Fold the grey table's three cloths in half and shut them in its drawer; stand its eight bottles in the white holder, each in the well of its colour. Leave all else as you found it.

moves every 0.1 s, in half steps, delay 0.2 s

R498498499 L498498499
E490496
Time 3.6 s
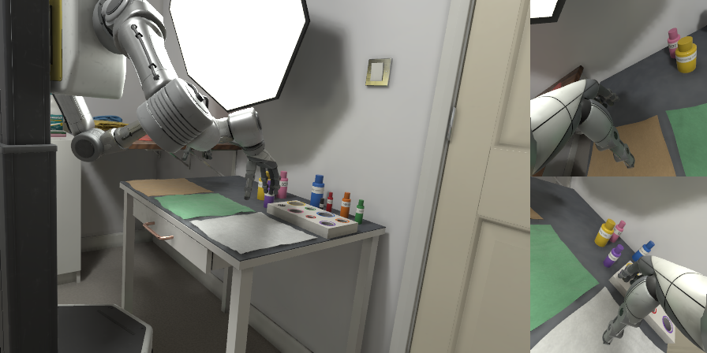C510 R499561517500600500556500583104t509490633i525612635m507613635r489613631e460505412 L439549592500600500444500417104t509510633i525388635m506387635r489387631e350544566

E465487
E431475
E400463
E382457
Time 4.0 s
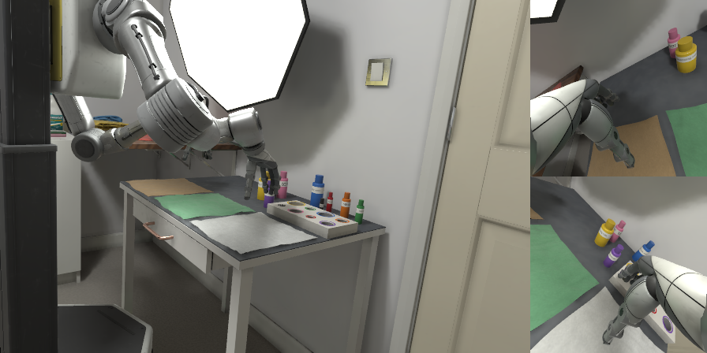C510 R499561517499600500556500583104t509490633i525612635m507613635r489613631e460505412 L439549592500600500444500417104t509510633i525388635m506387635r489387631e350544566

E381456
E398463
E431475
hold
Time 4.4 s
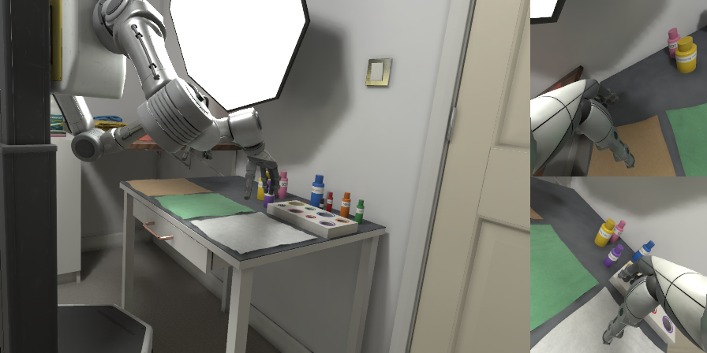C510 R499561517499600500556500583104t509490633i525612635m507613635r489613631e460505412 L439549592500600500444500417104t509510633i525388635m506387635r489387631e350544566

hold
hold
hold
hold
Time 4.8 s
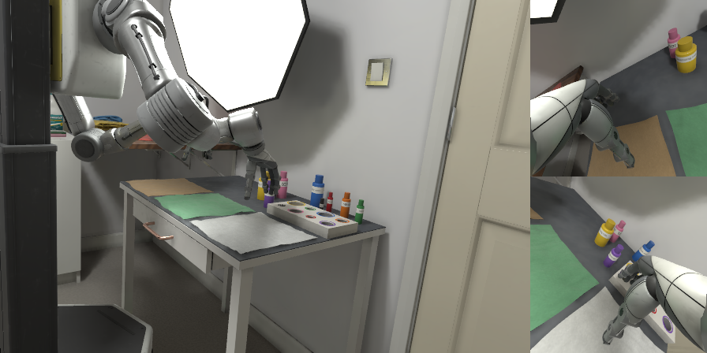C510 R499561517499600500556500583104t509490633i525612635m507613635r489613631e460505412 L439549592500600500444500417104t509510633i525388635m506387635r489387631e350544566

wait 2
E510499
E533497
E565494
E597491
E624489
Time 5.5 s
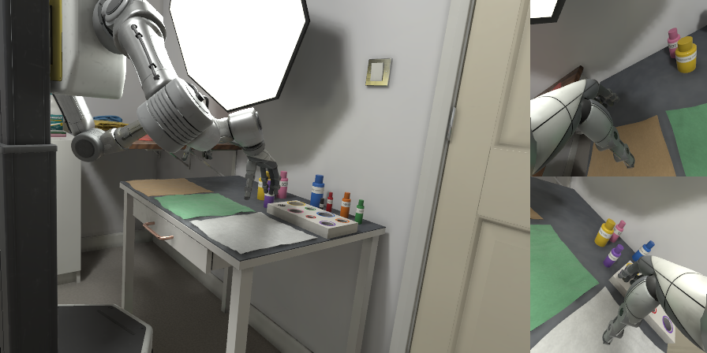C510 R499561517499600500556500583104t509490633i525612635m507613635r489613631e460505412 L439549592500600500444500417104t509510633i525388635m506387635r489387631e350544566

E642488
E649488
E643488
E626490
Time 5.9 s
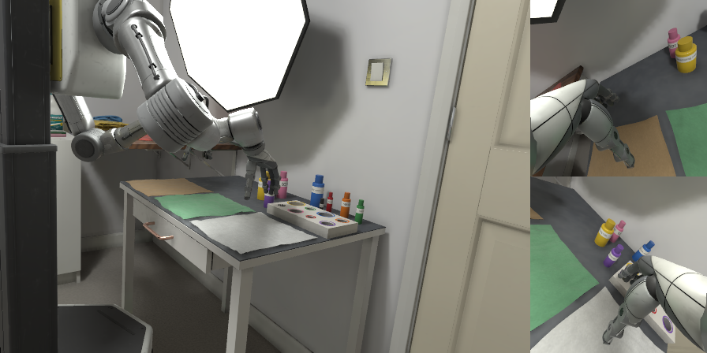C510 R499561517499600500556500583104t509490633i525612635m507613635r489613631e460505412 L439549592500600500444500417104t509510633i525388635m506387635r489387631e350544566

E598492
E563495
hold
hold
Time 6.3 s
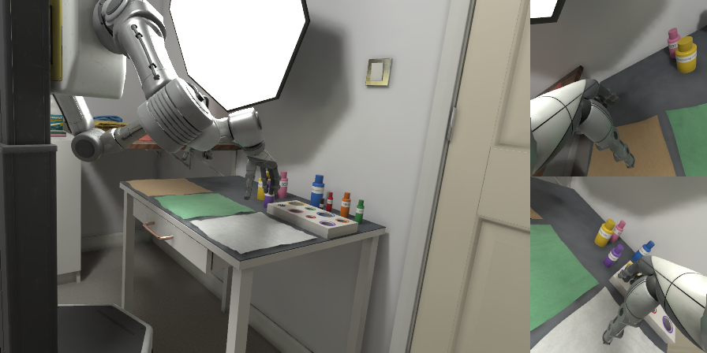C510 R499561517499600500556500583104t509490633i525612635m507613635r489613631e460505412 L439549592500600500444500417104t509510633i525388635m506387635r489387631e350544566

hold
hold
hold
hold
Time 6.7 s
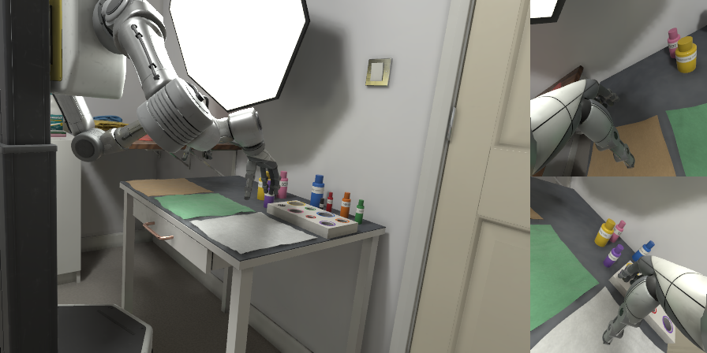C510 R499561517499600500556500583104t509490633i525612635m507613635r489613631e460505412 L439549592500600500444500417104t509510633i525388635m506387635r489387631e350544566

hold
E508500
E528501
E556503
E586505
E614507
E638508
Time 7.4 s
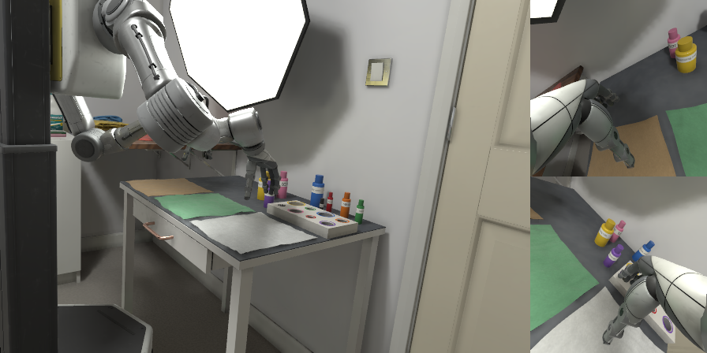C510 R499561517499600500556500583104t509490633i525612635m507613635r489613631e460505412 L439549592500600500444500417104t509510633i525388635m506387635r489387631e350544566

E655509
E664510
E665510
E659510
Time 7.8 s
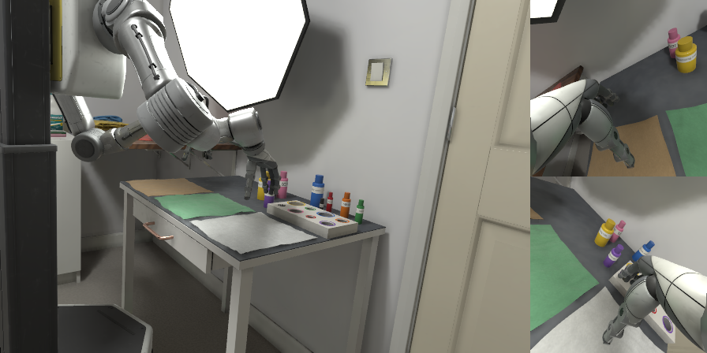C510 R499561517499600500556500583104t509490633i525612635m507613635r489613631e460505412 L439549592500600500444500417104t509510633i525388635m506387635r489387631e350544566

E644509
E623507
E596506
E565504
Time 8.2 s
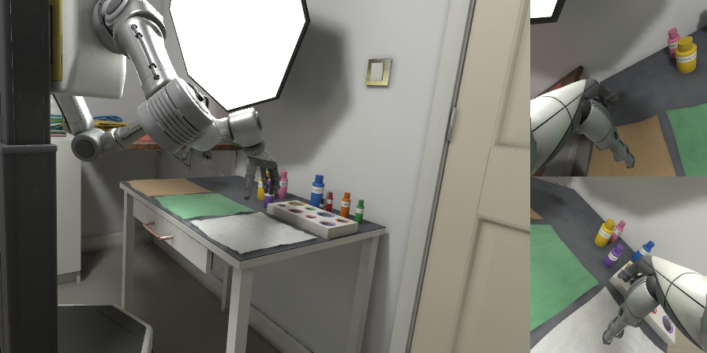C510 R499561517499600500556500583104t509490633i525612635m507613635r489613631e460505412 L439549592500600500444500417104t509510633i525388635m506387635r489387631e350544566

hold
hold
hold
hold
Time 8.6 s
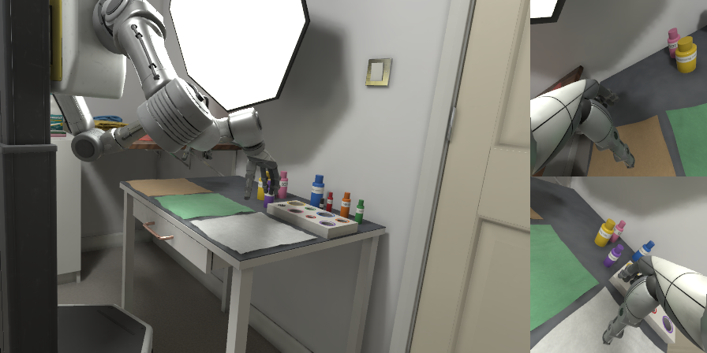C510 R499561517499600500556500583104t509490633i525612635m507613635r489613631e460505412 L439549592500600500444500417104t509510633i525388635m506387635r489387631e350544566

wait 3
E494497
E475487
E444472
E410455
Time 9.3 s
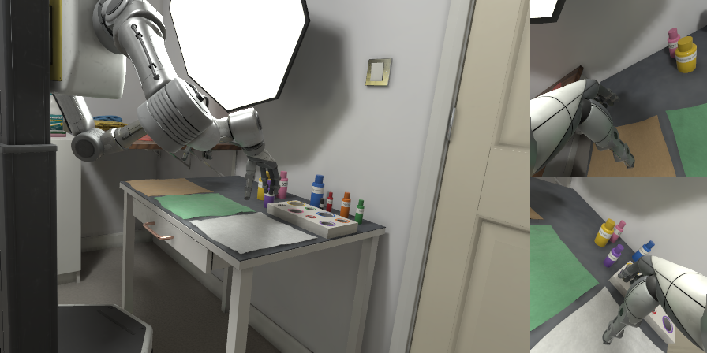C510 R499561517499600500556500583104t509490633i525612635m507613635r489613631e460505412 L439549592500600500444500417104t509510633i525388635m506387635r489387631e350544566

E381440
E362431
E356428
E363432
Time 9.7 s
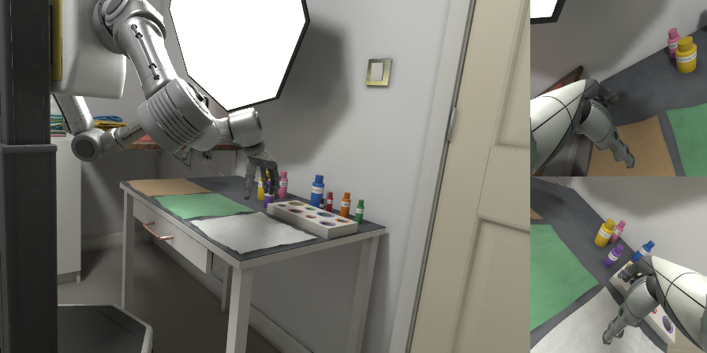C510 R499561517499600500556500583104t509490633i525612635m507613635r489613631e460505412 L439549592500600500444500417104t509510633i525388635m506387635r489387631e350544566

E382441
E413456
E449474
hold
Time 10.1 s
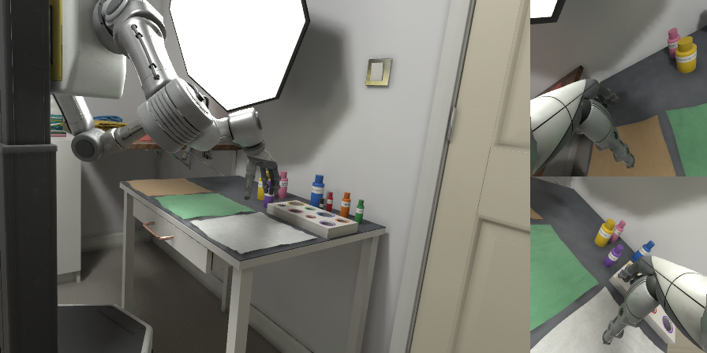C510 R499561517499600500556500583104t509490633i525612635m507613635r489613631e460505412 L439549592500600500444500417104t509510633i525388635m506387635r489387631e350544566

hold
hold
hold
hold
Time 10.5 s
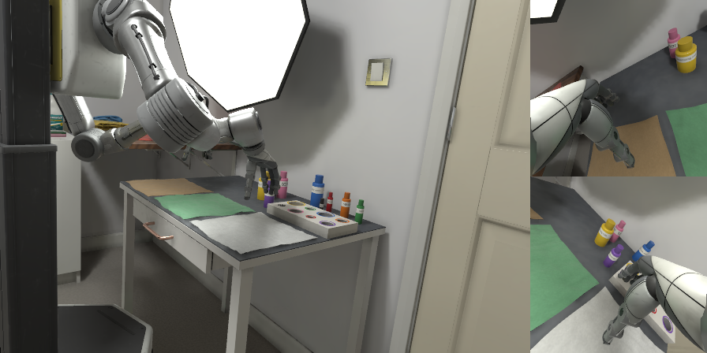C510 R499561517499600500556500583104t509490633i525612635m507613635r489613631e460505412 L439549592500600500444500417104t509510633i525388635m506387635r489387631e350544566

hold
E497501
E481504
E453511
E419518
E389525
E367530
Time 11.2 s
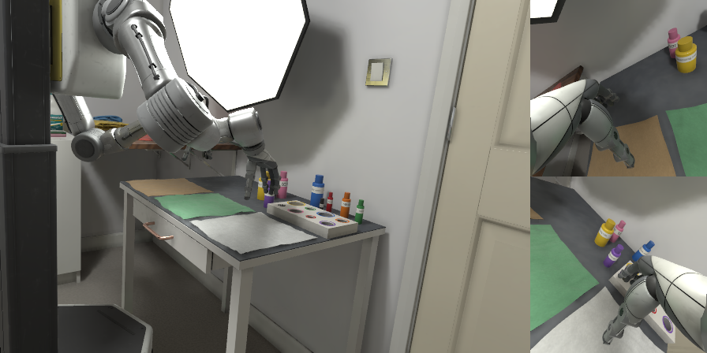C510 R499561517499600500556500583104t509490633i525612635m507613635r489613631e460505412 L439549592500600500444500417104t509510633i525388635m506387635r489387631e350544566

E356533
E359532
E375528
E403522
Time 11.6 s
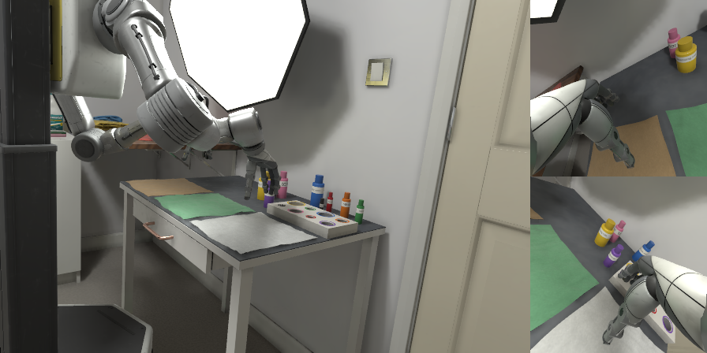C510 R499561517499600500556500583104t509490633i525612635m507613635r489613631e460505412 L439549592500600500444500417104t509510633i525388635m506387635r489387631e350544566

E439514
hold
hold
hold
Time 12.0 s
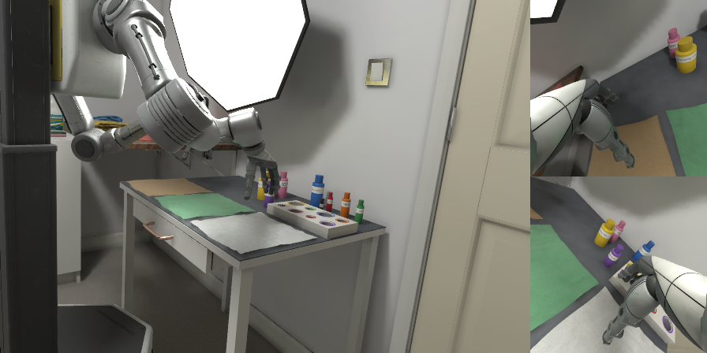C510 R499561517499600500556500583104t509490633i525612635m507613635r489613631e460505412 L439549592500600500444500417104t509510633i525388635m506387635r489387631e350544566

hold
hold
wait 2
Le498498516
Le495496530
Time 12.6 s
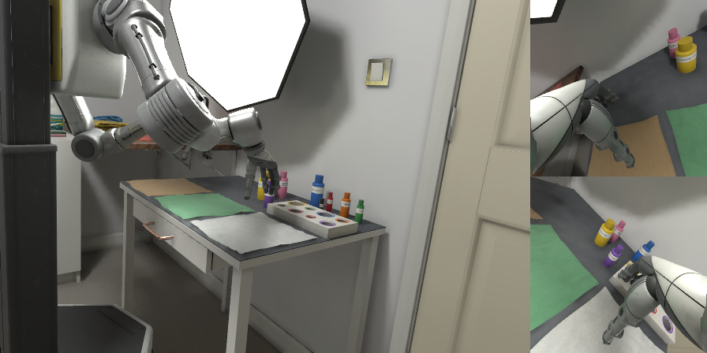C510 R499561517499600500556500583104t509490633i525612635m507613635r489613631e460505412 L439549592500600500444500417104t509510633i525388635m506387635r489387631e350544566

hold
hold
hold
hold
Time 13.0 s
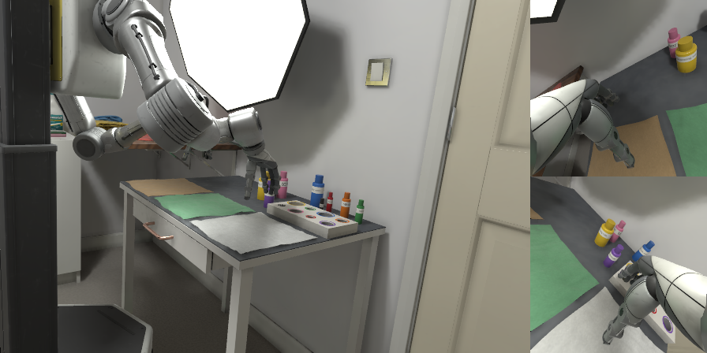C510 R499561517499600500556500583104t509490633i525612635m507613635r489613631e460505412 L439549592500600500444500417104t509510633i525388635m506387635r489387631e350543570

B495499497
B486497492
B474494486
B463491481
B454489476
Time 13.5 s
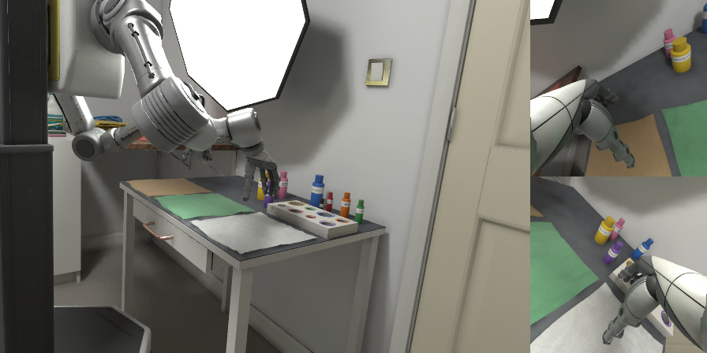C510 R498561509499600500558501581104t509490633i525612635m507613635r489613631e455505404 L440549585500600500442499418104t509510633i525388635m506387635r489387631e349543565

B447488472
B442488469
B438487466
B435486465
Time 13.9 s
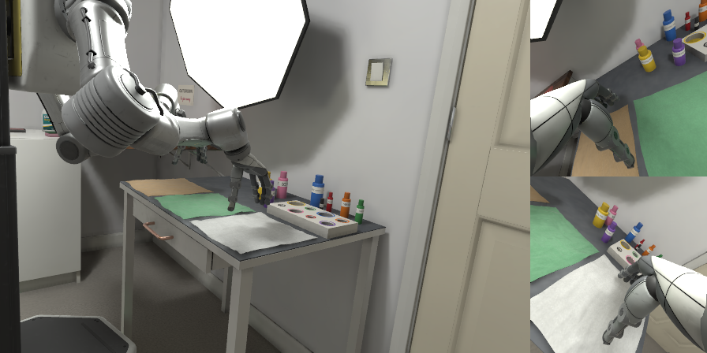C510 R489561475499600500565500576104t509490633i525612635m507613635r489613631e439505375 L437549556500600500436500423104t509510633i525388635m506387635r489387631e346543544

B435486465
B438487467
B441488468
B447489472
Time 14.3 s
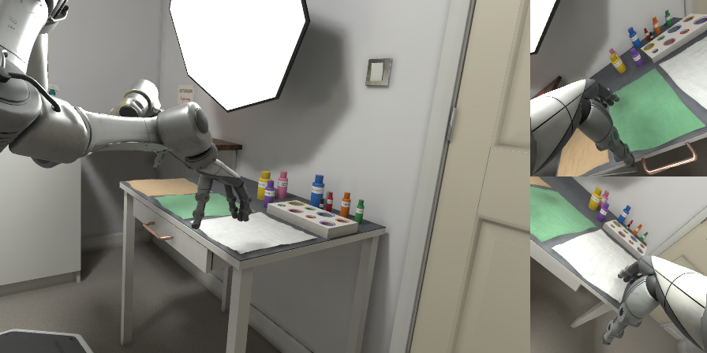C510 R472561431500600500573500568104t509490633i525612635m507613635r489613631e414505341 L430549517500600500427500431104t509510633i525388635m506387635r489387631e339543519

B456490476
B465492481
B475494486
B486497492
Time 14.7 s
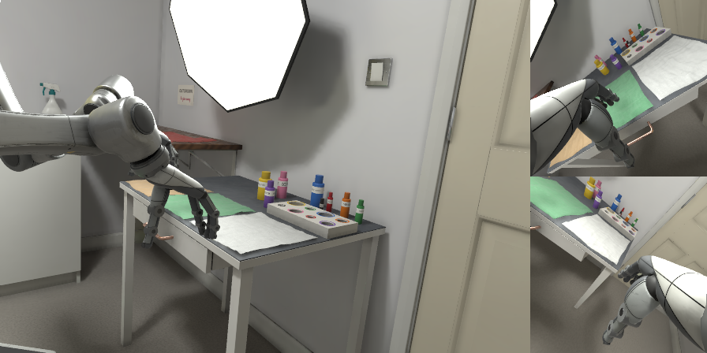C510 R461561408500600501577500564104t509490633i525612635m507613635r489613631e394505319 L425549497500600500423500436104t509510633i525388635m506387635r489387631e333543502

hold
hold
hold
hold
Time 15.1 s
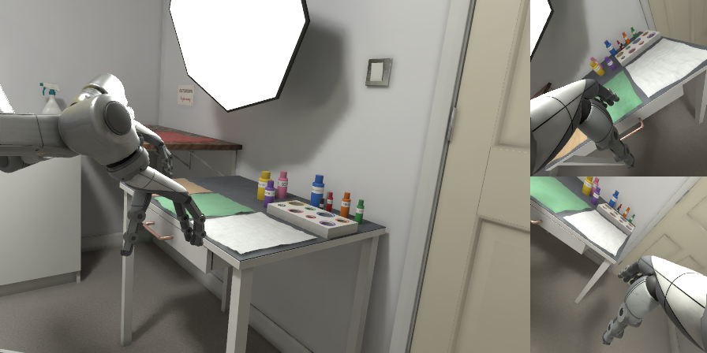C510 R459561404500600500578500563104t509490633i525612635m507613635r489613631e390505315 L424549494500600500422500437104t509510633i525388635m506387635r489387631e331543499

hold
hold
hold
hold
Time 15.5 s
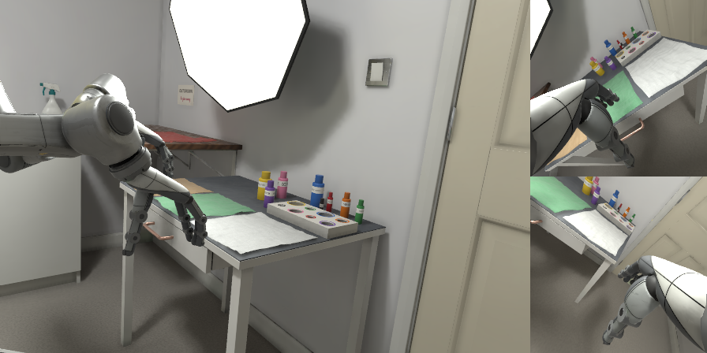C510 R459561404500600500578500563104t509490633i525612635m507613635r489613631e390505315 L424549493500600500422500437104t509510633i525388635m506387635r489387631e331543499

E506502
E528510
E561520
E594531
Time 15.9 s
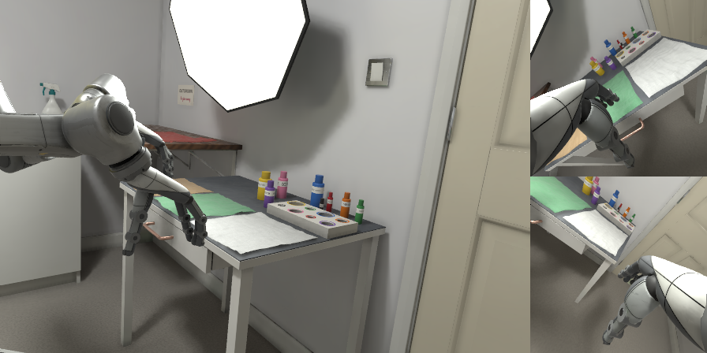C510 R459561404499600500578500563104t509490633i525612635m507613635r489613631e390505315 L424549493500600500422500437104t509510633i525388635m506387635r489387631e331543499

E616538
E621540
E608536
E579527
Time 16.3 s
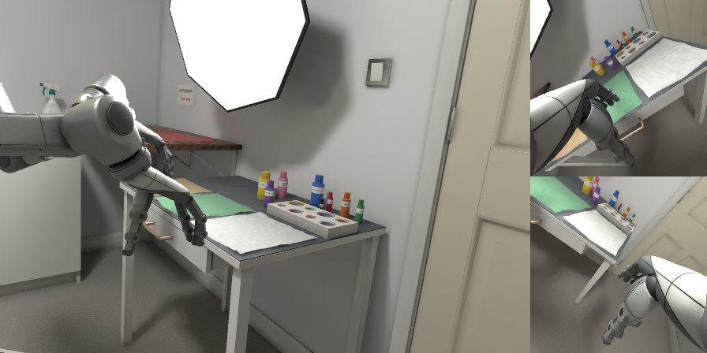C510 R459561404500600500578500563104t509490633i525612635m507613635r489613631e390505315 L424549493500600500422500437104t509510633i525388635m506387635r489387631e331543499

hold
hold
hold
hold
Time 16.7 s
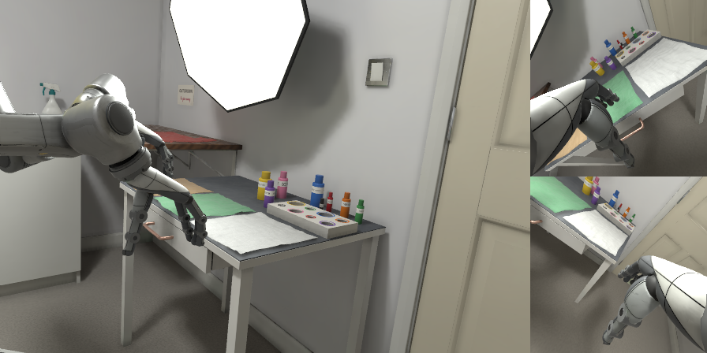C510 R459561404500600500578500563104t509490633i525612635m507613635r489613631e390505315 L424549493500600500422500437104t509510633i525388635m506387635r489387631e331543499

hold
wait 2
L496500502501500498500t500497501i500503501m500503500r500503500e498500509
L493504502503500497500t501494501i500507501m500507500r500507500e494500521
L492510504506500492500t501491500i500509500m500510500r500509500e483502530
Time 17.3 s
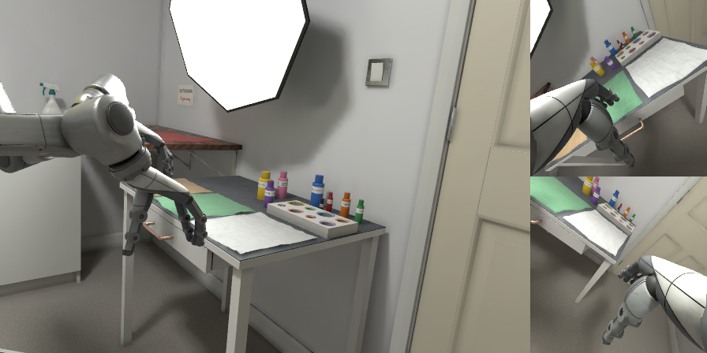C510 R459561404499600500578500563104t509490633i525612635m507613635r489613631e390505315 L423549493500600501422501437103t509508634i525389635m506389635r489389631e331543500

L488516506509500489500t502490500i500510499m500510500r500510500e474504533
L484522507510500488500t502491499i500509499m500510500r500510500e464508525
L484526507510500485500t502491500i500510500m500510500r500511500e458510520
L484528507510500485500t502490500i500510500m500511500r500511500
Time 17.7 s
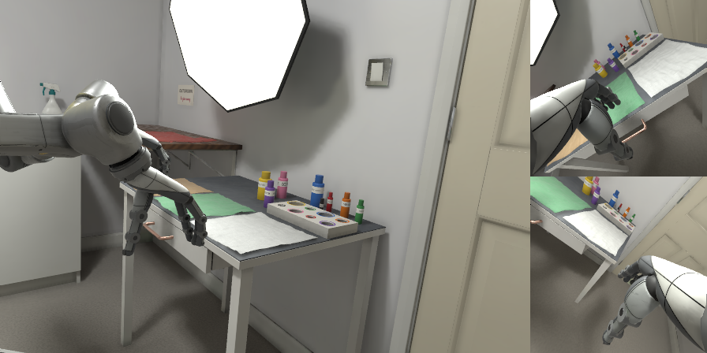C510 R459561404499600500578500563104t509490633i525612635m507613635r489613631e390505315 L422553495507600507423510437080t511497634i525401635m506401635r489400631e326544506

L482528509511500486500t502490500i500510500m500511500r500511500
L482528509513500484500t502489500i500510500m500511500r500511500
L482528509513500484500t502489500i500511500m500511500r500511500
L482528509513500484500t502490500i500511500m500511500r500511500
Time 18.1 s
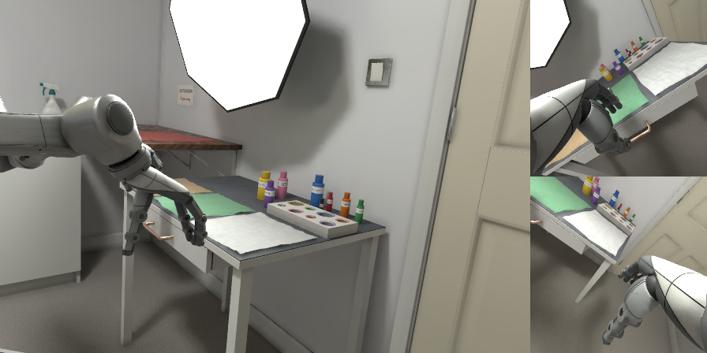C510 R459561404499600500578500563104t509490633i525612635m507613635r489613631e390505315 L419559497518597515425524439054t513485634i525414635m506415635r489414631e316546509

L482528509513500484500t501491500i500505500m500505500r500505500
L484526507511500483500t500498500i500504500m500504500r500504500
L482528509511500483500t500498500i500503500m500502500e458504502
L482528509513502484500t499500500i500501500m500501500e460502501
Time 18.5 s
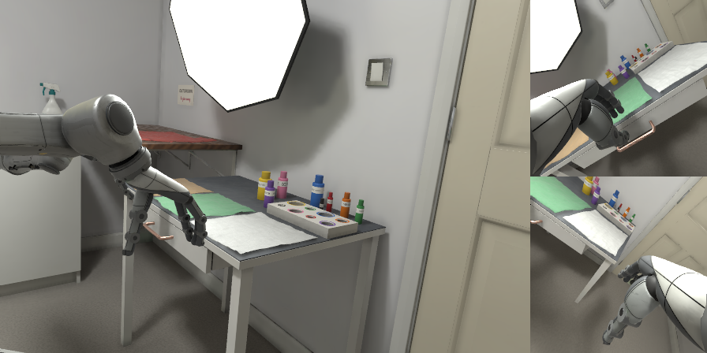C510 R459561404499600500578500563104t509490633i525612635m507613635r489613631e390505315 L416565499531592525429540442034t514475634i525425635m506425635r489424631e307547512

L482530509513500484500t500491498i500504499m500503499
L482528509513500484500t500499500i500501500m500501500
L482528509511502486500t500497500i500502500m500501500
L485528509510502485500t500493498i499505499m500503499
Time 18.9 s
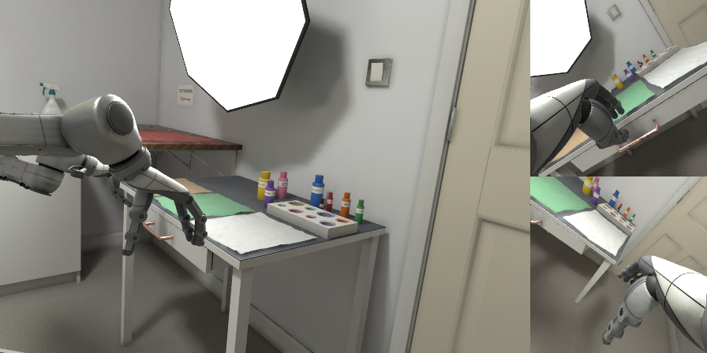C510 R459561404500600500578500563104t509490633i525612635m507613635r489613631e390505315 L413571501540586533433552446026t515470633i525428635m506427635r489425631e299547513

L487528510510500485500t500501500i500499500m501500500
L492528509509500489500t499503501m500499500
L497528510506500492500m500498501
L502528510504500495500
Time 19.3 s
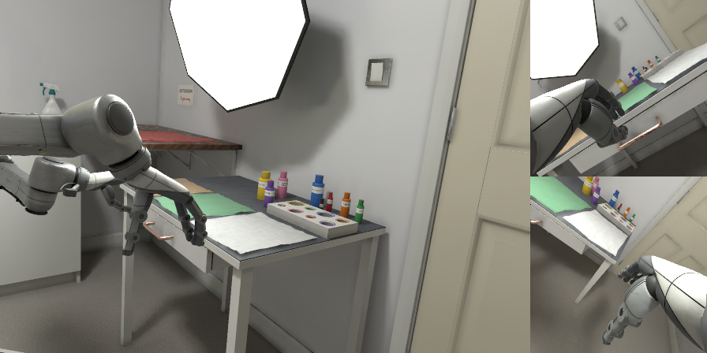C510 R459561404500600500578500563104t509490633i525612635m507613635r489613631e390505315 L411577503548578539439562451026t515470633i525428635m507427635r489425631e295547515

L507526511e514498508
L510524510
L510524510
L510520510
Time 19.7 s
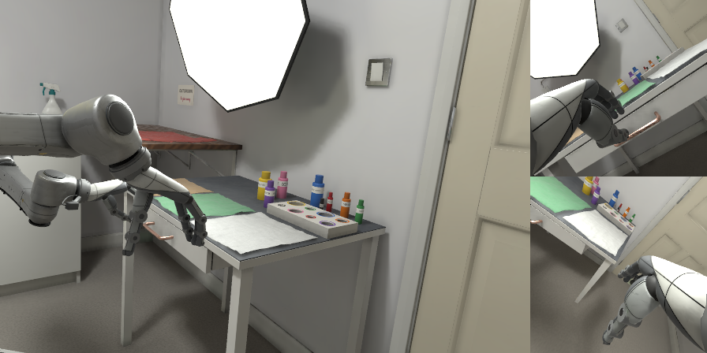C510 R459561404500600500578500563104t509490633i525612635m507613635r489613631e390505315 L413583506550577540440564452029t515472634i525427635m507426635r489425631e298546516

L508516509
L505512507
L502508504
hold
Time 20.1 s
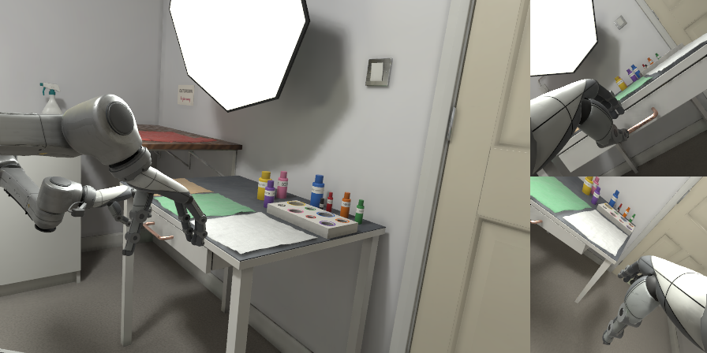C510 R459561404500600500578500563104t509490633i525612635m507613635r489613631e390505315 L415587508550577540440564452029t515472634i525427635m507426635r489425631e300546516

hold
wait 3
L496498499
hold
L497498500501500498500
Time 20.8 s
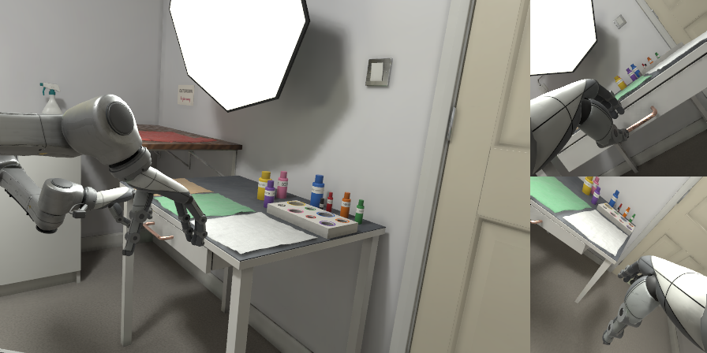C510 R459561404500600500578500563104t509490633i525612635m507613635r489613631e390505315 L415588508550577540440564452029t515472634i525427635m507426635r489425631e300546516

hold
hold
hold
L502500501
L503504503
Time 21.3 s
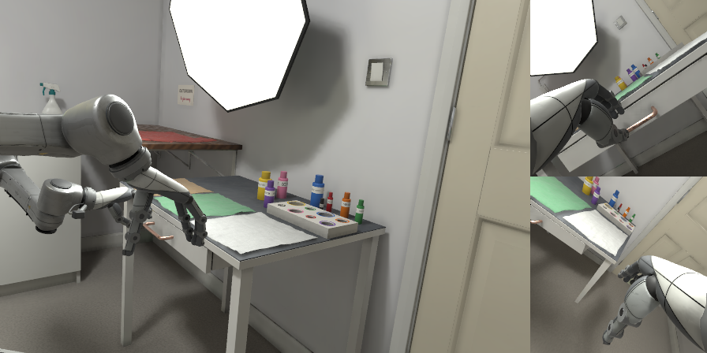C510 R459561404500600500578500563104t509490633i525612635m507613635r489613631e390505315 L415588508550576540440565452029t515472634i525427635m507426635r489425631e300546516

L502506504
L503506505
L503508505
L503508505
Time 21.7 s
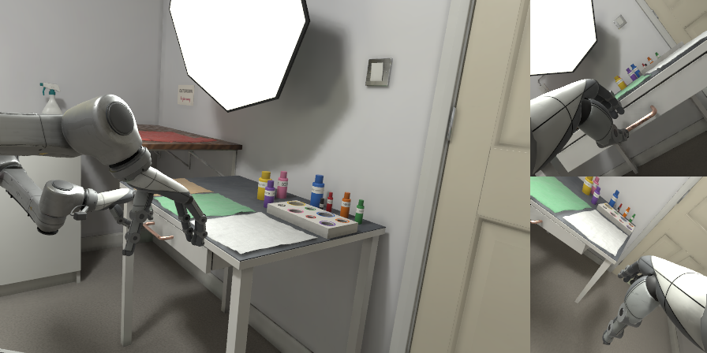C510 R459561404500600500578500563104t509490633i525612635m507613635r489613631e390505315 L416589508550576541440565452029t515472634i525427635m507426635r489425631e301546516

L503508505
L505506504
L505506504
L503506505
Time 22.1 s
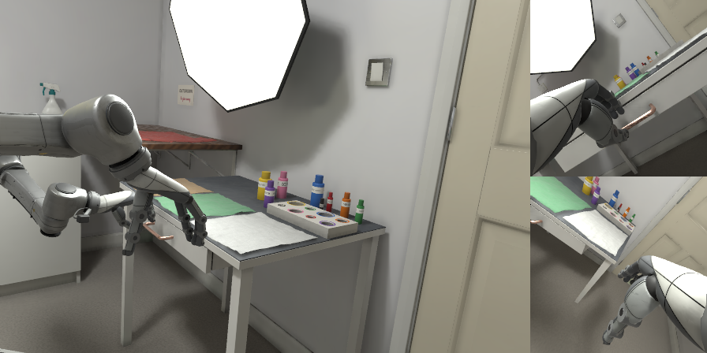C510 R459561404500600500578500563104t509490633i525612635m507613635r489613631e390505315 L418591509550576540440565452029t515472634i525427635m507426635r489425631e302546516

L503506505498500499500
L503508505
L503508505
L505506504
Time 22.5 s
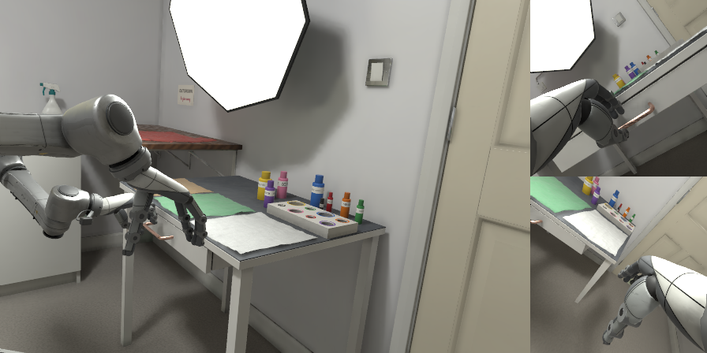C510 R459561404500600500578500563104t509490633i525612635m507613635r489613631e390505315 L419593510550576540441564452029t515472634i525427635m507426635r489425631e304546516

L503506503
L502508504
L503508505
L505506504
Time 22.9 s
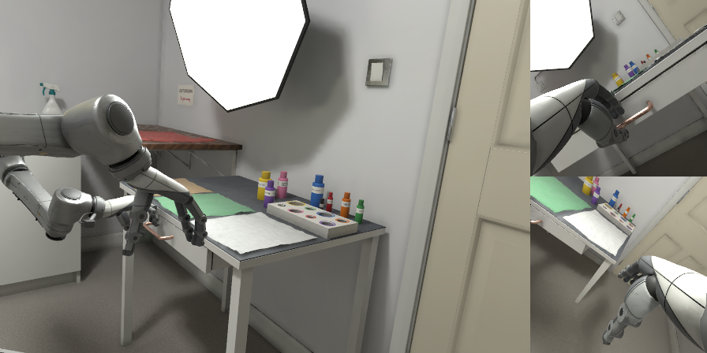C510 R459561404500600500578500563104t509490633i525612635m507613635r489613631e390505315 L420595511551576540441564452029t515472634i525427635m507426635r489425631e305546516

L505506504
L503506505
L503506505
L502506504
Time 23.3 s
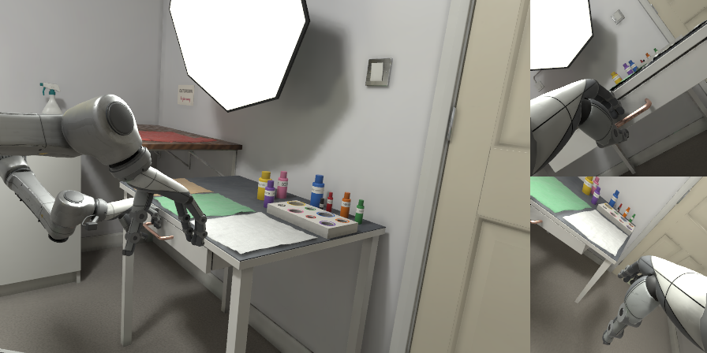C510 R459561404500600500578500563104t509490633i525612635m507613635r489613631e390505315 L421597512551576540441564452029t515472634i525427635m507426635r489425631e306546516

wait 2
L500498500
hold
Lt500498500m500502500r500502500
Lt501495500i500504500m500505500r500505500
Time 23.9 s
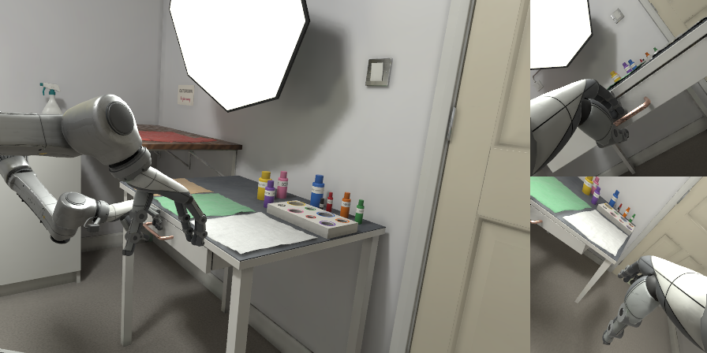C510 R459561404500600500578500563104t509490633i525612635m507613635r489613631e390505315 L422598513550576540440564452029t515472634i525427635m507427635r489426631e307546516

Lt501495500m500505500r500505500
Lt501496500i500504500m500505500r500505500
Lt501496500i500504500m500505500r500505500
Li500504500m500505500r500505500
Lt501497500i500504500m500506500r500505500
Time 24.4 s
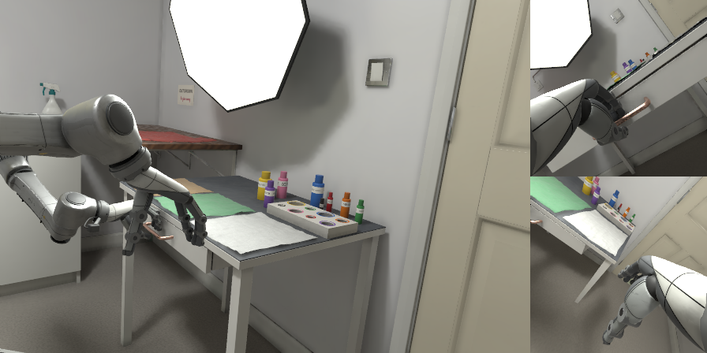C510 R459561404500600500578500563104t509490633i525612635m507613635r489613631e390505315 L422597513550576540440564452017t516466634i525431635m507433636r489433631e307546516

Lt501497500i500504500m500506499r500505500
Lt501496500i500504500m500506499r500505500
Li500504500m500500499r500501500
Lt501496500i500504500
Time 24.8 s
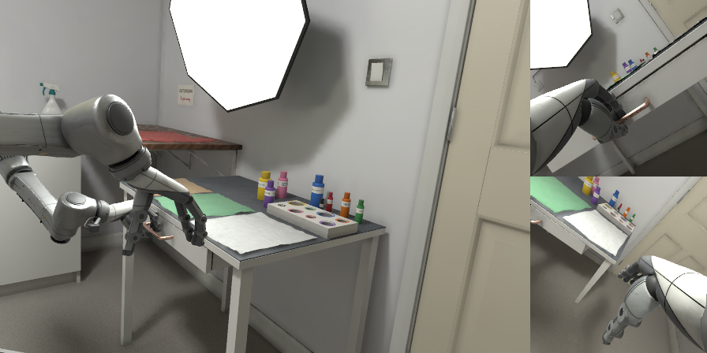C510 R459561404500600500578500563104t509490633i525612635m507613635r489613631e390505315 L422597513551576540441564452009t516463634i525436635m507438636r489437632e307546516

Lt500501500i500504500
Lt500495498i500503499m500503499r500502499
Lt502484494i498508496m500507498r500504499
Lt503473488i497514493m499509496r500505498
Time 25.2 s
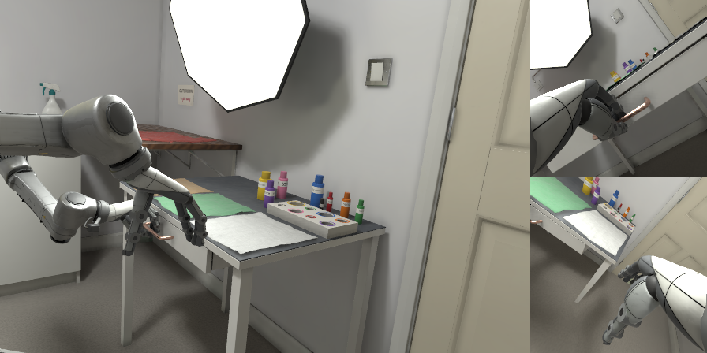C510 R459561404500600500578500563104t509490633i525612635m507613635r489613631e390505315 L422597513550576540440564452007t517461634i525439636m507438635r489437632e307546516

Lt503471487i497516493m499509496r500505498
Lt503473488r500506498
L496496499500498500500t502473488r500505498
Lt502473488
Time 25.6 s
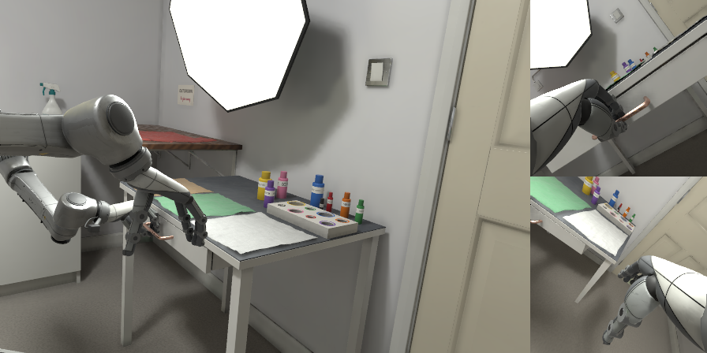C510 R459561404499600500578500563104t509490633i525612635m507613635r489613631e390505315 L422598513550577540440564452002t517458633i524440635m506440635r489438631e308546516

Lt502473488
Lt502474488m500509496
Lt502474488i498514494
L494496498t502474488
L491496495t502474488
L486496492t502474488
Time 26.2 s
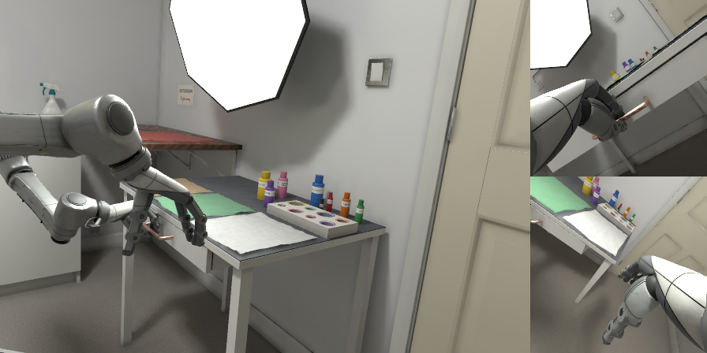C510 R459561404499600500578500563104t509490633i525612635m507613635r489613631e390505315 L422598513550577540440564452002t517458633i524440635m507439635r489438631e308546515

L480496487t501475489m499510495
L474496481t501475489i498516493e486502499
L471496479t501475489r500507497
L468496476t501475489
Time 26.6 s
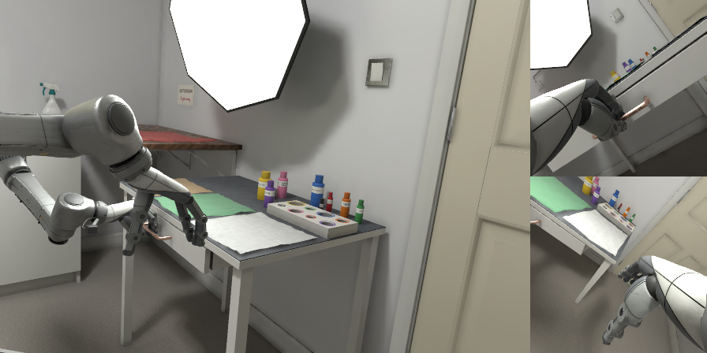C510 R459561404499600500578500563104t509490633i525612635m507613635r489613631e390505315 L420598511550577540440564452002t517457633i524439635m507439636r489437632e306546515

L464496474t501475489
L463496473t501476489i498515493
L464496474t501475489
L463496473t500475489m499511494
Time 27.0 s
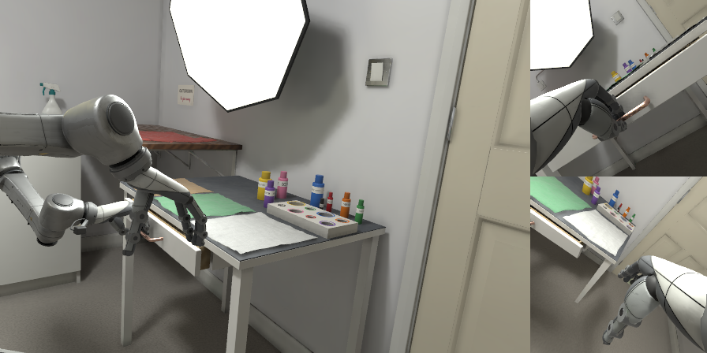C510 R459561404499600500578500563104t509490633i525612635m507613635r489613631e390505315 L414598507550577540440564452002t517457633i525439635m507439636r489437631e302547514

L464496471t500476489i497515494
L464496471t500476489
L464496474t500476489
L464496474t500476489
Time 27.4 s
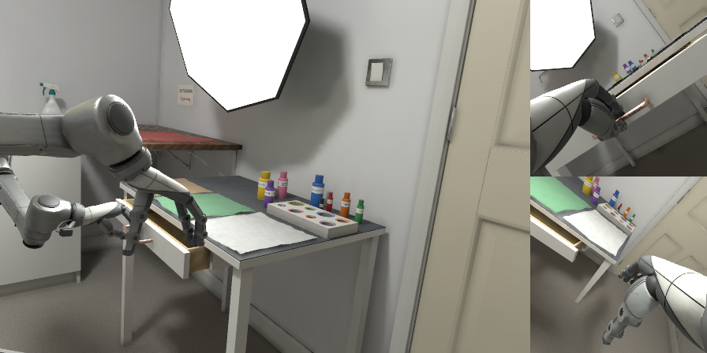C510 R459561404499600500578500563104t509490633i525612635m507613635r489613631e390505315 L408598501550577541440564452002t517457633i524439635m506439635r489437631e297548511

L463496473t500476489
L463496473t500476489e479500494
L463496473t500476489
L463496473t499476489
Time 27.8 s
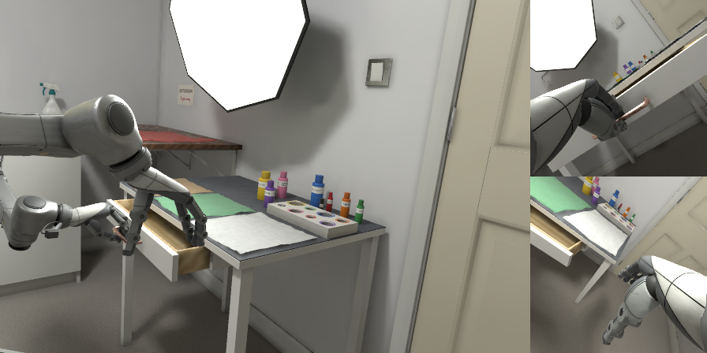C510 R459561404499600500578500563104t509490633i525612635m507613635r489613631e390505315 L402598496550577540440564452002t517457633i524439635m506439635r489437631e293548510

L463496473t499476489
L463496473t499476490
L464496474t499476490
L466496475t499476490
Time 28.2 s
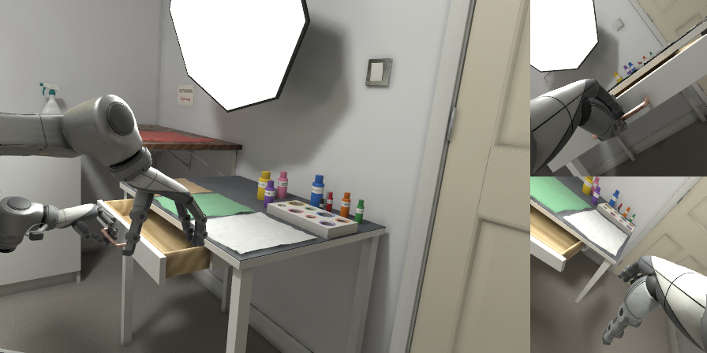C510 R459561404499600500578500563104t509490633i525612635m507613635r489613631e390505315 L395598491550577540440564452002t517457633i524439635m506439635r489437631e288548507

L469496478t499476489m499512494
L472496480t499476489
L477496484t499476489
L480496487t498476489
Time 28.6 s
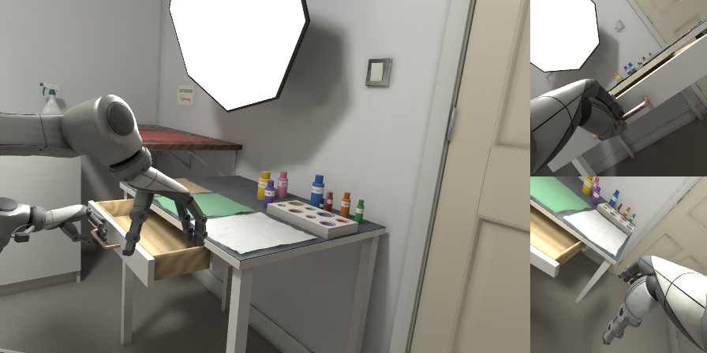C510 R459561404499600500578500563104t509490633i525612635m507613635r489613631e390505315 L391598488550577540440564452002t517457633i524439635m506439635r489437631e285548505

L485496490t498476489m500512493
Lt498477489
L491496495t498477489
Lt498477490
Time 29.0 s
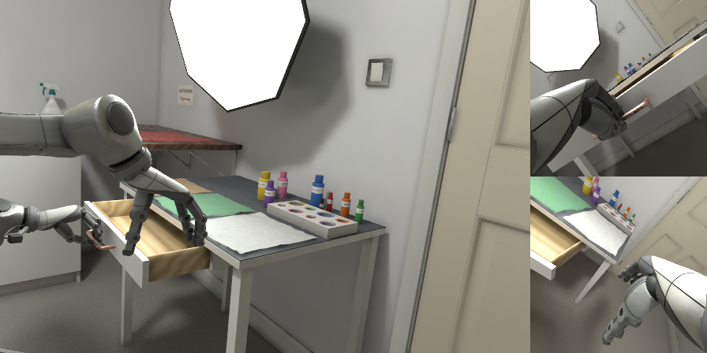C510 R459561404499600500578500563104t509490633i525612635m507613635r489613631e390505315 L390598487550577540440564452002t517457633i524439635m507439635r489437631e284548505

Lt498477490
Lt497477490
L488496493t497477490i499514494
L483496489t497477490
L482496488t497477489
L484496487t497477490
L484494487t497477490i497513495
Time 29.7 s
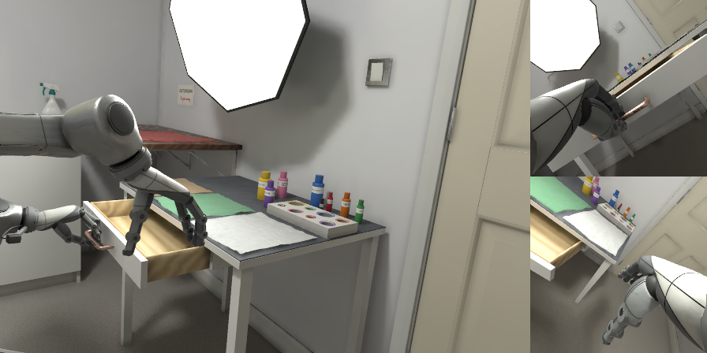C510 R459561404499600500578500563104t509490633i525612635m507613635r489613631e390505315 L389598486550577540440564452002t517457633i526440635m507439635r489437631e283548504

L484494487t497477490
L484496487t497477490
L482496488t497477489i497513494
L482494488t497477489
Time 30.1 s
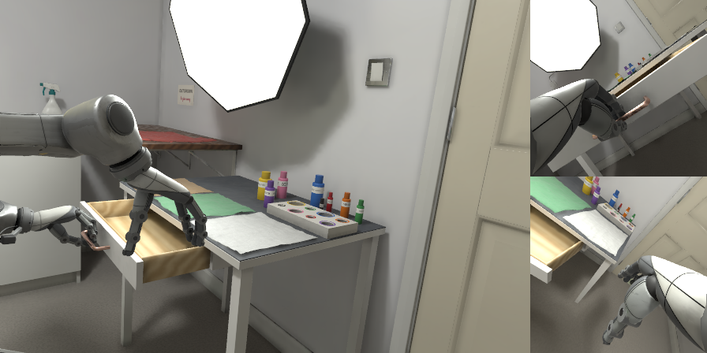C510 R459561404499600500578500563104t509490633i525612635m507613635r489613631e390505315 L387598484550577541440564452002t517457633i526440635m507439635r489437631e282548503

L483494486t496477490
L483496486t496477490
L482494488t496477490
L483494489t496477490
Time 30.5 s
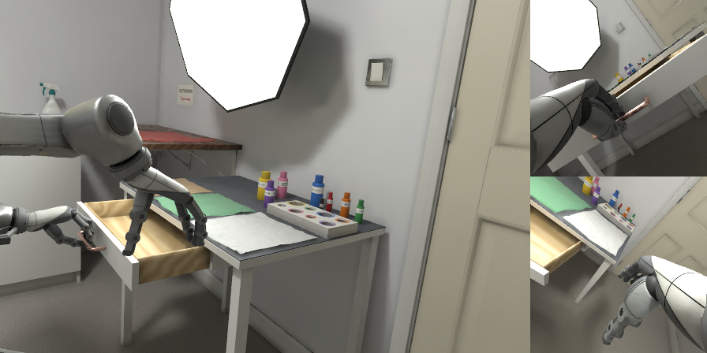C510 R459561404499600500578500563104t509490633i525612635m507613635r489613631e390505315 L385598483550577541440564452002t517458633i525440635m507439635r489437631e280548502

L484494487t496477490
L483494486t496477490m499512493
L482494488t496477490e494500501
L482494488t496477490
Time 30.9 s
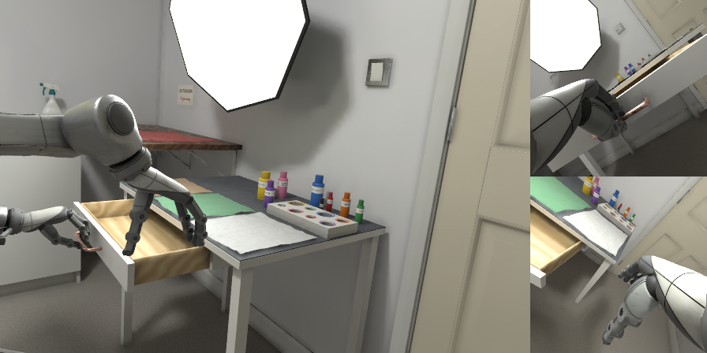C510 R459561404499600500578500563104t509490633i525612635m507613635r489613631e390505315 L383598481550577540440564452002t517458633i525440635m506439635r489437631e279548501

L484494487t496477490
L484494487t496477490
L482494488t496477490
L482494488t495477490
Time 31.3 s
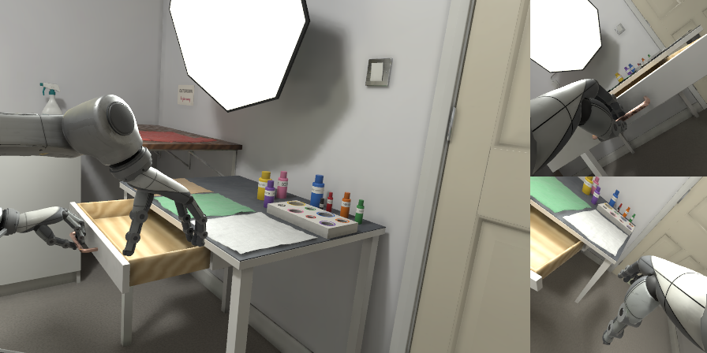C510 R459561404499600500578500563104t509490633i525612635m507613635r489613631e390505315 L381598480550577540440564452002t517458633i525440635m506439635r489437631e278548501

L483494486t495477490
L482494488t495477490
L482494488t495477490
L484494487t495477490
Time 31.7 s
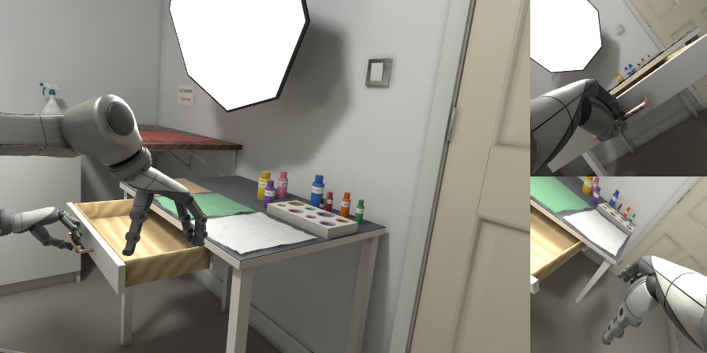C510 R459561404499600500578500563104t509490633i525612635m507613635r489613631e390505315 L379598478550577540440564452002t517458633i525440635m506439635r489438631e277548501

L484494487t495477490
L483494489t495477490m500513493
L482494488t495477490
L483494486t495477490
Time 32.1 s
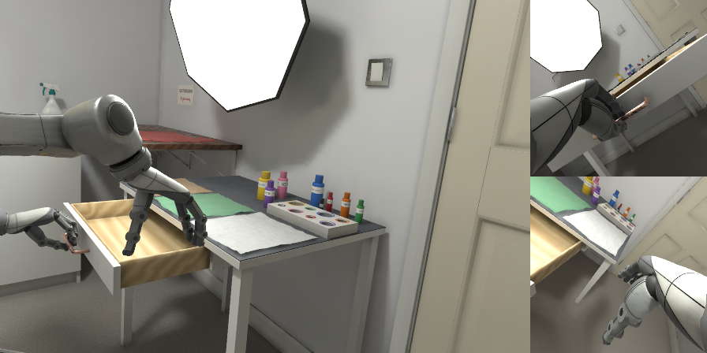C510 R459561404499600500578500563104t509490633i525612635m507613635r489613631e390505315 L377598476550577540440564452002t517458633i525440635m506439635r489438631e276548500

L483494486t494477490
L483494486t494477490
L483494486t494477490i498512495
L484494487t494477490
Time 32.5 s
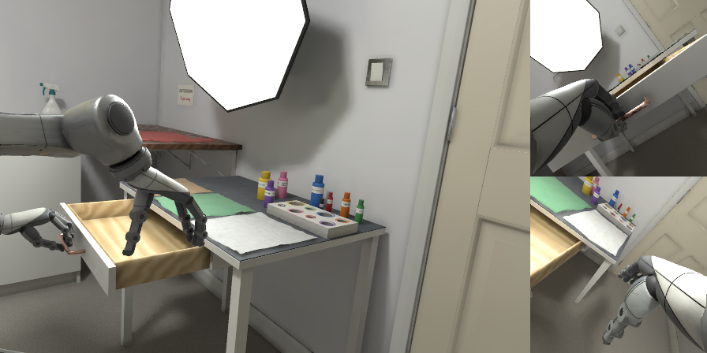C510 R459561404499600500578500563104t509490633i525612635m507613635r489613631e390505315 L375598475550577540440564452002t517458633i525440635m508439635r489438631e275548499

L484494487t494477490
L483494486t494477490
L483494486t494478490
L483494486t494478490
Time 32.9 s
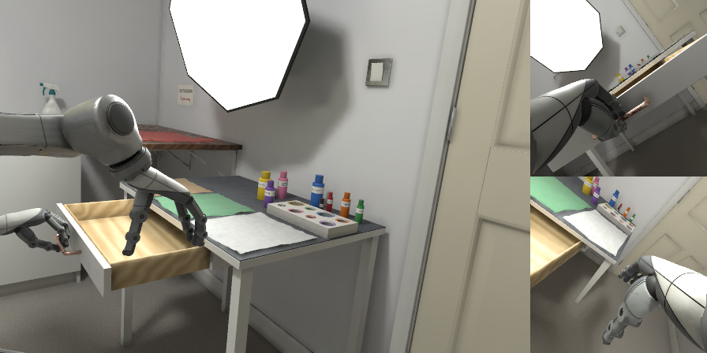C510 R459561404499600500578500563104t509490633i525612635m507613635r489613631e390505315 L373598473550577540440564452002t517458633i525440635m508439635r489438631e273547498

L483494486t494478490
L483494486t494477490
L483494486t494477490
L483494486t494477490
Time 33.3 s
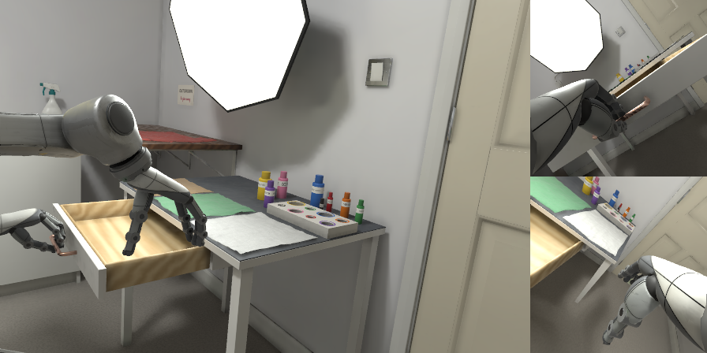C510 R459561404499600500578500563104t509490633i525612635m507613635r489613631e390505315 L371598472550577541440564452002t517458633i525440635m508439635r489438631e272547497

L484494487t494478490
L484494487t494478490
L484494487t494478490
L483494486t494478490
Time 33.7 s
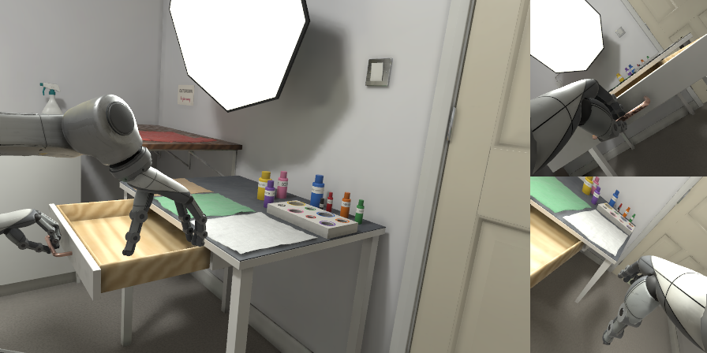C510 R459561404499600500578500563104t509490633i525612635m507613635r489613631e390505315 L369598470550577541440564452002t517458633i525440635m508439635r489438631e271547496

L483494486t494478490
L483494486t494478490
L483494486t494478490
L483494486t494478490m498513492
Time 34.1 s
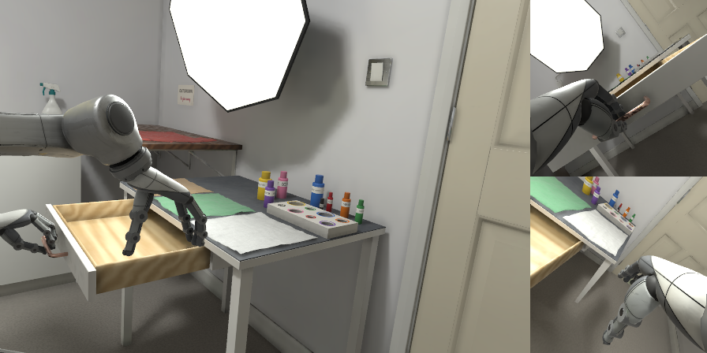C510 R459561404499600500578500563104t509490633i525612635m507613635r489613631e390505315 L367598469550577541440564452002t517458633i525440635m508439635r489438631e270547495

L483494486t494478490
L483494486t493478490
L484494487t493478491
Lt493478491
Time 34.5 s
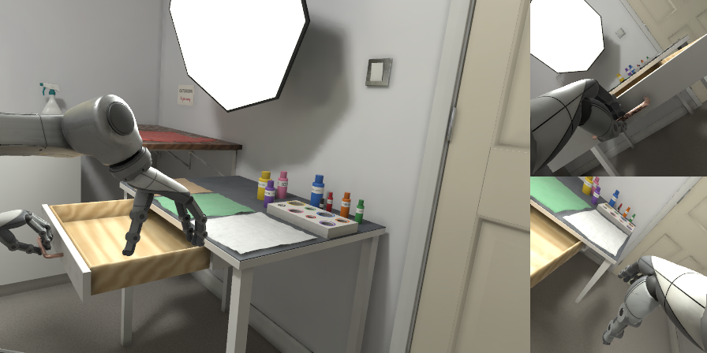C510 R459561404499600500578500563104t509490633i525612635m507613635r489613631e390505315 L365598467550577541440564452002t517458633i525440635m506440634r489438631e269547494

Lt493478491
Lt493478491
Lt493478490
L497498500t493478490
Lt493478490
Lt493478490i498510496
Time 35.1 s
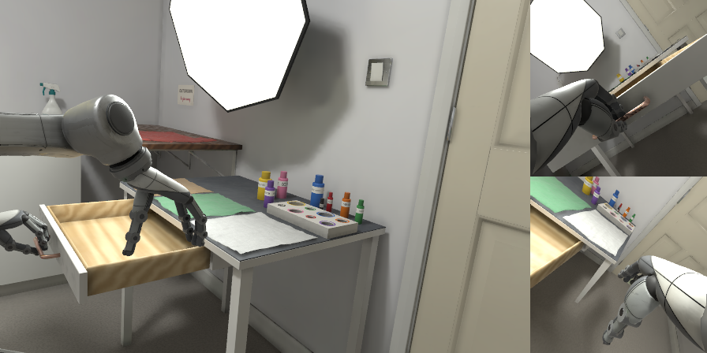C510 R459561404499600500578500563104t509490633i525612635m507613635r489613631e390505315 L365598467550577540440564452001t517458633i525441634m506440634r489438631e269547494

Lt493478491
L497498500500500500500t493478491m500512494
Lt492478491
L497498500t492478491
Lt492478491
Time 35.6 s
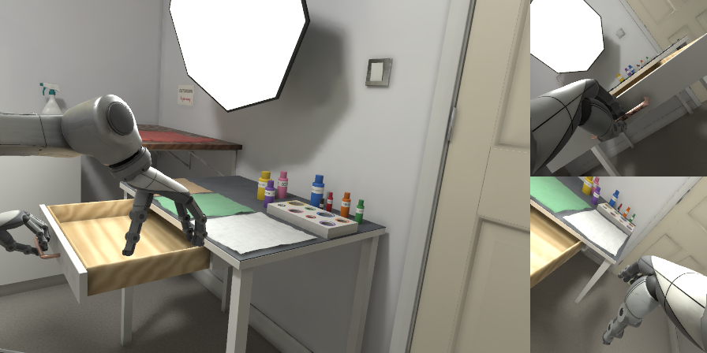C510 R459561404500600500578500563104t509490633i525612635m507613635r489613631e390505315 L365598467550577540440564452000t517457633i525442634m507442633r489439631e269547494

Lt492479491i498508497r500505498
Lt492479491
Lt496484494i499506498m499507496r500504498
Lt498495498i500502499m499502499r500501499
Lt500501500i500499500m500499500r500499500
hold
Li500499500m500499500r500499500
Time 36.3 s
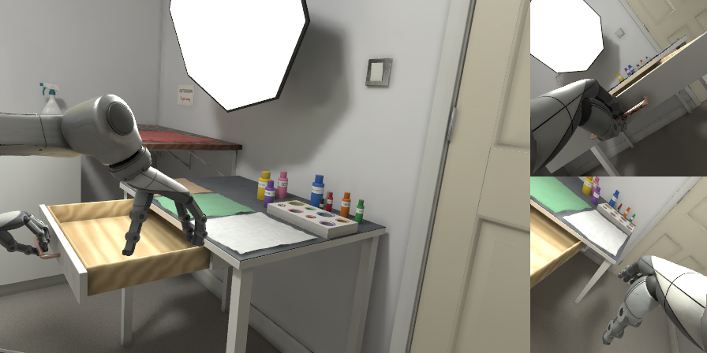C510 R459561404500600500578500563104t509490633i525612635m507613635r489613631e390505315 L365599467550577540440564452000t517458633i525442634m507442634r488439630e269547494

Lt500500499r500499500
Lt500502499i500497499m500498499r500497500
Lt499507500i500492500m500492500r500493500
Lt498513501i501486500m500486500r500490500
Li500489501m499488501r500492501
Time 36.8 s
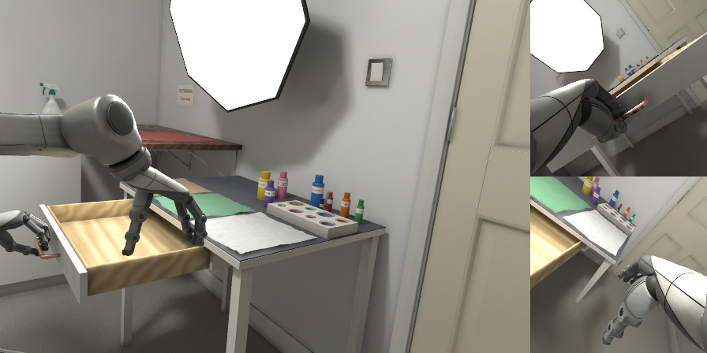C510 R459561404500600500578500563104t509490633i525612635m507613635r489613631e390505315 L365598467550577540440564452008t517462633i525437634m508437633r488435631e269547494

Lm499494501r500495501
Lt500502501i499499501
hold
Lm500499501
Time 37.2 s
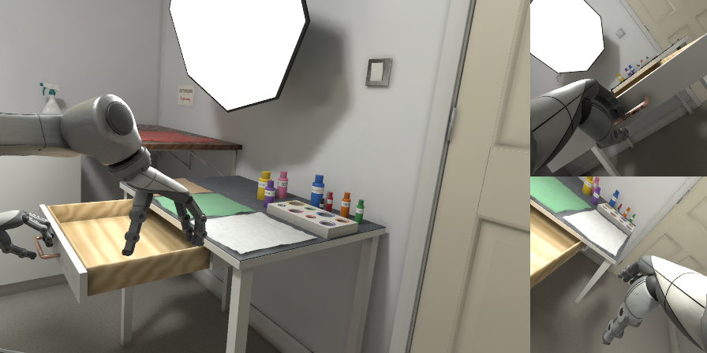C510 R459561404500600500578500563104t509490633i525612635m507613635r489613631e390505315 L365598467550577541440564452030t515472634i525427635m507427635r488426632e269547494

hold
Lm500499501
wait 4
L500500503
hold
hold
R497498503t500501500i500499500m500498500r500498500 L495492496
R498498506t501505501i500495501m500495500r500495500 L491482492
R498498509t501508500i500492500m500492500r500492500 L491474492497500500500
R497498513t502510500i500490500m500490500r500490500 L493468497
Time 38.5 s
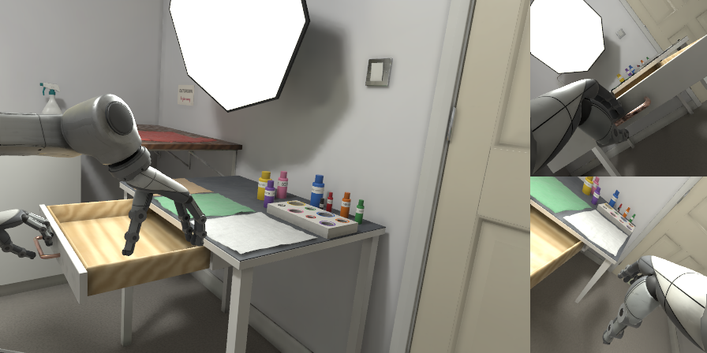C510 R458561404500600500578500563102t509492633i525610635m507610635r489611631e391505315 L364596466550577541440564452030t515472634i525427635m507426636r488426632e268546494

R496498517t502510500i500490500m500489500r500490500 L494460498
R495498519t502510500i500490500m500489500r500489500 L493452499
R494500523t502510500i500490500m500489500r500489500 L495448506500500500500
R493498531t500504500i500499500m500499500r500494500 L499446514499500502500t500501500i500498500m500499500r500498500
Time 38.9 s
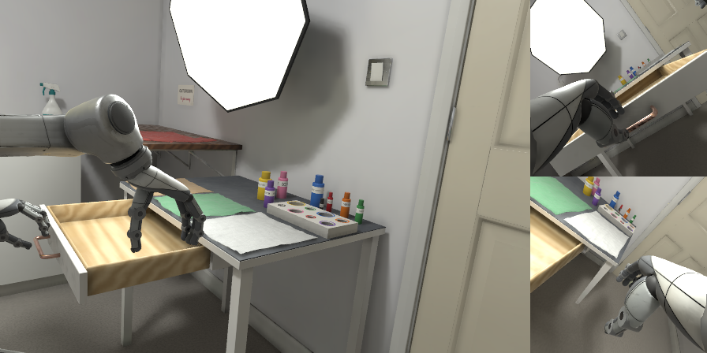C510 R458561408500600500578500563072t511506634i525595636m506595635r489596631e392508317 L363587465549577539440563451030t515472634i525427635m507426636r488426632e264545494

R493498541t501514500i500494500m500496500r500495500 L504446527496500505500t499505500i500495500m500496500r500495500e487494520
R492498548t500502500i500498500r500498500 L507444539494500508500t499508500i500492500m500493500r500492500e489492527
R493500553t500501500i500496500m500496500 L512444548492500509500t498510500i500490500m500490500r500490500e492492529
R494500559m500498500 L519448553492500509500t498510500i500490500m500489500r500490500e497494529
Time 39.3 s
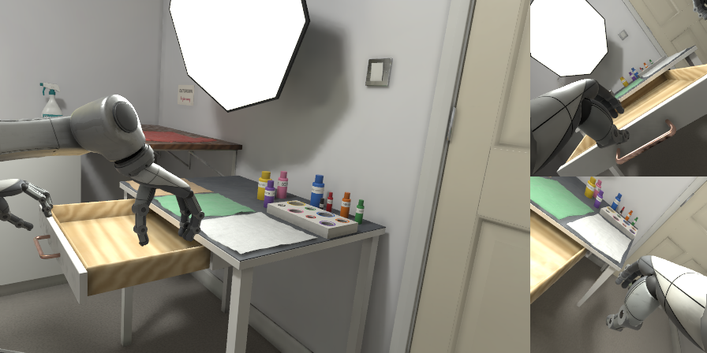C510 R457561416500600500578500563058t513516634i525590636m506591635r489590631e395514323 L364576471546581537437559449039t514477634i525422635m507422636r488421632e261543498

R497500567 L531460561492498509500i500493500e510500529
R502500574 L543472565492498509500e522504530
R506502579 L552482570491500511500e533506532
R508502583501500498500 L559490570491500511500e544508535
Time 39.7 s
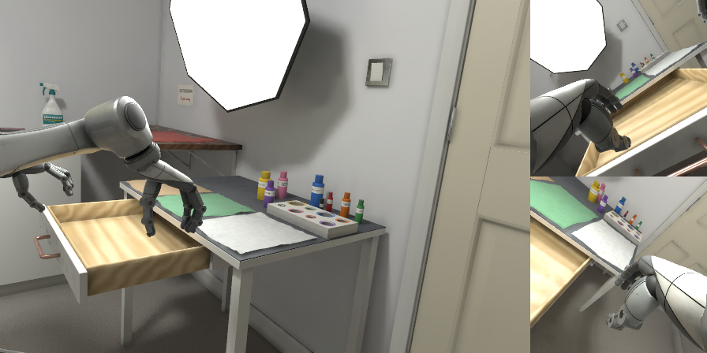C510 R456561430500600500578500563060t512513634i525589636m506589635r489590631e401523335 L370568483539586532433551446059t513486635i525412635m507411636r488411632e263543505

R509502587 L563494571491500511500e552508537
R508502589 L563496571491500511500e557504538
R508502589501500498500 L563496571490500510500e560502540
R508502586 L563496571491500511500e561500542
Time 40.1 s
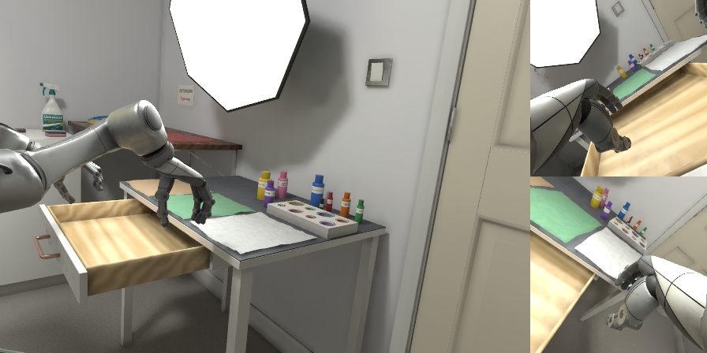C510 R459563449500600500578500563060t512513634i525589636m506589635r489590631e409531352 L384567498531592525429540443059t512486634i525412635m507411636r488411632e273544513

R508502586501500498500 L565496573491500511500e566496543
R508502586 L565496573491498511500e566492546
R508504586501500498500 L563496571491500511500e568488547
R509502587503500497500 L563496571490500512500e568484547
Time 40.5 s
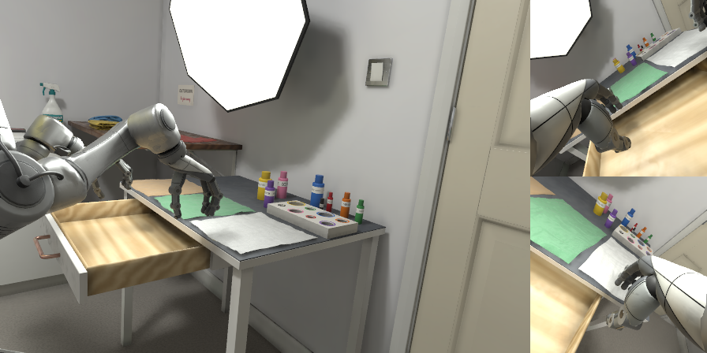C510 R461564468501600500578499563060t512513634i525589636m506589635r489590631e415536370 L398567514523596518426529440059t512486634i525412635m507411636r488411632e287544522

R508502586 L565494573490500512500e567480544
R508502586 L565494573491500511500e569478542
R508502586 L563496571491500511500e569474542
R509502584501500498500 L563496571491500511500e569470542
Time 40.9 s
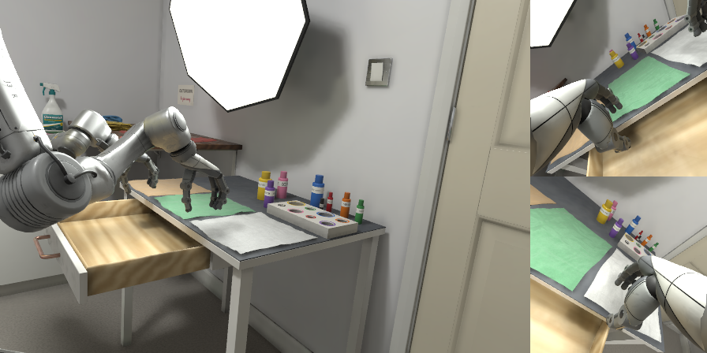C510 R463565487501600501578498562060t512513634i525589636m506589635r489590631e419537388 L412567530514599510423517438059t512486634i525412635m507411636r488411632e302540532

R510504583 L563496569492500509500e568468537
R508506579503500497500 L561498567492500509500e565468531
R508506570 L555504560495498506500e558470524
R509510562 L549508550496498505500
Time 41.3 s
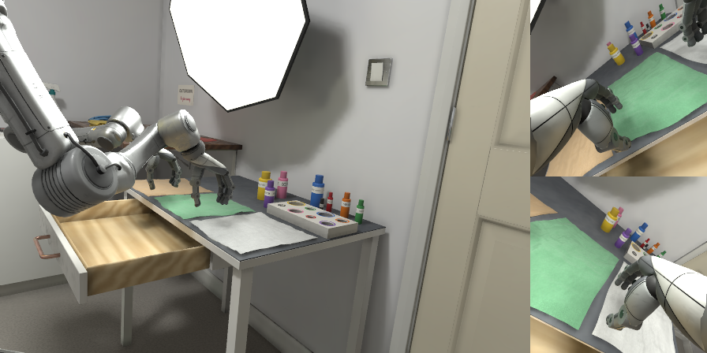C510 R466566505502600501578498562060t512513634i525589636m506589635r489590631e422536405 L426567544505600503422506438059t512486634i525412635m507411636r488411632e317533540

R510514552 L544514541
R509516543 L539516534
R507516536 L533516529
R507514529 L528514523
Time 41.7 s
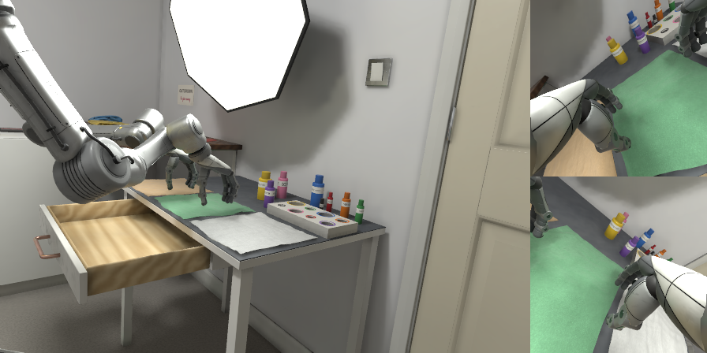C510 R468570519503600501578497563060t512513634i525589636m506589635r489590631e422533417 L437570555502600501422502437059t512486634i525412635m507411636r488411632e327528543

R504510521 L519510515
R501504511 L511504509
R500500503 L503502503
hold
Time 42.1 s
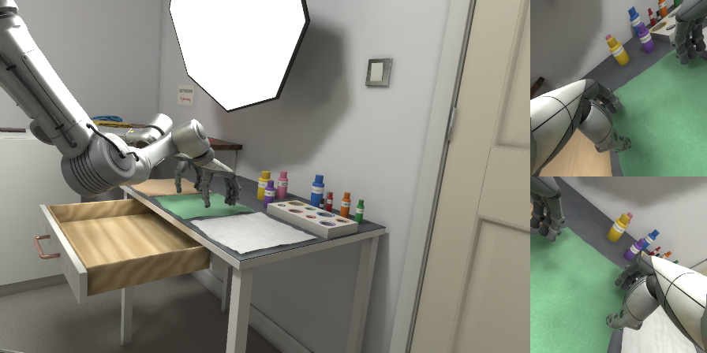C510 R469572523503600502578497563060t512513634i525589636m506589635r489590631e422532421 L441572558502600501422503437059t512486634i525412635m507411636r488411632e331527542

hold
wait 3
R497496497 L497496497
hold
hold
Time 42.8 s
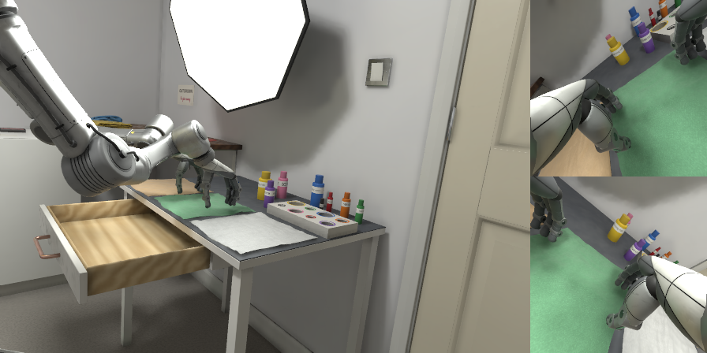C510 R469572523503600502578496563060t512513634i525589636m506589635r489590631e422532421 L441573558503600502423503437059t512486634i525412635m507411636r488411632e331527542

R500498497
hold
L500498497
R498500499 L500500497
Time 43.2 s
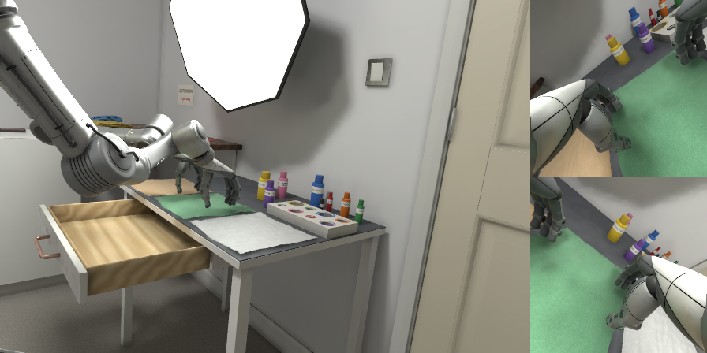C510 R469572522503600502578496563060t512513634i525589636m506589635r489590631e422532421 L441572558503600502423503437059t512486634i525412635m507411636r488411632e331527542

R498504499 L501502498
R497508497 L500508500
R497512497 L501510498500502500500
R497512497 L501512498
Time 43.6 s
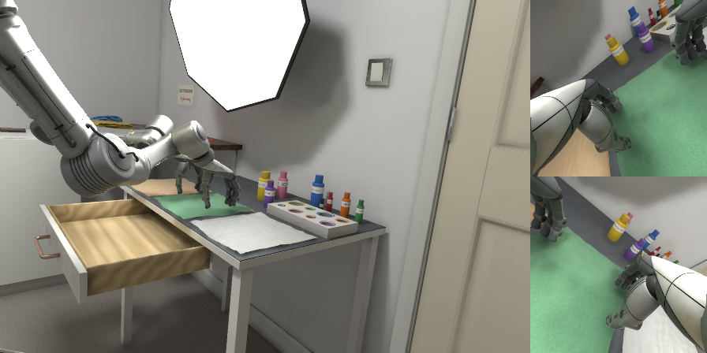C510 R469574522503600502578497562060t512513634i525589636m506589635r489590631e422532421 L441574558503600502422503437059t512486634i525412635m507411636r488411632e331527542

R497512497 L503512500
R498508499 L501508498
R498506499 L501504498
hold
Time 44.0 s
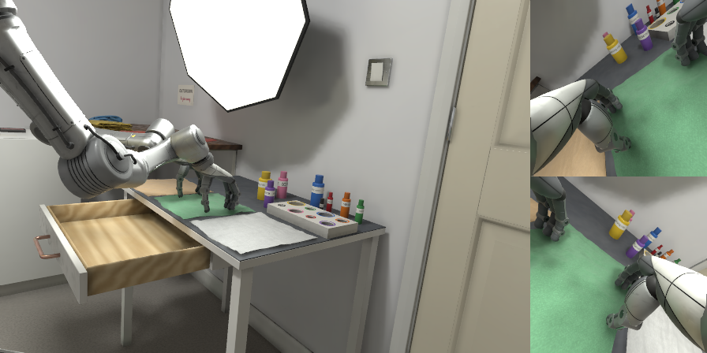C510 R469576522503600502578497562060t512513634i525589636m506589635r489590631e421533421 L442576558503600502422503438059t512486634i525412635m507411636r488411632e331527541

hold
hold
L498500499
R498500499 L498502499
R498502499 L498502499
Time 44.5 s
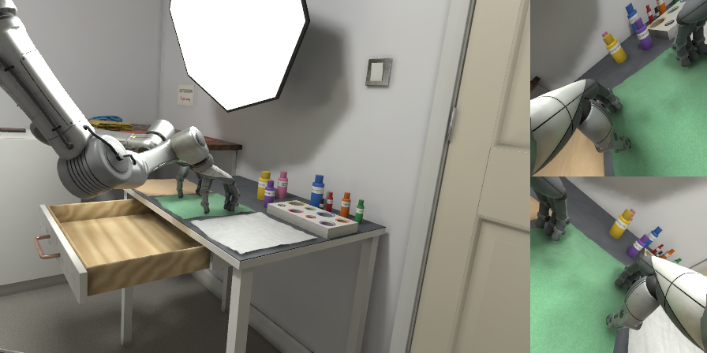C510 R469577522503600502578496562060t512513634i525589636m506589635r489590631e421533421 L442577558503600502422503437059t512486634i525412635m507411636r488411632e332527541

L498502499
R498500499 L498502499
R498502499
L498502499t500501499
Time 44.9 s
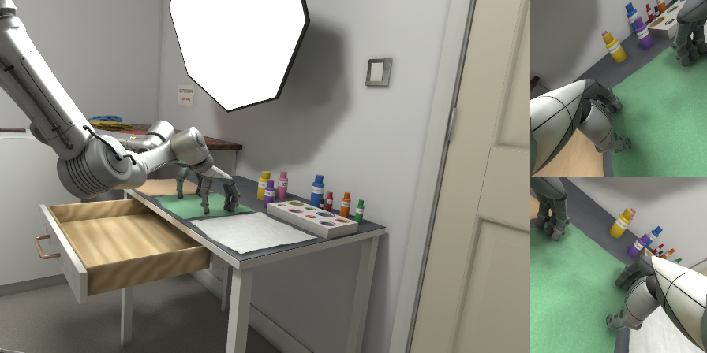C510 R469577522503600502578496562060t512513634i525589636m506589635r489590631e421533421 L442577558503600501422503437059t512486634i525412635m507411636r488411632e332527541

R500502500
L498502499
R498502499 L498502499
hold
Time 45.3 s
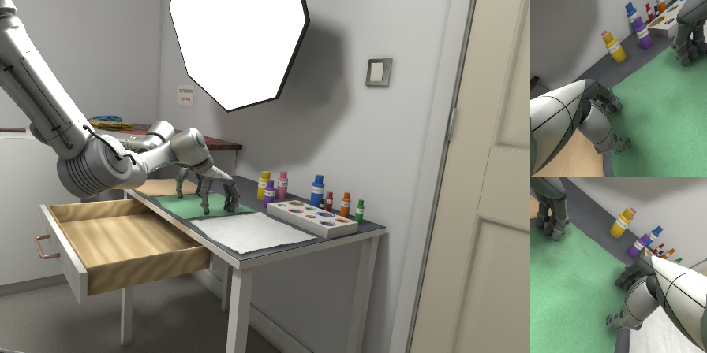C510 R469578522503600502578497563060t512513634i525589636m506589635r489590631e421533421 L442578558502600501422503438059t513487633i525412635m507411636r488411632e332527541

L498502499
Rt500501500
Lt500501501
hold
Rr500497500 Lt500499501i500501500m500501500r500503500
R498504499t500506500i500497500m500498500r500494500 Lt500493500i500504500m500503500r500506500
Rt500502500i500499500r500499500 L498504499t501487499i500507500m500504499
Rt500504500i500499500m500499500r500498500 Lt501483498i500509499m500505499
Rt501511499i500496499m500497499r500497500 L500502500t500499500i500498500m499500500r500497500
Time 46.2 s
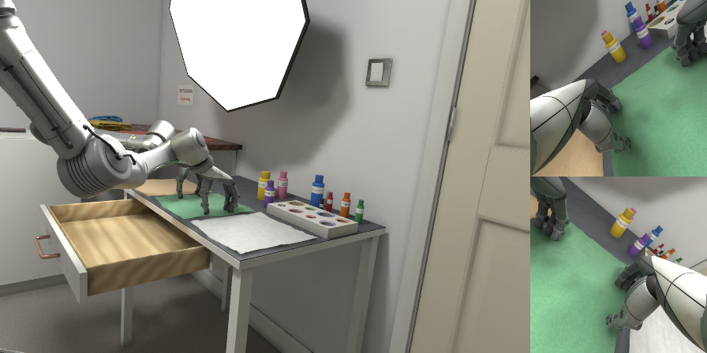C510 R469578522503600502578497563057t513514634i525587636m506587635r489586631e421533421 L442578558502600501422502438053t513484634i525417635m507414635r488417632e332527541

R500500500500500500500t500502500i500499500m500499500r500499500 L500500500500500500500m500499500
Rt500508500i500496500m500498500r500497500 Lt499506500
Rt501513499i500493500m500496500r500496500 Lt499506500
Rt501517498i500492499m500495499
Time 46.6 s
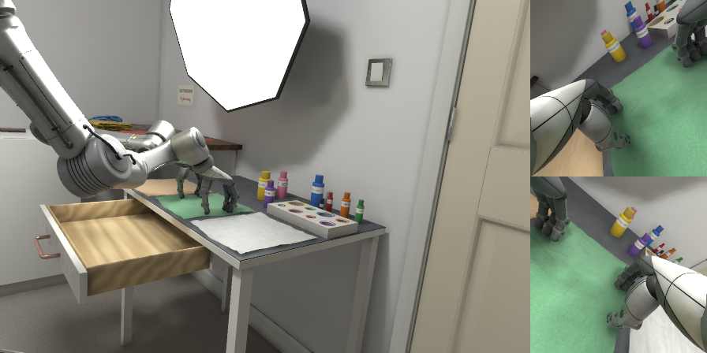C510 R469578522502600501578498563054t513515634i525585635m506586635r489584631e421533421 L442578558502600501422502438051t513482634i525414635m506414635r488414632e332527541

Rt501517498i499493499m500494499r500496500 Lt499505500
Rt499496501i500503501m500499501r500498500 Lt499505500
Rt497486502i500508501m500504501r500506500
Rt497481501i501509500m500506500r500508500
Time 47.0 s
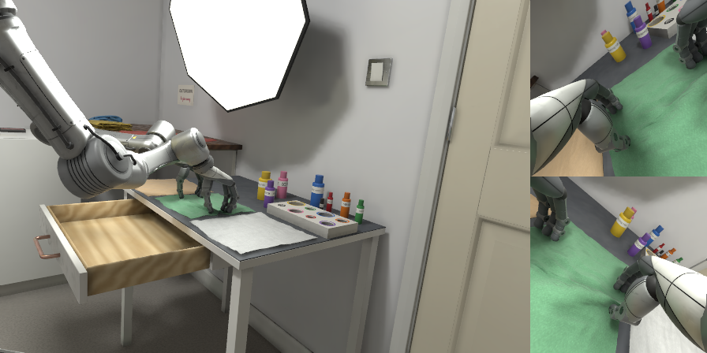C510 R469578522502600501578497563033t515530633i524577635m506580635r489579631e421533421 L442578558502600501422502438054t513484634i525414635m507414635r488413632e332527541

Rt497482500m500505500
Rt498486500
Rt498491500i500501500
hold
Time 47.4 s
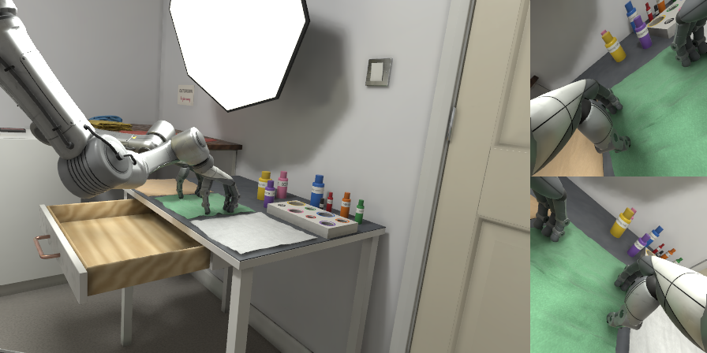C510 R469578522503600502578497563057t512512634i525586635m506586635r489587631e421533421 L442578558502600501422502438055t513485634i525414635m507414635r488413632e332527541

Rt499496500
Rt500497500i500499500m500499500r500499500 Lt500502500i500501500
R498500499500500500500t501504500i500496500m500495500r500495500 L498500499500500500500t500501500
R498500499499500502500t501505500i500495500 L498502499499500502500t500501501
R498500499497500503500t501505500 L498504499t500501501
Rt501505500 L500504500499500502500
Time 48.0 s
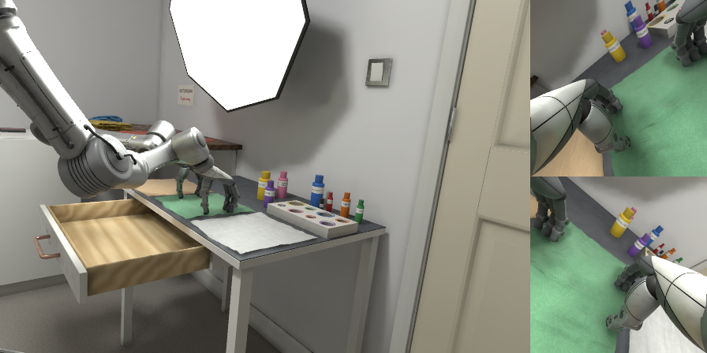C510 R469578522502600501578498563055t512512634i525583635m506583635r489583631e421533421 L442578558501600500422501437054t513484634i525414635m507414635r488413632e332527541

R500500500499500502500t501505500 L498504499497500503500t500501500
R500502500499500504500t501505500 L498506499
R500506500t500508499i500496499m500497499r500497500 L498506499499500502500
R498508499t501517497i499490499m500494499r500494500 Lt500499500m500500501
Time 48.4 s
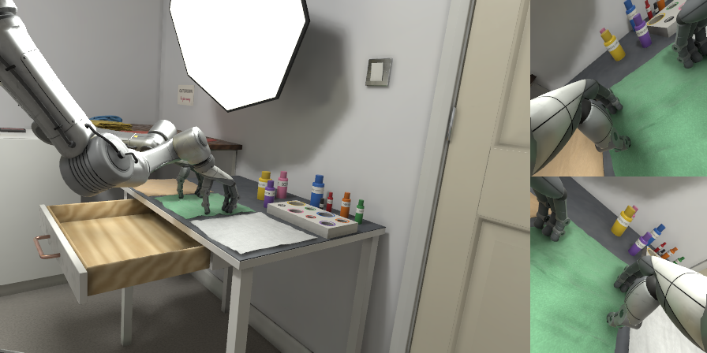C510 R469578522499600500578501563048t513517634i525581635m506581635r489582631e421532422 L442578558500600499422500437055t513485634i525414635m507414635r488413632e333527541

Rt501520496i499488498m500493499r500494500
R498508496t500512498i499490499r500494500 Lr500501500
R498508496t499501500i500494499m500495500r500495500 L498508499t500497499i500501500r500504500
Rt498495502r500495500 Lt501490499i500505500m500502500r500506500
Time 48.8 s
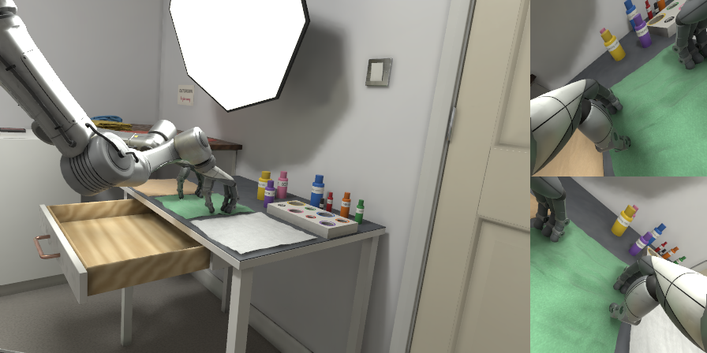C510 R469578523500600500578500563023t516536631i524574634m506576634r489575631e421532423 L442578558500600499422500437054t513484634i525415635m506415635r488414632e333527541

R497508495t498494502i500497501m500497501r500496500 Lt501484497i500509499m500504499
Rt498495502i500498501 L497506497t501483497i499511498m500506499r500504500
R497510495t499496501r500498500 Lt500486497i499512498m500507499r500504500
Rm500496500r500498500 L497506497t499493499m500505500r500504500
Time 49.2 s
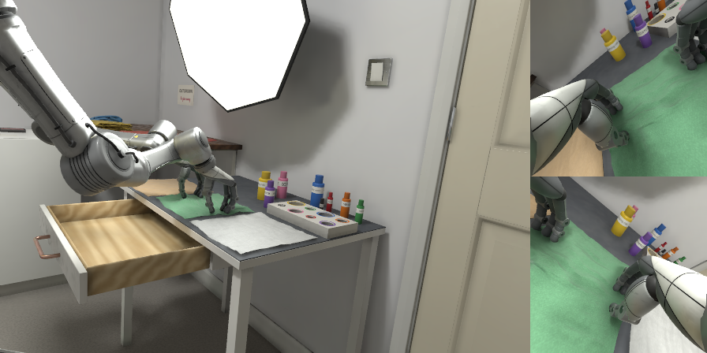C510 R469578523500600500578500563027t515530633i525573635m506575635r489570631e421532422 L442578558500600499422500437036t515470632i525417635m506418634r488420632e333527541

R497510495t499497500i501500500m500498500r499500500 L497506497t499498501i500509500r500504500
Rt499495500i500504500m500501500r500506500 Lt498503501i500506500r500504500
R497508495t499493500i500506500m500504500r500510500 L497508497t498505501m500502500r500504500
Ri500507500m500505500r500510500 Lt498505501m500502501r500504500
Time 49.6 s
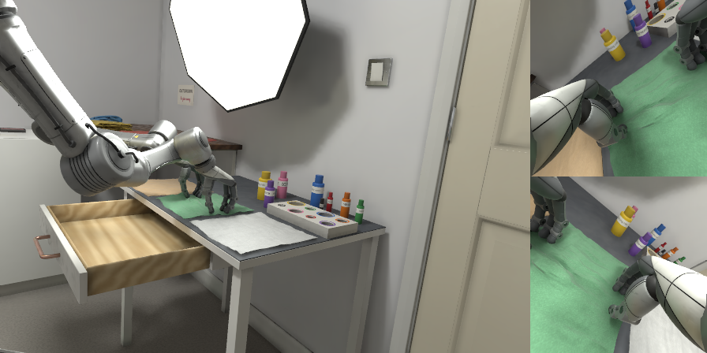C510 R469578522500600500578500563031t515527633i525573635m506576635r489572631e421532422 L442578558500600499422500437027t516466632i524422635m506423634r488426632e333527541

Rt499494501i500507501 Lt499504501i500504500m500501501
Rt499497501i500505501m500502501r500501500 Lt499503501i500503500
Rt500500501i500503501r500497500 Lt499503501r500499500
Rt500505499i500499500m500500501r500494500 Lt499504500i501501500m500499500r500496500
Rt500506499i500498500m500499500 Lt499505501r500494500
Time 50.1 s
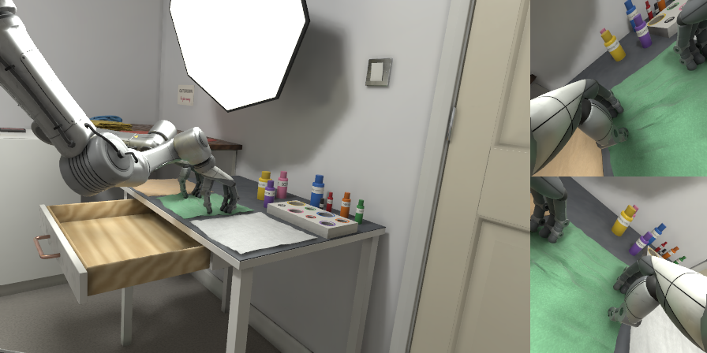C510 R469578522499600500578501563036t514525634i524576635m506578635r489578631e421532422 L442578558501600500422500437033t515471633i524422635m506423635r488429632e333527541

Rt500506499r500496500 Lt500502501i501500501m500500501r500497500
Rt500509499i500495500m500497500 L497508497i500499501m500499501
Rt500509498i500494499m500497500 Lt500495499i500502500m500501500r500503500
Rt500507499m500497500r500498500 Lt501489498i500506499m500503500r500504500
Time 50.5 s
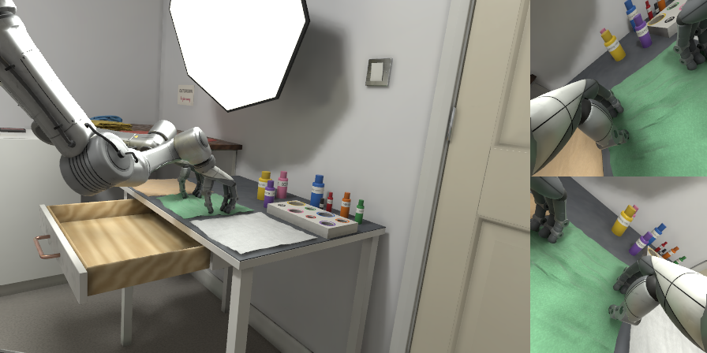C510 R469578522499600500578500563029t515530633i524575635m506577634r489573631e421532422 L442578558500600499422500437035t515473634i524422635m507423635r488424632e333527541

Rt499502500m500497500r500497500 L497508497t501489498i500507499
Rt499500500 Lt501487496i500510498m500505499
Rt499498500i500496500r500498500 Lt500491497m500505499r500502500
R497508495t499497500i500498500 Lt499496499i500508499
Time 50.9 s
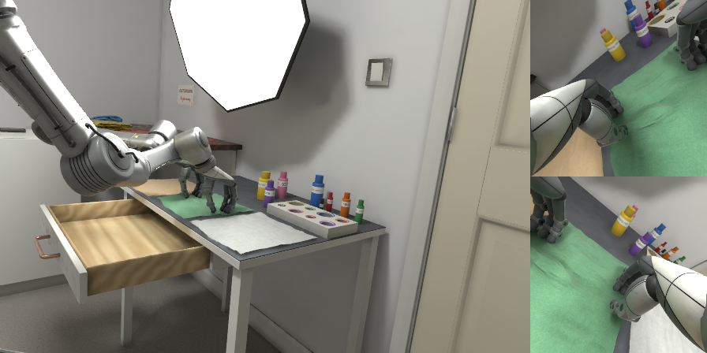C510 R469578523500600500578500563020t517537632i525573634m506575634r489570631e421532422 L442578558500600499422500437024t516464632i524423635m507424635r488428632e333527541

Rt499496501 Lt498502501i500505499r500502500
Rt499496501i500499500m500499500 Lt498505502i500504500r500502500
Rt499497501 Lt498506502m500500501
Rt499498501i500499500 Lt498506502i500503500m500499501
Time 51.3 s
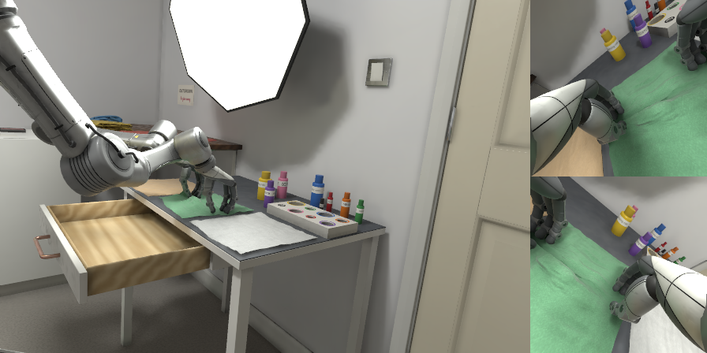C510 R469578522500600500578500563024t516533633i525572635m506575635r489569631e421532422 L442578558500600499422500437017t517460632i525425635m507429634r488430632e333527541

Lr500501500
Ri500499500 Lt499503501
Rt499498500 Lr500501500
Lt499502500i500503500
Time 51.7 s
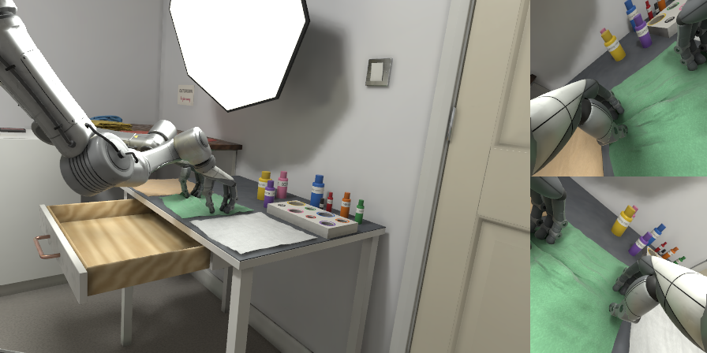C510 R469578522500600500578500563026t516532633i525573635m506575635r489569631e421532422 L442578558500600499422500437024t516467634i525425635m507428635r488432632e333527541

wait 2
Lt500502501r500499500
R497510497498500499500 Lt499503501r500497500
Rt499500500 Lt499503501r500495500
Rt500502500i500498500m500498500 L497510497t500502500i500504500r500497500
R498510496500500500500t500507499i500495499m500497500 Lt500502500i500505500
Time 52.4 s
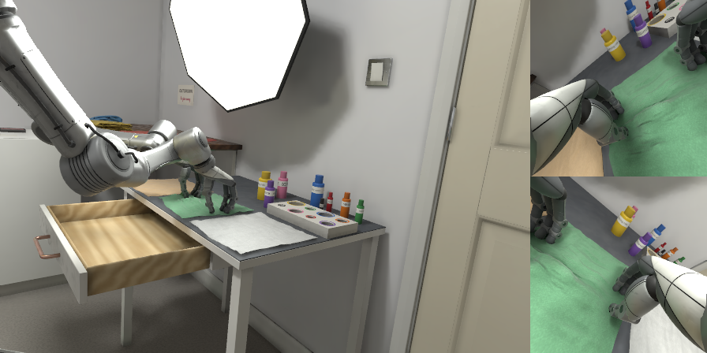C510 R469578522501600500578499563026t516532633i525573635m506574635r489569631e421532422 L442578558500600499422500437026t515468634i525424636m507428635r488429632e333527541

Rt501513497i499492498m500496499 Lt500503500i500505500
R498508496t501513496i499491498m500496499r500499500 L497510497i500506499
Rt501514496i499494499m500496499r500498500 Lt500499500i500504499m500501500r500502500
Rt500511496i500496499m500496499 Lt500497499i500505499m500500501r500504500
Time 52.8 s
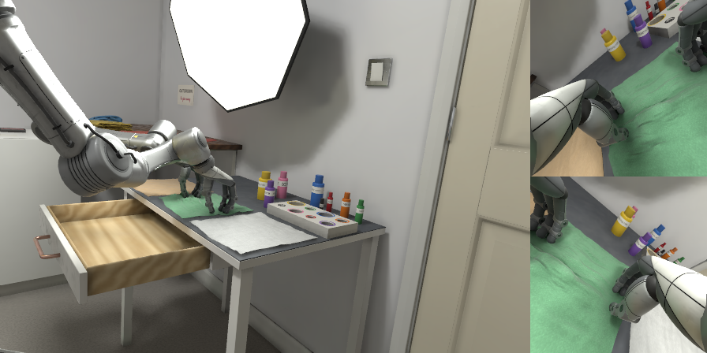C510 R469578522501600500578499563010t517541631i524565633m506570634r489569631e421533422 L442578558501600499422500437028t515471634i525425636m507428635r488428632e333527541

R498506499t499504499i500498500m500498500r500498500 Lt501489497i499508498m500502499r500505500
R497506497t498500501i500499500r500498500 L495508496t502481495i499512497m500504498
Rt497486505i501507502m500503502r500501500 Lt502479493i499516496m500506498
R495508496i501505503m500500502r500502500 Lt501480492i498518495m500506498
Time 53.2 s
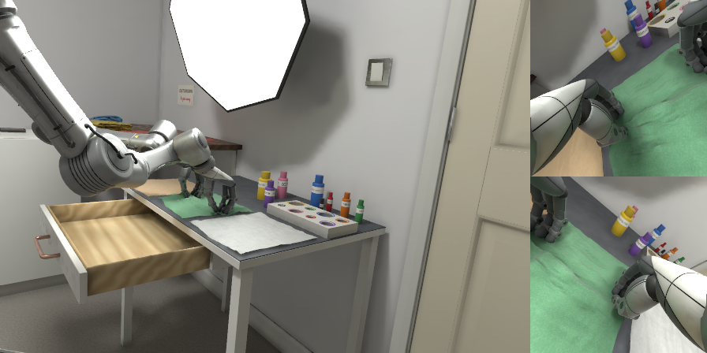C510 R469578522501600501578499563002t518547630i524562633m506568633r489566631e421533422 L442578558501600499422500437017t517461632i525427635m507430634r488433632e333527541

Rt498495502i501504502m500502502r500499500 Lt500486494i498515496m500505499r500501500
R498508496t500507498i500498499m500499500 L496508499500500503500t500490496i499511497m500505499r500502500
Rt501518494i499492497m500495499r500497500 Lt499490496r500503500
Rt501517494 Lt499492497m500504500r500503500
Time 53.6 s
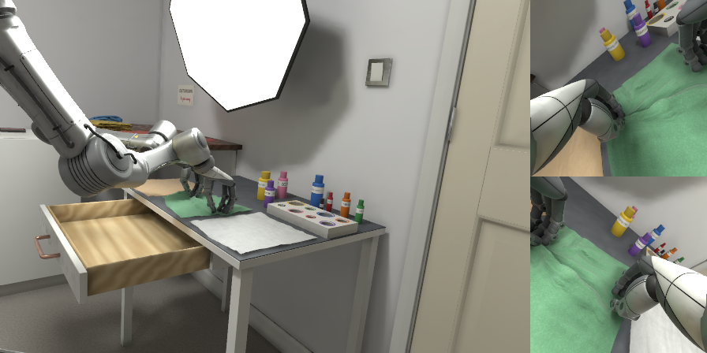C510 R469578522501600501578499563009t517541632i524564634m506569634r489566631e421533422 L442578558500600499422499437000t519449628i524437633m507435633r488434632e333527540

Rt500512495i499494498m500495499 L497510497t499492498i499510497r500503500
Rt500512494i499491497m500494498r500499500 Lt499492497m499504499r500503500
R498498499500500500500t497487505i501504503m500503502 L498498499500500500500t499492497
R500498500t498490504i501505502m500503502 Lt499492497i499511497r500502500
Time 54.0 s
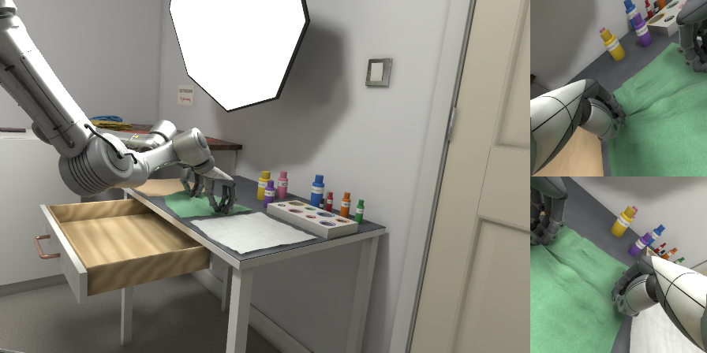C510 R469578522501600501578498563000t519551629i524561633m506566633r489564631e421533422 L442578558500600500422499437000t519449629i524437634m507437633r488438632e333527540

Rt499502500i500498499m500500501r500499500 Lt500492497
Rt501518493i499492497m500494499r500498500 Lt500491496m500504499r500501500
Rt502522491i499489496m500493498 Lt500490496i498511496r500502500
Rt501514494i499492497m500495498 Lt500493498i499509497m500503500
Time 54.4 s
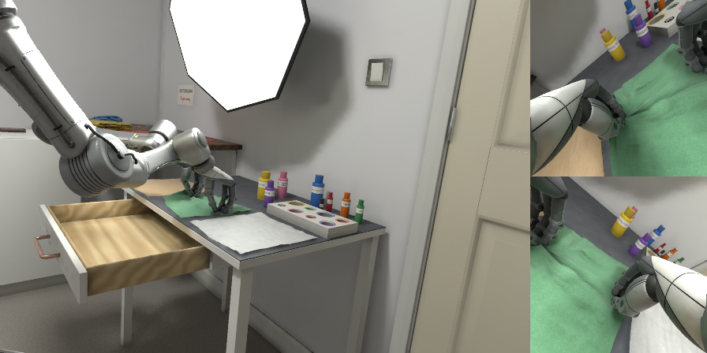C510 R469578523501600501578498563000t519549631i524560633m506566634r489563631e421533422 L442577558500600499422500437000t519450630i525438635m506438633r489440632e333527541

Rt497486504i501503502m500501502r500502500 Lt499498500i499507498m500502500
Ri500504502 Lt499501501i500505499m500501500
Lt499502501r500501500
Ri501505502 Lt499504501i500503499m501500500
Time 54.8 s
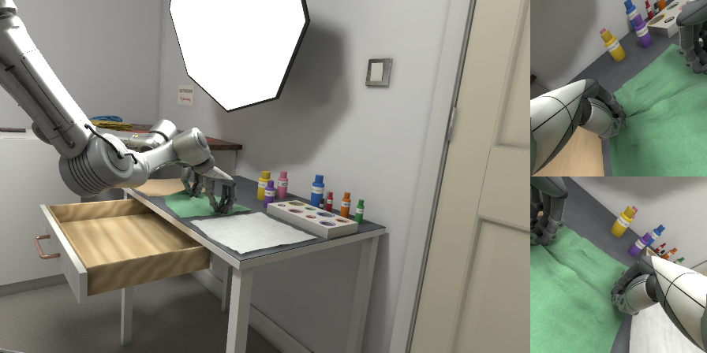C510 R469578522501600501578498563002t518544633i525561635m506562635r489564631e421533422 L442577558500600499422500437000t519450631i525439635m506439634r489441632e333527541

Rt499494501 Lt499504502i500501500
R498498499t499492501i501506501m500503500r500502500 Lt500494498i499505498m500502499
R496494499t499493501i501505501r500501500 Lt501483493i498510496m500505498
R494490501t499492501i500507501m500504500r500503500 Lt502478489i498514494m499507497r500501500
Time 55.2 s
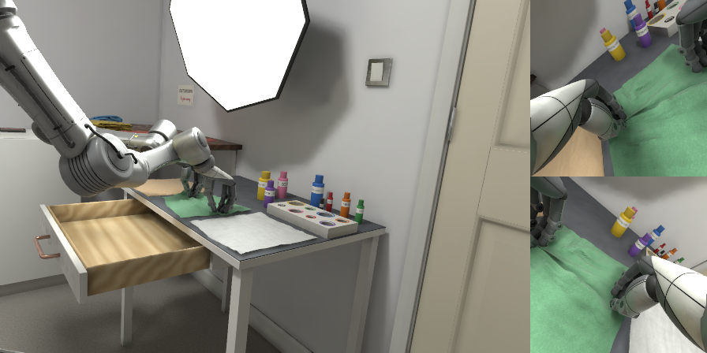C510 R469578522501600501578499563013t516536634i525566636m506564635r489565631e421533422 L442578558500600499422499437000t518453632i525441634m506440634r489442632e333527541

R492486501i500506500m500506500r500506500 Lt502479489
R494488501t499494500i499507499m500508500r500509500 Lt502479489
Rt499493499i500507499m500510500r500510500 Lt502479490
Rt499491499i500509499m500511500r500511500 Lt502480490i496514494m500503499r500501500
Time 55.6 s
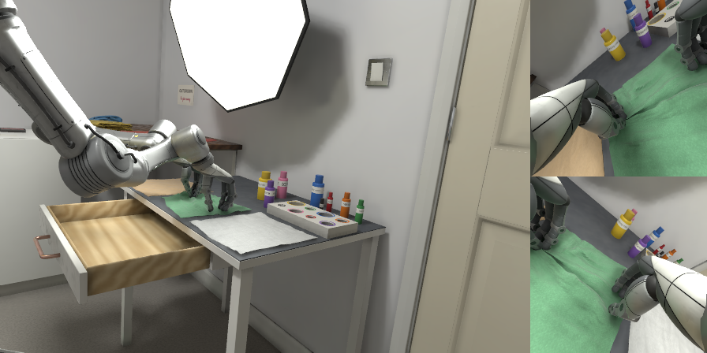C510 R468576523501600501578498563028t515529635i525573636m506572635r489573631e421533422 L442578558500600499422499437000t519450631i526441634m506444632r489443632e333527541

R498498499t498489500i500510500m500511500r500511500 Lt502480490
Rt498489500i500511500m500511500r500511500 Lt501481491m500503499
Rt498489500i500511500m500511500r500511500 Lt501482491i497515494
Rt498489500i500511500m500511500r500511500 Lt501482491m500503499
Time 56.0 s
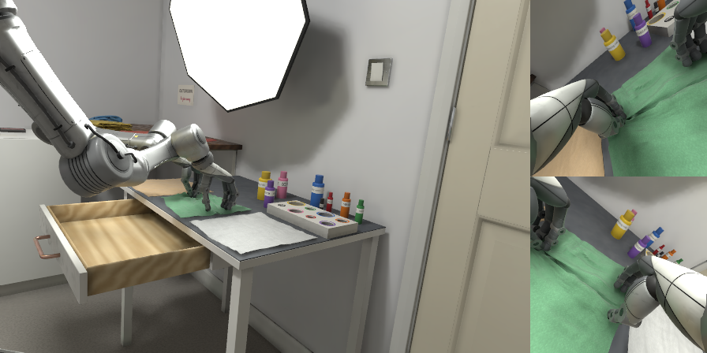C510 R468576523501600501578499563051t513518634i525584635m506585635r489585632e421533422 L442578558500600499422499437000t519448630i524440635m506444632r489444632e333527541

Rt498489500i500511500m500511500r500511500 Lt501481490i498517493r500501500
Rt498490500i500509500m500509500r500510500 L500502500t501481491
Rm500506500 Lt501481491m500504499
Lt501481490
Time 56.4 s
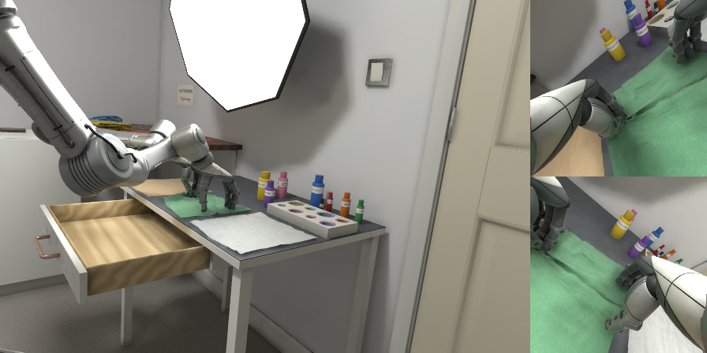C510 R468576523501600501578499563081t511503634i525600635m506600635r489601632e421533422 L442578558500600499422499437000t519448631i527441635m506445632r489445632e333527541

Lt502480490r500501500
Lt502480490m500504498
Lt502480490
Lt502480489
Lt502480489
Lt502480489
Lt502480489
Lt502480490
Lt502480490
R500500500 Lt502480489
R500504500 Lt502480489r500501500
R498506499 Lt502480489
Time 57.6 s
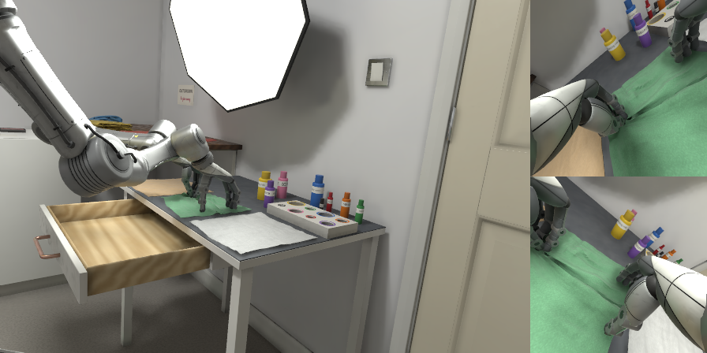C510 R468576523501600501578499563084t510501634i525601635m507601635r488602632e421533422 L442578558500600499422499437000t519448631i527441635m506445633r489446632e333527541

R498506499 Lt502480489
Lt502480489
Lt502480489
Lt502480490
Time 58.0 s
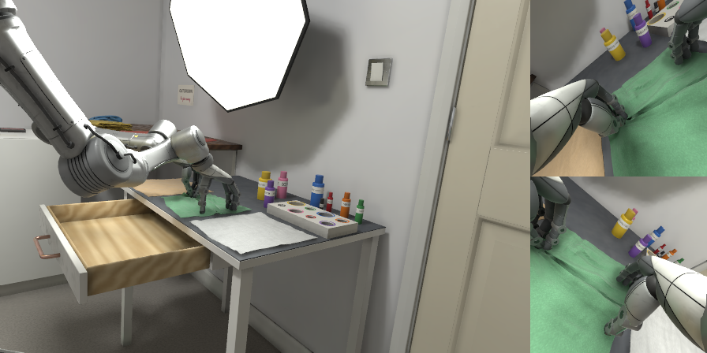C510 R468577523501600501578499563084t510501634i525601635m507601635r489602632e420533422 L442578558500600499422499437000t519448631i527441635m506445633r489447632e333527541

Lt502480490
R500500497 Lt502480489
R500502497 Lt502480489i495516493
R498504499 Lt502480489
R500506500 Lt502480489
R500506500 Lt502480489
R498506499i500499500m500499500r500499500 Lt502480489
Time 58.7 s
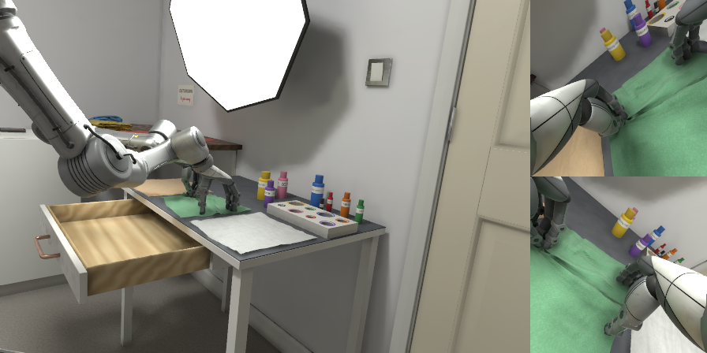C510 R468578523501600501578499563084t510501634i525601635m507601635r489602632e420533422 L442578558500600499422499437000t519448631i527442635m506445633r489447632e333527541

R498508499t500506500i500496500m500498500r500495500 Lt502480490
Rt500507500i500495500r500493500 Lt502480490
R500506497502502501500t500507500m500497500 Lt502480489
Rt500506500r500496500 Lt502480489
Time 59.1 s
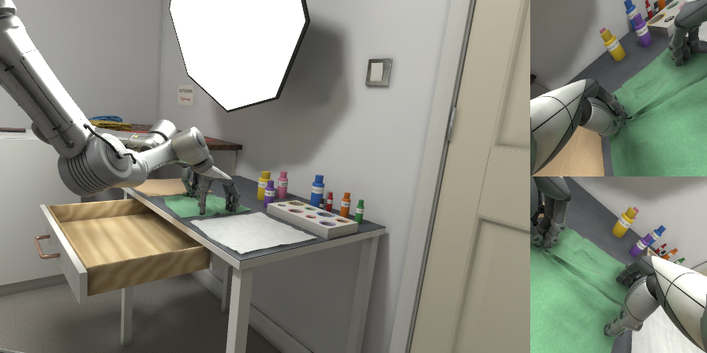C510 R468578523501600500578499563083t510500634i525597635m506601635r489598632e420533423 L442578558500600499422499437000t519448631i527441635m506445633r489447632e333527541

Rm500496500r500497500 Lt502480489
R498506499500500500500t500504500r500497500 Lt502480489
Lt502480489
Lt502480489
Rt500503501 Lt502480489
Lt502480489
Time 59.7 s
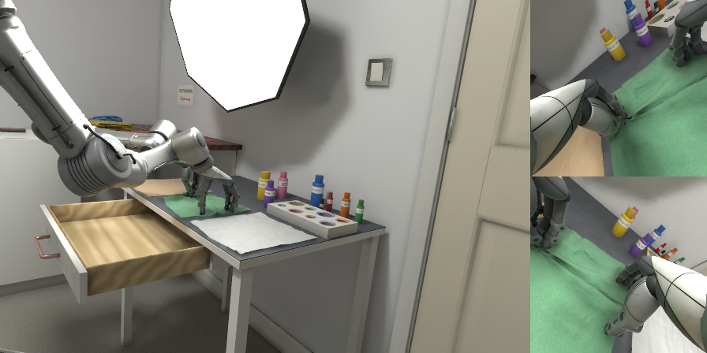C510 R468578523501600501578499563081t510501634i525596635m507600635r489592632e420533423 L442578558500600499422499437000t519448631i527442635m506445633r489447632e333527541

Rt500507501i500498500m500495501 Lt502480489
Rt501511500i500496500m500495500 Lt502480489
Rt501519500i499492500m500492500 Lt502480489
Rt501528499i499488500m500489500 Lt502480489
Rt502531497i499486499m500488499r500497500 Lt502480490
R501508498t501525497m500491499r500494500 Lt502480490
Rt501517498i500493499m500492500r500491500 Lt502480490
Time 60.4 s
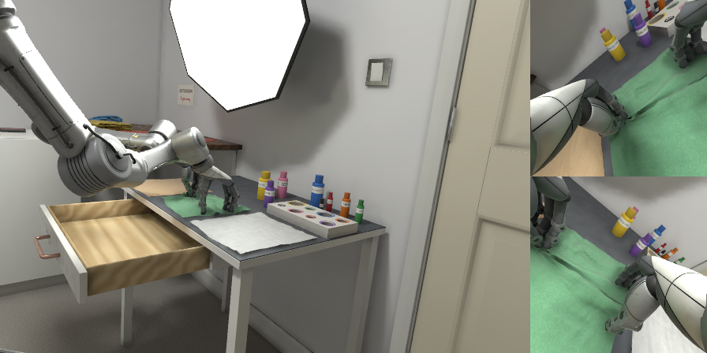C510 R468578523500600500578499563056t513514634i524583635m506590635r489591632e420533423 L442578558500600499422499437000t519448631i527441635m506445633r489447632e333527541

R501506498t500509499m500493501r500491500 Lt502480489
Rt499505499i500499500m500496500r500495500 Lt502480489i494517493m500505498
Rt499497500i501506501m500502500r500503500 Lt502480489
Rt498489501i501512501m500506500r500508500 Lt502480489
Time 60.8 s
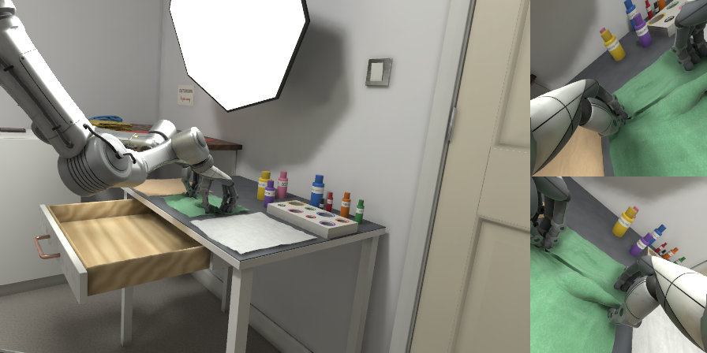C510 R468578523501600501578499563039t514524633i524577634m506583635r489582632e420533423 L442578558500600499422499437000t519448631i527441635m506445633r489447632e333527541

Rt498488501i501512501m500507501r500508500 Lt502479489i497518492
Rt498486501i500511500m500507501 Lt502479489
R500506497t497485501i500508500 Lt502479489
Rt497485501i500505500m500504501 Lt502479489
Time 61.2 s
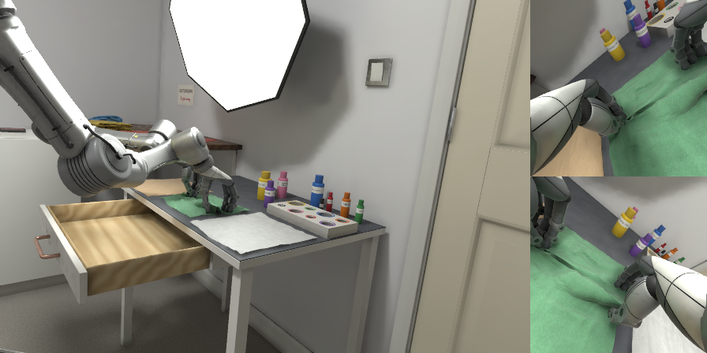C510 R468578523501600501578499563049t514521633i525587635m507588635r489589632e420533423 L442578558500600499422499437000t519448631i525441636m506446633r489447632e333527541

Rt498485500i500499500 Lt502479489
Rt498486500m500503500 Lt502479489
R498508496t499491500i500499500m500501500r500499500 Lt502479489
R498510496t500501500i500497500m500498500r500498500 Lt502479489
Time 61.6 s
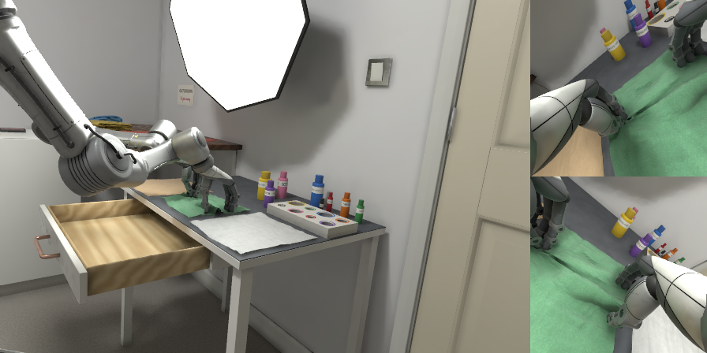C510 R468578523501600501578499563062t512513634i525592635m507590636r489590632e420533423 L442578558500600499422499437000t519448631i526441636m506446633r489447632e333527541

Rt500504500m500499500r500496500 Lt502479489
Rt501513499i500493500m500496500r500496500 Lt502479489
Rt501522497i499489499m500493499r500496500 Lt502479489
Rt502531494i499485498m500489498 Lt502479489
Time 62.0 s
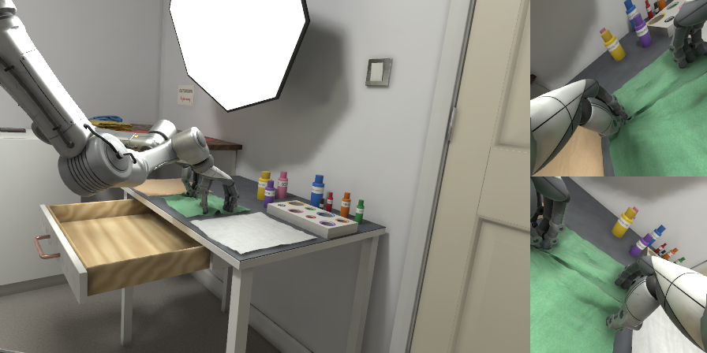C510 R468578523501600501578499563061t512512634i525587635m507591635r489586632e420533423 L442578558500600499422500437000t519448631i526441636m506446633r489447632e333527541

R500508497t502528495i499488498m500488498r500496500 Lt502479489
Rt501520496i500492499m500490499r500494500 Lt502479489
Rt498501501i500495500m500493500r500491500 Lt502479489
R498506496t498494503i501497501m500495501r500491500 Lt502479489
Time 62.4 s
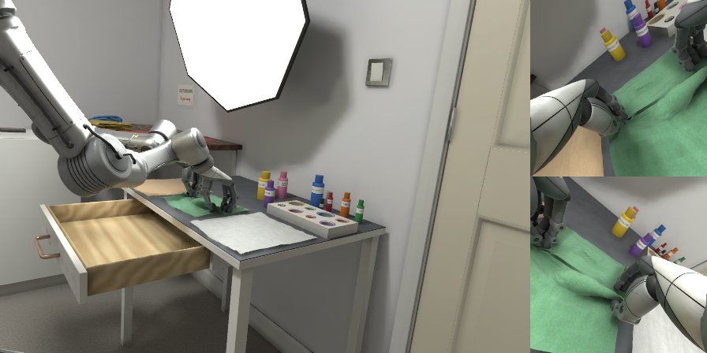C510 R468578523501600501578498563018t517541629i524574634m507578633r489580632e420533423 L442578558500600499422499437000t519448631i526442635m506446633r489447632e333527541

R498508496t498492503i501498501r500493500 Lt502479489
Rt498494502m500498501r500495500 Lt502479489
R497510497r500496500 Lt502479489
Rt498494501i501500500m500499500r500499500 Lt502479489
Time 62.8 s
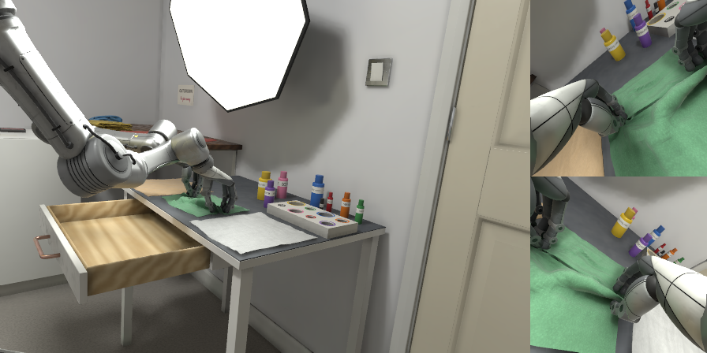C510 R468578523502600502578498562022t516535632i524573635m507575635r489570632e420533422 L442578558500600499422500437000t519448631i526441635m506446633r489447632e333527541

Rt498490502i500504501m500503501r500506500 Lt502479489
R495510496t497486502i500508501m500507501r500510500 Lt502479489
Rt497485502i500509501r500510500 Lt502479489
Rt497484502i501510501m500508501 Lt502479489
Rt497483501i501509500 Lt502479489
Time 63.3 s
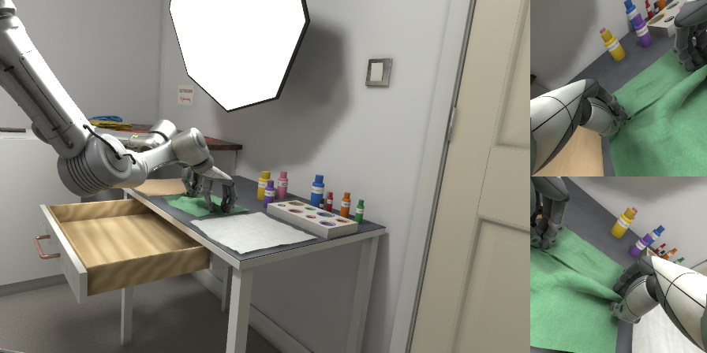C510 R468578523501600501578498562029t516532633i524576635m507578635r489579632e420533423 L442578558500600499422500437000t519448631i526441636m506446633r489447632e333527541

R498510496t497482501i501508500m500506500r500501499 Lt502479489
Rt497482501i501507500 Lt502479489
R498508496t497482502m500505501r500501500 Lt502479489
Rt498487502r500499500 Lt502479489
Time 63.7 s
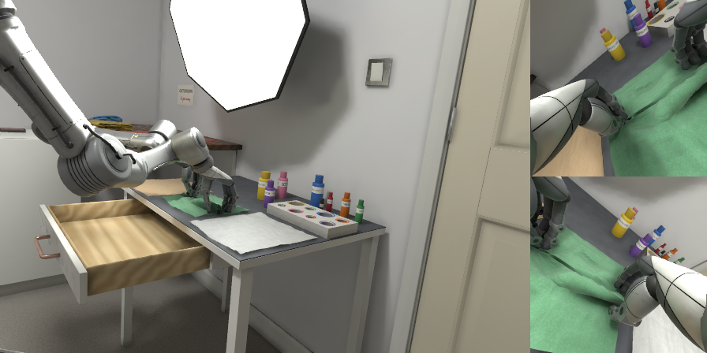C510 R468578523501600501578498563042t514525633i525584635m507583635r489582631e420533423 L442578558500600499422499437000t519448631i526441635m506446633r489447632e333527541

Rt499496501i500496500m500497500 Lt502479489
Rt500499500m500496500 Lt502479489
Rt500499500i500495500m500496500 Lt502479489
Rt500503500i499498500m500499500r500497500 Lt502479489
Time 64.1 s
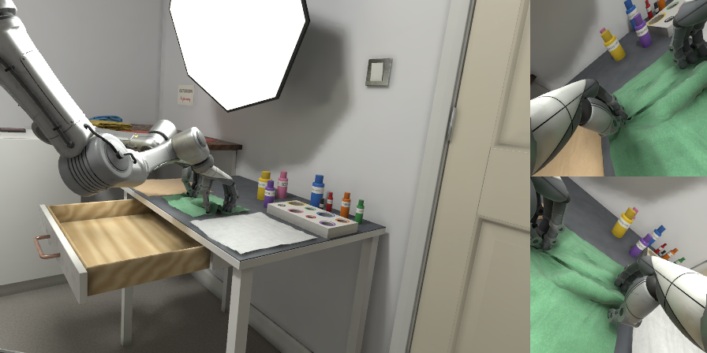C510 R468578523501600501578499563044t514523634i525583635m507583635r489581631e420533423 L442578558500600499422499437000t519448631i526441635m506446633r489447632e333527541

Rt501511498i499495499m500496499 Lt502479489
R498508496t501519496i499491498m500494498 Lt502479489
Rt502526493i499488497m500491498r500499500 Lt502479489
R501506498t502525493i499490498m500492499r500498500 Lt502479489
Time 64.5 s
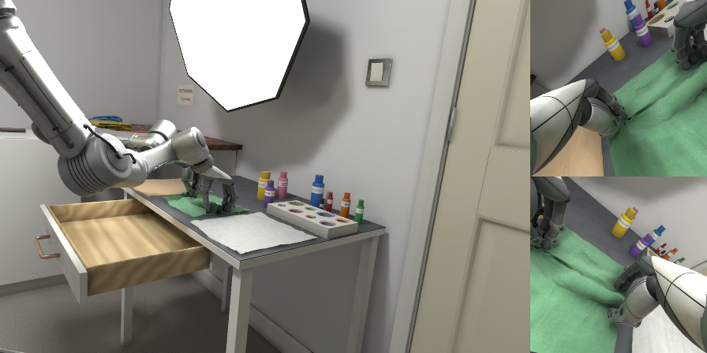C510 R468578523501600501578499563040t514524633i524578635m507582635r489578631e420533423 L442578558500600499422500437000t519448631i526441636m506446633r489447632e333527541

Rt500514496i500492499m500492500r500496500 Lt502479489
R498506496t498503500i500496500r500495500 Lt502479489
Rt497495503i500500501r500495500 Lt502479489
Rt497492504i500502501r500495500 Lt502479489
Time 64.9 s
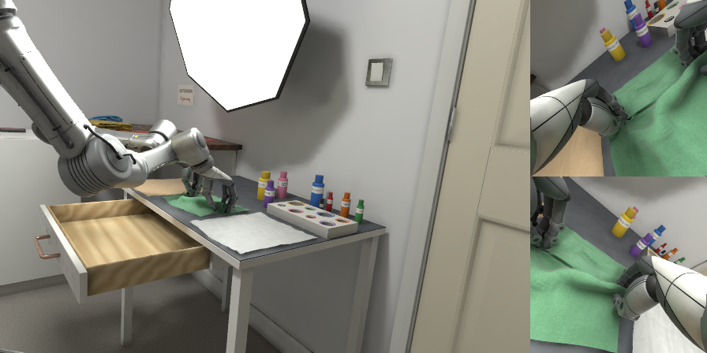C510 R468578523501600501578498563005t519550627i524566633m507575634r489574631e420533423 L442578558500600499422499437000t519448631i526441635m506446633r489447632e333527541

R498508496t497490504i501504502m500496501r500496500 Lt502479489
R498510496t498492503 Lt502479489
Rt498494502i501503501 Lt502479489
R497510495t498492502i500504501m500498501r500503500 Lt502479489
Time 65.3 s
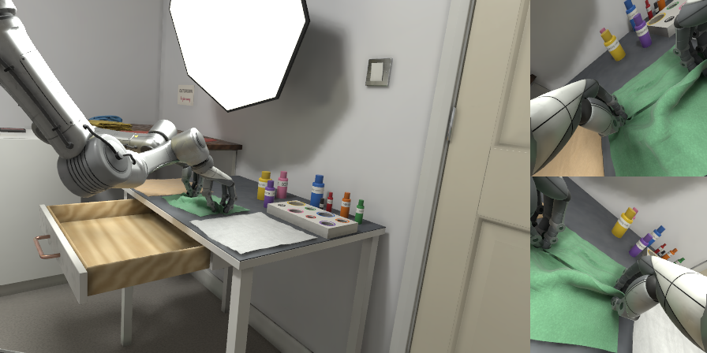C510 R468578523502600501578498563014t517541632i524568634m507574634r489569631e420533423 L442578558500600499422499437000t519448631i526441635m506446633r489447632e333527541

Rt498489502i500505501m500499500r500505500 Lt502479489
R497510495t498489502r500505500 Lt502479489
Rt498488502i501504501m499499500 Lt502479489
R497508495t498487502 Lt502479489
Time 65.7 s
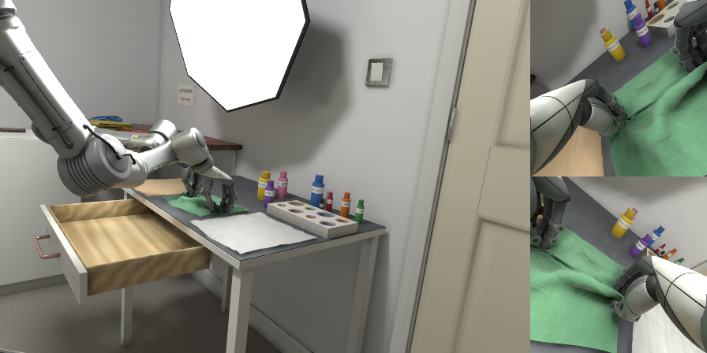C510 R468578523502600501578498563020t516536633i524571635m507575635r489574631e420533423 L442578558500600499422499437000t519448631i526441635m506446633r489447632e333527541

Rt498486502i501504501 Lt502479489
Rt498486502i500504501 Lt502479489
Rt498487502 Lt502479489
Rt498487502i500504501 Lt502479489
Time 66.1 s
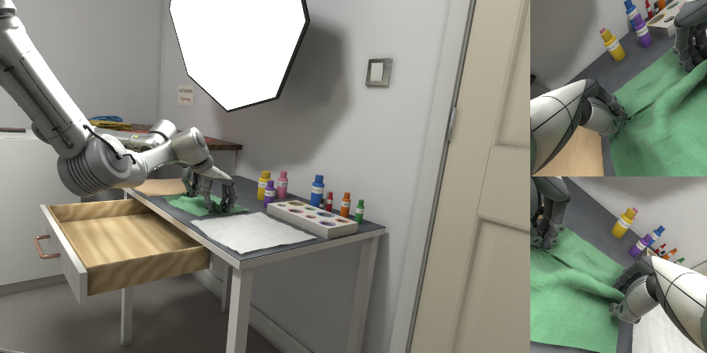C510 R468578523501600501578498563027t515530633i525573635m506574635r489574631e420533423 L442578558500600499422499437000t519448631i526441635m506446633r489447632e333527541

R498510496m500498501 Lt502479489
Rt498490502i501502501 Lt502479489
R498508496t499497501i500499500m500499500r500497500 Lt502479489
Rt500506499i500494499m500498499r500493500 Lt502479489
Rt501512497i499490497m500496498r500493500 Lt502479489
Rt501512497 Lt502479489
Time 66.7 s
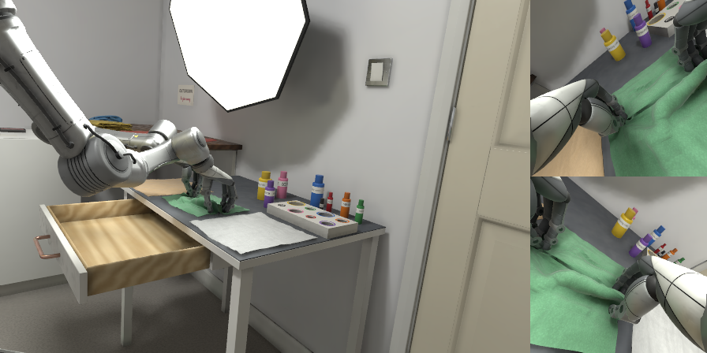C510 R468578523501600501578499563027t515530634i525572636m506573635r489571631e420533423 L442578558500600499422499437000t519448631i526441635m506446633r489447632e333527541

Rt501518495i499491497m500495499 Lt502479489
R501506498t501517495r500499500 Lt502479489r500501500
Rt502521492i499492497m500495498r500499500 Lt502479489
Rt500512496i499494499m500495499r500498500 Lt502479489
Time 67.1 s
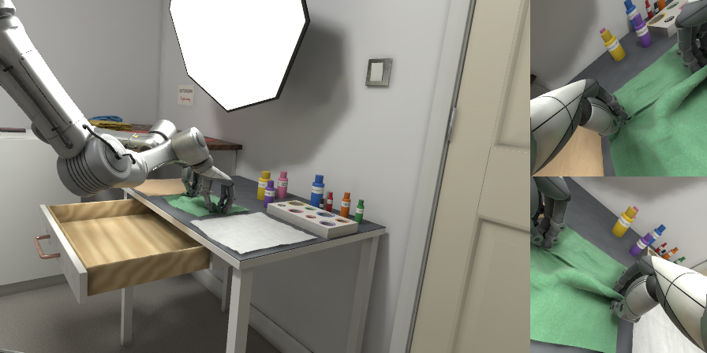C510 R468578523501600501578499563004t518544630i524561632m506568634r489567631e420533423 L442578558500600499422499437000t519448631i526442635m506446633r489447632e333527541

R498504496t499508498r500498500 Lt502479489
R500504497t499506498i500495499r500497500 Lt502479489
R500506497t499503499i500495499m500498500r500496500 Lt502479489
Rt499499501i500498500m500499501 Lt502479489
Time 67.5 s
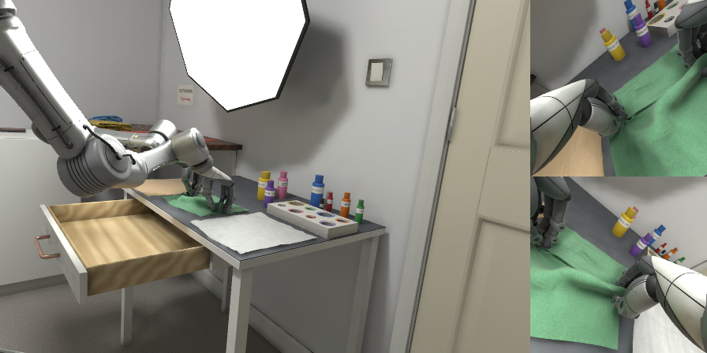C510 R468578523501600501578498563000t518547630i524561633m506564633r489564631e420533423 L442578558500600499422499437000t519448631i527441636m506446633r489447632e333527541

R498508499t498496502i500500501m500501501 Lt502479489
Rt498496502r500499500 Lt502479489
Rt499496502r500499500 Lt502479489
R498508496i501501501m500501501 Lt502479489
R498506496t499500500i500499500m500499501r500499500 Lt502479489
Rt500505498i500496499m500498500 Lt502479489
Rt501514495i499491497m500495499r500499500 Lt502479489
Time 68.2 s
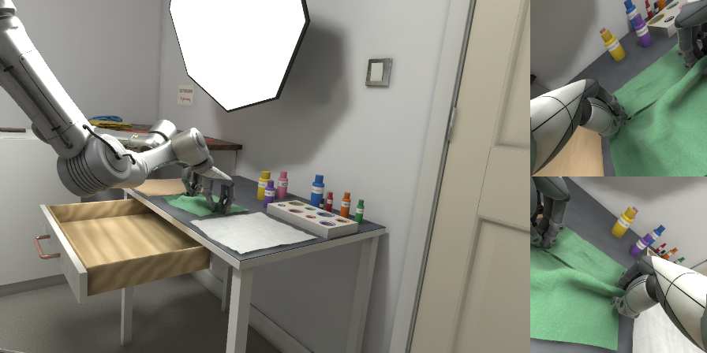C510 R468578523501600501578498563001t518545632i524560634m506563634r489560631e420533423 L442578558500600499422499437000t519448631i526441635m506446633r489447632e333527541

Rt502521491i498487495m500493498 Lt502479489
Rt502521490m500493497r500499500 Lt502479489
Rt502522490i498485494m500493497r500498500 Lt502479489
Rt502522489m500493497 Lt502479489
Rt502522490 Lt502479489
Rt502522490r500499500 Lt502479489
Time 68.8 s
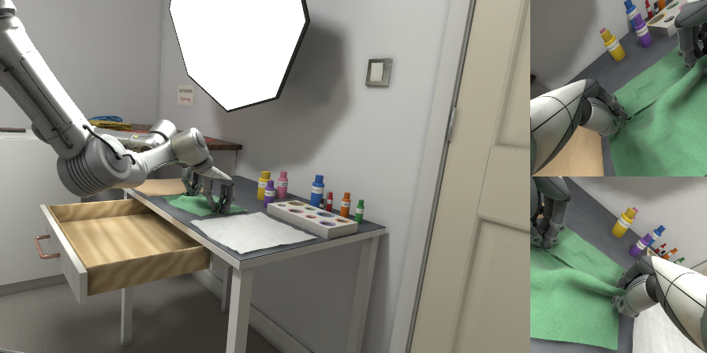C510 R468578523501600501578498563000t518546632i524560634m507562634r489557631e420533423 L442578558500600499422499437000t519448631i527441636m506446633r489447632e333527541

Rt502522490 Lt502479489
Rt502522489i498484494m499492497 Lt500489495i497510496m500497501r500493501
Rt502522489 L500500500501500498500t495518504i499487502m500482504r500472503
Rt502523489 Lt492545504i499463501m500461504r500460502
Rt502523489r500499500 L498500499503500500500t492545504i499459500m500460502r500463499
Rt502524489i498484493 L498500499t493544497i498465498m500469499
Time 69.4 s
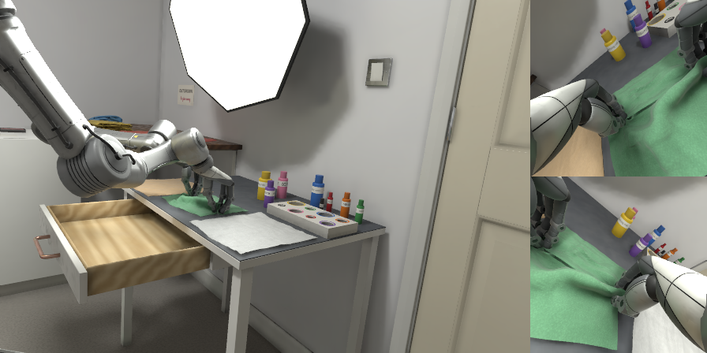C510 R468578523501600501578498563000t518546632i524560635m506560634r489557631e420533423 L442577558501600500422500437018t516464635i525432637m506429636r488422635e333527541

Rt502524489 Lt497521497i498474495m500476497r500489497
Rt502524489 Lt498514497i500492499m500482497r500494498
Rt502524489i498483493m500493497 Lt499505498i501501500m500492498
Rt502524489 Lt500498501i501508502m500502501r501500500
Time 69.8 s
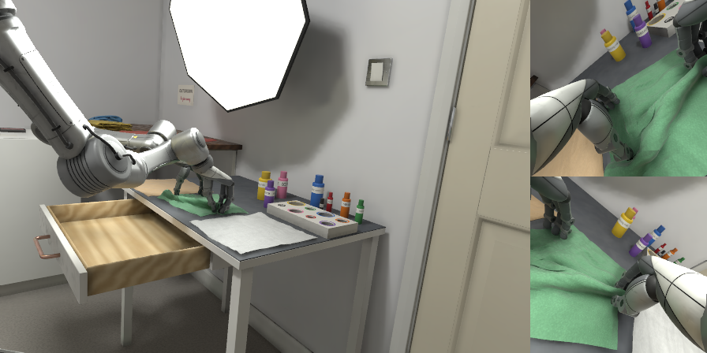C510 R468578523501600501578498563000t518546632i523560635m506560634r489556631e420533422 L442578558500600501422501437097t510504633i524390634m506392634r488398631e333527540

Rt502524488 Lt500489502i500508502m500508502r500505500
Rt502524488r500499500 Lt501495501i500502501m500504502r500499500
Rt502524488 Lr500499500
Rt502524488 Lt500496500i500503500m500501500r500502500
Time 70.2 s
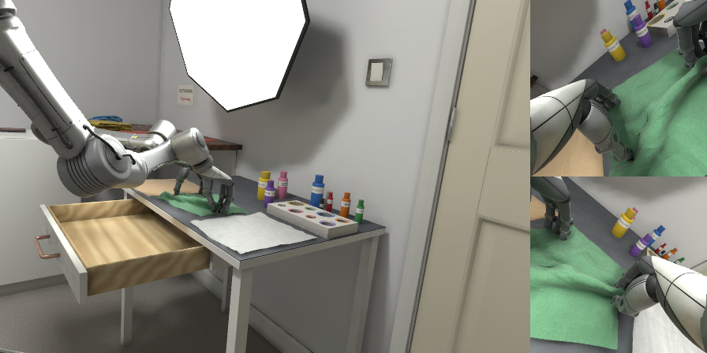C510 R468578523501600501578498563000t518546632i523560635m506560634r489556631e420533422 L442578558500600501422501437085t511498634i525399636m506396635r489400631e333527540

Rt502524488 Lt500489501i500507500m500504500
Rt502524488 Lt500491501r500504500
Rt502524488 Lt499496500m500503500r500503500
Rt502524488 Lt499501500m500502500r500504500
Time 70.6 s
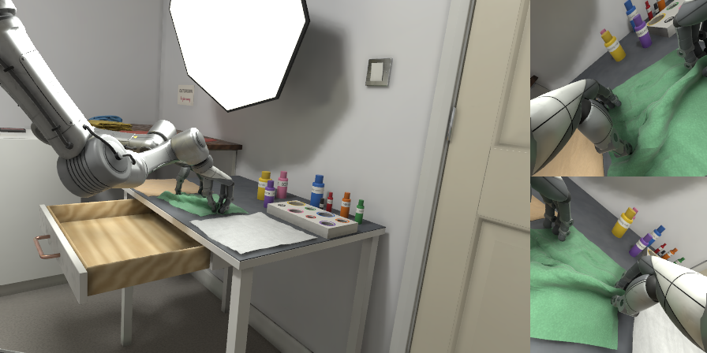C510 R468578523501600501578498563000t518546632i523560635m506560634r489555631e420533422 L442578558500600501422501437074t512491635i525405636m506398636r489402631e333527540

Rt502524488 Lt499502499
Rt502524488 Lt499503499i500499499r500503500
Rt502524488 Lt499503499
Rt502524488 Lt500501500i500500499m500502500r500502500
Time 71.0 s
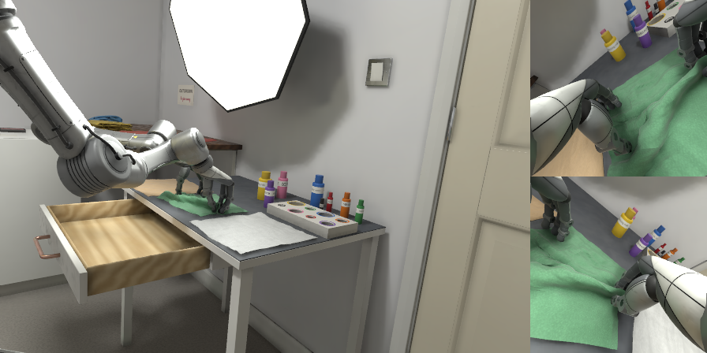C510 R468578523501600501578498563000t518546632i523560635m506560634r489555631e420533422 L442578558500600501422501437075t511493634i525405636m506400636r489406631e333527540

Rt502524488 Li500501500r500502500
Rt502524488
Rt502524488
Rt502524488 Lt500501500
Rt502524488
Rt502524488
Rt502524488
Rt502524488
Rt502524488
Rt502524488
Rt502524488
Rt502524488
Rt502524488
Rt502524488
Rt502524488 L500496500t500502500i500498501m501500500r500498500
Rt502524488 L500494500t499505500i500493501m500497500r500492501
Rt502524488 L498490499t499508500i500490500m500494500r500487500
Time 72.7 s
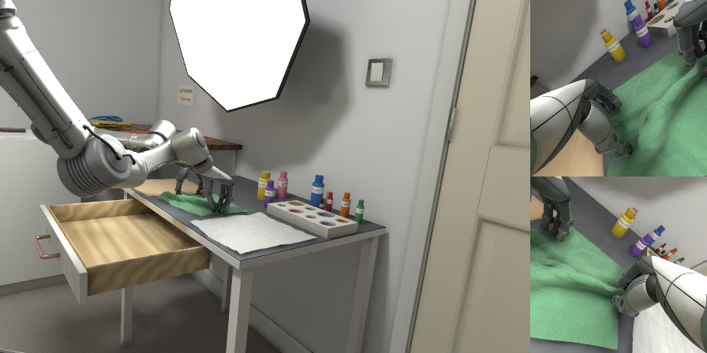C510 R468578523501600501578498563000t518546632i523560635m506560634r489555631e420533422 L442577558500600501422501437077t511495634i525404636m507401636r489407631e333527540

Rt502524488 L498484499t499508499i500491499m500493499r500488500
Rt502524488 L500482500i500495499
Rt502524488 L500482500m500498500
Rt502524488 L498484499498500499500
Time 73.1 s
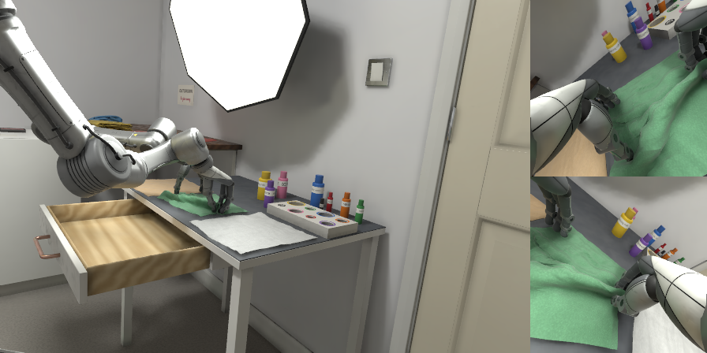C510 R468578523501600501578498563000t518546632i523560635m506560634r489555631e420533422 L442575558501600501422501437093t510504634i525394635m507394635r489394632e333526541

Rt502524488 L500488497
Rt502524488
Rt502524488 L500496500
Rt502524488
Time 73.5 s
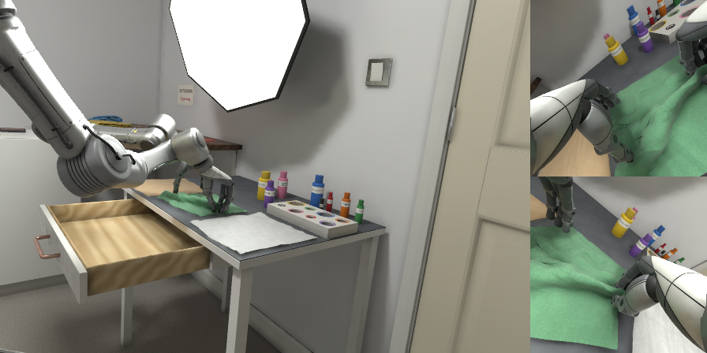C510 R468578523501600501578498563000t518546632i523560635m506560634r489555631e420533422 L442573558501600500422501437094t510504633i525394635m506394635r489393632e333526542

Rt502524488
Rt502524488
Rt502524488
Rt502524488 Lt500498500i500502500
Rt502524488 L501502498t501494500i500505500m500504500r500503500
Rt502524488 L501504498i500505500m500505500r500504500
Rt502524488 L500508497m500505500r500504500
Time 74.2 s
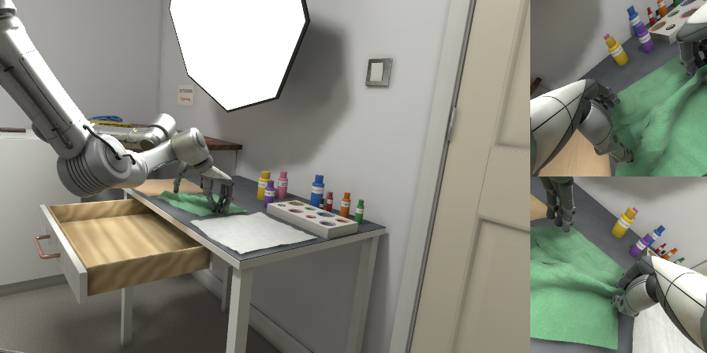C510 R468578523501600501578498563000t518546632i523560635m506560634r489555631e420533422 L442573558501600500422501437087t510500633i525398635m506396635r489395632e333526542

Rt502524488 L500510497r500503500
Rt502524488 L501514498502500501500i500501500
Rt502524488 L501514498m500501500
Rt502524488 L500512497
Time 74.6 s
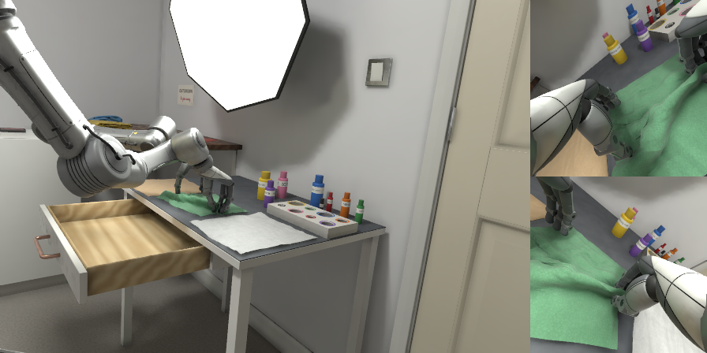C510 R468578523501600501578498563000t518546632i523560635m506560634r489555631e420533422 L442575558501600501422501437083t511498633i525399635m506399635r489399632e333527541

Rt502524488 L500508497
Rt502524488
Rt502524488
Rt502524488
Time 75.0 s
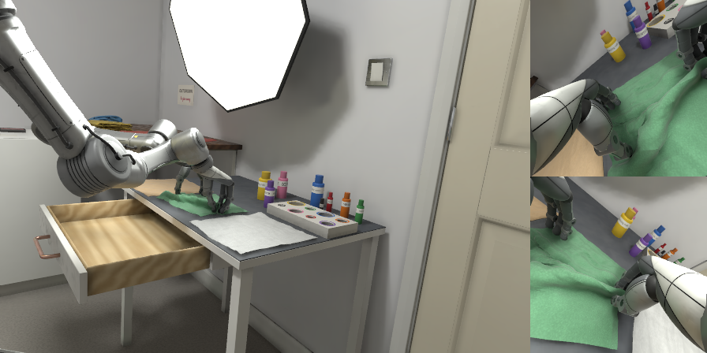C510 R468578523501600501578498563000t518546632i523560635m506560634r489555631e420533422 L442577558500600501422501437082t511498633i525400635m506400635r489399632e333527540

Rt502524488
Rt502524488
Rt502524488 L500502500
Rt502524488 L500504500
Rt502524488
Rt502524488 L498502499
Rt502524488 L498504499
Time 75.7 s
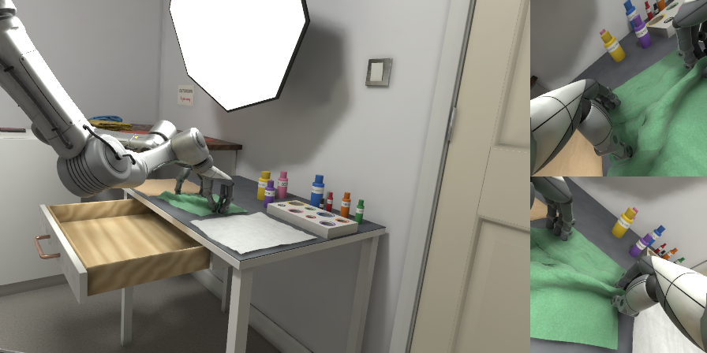C510 R468578523501600501578498563000t518546632i523560635m506560634r489555631e420533422 L443578558501600501422501437082t511498633i525400635m506400635r489399632e334527540

Rt502524488 L498504499
Rt502524488 L498504499499500502500
Rt502524488 L498506499
Rt502524488
Rt502524488
Rt502524488 Lm500499501
Rt502524488 Lt500500501
Rt502524488 Lt500497501i500502500m500501501
Rt502524488 Lt500495500r500504500
Rt502524488 Lt501491500i500505500m500503500r500507500
Rt502524488 Lt501484500i500507501m500505500
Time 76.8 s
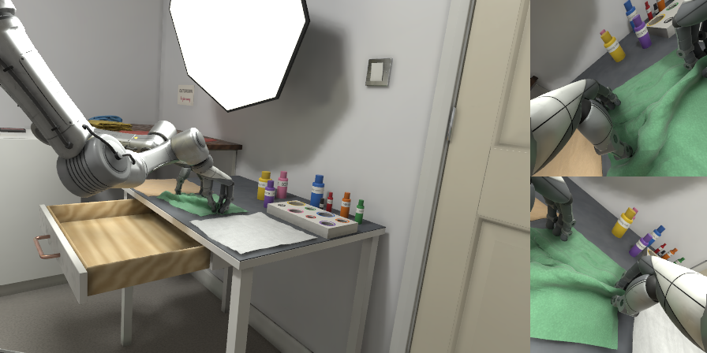C510 R468578523501600502578498563000t518546632i523560635m506560634r489555631e420533423 L443578558501600501422501437081t511498634i525401635m506400635r489400632e334527540

Rt502524488 Lt501483500i500509501m500506500r500505500
Rt502524488 Lt501484500m500507500r500503500
Rt502524488 Lt500487499i500507500m500506500r500503500
Rt502524488 Lt500490499i500507499m500505500r500504500
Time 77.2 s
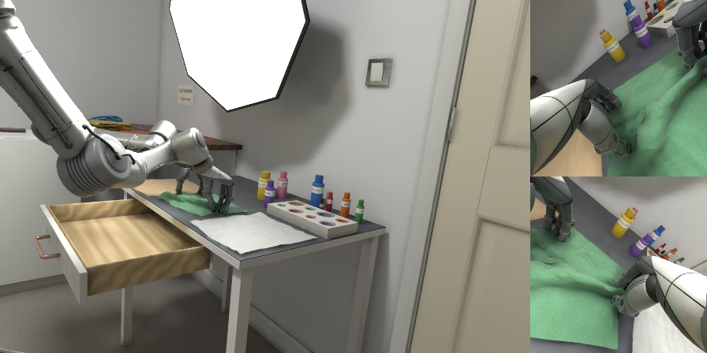C510 R468578523501600502578498563000t518546632i523560635m506560634r489555631e420533423 L443578558500600501422501437069t512490634i525406636m506403635r489407632e334527540

Rt502524488 L498506499t500494499r500505500
Rt502524488 Lt500496500m500505500r500506500
Rt502524488 Lt500497500i500503500m500506500r500505500
Rt502524488 Lt500498500i500501500m500505500r500502500
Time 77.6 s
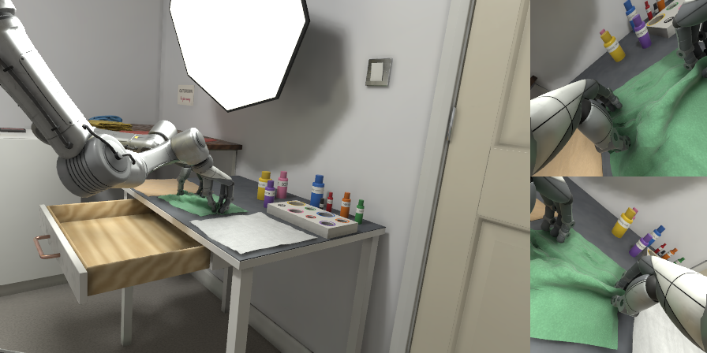C510 R468578523501600501578498563000t518546632i523560635m506560634r489555631e420533423 L443578558500600501422501437058t513483634i525412635m506406635r489412632e334527540

Rt502524488 Lt500502500i500499500m500501500r500497500
Rt502524488 Lm500504500
Rt502524488 Lt500501500i500501500m500501500r500499500
Rt502524488 Lm500504500
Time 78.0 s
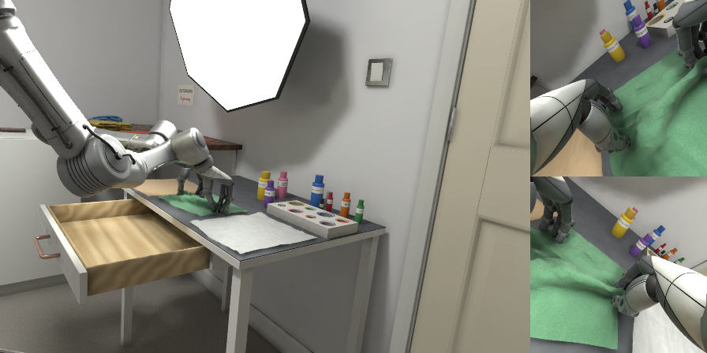C510 R468578523501600501578498563000t518546632i523560635m506560634r489555631e420533423 L443578558500600501422501437058t513484634i525413635m506408635r489412632e334527540

Rt502524488 Lm500505500r500502500
Rt502524488 L497508497
Rt502524488
Rt502524488 L497506497m500500501
Rt502524488 Lt500493500i500504500m500502500r500502500
Rt502524488 Lt501486499i500508500m500504500
Rt502524488 Lt501481497i499510499m500506499r500502500
R500510497t502524488 Lt502475495i499512498m500509499r500502500
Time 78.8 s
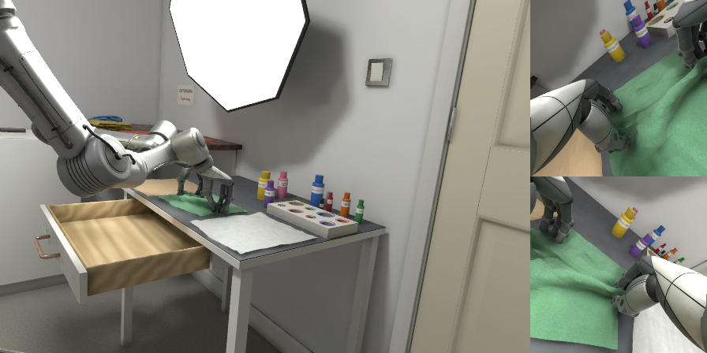C510 R468578523501600501578498563000t518546632i523560635m506560634r489555631e420533423 L443578558500600501422501437054t513483634i525417635m506408635r489415632e334527540

Rt502524488 Lt501483496i499511498m500509499r500505500
Rt502524488 Lt499494499m500507500r500506500
Rt502524488 L497506497t498503502i500504500r500507500
Rt502524488 Lt498507502i501499501
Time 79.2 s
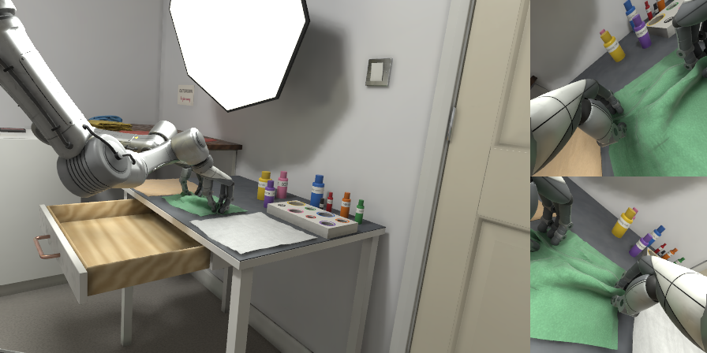C510 R468578523501600502578498563000t518546632i523560635m506560634r489555631e420533423 L443578558501600501422501437023t517460630i524429633m506415634r489421632e334527540

Rt502524488 L497508497t498507502r500504500
Rt502524488 Lt498506501i500498501r500501500
Rt502524488 Lt498506502i500497501m500506501r500499500
Rt502524488 Lt498508502i500495502m500507501r500497500
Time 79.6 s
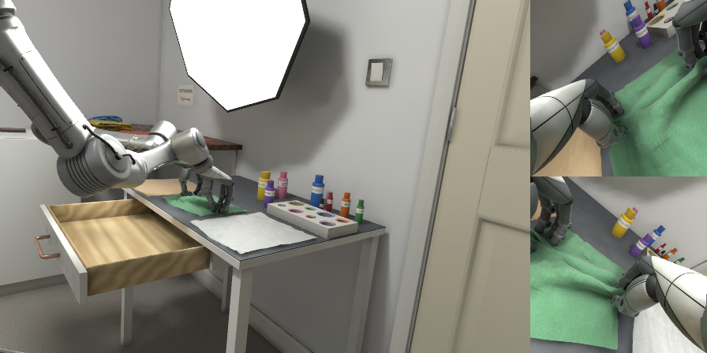C510 R468578523501600502578498563000t518546632i523560635m506560634r489555631e420533423 L443578558501600501422502437030t516468632i524428634m506415635r489425632e334527539

Rt502524488 Lt499506501i501497501m500500501r500499500
Rt502524488 Lt500498500i500502500m500501500r500502500
Rt502524488 L495508496t501491498i500506499m500503499
Rt502524488 Lt501483496i499510498m500506499
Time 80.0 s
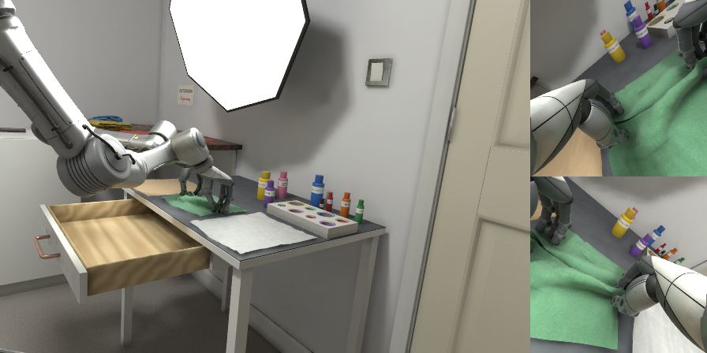C510 R468578523501600502578498563000t518546632i523560635m506560634r489555631e420533423 L443578558501600501422502437035t515471634i525425635m507416635r489424632e334527540

Rt502524488 L497508497t502478493i499515496m500508498
Rt502524488 Lt501484495m500506499r500501500
Rt502524488 Lt499494498i499510497r500503500
Rt502524488 Lt498503502i500503500
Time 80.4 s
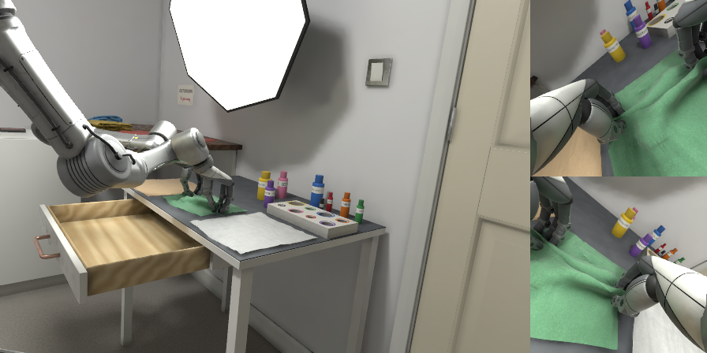C510 R468578523501600502578498563000t518546632i523560635m506559634r489555631e420533423 L443578558501600501422501437007t519451628i524434633m507422634r489426632e334527539

Rt502524488 Lt498507503i500500501m500501501r500503500
Rt502524488 Lt498509503i500499501
Rt502524488 Lt498508503i500498501r500502500
Rt502524488 Lt498514503i501492502m500506501r500498500
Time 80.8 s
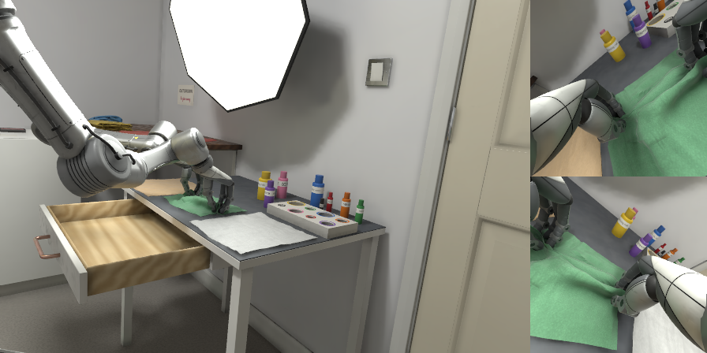C510 R468578523501600502578498563000t518546632i523560635m506559634r489555631e420533423 L443578558501600501422501437013t517458631i524435634m507422634r489429632e334527539

Rt502524488 Lt498512502i501489502r500496500
Rt502524488 Lt498512502i501489502m500507501
Rt502524488 Lt499508501i501492501
Rt502524488 Lt499506500i501494500m500507499
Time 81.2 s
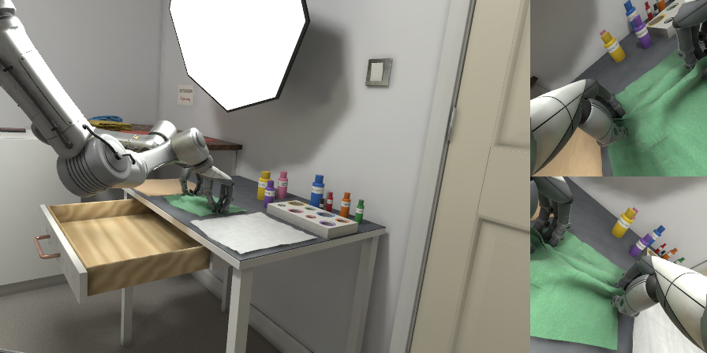C510 R468578523501600502578498563000t518546632i523560635m506559634r489555631e420533423 L443578558501600501422501437031t515471634i525426636m507423636r489426632e334527540

Rt502524488 L495508496m500507499
Rt502524488 Li500499500m500508499
Rt502524488 Lt500497500i499505500m500503499r500502500
Rt502524488 L497506497t501495500m500502499
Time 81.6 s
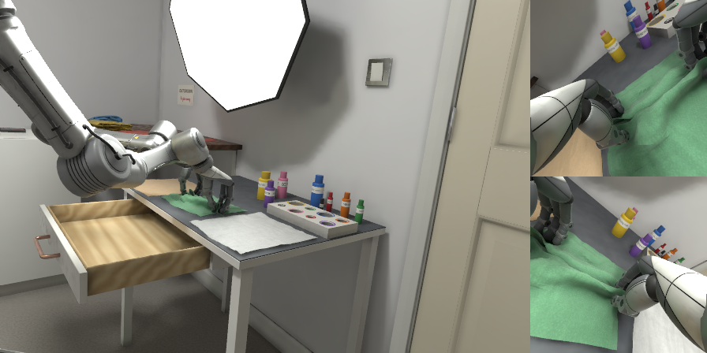C510 R468578523501600502578498563000t518545632i523560635m506559634r489555631e420533423 L443578558501600501422502437037t514475634i526422636m507424636r489426632e334527540

Rt502524488 L497504497t500499500i499502499m500503499r500503500
Rt502524488 Lt501490498i499507498m500505499r500504500
Rt502524488 Lt501482495i499513497m500507498
Rt502524488 Lt502477493i499514497m500507498
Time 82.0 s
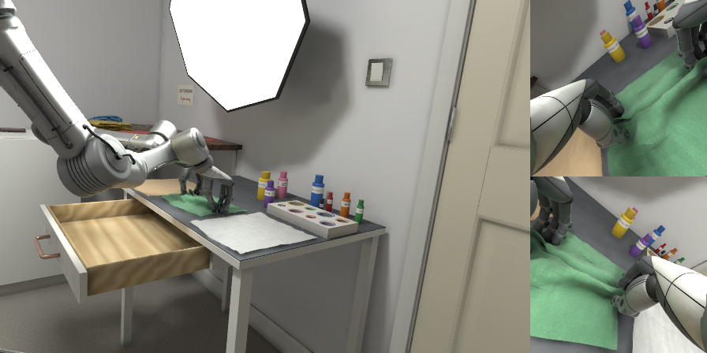C510 R468578523501600502578498563000t518545632i523560635m506559634r489555631e420533423 L443578558501600501422501437030t515472634i525424635m507427635r489429632e334527540

Rt502524488 L498500499t502479493i499513497m499508498r500502500
Rt502524488 L498500499t500489496r500503500
Rt502524488 Lt499495499i500506499m500504500r499504500
Rt502524488 L498502499t498499500i500503499r499504500
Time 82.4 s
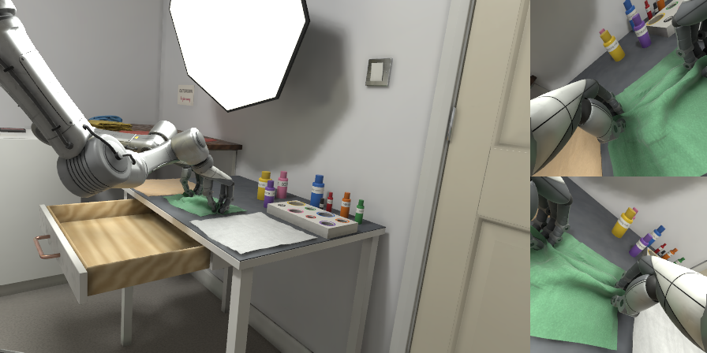C510 R468578523501600501578498563000t518545632i523560635m506559634r489555631e420533423 L443578558500600501422500437001t518453629i524436633m506435633r489433632e334527540

Rt502524488 Lt498503502i500501501m500502501r500504500
Rt502524488 Lt498504502i500500501r500503500
Rt502524488 Lt498505502i500499501
Rt502524488 L498504499t499504502r500502500
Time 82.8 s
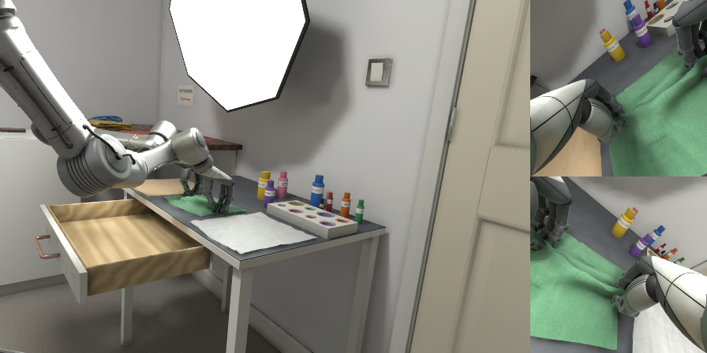C510 R468578523501600502578498563000t518545632i523560635m506559634r489555631e420533423 L443578558500600501422501437004t518457632i524437634m506436634r489438632e334527540

Rt502524488 Lt499503501
Rt502524488 Lt499504501i501497501m500498501r500498500
Rt502524488 Lt499504501r500496500
Rt502524488 Lt499505501r500495500
Rt502524488 L498502499t500502501i501499501m500500501r500499500
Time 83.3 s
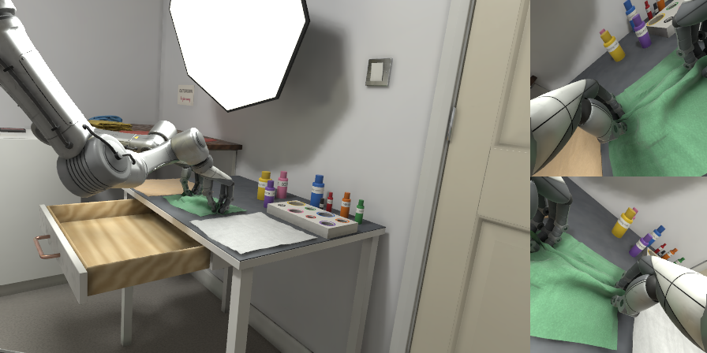C510 R468578523501600502578498563000t518545632i523560635m506559634r489555631e420533423 L443578558500600501422501437008t517461633i524437634m506436634r488437632e334527540

Rt502524488 Lt500499500r500503500
Rt502524488 Lt500492498i499502499m500502499r500504500
Rt502524488 Lt501484495i499507498m500504498r500504500
Rt502524488 Lt502479491i498511496m500506497
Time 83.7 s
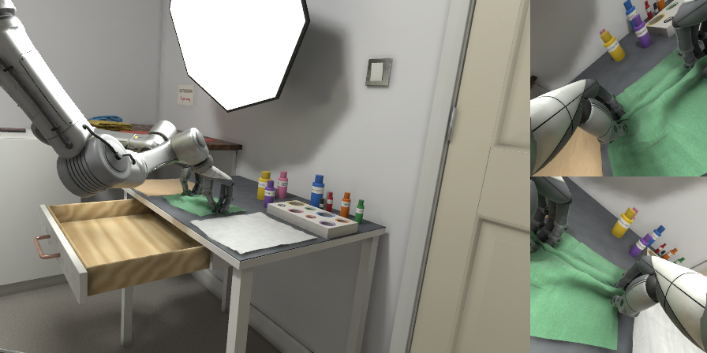C510 R468578523501600502578498563000t518545632i523560635m506559634r489555631e420533423 L443578558500600501422501437007t517460633i525437634m506436635r489438632e334527540

Rt502524488 L498504499t502479490i498513495m500507497
Rt502524488 Lt502480491i498514495m500506498
Rt502524488 Lt501480491r500501500
Rt502524488 Lt502480490m500506498
Rt502524488 Lt502479490i498515494m500507498r500502500
Rt502524488 Lt502479490
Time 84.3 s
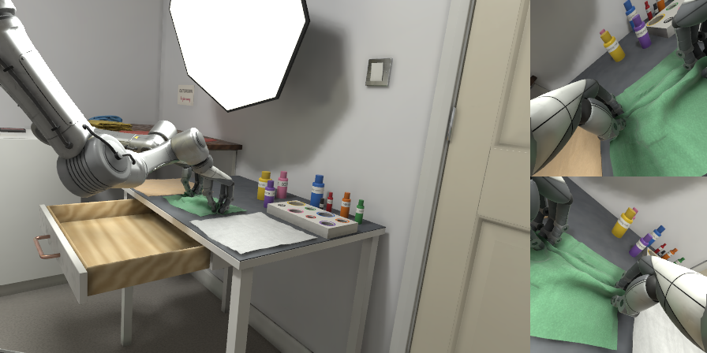C510 R468578523501600502578498563000t518545632i523560635m506559634r489555631e420533423 L443578558501600501422501437000t518453631i524438635m507440634r489442632e334527539

R498508496t502524488 Lt502479490i498516494
R498506496t502524488e510494500 L497500500t502478490m499507497r500501500
R500502497t502524489e514492498 L497496500t502478490
R500494497t502524488 L498490499t502478490r500501500
R498486496t502524488 L498484499t502478489i498517493m500507497
R497480497499500502500t502524488 L498478499t502478489r500501500
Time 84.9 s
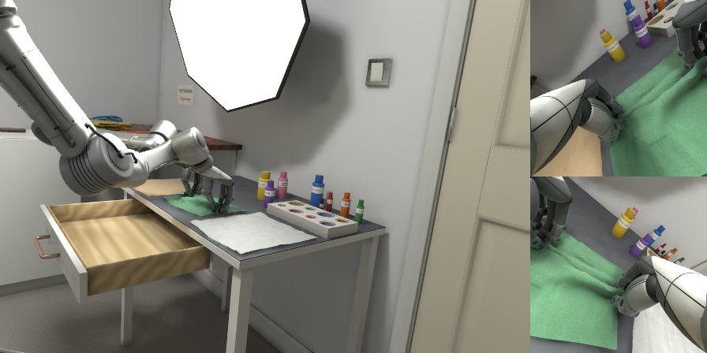C510 R468578523501600501578499563000t518546632i523560635m506559634r489555631e422532422 L443577558500600500422500437000t518452632i524437635m506441634r489443632e334527540

R498476499t502524488 L498474499t502478489
R498474499t502524489 L497472497t502478489
R497470497t502524489 L497472497t502478489
R497468497t502524489 L497468495t502478489
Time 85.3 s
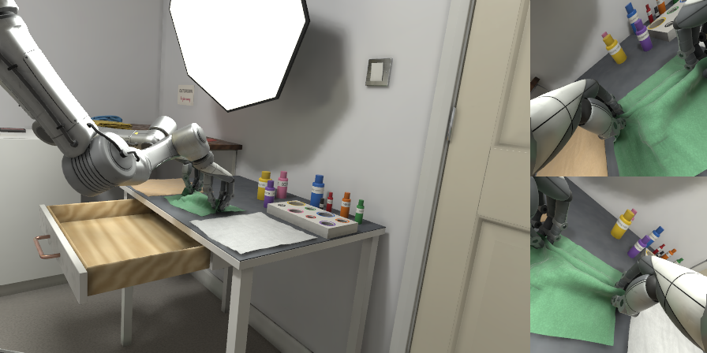C510 R468574523500600500578500563000t518546632i523560635m506559634r489555631e423532422 L442573558500600500422500437000t518452632i524438635m506441634r489443632e333526541

R495464496t502524488m500493497 L495464493t502478489
R497462495t502524488 L492462494t502478489
R495460493t502524488 L492460494t502478489
R494458495t502525488 L491460492t502478489
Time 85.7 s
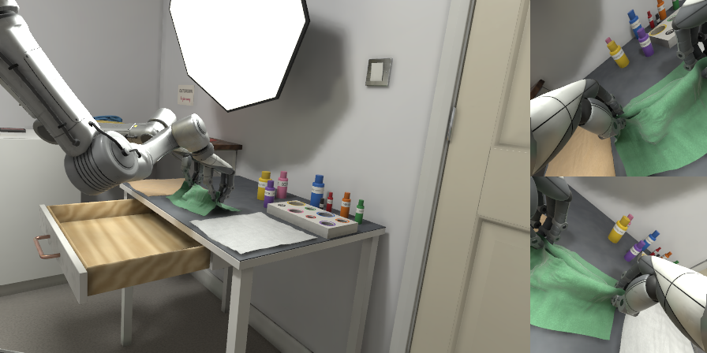C510 R467566522500600500578499563000t518546632i523560635m506558634r489555631e424531422 L441565557500600500422500437000t518452632i524438635m506441634r489443632e333526542

R494458495t502525488 L491460492t502478489
R494460495t502525488i498482492 L491460492t502478489e502488514
R494460495t502525488 L491460492t502478489
R494460495497500500500t502525488e516488505 L491460492t502478489
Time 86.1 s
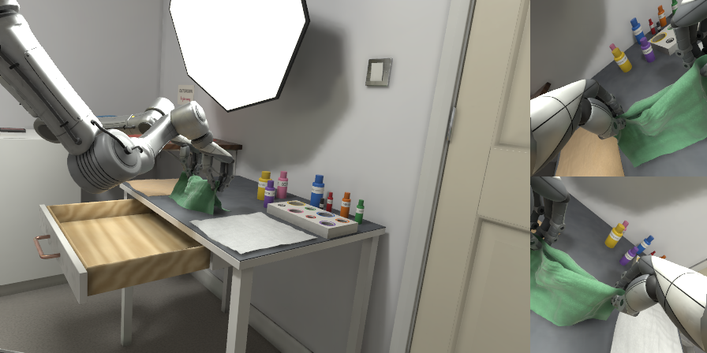C510 R466558521500600501578499563000t518546632i523560635m506558634r489555631e425530422 L440558556500600501422501437000t518452632i524438635m506441634r489443632e333524544

R494464495t502525488 L492464494t502478489
R495466496t502525488 L494468495t502478489
R497474495t502525488 L495474496t502478489
R498482496t502525488 L495482496t502478489
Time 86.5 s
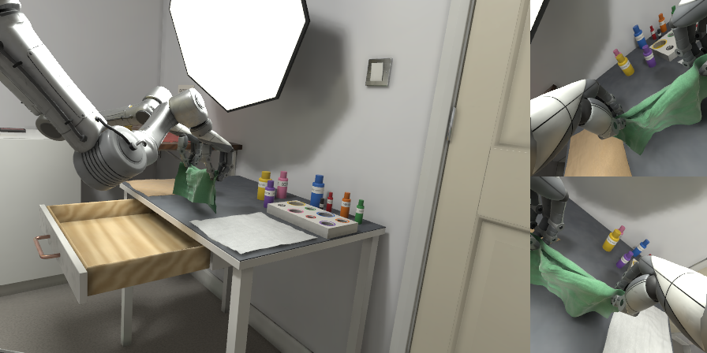C510 R465551520500600500578500563000t518546632i522560635m506558634r489555631e428528423 L438550554500600500422501437000t518452632i524438635m506441634r489443632e333523546

R498490499t502525488 L497490497t502478489
Rt502525488 Lt502478489
Rt502525488 L498498499t502478489
Rt502525488 Lt502478489
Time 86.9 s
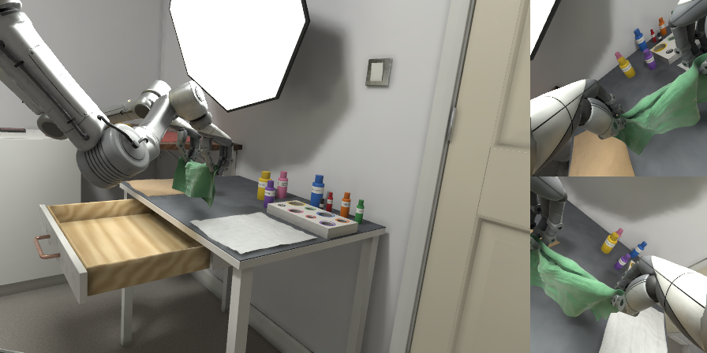C510 R465547520500600499578500563000t518546632i522560635m506558634r489555631e428527423 L438547554500600500422500437000t518452632i524438635m506441634r489443632e333522547

Rt502525488 Lt502478489
Rt502525488 Lt502478489
Rt502525488 Lt502478489
Rt502525488 Lt502478489
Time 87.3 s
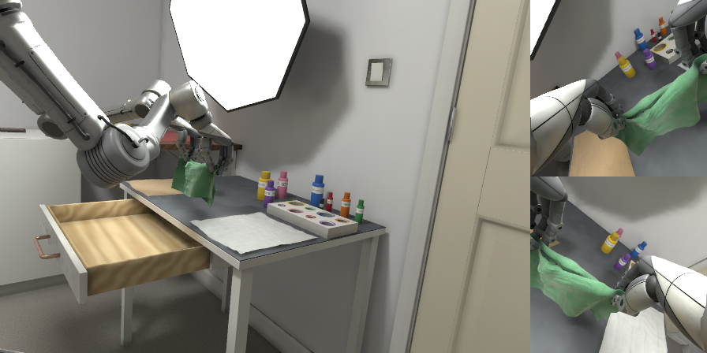C510 R465547520500600499578500563000t518546632i522560635m506558634r489555631e428527423 L438547554500600500422500437000t518452632i524438635m506441634r489443632e333522547

Rt502525488 Lt502478489
Rt502525488 Lt502478489
R495498496t502525488 L497498497t502478489
R492498494t502525488 L492498494t502478489
R487498487t502525488 L486498489t502478489
R478500480t502525488 L477498481t502478489
R469500472t502525488 L467500474t502478489
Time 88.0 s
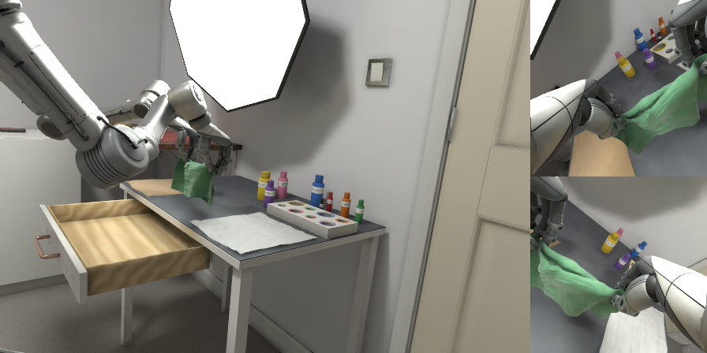C510 R463547518500600499578500563000t518546632i522560635m506558634r489555631e427528422 L436547553500600500422500437000t518452632i524438635m506441634r489443632e332523546

R460500467t502525488 L460502467t502478489
R455500464t502525488 L455500464t502478489
R453500460500500500500t502525488 L452502461t502478489m500508497
R451502458t502525488 L450502460t502478489e466516491
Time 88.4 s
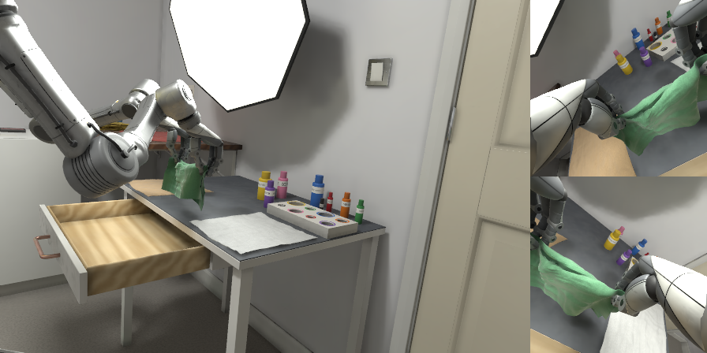C510 R456548512500600500578500563000t518546632i522560635m506558634r489555631e423533417 L428547547500600501422501437000t518452632i524438635m506441634r489443632e326527544

R450502457t502525488 L451502458t502478489e465514492
R450502460t502525488 L450502460t502477489e468516489
R450502460500500500500t502525488 L450504460t502477489e467520486
R451504458t502525488 L450504460499500502500t502477489e469518485
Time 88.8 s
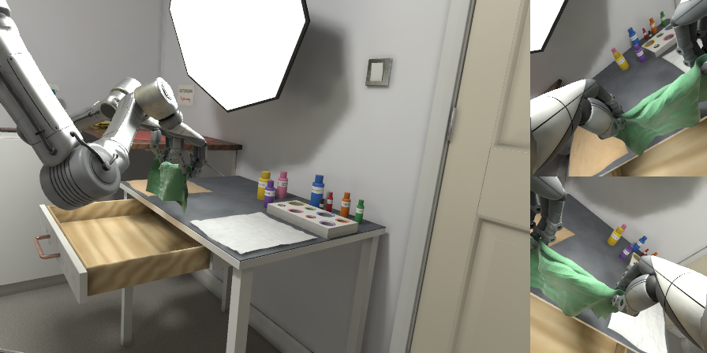C510 R445548503501600500578499562000t518546632i522560635m506558634r489555631e417537409 L418548538501600501422501437000t518452632i524438635m507441635r489443632e318531542

R453506460t502525488 L452506461t502477489r500501500e469516485
R455512464t502525488 L455512464t502477489i499518493
R458518466t502525488e479512465 L458520466t502477489
R461526469t502525488 L461524469t502477488
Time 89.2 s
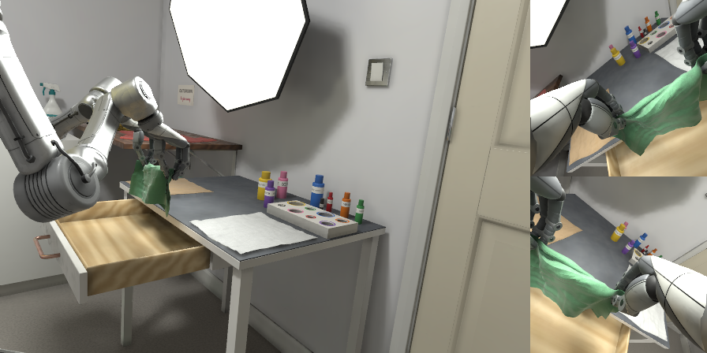C510 R435550495501600501578499562000t518546632i522560635m506558634r489555631e411541402 L407550530500600500422500437000t518452632i524438635m507441635r489444632e310535538

R464530468t502525488 L464530468t502476488m499509496
R464532471t502525488 L465532470t502476488
R464534471t502525488 L464534471t502476488
R464536471t502525488 L464534471t502476488r500501500
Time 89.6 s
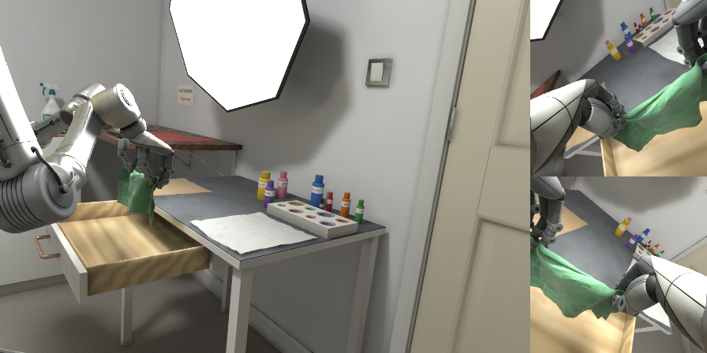C510 R427556488501600500578499562000t518546632i522560635m506558634r489555631e405544393 L400556523500600500422500437000t518452632i527439635m506441635r489444632e302539534

R464536471t502525488 L464534471t502476488
R466534472t502525488 L466534472t502476488e459506487
R466534472t502525488 L464534474t502476488e460504489
R466532472t502525488 L466532472t502476488e461506484
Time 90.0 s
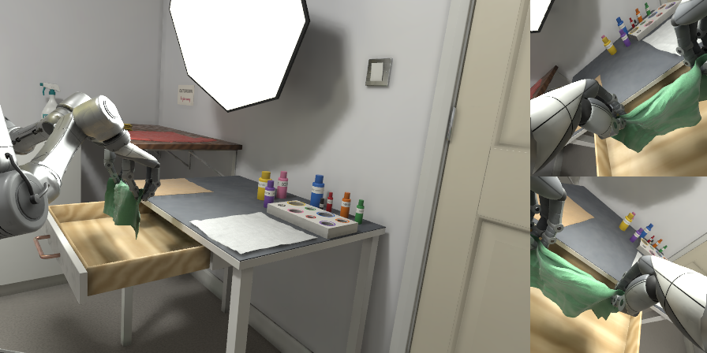C510 R419565482501600500578499562000t518546632i522560635m506558634r489555631e398546385 L391565516500600500422500437000t518452632i527439635m506441635r489445632e293541529

R466528472t502525488 L466528472t502476488e464506481
R466522472502500501500t502525488 L466522472t502476488e465504482
R466516472t502525488 L466514472t502476488e469504485
R467508474t502525488 L466508472t502476488
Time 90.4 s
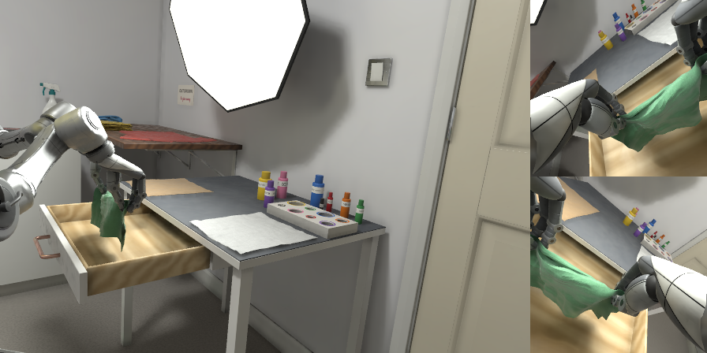C510 R412570477501600501578499562000t518546632i522560635m506558634r489555631e392546376 L385570511500600500422500437000t518452632i527439635m506441635r489445632e285542525

R467504474t502525488 L467504474t502476488
R469502472t502525488e483496473 L469502475t502476488
R469502472t502525488e486494473 L467502474t502476488
R467502474t502525488 L467502474t502476488
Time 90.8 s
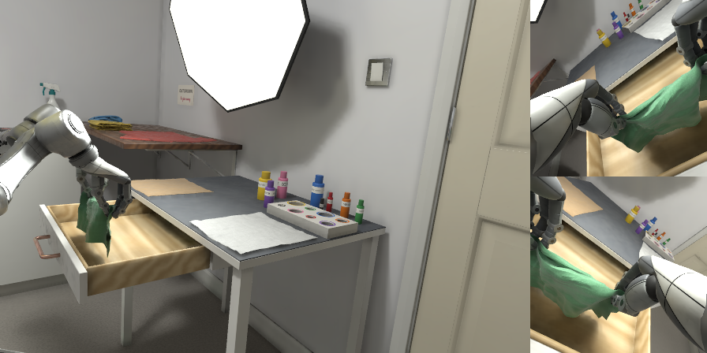C510 R406572471500600501578499562000t518546632i522560635m506558634r489555631e387546370 L378572506500600500422500437000t518452632i527439635m506441635r489445632e279543522

R469500475t502525488 L469502475t502476488
R470500476t502525488 L470500476t502476488
R475502480t502525488 L475500480t502476488
R481502485t502525488 L481500485t502476488
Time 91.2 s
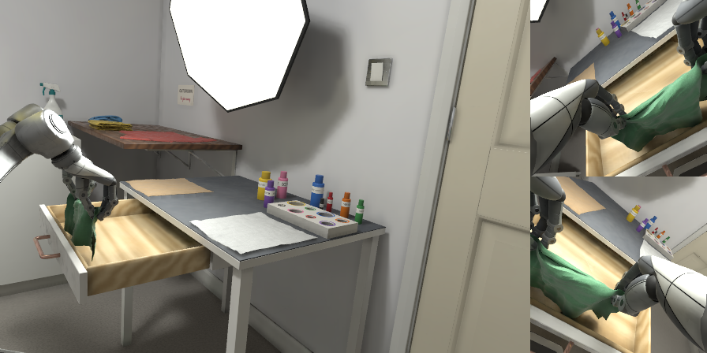C510 R399572466500600501578499562000t518546632i522560635m506558634r489555631e382545365 L371572500500600500422500437000t518452632i527439635m506441635r489445632e273543518

R488500490t502525488 L486500489t502476488e490498500
R492498494t502525488 L491500492t502476488
Rt502525488 Lt502476488
Rt502525488 Lt502476488
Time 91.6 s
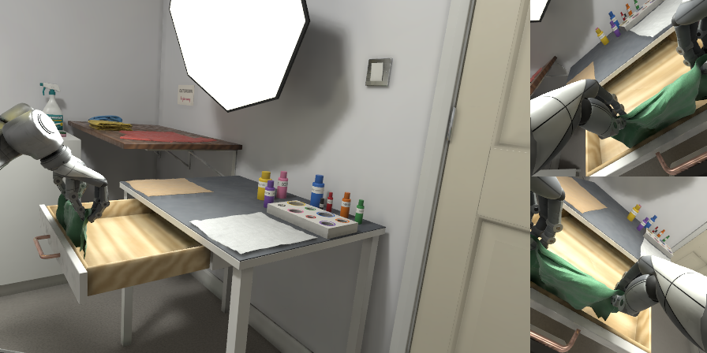C510 R396572463500600501578499562000t518546632i522560635m506558634r489555631e380544362 L368572498500600500422500437000t518452632i527439635m506441635r489445632e270542517

R498500499t502525488 Lt502476488
Rt502525488 Lt502476488
Rt502525488 Lt502476488
Rt502525488 Lt502476488
Rt502525488 Lt502476488
R500500500t502525488 L500500500t502476488
R502502501t502525488 L502502501t502476488
R503506503t502525488 L503508503t502476488
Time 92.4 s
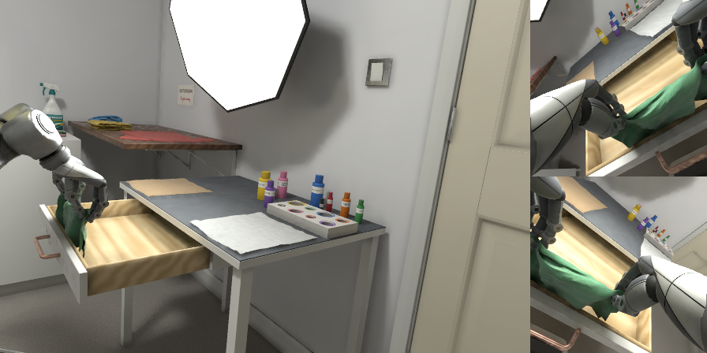C510 R396573463500600501578499562000t518546632i522560635m506558634r489555631e380544362 L368572498500600500422500437000t518452632i527439635m506441635r489445632e270542517

R505512504t502525488 L505512504t502476488
R507516503t502525488 L506516505t502476488
R509518505497498500500t502525488 L509518508t502476488
R509518508t502525488 L511520509t502476488
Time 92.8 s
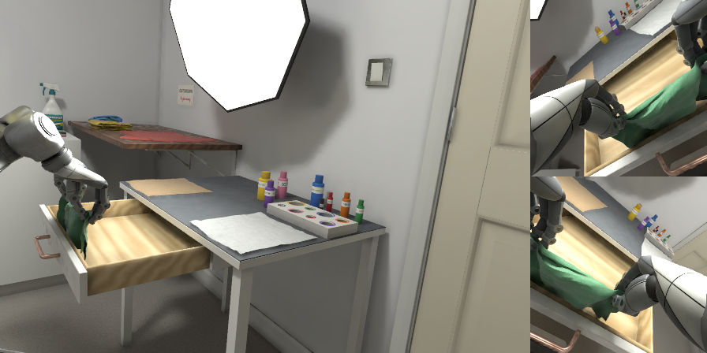C510 R397575464500600501578500562000t518546632i522560635m506558634r489555631e380544362 L369575499500600500422500437000t518452632i527439635m506441635r489445632e271542517

R511518509t502525488e517500508 L511520509497500500500t502476488
R512516510499500502500t502525488 L512518510t502476488
R514516511t502525488 L514516511499500502500t502476488
R516516513499500502500t502525488 L514516511499500502500t502476488
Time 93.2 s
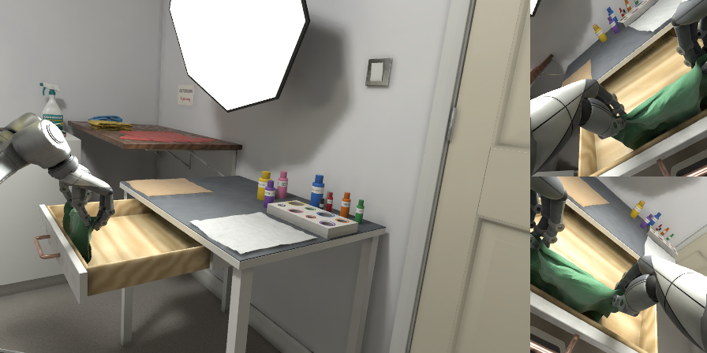C510 R400579466499600499578501563000t518546632i522560635m506558634r489555631e383545364 L372580501499600499422499437000t518452632i527439635m506441635r489445632e272542519

R516514513499500504500t502525488 L514514511499500502500t502476488e517500514
R514516511t502525488 L514514511497500503500t502476488
R514516511499500502500t502525488 L516516513t502476488
R517516511497500503500t502525488 L516516513499500502500t502476488
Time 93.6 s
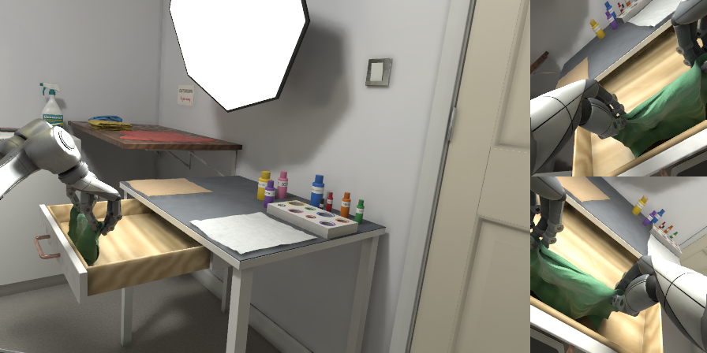C510 R403583469497600498577504563000t518546632i522560635m506558634r489555631e386545367 L375583504498600498422497437000t518452632i527439635m506441635r489445632e275542521

R517514511497500503500t502525488 L516516513497500503500t502476488
R516514513t502525488 L516514513t502476488
R516514513499500502500t502525488 L516514513499500502500t502476488
R516514513497500503500t502525488 L516514513499500502500t502476488
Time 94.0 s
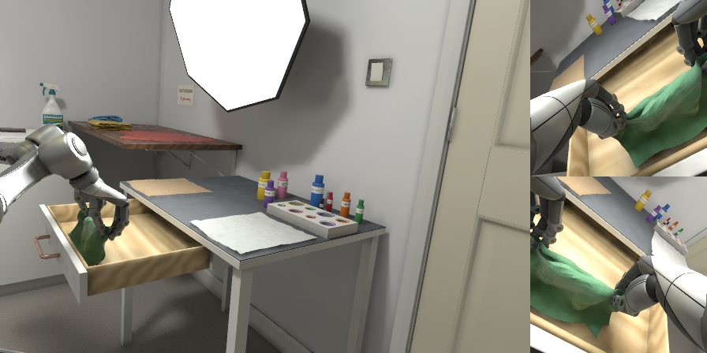C510 R407587472495600496577506563000t518546632i522560635m506558634r489555631e388546370 L379587507495600496422494437000t518452632i527439635m506441635r489445632e279543522

R516514513t502525488 L516514513497500503500t502476488
R516514513499500502500t502525488 L516514513497500503500t502476488
R516516513497500503500t502525488 L516514513t502476488
R516514513497500503500t502525488e519498518 L516514513499500502500t502476488
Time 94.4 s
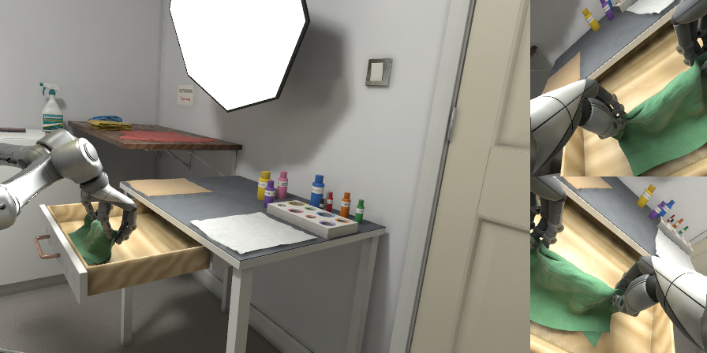C510 R410590475493600495577509563000t518546632i522560635m506558634r489555631e390546374 L382590509493600494422491438000t518452632i527439635m506441635r489445632e282543523

R517512514t502525488 L516512513497500503500t502476488
R518512512499500502500t502525488 L517512514497500503500t502476488
R518510512497500503500t502525488 L517510514t502476488e520496513
R514508511t502525488 L517508511499500502500t502476488
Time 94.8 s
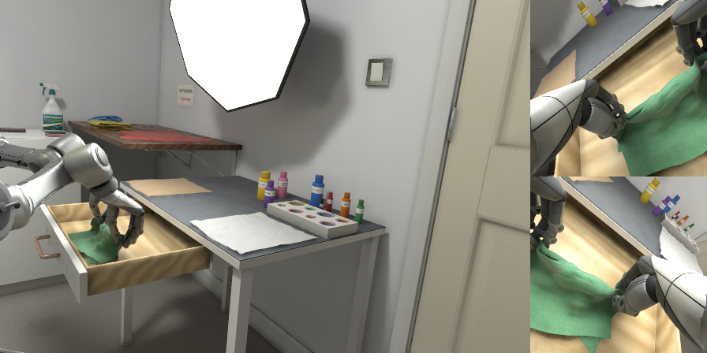C510 R414594478491599493577511563000t518546632i521560635m506558634r489555631e394546378 L386593512491599493423488438000t518452632i527439635m506441635r489445632e286543525

R512508510499500502500t502525488 L512508510t502476488
R509504508t502525488 L508504506499500502500t502476488
R505502504t502525488 L505502504t502476488
R502500501t502525488 Lt502476488
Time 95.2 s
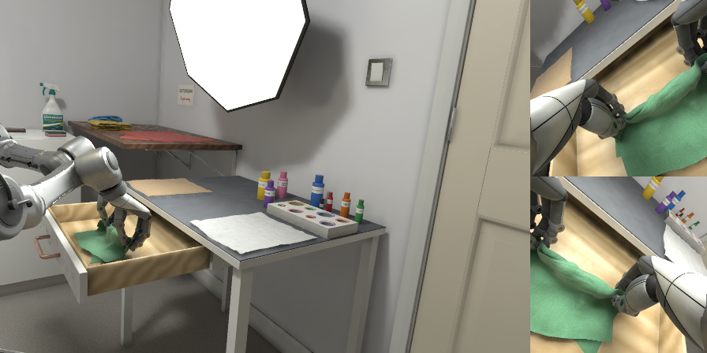C510 R417596480490599491577514563000t518546632i521560635m506558634r489555631e396546381 L389596515490599492423487438000t518452632i527439635m506441635r489445632e289542527

Rt502525488 Lt502476488
Rt502525488 Lt502476488
Rt502525488 Lt502476488
Rt502525488 Lt502476488
Rt502525488 L498500499501500498500t502476488
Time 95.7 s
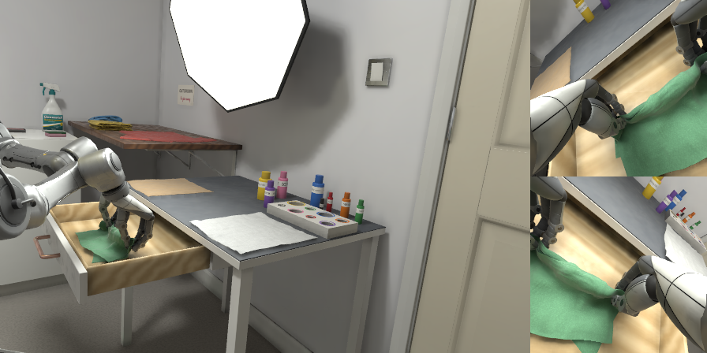C510 R417596481490599491577514563000t518546632i521560635m506558634r489555631e396546381 L390596515489599491423486438000t518452632i527439635m506441635r489445632e290542527

R498500499501500498500t502525488 L498500499503500497500t502476488
R498500499504502495500t502525488 L498500499504500495500t502476488
R497500497506502492500t502525488 L498500499506500492500t502476488
R497500497509500489500t502525488 L497500497508500491500t502476488
R497502497509500489500t502525488 L497500497509500489500t502476488
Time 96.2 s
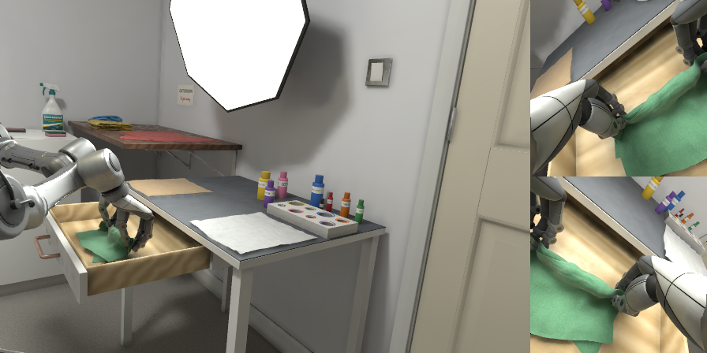C510 R417596481492599493578511562000t518546632i521560635m506558634r489555631e394546380 L390596515492599493423490438000t518452632i527439635m506441635r489445632e288542526

R498502496509500489500t502525488 L497502497507500488500t502476488
R498502496509500489500t502525488 L496502499509500489500t502476488
R497500497509500489500t502525488 L497502497509500489500t502476488
R497500497508500491500t502525488 L497502497508500491500t502476488
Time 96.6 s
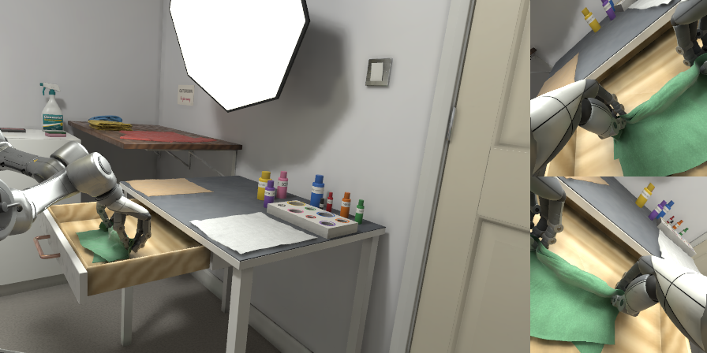C510 R417597481501600500578499563000t518546632i521560635m506558634r489555631e392546376 L390597515501600500422501437000t518452632i527439635m506441635r489445632e284543524

R497500497506500492500t502525488 L497500497506500492500t502476488
Rt502525488 L498500499505500494500t502476488
R498500499503500497500t502525488 Lt502476488
Rt502525488 Lt502476488
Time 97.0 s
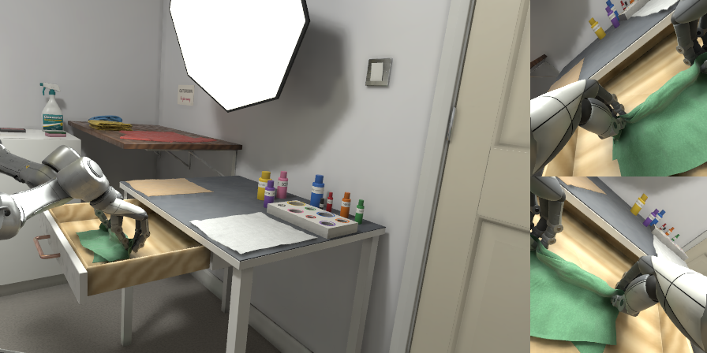C510 R417597480506600505578492562000t518546632i521560635m506558634r489555631e389546374 L390597515506600505422508438000t518452632i527439635m506441635r489445632e282543522

Rt502525488 Lt502476488
Rt502525488 Lt502476488
Rt502525488 Lt502476488
Rt502525488 L498498499t502476488
Rt502525488 Lt502476488
Rt502525488 Lt502476488
Rt502525488 Lt502476488
R500500500t502525488 Lt502476488
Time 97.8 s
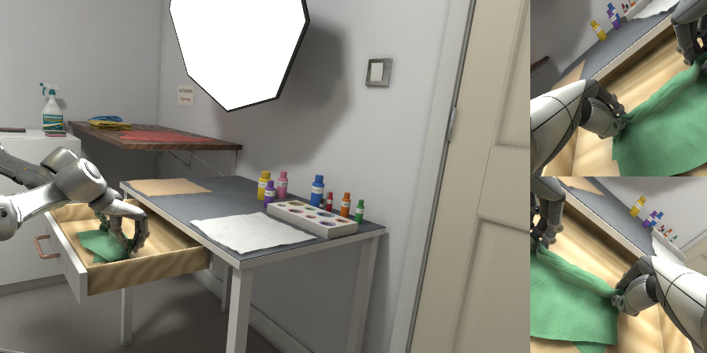C510 R417597481507600505578491562000t518546632i521560635m506558634r489555631e389546374 L389597515507600505422509438000t518452632i527439635m506441635r489445632e282543522

R500502500t502525488 L500500500t502476488
Rt502525488 Lt502476488
R498500499t502525488 Lt502476488
R498500499t502525488 L498500499t502476488
Rt502525488 Lt502476488
R500500497t502525488 Lt502476488
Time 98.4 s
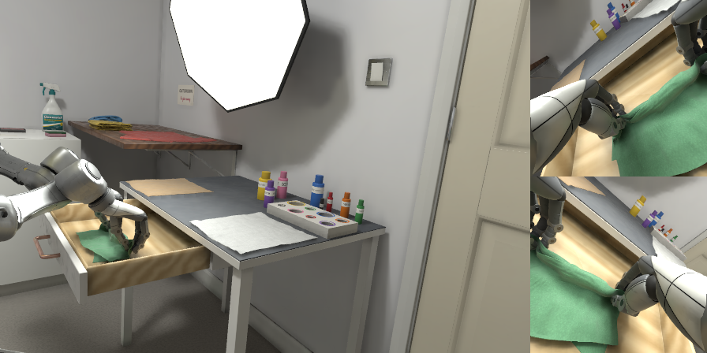C510 R417598481507600505578491562000t518546632i521560635m506558634r489555631e389546374 L389598515507600505422509438000t518452632i527439635m506441635r489445632e282543522

Rt502525488 Lt502476488
R498500499t502525488 L498500499t502476488
R500500500t502525488 Lt502476488
Rt502525488 Lt502476488
R500500500t502525488 L500500500t502476488
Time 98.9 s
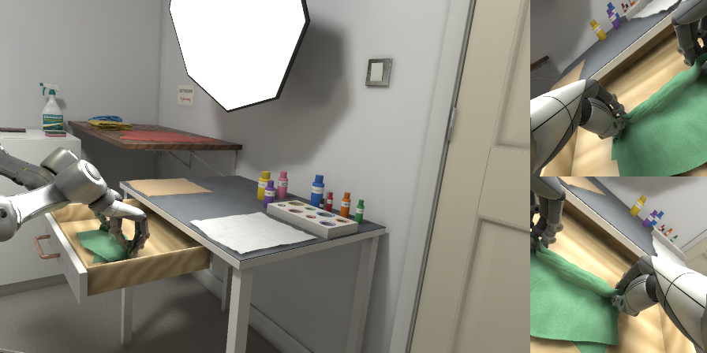C510 R417598481507600505578491562000t518546632i521560635m506558634r489555631e389546374 L389598515507600505422509438000t518452632i527439635m506441635r489445632e282543522

R498500499t502525488 Lt502476488
R498500499t502525488 Lt502476488
Rt502525488 Lt502476488
Rt502525488 Lt502476488
Rt502525488 Lt502476488
Rt502525488 L498500499t502476488
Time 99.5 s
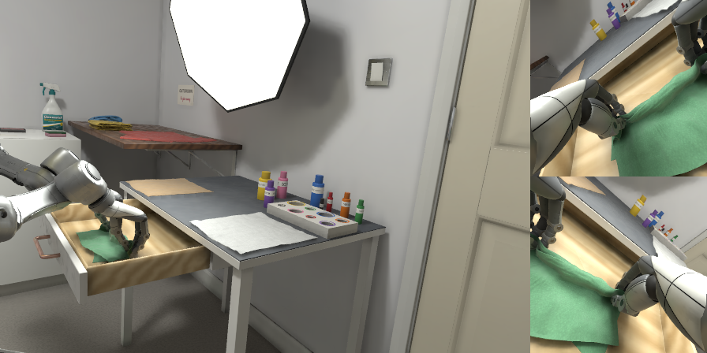C510 R417598481507600505578491562000t518546632i521560635m506558634r489555631e389546374 L390598515507600505422509438000t518452632i527439635m506441635r489445632e282543522

R498502499t502525488 Lt502476488
Rt502525488 L498502499t502476488
Rt502525488 Lt502476488
R501502498t502525488 Lt502476488
Rt502525488 Lt502476488
Rt502525488 L500502500t502476488
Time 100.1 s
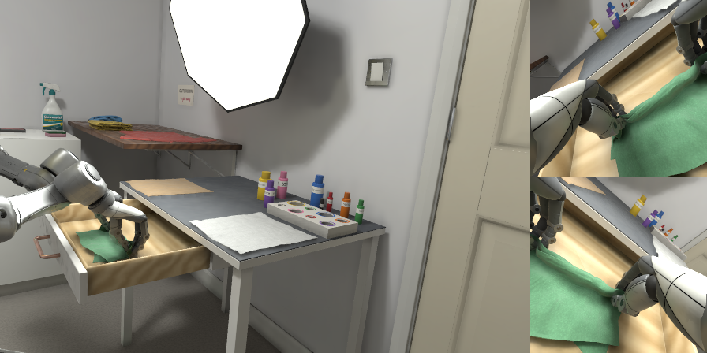C510 R417599481507600505578491562000t518546632i521560635m506558634r489555631e389546374 L389598515507600505422509438000t518452632i527439635m506441635r489445632e282543522

R498500499t502525488 Lt502476488
R498502499t502525488 Lt502476488
Rt502525488 Lt502476488
Rt502525488 L498502499t502476488
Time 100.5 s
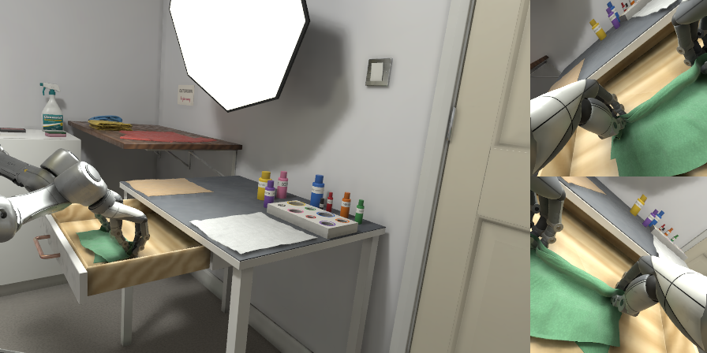C510 R417599481507600505578491562000t518546632i521560635m506558634r489555631e389546374 L390599515507600505422509438000t518452632i527439635m506441635r489445632e282543521

R500500500t502525488 Lt502476488
Rt502525488 Lt502476488
Rt502525488 Lt502476488
R500502497t502525488 Lt502476488
Rt502525488 L500502500t502476488
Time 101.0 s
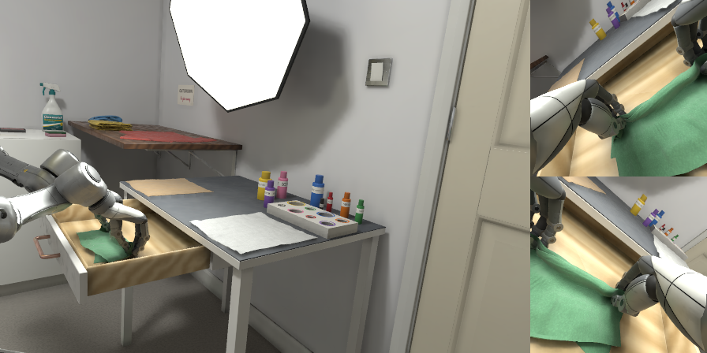C510 R417599481507600505578491562000t518546632i521560635m506558634r489555631e389546374 L389599515507600505422509438000t518452632i527439635m506441635r489445632e282543521

Rt502525488 Lt502476488
Rt502525488 Lt502476488
R500500500t502525488 Lt502476488
Rt502525488 Lt502476488
Rt502524488 Lt502476488
Rt502519491i501485494m501496498r500501500 Lt502476488
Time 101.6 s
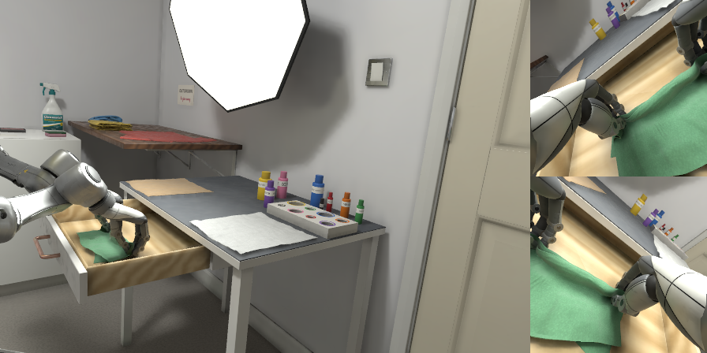C510 R417599481507600505578491562000t518546632i521560635m506558634r489555631e389546374 L390599515507600505422509438000t518452632i527439635m506441635r489445632e282543521

Rt500505498i502495498m501502500r500506501 Lt502476488
Rt498492501i502504500m501507501r500508500 L498502499t502476488
Rt498489502i501506500m500507501r500508500 Lt502476488
Rt498488502i501506500m500506501r500506500 Lt502476488
Rt498489503i500502501m500502501r500503500 Lt502476488
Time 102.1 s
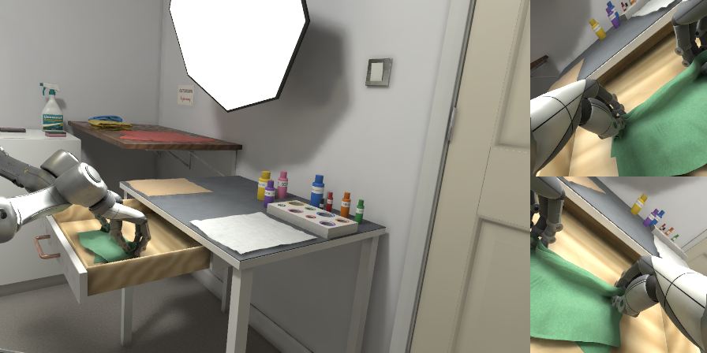C510 R418599481507600505578491562007t517541633i525564635m507565635r489564631e389546374 L390599515507600505422509438000t518452632i527439635m506441635r489445632e282543521

Rt498487502i500503500m500503500r500505500 Lt502476488
Rt498487502 Lt502476488
Rt498487501 Lt502476488
Rt498489501 Lt502476488
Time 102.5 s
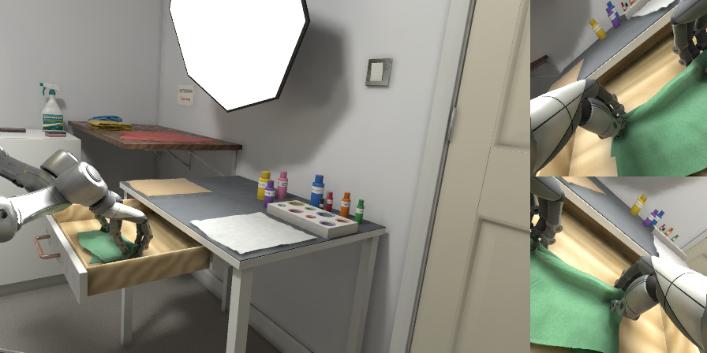C510 R418599481507600505578491562018t516534634i525568635m507568635r489569631e389546374 L390599515507600505422509438000t518452632i527439635m506441635r489445632e282543521

R498502496t498487501i500504500m500503500r500503500 Lt502476488
Ri500503500r500502500 Lt502476488
Rt498487500i500505500m500505500r500505500 Lt502476488
R500502497500500500500m500504500 Lt502476488
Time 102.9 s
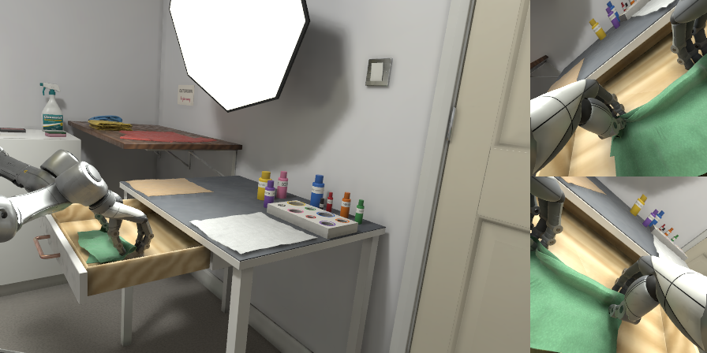C510 R417599481507600505578491562028t515527634i525571635m507571635r489572631e389546374 L390599515507600505422509438000t518452632i527439635m506441635r489445632e282543521

Lt502476488
Rt499492500i500504500m500504500r500503500 Lt502476488
Rt499493501r500503500 Lt502476488
Rt499493501i500504500m500504500r500504500 Lt502476488
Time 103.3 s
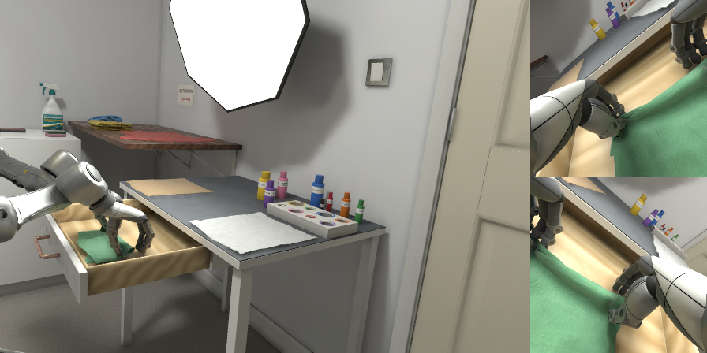C510 R417599481506600505578492562038t514521633i525575635m507575635r489575631e389546374 L390599515507600505422509438000t518452632i527439635m506441635r489445632e282543521

Rt499492501i500504500m500504500r500504500 Lt502476488
Rr500504500 Lt502476488
R498502496t499491500i500505500m500505500r500505500 Lt502476488
Lt502476488
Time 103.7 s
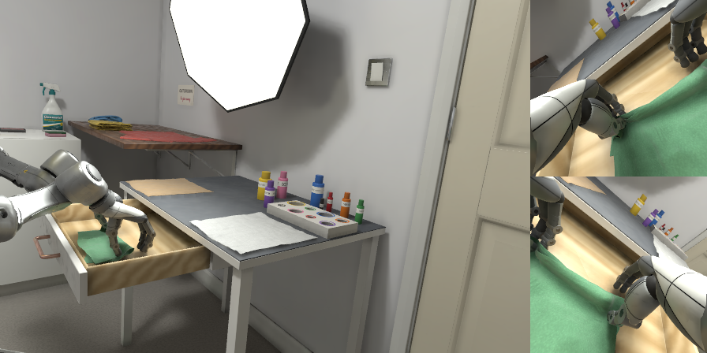C510 R417599481506600505578492562047t513517634i525580635m507581635r489581631e389546374 L390599515507600505422509438000t518452632i527439635m506441635r489445632e282543521

R500502497 Lt502476488
Rt499495500 Lt502476488
Rt499497500 Lt502476488
Rt500498500 Lt502476488
Rt500499500 Lt502476488
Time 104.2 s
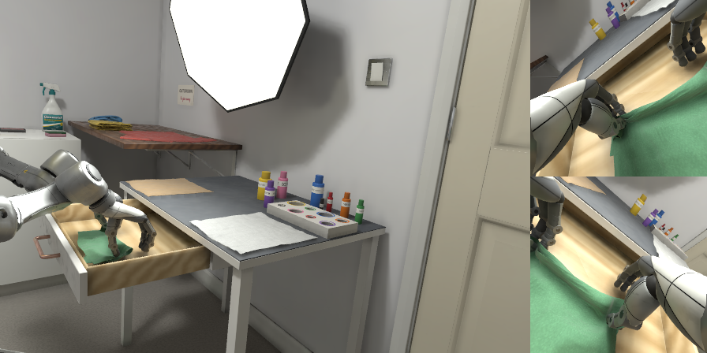C510 R417599481506600505578492562053t513514634i525584635m507584635r489584631e389546374 L390599515507600505422509438000t518452632i527439635m506441635r489445632e282543521

Lt502476488
Rt500500501 Lt502476488
R498502499500500500500t500501501 L500500500t501484492i496511495m500504497r500496500
R500500500 L500498500499500502500t498502499i498498499m500494499r500489500
R501500498499500502500t500502500 L500498500497500503500t496519502i499487501m500485501r500485500
R501498498497500503500 L502496501497500503500t496523503i499485501m500486501r500483500
R502496501497500503500t500502500 L502494501497500503500t497520502i499487501m500489501r500488500
R502494501t500502500 L502492501497500503500i500495500
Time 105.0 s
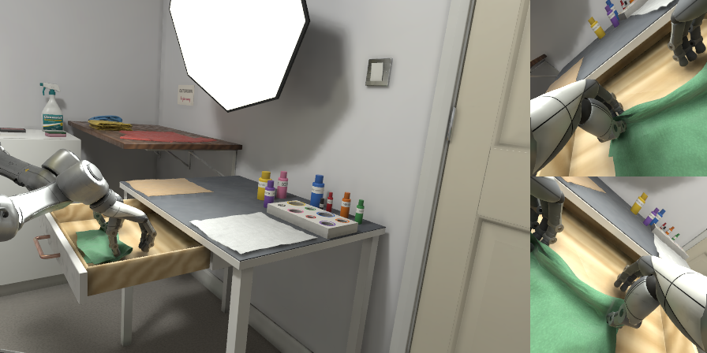C510 R417599481505600504578494562052t513516634i525584635m507584635r489584631e389546375 L390599515505600504422507438022t516467634i525428636m506428635r489430632e283543522

R500494500499500502500 L500494500497500503500t499503500i500499500
R500496500 L500494500t500499500
L501496498499500502500
hold
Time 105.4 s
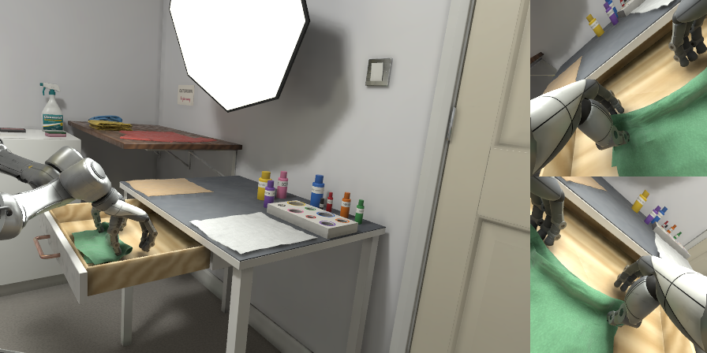C510 R418598481503600503578496562050t513517635i525584635m507584635r489584631e390546376 L390598516503600502422504437036t514475634i525423636m506424635r489423632e284543523

hold
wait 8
R500498500 L502498501
R503498503 L503498503
R506498505 L506498505
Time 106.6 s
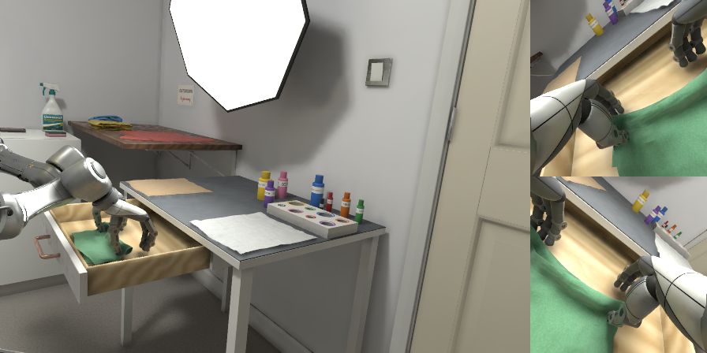C510 R418598481503600503578496562050t513517635i525584635m507584635r489584631e390546376 L390598516503600502422503437035t514475634i525423636m506424635r489423632e284543523

R509498508499500502500 L511498509
R512496510 L514498511
R514496511 L516498513
R514498511 L516496513
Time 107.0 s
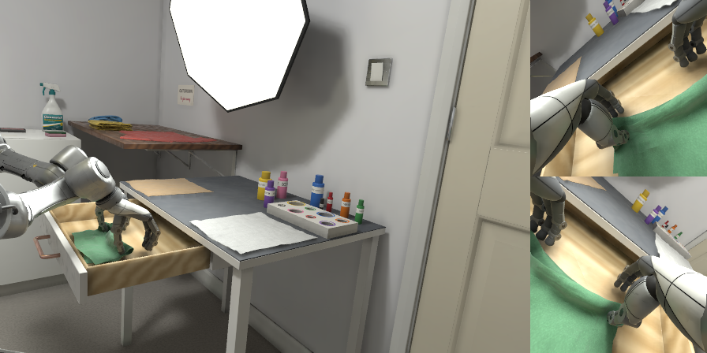C510 R421597483502600502578497562050t513517635i525584635m507584635r489584631e392546378 L393598518502600502422503437035t514475634i525423636m506424635r489423632e286543523

R514498511500498500500 L516496513
R512496510 L513496513
R512494510 L514496511
R512490510 L514490511501500498500e516496513
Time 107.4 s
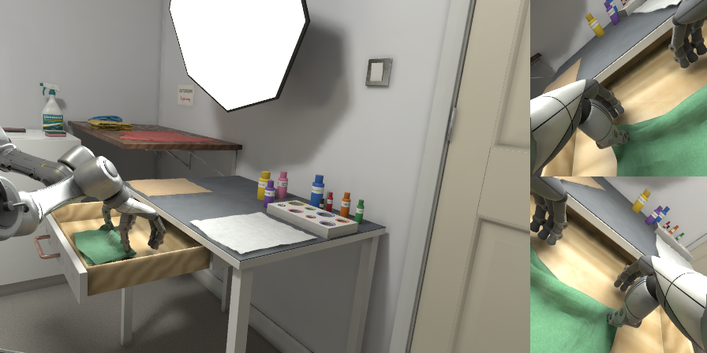C510 R423597485502600502578497563050t513517635i525584635m507584635r489584631e394546380 L396597520502600502422503437035t514475634i525423636m506424635r489423632e289543525

R511484509 L514482511e514496514
R509474508 L511474509e513496513
R508466506 L508466506
R509460502e519494505 L504460508
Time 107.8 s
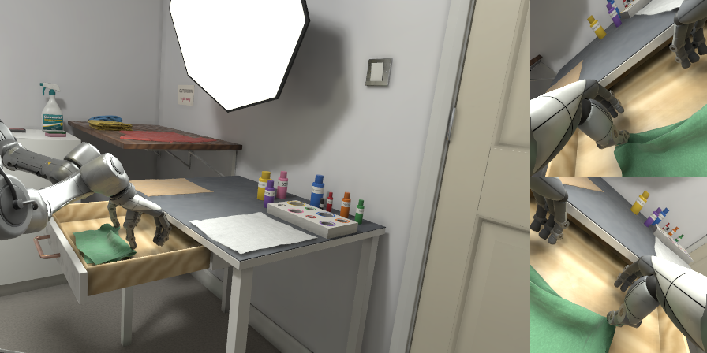C510 R426593488502600502578497563050t513517635i525584635m507584635r489584631e396546383 L400593523503600502422504437035t514475634i525423636m506424635r489423632e292542527

R511458499e522494502 L498458512
R517458488e522492495 L491458518
R524458476 L481456526
R532456467 L471456536
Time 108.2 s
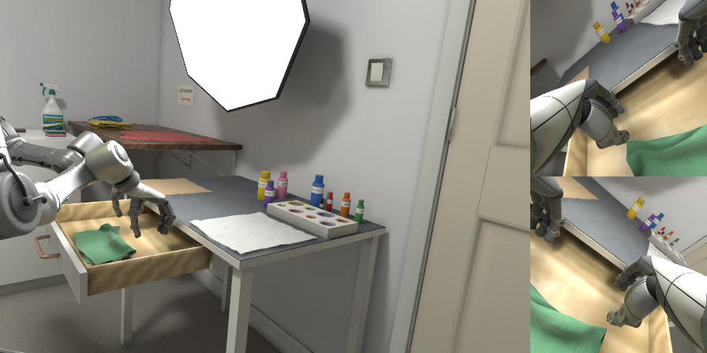C510 R429585487502600502578497563050t513517635i525584635m507584635r489584631e400545382 L399586526503600502422504438035t514475634i525423636m506424635r489423632e292540531

R535458459 L463458542
R539458455 L460458547
R540458453 L461458548e465472541
R538460456 L465460544e469470539
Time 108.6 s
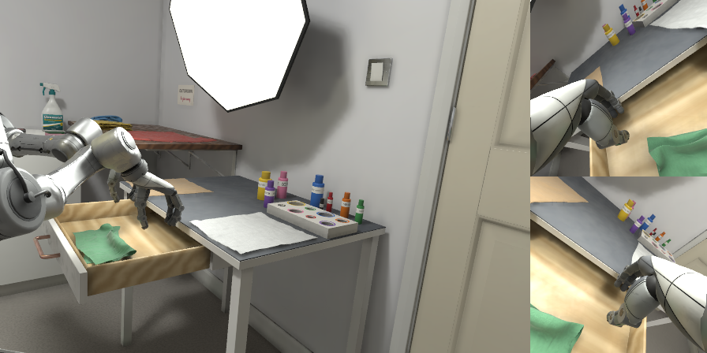C510 R437576479502600502578497563050t513517635i525584635m507584635r489584631e405542375 L392576535503600502422504437035t514475634i525423636m506424635r489423632e284536537

R532466464 L470466537e473474530
R523476475 L477476525e481480521
R514486483 L485484516
R506492492
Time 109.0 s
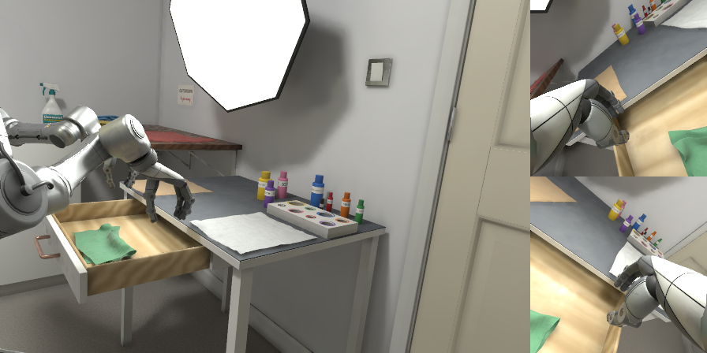C510 R444569471502600502578497563050t513517635i525584635m507584635r489584631e410538368 L386569543503600502422504438035t514475634i525423636m506424635r489423632e278531544

hold
R500498500
hold
Lt500502500i500499500m500499500r500498500
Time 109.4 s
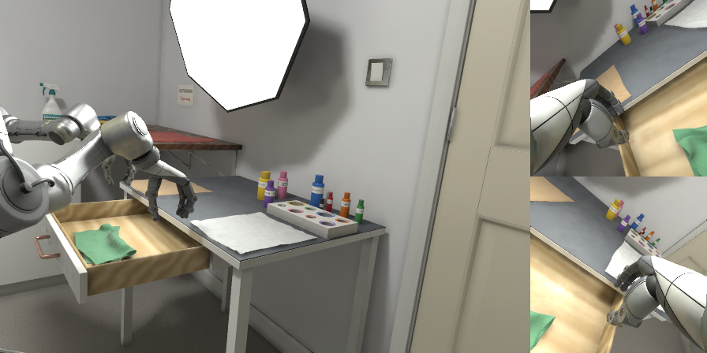C510 R445569470502600502578497563050t513517635i525584635m507584635r489584631e411537368 L385569544503600502422504437035t514475634i525423636m506424635r489423632e277530545

L498500493t499505500i500495500m500495500r500495500
L497502487501500498500t499508500i500492500m500492500r500492500
L496506479503500497500t498510500i500490500m500490500r500490500
L497510472504500495500t498511500i500490500m500489500r500489500
L496514463504500495500t498511500i500489500m500489500r500489500
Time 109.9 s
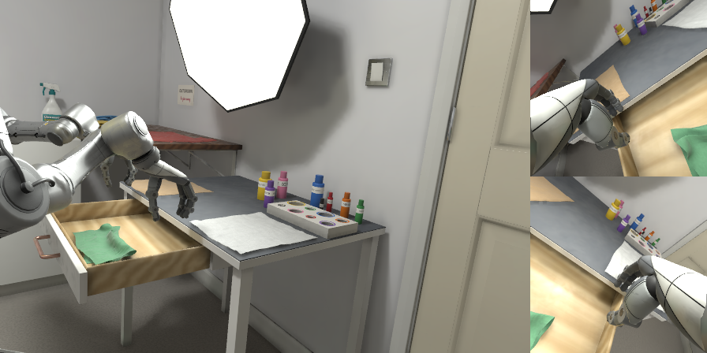C510 R445569470502600502578497563050t513517635i525584635m507584635r489584631e411537368 L384570541505600503422506438054t513484634i525414636m506414635r488413632e277531543

L497516459504500495500t498511500i500489500m500489500r500489499
L497516456505500497500t498511500i500489500m500489500r500490499
L497516456507500495500t498511500i500490500m500489500r500489500
L495516458505500494500i500493500
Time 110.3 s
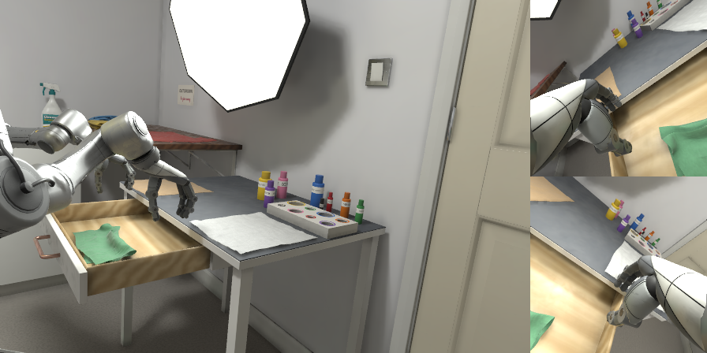C510 R445569470502600502578497563050t513517635i525584635m507584635r489584631e411537368 L384573533507600506422510438079t511496634i525401636m507401636r488401631e276535536

L497516456502500494500e495514471
L495516458504500495500e497512472
L495516458504500495500e497514469
L497514459505500494500e495514468
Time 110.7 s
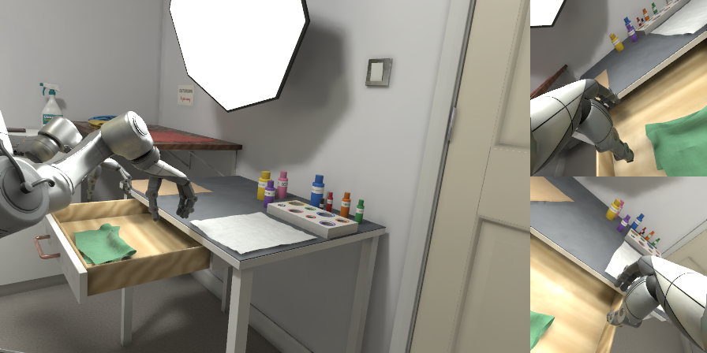C510 R445569470502600502578497563050t513517635i525584635m507584635r489584631e411537368 L384577523512599510423516438094t510504634i525394636m507394636r488393632e274539529

L496516461504500495500e495512471
R498498499 L496518466503500497500e494508475
L496520473503500497500e495506481
L497522482
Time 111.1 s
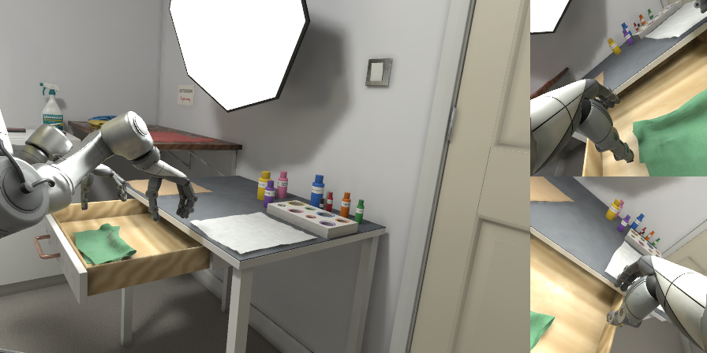C510 R445569470502600502578497563050t513517635i525584635m507584635r489584631e411537368 L383580516515598513424520438094t510504634i525394636m507394636r488393632e273541522

L494524488
L495524493
L495524493
L495524493
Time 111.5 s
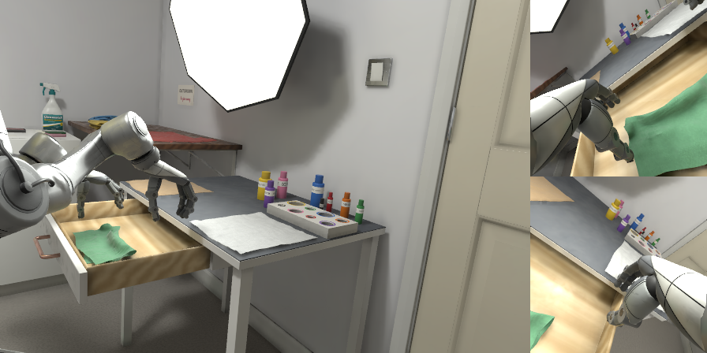C510 R445569470502600502578497563050t513517635i525584635m507584635r489584631e411537368 L383585513515598514424521439094t510504634i525394636m507394636r488393632e272542519

L495522493
L497520495
L497518497
L498514499
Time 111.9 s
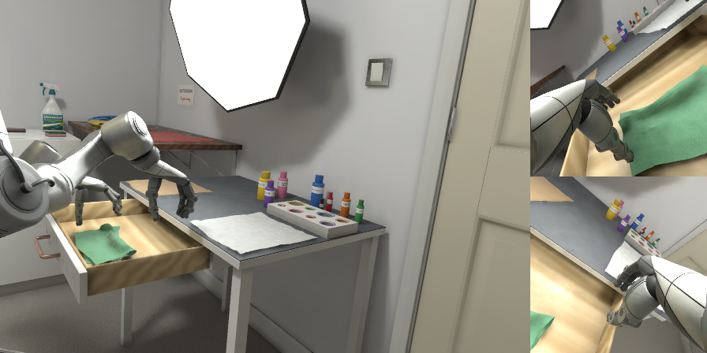C510 R445569470502600502578497563050t513517635i525584635m507584635r489584631e411537368 L382591512515598514424520439094t510504634i525394636m507394636r488393632e271543517

L498512499
L498512499
L498510499e501498506
L498508499
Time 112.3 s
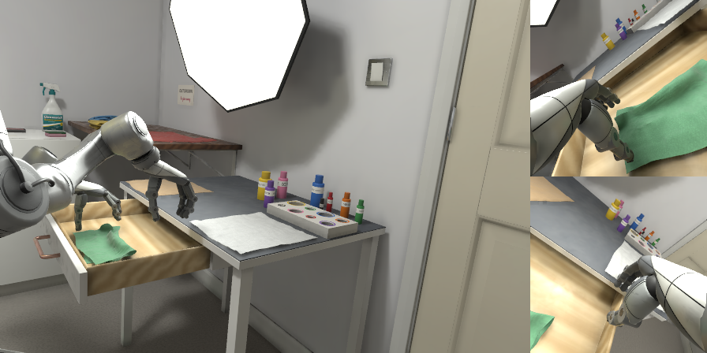C510 R445569470502600502578497563050t513517635i525584635m507584635r489584631e411537368 L382594512515598513424520439094t510504634i525394636m507394636r488393632e271543516

hold
hold
L498500499
hold
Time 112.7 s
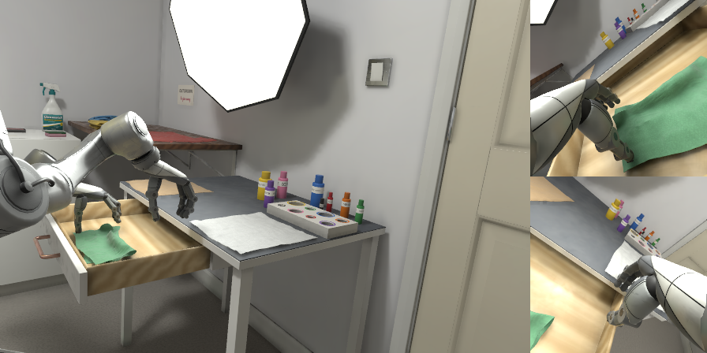C510 R445569470502600502578497563050t513517635i525584635m507584635r489584631e411537368 L382595512515598513424520439094t510504634i525394636m507394636r488393632e271543517

hold
hold
L496502499
L494506498
L497506497
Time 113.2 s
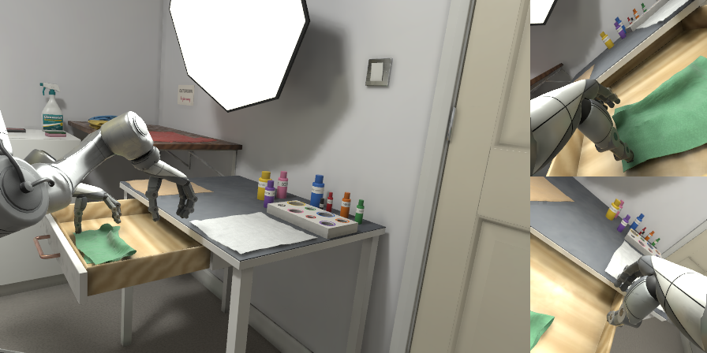C510 R445569470502600502578497563050t513517635i525584635m507584635r489584631e411537368 L382596512515598513424520439094t510504634i525394636m507394636r488393632e271543517

L498504499
hold
hold
L498500499
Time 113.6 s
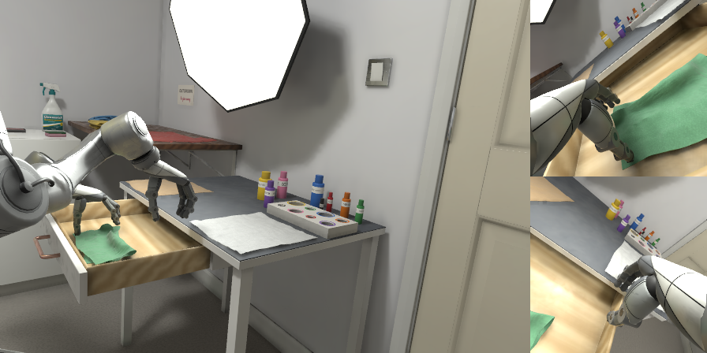C510 R445569470502600502578497563050t513517635i525584635m507584635r489584631e411537368 L381597512515598513424520439094t510504634i525394636m507394636r488393632e271543516

L498502499t500500499
hold
hold
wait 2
L502500501
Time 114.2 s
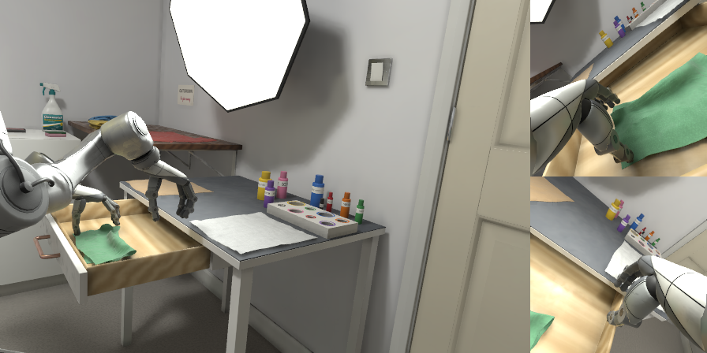C510 R445569470502600502578497563050t513517635i525584635m507584635r489584631e411537368 L381597512515598513424520439094t510504633i525394636m507394636r488393632e271543516

L502500504
L502500507
L504502508
L504502508
L502500510
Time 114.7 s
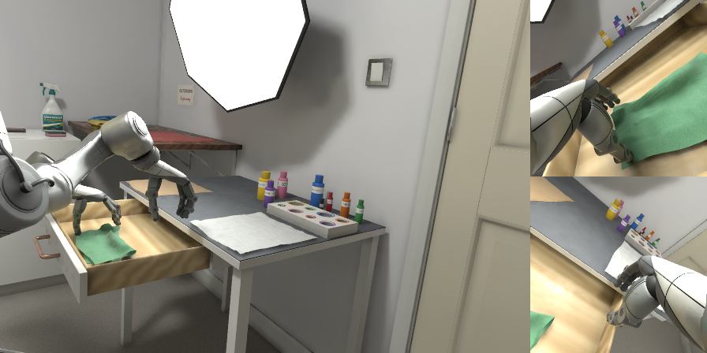C510 R445569470502600502578497563050t513517635i525584635m507584635r489584631e411537368 L382597513515598513424520439095t510505633i525394636m507394636r488393632e272543517

L504500511t500498501
L504502508t500498501
L504502508t500497501
L502502510
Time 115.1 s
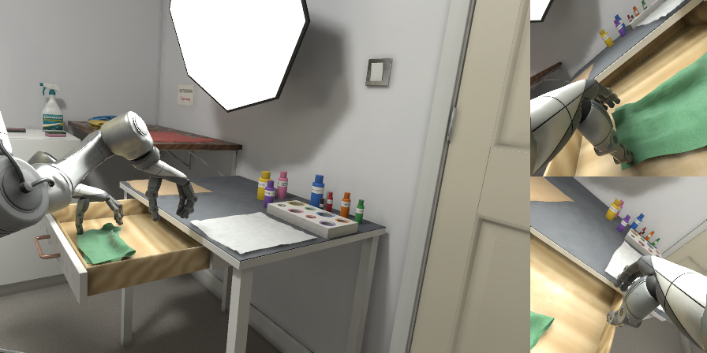C510 R445569470502600502578497563050t513517635i525584635m507584635r489584631e411537368 L383597515515598513424520439096t509506633i525394636m507394636r488393632e273542518

L502502510t501496501
L504500508t501495501
L504500508
L504502508
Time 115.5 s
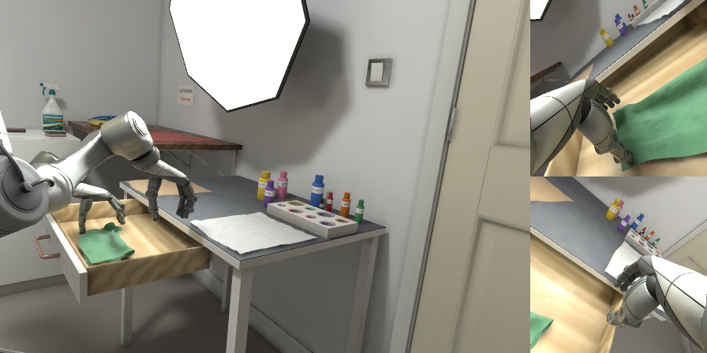C510 R445569470502600502578497563050t513517635i525584635m507584635r489584631e411537368 L384597516515598513424520438095t510505634i525394636m507394636r488393632e273542519

L502502510
L502500510
L502500507
hold
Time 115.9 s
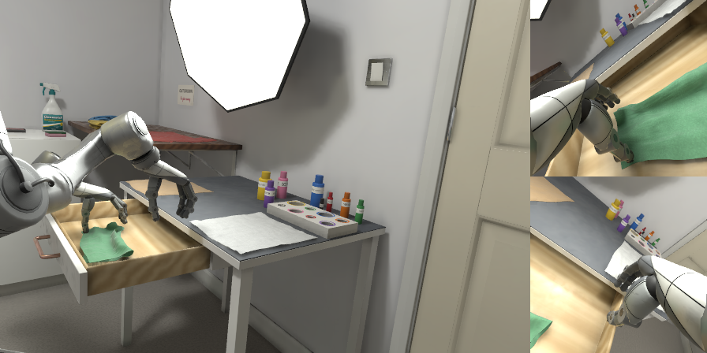C510 R445569470502600502578497563050t513517635i525584635m507584635r489584631e411537368 L385597518515598513424520439094t510504634i525394636m507394636r488393632e274542520

hold
hold
L498496499t501497500i500502500m500503500r500503500
L497494500t501496500i500503500m500505500r500504500
L497486500i500503500r500504500
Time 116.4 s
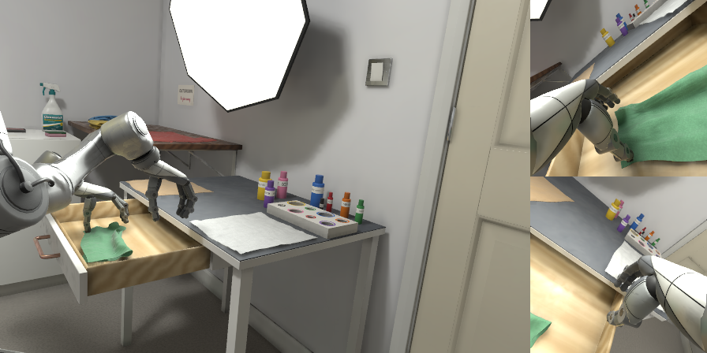C510 R445569470502600502578497563050t513517635i525584635m507584635r489584631e411537368 L385597519515598513424520439089t510501634i525396636m507396636r488395632e274542520

L498478499t500499500i500499500m500500499r500504500
L499474502t500492501i500504501m500502500r500505500
L499472502t500500499i500502500m500501500r500500499
L495466503t500497500i500501500r500498500
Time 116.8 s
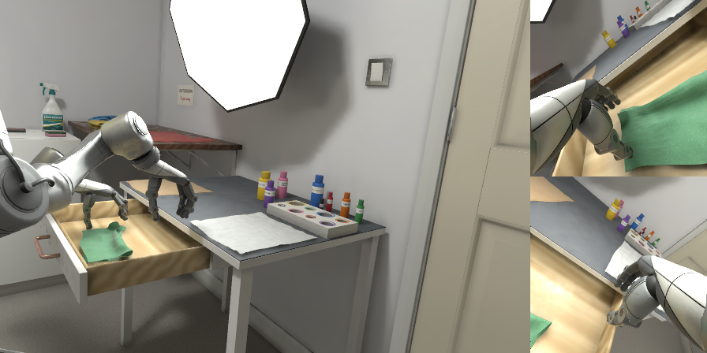C510 R445569470502600502578497563050t513517635i525584635m507584635r489584631e411537368 L385593519515598513424520439084t511498634i525397636m507398635r488400632e274542520

L492462507497500500500t500493500i500502500m500503500
L490458510495500503500t500503500i500500499m500499500e498490524
L489456514496500505500
L485456519496500505500m500498500
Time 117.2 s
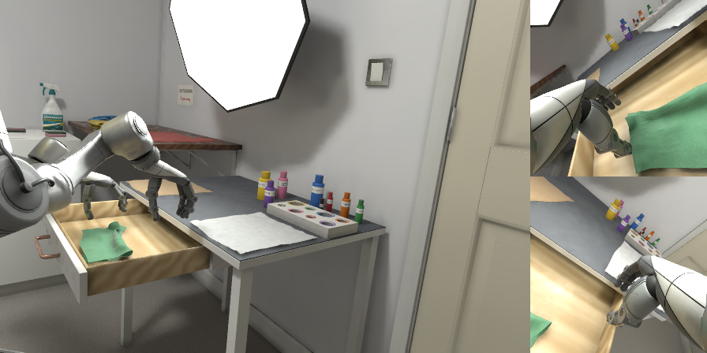C510 R445569470502600502578497563050t513517635i525584635m507584635r489584631e411537368 L384584521514598511423518438079t511495634i525400636m506400635r488398632e272540523

L482460522496500505500
L475466531497500503500
L469474539497500503500e473472537
L464478545497500503500
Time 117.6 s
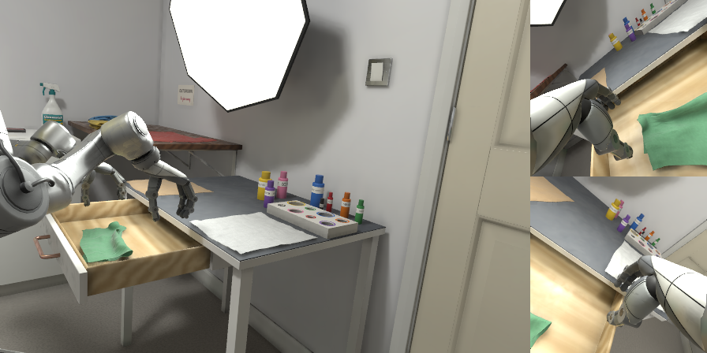C510 R445569470502600502578497563050t513517635i525584635m507584635r489584631e411537368 L379576526511599508423514438084t510499634i525399635m506399635r488398632e270537529

L462480547497500503500
L465482544497500503500
L470486537497500503500
L477490528
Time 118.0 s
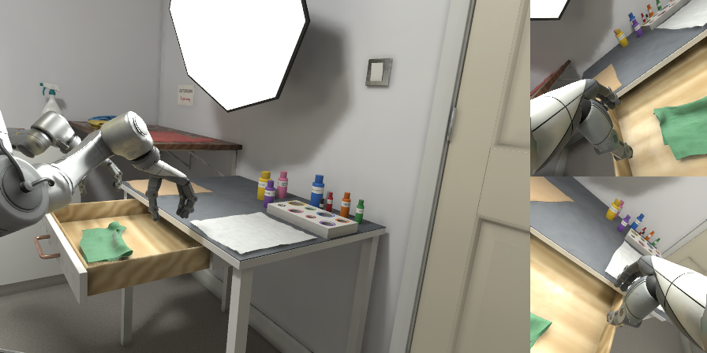C510 R445569470502600502578497563050t513517635i525584635m507584635r489584631e411537368 L372573535509599506423511438084t510499634i525399635m506399635r488398632e262530536

L486492517
L492496507
hold
hold
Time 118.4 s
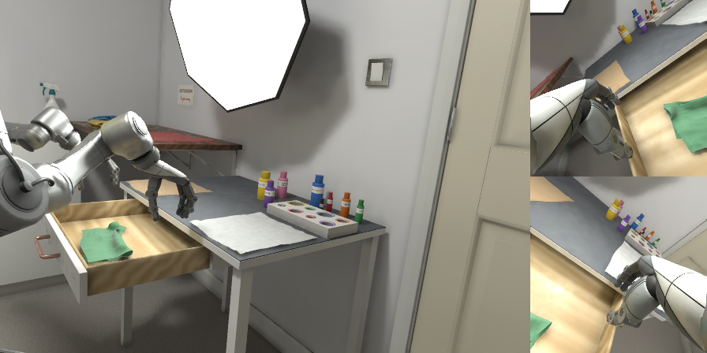C510 R445569470502600502578497563050t513517635i525584635m507584635r489584631e411537368 L369571539508599506422510438084t510499634i525399635m506399635r488398632e258527539

hold
L502500494500502503500t499503500i500496500m500497500r500497500
L509502489t499507500i500493500m500493500r500494500e517504508
L518506478499506502500t499509500i500494501m500490500r500491500
L524510470497508503500t499507499i500493500m500492500r500492500
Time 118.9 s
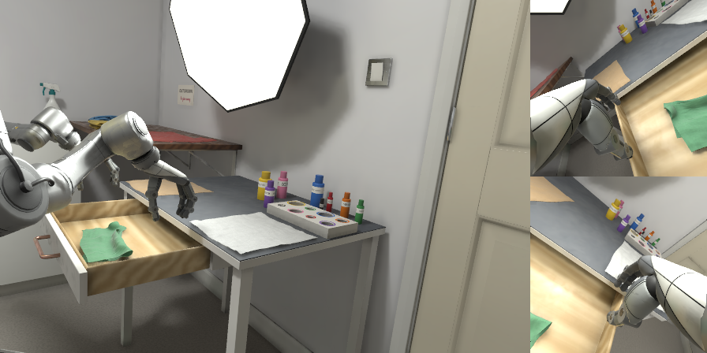C510 R445569470502600502578497563050t513517635i525584635m507584635r489584631e411537368 L370572538507600506422509438091t510503634i525395635m507396635r488395632e260527539

L529512464497510503500
L533512460499512504500i500497499m500498500
L532514457498512506500t500501500
L534514458496512505500e544516500
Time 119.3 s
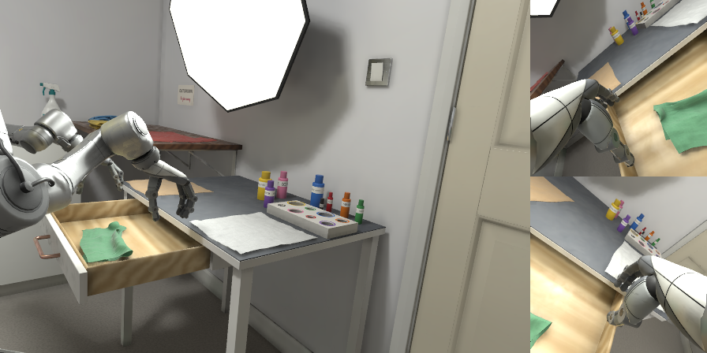C510 R445569470502600502578497563050t513517635i525584635m507584635r489584631e411537368 L376575531505600504417506444104t509509633i525388635m507388635r488387632e267531538

L533516460497512503500e544514500
L531516461497512503500e542514495
L526518464497510503500e535512492
L523520472497506503500e528510491
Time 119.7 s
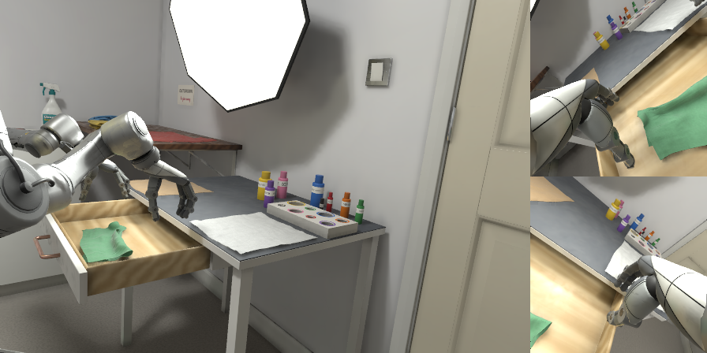C510 R445569470502600502578497563050t513517635i525584635m507584635r489584631e411537368 L382578523502600502413503451104t509510633i525388635m507387635r488387632e276534538

L516526480499504502500e519510489
L511528486e510508490
L505530491
L503532493
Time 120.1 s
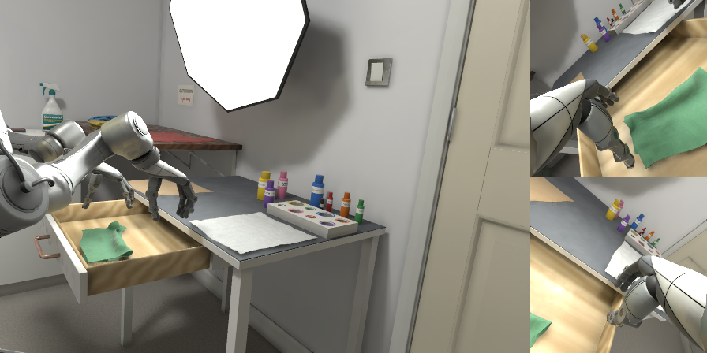C510 R445569470502600502578497563050t513517635i525584635m507584635r489584631e411537368 L387584518500600501411500455104t509510633i525388635m507387635r488387632e281537535

L503532493
L503530493
L502526494
L501524496
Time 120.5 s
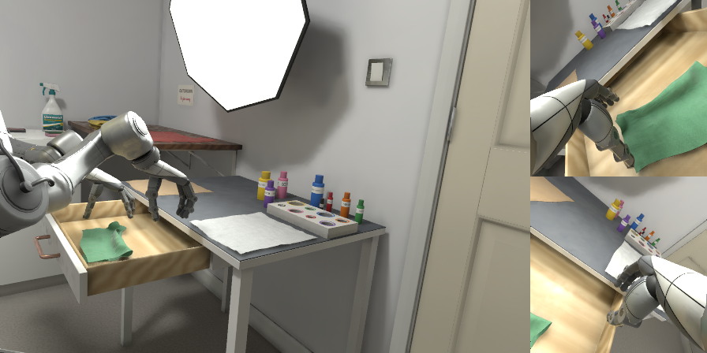C510 R445569470502600502578497563050t513517635i525584635m507584635r489584631e411537368 L388591516500600501411500455104t509510633i525388635m507387635r488387632e282538532

L500520497
L498516499
L498514499
L497512500
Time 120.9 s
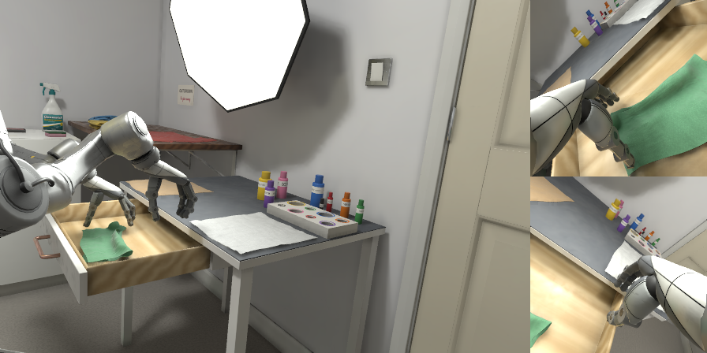C510 R445569470502600502578497563050t513517635i525584635m507584635r489584631e411537368 L389596516500600501411500455104t509510633i525388635m507387635r488387632e282539530

L498508499
L500504500
hold
hold
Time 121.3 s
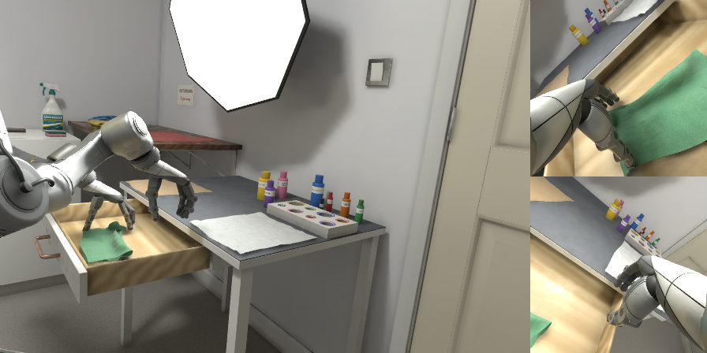C510 R445569470502600502578497563050t513517635i525584635m507584635r489584631e411537368 L388598515500600501411500455104t509510633i525388635m507387635r488387632e282540530

hold
L498500499
L498504499
hold
hold
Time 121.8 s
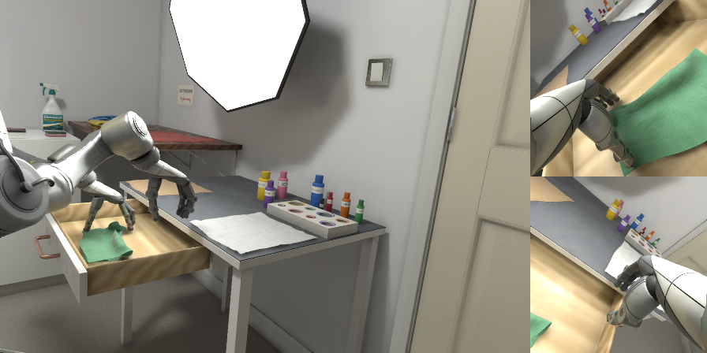C510 R445569470502600502578497563050t513517635i525584635m507584635r489584631e411537368 L388599516500600501411500455104t509510633i525388635m507387635r488387632e282540529

L497500500
L497502500
L500502500
L500502500
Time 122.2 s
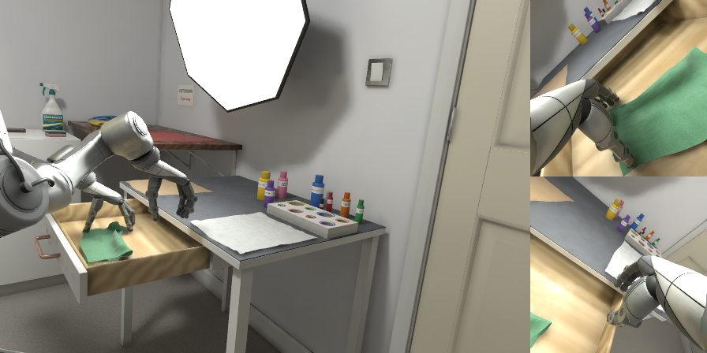C510 R445569470502600502578497563050t513517635i525584635m507584635r489584631e411537368 L388600516500600501411500455104t509510633i525388635m507387635r488387632e281540529

hold
L498502499
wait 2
Lt500499500i500503501r500503500
L496500499498502499500t500494501i500505501m500502500r500506500
L494500498t500486503i499510502m500505500r500507500
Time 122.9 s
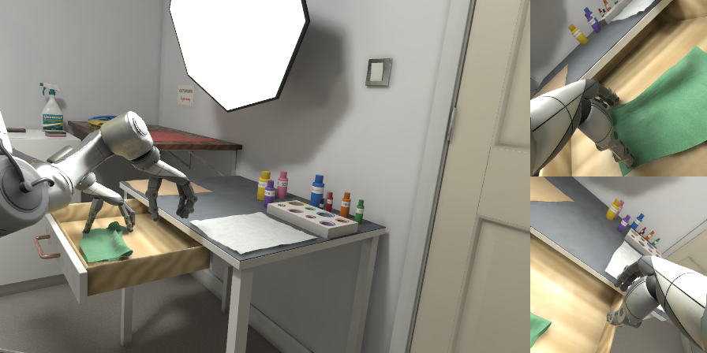C510 R445569470502600502578497563050t513517635i525584635m507584635r489584631e411537368 L388600516500600501411501455104t509510633i525388635m506387635r488388632e281540529

L494502498498500499500t500479504i499513502m500508501r500506500
L494502498t500479503i499511501m500507500r500504500
L494502498t500481502i500508501m500505501
L494504498501500498500t500476500i500510500m500506500r500502500
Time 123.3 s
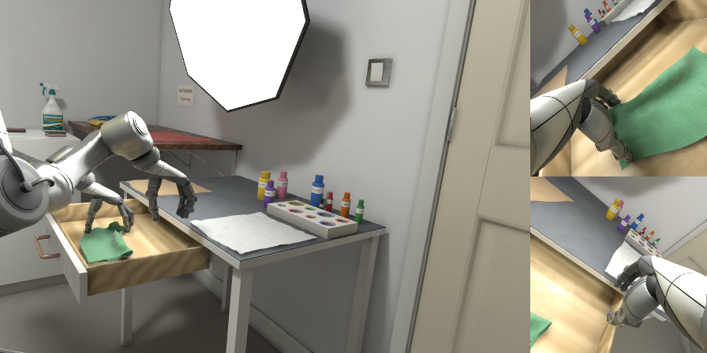C510 R445568470502600502578497563050t513517635i525584635m507584635r489584631e411537368 L388599515501600500411501455083t511498636i524402637m506395636r488396632e280539529

L494504498t499480499m500506500r500503500
L494504498t499480497i500508499m500506499
L495504496t499486497i500505499m500505500r500504500
L495502496t499488496i500510498m500509499r500506500
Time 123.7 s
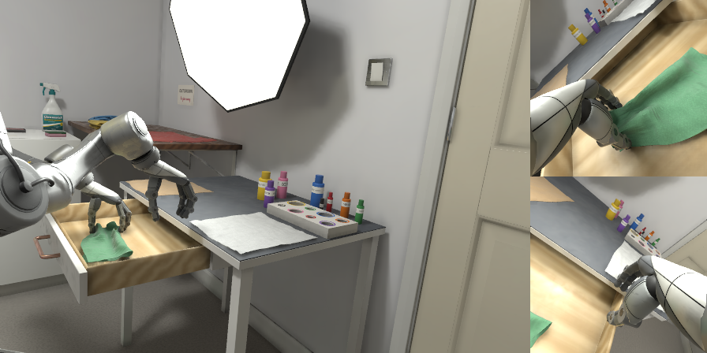C510 R445569470502600502578497563050t513517635i525584635m507584635r489584631e411537368 L387599515501600500411501455055t514479636i524413637m506402636r488399632e280539529

L495502496t500487495i500517496m500520498r500509500
L493500497t499494497i500511498m500516499r500506500
Lt497510501i500495501m500501501r500501500
L497498497t495527503i501478502m500485501r500495500
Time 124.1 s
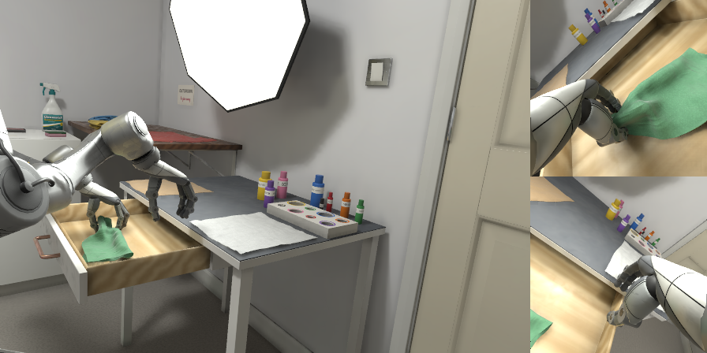C510 R445569470502600502578497563050t513517635i525584635m507584635r489584631e411537368 L386600514501600500411501455024t516464631i524428634m506420634r489407632e278540528

Lt495529502i501476501m500482501r500494500
Lt496522500
Lt498515499
Lt499509499
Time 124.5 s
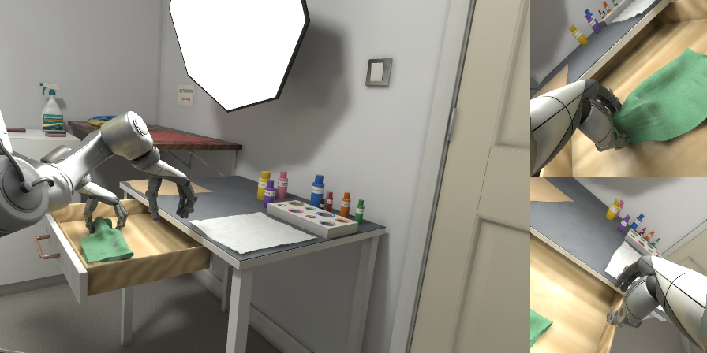C510 R445569470502600502578497563050t513517635i525584635m507584635r489584631e411537368 L385599514501600500411501455069t512490634i525405636m506404636r489402632e278540528

hold
Lt500501500
L497500500t500494501i500501500m500501500r500503500
L498498499
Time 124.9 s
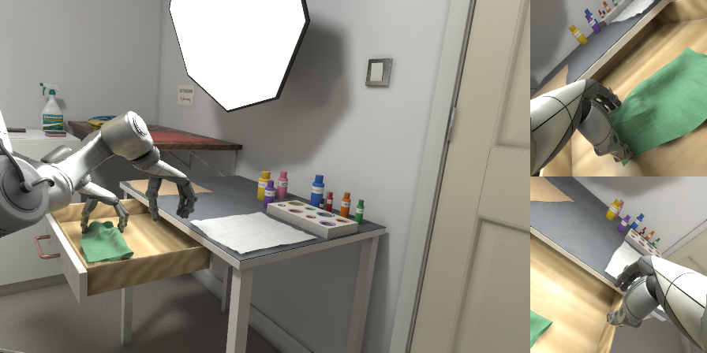C510 R445569470502600502578497563050t513517635i525584635m507584635r489584631e411537368 L385600514501600500411501455083t510501633i525402636m506402636r488402632e278540528

L498496499t500496501i500499500m500499500r500500499
L500492500t500502500i500496500m500496500r500495500
L499484502t499504500i500495500m500495500r500493500
L500478500
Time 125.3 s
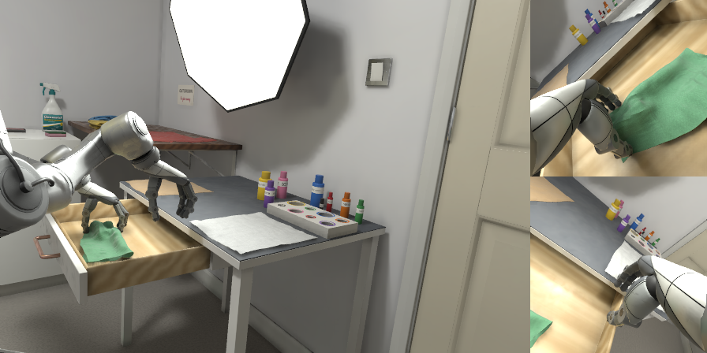C510 R445569470502600502578497563050t513517635i525584635m507584635r489584631e411537368 L385599514501600500411501455080t511497634i525401636m506401636r488402631e278540528

L500474500
L500470503
L499468504500498500500
L496466505501496498500
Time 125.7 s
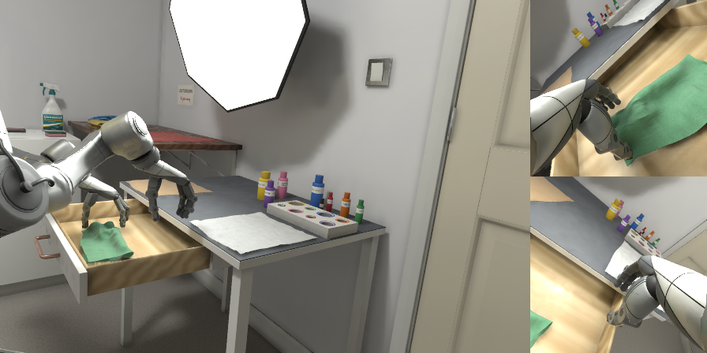C510 R445569470502600502578497563050t513517635i525584635m507584635r489584631e411537368 L386593515502600500411502455087t510501634i525398636m506397636r488397631e278539530

L492462507501496498500
L488458511501494498500e494492513
L487456516501492498500
L484458520501492498500
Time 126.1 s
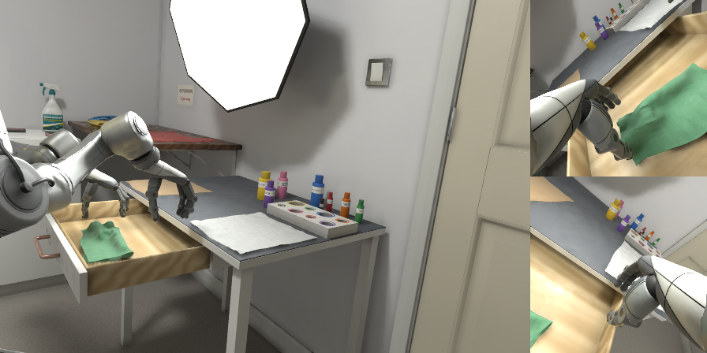C510 R445569470502600502578497563050t513517635i525584635m507584635r489584631e411537368 L384584517503600501413503451087t510501634i525398636m506397636r488397631e277538531

L480464528500492500500
L476470537502492501500
L472474544502490501500
L468480549500490500500e471476523
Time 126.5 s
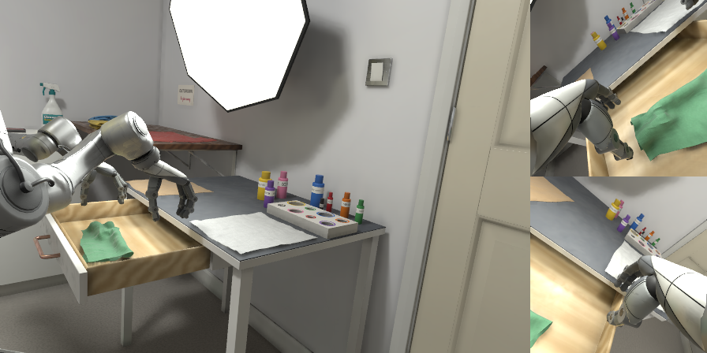C510 R445569470502600502578497563050t513517635i525584635m507584635r489584631e411537368 L380578522503600502415503447087t510501634i525398636m506397636r488397631e273536534

L469482552500490500500e469474526
L469482552501490498500e470476522
L471484546500492500500e472478519
L477486538502494501500e477480515
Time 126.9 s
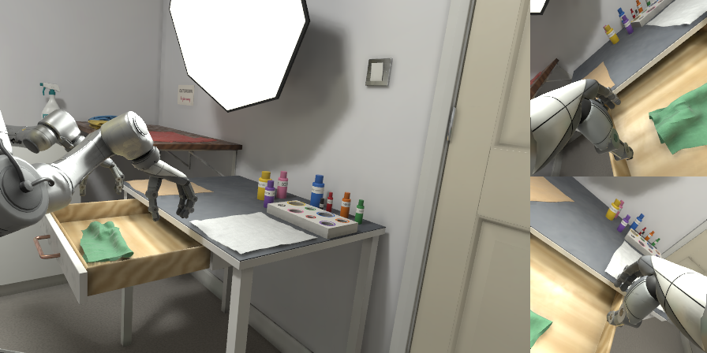C510 R445569470502600502578497563050t513517635i525584635m507584635r489584631e411537368 L373573535503600502420504440087t510501634i525398636m506397636r488397631e266530538

L484488526502494501500e487486510
L489494514
hold
hold
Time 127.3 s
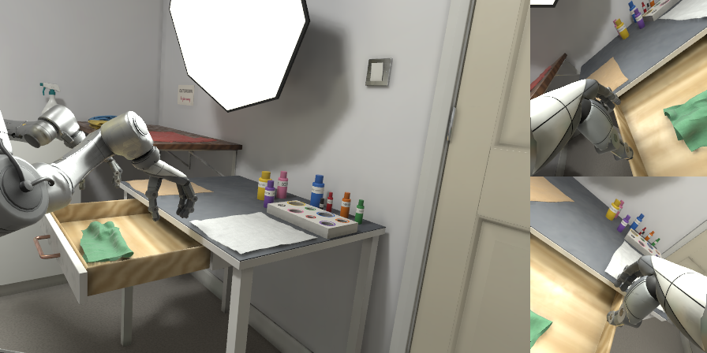C510 R445569470502600502578497563050t513517635i525584635m507584635r489584631e411537368 L370572540503600502422503437087t510501634i525398636m506397636r488397631e262527541

hold
B500502500
B500512500
B501526500
B502540500
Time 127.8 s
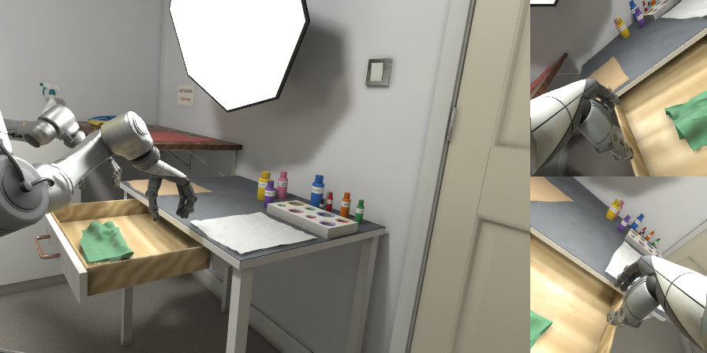C510 R444569471502600502578497563050t513517635i525584635m507584635r489584631e409537369 L370571540502600502422503437087t510501634i525398636m506397636r488397631e261527542

B502551500
L496500505 B502558500
B502558500
B502553500
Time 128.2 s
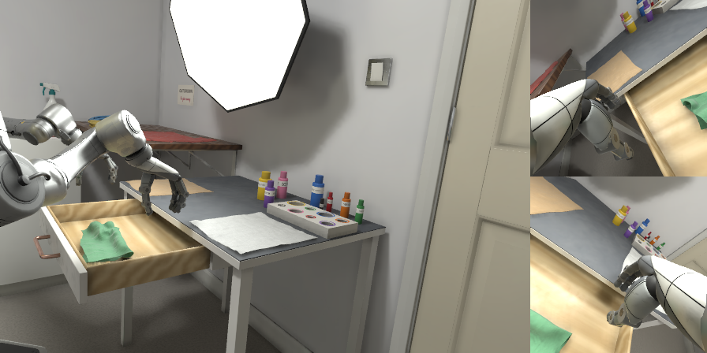C510 R433569486502600502578497563050t513517635i525584635m507584635r489584631e397537386 L358572556502600502422503437087t510501634i525398636m506397636r488397631e248527559

B502545500
B501533500
B501518500
hold
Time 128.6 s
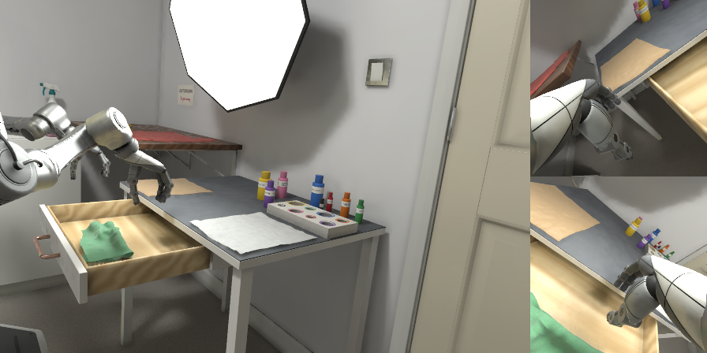C510 R420568504503600502578497563050t513517635i525584635m507584635r489584631e385537402 L345572574503600502422503437087t510501634i525398636m506397636r488397631e237527575

hold
hold
hold
hold
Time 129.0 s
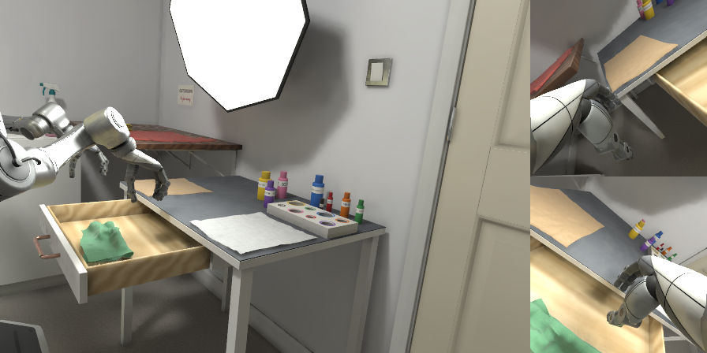C510 R419569505502600502578497563050t513517635i525584635m507584635r489584631e384537402 L344571575502600502422503437087t510501634i525398636m506397636r488397631e236527576

hold
hold
hold
R500498503t500499499i500502500m500502500r500502500 L505496497t500501500i500499500m500499500r500499500
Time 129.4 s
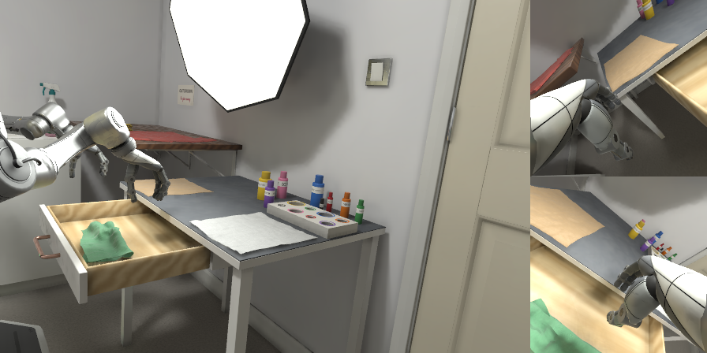C510 R418569505502600502578497563050t513517635i525584635m507584635r489584631e384537403 L344572575502600502422503437087t510501634i525398636m506397636r488397631e236527576

R498496512t499495499i500505500m500505500r500506500 L513494497
R500494523t499492499i500509500m500508500r500509500 L524490496r500499500
R501494531t498490500i500510500m500510500r500510500 L533488494499500502500
R501492540499500502500t498489500i500511500m500511500r500510500 L543486494
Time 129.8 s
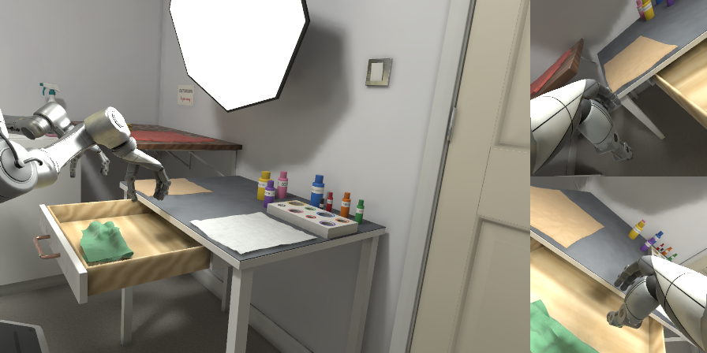C510 R419568508502600502578497563059t512513634i525589635m507589635r489590631e385538406 L347570575502600502422503437089t510502634i525397636m506397636r488396631e239528576

R501492547t498489500i500511500m500511500r500511500 L549484496
R502494555t499492500 L552486509
R502496561 L555490521
R503496567 L555494534500500500500e554494525
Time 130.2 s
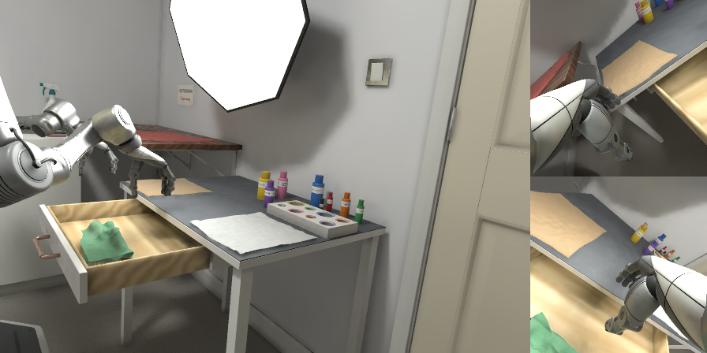C510 R419567517501600501578498563084t511501634i525601635m507601635r489602632e388539417 L356568574502600502422502437089t510502634i525397636m506397636r488396631e251531578

R505498571 L557496541e554488528
R507500575 L556498545
R507500575 L556498545
R505498573e512490571 L557498544
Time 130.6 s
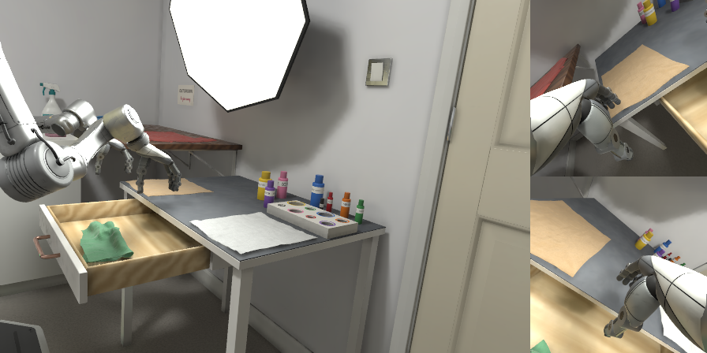C510 R420567532501600501578498563088t510498634i525603635m507603635r489604631e390539432 L368567582501600501422502437089t510502634i525397636m506397636r488396631e263529583

R505498573e512486571 L557498544
R505500573e509484572 L556498545
R506500572 L556498545
R506500569e513478564 L553500543
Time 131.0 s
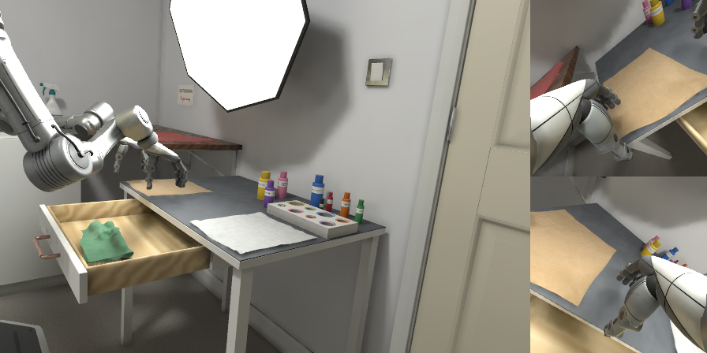C510 R422567548501600500578499563088t510498634i525603635m507603635r489604631e392536448 L381568592501600501422501437089t510502634i525397636m506397636r488396631e274527586

R505502563e527468555 L548500539
R509506553e524470547 L541504533
R512510543e509478540 L534510525
R511514534e501486534 L526514521
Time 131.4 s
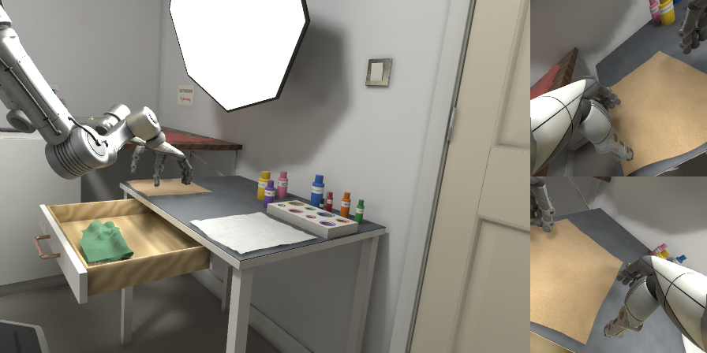C510 R423568563502600500578498563088t510498634i525603635m507603635r489604631e396531460 L392568602501600501422502437089t510502634i525397636m506397636r488396631e284524588

R513514528 L522514520
R513514526 L520514516
R511512522 L517512514
R507508513 L511508509
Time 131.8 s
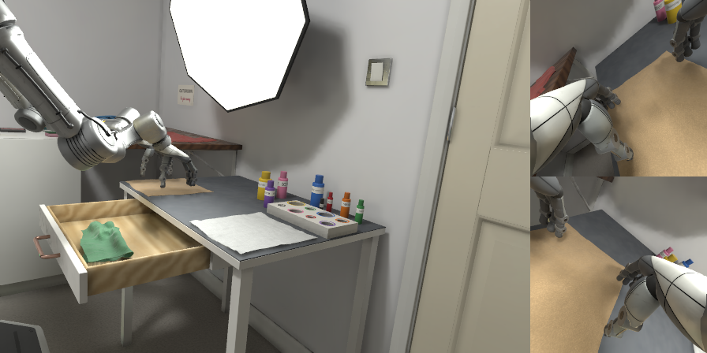C510 R426572571502600501578498563088t510498634i525603635m507603635r489604631e396528467 L398572607501600501422502437089t510502634i525397636m506397636r488396631e289523588

R504504508 L506504505
R500500503
hold
hold
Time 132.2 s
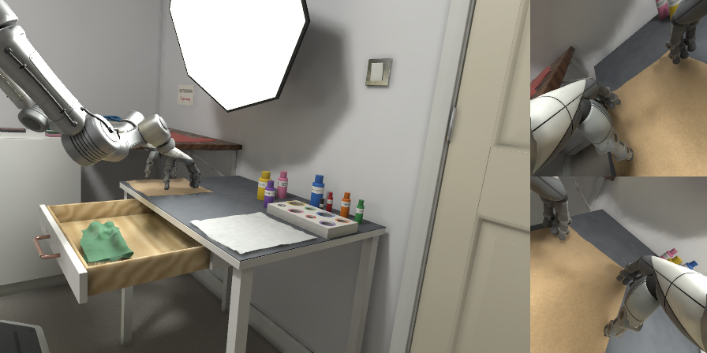C510 R428574575502600501578498563088t510498634i525603635m507603635r489604631e395527470 L401574609501600501422502437089t510502634i525397636m506397636r488396631e291523588

hold
R500500497
R500502497 L501502498
R498506499502502501500 L501506498
R498508499 L498506499499500502500
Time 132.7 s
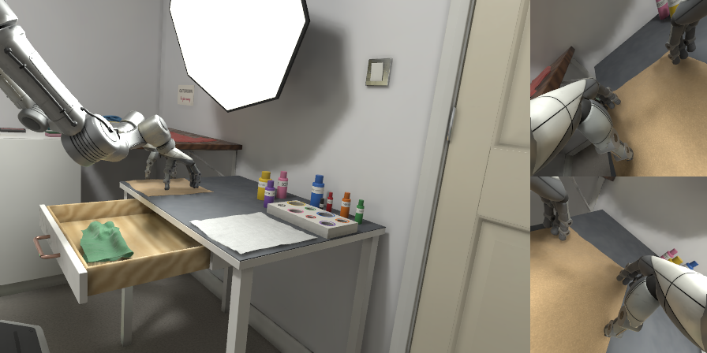C510 R428574575502600501578498563088t510498634i525603635m507603635r489604631e395527470 L401574609501600501422502437089t510502634i525397636m506397636r488396631e291523588

R498508499 L498508499
R498508499499500502500 L500508497
R500506500 L500506497
R501502498 L500502497
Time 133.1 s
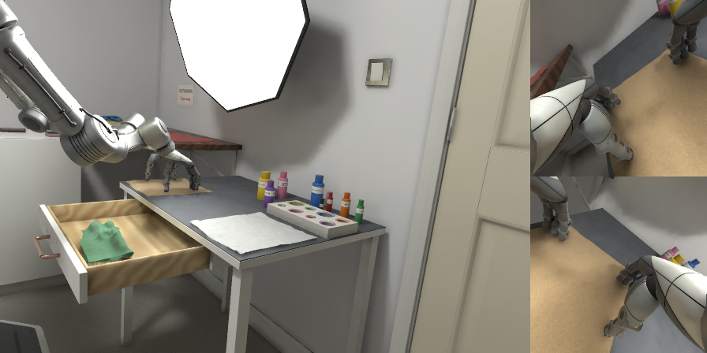C510 R427577575501600501578499562088t510498634i525603635m507603635r489604631e394527470 L401577609501600501422501437089t510502634i525397636m506397636r488396631e292523587

R500500497
hold
hold
R498500499 L498500499
R498502499 L498502499
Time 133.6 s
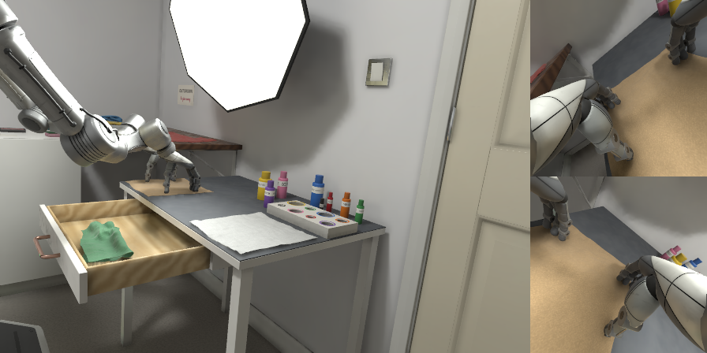C510 R427577575500600501578499562088t510498634i525603635m507603635r489604631e394527470 L401577609501600501422501437089t510502634i525397636m506397636r488396631e292524587

L500504497
R500500497m500501500 L500506497
R500502497 L500508497r500501500
R500504497 Lt500496500i500502500m500501500r500504500
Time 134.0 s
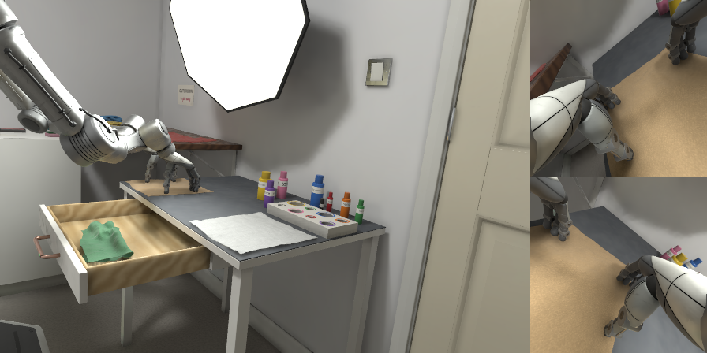C510 R427578575500600501578499562088t510499634i525603635m507603635r489604631e394527470 L401578609501600501422502437089t510502634i525397636m506397635r488396631e292524586

L498506499t500492501i499504501m500502500r500505500
R501504498 Lt500492501r500505500
Lt500494500i500502500
Rm499501501 Lt500496500
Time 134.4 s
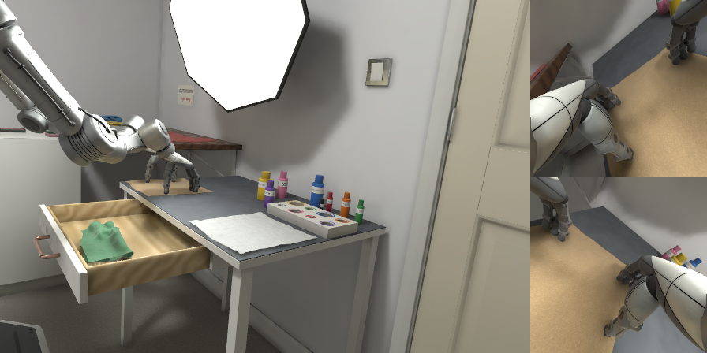C510 R427578575501600501578499562089t510498634i525603635m507603635r489604631e394527470 L401578609501600501422501437086t510500634i525399636m506397635r489402631e292524586

Lt500497500
Lm500503501r500502500
hold
Rt500502500i500499500m500499500r500499500 L500504497t500498500r500501500
R501506498 L501504498t500499500i500499500m500502500r500497500
R503506500t500501500r500497500 Lm500501500r500496500
R503504500t500509501i499495501m500498500r500494500 L502506501t500494501i500502500m501502500r500501500
R503504500t501517501i499490501m500496500r500493500 Lt500487501i500506500m501504500
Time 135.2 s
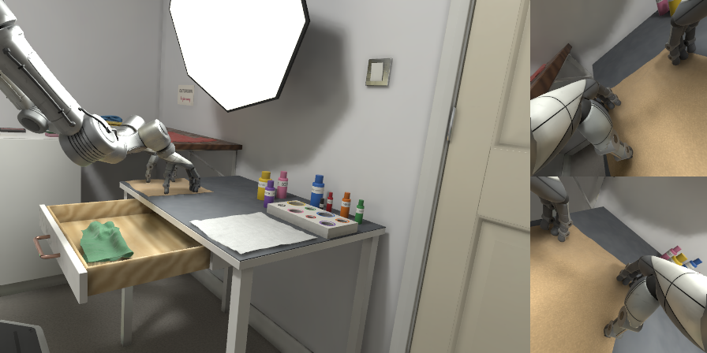C510 R428578575501600501578499562089t510497633i525602635m506602635r489603631e394527471 L401578609501600501422502437085t510500634i525400636m506398635r489401631e292524586

R504506501t501525501i499487501m500494501 L502504501t501479500i499509500m501505500
R504506501t502530499i500486500m500491500 L502504501t502470499i499514500m500508500
R503506500t501526499m500492500r500497500 L503506503t501472498i499513500m500508500r500502500
R503506500t501521498i500491499m500492500r500495500 L503506503t501480498i500511499m500508500r500506500
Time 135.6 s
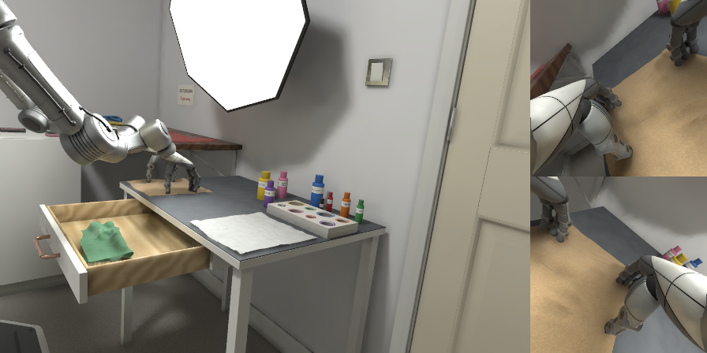C510 R428578576500600501578499562069t512509635i524591636m506597635r489596631e394526472 L401578610501600501422501437067t512489634i524408636m507404635r489404631e293523586

R504506501t500514498i500491499m500492500r500492500 L503508503t500489498i500509499m500509500r500509500
R504506501t500509498i500494499r500495500 Lt498499499i500506499m500506500r500506500
R503506500t499499500i500503500m500499500r500501500 L498506499t497509501i500499500m500500501r500499500
R503506500t499493500i500507500m500499500r500501500 L498506499499500502500t498512501i501498500m500501500r500501500
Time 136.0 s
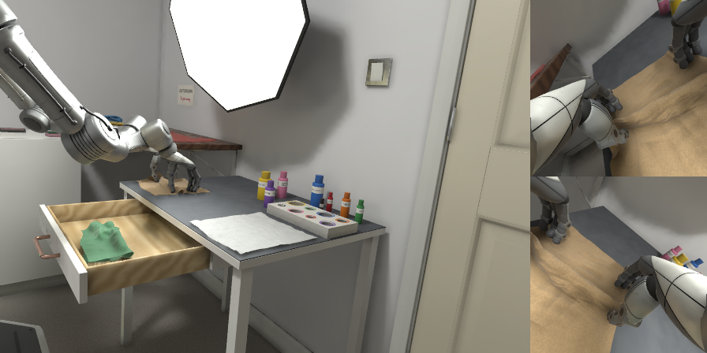C510 R429578576500600501578500562048t514521634i524581635m506590635r489589631e395526472 L403578611501600501422502437041t515471633i524416635m507412635r489411631e294523586

R503504500t498487500i500511500m500504500r500504500 L500506500t497517501i501493500m500497500r500497500
R503504500t499491500i500504500m500499500r500498500 L500506500t498513501i501497500m500501500r500502500
R503504500t498488501i501505501m500503501r500501500 L500506500t497516501i500494501m500496501r500498500
R501504498i501501500m500501501r500499500 Lt498513501i500498501m500499501r500501500
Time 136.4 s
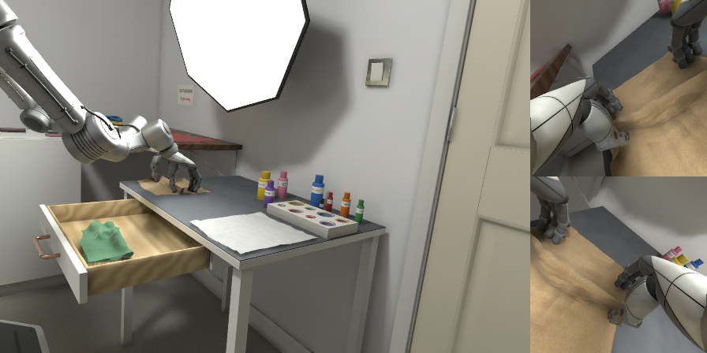C510 R430578577500600501578499562055t513518633i524589635m506589635r489591631e395526473 L403578611501600501422501437050t514479633i525412635m506413635r489410631e294523586

R501504498t498490501i501503500m500503501 L497506500t497515501i500496501m500496501r500498500
R501506498t499493500i500500499m500501501r500499500 L499506502i500498500m500498501r500501500
R503506500t499493500i500498500 L500506503t499509500
Rt500499500i500496500m500499500r500497500 Lt500500499i500500499m500500499r500504500
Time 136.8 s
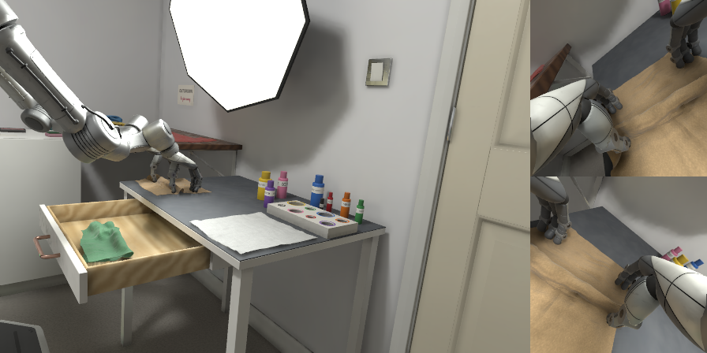C510 R430578577500600501578499562060t513514634i525591635m506588635r489590631e395525473 L404578611501600500422501437061t512489635i525412636m506412635r489410631e295523587

R503506497t500505500m500499500r500495500 L500506500t501488499i500505500m500502500r500505500
R503506497t501513499i499494500m500497500r500494500 L502506501t502477497i499511499m500505499
R504506498t502522497i499490499m500494499 L502504501t503466494i499517498m500508499r500503500
R506506499t503531494i499486498m500491498r500497500 L502504501t502471493i499518497m500510498r500505500
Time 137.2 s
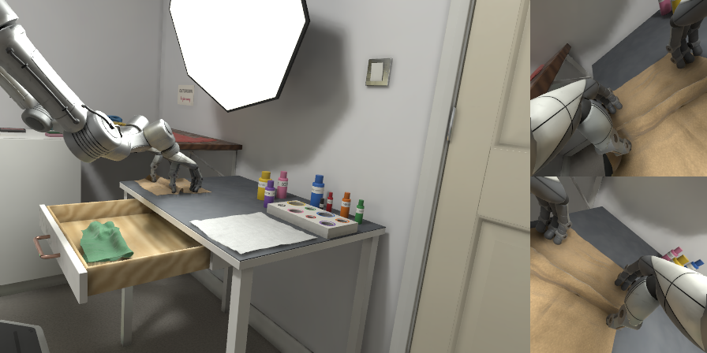C510 R430578577500600501578499562057t512513634i525586635m506587635r489585631e395525474 L404578612501600500422501437052t513483634i525414635m506415635r489415631e296523586

R504506501t502525495m500490499r500495500 L500504500t500488497m500509499r500508500
R503504500t500512498m500492500r500493500 L500504500t498500501i500506499m500504500r500506500
R500504497t498498501i500498500m500493500r500492500 L500504500t496512504i500498501m500498501r500501500
R500504497t498493502i500500501m500494500r500493500 Lt496520505i501492502m500493502r500495500
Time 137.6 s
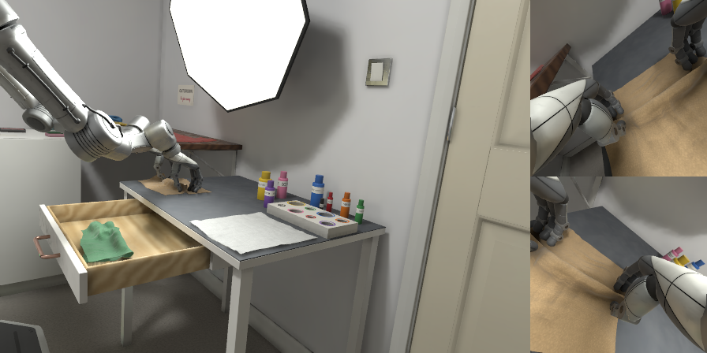C510 R431578578501600501578499562020t517541630i524574634m506580634r489581632e395525474 L405578612501600501422501437015t518457629i524427633m506425633r489422632e296522586

Rt498493502i500501501m500495500r500495500 Lt496520504i501489502m500492502r500494500
Rt498494502i500502501 Lt497517502i501488502m500492502
Rt499495502r500498500 Lt497516501i501490501m500494501
Rt499495502i501502501 Lt497515501i500493501m500495501
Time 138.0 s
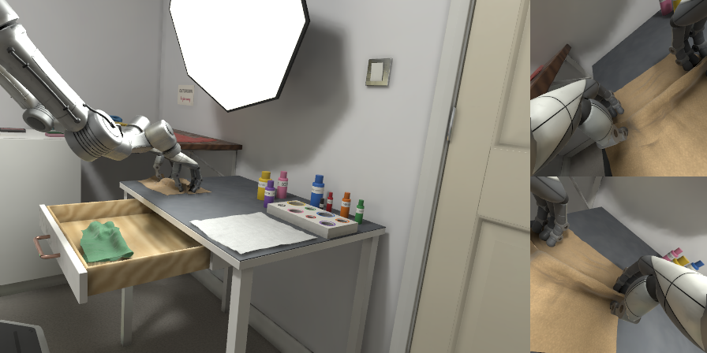C510 R432578578501600501578498562025t516534632i524573634m506578635r489572632e395525474 L405578612501600501422501437035t515472633i525422635m506420635r489417632e296522587

R498506496m500497500 Lt498513501i500493501
Rm500497500r500499500 Lm500496501
Ri500501500m500497500r500498500
hold
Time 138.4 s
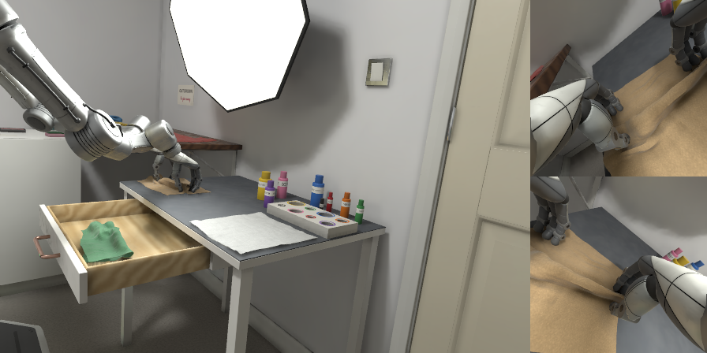C510 R432578578501600501578499562025t516534633i525574635m507576635r489571632e395524474 L405578612501600501422501437049t513482634i525417636m506417635r489417632e297522587

L498500499t500501500i500501500m500501500r500502500
Rm500497500 Lt500495499i500503499r500505500
Rt499494501 L497502500t501484498i500508499m500504499
L496496499t502477496i499512498m500506499
L496488499t501481496i499511498m500507498r500503500
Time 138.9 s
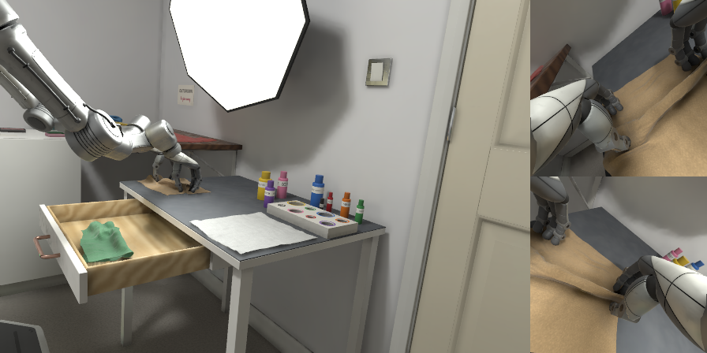C510 R432578579501600501578499562025t516534633i525575635m506576635r489569631e395524474 L405578613501600501422501437048t513481634i525418635m506417635r489420632e296522587

R497506495 L498482499499500502500t499508502i500497501m500501501r500501500
L501484498t497516503i501491502m500497501r500496500
L501488498
hold
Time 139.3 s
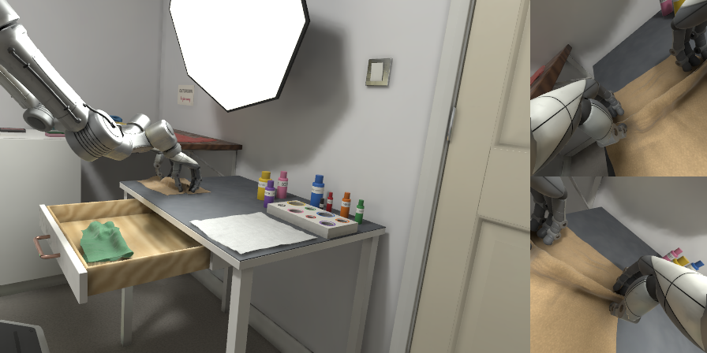C510 R432578579501600501578499562026t516533633i525575635m506576635r489569631e395525474 L405575613500600500422500437036t515474634i524422635m506421635r489422632e296521588

hold
hold
L500494497t500502500i500498500m500498500r500498500
L498492496t499505500i500495500m500495500r500495500
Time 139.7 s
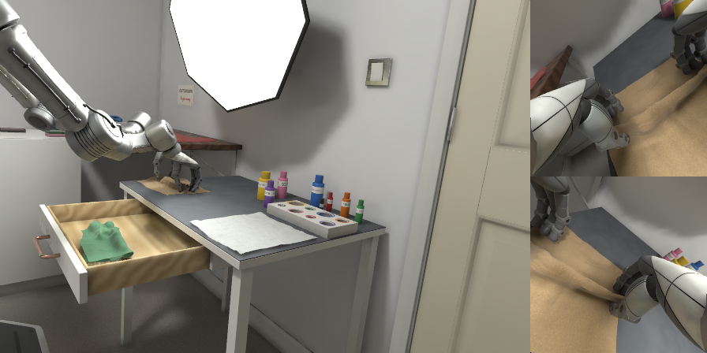C510 R432578579501600501578499562026t516533633i525575635m506576635r489569631e395525474 L405575613500600500422500437044t514479634i525419636m506419635r489418632e296521588

L497490497501500498500t499508500i500492500m500492500r500492500
L498492499t499509500i500492500m500492500r500492500
L500494497t499506500
L500494497m500497500
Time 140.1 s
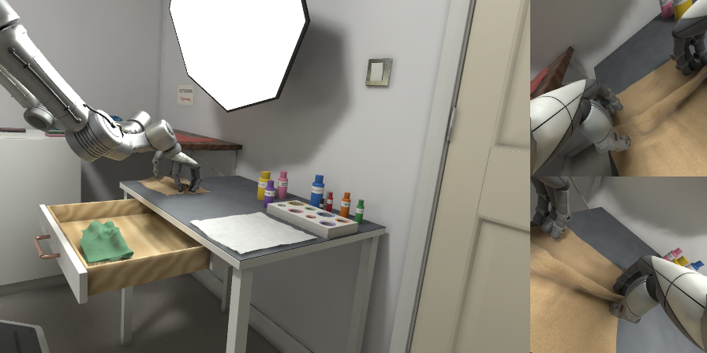C510 R432578579501600501578499562027t516532633i525575635m506576635r489569631e395525474 L405573613501600500422501437062t512488634i525410636m507410635r489409632e296521588

hold
hold
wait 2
L500502497
L500504497
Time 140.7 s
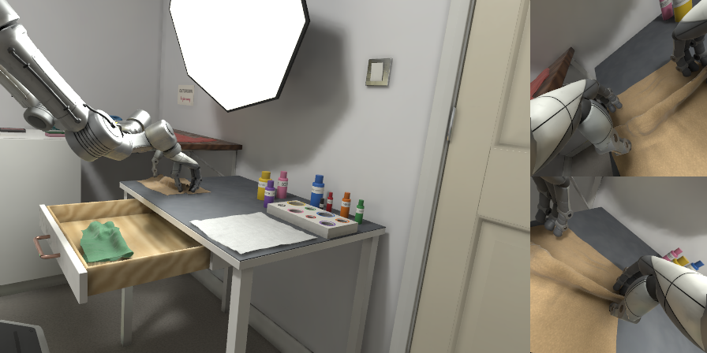C510 R432578579501600501578499562027t516532633i525575635m506576635r489569631e395525474 L405573612501600500422501437065t512490634i525409636m507408635r489408632e296521588

L500508497
L500510500
L500510500
L498508499
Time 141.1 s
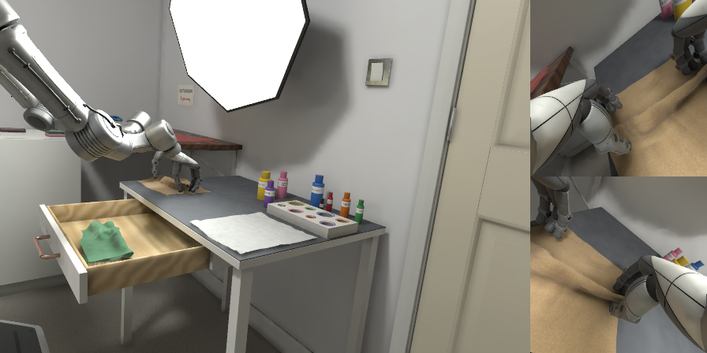C510 R432578579501600501578498562027t516532633i525575635m506576635r489569631e395525474 L405575612501600500422501437065t512490634i525409636m507408635r489408632e296522587

L500508497
L500506497
L500502497
hold
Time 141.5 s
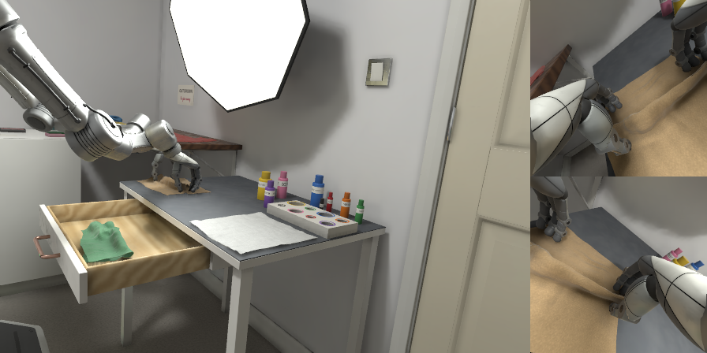C510 R432578579501600501578498562026t516532633i525575635m506576635r489569631e395525474 L405577613501600500422501437065t512490634i525409636m507408635r489408632e296522587

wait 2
L500500497
hold
L500500500
L500500500
hold
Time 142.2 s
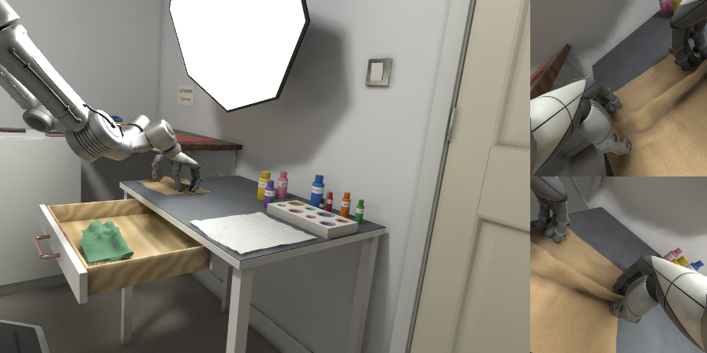C510 R432578579501600501578498562027t516532633i525575635m506576635r489569631e395525474 L405577612501600500422501437065t512490634i525409636m507408635r489408632e296522587

L500500497
L498502499
hold
L498500499
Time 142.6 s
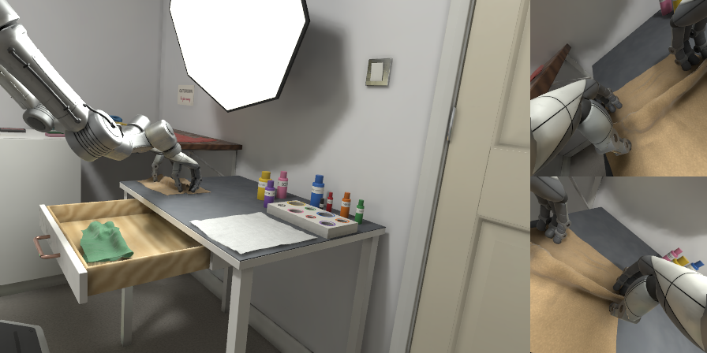C510 R432578579501600501578498562027t516532633i525575635m506576635r489569631e395525474 L405578613501600500422501437065t512490634i525409636m507408635r489408632e296523586

hold
Li500499499
hold
Lt500499500r500502500
Lt500493500i500504501m500502500r500506500
L500502497t501487499i499507500m500504500
Lt501484499i499509500m500505500
Lt501480497i499511499m500508499r500503500
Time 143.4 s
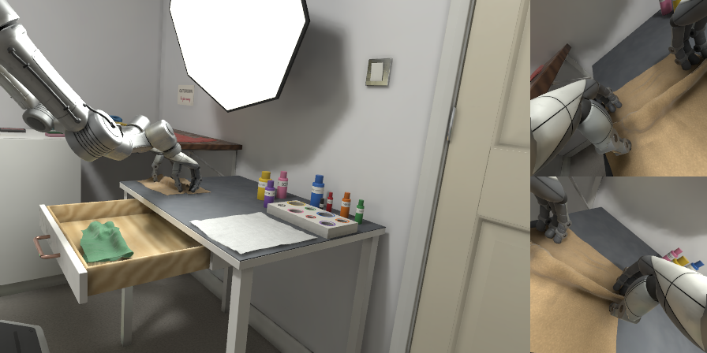C510 R432578579501600501578498562027t516532633i525575635m506576635r489569631e395524474 L405578612501600500422501437060t513486634i525411635m507409635r489413632e296523586

Lt500487498m500509499r500505500
Lt500495499m500509499r500507500
Lt499502501i500505500m500506500r500507500
Lt498503501i501504500m500502501r500504500
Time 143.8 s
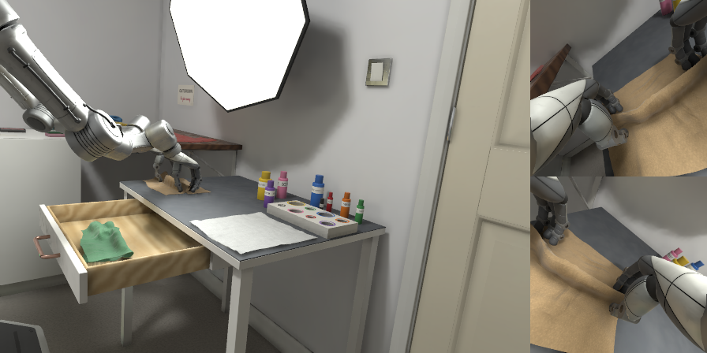C510 R432578579501600501578499562027t516532633i525575635m506576635r489569631e395524474 L405578613501600501422501437035t516469632i524418635m507418634r489419632e296523586

Lt498506501i501501500m500499501r500499500
Lt498509501i501498500m500497501r500495500
Lt498510501m500496500r500494500
L498502499t498509501i500497501
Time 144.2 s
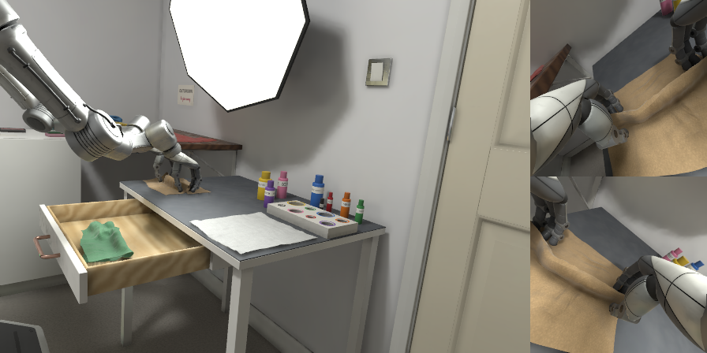C510 R432578579501600501578499562027t516532633i525575635m506576635r489569631e395525474 L405578613501600501422501437038t515474633i525419635m507420635r489421632e296523586

Lt499508501m500496501
Lt499508500i500497500
Lt499507500m499500500
Lt499503500i500499500m500502500r500502500
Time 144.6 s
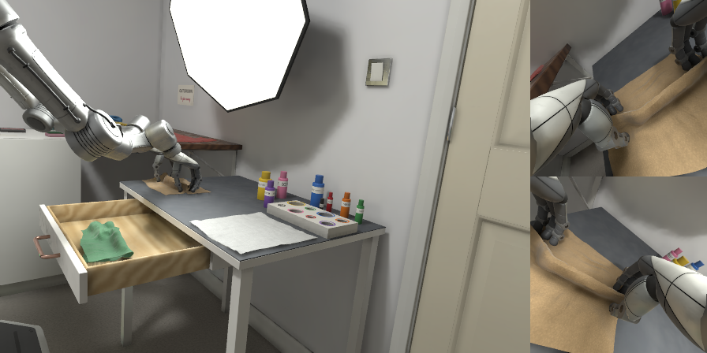C510 R432578579501600501578498562027t516532633i525575635m506576635r489569631e395524474 L405578613501600500422501437048t513481634i525418636m507416635r489416632e296523586

Lt500496500i500503500m500501500r500504500
Lt501488499i500507500m500502500r500506500
Lt502481497i499510498m500504499
Lt502474494i499514497m500507498
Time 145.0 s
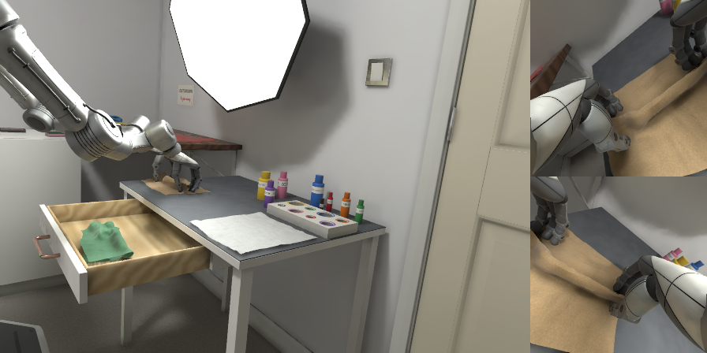C510 R432578579501600501578498562027t516532633i525575635m506576635r489569631e395524474 L405578613501600500422501437050t513483634i525417635m507416635r489419632e296523586

Lt501481495i499514497m500508498r500503500
L498502496t500490498r500504500
Lt498501501i500504500m500504500r500505500
Lt498506503i500501501m500502501r500505500
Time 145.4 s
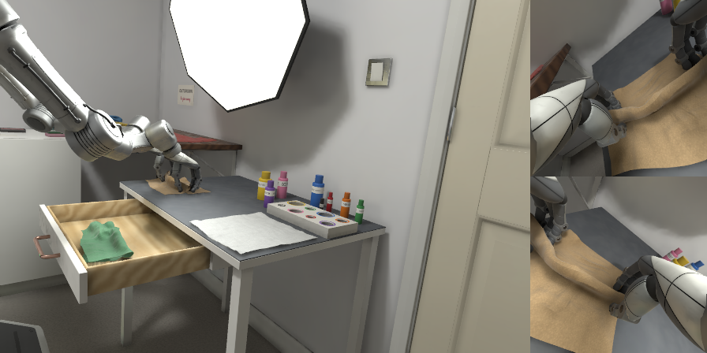C510 R432578579501600501578499562027t516532633i525575635m506576635r489569631e395525474 L405578613501600500422501437014t518457629i524430633m507424633r489424632e296523586

L500502497t498508503i500500501r500505500
Lt498507502i500499501m500500501
Lt498514503i501490502m500496502r500493500
R498506496 L498498499500500500500t498513502i501487502m500494502r500491500
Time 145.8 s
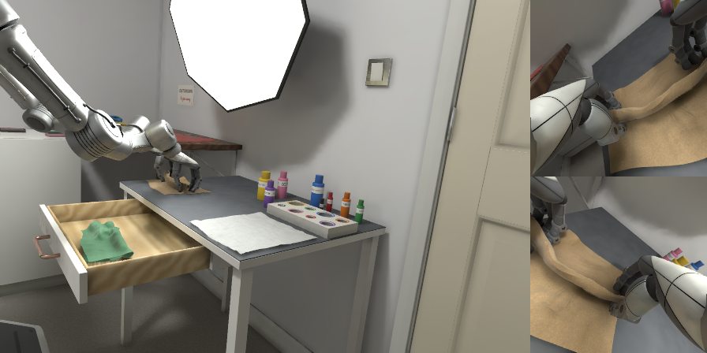C510 R432578579501600501578498562027t516532633i525575635m506576635r489569631e395524474 L405578613501600501422501437019t516464632i524432634m507427634r489430632e296523586

Lt498514502i501486502m500494502
Lt498511501i501491501m500495501
L501502498t499509501
hold
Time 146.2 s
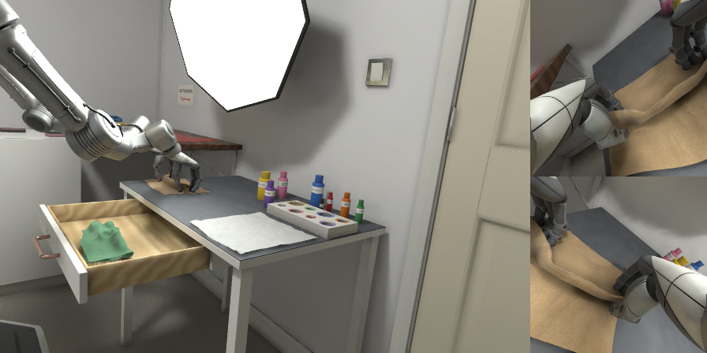C510 R432578579501600501578499562027t516532633i525575635m506576635r489569631e395524474 L405578613501600501422501437038t514476634i525420636m507422635r489422632e296523586

hold
Lt499504500i500498500r500501500
Rr500501500 Lt500498500i500505500m500502500r500502500
R498504496499500502500i500501500m500501500r500505500 L500502497499500502500t500494499i499504499r500505500
R498504496497500503500t499497501m500499500 L500502497497500503500t501483497i499510498m500505499
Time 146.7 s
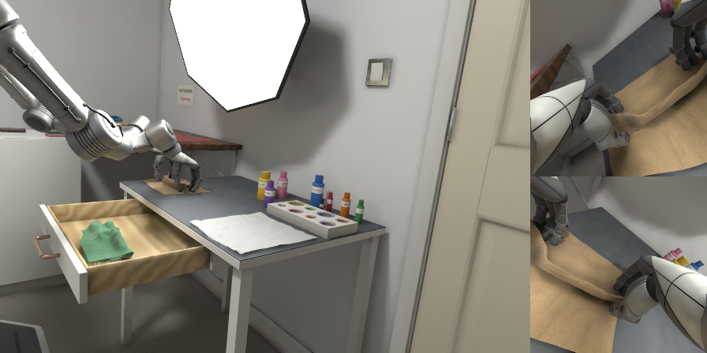C510 R432578579501600501578499562027t516532633i525575635m506576635r489570631e395524474 L405578613501600501422501437041t514477634i525418636m507422636r489423632e296523586

Rt500501500i500499500r499500500 L498504499498500506500t502474492i499516496m500508497
Rt500508498i500495499m500496499r500498500 Lt502473491i499516496m500511497r500502500
R498504496499500502500t501516495i499490498m500494498 Lt501481493i499512497m499510498r500503500
Rt501518494i499490497m500493498 Lt499491498m500507499r500504500
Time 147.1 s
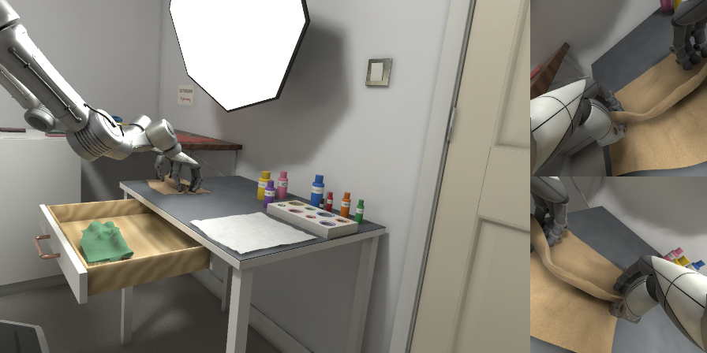C510 R432578578500600500578500562026t516533633i525574635m506576635r488572631e395524475 L405578613499600499422498437006t519453628i524434632m507428633r489427632e298522587

Rt500512496i499493498m500493499r500499500 L500500497t498497500i500504500m500504500r500505500
Rt499504499i500498500r500498500 L500502497t498502502i500503501m500502501r500505500
Rt498498502i500500501r500498500 Lt498505503i500501501r500504500
R500502497t498495502i501501501m500498500r500497500 Lt498507503i500500501m500500501r500504500
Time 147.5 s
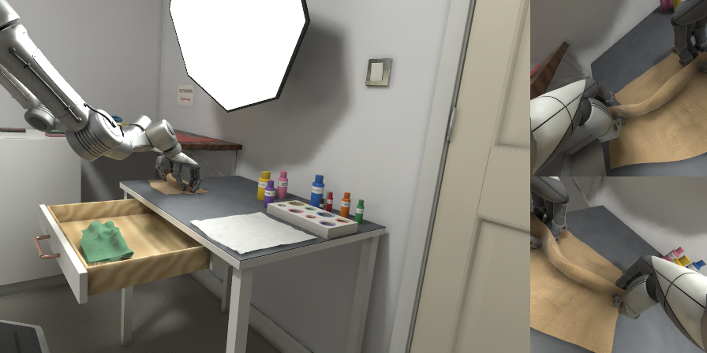C510 R431578578500600500578500563003t519549629i524565633m507571634r489570631e395524475 L405578613499600499422499437000t519450629i524436633m506434633r489432632e297522587

R500504497t498493503i501502501m500499501 L500506497499500502500t498507503i500499501
Rt498493502i501503501r500497500 Lt497514504i501494502m500495502r500495500
Rt498494502i500504501 L498504496t497514503i501490502m500492502r500492500
R501500498500500500500t499496502i500503501 L501498498500500500500i502488502m500491502
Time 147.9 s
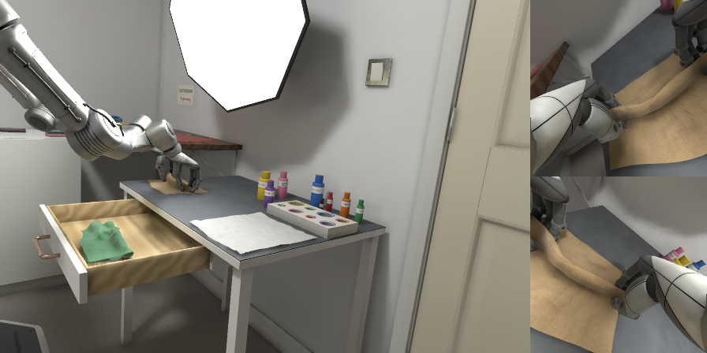C510 R431578578500600500578500563011t517541632i525566634m507571634r489567631e395524475 L405578613498600499422498437011t517462633i524436634m506434634r489433632e298522587

Rt499497501 Lt499508501i502488503m500492502
Lt499505500i502490502m500493501
R500500497t499499500 Lt500501500m500495501
L500502500
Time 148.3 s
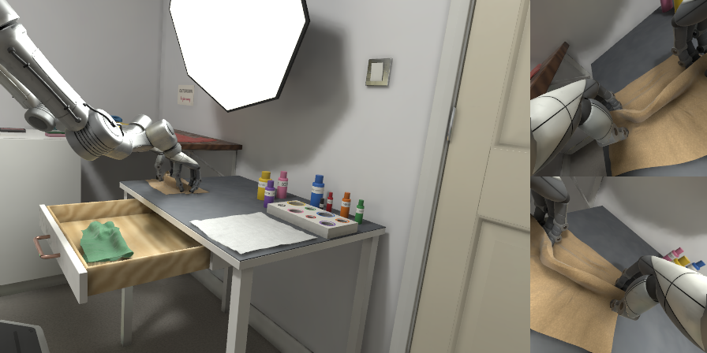C510 R432578578500600500578500563014t517539633i524568634m507570634r489566631e395524475 L405578613499600499422498437028t515471634i525429635m506426635r489428632e298522587

Rt499498501
Rt500502500i500499500m500499500 Lt501497500i500499501m500501501r500503500
R500502497t501512496i499494498m500496499 Lt501494500i500503500m500504500r500506500
R500504497t502522491i499488496m500492498 L500504500i500504500m500505500
Rt502523490i499487496m499491498r500499500 L500506497t501495500i500505500m500506500r500506500
Rt501516493m499492498 Lt501496500i500505500r500506500
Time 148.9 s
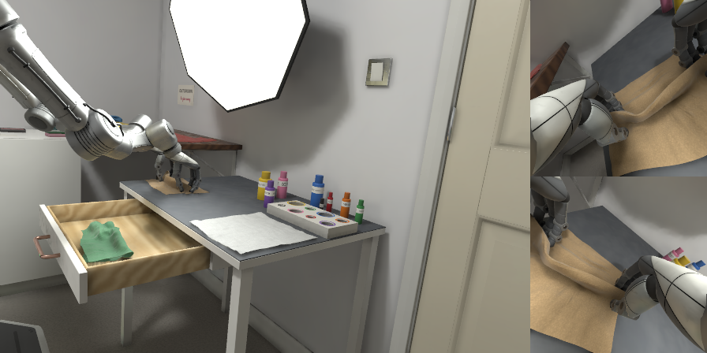C510 R432578578500600500578500563006t518545631i524564633m507569634r489566631e395524475 L405578613499600499422499437022t516467634i525430635m506428636r489432632e298522587

Rt501516493i499490497r500498500 Lt501496500i500505500m500506500r500506500
R500504497t501517492i498488496m500493498r500498500 Lt501496500i500502499m500506499r500506499
Rt501517492m500493498r500498500 Lt501496500m500506499r500506499
Rt501517492m500492498r500498500 L498506496t501496500m500505500r500506500
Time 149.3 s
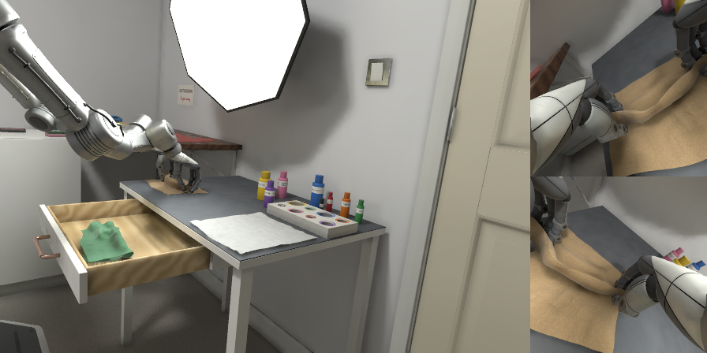C510 R432578579500600500578500563000t519549630i524563634m506566634r489564631e395524475 L405577613499600499422499437013t516462634i525432636m507434636r489439632e298522587

Rt501518491i499487495r500498500 Lt501496500i499501500m500505500r500505500
Rt501518491 Lt501496500m500505500r500505500
Rt501519491 Lt501496500m500505500
R498502496t501519491r500499500 L497506497t501496500m500505500
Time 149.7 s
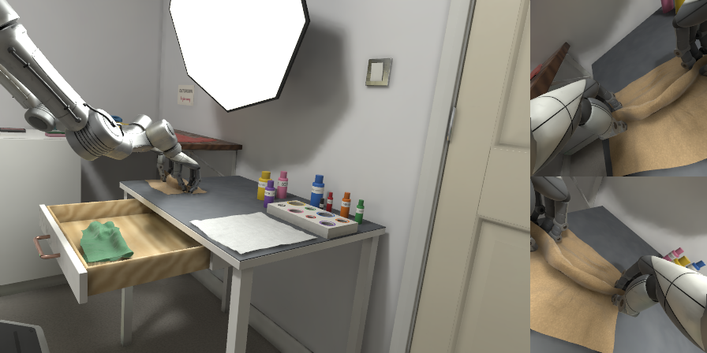C510 R432578579500600500578500563000t519549630i525563634m506564634r489562631e395524475 L405578613499600499422499437005t517457635i525431636m507441635r489447631e298522586

Rt501519491 Lt501495500m500506500
R500504497t501519491i497486495m500492497 Li500503499m500502499r500495500
Rt501519491 Lt502484494i499509497m499506497r500496500
Rt501519491 Lt503473488i498516495m499510495
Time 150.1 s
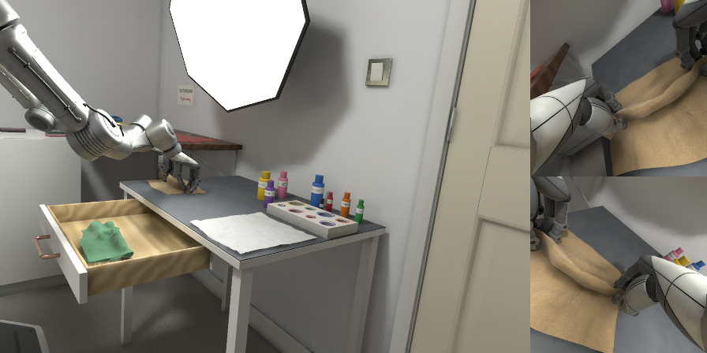C510 R432578579500600500578500563000t519549631i525563634m506565634r489561632e395524475 L406577613499600499422499437002t517455635i524432636m507442637r489449631e298522587

Rt501519490i498485494m499492497r500499500 L497506497t504468484i498516494m499513494
Rt501519490 Lt504470484
Rt501519490 Lt504470484
Rt501520490 Lt504470484
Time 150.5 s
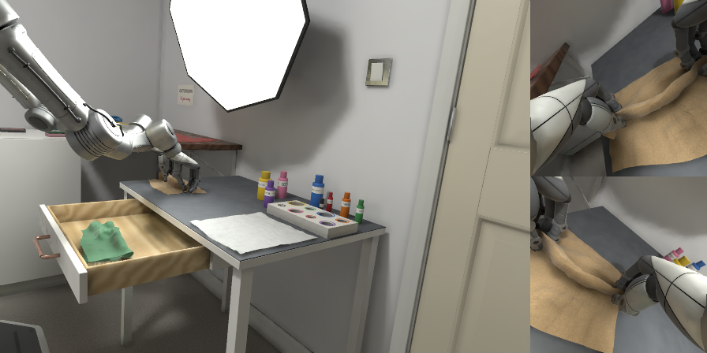C510 R432578579500600500578500563000t519549631i524563634m506563634r489560631e395524475 L405578613499600499422499437000t518452634i524437634m506442636r489445631e298522587

Rt501520490 Lt504470485
Rt502520490 Lt504470485
Rt502520490 Lt504470485
R500502497t502520490 L497502497t504470485
R500498497t502520490 L497500497t504470485
R500492497t502520490 L497494497t504470485
R500486497t502520490 L497486497t504470485
R500480497t502520490 L498480499501500498500t504470485
R500476497t502520490 L498476499t504470485
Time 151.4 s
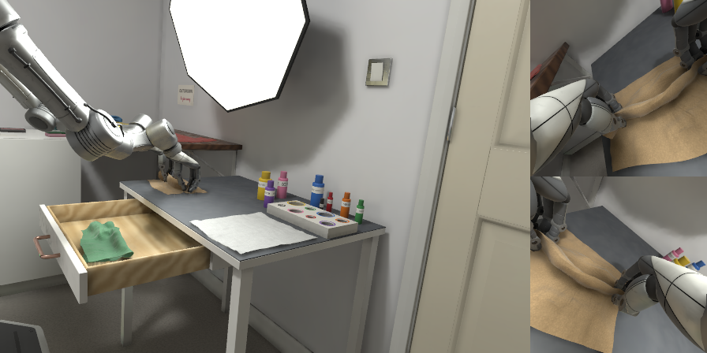C510 R432577578500600500578500563000t519549631i524564634m506562634r489560631e395524475 L405577613498600499422498437000t518452634i524437634m506443636r489445631e297522587

R500476497t502520490 L500476497501500498500t504470485
R500474497501500498500t502520490 L501474496503500497500t504470485
R501472493504500495500t502520490 L501472493504500495500t504470485
R502468488505500494500t502520490 L500468490505500494500t504470485
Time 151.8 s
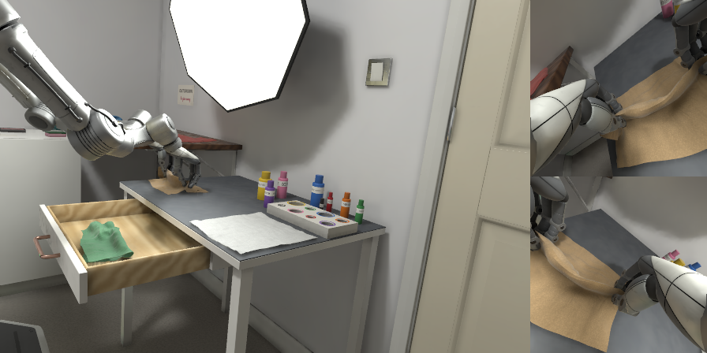C510 R432571578501600501578499563000t519549631i524564634m506562634r489560631e396524474 L405571613501600501422501437000t518452634i524437634m506443636r489445631e296521588

R503466487506500492500t502520490 L503466487506500492500t504470485
R504466485508500491500t502520490 L504466485508500491500t504470485
R505466484508500491500t502520490e515500478 L503466484508500491500t504470485
R505464484508500491500t502520490e524494476 L503466484509500489500t504470485
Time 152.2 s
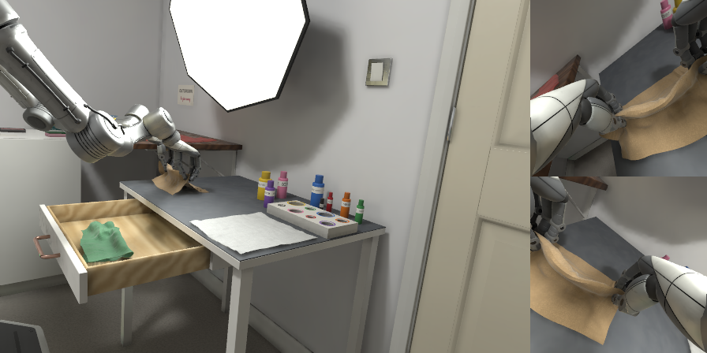C510 R433565576506600505578492562000t519549631i524564634m506562634r489560631e398525470 L406565611506600505423508437000t518452634i524437634m506443636r489445631e294522588

R507464482509500489500t502520490e520498475 L504466483509500489500t504470485
R509468479509500489500t502520490e511504473 L506470479509500489500t504470485
R510474475509500489500t502520490e508506471 L511474473509500489500t504470485
R515480469509500489500t502520490i498484494 L515480469509500489500t504470485
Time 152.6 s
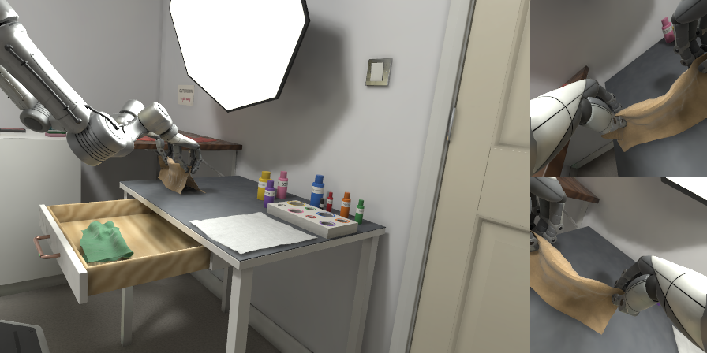C510 R435558573514598511577482562000t519549631i524564634m506562634r489560631e401525464 L407558608514598511424518438000t518452634i524437634m506443636r489445631e292524587

R519484464508500491500t502520490 L519484464508500491500t504470485
R521490461508500491500t502520490 L520488459508500491500t504470485e515510481
R521490461509500489500t502520490r500499500 L520490459509500489500t504470485
R523492459509500489500t502520490 L521492458509500489500t504470485
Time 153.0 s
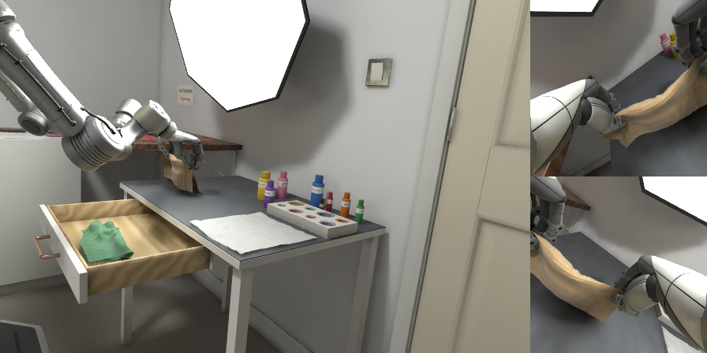C510 R439554566521596517575472560000t519549631i525564635m506562634r489560631e403527455 L412554601521596517425527439000t518452634i524437634m506443636r489445631e294526583

R523492459509500489500t502520490 L523492459509500489500t504470485
R521494461508500491500t502520490 L521492461509500489500t504470485
R519494467506500492500t502520490e509500463 L518494465508500491500t504470485
R514494476505500494500t502520491 L514494473505500494500t504470485
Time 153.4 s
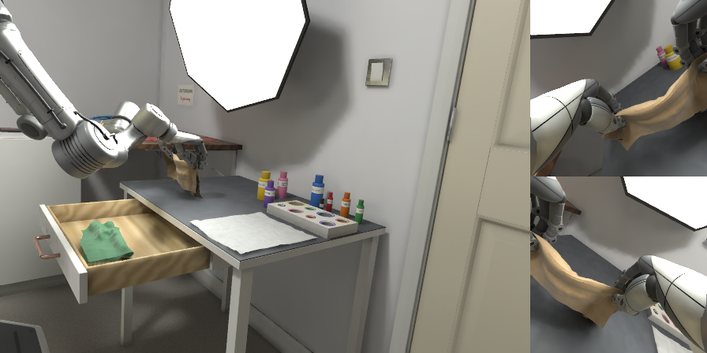C510 R444553558529593523572463558000t519550631i525564635m506562634r489559631e403530444 L417553592529593523428537441000t518451634i524437634m506443636r489445631e297530577

R509496482504500495500t502520491 L509496482504500495500t504470485
R504498488503500497500t502520490m500493497 L504498488t504470485
Rt502520490i498483494 Lt504470485
Rt502520490 L498498499t504470485
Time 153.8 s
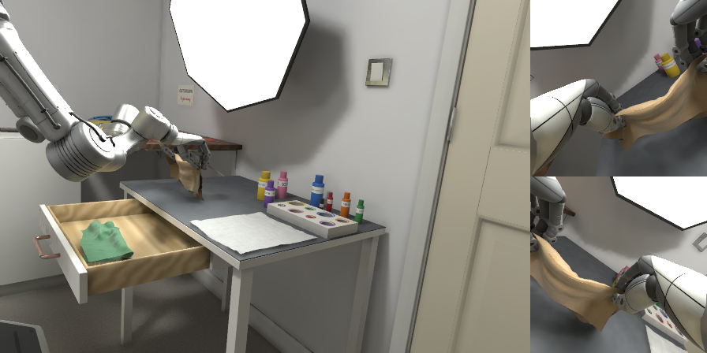C510 R447552554532591526571459557000t519550631i525564635m506562634r489559631e404530439 L420552588532591526429541442000t518451634i524437635m506443636r489445631e299531573

Rt502520490 Lt504470485
Rt502520490i497483493m500492497r500499500 Lt504470485
Rt502521490 Lt504470485
Rt502521490 Lt504470485
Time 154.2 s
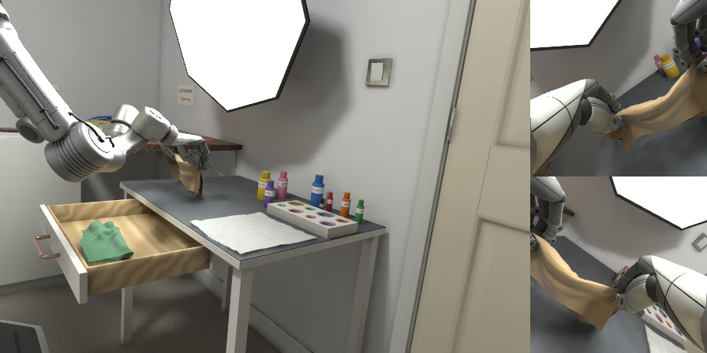C510 R447552554532591526571459557000t519550631i525564635m506562634r489559631e404530439 L420552588532591526429541442000t518451634i524436635m506443636r489445631e299531573

Rt502521489 Lt504470485
R500498497t502521489i497482493 L498498499t504470485
R501498493t502521489m500492496 L499498494t504470485
R503498487t502521489 L502498488501500498500t504470485
R506500479501500498500t502521489r500499500 L505500481t504470485
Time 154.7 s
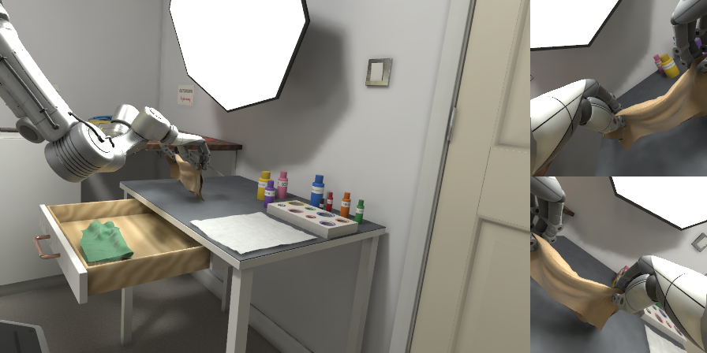C510 R447552553532591526571459557000t519550631i525564635m507562635r489558631e404530438 L420552588532591526429541442000t518451634i524436635m506443636r489445631e299531573

R510502472t502521490 L509500473t503470485e513500493
R512502463t502521490 L509502466501502498500t503470485
R511502460t502521489 L508504465t503470485
R509506461t502521489m499491496 L505506465t503470485
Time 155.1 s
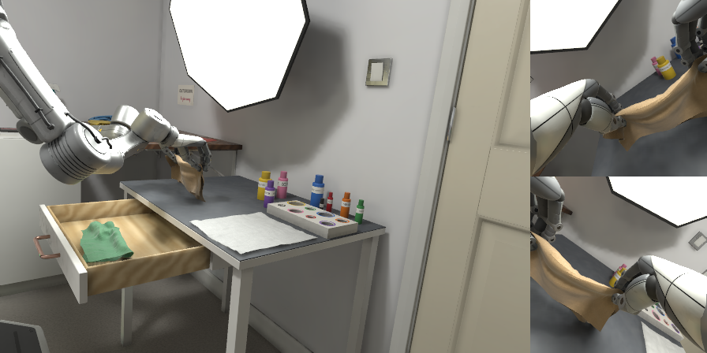C510 R450552548533591527571458557000t519550632i525564636m507562635r489557631e405530433 L422553582533591527429542443000t518451634i524436635m506443636r489445631e301532571

R502512463t502521489 L499510466t503470485
R494516467t502521489e494502469 L491518470t503470485
R487522472t502521489e491504472 L486522473t503470485
R482524475t502521489 L482524475t503470485
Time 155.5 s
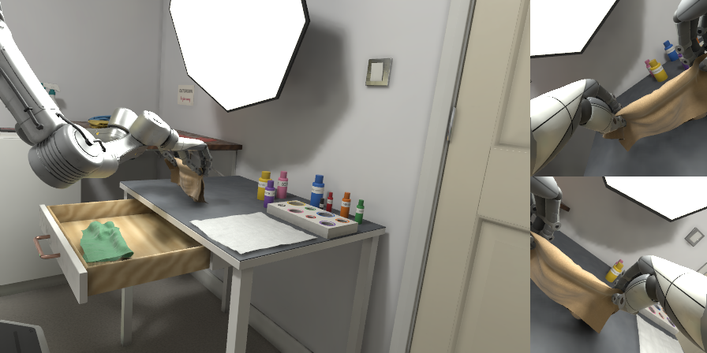C510 R451555539533591527571458557000t519550632i525564636m507562635r489557631e404530425 L422555575533590527429543443000t518451634i524436635m506443636r489445631e302534567

R479526475t502521489 L479524475t503470485
R478524477t502521489 L478524477t503470485
R476522476t502521489 L476522478t503470485
R475522477t502521489 L474522479t503470485e481508492
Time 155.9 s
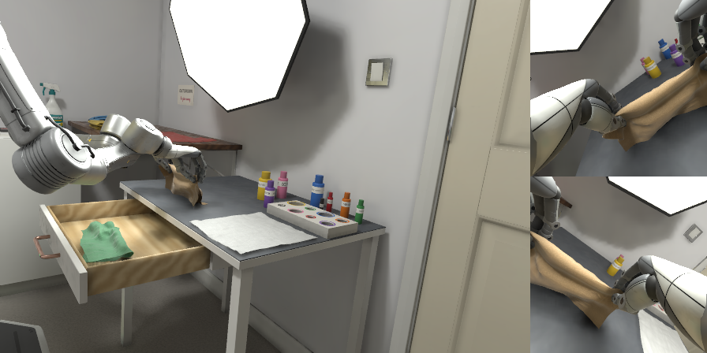C510 R447561534533591527571458557000t519550632i525564636m507562635r489557631e399533419 L418561570533590527429543443000t518451634i524436635m506443636r489445631e298537563

R474522479t502521489 L472522477t503470485e479508494
R471522479t502521489 L472522477t503470485
R471520479t502521489 L472520477t503470485
R470518476t502521489e481506479 L470518476t503470485
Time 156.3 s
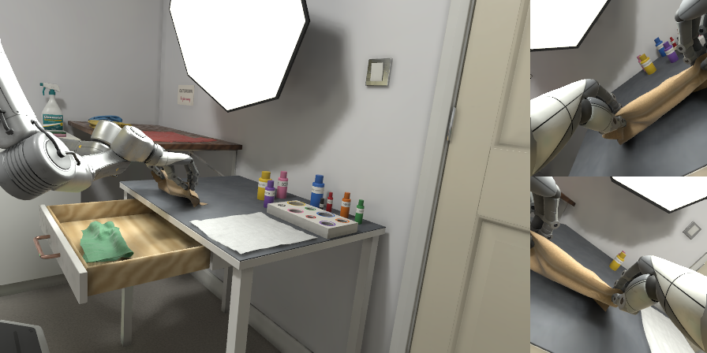C510 R441566529533591527571458557000t519550632i525564636m507562635r489557631e394535414 L412566565533590527429543443000t518451634i524436635m506443636r489445631e293540561

R469516475t502521489e482504478 L468516476t503470485
R469512475t502521489e482506478 L468512476t503470485
R468512476t502521489e479506478 L468510476t503470485
R468510476t502521489 L468510476t503470485
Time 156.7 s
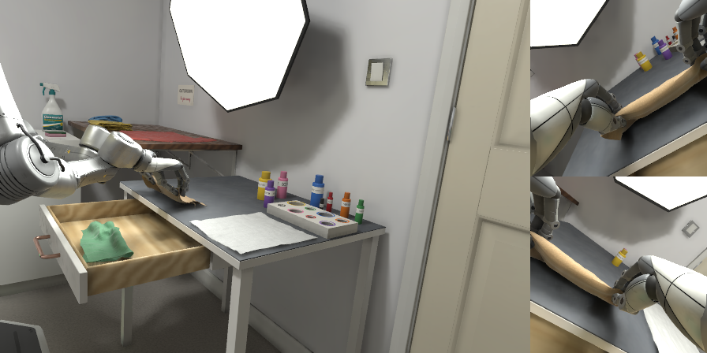C510 R435570524533591527571458557000t519550632i525564636m507562635r489557631e389536409 L406570560533590527429543443000t518451634i524436635m506443636r489445631e287542558

R469510475t502521489 L469510475t503470485
R469510475t502521489 L469512475t503470485
R469510478t502521489 L469510478t503470485
R469512478t502521489 L471512479t503470485e478504495
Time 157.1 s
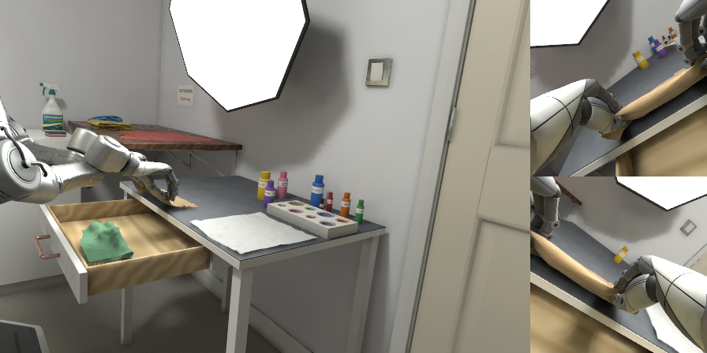C510 R428572519533591527571458557000t519550632i525564636m507562635r489557631e384537403 L400572555534590527429543444000t518451634i524436635m506443636r489445631e281544555

R471510479t502521489 L471512479t503470485
R472512480t502521489e484500482 L471512479t503470485
R472512480t502521489e484500482 L474512479t503470485
R475514480t502521489e481500482 L475514480t503470485
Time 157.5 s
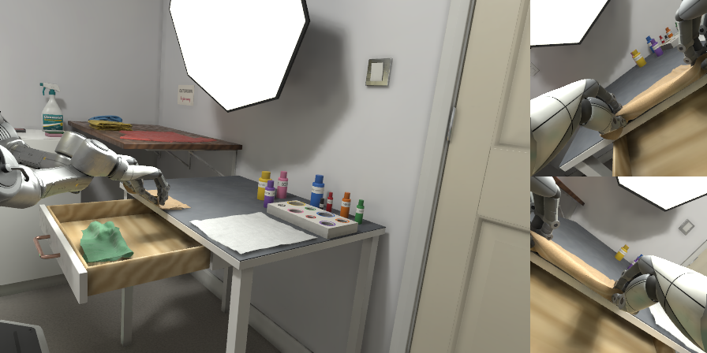C510 R422575514533591527571458557000t519550632i525564636m507562635r489557631e379538399 L393575549533590527429543443000t518451634i524436635m506443636r489445631e276545553

R477514481t502521489e480502484 L475516483t503470485
R478516482t502521489e481502485 L478516485t503470485
R478518485t502521489e483502489 L480516484t503470485
R480518487t502521489 L480518484t503470485
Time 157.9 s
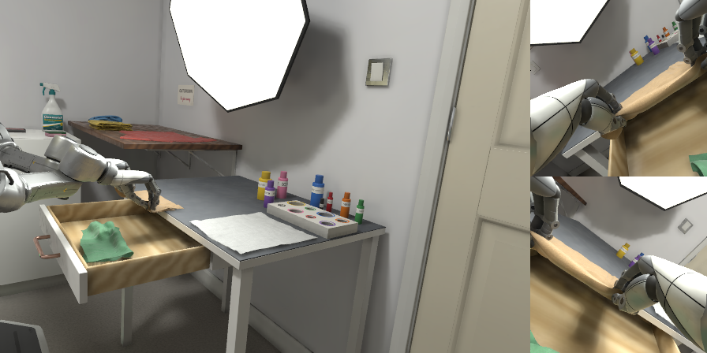C510 R417579510533591527571458557000t519550632i525564636m507562635r489557631e375538395 L388579546533590527429543443000t518451634i524436635m506443636r489445631e272546550

R480518487t502521489 L481518485t503470485
R483518486t502521489 L482518488t503470485
R483518486t502521489 L483518489t503470485
R486518489t502521489 L485518490t503470485
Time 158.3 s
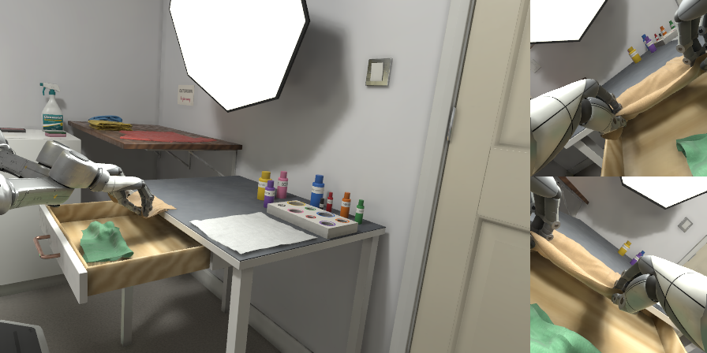C510 R413583507533591527571458557000t519550632i525564636m507562635r489557631e371539392 L384583543533590527429543443000t518451634i524436635m506443636r489445631e268547548

R486520492t502521489 L488520490t503470485
R488520490t502521489 L488520490t503470485
R489520491t502521489 L489520491t503470485
R491516492t502521489 L489518494t503470485
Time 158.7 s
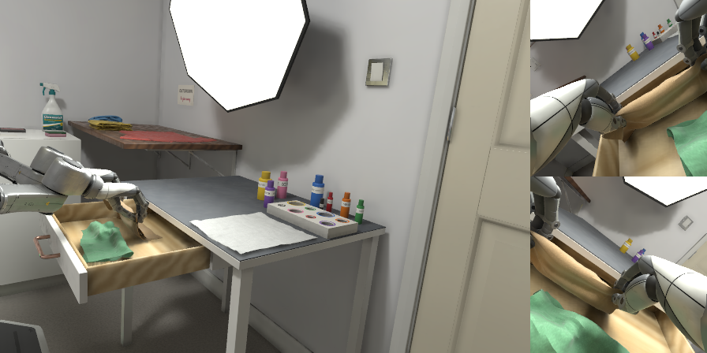C510 R410588505533591526571458557000t519550632i525564636m507562635r489557631e367539391 L382588540533590527429543443000t518451634i524436635m506443636r489445631e266547546

R492514494t502521489e500500497 L491512495t503470485e499498504
R494508495t502521489 L494508495t503470485
R496504499t502521489 L496504499t503470485
Rt502521489 L497502500t503470485
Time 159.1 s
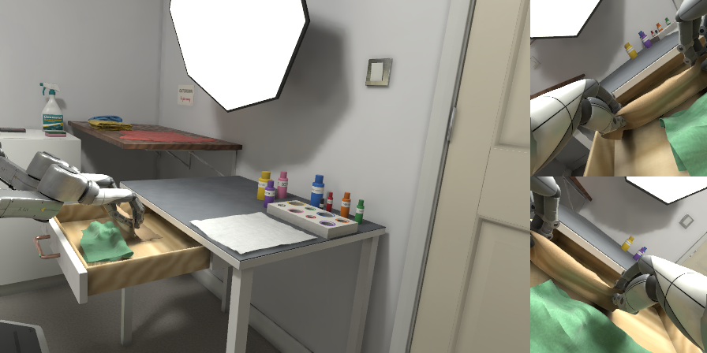C510 R409590504533591527571458557000t519550632i525564636m507562635r489557631e366539390 L380590540533590527429543444000t518451634i524436635m506443636r489445631e265547546

Rt502521489 Lt503470485
R498498499t502521489 L498498499t503470485
Rt502521489 Lt503470485
Rt502521489 Lt503470485
Rt502521489 Lt503470485
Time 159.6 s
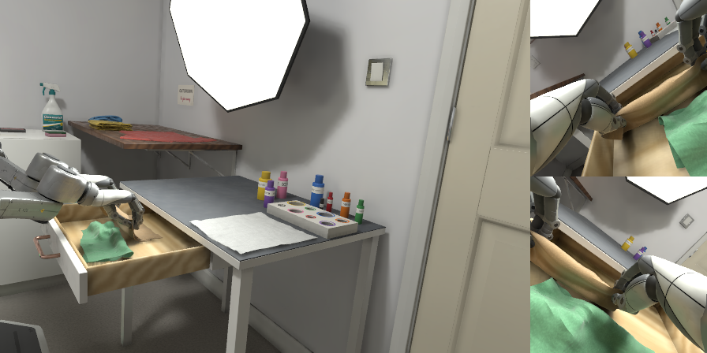C510 R409591504533591527571458557000t519550632i525564636m507562635r489557631e366539390 L380591539533590527429543443000t518451634i524436635m506443636r489445631e265547546

Rt502521489 Lt503470485
Rt502521489 Lt503470485
R499498502t502521489 Lt503470485
Rt502521489 Lt503470485
Rt502521489 Lt503470485
Rt502521489 Lt503470485
Rt502521489 Lt503470485
Rt502521489 Lt503470485
R497500500t502521489 L497500500t503470485
R497502500t502521489 L498502499t503470485
R497504497t502521489 L498506499t503470485
R497508497t502521489 L497508497t503470485
R497512497t502521489 L497510497t503470485
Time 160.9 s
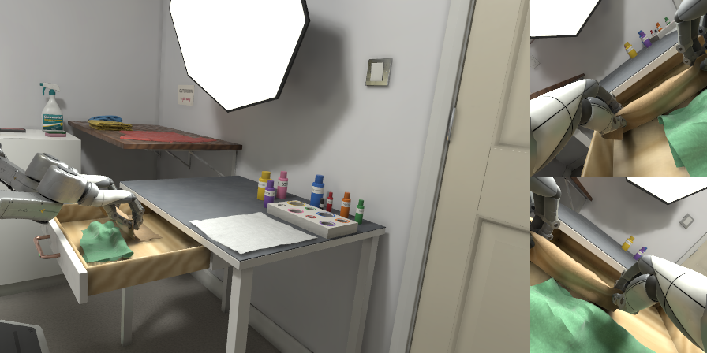C510 R409591504533591526571458557000t519550632i525564636m507562635r489557631e366539390 L380592539533590527429543443000t518451634i524436635m506443636r489445631e265547546

R496512499t502521489 L497512497t503470485
R498512499498500499500t502521489 L498514499499500502500t503470485
R502514501t502521489 L502514501t503470485
R505512504499500502500t502521489 L505510504499500502500t503470485
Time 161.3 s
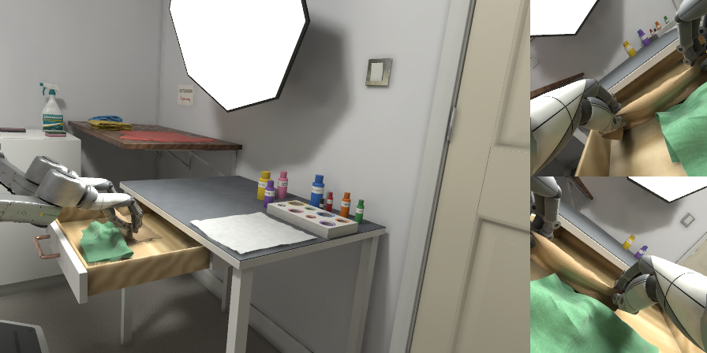C510 R408594503533591526571458557000t519550632i525564636m507562635r489557631e365540391 L380594539533591527429542443000t518451634i524436635m506443636r489445631e265547545

R508510506t502521489 L508508506499500502500t503470485
R509506508499500502500t502521489 L509506508499500502500t503470485
R508504509499500502500t502521489 L510504510499500502500t503470485
R510502510499500502500t502521489 L510502510499500502500t503470485
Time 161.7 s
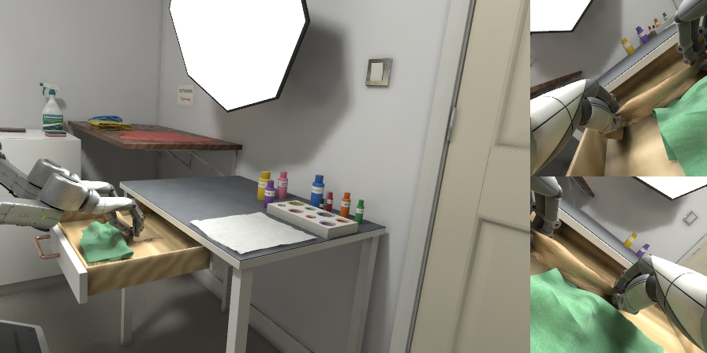C510 R410597505532591525571459557000t519550631i525564636m507562635r489557631e366540393 L382597540532591526429541443000t518451634i524436635m506443636r489445631e267547546

R512500510499500502500t502521489 L510502510499500502500t503470485
R512500510499500502500t502521489 L512502510499500502500t503470485
R512502510499500502500t502521489 L512502510499500502500t503470485
R511500509499500502500t502521489e518500512 L510500510499500502500t504470485
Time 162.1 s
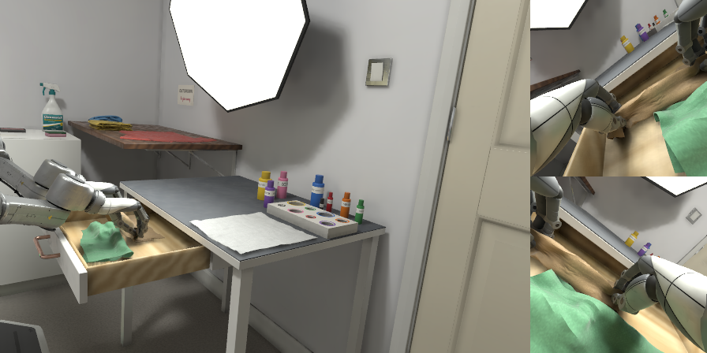C510 R413598507531592524572461558000t519550632i525564636m507562635r489557631e368541395 L384598542530592525428539442000t518451634i524436635m506443636r489445631e270547546

R508498509t502521489 L508500509t504470485
R505500507t502521489 L506500505t503470485
R503500503t502521489 L505500504t504470485
R502498501t502521489 Lt504470485
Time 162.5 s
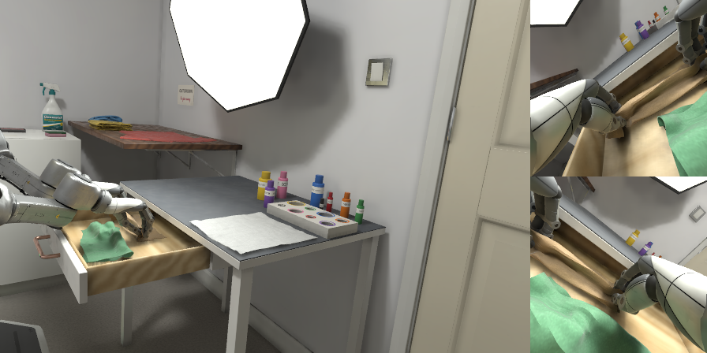C510 R415598508530592524572462558000t519550632i525564636m507562635r489557631e370541397 L386598544529593524428538442000t518451634i524436635m506443636r489445631e272547547

Rt502521489 Lt504470485
Rt502521489 Lt504470485
Rt502521489 Lt504470485
Rt502521489 Lt504470485
Rt502521489 Lt504470485
Rt502521489 Lt504470485
R497498500499500502500t502521489 L497496500499500502500t504470485
R497494500t502521489 L497494500t504470485
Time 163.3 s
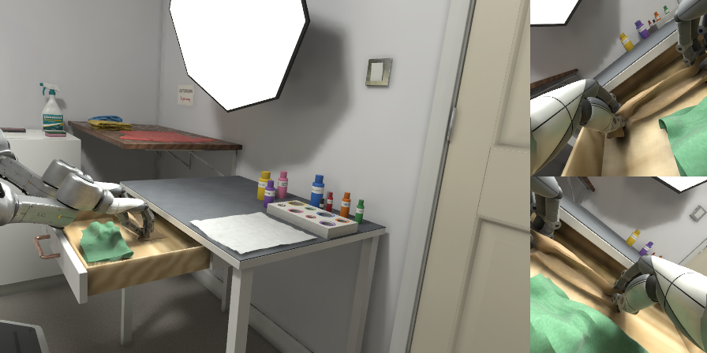C510 R416598509530592524572462558000t519550632i525564636m507562635r489557631e370541398 L387598544530592524428538442000t518451634i524436635m506443636r489445631e272547547

R498488499t502521489 L497490500t504470485e502498507
R497484497t502521489 L497484497t503470485e499498507
R495482496t502521489 L495480496t503470485e497498503
R495478496t502521489 L494478498t503470485
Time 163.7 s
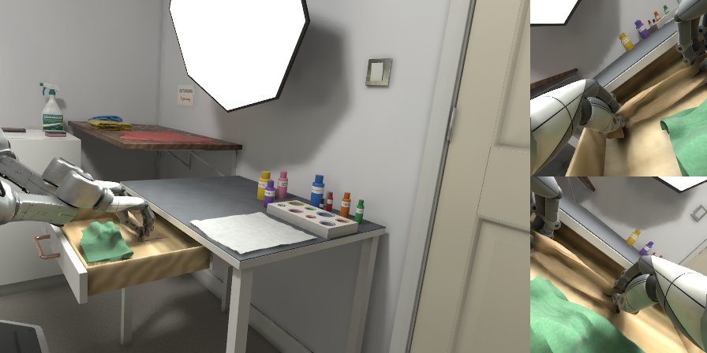C510 R415596509529593523572463558000t519550632i525564636m507561635r489557631e371540397 L387596544529593523427537442000t518451634i524436635m506443636r489445631e272547548

R494476498t502521489 L494478498t504470485
R493478497499500502500t502521489 L493478497t504470485
R492478494t502521489 L492478494t503470485
R492478494t502521489 L492480494t503470485
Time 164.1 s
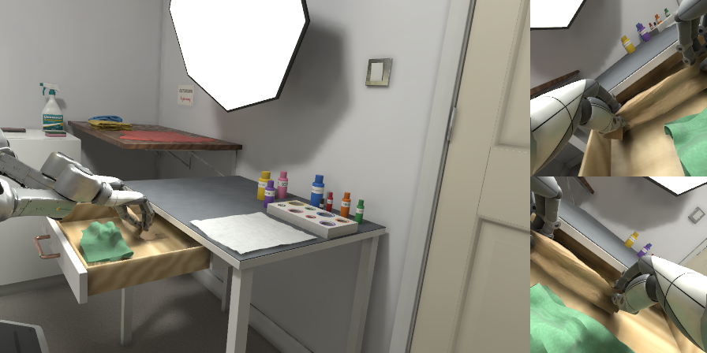C510 R414592508529593523572463558000t519550632i525564636m507561635r489557631e371540396 L386592544529593523427537442000t518451634i524436635m506443636r489445631e270547548

R491482492t502521489 L491482492t503470485
R489486494t502521489 L489484494t504470485
R488492493t502521489 L489490491499500502500t504470485
R488498490499500502500t502521489 L488498490497500503500t503470485
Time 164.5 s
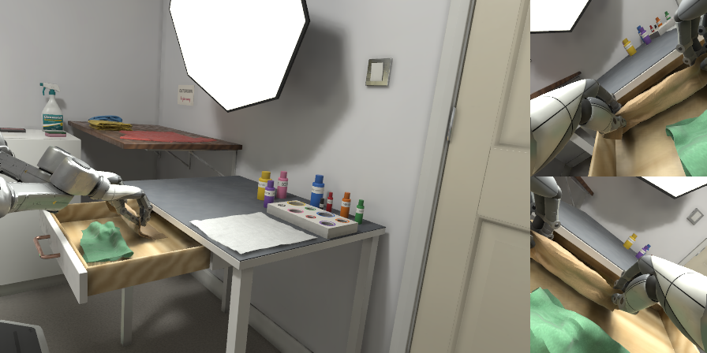C510 R413588506528593523573463558000t519550632i525564636m507561635r489557631e371539394 L384588542529593523427537442000t518451634i524436635m506443636r489445631e269547547

R488504490497500503500t502521489e503496493 L486506489t503470485
R488510490497500503500t502521489 L486510489497500503500t504470485
R488512490496500502500t502521489 L486512492496500505500t504470485
R485514490495500503500t502521489 L486514492495500503500t504470485e497500500
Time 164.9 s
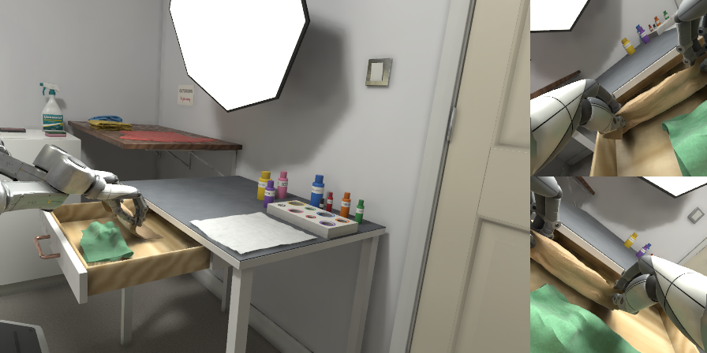C510 R410589504527594522573465559000t519550632i525564636m507561635r489557631e370538392 L381589540527594522427534441000t518451634i524436635m506443636r489445631e267547546

R486514492496500505500t502521489 L486516492496500505500t504470485e497500500
R488514493496500505500t502521489 L489516491496500505500t504470485e498500496
R489514491496500505500t502521489 L489514491496500505500t504470485e498502496
R491514492496500505500t502521489 L491512492497500503500t504470485
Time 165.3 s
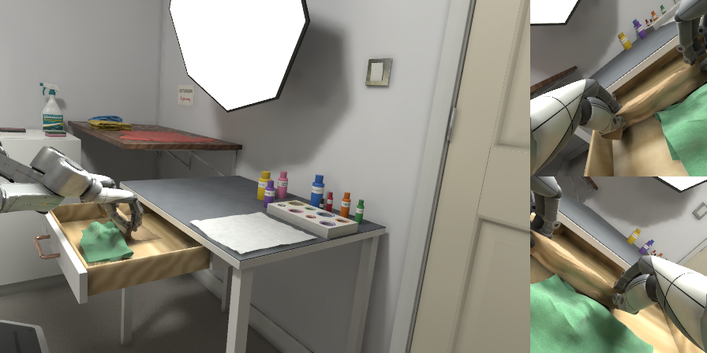C510 R407593502524595518574470560000t519550632i525564636m507561635r489557631e369538391 L378593538523596518425529440000t518451634i524437635m506443636r489445631e266547545

R492510494497500503500t502521489 L492508494497500503500t504470485
R494506498t502521489 L495506496t504470485
R496502499499500502500t502521489 Lt504470485
Rt502521489 L497500500t504470485
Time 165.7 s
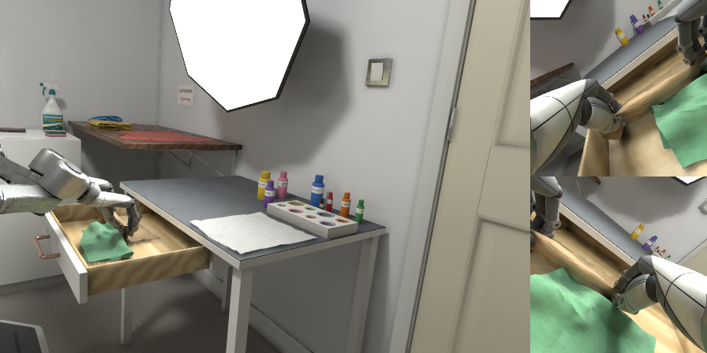C510 R406595501522596517575472560000t519550632i525564636m507561635r489557631e369539391 L377595537521596517425527440000t518451634i524437635m506443636r489445631e266548545

Rt502521489 Lt504470485
Rt502521489 Lt504470485
Rt502521489 Lt504470485
Rt502521489 Lt504470485
Rt502521489 Lt503470485
Rt501516492i498486494m500495497r500502500 L498498499t502477489i499512496m500508496r500498500
Rt498498499i499497498m500503499r500509500 Lt499497496i500502499m500496498r500491500
R498496499t497482502i500507499m500510500r500514500 L498496499t497517500i500492501m500486500r500486500
Rt496478503i500510500m500511501r500510500 Lt496521501i500490501m500485500r500484500
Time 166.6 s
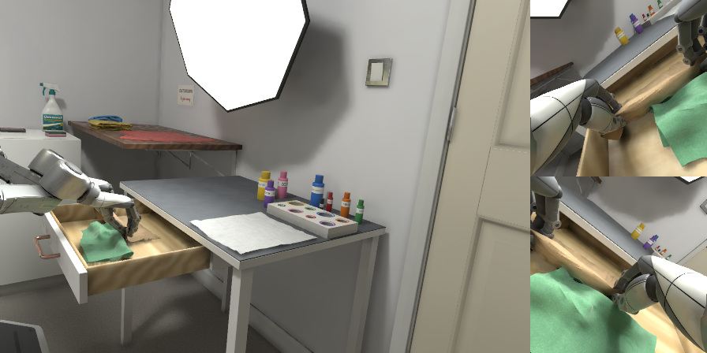C510 R406595501521596517575473561000t519550631i525564635m507562635r489558631e369538391 L377595537521596517425527440000t518451634i525437635m506442636r489444631e265548545

R497496497501500498500t496480503i500511501m500509501r500509500 L496496499t496521501i500490501m500487500r500490500
R497494497t498491501i500505501 L496494499t498509500m500495500r500494500
Rm500501500 L497494497i500499500r500498500
R497496500
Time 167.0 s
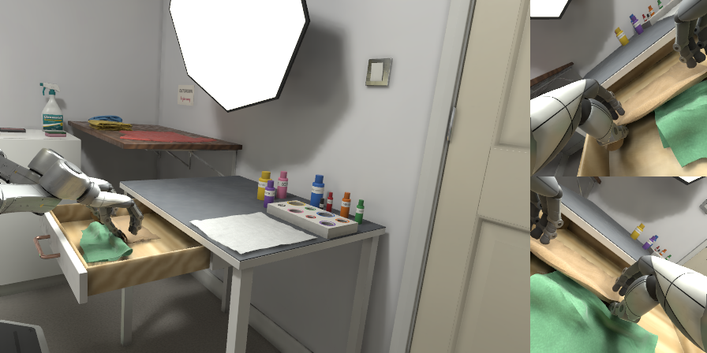C510 R406595501522596517575473561029t515528634i525574635m507574635r489572631e369538390 L377595536521596517425527440029t515472634i524427635m506426635r489427631e265548544

R497496500 L498496499
R496496499
Rt500501500
R498496499
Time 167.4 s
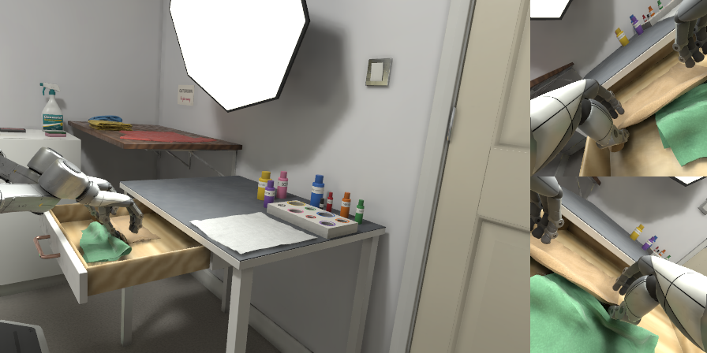C510 R405594501522596517575473560031t515527634i525574636m507574635r489574631e369538390 L377594536521596517425527440031t515473634i524426635m506426635r489426631e265548544

hold
hold
R496498499t500499500m500501500r500501500 L495498496t500501500i500499500m500499500r500499500
R494498498t499496500i500504500m500504500r500504500 L494496495t499504500i500495500m500496500r500495500
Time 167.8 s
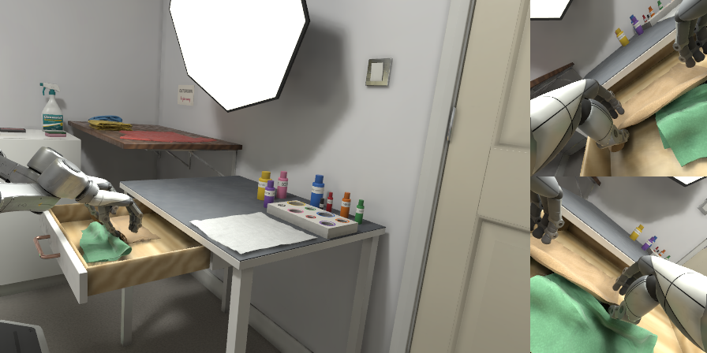C510 R405594500522596517575472560030t515528634i525574636m507574635r489574631e369538390 L377594536521596517425527440031t515473634i524426635m506426635r489426631e265548544

R491494492499500502500t499492500i500507500m500507500r500507500 L489494494497498500500t499507500i500493500m500493500r500493500
R486492489497500503500r500506500 L485492490496498502500
R483492486496500505500 L483490486497500503500
R483490486t500499500 L483490486497500503500t500501500
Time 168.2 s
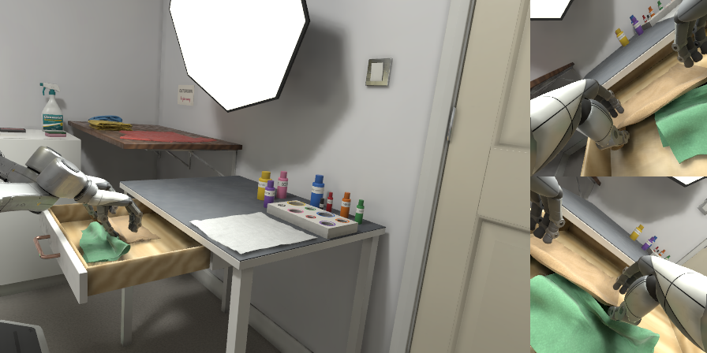C510 R404593499521596517575474561040t514523634i525579636m507579635r489580631e368538389 L375593535521597516425526439041t514478634i525421635m506421635r489420631e263548543

R483490486497500503500e502492488 L483488486496500505500
R483488486496500505500 L482488488496500505500
R483482486496500505500 L483482489496500505500e494500501
R486476486496500505500 L483478489496500505500e496500502
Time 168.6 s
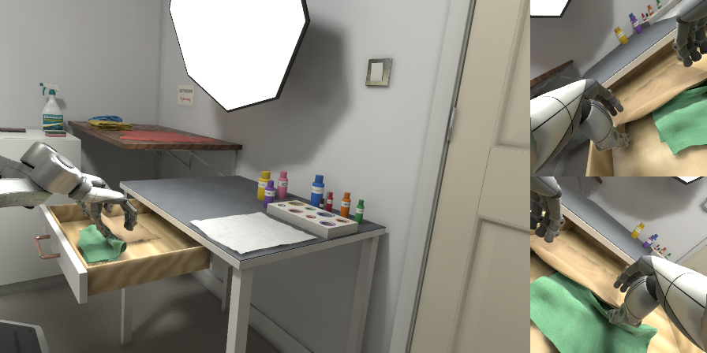C510 R400591496518597515576477561044t514520634i525581636m507581635r489582631e368536386 L371591532518597514424522438045t514480634i525419635m506419635r489419631e261548541

R490470487495500506500 L485470493496500505500
R493466487495500506500 L485466496495500506500
R499464489495500506500 L486464504495500506500
R508464491495500506500 L484464513495500506500
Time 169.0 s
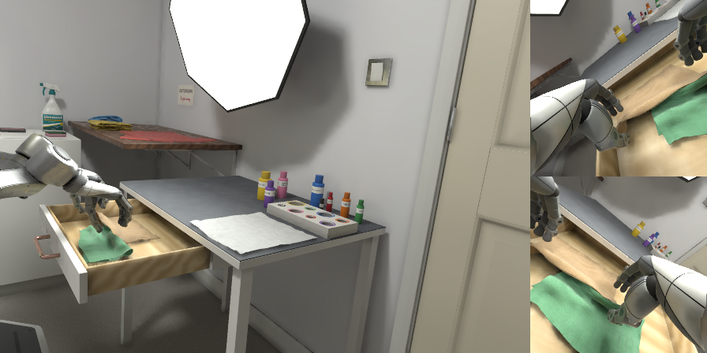C510 R398586493514598511577482562044t514520634i525581636m507581635r489582631e369535384 L368586530514598511424518438045t514480634i525419635m506419635r489419631e260548542

R521464496495500503500 L485464529496500505500
R530464501495500503500 L483464543496500505500
R537464502495502506500e549486509 L486466553496500505500e496490540
R542464503496500505500 L485466557498500506500e498488544
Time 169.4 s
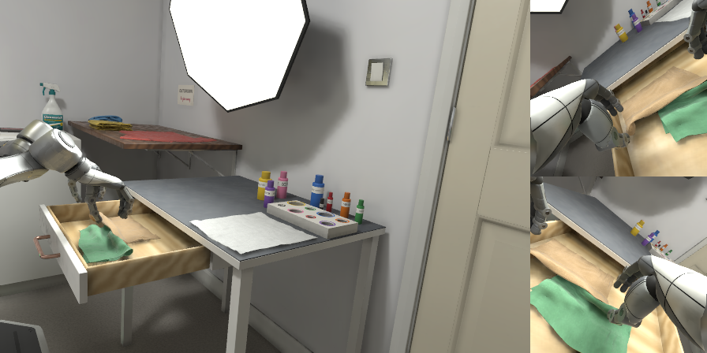C510 R401579491510599508577487562044t514520634i525581636m507581635r489582631e375533384 L365578534510599507423512437045t514480634i525419635m506419635r489419631e258547545

R540466504496500505500 L485466557498500506500e496486543
R542466503496500505500 L483468556496500505500
R537468504496500505500 L484470551496500505500
R532472502 L486472546496500505500
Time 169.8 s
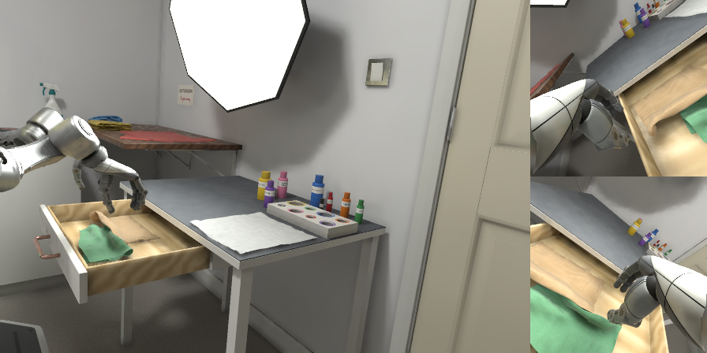C510 R410572492505600505578493562044t514520634i525581636m507581635r489582631e386529386 L362571546506600504422507437045t514480634i525419635m506419635r489419631e257544554

R523478500497500503500 L491480534
R514486501 L494488521
R506494499 L495494509
hold
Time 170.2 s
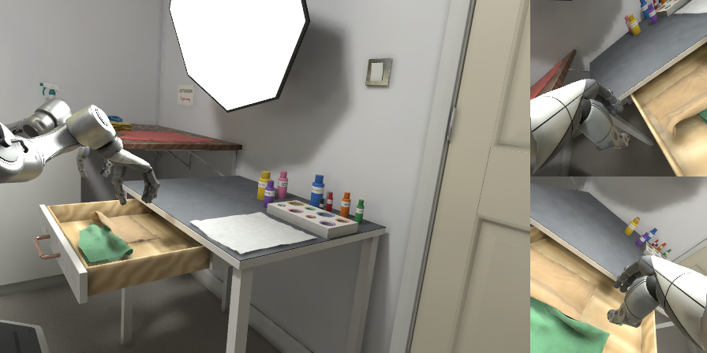C510 R416566493502600503578496563044t514520634i525581636m507581635r489582631e391526387 L359566555504600502422504437045t514480634i525419635m506419635r489419631e256542559

hold
hold
B500498500
L497498500499500502500 B500490500
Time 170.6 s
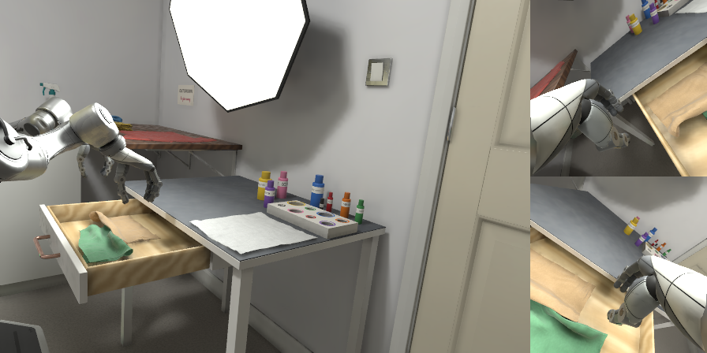C510 R417566492503600503578496563044t514520634i525581636m507581635r489582631e391526387 L359566555504600502422504437045t514480634i525419635m506419635r489419631e255542559

L498498499 B500479500
R503498497500500500500 B501469500
R505500494 B501459500
B501450500
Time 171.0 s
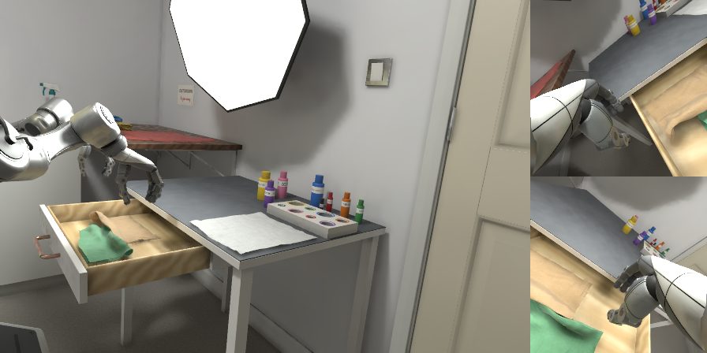C510 R421566487503600502578496563044t514520634i525581636m507581635r489582631e397526381 L364566550503600501422503437045t514480634i525419635m506419635r489419631e261542553

B500444500
B501439500
B501435500
B501433500
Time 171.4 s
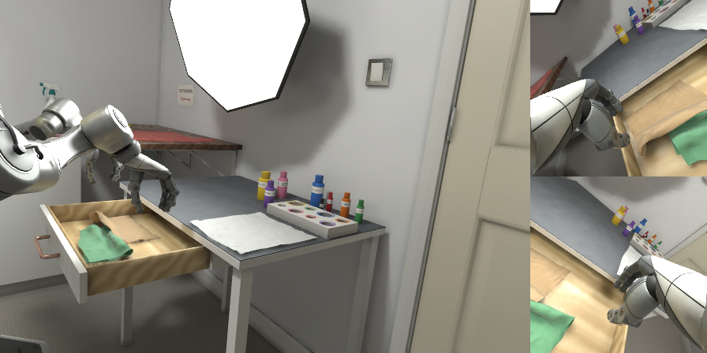C510 R437566468503600502578496563044t514520634i525581636m507581635r489582631e412526363 L379566531503600501422503437045t514480634i525419635m506419635r489419631e276542535

B501434499
B501435499
B500439500
B500445500
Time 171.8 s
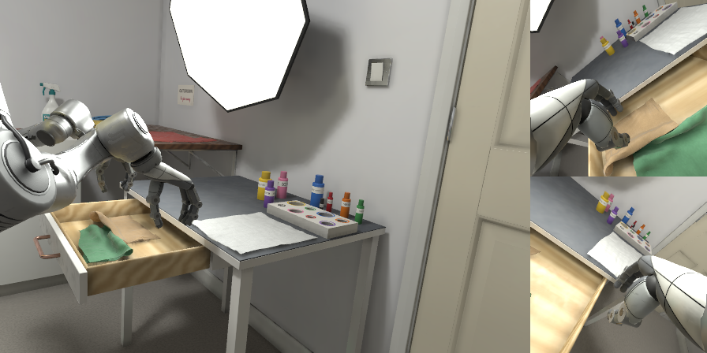C510 R458566443503600503578496563044t514520634i525581636m507581635r489582631e430526341 L400566506503600501422503437045t514480634i525419635m506419635r489419631e295542513

B501452500
B501460500
B501469500
B500480500
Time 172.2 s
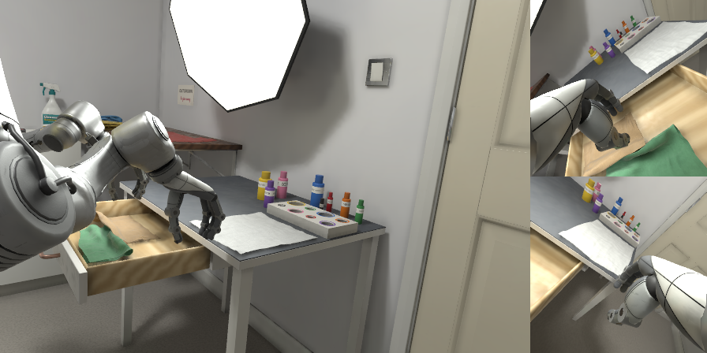C510 R469566429503600503578496563044t514520634i525581636m507581635r489582631e444526324 L412566492503600502422503437045t514480634i525419635m506419635r489419631e308542497

B500491500
hold
hold
hold
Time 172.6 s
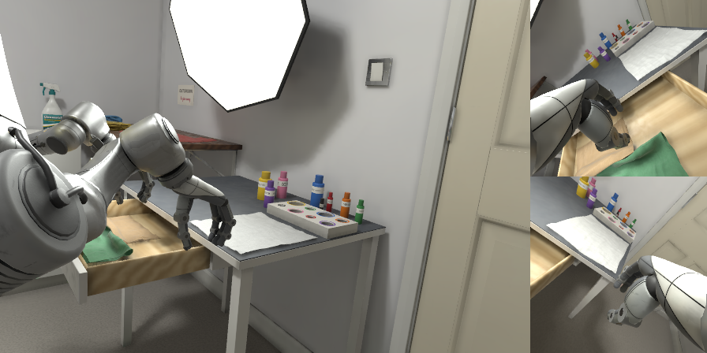C510 R472566425503600503578496563044t514520634i525581636m507581635r489582631e447526320 L415566488503600501422503437045t514480634i525419635m506419635r489419631e311542492

hold
hold
hold
hold
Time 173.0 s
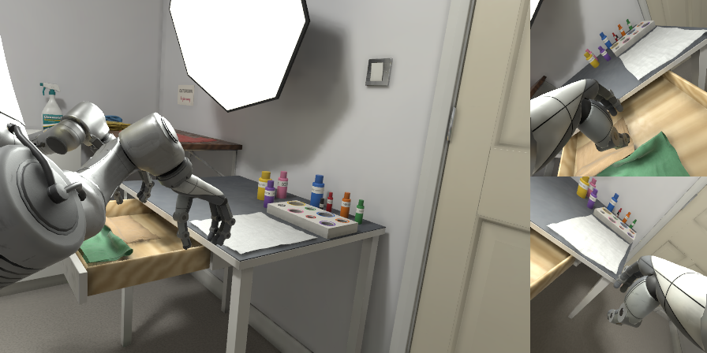C510 R473566425503600503578496563044t514520634i525581636m507581635r489582631e447526320 L415566488503600501422503437045t514480634i525419635m506419635r489419631e312542492

R503498505t500499500m500501500r500501500 L506498502t500501500i500499500m500499500r500499500
R508498512t499496500i500504500m500504500r500504500 L516498505t499504500i500495500m500496500r500495500
R518498522t499493500i500508500m500508500r500508500 L532500508t499508500i500492500m500492500r500492500
R525498530t498490500i500510500m500510500r500510500 L547500512t498510500i500490500m500490500r500490500
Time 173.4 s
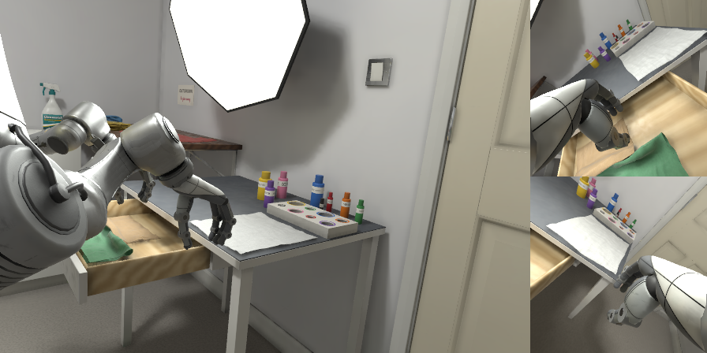C510 R474566427503600503578496563049t513518634i525583636m507584635r489584631e448526321 L418566489503600501422503437050t513482634i525416635m506416635r489415631e314542493

R530498539t498489500i500511500m500511500r500511500 L557498515500500500500t498511500i500489500m500489500r500489500
R533498545499500502500t498489500i500511500m500511500r500511500 L563498517t498511500i500489500m500489500r500489500
R536498544t498489500i500511500m500511500r500511500 L566498517500500500500t498511500i500489500m500489500r500489500e567494515
R536498544i500508500m500508500r500508500 L566498517e566490517
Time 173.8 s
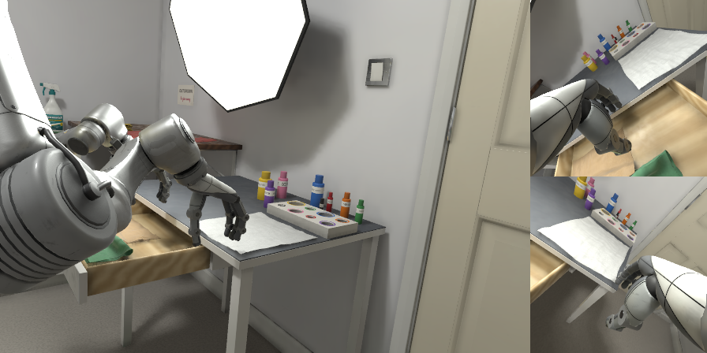C510 R480566434502600502578497563073t511507634i525596636m507596635r489596632e453527330 L429566492502600501422503437074t511494634i525404636m507404636r489403631e325542494

R536498544 L566498517
R536496544 L565498519500500500500
R538496546500500500500e530492549 L566496517
R536498544e530490549 L566496517
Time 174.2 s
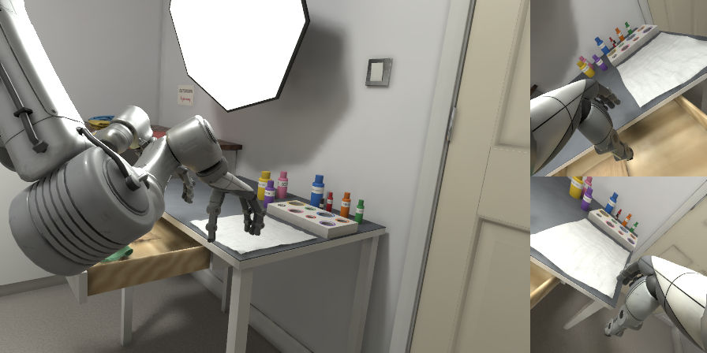C510 R490566446501600501578498563088t510499634i525604636m507604635r489604632e458527340 L446566496501600501422501437089t510502634i525397636m507397635r489396631e340540496

R536498544 L566498517
R536498544500500500500 L565498519
R536496544 L566498517
R535498543 L563498517500500500500
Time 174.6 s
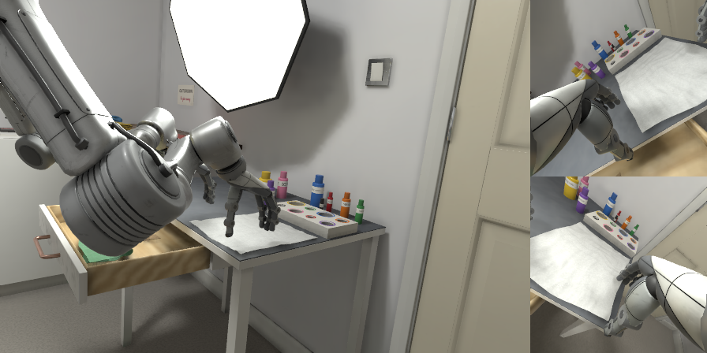C510 R498567456501600501578499563088t510499634i525604636m507604635r489604632e464526350 L461567500501600501422501437089t510502634i525397636m507397635r489396631e353537497

R533500542 L560500518e557470515
R531502538 L556504514e553460530
R528506535 L547508515e544466522
R525510530 L542510515e537478504
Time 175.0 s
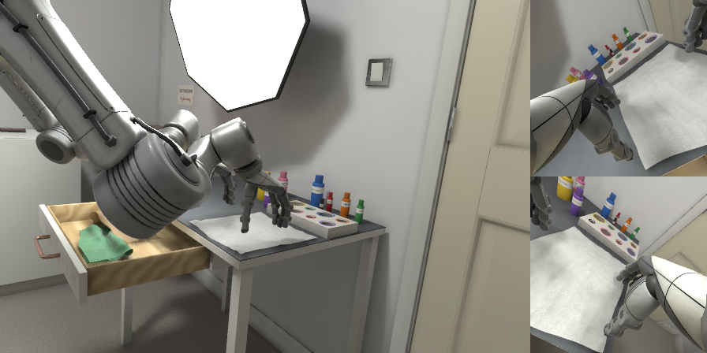C510 R506567464501600501578499563088t510499634i525604636m507604635r489604632e467524360 L474568504500600501422501437089t510502634i525397636m507397635r489396631e366530500

R523512529 L537512512e535484495
R523514526500500500500 L535512510e533484494
R520514523 L529516508
R513514518 L522516508
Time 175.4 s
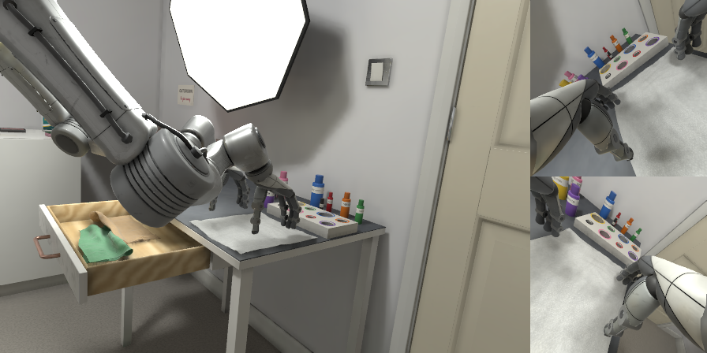C510 R511570470500600500578499563088t510499634i525604636m507604635r489604632e468523368 L482570506500600501422501437089t510502634i525397636m507397635r489396631e373526500

R507514511 L512514504
R502514504 L504512501
R499514502 L500512500
R498512499 L499512502
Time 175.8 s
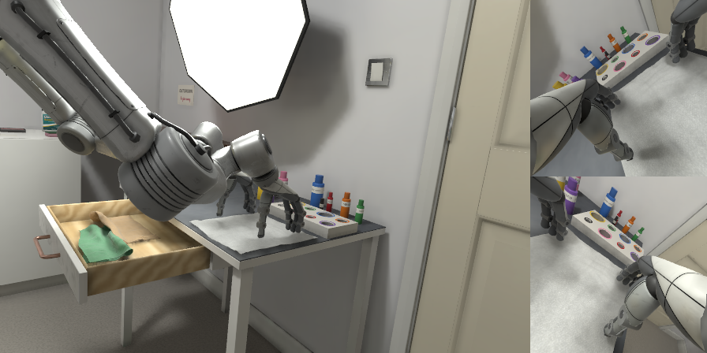C510 R513574473500600500578499563088t510499634i525604636m507604635r489604632e468523371 L485574507500600501422501437089t510502634i525397636m507397635r489396631e376525499

R498508499 L497510500
L498504499
R497500500 L498500499
hold
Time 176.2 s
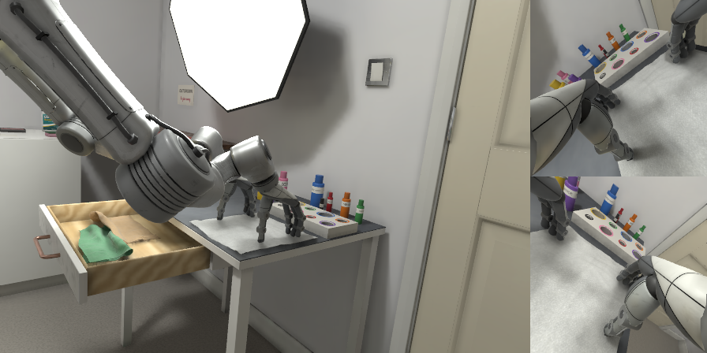C510 R513576473500600501578499563088t510499634i525604636m507604635r489604632e467524371 L486577507501600501422501437089t510502634i525397636m507397635r489396631e376525498

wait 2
R497500500 L497500500
R497506500 L497506500
R497508500 L497508500497500500500
R498506499501500498500 L497506500
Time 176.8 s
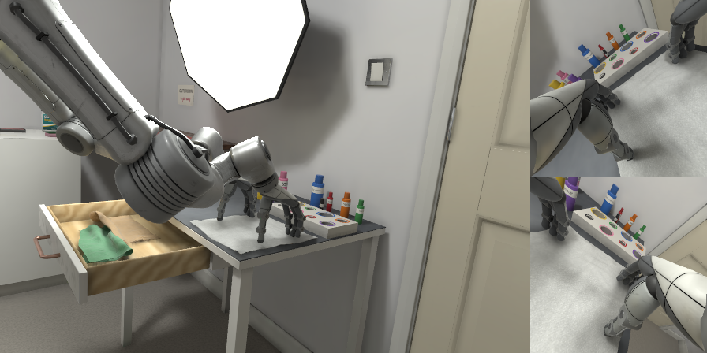C510 R513577473500600501578499563088t510499634i525604636m507604635r489604632e467524371 L486577507501600501422501437089t510502634i525397636m507397635r489396631e376526498

R498504499 L496504499500500500500
R498504499t500502500i500499500m500499500r500498500 Lm500499500
Rt500506500i500497500m500497500r500495500
Rt500508501i500496501r500495500 L499504502
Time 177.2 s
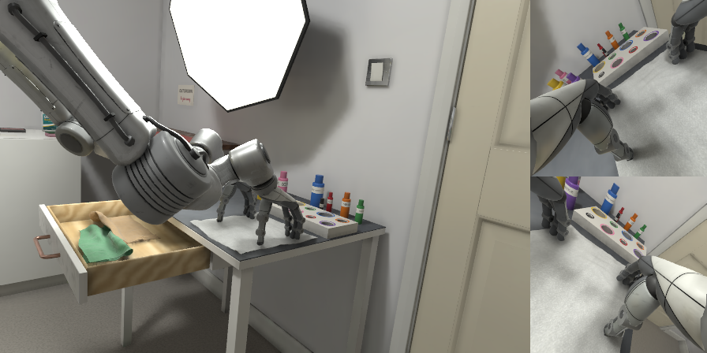C510 R513578473501600501578499563088t510499634i525604636m507604635r489604632e466524371 L485578507501600501422501437089t510501634i525397636m507396635r489396631e376526497

Rt500508501m500496500r500496500
Rt500506501i500499500r500497500 L497504500
R500504500t500504500m500498500 Lm500500501
Rt500503500i500500499
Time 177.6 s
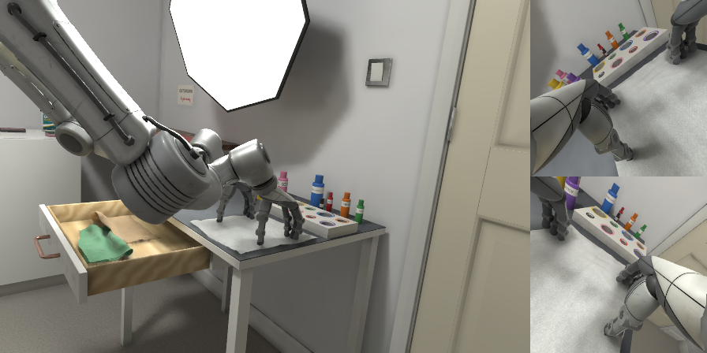C510 R513578473501600501578499563085t510500634i525601636m507602635r489599632e466524371 L485578507501600501422501437089t510502634i525397636m507396635r489396631e376526497

Rt500502500
Rr500499500 L497506500
Lt500500499
R500504500 Lr500501500
Rt500502500i500501500r500502500 L499504502t500494501i500503500m500503500r500505500
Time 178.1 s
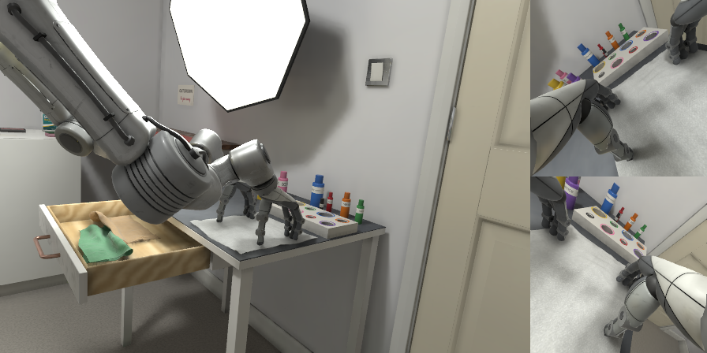C510 R513578473501600501578499563086t510499634i525601635m507601635r489597632e466524372 L485578507501600501422502437089t510502633i525397636m507396635r489396631e376526497

R502504501t500501500i500499500r500504500 L500504503t500486501i500508500m500506500r500507500
R503504503t500506501i500497501m500498501r500500499 L500504503t501481501i500511501m500507500
Rt501513501i499493500m500497500r500496500 L500506503t501476500i500512501m500509500r500503500
R502504501t501520501i499490500m500496500 L500506503t501481499i500509500m500509500r500504500
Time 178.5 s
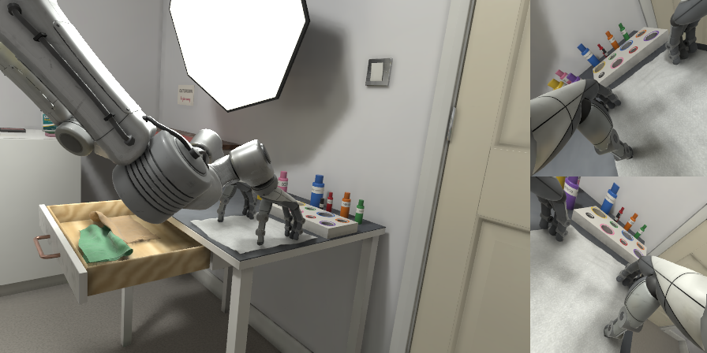C510 R514578473501600501578498563085t510498634i525599636m507599635r489598631e466524372 L486578508501600500422501438076t511494634i525404636m507400635r489403631e377525497

R503506503t501528500i499487500m500493500 L500506503t500486499m500506500r500505500
Rt501528499i500489500m500492500r500497500 L502506504t500492499i500507499m500506500r500507500
R503506503t501524499m500493500r500496500 Lt499497499i500504499m500504500
R503506503t501516499i500495499m500495500r500493500 L500504503t499503500i500499500m500499500r500499500
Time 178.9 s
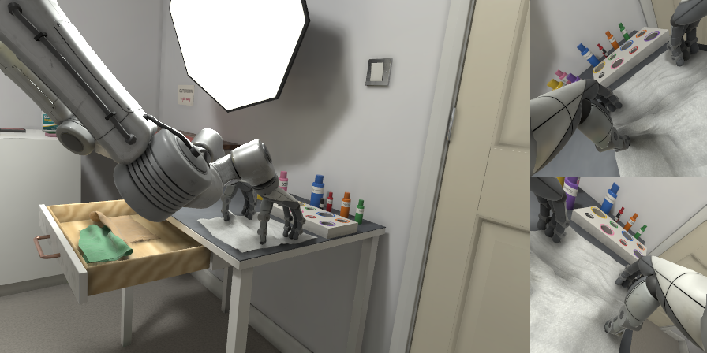C510 R514578474500600501578499563062t512511634i524587636m507591635r489593631e467524373 L487578508501600500422501438057t513483634i525411636m507409635r489409631e377525497

R503504503t500511499i500498499r500496500 L500504503t499506500i500497500m500499500
R503504503t499503499i500503500m500502500r500501500 L500504503t499509500i500494500m500496500r500495500
R503504503t499498499i501507500 L500504503t499506500i500497500m500499501r500499500
R503504503t499495500i501509500m500505500r500505500 L500504503t499507500i500495500m500498501r500499500
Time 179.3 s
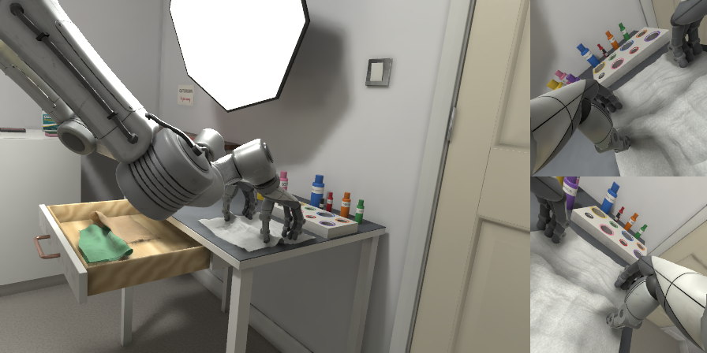C510 R514578474500600500578499563057t513514634i524585635m507588635r489589632e467523373 L487578508501600500422501438061t513486634i525411635m507409635r489407631e378525497

R503502503t500498500i501506500m500502500r500501500 L500504503t499503500i500497500m500499501r500502500
Rt500499500i500503500r500501500 L500504503
R500504500t500502500i500498500m500498500r500498500 Lt500497500i500502500m500500501r500503500
R502504501t500505500m500499500r500497500 L500506503t501491500i500504500m500501500r500506500
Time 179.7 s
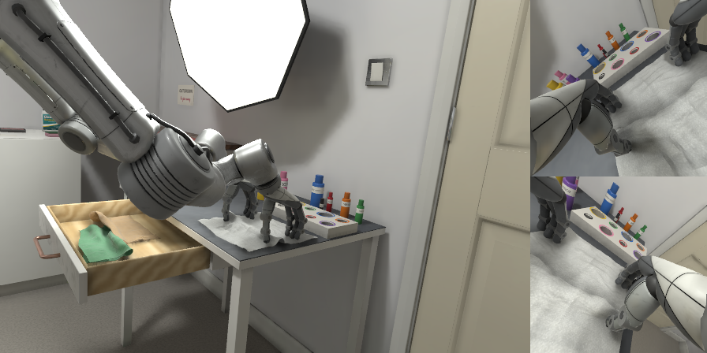C510 R515578475501600501578499563066t512509634i525592635m507592635r489592632e467523374 L488578509501600500422501437066t512492634i525408635m507411635r489408631e378524497

Rt501511500i499494500m500498500r500494500 Lt501485499i500508500m500502500r500506500
R502504501t501519499i499492500m500497500 L500504503t501478498i500511499m500504499r500505500
R503504503t502528496i499487499m500494499 L500504503t502477497i499513499m500506500r500504500
R505504504t502530496i499488499m500493499r500497500 L500504503t500486498i499511499m500506500r500506500
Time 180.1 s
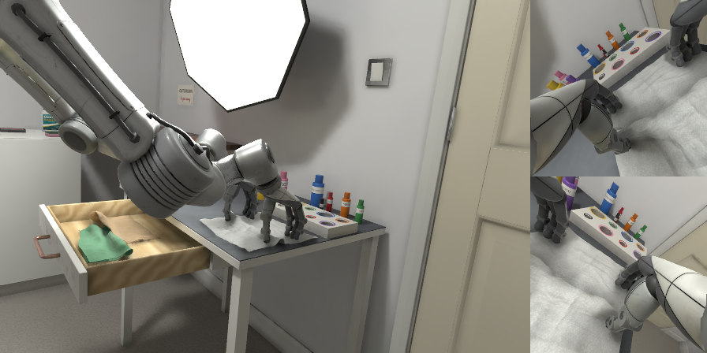C510 R516578475500600501578499563058t512513634i524585635m507589635r489587632e467523375 L488578509501600500422501437045t514476633i525414635m507415634r489414631e379524497

Rt502524496i500490499m500492500r500495500 L500504503t499496499r500504500
R500502500t499507499m500493500r500492500 L499506502t498507501i500503500m500500501r500500499
R498502499t498498501i500496500m500496500r500494500 L497504500t497513503i500499501m500498501r500497500
R500502500t497490502i500501500m500500501r500499500 L497504500t498513502i500497501m500496501
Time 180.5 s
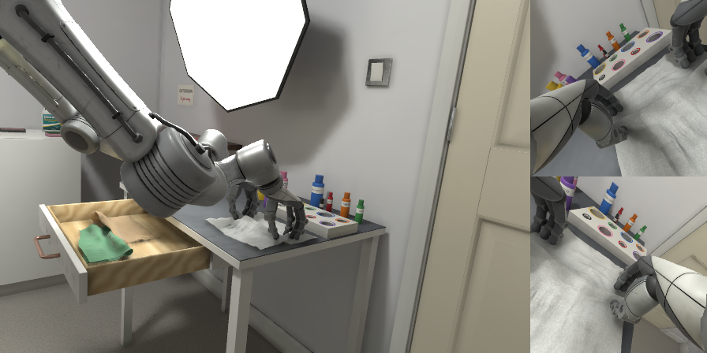C510 R517578476501600501578498563024t517539630i524576634m507581634r489582632e467523375 L489578510501600501422501438034t516469632i524419635m506420634r489419631e379523497

R502502501t497485503i500505501m500502501r500503500 L499506502t499508501i500498501m500498501r500499500
R502502501t497484503i501507501m500503501r500504500 L500506503t499507500r500501500
Rt498486502i501507501m500504501 Lt499506501i501497500m500498501
R500504500t498487501i501506500 Lt499505501i501496500
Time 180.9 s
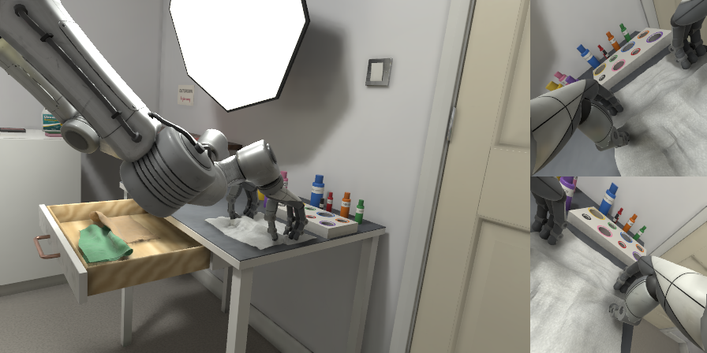C510 R517578476501600501578498563037t515527633i525581635m507581635r489582632e468523376 L490578510501600500422501438044t514480634i524421635m506419635r489417631e380523497

Rt498487501i500502500 Li501495500
Rt498487501 Lt499504501m500497501
Rt498488501i500499500 Li500498500m500496500
Rt498488501i500499500 Lt499505500m500496501
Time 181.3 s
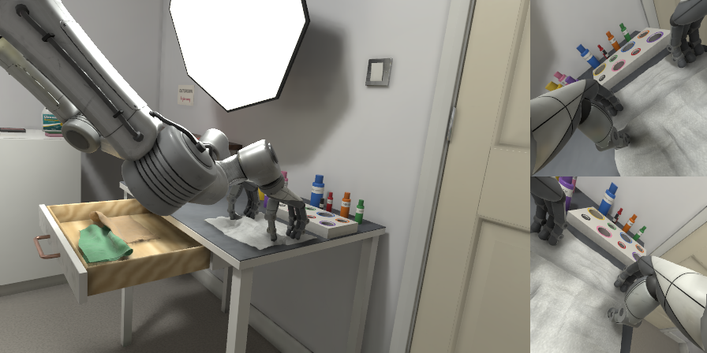C510 R517578476501600501578498563045t514521634i525584635m507583635r489583632e468522376 L490578510501600500422501438047t513480634i525416635m506419635r489417631e380523497

R497506497 Li500501500
R495508496
R495508496t498490500
R495506496t498488500i500501500m500501500r500502500 Lt499506500i500499500m500495501r500498500
R495504496t498487500i500502500m500502500 L496504499t499507500
R495500496t498488500 L496500499i499499500m500494501r500498500
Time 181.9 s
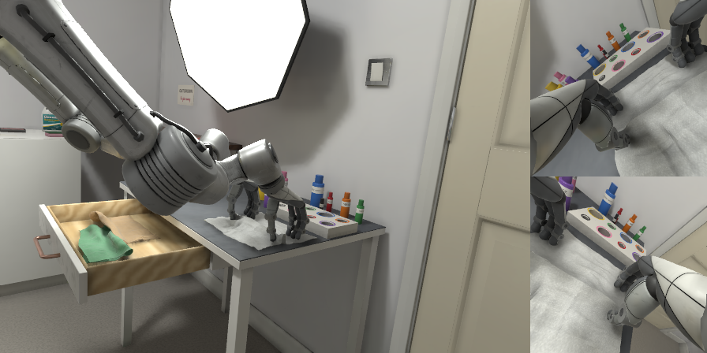C510 R518578477501600501578499563048t513518634i525583635m507583635r489583632e468522376 L490578510501600500422501438048t513481634i525416635m506417635r489417631e380523497

R497494497498500499500i500501500r500501500 L497494500t499505500
R498486499t499496500m500499500 L497486500t500500501m500495501
R497480500t501510500i500496500m500498500r500496500 L497480500t500496500i500501500m500501500r500502500
R497480500t502522498i499491499m500495499r500494500 L497480500t501490499i500504500m500505499r500506500
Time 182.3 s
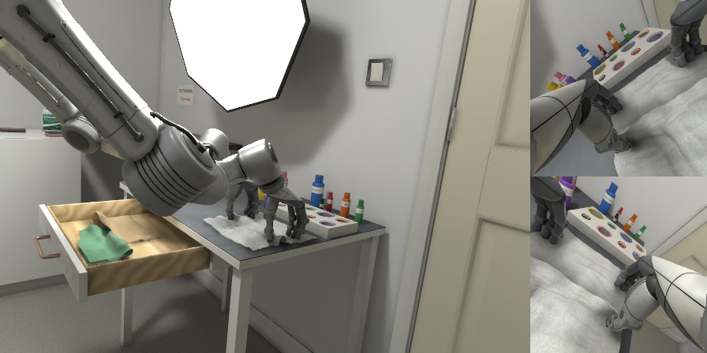C510 R517577476501600500578499563061t512507634i525585635m507585635r489585632e468522376 L490577510501600500422501437058t512488634i524415635m506412636r489415631e380523498

R497482500t500501500i500501500m500501500r500501500 L497484500t500499499i501500500m500502499r500499500
R498488499499502502500t499496500 L497490500t500500499m500501500
R498494499t499495500 L498494499t500502500
R497496500500500500500 Li500499500r500499500
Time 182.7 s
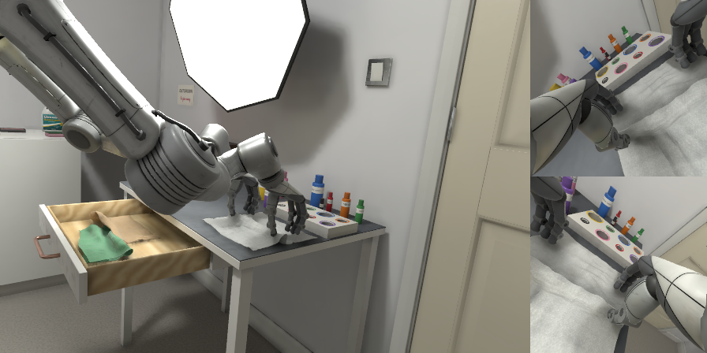C510 R517574476501600500578499562052t513515634i525583635m507584635r489584632e469521376 L490574511501600500422501437051t513483634i525416635m506415635r489416631e380522498

hold
Rt500501500
L497498500500498500500
hold
hold
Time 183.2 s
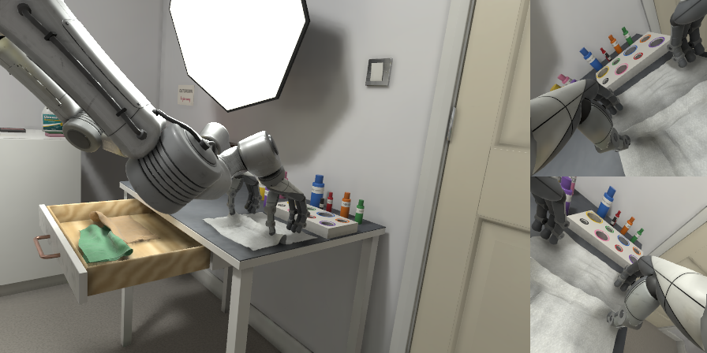C510 R517573476501600500578499562052t513517634i525585635m507584635r489585632e469521376 L490573510501600500422501437052t513483634i525415635m506415636r489415631e380522498

R496494499t500501500i500499500m500498500r500498500 L494494498t500501500i500499500m500499499r500499500
R491488498t501505500i500495500m500495500r500495500 L490486497t499505500i500495500m500495499r500495500
R484478497m500495500r500495500 L484478497t499508500i500492500m500492500r500492500
R478470495i500495500m500495500r500494500 L477470497t498510500i500490500m500490500r500490500
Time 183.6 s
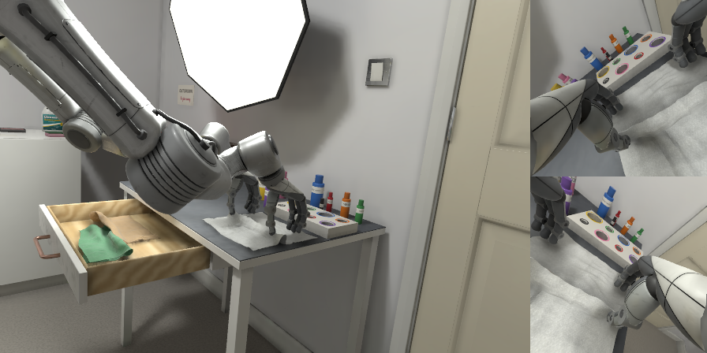C510 R517572476501600500578499562048t513518634i525583635m507582635r489583632e469521375 L489572510501600500423500437055t513484634i525414635m506414635r489413631e379523499

R468466495t501503500i500495500m500496500 L466468498t498511500i500489500m500489500r500489500
R458470495501500498500t500503500 L454470496501500498500t498511500i500489500m500489500r500489500
R445480495503500497500t500503501 L438480497503500497500t498510500i500490500m500490500r500490500
R434488496503500497500t500502500i500498500m500499500 L426488497503502497500e434524521
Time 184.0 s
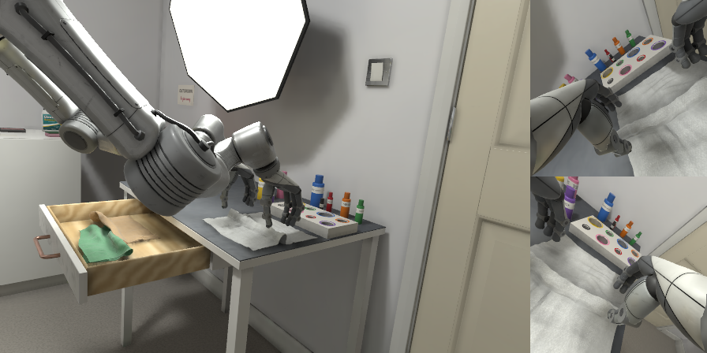C510 R512567475501600500578499562038t514522634i525577635m507577635r489577632e468522372 L483567510501600500423501437078t511496634i525402635m506402635r489401631e373525501

R427496495503500497500t500507499i499495499m500497499e478520490 L413496500504500498500m500497500e424524521
R424500495504500495500t500501500i499500500m500499500 L409500501505500497500
R424500495504498495500i500502500m500501500 L408502500504500495500
R421500496504498495500 L406504499504500495500
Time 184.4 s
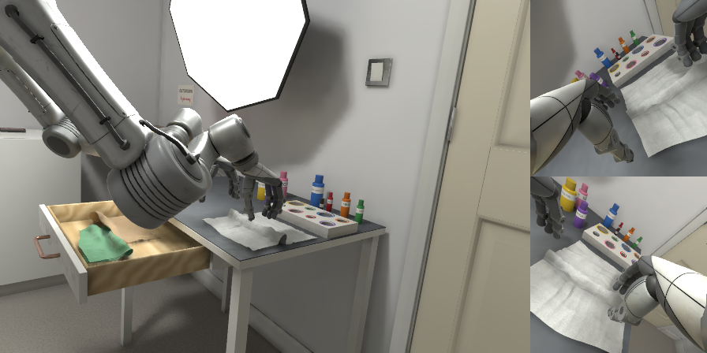C510 R496565474505600504578494562030t515528634i524573635m507575635r489577632e463528369 L465565509505600504422506437094t510504634i525394635m507394635r488393631e356531505

R421502496504500495500 L408502500504500495500
R424502495504500495500 L408502500503500497500e408510509
R423502494504500495500e467522497 L408502500503500497500e408506509
R423502494504500495500e467522497 L408504500505500497500e406502502
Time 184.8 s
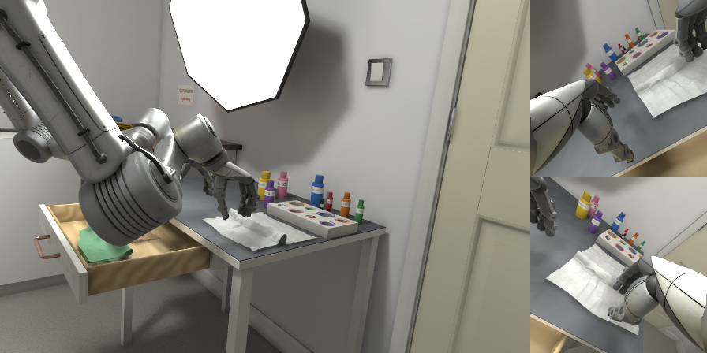C510 R481565473508599506578490562034t514526634i525576635m507576635r489577632e454534367 L448565510509599507423511437094t510504634i525394635m507394635r488393631e336536506

R424502495504500495500e463522498 L407504497505500497500
R423502494504500495500e462522500 L407502497504502495500
R423502494504500495500 L409502499504502495500
R425502494504498495500 L412504498504500495500
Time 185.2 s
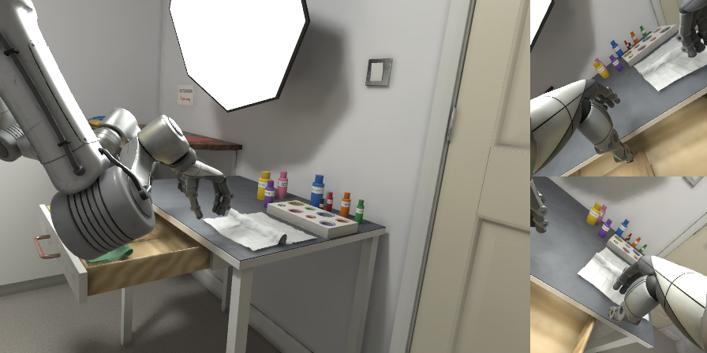C510 R465566473512599510577485562034t514526634i525576635m507576635r489577632e446539366 L428565510512599510423516438094t510504634i525394635m507394635r488393631e314535506

R431502493504498495500 L420510497504500495500
R438504491504500495500 L428516496504500498500
R448508489503500497500e471510495 L442526492504500498500e435484479
R456508488503500497500e479506491 L458536489504500495500e449490474
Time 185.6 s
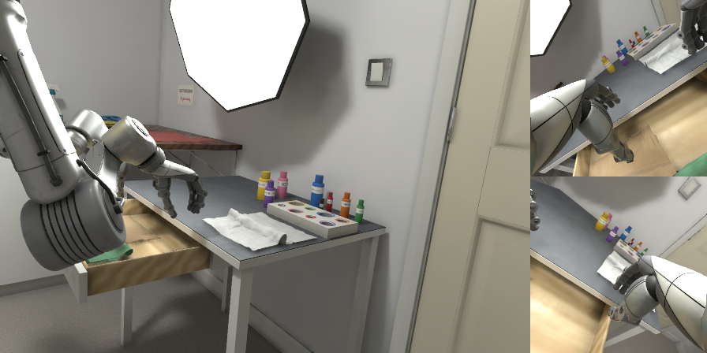C510 R449566471516598513576480562034t514526634i525576635m507576635r489577632e437543365 L410567510516598513423520439094t510504634i525394635m507394635r488393631e294532502

R464508487504500495500 L469544488504498495500e460498470
R468510485504500495500 L472548487504498495500
R468510485503500497500 L474548487503500497500
R470508486503500497500 L474544487503500497500
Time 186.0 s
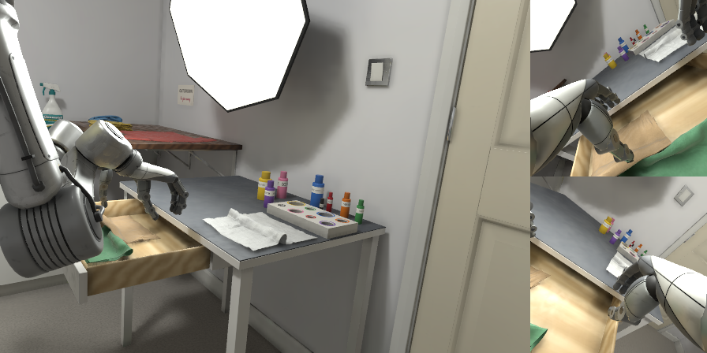C510 R440568469519597515576475561034t514526634i525576635m507576635r489577632e432545362 L401575508519597515424524439094t510504634i525394635m507394635r488393631e284531495

R478506490 L480540489503500497500
R483506492501500498500 L486534492
R488504496 L492530494
R493504497 L494526495
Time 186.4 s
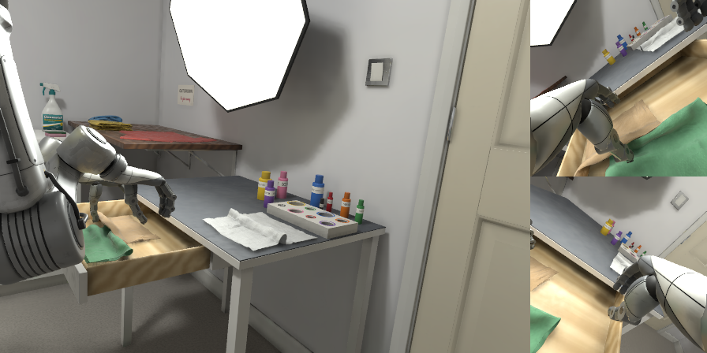C510 R435570467521596517575473560034t514526634i525576635m507576635r489577632e429546360 L396585506521596517425527440094t510504634i525394635m507394635r488393631e280532489

R496502499 L495524496
R496502499 L498522496e503502497
R496500499 L498520496e501502498
R496500499 L497518497
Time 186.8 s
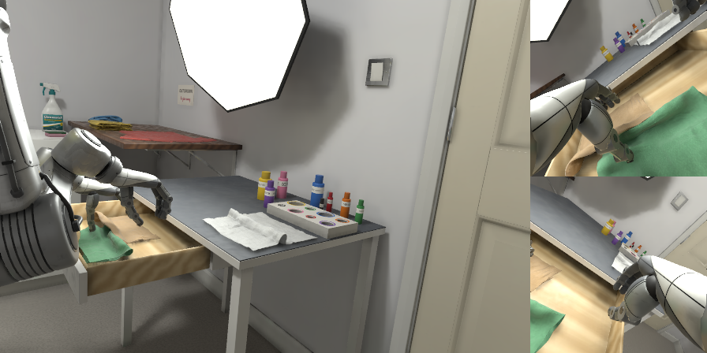C510 R433571467522596517575473560034t514526634i525576635m507576635r489577632e428546360 L395591505521596517425527440094t510504634i525394635m507394635r488393631e280533487

R497500497 L497512497
L500506497
L500502497
hold
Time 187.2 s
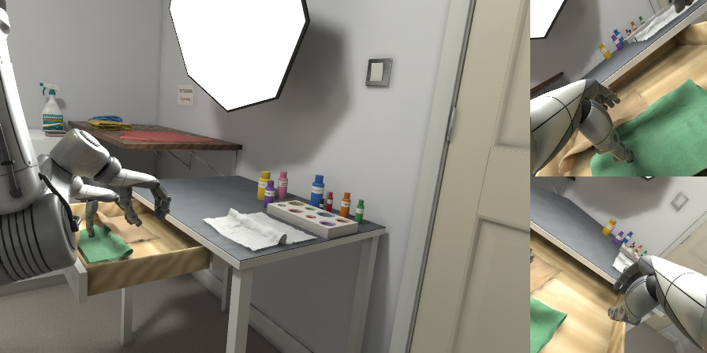C510 R432571467522596517575473560034t514526634i525576635m507576635r489577632e427546360 L395594505521596517425527440094t510504634i525394635m507394635r488393631e280533486

hold
hold
hold
R500500497 L501498498
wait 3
L500500497
L500504497
L501506498
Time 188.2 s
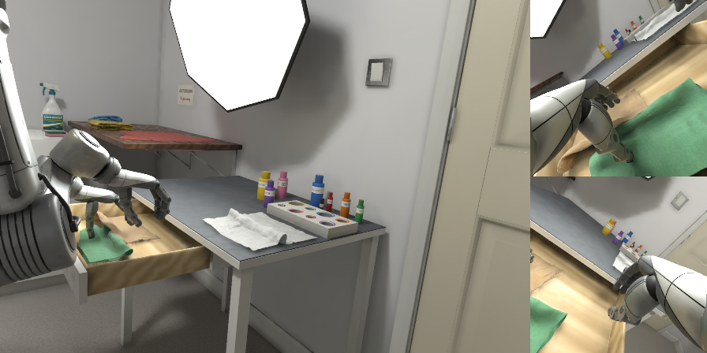C510 R432571467522596517575473560034t514526634i525576635m507576635r489577632e427546360 L395595505521596517425527440094t510504634i525394635m507394635r488393631e280533485

L501504498
L498502499
L498502499
L498502499
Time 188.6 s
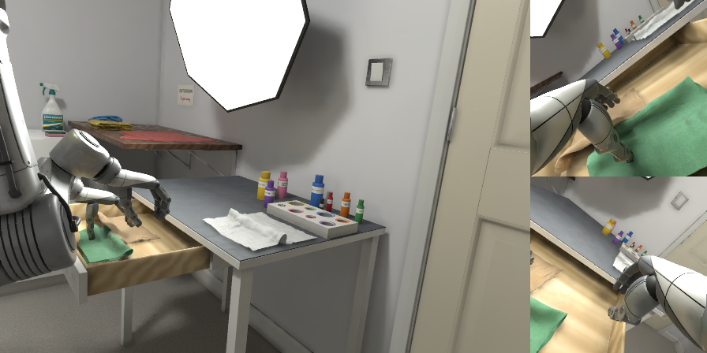C510 R432571467522596517575473560034t514526634i525576635m507576635r489577632e427546360 L395596505521596517425527440094t510504634i525394635m507394635r488393631e280534485

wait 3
L497502497
L494502495
L491502492
L492502491
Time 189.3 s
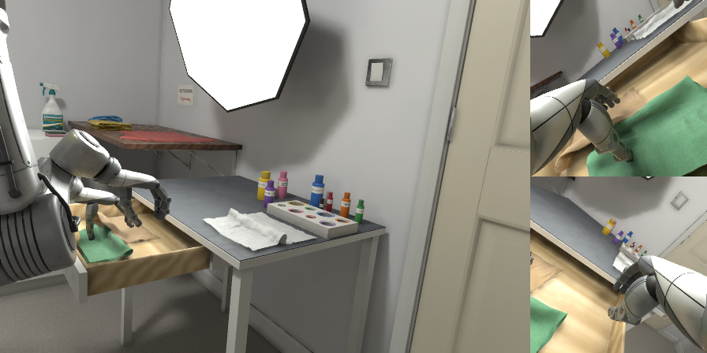C510 R433571467522596517575473560034t514526634i525576635m507576635r489577632e427546360 L394596504521596517425527440093t510502634i525394635m507394635r488393631e280534485

L492502491t500503499
L489502491501500498500
L489502491t499504499
L489502491
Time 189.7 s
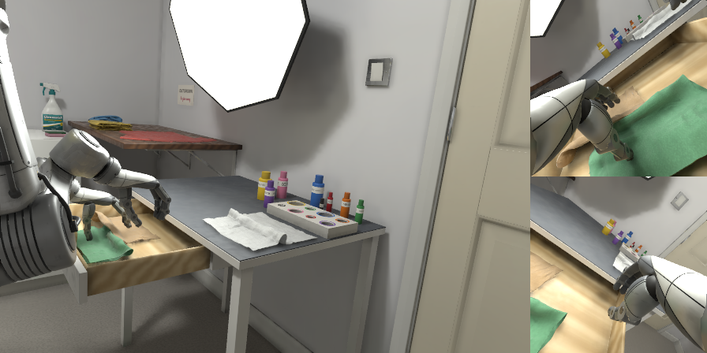C510 R433571467522596517575473560034t514526634i525576635m507576635r489577632e427546360 L393596503521596517425527440092t510502634i525394635m507394635r488393631e278533483

L489502491t499505499
L491502492
L491502492
L489502491
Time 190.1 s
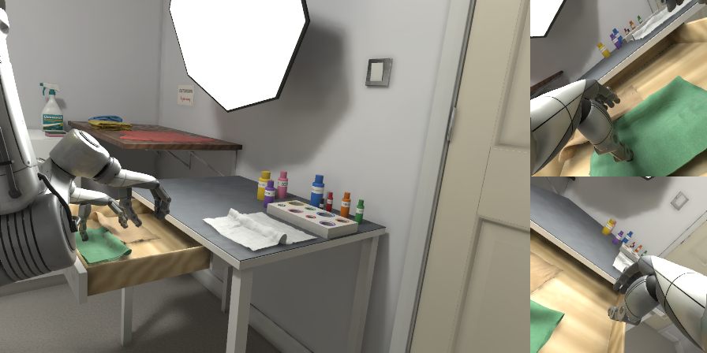C510 R432571467522596517575473560034t514526634i525576635m507576635r489577632e427546360 L391596501521596517425527440093t510503634i525394635m507394635r488393631e277533482

L489502491t499504500
L490502490
L493502492
L495504496
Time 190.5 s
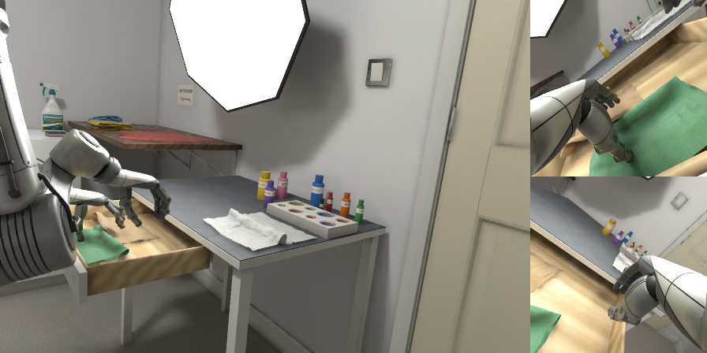C510 R432571467522596517575473560034t514526634i525576635m507576635r489577632e427546360 L389596500521596517425527440095t510505634i525394635m507394635r488393631e275532481

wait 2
L498500499
R498498499 L498496499t500503499
R497498500 L498486499
R496498502 L500478500t500501499
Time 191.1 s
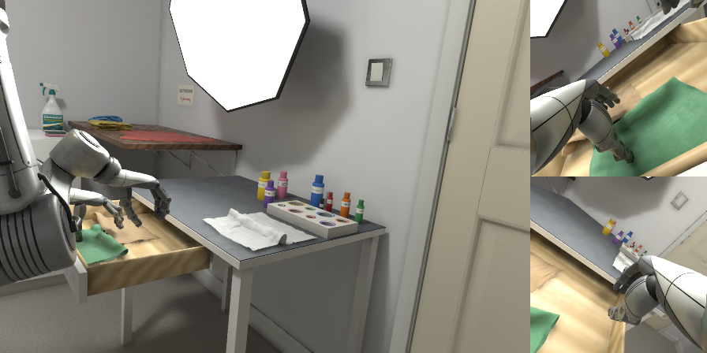C510 R433571467522596517575473560034t514526634i525576635m507576635r489577632e427546360 L389596500521596517425527440096t509506634i525394635m507394635r488393631e274532480

R495498503 L500472500t500498500
R495498506 L502470501t500497500
R492500509499500502500e503500512 L501468506500500500500
R490502512497500503500 L496470512497498503500
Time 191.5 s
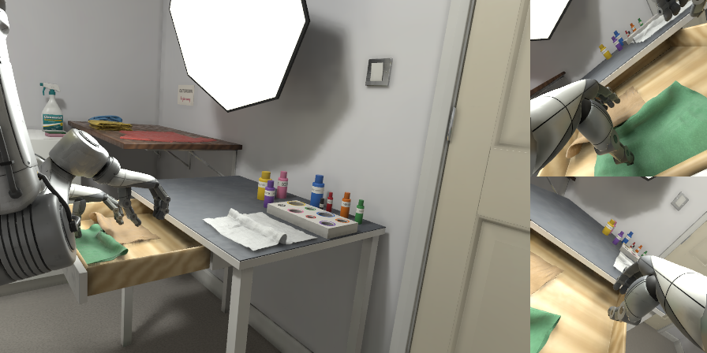C510 R432571468522596517575473560034t514526634i525576635m507576635r489577632e426546361 L389591500521596517425527440096t509506633i525394635m507394635r488393631e273531481

R484502520498500506500 L490474525496494505500e498486534
R479504527495500509500 L486476537494492508500e499482540
R475506531491500511500 L484476546492492509500e499480543
R472506534491500511500 L480478551491490511500e499476546
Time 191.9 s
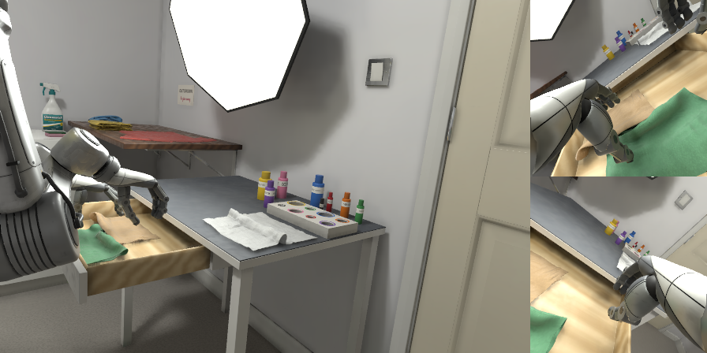C510 R429572472518597515576476561034t514526634i525576635m507576635r489577632e425547367 L387586504518597515426524437094t510504633i525394635m507394635r488393631e273528488

R471506536491500511500 L480480553491490511500e500474548
R471506536491498511500 L481480552491490511500e501474547
R471506536491498511500 L480482548491490511500e501474544
R473504537494500511500 L481482546492490509500e500474541
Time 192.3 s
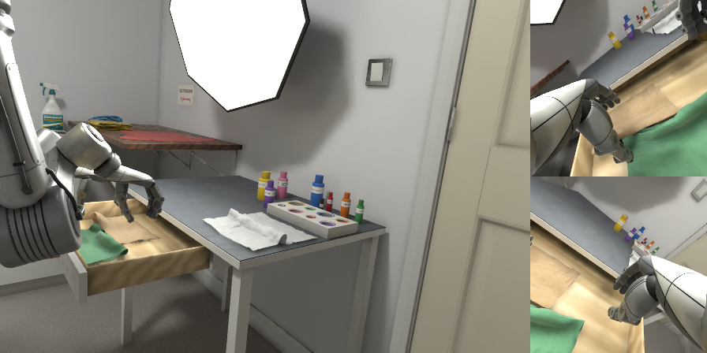C510 R423574479510599508577487562034t514526634i525576635m507576635r489577632e420547378 L383581515510599509429513431094t510504633i525394635m507394635r488393631e272522498

R473504537495500509500 L482488542492490507500
R471504536494500508500 L484490539492492507500
R471504536494500508500e498486550 L486492537494492508500
R474504536497500507500e517480552 L486494537495492506500
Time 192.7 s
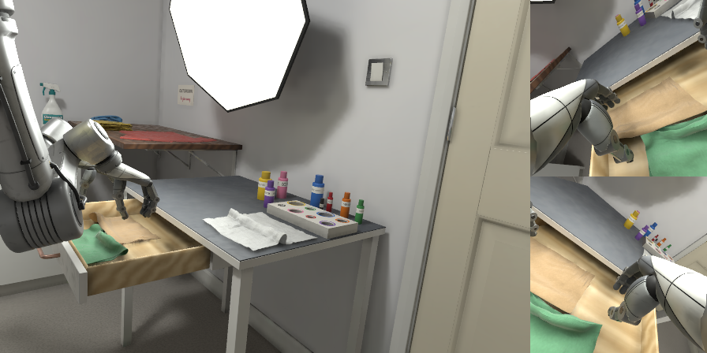C510 R416575488503600502578496563034t514526634i525576635m507576635r489577632e415546388 L378579525503600503434504425094t510504633i525394635m507394635r488393631e272517505

R477504532497500507500e521480548 L487496533495492506500
R479502529495500506500e521480545 L489494527496494505500
R484500520496500505500e518484535 L492494519497496503500
R491498511e514488521 L494496511499498502500
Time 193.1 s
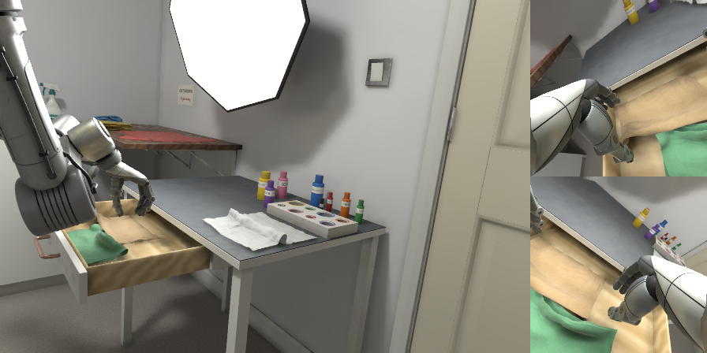C510 R410577495498600498578503563034t514526634i525576635m507576635r489577632e419541398 L375578533499600498438497421094t510504633i525394635m507394635r488393631e273513510

R496498502e508494509 L496496502499498502500
R498498499 L498498499
hold
hold
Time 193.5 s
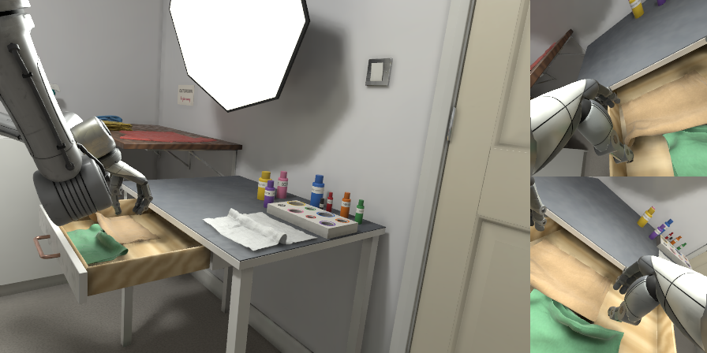C510 R408577498496600497578505563034t514526634i525576635m507576635r489577632e421540401 L374578535497600496440495420094t510504633i525394635m507394635r488393631e273512511

hold
Lt501493502i500492498m500496500r500499500
Lt507458503i501478491m500485499r499490498
Lt513425493i502466482m499463491r497477493
Lt518407469i503462474m498454483r495466486
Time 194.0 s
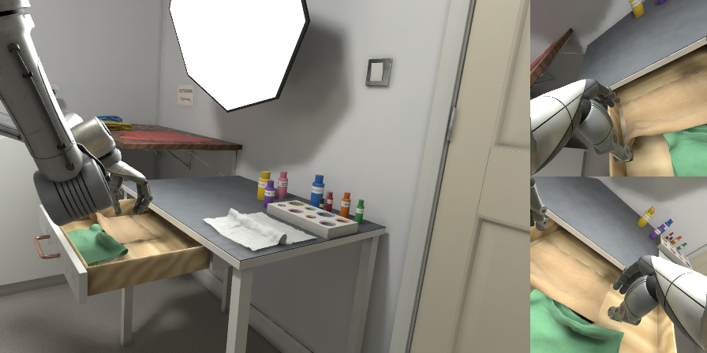C510 R408577498496600497578505563034t514526634i525576635m507576635r489577632e421540401 L374578535497600496440495420090t511492636i525384633m507388635r488390631e273512511

Lt515430464m498463481r494462476
Li501488488m499480484
Lt502490491i500499498m500494494r498492493
Lt500502501i501505505m500508506r500503503
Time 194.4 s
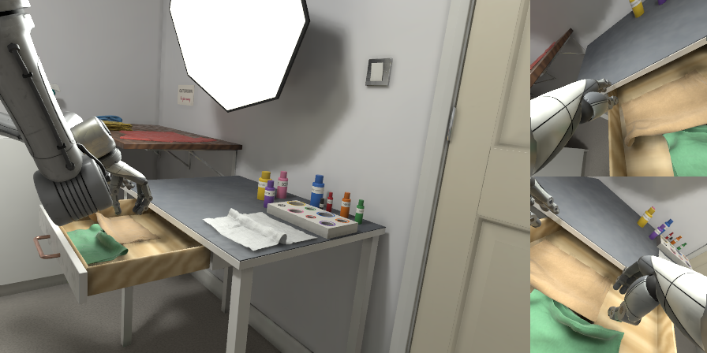C510 R408577498496600497578505563034t514526634i525576635m507576635r489577632e421540401 L374578535497600496440495420040t530399605i528347607m505339615r482347608e273512511

Lt499506503i502515514m500558524r501530520
Lt499509500i503521517m501607498r505587513
Lt498513497i502522515m501601452r507606468
Lt498512498i501515509m500556438r506575439
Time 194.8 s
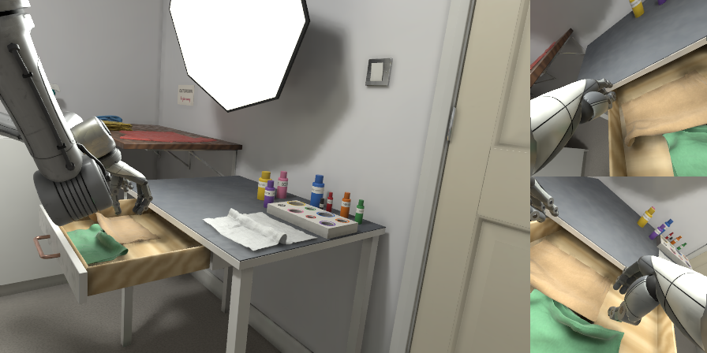C510 R408577498496600497578505563034t514526634i525576635m507576635r489577632e421540401 L374578535497600496440495420000t529403604i531365623m507427628r485412629e273512511

Lt499507499i500511505r503524445
Lt499505502i500508504
Li500505502m500500496r500498492
Ri500501500 Lt500502501m500500497r500499497
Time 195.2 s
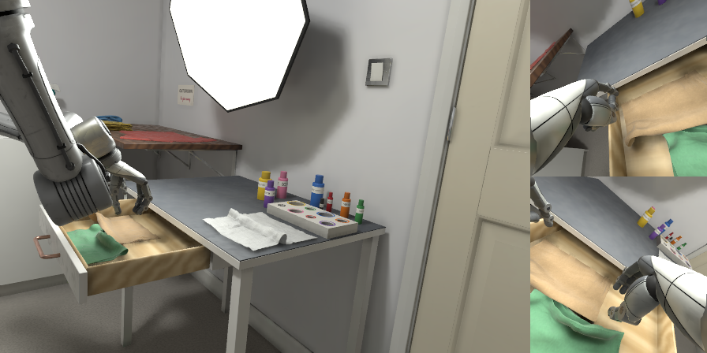C510 R408577498496600497578505563034t514526634i525576635m507576635r489577632e421540401 L374578535497600496440495420000t527413602i531380631m506457577r490460565e273512511

Rt501508500i501512501m500505502r500501500 Lt500501500
Rt505531497i502536497m500524504r499513502 Lt500501499m500500497
Rt511556485i503557485m499561495r497542498
Rt513564472i503560472m498576478r494561486
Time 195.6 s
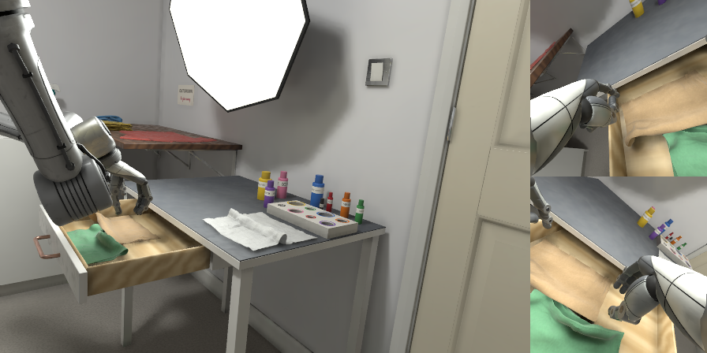C510 R408577498496600497578505563037t518544634i526601635m507593639r488586633e421540401 L374578535497600496440495420000t527414602i531381631m505457575r490459563e273512511

Rt511551468i502540475m498553478r494555478 Lm500500497
Rt506526480m499523484
Rt501506495m500508492r498512491
Rt499497502i500497503m500497502r499505495 Lm501500497
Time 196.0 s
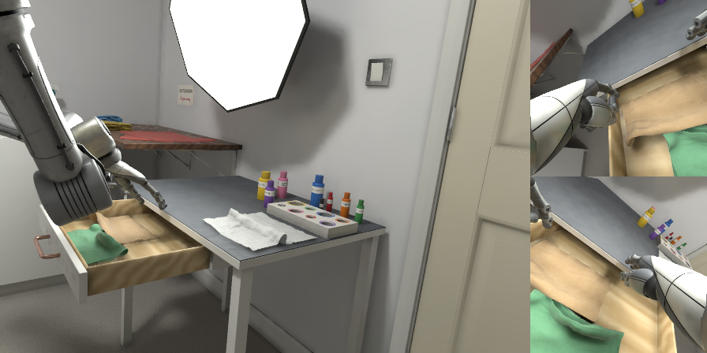C510 R408577498496600497578505563037t530602604i529652608m505658618r482647614e421540401 L374578535497600496440495420000t527415601i531381631m505457573r490459563e273512511

Rt499495503i501488511m500447522r501475515
Rt498490500i502474520m500395500r505417512
Rt498489498i503477516m501397454r507393470
Rt499489497i501479512m502441437r506426439 Lm500500497
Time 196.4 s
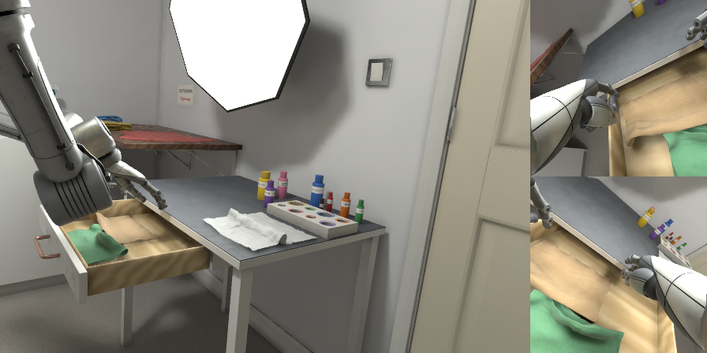C510 R408577498496600497578505563000t529596605i531634623m504575629r485590630e421540401 L374578535497600496440495420000t527415601i531381631m506457572r490459563e273512511

Rt499493497r502475443
Rt499495499
Rt500498497 Lm500500498
Rt500498501
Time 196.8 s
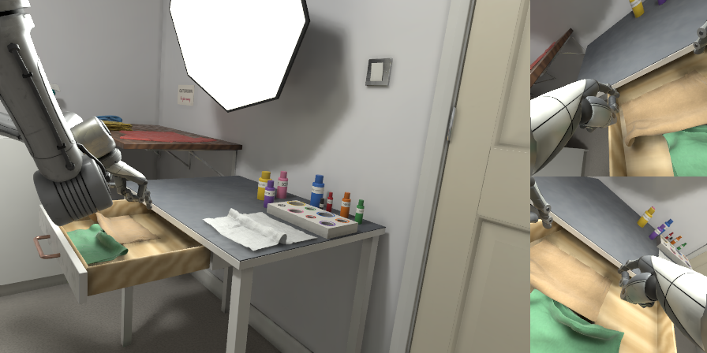C510 R408577498496600497578505563000t528587601i531619631m506542576r489540565e421540401 L374578535497600496440495420000t527415601i531381631m506457571r490459563e273512511

R501502498m500500497e507496503 L501502498
R503508500t500499501e513494506 L503506500
R503510500t500499501e515494507 L504508501
R503510500e513494506 L503508503
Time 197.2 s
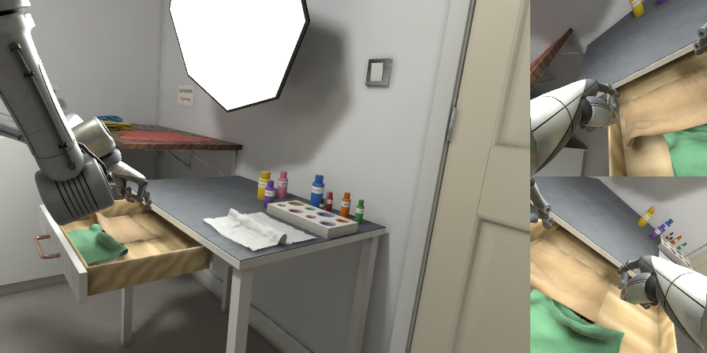C510 R409578498496600497578505563000t527586601i531619631m505543575r489540564e423539401 L374579535497600496440495420000t527415601i531381631m506457570r490459563e273513511

R503508500m500500497e513494506 L502508501
R503508500e512494504 L503508500
R503510500e511496506 L504508501
R503510500m501500497e511494506 L503506503
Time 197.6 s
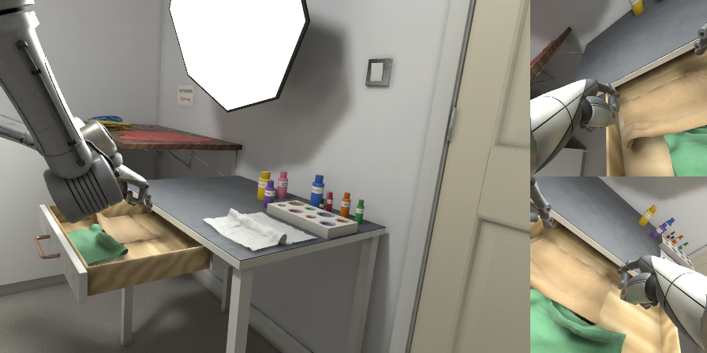C510 R409580498496600497578505563000t527585602i531619631m505543574r489540564e426538402 L375581536497600496440495420000t527415601i531381631m506457570r490459563e274514511

R504508501e511494506 L502508501
R504506501e508494506 L503508500
R503508500e506496505 L504508501
R501510498m500500497e506496505 L503506503
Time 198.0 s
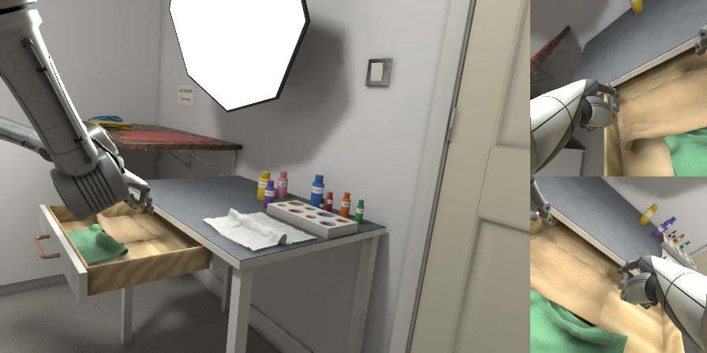C510 R410583499496600497578505563000t527585602i531619631m506543573r489540564e428537403 L376583537497600496440495420000t527415602i531381631m506457570r490459563e275515511

R503510500e506496505 L502508501
R503508500 L502508501
R503508500 L502508501
R503508500m500500498 L503508500
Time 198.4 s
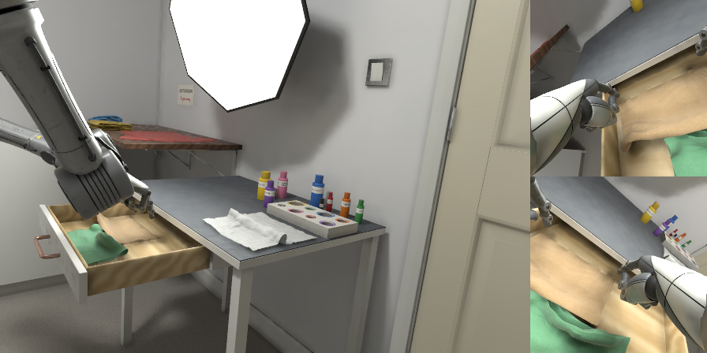C510 R411585499496600497578505563000t527585602i531619631m506543571r489540564e429537403 L377585538497600496440495420000t527415602i531381631m506457570r490459563e276516510

R502508501 L503508500
R502510501 L504508501
R503510500 L503508500
R503508500 L502508501
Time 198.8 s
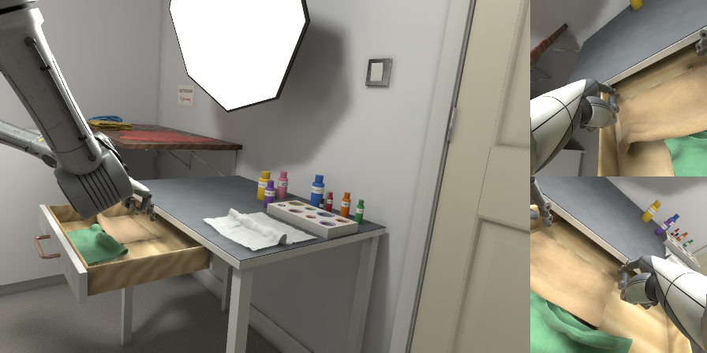C510 R411587500496600497578505563000t527585602i531619631m505543571r489540564e429537403 L377588538497600496440495420000t527415602i531381631m506457570r490459563e277517510

R503508500 L502508501
R503508500 L503508500
R503508500 L503508500
R503510500 L503508500
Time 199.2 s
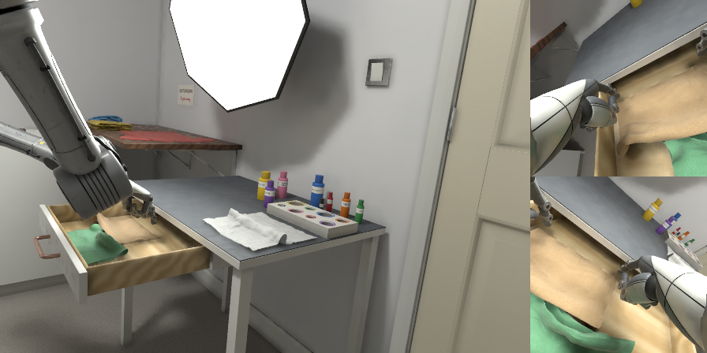C510 R412590500496600497578505563000t527585602i531619631m505543571r489540564e428537403 L378590539497600496440495420000t527415602i531381631m506457570r490459563e278518509

R500510500e507496508 L501508498
R500510500e508494509 L501510498
R503508500e507494508 L500510500
R503508500499500502500e505496507 L502508501
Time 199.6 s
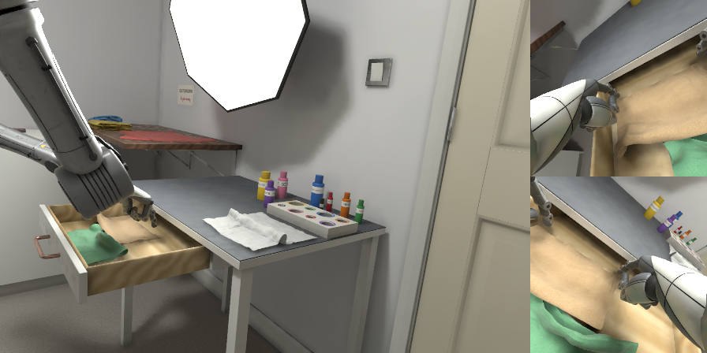C510 R412592501496600497578505563000t527585602i531619631m505543571r489540564e429536404 L378592539497600496440495420000t527415602i531381631m506457570r490459563e279519509

R501510498e505496507 L501508498
R501510498e503496505 L501508498
R503508500e505494504 L501510498
R503508500e503496505 L501510498
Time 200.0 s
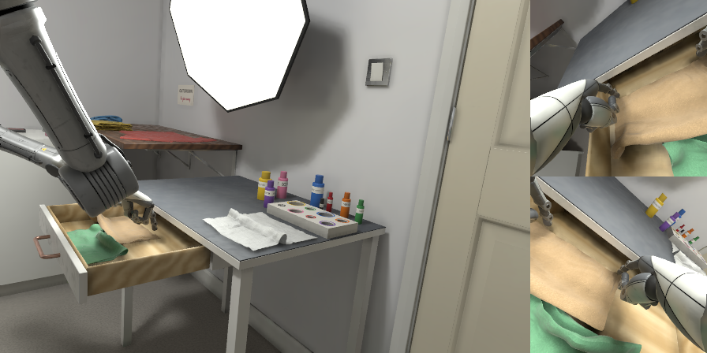C510 R413595501496600496578506563000t527585602i531619631m505543571r489540564e430536405 L379595539497600496440495420000t527415602i531381631m506457570r490459563e280520508

R503510500e502498504 L501508498
R501510498 L500508500
R501508498 L500508500
R500506500 L501506498
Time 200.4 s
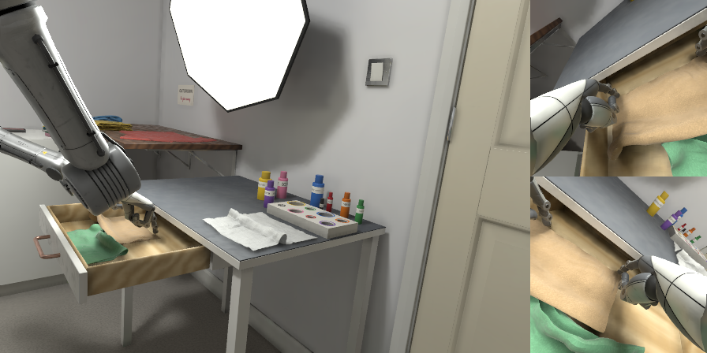C510 R413597501496600496578506563000t527585602i531619631m505543571r489540564e431535406 L379597540497600496440495420000t527415602i531381631m506457570r490459563e280522507

L501502498
hold
hold
R500500497
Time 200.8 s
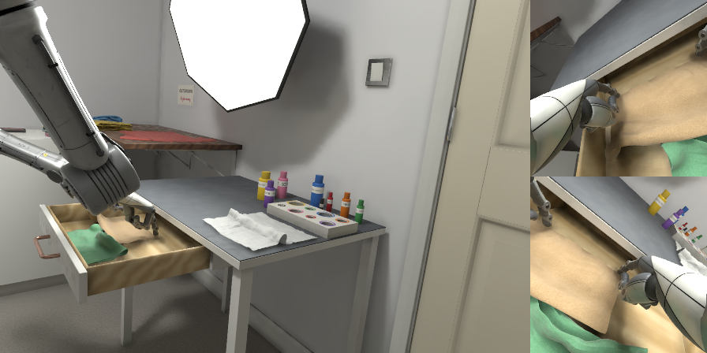C510 R413598502496600496578506563000t527585602i531619631m505543571r489540564e430535406 L379598540497600496440495420000t527415602i531381631m506457570r490459563e281522507

L500502497
R501502498 L500506497
R501502498 L498508499
L500506500
R498500499 L501504498
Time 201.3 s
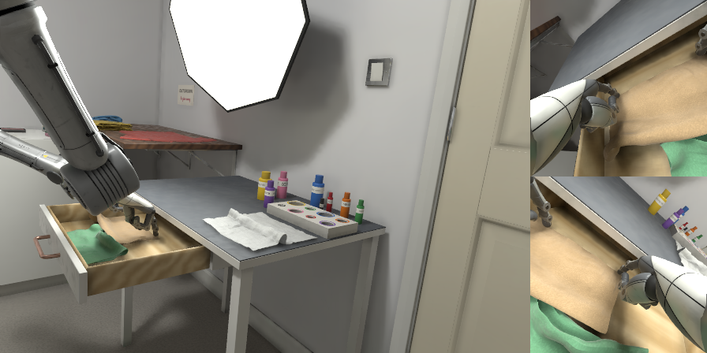C510 R413599502496600496578506563000t527585602i531619631m505543571r489540564e430535406 L379600540497600496440495420000t527415602i531381631m506457570r490459563e281523506

L500502497
R500500497 L500502497
R500502497 L500502497
R497500495 L498502496
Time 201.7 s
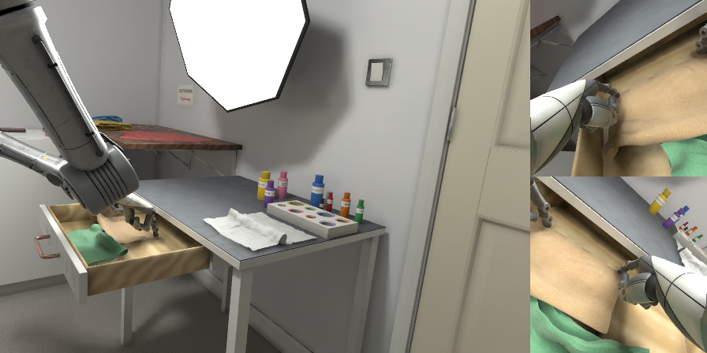C510 R413599502496600496578506563000t527585602i531619631m505543571r489540564e430535406 L379600540498600497440496420000t527415602i531381631m506457570r490459563e281523506

R492500494 L495500493
R491500492 L492500491
R492500491 L492502491i499503501
R492500491 L492502491i499503502
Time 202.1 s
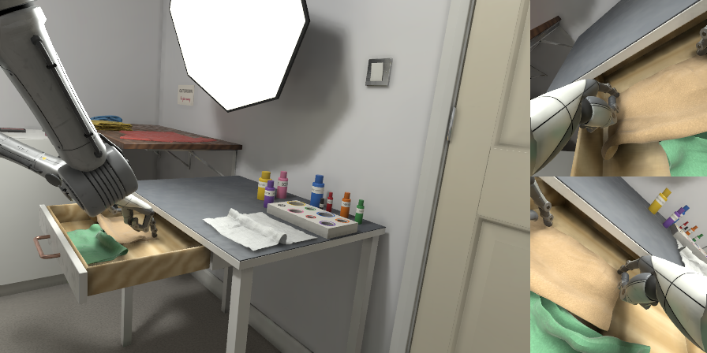C510 R412600501496600496578506563000t527585602i531619631m505543571r489540564e429536405 L378600539498600497440496420000t527415602i532379630m506457570r490459563e280523505

R493500492 L492500491i499504502
R492500491 L491502492
R492502491 L491502492i499505502
R491502492 L492502491i499505502
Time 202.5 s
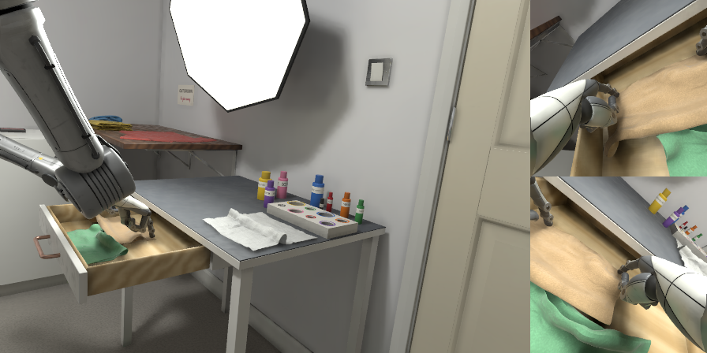C510 R410600499496600497578505563000t527585602i531620631m505543571r489540564e429537404 L376601538498600497440496420000t527415602i531379630m506457570r490459563e279523504

R491500492i500498500 L492504491i499506502
R492500491 L492504491
R493500492i500497501 L490504490
R495500493 Li499506502
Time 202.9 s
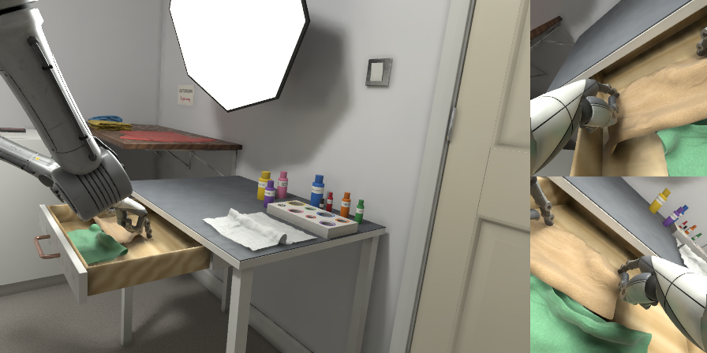C510 R409600498496600497578505563000t527585602i531620630m505543571r489540564e428537403 L375601537498600497440497420000t527415602i531380631m506457570r490459563e278523503

Ri499497501
Ri499497501 L497502497
hold
L497504497497500503500i500506502
hold
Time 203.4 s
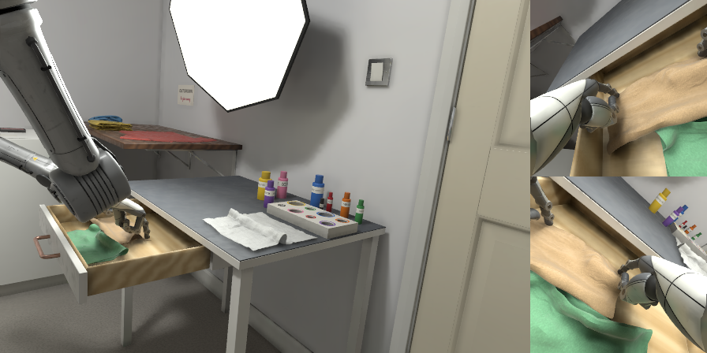C510 R408600497496600497578505563000t527585602i531619631m505543571r489540564e428538403 L375600536498600497439497420000t527415602i531381631m506457570r490459563e277523503

hold
R500498500i500497502 L498502496
R500496500 L498500496i499506502
R500492497 L498496496
R500488497 L498492496497500503500
R501484498i499500500 L498486496i499503501
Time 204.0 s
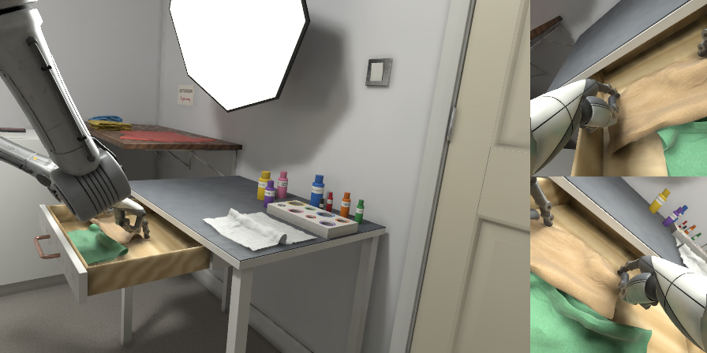C510 R408599497496600497578505563000t527585602i531617632m505543571r489540564e428538403 L374600536498600497440496420000t527415602i531384632m506457570r490459563e277522503

R501480498i500502499 L500478497497502503500i500501500
R501472496501500498500 L501470498i500497499
R502464494 L503462497499502502500i501495499
R503454493501500498500 L501452496501504498500i501496499
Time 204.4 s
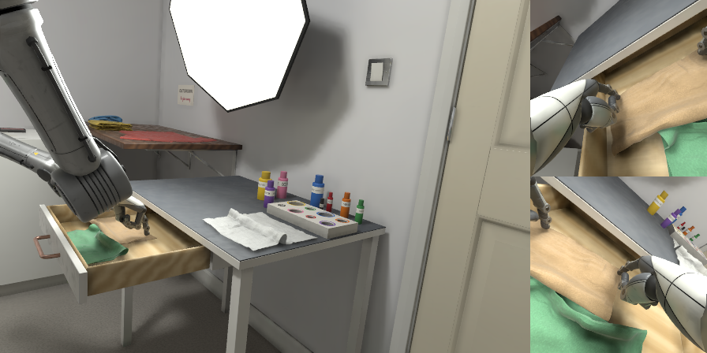C510 R408595497496600497578505563000t527585602i531618632m505543571r489540564e429538402 L374596536496600495439494421000t527415602i530386632m506457570r490459563e276520505

R505444491503500497500e517494501 L499444494503506497500
R505438491503500497500e519492502 L499438494503508497500
R506438489503500497500e516492503 L502436494503508500500
R506444489e513494503 L502442494503508500500
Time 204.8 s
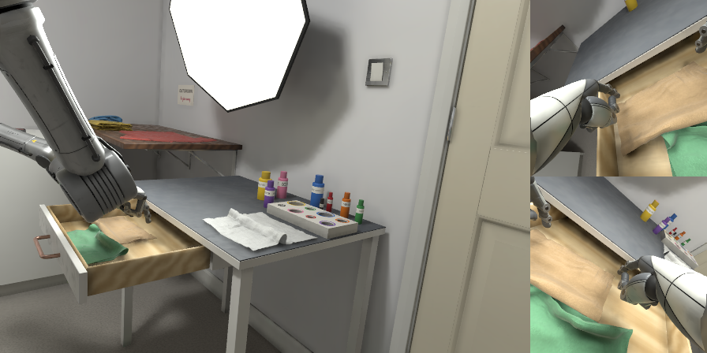C510 R409584496498600499578503563000t527585602i531618631m505543571r489540564e432537402 L374585535498600497436496424000t527415602i531382631m506457570r490459563e273515509

R505452491501500498500 L502450494501506498500
R502466494 L499464494501504498500e492476517
R503478497500500497500 L500476497501504498500
R501488498
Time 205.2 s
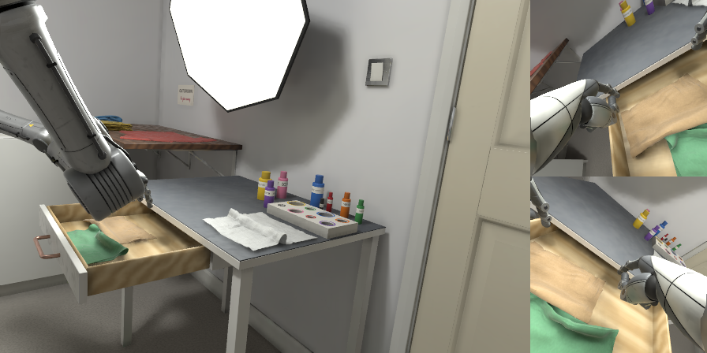C510 R411573494499600500578501563000t527585602i531618631m505543571r489540564e434536401 L375574534498600499432498427000t527415602i531382631m506457570r490459563e271509513

L500496497
R500498497
hold
hold
Lt498505507i499500500m500501502r500501501
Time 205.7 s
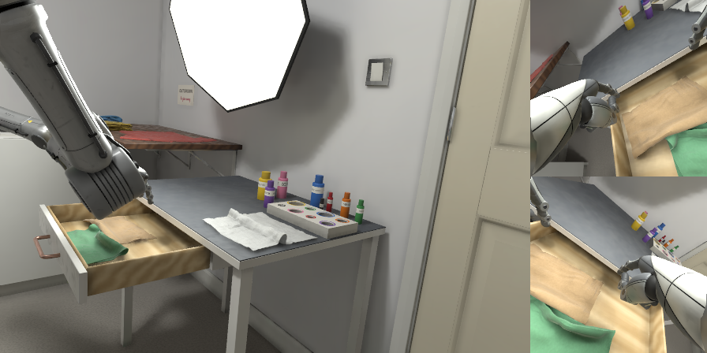C510 R411572494500600499578500563000t527585602i531618631m505543571r489540564e434536402 L375573534499600499431498427000t527415602i531382631m506457570r490459563e270508513

Lt494525525i497502502m500500522r500504512
Lt488557534i495505503m500476553r499493545
Lt485581524i495507503m501443560r498456564
Lt488568508i496504502m501433540r501428551
Lt493542497m501455512r502443522
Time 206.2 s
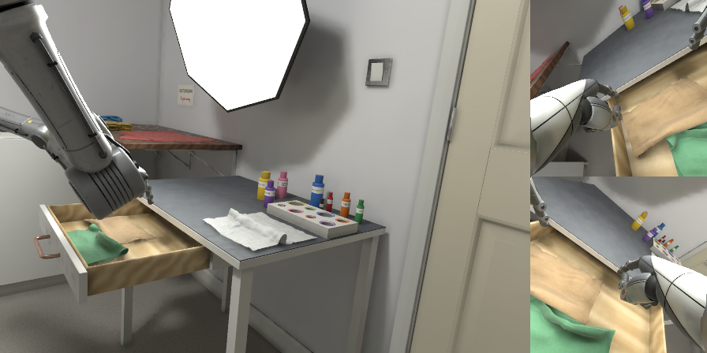C510 R411573494500600499578501563000t527585602i531618631m505543571r489540564e434536402 L375573534499600499431498427020t518453633i527385634m505449611r486461595e270508513

Lm500479500r499473502
Lm500493499r499487498
hold
Rt499495506i499500500m500499502
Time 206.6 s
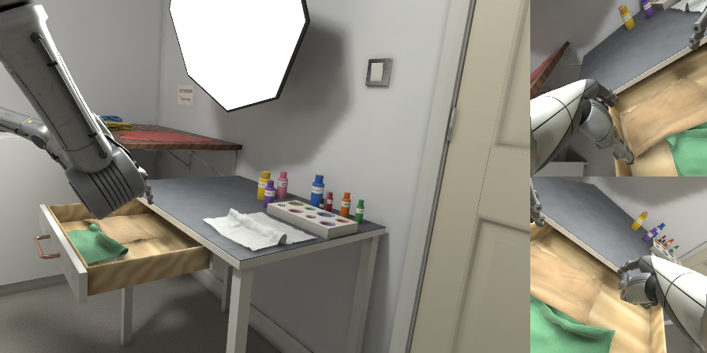C510 R411573494500600499578501563000t527585602i531618631m505543571r489540564e434536402 L375573534499600499431498427104t509509633i524387635m506388636r489393632e270508513

Rt494477522i497498502m500500522r500496511 Lr500498500
Rt486437534i495496503m500524553r499507544
Rt485423526i495494503m501557559r499544565
Rt489435510m501566540r502572551
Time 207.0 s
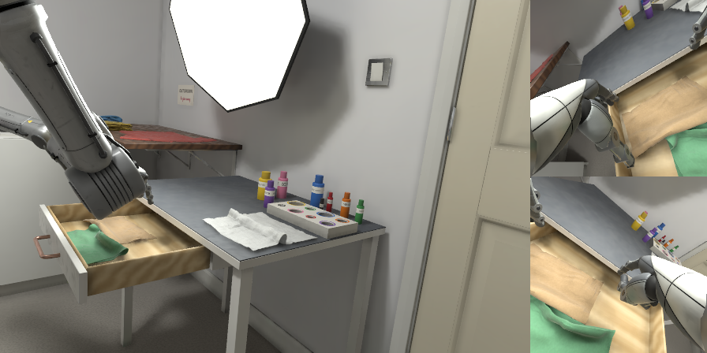C510 R411573494500600499578501563000t524572617i529618632m505541584r489537571e434536402 L375573534499600499431498427104t509510633i524387635m506387635r488387631e270508513

Rt494460497m501545512r501566521
Rm501521500r499528503
Rr499511498
Rt500498500i500498501m500499500r499501499 L501496498t500497501i500502501m500501500r500502500
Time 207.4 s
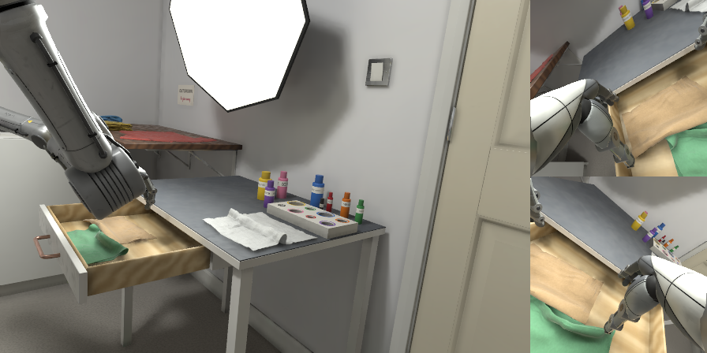C510 R411573494500600499578501563102t509493634i525613635m506610636r489609632e434536402 L375573534499600499431498427104t509510633i524387635m506387635r488386631e270508513

R507496495t501503500i500495500m500493500r500498499 L508494496t501493501i500505501m500505500r500505500
R516490493t501507501i500491501m500490500r500492500 L518490494t502490501i500509501m500508500r500508500
R533484491t502510501i500492500m500490500r500490500 L533482491501502498500t502489500i501508500m500510500r500510500
R548476488503500500500i500497498m500490500r500490500 L550474486501504498500t501491499i501503498m500511500r500510500
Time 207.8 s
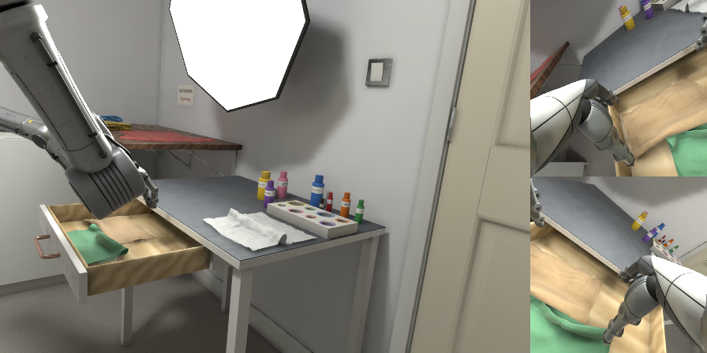C510 R412572494500600500578500563095t509493633i524604637m507605635r489607631e435535401 L377572534499600499431498427092t510503634i524396637m506392635r489392631e272509514

R562470483t501504499m500489500r500490500 L565470480501506498500t501491500m500511500r500511500
R572468481t501503499i500497499m500489500r500490500e552484477 L574466478501506498500t501491500i500503499m500511500r500511500
R578468480t501506500i500493500m500489500r500489500e554480477 L580466477501506498500t502490500i500507500m500510500r500511500
R579470479501502498500t502509500i500490500m500495500r500495500e550482473 L583466477503506500500t501497500i500510500m500505500r500505500
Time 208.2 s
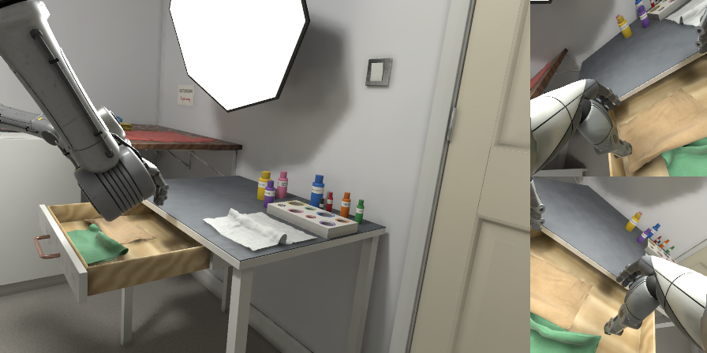C510 R423567491500600501578500563079t511502634i525600635m507593635r489595631e444533396 L388567531500600500429500430074t512492634i525400635m506404635r489404631e283514518

R577476477t502510500i500490500m500497500r500495500e547482471 L584474475t500497500i500510500m500505500r500505500
R577482477t502509500i500496500 L585482474501504498500t500497500i500504500m500504500
R580488477t501503500i500496500r500498500 L585488474i500504500r500503500
R578494476t501503500i500496500 L585492474500502500500t500498500m500501500e594522504
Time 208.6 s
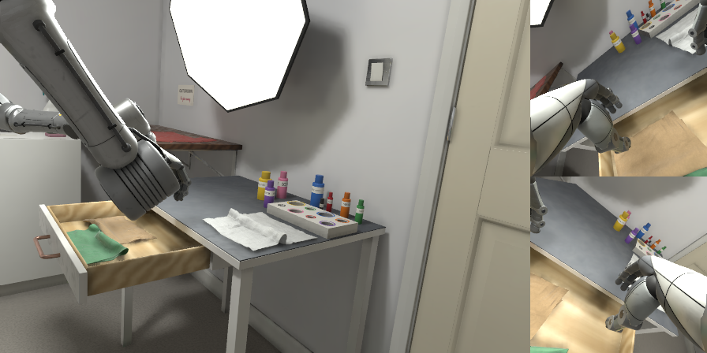C510 R442561487500600501578499562057t512513634i524588636m507585635r489586631e455530389 L408561526500600501426501432056t513485634i525412636m506414635r489413631e302521521

R578496476t500504500i500497500m500498500 L587494472500504500500t500492499i500507499m500503499e594516501
R580496477t500500499i500499500m500499500 L588494471t500499500i500502500m501500500e592514497
R581494475t500501500i500499500 L587494472t500501500
R580494474m500501500 L587494472501502498500m500499500
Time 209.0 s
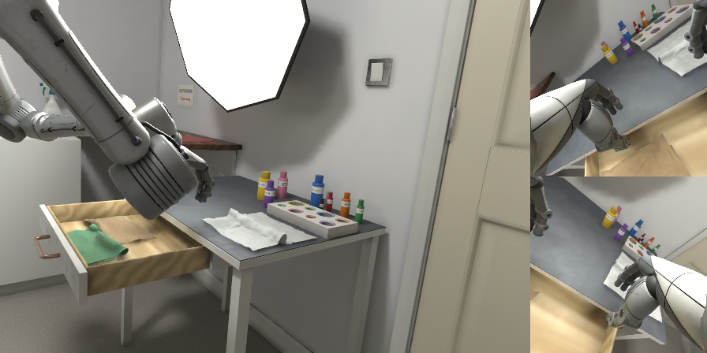C510 R458560483500600501578499562052t513517634i524585636m507584635r489585631e463526381 L425560521500600501425500434047t514480634i525417635m506416635r489415631e322525521

R580494474e536474465 L587494472501504498500
R578496476e535472466 L587494472
R580496477 L585494474498502499500
R579494479 L585494474498502499500
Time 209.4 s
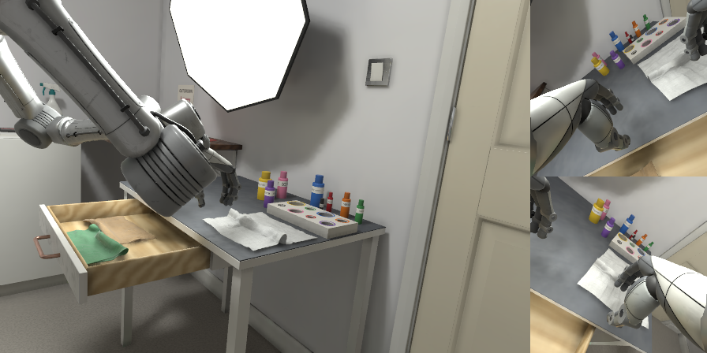C510 R477560477500600501578499562051t513517634i524584636m507585635r489585631e470520373 L447560515500600501424501435051t513483634i525415636m506415635r489415631e342527518

R576496479 L584498475501504498500
R573500482 L580502477e576484482
R568508488 L574508485
R565514496 L569512494
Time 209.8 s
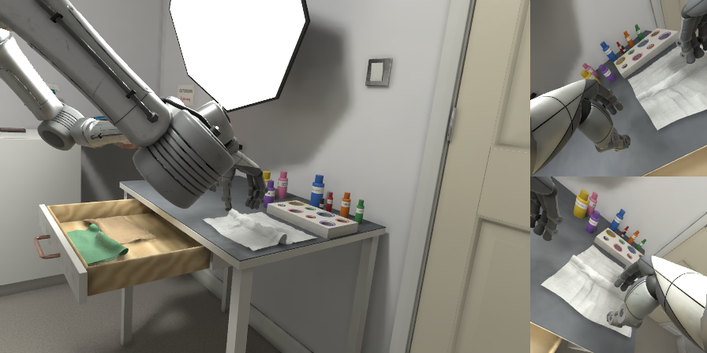C510 R492560473500600501578499562051t513517634i524584636m507585635r489585631e475515367 L463559510500600501422500437051t513483634i525415636m506415635r489415631e360524513

R560520502 L562518499
R555522505e510488513 L558522501
R546520506 L552522503
R540518504 L544520502
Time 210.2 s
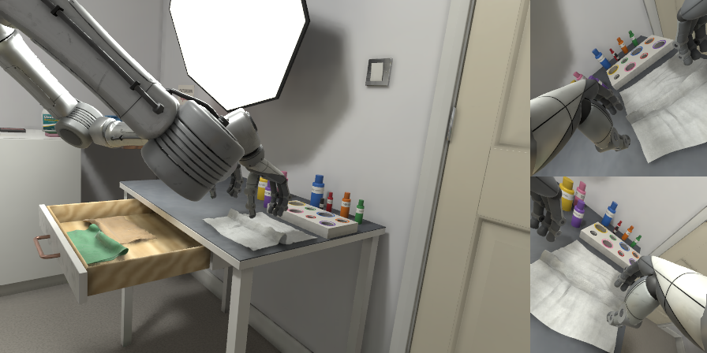C510 R508564473500600501578500562051t513517634i524584636m507585635r489585631e478513368 L480564509500600501422500437051t513483634i525415636m506415635r489415631e373521508

R529512503 L530514501
R516506503 L516506503
R506500502 L506502502
L499500502
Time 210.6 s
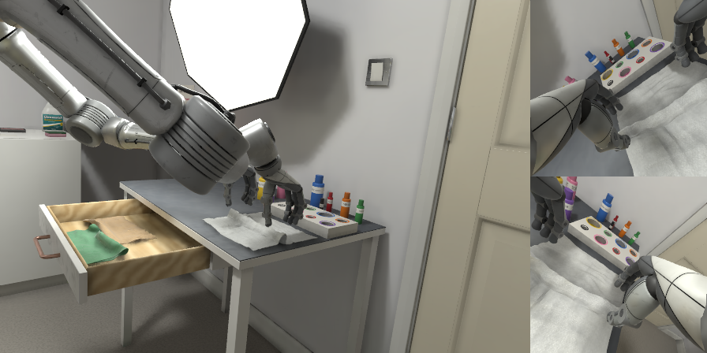C510 R515568474500600501578499562051t513517634i524584636m507585635r489585631e478512370 L488567509500600501422501437051t513483634i525415636m506415635r489415631e379519505

hold
hold
hold
hold
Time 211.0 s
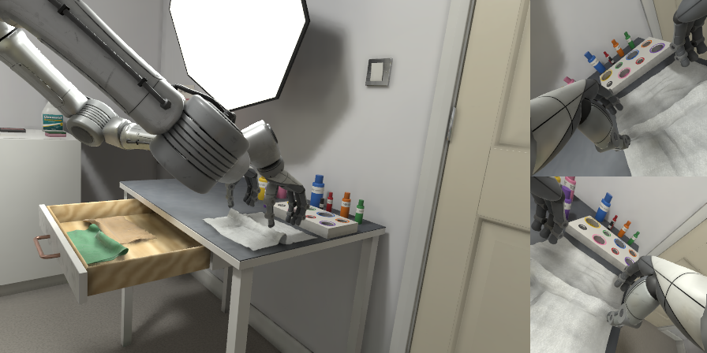C510 R516568474500600501578499562051t513517634i524584636m507585635r489585631e478512370 L488567509500600501422501437051t513483634i525415636m506415635r489415631e379519504

R497498500
R496498502 L496498502
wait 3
R497502500 L497504500
R497508500 L497510500
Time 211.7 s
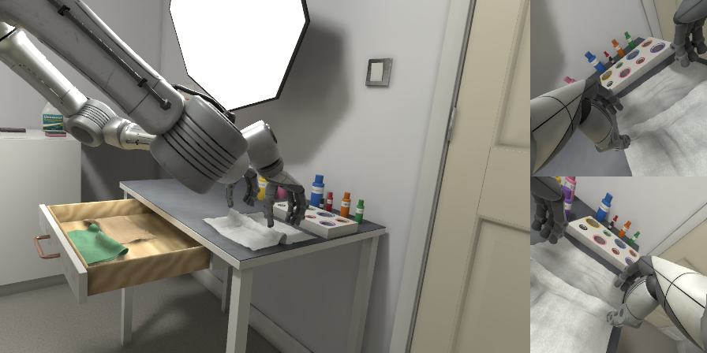C510 R515568474500600501578499562051t513517634i524584636m507585635r489585631e478512370 L488567509500600501422501437051t513483634i525415636m506415635r489415631e379519505

R497518500 L496518499
R499526502498498499500 L497526497497502500500
R499530502 L497532497
R499528502 L496530499
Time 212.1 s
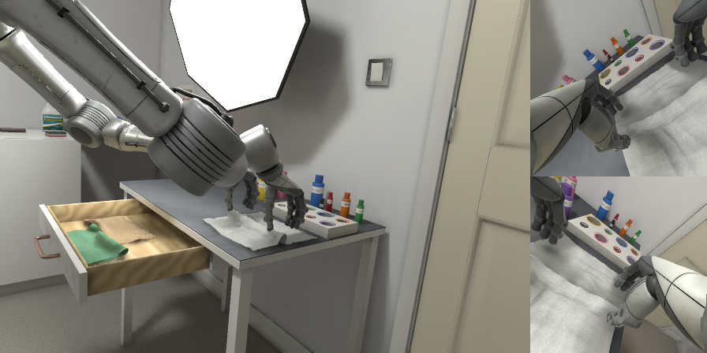C510 R516573475501600500578499563051t513517634i524584636m507585635r489585631e477513371 L488573509500600500422500438051t513483634i525415636m506415635r489415631e379520503

R497522500 L497522497
R497512500500500500500 L498512499
R498504499
hold
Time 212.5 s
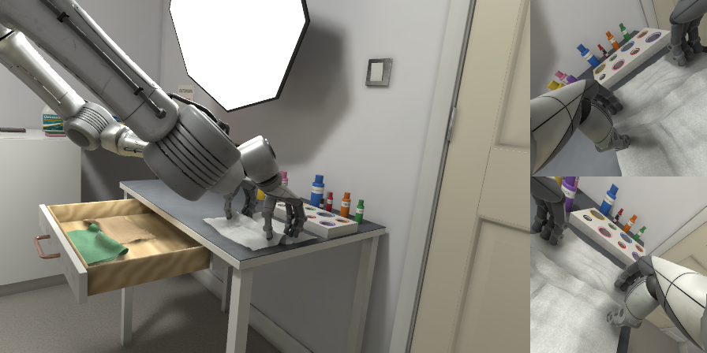C510 R515577475500600500578500563051t513517634i524584636m507585635r489585631e475515372 L488577509500600500422500438051t513483634i525415636m506415635r489415631e379521502

L497498500
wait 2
R498502499 L497502500
R498506499499500502500 L499506502
hold
R497500500 L497502500
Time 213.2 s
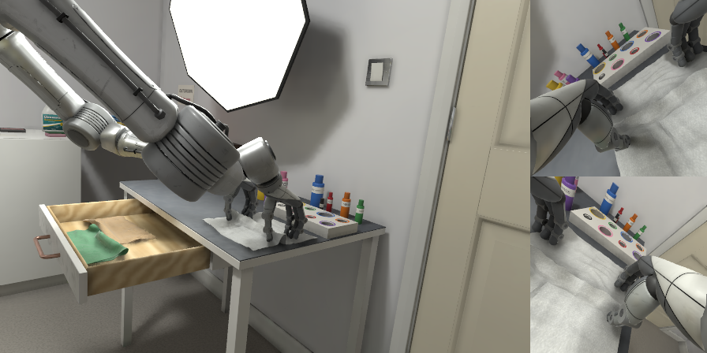C510 R516578475500600500578500563051t513517634i524584636m507585635r489585631e475515372 L488578509500600500422500438051t513483634i525416635m506416635r489415631e379522501

Lm500499501
R497502500i501500500
hold
Rm500499500 Li500499500
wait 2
R496502499t500498500i500502500m500501500r500502500 Lt500502500i500497500m501496501r500498500
R494502498500500500500i500503500m500502500 L496502499i500496500
R494502498t499496500i501504500m500503500r500503500 L494502498502498501500t499504500i500495500m501494501r500497500
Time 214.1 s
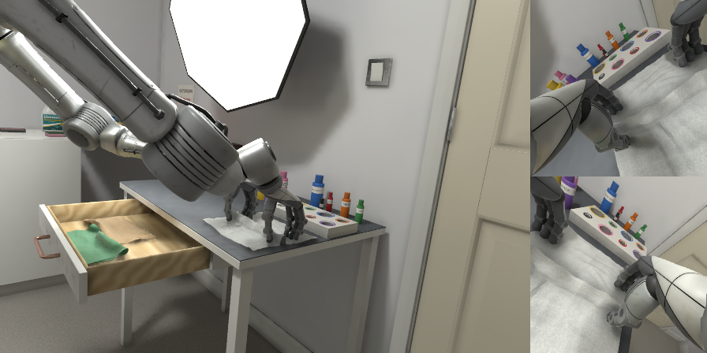C510 R516578475500600500578500563052t513517634i525585636m507585635r489586631e475516372 L488578509501600500422501438051t513483634i525416635m506416635r489414631e379522501

R494502498t499495500i501504500m500503500 L493502497i500495500m500493501
R493502497501500498500t499494499i501504499m500503500r500502500 Li500496500m500493500r500498500
R493502497t499492499i500505499m500504500r500502500 L494504498t500502500i500497500m500493500r500498500
R494502498t499492500i500502500r500502500 L494504498t500503500m500492500r500497500
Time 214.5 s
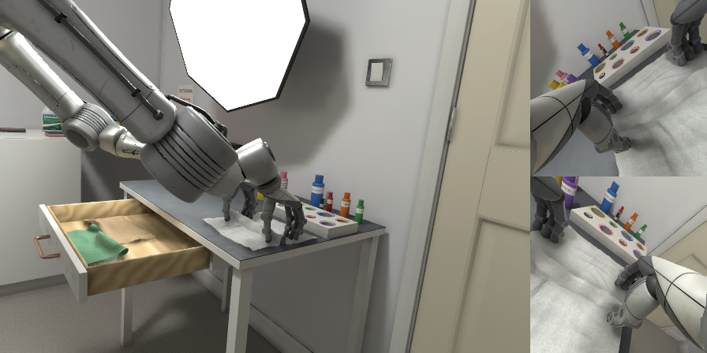C510 R515578474501600501578499563056t513516634i525589635m506588635r489589631e475516372 L487578508500600501422501437060t512487634i525410635m507412635r489411631e378522501

R494502498t498490500i499502500m500504500r500503500 L494504498t499504500i500498500m500492501r500497500
R495502496 L494504498t499506500i500498500r500497500
R494504495t498490500i500502500m500505500r500504500 L493504497t499508500i500497500m499493501r500497500
R494504495 L493506497
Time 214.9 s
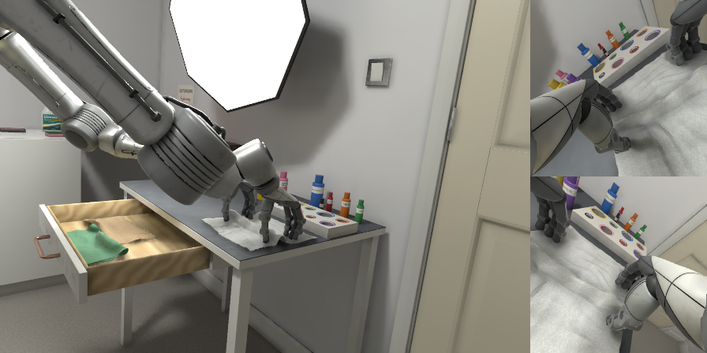C510 R514578474501600501578499563066t512510633i525592635m506592635r489592631e474516371 L486578508500600501422501437067t512490634i525407635m507406635r489407631e378523501

R494504495t498489500i500503501m500505501r500503500 Lt499506500i500498500m499493501r500497500
Rm500503501 L493504499t499507499i500498500m499492500r500496500
R495504496t498489499i500503500m500505500r500503500 L493504499i500498500
R494504495i500503500m500505500r500503500 L494506498t500503500i500497500m500492500r500497500
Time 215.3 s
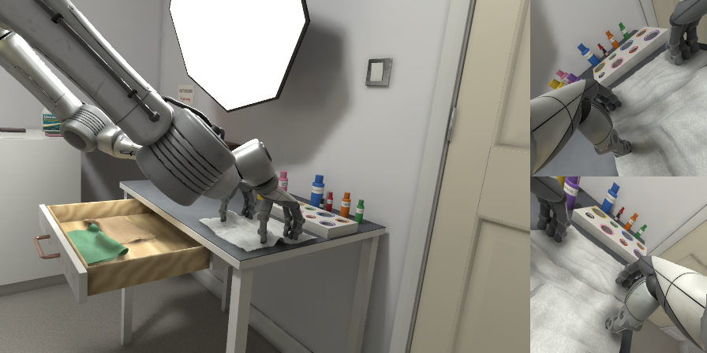C510 R513578473501600501578499563076t511503634i525595636m506596635r489595631e474517370 L486578507501600501422501437078t511497633i525404635m506402635r488403631e377523501

R494504495t499494499i500503500m500506500r500504500 L494504498t500500501m500492501r500498500
R495504496t499494499i500504500m500507500r500504500 Lt500500501i500496500m500491501r500497500
R495504496t499495500 L494504501t500501500
R495504496t499495500i500503500m501508501r500503500 L493506499t499504499i500496500m500490500r500496500
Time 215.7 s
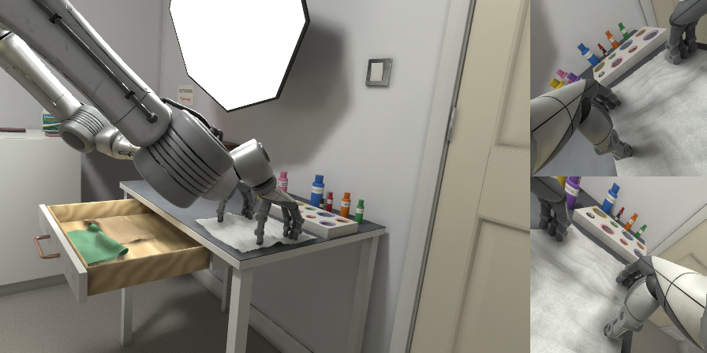C510 R512578473501600501578499563085t510498633i525599636m506600635r489600632e474517370 L485578507501600501422501437081t511497634i525401635m506400635r488401632e376524501

R495502496i500503500 L494506498i500498500
R497504497i500504500m501508501r500504500 L494504498t499506500i500497500m499490500r500496500
R497504497499500502500i500502500m500508500 Lt499506500m499490500
R497504497 L497504500
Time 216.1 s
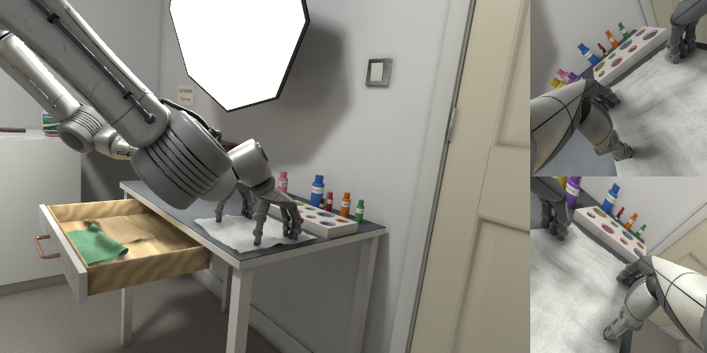C510 R512578472501600501578498563093t509494633i525604636m507604635r488604632e473518369 L484578506501600501422501437091t510502634i525396635m506395635r488396632e376524501

Rt500504501i500498500m500501500r500497500 L497504500
Rt500510501i500495500m500497500r500494500 Lt500497500i500502500m500499500r500503500
Rt500515502i499493501m500495500 Lt500491501i500505500m500503500r500506500
Rt500514502r500497500 Lt500487502i500507501m500505501
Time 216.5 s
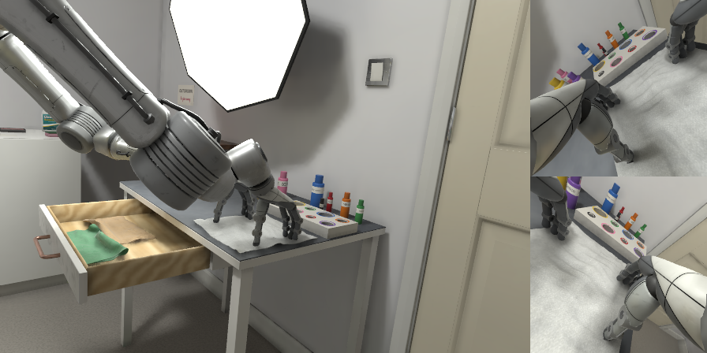C510 R511578472501600501578499563090t510497634i525601636m507605635r489600632e473518368 L484578506501600501422501437092t510503634i525397635m506393635r488397632e376524501

Rt500510501m500494500r500497500 Lt500489501m500505501r500504500
Rt500505500i500499500m500496500 L497506500t500494500i500502500
R498502499t500503500i500500499m500498500 L497506500t500498500i499500500m500503500
Rt500502500 Lt499500500i500499500r500501500
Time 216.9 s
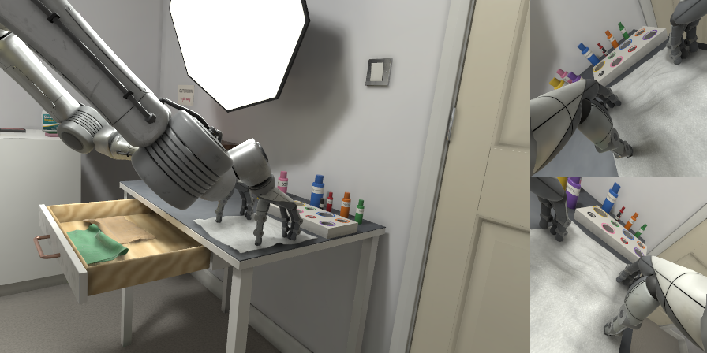C510 R511578472501600500578499563084t510501634i525600636m507601635r489597632e474517369 L484578506500600501422501437083t511497634i525401636m507395635r488402632e376524501

Rt500501500i500501500 L496506499t499500500
R497502497t499499500i500503501m500501501r500504500 L494506498498500499500t499503500i500496500m500501501r500497500
Rt499497500i500505500m500503501r500508500 L493506497t499506499i500493499m500499500r500492500
R495502496t499494499i500506499m500506500r500510500 L493506497497500500500t499508499i500492499m500497500r500490500
R495504496499500502500t499493499i500505499m500506500 Lt498510499
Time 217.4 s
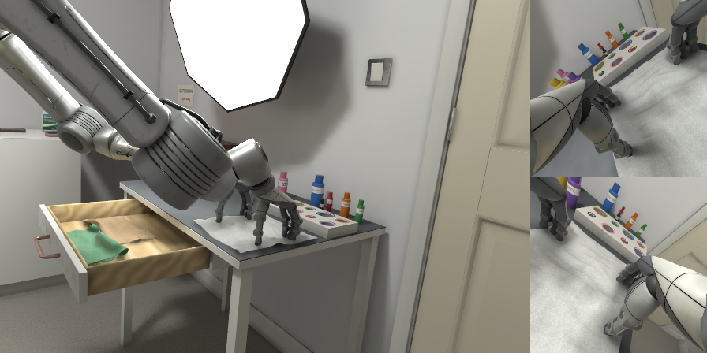C510 R511578471501600501578499563087t510500634i525604636m507603635r489603632e474517368 L484578506501600501422501437087t511498635i525396636m506394635r488397632e375524501

R497502497497500503500t499493499i500503500m499506500 L494506498497500503500t499509499m500498500
Rm499506500 Lt499505499
R502502501497500503500t500499500r500501500 L497504500497500503500m500500501
R500504500t500503500i500499500m500500501r500498500 L497506500t500498500i500501500m500502501r500502500
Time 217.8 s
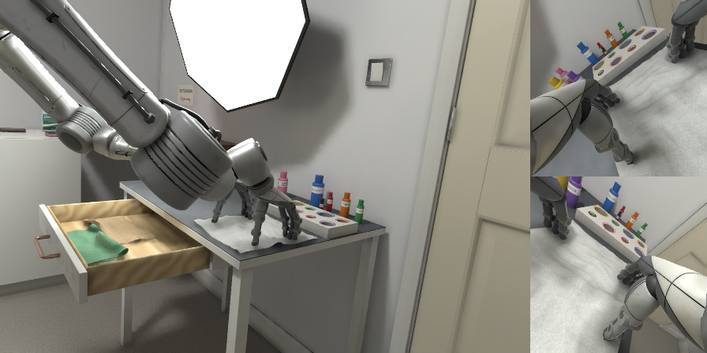C510 R511578471500600500578500563098t509492633i525608635m507606635r488608632e474517368 L483578505500600500422500437100t509508633i525392635m507391634r488392632e375525501

R498504499t500508502i500496501m500498501r500494500 L496506499t500493502i500504501m500504501r500505500
R497504497t501503500i500497500m500499500r500498500 Lt500484503i500509502m500506501r500507500
R495504496t500503500i500499500r500498500 L494506495t500477502i499513502m499509501
Rt500509501i500496501m500496501r500497500 Lt501471500i499517501m499512500
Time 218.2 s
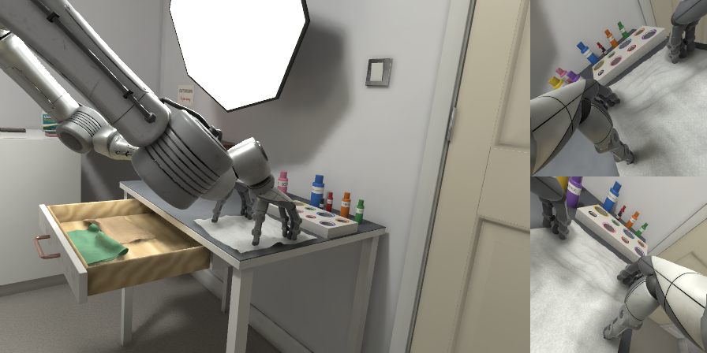C510 R511578471500600500578501563092t510498634i525605636m507606635r489604632e474517368 L483578505500600500422500437089t510499635i525397636m507392635r488398632e375525501

R495502496t500500499i500498500m500496501r500499500 L491508495t500473499i499516500m500512500
R495502496t500501500i500496500m500494501r500498500 L493508497t500476498i499515500m500509500r500502500
R495504496t500499499m500495500 L494508498t500483497i500512499m500506500r500506500
R494504498t500503500i500497500m500499501r500497500 L494506498499500502500t499490497i500510499m500506500r500508500
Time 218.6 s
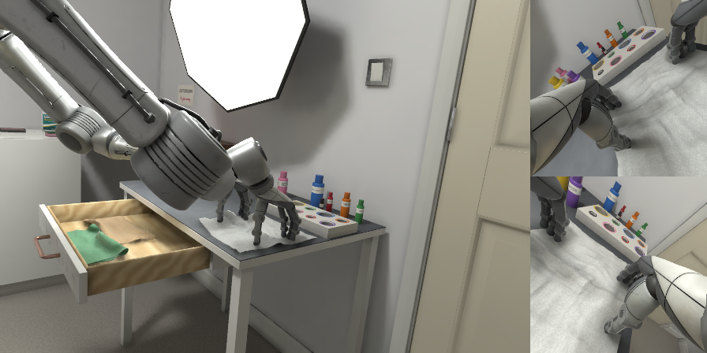C510 R510578470500600500578501563089t510500634i525603636m507607635r489602632e474517368 L482577505500600499422499437060t513482636i524407637m506404635r488400632e374525501

R493504497i500499500m500498500 L493506497t499493496i500517497m500514499r500509500
R491502495t500511501i500494501m500494501r500498500 L491506495t498499498i500514498m500511499
R494502495t500501500i500498500m500495501 L492504494t497509501i500503500m500502500r500499500
R494504495t500502500i500497500m500491501r500497500 L492504494t497514502i500494501m500500501r500502500
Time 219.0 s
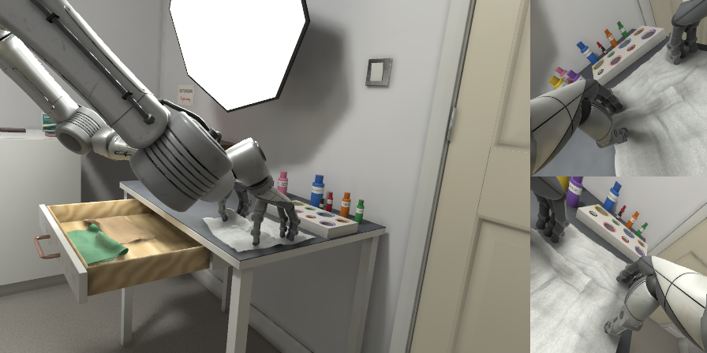C510 R509578470500600500578500563080t511507635i525600636m507608635r489599632e473518367 L482578504500600499422499437036t515470632i524421634m507414634r488410632e374525501

R494504495t500499499i500498499m500489500 L492504494t497517501i500489501m500496501r500499500
R494504495t500502499i500497499m500499500r500496500 L493504497t499507501i501494501m500503501r500505500
R494504495i500496500 L494504498t499506500i501493500m500500501r500500499
R494504495t500502500i500498500m499498500 L494504498t500502500m500502500
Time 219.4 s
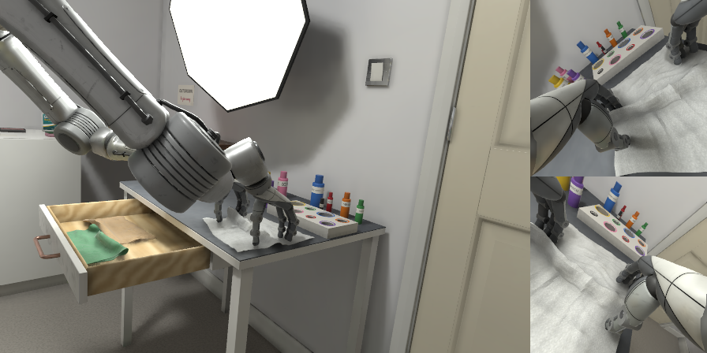C510 R509578469500600500578501563078t512507634i525597635m507606635r489595632e473518366 L481578504500600499422499437058t513486634i525413636m506410635r488411632e373526501

R495504496t500510500i500493500m499493500 L493506497t499504500i500494500m500499500r500496500
R495504496t500502500i500498500m499497500r500499500 Li500498500
Ri500496500m500494501r500498500 L494504498
Rm500492501
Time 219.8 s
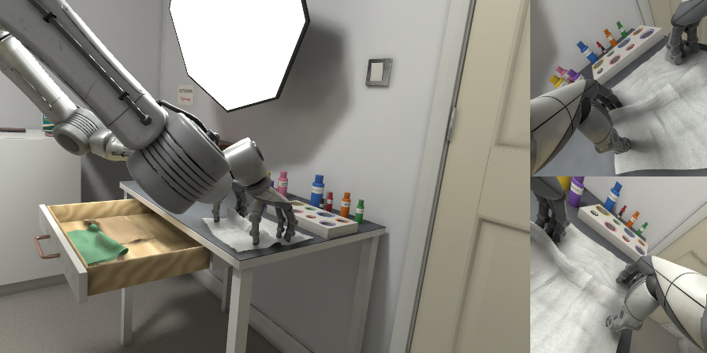C510 R508578469500600500578501563071t512513634i525595635m507605634r489594632e473518366 L481578503500600499422499437066t512489634i525408636m506408635r488408631e373526501

Rm500488501
Rt500504500i500497500m500498500
Rt501516499i500491500m500495500 Lm500502501
Rt500499500i500499500m500499500 L497506497
R496504499499502502500t500506500i500493500m500495501r500498500 L497506497496500505500
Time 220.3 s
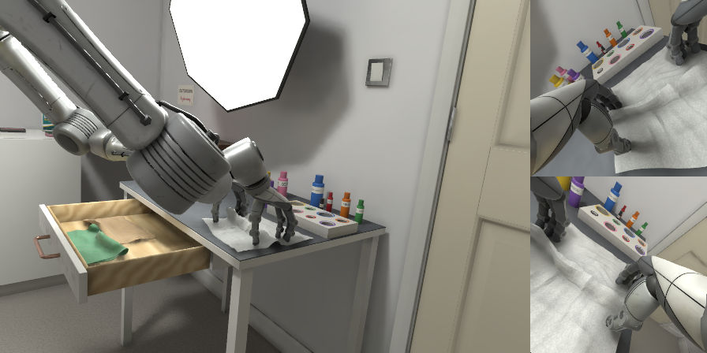C510 R508578469500600500578500563066t513515634i525592635m507604635r489593632e473518365 L480578503500600499422499437067t512490634i525408635m507407635r488408631e372526501

Rt500511499i499488500m500492501r500496500 L497504500495500506500i500501500r500501500
Rt501517498i499486500m500490501 L497504500495500506500m500501500r500502500
R497504497499500502500t501515497i499488499m499490500r500497500 L499506502t500493500i499504500m500502500r500505500
R497506497t498487501i501503500m499487500 L500506503t500499500i500502500m500503500r500502500
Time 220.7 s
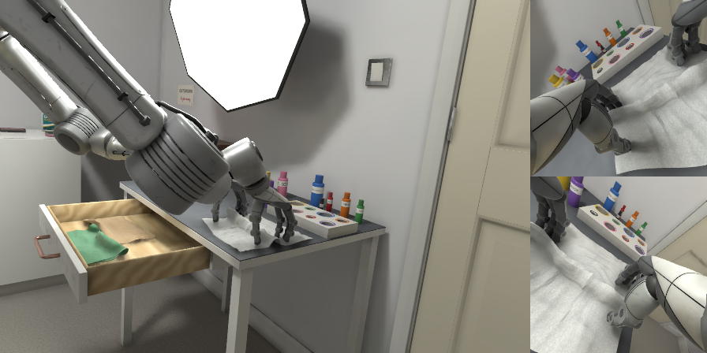C510 R508578469500600500578500562054t514524633i524586635m507602635r489590632e473518366 L481577503498600498422497437067t512490634i525408635m507407635r488408631e374525501

R497504497t497485502i501504500m499484500r500497500 L500506503t501497499i500505500m500505500r500503500
R498504499i501506501m500483500 L500504503t500497499i500505500m500505500r500502500
Rt500498500i501500500m500496500r500499500 L502504501t501496500i500505500r500503500
Rt501508499i500495499r500497500 L500504500t501496500i500505500m500505500r500504500
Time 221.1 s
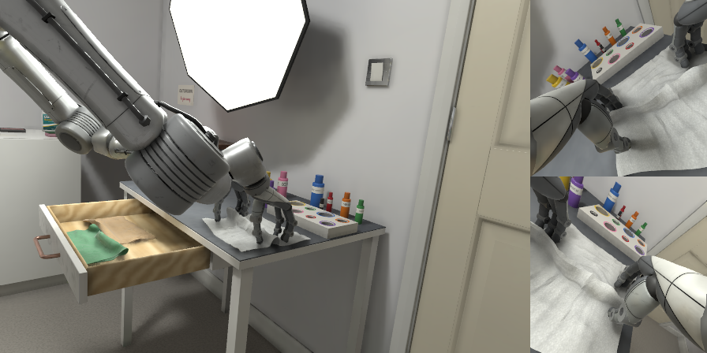C510 R508578469500600500578500562054t513518634i525585635m506592635r489587632e473518366 L481577504497600498422496437060t512487634i525411635m507411635r489412631e375525501

R496506499t501517498i499490499m500499500 L499504502t500498500i500501500m500500501r500504500
R497504500t502526494i499484497m500495499 L499504502t500490499i499506500m500503500r500504500
Rt502528492i499482497m500491499r500497500 L502504501t500499500i500502500m500502500r500502500
Rt501519494m500490498r500495500 L502504501t500498500i500505500m500505500r500503500
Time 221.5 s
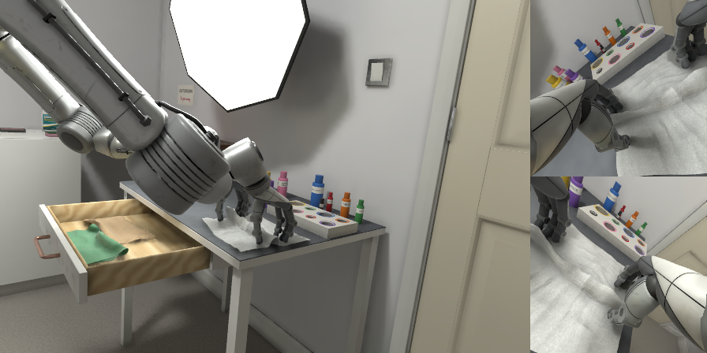C510 R509578469500600500578500562034t516533632i524576634m507590635r489584632e473518366 L482577505497600497422496437050t513481634i525415635m506414635r489417631e375524501

Rt499507498m500490499r500493500 L500504503t500499500i500505500m500504500r500504500
R498504499t498499502i500498500m500492500r500493500 L500504503t500497500m500504500r500504500
Rt497494504i500500502m500495501r500494500 L500504503i500504500m500504500r500504500
Rt497493504i500501502 Lt500497500i500504500m500504500r500503500
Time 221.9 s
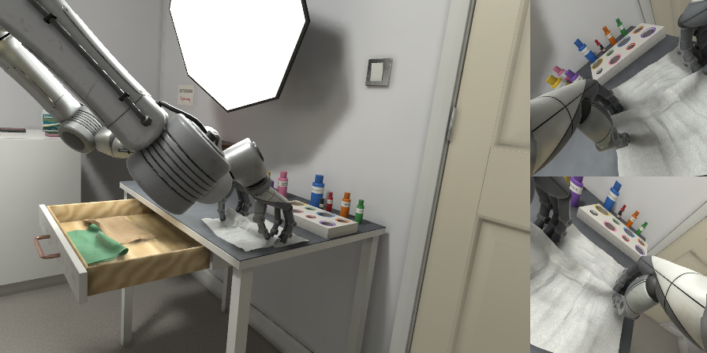C510 R509578469500600500578500562008t519549628i524565632m507582634r489577632e473518366 L483577505497600497422496437042t514478634i525420635m506419635r489421631e376524501

R497504500t498493503r500496500 L500504503i500504500m500504500
Rt498495502i500501501m500496501r500496500 Lt500497500i500504500m500504500
Rt498495502i500502501 Lt500494500i499503500m500501500r500503500
Rt499495502i501503501 Lt500501500i499500500r500501500
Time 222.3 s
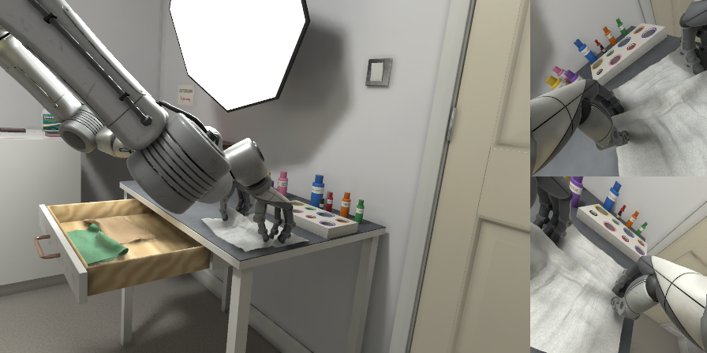C510 R509578470500600500578500562015t517541632i524565634m507581635r489571632e473518367 L484577506497600497422496437035t514475634i525423635m506424635r489424631e377523501

R497506497r500499500 Lt500500501i500502500m500501500
Rr500499500 Lt500496500i500504500m500502500r500502500
Rt499498500 Lt500500501i500501500m500500501r500499500
Rt499497500m500497500 Lt500499500i500504500m500503500r500501500
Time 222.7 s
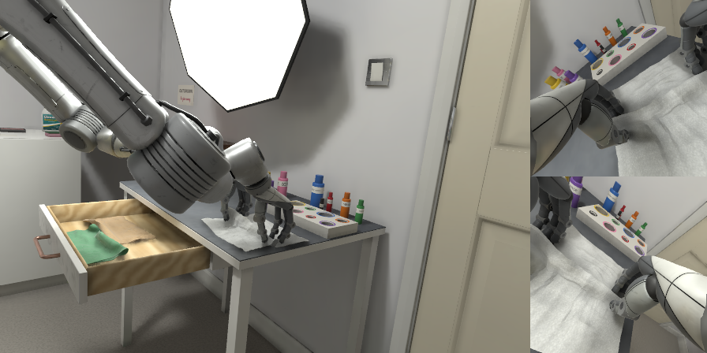C510 R509578470500600500578500562020t516537634i525567635m507580635r489569632e473518367 L484577506497600497422496437032t515473634i525423635m506425635r489426631e377523501

R497504497t499495500i500503500m500495500r500502500 L497504497501500498500t500496499m500501500r500503500
Rt499495501i500503501m500492500 Lt501487497i499508499m500503499r500504500
Rt500498500i500501500m499500500r500501500 L494502498503502500500t502479494i499512497m500505498r500503500
Rt500508498i500495499m499498499r500499500 L494502498503502500500t502474490i498517495m500508497r500502500
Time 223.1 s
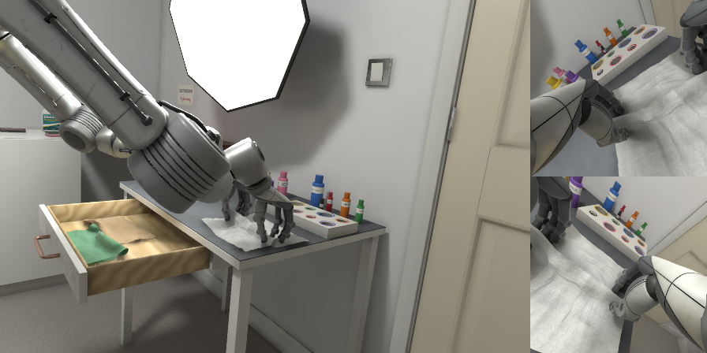C510 R509578470500600500578500562025t516533634i525569635m507579636r489570632e473518366 L484577506498600498422497437025t516467633i525425636m506427635r489429631e376524501

Rt502518495i499490497m500496498 L496502499501500498500t501480492i499513496m500507498r500502500
Rt502525491i498485495m500492498 L498502499t499491496r500503500
Rt501520492 Lt499495499i500505499r500503500
R496502499t500512495i499493498r500499500 Lt499498500i500504500m500502501r500503500
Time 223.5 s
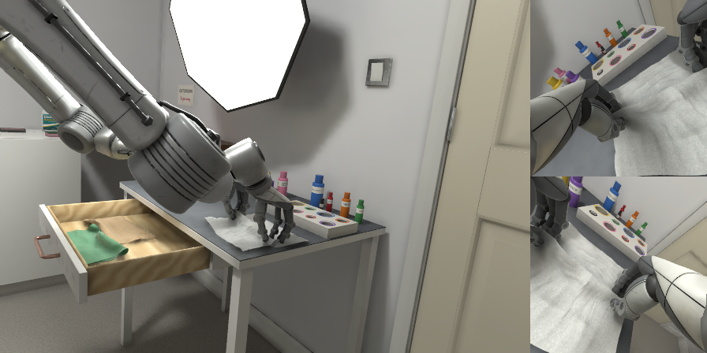C510 R509578470500600500578500562006t518547630i524561633m507577634r489569632e473518366 L484578506499600499422499438000t519450629i524436633m506434633r489432631e376524501

R496502499500500500500t500509497r500498500 Lt498501501i500502500m500501501
Rt499506498i500495499m500499500 L497502500t498504502i500501500r500503500
Rt499502500i500496500m500500501r500498500 Lt498505503i500500501
R497504500t499499501i500498500m500501501r500498500 L498504499t498506503i500498501m500499501
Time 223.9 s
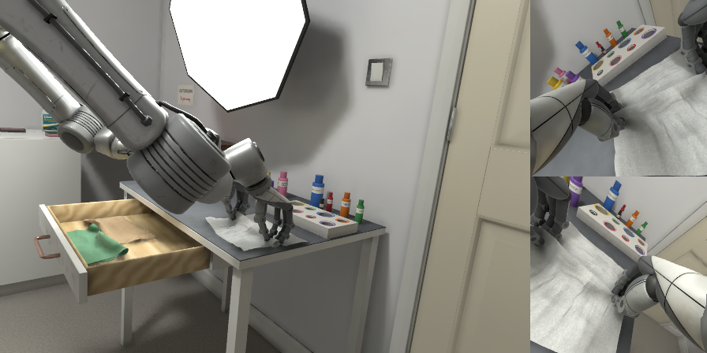C510 R509578469500600500578500562003t518548630i524562633m506572633r489568632e473518366 L484578506499600499422499438001t518452630i524436634m506434634r489435631e376524501

Rt499497501i500499500m500502501r500498500 Lt498505502r500501500
R497504500t499498501m500501501r500498500 Lt499504501
Rt499498501 Lt499505501r500499500
Rt499503499i500497499m500499500 L497502500t499505501i501499501m500501501r500498500
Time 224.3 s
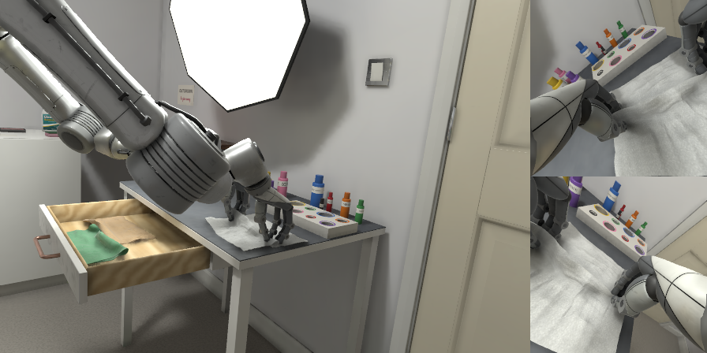C510 R509578469500600500578500562005t518546632i524561634m506572634r489565632e473518366 L484578506499600500422499437007t517459633i524437634m506435634r489437631e376524501

Rt500510496i499493498m500498499 Lt499500500i500497501m500498501r500501500
R497502500t500510496 Lt500494498i500499500m500499500
Rt500509497m500498500 Lt501490498i500501500m500501500
Rt501517492i499488495m500496499 L497504500t501485495i499506498m500503499
Rt502520491i498487495m500495499r500499500 Lt502479491i499511496m500506498
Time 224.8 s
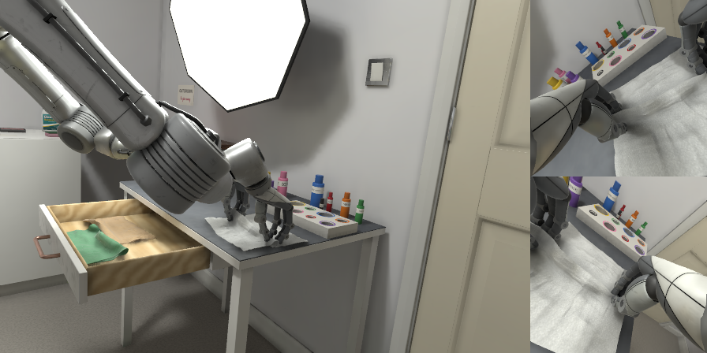C510 R509578469500600500578500562002t518547631i524561634m506570633r489565632e473518366 L484578506499600499422499438004t518456632i524437634m506435634r489437631e376524501

Rt502521490i498486495 Lt502479490i498513496m500507498r500501500
Rt502520490r500498500 Lt502479490
Rt502521490i498485494m500498500 Lt502479490i498513495
Rt502521490i498484494r500498500 Lt502478489i499514494m500507497r500502500
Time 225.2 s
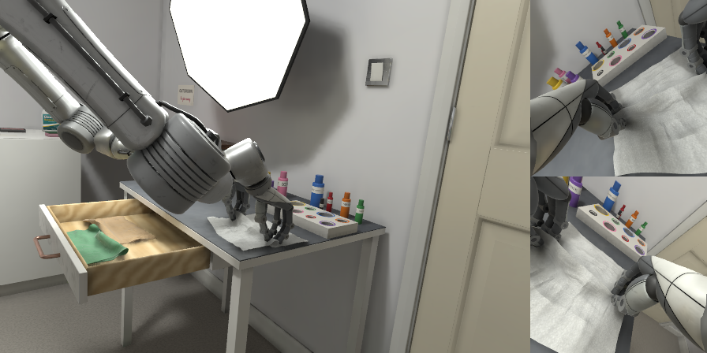C510 R509578469500600500578500562000t518548631i524561634m506565632r489563632e473518366 L484578506499600499422499438000t518452632i524437634m507437634r489438631e376524501

Rt502522490 Lt502478489
Rt502522490m500498500r500498500 L496502499t502478489
R494500501500498500500t502522489i496483493 L497500497500500500500t502478489
R494494501501498498500t502522489m500498499r500498500 L498494499501500498500t502478489
R496488502504500495500t502522489i496482493m500498499 L496488499504500495500t502478489
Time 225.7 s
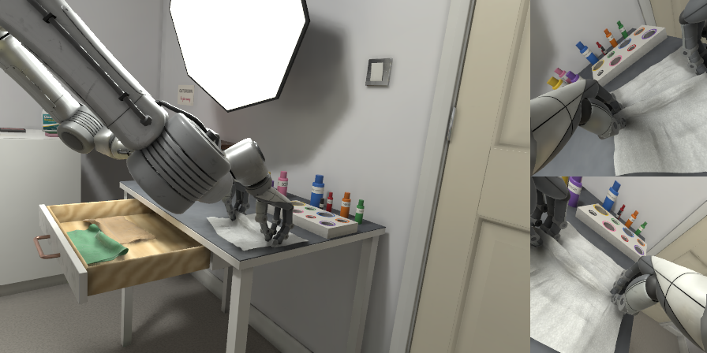C510 R509578469500600500578500562000t519549632i526560635m506564633r489561632e473518366 L484578506499600499422499438000t518452632i525437634m507437634r489440631e375524501

R497480500505500494500t502522489 L496480499505500494500t502478489
R497474500506500492500t502522489 L495474496505500494500t502478489
R498472499506500492500t502523489m500499500r500499500 L497472497506500492500t502478489
R498472499506500492500t502523488i496481492 L496474499508500491500t502478489
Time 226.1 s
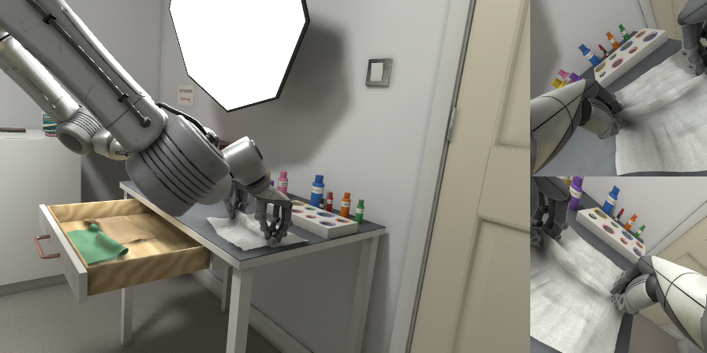C510 R509575470503600503578496563000t519549632i525560635m506562632r489560632e473519364 L484575506502600502422503437000t518451632i525437634m507438634r489440631e374525501

R497472500506500492500t502523488 L494474501506500492500t502479489
R495470503506498492500t502523488m500498499 L493472502506500492500t502479489
R493468505508500491500t502523488 L490470502508500491500t502479489
R491468508509500489500t502523488m500498500 L488468506508500491500t502479489
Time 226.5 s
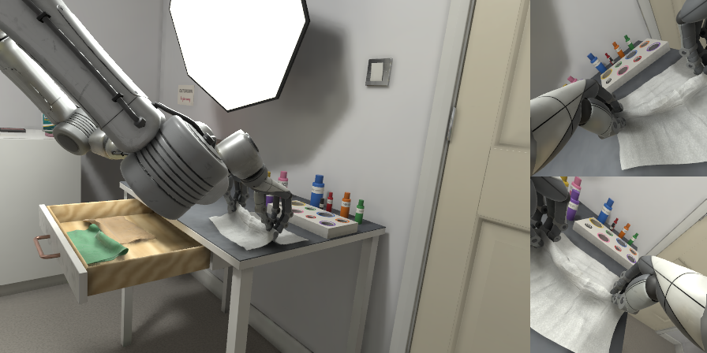C510 R509569470509599508577488563000t519550632i525560636m506562632r489559632e472519362 L483569506509599508423512438000t519451631i525437634m507439633r489440631e371526502

R487466510509500489500t502524488 L485466509509500489500t502479489
R486466512509500489500t502524488r500499500e500500503 L484466510509500489500t502479489e481500518
R487466513509500489500t502524488i496480492e500500503 L482466509509500489500t502479489e481498518
R487464513509500489500t502524488 L482464509509500489500t502479489
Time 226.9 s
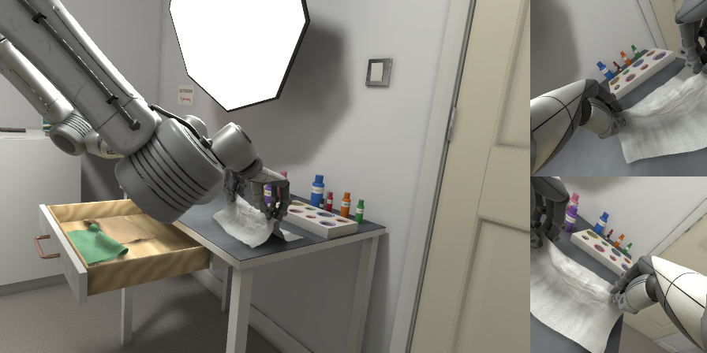C510 R508562472516598514576479561000t519550632i525561636m507561633r489559632e471520361 L481562507516598513424521439000t519451631i525437634m507439633r489440631e366527505

R486466514508500491500t502524488 L483466512509500489500t502479490
R484468513508500491500t503525487i497479491m500498499r500499500 L482466513509500489500t502479490
R483472517508500491500t503525487 L479472517508500491500t502479489i497515494
R481478521506500492500t503524488 L478478518505500494500t502479489m499506498
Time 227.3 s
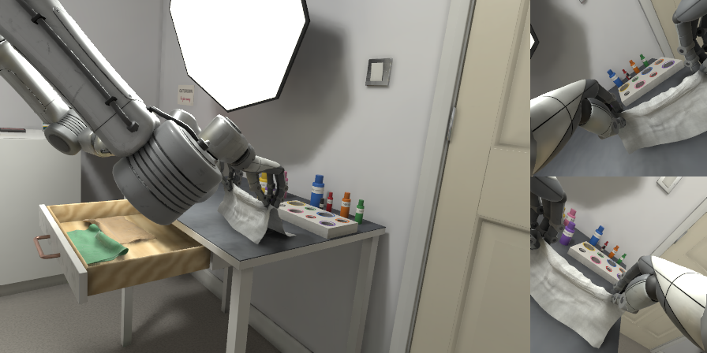C510 R505555475524595520574469560000t518549633i525560636m507561633r489558632e470521361 L478555510524595520426531441000t519451631i525437634m507439633r489440631e361528508

R476484527505500494500t502522489i490485494 L474486526504500495500t502479489
R472490531504500495500t502522488 L472492531504500495500t502479489
R470496535503500497500t502522488i492483492m499496498 L470496535t502479489i497516494e467494525
R468498536503500497500t502520490i495477490r500499500e491506537 L468498536501500498500t502479489r500501500e467492525
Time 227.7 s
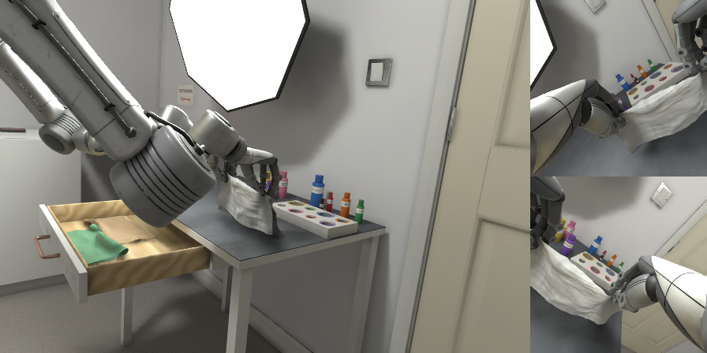C510 R501551481529593524572463558000t519555631i526562637m507562633r489557632e468523366 L473551516529593524428537442000t519451631i525436634m506440633r489440631e355528511

R468500536t501519490 L467498538501500498500t502479489e465494521
R470500535501500498500t501519490m500498500 L468500536t502478489e467496519
R478500521t501515491i491485493 L481500521501500498500t502478489e480496512
Rt501515492 Lt502478489
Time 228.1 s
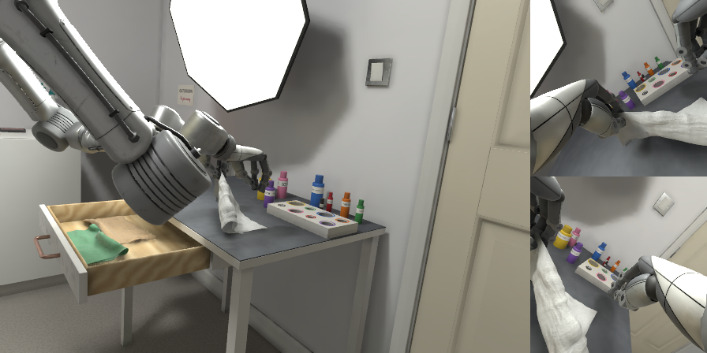C510 R494551489530592525572461558000t520559629i531555635m506559632r489556632e465525374 L466551524530592524428539442000t519451631i525436635m506440633r489441631e347527516

Rt501515491 Lt502478489m500505498
R500498497t500514493i491485494 L500498497t502478489i498517494
Rt501506497i492490496m500501501 Lt502478489
Rt500497500i494493498m500504501r500499500 Lt502478489
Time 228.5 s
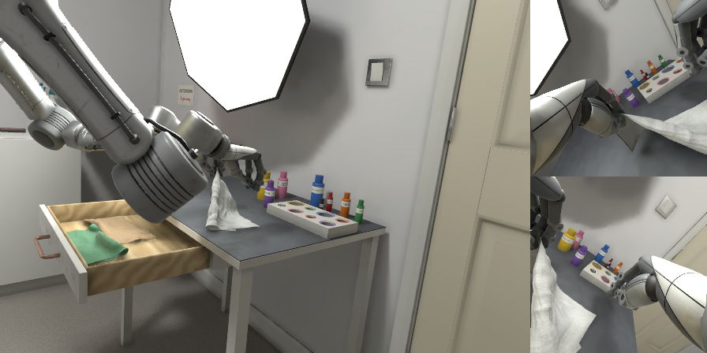C510 R493551490530592525572461558000t520559629i531556635m506559632r489556632e465525375 L466551525530592525428539442000t519451632i525436635m506440634r489441631e346526517

Rt498490502i496496499m501505502 Lt502477489r500501500
Ri497495499 Lt502477489m500506498
Rt499493501i498496499 Lt502477488
Rt499495501i499497499 Lt502477488i496518493
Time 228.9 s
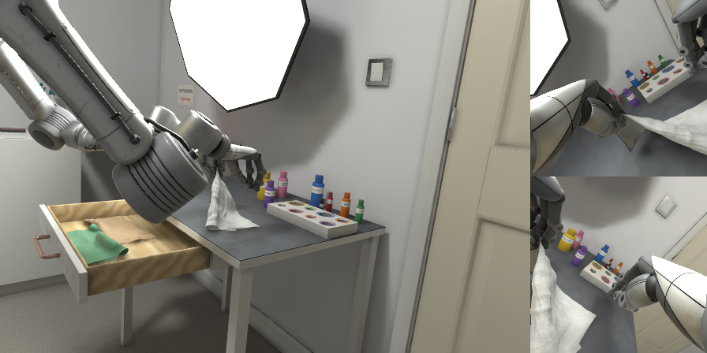C510 R493551490530592525572461558000t519554630i528558637m506563634r489555632e465525375 L465551525530592525428539442000t519450632i526437635m506440634r489442631e346526517

Rt498489502i499500500m500501501 Lt502477488m500506497
Rt498491502i500501500m500497501 Lt502477488
Rm500496500 Lt502477488r500501500
Rt499497501i500499500m500495500 Lt502477488
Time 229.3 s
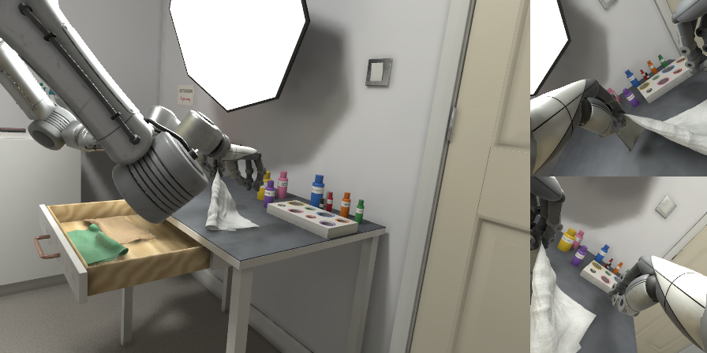C510 R493551490530592525572461558000t518544632i527557637m507564635r489555632e465525375 L466551525530592525428539442000t519450632i525436636m506440634r489442631e346526517

Ri499499500m500495500 Lt502477488
Rt500500501m500495500 Lt502477488
Ri499499500m500496500 Lt502477488
Rt500502501i499499500 Lt502477488
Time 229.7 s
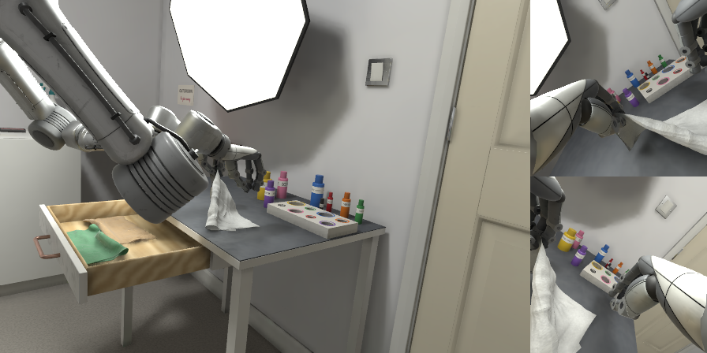C510 R493551490530592525572461558001t517539633i526557636m507557635r489555632e465525375 L466551525530592525428539442000t519450632i525436636m506440634r489443631e346526517

Rt500499500i500508501m500505500r500507500 Lt502477488
R497498497t499495500i500510501m500510500 L498498499500502500500t502477488
R494500495499502502500t499492500i499510500m500512500r500512500 L498498499500504500500t502477488
R489502494496502505500t498490500i499510498m500512500r500511500 L498498499501508498500t502477488
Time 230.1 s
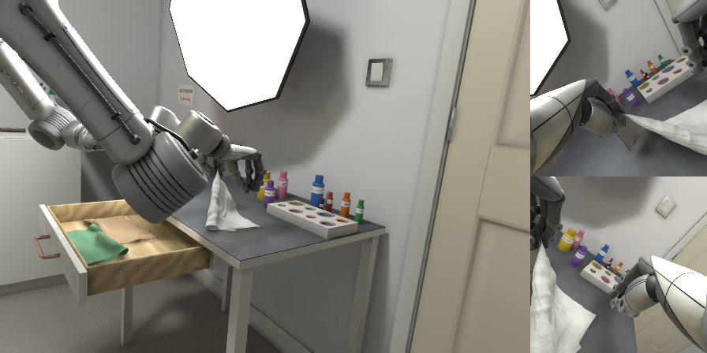C510 R493551490530592525572461558006t517539634i526562637m507560635r489560632e465525375 L466551525530592525428539443000t519450632i525436636m506440634r489443631e346526517

R488502493495502506500t498490500i499511498m500511500r500512500 L497498500501512498500t502477488
R486502492494502508500t498490500i500512499m500511500r500512500 L497498500500516500500t502477488
R483504489494504508500t498489500i500511500m500511500r500511500 L497498500498516499500t502477488
R482504488492504509500t498489500i500511500m500511500r500511500 L497498500500516497500t502477488
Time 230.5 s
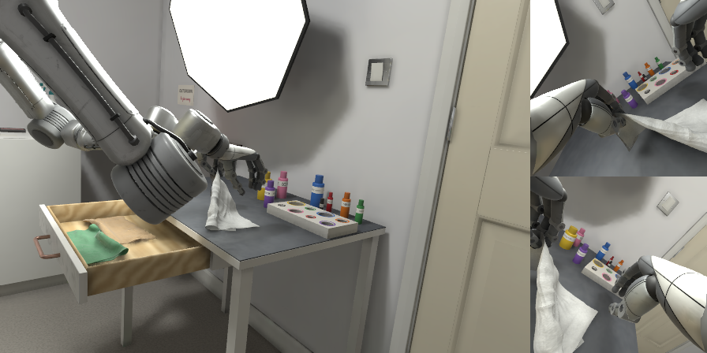C510 R491552489527594521574466558032t515527634i525575635m507575635r489575632e464526375 L466551525533592522423540449000t519450632i525436636m506440634r489443631e343525519

R480504489492504509500t498489500i500511500m500511500r500511500 L498498499501518498500t502477488
R479506491492506509500t498489500i500511500m500510500r500511500 L498496499500518500500t502477488
R478508492492506509500t498489500i500510500m500510500r500511500 L498496499498516499500t502477488
R477508494492508509500i500507500 L497498500498514499500t502477488
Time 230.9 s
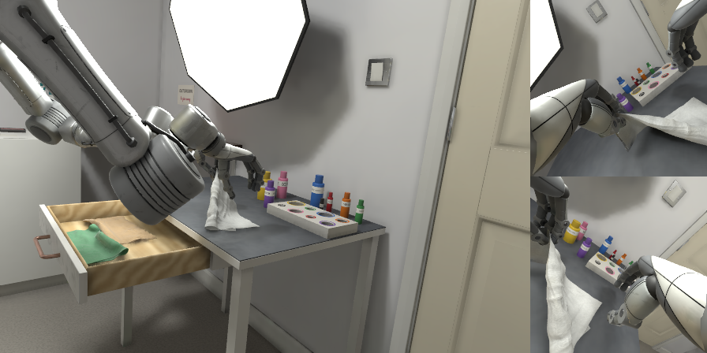C510 R487553486521597515578474557060t512513634i525589635m507589635r489589632e463527377 L466551525536592518418540460000t519450632i524436636m506440634r489443631e340522523

R475510496494508511500 L497498500500514500500t502477488
R471512497494510511500 L497498500500512500500t502477488
R471512497492510509500e487504523 L498498499500512500500t502477488
R471510497492510509500e490504522 L498498499500512500500t502477488
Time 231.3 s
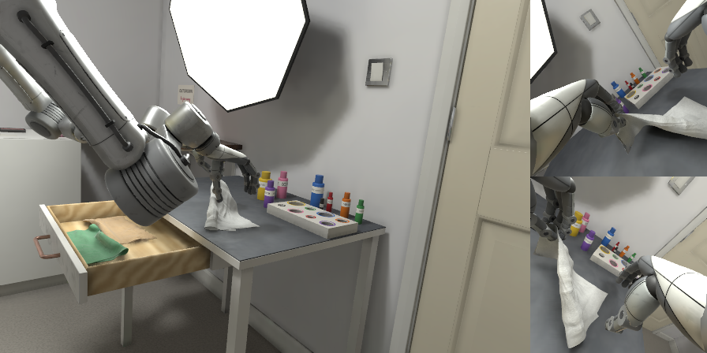C510 R482556485515598510583482553074t511506634i525596635m507596635r489596632e459529380 L465551525538591515415540467000t519450632i524436636m506440634r489443631e338519527

R474510497494510511500 L499498502500512500500t502477488
R477510497495508509500 L498498499500510500500t502477488
R481506498495506506500 L498496499500508500500t502477488
R487504497496504505500 L500498497500506500500t502477488
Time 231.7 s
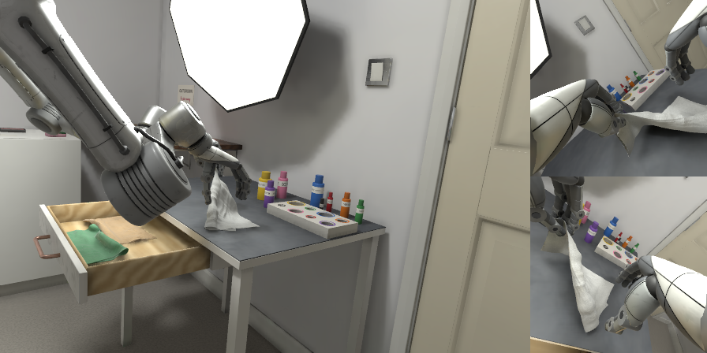C510 R476559485508600505588491547074t511505634i525596635m507596635r489596632e456530384 L465551525539592511412540475000t519450632i524436636m506440634r489443631e337516530

R491502498 Lt502477488
R497500497499502502500 L500498497500502500500t502477488
L498498499t502477488
Lt502477488
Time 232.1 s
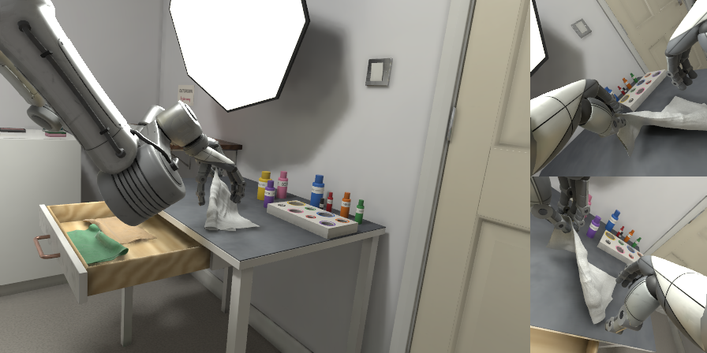C510 R473560485505600502589495545074t511505634i525596635m507596635r489596632e455531385 L465551525539592510411540478000t519450632i524436636m506440634r489443631e336515531

Lt502477488
L500498497t502477488
Lt502477488
Lt502477488
Lt502477488
Lt502477488
Lt502477488
R501498496 L501498496t502477488
Lt502477488
Lt502477488
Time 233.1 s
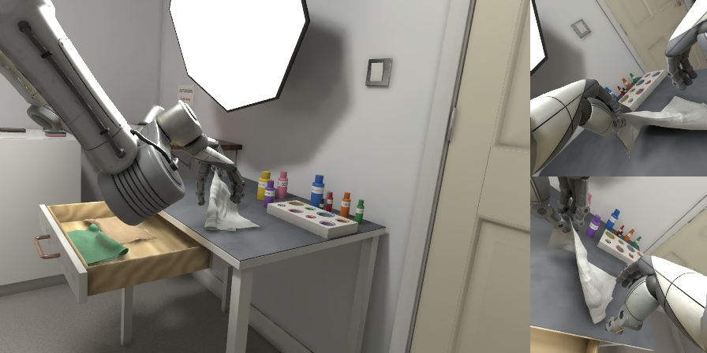C510 R473560484505600502589495545074t511505634i525596635m507596635r489596632e455531385 L465551525539592510411540478000t519450632i524436636m506440634r489443631e336515531

Lt502477488
Lt502477488
Lt502477488
Lt502477488
R498502499 Lt502477488
R498504499500502500500 Lt502477488
R498506499 Lt502477488
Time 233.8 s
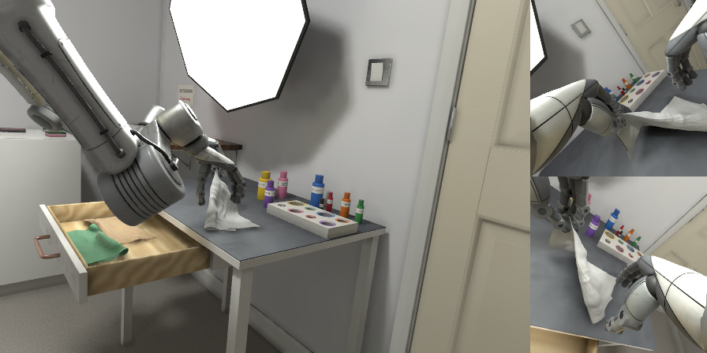C510 R473560484505600502589495545074t511505634i525596635m507596635r489596632e455531385 L466551525539592510411540478000t519450632i524436636m506440634r489443631e337515531

R499508502502504501500 Lt502477488
R499508502502504501500 Lt502477488
R497508500500504500500 Lt502477488
R497510500500504500500 Lt502477488
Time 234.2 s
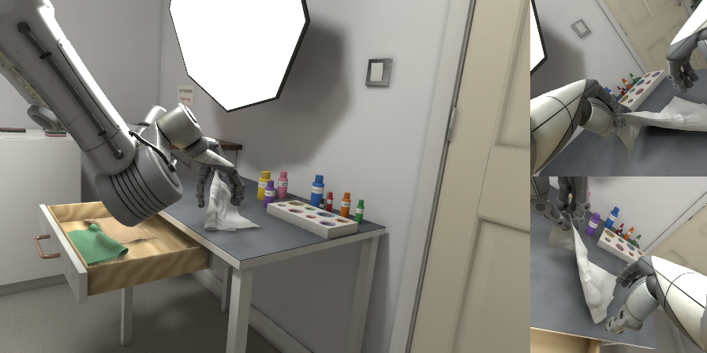C510 R473562485504600502590495543074t511505634i525596635m507596635r489596632e454532386 L466551525539592510411540478000t519450632i524436636m506440634r489443631e337515531

R496510502500504500500 Lt502477488
R499510502500504500500 Lt502477488
R499510502500504500500 Lt502477488
R497508500500504500500 Lt502477488
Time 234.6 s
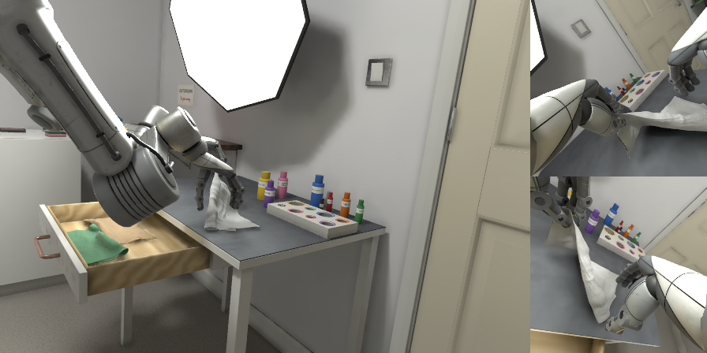C510 R473564486504600502592496540074t511505634i525596635m507596635r489596632e452532387 L466551525539592510411540478000t519450632i524436636m506440634r489443631e337515531

R497508500502504501500 Lt502477488
R497510500500504503500 Lt502477488
R499510502499504502500 Lt502477488
R499508502500504500500 Lt502477488
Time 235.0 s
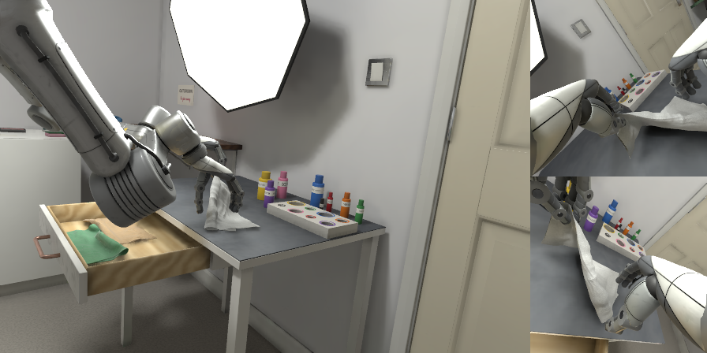C510 R472567486503600501593497537074t511505634i525596635m507596635r489596632e451533388 L466551525539592510411540478000t519450632i524436636m506440634r489443631e337515531

R500508500500504500500 Lt502477488
R498510499500504500500 Lt502477488
R498510499 Lt502477488
R497510500500502500500 Lt502477488
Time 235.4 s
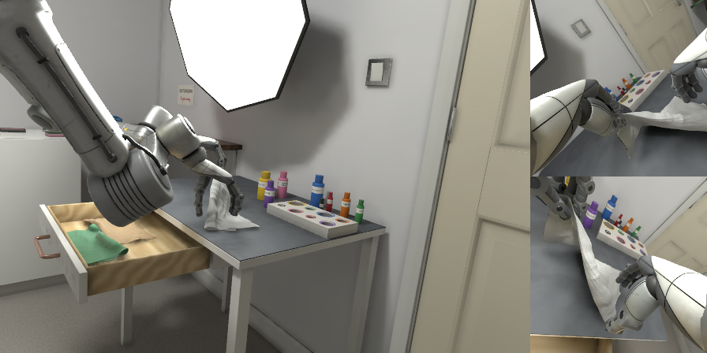C510 R472569487503600501594497534074t511505634i525596635m507596635r489596632e449533389 L466551525539592510411540478000t519450632i524436636m506440634r489443631e337515531

R499510502500504500500 Lt502477488
R499508502 Lt502477488
R498508499502502501500 Lt502477488
R498510499500502503500e502496504 Lt502477488
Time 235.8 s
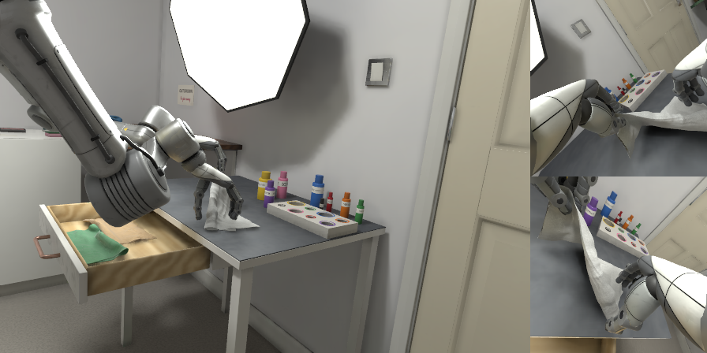C510 R472572487503600501595497532074t511505634i525596635m507596635r489596632e448534390 L466551525539592510411540478000t519450632i524436636m506440634r489443631e337515531

R500510500499504502500 Lt502477488
R500508500 Lt502477488
R498508499500502500500 L500498497t502477488
R498506499 Lt502477488
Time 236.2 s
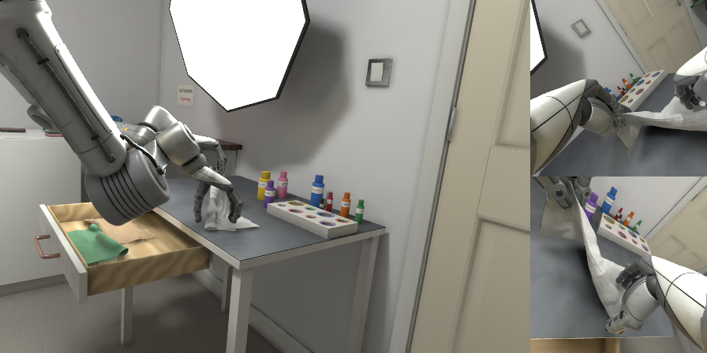C510 R472574488502600501595498530074t511505634i525596635m507596635r489596632e448534391 L466551525539592510411540478000t519450632i524436636m506440634r489443631e337515530

R500504500500502500500 Lt502477488
Lt502477488
Lt502477488
Lt502477488
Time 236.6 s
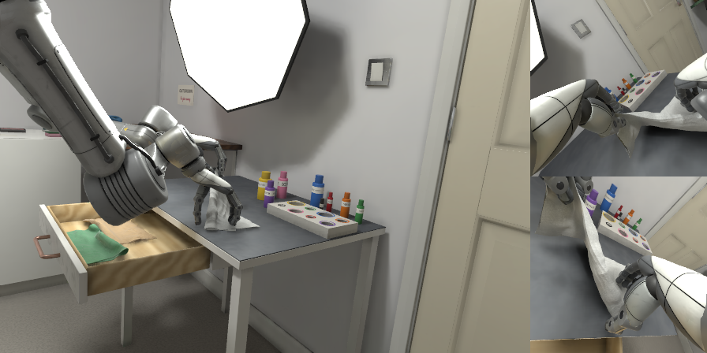C510 R472575488502600500596498529074t511505634i525596635m506595635r489596632e447534391 L466551525539592510411540478000t519450632i524436636m506440634r489443631e337515530

Rt500499500i500499500m499499500 Lt502477488
Rt500502500i500498500r500498500 Lt502477488
Rt500504500i500497500r500496500 Lt502477488
R497500497t500499500i500499500r499500500 Lt502477488
Rt500501500i500497500m500497500r500498500 Lt502477488
Ri500499500m501500500 Lt502477488
R500498500503500500500t500512500i500493500m500497500 Lt502477488
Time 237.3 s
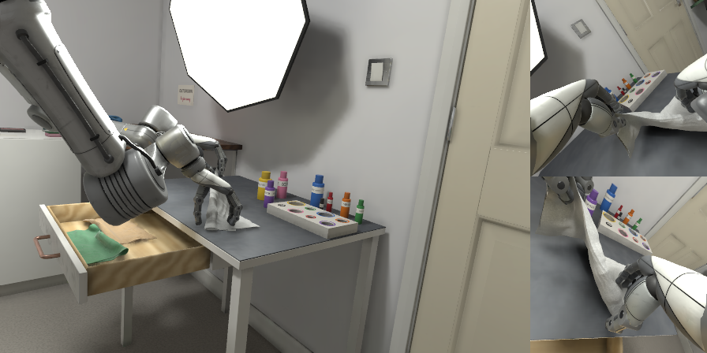C510 R472576488502600500596498529071t511506634i525593635m506594635r489595632e447534391 L466551525539592510411540478000t519450632i524436636m506440634r489443631e337515530

Rt500500499i500499500m500498500 Lt502477488
R500498497500500500500t500501500 Lt502477488
Lt502477488
Lt502477488
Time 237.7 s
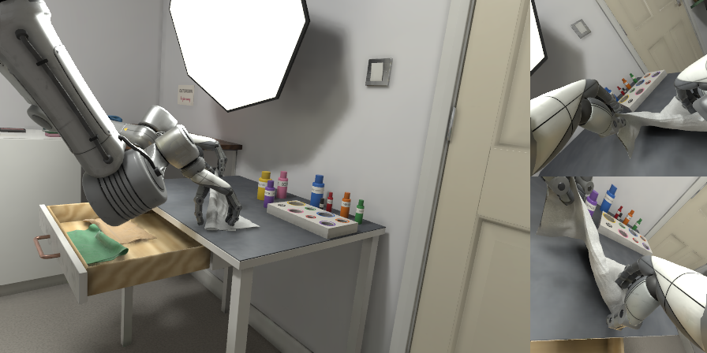C510 R472576488502600501596498529065t512510634i525590635m506592635r489593632e447534391 L466551525539592510411540478000t519450632i524436636m506440634r489443631e337515530

R498498499t500502500i500498500m500498500r500498500 Lt502477488
Rt500502500m500499500r500497500 Lt502477488
R498500499t500499500i500499500r500500499 Lt502477488
Rt500499500i500499500r500499500 Lt502477488
Rt500507500i500496500m500498500 Lt502477488
Rt500501500i500498500r500498500 Lt502477488
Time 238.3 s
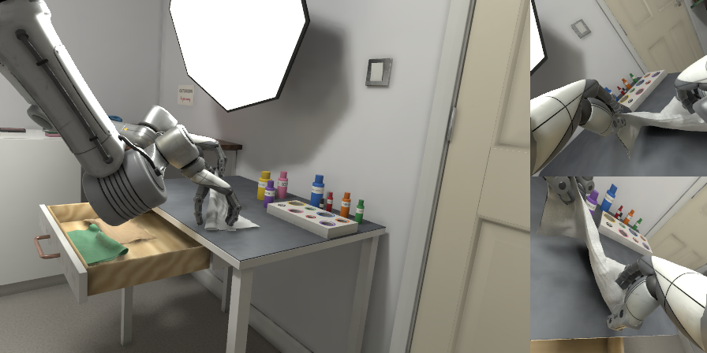C510 R471576488502600501596498529063t512511634i525589635m506591635r489591631e447534391 L466551525539592510411540478000t519450632i524436636m506440634r489443631e337515530

Rt501503500i500498500m500496500r500497500 Lt502477488
R498498499t500505499i500496500 Lt502477488
Rt500499500i500499500m500499500r500499500 Lt502477488
Rt500501500i500498500m500497500r500497500 Lt502477488
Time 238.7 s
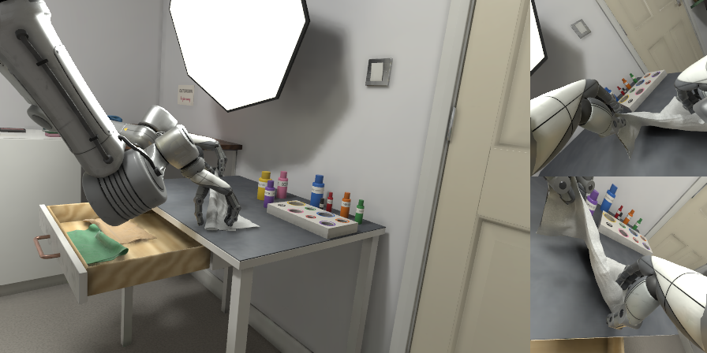C510 R471576488502600501596498529055t513515634i525586635m506587635r489588631e446534391 L466551525539592510411540478000t519450632i524436636m506440634r489443631e337515530

R498500499t500502500i500499500m500499500r500495500 Lt502477488
Rt500500499i500499500r500497500 Lt502477488
Rt500502500i500497500m500497500r500498500 Lt502477488
R498500499t500504500m500498500r500496500 Lt502477488
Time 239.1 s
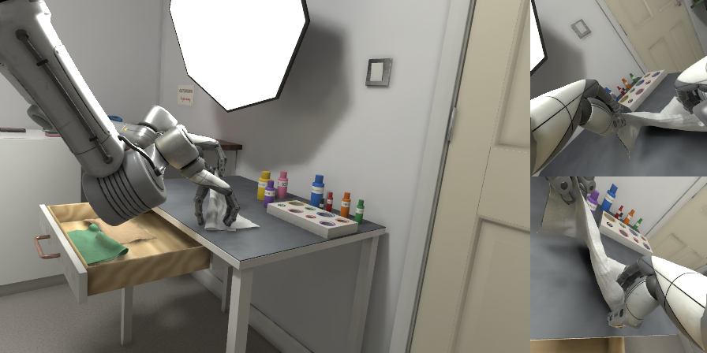C510 R471576488502600501596498529051t513517634i525584635m506585635r489584631e446534392 L466551525539592510411540478000t519450632i524436636m506440634r489443631e337515530

Rt501515498i500493499m500496499r500495500 Lt502477488
Rt500501500i500499500m500498500r500499500 Lt502477488
Rt500498500i500501500 Lt502477488
Rt499497501i500500501m500499500r500499500 Lt502477488
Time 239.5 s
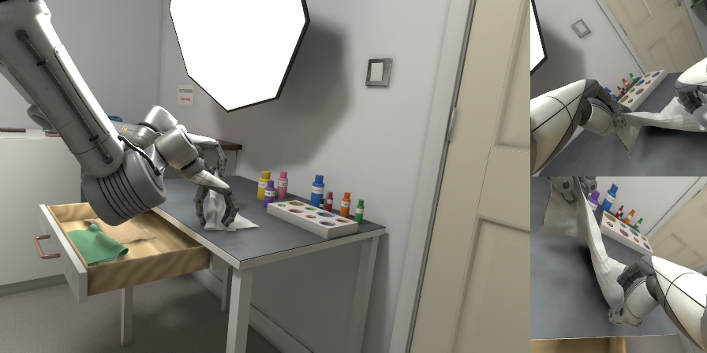C510 R471576488502600501596498529038t515526633i525579635m506582635r489580631e446534392 L466551525539592510411540478000t519450632i524436636m506440634r489443631e337515530

Rt500502500i500499500r500496500 Lt502477488
Rt501509499i500495499m500498499r500495500 Lt502477488
Rt500500501i500499500m500498500r499500500 Lt502477488
Rt500502500i500498500m500499500r500499500 Lt502477488
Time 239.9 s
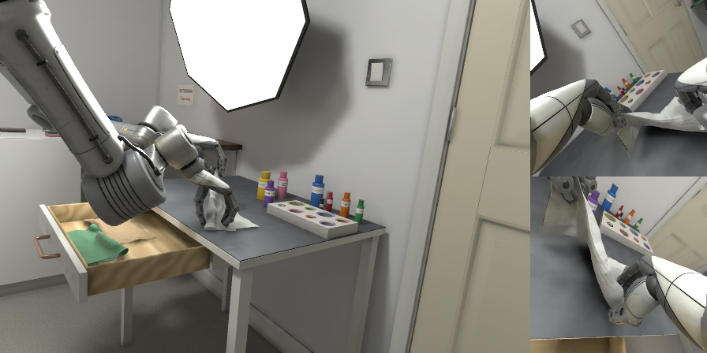C510 R471576488502600501596498529036t515526633i525577635m506580635r489577631e446534392 L466551525539592510411540478000t519450632i524436636m506440634r489443631e337515530

Rt500506499i500496500m500498500r500496500 Lt502477488
Rt501512498i500493499m500497500 Lt502477488
Rt500509498m500496500r500496500 Lt502477488
Rt500510498i499493499m500495500r500497500 Lt502477488
Rt500507498i499494499m500495499r500496500 Lt502477488
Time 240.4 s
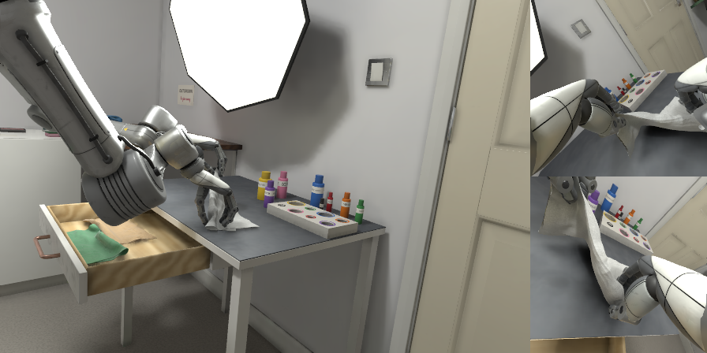C510 R471576488502600501596498529023t516534632i525572634m506577635r489574631e446534392 L466551525539592510411540478000t519450632i524436636m506440634r489443631e337515530

Rt500510498i499493499m500495499 Lt502477488
Rt500507498i500495499m500496499r500496500 Lt502477488
Rt500510497i500493498m500495499r500497500 Lt502477488
Rt499506498i500495499r500496500 Lt502477488
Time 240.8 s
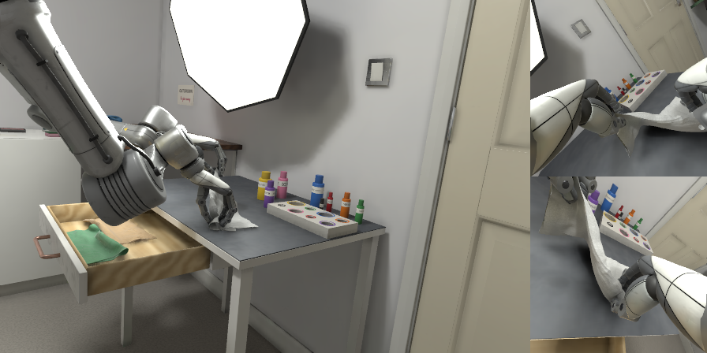C510 R471576488502600501596498529008t518543631i524565633m506571634r489570631e446534392 L466551525539592510411540478000t519450632i524436636m506440634r489443631e337515530

Rt500509497i499493498m500495499 Lt502477488
Rt500509497r500497500 Lt502477488
Rt500514494i499490497m500495499 Lt502477488
Rt500514494r500498500 Lt502477488
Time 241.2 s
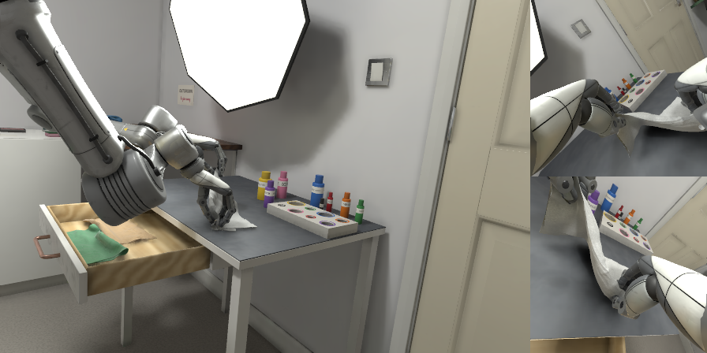C510 R471576488502600501596498529000t518547630i524562633m506565633r489565631e446534392 L466551525539592510411540478000t519450632i524436636m506440634r489443631e337515530

R500498497t501516493i499488496m500495499r500498500 Lt502477488
Rt501517492i498487495m500495499r500497500 Lt502477488
Rt501518492m500494499 Lt502477488
Rt501518492i498486495m500494498r500498500 Lt502477488
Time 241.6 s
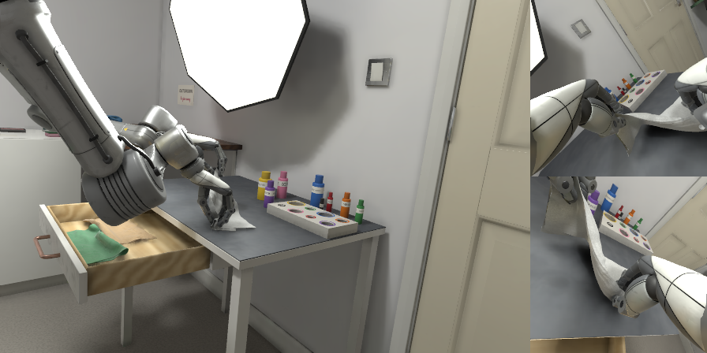C510 R471576488502600501596498529000t518547630i524562634m506564633r489562632e446534392 L466551525539592510411540478000t519450632i524436636m506440634r489443631e337515530

Rt501519492m500494498 Lt502477488
Rt501519491i499484494m500493497r500498500 Lt502477488
Rt501520491 Lt502477488
Rt501520491i498484494 Lt502477488
Rt502520491r500499500 Lt502477488
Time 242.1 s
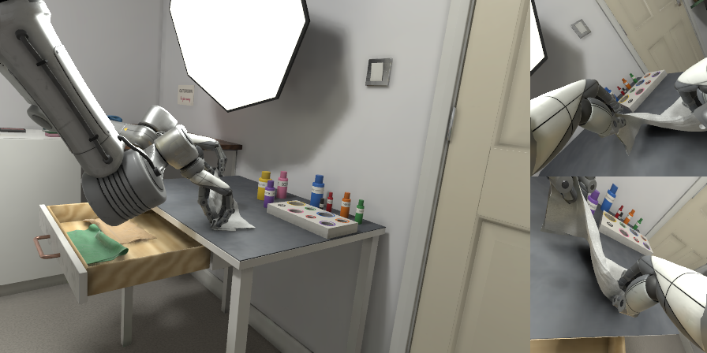C510 R471576488502600501596498529000t518548631i525561634m507563634r489559632e446534391 L466551525539592510411540478000t519450632i524436636m506440634r489443631e337515530

Rt502520491m500494498r500499500 Lt502477488
Rt502520490i497483493r500498500 Lt502477488
Rt502520490m500493498 Lt502477488
Rt502520490 Lt502477488
R501496498t502521490 L498498499t502477488
R500492500501498498500t502521490i496483493m499493497r500499500 L496498499t502477488
R500488500503496497500t502521490 L493498502501498498500t502477488
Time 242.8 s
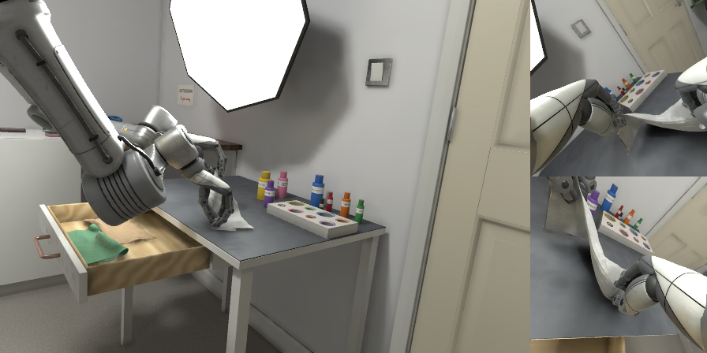C510 R471576488502600501596498529000t518549631i526561635m507561634r489557632e446534392 L466551525539592510411540478000t519450632i524436636m506440634r489443631e337515530

R500484500502494494500t502521490i496482493 L490496502501496498500t502477488e496500502
R501478498502492494500t502521490 L488496503500496500500t502477488
R503474500502490494500t502521489 L486498504500496500500t502477488
R503472503503490493500t502522489m500493497r500499500 L485498506500494500500t502477488
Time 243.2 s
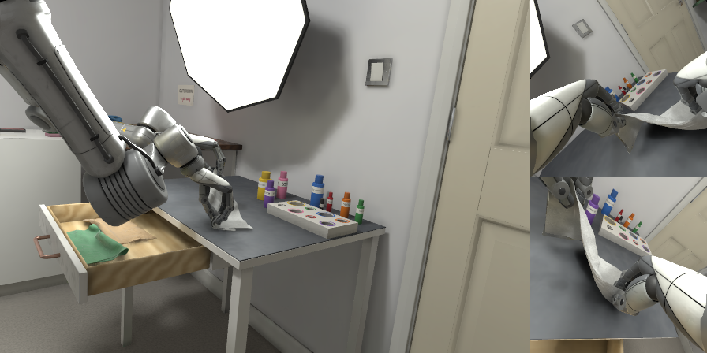C510 R471574489505600502595495532000t518549632i526561635m506560634r489556632e448534390 L464551526540591511412541477000t519450632i524436636m506440634r489443631e335515531

R503472503503490490500t502522489 L485498506500492500500t502477488
R503472503503490490500t502522489i496482492e519488495 L482498506500490500500t502477488
R502472504505490491500t502522489 L482498506500490500500t502477488
R503472505505488491500t502522489 L483498505501488498500t502477488
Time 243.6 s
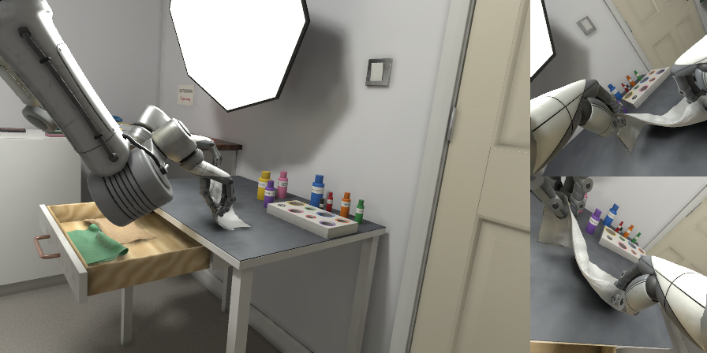C510 R472568490511599505591488539000t518548632i526561635m506560634r489555632e451532389 L461551528539591512413541472000t519450632i524436636m506440634r489443631e332516530

R503474505506488489500t502522489 L483500505500488500500t502477488
R506474505506488489500t502522489 L485498503500488500500t502477488
R505474507508488491500t502522489 L485498503502486501500t502477488
R503476505508488491500t502522489 L483500505502486501500t502477488
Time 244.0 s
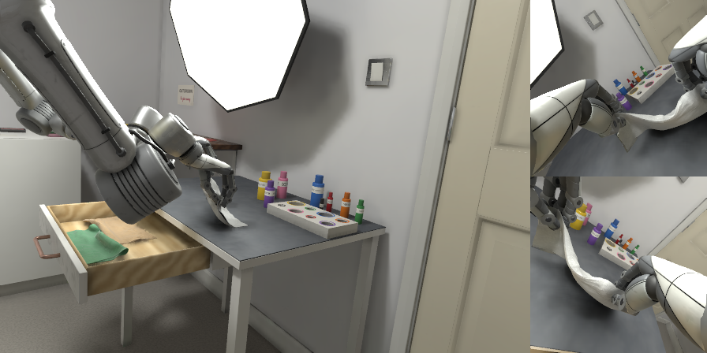C510 R474562492518598510586479547000t518549632i525561635m506560634r489555632e454531387 L457551529538591516416541464000t519450632i524436636m506440634r489443631e329519527

R503476505506488489500t502522489 L483498505500486500500t502477488
R505476507506490489500t502522489 L483498502500484500500t502477488
R504478508508490491500t502522489 L484500500500484500500t502477488
R504482508508490491500t502522489 L486500499500484500500t502477488
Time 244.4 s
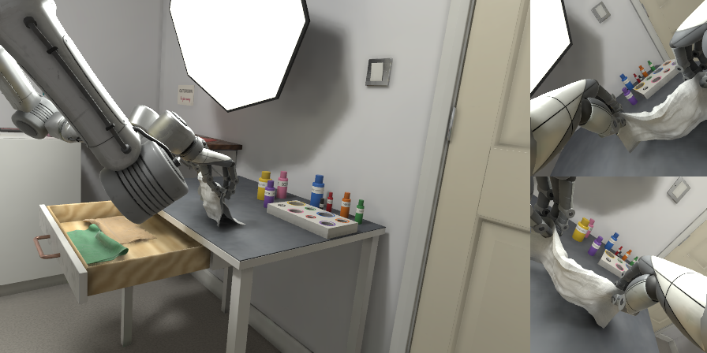C510 R475557494524596516580471553000t518548632i525561635m506560634r489555632e457529385 L454551531536591519420541456000t519450632i524436636m506440634r489443631e328522524

R505484507508492491500t502522489 L486500499501484498500t502477488
R505484507506492492500t502522489e515490497 L487500500503486500500t502477488
R503486505505494494500t502522489e514490498 L490500500502488501500t502477488
R502490504505496494500t502522489 L494500498500492500500t502477488
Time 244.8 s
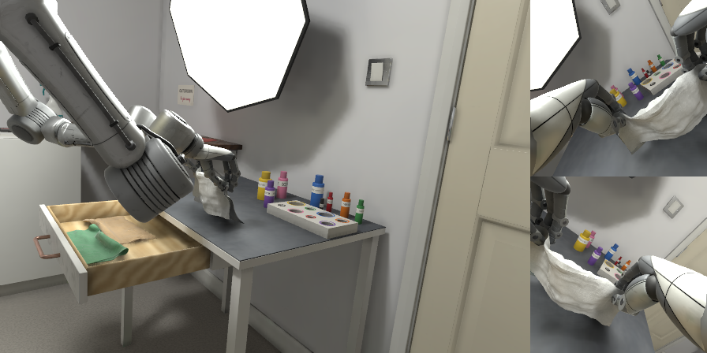C510 R476553496529593522574463556000t518548632i525561635m506560634r489555632e459528384 L450551531534591524426541447000t519450632i524436636m506440634r489443631e328526520

R502494501t502522489 L497500497500494500500t502477488
R500496500501498498500t502522489 L497498497t502477488
Rt502522489 Lt502477488
Rt502522489 L498498499t502477488
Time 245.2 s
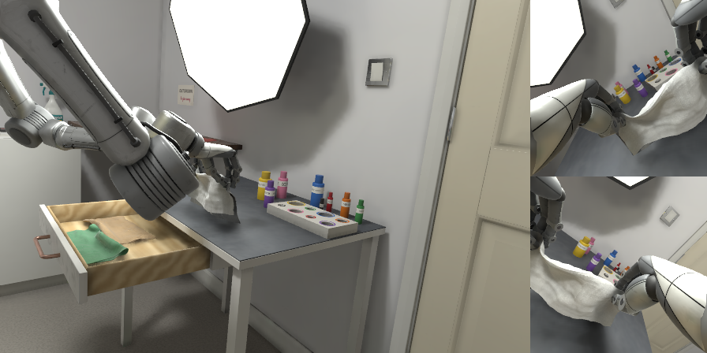C510 R477552497532591526571459557000t518548632i525561635m506559634r489555632e460527383 L449552531532591526429541443000t519450632i524436636m506440634r489443631e328527519

Rt502522489 Lt502477488
Rt502522489 Lt502477488
Rt502522489 Lt502477488
Rt502522489 Lt502477488
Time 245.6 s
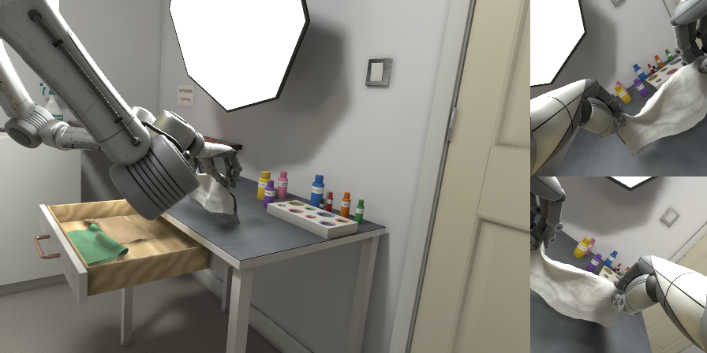C510 R477552497532591526571459557000t518548632i525561635m506559634r489555632e460527383 L449552532532591526429541443000t519450632i524436636m506440634r489443631e328527519

Rt502522489 Lt502477488
Rt502522489 Lt502477488
Rt502522489 Lt502477488
Rt502522489 Lt502477488
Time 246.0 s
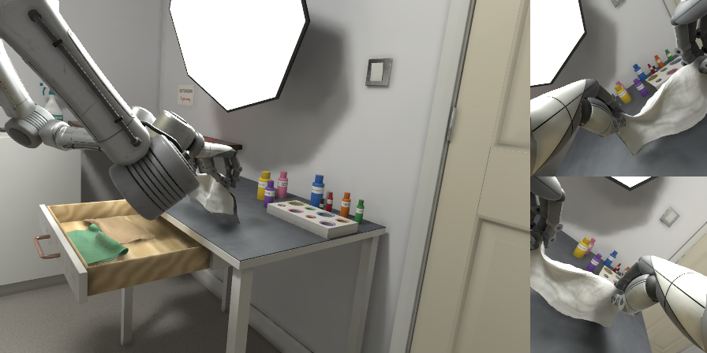C510 R477552497532591526571459557000t518548632i525561635m506559634r489555632e460527383 L449552532532591526429541443000t519450632i524436636m506440634r489443631e328527519

R498500496t502522489 L498500499t502477488
R497504495t502522489 L497504497t502477488
R494510495t502522489 L493510497t502477488e496498502
R491516492t502522489 L489516494t502477488
R488522490501500498500t502522489 L485520493t502477488
R486526489t502522489 L483524492t502477488
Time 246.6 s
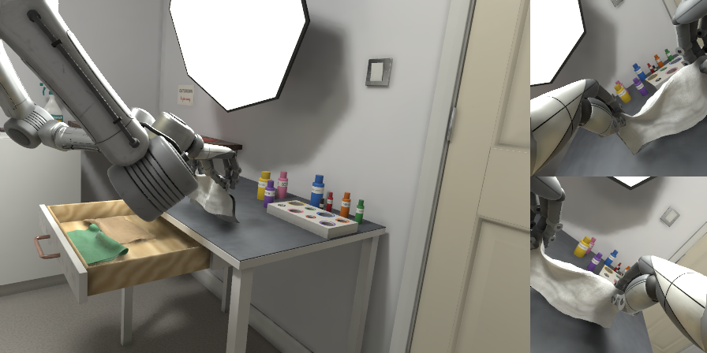C510 R476553497532591526571459557000t518548632i525561635m506559634r489555632e459528382 L448553531532591526429541443000t519450632i524436636m506440634r489443631e327527519

R484528487t502522489 L482526493501500498500t502477488
R483528489t502522489 L481528492t502477488
R480526487503500500500t502522489e489510491 L479528488t502477488
R477526484t502522489e489510491 L476526486t502477488
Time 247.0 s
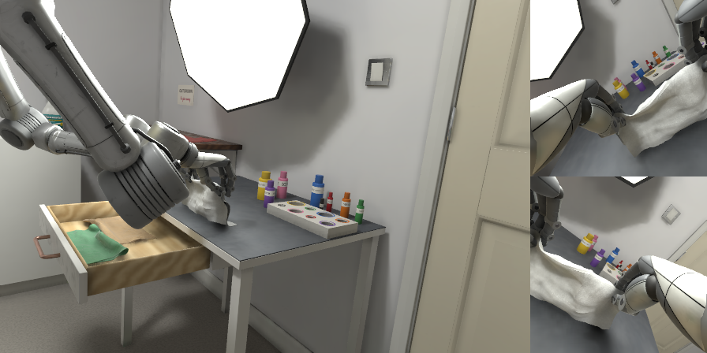C510 R473560494532591526571458557000t518548632i525561635m506559634r489555632e456531380 L444560530533591526429542443000t519450632i524436636m506440634r489443631e322529515

R475524483t502522489 L474524484t502477488
R473524483500500500500t502522489 L473524483t502477488
R473522483t502522489 L473522483t502477488
R472520480t502522489 L472520480t502477488e476502491
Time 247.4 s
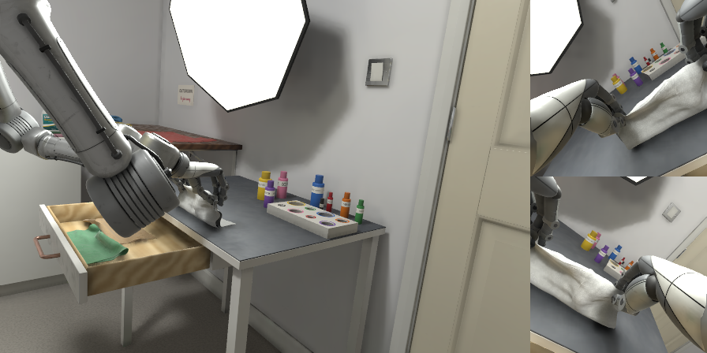C510 R468565491533591527571458557000t518548632i525561635m506559634r489555632e453534377 L439565527533591526429542443000t519450632i524436636m506440634r489443631e317532512

R469516478t502522489 L471516479t502477488
R470514476t502522489 L470514476t502477488
R470514476t502522489e488508486 L470512476t502477488
R470512476t502522489e490508487 L470512476t502477488
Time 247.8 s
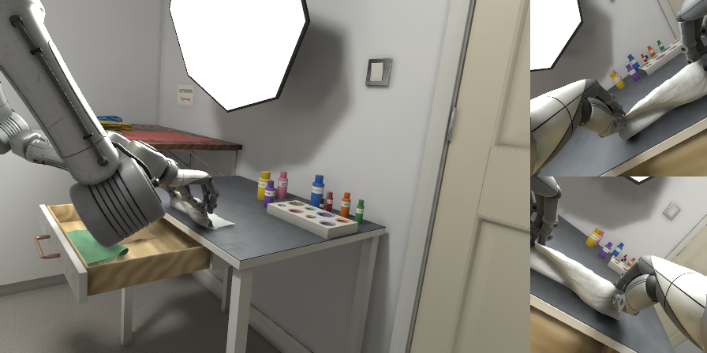C510 R462569487533591527571458557000t518548632i525561635m506559634r489555632e449537373 L433570523533591526429542443000t519450632i524436636m506440634r489443631e311533509

R470512476t502522489e488508486 L470512476t502477488
R472512477t502522489 L470512476t502477488
R473510476t502522489 L473512476t502477488
R473512476t502522489 L475510477t502477488
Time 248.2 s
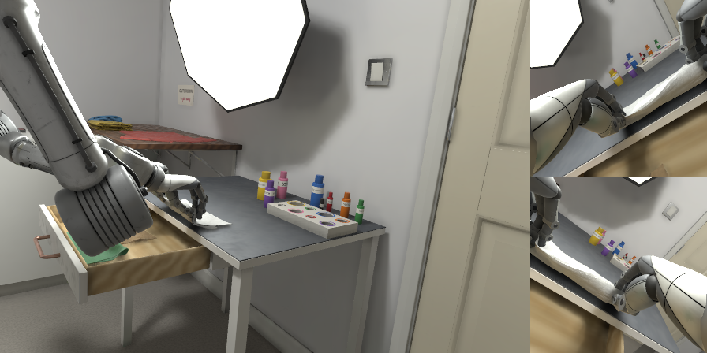C510 R455573482533591527571458557000t518548632i525561635m506559634r489555632e446538370 L426573518533591526429542443000t519450632i524436636m506440634r489443631e305534505

R473512479t502522489 L475512477t502477488
R475512480t502522489 L473512479t502477488e479500491
R475514480499500502500t502522489 L475514480t502477488
R478514480t502522489 L477514481t502477488
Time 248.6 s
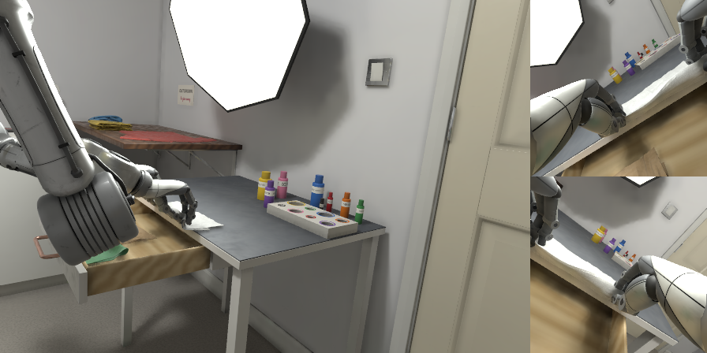C510 R449576477533591527571458557000t518548632i525561635m506559634r489555632e443540366 L420576513533591526429542443000t519450632i524436636m506440634r489443631e300534502

R478516480499500502500t502522489e492502491 L479516481500500503500t502477488
R479518481499500502500t502522489 L481518482t502477488
R483518483499500502500t502522489 L480518484497500503500t502477488
R481520485497500503500t502522489 L481518485t502477488
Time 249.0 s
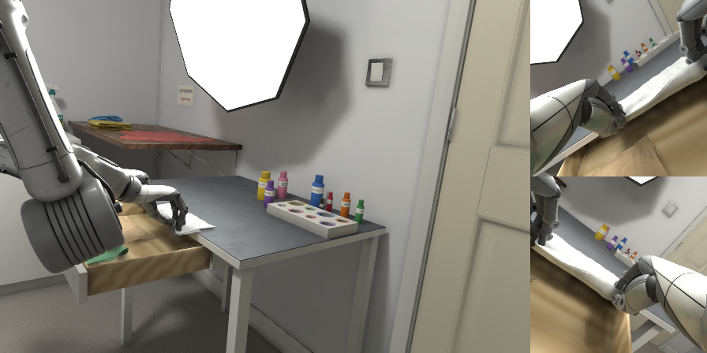C510 R444579474532591526571459557000t518548632i525561635m506559634r489555632e440541363 L416579510532591526429541443000t519450632i524436636m506440634r489443631e296535499

R483520486497500503500t502522489 L483518486497500503500t502477488
R484520487497500503500t502522489 L483520486497500503500t502477488
R486520489496500505500t502522489 L487520487496500505500t502477488
R489520488496500505500t502522489 L489520488496500505500t502477488
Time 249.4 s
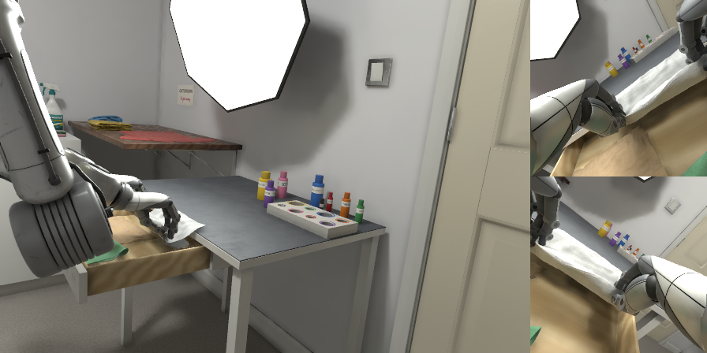C510 R441584471530592524572462558000t518548632i525561635m506559634r489555632e437543361 L412584507530592524428538442000t519450632i524436636m506440634r489443631e293535496

R489520488496500505500t502522489 L490520490496500505500t502477488e499498502
R489520491496500505500t502522489 L490520490496500505500t502477488e499498504
R489518491496500505500t502522489 L489518491496500505500t502477488
R489516491496500505500t502522489e500502500 L489516491496500505500t502477488
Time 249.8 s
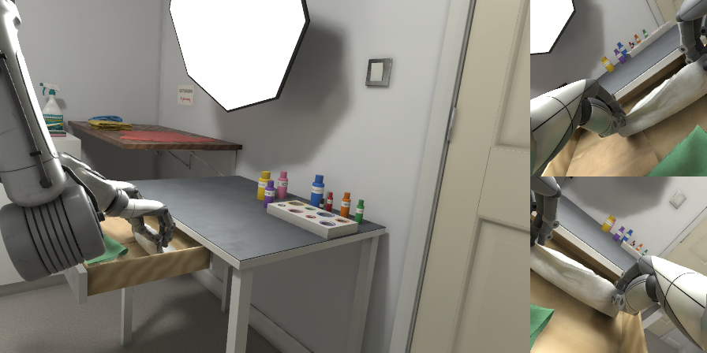C510 R438588469527594522573466559000t518548632i525561635m506560634r489555632e436543360 L410588505527594522427535441000t519450632i524436636m506440634r489443631e293535496

R489514491496500505500t502522489 L489514491496500505500t502477488
R492514491496500505500t502522489 L489514491496500505500t502477488
R491512492t502522489 L492512491496500505500t502477488
R491510492497500503500t502522489 L492510491t502477488
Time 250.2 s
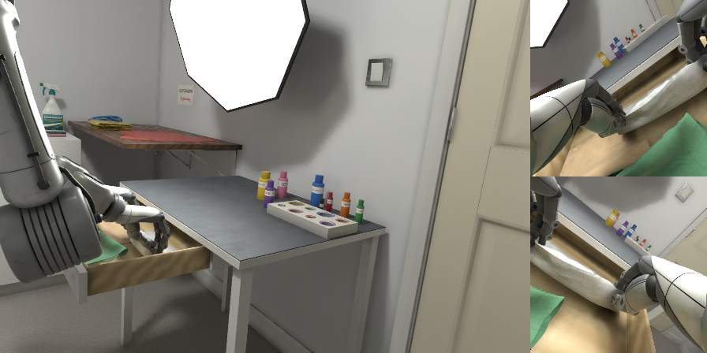C510 R436593467523596518575470560000t518548632i525561635m506560634r489555632e435544360 L407593503523595519426530440000t519450632i524436636m506440634r489443631e292535495

R493508492t502522489 L492508494499500502500t502477488
R497504495t502522489 L495504496t502477488
Rt502522489 Lt502477488
Rt502522489 L500500497t502477488
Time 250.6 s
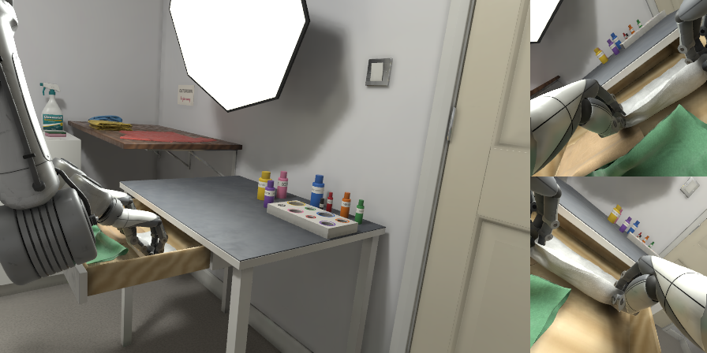C510 R435595466522596517575472560000t518548632i525561635m506560634r489555632e434544359 L406595502522596517425528440000t519450632i524436636m506440634r489443631e291535494

Rt502522489 Lt502477488
Rt502522489 Lt502477488
Rt502522489 Lt502477488
Rt502522489 Lt502477488m500506497
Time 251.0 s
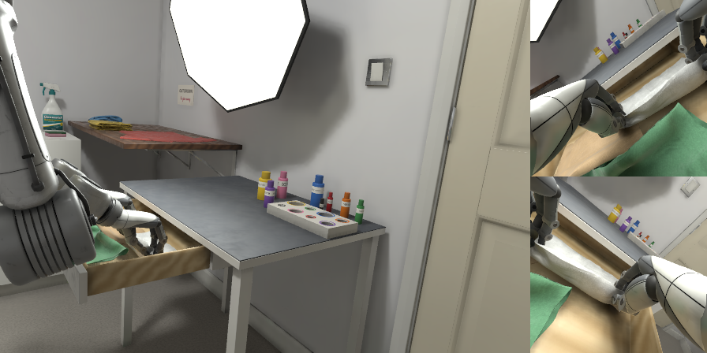C510 R435595466522596517575472560000t518548632i525561635m506560634r489555632e434544359 L406595502522596517425528440000t519450632i524436636m506440634r489443631e291535494

R497500497499500502500t501518492i497485494m500495498r500501500 L500498497500500503500t501482491i498516494m500505498r500499500
R495500496497498503500t500506498i499491497m500498500r500504500 L498498496499500504500t500494497i499510497m500502499r500497500
R497498495498498506500t498491502i500502500m500504501r500508500 L497496495496500505500t498510502i500501500m500496501r500493500
R497496495498500506500t498490503m500502501r500505500 L495496493t498511502i500501500m500498501r500496500
R494496495496500505500t498488503i500504500m500505501r500506500 L495496493496500505500t498513502i500498500m500495501r500495500
R494496495495500506500t498490501i500506500m500506500r500507500 L494496495495500506500t498511501i500494500m500493501r500494500
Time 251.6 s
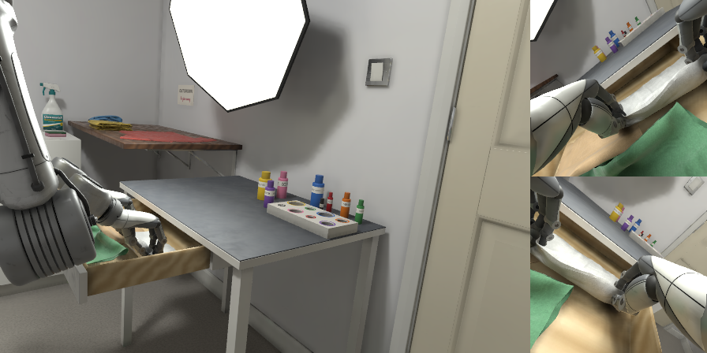C510 R434595465519597516575475561001t518544633i525561635m506561635r489561631e434544358 L405594501519597516424525439000t518455633i524438635m506439635r489438631e292535495

R495496496495500506500t499492500i500508500m500508500r500509500 L495496496494500508500t499509500i500492500m500492500r500492500
R495496496495500506500i500506500 L495496496494500508500t499505500r500494500
R495496493495500506500 L494496495497500507500
R493496492496500505500 L492496494
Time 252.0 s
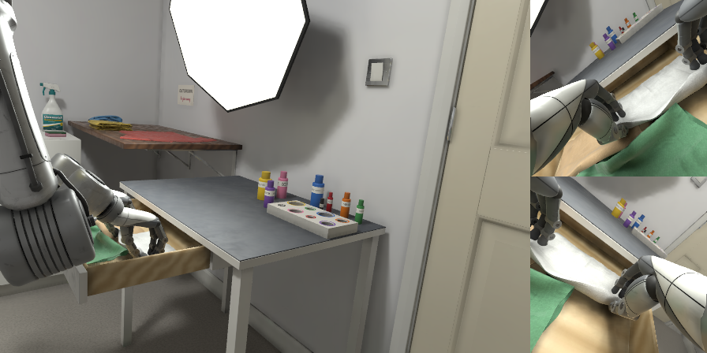C510 R432594464514598512576481562020t515532635i525569635m506569635r489570631e434544359 L404594500515598512423519439021t515468634i524431635m506431635r489431631e292535497

R492498491497500503500 L492496491497500503500
R489496491497500503500 L489496491496500505500
R489496491497500503500e502498501 L489496491
R488494490497500503500 L489494488497500503500
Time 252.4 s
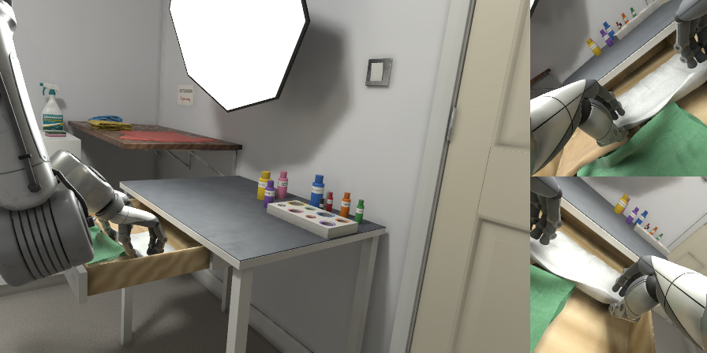C510 R431594463511599510577485562023t515531635i525571635m506571635r489571631e433544358 L402594498511599509423515438024t515470634i525429636m506430635r489429631e292534497

R489494488496500505500 L489492488497500503500e497494507
R489492488 L486492489497500503500
R489490488499500502500 L489490488497500503500
R488488490 L489490488
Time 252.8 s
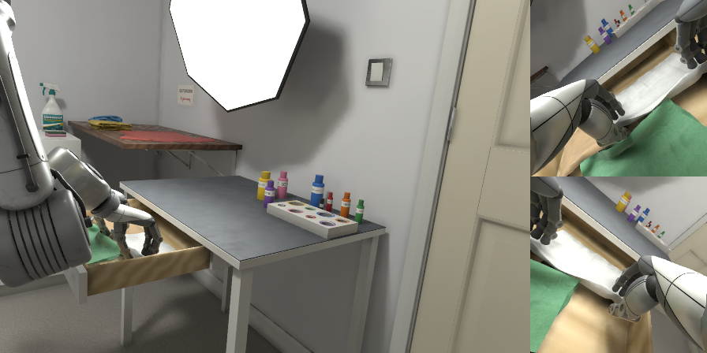C510 R428593461508599507577489563023t515531635i525571635m506571635r489571631e433544357 L400593497509599508423512438024t515470634i525429636m506430635r489429631e290533498

R489486491 L489486491
R492482491i500499500r500499500 L491482492m500499500r500499500
R495478493t500498500i500502500m500502500r500502500 L494478495t500502500i500498500m500498500r500498500
R495472496t500500499i500499500m501500500r500499500 L497472495t500501500i500499500m500499500r500499500
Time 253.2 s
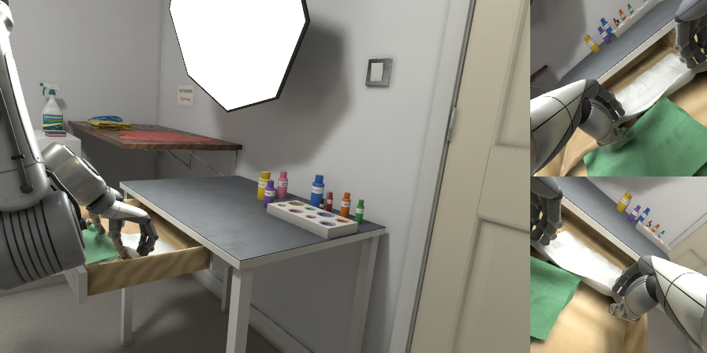C510 R426590459508599507577490563023t515531635i525571635m506571635r489571631e432544356 L397590494508599507422510438024t515470634i525429636m506429635r489429631e289532497

R497468497t500497500i500503500m500503500r500503500e505500507 L498466496t500502500i500497500m500498500r500498500
R500462497e508498509 L500462497
R501460498e507498511 L501460498
R502458501t500499500e504498511 L502458501t500501500
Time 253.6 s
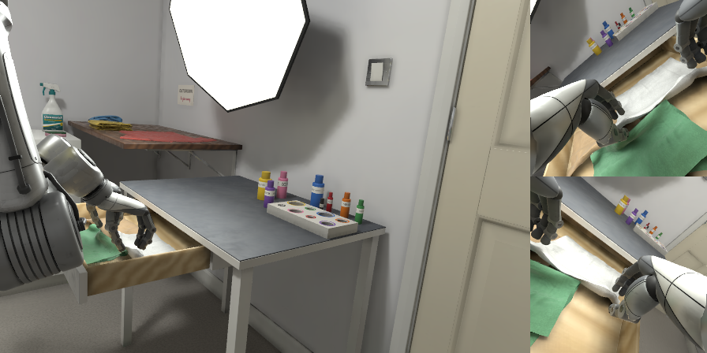C510 R425584458508599507577490563027t515529634i525572635m507573635r489573631e433544356 L397584494508599507422510438028t515471634i525427636m506427635r489427631e288532498

R502462501e504500514 L502460501
R503466503e504498514 L504466501
R503474503 L504474501
R503480500 L503480500
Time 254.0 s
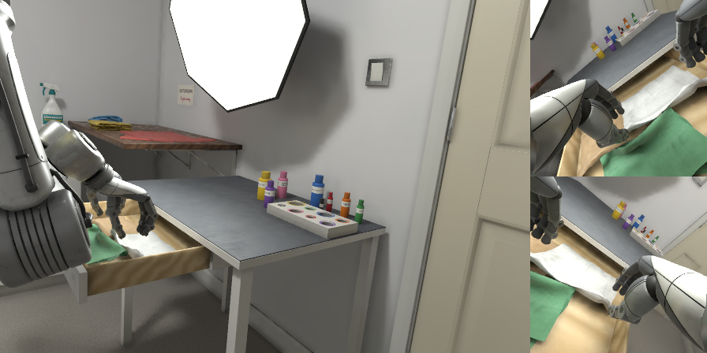C510 R426576459507599507577490563030t515528634i525574635m506574636r489574631e434544358 L397576494508599506422510438030t515472634i525426636m506427635r489426631e289531501

R501488498 L500488500
hold
hold
hold
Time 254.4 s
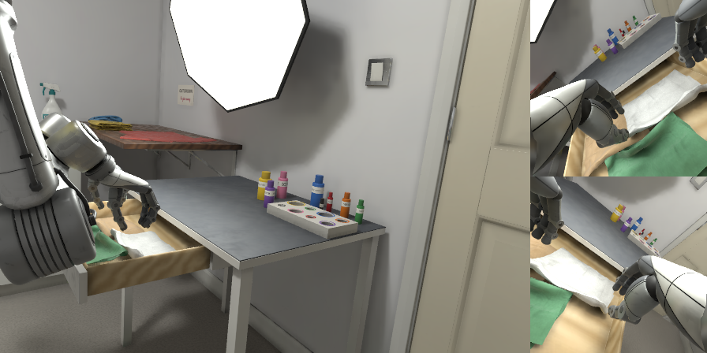C510 R426573459508599507577490563030t515528634i525574635m506574636r489574631e434544359 L398572495508599507422510438030t515472634i525426636m506427635r489426631e290531501

Lt501496500i501493501m500497501
Lt504478498i502475500m500481504r500491502
Lt509451488i504442487m500446500r498471502
Lt513435472i503437477m499428486r495440491
Lt512445468i501455476m498437476r493433476
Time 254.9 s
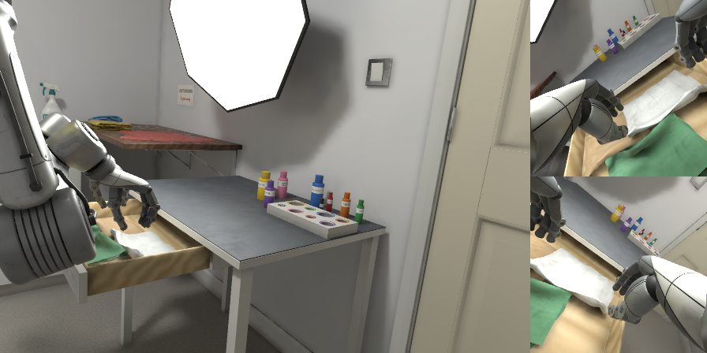C510 R426573459508599507577490563030t515528634i525574635m506574636r489574631e434544359 L398572495508599507422510438034t519450632i527396635m506402640r488414634e290531501

Lt507470477i500480484r495455477
Lt503489490i500492493m499489491r497482486
Lt500498498i501499500m500501500
Lt500501500i502507506m500538519r500516511
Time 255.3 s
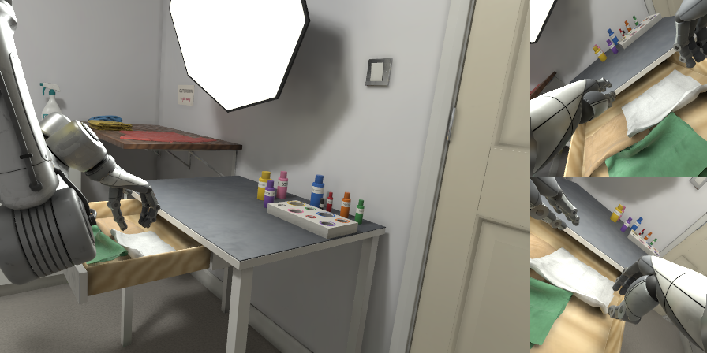C510 R426573459508599507577490563030t515528634i525574635m506574636r489574631e434544359 L398572495508599507422510438036t530397602i528350610m505340617r482349611e290531501

Lt498510504i502522517m501594507r504570519
Lt497515501i502526517m501608460r507606484
Lt498515499i501520512m501570434r507586440
Lt498510500i500511505r503538437
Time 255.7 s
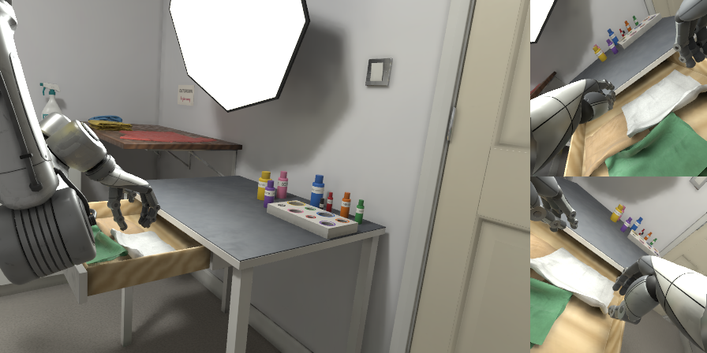C510 R426573459508599507577490563030t515528634i525574635m506574636r489574631e434544359 L398572495508600507422510438000t528407603i531374628m505451604r488443615e290531501

Li500505502r501503466
Lt500502500
hold
Rt501505500i500508501m500502501 Lt500501501m500500497
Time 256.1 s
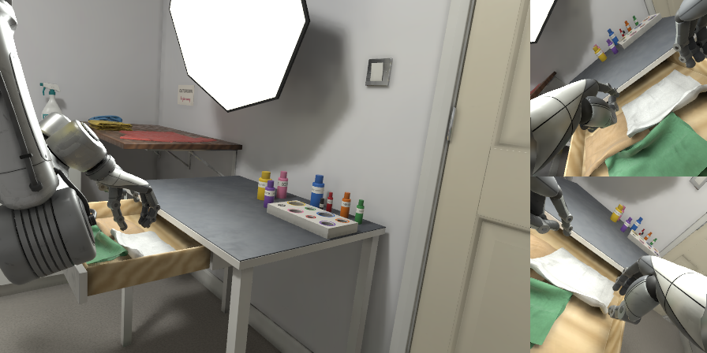C510 R426573459508599507577490563030t515528634i525574635m506574636r489574631e434544359 L398572495508599507422510438000t527414602i531381631m506457572r489459564e290531501

Rt504523498i502526500m500517503r499509502 Lt500501500
Rt509549488i503554490m500544502r498529502
Rt513565471i503563477m499573486r495559491
Rt512553469i502551471m498568474r493566475
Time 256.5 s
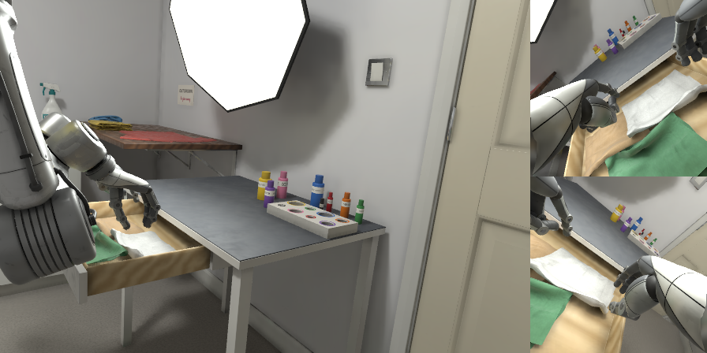C510 R426573459508599507577490563031t519551632i527603635m506594639r488586634e434544359 L398572495508599507422510438000t527414602i531381631m505457571r489459564e290531501

Rt506527480i501527478m499544473r495545477
Rt502508493
Ri500500499m500501498
Rt499497501i501491509m500468520r501483512
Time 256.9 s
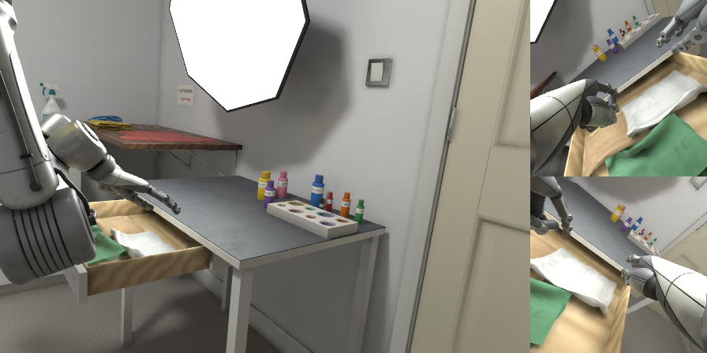C510 R426573459508599507577490563042t529601605i529654606m505664612r482652611e434544359 L398572495508599507422510438000t527414602i531381631m505457571r489459564e290531501

Rt499493500i502477519m500408517r504429519
Rt498489499i502472520m501387471r507394483
Rt498489498m501422439r506415440
Rt499491498i501491505m501472448r504463437
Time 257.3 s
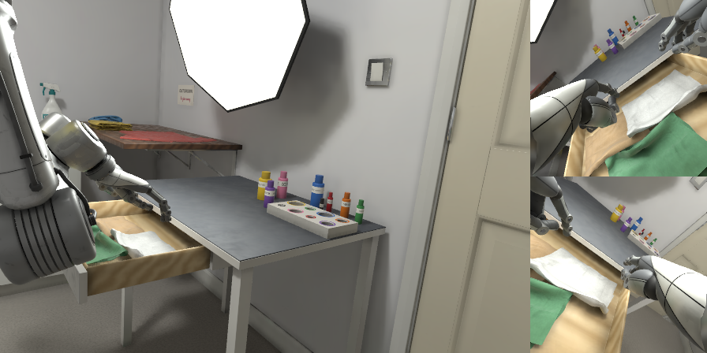C510 R426573459508599507577490563000t529595604i531633624m505570626r486577627e434544359 L398572495508599507422510438000t527414602i531381631m505457571r489459564e290531501

Rt499494499i500493503
Rt500498499m500500494r500501491
Rt500498500m500500497
R501500498t500498501 L501500498500502500500
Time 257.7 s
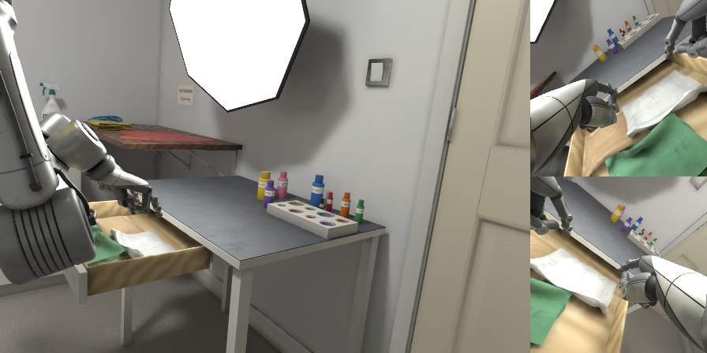C510 R426573459508599507577490563000t528587601i531620630m506543576r490540564e434544359 L398572495508599507422510438000t527414602i531381631m505457571r489459564e290531501

R504504501499500502500m500500497 L504504501
R511512506499502502500 L511512506499504502500
R517518508499502502500 L517518511499508502500e517494521
R522524510497502503500m500500497 L523524513499510502500e520492526
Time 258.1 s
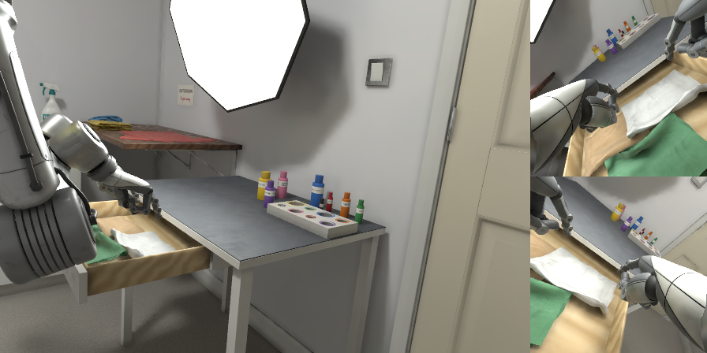C510 R428575460507600506578491562000t527585602i531619631m505543574r489541564e434544360 L399575496507600506421509440000t527414602i531381631m505457571r489459564e291531502

R527528514497502503500 L527528517497510503500
R529530515497502503500 L527532517497512503500
R530532514497502503500m501500498 L530532517497512503500
R528532513497502503500m501500498e514494511 L527532514497510503500
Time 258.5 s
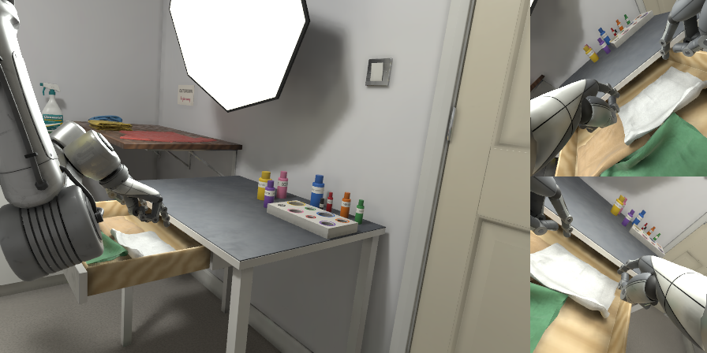C510 R434581463504600503579495561000t527585602i531619631m505543572r489541564e436543361 L405581500505600504416506446000t527414602i531381631m505457571r489459564e296529508

R524530512499502502500m500500498e512496510 L523530513497510503500
R518528509499502502500m500500498e507498508 L518528509
R513526506e503498505 L512526507500504500500
R510522503m500500498e503498503 L507522503
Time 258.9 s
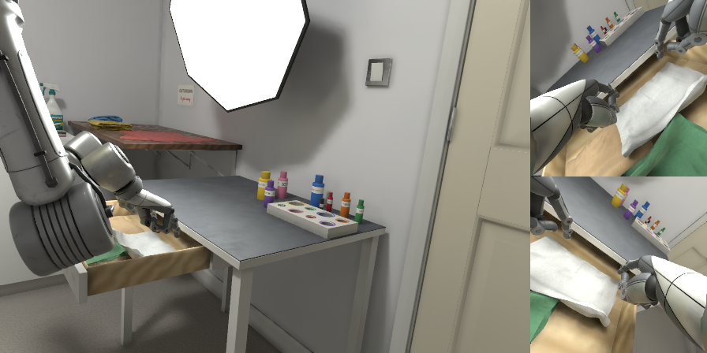C510 R439588466502600501580497560000t527585602i531619631m506544571r489541564e438543364 L410588502503600502413503451000t527414602i531381631m505457571r489459564e301529511

R506522502 L507522501
R506522502 L507522501
R506522502 L506522502
R506522502 L504522501
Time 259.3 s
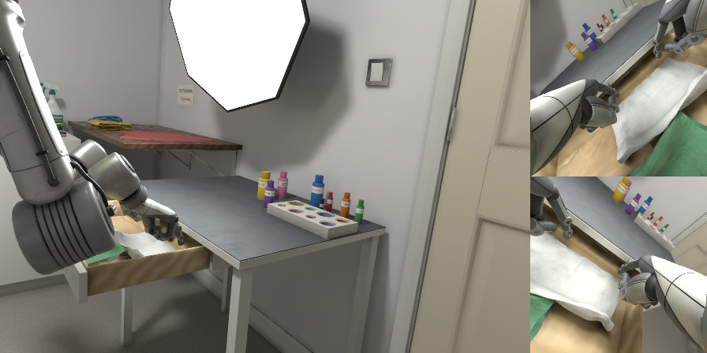C510 R440594467503600501580497560000t527585602i531619631m505544570r489541564e438543364 L412594503503600502412504452000t527414602i531381631m505457571r489459564e302530509

R504522501 L504522501
R504518501 L504518501
R504516501 L503514500
R503510500 L503510500
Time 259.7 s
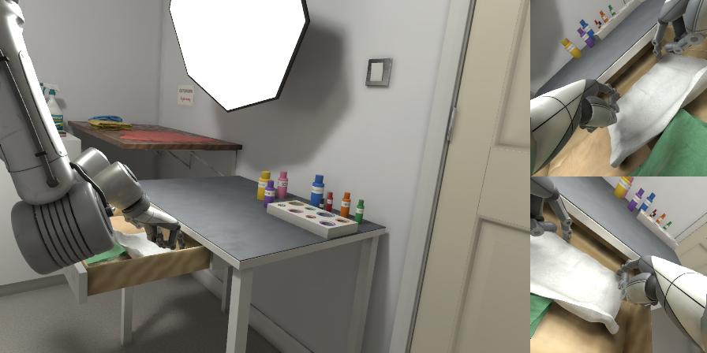C510 R442598468503600501580497560000t527585602i531619631m505544570r489541564e437543365 L413598504503600502412504452000t527414602i531381631m505457571r489459564e304532508

R501506498 L500506500
R500502500 L500502500
hold
hold
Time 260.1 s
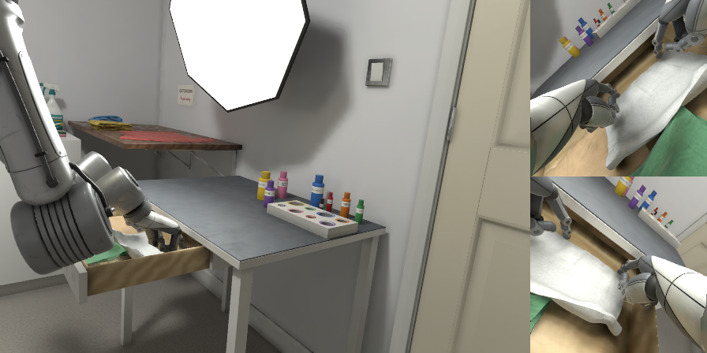C510 R442600468503600501580497560000t527585602i531619631m505544570r489541564e437543365 L413600504503600502412504452000t527414602i531381631m505457571r489459564e304532507

hold
R498500496 L500500497
R497504495 L498502496
R497506497 L497504497
R498504499 L498502499
R498502499
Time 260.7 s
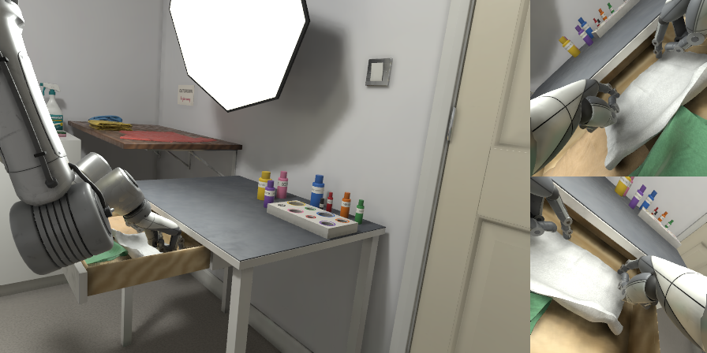C510 R442601468503600502580497560000t527585602i531619631m505544570r489541564e436543365 L413601504503600502412504452000t527414602i531381631m505457571r489459564e304533507

R500502497
L500500497
hold
R497500497 L498500496
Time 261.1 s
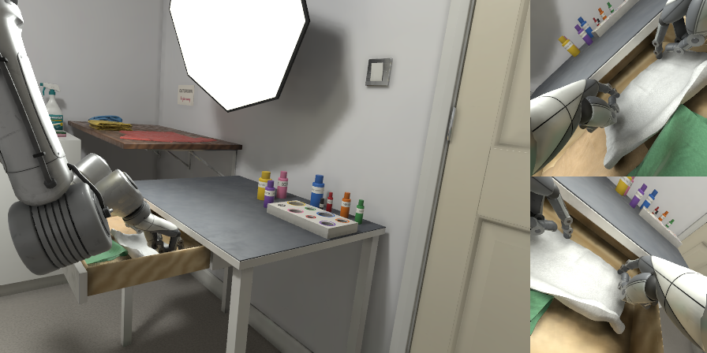C510 R441601468503600502580497560000t527585602i531619631m505544570r489541564e436543365 L413601504503600502412504452000t527414602i531381631m505457571r489459564e304533506

R494500495 L494498495
R492500491i500500501 L492498494
R492500491 L492500494
R492500491 L492502491
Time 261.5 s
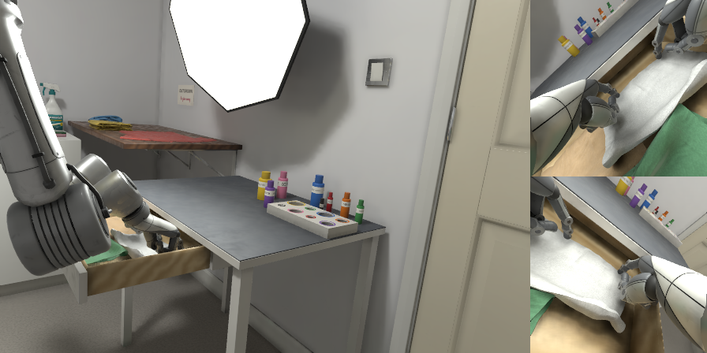C510 R441601467503600502580497560000t527585602i531619630m505544570r489541564e436543364 L412601503503600502412504452000t527414602i531381631m505457571r489459564e303533506

R491500492i500498501 L492500491
R491502492i499497501 L491500492
R491502492 L492500494
R492502491i499496501 L492500494
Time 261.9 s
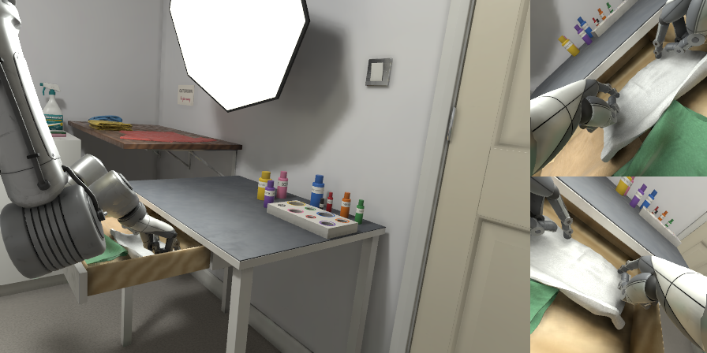C510 R439602465503600502580497560000t527585602i531621631m505544570r489541564e435544363 L410601502503600502412504452000t527414602i531381631m505457571r489459564e302533505

R492500491i500496501 L492500494i500501501
R492500491i500496501 L492500491
R492502491i500496501 L492500491i500502501
R492502491 L492502491i500503501
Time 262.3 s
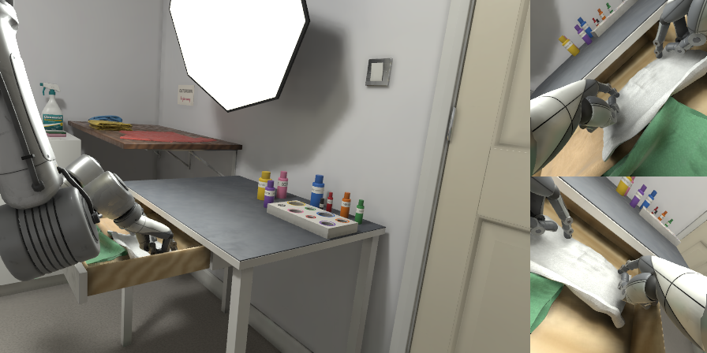C510 R437602464503600502580496560000t527585602i531619631m505544570r489541564e433544361 L409602501503600502412504452000t527414602i531379631m505457571r489459564e300533504

R492502491 L492502494
R492502491 L492500494i499504501
R491502492 L491500492
R491502492 L491502492i499504501
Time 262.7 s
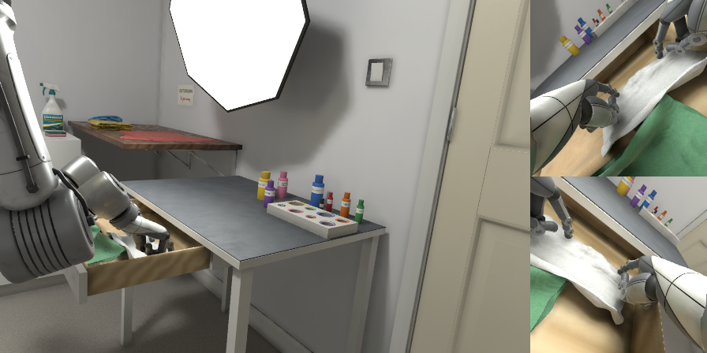C510 R436602463503600502580496560000t527585602i531619631m505544570r489541564e432544360 L407602499504600502412504452000t527414602i531379630m505457571r489459564e299533503

R492502491i500496502 L491502492
R493502492
hold
Li500504502
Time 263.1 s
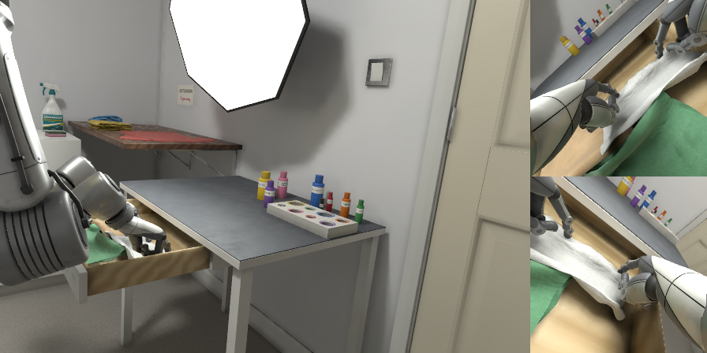C510 R434602461503600502580496560000t527585602i531620631m505544570r489541564e431545359 L406602498504600502412505452000t527414602i531381631m505457571r489459564e297533502

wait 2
Ri499495502 Li501503501
L498500499
R498500499
R500498497 L500498497
R500496497 L500496497
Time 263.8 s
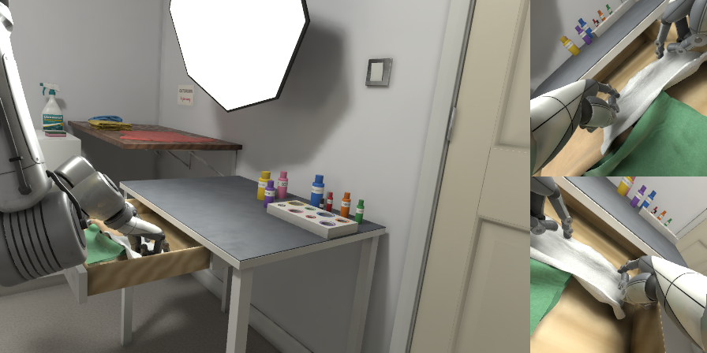C510 R434602461503600502580496560000t527585602i531619631m505544570r489541564e431545359 L406602498504600502412505452000t527414602i532382631m505457571r489459564e297533502

R500496497 L498494499499500502500
R498494499 L500490500
R498490499i500499500 L501488498500500503500i499500500
R500484497i500501499 L498484499i499498499
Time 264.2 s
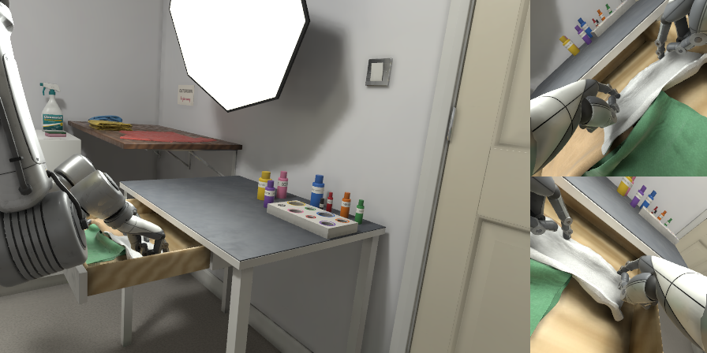C510 R434601461503600502580497560000t527585602i531615633m505544570r489541564e431545359 L405600498503600502412504452000t527414602i532384632m505457571r489459564e297533503

R500478497i500503499 L497480497
R497474495i501503499 L493474497i500498499
R495470493 L490470497
R495462491e508496496 L485462496
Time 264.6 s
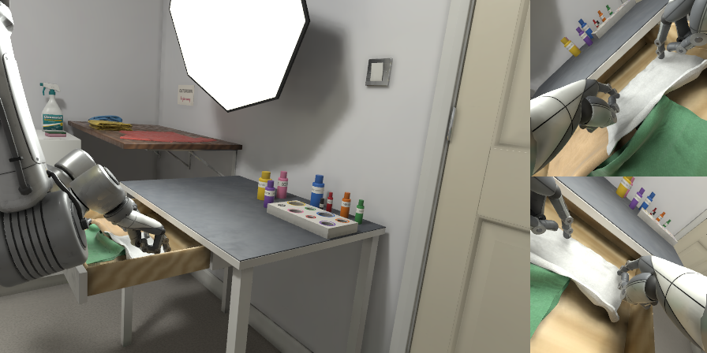C510 R433597461502600502580497560000t527585602i531618632m505544570r489541564e431545358 L405596498502600502412503452000t527414602i531382631m505457571r489459564e296532504

R494454488501498498500i500501500e512496494 L480456497500498500500
R494448485e509496492 L474450500501498498500
R493444484501498498500e506498492 L472446500500498497500
R493442484501498498500 L470444499501498498500
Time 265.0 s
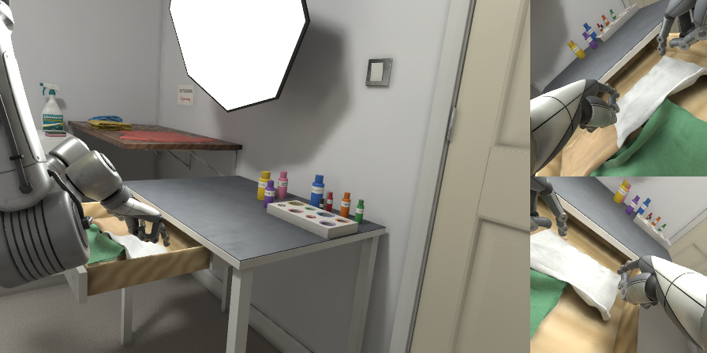C510 R432586458503600503579496561000t527585602i531619631m505544570r489541564e433544356 L400586498503600502413504451000t527414602i531381631m505457571r489459564e292529506

R493444484501498498500 L468446498501498498500e472476513
R494450485501498498500 L473452499501498498500e474476513
R496456486 L477460500501498498500e480480509
R498468490 L483470499
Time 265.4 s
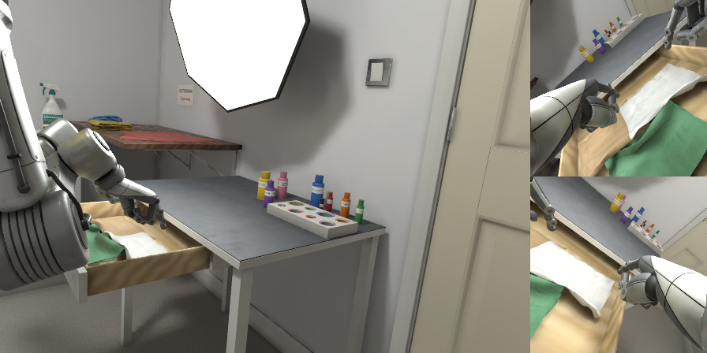C510 R431575455504600504578494562000t527585602i531619631m505544570r489541564e434544354 L394576498505600503414505450000t527414602i531381631m505457571r489459564e285524508

R498478493498498499500 L488480498
R498488496 L494488498
hold
hold
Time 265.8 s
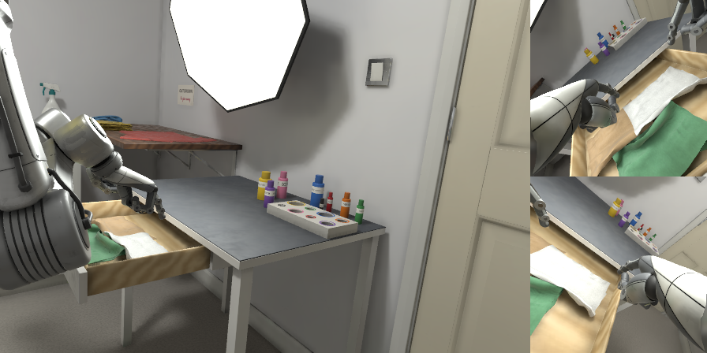C510 R430570454505600503578494563000t527585602i531619631m505544570r489541564e434543355 L392571498505600503414506449000t527414602i531381631m505457571r489459564e283521509

R497502497502502501500
R494506495502504501500
R489514494500506500500
R482520493499508502500
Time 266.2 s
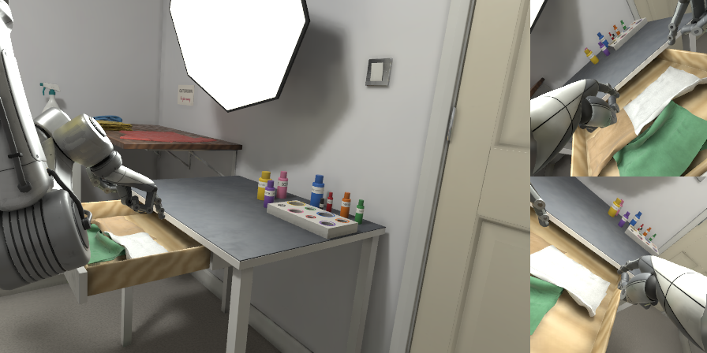C510 R430571454504600504579494562000t527585602i531619631m505544570r489541564e433544354 L392571498505600503414506449000t527414602i531381631m505457571r489459564e283521509

R478524492499512502500
R476528488499514502500
R473532489499514504500e470510499
R473532489499514504500
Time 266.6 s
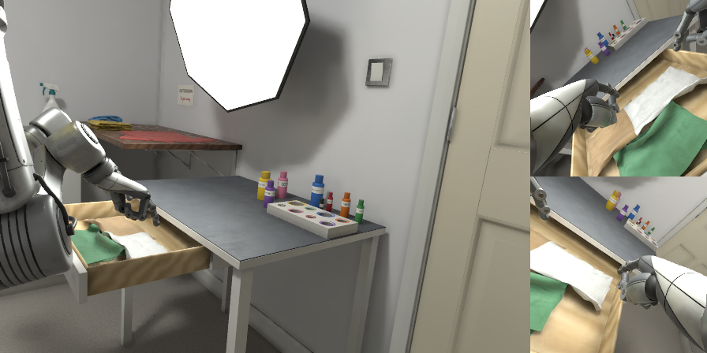C510 R425576452503600502583496555000t527585602i531619631m505544570r489541564e427546354 L392571498505600503414506449000t527414602i531381631m505457571r489459564e283521509

R475530490497514503500
R478530490499514502500
R480528489499512502500
R483524492500508503500
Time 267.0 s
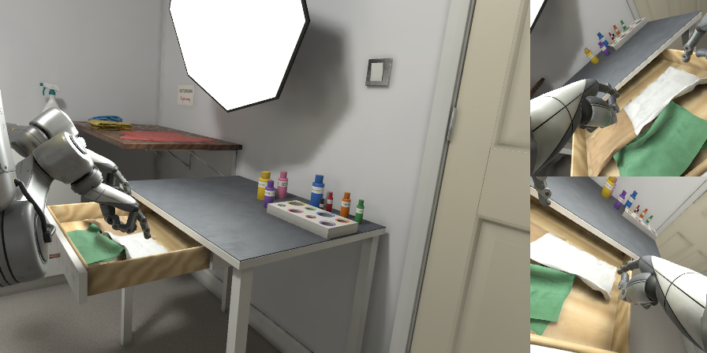C510 R420583450501600501589499546000t527585602i531619631m505544570r489541564e420548354 L392571498505600503414506449000t527414602i531381631m505457571r489459564e283522509

R488520493
R491518492500502500500
R493516492
R495516493e503498497
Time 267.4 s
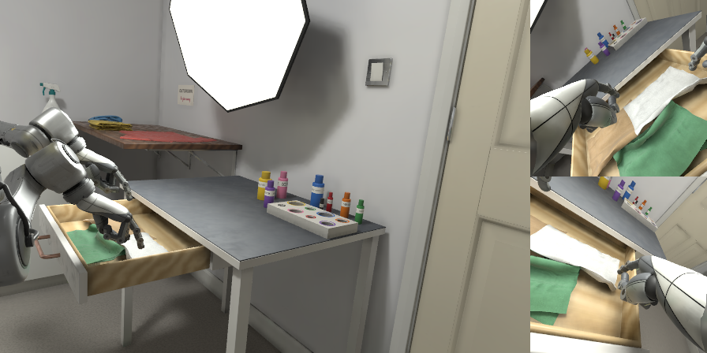C510 R417588449500600501591500542000t527585602i531619631m505544570r489541564e416548353 L392571498505600503414506449000t527414602i531381631m505457571r489459564e283522509

R495514493
R495514493
R497512495
R497510495
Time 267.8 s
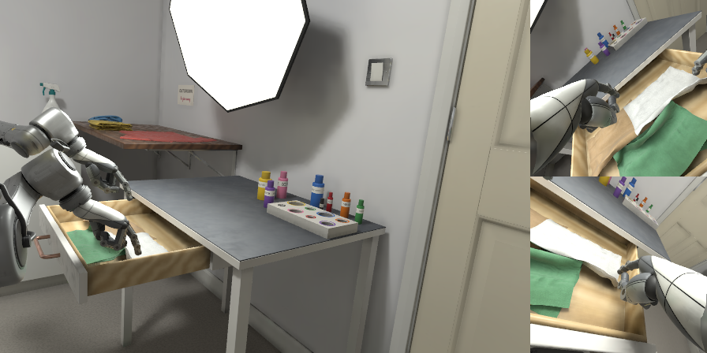C510 R416592448500600500591500542000t527585602i531619631m505544570r489541564e416548352 L392571498505600503414506449000t527414602i531381631m505457571r489459564e283521509

R497510495
R495510496
R495508496
R495508493
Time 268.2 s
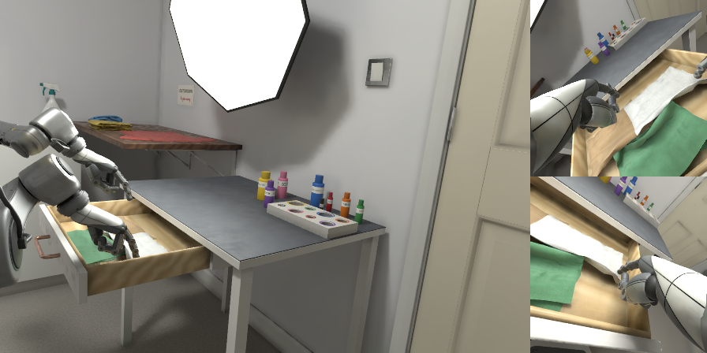C510 R415595447500600500591500542000t527585602i531619631m505544570r489541564e415548351 L392571498505600503414506449000t527414602i531381631m505457571r489459564e283521509

R495508493
R497508495
R495508496
R495508496
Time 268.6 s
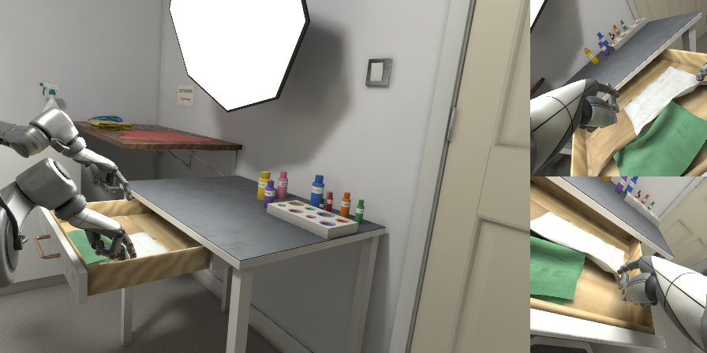C510 R414597446500600500591500542000t527585602i531619631m505544570r489541564e414548350 L392571498505600503414506449000t527414602i531381631m505457571r489459564e283521509

R495506496
R497506495
R498504496
R500502497
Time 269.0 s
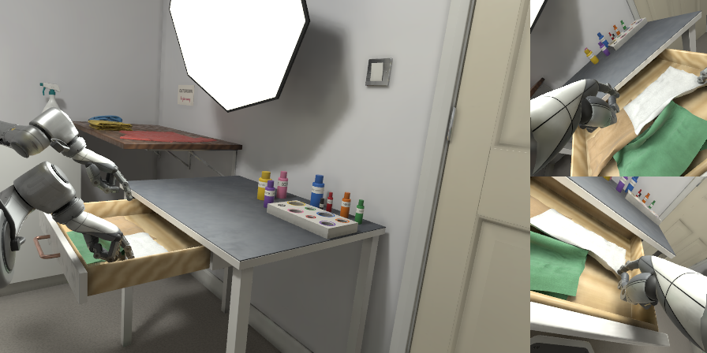C510 R413598446500600500591500542000t527585602i531619631m505544570r489541564e414548350 L392571498505600503414506449000t527414602i531381631m505457571r489459564e283521509

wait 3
R500500497
R500504497
hold
R498504499
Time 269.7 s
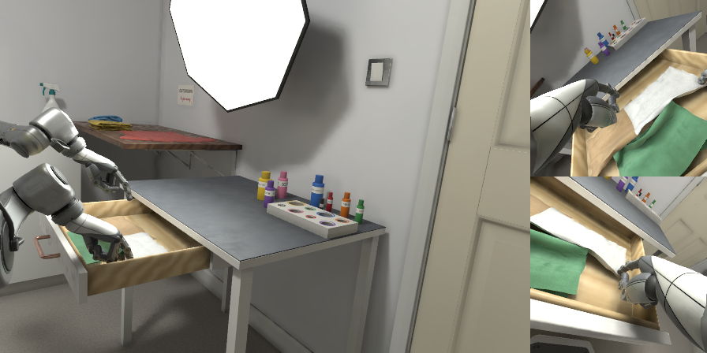C510 R413599446500600500591500542000t527585602i531619631m505544570r489541564e414548350 L392571498505600503414506449000t527414602i531381631m505457571r489459564e283521509

hold
R500498497
hold
R501500498
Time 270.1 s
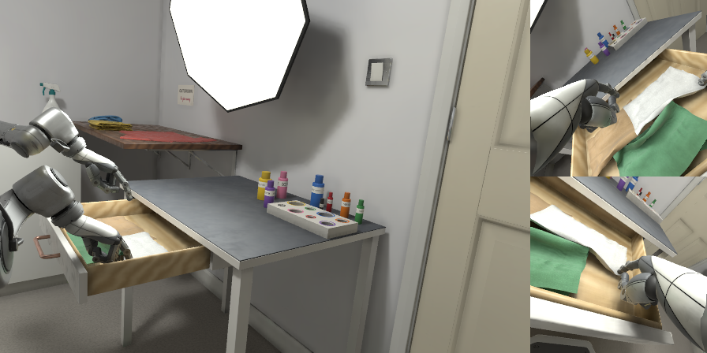C510 R413600446500600500591500542000t527585602i531619631m505544570r489541564e413548350 L392571498505600503414506449000t527414602i531381631m505457571r489459564e283521509

hold
hold
R498500499
hold
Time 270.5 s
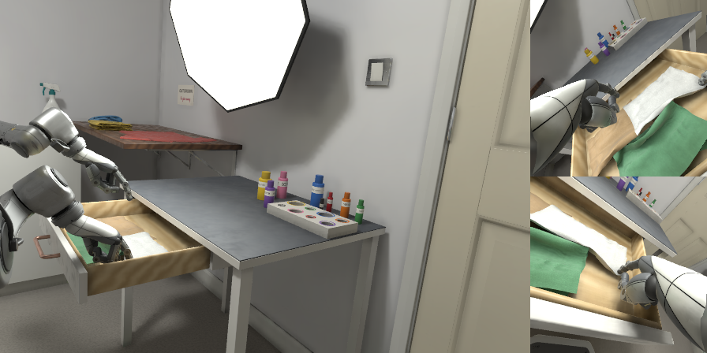C510 R413600446500600500591500542000t527585602i531619631m505544570r489541564e414548350 L392571498505600503414506449000t527414602i531381631m505457571r489459564e283521509

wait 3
R497500495
R495500493
R495500493
R494500495
R494500495
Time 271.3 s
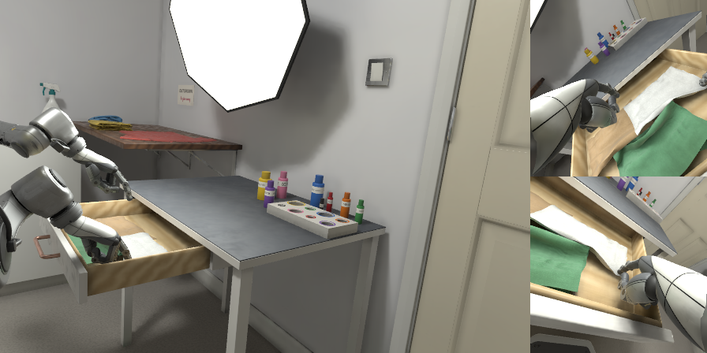C510 R412600445500600501591500542000t527585602i531619631m505544570r489541564e413548349 L392571498505600503414506449000t527414602i531381631m505457571r489459564e283521509

R495500493
R495500493
R495500493
R494500495
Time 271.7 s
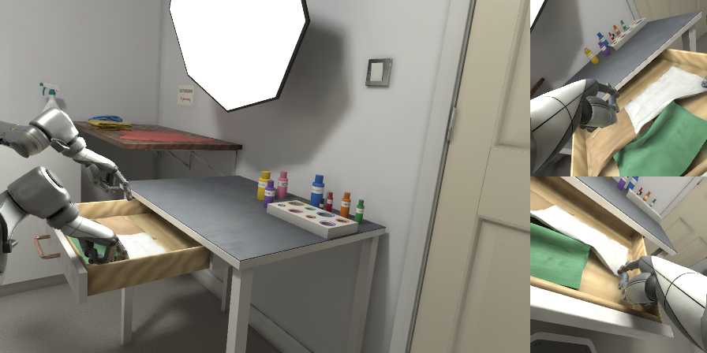C510 R411600444500600501591500542000t527585602i531619631m505544570r489541564e412548348 L392571498505600503414506449000t527414602i531381631m505457571r489459564e283521509

R495500496
R497502495
hold
hold
R500500497
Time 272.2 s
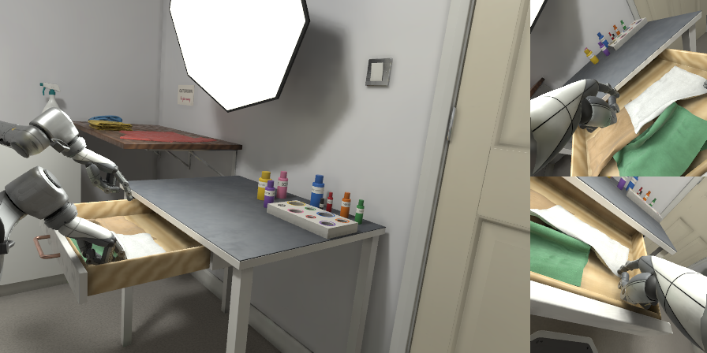C510 R411600444500600500591500542000t527586601i531619631m505544570r489541564e412548348 L392571498505600503414506449000t527414602i531381631m505457571r489459564e283521509

R498500496t500498502
R498498496i500499500
R500494497
R501490498
R501488498
R502482501t500501500
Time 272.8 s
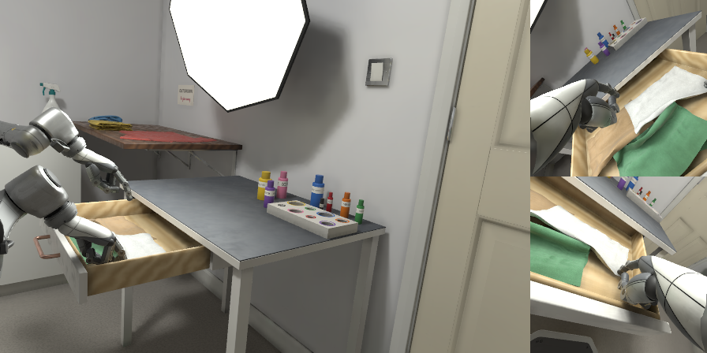C510 R411599444500600500591500542000t527585602i531618631m505544570r489541564e411548348 L392571498505600503414506449000t527414602i531381631m505457571r489459564e283521509

R502476501
R504472501
R506468499498498499500
R510460498500496497500e516498503
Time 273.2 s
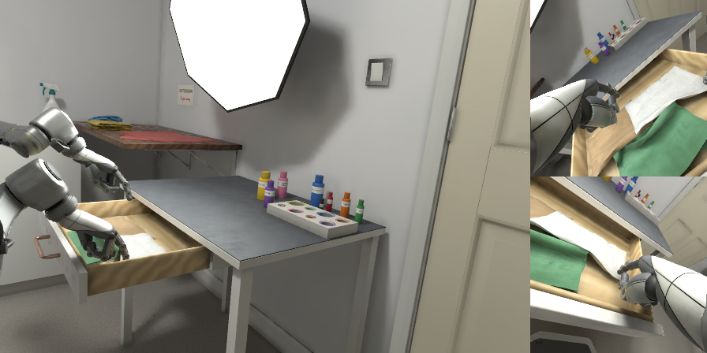C510 R411594444500600500591500542000t527585602i531618631m505544570r489541564e411548348 L392571498505600503414506449000t527414602i531381631m505457571r489459564e283521509

R515456497501494498500
R522450495503492497500
R528446494503488497500
R532444492501488496500e540492491
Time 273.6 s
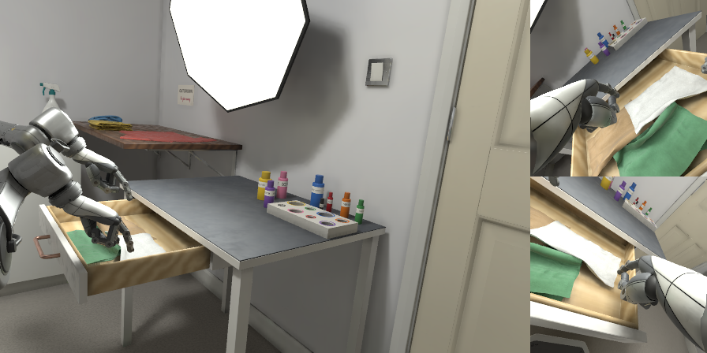C510 R415584444502600502588497547000t527586602i531618631m505544570r489541564e415547348 L392571498505600503414506449000t527414602i531381631m505457571r489459564e283521509

R532444492502488494500e543490494
R529450493504488495500
R523456493503490497500
R517468495500494497500
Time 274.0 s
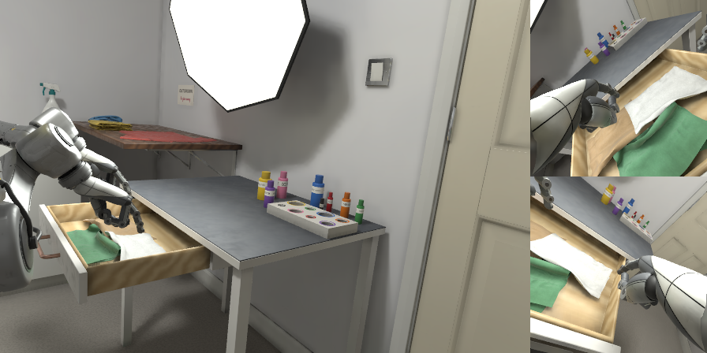C510 R421574443505600503584494554000t527586602i531618631m505544570r489541564e424545346 L392571498505600503414506449000t527414602i531381631m505457571r489459564e283521509

R510480498500496497500
R504492498
hold
hold
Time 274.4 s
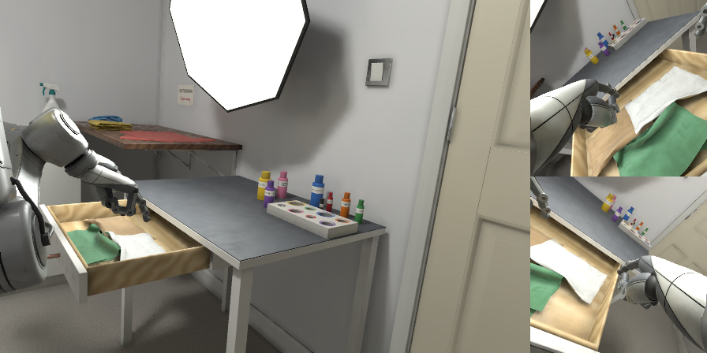C510 R424569442506600504582493557000t527586602i531618631m505544570r489541564e426545345 L392571498505600503414506449000t527414602i531381631m505457571r489459564e283521509

hold
R502502501502502501500
R504506508
R507514516499506502500
R511522522497510503500
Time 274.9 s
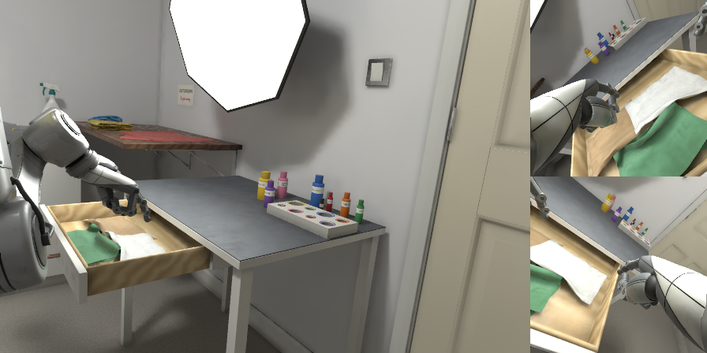C510 R425570443506600504582493556000t527586602i531618631m505544570r489541564e426545346 L392571498505600503414506449000t527414602i531381631m505457571r489459564e283521509

R515528530499512504500e496506533
R516532534500514503500e497506539
R517532537500516503500
R518532538497514503500
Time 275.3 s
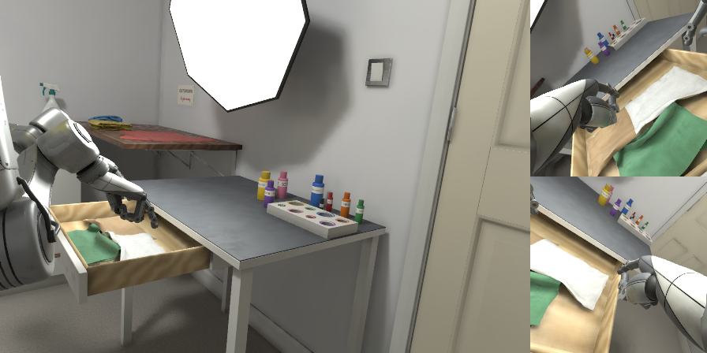C510 R427576450503600502587496549000t527586602i531618631m505544570r489541564e425546353 L392571498505600503414506449000t527414602i531381631m505457571r489459564e283522509

R517534537497514503500
R516534534500514503500
R515532530500512503500
R514530524500510503500
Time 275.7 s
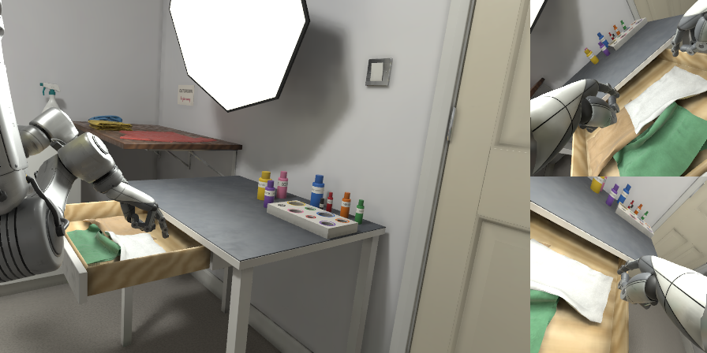C510 R431584458501600500592499539000t527586602i531618631m505544570r489541564e422548362 L392571498505600503414506449000t527414602i531381631m505457571r489459564e283522509

R510528516
R508526509e507498511
R505524507501502498500e508498506
R505524504
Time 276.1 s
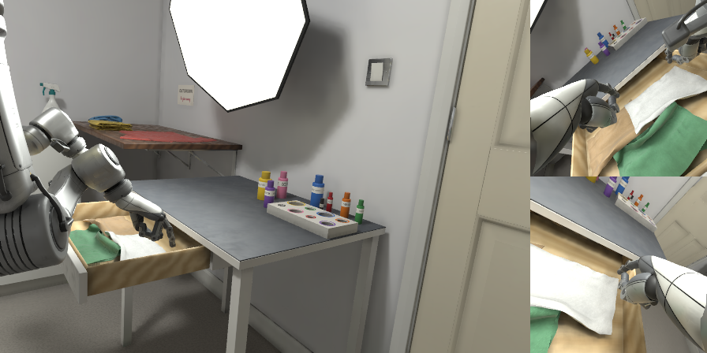C510 R434591463500600500594500534000t527586602i531618631m505544570r489541564e421548366 L392571498505600503414506449000t527414602i531381631m505457571r489459564e283522509

R504524501
R504522501
R504520501
R504518501
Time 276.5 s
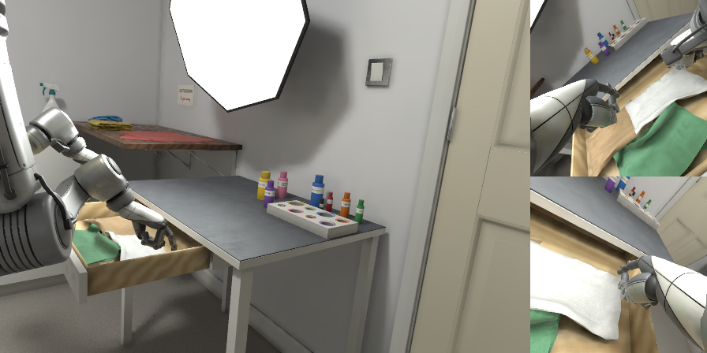C510 R435596463500600500594500534000t527586602i531618631m505544570r489541564e422548367 L392571498505600503414506449000t527414602i531381631m505457571r489459564e283522509

R502512501
R500506500
hold
hold
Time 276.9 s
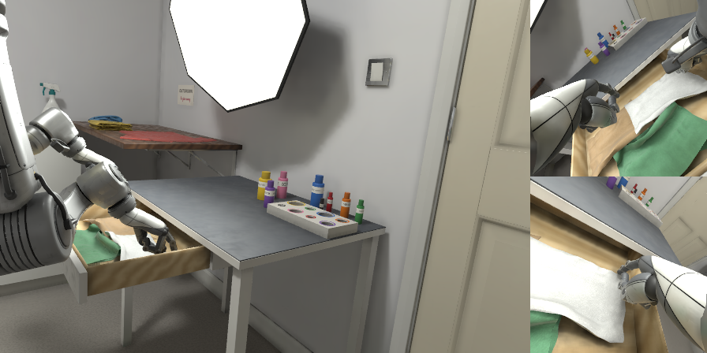C510 R435599464500600500594500534000t527586602i531618631m505544570r489541564e421548367 L392571498505600503414506449000t527414602i531381631m505457571r489459564e283522509

hold
R501500498
R503502497
R503504497
R501504498
R500502500
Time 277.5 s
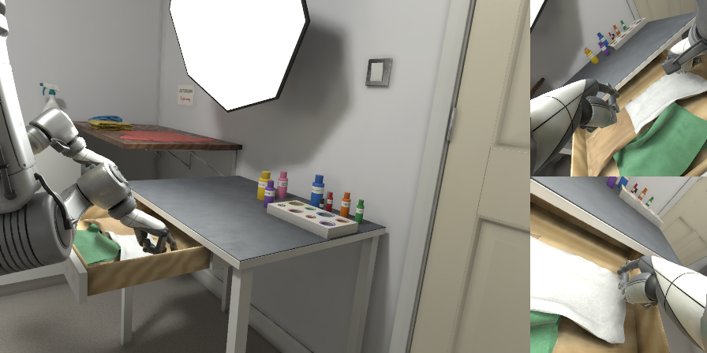C510 R436600464500600500594500534000t527586602i531618631m505544570r489541564e422548367 L392571498505600503414506449000t527414602i531381631m505457571r489459564e283521509

hold
hold
R500500497
R498500496
R495500493
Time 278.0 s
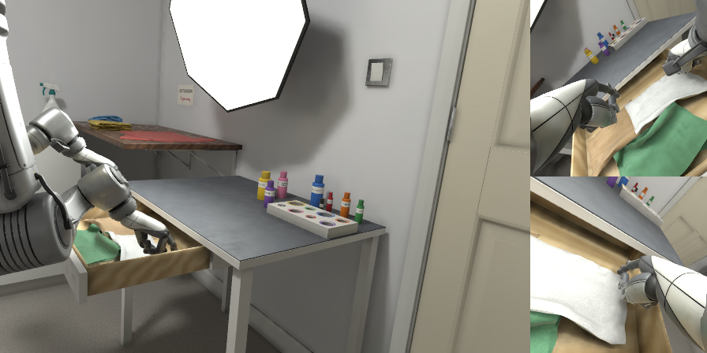C510 R436600464500600500594500534000t527586602i531618631m505544570r489541564e421548367 L392571498505600503414506449000t527414602i531381631m505457571r489459564e283521509

R493500492
R492500491
R491500492
R492500494
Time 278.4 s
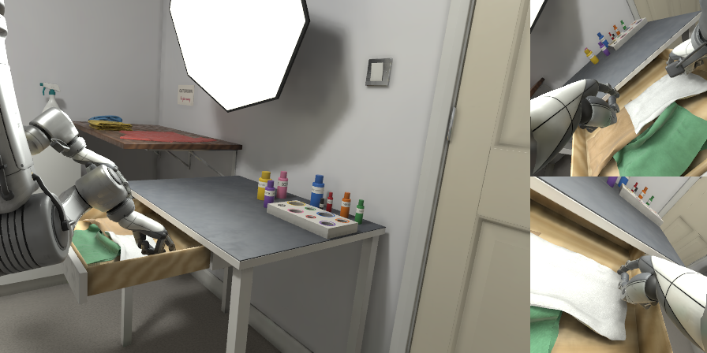C510 R434601463500600500594500534000t527586602i531618631m505544570r489541564e421548366 L392571498505600503414506449000t527414602i531381631m505457571r489459564e283521509

R492502494
R492502491
R492502491
R492502491
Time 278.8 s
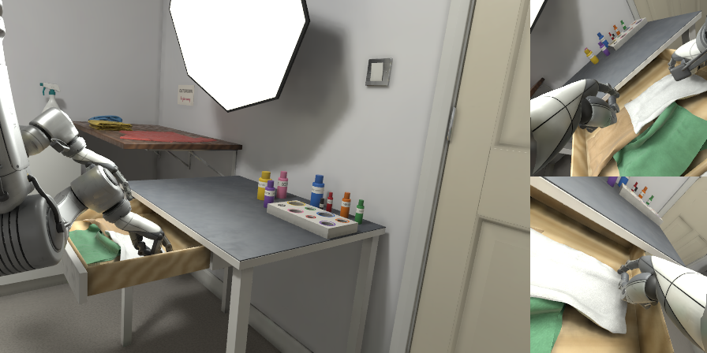C510 R433601462500600500594500534000t527586602i532620631m505544570r489541564e420548365 L392571498505600503414506449000t527414602i531381631m505457571r489459564e283521509

R492502491i499498501
R492502491
R492502491i499497501
R492502491
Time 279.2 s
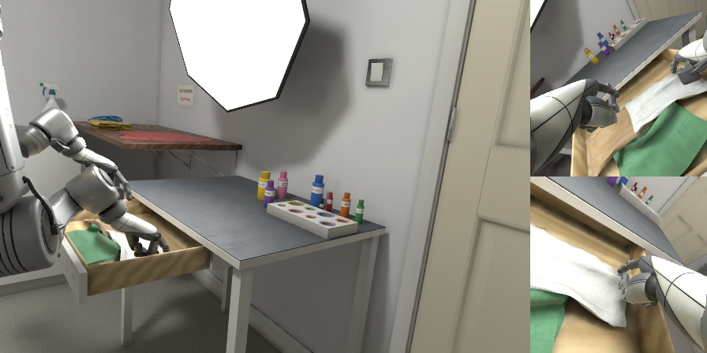C510 R431601460501600501594499534000t527586602i531621630m505544570r489541564e418548364 L392571498505600503414506449000t527414602i531381631m505457571r489459564e283521509

R493502492i499496501
R493502492i499496502
R493502492i499495502
hold
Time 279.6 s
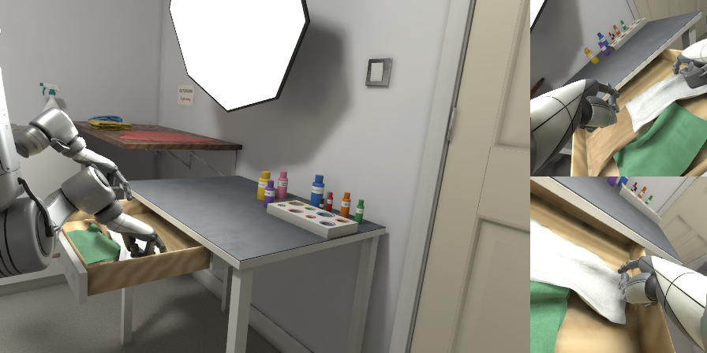C510 R430601459501600501594499534000t527586602i531621630m505544570r489541564e417548362 L392571498505600503414506449000t527414602i531381631m505457571r489459564e283521509

Ri499494502
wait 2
R500500497i500495502
hold
R500500497
R498498499497500503500
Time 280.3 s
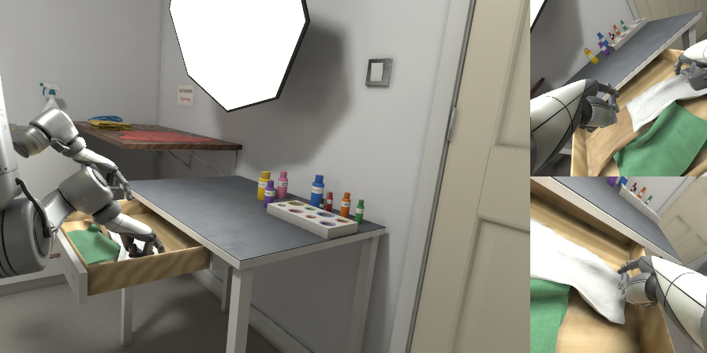C510 R429601459501600501594499534000t527586602i531618631m505544570r489541564e417548362 L392571498505600503414506449000t527414602i531381631m505457571r489459564e283522509

R500496500
R501492498
R500488497
R500486497500500503500i500501499
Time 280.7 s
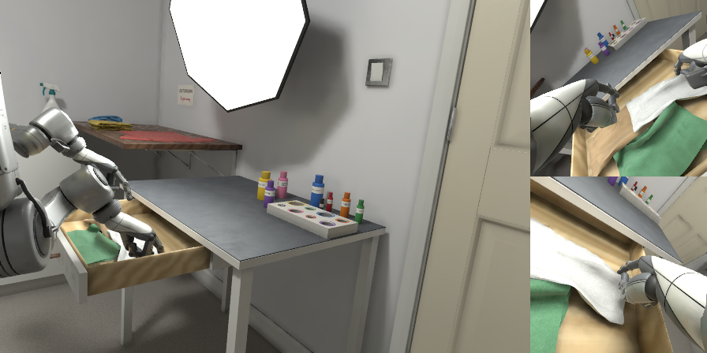C510 R429600459500600500594500534000t527586602i531615632m505544570r489541564e417548362 L392571498505600503414506449000t527414602i531381631m505457571r489459564e283522509

R500480497i500503499
R498472496500498500500i500504499
R499466492498496499500
R498462486500494500500
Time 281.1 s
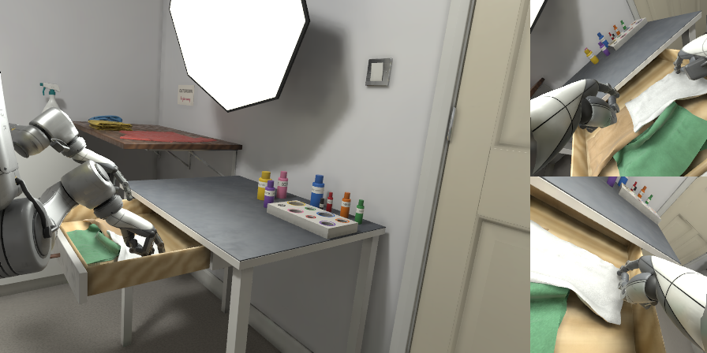C510 R429596458499600500594501534000t527586602i531618631m505544570r489541564e417548362 L392571498505600503414506449000t527414602i531381631m505457571r489459564e283521509

R498456478501492498500e518496478
R498450470503488497500
R499446469503486497500
R500444464501484496500
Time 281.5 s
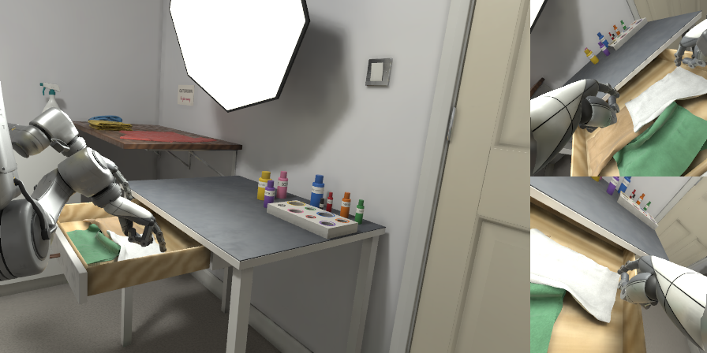C510 R429588455500600500592500539000t527586602i531619631m505544570r489541564e420548357 L392571498505600503414506449000t527414602i531381631m505457571r489459564e283521509

R499444463501482496500
R498446465501484496500e528488466
R498450468503486497500e527488473
R500458472501488498500
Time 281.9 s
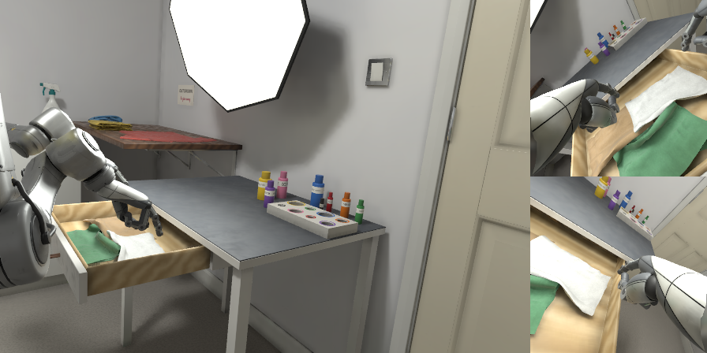C510 R428574447503600502586496551000t527586602i531619631m505544570r489541564e425546349 L392571498505600503414506449000t527414602i531381631m505457571r489459564e283521509

R501472480501492498500
R500482487500494497500
hold
R500498497500500500500
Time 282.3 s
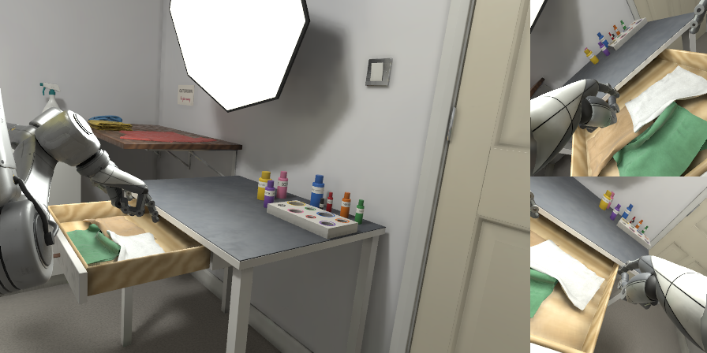C510 R429568443505600504582494557000t527586602i531619631m505544570r489541564e428544345 L392571498505600503414506449000t527414602i531381631m505457571r489459564e283521509

hold
hold
R498498499 Lt499502503i500500501
Lt496514516i498502502m500504509r500502505
Lt489549533i496504503m500491540r499501529
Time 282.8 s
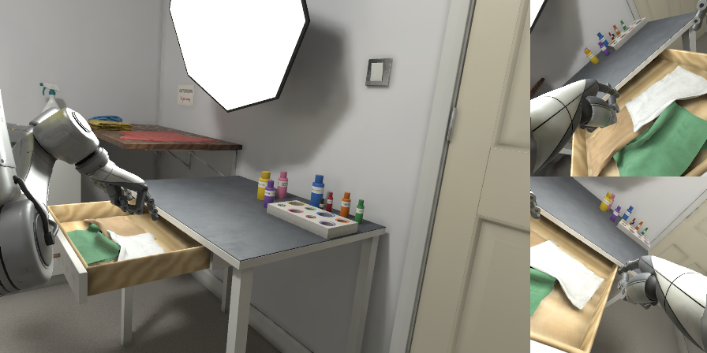C510 R429568442505600503582494557000t527586602i531619631m505544570r489541564e428544345 L392571498505600503414506449000t527415602i531381631m505457571r489459564e283521509

Lt485577530i495506503m500455561r499479558
Lt487569515i496505502m501431551r499441559
Lt492548500m501448523r500435536
Lt496526496m501476503
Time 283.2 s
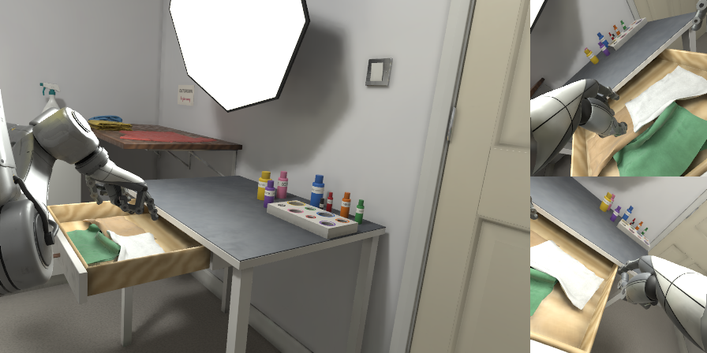C510 R428568442505600503582494557000t527586602i531619631m505544570r489541564e428544345 L392571498505600503414506449066t513485637i526387634m506419632r488439623e283521509

Lm501488500r501482499
Lr500488498
Lm500494500r500491499
Rt500498501
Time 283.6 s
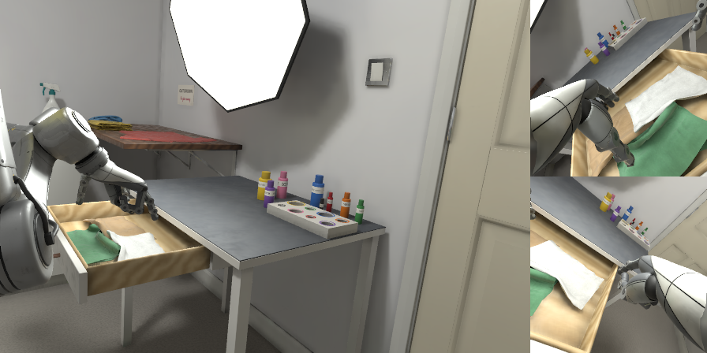C510 R428568442505600503582494557000t527586602i531619631m505544570r489541564e428544345 L392571498505600503414506449104t509510633i525388635m507389636r489392632e283521509

Rt496486515i496498501m501500501
Rt491460529i491496502m501500502r500501502
Rt486433532i489495503m501502506r500501505
Rt486423517i492495502m500503509r500502506
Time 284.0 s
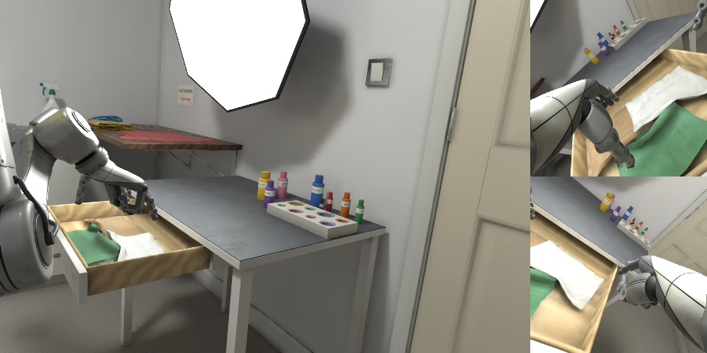C510 R428568443505600503582494557000t523571618i526617632m506544571r489541564e428544345 L392571498505600503414506449104t509510633i525388635m507387636r489387631e283521509

Rt491447503i494497501m500503507
Rt496469495m500502504r500502503
Rr500501502
hold
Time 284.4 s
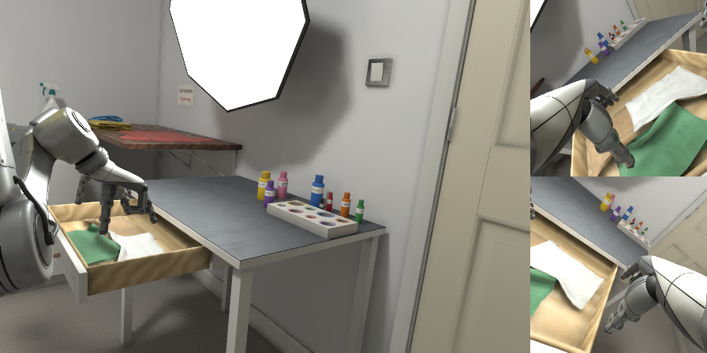C510 R428568442505600503582494557070t509494634i516613634m506547580r489543570e428544345 L392571498505600503414506449104t509510633i525388635m507387636r489387631e283521509

R501498498t501503500i500497501 L497498497501498498500t501494501i500506501m500503500r500503500
R503496497t501508500i500493501 L495498493t501490501i500510501m500506500r500507500
R505492497t502510500i500490501 L492498488503498497500t502488501i500511501m500509500r500509500
R509488495t502510500i500490500 L484500482504498495500t502489500i500510500m500510500r500510500
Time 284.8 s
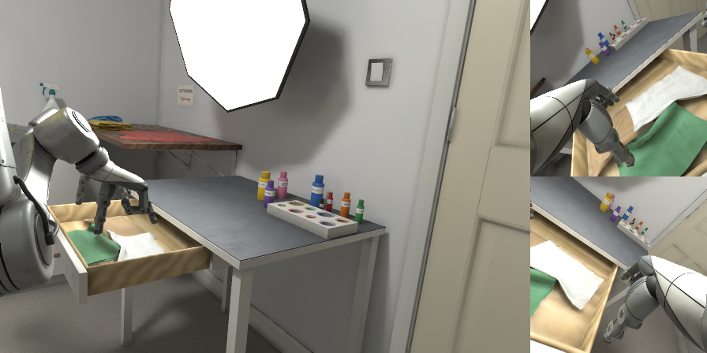C510 R429567442505600503582494557067t510495634i516609635m506547580r489543571e428544345 L391571498506600503414507449096t510505634i525394636m507390636r489390631e282522508

R512484492499498502500t502510501i500491500 L479500475505496494500t502490500i500510500m500511500r500510500
R515480491t502510501i500490500 L474500472506496492500t502490500i500510500m500511500r500511500
R518478491t502511500i500490500 L472500467508496491500t502490500i500510500m500511500r500511500
R519478489t502509500i500489500 L471500466508494491500t502490500i500510500m500511500r500511500
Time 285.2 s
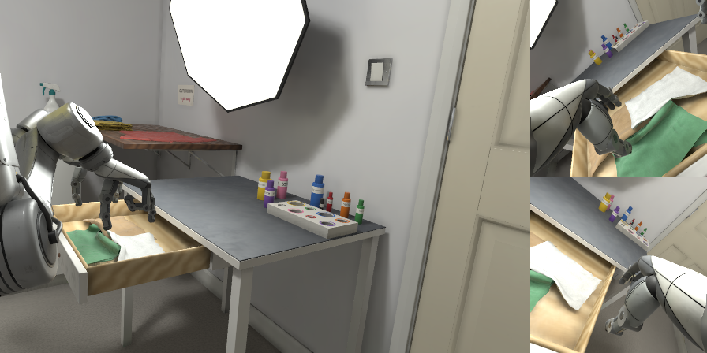C510 R431564441504600503581495558047t512508634i516596635m506547580r489543571e430543345 L387571493510599507416512447069t512491634i525407636m507404636r489404631e276523501

R517478488500498500500t502509500i500489500 L471500466506494489500t502490500i500511500m500511500r500511500e461498453
R518478491t502509500i500489500 L469500468506496489500t501491500i500511500m500511500r500511500e461494456
R518478491t501508500i500495500e521492499 L469502468508496491500t501491500i500506499m500511499r500511500e462492454
R518478491499500502500t501506500i500495500 L469502468508494491500t500498500i500505500m500506500r500505500e464492453
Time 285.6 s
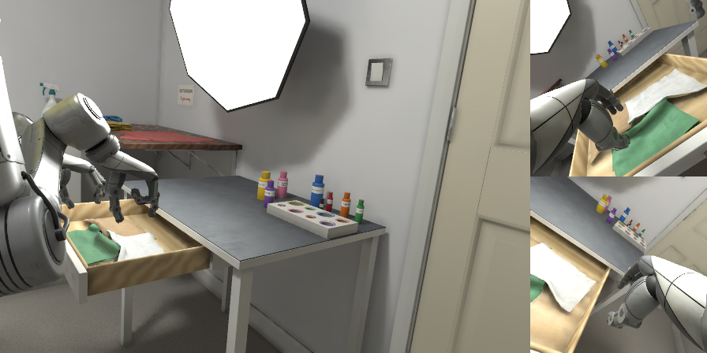C510 R436559439504600503581495559026t514521634i517580635m506547580r489543571e433542344 L380571486518597513420522445040t514477634i525423636m507420636r489420631e268523491

R518476491499498502500t499499500i500496500 L471500466509494489500t500498500i500503500m500504500r500504500e465490454
R518478491t500508498i501485497m500500498r500500498 L471502466506494489500i500501500m500501500
R518478491t500501500i499498500m500500501r500500501 L471502469506494489500t501491498i500504499m500503499
R520478491t500505499i500496499m500500501r499500500 L471504469508496491500t500499500i500501500m500501500
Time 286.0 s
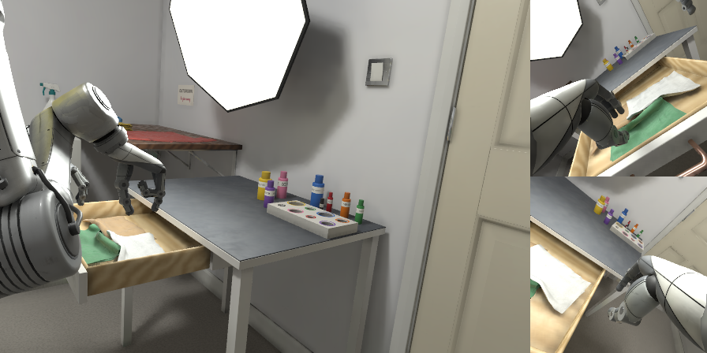C510 R440554438503600502580496559016t515527633i517570634m506547579r489544570e437540343 L374571479525595519425531442033t514474634i525426635m507425635r489425631e260521480

R522478492500498500500t499498501i499506501r500500501 L473508470508496491500t500498500i500502500m500501500
R523480493 L476514473508498491500t500493499i500504499m500503500
R527482496 L479518475508498491500t500501500i500499500m500499500
R528482497 L480522477506500489500m500499500
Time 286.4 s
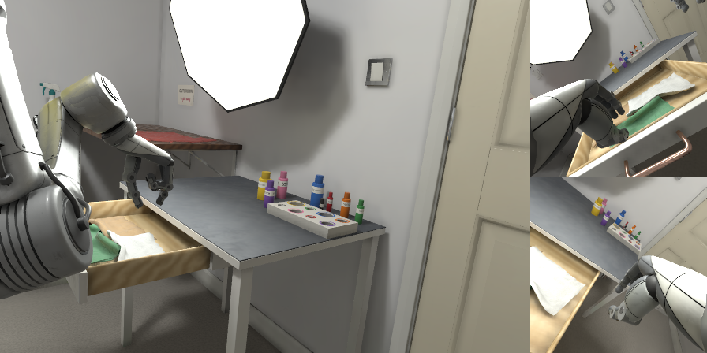C510 R444551436502600502580497560018t515526634i516575635m507547580r489543571e441539342 L369573474530592525428539443026t515470634i525429635m507427635r489425631e255518472

R530482498501498498500 L482524478507500488500t499505501e496496499
R530482498 L481526479509500489500
R530482498 L481526479508500491500
R531482499500498500500 L482528478508500491500
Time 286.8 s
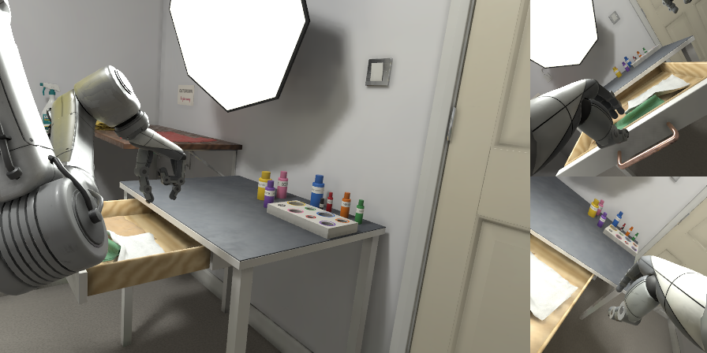C510 R451547436503600503579496561020t514525634i516576635m507547580r489543571e445536342 L366578470538587531432549445030t515472634i525427635m507426635r489426631e253517470

R530484498 L483528479508500491500
R530484498501498498500e526482493 L482526481508502491500
R530484498 L482524481506500492500
R524484499 L485522483505500494500
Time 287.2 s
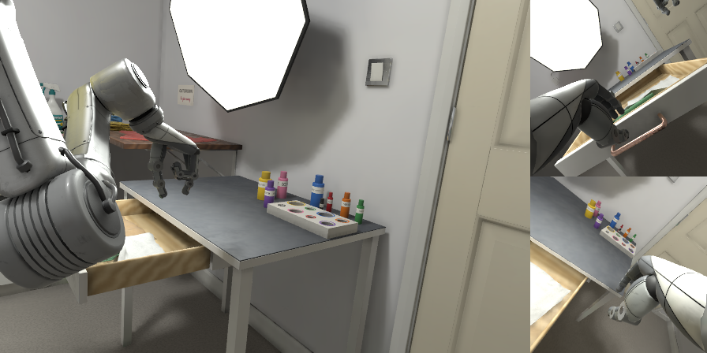C510 R457544436503600503578496562020t514525634i516576635m507547580r489543571e450533341 L362584465544582536436557448030t515473634i525427635m507426635r489426631e254518469

R518488497 L490518487505500494500
R512492497 L492512491504500495500
R507496501 L494506495
hold
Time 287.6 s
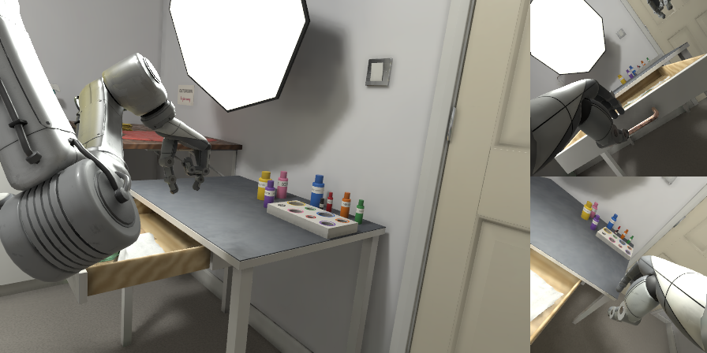C510 R462541436503600503578495562020t514525634i516576635m507547580r489543571e453531340 L360588462548579539439562451030t515473634i525427635m507426635r489426631e256520468

R498498499
hold
hold
hold
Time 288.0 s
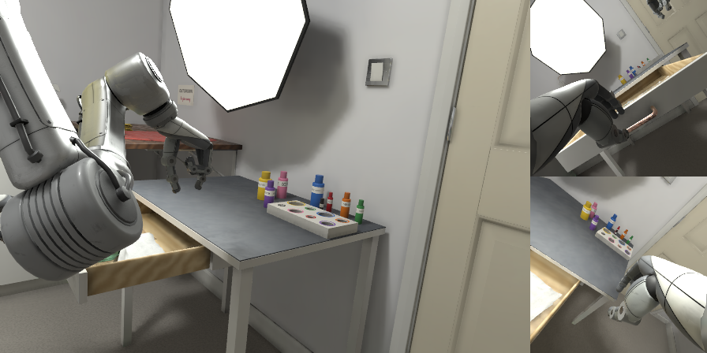C510 R462541436503600503578495562020t514525634i516576635m507547580r489543571e453531340 L360588462548579539439562450030t515473634i525427635m507426635r489426631e256520468

hold
hold
L500500500
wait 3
L500502500
L502506501501500498500
L505510504
L508514506
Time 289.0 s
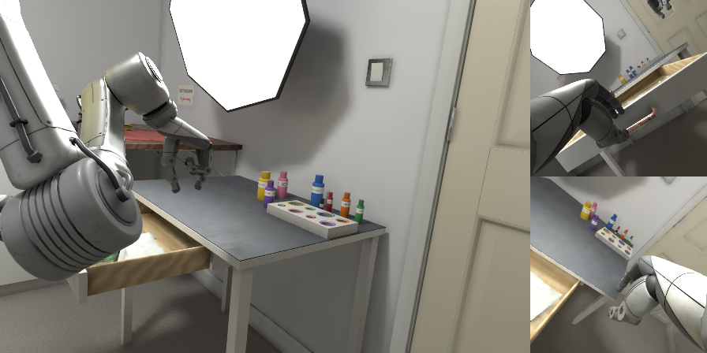C510 R462541436503600503578495562020t514525634i516576635m507547580r489543571e453531340 L360589463548578539439562451030t515473634i525427635m507426635r489426631e256521468

L509518508501500498500
L510522510
L510522510501500498500
L509520508501500498500
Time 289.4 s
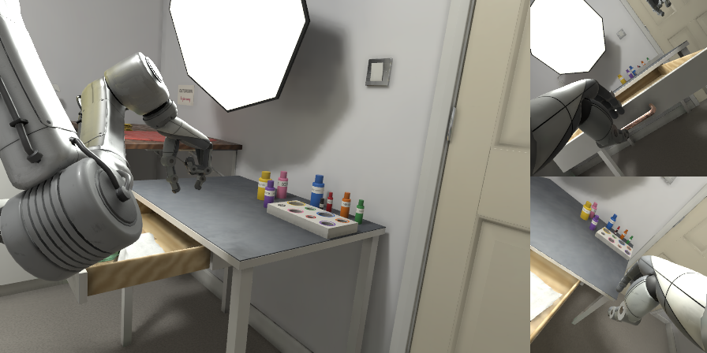C510 R462541436503600503578495562020t514525634i516576635m507547580r489543571e453531340 L362593465549578540440563451030t515473634i525427635m507426635r489426631e259523469

L509518508501500498500
L509518508
L506512505
L502506501
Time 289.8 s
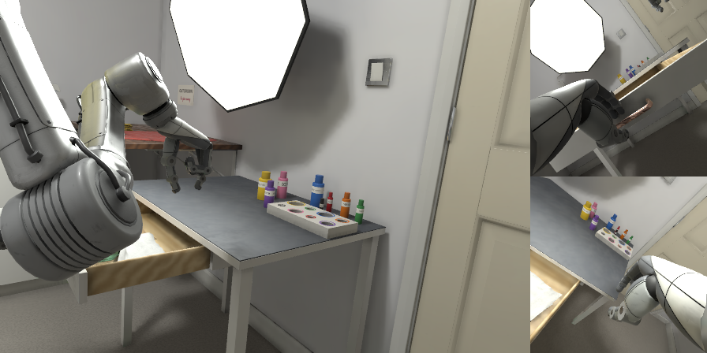C510 R462541436503600503578495562020t514525634i516576635m507547580r489543571e453531340 L364597466550577540440564452030t515473634i525427635m507426635r489426631e262526469

L500502500501500498500
hold
hold
Lt500498500i500501500m500501500r500502500
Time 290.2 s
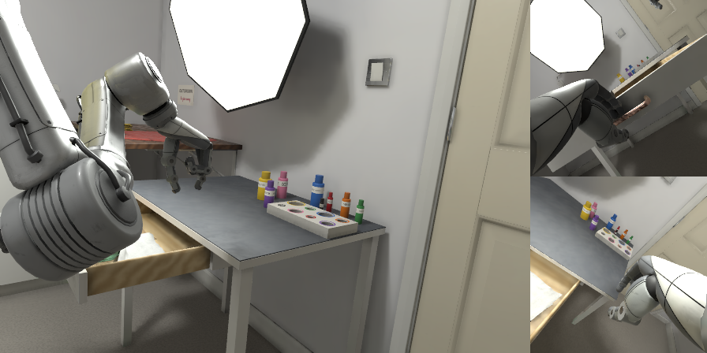C510 R462541436503600503578495562020t514525634i516576635m507547580r489543571e453531340 L365598467550576541441565452030t515473634i525427635m507426635r489426631e263527470

Lt501495500i500504500m500505500r500505500
Lt501495500r500505500
Lt501496500i500505500m500505500r500505500
Lt501497500i500505500m500505500r500505500
Lt501497500i500505500m500505500r500505500
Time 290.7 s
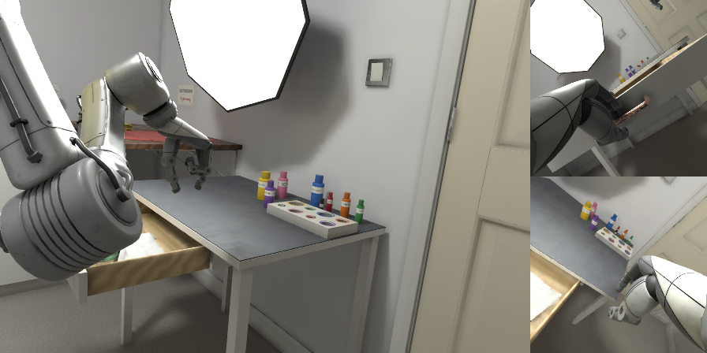C510 R462541436503600503578495562020t514525634i516576635m507547580r489543571e453531340 L365598467550576541441565452020t516468634i525431635m507431635r489431631e263527470

Lt501497500i500505500m500505500r500505500
Lt501496500i500505500m500505500r500506500
Lt501496500i500505500m500505500r500506500
Lt501496500i500505500m500505500r500501500
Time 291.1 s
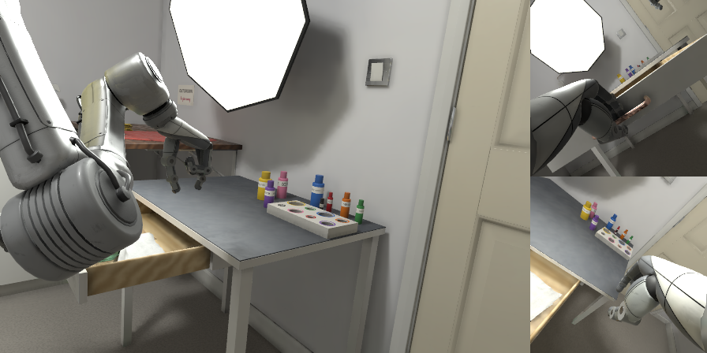C510 R462541436503600503578495562020t514525634i516576635m507547580r489543571e453531340 L365598467550576541441565452009t516463634i525438635m507439635r489438632e263527470

Lt501496500i500505500m500505500r500500499
Li500505500m500500499
Lt500499500i500502499m500502499r500501499
Lt501490497i498508497m500505498r500502499
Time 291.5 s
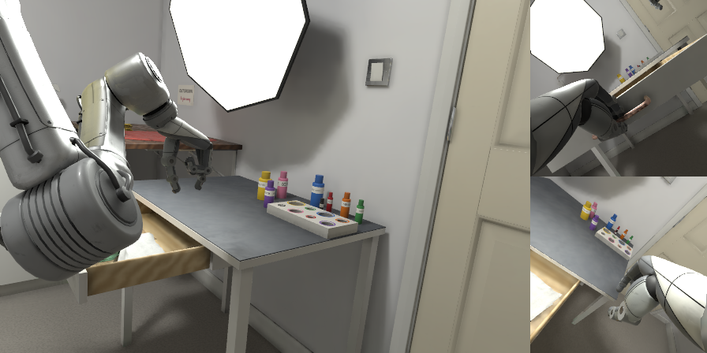C510 R462541436503600503578495562020t514525634i516576635m507547580r489543571e453531340 L365598467550576541441565452003t517460634i525441636m507441636r489438631e263527470

Lt502479492i497514494m499509497r500503499
Lt503471487i496518492m499510495r500504498
Lt503473487
Lt503473488i496518492m500509496r500504499
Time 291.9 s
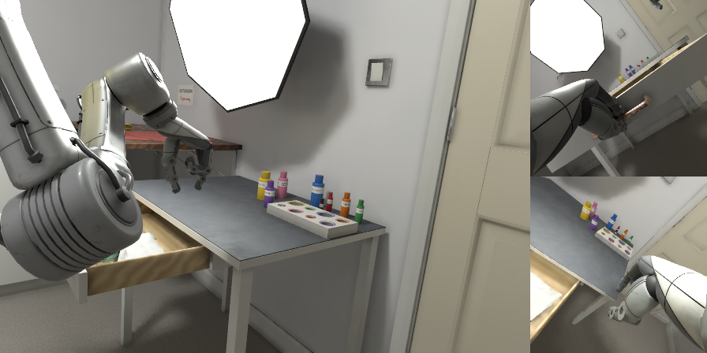C510 R462541436503600503578495562020t514525634i516576635m507547580r489543571e453531340 L365599467550576541441565452000t517457633i525443635m506444635r489439631e263527470

Lt502474488
L497494497500500500500t502474488
Lt502474488r500504498
Lt502474488r500505498
L498496499t502474488
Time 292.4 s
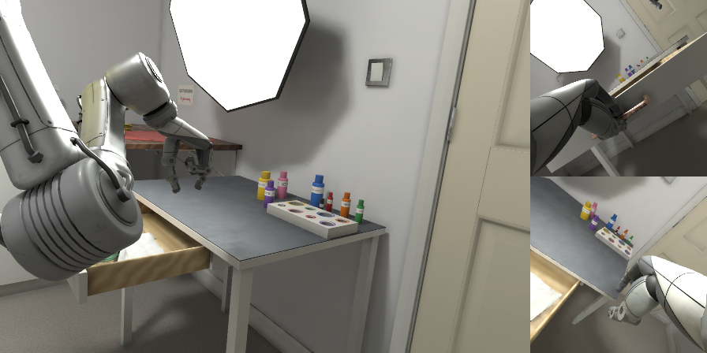C510 R462541436503600503578495562020t514525634i516576635m507547580r489543571e453531340 L365599467550577540440564452000t517456633i524443635m507445635r489440631e263527470

L502496501t502474488r500504499
L506494505t502474488
L512494510t502473487m499506496
L520494516t502473487i498515493m499504497
L528492523t502472487m499504497r500502500
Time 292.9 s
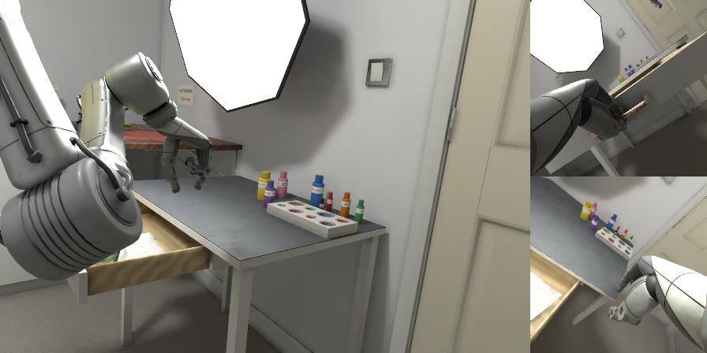C510 R462541436503600503578495562020t514525634i516576635m507547580r489543571e453531340 L366599468550577540440564452000t517458634i524448634m507449633r489443630e264527470

R500500500500498500500 L536492529t502471487
L539490531t503471487i494508496
L543490532t503471487r500502499
L545490534t503471487
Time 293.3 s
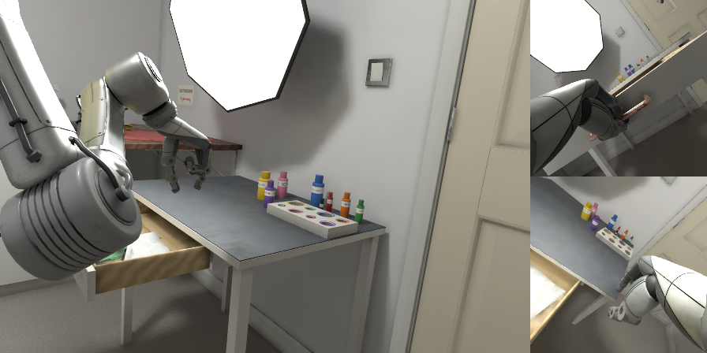C510 R462541436503600503578495563020t514525634i516576635m507547580r489543571e454531340 L372599473550576541440564452000t517458634i526450633m506450632r489445630e267529472

L544490535t503471487i498512494
L544490535t503471487
L545490534t503471487
L544490535t503470487
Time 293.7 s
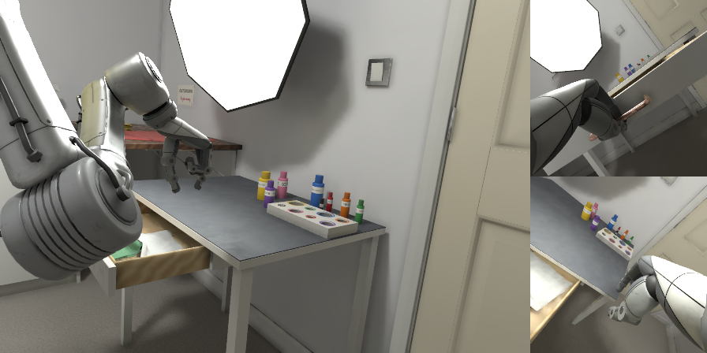C510 R462541436503600503578495563020t514525634i516576635m507547580r489543571e454531340 L380599479550576541440564452000t517459634i521449634m506450632r489446629e272532475

L544490535t503470487
L546490535t503470486
L546490535t504470486
L544490535t506471486m500503499
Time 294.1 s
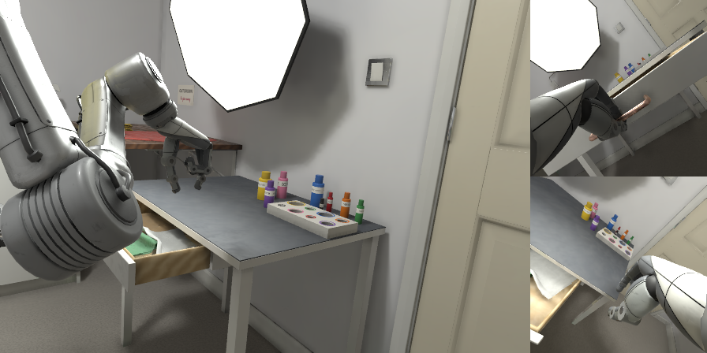C510 R462541436503600503578495563020t514525634i516576635m507547580r489543571e454531340 L388599486550576541440564452000t517459634i521449634m506450632r489446629e277534478

L544490535i500511494
R500498497 L544490535t506472486
L544490535t506472486i500510494
L545488534t506473487i500509495
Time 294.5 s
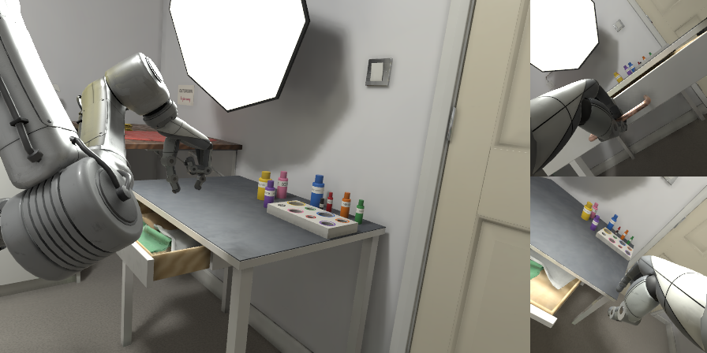C510 R462541436503600503578495563020t514525634i516576635m507547580r489543571e454531340 L396599493550576541440564452000t517459633i522449633m506451632r489446629e282536481

L545488534
L545490536t506474487i498507496
L544488535i498506496
L545488534
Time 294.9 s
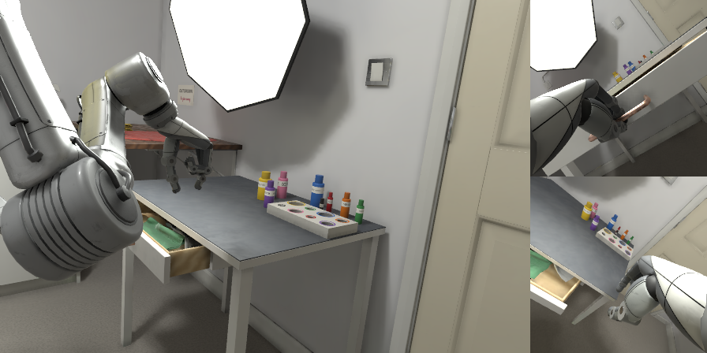C510 R462541436503600503578495563020t514525634i516576635m507547580r489543571e454531340 L405599499550576541440564452000t517459633i524450633m506451632r489446629e289538483

L543488532
L541488533t505475488i498506497
L537488527
L532488523i498505497
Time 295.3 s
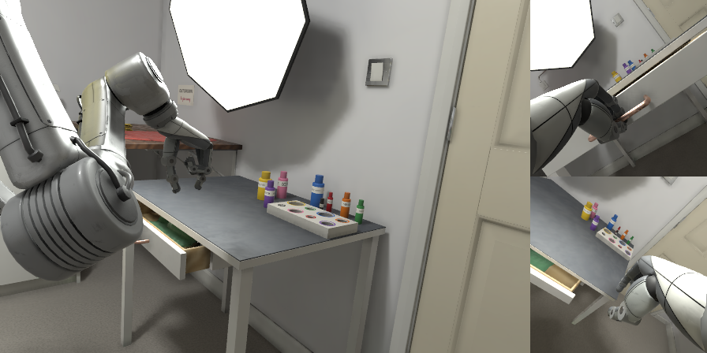C510 R462541436503600503578495563020t514525634i516576635m507547580r489543571e454531340 L412599505550576541440565452000t517459632i525450632m506451632r489446629e295540486

L527488521t505476488
L522488518i499505497
L518488512
L514488508t505476488
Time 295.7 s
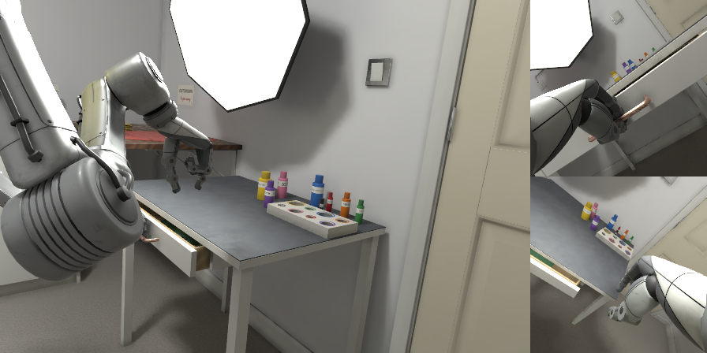C510 R462541436503600503578495563020t514525634i516576635m507547580r489543571e454531340 L417599509550576541440565452000t517459632i524450632m506452632r489446629e299541488

L511488506i499504498
hold
Lt505477489
hold
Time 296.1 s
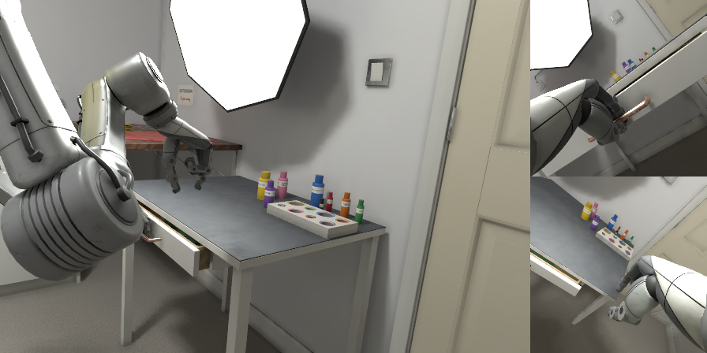C510 R462541436503600503578495563020t514525634i516576635m507547580r489543571e453531340 L418599510550576541440565452000t517460631i525450631m506452632r489446629e300541488

Li499503498
L511488506
L514488508t505477489
L515488510
L514488511
L514488511t505478489
L515488510
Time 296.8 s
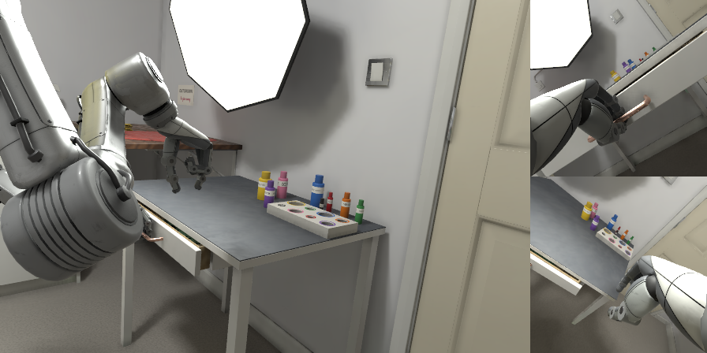C510 R462541436503600503578495563020t514525634i516576635m507547580r489543571e454531340 L420599511550576541440565452000t517460631i525450631m506452632r489446629e301541489

L515490510i499502499
L514490508
L514488508
L514488511
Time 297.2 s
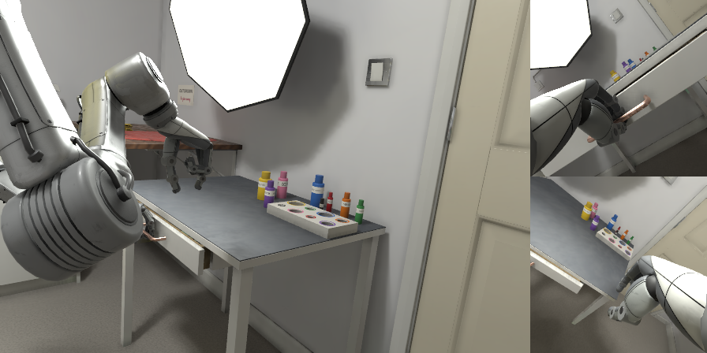C510 R462541436503600503578495563020t514525634i516576635m507547580r489543571e453531340 L421600512550576541440565452000t517460630i525450631m506452631r489446629e303541489

L514488511
L512488510
L511488509
L511488506
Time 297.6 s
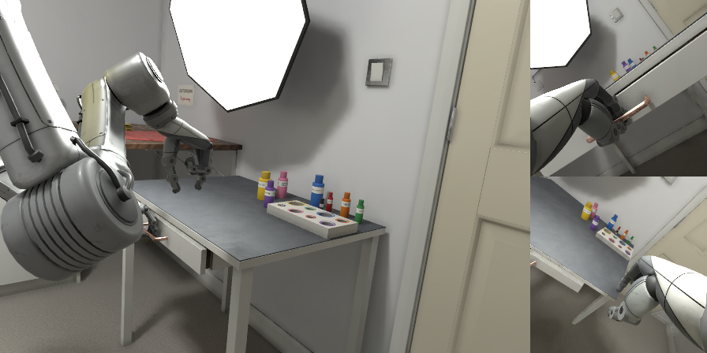C510 R462541436503600503578495563020t514525634i516576635m507547580r489543571e453531340 L423600514550576541440565452000t517460630i525450631m506452631r489446629e304541490

L511488506
L511488509
L511488509
L512488507
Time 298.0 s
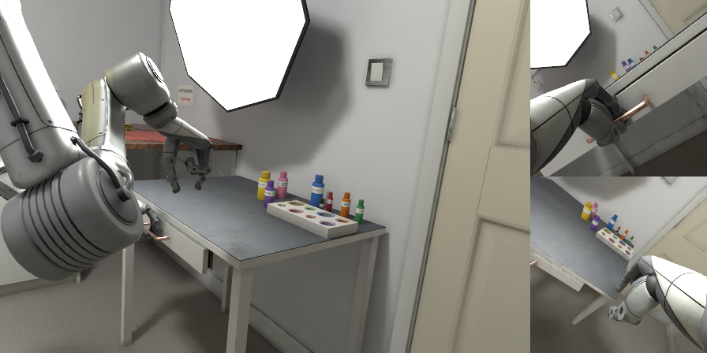C510 R462541436503600503578495563020t514525634i516576635m507547580r489543571e453531340 L424600515550576541440565452000t517460630i525450631m506452631r489446629e305541490

L512488507
L511488509
L511488509
L512488507
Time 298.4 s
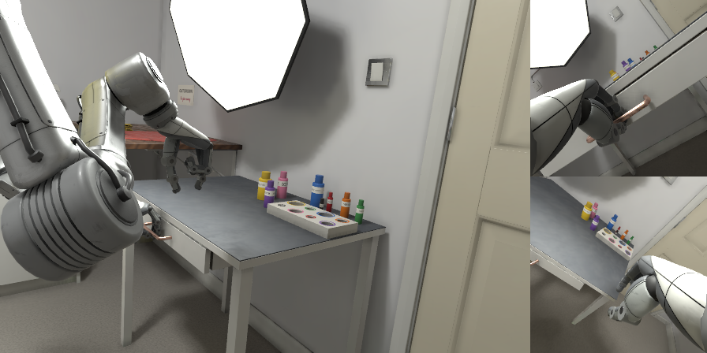C510 R462541436503600503578495563020t514525634i516576635m507547580r489543571e453531340 L425600516550576541440565452000t517460630i525449631m506452631r489446629e306541491

L512488507e510498510
L512488510
Li499503499
L498498499500500500500m500499500
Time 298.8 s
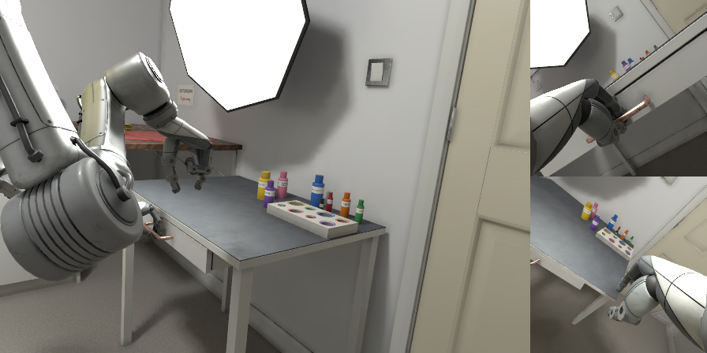C510 R462541436503600503578495563020t514525634i516576635m507547580r489543571e453531340 L426600516551576541441565453000t517460630i525450631m506454631r489446629e307541492

hold
Li499503498
hold
hold
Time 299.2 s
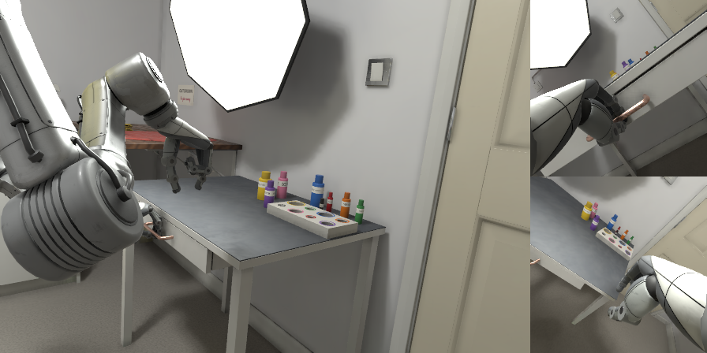C510 R462541436503600503578495563020t514525634i516576635m507547580r489543571e454531340 L426600516551576541441565453000t518457629i525448632m506451632r489446629e307541492

hold
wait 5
L501494498499500502500t504481491i499503499
L498494499t502490495i500501500m500498501r500498501
L497494497497498500500t500501499i502490503m500491502r500491502
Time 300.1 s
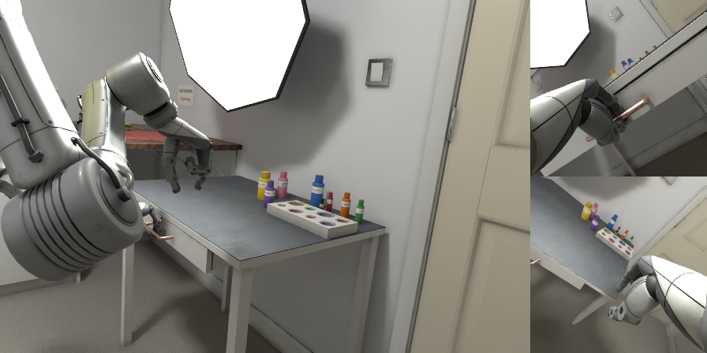C510 R462541436503600503578495563020t514525634i516576635m507547580r489543571e453531340 L425600516551576541440565453000t518457629i525448632m506451632r489446629e307541492

L497494495t498511503i502483505m500491502r500490502
L494492495499500502500t497517504i502481504m500487502r500490501
L494492495t498511504i500490502m500487503
L494492495t499507502i500492500m500485502r500494500
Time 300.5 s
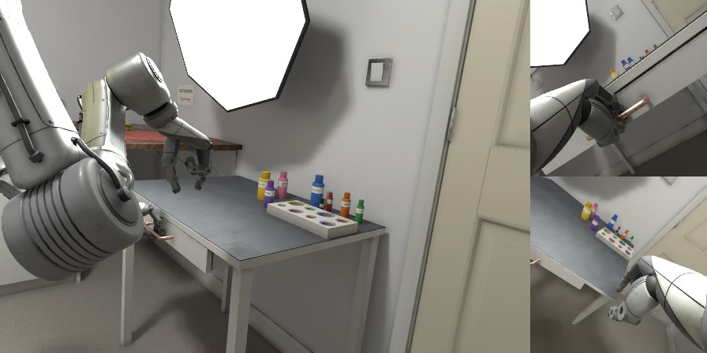C510 R462541436503600503578495563020t514525634i516576635m507547580r489543571e453531340 L425600515550577540441564452006t517463631i527436636m506446632r489437631e306541491

L495490496t500501501i498496500m500483503
L494490495t500503500i498495499m500481501r500494500
L494488495t500500501i499499500m500483502r500497500
L494484495t500502500i500498499m501483501r500496500
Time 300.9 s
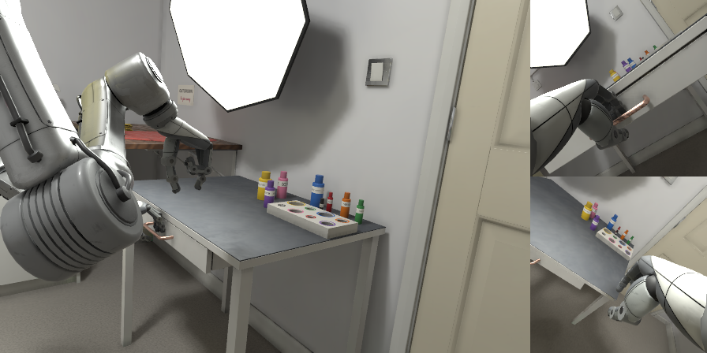C510 R462541436503600503578495563020t514525634i516576635m507547580r489543571e453531340 L423599514550577540440564452026t515472634i526427636m506433634r489430631e304541490

L494482495i500499500m501485502
L492482494t500501500
L491482492t500499500i499500500
L492482494m500492502
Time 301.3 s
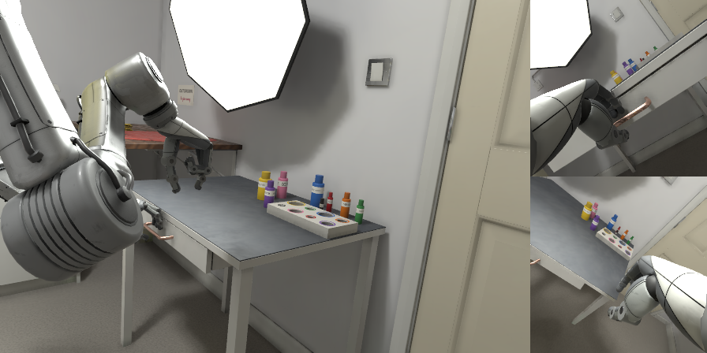C510 R462541436503600503578495563020t514525634i516576635m507547580r489543571e454531340 L421596513549577540440564451034t515474634i526425636m507423634r489426631e301541489

L492484494i500501500m500496502
L489482491i500501500m500500501
L483478489i500501500m500507500
L480472487t500499501m500509499
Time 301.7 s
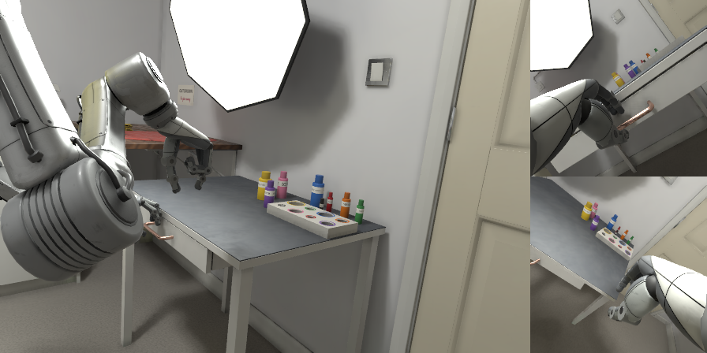C510 R462541436503600503578495563020t514525634i516576635m507547580r489543571e453531340 L420593511549577540440564452037t515473634i525425636m507416637r489426631e298540488

L478468485m500508499
L478466485t500499500m500505499
L477464487500504500500
L475462490500510500500
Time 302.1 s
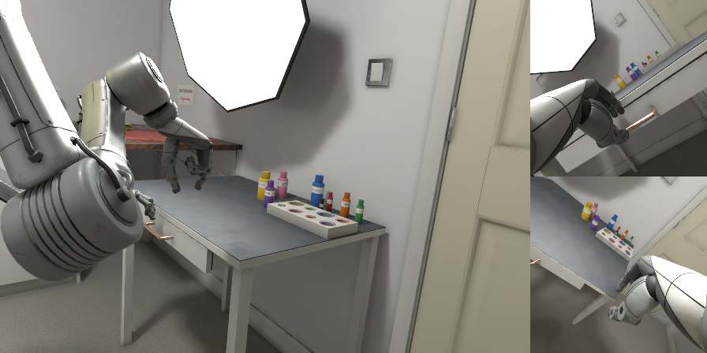C510 R462541436503600503578495563020t514525634i516576635m507547580r489543571e453531340 L416587508549577540440563451031t515472635i525426636m507425636r489426631e292539487

L471462495500514500500
L468460498499518502500
L467458499499522502500
L467458499499524502500e459446554
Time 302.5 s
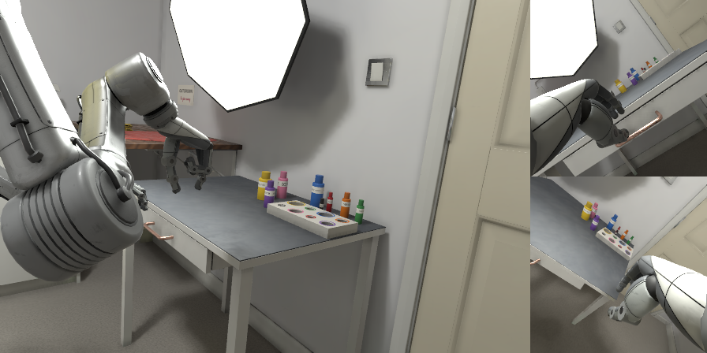C510 R462541436503600503578495563020t514525634i516576635m507547580r489543571e454531340 L410579507552578536436563456030t515472634i525426636m507426636r489426631e283533491

L467458499500524503500e462442557
L467458499500522503500e463442552
L467458499499522502500e466440549
L468456498499524502500
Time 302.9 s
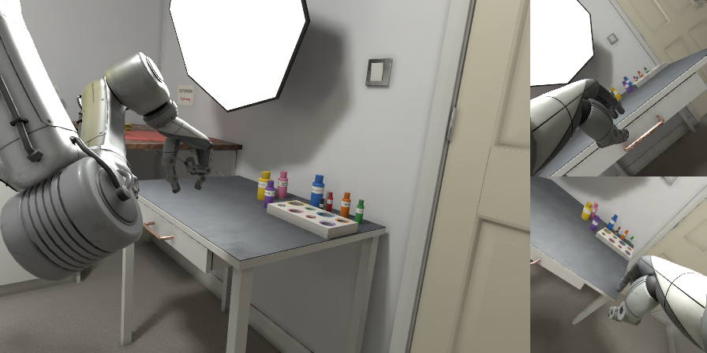C510 R462541436503600503578495563020t514525634i516576635m507547580r489543571e454531340 L403570506555579526428561468030t515472634i525426636m507426636r489426631e274521503

L468458498499524502500
L467458499499524502500
L469458501499524502500
L470456499499524502500
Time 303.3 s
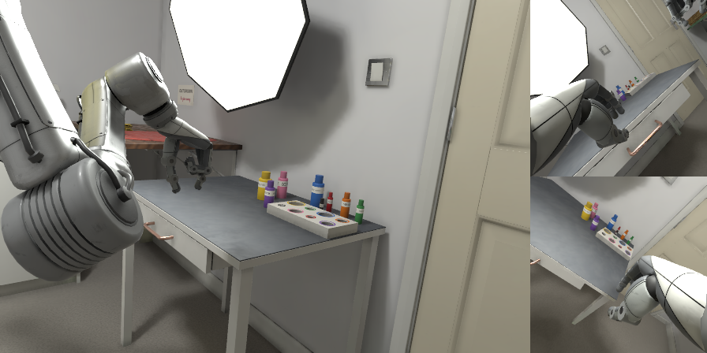C510 R462541436503600503578495563020t514525634i516576635m507547580r489543571e454531340 L396561506558580516422560481030t515472634i525426636m507426636r489426631e267506512

L470458499497524503500
L473462499497522503500
L477464500499518502500
L483474499499514502500
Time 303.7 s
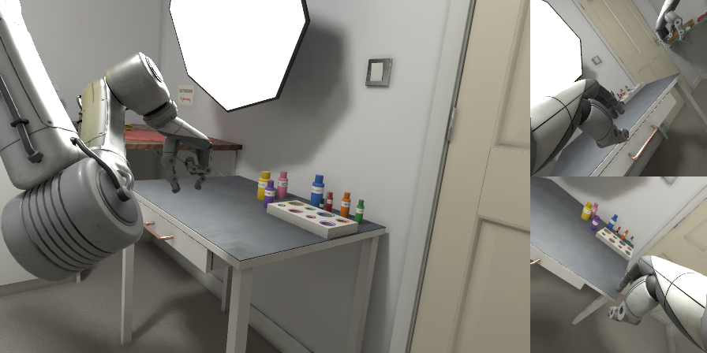C510 R462541436503600503578495563020t514525634i516576635m507547580r489543571e454531340 L390553505558581505419558494030t515472634i525426636m507426636r489426631e265488523

L487484497499510502500
L494492498
L498496499
hold
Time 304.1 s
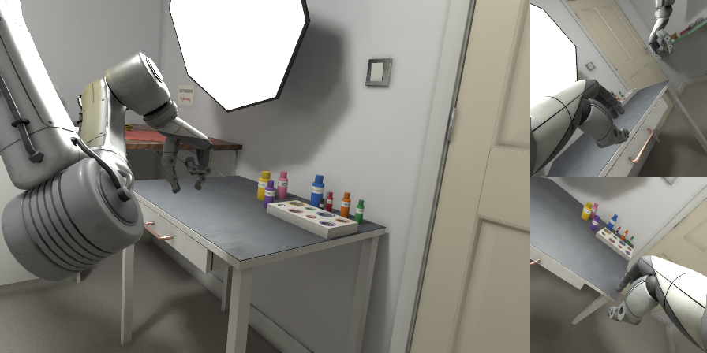C510 R462541436503600503578495563020t514525634i516576635m507547580r489543571e454531340 L386548505557582499418557501030t515472634i525426636m507426636r489426631e267477529

hold
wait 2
L501498496
L501496496
hold
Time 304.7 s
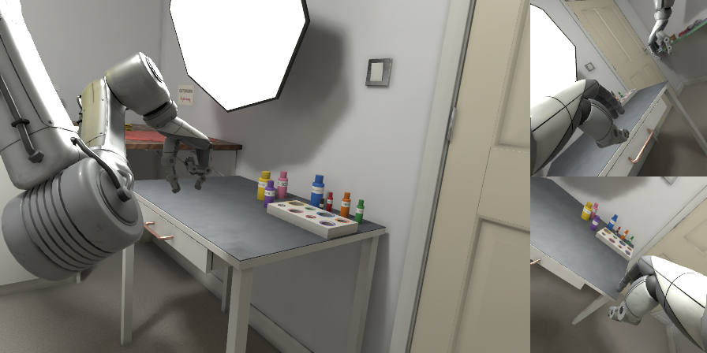C510 R462541436503600503578495563020t514525634i516576635m507547580r489543571e454531340 L386548505557582499418557501030t515472634i525426636m507426636r489426631e267477529

L500498497
hold
hold
B502501500
B510505500
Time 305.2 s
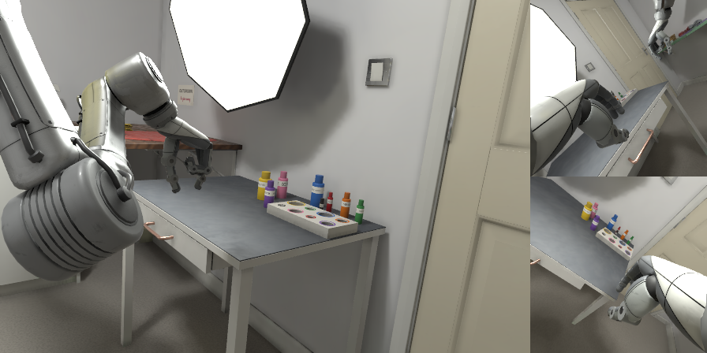C510 R462541436503600503578495563020t514525634i516576635m507547580r489543571e454531340 L386548505557582499418557501030t515472634i525426636m507426636r489426631e267477529

B521511500
B531517500
B540521500
B547525500
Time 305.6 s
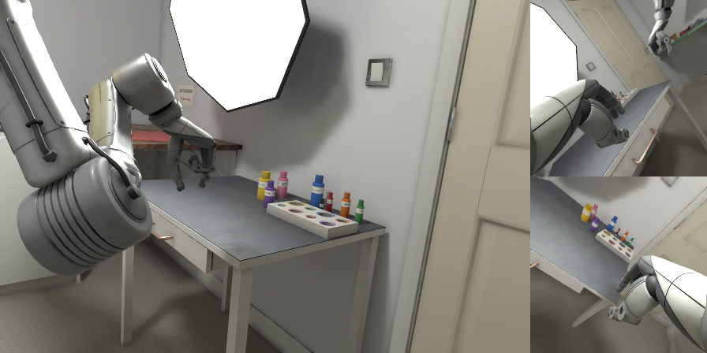C510 R466541444504600504578495563020t514525634i516576635m507547580r489543571e457531348 L390547513557582499418557501030t515472634i525426636m507426636r489426631e271477537

B553528500
B556529500
B558530500
B556530500
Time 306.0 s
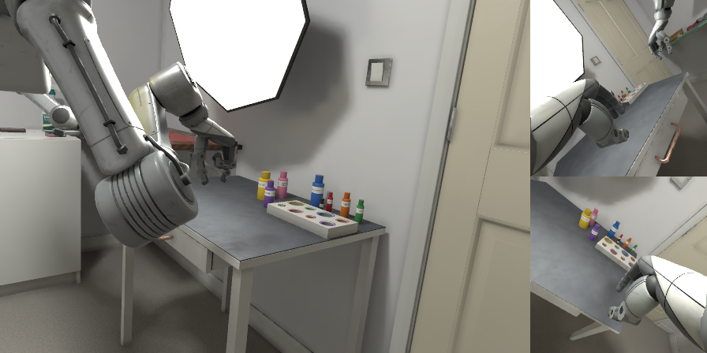C510 R477541471503600503578495563020t514525634i516576635m507547580r489543571e467531372 L401548540557582499418557501030t515472634i525426636m507426636r489426631e281477560

B553528500
B549525501
B542522501
B533518500
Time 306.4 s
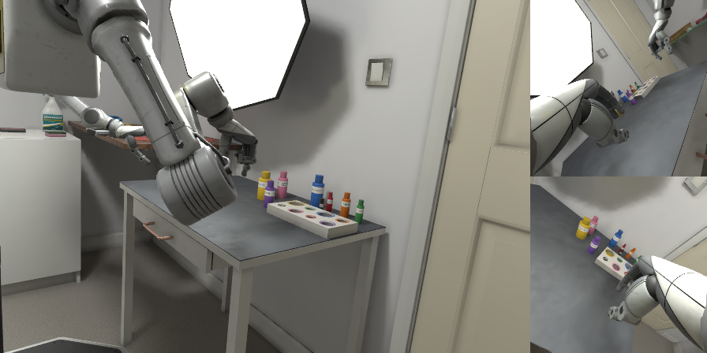C510 R487541494503600503578495563020t514525634i516576635m507547580r489543571e478531396 L411548563557582499418557501030t515472634i525426636m507426636r489426631e291477584

B523512499
B512506500
hold
hold
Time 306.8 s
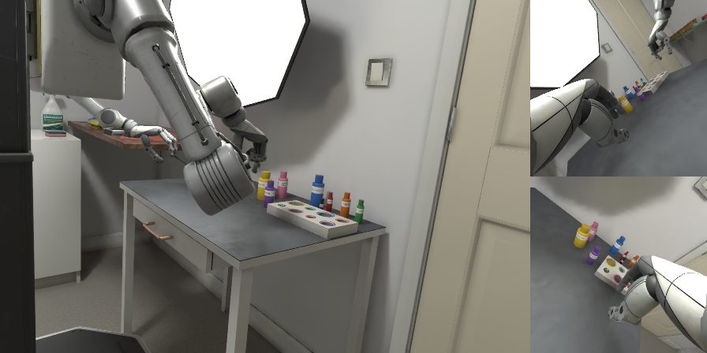C510 R491541503503600503578496563020t514525634i516576635m507547580r489543571e482531407 L415548572557582498418557501030t515472634i525426636m507426636r489426631e296477595

hold
hold
hold
hold
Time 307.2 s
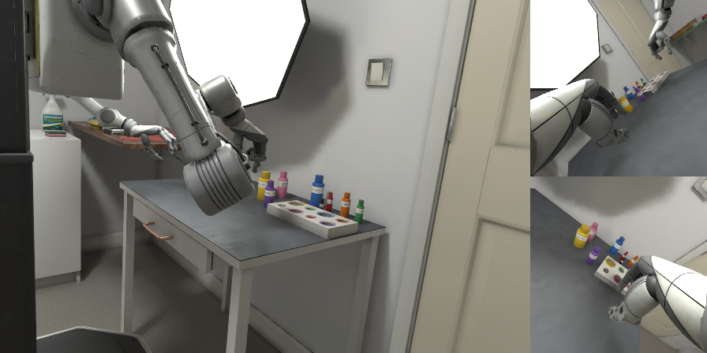C510 R491541502503600503578495563020t514525634i516576635m507547580r489543571e482531407 L415548571557582499418557501030t515472634i525426636m507426636r489426631e296477595

hold
hold
hold
hold
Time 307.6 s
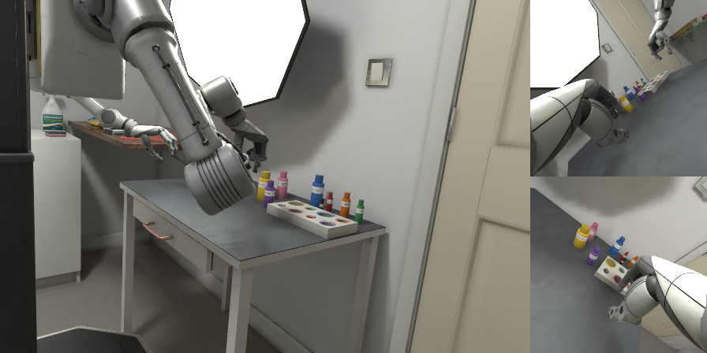C510 R491541503503600503578495563020t514525634i516576635m507547580r489543571e482531407 L415548571557582499418557501030t515472634i525426636m507426636r489426631e296477595

R507500503t500502500i500498500
R515500510t500506499i500497499m500500499r500500499
R531502519t500502500i500499500m500499500r499500500
R545502531t500502500i500499500m500499500r499500500
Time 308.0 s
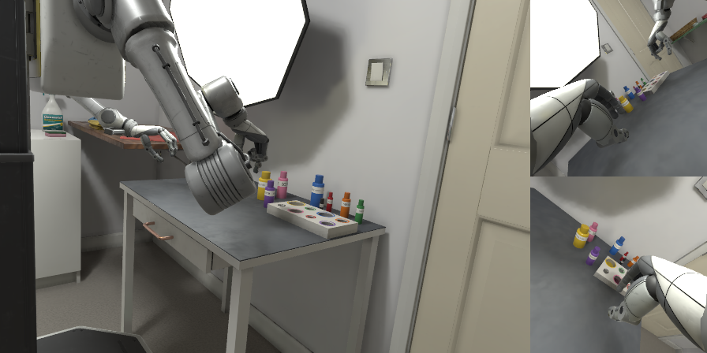C510 R493541504503600503578495563017t515528634i516574635m507547580r489543571e483531408 L415548571557582499418557501030t515472634i525426636m507426636r489426631e296477595

R557504541t500505499i500495500m500500499r500500499
R566504546500500500500t500499500i500501500m500501500r501500500
R569504548i500501500e537480537
R571504549500500500500
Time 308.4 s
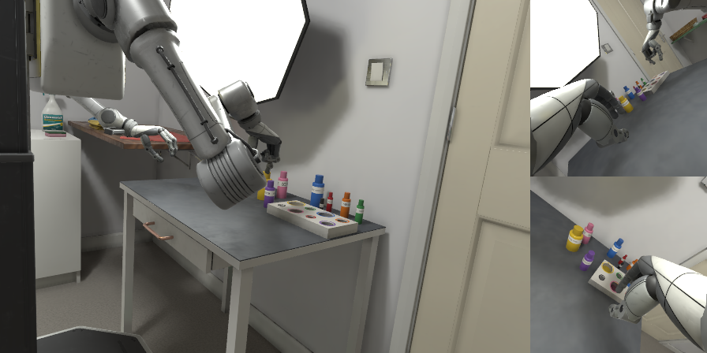C510 R504543513503600502578496563012t515531634i517572635m507547579r489543571e489528414 L415548572557582499418557501030t515472634i525426636m507426636r489426631e296477595

R571504549
R571504549
R572504548502502501500
R572504548
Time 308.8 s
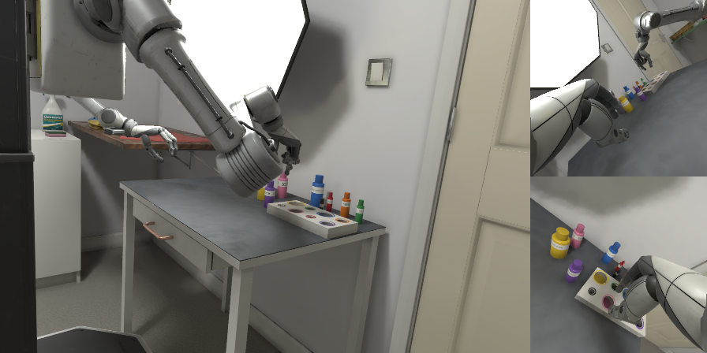C510 R520544524502600502578497563016t515528634i517574635m507547580r489543571e496524423 L415548572557582499418557501030t515472634i525426636m507426636r489426631e296477595

R571504549
R571506549501500498500e525472548
R569506548
R566508546500500500500
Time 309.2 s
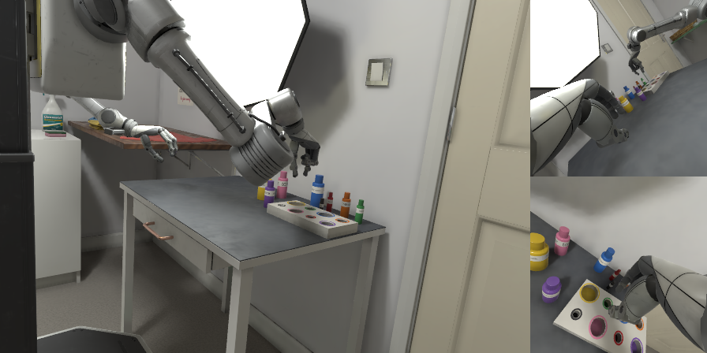C510 R535545535501600501578499563016t515528634i517574635m507547580r489543571e501519434 L415548572557582499418557501030t515472634i525426636m507426636r489426631e296477595

R561512542
R557514538
R552518537
R551518536
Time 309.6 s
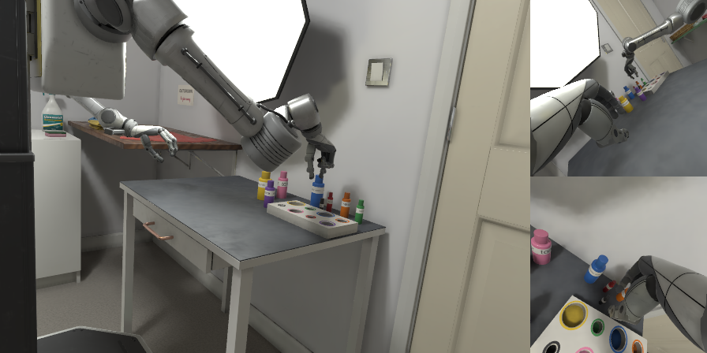C510 R550549546500600500578500563016t515528634i517574635m507547580r489543571e504514445 L415548572557582499418557501030t515472634i525426636m507426636r489426631e296477595

R548520533500500500500
R543522529
R534522522
R523520516
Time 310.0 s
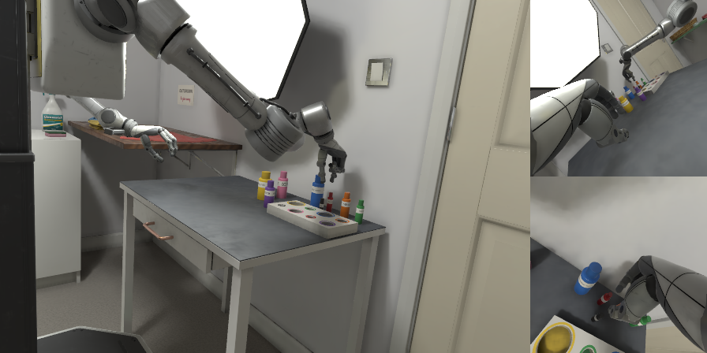C510 R560554554499600500578501563016t515528634i517574635m507547580r489543571e505510455 L415548572557582499418557501030t515472634i525426636m507426636r489426631e296477595

R515518510
R507516503
R504512498
R503508497
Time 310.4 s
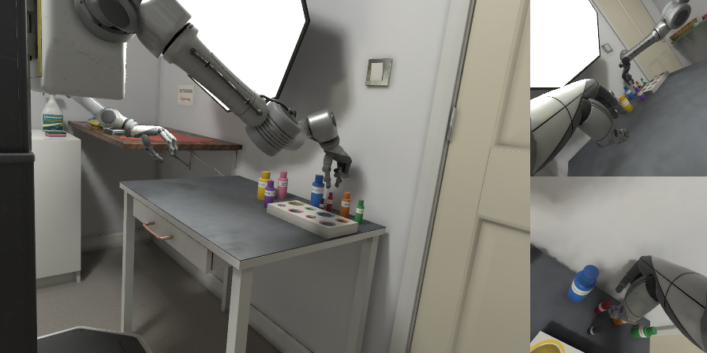C510 R563558556500600500578500563016t515528634i517574635m507547580r489543571e504509460 L415548572557582499418557501030t515472634i525426636m507426636r489426631e296477595

hold
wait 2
R497500497t500503500i499498500
R497502497i500499500
R497506497t501511498i501490498m500500498r500500498
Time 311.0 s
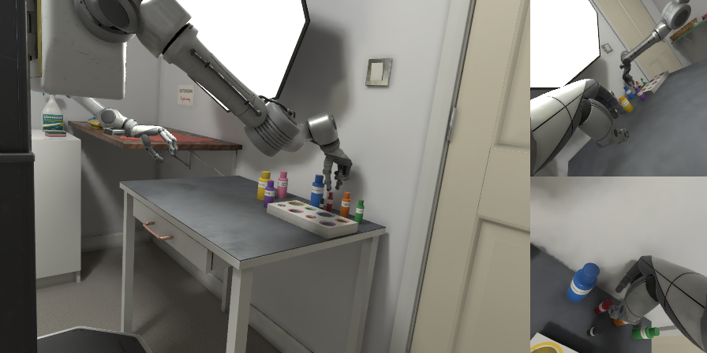C510 R563559556500600500578500563016t515528634i517573635m507547580r489543571e504509460 L415548572557582499418557501030t515472634i525426636m507426636r489426631e296477595

R495510496t500501500i500499500m500499500r500500501
R495514496t500504499i500497499r499500500
R495514496498500499500t500510498i501491498m500500498r500500498
R497512497t499498501i499502501m500500501r500500501
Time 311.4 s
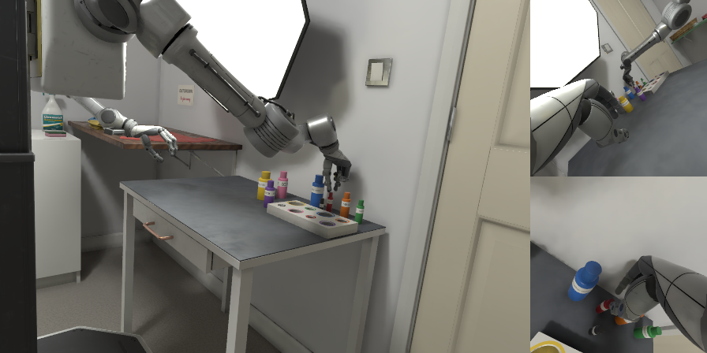C510 R563561556500600500578500563008t516534634i517569635m507547580r489543571e503510460 L415548572557582499418557501030t515472634i525426636m507426636r489426631e296477595

R498512499t499494501i499504501r500500501
R500510497t498491502i498507502m500500502
R500504497t499496500i499502500
R500500497
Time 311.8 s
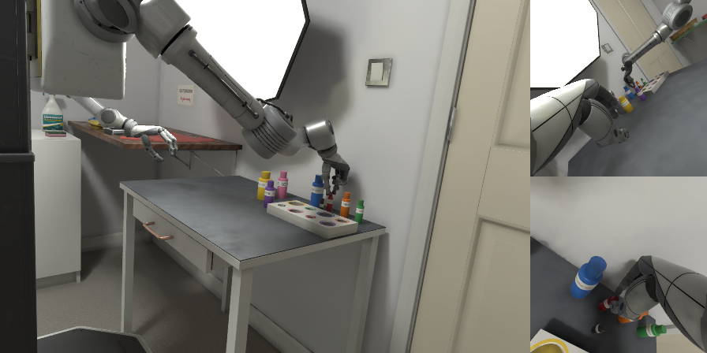C510 R562564556500600499578500563010t515532634i516570635m507547580r489543571e502511461 L415548572557582499418557501030t515472634i525426636m507426636r489426631e296477595

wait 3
Rt500501500
Rt500504500i500497500
hold
Rt500504500i500497500
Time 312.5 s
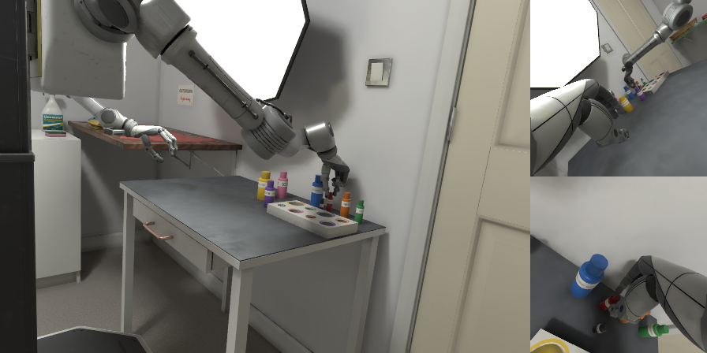C510 R562564556500600500578500563011t515531634i516570635m507547580r489543571e502511461 L415548572557582499418557501030t515472634i525426636m507426636r489426631e296477595

Rt500503500i500497500
Rt500503500i500497500
Rt500503500i500496500
Rt500503500i500496500
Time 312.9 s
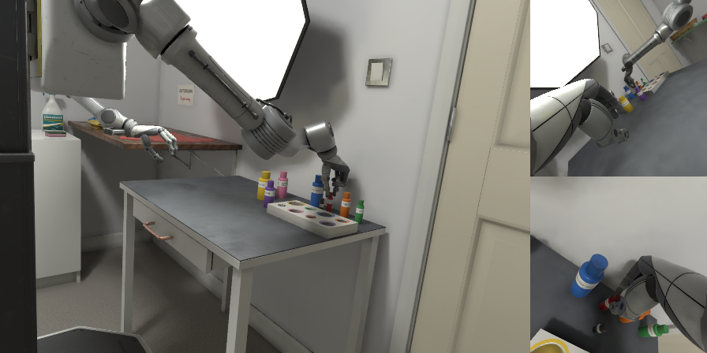C510 R562564556500600500578500563005t516536634i517567635m507547580r489543571e502511461 L415548572557582499418557501030t515472634i525426636m507426636r489426631e296477595

Rt500504500i500496500
Rt500501500i500499500
Rt500505498i501495498m500500499r500500499
Rt501509497i502491497m500500496r500500497
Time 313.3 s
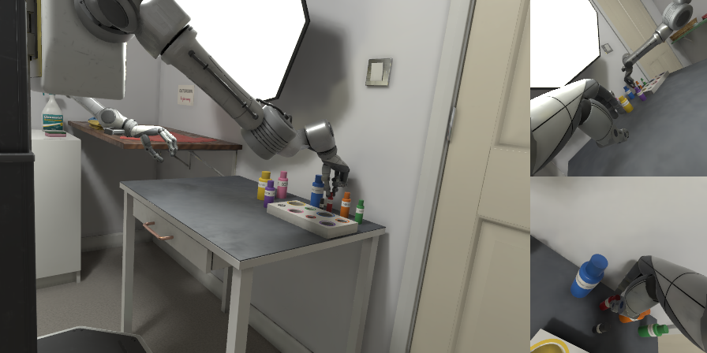C510 R562564556500600500578500563001t516538635i517564636m507547580r489543571e502511461 L415548572557582499418557501030t515472634i525426636m507426636r489426631e296477595

Rt501511496i502490496
Rt501511497m500500496r500500497
Rt501510497i501490497m500500497r500500497
Rt501510497m500500497r500500497
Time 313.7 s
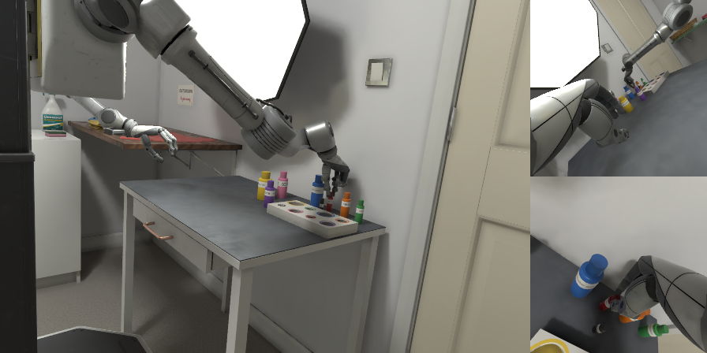C510 R562564556500600499578500563000t517539634i518563635m507547577r489543568e502511461 L415548572557582499418557501030t515472634i525426636m507426636r489426631e296477595

Rt501510497m500500497r500501497
hold
R500494497t501510497m500500497r500501497
R500490497
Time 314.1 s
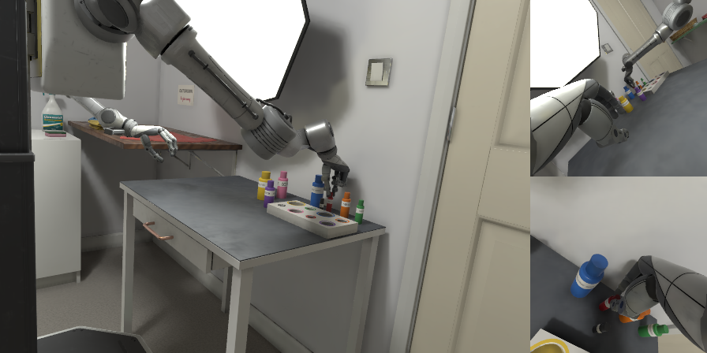C510 R562564556500600500578500563000t517539634i517563635m507547573r489544564e502511461 L415548572557582499418557501030t515472634i525426636m507426636r489426631e296477595

R500480497502500501500t501510497m500500497r500501497e510490498
R498472496
R499464494t501510497m500501498r500501498
R496458492
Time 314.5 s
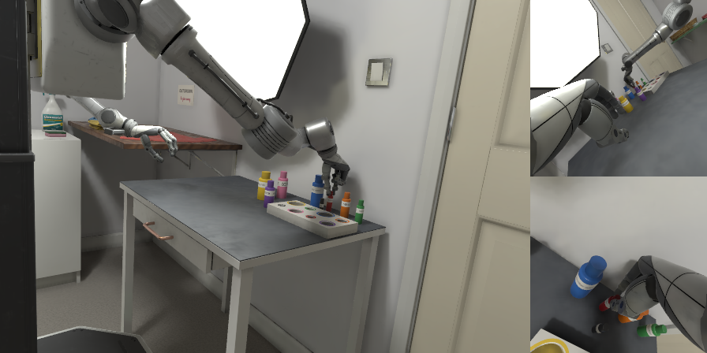C510 R562562556500600500578500563000t517539634i517563635m507547570r489545561e504510459 L415548572557582499418557501030t515472634i525426636m507426636r489426631e296477595

R494454488
R491454482
R489458476
R486464466
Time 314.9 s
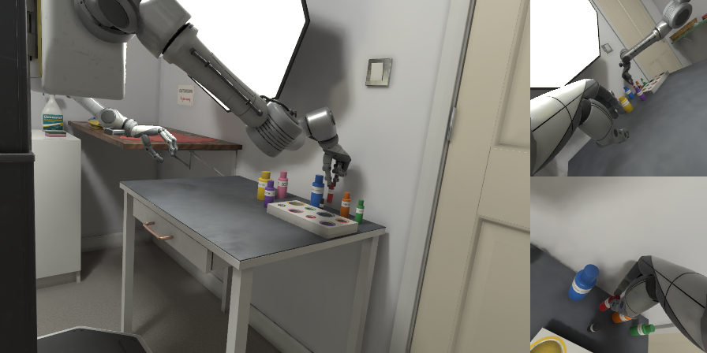C510 R561553554500600500578500563000t517539634i517563635m507548569r489546560e506509456 L415548572557582499418557501030t515472634i525426636m507426636r489426631e296477595

R481474457
R476484450
R473492445
R471498441e499512440
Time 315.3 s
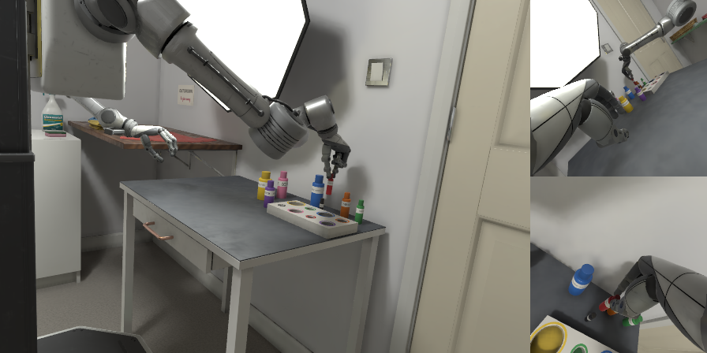C510 R558546547500600500578499563000t517539634i517563635m507548569r489546560e507510447 L415548572557582499418557501030t515472634i525426636m507426636r489426631e296477595

R472504439
R472508439
R471510438
R471510438
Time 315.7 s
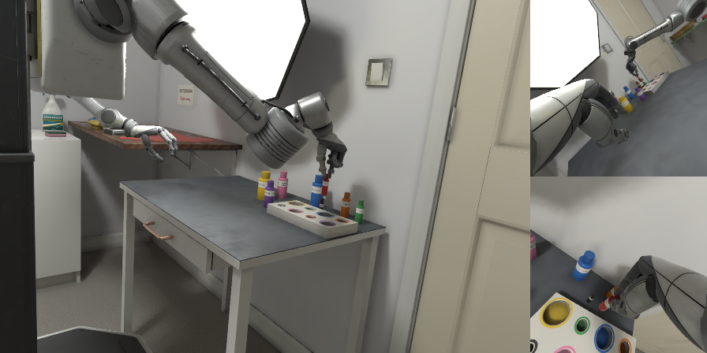C510 R551546533500600501578499563000t517539634i517563635m507548569r489546560e506514433 L415548571557582499418557501030t515472634i525426636m507426636r489426631e296477595

R471510441
R472510442
R474512446
R478514451
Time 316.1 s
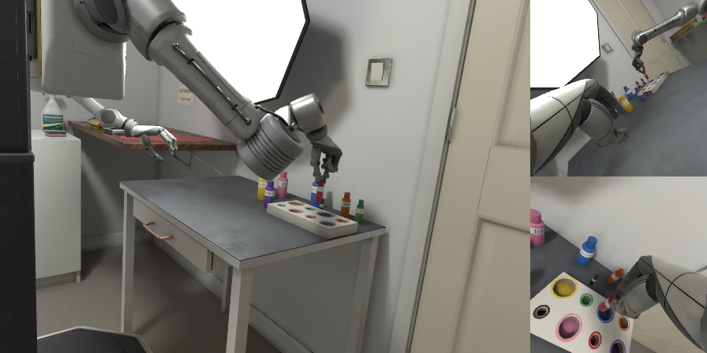C510 R545548520500600501578499563000t517539634i517563635m507548569r489546560e502517420 L415548571557582499418557501030t515472634i525426636m507426636r489426631e296477595

R483516463
R487518474
R493518484
R496516489
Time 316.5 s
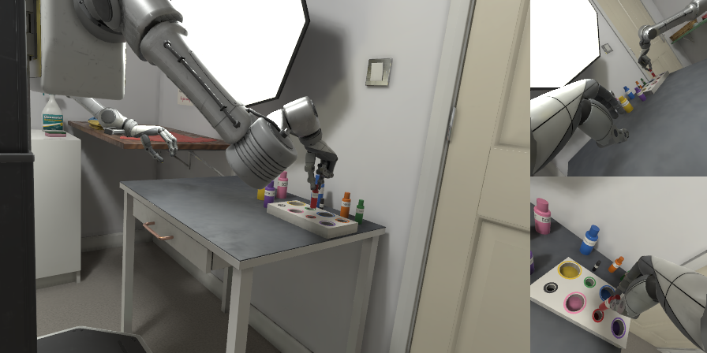C510 R541551512500600500578500563000t517539634i517563635m507548569r489546560e498519412 L415548571557582499418557501030t515472634i525426636m507426636r489426631e296477595

R498510493
R497506495
hold
hold
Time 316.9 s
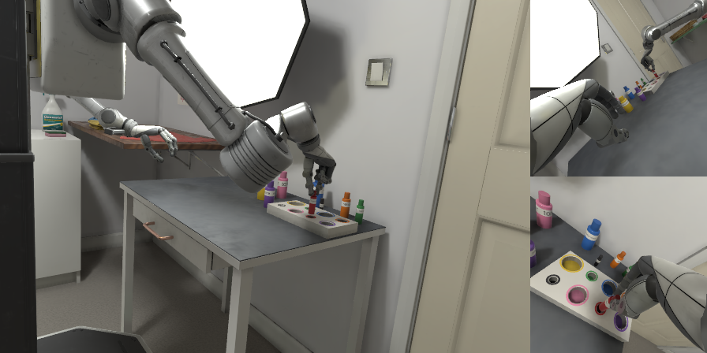C510 R541555510500600500578500563000t517539634i517563635m507548569r489546560e497520410 L415548571557582499418557501030t515472634i525426636m507426636r489426631e296477595

hold
R500500500
R500504497
R500506497
R500508497
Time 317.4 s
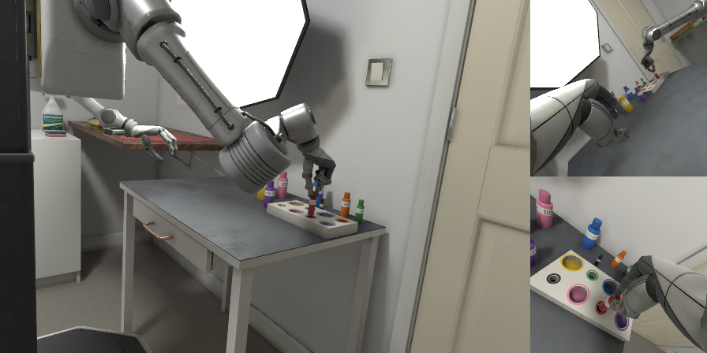C510 R541556510500600500578500563000t517539634i517563635m507548569r489546560e497520410 L415548571557582499418557501030t515472634i525426636m507426636r489426631e296477595

R498508499
R498508499
R498506499
R498506499
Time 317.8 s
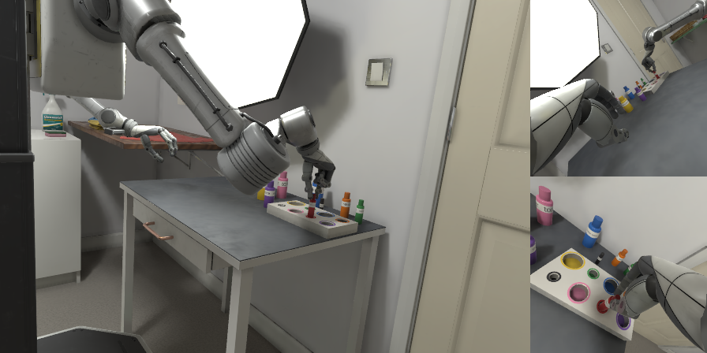C510 R540558510500600500578500563000t517539634i517563635m507548569r489546560e496521410 L415548571557582499418557501030t515472634i525426636m507426636r489426631e296477595

R500508497
R500508497
R498508499
R497508497
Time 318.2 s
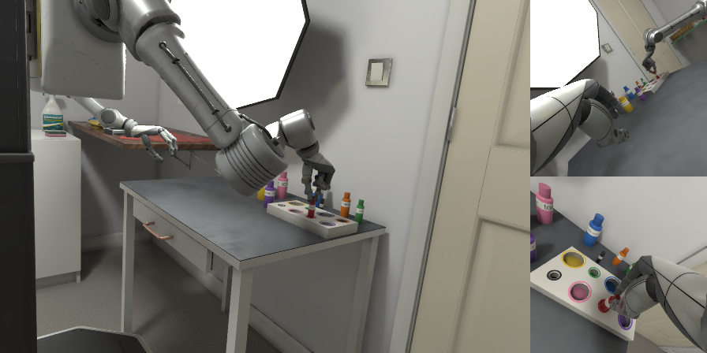C510 R540559510500600500578500563000t517539634i517563635m507548569r489546560e495522410 L415548571557582499418557501030t515472634i525426636m507426636r489426631e296477595

R498508496
R500508497
R498508499
R497508497
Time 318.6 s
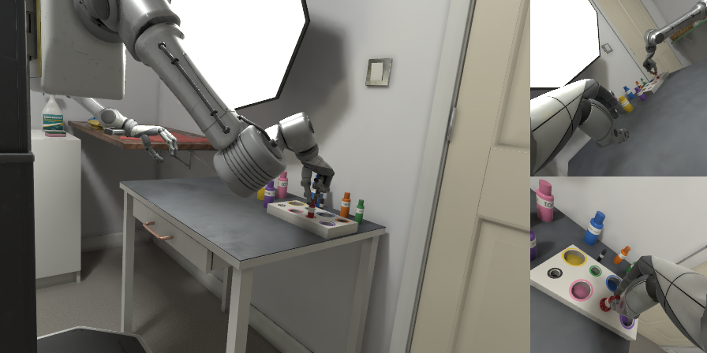C510 R540561510500600500578500563000t517539634i517563635m507548569r489546560e494522410 L415548571557582499418557501030t515472634i525426636m507426636r489426631e296477595

R498506496e503498497
R500506497
hold
R500498497
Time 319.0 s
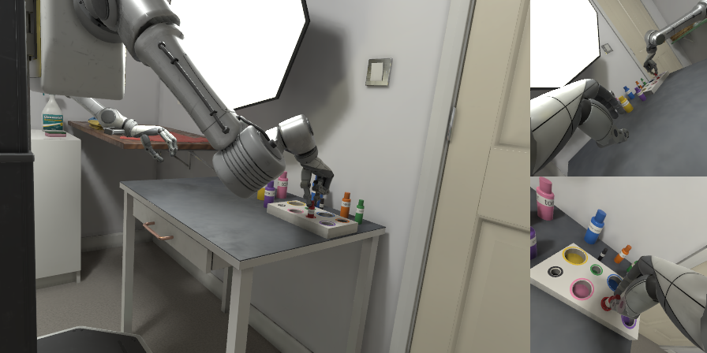C510 R540563510500600500578500563000t517539634i517562635m507548569r489546560e495522410 L415548571557582499418557501030t515472634i525426636m507426636r489426631e296477595

hold
hold
hold
hold
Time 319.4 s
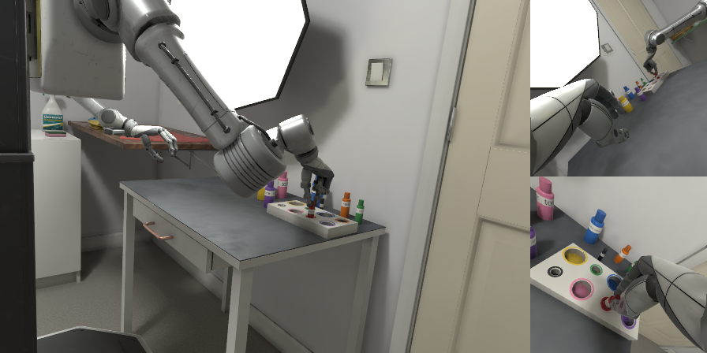C510 R540562510500600500578500563000t517539634i517563635m507548569r489546560e495522410 L415548571557582499418557501030t515472634i525426636m507426636r489426631e296477595

hold
R498500499t500506498i501494498
Rt500501500i500499500
Rt500499500i500501500
hold
Rt500499500i500501500
Rt500499500i500501500
Rt499496500i499504500
Rt499494500i499506500m500499505r500498505
Rm500500505r500499506
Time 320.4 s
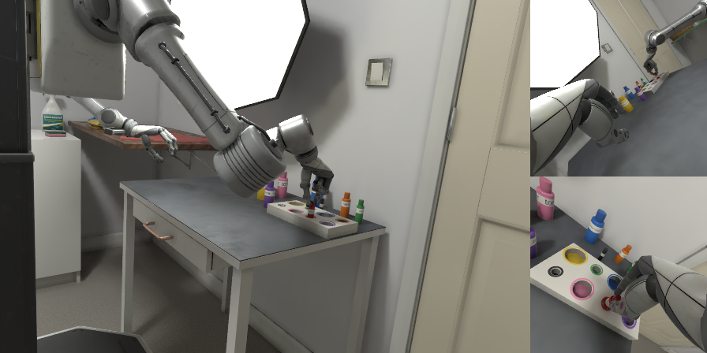C510 R540563510500600500578500563005t516536634i517566635m507548569r489546560e495522410 L415548571557582499418557501030t515472634i525426636m507426636r489426631e296477595

Rm500500504r500500507
Rm500498505r500499506
Rr500499505
Rm500499504
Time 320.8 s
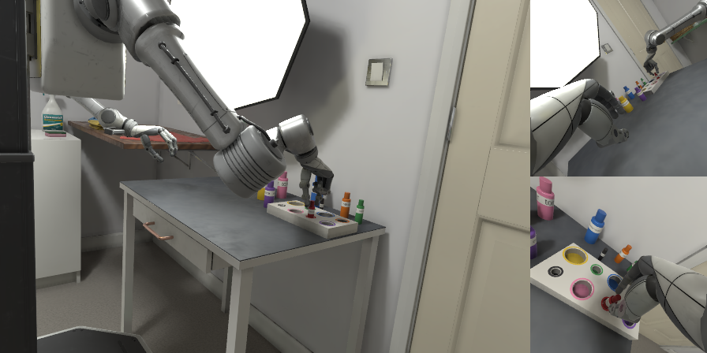C510 R540563510500600500578500563011t515531634i516571636m507547574r489545568e495522410 L415548571557582499418557501030t515472634i525426636m507426636r489426631e296477595

hold
Rm499501502
hold
Rm500501502
R500494497
R500488497m500501501
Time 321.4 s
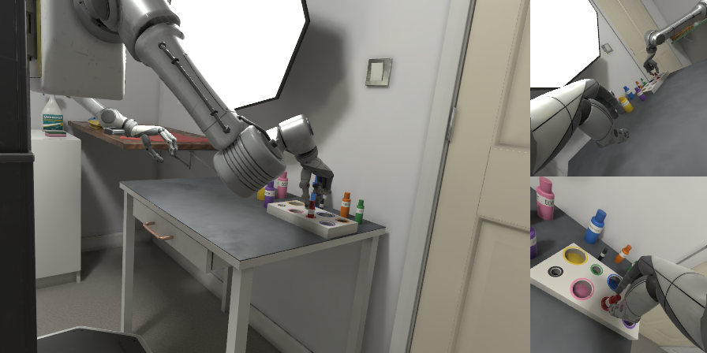C510 R540562510500600500578500563011t515531634i516571636m507546579r489544571e495522410 L415548571557582499418557501030t515472634i525426636m507426636r489426631e296477595

R498484499
R498480499
R500474500
R500476500
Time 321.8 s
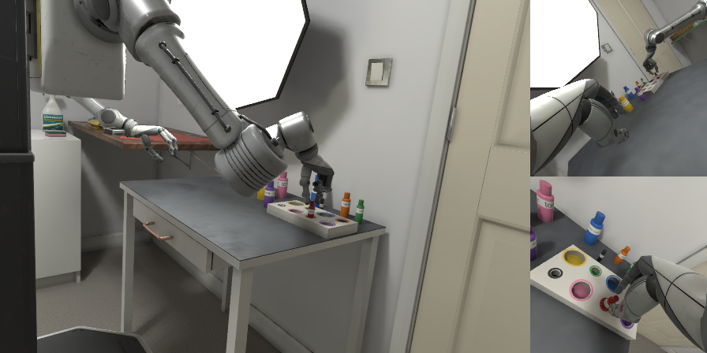C510 R540559510500600500578500563012t515531634i516571636m507547580r489544571e495521410 L415548571557582499418557501030t515472634i525426636m507426636r489426631e296477595

R500486497
hold
hold
R500498503t500499500i500501500
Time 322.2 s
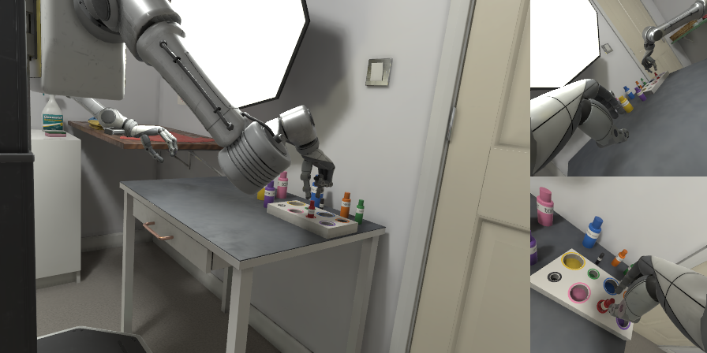C510 R540556510500600500578500563012t515531634i516571636m507547580r489544571e497520410 L415548571557582499418557501030t515472634i525426636m507426636r489426631e296477595

R502496510t500498500
R506492518i500501500
R510490526
R514488537
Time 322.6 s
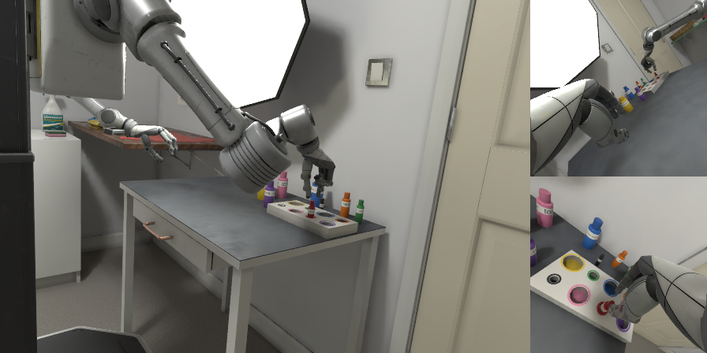C510 R541556512500600500578500563014t515529634i516572636m507547580r489544571e497520412 L415548571557582499418557501030t515472634i525426636m507426636r489426631e296477595

R516490547
R519494553
R522500559
R522506562
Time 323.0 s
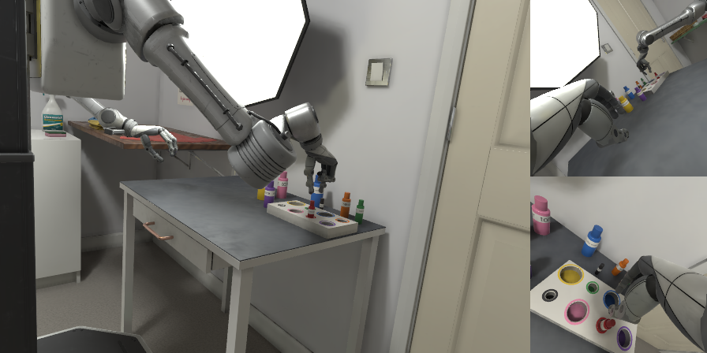C510 R545554522500600500578500563014t515529634i516572636m507547580r489544571e500519422 L415548571557582499418557501030t515472634i525426636m507426636r489426631e296477595

R524508563
R522508562
R520510558
R518512548
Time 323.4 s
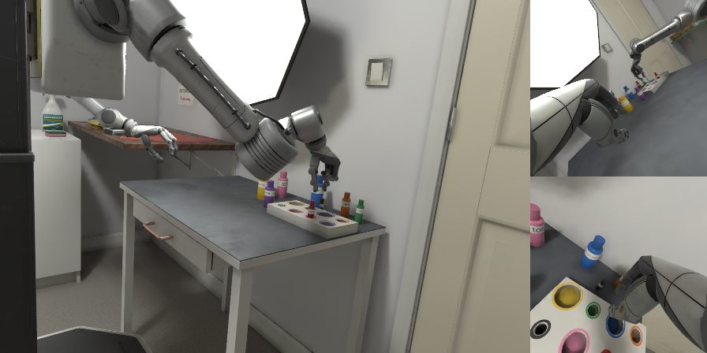C510 R550556536499600500578501563014t515529634i516572636m507547580r489544571e502518437 L415548572557582499418557501030t515472634i525426636m507426636r489426631e296477595

R515514535
R511516524
R506518515
R507514508
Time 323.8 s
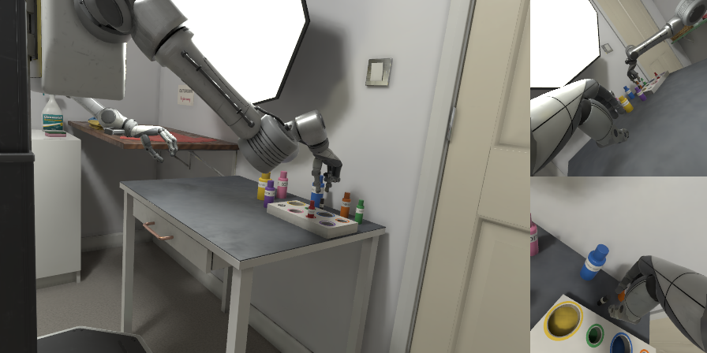C510 R553560545499600500578501563014t515529634i516572636m507547580r489544571e502517447 L415548572557582499418557501030t515472634i525426636m507426636r489426631e296477595

R503512505
R500510503
R500506500
hold
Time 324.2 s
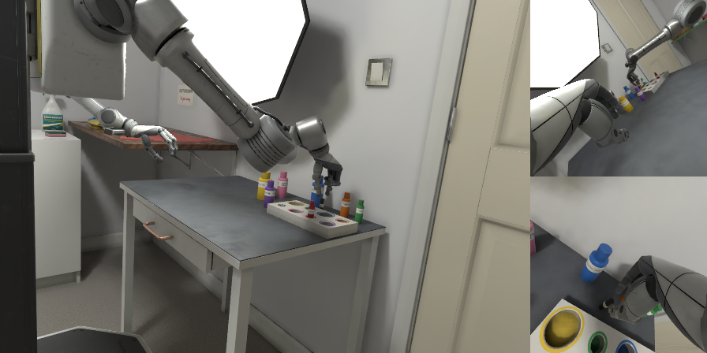C510 R554563547500600500578500563014t515529634i516572636m507547580r489544571e501517449 L415548572557582499418557501030t515472634i525426636m507426636r489426631e296477595

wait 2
R500500497t500501500i500498500
R500504497t500506499i500494499m500500499r500500499
R501510496t500501500i500498500m500499500r500500501
R501514496t500501500m500500501e500498500
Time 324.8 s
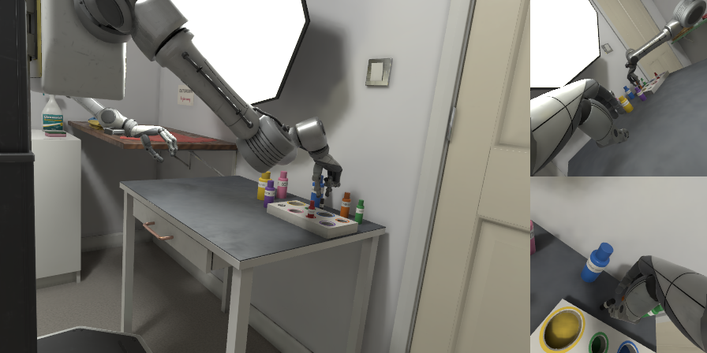C510 R554564547500600500578500563013t515530634i517571636m507547580r489544571e501517449 L415548572557582499418557501030t515472634i525426636m507426636r489426631e296477595

R500516497m500500501
R500514497
R500510497
R500506497
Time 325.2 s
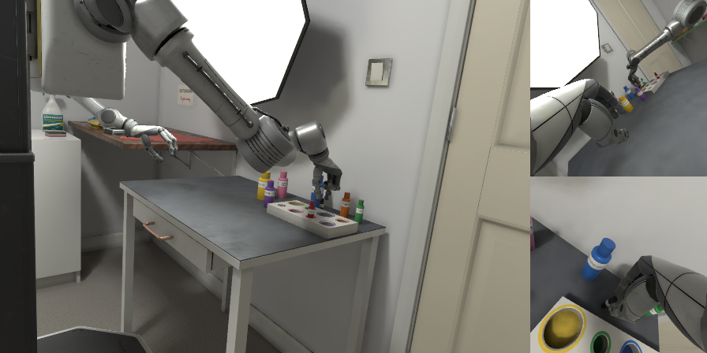C510 R554567547500600500578500563011t515531634i517570636m507547580r489544572e500517449 L415548572557582499418557501030t515472634i525426636m507426636r489426631e296477595

hold
hold
R500498497
hold
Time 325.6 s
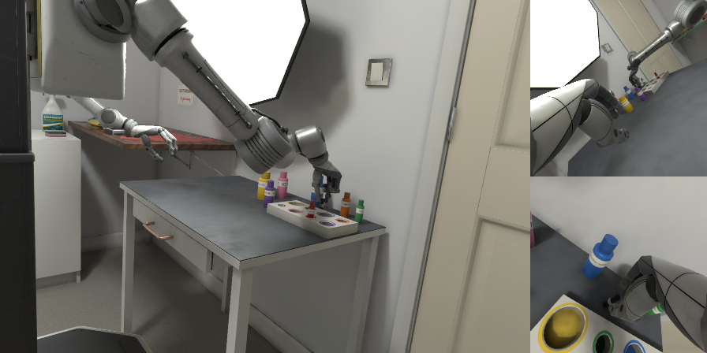C510 R554569547500600500578500563010t515532634i517570636m507547580r489544572e500518449 L415548572557582499418557501030t515472634i525426636m507426636r489426631e296477595

Rt500501500i500498500
Rt500504500i500494500
hold
Rt501504501i501494500
Rt501503500i501494500
Rt501504500i501494500
Rt500502499i500497499
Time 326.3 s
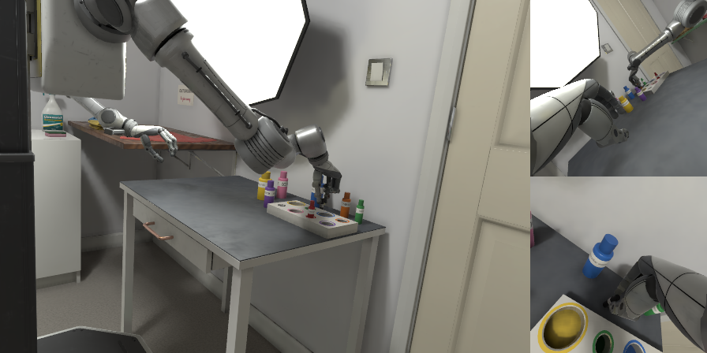C510 R554569547500600500578500563003t516535635i517563636m507547580r489544572e500518449 L415548572557582499418557501030t515472634i525426636m507426636r489426631e296477595

Rt501506498i501494497m500500499r500500499
Rt501511497i501490496m500500496r500500497
Rt501513496i502489496
Rt501512496m500500496r500500497
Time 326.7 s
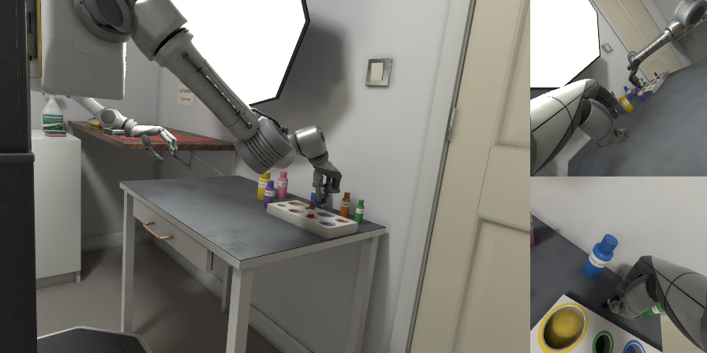C510 R554569547500600500578500563001t516537634i517561635m507547579r489544570e500518449 L415548572557582499418557501030t515472634i525426636m507426636r489426631e296477595

Rt501511497m500500497r500500497
Rt501511497i502488496m500500497r500500497
Rt501511497m500500497r500500497
Rt501511497m500500497r500501497
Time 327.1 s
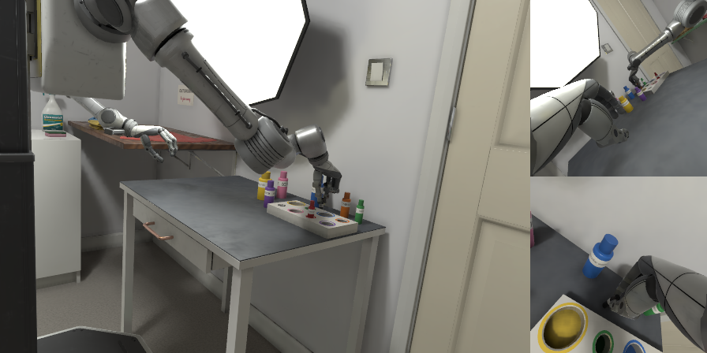C510 R554569547500600500578500563000t516537634i518561636m507547575r489544567e500518449 L415548572557582499418557501030t515472634i525426636m507426636r489426631e296477595

Rt501511497m500500497r500501497
R500494497t501511497m500500497r500501497
R500488497t501511497m500500497r500501497
R500480497t501511497m500501497
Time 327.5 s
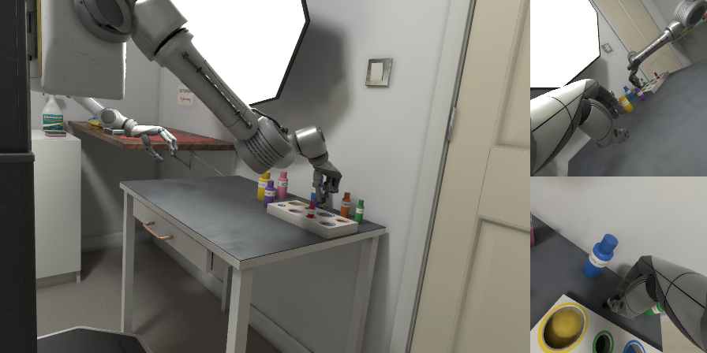C510 R554569547500600500578500563001t516537634i518561636m507547571r489545563e500518449 L415548572557582499418557501030t515472634i525426636m507426636r489426631e296477595

R500472497t501511497r500501499
R495466496t501511496r500501499
R491462495t501511496
R482462493t501511497
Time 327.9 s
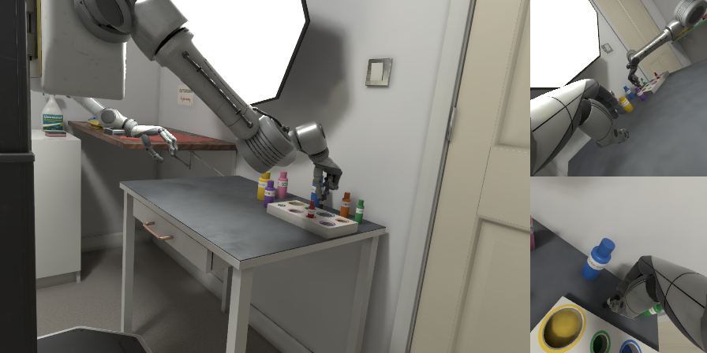C510 R554564547500600500578500563001t516537634i518561636m507548568r489546561e501517448 L415548572557582499418557501030t515472634i525426636m507426636r489426631e296477595

R475466490
R463474486
R453482482t501511497i501489496
R445492479500500500500t501511496
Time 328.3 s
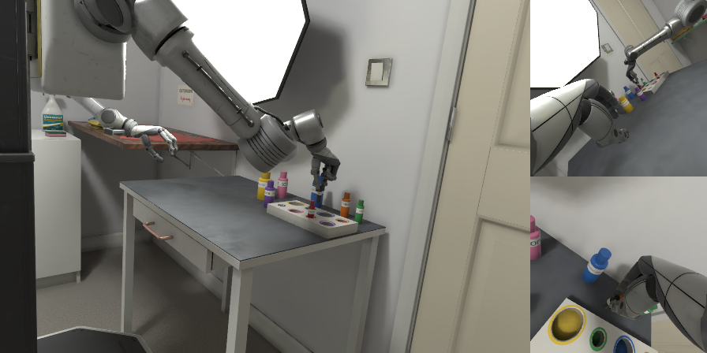C510 R550557546500600500578500563001t516537634i518561636m507548568r489547560e501517445 L415548572557582499418557501030t515472634i525426636m507426636r489426631e296477595

R441496478e487518474
R438500478e486518476
R437502480
R439504479t501511497
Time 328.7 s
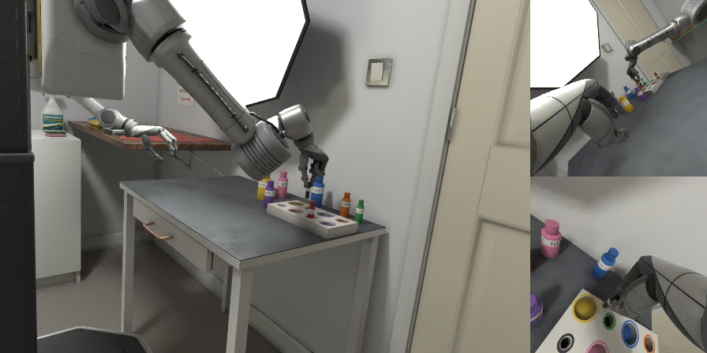C510 R538555541501600501578499563001t516537634i517561636m507548568r489547560e498522439 L415548571557582499418557501030t515472634i525426636m507426636r489426631e296477595

R444506480
R454508484
R464510487
R476512488
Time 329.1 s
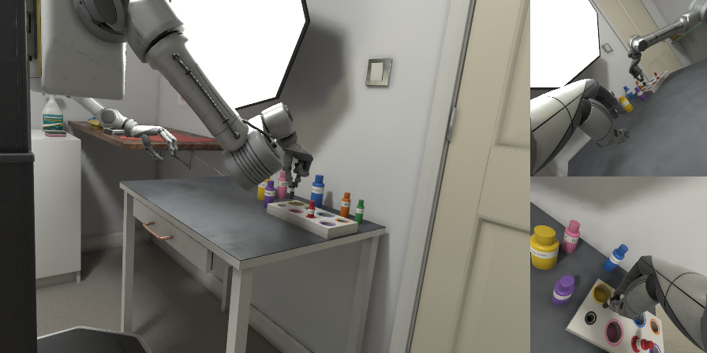C510 R525556538501600501578499563001t516537634i517561636m507548568r489547560e493526435 L415548572557582499418557501030t515472634i525426636m507426636r489426631e296477595

R483512492t501511497i502489496
R489510494t501511497
R494506495t501511497
Rt501511497
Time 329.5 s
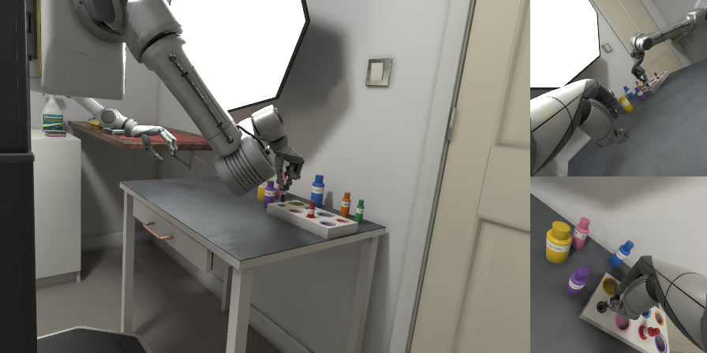C510 R520559536500600500578499563001t516537634i517560635m507548568r489547560e491528433 L415548572557582499418557501030t515472634i525426636m507426636r489426631e296477595

Rt501512497
Rt501512497
Rt501511496
Rt501511496
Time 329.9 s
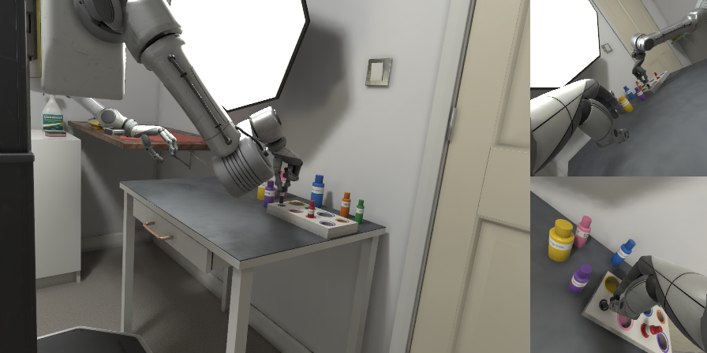C510 R520559536500600500578500563001t516537634i518561635m507548568r489547560e491529433 L415548572557582499418557501030t515472634i525426636m507426636r489426631e296477595

Rt501511496
Rt501511497
R501502498t501511497
R503506500t501511497
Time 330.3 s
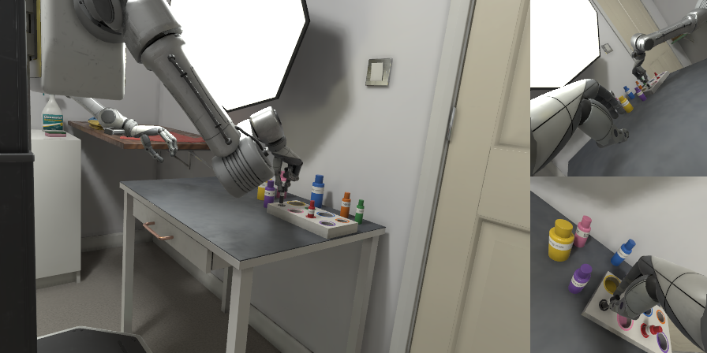C510 R520559536500600500578500563001t516537634i518561636m507548568r489547560e491529433 L415548572557582499418557501030t515472634i525426636m507426636r489426631e296477595

R501508498t501511497
R500508497t501511497
R500508497t501511497
R500506497t501511497
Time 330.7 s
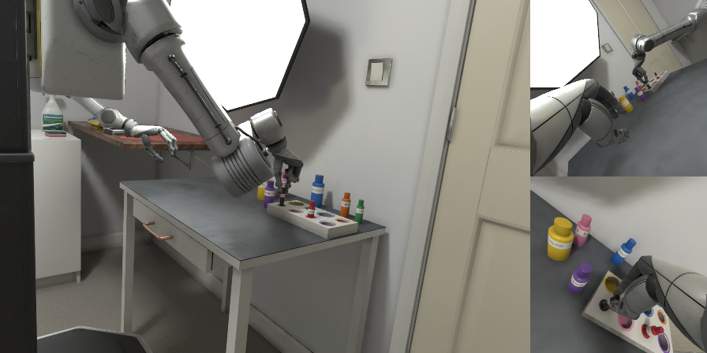C510 R520561536500600500578500563001t516537634i518560635m507548568r489547560e490529433 L415548572557582499418557501030t515472634i525426636m507426636r489426631e296477595

R500506497t501511497
R498508499t501511497
R498508499t501511497
R498508499t501511497
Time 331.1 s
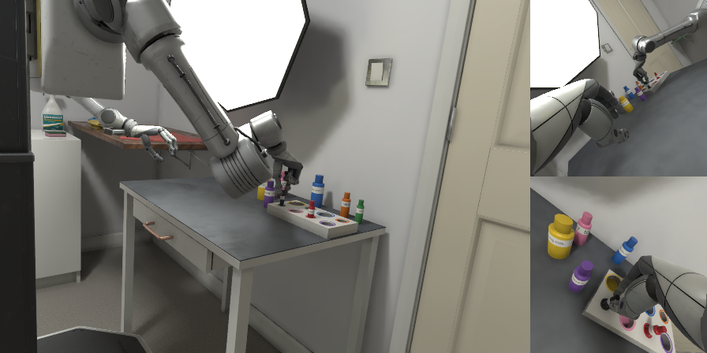C510 R520563536500600500578500563001t516537634i518561635m507548568r489547560e490529433 L415548572557582499418557501030t515472634i525426636m507426636r489426631e296477595

R500508497t501511496
R500508497t501511496
R500506497t501511497
R498506499t501511497
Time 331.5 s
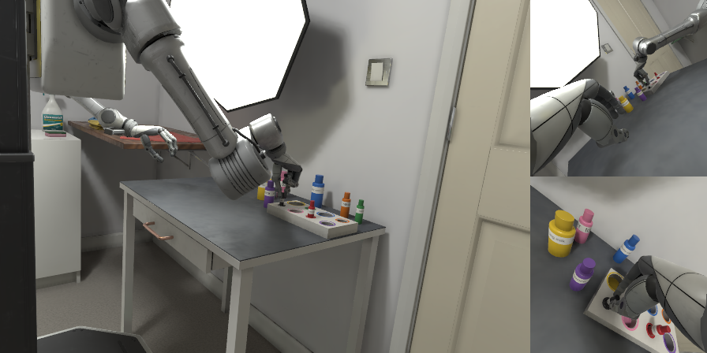C510 R520565536500600500578500563001t516537634i518561635m507548568r489547560e489530433 L415548572557582499418557501030t515472634i525426636m507426636r489426631e296477595

R500506497t501511497
R500504497t501511497
R500504497t501511497
R500504497t501511497
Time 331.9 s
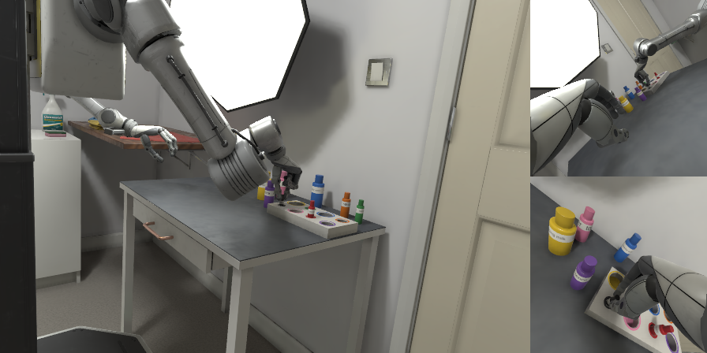C510 R520567536500600500578500563001t516537634i518560635m507548568r489547560e488530433 L415548572557582499418557501030t515472634i525426636m507426636r489426631e296477595

R500504497t501511497
R500506497t501511497e506496499
R501500498t501511497e500500503
R500498497t501511497
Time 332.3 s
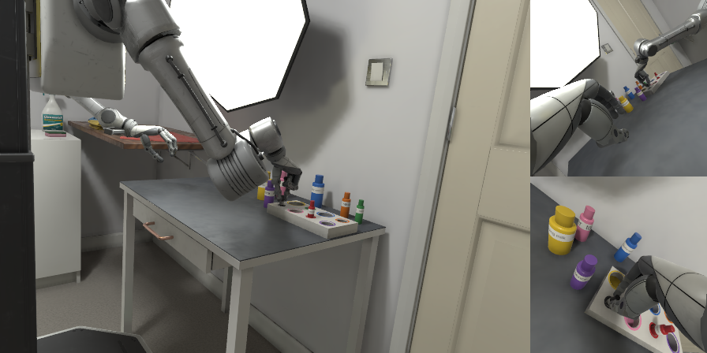C510 R520567536500600500578499563001t516537634i518560635m507548568r489547560e489530433 L415548571557582499418557501030t515472634i525426636m507426636r489426631e296477595

Rt501511496
Rt501512496
Rt501511496
Rt501511497
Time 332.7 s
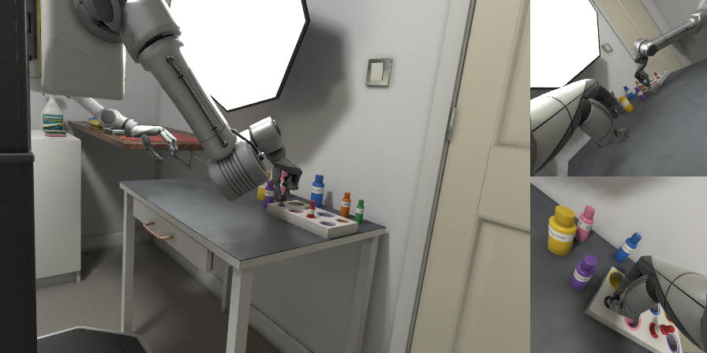C510 R520567536500600500578500563001t516537634i517561636m507548568r489547560e488531433 L415548572557582499418557501030t515472634i525426636m507426636r489426631e296477595

Rt501511497
Rt500505499i500495499
Rt500500499i500501500
Rt500499500
hold
Rt500499500i500501500
Rt500499500i500502500
Rt499495500i499506500m500500501r500499501
Rt499494500i499509499m500499505r500498505
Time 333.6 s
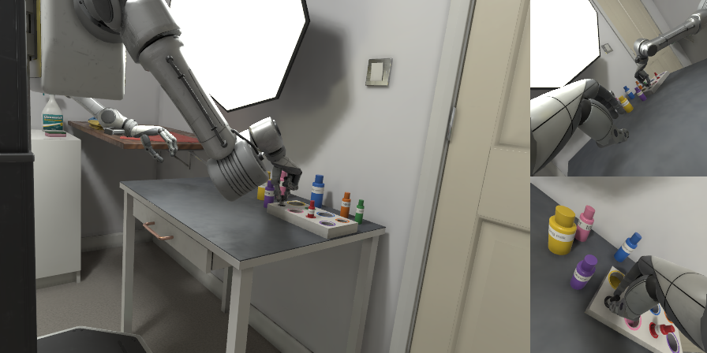C510 R520567536500600500578500563005t516534634i518563636m507548568r489547560e488531433 L415548572557582499418557501030t515472634i525426636m507426636r489426631e296477595

Rt499496500i499507500m500499504r500499506
Rt500499500i499503500m500499508r500499506
Rt500501500m500500505r500499506
Rm500501504r500499505
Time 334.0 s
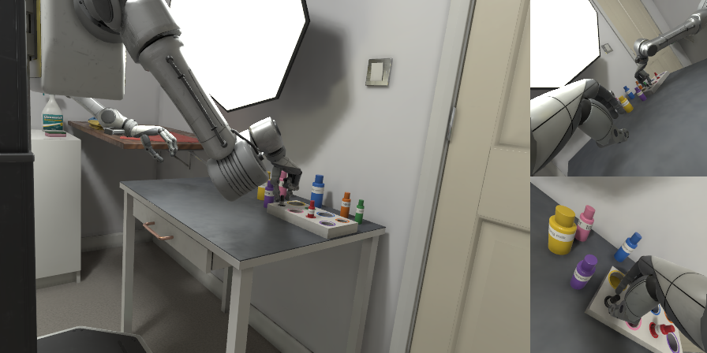C510 R520567536500600500578500563013t515530634i516571635m507547575r489545567e488531433 L415548572557582499418557501030t515472634i525426636m507426636r489426631e296477595

Rm500500502
Rm499500502
Rm499500502
R500494497m500500502
R500488497m500500502
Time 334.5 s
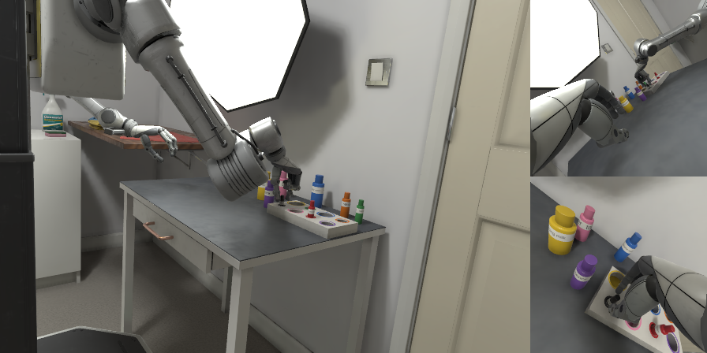C510 R520567536500600500578500563012t515531634i516571635m507547578r489544571e488531433 L415548572557582499418557501030t515472634i525426636m507426636r489426631e296477595

R500484497
R500480497
R500476497
R498480499
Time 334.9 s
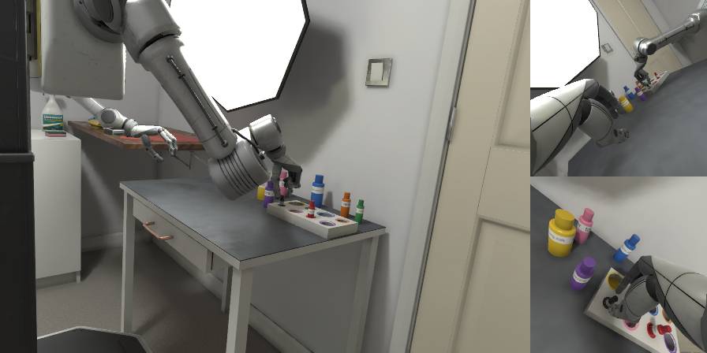C510 R520563536500600500578500563012t515531634i516571635m507547580r489544571e489530433 L415548572557582499418557501030t515472634i525426636m507426636r489426631e296477595

hold
R501496498
hold
Rt500499500i500501500
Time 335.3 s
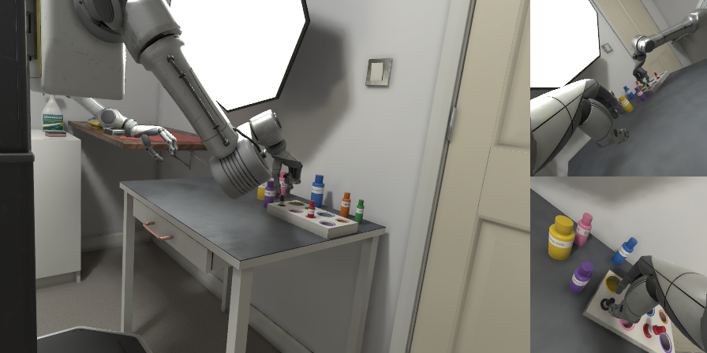C510 R520561536500600500578500563012t515531634i516571635m507547580r489544571e490529433 L415548572557582499418557501030t515472634i525426636m507426636r489426631e296477595

R503496497t499497500i500503500
R505492497
R513486497
R520480498
R531474497
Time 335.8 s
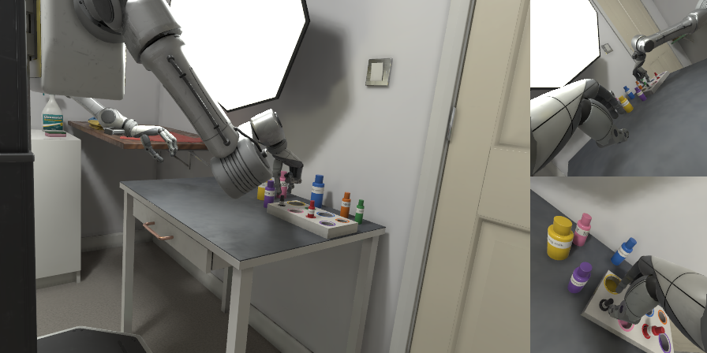C510 R521560536500600500578500563016t515528634i516573635m507547580r489544571e491529433 L415548572557582499418557501030t515472634i525426636m507426636r489426631e296477595

R541472494
R553474494
R563480492500500500500
R573486489
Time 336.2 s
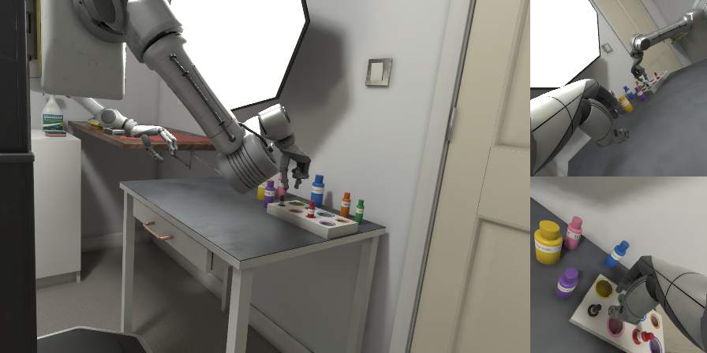C510 R530555535500600500578500563016t515527634i516574635m507547580r489544571e495525434 L415548572557582499418557501030t515472634i525426636m507426636r489426631e296477595

R581490488
R584494488e532466502
R584494488
R583496487
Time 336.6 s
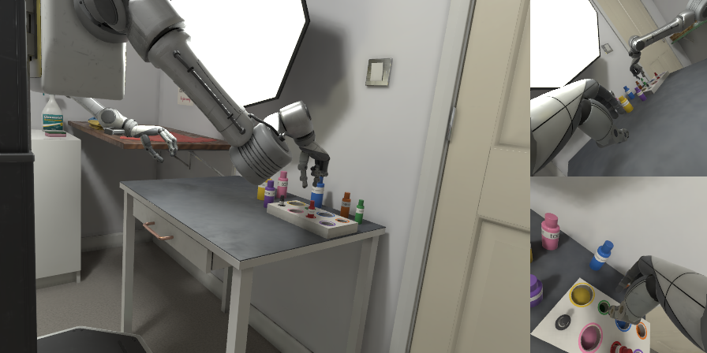C510 R545553534500600500578500563017t515527634i516574635m507547580r489544571e502518434 L415548572557582499418557501030t515472634i525426636m507426636r489426631e296477595

R585496487
R583494490
R578496489
R567500490
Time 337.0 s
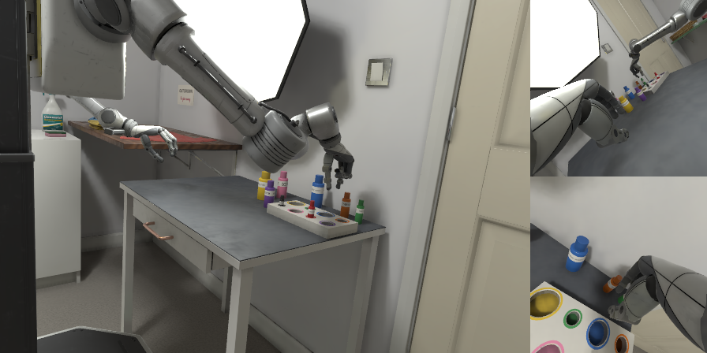C510 R566552532499600500578501563017t515527634i516574635m507547580r489544571e507512437 L415548571557582499418557501030t515472634i525426636m507426636r489426631e296477595

R556504491
R541510494
R528514497
R518516497
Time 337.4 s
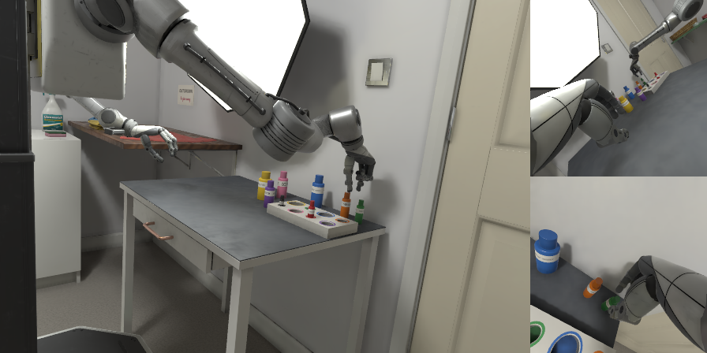C510 R578553530499600500578501563017t515527634i516574635m507547580r489544571e510507440 L415548571557582499418557501030t515472634i525426636m507426636r489426631e296477595

R511512499
R507510501
R504506498
R501502498
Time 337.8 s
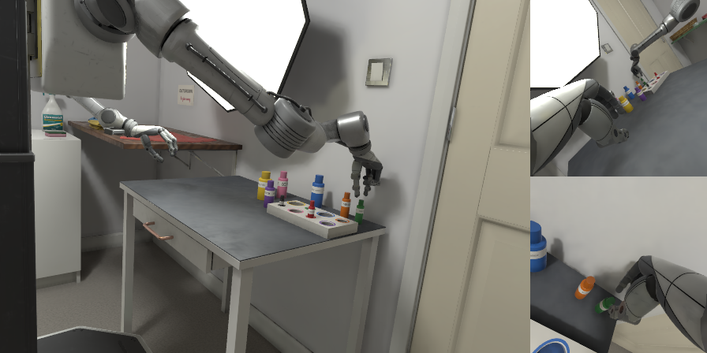C510 R582557530500600500578500563017t515527634i516574635m507547580r489544571e510507443 L415548571557582499418557501030t515472634i525426636m507426636r489426631e296477595

R500500497
hold
hold
Rt500501500
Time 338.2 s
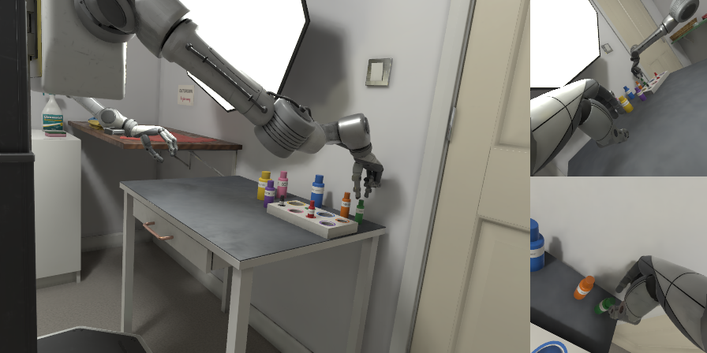C510 R582557530500600500578500563016t515527634i516574635m507547580r489544571e510507443 L415548571557582499418557501030t515472634i525426636m507426636r489426631e296477595

R500500497t500503500i500498500
R500504497t501507499i501494499m500500498r500500499
R498510499t500501500i500499500m500500501r500499500
R498514499m500500501
R498516496m500500501r500500501
R498516496
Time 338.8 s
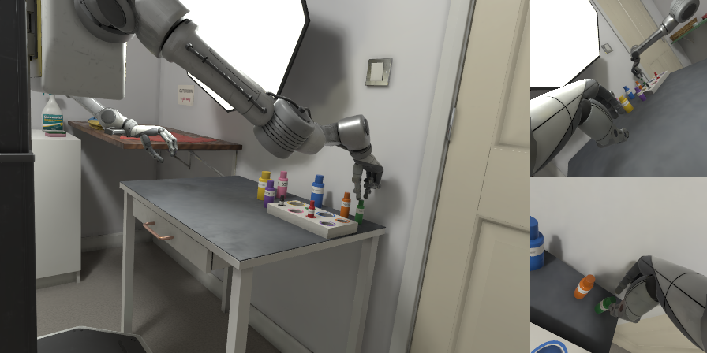C510 R582559530500600500578500563011t515531634i517571635m507547580r489543571e509508443 L415548571557582499418557501030t515472634i525426636m507426636r489426631e296477595

R500512497
R498506499
R498502499
hold
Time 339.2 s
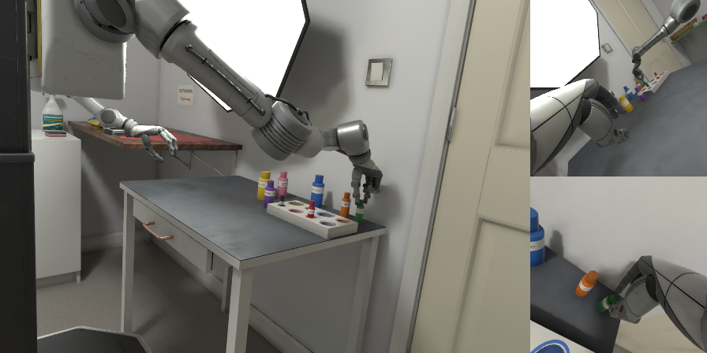C510 R582563530500600500578500563014t515530634i517572635m507547580r489544571e509509444 L415548571557582499418557501030t515472634i525426636m507426636r489426631e296477595

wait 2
Rt501504500i500497500
Rt501505500i500495500
hold
Rt501504500i500495500
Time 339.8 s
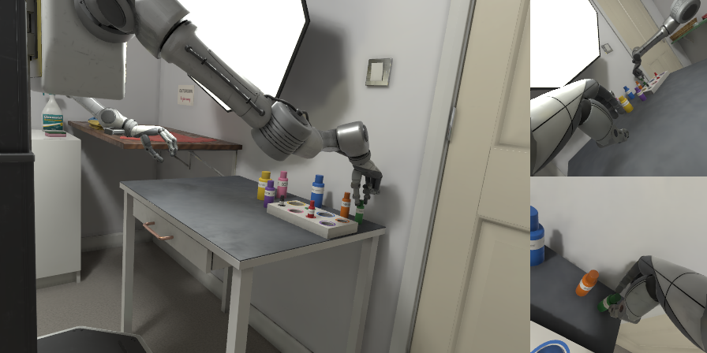C510 R582563530500600500578500563009t516533634i517570635m507547580r489544571e509509444 L415548571557582499418557501030t515472634i525426636m507426636r489426631e296477595

Rt500504500i500495500
Ri500495500
Rt500500499i500498500
Rt500505498i501495498m500500499r500500499
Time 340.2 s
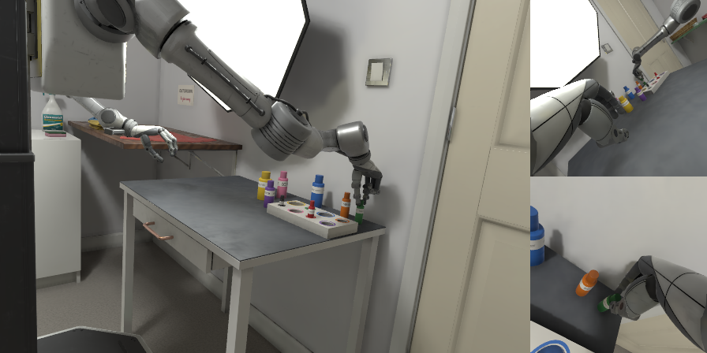C510 R582563530500600500578500563004t516536634i517566636m507547580r489544571e509509444 L415548571557582499418557501030t515472634i525426636m507426636r489426631e296477595

Rt501509497i502491496m500500496r500500497
Rt501512497i502490496
Rt501511497m500500496r500500497
Rt501511497m500500497r500500497
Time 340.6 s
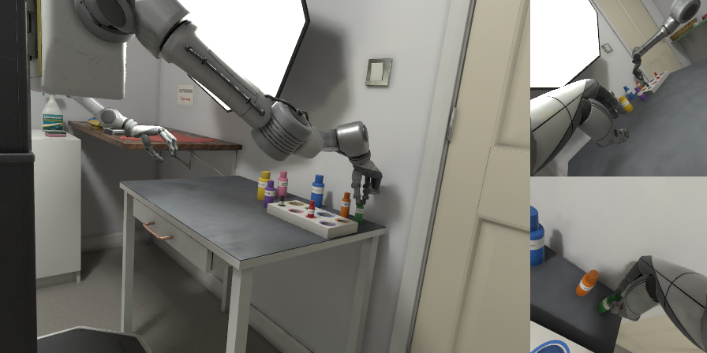C510 R582563530500600500578500563003t516536634i517564635m507547578r489544569e509509444 L415548571557582499418557501030t515472634i525426636m507426636r489426631e296477595

Rt501510497m500500497r500500497
Rt501510497m500500497r500500497
hold
R500496497t501510497m500500497r500501497
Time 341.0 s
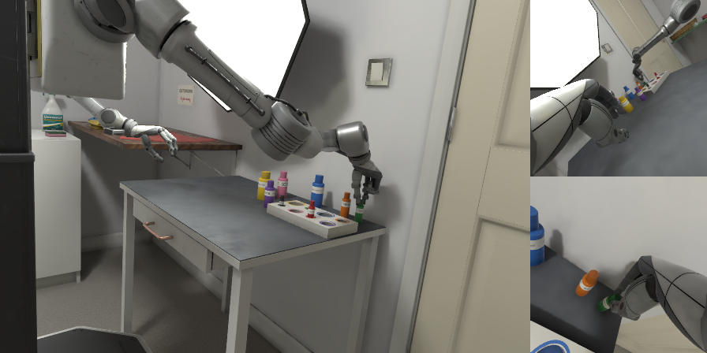C510 R582563530500600500578500563003t516537634i517564635m507547574r489544566e509509444 L415548571557582499418557501030t515472634i525426636m507426636r489426631e296477595

R500492497
R498486499t501510497m500500497r500501497
R498478499
R497470497t501510497m500501498r500501498
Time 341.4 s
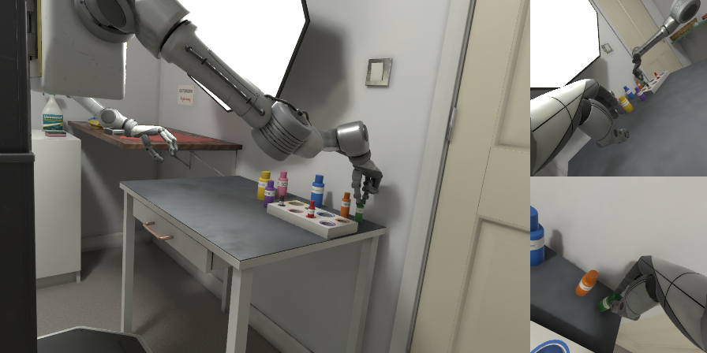C510 R582562530500600500578500563003t516537634i517564635m507547571r489545562e509508444 L415548571557582499418557501030t515472634i525426636m507426636r489426631e296477595

R495464496
R488464498
R483464499
R472468500
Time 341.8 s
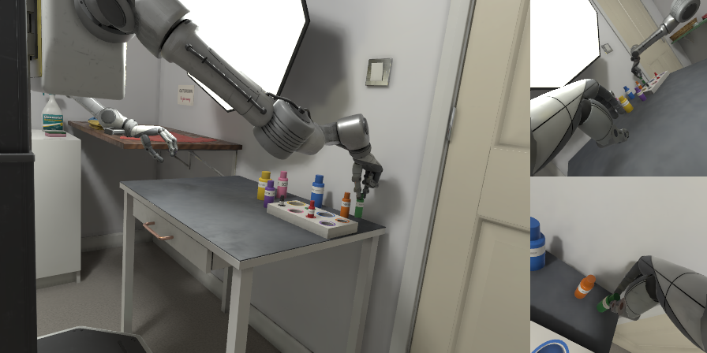C510 R581555530500600500578500563003t516537634i517564635m507548568r489546560e510507442 L415548571557582499418557501030t515472634i525426636m507426636r489426631e296477595

R462476500e501502486
R452484500
R445490502
R439496505
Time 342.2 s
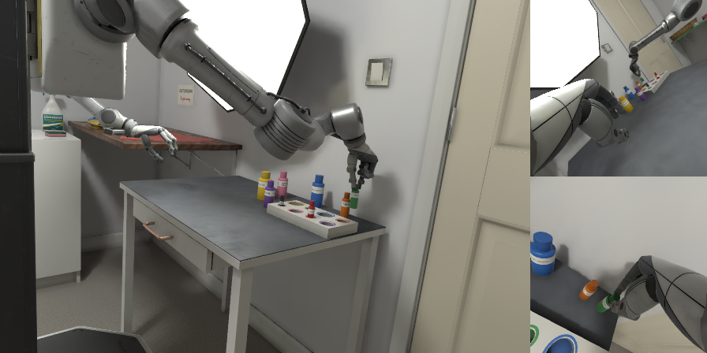C510 R574550531501600500578500563003t516537634i517564635m507548568r489546560e510508437 L415548571557582499418557501030t515472634i525426636m507426636r489426631e296477595

R437500505
R437500505
R436500503
R439500502
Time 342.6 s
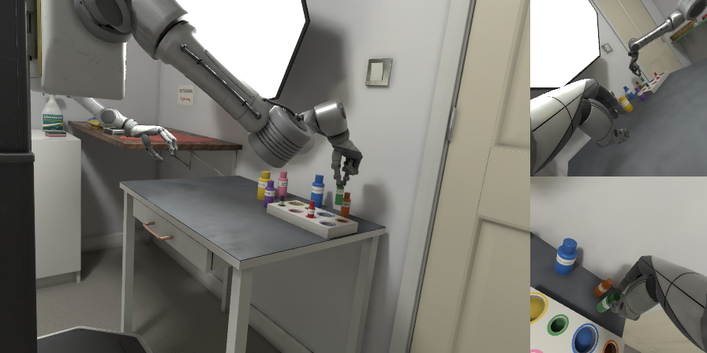C510 R560549532501600500578499563003t516537634i517564635m507548568r489546560e506513435 L415548571557582499418557501030t515472634i525426636m507426636r489426631e296477595

R443504503
R453506504
R463510501
R474510500
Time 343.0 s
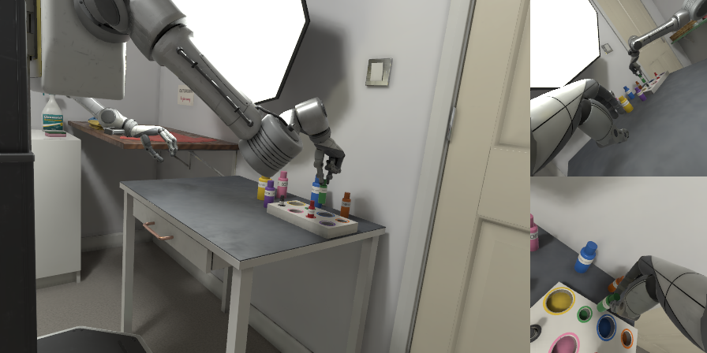C510 R548550533500600500578500563003t516537634i517564635m507548568r489546560e502518434 L415548571557582499418557501030t515472634i525426636m507426636r489426631e296477595

R481512498
R487510497
R493506497
R497502497
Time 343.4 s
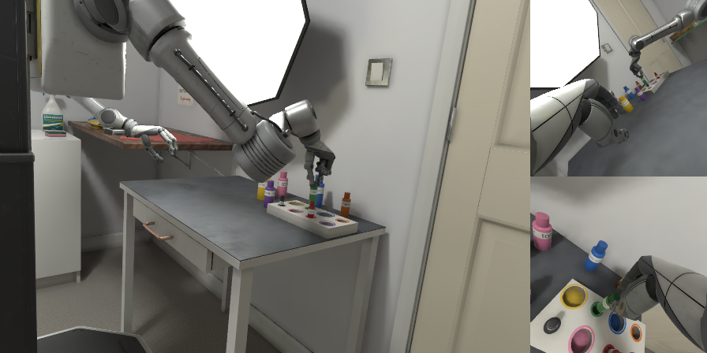C510 R543553533500600500578500563003t516537634i517564635m507548568r489546560e500520433 L415548572557582499418557501030t515472634i525426636m507426636r489426631e296477595

R498500499
hold
hold
hold
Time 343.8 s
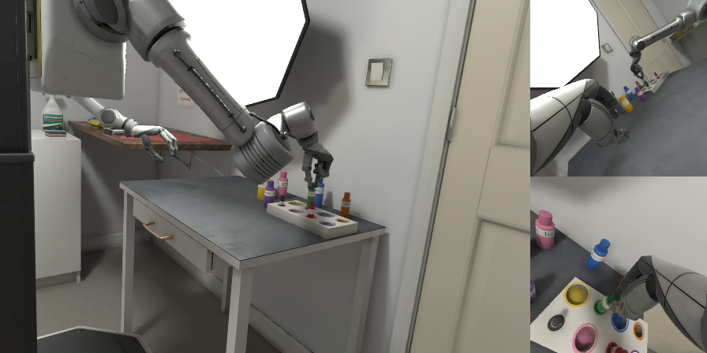C510 R543554533500600500578500563003t516537634i517564635m507548568r489546560e500520433 L415548572557582499418557501030t515472634i525426636m507426636r489426631e296477595

R503502500
R504504501
R502506501
R498508499
R500508497
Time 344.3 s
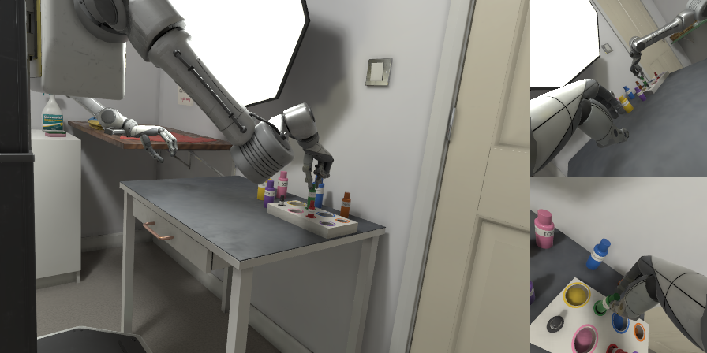C510 R543555534500600500578500563003t516537634i517564635m507548568r489546560e500520434 L415548572557582499418557501030t515472634i525426636m507426636r489426631e296477595

R501508496
R500508497
R500508497
R500506497
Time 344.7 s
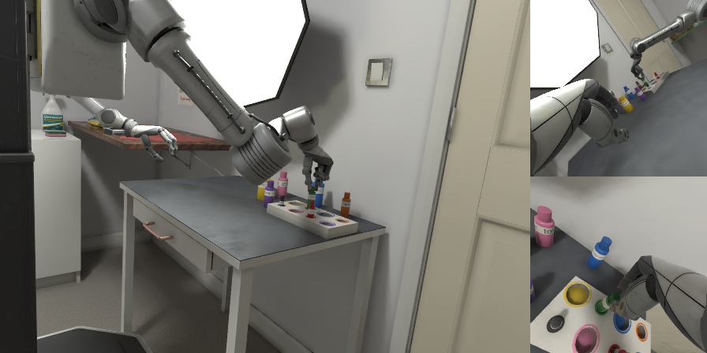C510 R543557534500600500578500563003t516537634i517564635m507548568r489546560e499521433 L415548571557582499418557501030t515472634i525426636m507426636r489426631e296477595

R498506496e504498498
R498508496
R498508496
R498508496
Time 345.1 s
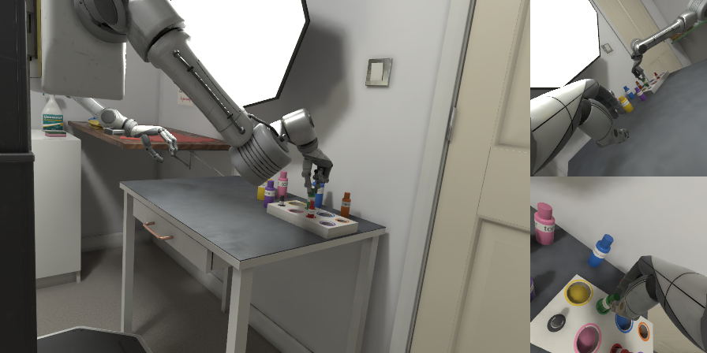C510 R543559533500600500578500563003t516537634i517564635m507548568r489546560e499521433 L415548572557582499418557501030t515472634i525426636m507426636r489426631e296477595

R500506497
R500506497
R500504497
R500504497
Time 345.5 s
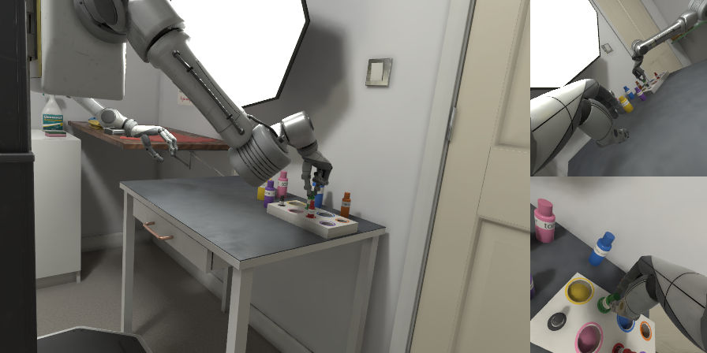C510 R543561533500600500578500563003t516537634i517564635m507548568r489546560e498522433 L415548572557582499418557501030t515472634i525426636m507426636r489426631e296477595

Rt503511497i501492498m500500499r500501500
R500504497
hold
R500498497
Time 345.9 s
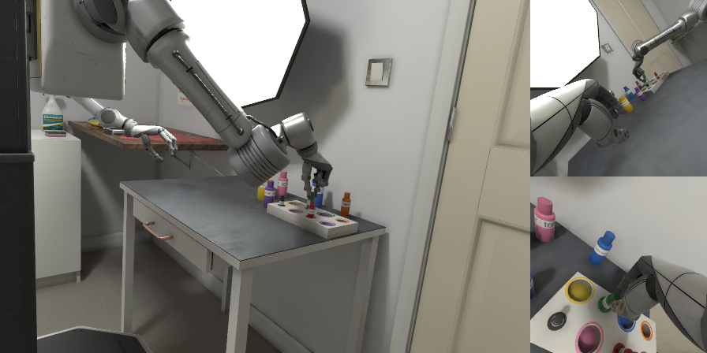C510 R543561533500600500578500563002t516538634i517564635m507548568r489547560e498522433 L415548571557582499418557501030t515472634i525426636m507426636r489426631e296477595

hold
Rt502509497i501490497
hold
hold
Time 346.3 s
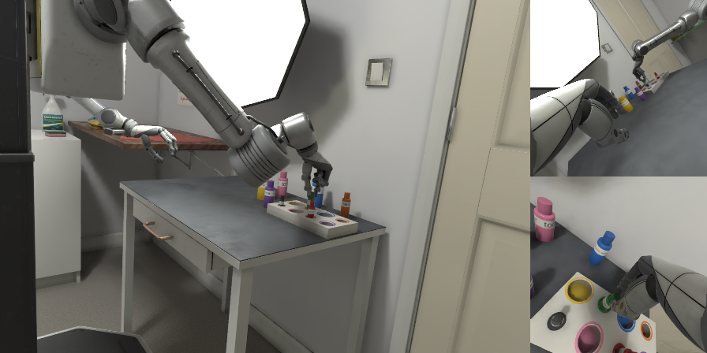C510 R543561533500600500578500563002t516538634i517564635m507548567r489547560e498522433 L415548572557582499418557501030t515472634i525426636m507426636r489426631e296477595

hold
Ri501492497
R498500499t501504499i500496499
Rt500499500i500501500
hold
Ri500501500
Rt500499500i500501500
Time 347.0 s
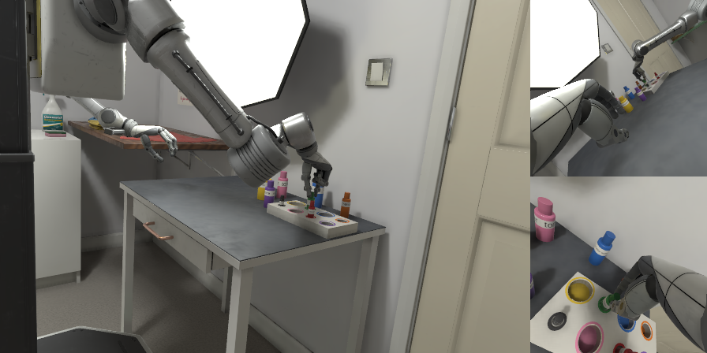C510 R543561533500600500578500563005t516536634i517566635m507548567r489547560e498522433 L415548571557582499418557501030t515472634i525426636m507426636r489426631e296477595

Rt500498500i500502500
R500498497t499494500i499506500m500500502r500499502
Rr500498505
Rm500500506r500497507
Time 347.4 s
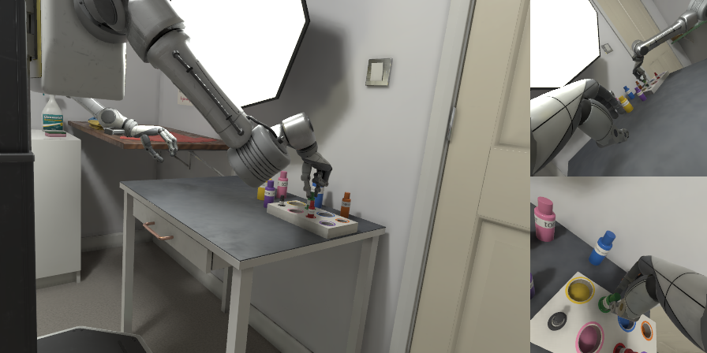C510 R543561533500600500578500563009t516533634i517568635m507548568r489546561e498522433 L415548572557582499418557501030t515472634i525426636m507426636r489426631e296477595

Ri500501500m500497506r500498507
Rm500499508r500499506
hold
Rm499501504
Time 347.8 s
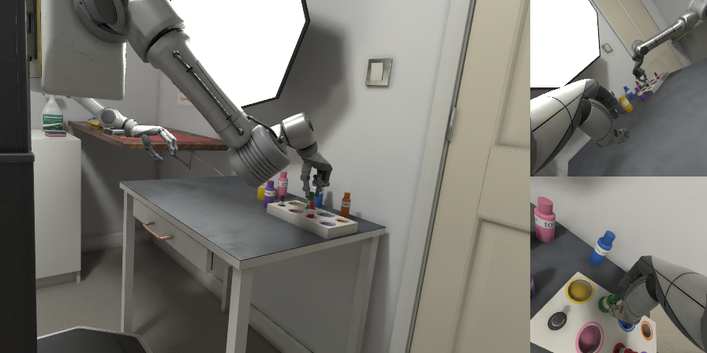C510 R543561533500600500578500563013t515530634i516572635m507546575r489543569e498522433 L415548572557582499418557501030t515472634i525426636m507426636r489426631e296477595

Rt500499501
R500496497m500500502
R500494497
R500488497
R500484497
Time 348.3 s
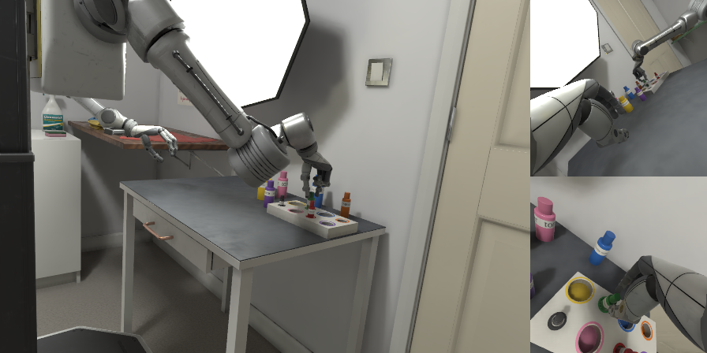C510 R543561533500600500578500563014t515529634i516572635m507547579r489543571e498522433 L415548572557582499418557501030t515472634i525426636m507426636r489426631e296477595

R500478497
R498476499
R498480499
hold
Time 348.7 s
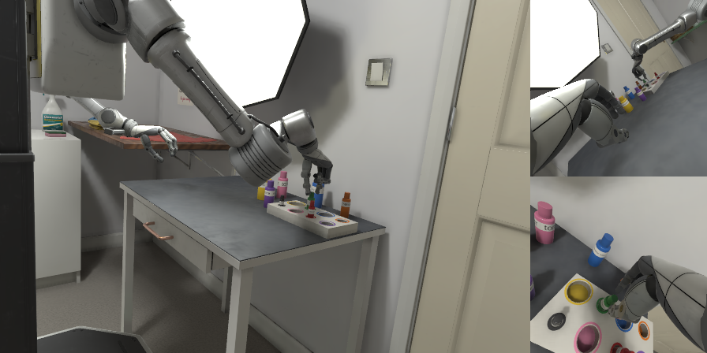C510 R543557533500600500578500563014t515529635i516572635m507547580r489543571e499521433 L415548571557582499418557501030t515472634i525426636m507426636r489426631e296477595

hold
hold
R503496500t500498500i500502500
R507494501t500497500i500503500
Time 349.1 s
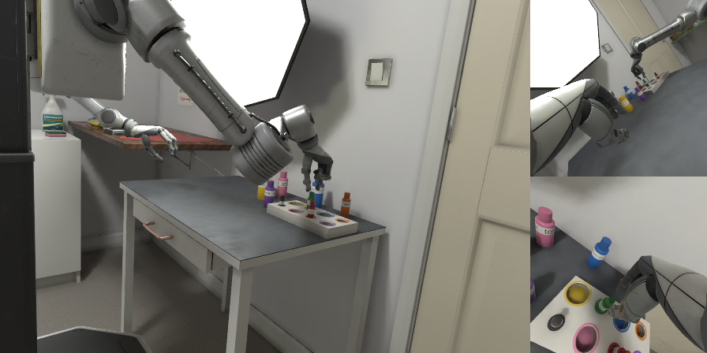C510 R543556533500600500578500563014t515529635i516572635m507547580r489543571e500521433 L415548572557582499418557501030t515472634i525426636m507426636r489426631e296477595

R513490503501500498500
R520486504
R531484507501500498500
R538484510
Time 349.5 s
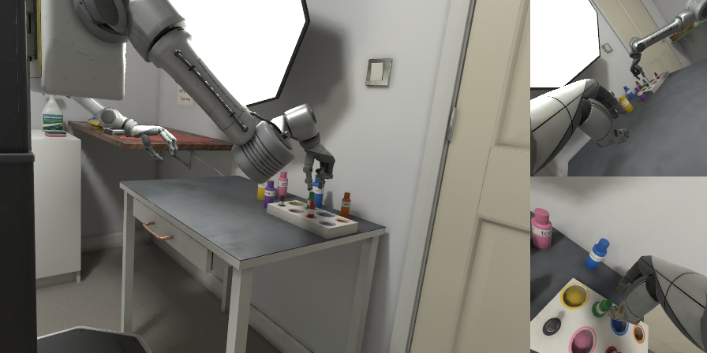C510 R547554534501600500578499563019t514526635i516575635m507547580r489543571e501519434 L415548572557582499418557501030t515472634i525426636m507426636r489426631e296477595

R547488515501500498500
R553492517
R559494519
R562496519
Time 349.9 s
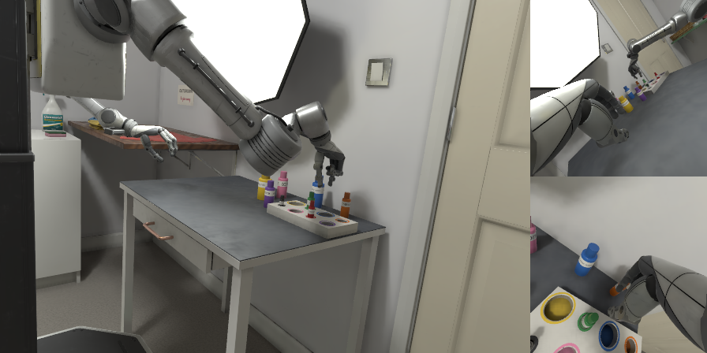C510 R557552538501600500578499563019t514526635i516575635m507547580r489543571e504515439 L415548572557582499418557501030t515472634i525426636m507426636r489426631e296477595

R557500518
R551504516503502497500
R540508511
R528510507501500498500
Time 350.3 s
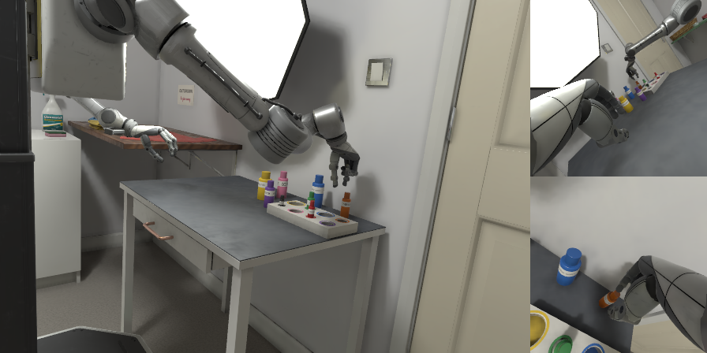C510 R568552542501600501578498562019t514526635i516575635m507547580r489543571e507510447 L415548572557582499418557501030t515472634i525426636m507426636r489426631e296477595

R517512501
R510510500
R506508499
R504504498
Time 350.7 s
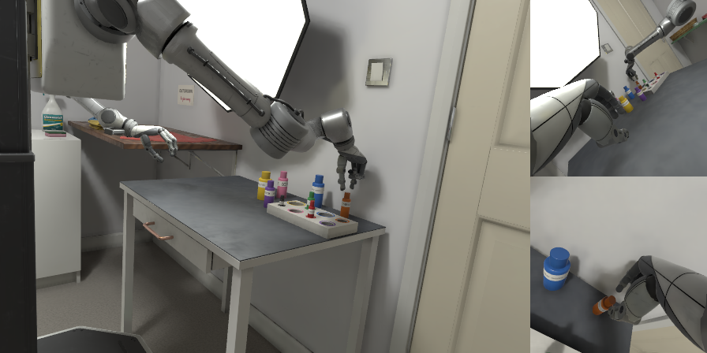C510 R573555544502600501578498562019t514526635i516575635m507547580r489543571e508509451 L415548572557582499418557501030t515472634i525426636m507426636r489426631e296477595

R501502498
hold
hold
hold
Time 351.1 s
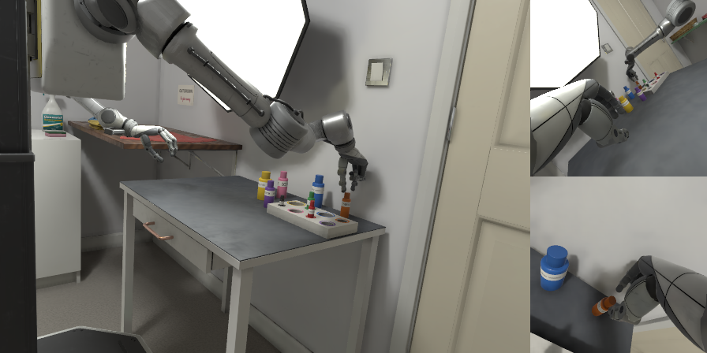C510 R574556544502600501578498562019t514526635i516575635m507547580r489543571e507509451 L415548572557582499418557501030t515472634i525426636m507426636r489426631e296477595

R500500497t500501500i500499500
R500504497
R498510499502500501500
R498514499
R498516499
R500514497
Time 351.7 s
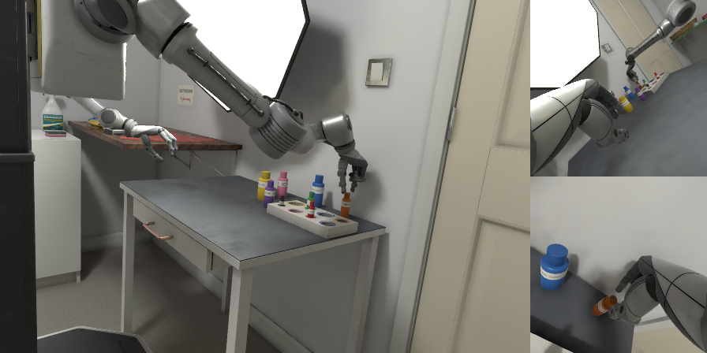C510 R574558544501600502578498562018t515527635i517574636m507547580r489543571e507509451 L415548572557582499418557501030t515472634i525426636m507426636r489426631e296477595

R500510497
R500506497501500498500
hold
hold
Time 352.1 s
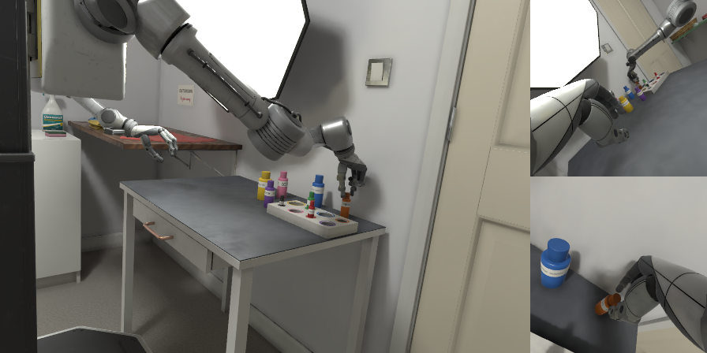C510 R574561544502600502578497562017t515527635i517574636m507547580r489543571e506510452 L415548572557582499418557501030t515472634i525426636m507426636r489426631e296477595

hold
Rt501503500i500498500
Rt501506500i500495500
Rt501506500i500495500
Rt501505500i500495500
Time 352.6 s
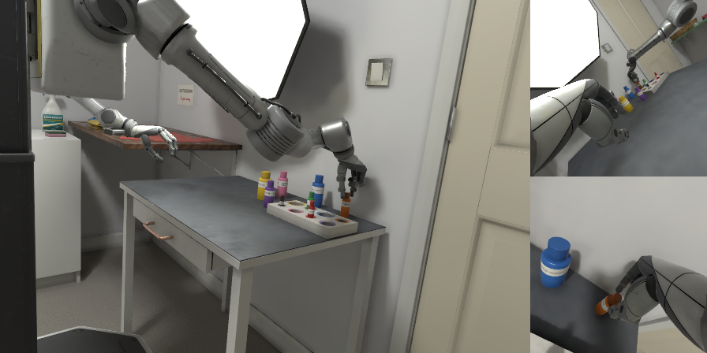C510 R574561544502600502578497562014t515530635i517573636m507547580r489543571e506510452 L415548572557582499418557501030t515472634i525426636m507426636r489426631e296477595

Rt501505500i500495500
Rt501505500i500495500
Rt500501500
Rt501505498i501494498
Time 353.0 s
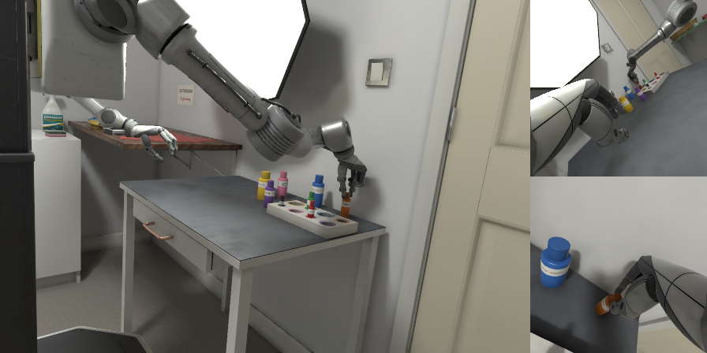C510 R574561544502600502578497562006t516535635i516567636m507547580r489543571e506510452 L415548572557582499418557501030t515472634i525426636m507426636r489426631e296477595

R500500497t501510497i502490497m500500497r500501497
Rt501514495i502487495r500500497
Rt501514496i502488496m500500496r500500497
Rt501514496i502487496m500500497r500500497
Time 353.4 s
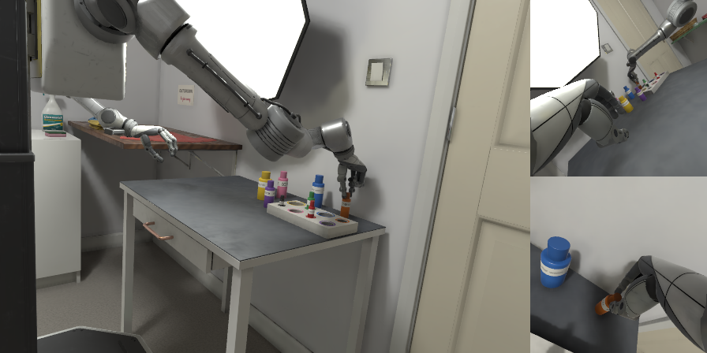C510 R574561544502600502578497562004t516536634i517566635m507547578r489544569e506510452 L415548572557582499418557501030t515472634i525426636m507426636r489426631e296477595

Rt501514496m500500497r500500497
Rt501513496m500500497r500501497
Rt501513496m500500497r500501497
Rt501513496m500500497r500501497
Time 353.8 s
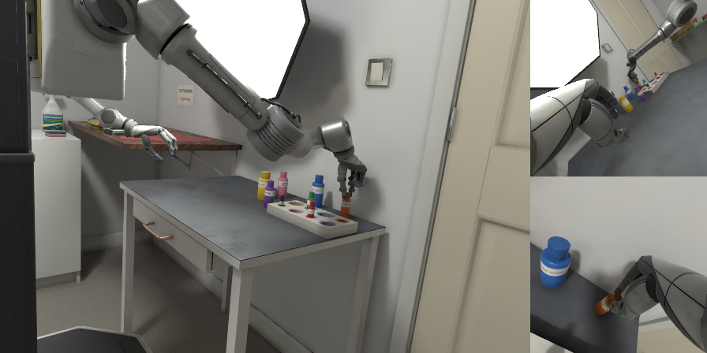C510 R574561544502600502578497562004t516536634i517566635m507547574r489544564e506510452 L415548572557582499418557501030t515472634i525426636m507426636r489426631e296477595

R500494497t501513496m500500497r500501497
R500488497t501513496m500500497
R500480497t501513496m500500497r500501498e510488498
R498472496t501513496m500501498r500501499
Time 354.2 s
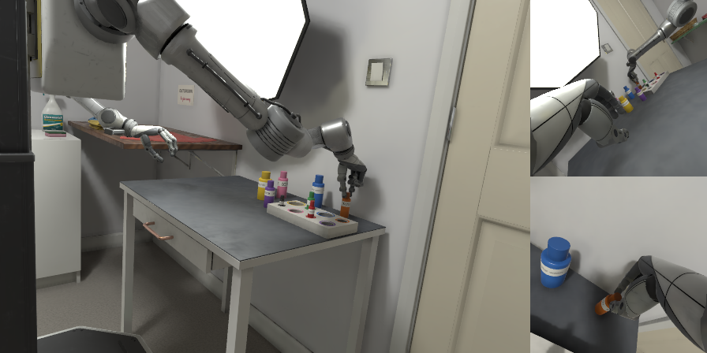C510 R574560544502600502578497562004t516536634i517566636m507547570r489545561e506510452 L415548572557582499418557501030t515472634i525426636m507426636r489426631e296477595

R498464493t501513496
R498462490t501513496
R495462481t501513496m500501499
R493466471499498502500t501513496
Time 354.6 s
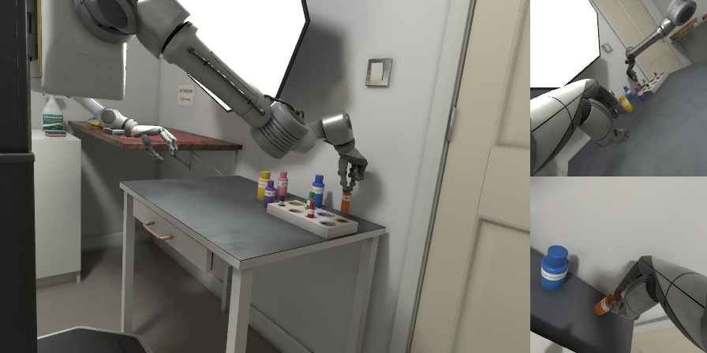C510 R573554543502600502578497562005t516536634i517566636m507548568r489546560e508508449 L415548571557582499418557501030t515472634i525426636m507426636r489426631e296477595

R489474460t501513496
R486484447t501513496
R485492439t501513496
R482496437t501513496
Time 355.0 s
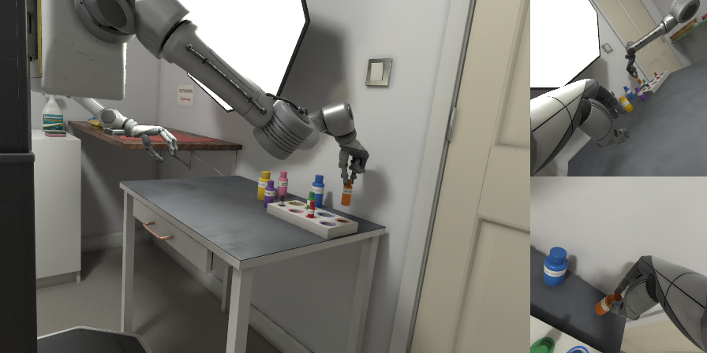C510 R571548533502600502578497563005t516536634i517566636m507549567r489546560e509509440 L415548571557582499418557501030t515472634i525426636m507426636r489426631e296477595

R481498434t501513496
R481500434t501513496
R482502437
R484502441
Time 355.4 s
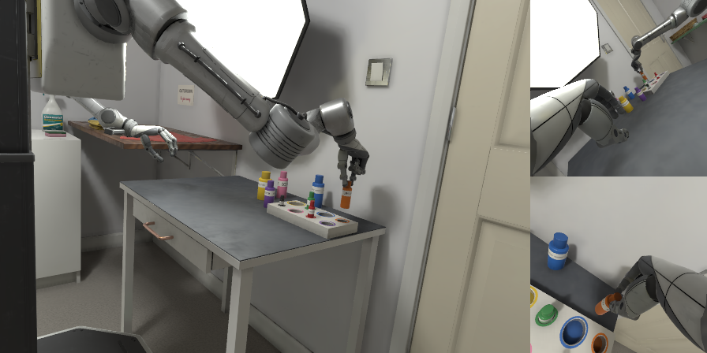C510 R567548521502600502578497563005t516536634i517566636m507549567r489546560e508511426 L415548571557582499418557501030t515472634i525426636m507426636r489426631e296477595

R486506450
R489510460
R493510474
R495510481
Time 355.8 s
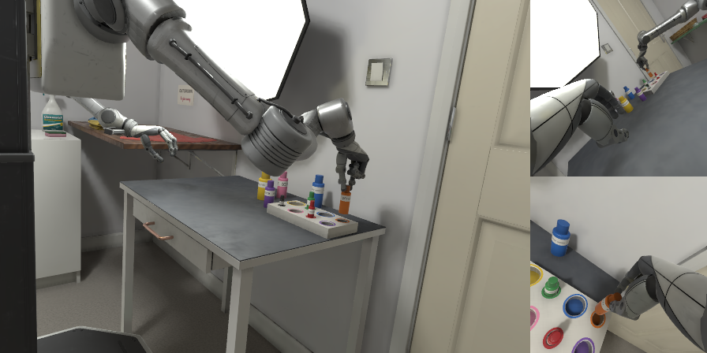C510 R564549511502600502578497563005t516536634i517566636m507549567r489546560e505513415 L415548571557582499418557501030t515472634i525426636m507426636r489426631e296477595

R496508489
R496506492
hold
hold
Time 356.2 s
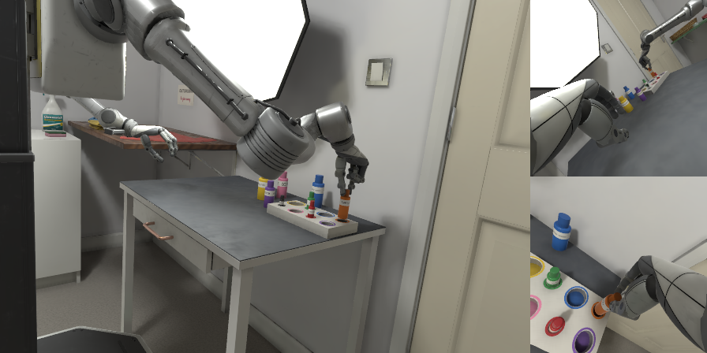C510 R563552508502600502578498563005t516536634i517566636m507549567r489546560e504513412 L415548571557582499418557501030t515472634i525426636m507426636r489426631e296477595

hold
R501500498
R501502496
R500506497e501498498
R500506497e500498500
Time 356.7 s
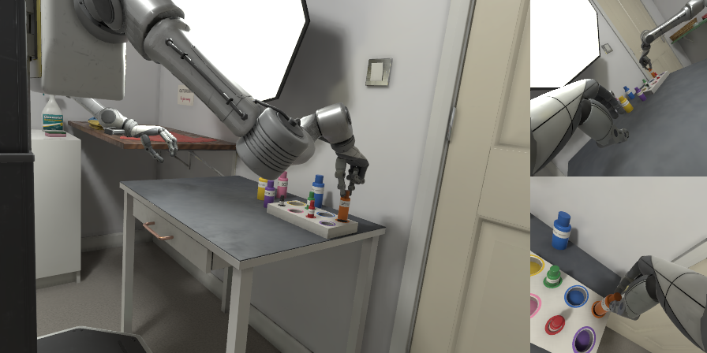C510 R564552508501600501578498563005t516536634i517566636m507549567r489546560e504513412 L415548571557582499418557501030t515472634i525426636m507426636r489426631e296477595

R500506497e499502502
R498508499e497504503
R498508499e497504503
R498506499e497504503
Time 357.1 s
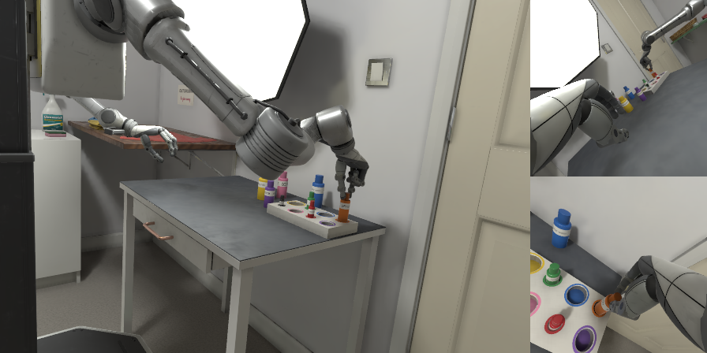C510 R564554508501600502578498563005t516536634i517566636m507549567r489546560e503514412 L415548571557582499418557501030t515472634i525426636m507426636r489426631e296477595

R500508497e497504503
R500508497e499502502
R498506499
R498506499
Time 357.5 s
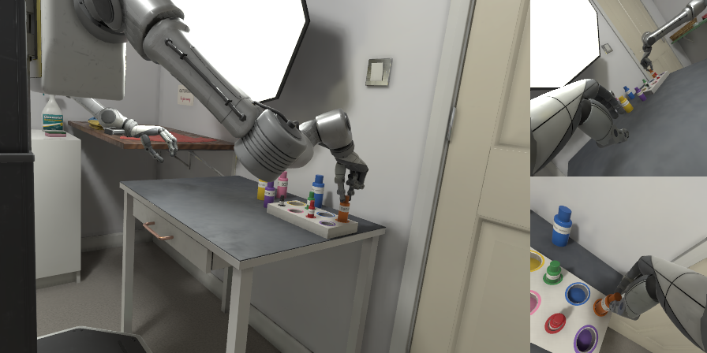C510 R564556507502600502578498563005t516536634i517566636m507549567r489546560e503514412 L415548571557582499418557501030t515472634i525426636m507426636r489426631e296477595

R498508499
R497508497
R497506497
R498504499
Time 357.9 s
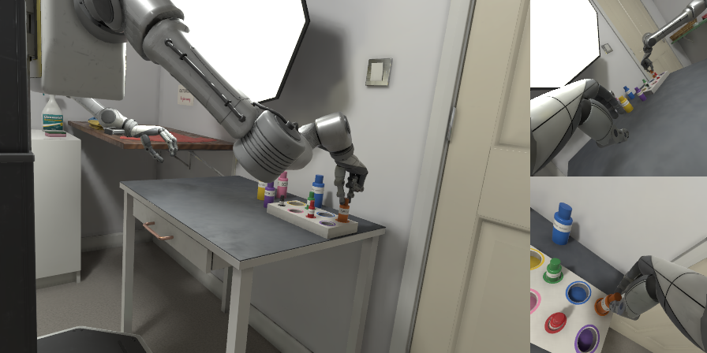C510 R564558507502600502578498563005t516536634i517566636m507549567r489546560e502515412 L415548571557582499418557501030t515472634i525426636m507426636r489426631e296477595

R500504497
R500504497
R498504499
hold
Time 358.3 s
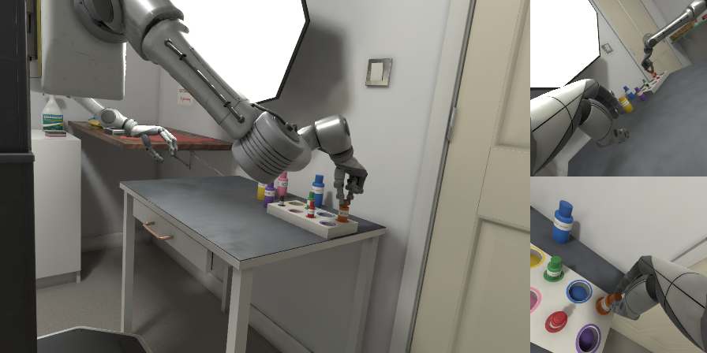C510 R564559507502600502578498563005t516536634i517566635m507549567r489546560e502515412 L415548571557582499418557501030t515472634i525426636m507426636r489426631e296477595

R500506497
hold
R500498497
hold
hold
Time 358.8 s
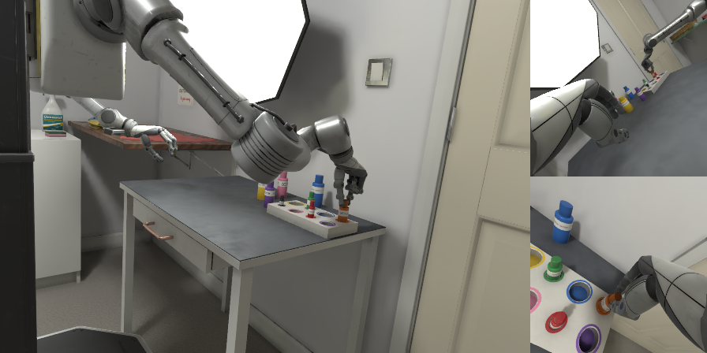C510 R563559507502600502578498563005t516536634i517566636m507549567r489546560e502515412 L415548571557582499418557501030t515472634i525426636m507426636r489426631e296477595

hold
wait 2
Rt501510497i501489497
Rt500504499i500496499
Rt500499500i500501500
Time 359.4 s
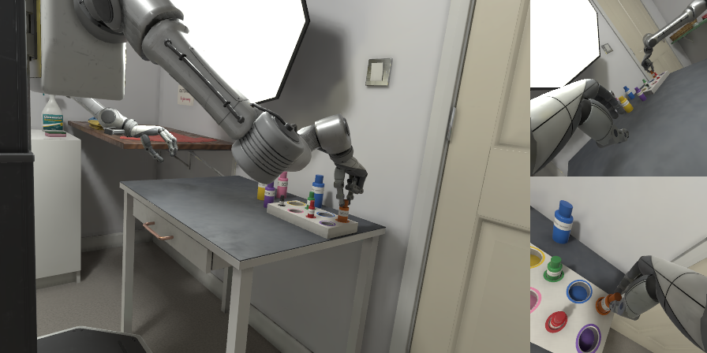C510 R564559507502600502578498563005t516536634i517566636m507549567r489546560e502515412 L415548571557582499418557501030t515472634i525426636m507426636r489426631e296477595

hold
Ri500501500
Rt500499500
Rt500497500i500502500
Rt499493500i500506500m500500502r500499503
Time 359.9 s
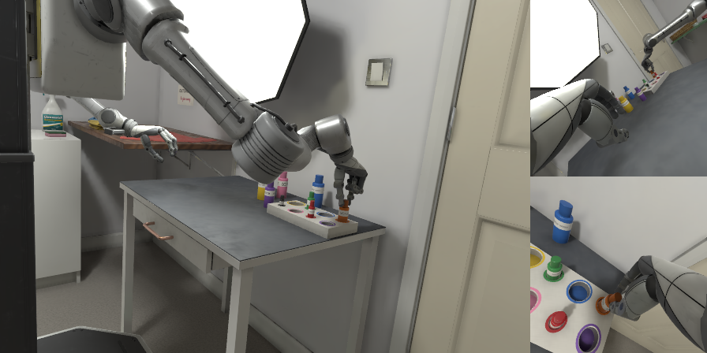C510 R564559507502600502578498563008t516534634i517568636m507549567r489546560e502515412 L415548571557582499418557501030t515472634i525426636m507426636r489426631e296477595

Rt499493500i500507500m500497505r500499506
Rm499499506r500499506
Ri500502500m499500506r500499506
Rm500500507r500499505
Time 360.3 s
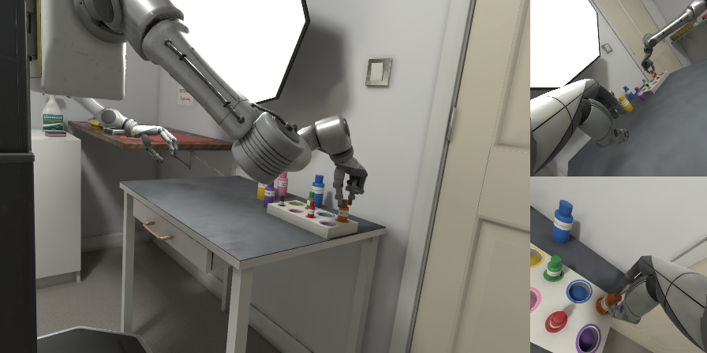C510 R564559507502600502578498563017t515527634i517575636m507547572r489545566e502515412 L415548571557582499418557501030t515472634i525426636m507426636r489426631e296477595

Rr500499504
Rm500499504r500499502
Rm500500502
hold
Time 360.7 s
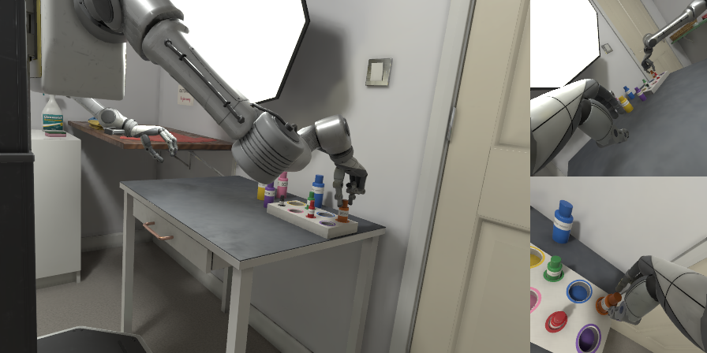C510 R564559507502600502578498563018t515526634i517575636m507547580r489543571e502515412 L415548571557582499418557501030t515472634i525426636m507426636r489426631e296477595

Ri499499500
R498496499
R498492499
R500486497
R500482497
R498478499
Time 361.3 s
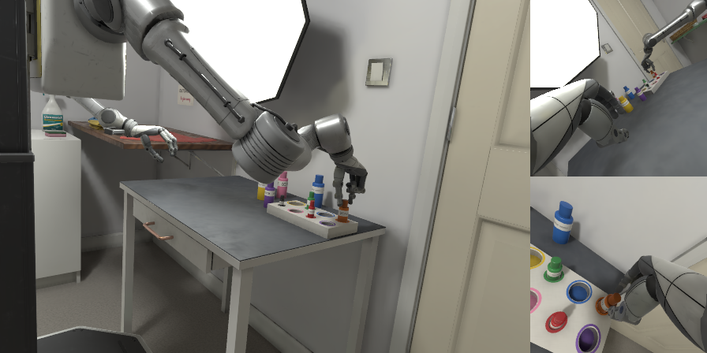C510 R564558507502600502578498563018t515526634i516575636m507547580r489543571e502515412 L415548571557582499418557501030t515472634i525426636m507426636r489426631e296477595

R498474499
R500482497
R501492498
hold
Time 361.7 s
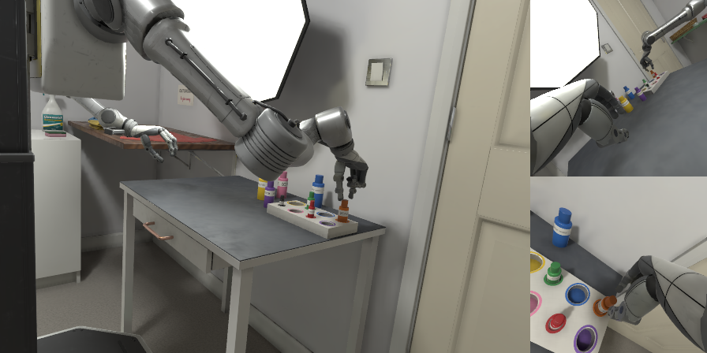C510 R564554507502600502578498563018t515526634i516575636m507547580r489543571e503514412 L415548571557582499418557501030t515472634i525426636m507426636r489426631e296477595

R498498499
Ri500500499
R497496500t499497500i500503500
R493492502i500503500
R485488509501502498500t500498500
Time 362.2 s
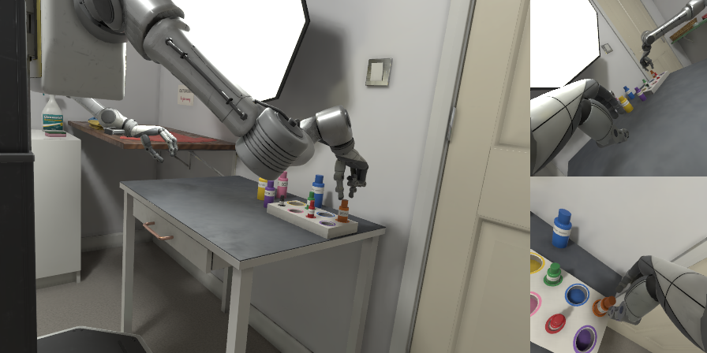C510 R563553508502600502578498563020t514525634i516576636m507547580r489543571e503514412 L415548571557582499418557501030t515472634i525426636m507426636r489426631e296477595

R477484515
R468484523
R459484531
R448488543
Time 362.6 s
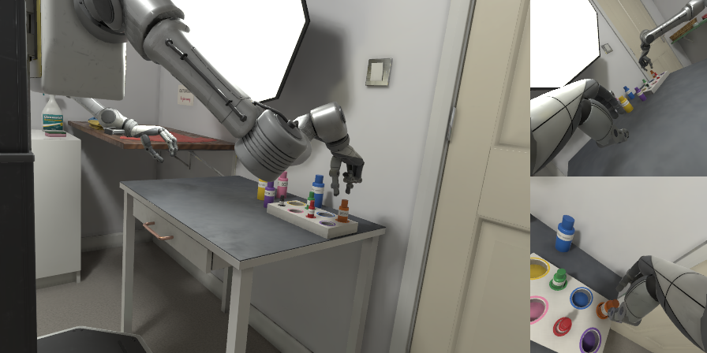C510 R559551511502600502578497562022t514524634i516577636m507547580r489543571e503515414 L415548571557582499418557501030t515472634i525426636m507426636r489426631e296477595

R440492549
R436496554
R432498556
R431498557
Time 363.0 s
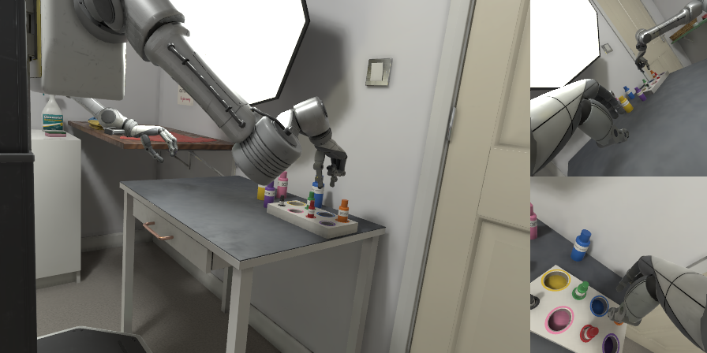C510 R545549523502600502578497562022t514524634i516577636m507547580r489543571e501519421 L415548571557582499418557501030t515472634i525426636m507426636r489426631e296477595

R431498557e489514555
R432498559
R432498559
R432500556
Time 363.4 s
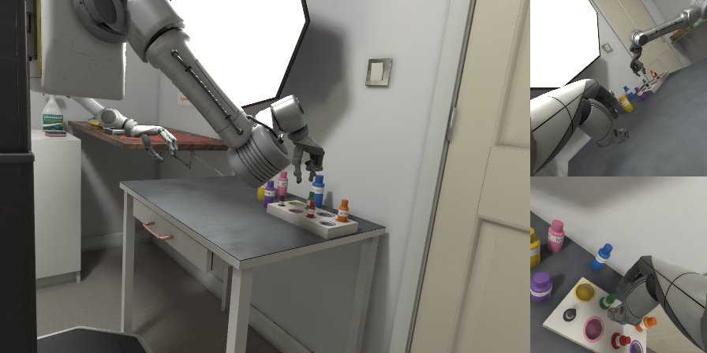C510 R530549536502600502578497562022t514524634i516577636m507547580r489543571e498523433 L415548572557582499418557501030t515472634i525426636m507426636r489426631e296477595

R433500554
R440500549
R448504543e484504546
R461510533
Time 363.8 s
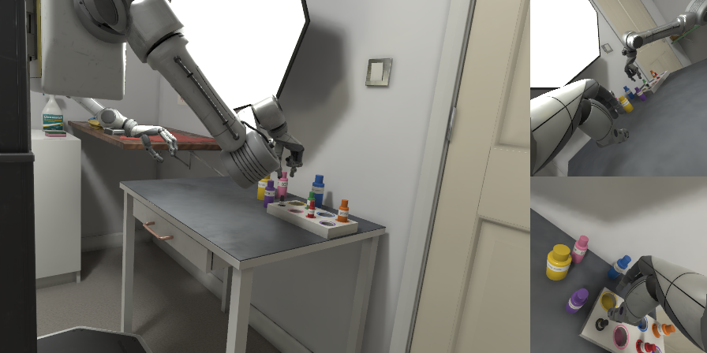C510 R516549548502600502578497562022t514524634i516577636m507547580r489543571e492526445 L415548572557582499418557501030t515472634i525426636m507426636r489426631e296477595

R471512523
R480514515
R488512508
R492508504
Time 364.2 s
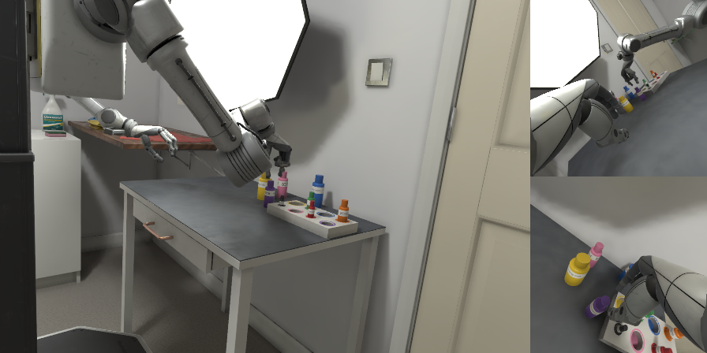C510 R511552553502600502578497562022t514524634i516577636m507547580r489543571e489527451 L415548572557582499418557501030t515472634i525426636m507426636r489426631e296477595

R494506501
hold
hold
hold
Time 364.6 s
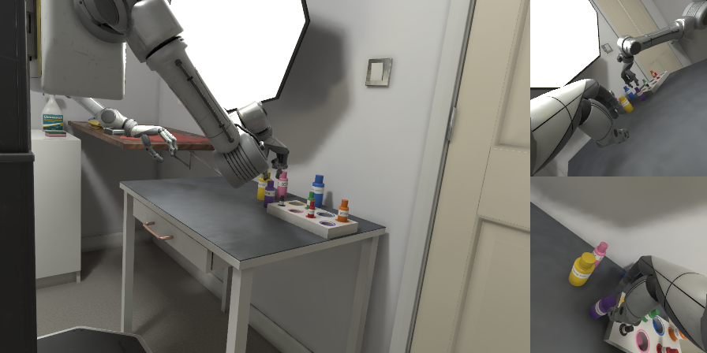C510 R510554554502600502578497562022t514524634i516577636m507547580r489543571e488528451 L415548572557582499418557501030t515472634i525426636m507426636r489426631e296477595

R498500499t500502500i500498500
R498502499
R500506497
R498510496
R498512496
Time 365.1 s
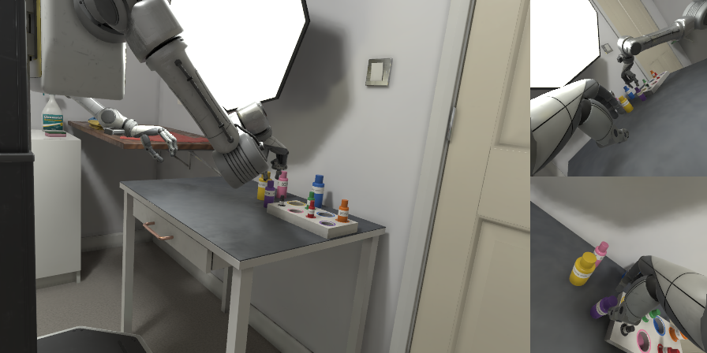C510 R510554554502600502578497562019t514526634i516576636m507547580r489543571e488528451 L415548572557582499418557501030t515472634i525426636m507426636r489426631e296477595

R500514497
R500514497
R498512499500500500500
R500508497
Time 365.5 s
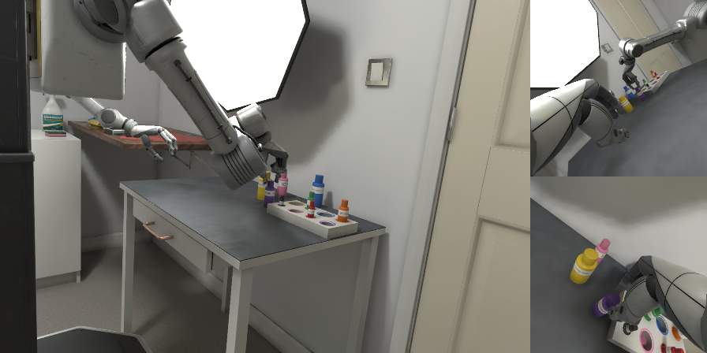C510 R509558554502600502578497562019t514526634i516576636m507547580r489543571e487529450 L415548572557582499418557501030t515472634i525426636m507426636r489426631e296477595

R500504497
hold
hold
hold
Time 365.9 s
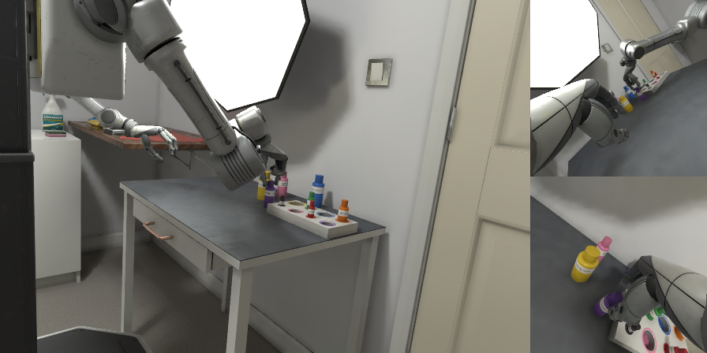C510 R509559554502600502578497562019t514526634i516576636m507547580r489543571e487529450 L415548572557582499418557501030t515472634i525426636m507426636r489426631e296477595

Rt501504500i500496500
Rt501505500i500494500
Rt501505500i500494500
Rt501504500i500494500
Rt501504500i501494500
Rt501504500i501494500
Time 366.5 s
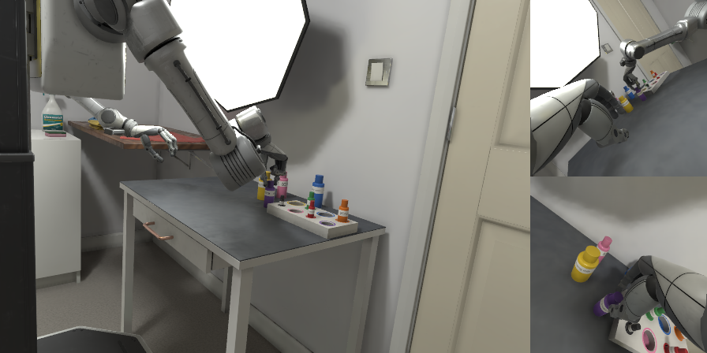C510 R509559554502600502578497562011t515531634i516570636m507547580r489543571e487529450 L415548572557582499418557501030t515472634i525426636m507426636r489426631e296477595

Rt500502500i500496499
Rt501508498i501491497m500500498r500500499
Rt501513496i502487495m500500496r500500497
Rt501515495i502486495
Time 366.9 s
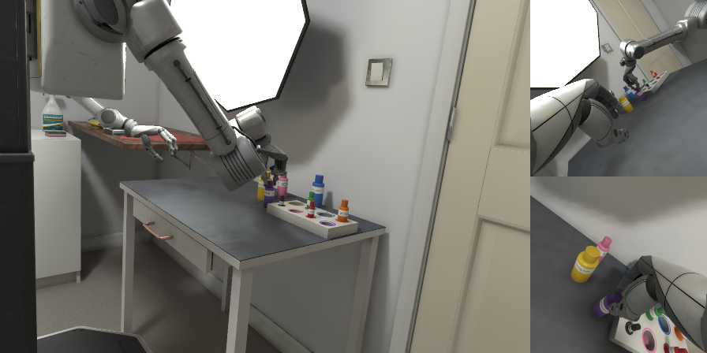C510 R509559554502600502578497562008t515532635i517567636m507547580r489543571e487529450 L415548572557582499418557501030t515472634i525426636m507426636r489426631e296477595

Rt501516495i502485495m500500497r500500497
Rt501516496m500500497r500500497
Rt501515496m500500497r500500497
Rt501515496m500500497r500501497
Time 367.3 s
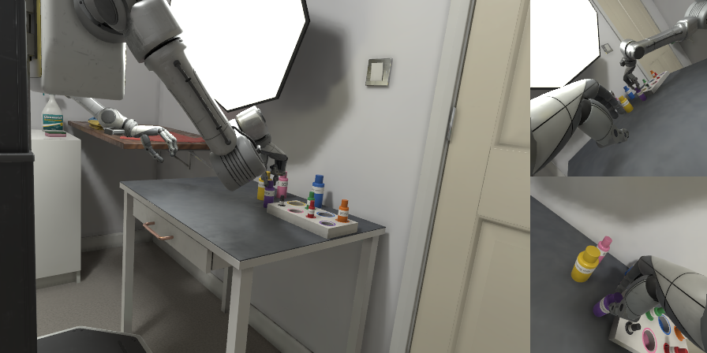C510 R509559554502600502578497562007t516533634i517566635m507547576r489543567e487529450 L415548572557582499418557501030t515472634i525426636m507426636r489426631e296477595

Rt501515495m500500497r500501497
R500496497t501515495m500500497r500501497
R500492497t501515496m500500497r500501497
R500484497t501515496m500500497
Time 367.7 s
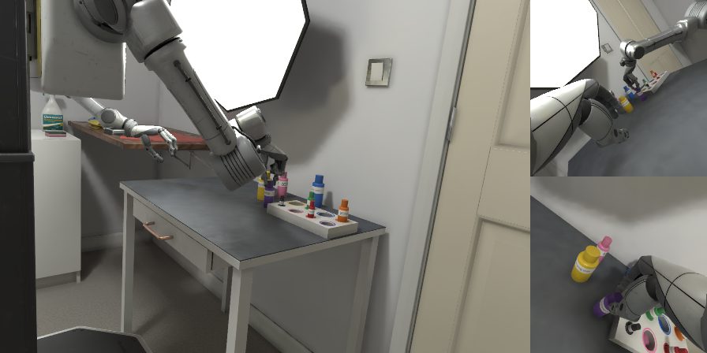C510 R509559554502600502578497562007t516533634i517566635m507547572r489544563e487529450 L415548572557582499418557501030t515472634i525426636m507426636r489426631e296477595

R500476497t501515496m500501498r500501498
R501468496t501516495r500501499
R499462494t501516495m500501499
R500458487t501515496r500501500e519486502
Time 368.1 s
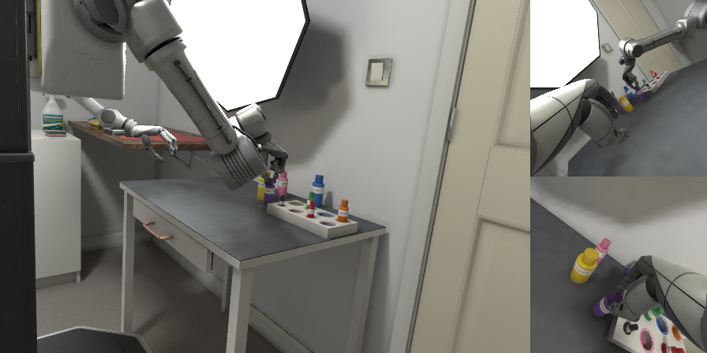C510 R509555554502600502578497562008t516533634i517566635m507548568r489546560e488528451 L415548572557582499418557501030t515472634i525426636m507426636r489426631e296477595

R502454481t501515496
R504454473t501515496
R508456465t501516495
R512462456t501516495
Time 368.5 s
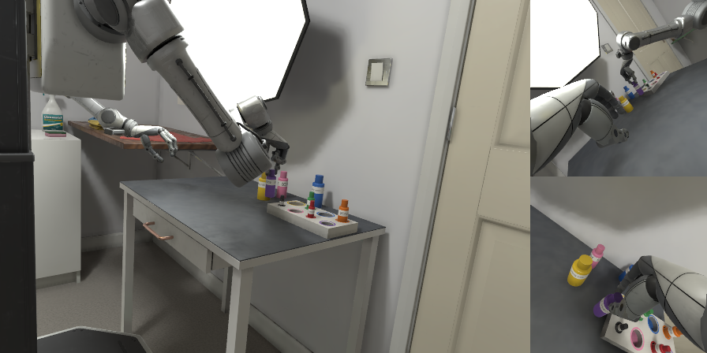C510 R510545550502600502578497562008t516533634i517566635m507549568r489547560e491526450 L415548572557582499418557501030t515472634i525426636m507426636r489426631e296477595

R521468448t501515495
R528472440t501515496
R533476437t501515496
R537482432t501515496
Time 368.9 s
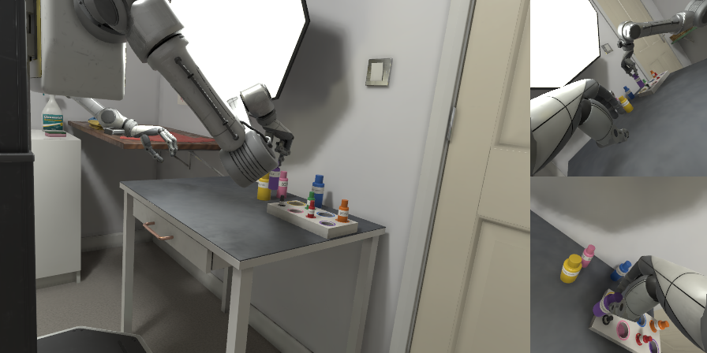C510 R513539541502600502578497562008t516533634i517566635m507549568r489547560e494525442 L415548572557582499418557501030t515472634i525426636m507426636r489426631e296477595

R540486432t501516495e519486438
R543490434t501516495
R546492437t501515495
R547496438t501515496
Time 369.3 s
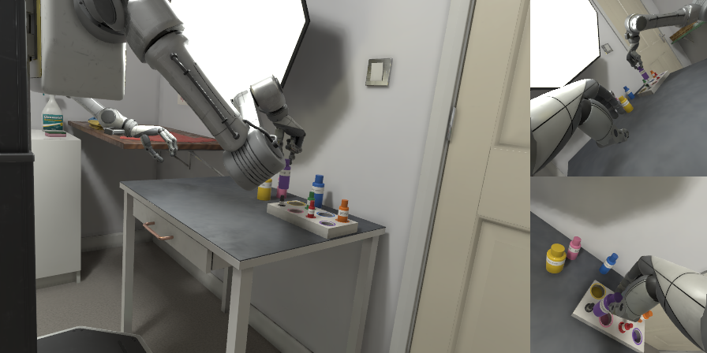C510 R522536527502600502578497562008t516533634i517566635m508549568r489547560e497523428 L415548571557582499418557501030t515472634i525426636m507426636r489426631e296477595

R549498436t501515496
R549500436t501515496
R549500439t501516495
R550504445498500499500t501516495
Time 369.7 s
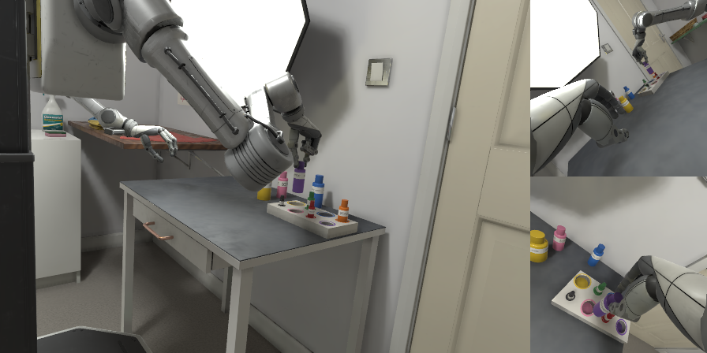C510 R532535514502600502578497563008t516533634i517566635m507549568r489547560e498520415 L415548571557582499418557501030t515472634i525426636m507426636r489426631e296477595

R547510451t501516495
R543516460500500500500t501515496
R536524468t501515496
R533526475t501515496
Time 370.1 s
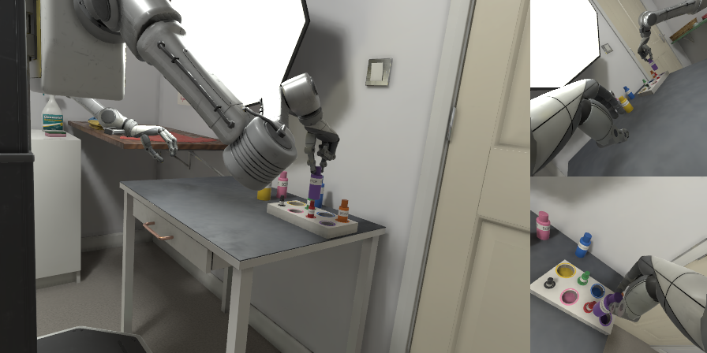C510 R544538502502600501578498563008t516533634i517566635m507549568r489547560e498517405 L415548571557582499418557501030t515472634i525426636m507426636r489426631e296477595

R526528480t501516495
R518526487t501516495
R512526492t501516495
R505524497t501515496
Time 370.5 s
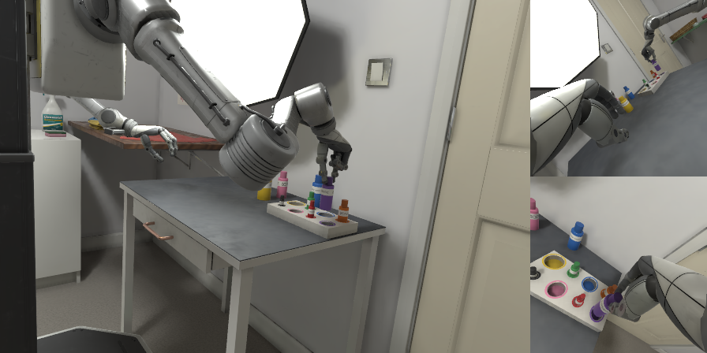C510 R550544498502600501578498563008t516533634i517566635m508549568r489547560e497517402 L415548571557582499418557501030t515472634i525426636m507426636r489426631e296477595

R501520498t501515496
R498514499t501515496
R498508499t501516495
R501504498t501516495
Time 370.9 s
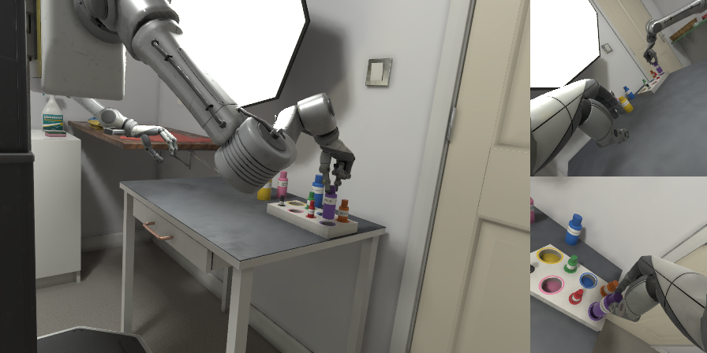C510 R551548498502600501578498563008t516533634i517566635m507549568r489547560e495519402 L415548571557582499418557501030t515472634i525426636m507426636r489426631e296477595

Rt501516495
Rt501515496
Rt501515496
Rt501515496
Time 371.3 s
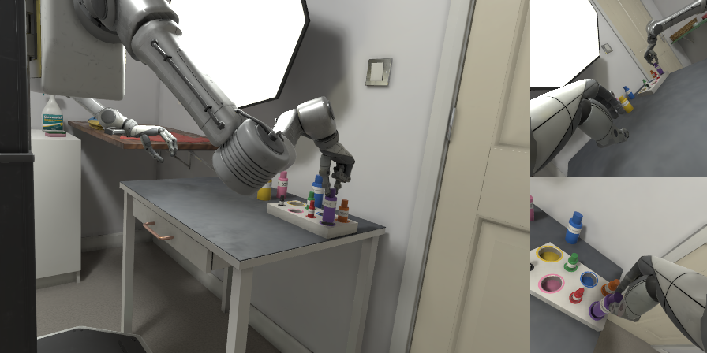C510 R551550498502600501578498563008t516533634i517566635m507549568r489547560e495519402 L415548571557582499418557501030t515472634i525426636m507426636r489426631e296477595

Rt501516495
Rt501516495
R497500497t501516495
R496504499t501515496
R496508499t501515496
R498508499t501515495
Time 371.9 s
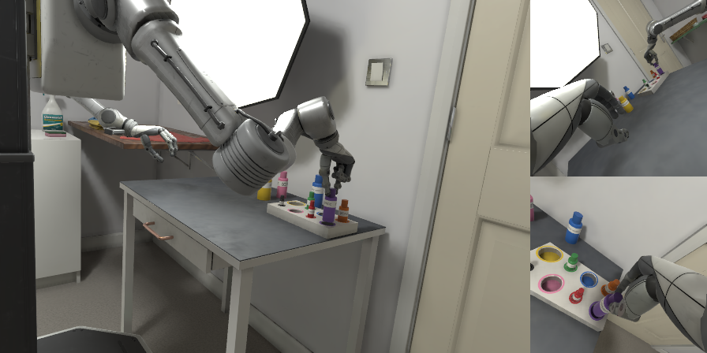C510 R551550498502600501578498563008t516533634i517566635m507549568r489547560e495519402 L415548571557582499418557501030t515472634i525426636m507426636r489426631e296477595

R498508499t501516495
R498508499t501516495
R498506499t501515496
R498506499t501515496
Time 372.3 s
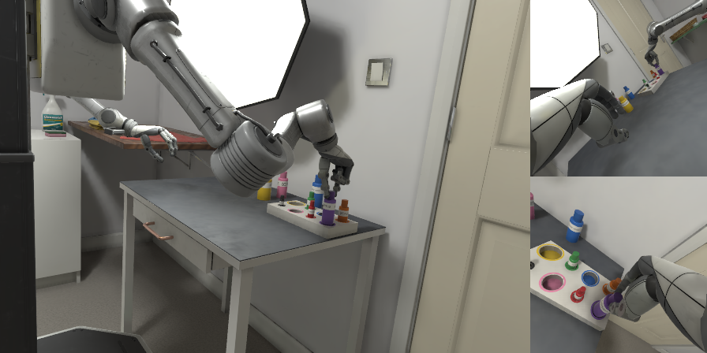C510 R550552498502600501578498563008t516533634i517566635m508549568r489547560e494520402 L415548571557582499418557501030t515472634i525426636m507426636r489426631e296477595

R498508499t501515496
R500508497t501516495
R500508497t501516495
R498506499t501516495
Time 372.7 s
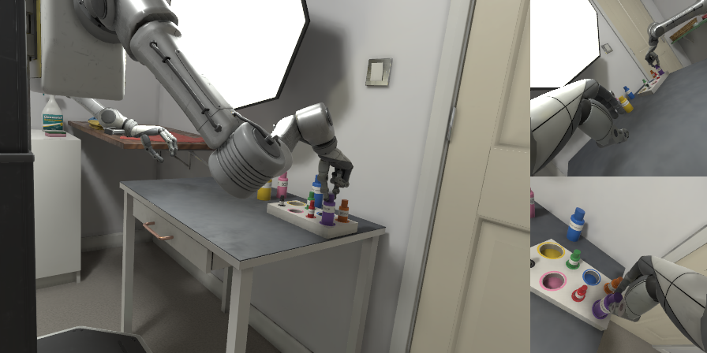C510 R550554498502600501578498563008t516533634i517566635m507549568r489547560e493521402 L415548571557582499418557501030t515472634i525426636m507426636r489426631e296477595

R498506499t501515496
R500506500t501515496
R500506500t501515496
R498504499t501516495e503496500
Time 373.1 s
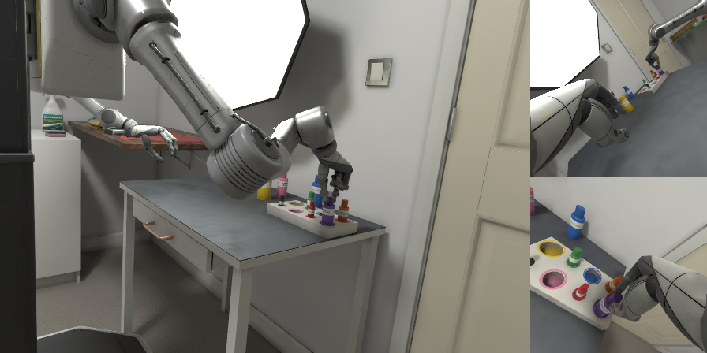C510 R550556498502600501578498563008t516533634i517566635m508549568r489547560e493522402 L415548571557582499418557501030t515472634i525426636m507426636r489426631e296477595

R500504497t501516495i502486496
R500502497t501516495
R498504499t501515495
R498504499t501515495i503485495
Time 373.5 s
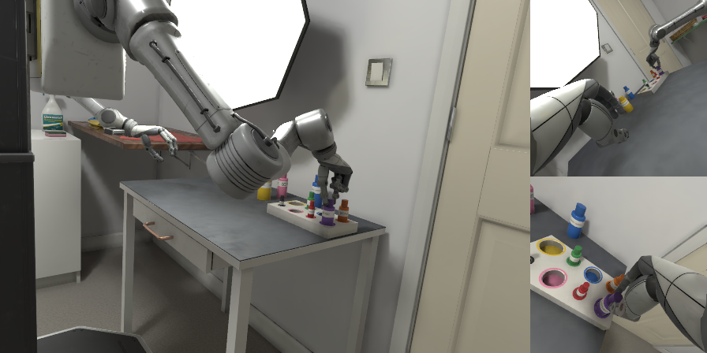C510 R551557498502600501578497563008t516534634i517567636m508549568r489547560e493521402 L415548571557582499418557501030t515472634i525426636m507426636r489426631e296477595

R498504499t501515496
Rt501515496
R500498497t501515496
Rt501515495
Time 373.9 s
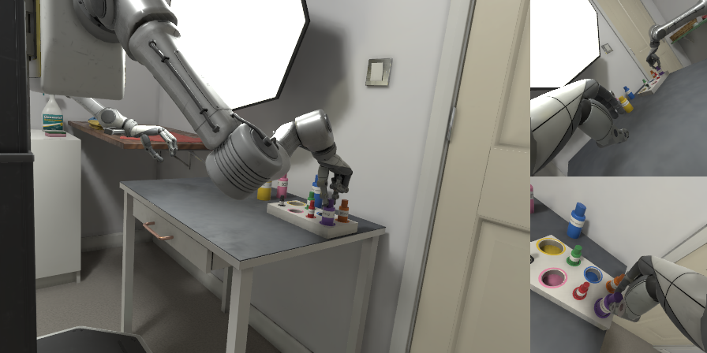C510 R551557498502600501578497563008t516533634i518566636m507549568r489547560e493521402 L415548571557582499418557501030t515472634i525426636m507426636r489426631e296477595

R498500499t501515495
Rt501515495
Rt501515496
Rt501515496
Rt501513496i501488496
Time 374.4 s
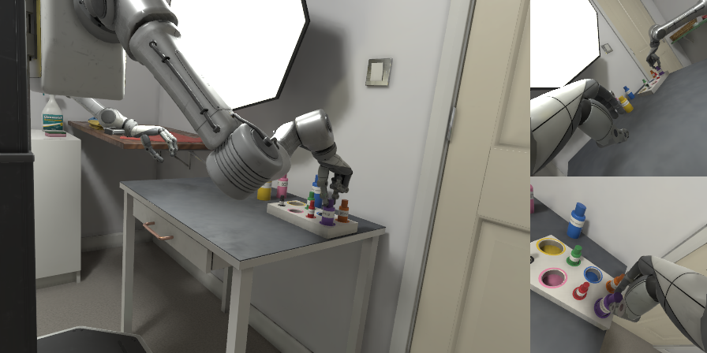C510 R551557498502600501578497563008t516533634i518566636m507549568r489547560e493521402 L415548571557582499418557501030t515472634i525426636m507426636r489426631e296477595

Rt500506499i500495499
Rt500500499i501500500
Rt500499500i501500500
Ri500501500
Rt500499500
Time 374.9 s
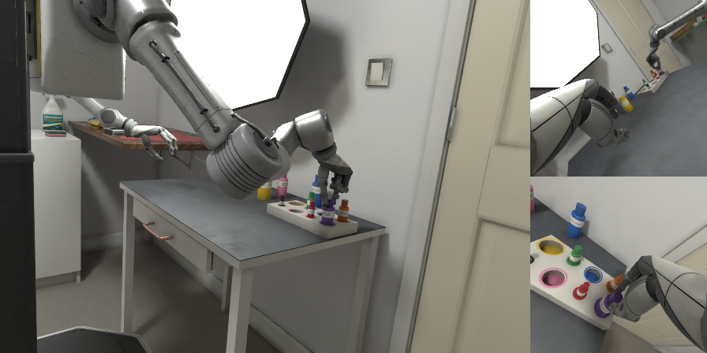C510 R551557498502600501578497563010t516532634i518567636m507549568r489547560e493521402 L415548571557582499418557501030t515472634i525426636m507426636r489426631e296477595

Rt500498500i500502500
Rt499494500i500507500m500499502r500499502
Rt499494500i499508499m500499506r500498506
Rm499499506r500497507
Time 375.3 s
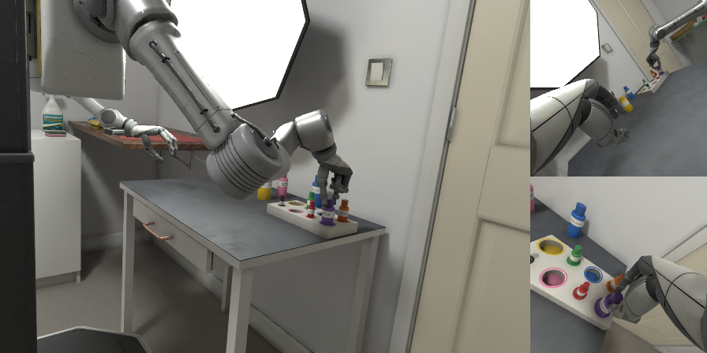C510 R551558498502600501578498563016t515528634i518572636m508548569r489546561e493521402 L415548571557582499418557501030t515472634i525426636m507426636r489426631e296477595

Rt500499500m499500507r500498507
Rm499500506r500499505
Rm500500502
Ri500499500m500500502r500500502
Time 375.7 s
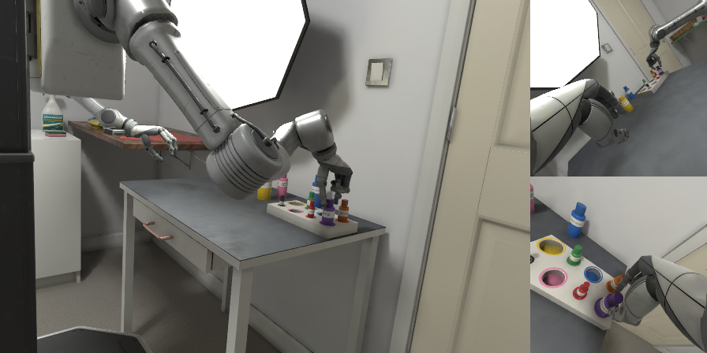C510 R551558498502600501578498563021t514525634i517577635m507547577r489543569e493521402 L415548571557582499418557501030t515472634i525426636m507426636r489426631e296477595

Rm500500502
hold
Rm500500502
R498496499
R498492499
R500486497
R500482497
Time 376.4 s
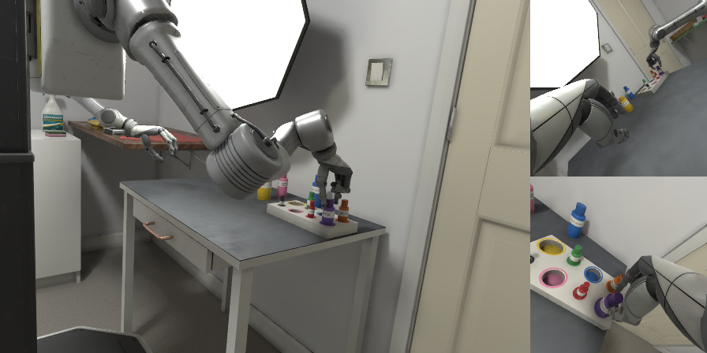C510 R550557498502600501578498563020t514525634i517576635m507547580r489543571e493521402 L415548571557582499418557501030t515472634i525426636m507426636r489426631e296477595

R498476499
R498474499
R500480497
hold
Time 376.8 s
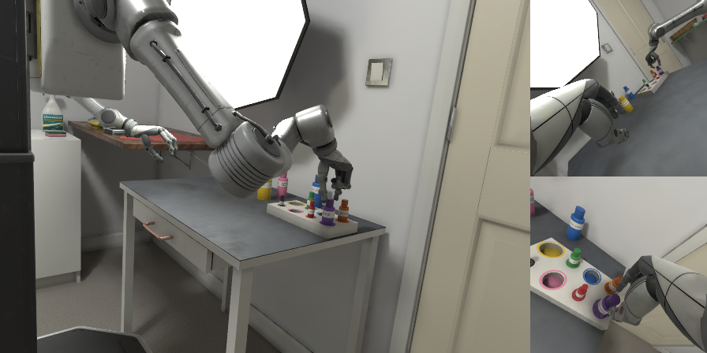C510 R550553498502600501578497563020t514525634i517576635m507547580r489543571e494520402 L415548571557582499418557501030t515472634i525426636m507426636r489426631e296477595

hold
hold
R496494505503500503500t499496500i499504500
R494490511506500505500t499494500i500506500
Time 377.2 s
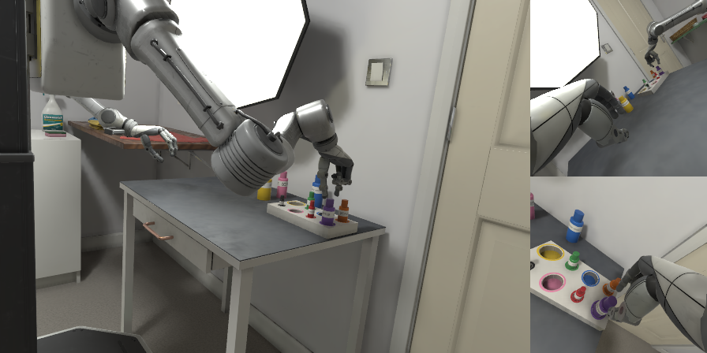C510 R550552498502600501578498563020t514525634i517576635m507547580r489543571e495519402 L415548571557582499418557501030t515472634i525426636m507426636r489426631e296477595

R489484520509500508500
R482480532514500511500
R474480546519500515500
R468482556522500518500
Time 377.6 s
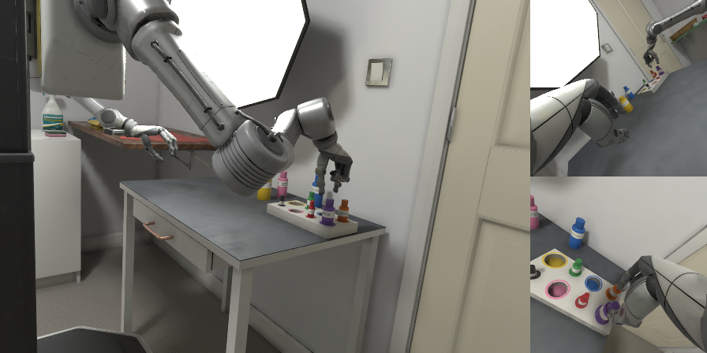C510 R547548504495599510578498562029t513520634i517582635m507547580r489543571e495520404 L415548571557582499418557501030t515472634i525426636m507426636r489426631e296477595

R464486564523500519500
R460490568523500519500
R459492570523500519500
R459494573525500517500
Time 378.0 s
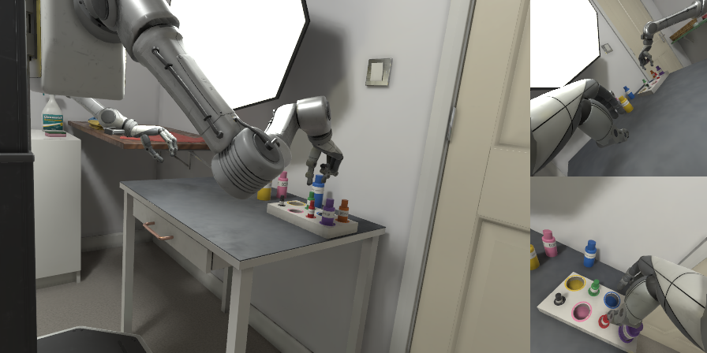C510 R540546517483595524578498562029t513519634i517582635m507547580r489543571e493524412 L415548571557582499418557501030t515472634i525426636m507426636r489426631e296477595

R459494573523500519500
R459494573522500518500
R459496573519500515500
R458498574518500512500
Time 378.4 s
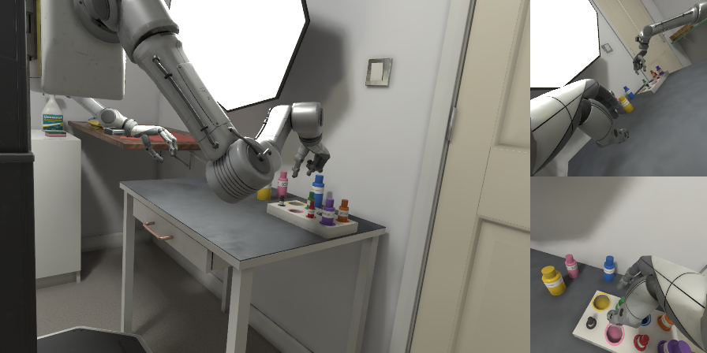C510 R529544536469586541579499562029t513519634i517582635m507547580r489543571e489530422 L415548571557582499418557501030t515472634i525426636m507426636r489426631e296477595

R458502574514500508500
R458504574509500508500
R460504575506500505500
R460504575505500504500
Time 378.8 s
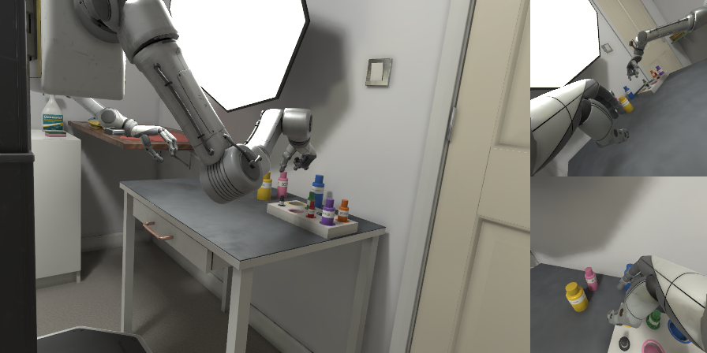C510 R521545551463580548578499562029t513519634i517582635m507547580r489543571e484533435 L415548572557582499418557501030t515472634i525426636m507426636r489426631e296477595

R460506575504500501500
R462506572504500501500
R464512564504500501500
R469514555e493494538
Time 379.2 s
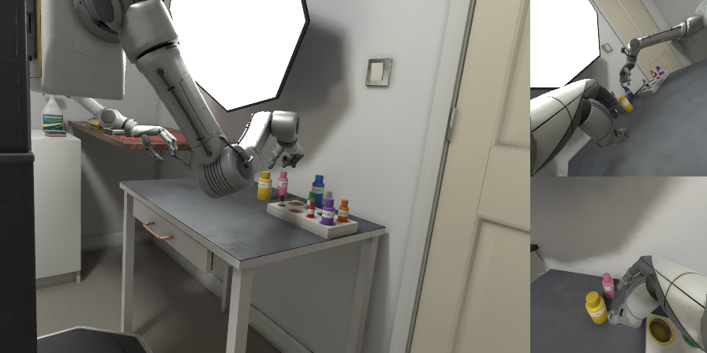C510 R512546570461577550578499562029t513519634i517582635m507547580r489543571e479534449 L415548572557582499418557501030t515472634i525426636m507426636r489426631e296477595

R475518541502502501500e508488522
R481516531e506492518
R486512517e503496513
R492506509e505496507
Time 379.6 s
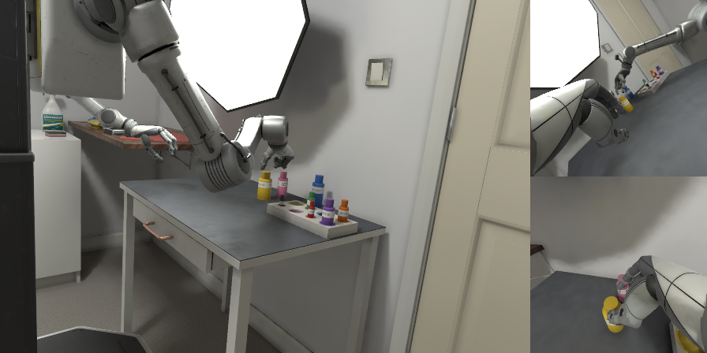C510 R507551579461577551579499562029t513519634i517582635m507547580r489543571e479533455 L415548572557582499418557501030t515472634i525426636m507426636r489426631e296477595

hold
R498500499
hold
R500498497
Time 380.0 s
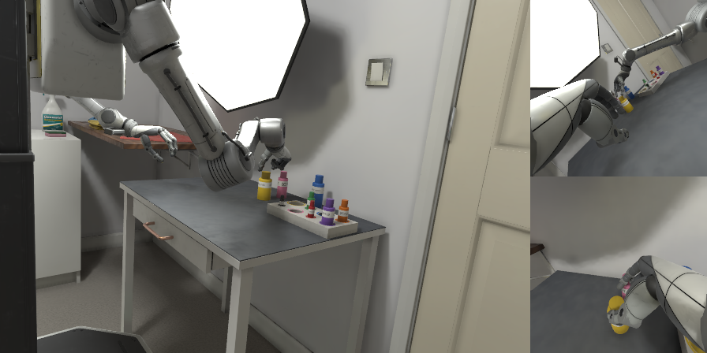C510 R506551580461577551579499562029t513519634i517582635m507547580r489543571e480533456 L415548572557582499418557501030t515472634i525426636m507426636r489426631e296477595

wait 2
R500500497t501503500i500497500
R500502497i500498500
R501506498t500508499i500494499m500500498r500500498
R500510500t500501500i499499500m500500501r501500500
R498514499t500502500i500498500m500500501r501500500
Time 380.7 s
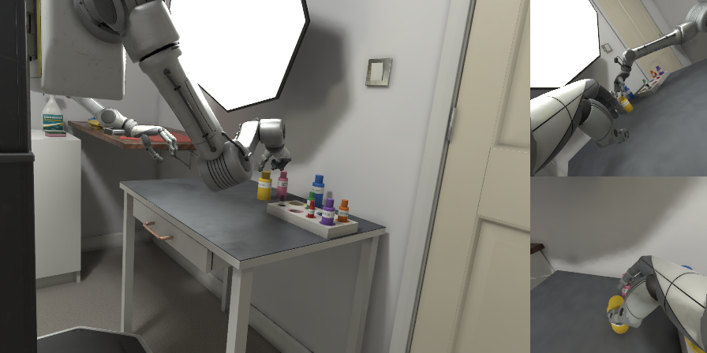C510 R506552580461577551579499562025t514522634i517580635m507547580r489543571e479533456 L415548572557582499418557501030t515472634i525426636m507426636r489426631e296477595

R500514497t500506499i501494499m500500498r500500499
R500512497t500499500i500501500m500501500r499500501
R500512497i499502501m500500501
R500510497t499495501i499503501r500500501
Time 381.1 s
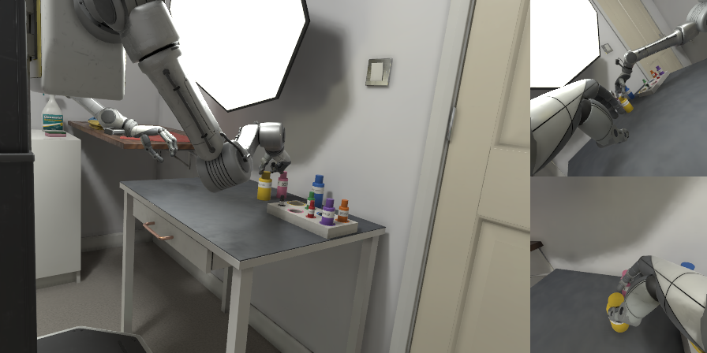C510 R506555581461577551579499562018t515527633i517575634m507547579r489543570e478533456 L415548572557582499418557501030t515472634i525426636m507426636r489426631e296477595

hold
R500500497t500499500
hold
hold
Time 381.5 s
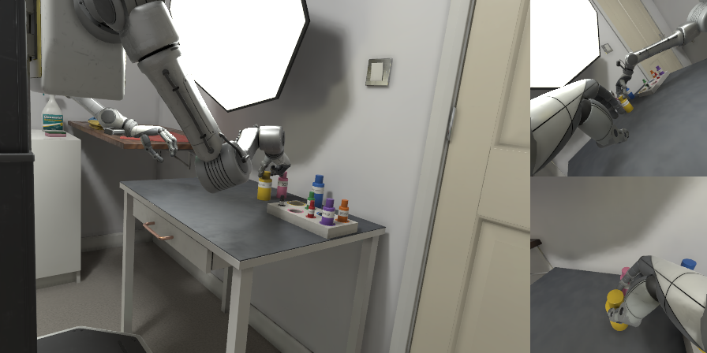C510 R506557580461577551579499562024t514522634i516579635m507547580r489543571e478534456 L415548572557582499418557501030t515472634i525426636m507426636r489426631e296477595

hold
Rt500501500i500498500
Rt501504500i500495500
Ri500495500
Rt501504500i500495500
Rt501503500i500495500
Rt500499500i500495500
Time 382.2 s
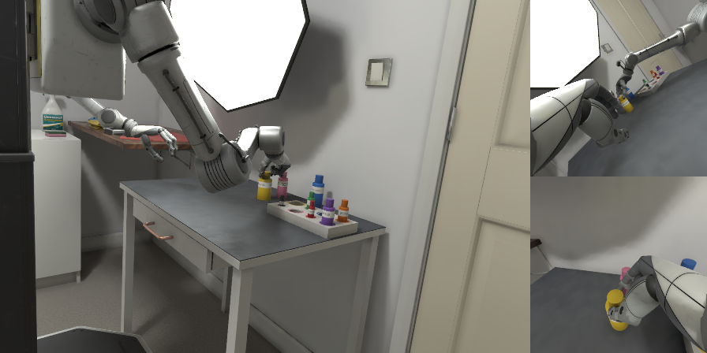C510 R506557580461577551579499562018t515526634i516574636m507547580r489543571e478534456 L415548572557582499418557501030t515472634i525426636m507426636r489426631e296477595

Rt500502500i500496499
Rt501511498i502490497m500500497r500500498
Rt502519495i503484495r500500497
Rt502521494i503482494m500500496r500500497
Rt502520494i502481494m500500497r500500497
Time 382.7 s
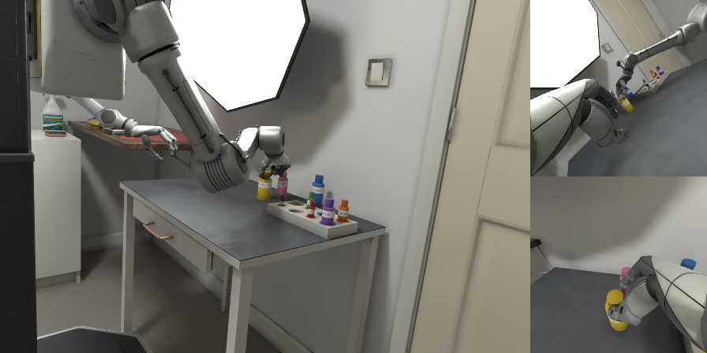C510 R506557580461577551579499562016t515527634i517571635m507547579r489543570e478534456 L415548572557582499418557501030t515472634i525426636m507426636r489426631e296477595

Rt502519495m500500497r500500497
Rt502519495m500500497r500500497
Rt502519495m500500497r500500497
Rt502520494m500500497r500501497
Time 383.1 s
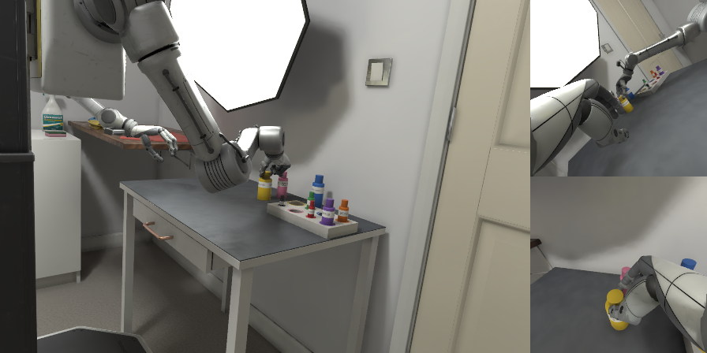C510 R506557580461577551579499562015t515528634i517571635m507547574r489544566e478534456 L415548572557582499418557501030t515472634i525426636m507426636r489426631e296477595

Rt502520494m500500497r500501497
R500494497t502520494m500500497
R501490496t502519495m500500497r500501498
R505482491t502519495m500501498
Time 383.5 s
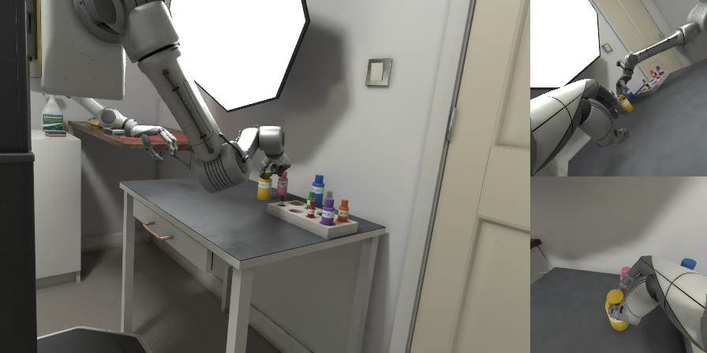C510 R506557580461577551579499562014t515528634i517571635m507547571r489544562e478534456 L415548572557582499418557501030t515472634i525426636m507426636r489426631e296477595

R508474486t502519494r500501499
R515470478t502520494m500501499r500501499
R522468469t502520494m500501499
R530470460t502520495
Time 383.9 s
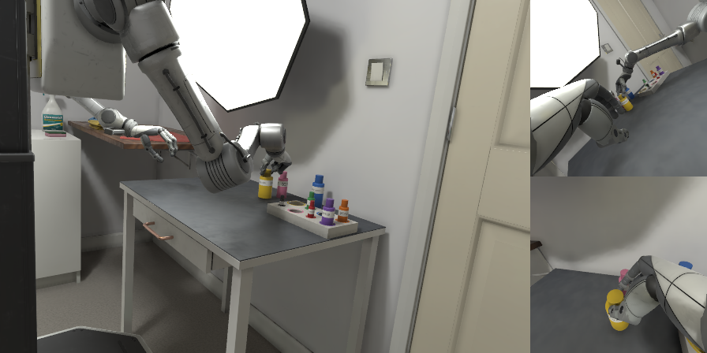C510 R508553578461577551579499562015t515528634i517571635m507548568r489546561e480533454 L415548572557582499418557501030t515472634i525426636m507426636r489426631e296477595

R534472455t502519495
R537476450t502520494
R540480447t502520494
R541486443t502520494e532484451
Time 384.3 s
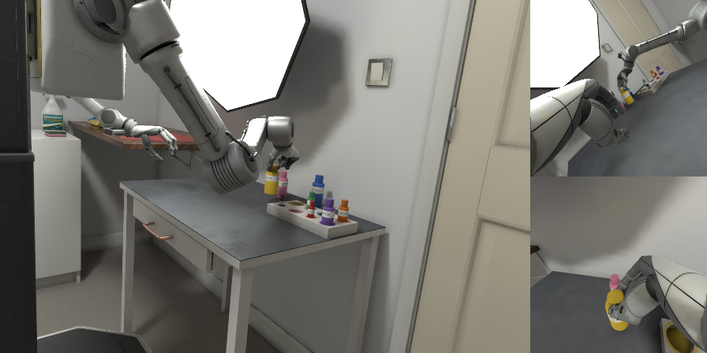C510 R514547570461577551579499562015t515528634i517571635m507549568r489546560e485531446 L415548572557582499418557501030t515472634i525426636m507426636r489426631e296477595

R545490441t502520494
R545496441t502520494
R542498441t502520494
R537500448t502520494
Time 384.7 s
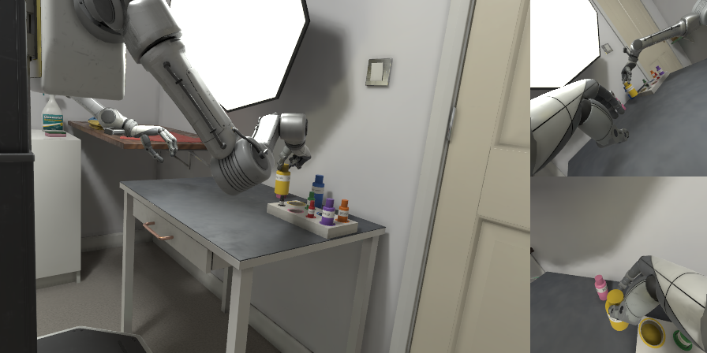C510 R525545557461577551579499562015t515528634i517571635m507549568r489546560e491528435 L415548571557582499418557501030t515472634i525426636m507426636r489426631e296477595

R534502455t502520494
R525504466t502520494
R517506475t502520494
R510506485t502520494
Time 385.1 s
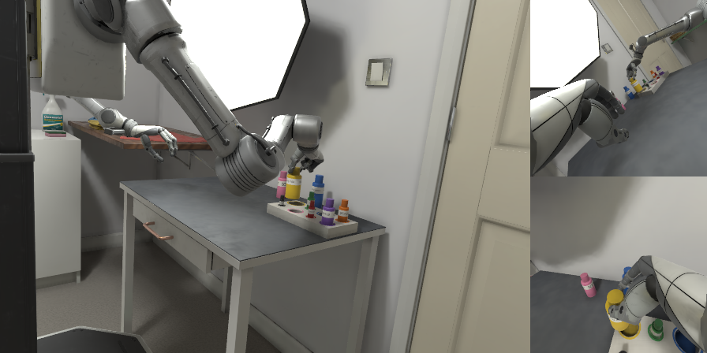C510 R531546548461577551579499562015t515528634i517571635m507549568r489546560e494526427 L415548571557582499418557501030t515472634i525426636m507426636r489426631e296477595

R505504491t502520494
Rt502520494
Rt502520494
Rt502520494
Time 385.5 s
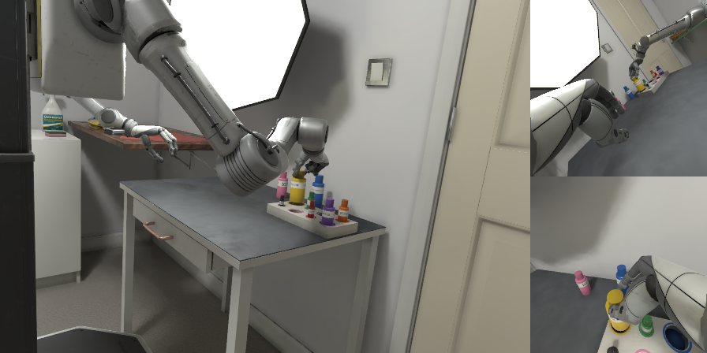C510 R533548546461577551579499562015t515528634i517571635m507549568r489546560e494526426 L415548572557582499418557501030t515472634i525426636m507426636r489426631e296477595

Rt502520494
Rt502520494
Rt502520494
Rt502520494
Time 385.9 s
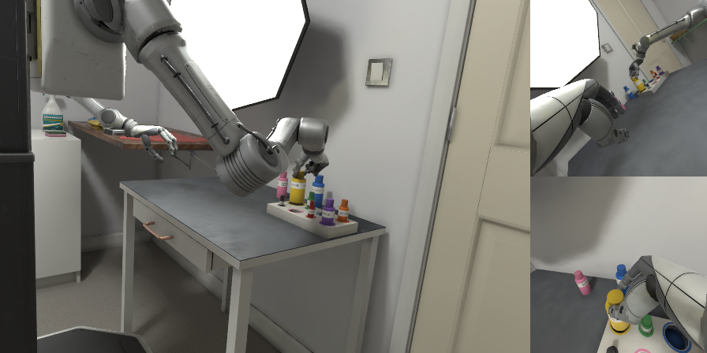C510 R533548546461577551579499562015t515528634i517571635m507549568r489546560e494526426 L415548571557582499418557501030t515472634i525426636m507426636r489426631e296477595

R500500497t501520494
R501504496t501520494
R501506496t501520494
R501506498t501520494
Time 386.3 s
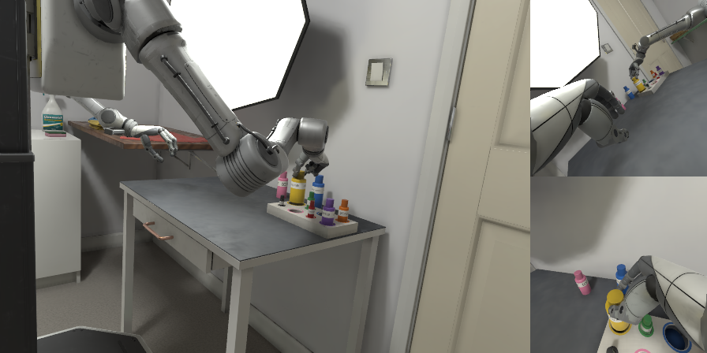C510 R533549546461577551579499562015t515528634i517571635m507549568r489546560e494526426 L415548571557582499418557501030t515472634i525426636m507426636r489426631e296477595

R498506499t501520494
R498506499t501520494
R500508497t501520494
R500506497t501520494
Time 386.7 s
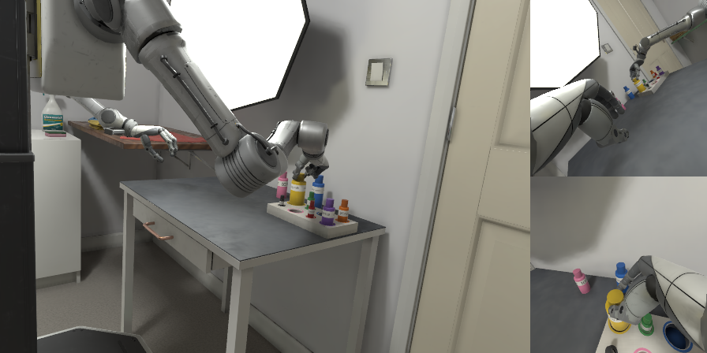C510 R533550546461577551579499562015t515528634i517571635m507549568r489546560e493527426 L415548572557582499418557501030t515472634i525426636m507426636r489426631e296477595

R500506497t501520494
R500506497t501520494
R500506497t501520494
R500506497t501520494
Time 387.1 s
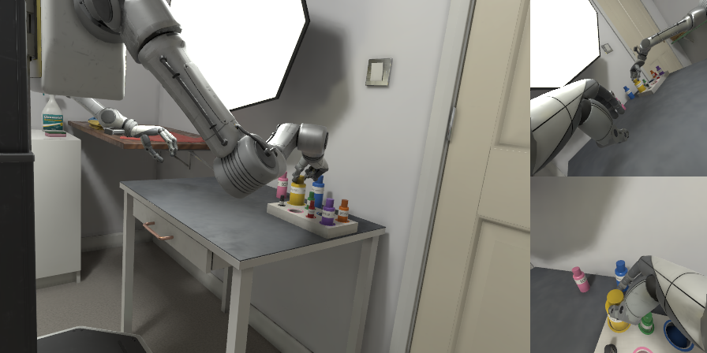C510 R533552546461577551579499562015t515528634i517571635m507549568r489546560e492527426 L415548571557582499418557501030t515472634i525426636m507426636r489426631e296477595

R498506499t501520494
R498506499t501520494
R500504497t501520494
R500504497t501520494
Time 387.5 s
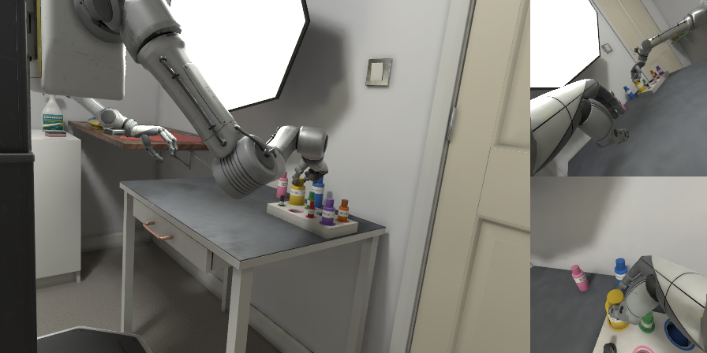C510 R533555546461577551579499562015t515528634i517571635m507549568r489546560e492528426 L415548572557582499418557501030t515472634i525426636m507426636r489426631e296477595

Rt501520494
R500502497t501520494
R500502497t501520494
R500504497t501520494
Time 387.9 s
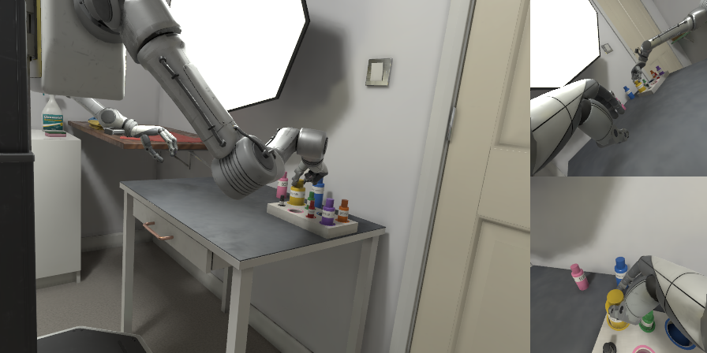C510 R534555546461577551579499562015t515528634i517571635m507549568r489546560e492528426 L415548571557582499418557501030t515472634i525426636m507426636r489426631e296477595

Rt501519494
R500498497t501519495
Rt501519495
Rt501519495
Rt501520494
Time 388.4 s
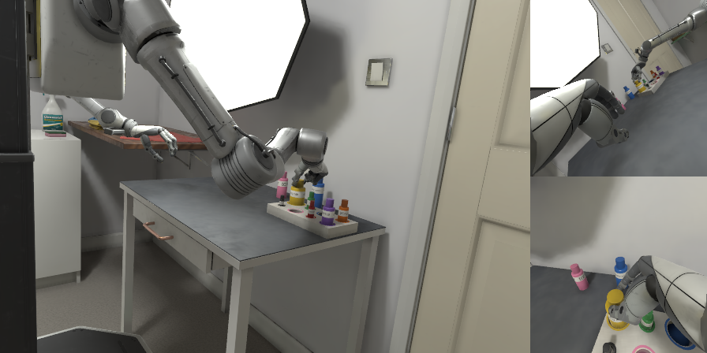C510 R534555546461577551579499562015t515528634i517571635m507549568r489546560e492528426 L415548571557582499418557501030t515472634i525426636m507426636r489426631e296477595

Rt501520494
Rt501520494
Rt501519495i503482495
R498500499t500509498i501491498
Rt500499500i499500500
Ri499500500
Rt500499500i500501500
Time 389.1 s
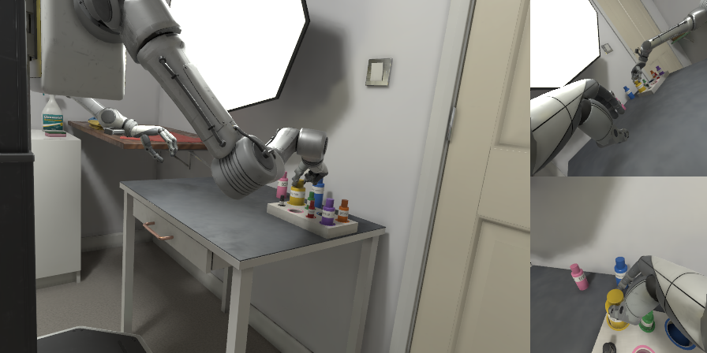C510 R534555546461577551579499562017t515528634i516572635m507549568r489546560e492528426 L415548571557582499418557501030t515472634i525426636m507426636r489426631e296477595

hold
Rt500499500i501501500
Rt499495500i500505500m500500501r500500501
Rt499493500i500509499m500499506r500498505
Rt499495500i500507500m500498508r500497507
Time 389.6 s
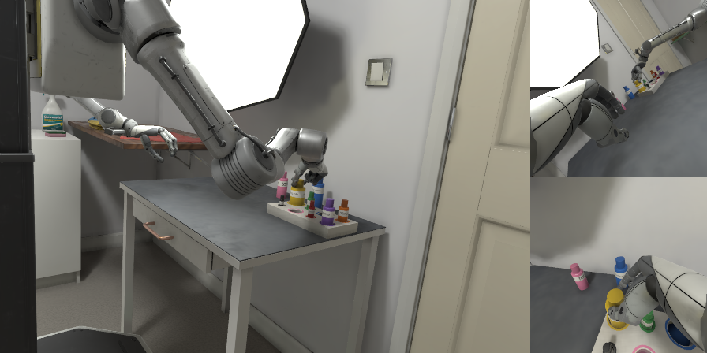C510 R533556546461577551579499562021t514525634i517575636m507549568r489546560e492528426 L415548571557582499418557501030t515472634i525426636m507426636r489426631e296477595

Ri500503500m500498508r500498507
Rm500500506r500499506
Rm500500504r500500504
hold
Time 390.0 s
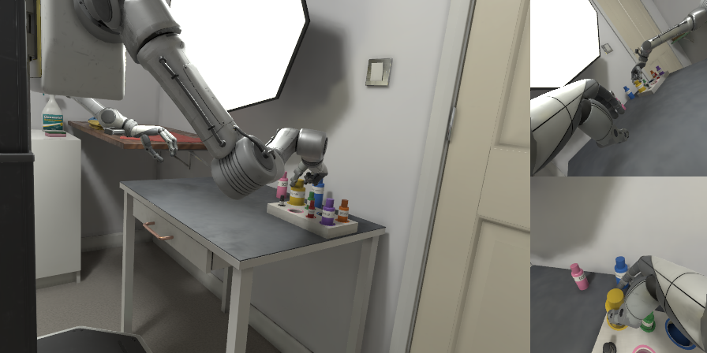C510 R533555546461577551579499562028t514520634i517582635m507547577r489543569e492528426 L415548571557582499418557501030t515472634i525426636m507426636r489426631e296477595

Rm500500502
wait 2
R500496497
R500492497
R500486497
R500482497
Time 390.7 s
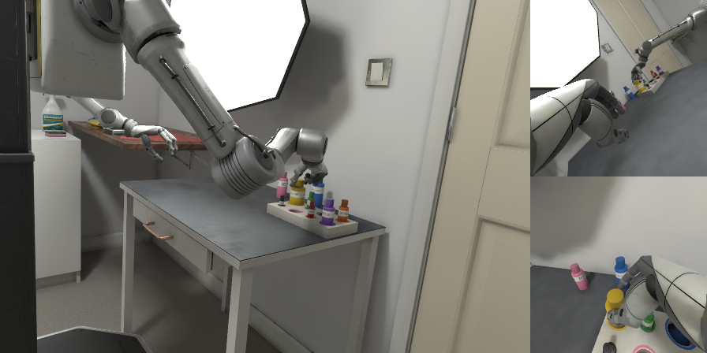C510 R533555546461577551579499562028t514520634i517582635m507547580r489543571e492528426 L415548571557582499418557501030t515472634i525426636m507426636r489426631e296477595

R500478497
R498474499
R498478499
R500488497
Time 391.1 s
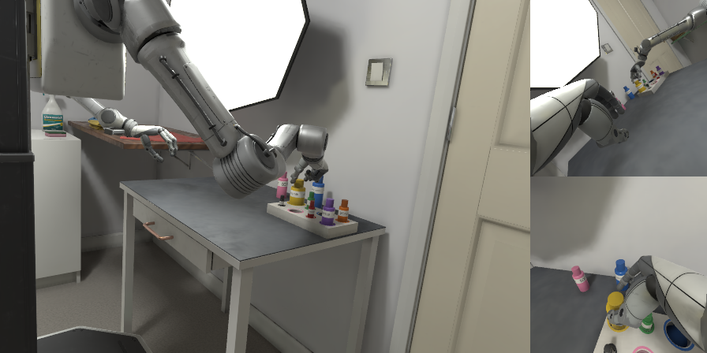C510 R533551546461577551579499562028t514520634i517582635m507547580r489543571e493527426 L415548571557582499418557501030t515472634i525426636m507426636r489426631e296477595

hold
hold
R498498499
R497496503
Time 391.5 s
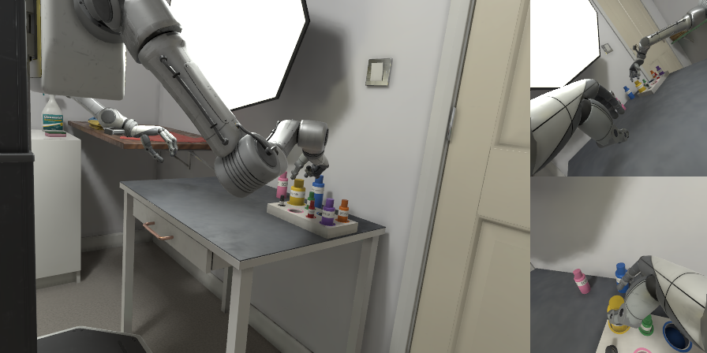C510 R533549546461577551579499562028t514520634i517582635m507547580r489543571e493527426 L415548571557582499418557501030t515472634i525426636m507426636r489426631e296477595

R497494507t500506499i500494499m500500499
R493492518t500501500i500499500m499500500
R489490530t500503500i500497500
R486492543t501508499i501492499m500500498r500500498
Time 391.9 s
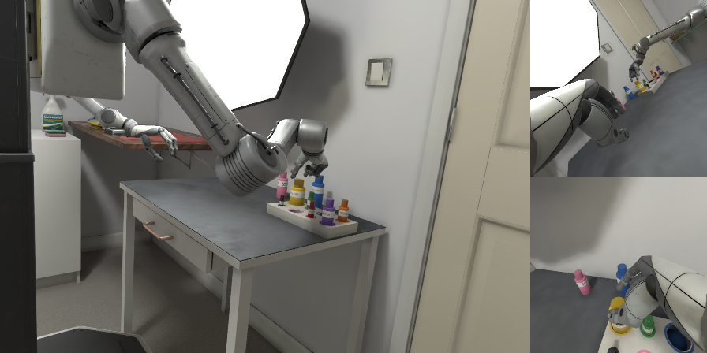C510 R532548549461577551579499562024t514523634i517579635m506547580r489543571e493527428 L415548571557582499418557501030t515472634i525426636m507426636r489426631e296477595

R486492556501500498500t500500501i500499500m501500500r500500501
R484496567i499502501m500500501r500500501
R485500573t499495501i499505501
R484502574
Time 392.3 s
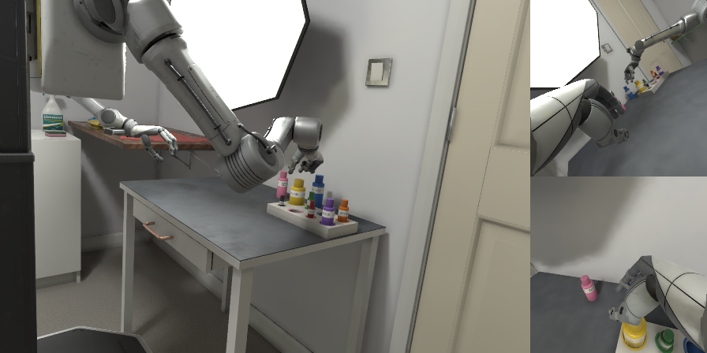C510 R529548562461577551578498562023t514523634i516578636m507547580r489543571e493527439 L415548572557582499418557501030t515472634i525426636m507426636r489426631e296477595

R485502576
R484502574
R485502573
R487504564
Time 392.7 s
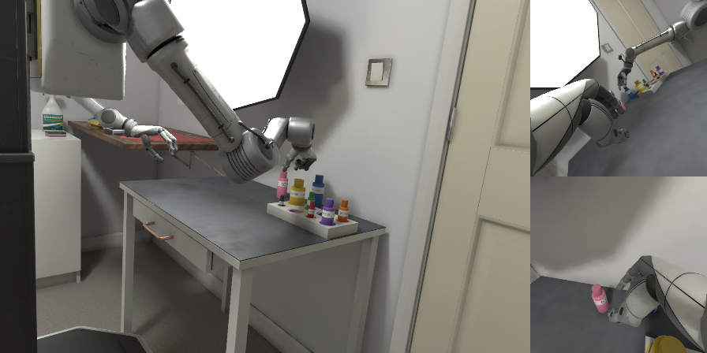C510 R526549579461577551578498562025t514522634i516579636m506547581r489543571e491525455 L415548572557582499418557501030t515472634i525426636m507426636r489426631e296477595

R487508554
R489508540
R492506529
R493506518e502488520
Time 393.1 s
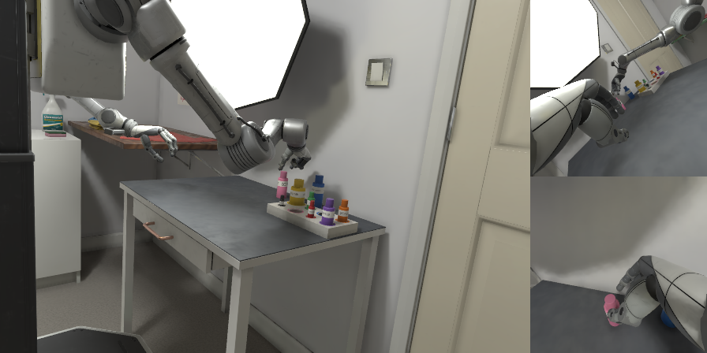C510 R524550590461577551578498562025t514522634i516579636m506547581r489543571e488522467 L415548572557582499418557501030t515472634i525426636m507426636r489426631e296477595

R495502509e509488508
R499500502
hold
hold
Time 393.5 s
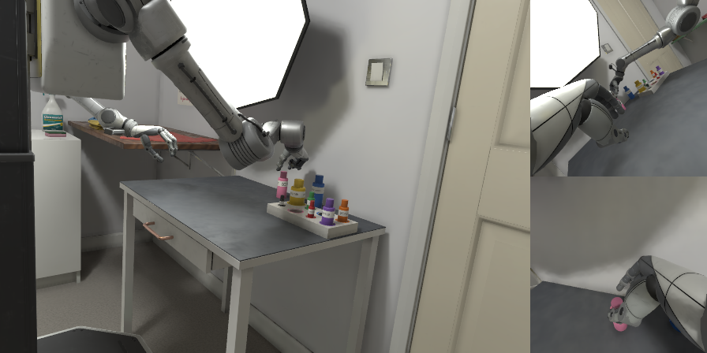C510 R523551593461577551578498562025t514522634i516579636m506547581r489543571e489520469 L415548572557582499418557501030t515472634i525426636m507426636r489426631e296477595

R500498497
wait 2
R500500497t501504500i500497500
R500502497i500496499
R500506497t501510498i501491498m500500498r500500498
R500510497t500502500i500498500m500501500r499500500
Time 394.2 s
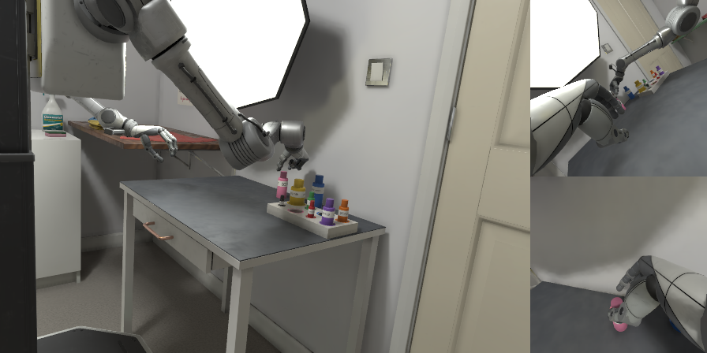C510 R523552593461577551579498562021t514525634i517577635m506547580r489543571e489520469 L415548572557582499418557501030t515472634i525426636m507426636r489426631e296477595

R500514497500500503500t500505499i500496500m500500499r500500499
R501516496t499496501i499503501m500500501r500500501
R501514496500500500500
R500512497
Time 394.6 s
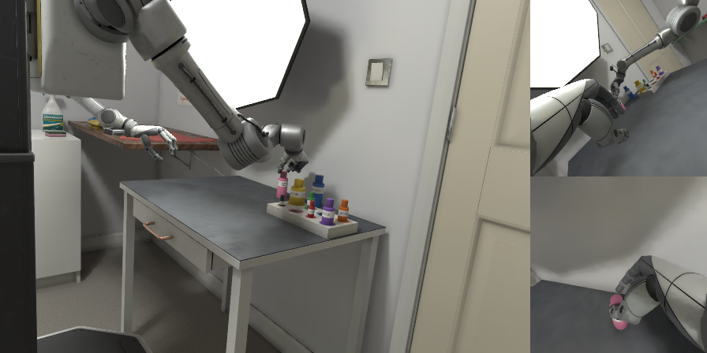C510 R523555593460576551578499562014t515529634i517573635m507547579r489543571e488521469 L415548572557582499418557501030t515472634i525426636m507426636r489426631e296477595

R500508497
R500504497
hold
hold
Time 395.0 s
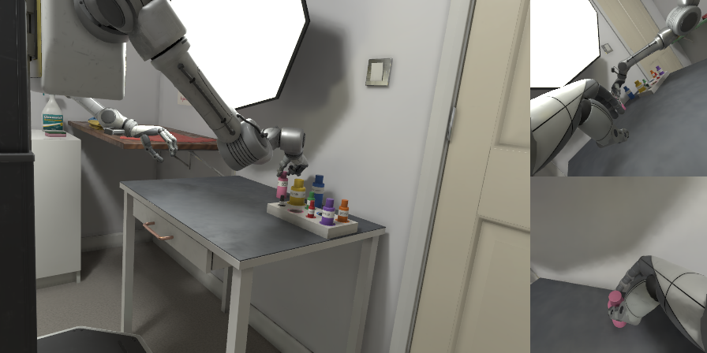C510 R523558593461576551578499562019t514526634i516576636m507547580r489543571e488521469 L415548572557582499418557501030t515472634i525426636m507426636r489426631e296477595

hold
Rt501505500i500496500
Rt501506500i500495500
Rt501506500i500494500
Rt501505500i500494500
Rt500502500i500494500
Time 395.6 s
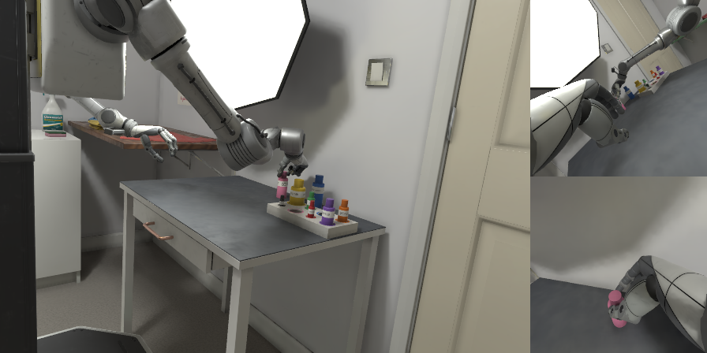C510 R523557593461576551578499562012t515531634i517572636m507547580r489543571e488521469 L415548572557582499418557501030t515472634i525426636m507426636r489426631e296477595

Rt500504499i500495499
Rt501511497i501490497m500500497r500500498
Rt502518494i503485494r500500497
Rt502518494i503484494m500500496r500500497
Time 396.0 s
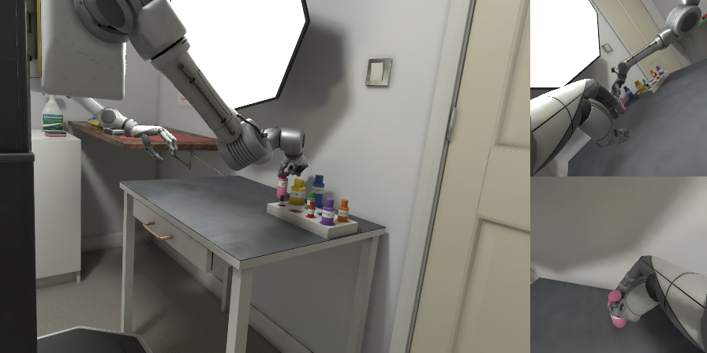C510 R523557593461576551578499562010t515532635i516569636m507547579r489543571e488521469 L415548572557582499418557501030t515472634i525426636m507426636r489426631e296477595

Rt502519494i503482494m500500497r500500497
Rt501518495m500500497r500500497
Rt501518495m500500497r500500497
Rt501518495m500500497r500501497
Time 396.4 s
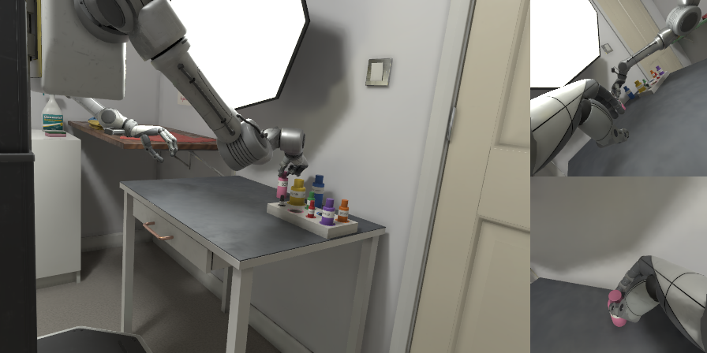C510 R523558593461576551578499562009t516533634i517569635m507547575r489543567e488521469 L415548572557582499418557501030t515472634i525426636m507426636r489426631e296477595

R500494497t502518495m500500497r500501497
R500492497t502518495m500500497r500501497
R496486492t502518494m500500497r500501497
R493480487t502518494m500501497
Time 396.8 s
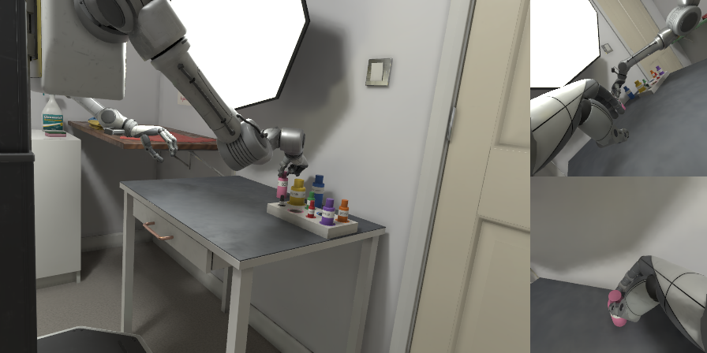C510 R523557593461576551578499562009t516533634i517569635m507547572r489544563e488521469 L415548572557582499418557501030t515472634i525426636m507426636r489426631e296477595

R487476474t502518494r500501499
R480474461t501518495m500501498r500501499
R474474446t501518495m500501499r500501499
R472474436t501518495
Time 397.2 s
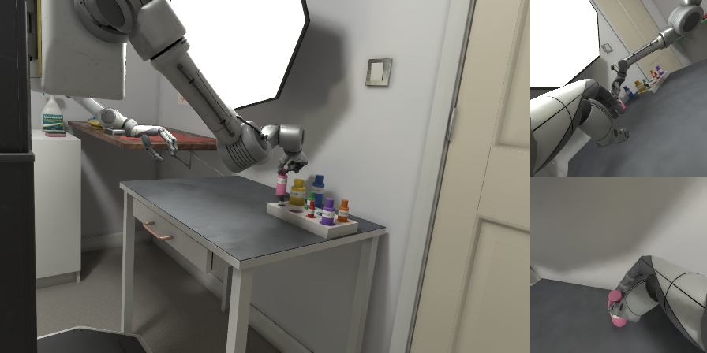C510 R520553588461577551579499562009t516533634i517569635m507548568r489546561e488524463 L415548572557582499418557501030t515472634i525426636m507426636r489426631e296477595

R472474429t502518494
R476472424t502518494
R482472421t502518494
R485470416t502518495
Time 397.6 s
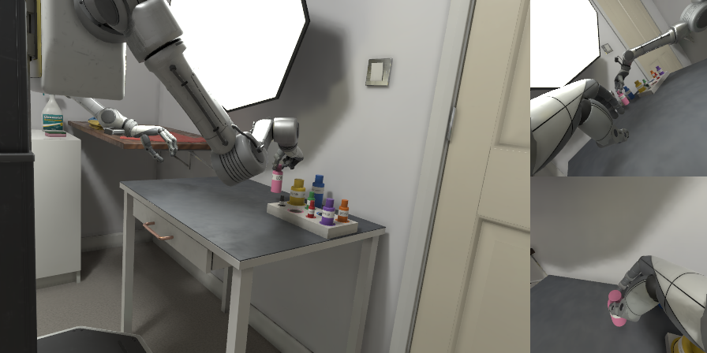C510 R515548575461577552579498561009t516533634i517569635m507549567r489546560e486530449 L415548571557582499418557501030t515472634i525426636m507426636r489426631e296477595

R491470416t502518495e510502424
R495470417t502518495e513496423
R502474417t502518494
R513482420t502518494
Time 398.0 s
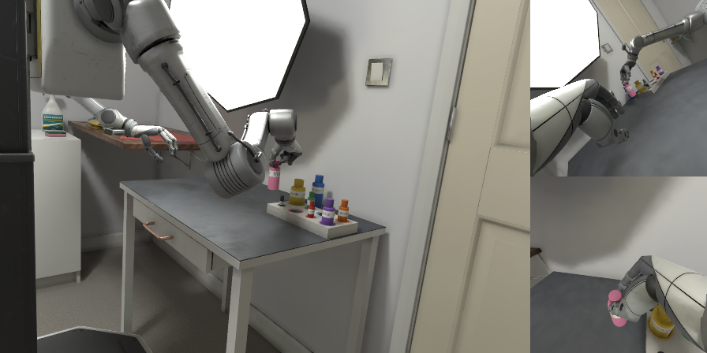C510 R513542558462577552579498561010t516533634i517569635m507549567r489546560e487531433 L415548571557582499418557501030t515472634i525426636m507426636r489426631e296477595

R523488424t502518494
R529492429t502518494
R536494434t502518495
R539498442t502518495
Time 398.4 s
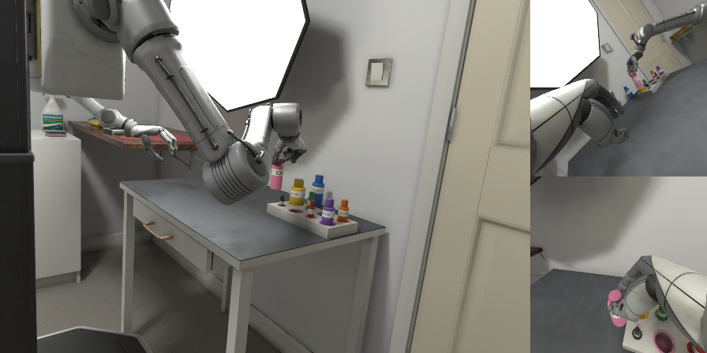C510 R516538541461576552579498562009t516533634i517569635m507549567r489546560e489529418 L415548571557582499418557501030t515472634i525426636m507426636r489426631e296477595

R540502447t502518495
R538504453t502518494
R533508460t502518494
R525512469t502518494
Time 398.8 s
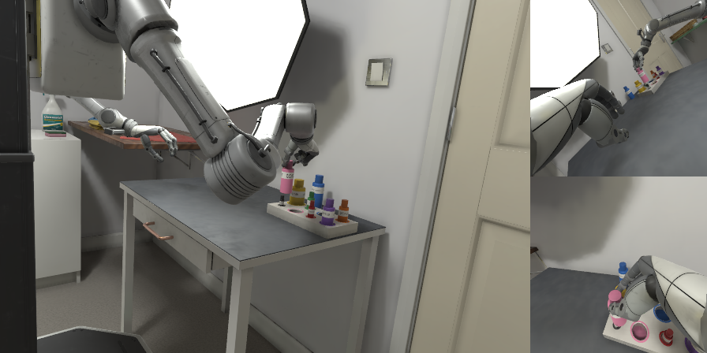C510 R525539528461576551579499562010t516533634i517569635m507549567r489546560e491525407 L415548571557582499418557501030t515472634i525426636m507426636r489426631e296477595

R518520478t502518494
R513526484t502518495
R508526491t502518495
R503524493t502518495
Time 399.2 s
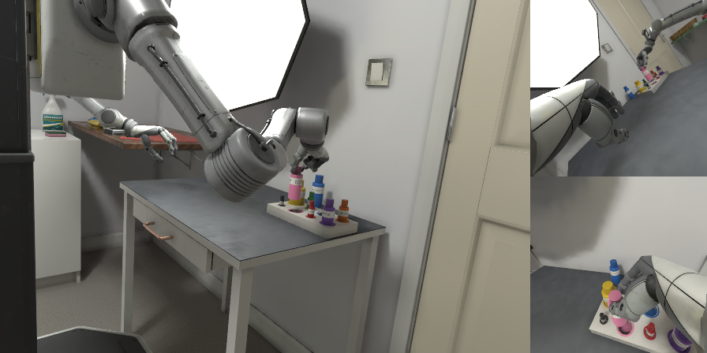C510 R530543524461576551578499562009t516533634i517569635m507549567r489546560e491523403 L415548571557582499418557501030t515472634i525426636m507426636r489426631e296477595

R502518494t502518494
R500512497t502518494
R500506497t502518494
Rt502518494
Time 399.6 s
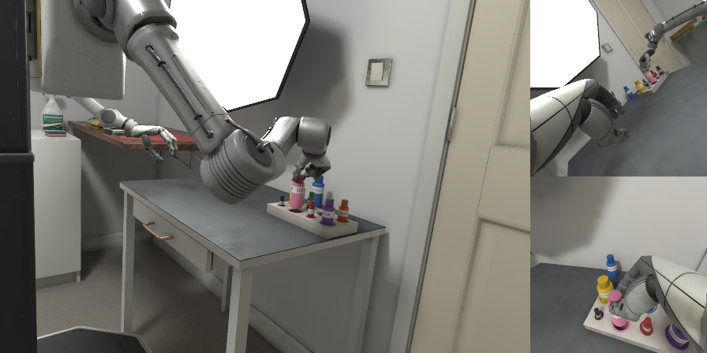C510 R531547523461576551578499562009t516533634i517569635m507549567r489546560e490524403 L415548571557582499418557501030t515472634i525426636m507426636r489426631e296477595

Rt502518495
Rt502518495
Rt502518495
Rt502518494
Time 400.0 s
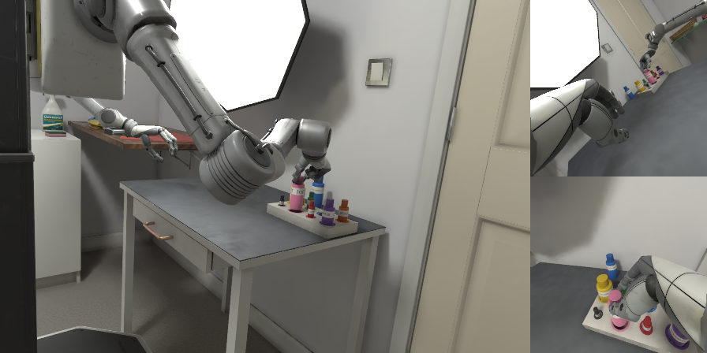C510 R531548522461576551578499562010t516533634i517569635m507549567r489546560e490524403 L415548571557582499418557501030t515472634i525426636m507426636r489426631e296477595

Rt502518494
R500500497t502518494
R499502494t502518494
R499506494t502518495
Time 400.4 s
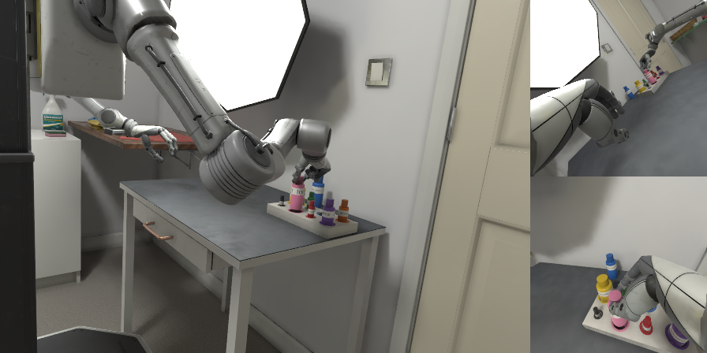C510 R531548522461576551579499562009t516533634i517569635m507549567r489546560e490524403 L415548571557582499418557501030t515472634i525426636m507426636r489426631e296477595

R499506494t502518495
R500506497t502518495
R498506499t502518494
R498508499t502518494
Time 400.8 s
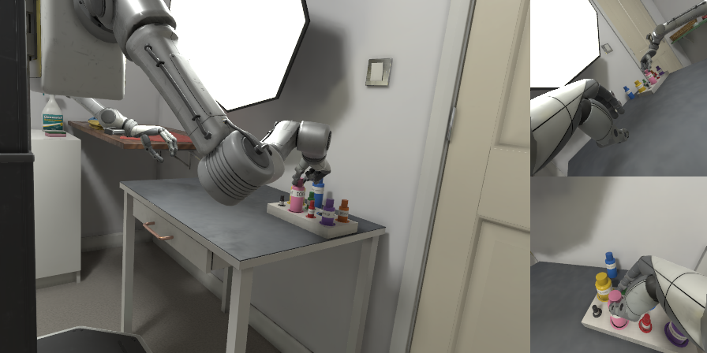C510 R531550522461576551579499562010t516533634i517569635m507549567r489546560e489524402 L415548571557582499418557501030t515472634i525426636m507426636r489426631e296477595

R498508499t502518494
R498506499t502518494
R498506499t502518495
R501506498t502518495
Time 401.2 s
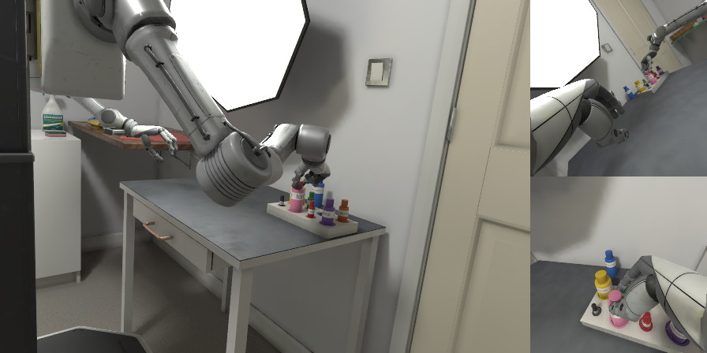C510 R531552522461576551578499562009t516533634i517569635m507549567r489546560e488525402 L415548571557582499418557501030t515472634i525426636m507426636r489426631e296477595

R501506498t502518495
R498508499t502518494
R498508499t502518494
R498506499t502518494
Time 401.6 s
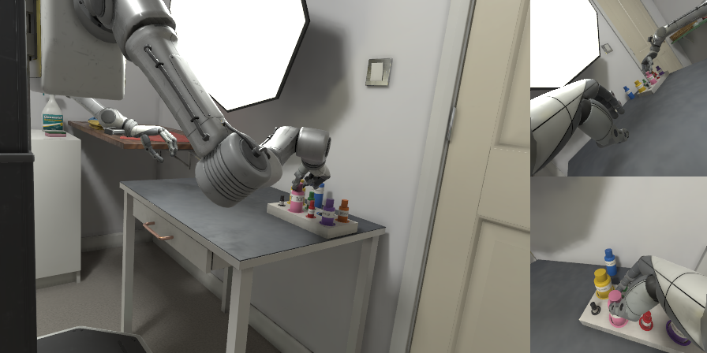C510 R531555522461576551578499562009t516533634i517569635m507549567r489546560e488526403 L415548571557582499418557501030t515472634i525426636m507426636r489426631e296477595

R498502499t502518494
R498502499t502518495
R500502497t502518495
R500502497t502518495
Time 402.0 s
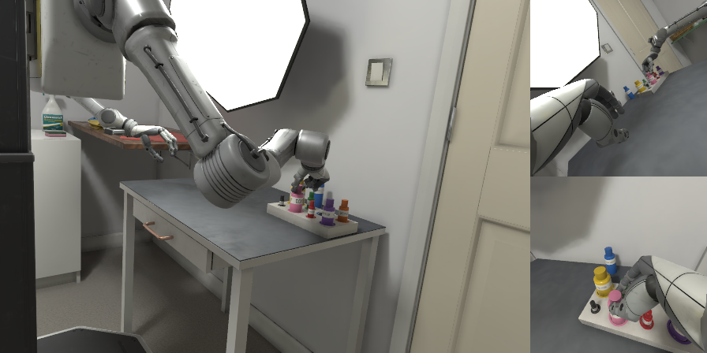C510 R531556522461576551579499562009t516533634i517569635m507549567r489546560e487526403 L415548571557582499418557501030t515472634i525426636m507426636r489426631e296477595

R500504497t502518494
Rt502518494
R500498497t502518494
Rt502518495
Rt502518495
Rt502518495
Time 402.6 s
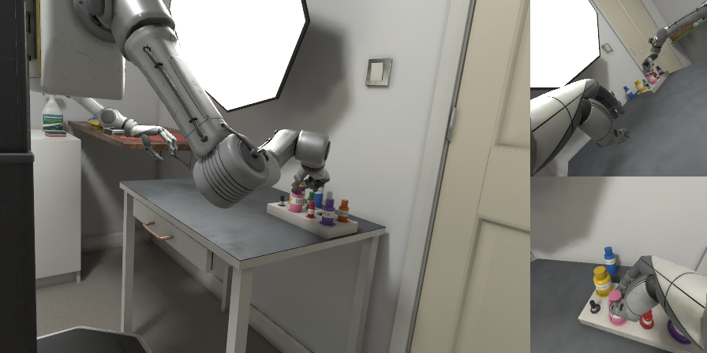C510 R531556522461576551579499562009t516533634i517569635m507549567r489546560e488526403 L415548571557582499418557501030t515472634i525426636m507426636r489426631e296477595

Rt502518494
Rt502518494
R498500499t502515496i502485496
Rt501506499i501494499
Rt500499500i500500499
Ri500500499
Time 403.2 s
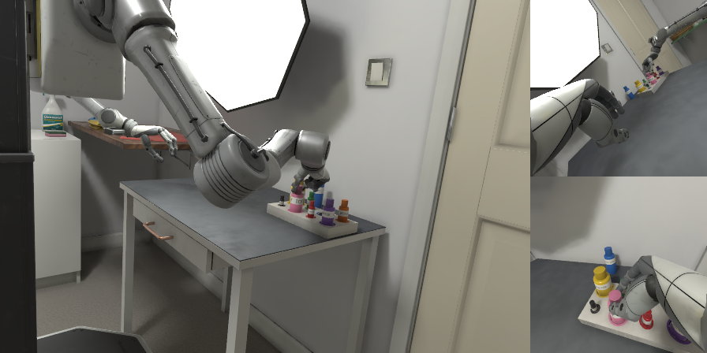C510 R531556522461576551579499562010t516533634i517570636m507549567r489546560e487526403 L415548571557582499418557501030t515472634i525426636m507426636r489426631e296477595

Rt500499500i500500499
Rt500499500i500501500
Rt500498500i500502501
Rt499493500i500506501m500499503r500499502
Rt499492500i500508500m500498507r500499506
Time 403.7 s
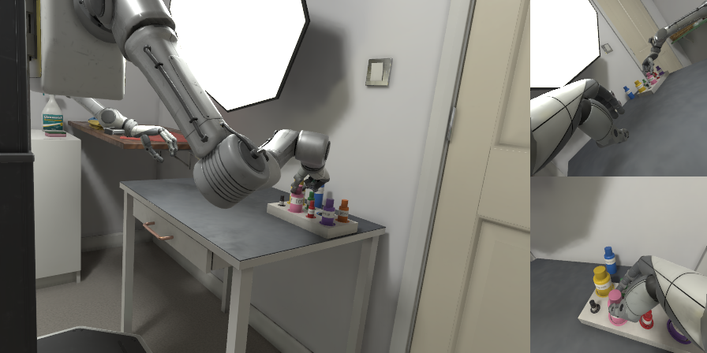C510 R531556522461576551579499562014t515530634i517573636m507549568r489546560e487526403 L415548571557582499418557501030t515472634i525426636m507426636r489426631e296477595

Ri499505500m500498508r500499506
Rm500499508r500499506
Rr500499505
Rr500499504
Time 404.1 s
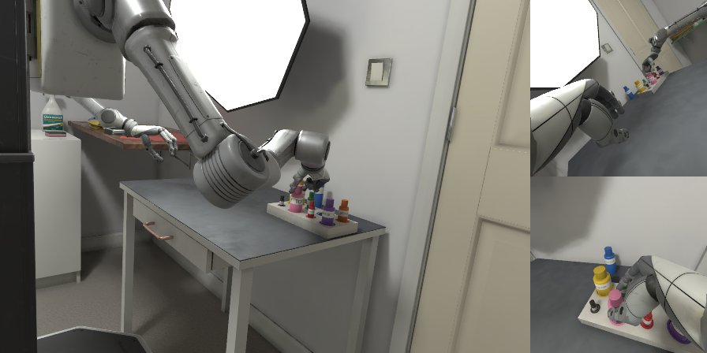C510 R531556522461576551579499562023t514523634i516579636m507546576r489545566e487526403 L415548571557582499418557501030t515472634i525426636m507426636r489426631e296477595

Rm500501502r500499503
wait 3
R498496499
R498492499
R498486499
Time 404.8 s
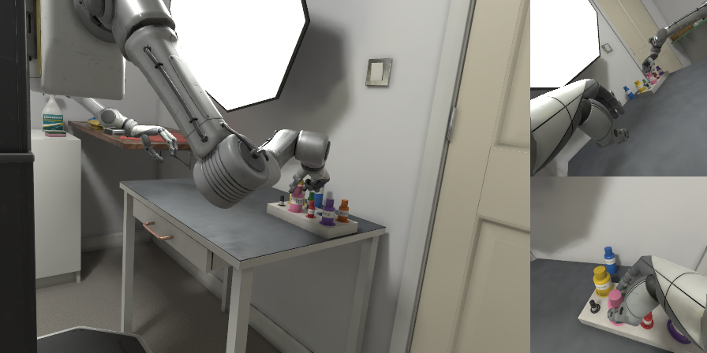C510 R531556522461576551579499562024t514523634i516579636m507547580r489543571e487526403 L415548571557582499418557501030t515472634i525426636m507426636r489426631e296477595

R500480497
R500476497
R500474497
R498482499
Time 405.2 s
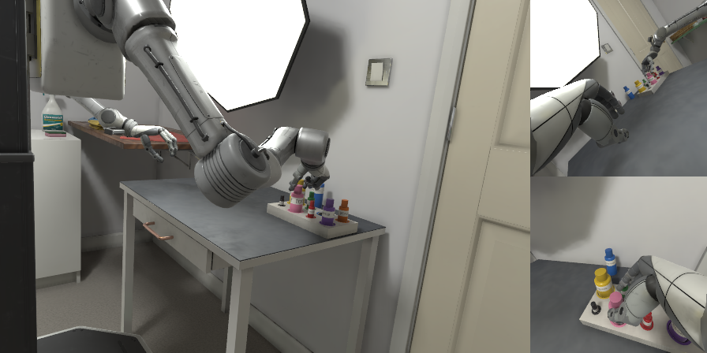C510 R531552522461576551579499562024t514523634i516579636m507547580r489543571e488525402 L415548571557582499418557501030t515472634i525426636m507426636r489426631e296477595

R498492499
hold
hold
R503494503500500497500
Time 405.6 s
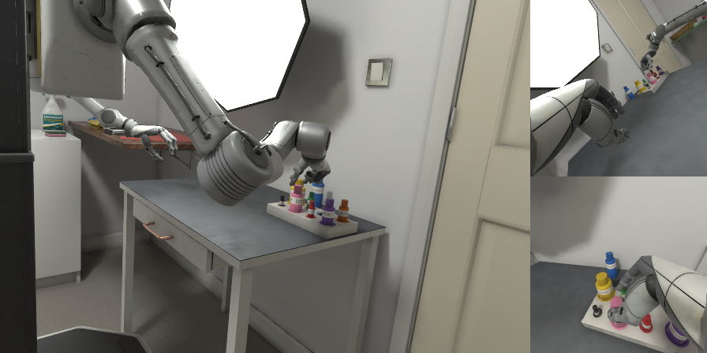C510 R531550522461576551579499562024t514523634i516579636m507547580r489543571e489525402 L415548571557582499418557501030t515472634i525426636m507426636r489426631e296477595

R507488508498500496500
R510484516495500496500
R516480528492500494500
R524476547488500490500
R531480561484500487500
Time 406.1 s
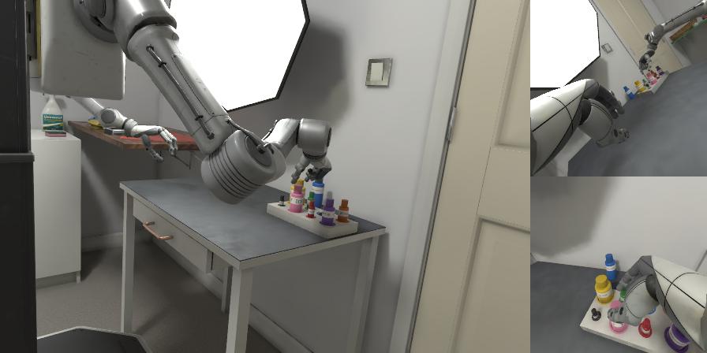C510 R533547526464579549578498562024t514523634i516579636m507547580r489543571e492523407 L415548571557582499418557501030t515472634i525426636m507426636r489426631e296477595

R533484570483502486500
R534486576483502483500
R533488580483500483500
R533492580483500483500
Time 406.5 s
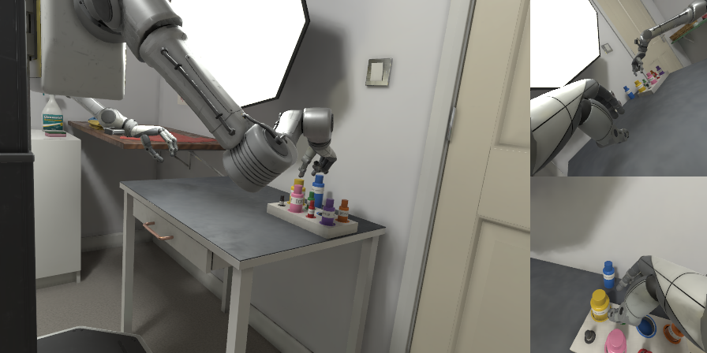C510 R541544540472588538579498562024t514523634i516579636m507547580r489543571e500520425 L415548572557582499418557501030t515472634i525426636m507426636r489426631e296477595

R533498580484502485500
R531502579487502487500
R528504571489500488500
R525508561490500490500
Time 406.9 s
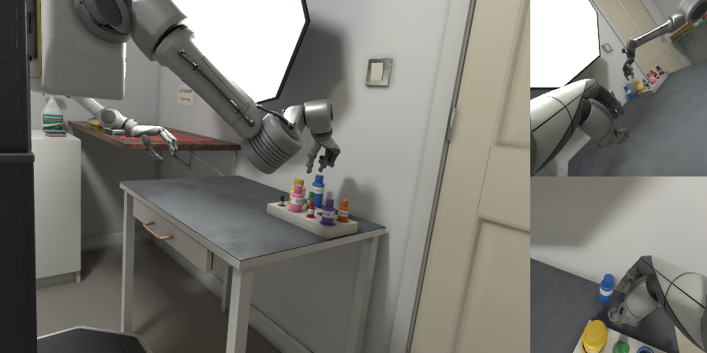C510 R548544556480594528578498562024t514523634i516579636m507547580r489543571e505513447 L415548572557582499418557501030t515472634i525426636m507426636r489426631e296477595

R518510548
R512510533498500496500
R509508518
R507506508500502497500
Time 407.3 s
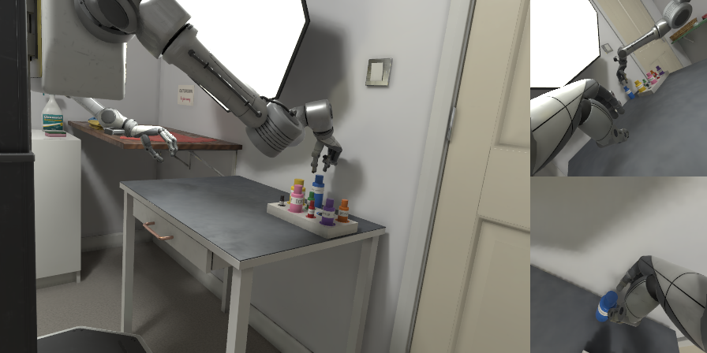C510 R552546568485596522578498563024t514523634i516579636m507547580r489543571e505508461 L415548572557582499418557501030t515472634i525426636m507426636r489426631e296477595

hold
R498500499500500500500
hold
hold
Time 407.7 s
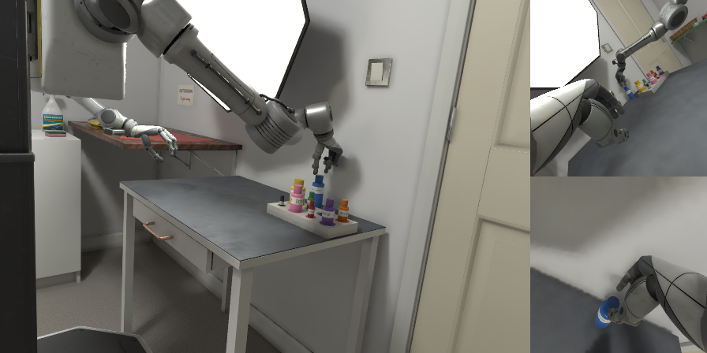C510 R554548570486597521578498562024t514523634i516579636m507547580r489543571e504508463 L415548572557582499418557501030t515472634i525426636m507426636r489426631e296477595

R500500497t500501500i500497500
R498502496t500502500
R498508496
R498512496
R498514496
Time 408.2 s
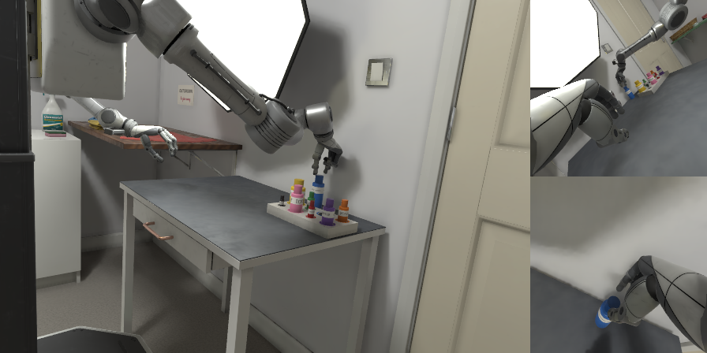C510 R553549570486597521578498562021t514524634i516577636m507547580r489543571e504508463 L415548572557582499418557501030t515472634i525426636m507426636r489426631e296477595

R498514496502500501500
R500514497
R500514497
R500510497
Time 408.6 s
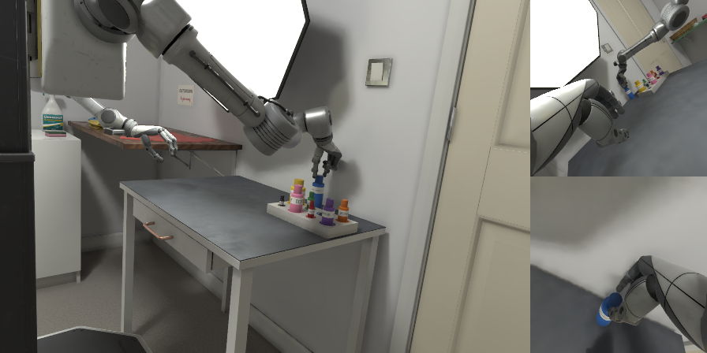C510 R553552570485596522578498562021t514525634i516577636m507547580r489543571e503509463 L415548572557582499418557501030t515472634i525426636m507426636r489426631e296477595

R500504497
hold
hold
Rt500502500i500496500
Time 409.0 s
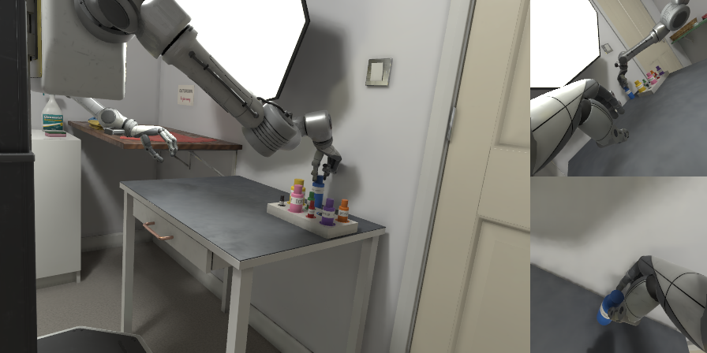C510 R553554570485596522578498562021t514525634i516577636m507547580r489543571e502510463 L415548572557582499418557501030t515472634i525426636m507426636r489426631e296477595

Rt501505500i500493500
Rt501505500i500493500
Rt501505500i500492500
Rt500501500i500496499
Rt500508498i501490497m500500499r500500499
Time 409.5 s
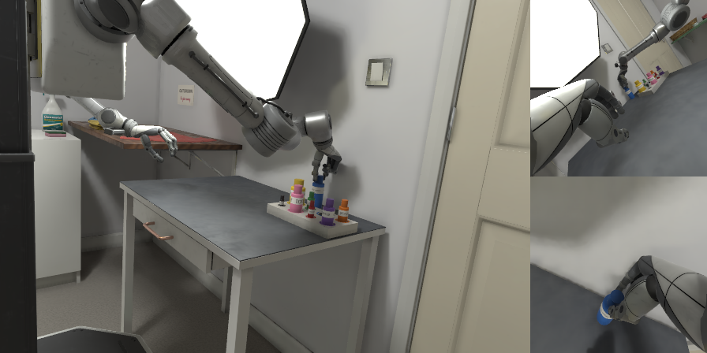C510 R553554570485596522578498562014t515529635i516571636m507547580r489543571e502510463 L415548572557582499418557501030t515472634i525426636m507426636r489426631e296477595

Rt502516495i503484494m500500496r500500497
Rt502522493i503480493
Rt502522493m500500497r500500497
Rt502521494i503480493m500500497r500500497
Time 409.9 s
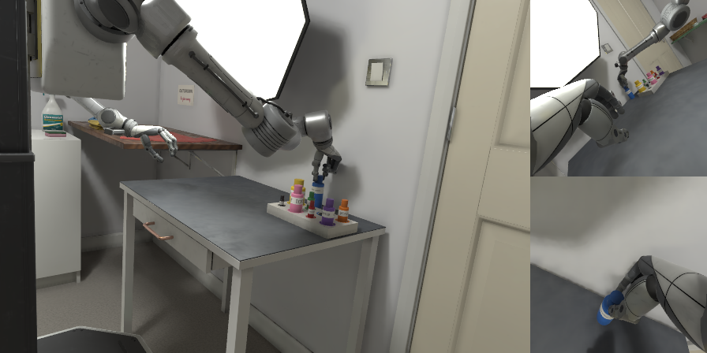C510 R553554570485596522578498562012t515529634i517568635m507547577r489543569e502510463 L415548572557582499418557501030t515472634i525426636m507426636r489426631e296477595

Rt502521494m500500497r500500497
Rt502521494m500500497r500500497
Rt502521494m500500497r500501497
Rt502521494m500500497r500501497
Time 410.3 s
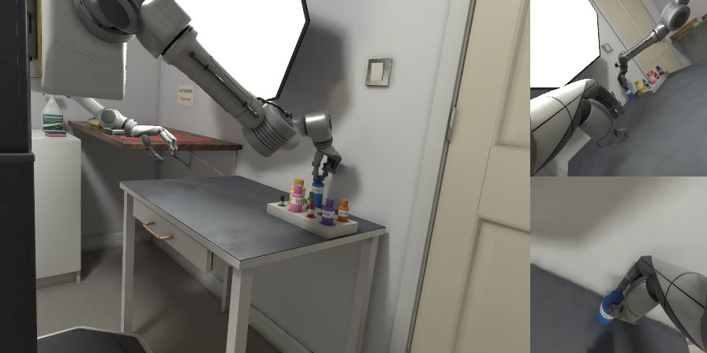C510 R553554570485596522578498562012t515530634i516568635m507548574r489543565e502510463 L415548572557582499418557501030t515472634i525426636m507426636r489426631e296477595

R498494496t502521494m500500497r500501497
R498490496t502521494m500500497r500501498
R499484492t502521494m500501497
R503478484t502521494r500502499
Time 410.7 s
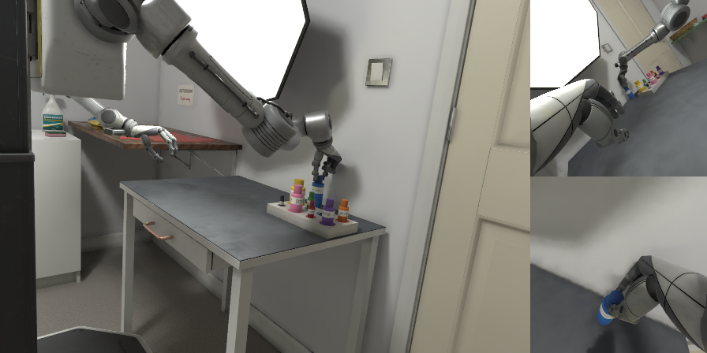C510 R553553570485596522578498562012t515529634i516568635m507548570r489545562e503510462 L415548572557582499418557501030t515472634i525426636m507426636r489426631e296477595

R509474473t501521494
R512472463t501521494e518490471
R515472453500500500500t501521494e519492461
R518474443t501521494e518494455
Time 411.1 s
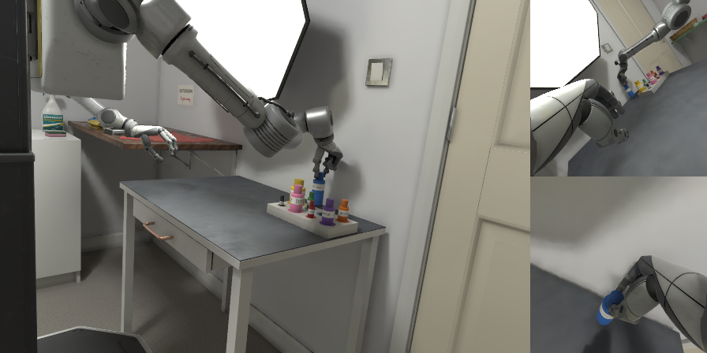C510 R554549566485596522578498562012t515529634i516568635m507549567r489547560e505509457 L415548572557582499418557501030t515472634i525426636m507426636r489426631e296477595

R519476438t501521494e517496450
R519480435t501521494
R521482432t501521494
R520486431t501521494
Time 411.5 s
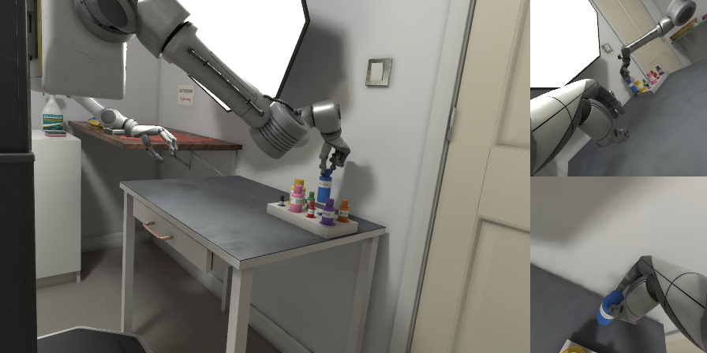C510 R558544554486597522578497562012t515529634i516568635m507549567r489547560e508509446 L415548571557582499418557501030t515472634i525426636m507426636r489426631e296477595

R517490431t501521494
R512492430t501521494
R504494434t501521494
R492496440t501521494
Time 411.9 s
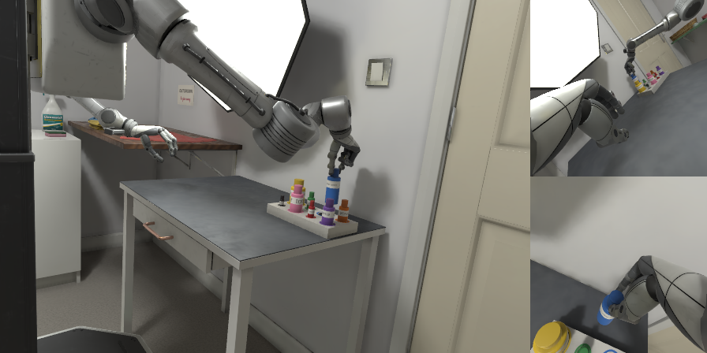C510 R563542538486597522578498562012t515529634i516568635m507549567r489547560e510509433 L415548571557582499418557501030t515472634i525426636m507426636r489426631e296477595

R480500445t501521494
R472500452t501521494
R470502461t501521494
R471506469t501521494
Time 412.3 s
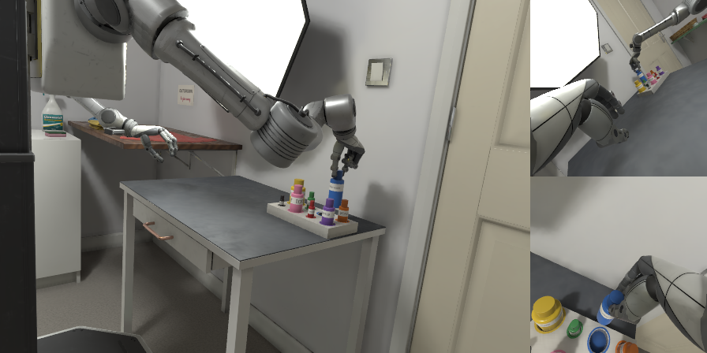C510 R559542526486597522578497562012t515529634i516568635m507549567r489547560e508510421 L415548571557582499418557501030t515472634i525426636m507426636r489426631e296477595

R475508477t501521494
R483506483t501521494
R489504488t501521494
R494502495t501521494
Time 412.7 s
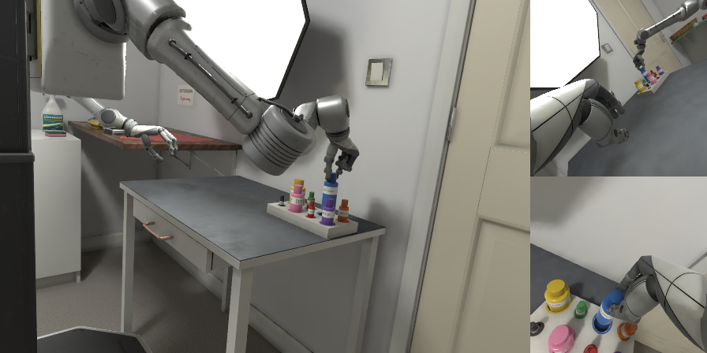C510 R554544522486597522578498562012t515529634i516568635m507549567r489547560e505512415 L415548571557582499418557501030t515472634i525426636m507426636r489426631e296477595

R497500497t501521494
Rt501521494
Rt501521494
Rt501521494
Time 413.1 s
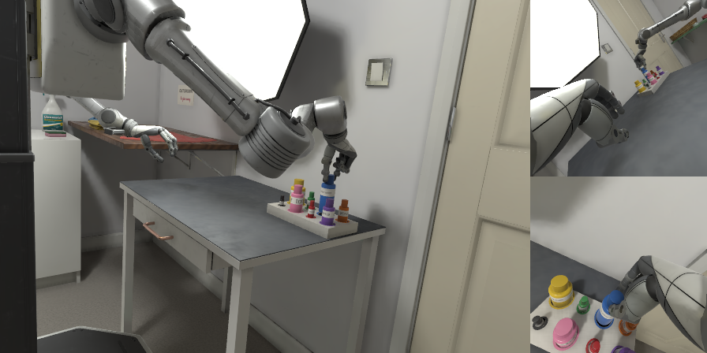C510 R553545521485597522578498562012t515529634i516568635m507549567r489547560e505513414 L415548571557582499418557501030t515472634i525426636m507426636r489426631e296477595

Rt501521494
Rt501521494
R500498497t501521494
R501500496t501521494
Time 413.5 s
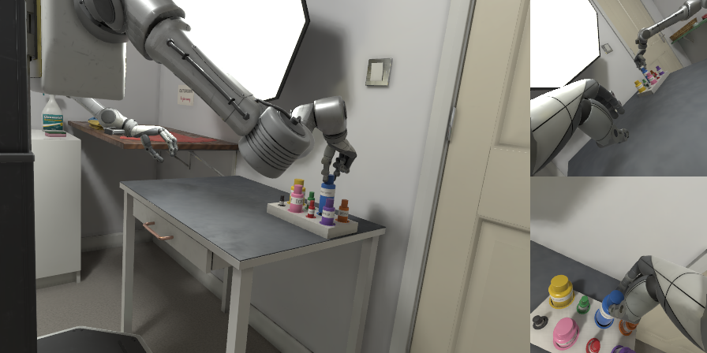C510 R553545521485597522578498562012t515529634i516568635m507549567r489547560e505513414 L415548571557582499418557501030t515472634i525426636m507426636r489426631e296477595

R501504496t501521494
R500506497t501521494
R498508499t501521494
R498508499t501521494
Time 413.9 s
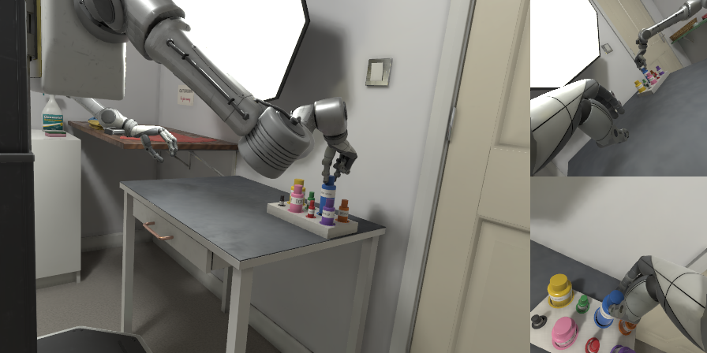C510 R554546520485597522578498562012t515529634i516568635m507549567r489547560e504513414 L415548571557582499418557501030t515472634i525426636m507426636r489426631e296477595

R500506497t501521494
R500506497t501521494
R498508499t501521494
R498508499t501521494
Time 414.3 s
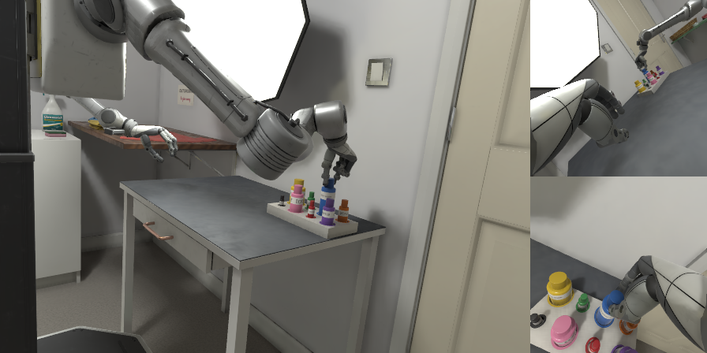C510 R554548520485597522578498562012t515529634i516568635m507549567r489547560e504514414 L415548571557582499418557501030t515472634i525426636m507426636r489426631e296477595

R498506499t501521494
R500506497t501521494
R500506497t501521494e502498501
R498506499t501521494e502498501
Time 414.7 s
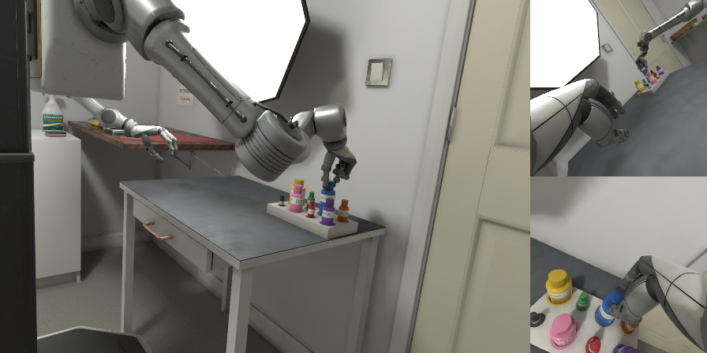C510 R554550520485597522578498562012t515529634i516568635m507549567r489547560e503515414 L415548571557582499418557501030t515472634i525426636m507426636r489426631e296477595

R498506499t501521494i503481494e500500503
R498506499t501521494
Rt501521493
R500502497t501521493
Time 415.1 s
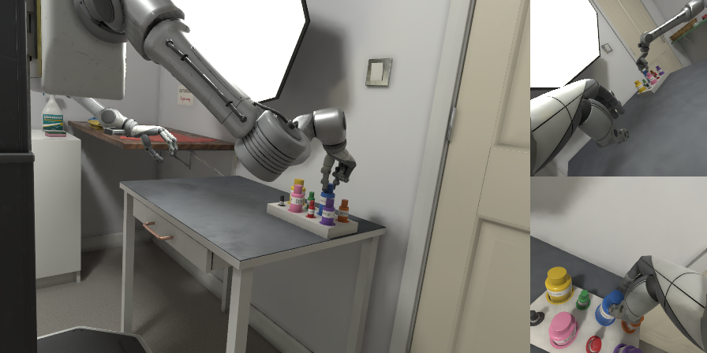C510 R554552520485597522578498562012t515530634i516568636m507549567r489547560e503515414 L415548571557582499418557501030t515472634i525426636m507426636r489426631e296477595

R500502497t501521494i504480493
R500504497t501520494
R498498499t500520494
Rt501520494
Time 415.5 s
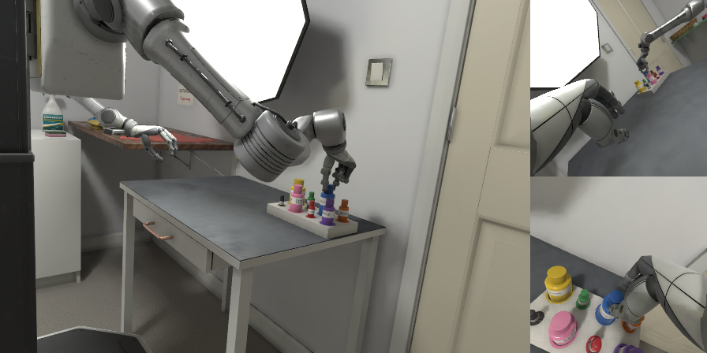C510 R554552520486597522578498562012t515530634i518569636m507549567r489547560e503515414 L415548571557582499418557501030t515472634i525426636m507426636r489426631e296477595

Rt501520494i502480493
Rt501520494
Rt501520494
Rt501520494
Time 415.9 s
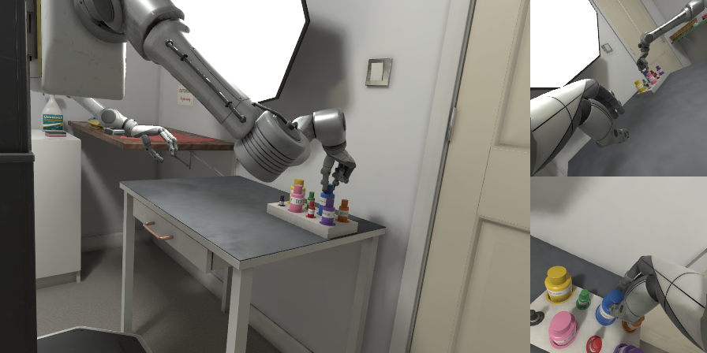C510 R554552520485597522578498562012t515530634i518569636m507549567r489547560e503515414 L415548571557582499418557501030t515472634i525426636m507426636r489426631e296477595

Rt500512497i501488496
Rt500502500i500498500
Rt500499500i500501500
hold
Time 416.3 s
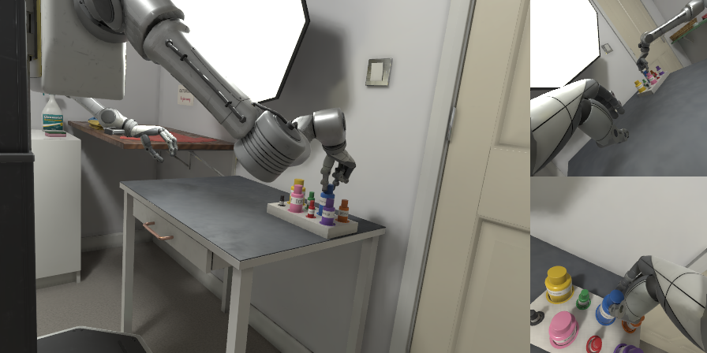C510 R554552520485597522578498562013t515529634i517569636m507549567r489547560e503515414 L415548571557582499418557501030t515472634i525426636m507426636r489426631e296477595

Rt500500499
Rt500499500i500501500
Rt499496500i500504500
Rt499492500i500509499m500499505r500498504
Rm500499506r500497507
Rt499497500i499505500m500500506r500497507
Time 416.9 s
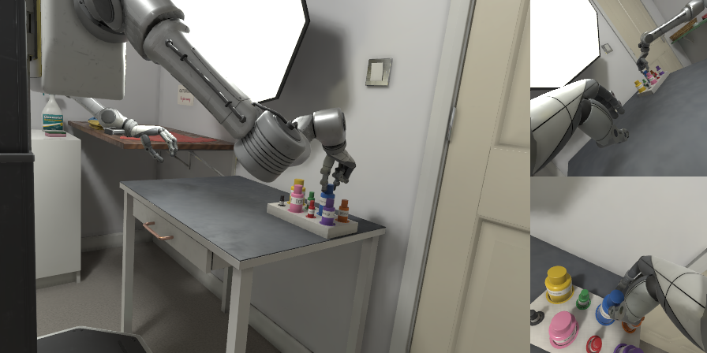C510 R554552520485597522578498562024t514522634i517577635m507548570r489545563e503515414 L415548571557582499418557501030t515472634i525426636m507426636r489426631e296477595

Rt500501500m499500507r500499506
Rr500500504
Rt500501500m500499505
Rm500500502
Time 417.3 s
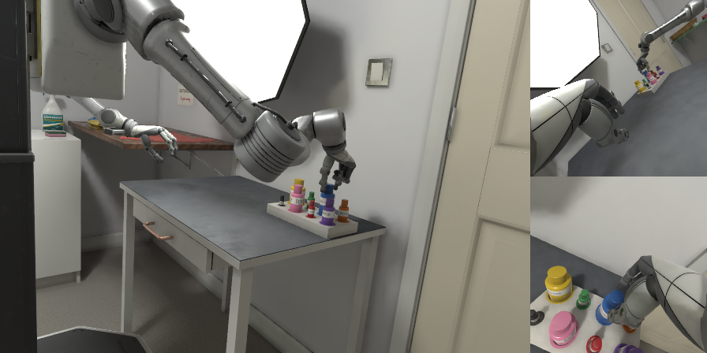C510 R554552520485597522578498562026t514522634i516580636m506547578r489544570e503515414 L415548571557582499418557501030t515472634i525426636m507426636r489426631e296477595

Rm500500502r500500501
hold
R501498498
R501494498
R498488499
R498482499
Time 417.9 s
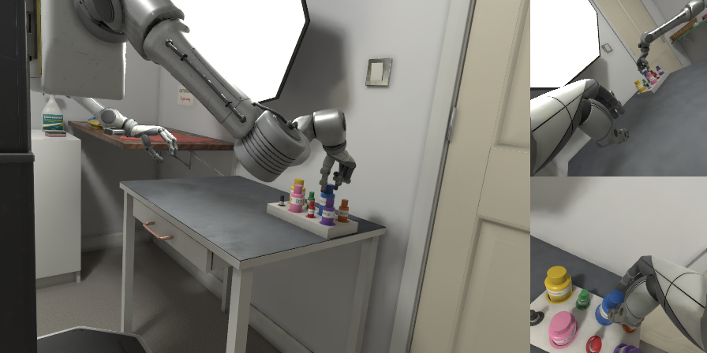C510 R554551520485597522578498562025t514522634i516580636m507547580r489544571e503515414 L415548571557582499418557501030t515472634i525426636m507426636r489426631e296477595

R498478499
R498472499
R498474499
R500486497
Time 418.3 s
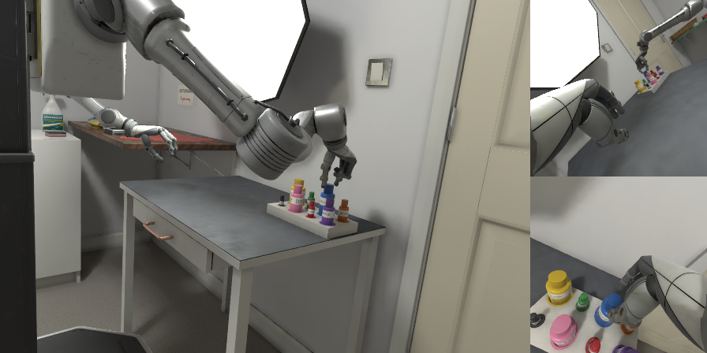C510 R554547521486597522578498562025t514522634i516580636m507547580r489544571e504513414 L415548571557582499418557501030t515472634i525426636m507426636r489426631e296477595

hold
R500498497
hold
R498496499t500497500i500502500 Lt499503500i500497500m500497500r500497500
R497492497t499494500i500506500 Lt499507500i500494500m500493500r500494500
R494484495t498491500i500509500 Lt498510500i500491500m500491500r500491500
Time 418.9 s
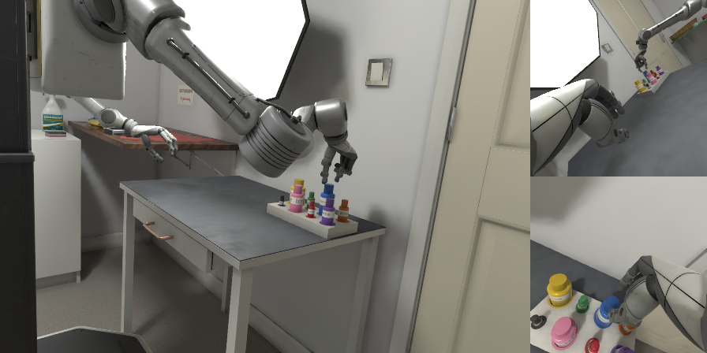C510 R554545520485597522578498562026t514521634i516581636m507547580r489544571e505512414 L415548571557582499418557501031t515473634i525425636m507426635r489425631e296477595

R488474490t498489500i500510500 Lt498511500i500490500m500490500r500490500
R481468485498500499500t498489500i500510500 Lt498511500i500489500m500489500r500489500
R471466479500500497500t498489500i500511500 Lt498511500i500489500m500489500r500489500
R461468471501498496500t498489500i500511500 Lt498510500i500489500m500489500r500489500
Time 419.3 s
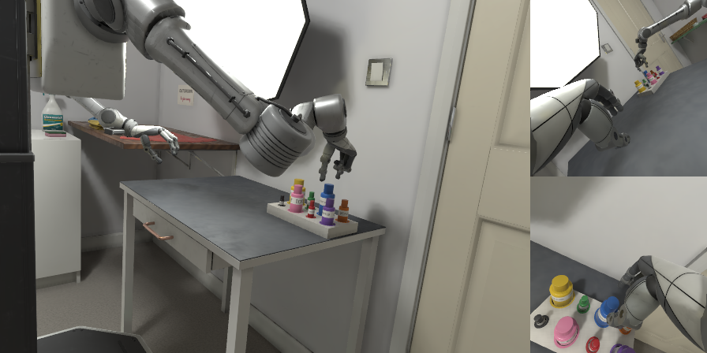C510 R552542519486597522578498562042t512511634i516591636m507547580r489544571e505511411 L415548571557582499418557501052t513484634i525415636m507415636r489415631e296477595

R449474464501498493500t498489500i500511500 Lt498510500i500489500m500489500r500489500
R440482460501498493500t498490499i500509499 Lt498511500i500490500m500489500r500489500
R438486455502498491500t499492499i501508498 Lt498511500i500490500m500489500r500489500
R437490457502498491500t499495499i500504499 Lt498510499i500493500m500490500r500491500
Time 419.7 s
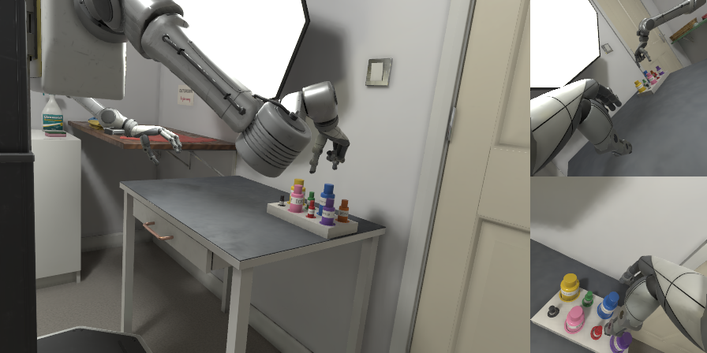C510 R543536513490597522578494563064t510496634i516607636m507547580r489544571e501512402 L415548571557582499418557501080t511497634i525400636m507401636r489400632e296477595

R436496459502498491500 Lt499507498i500493499m500492499r500492500
R437500460502498491500 Lt499504499i500495499
R440502462501498493500
R439504464502498494500
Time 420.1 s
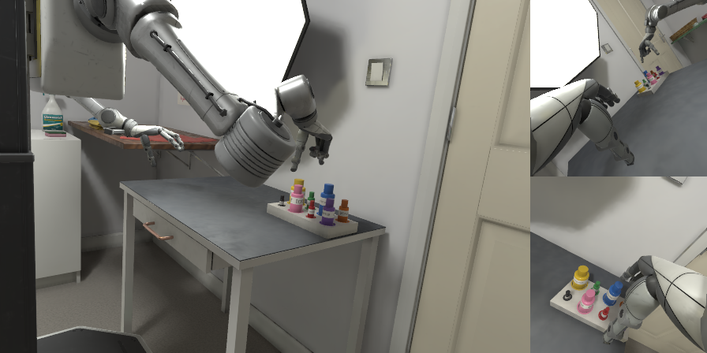C510 R530534504497597523576487563073t509490633i516611634m507547580r489544571e493515391 L415548571557582499418557501104t509509633i525390635m507388635r488388632e296477595

R439506464503498493500
R441506465502498491500e454510458
R441504465502498491500e455508461
R448504469502498494500
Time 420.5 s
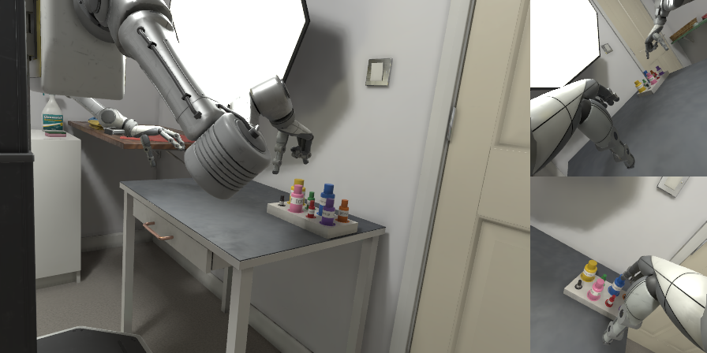C510 R517535496503597525575481564073t509490633i516612634m507547580r489544571e483518382 L415548571557582499418557501104t509510633i525387635m507387635r488387632e296477595

R464504478501498496500
R475500493501498496500e504482483
R476498504503498497500e588398471
R479502491e641312465
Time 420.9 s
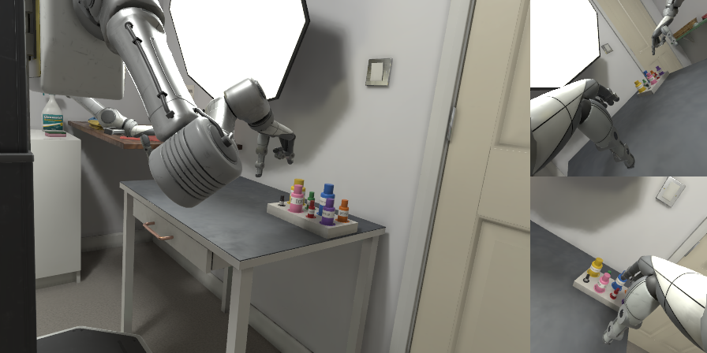C510 R507535491508596527573476564073t509490633i516612634m507547580r489544571e477518376 L415548571557582499418557501104t509510633i525387635m507387635r488387632e296477595

R485504480500500500500e629304486
R490502477e589344508
R495500483e547408509
Re516464503
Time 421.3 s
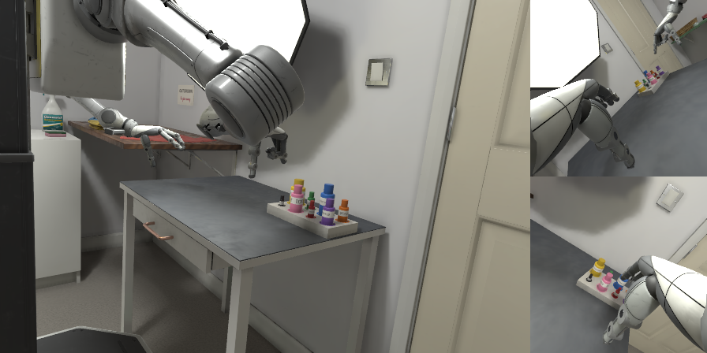C510 R504536490510596528572474564073t509490633i516612634m507547580r489544571e502483374 L415548571557582499418557501104t509510633i525387635m507387635r488387632e296477595

hold
hold
R498498499500500500500
R498498499
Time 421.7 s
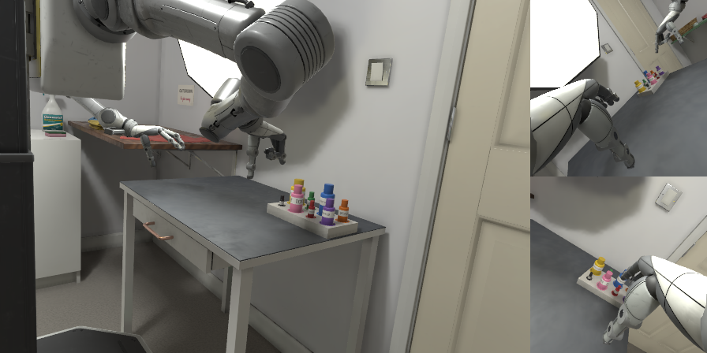C510 R503536488509596528572474564073t509490633i516612634m507547580r489544571e504479374 L415548571557582499418557501104t509510633i525387635m507387635r488387632e296477595

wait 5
L497498500
hold
hold
hold
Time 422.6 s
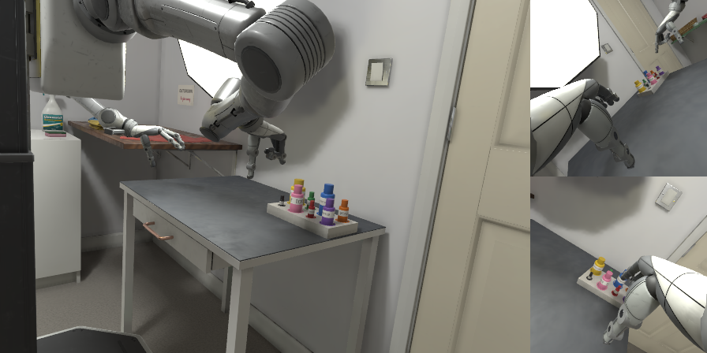C510 R503536488509596527572474564073t509490633i516612634m507547580r489544571e504479374 L415548572557582499418557501104t509510633i525387635m507387635r488387632e296476596

hold
hold
hold
hold
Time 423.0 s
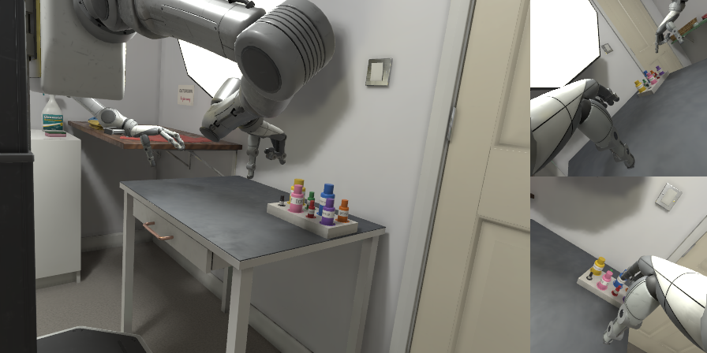C510 R503536488509596527572474564073t509490633i516612634m507547580r489544571e504479374 L415548572557582499418557501104t509510633i525387635m507387635r488387632e296476596

hold
hold
hold
hold
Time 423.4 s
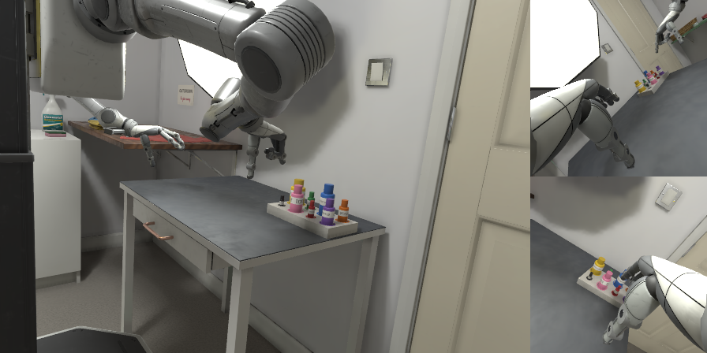C510 R503536488509596527572474564073t509490633i516612634m507547580r489544571e504479374 L415548572557582499418557501104t509510633i525387635m507387635r488387632e296476596

done
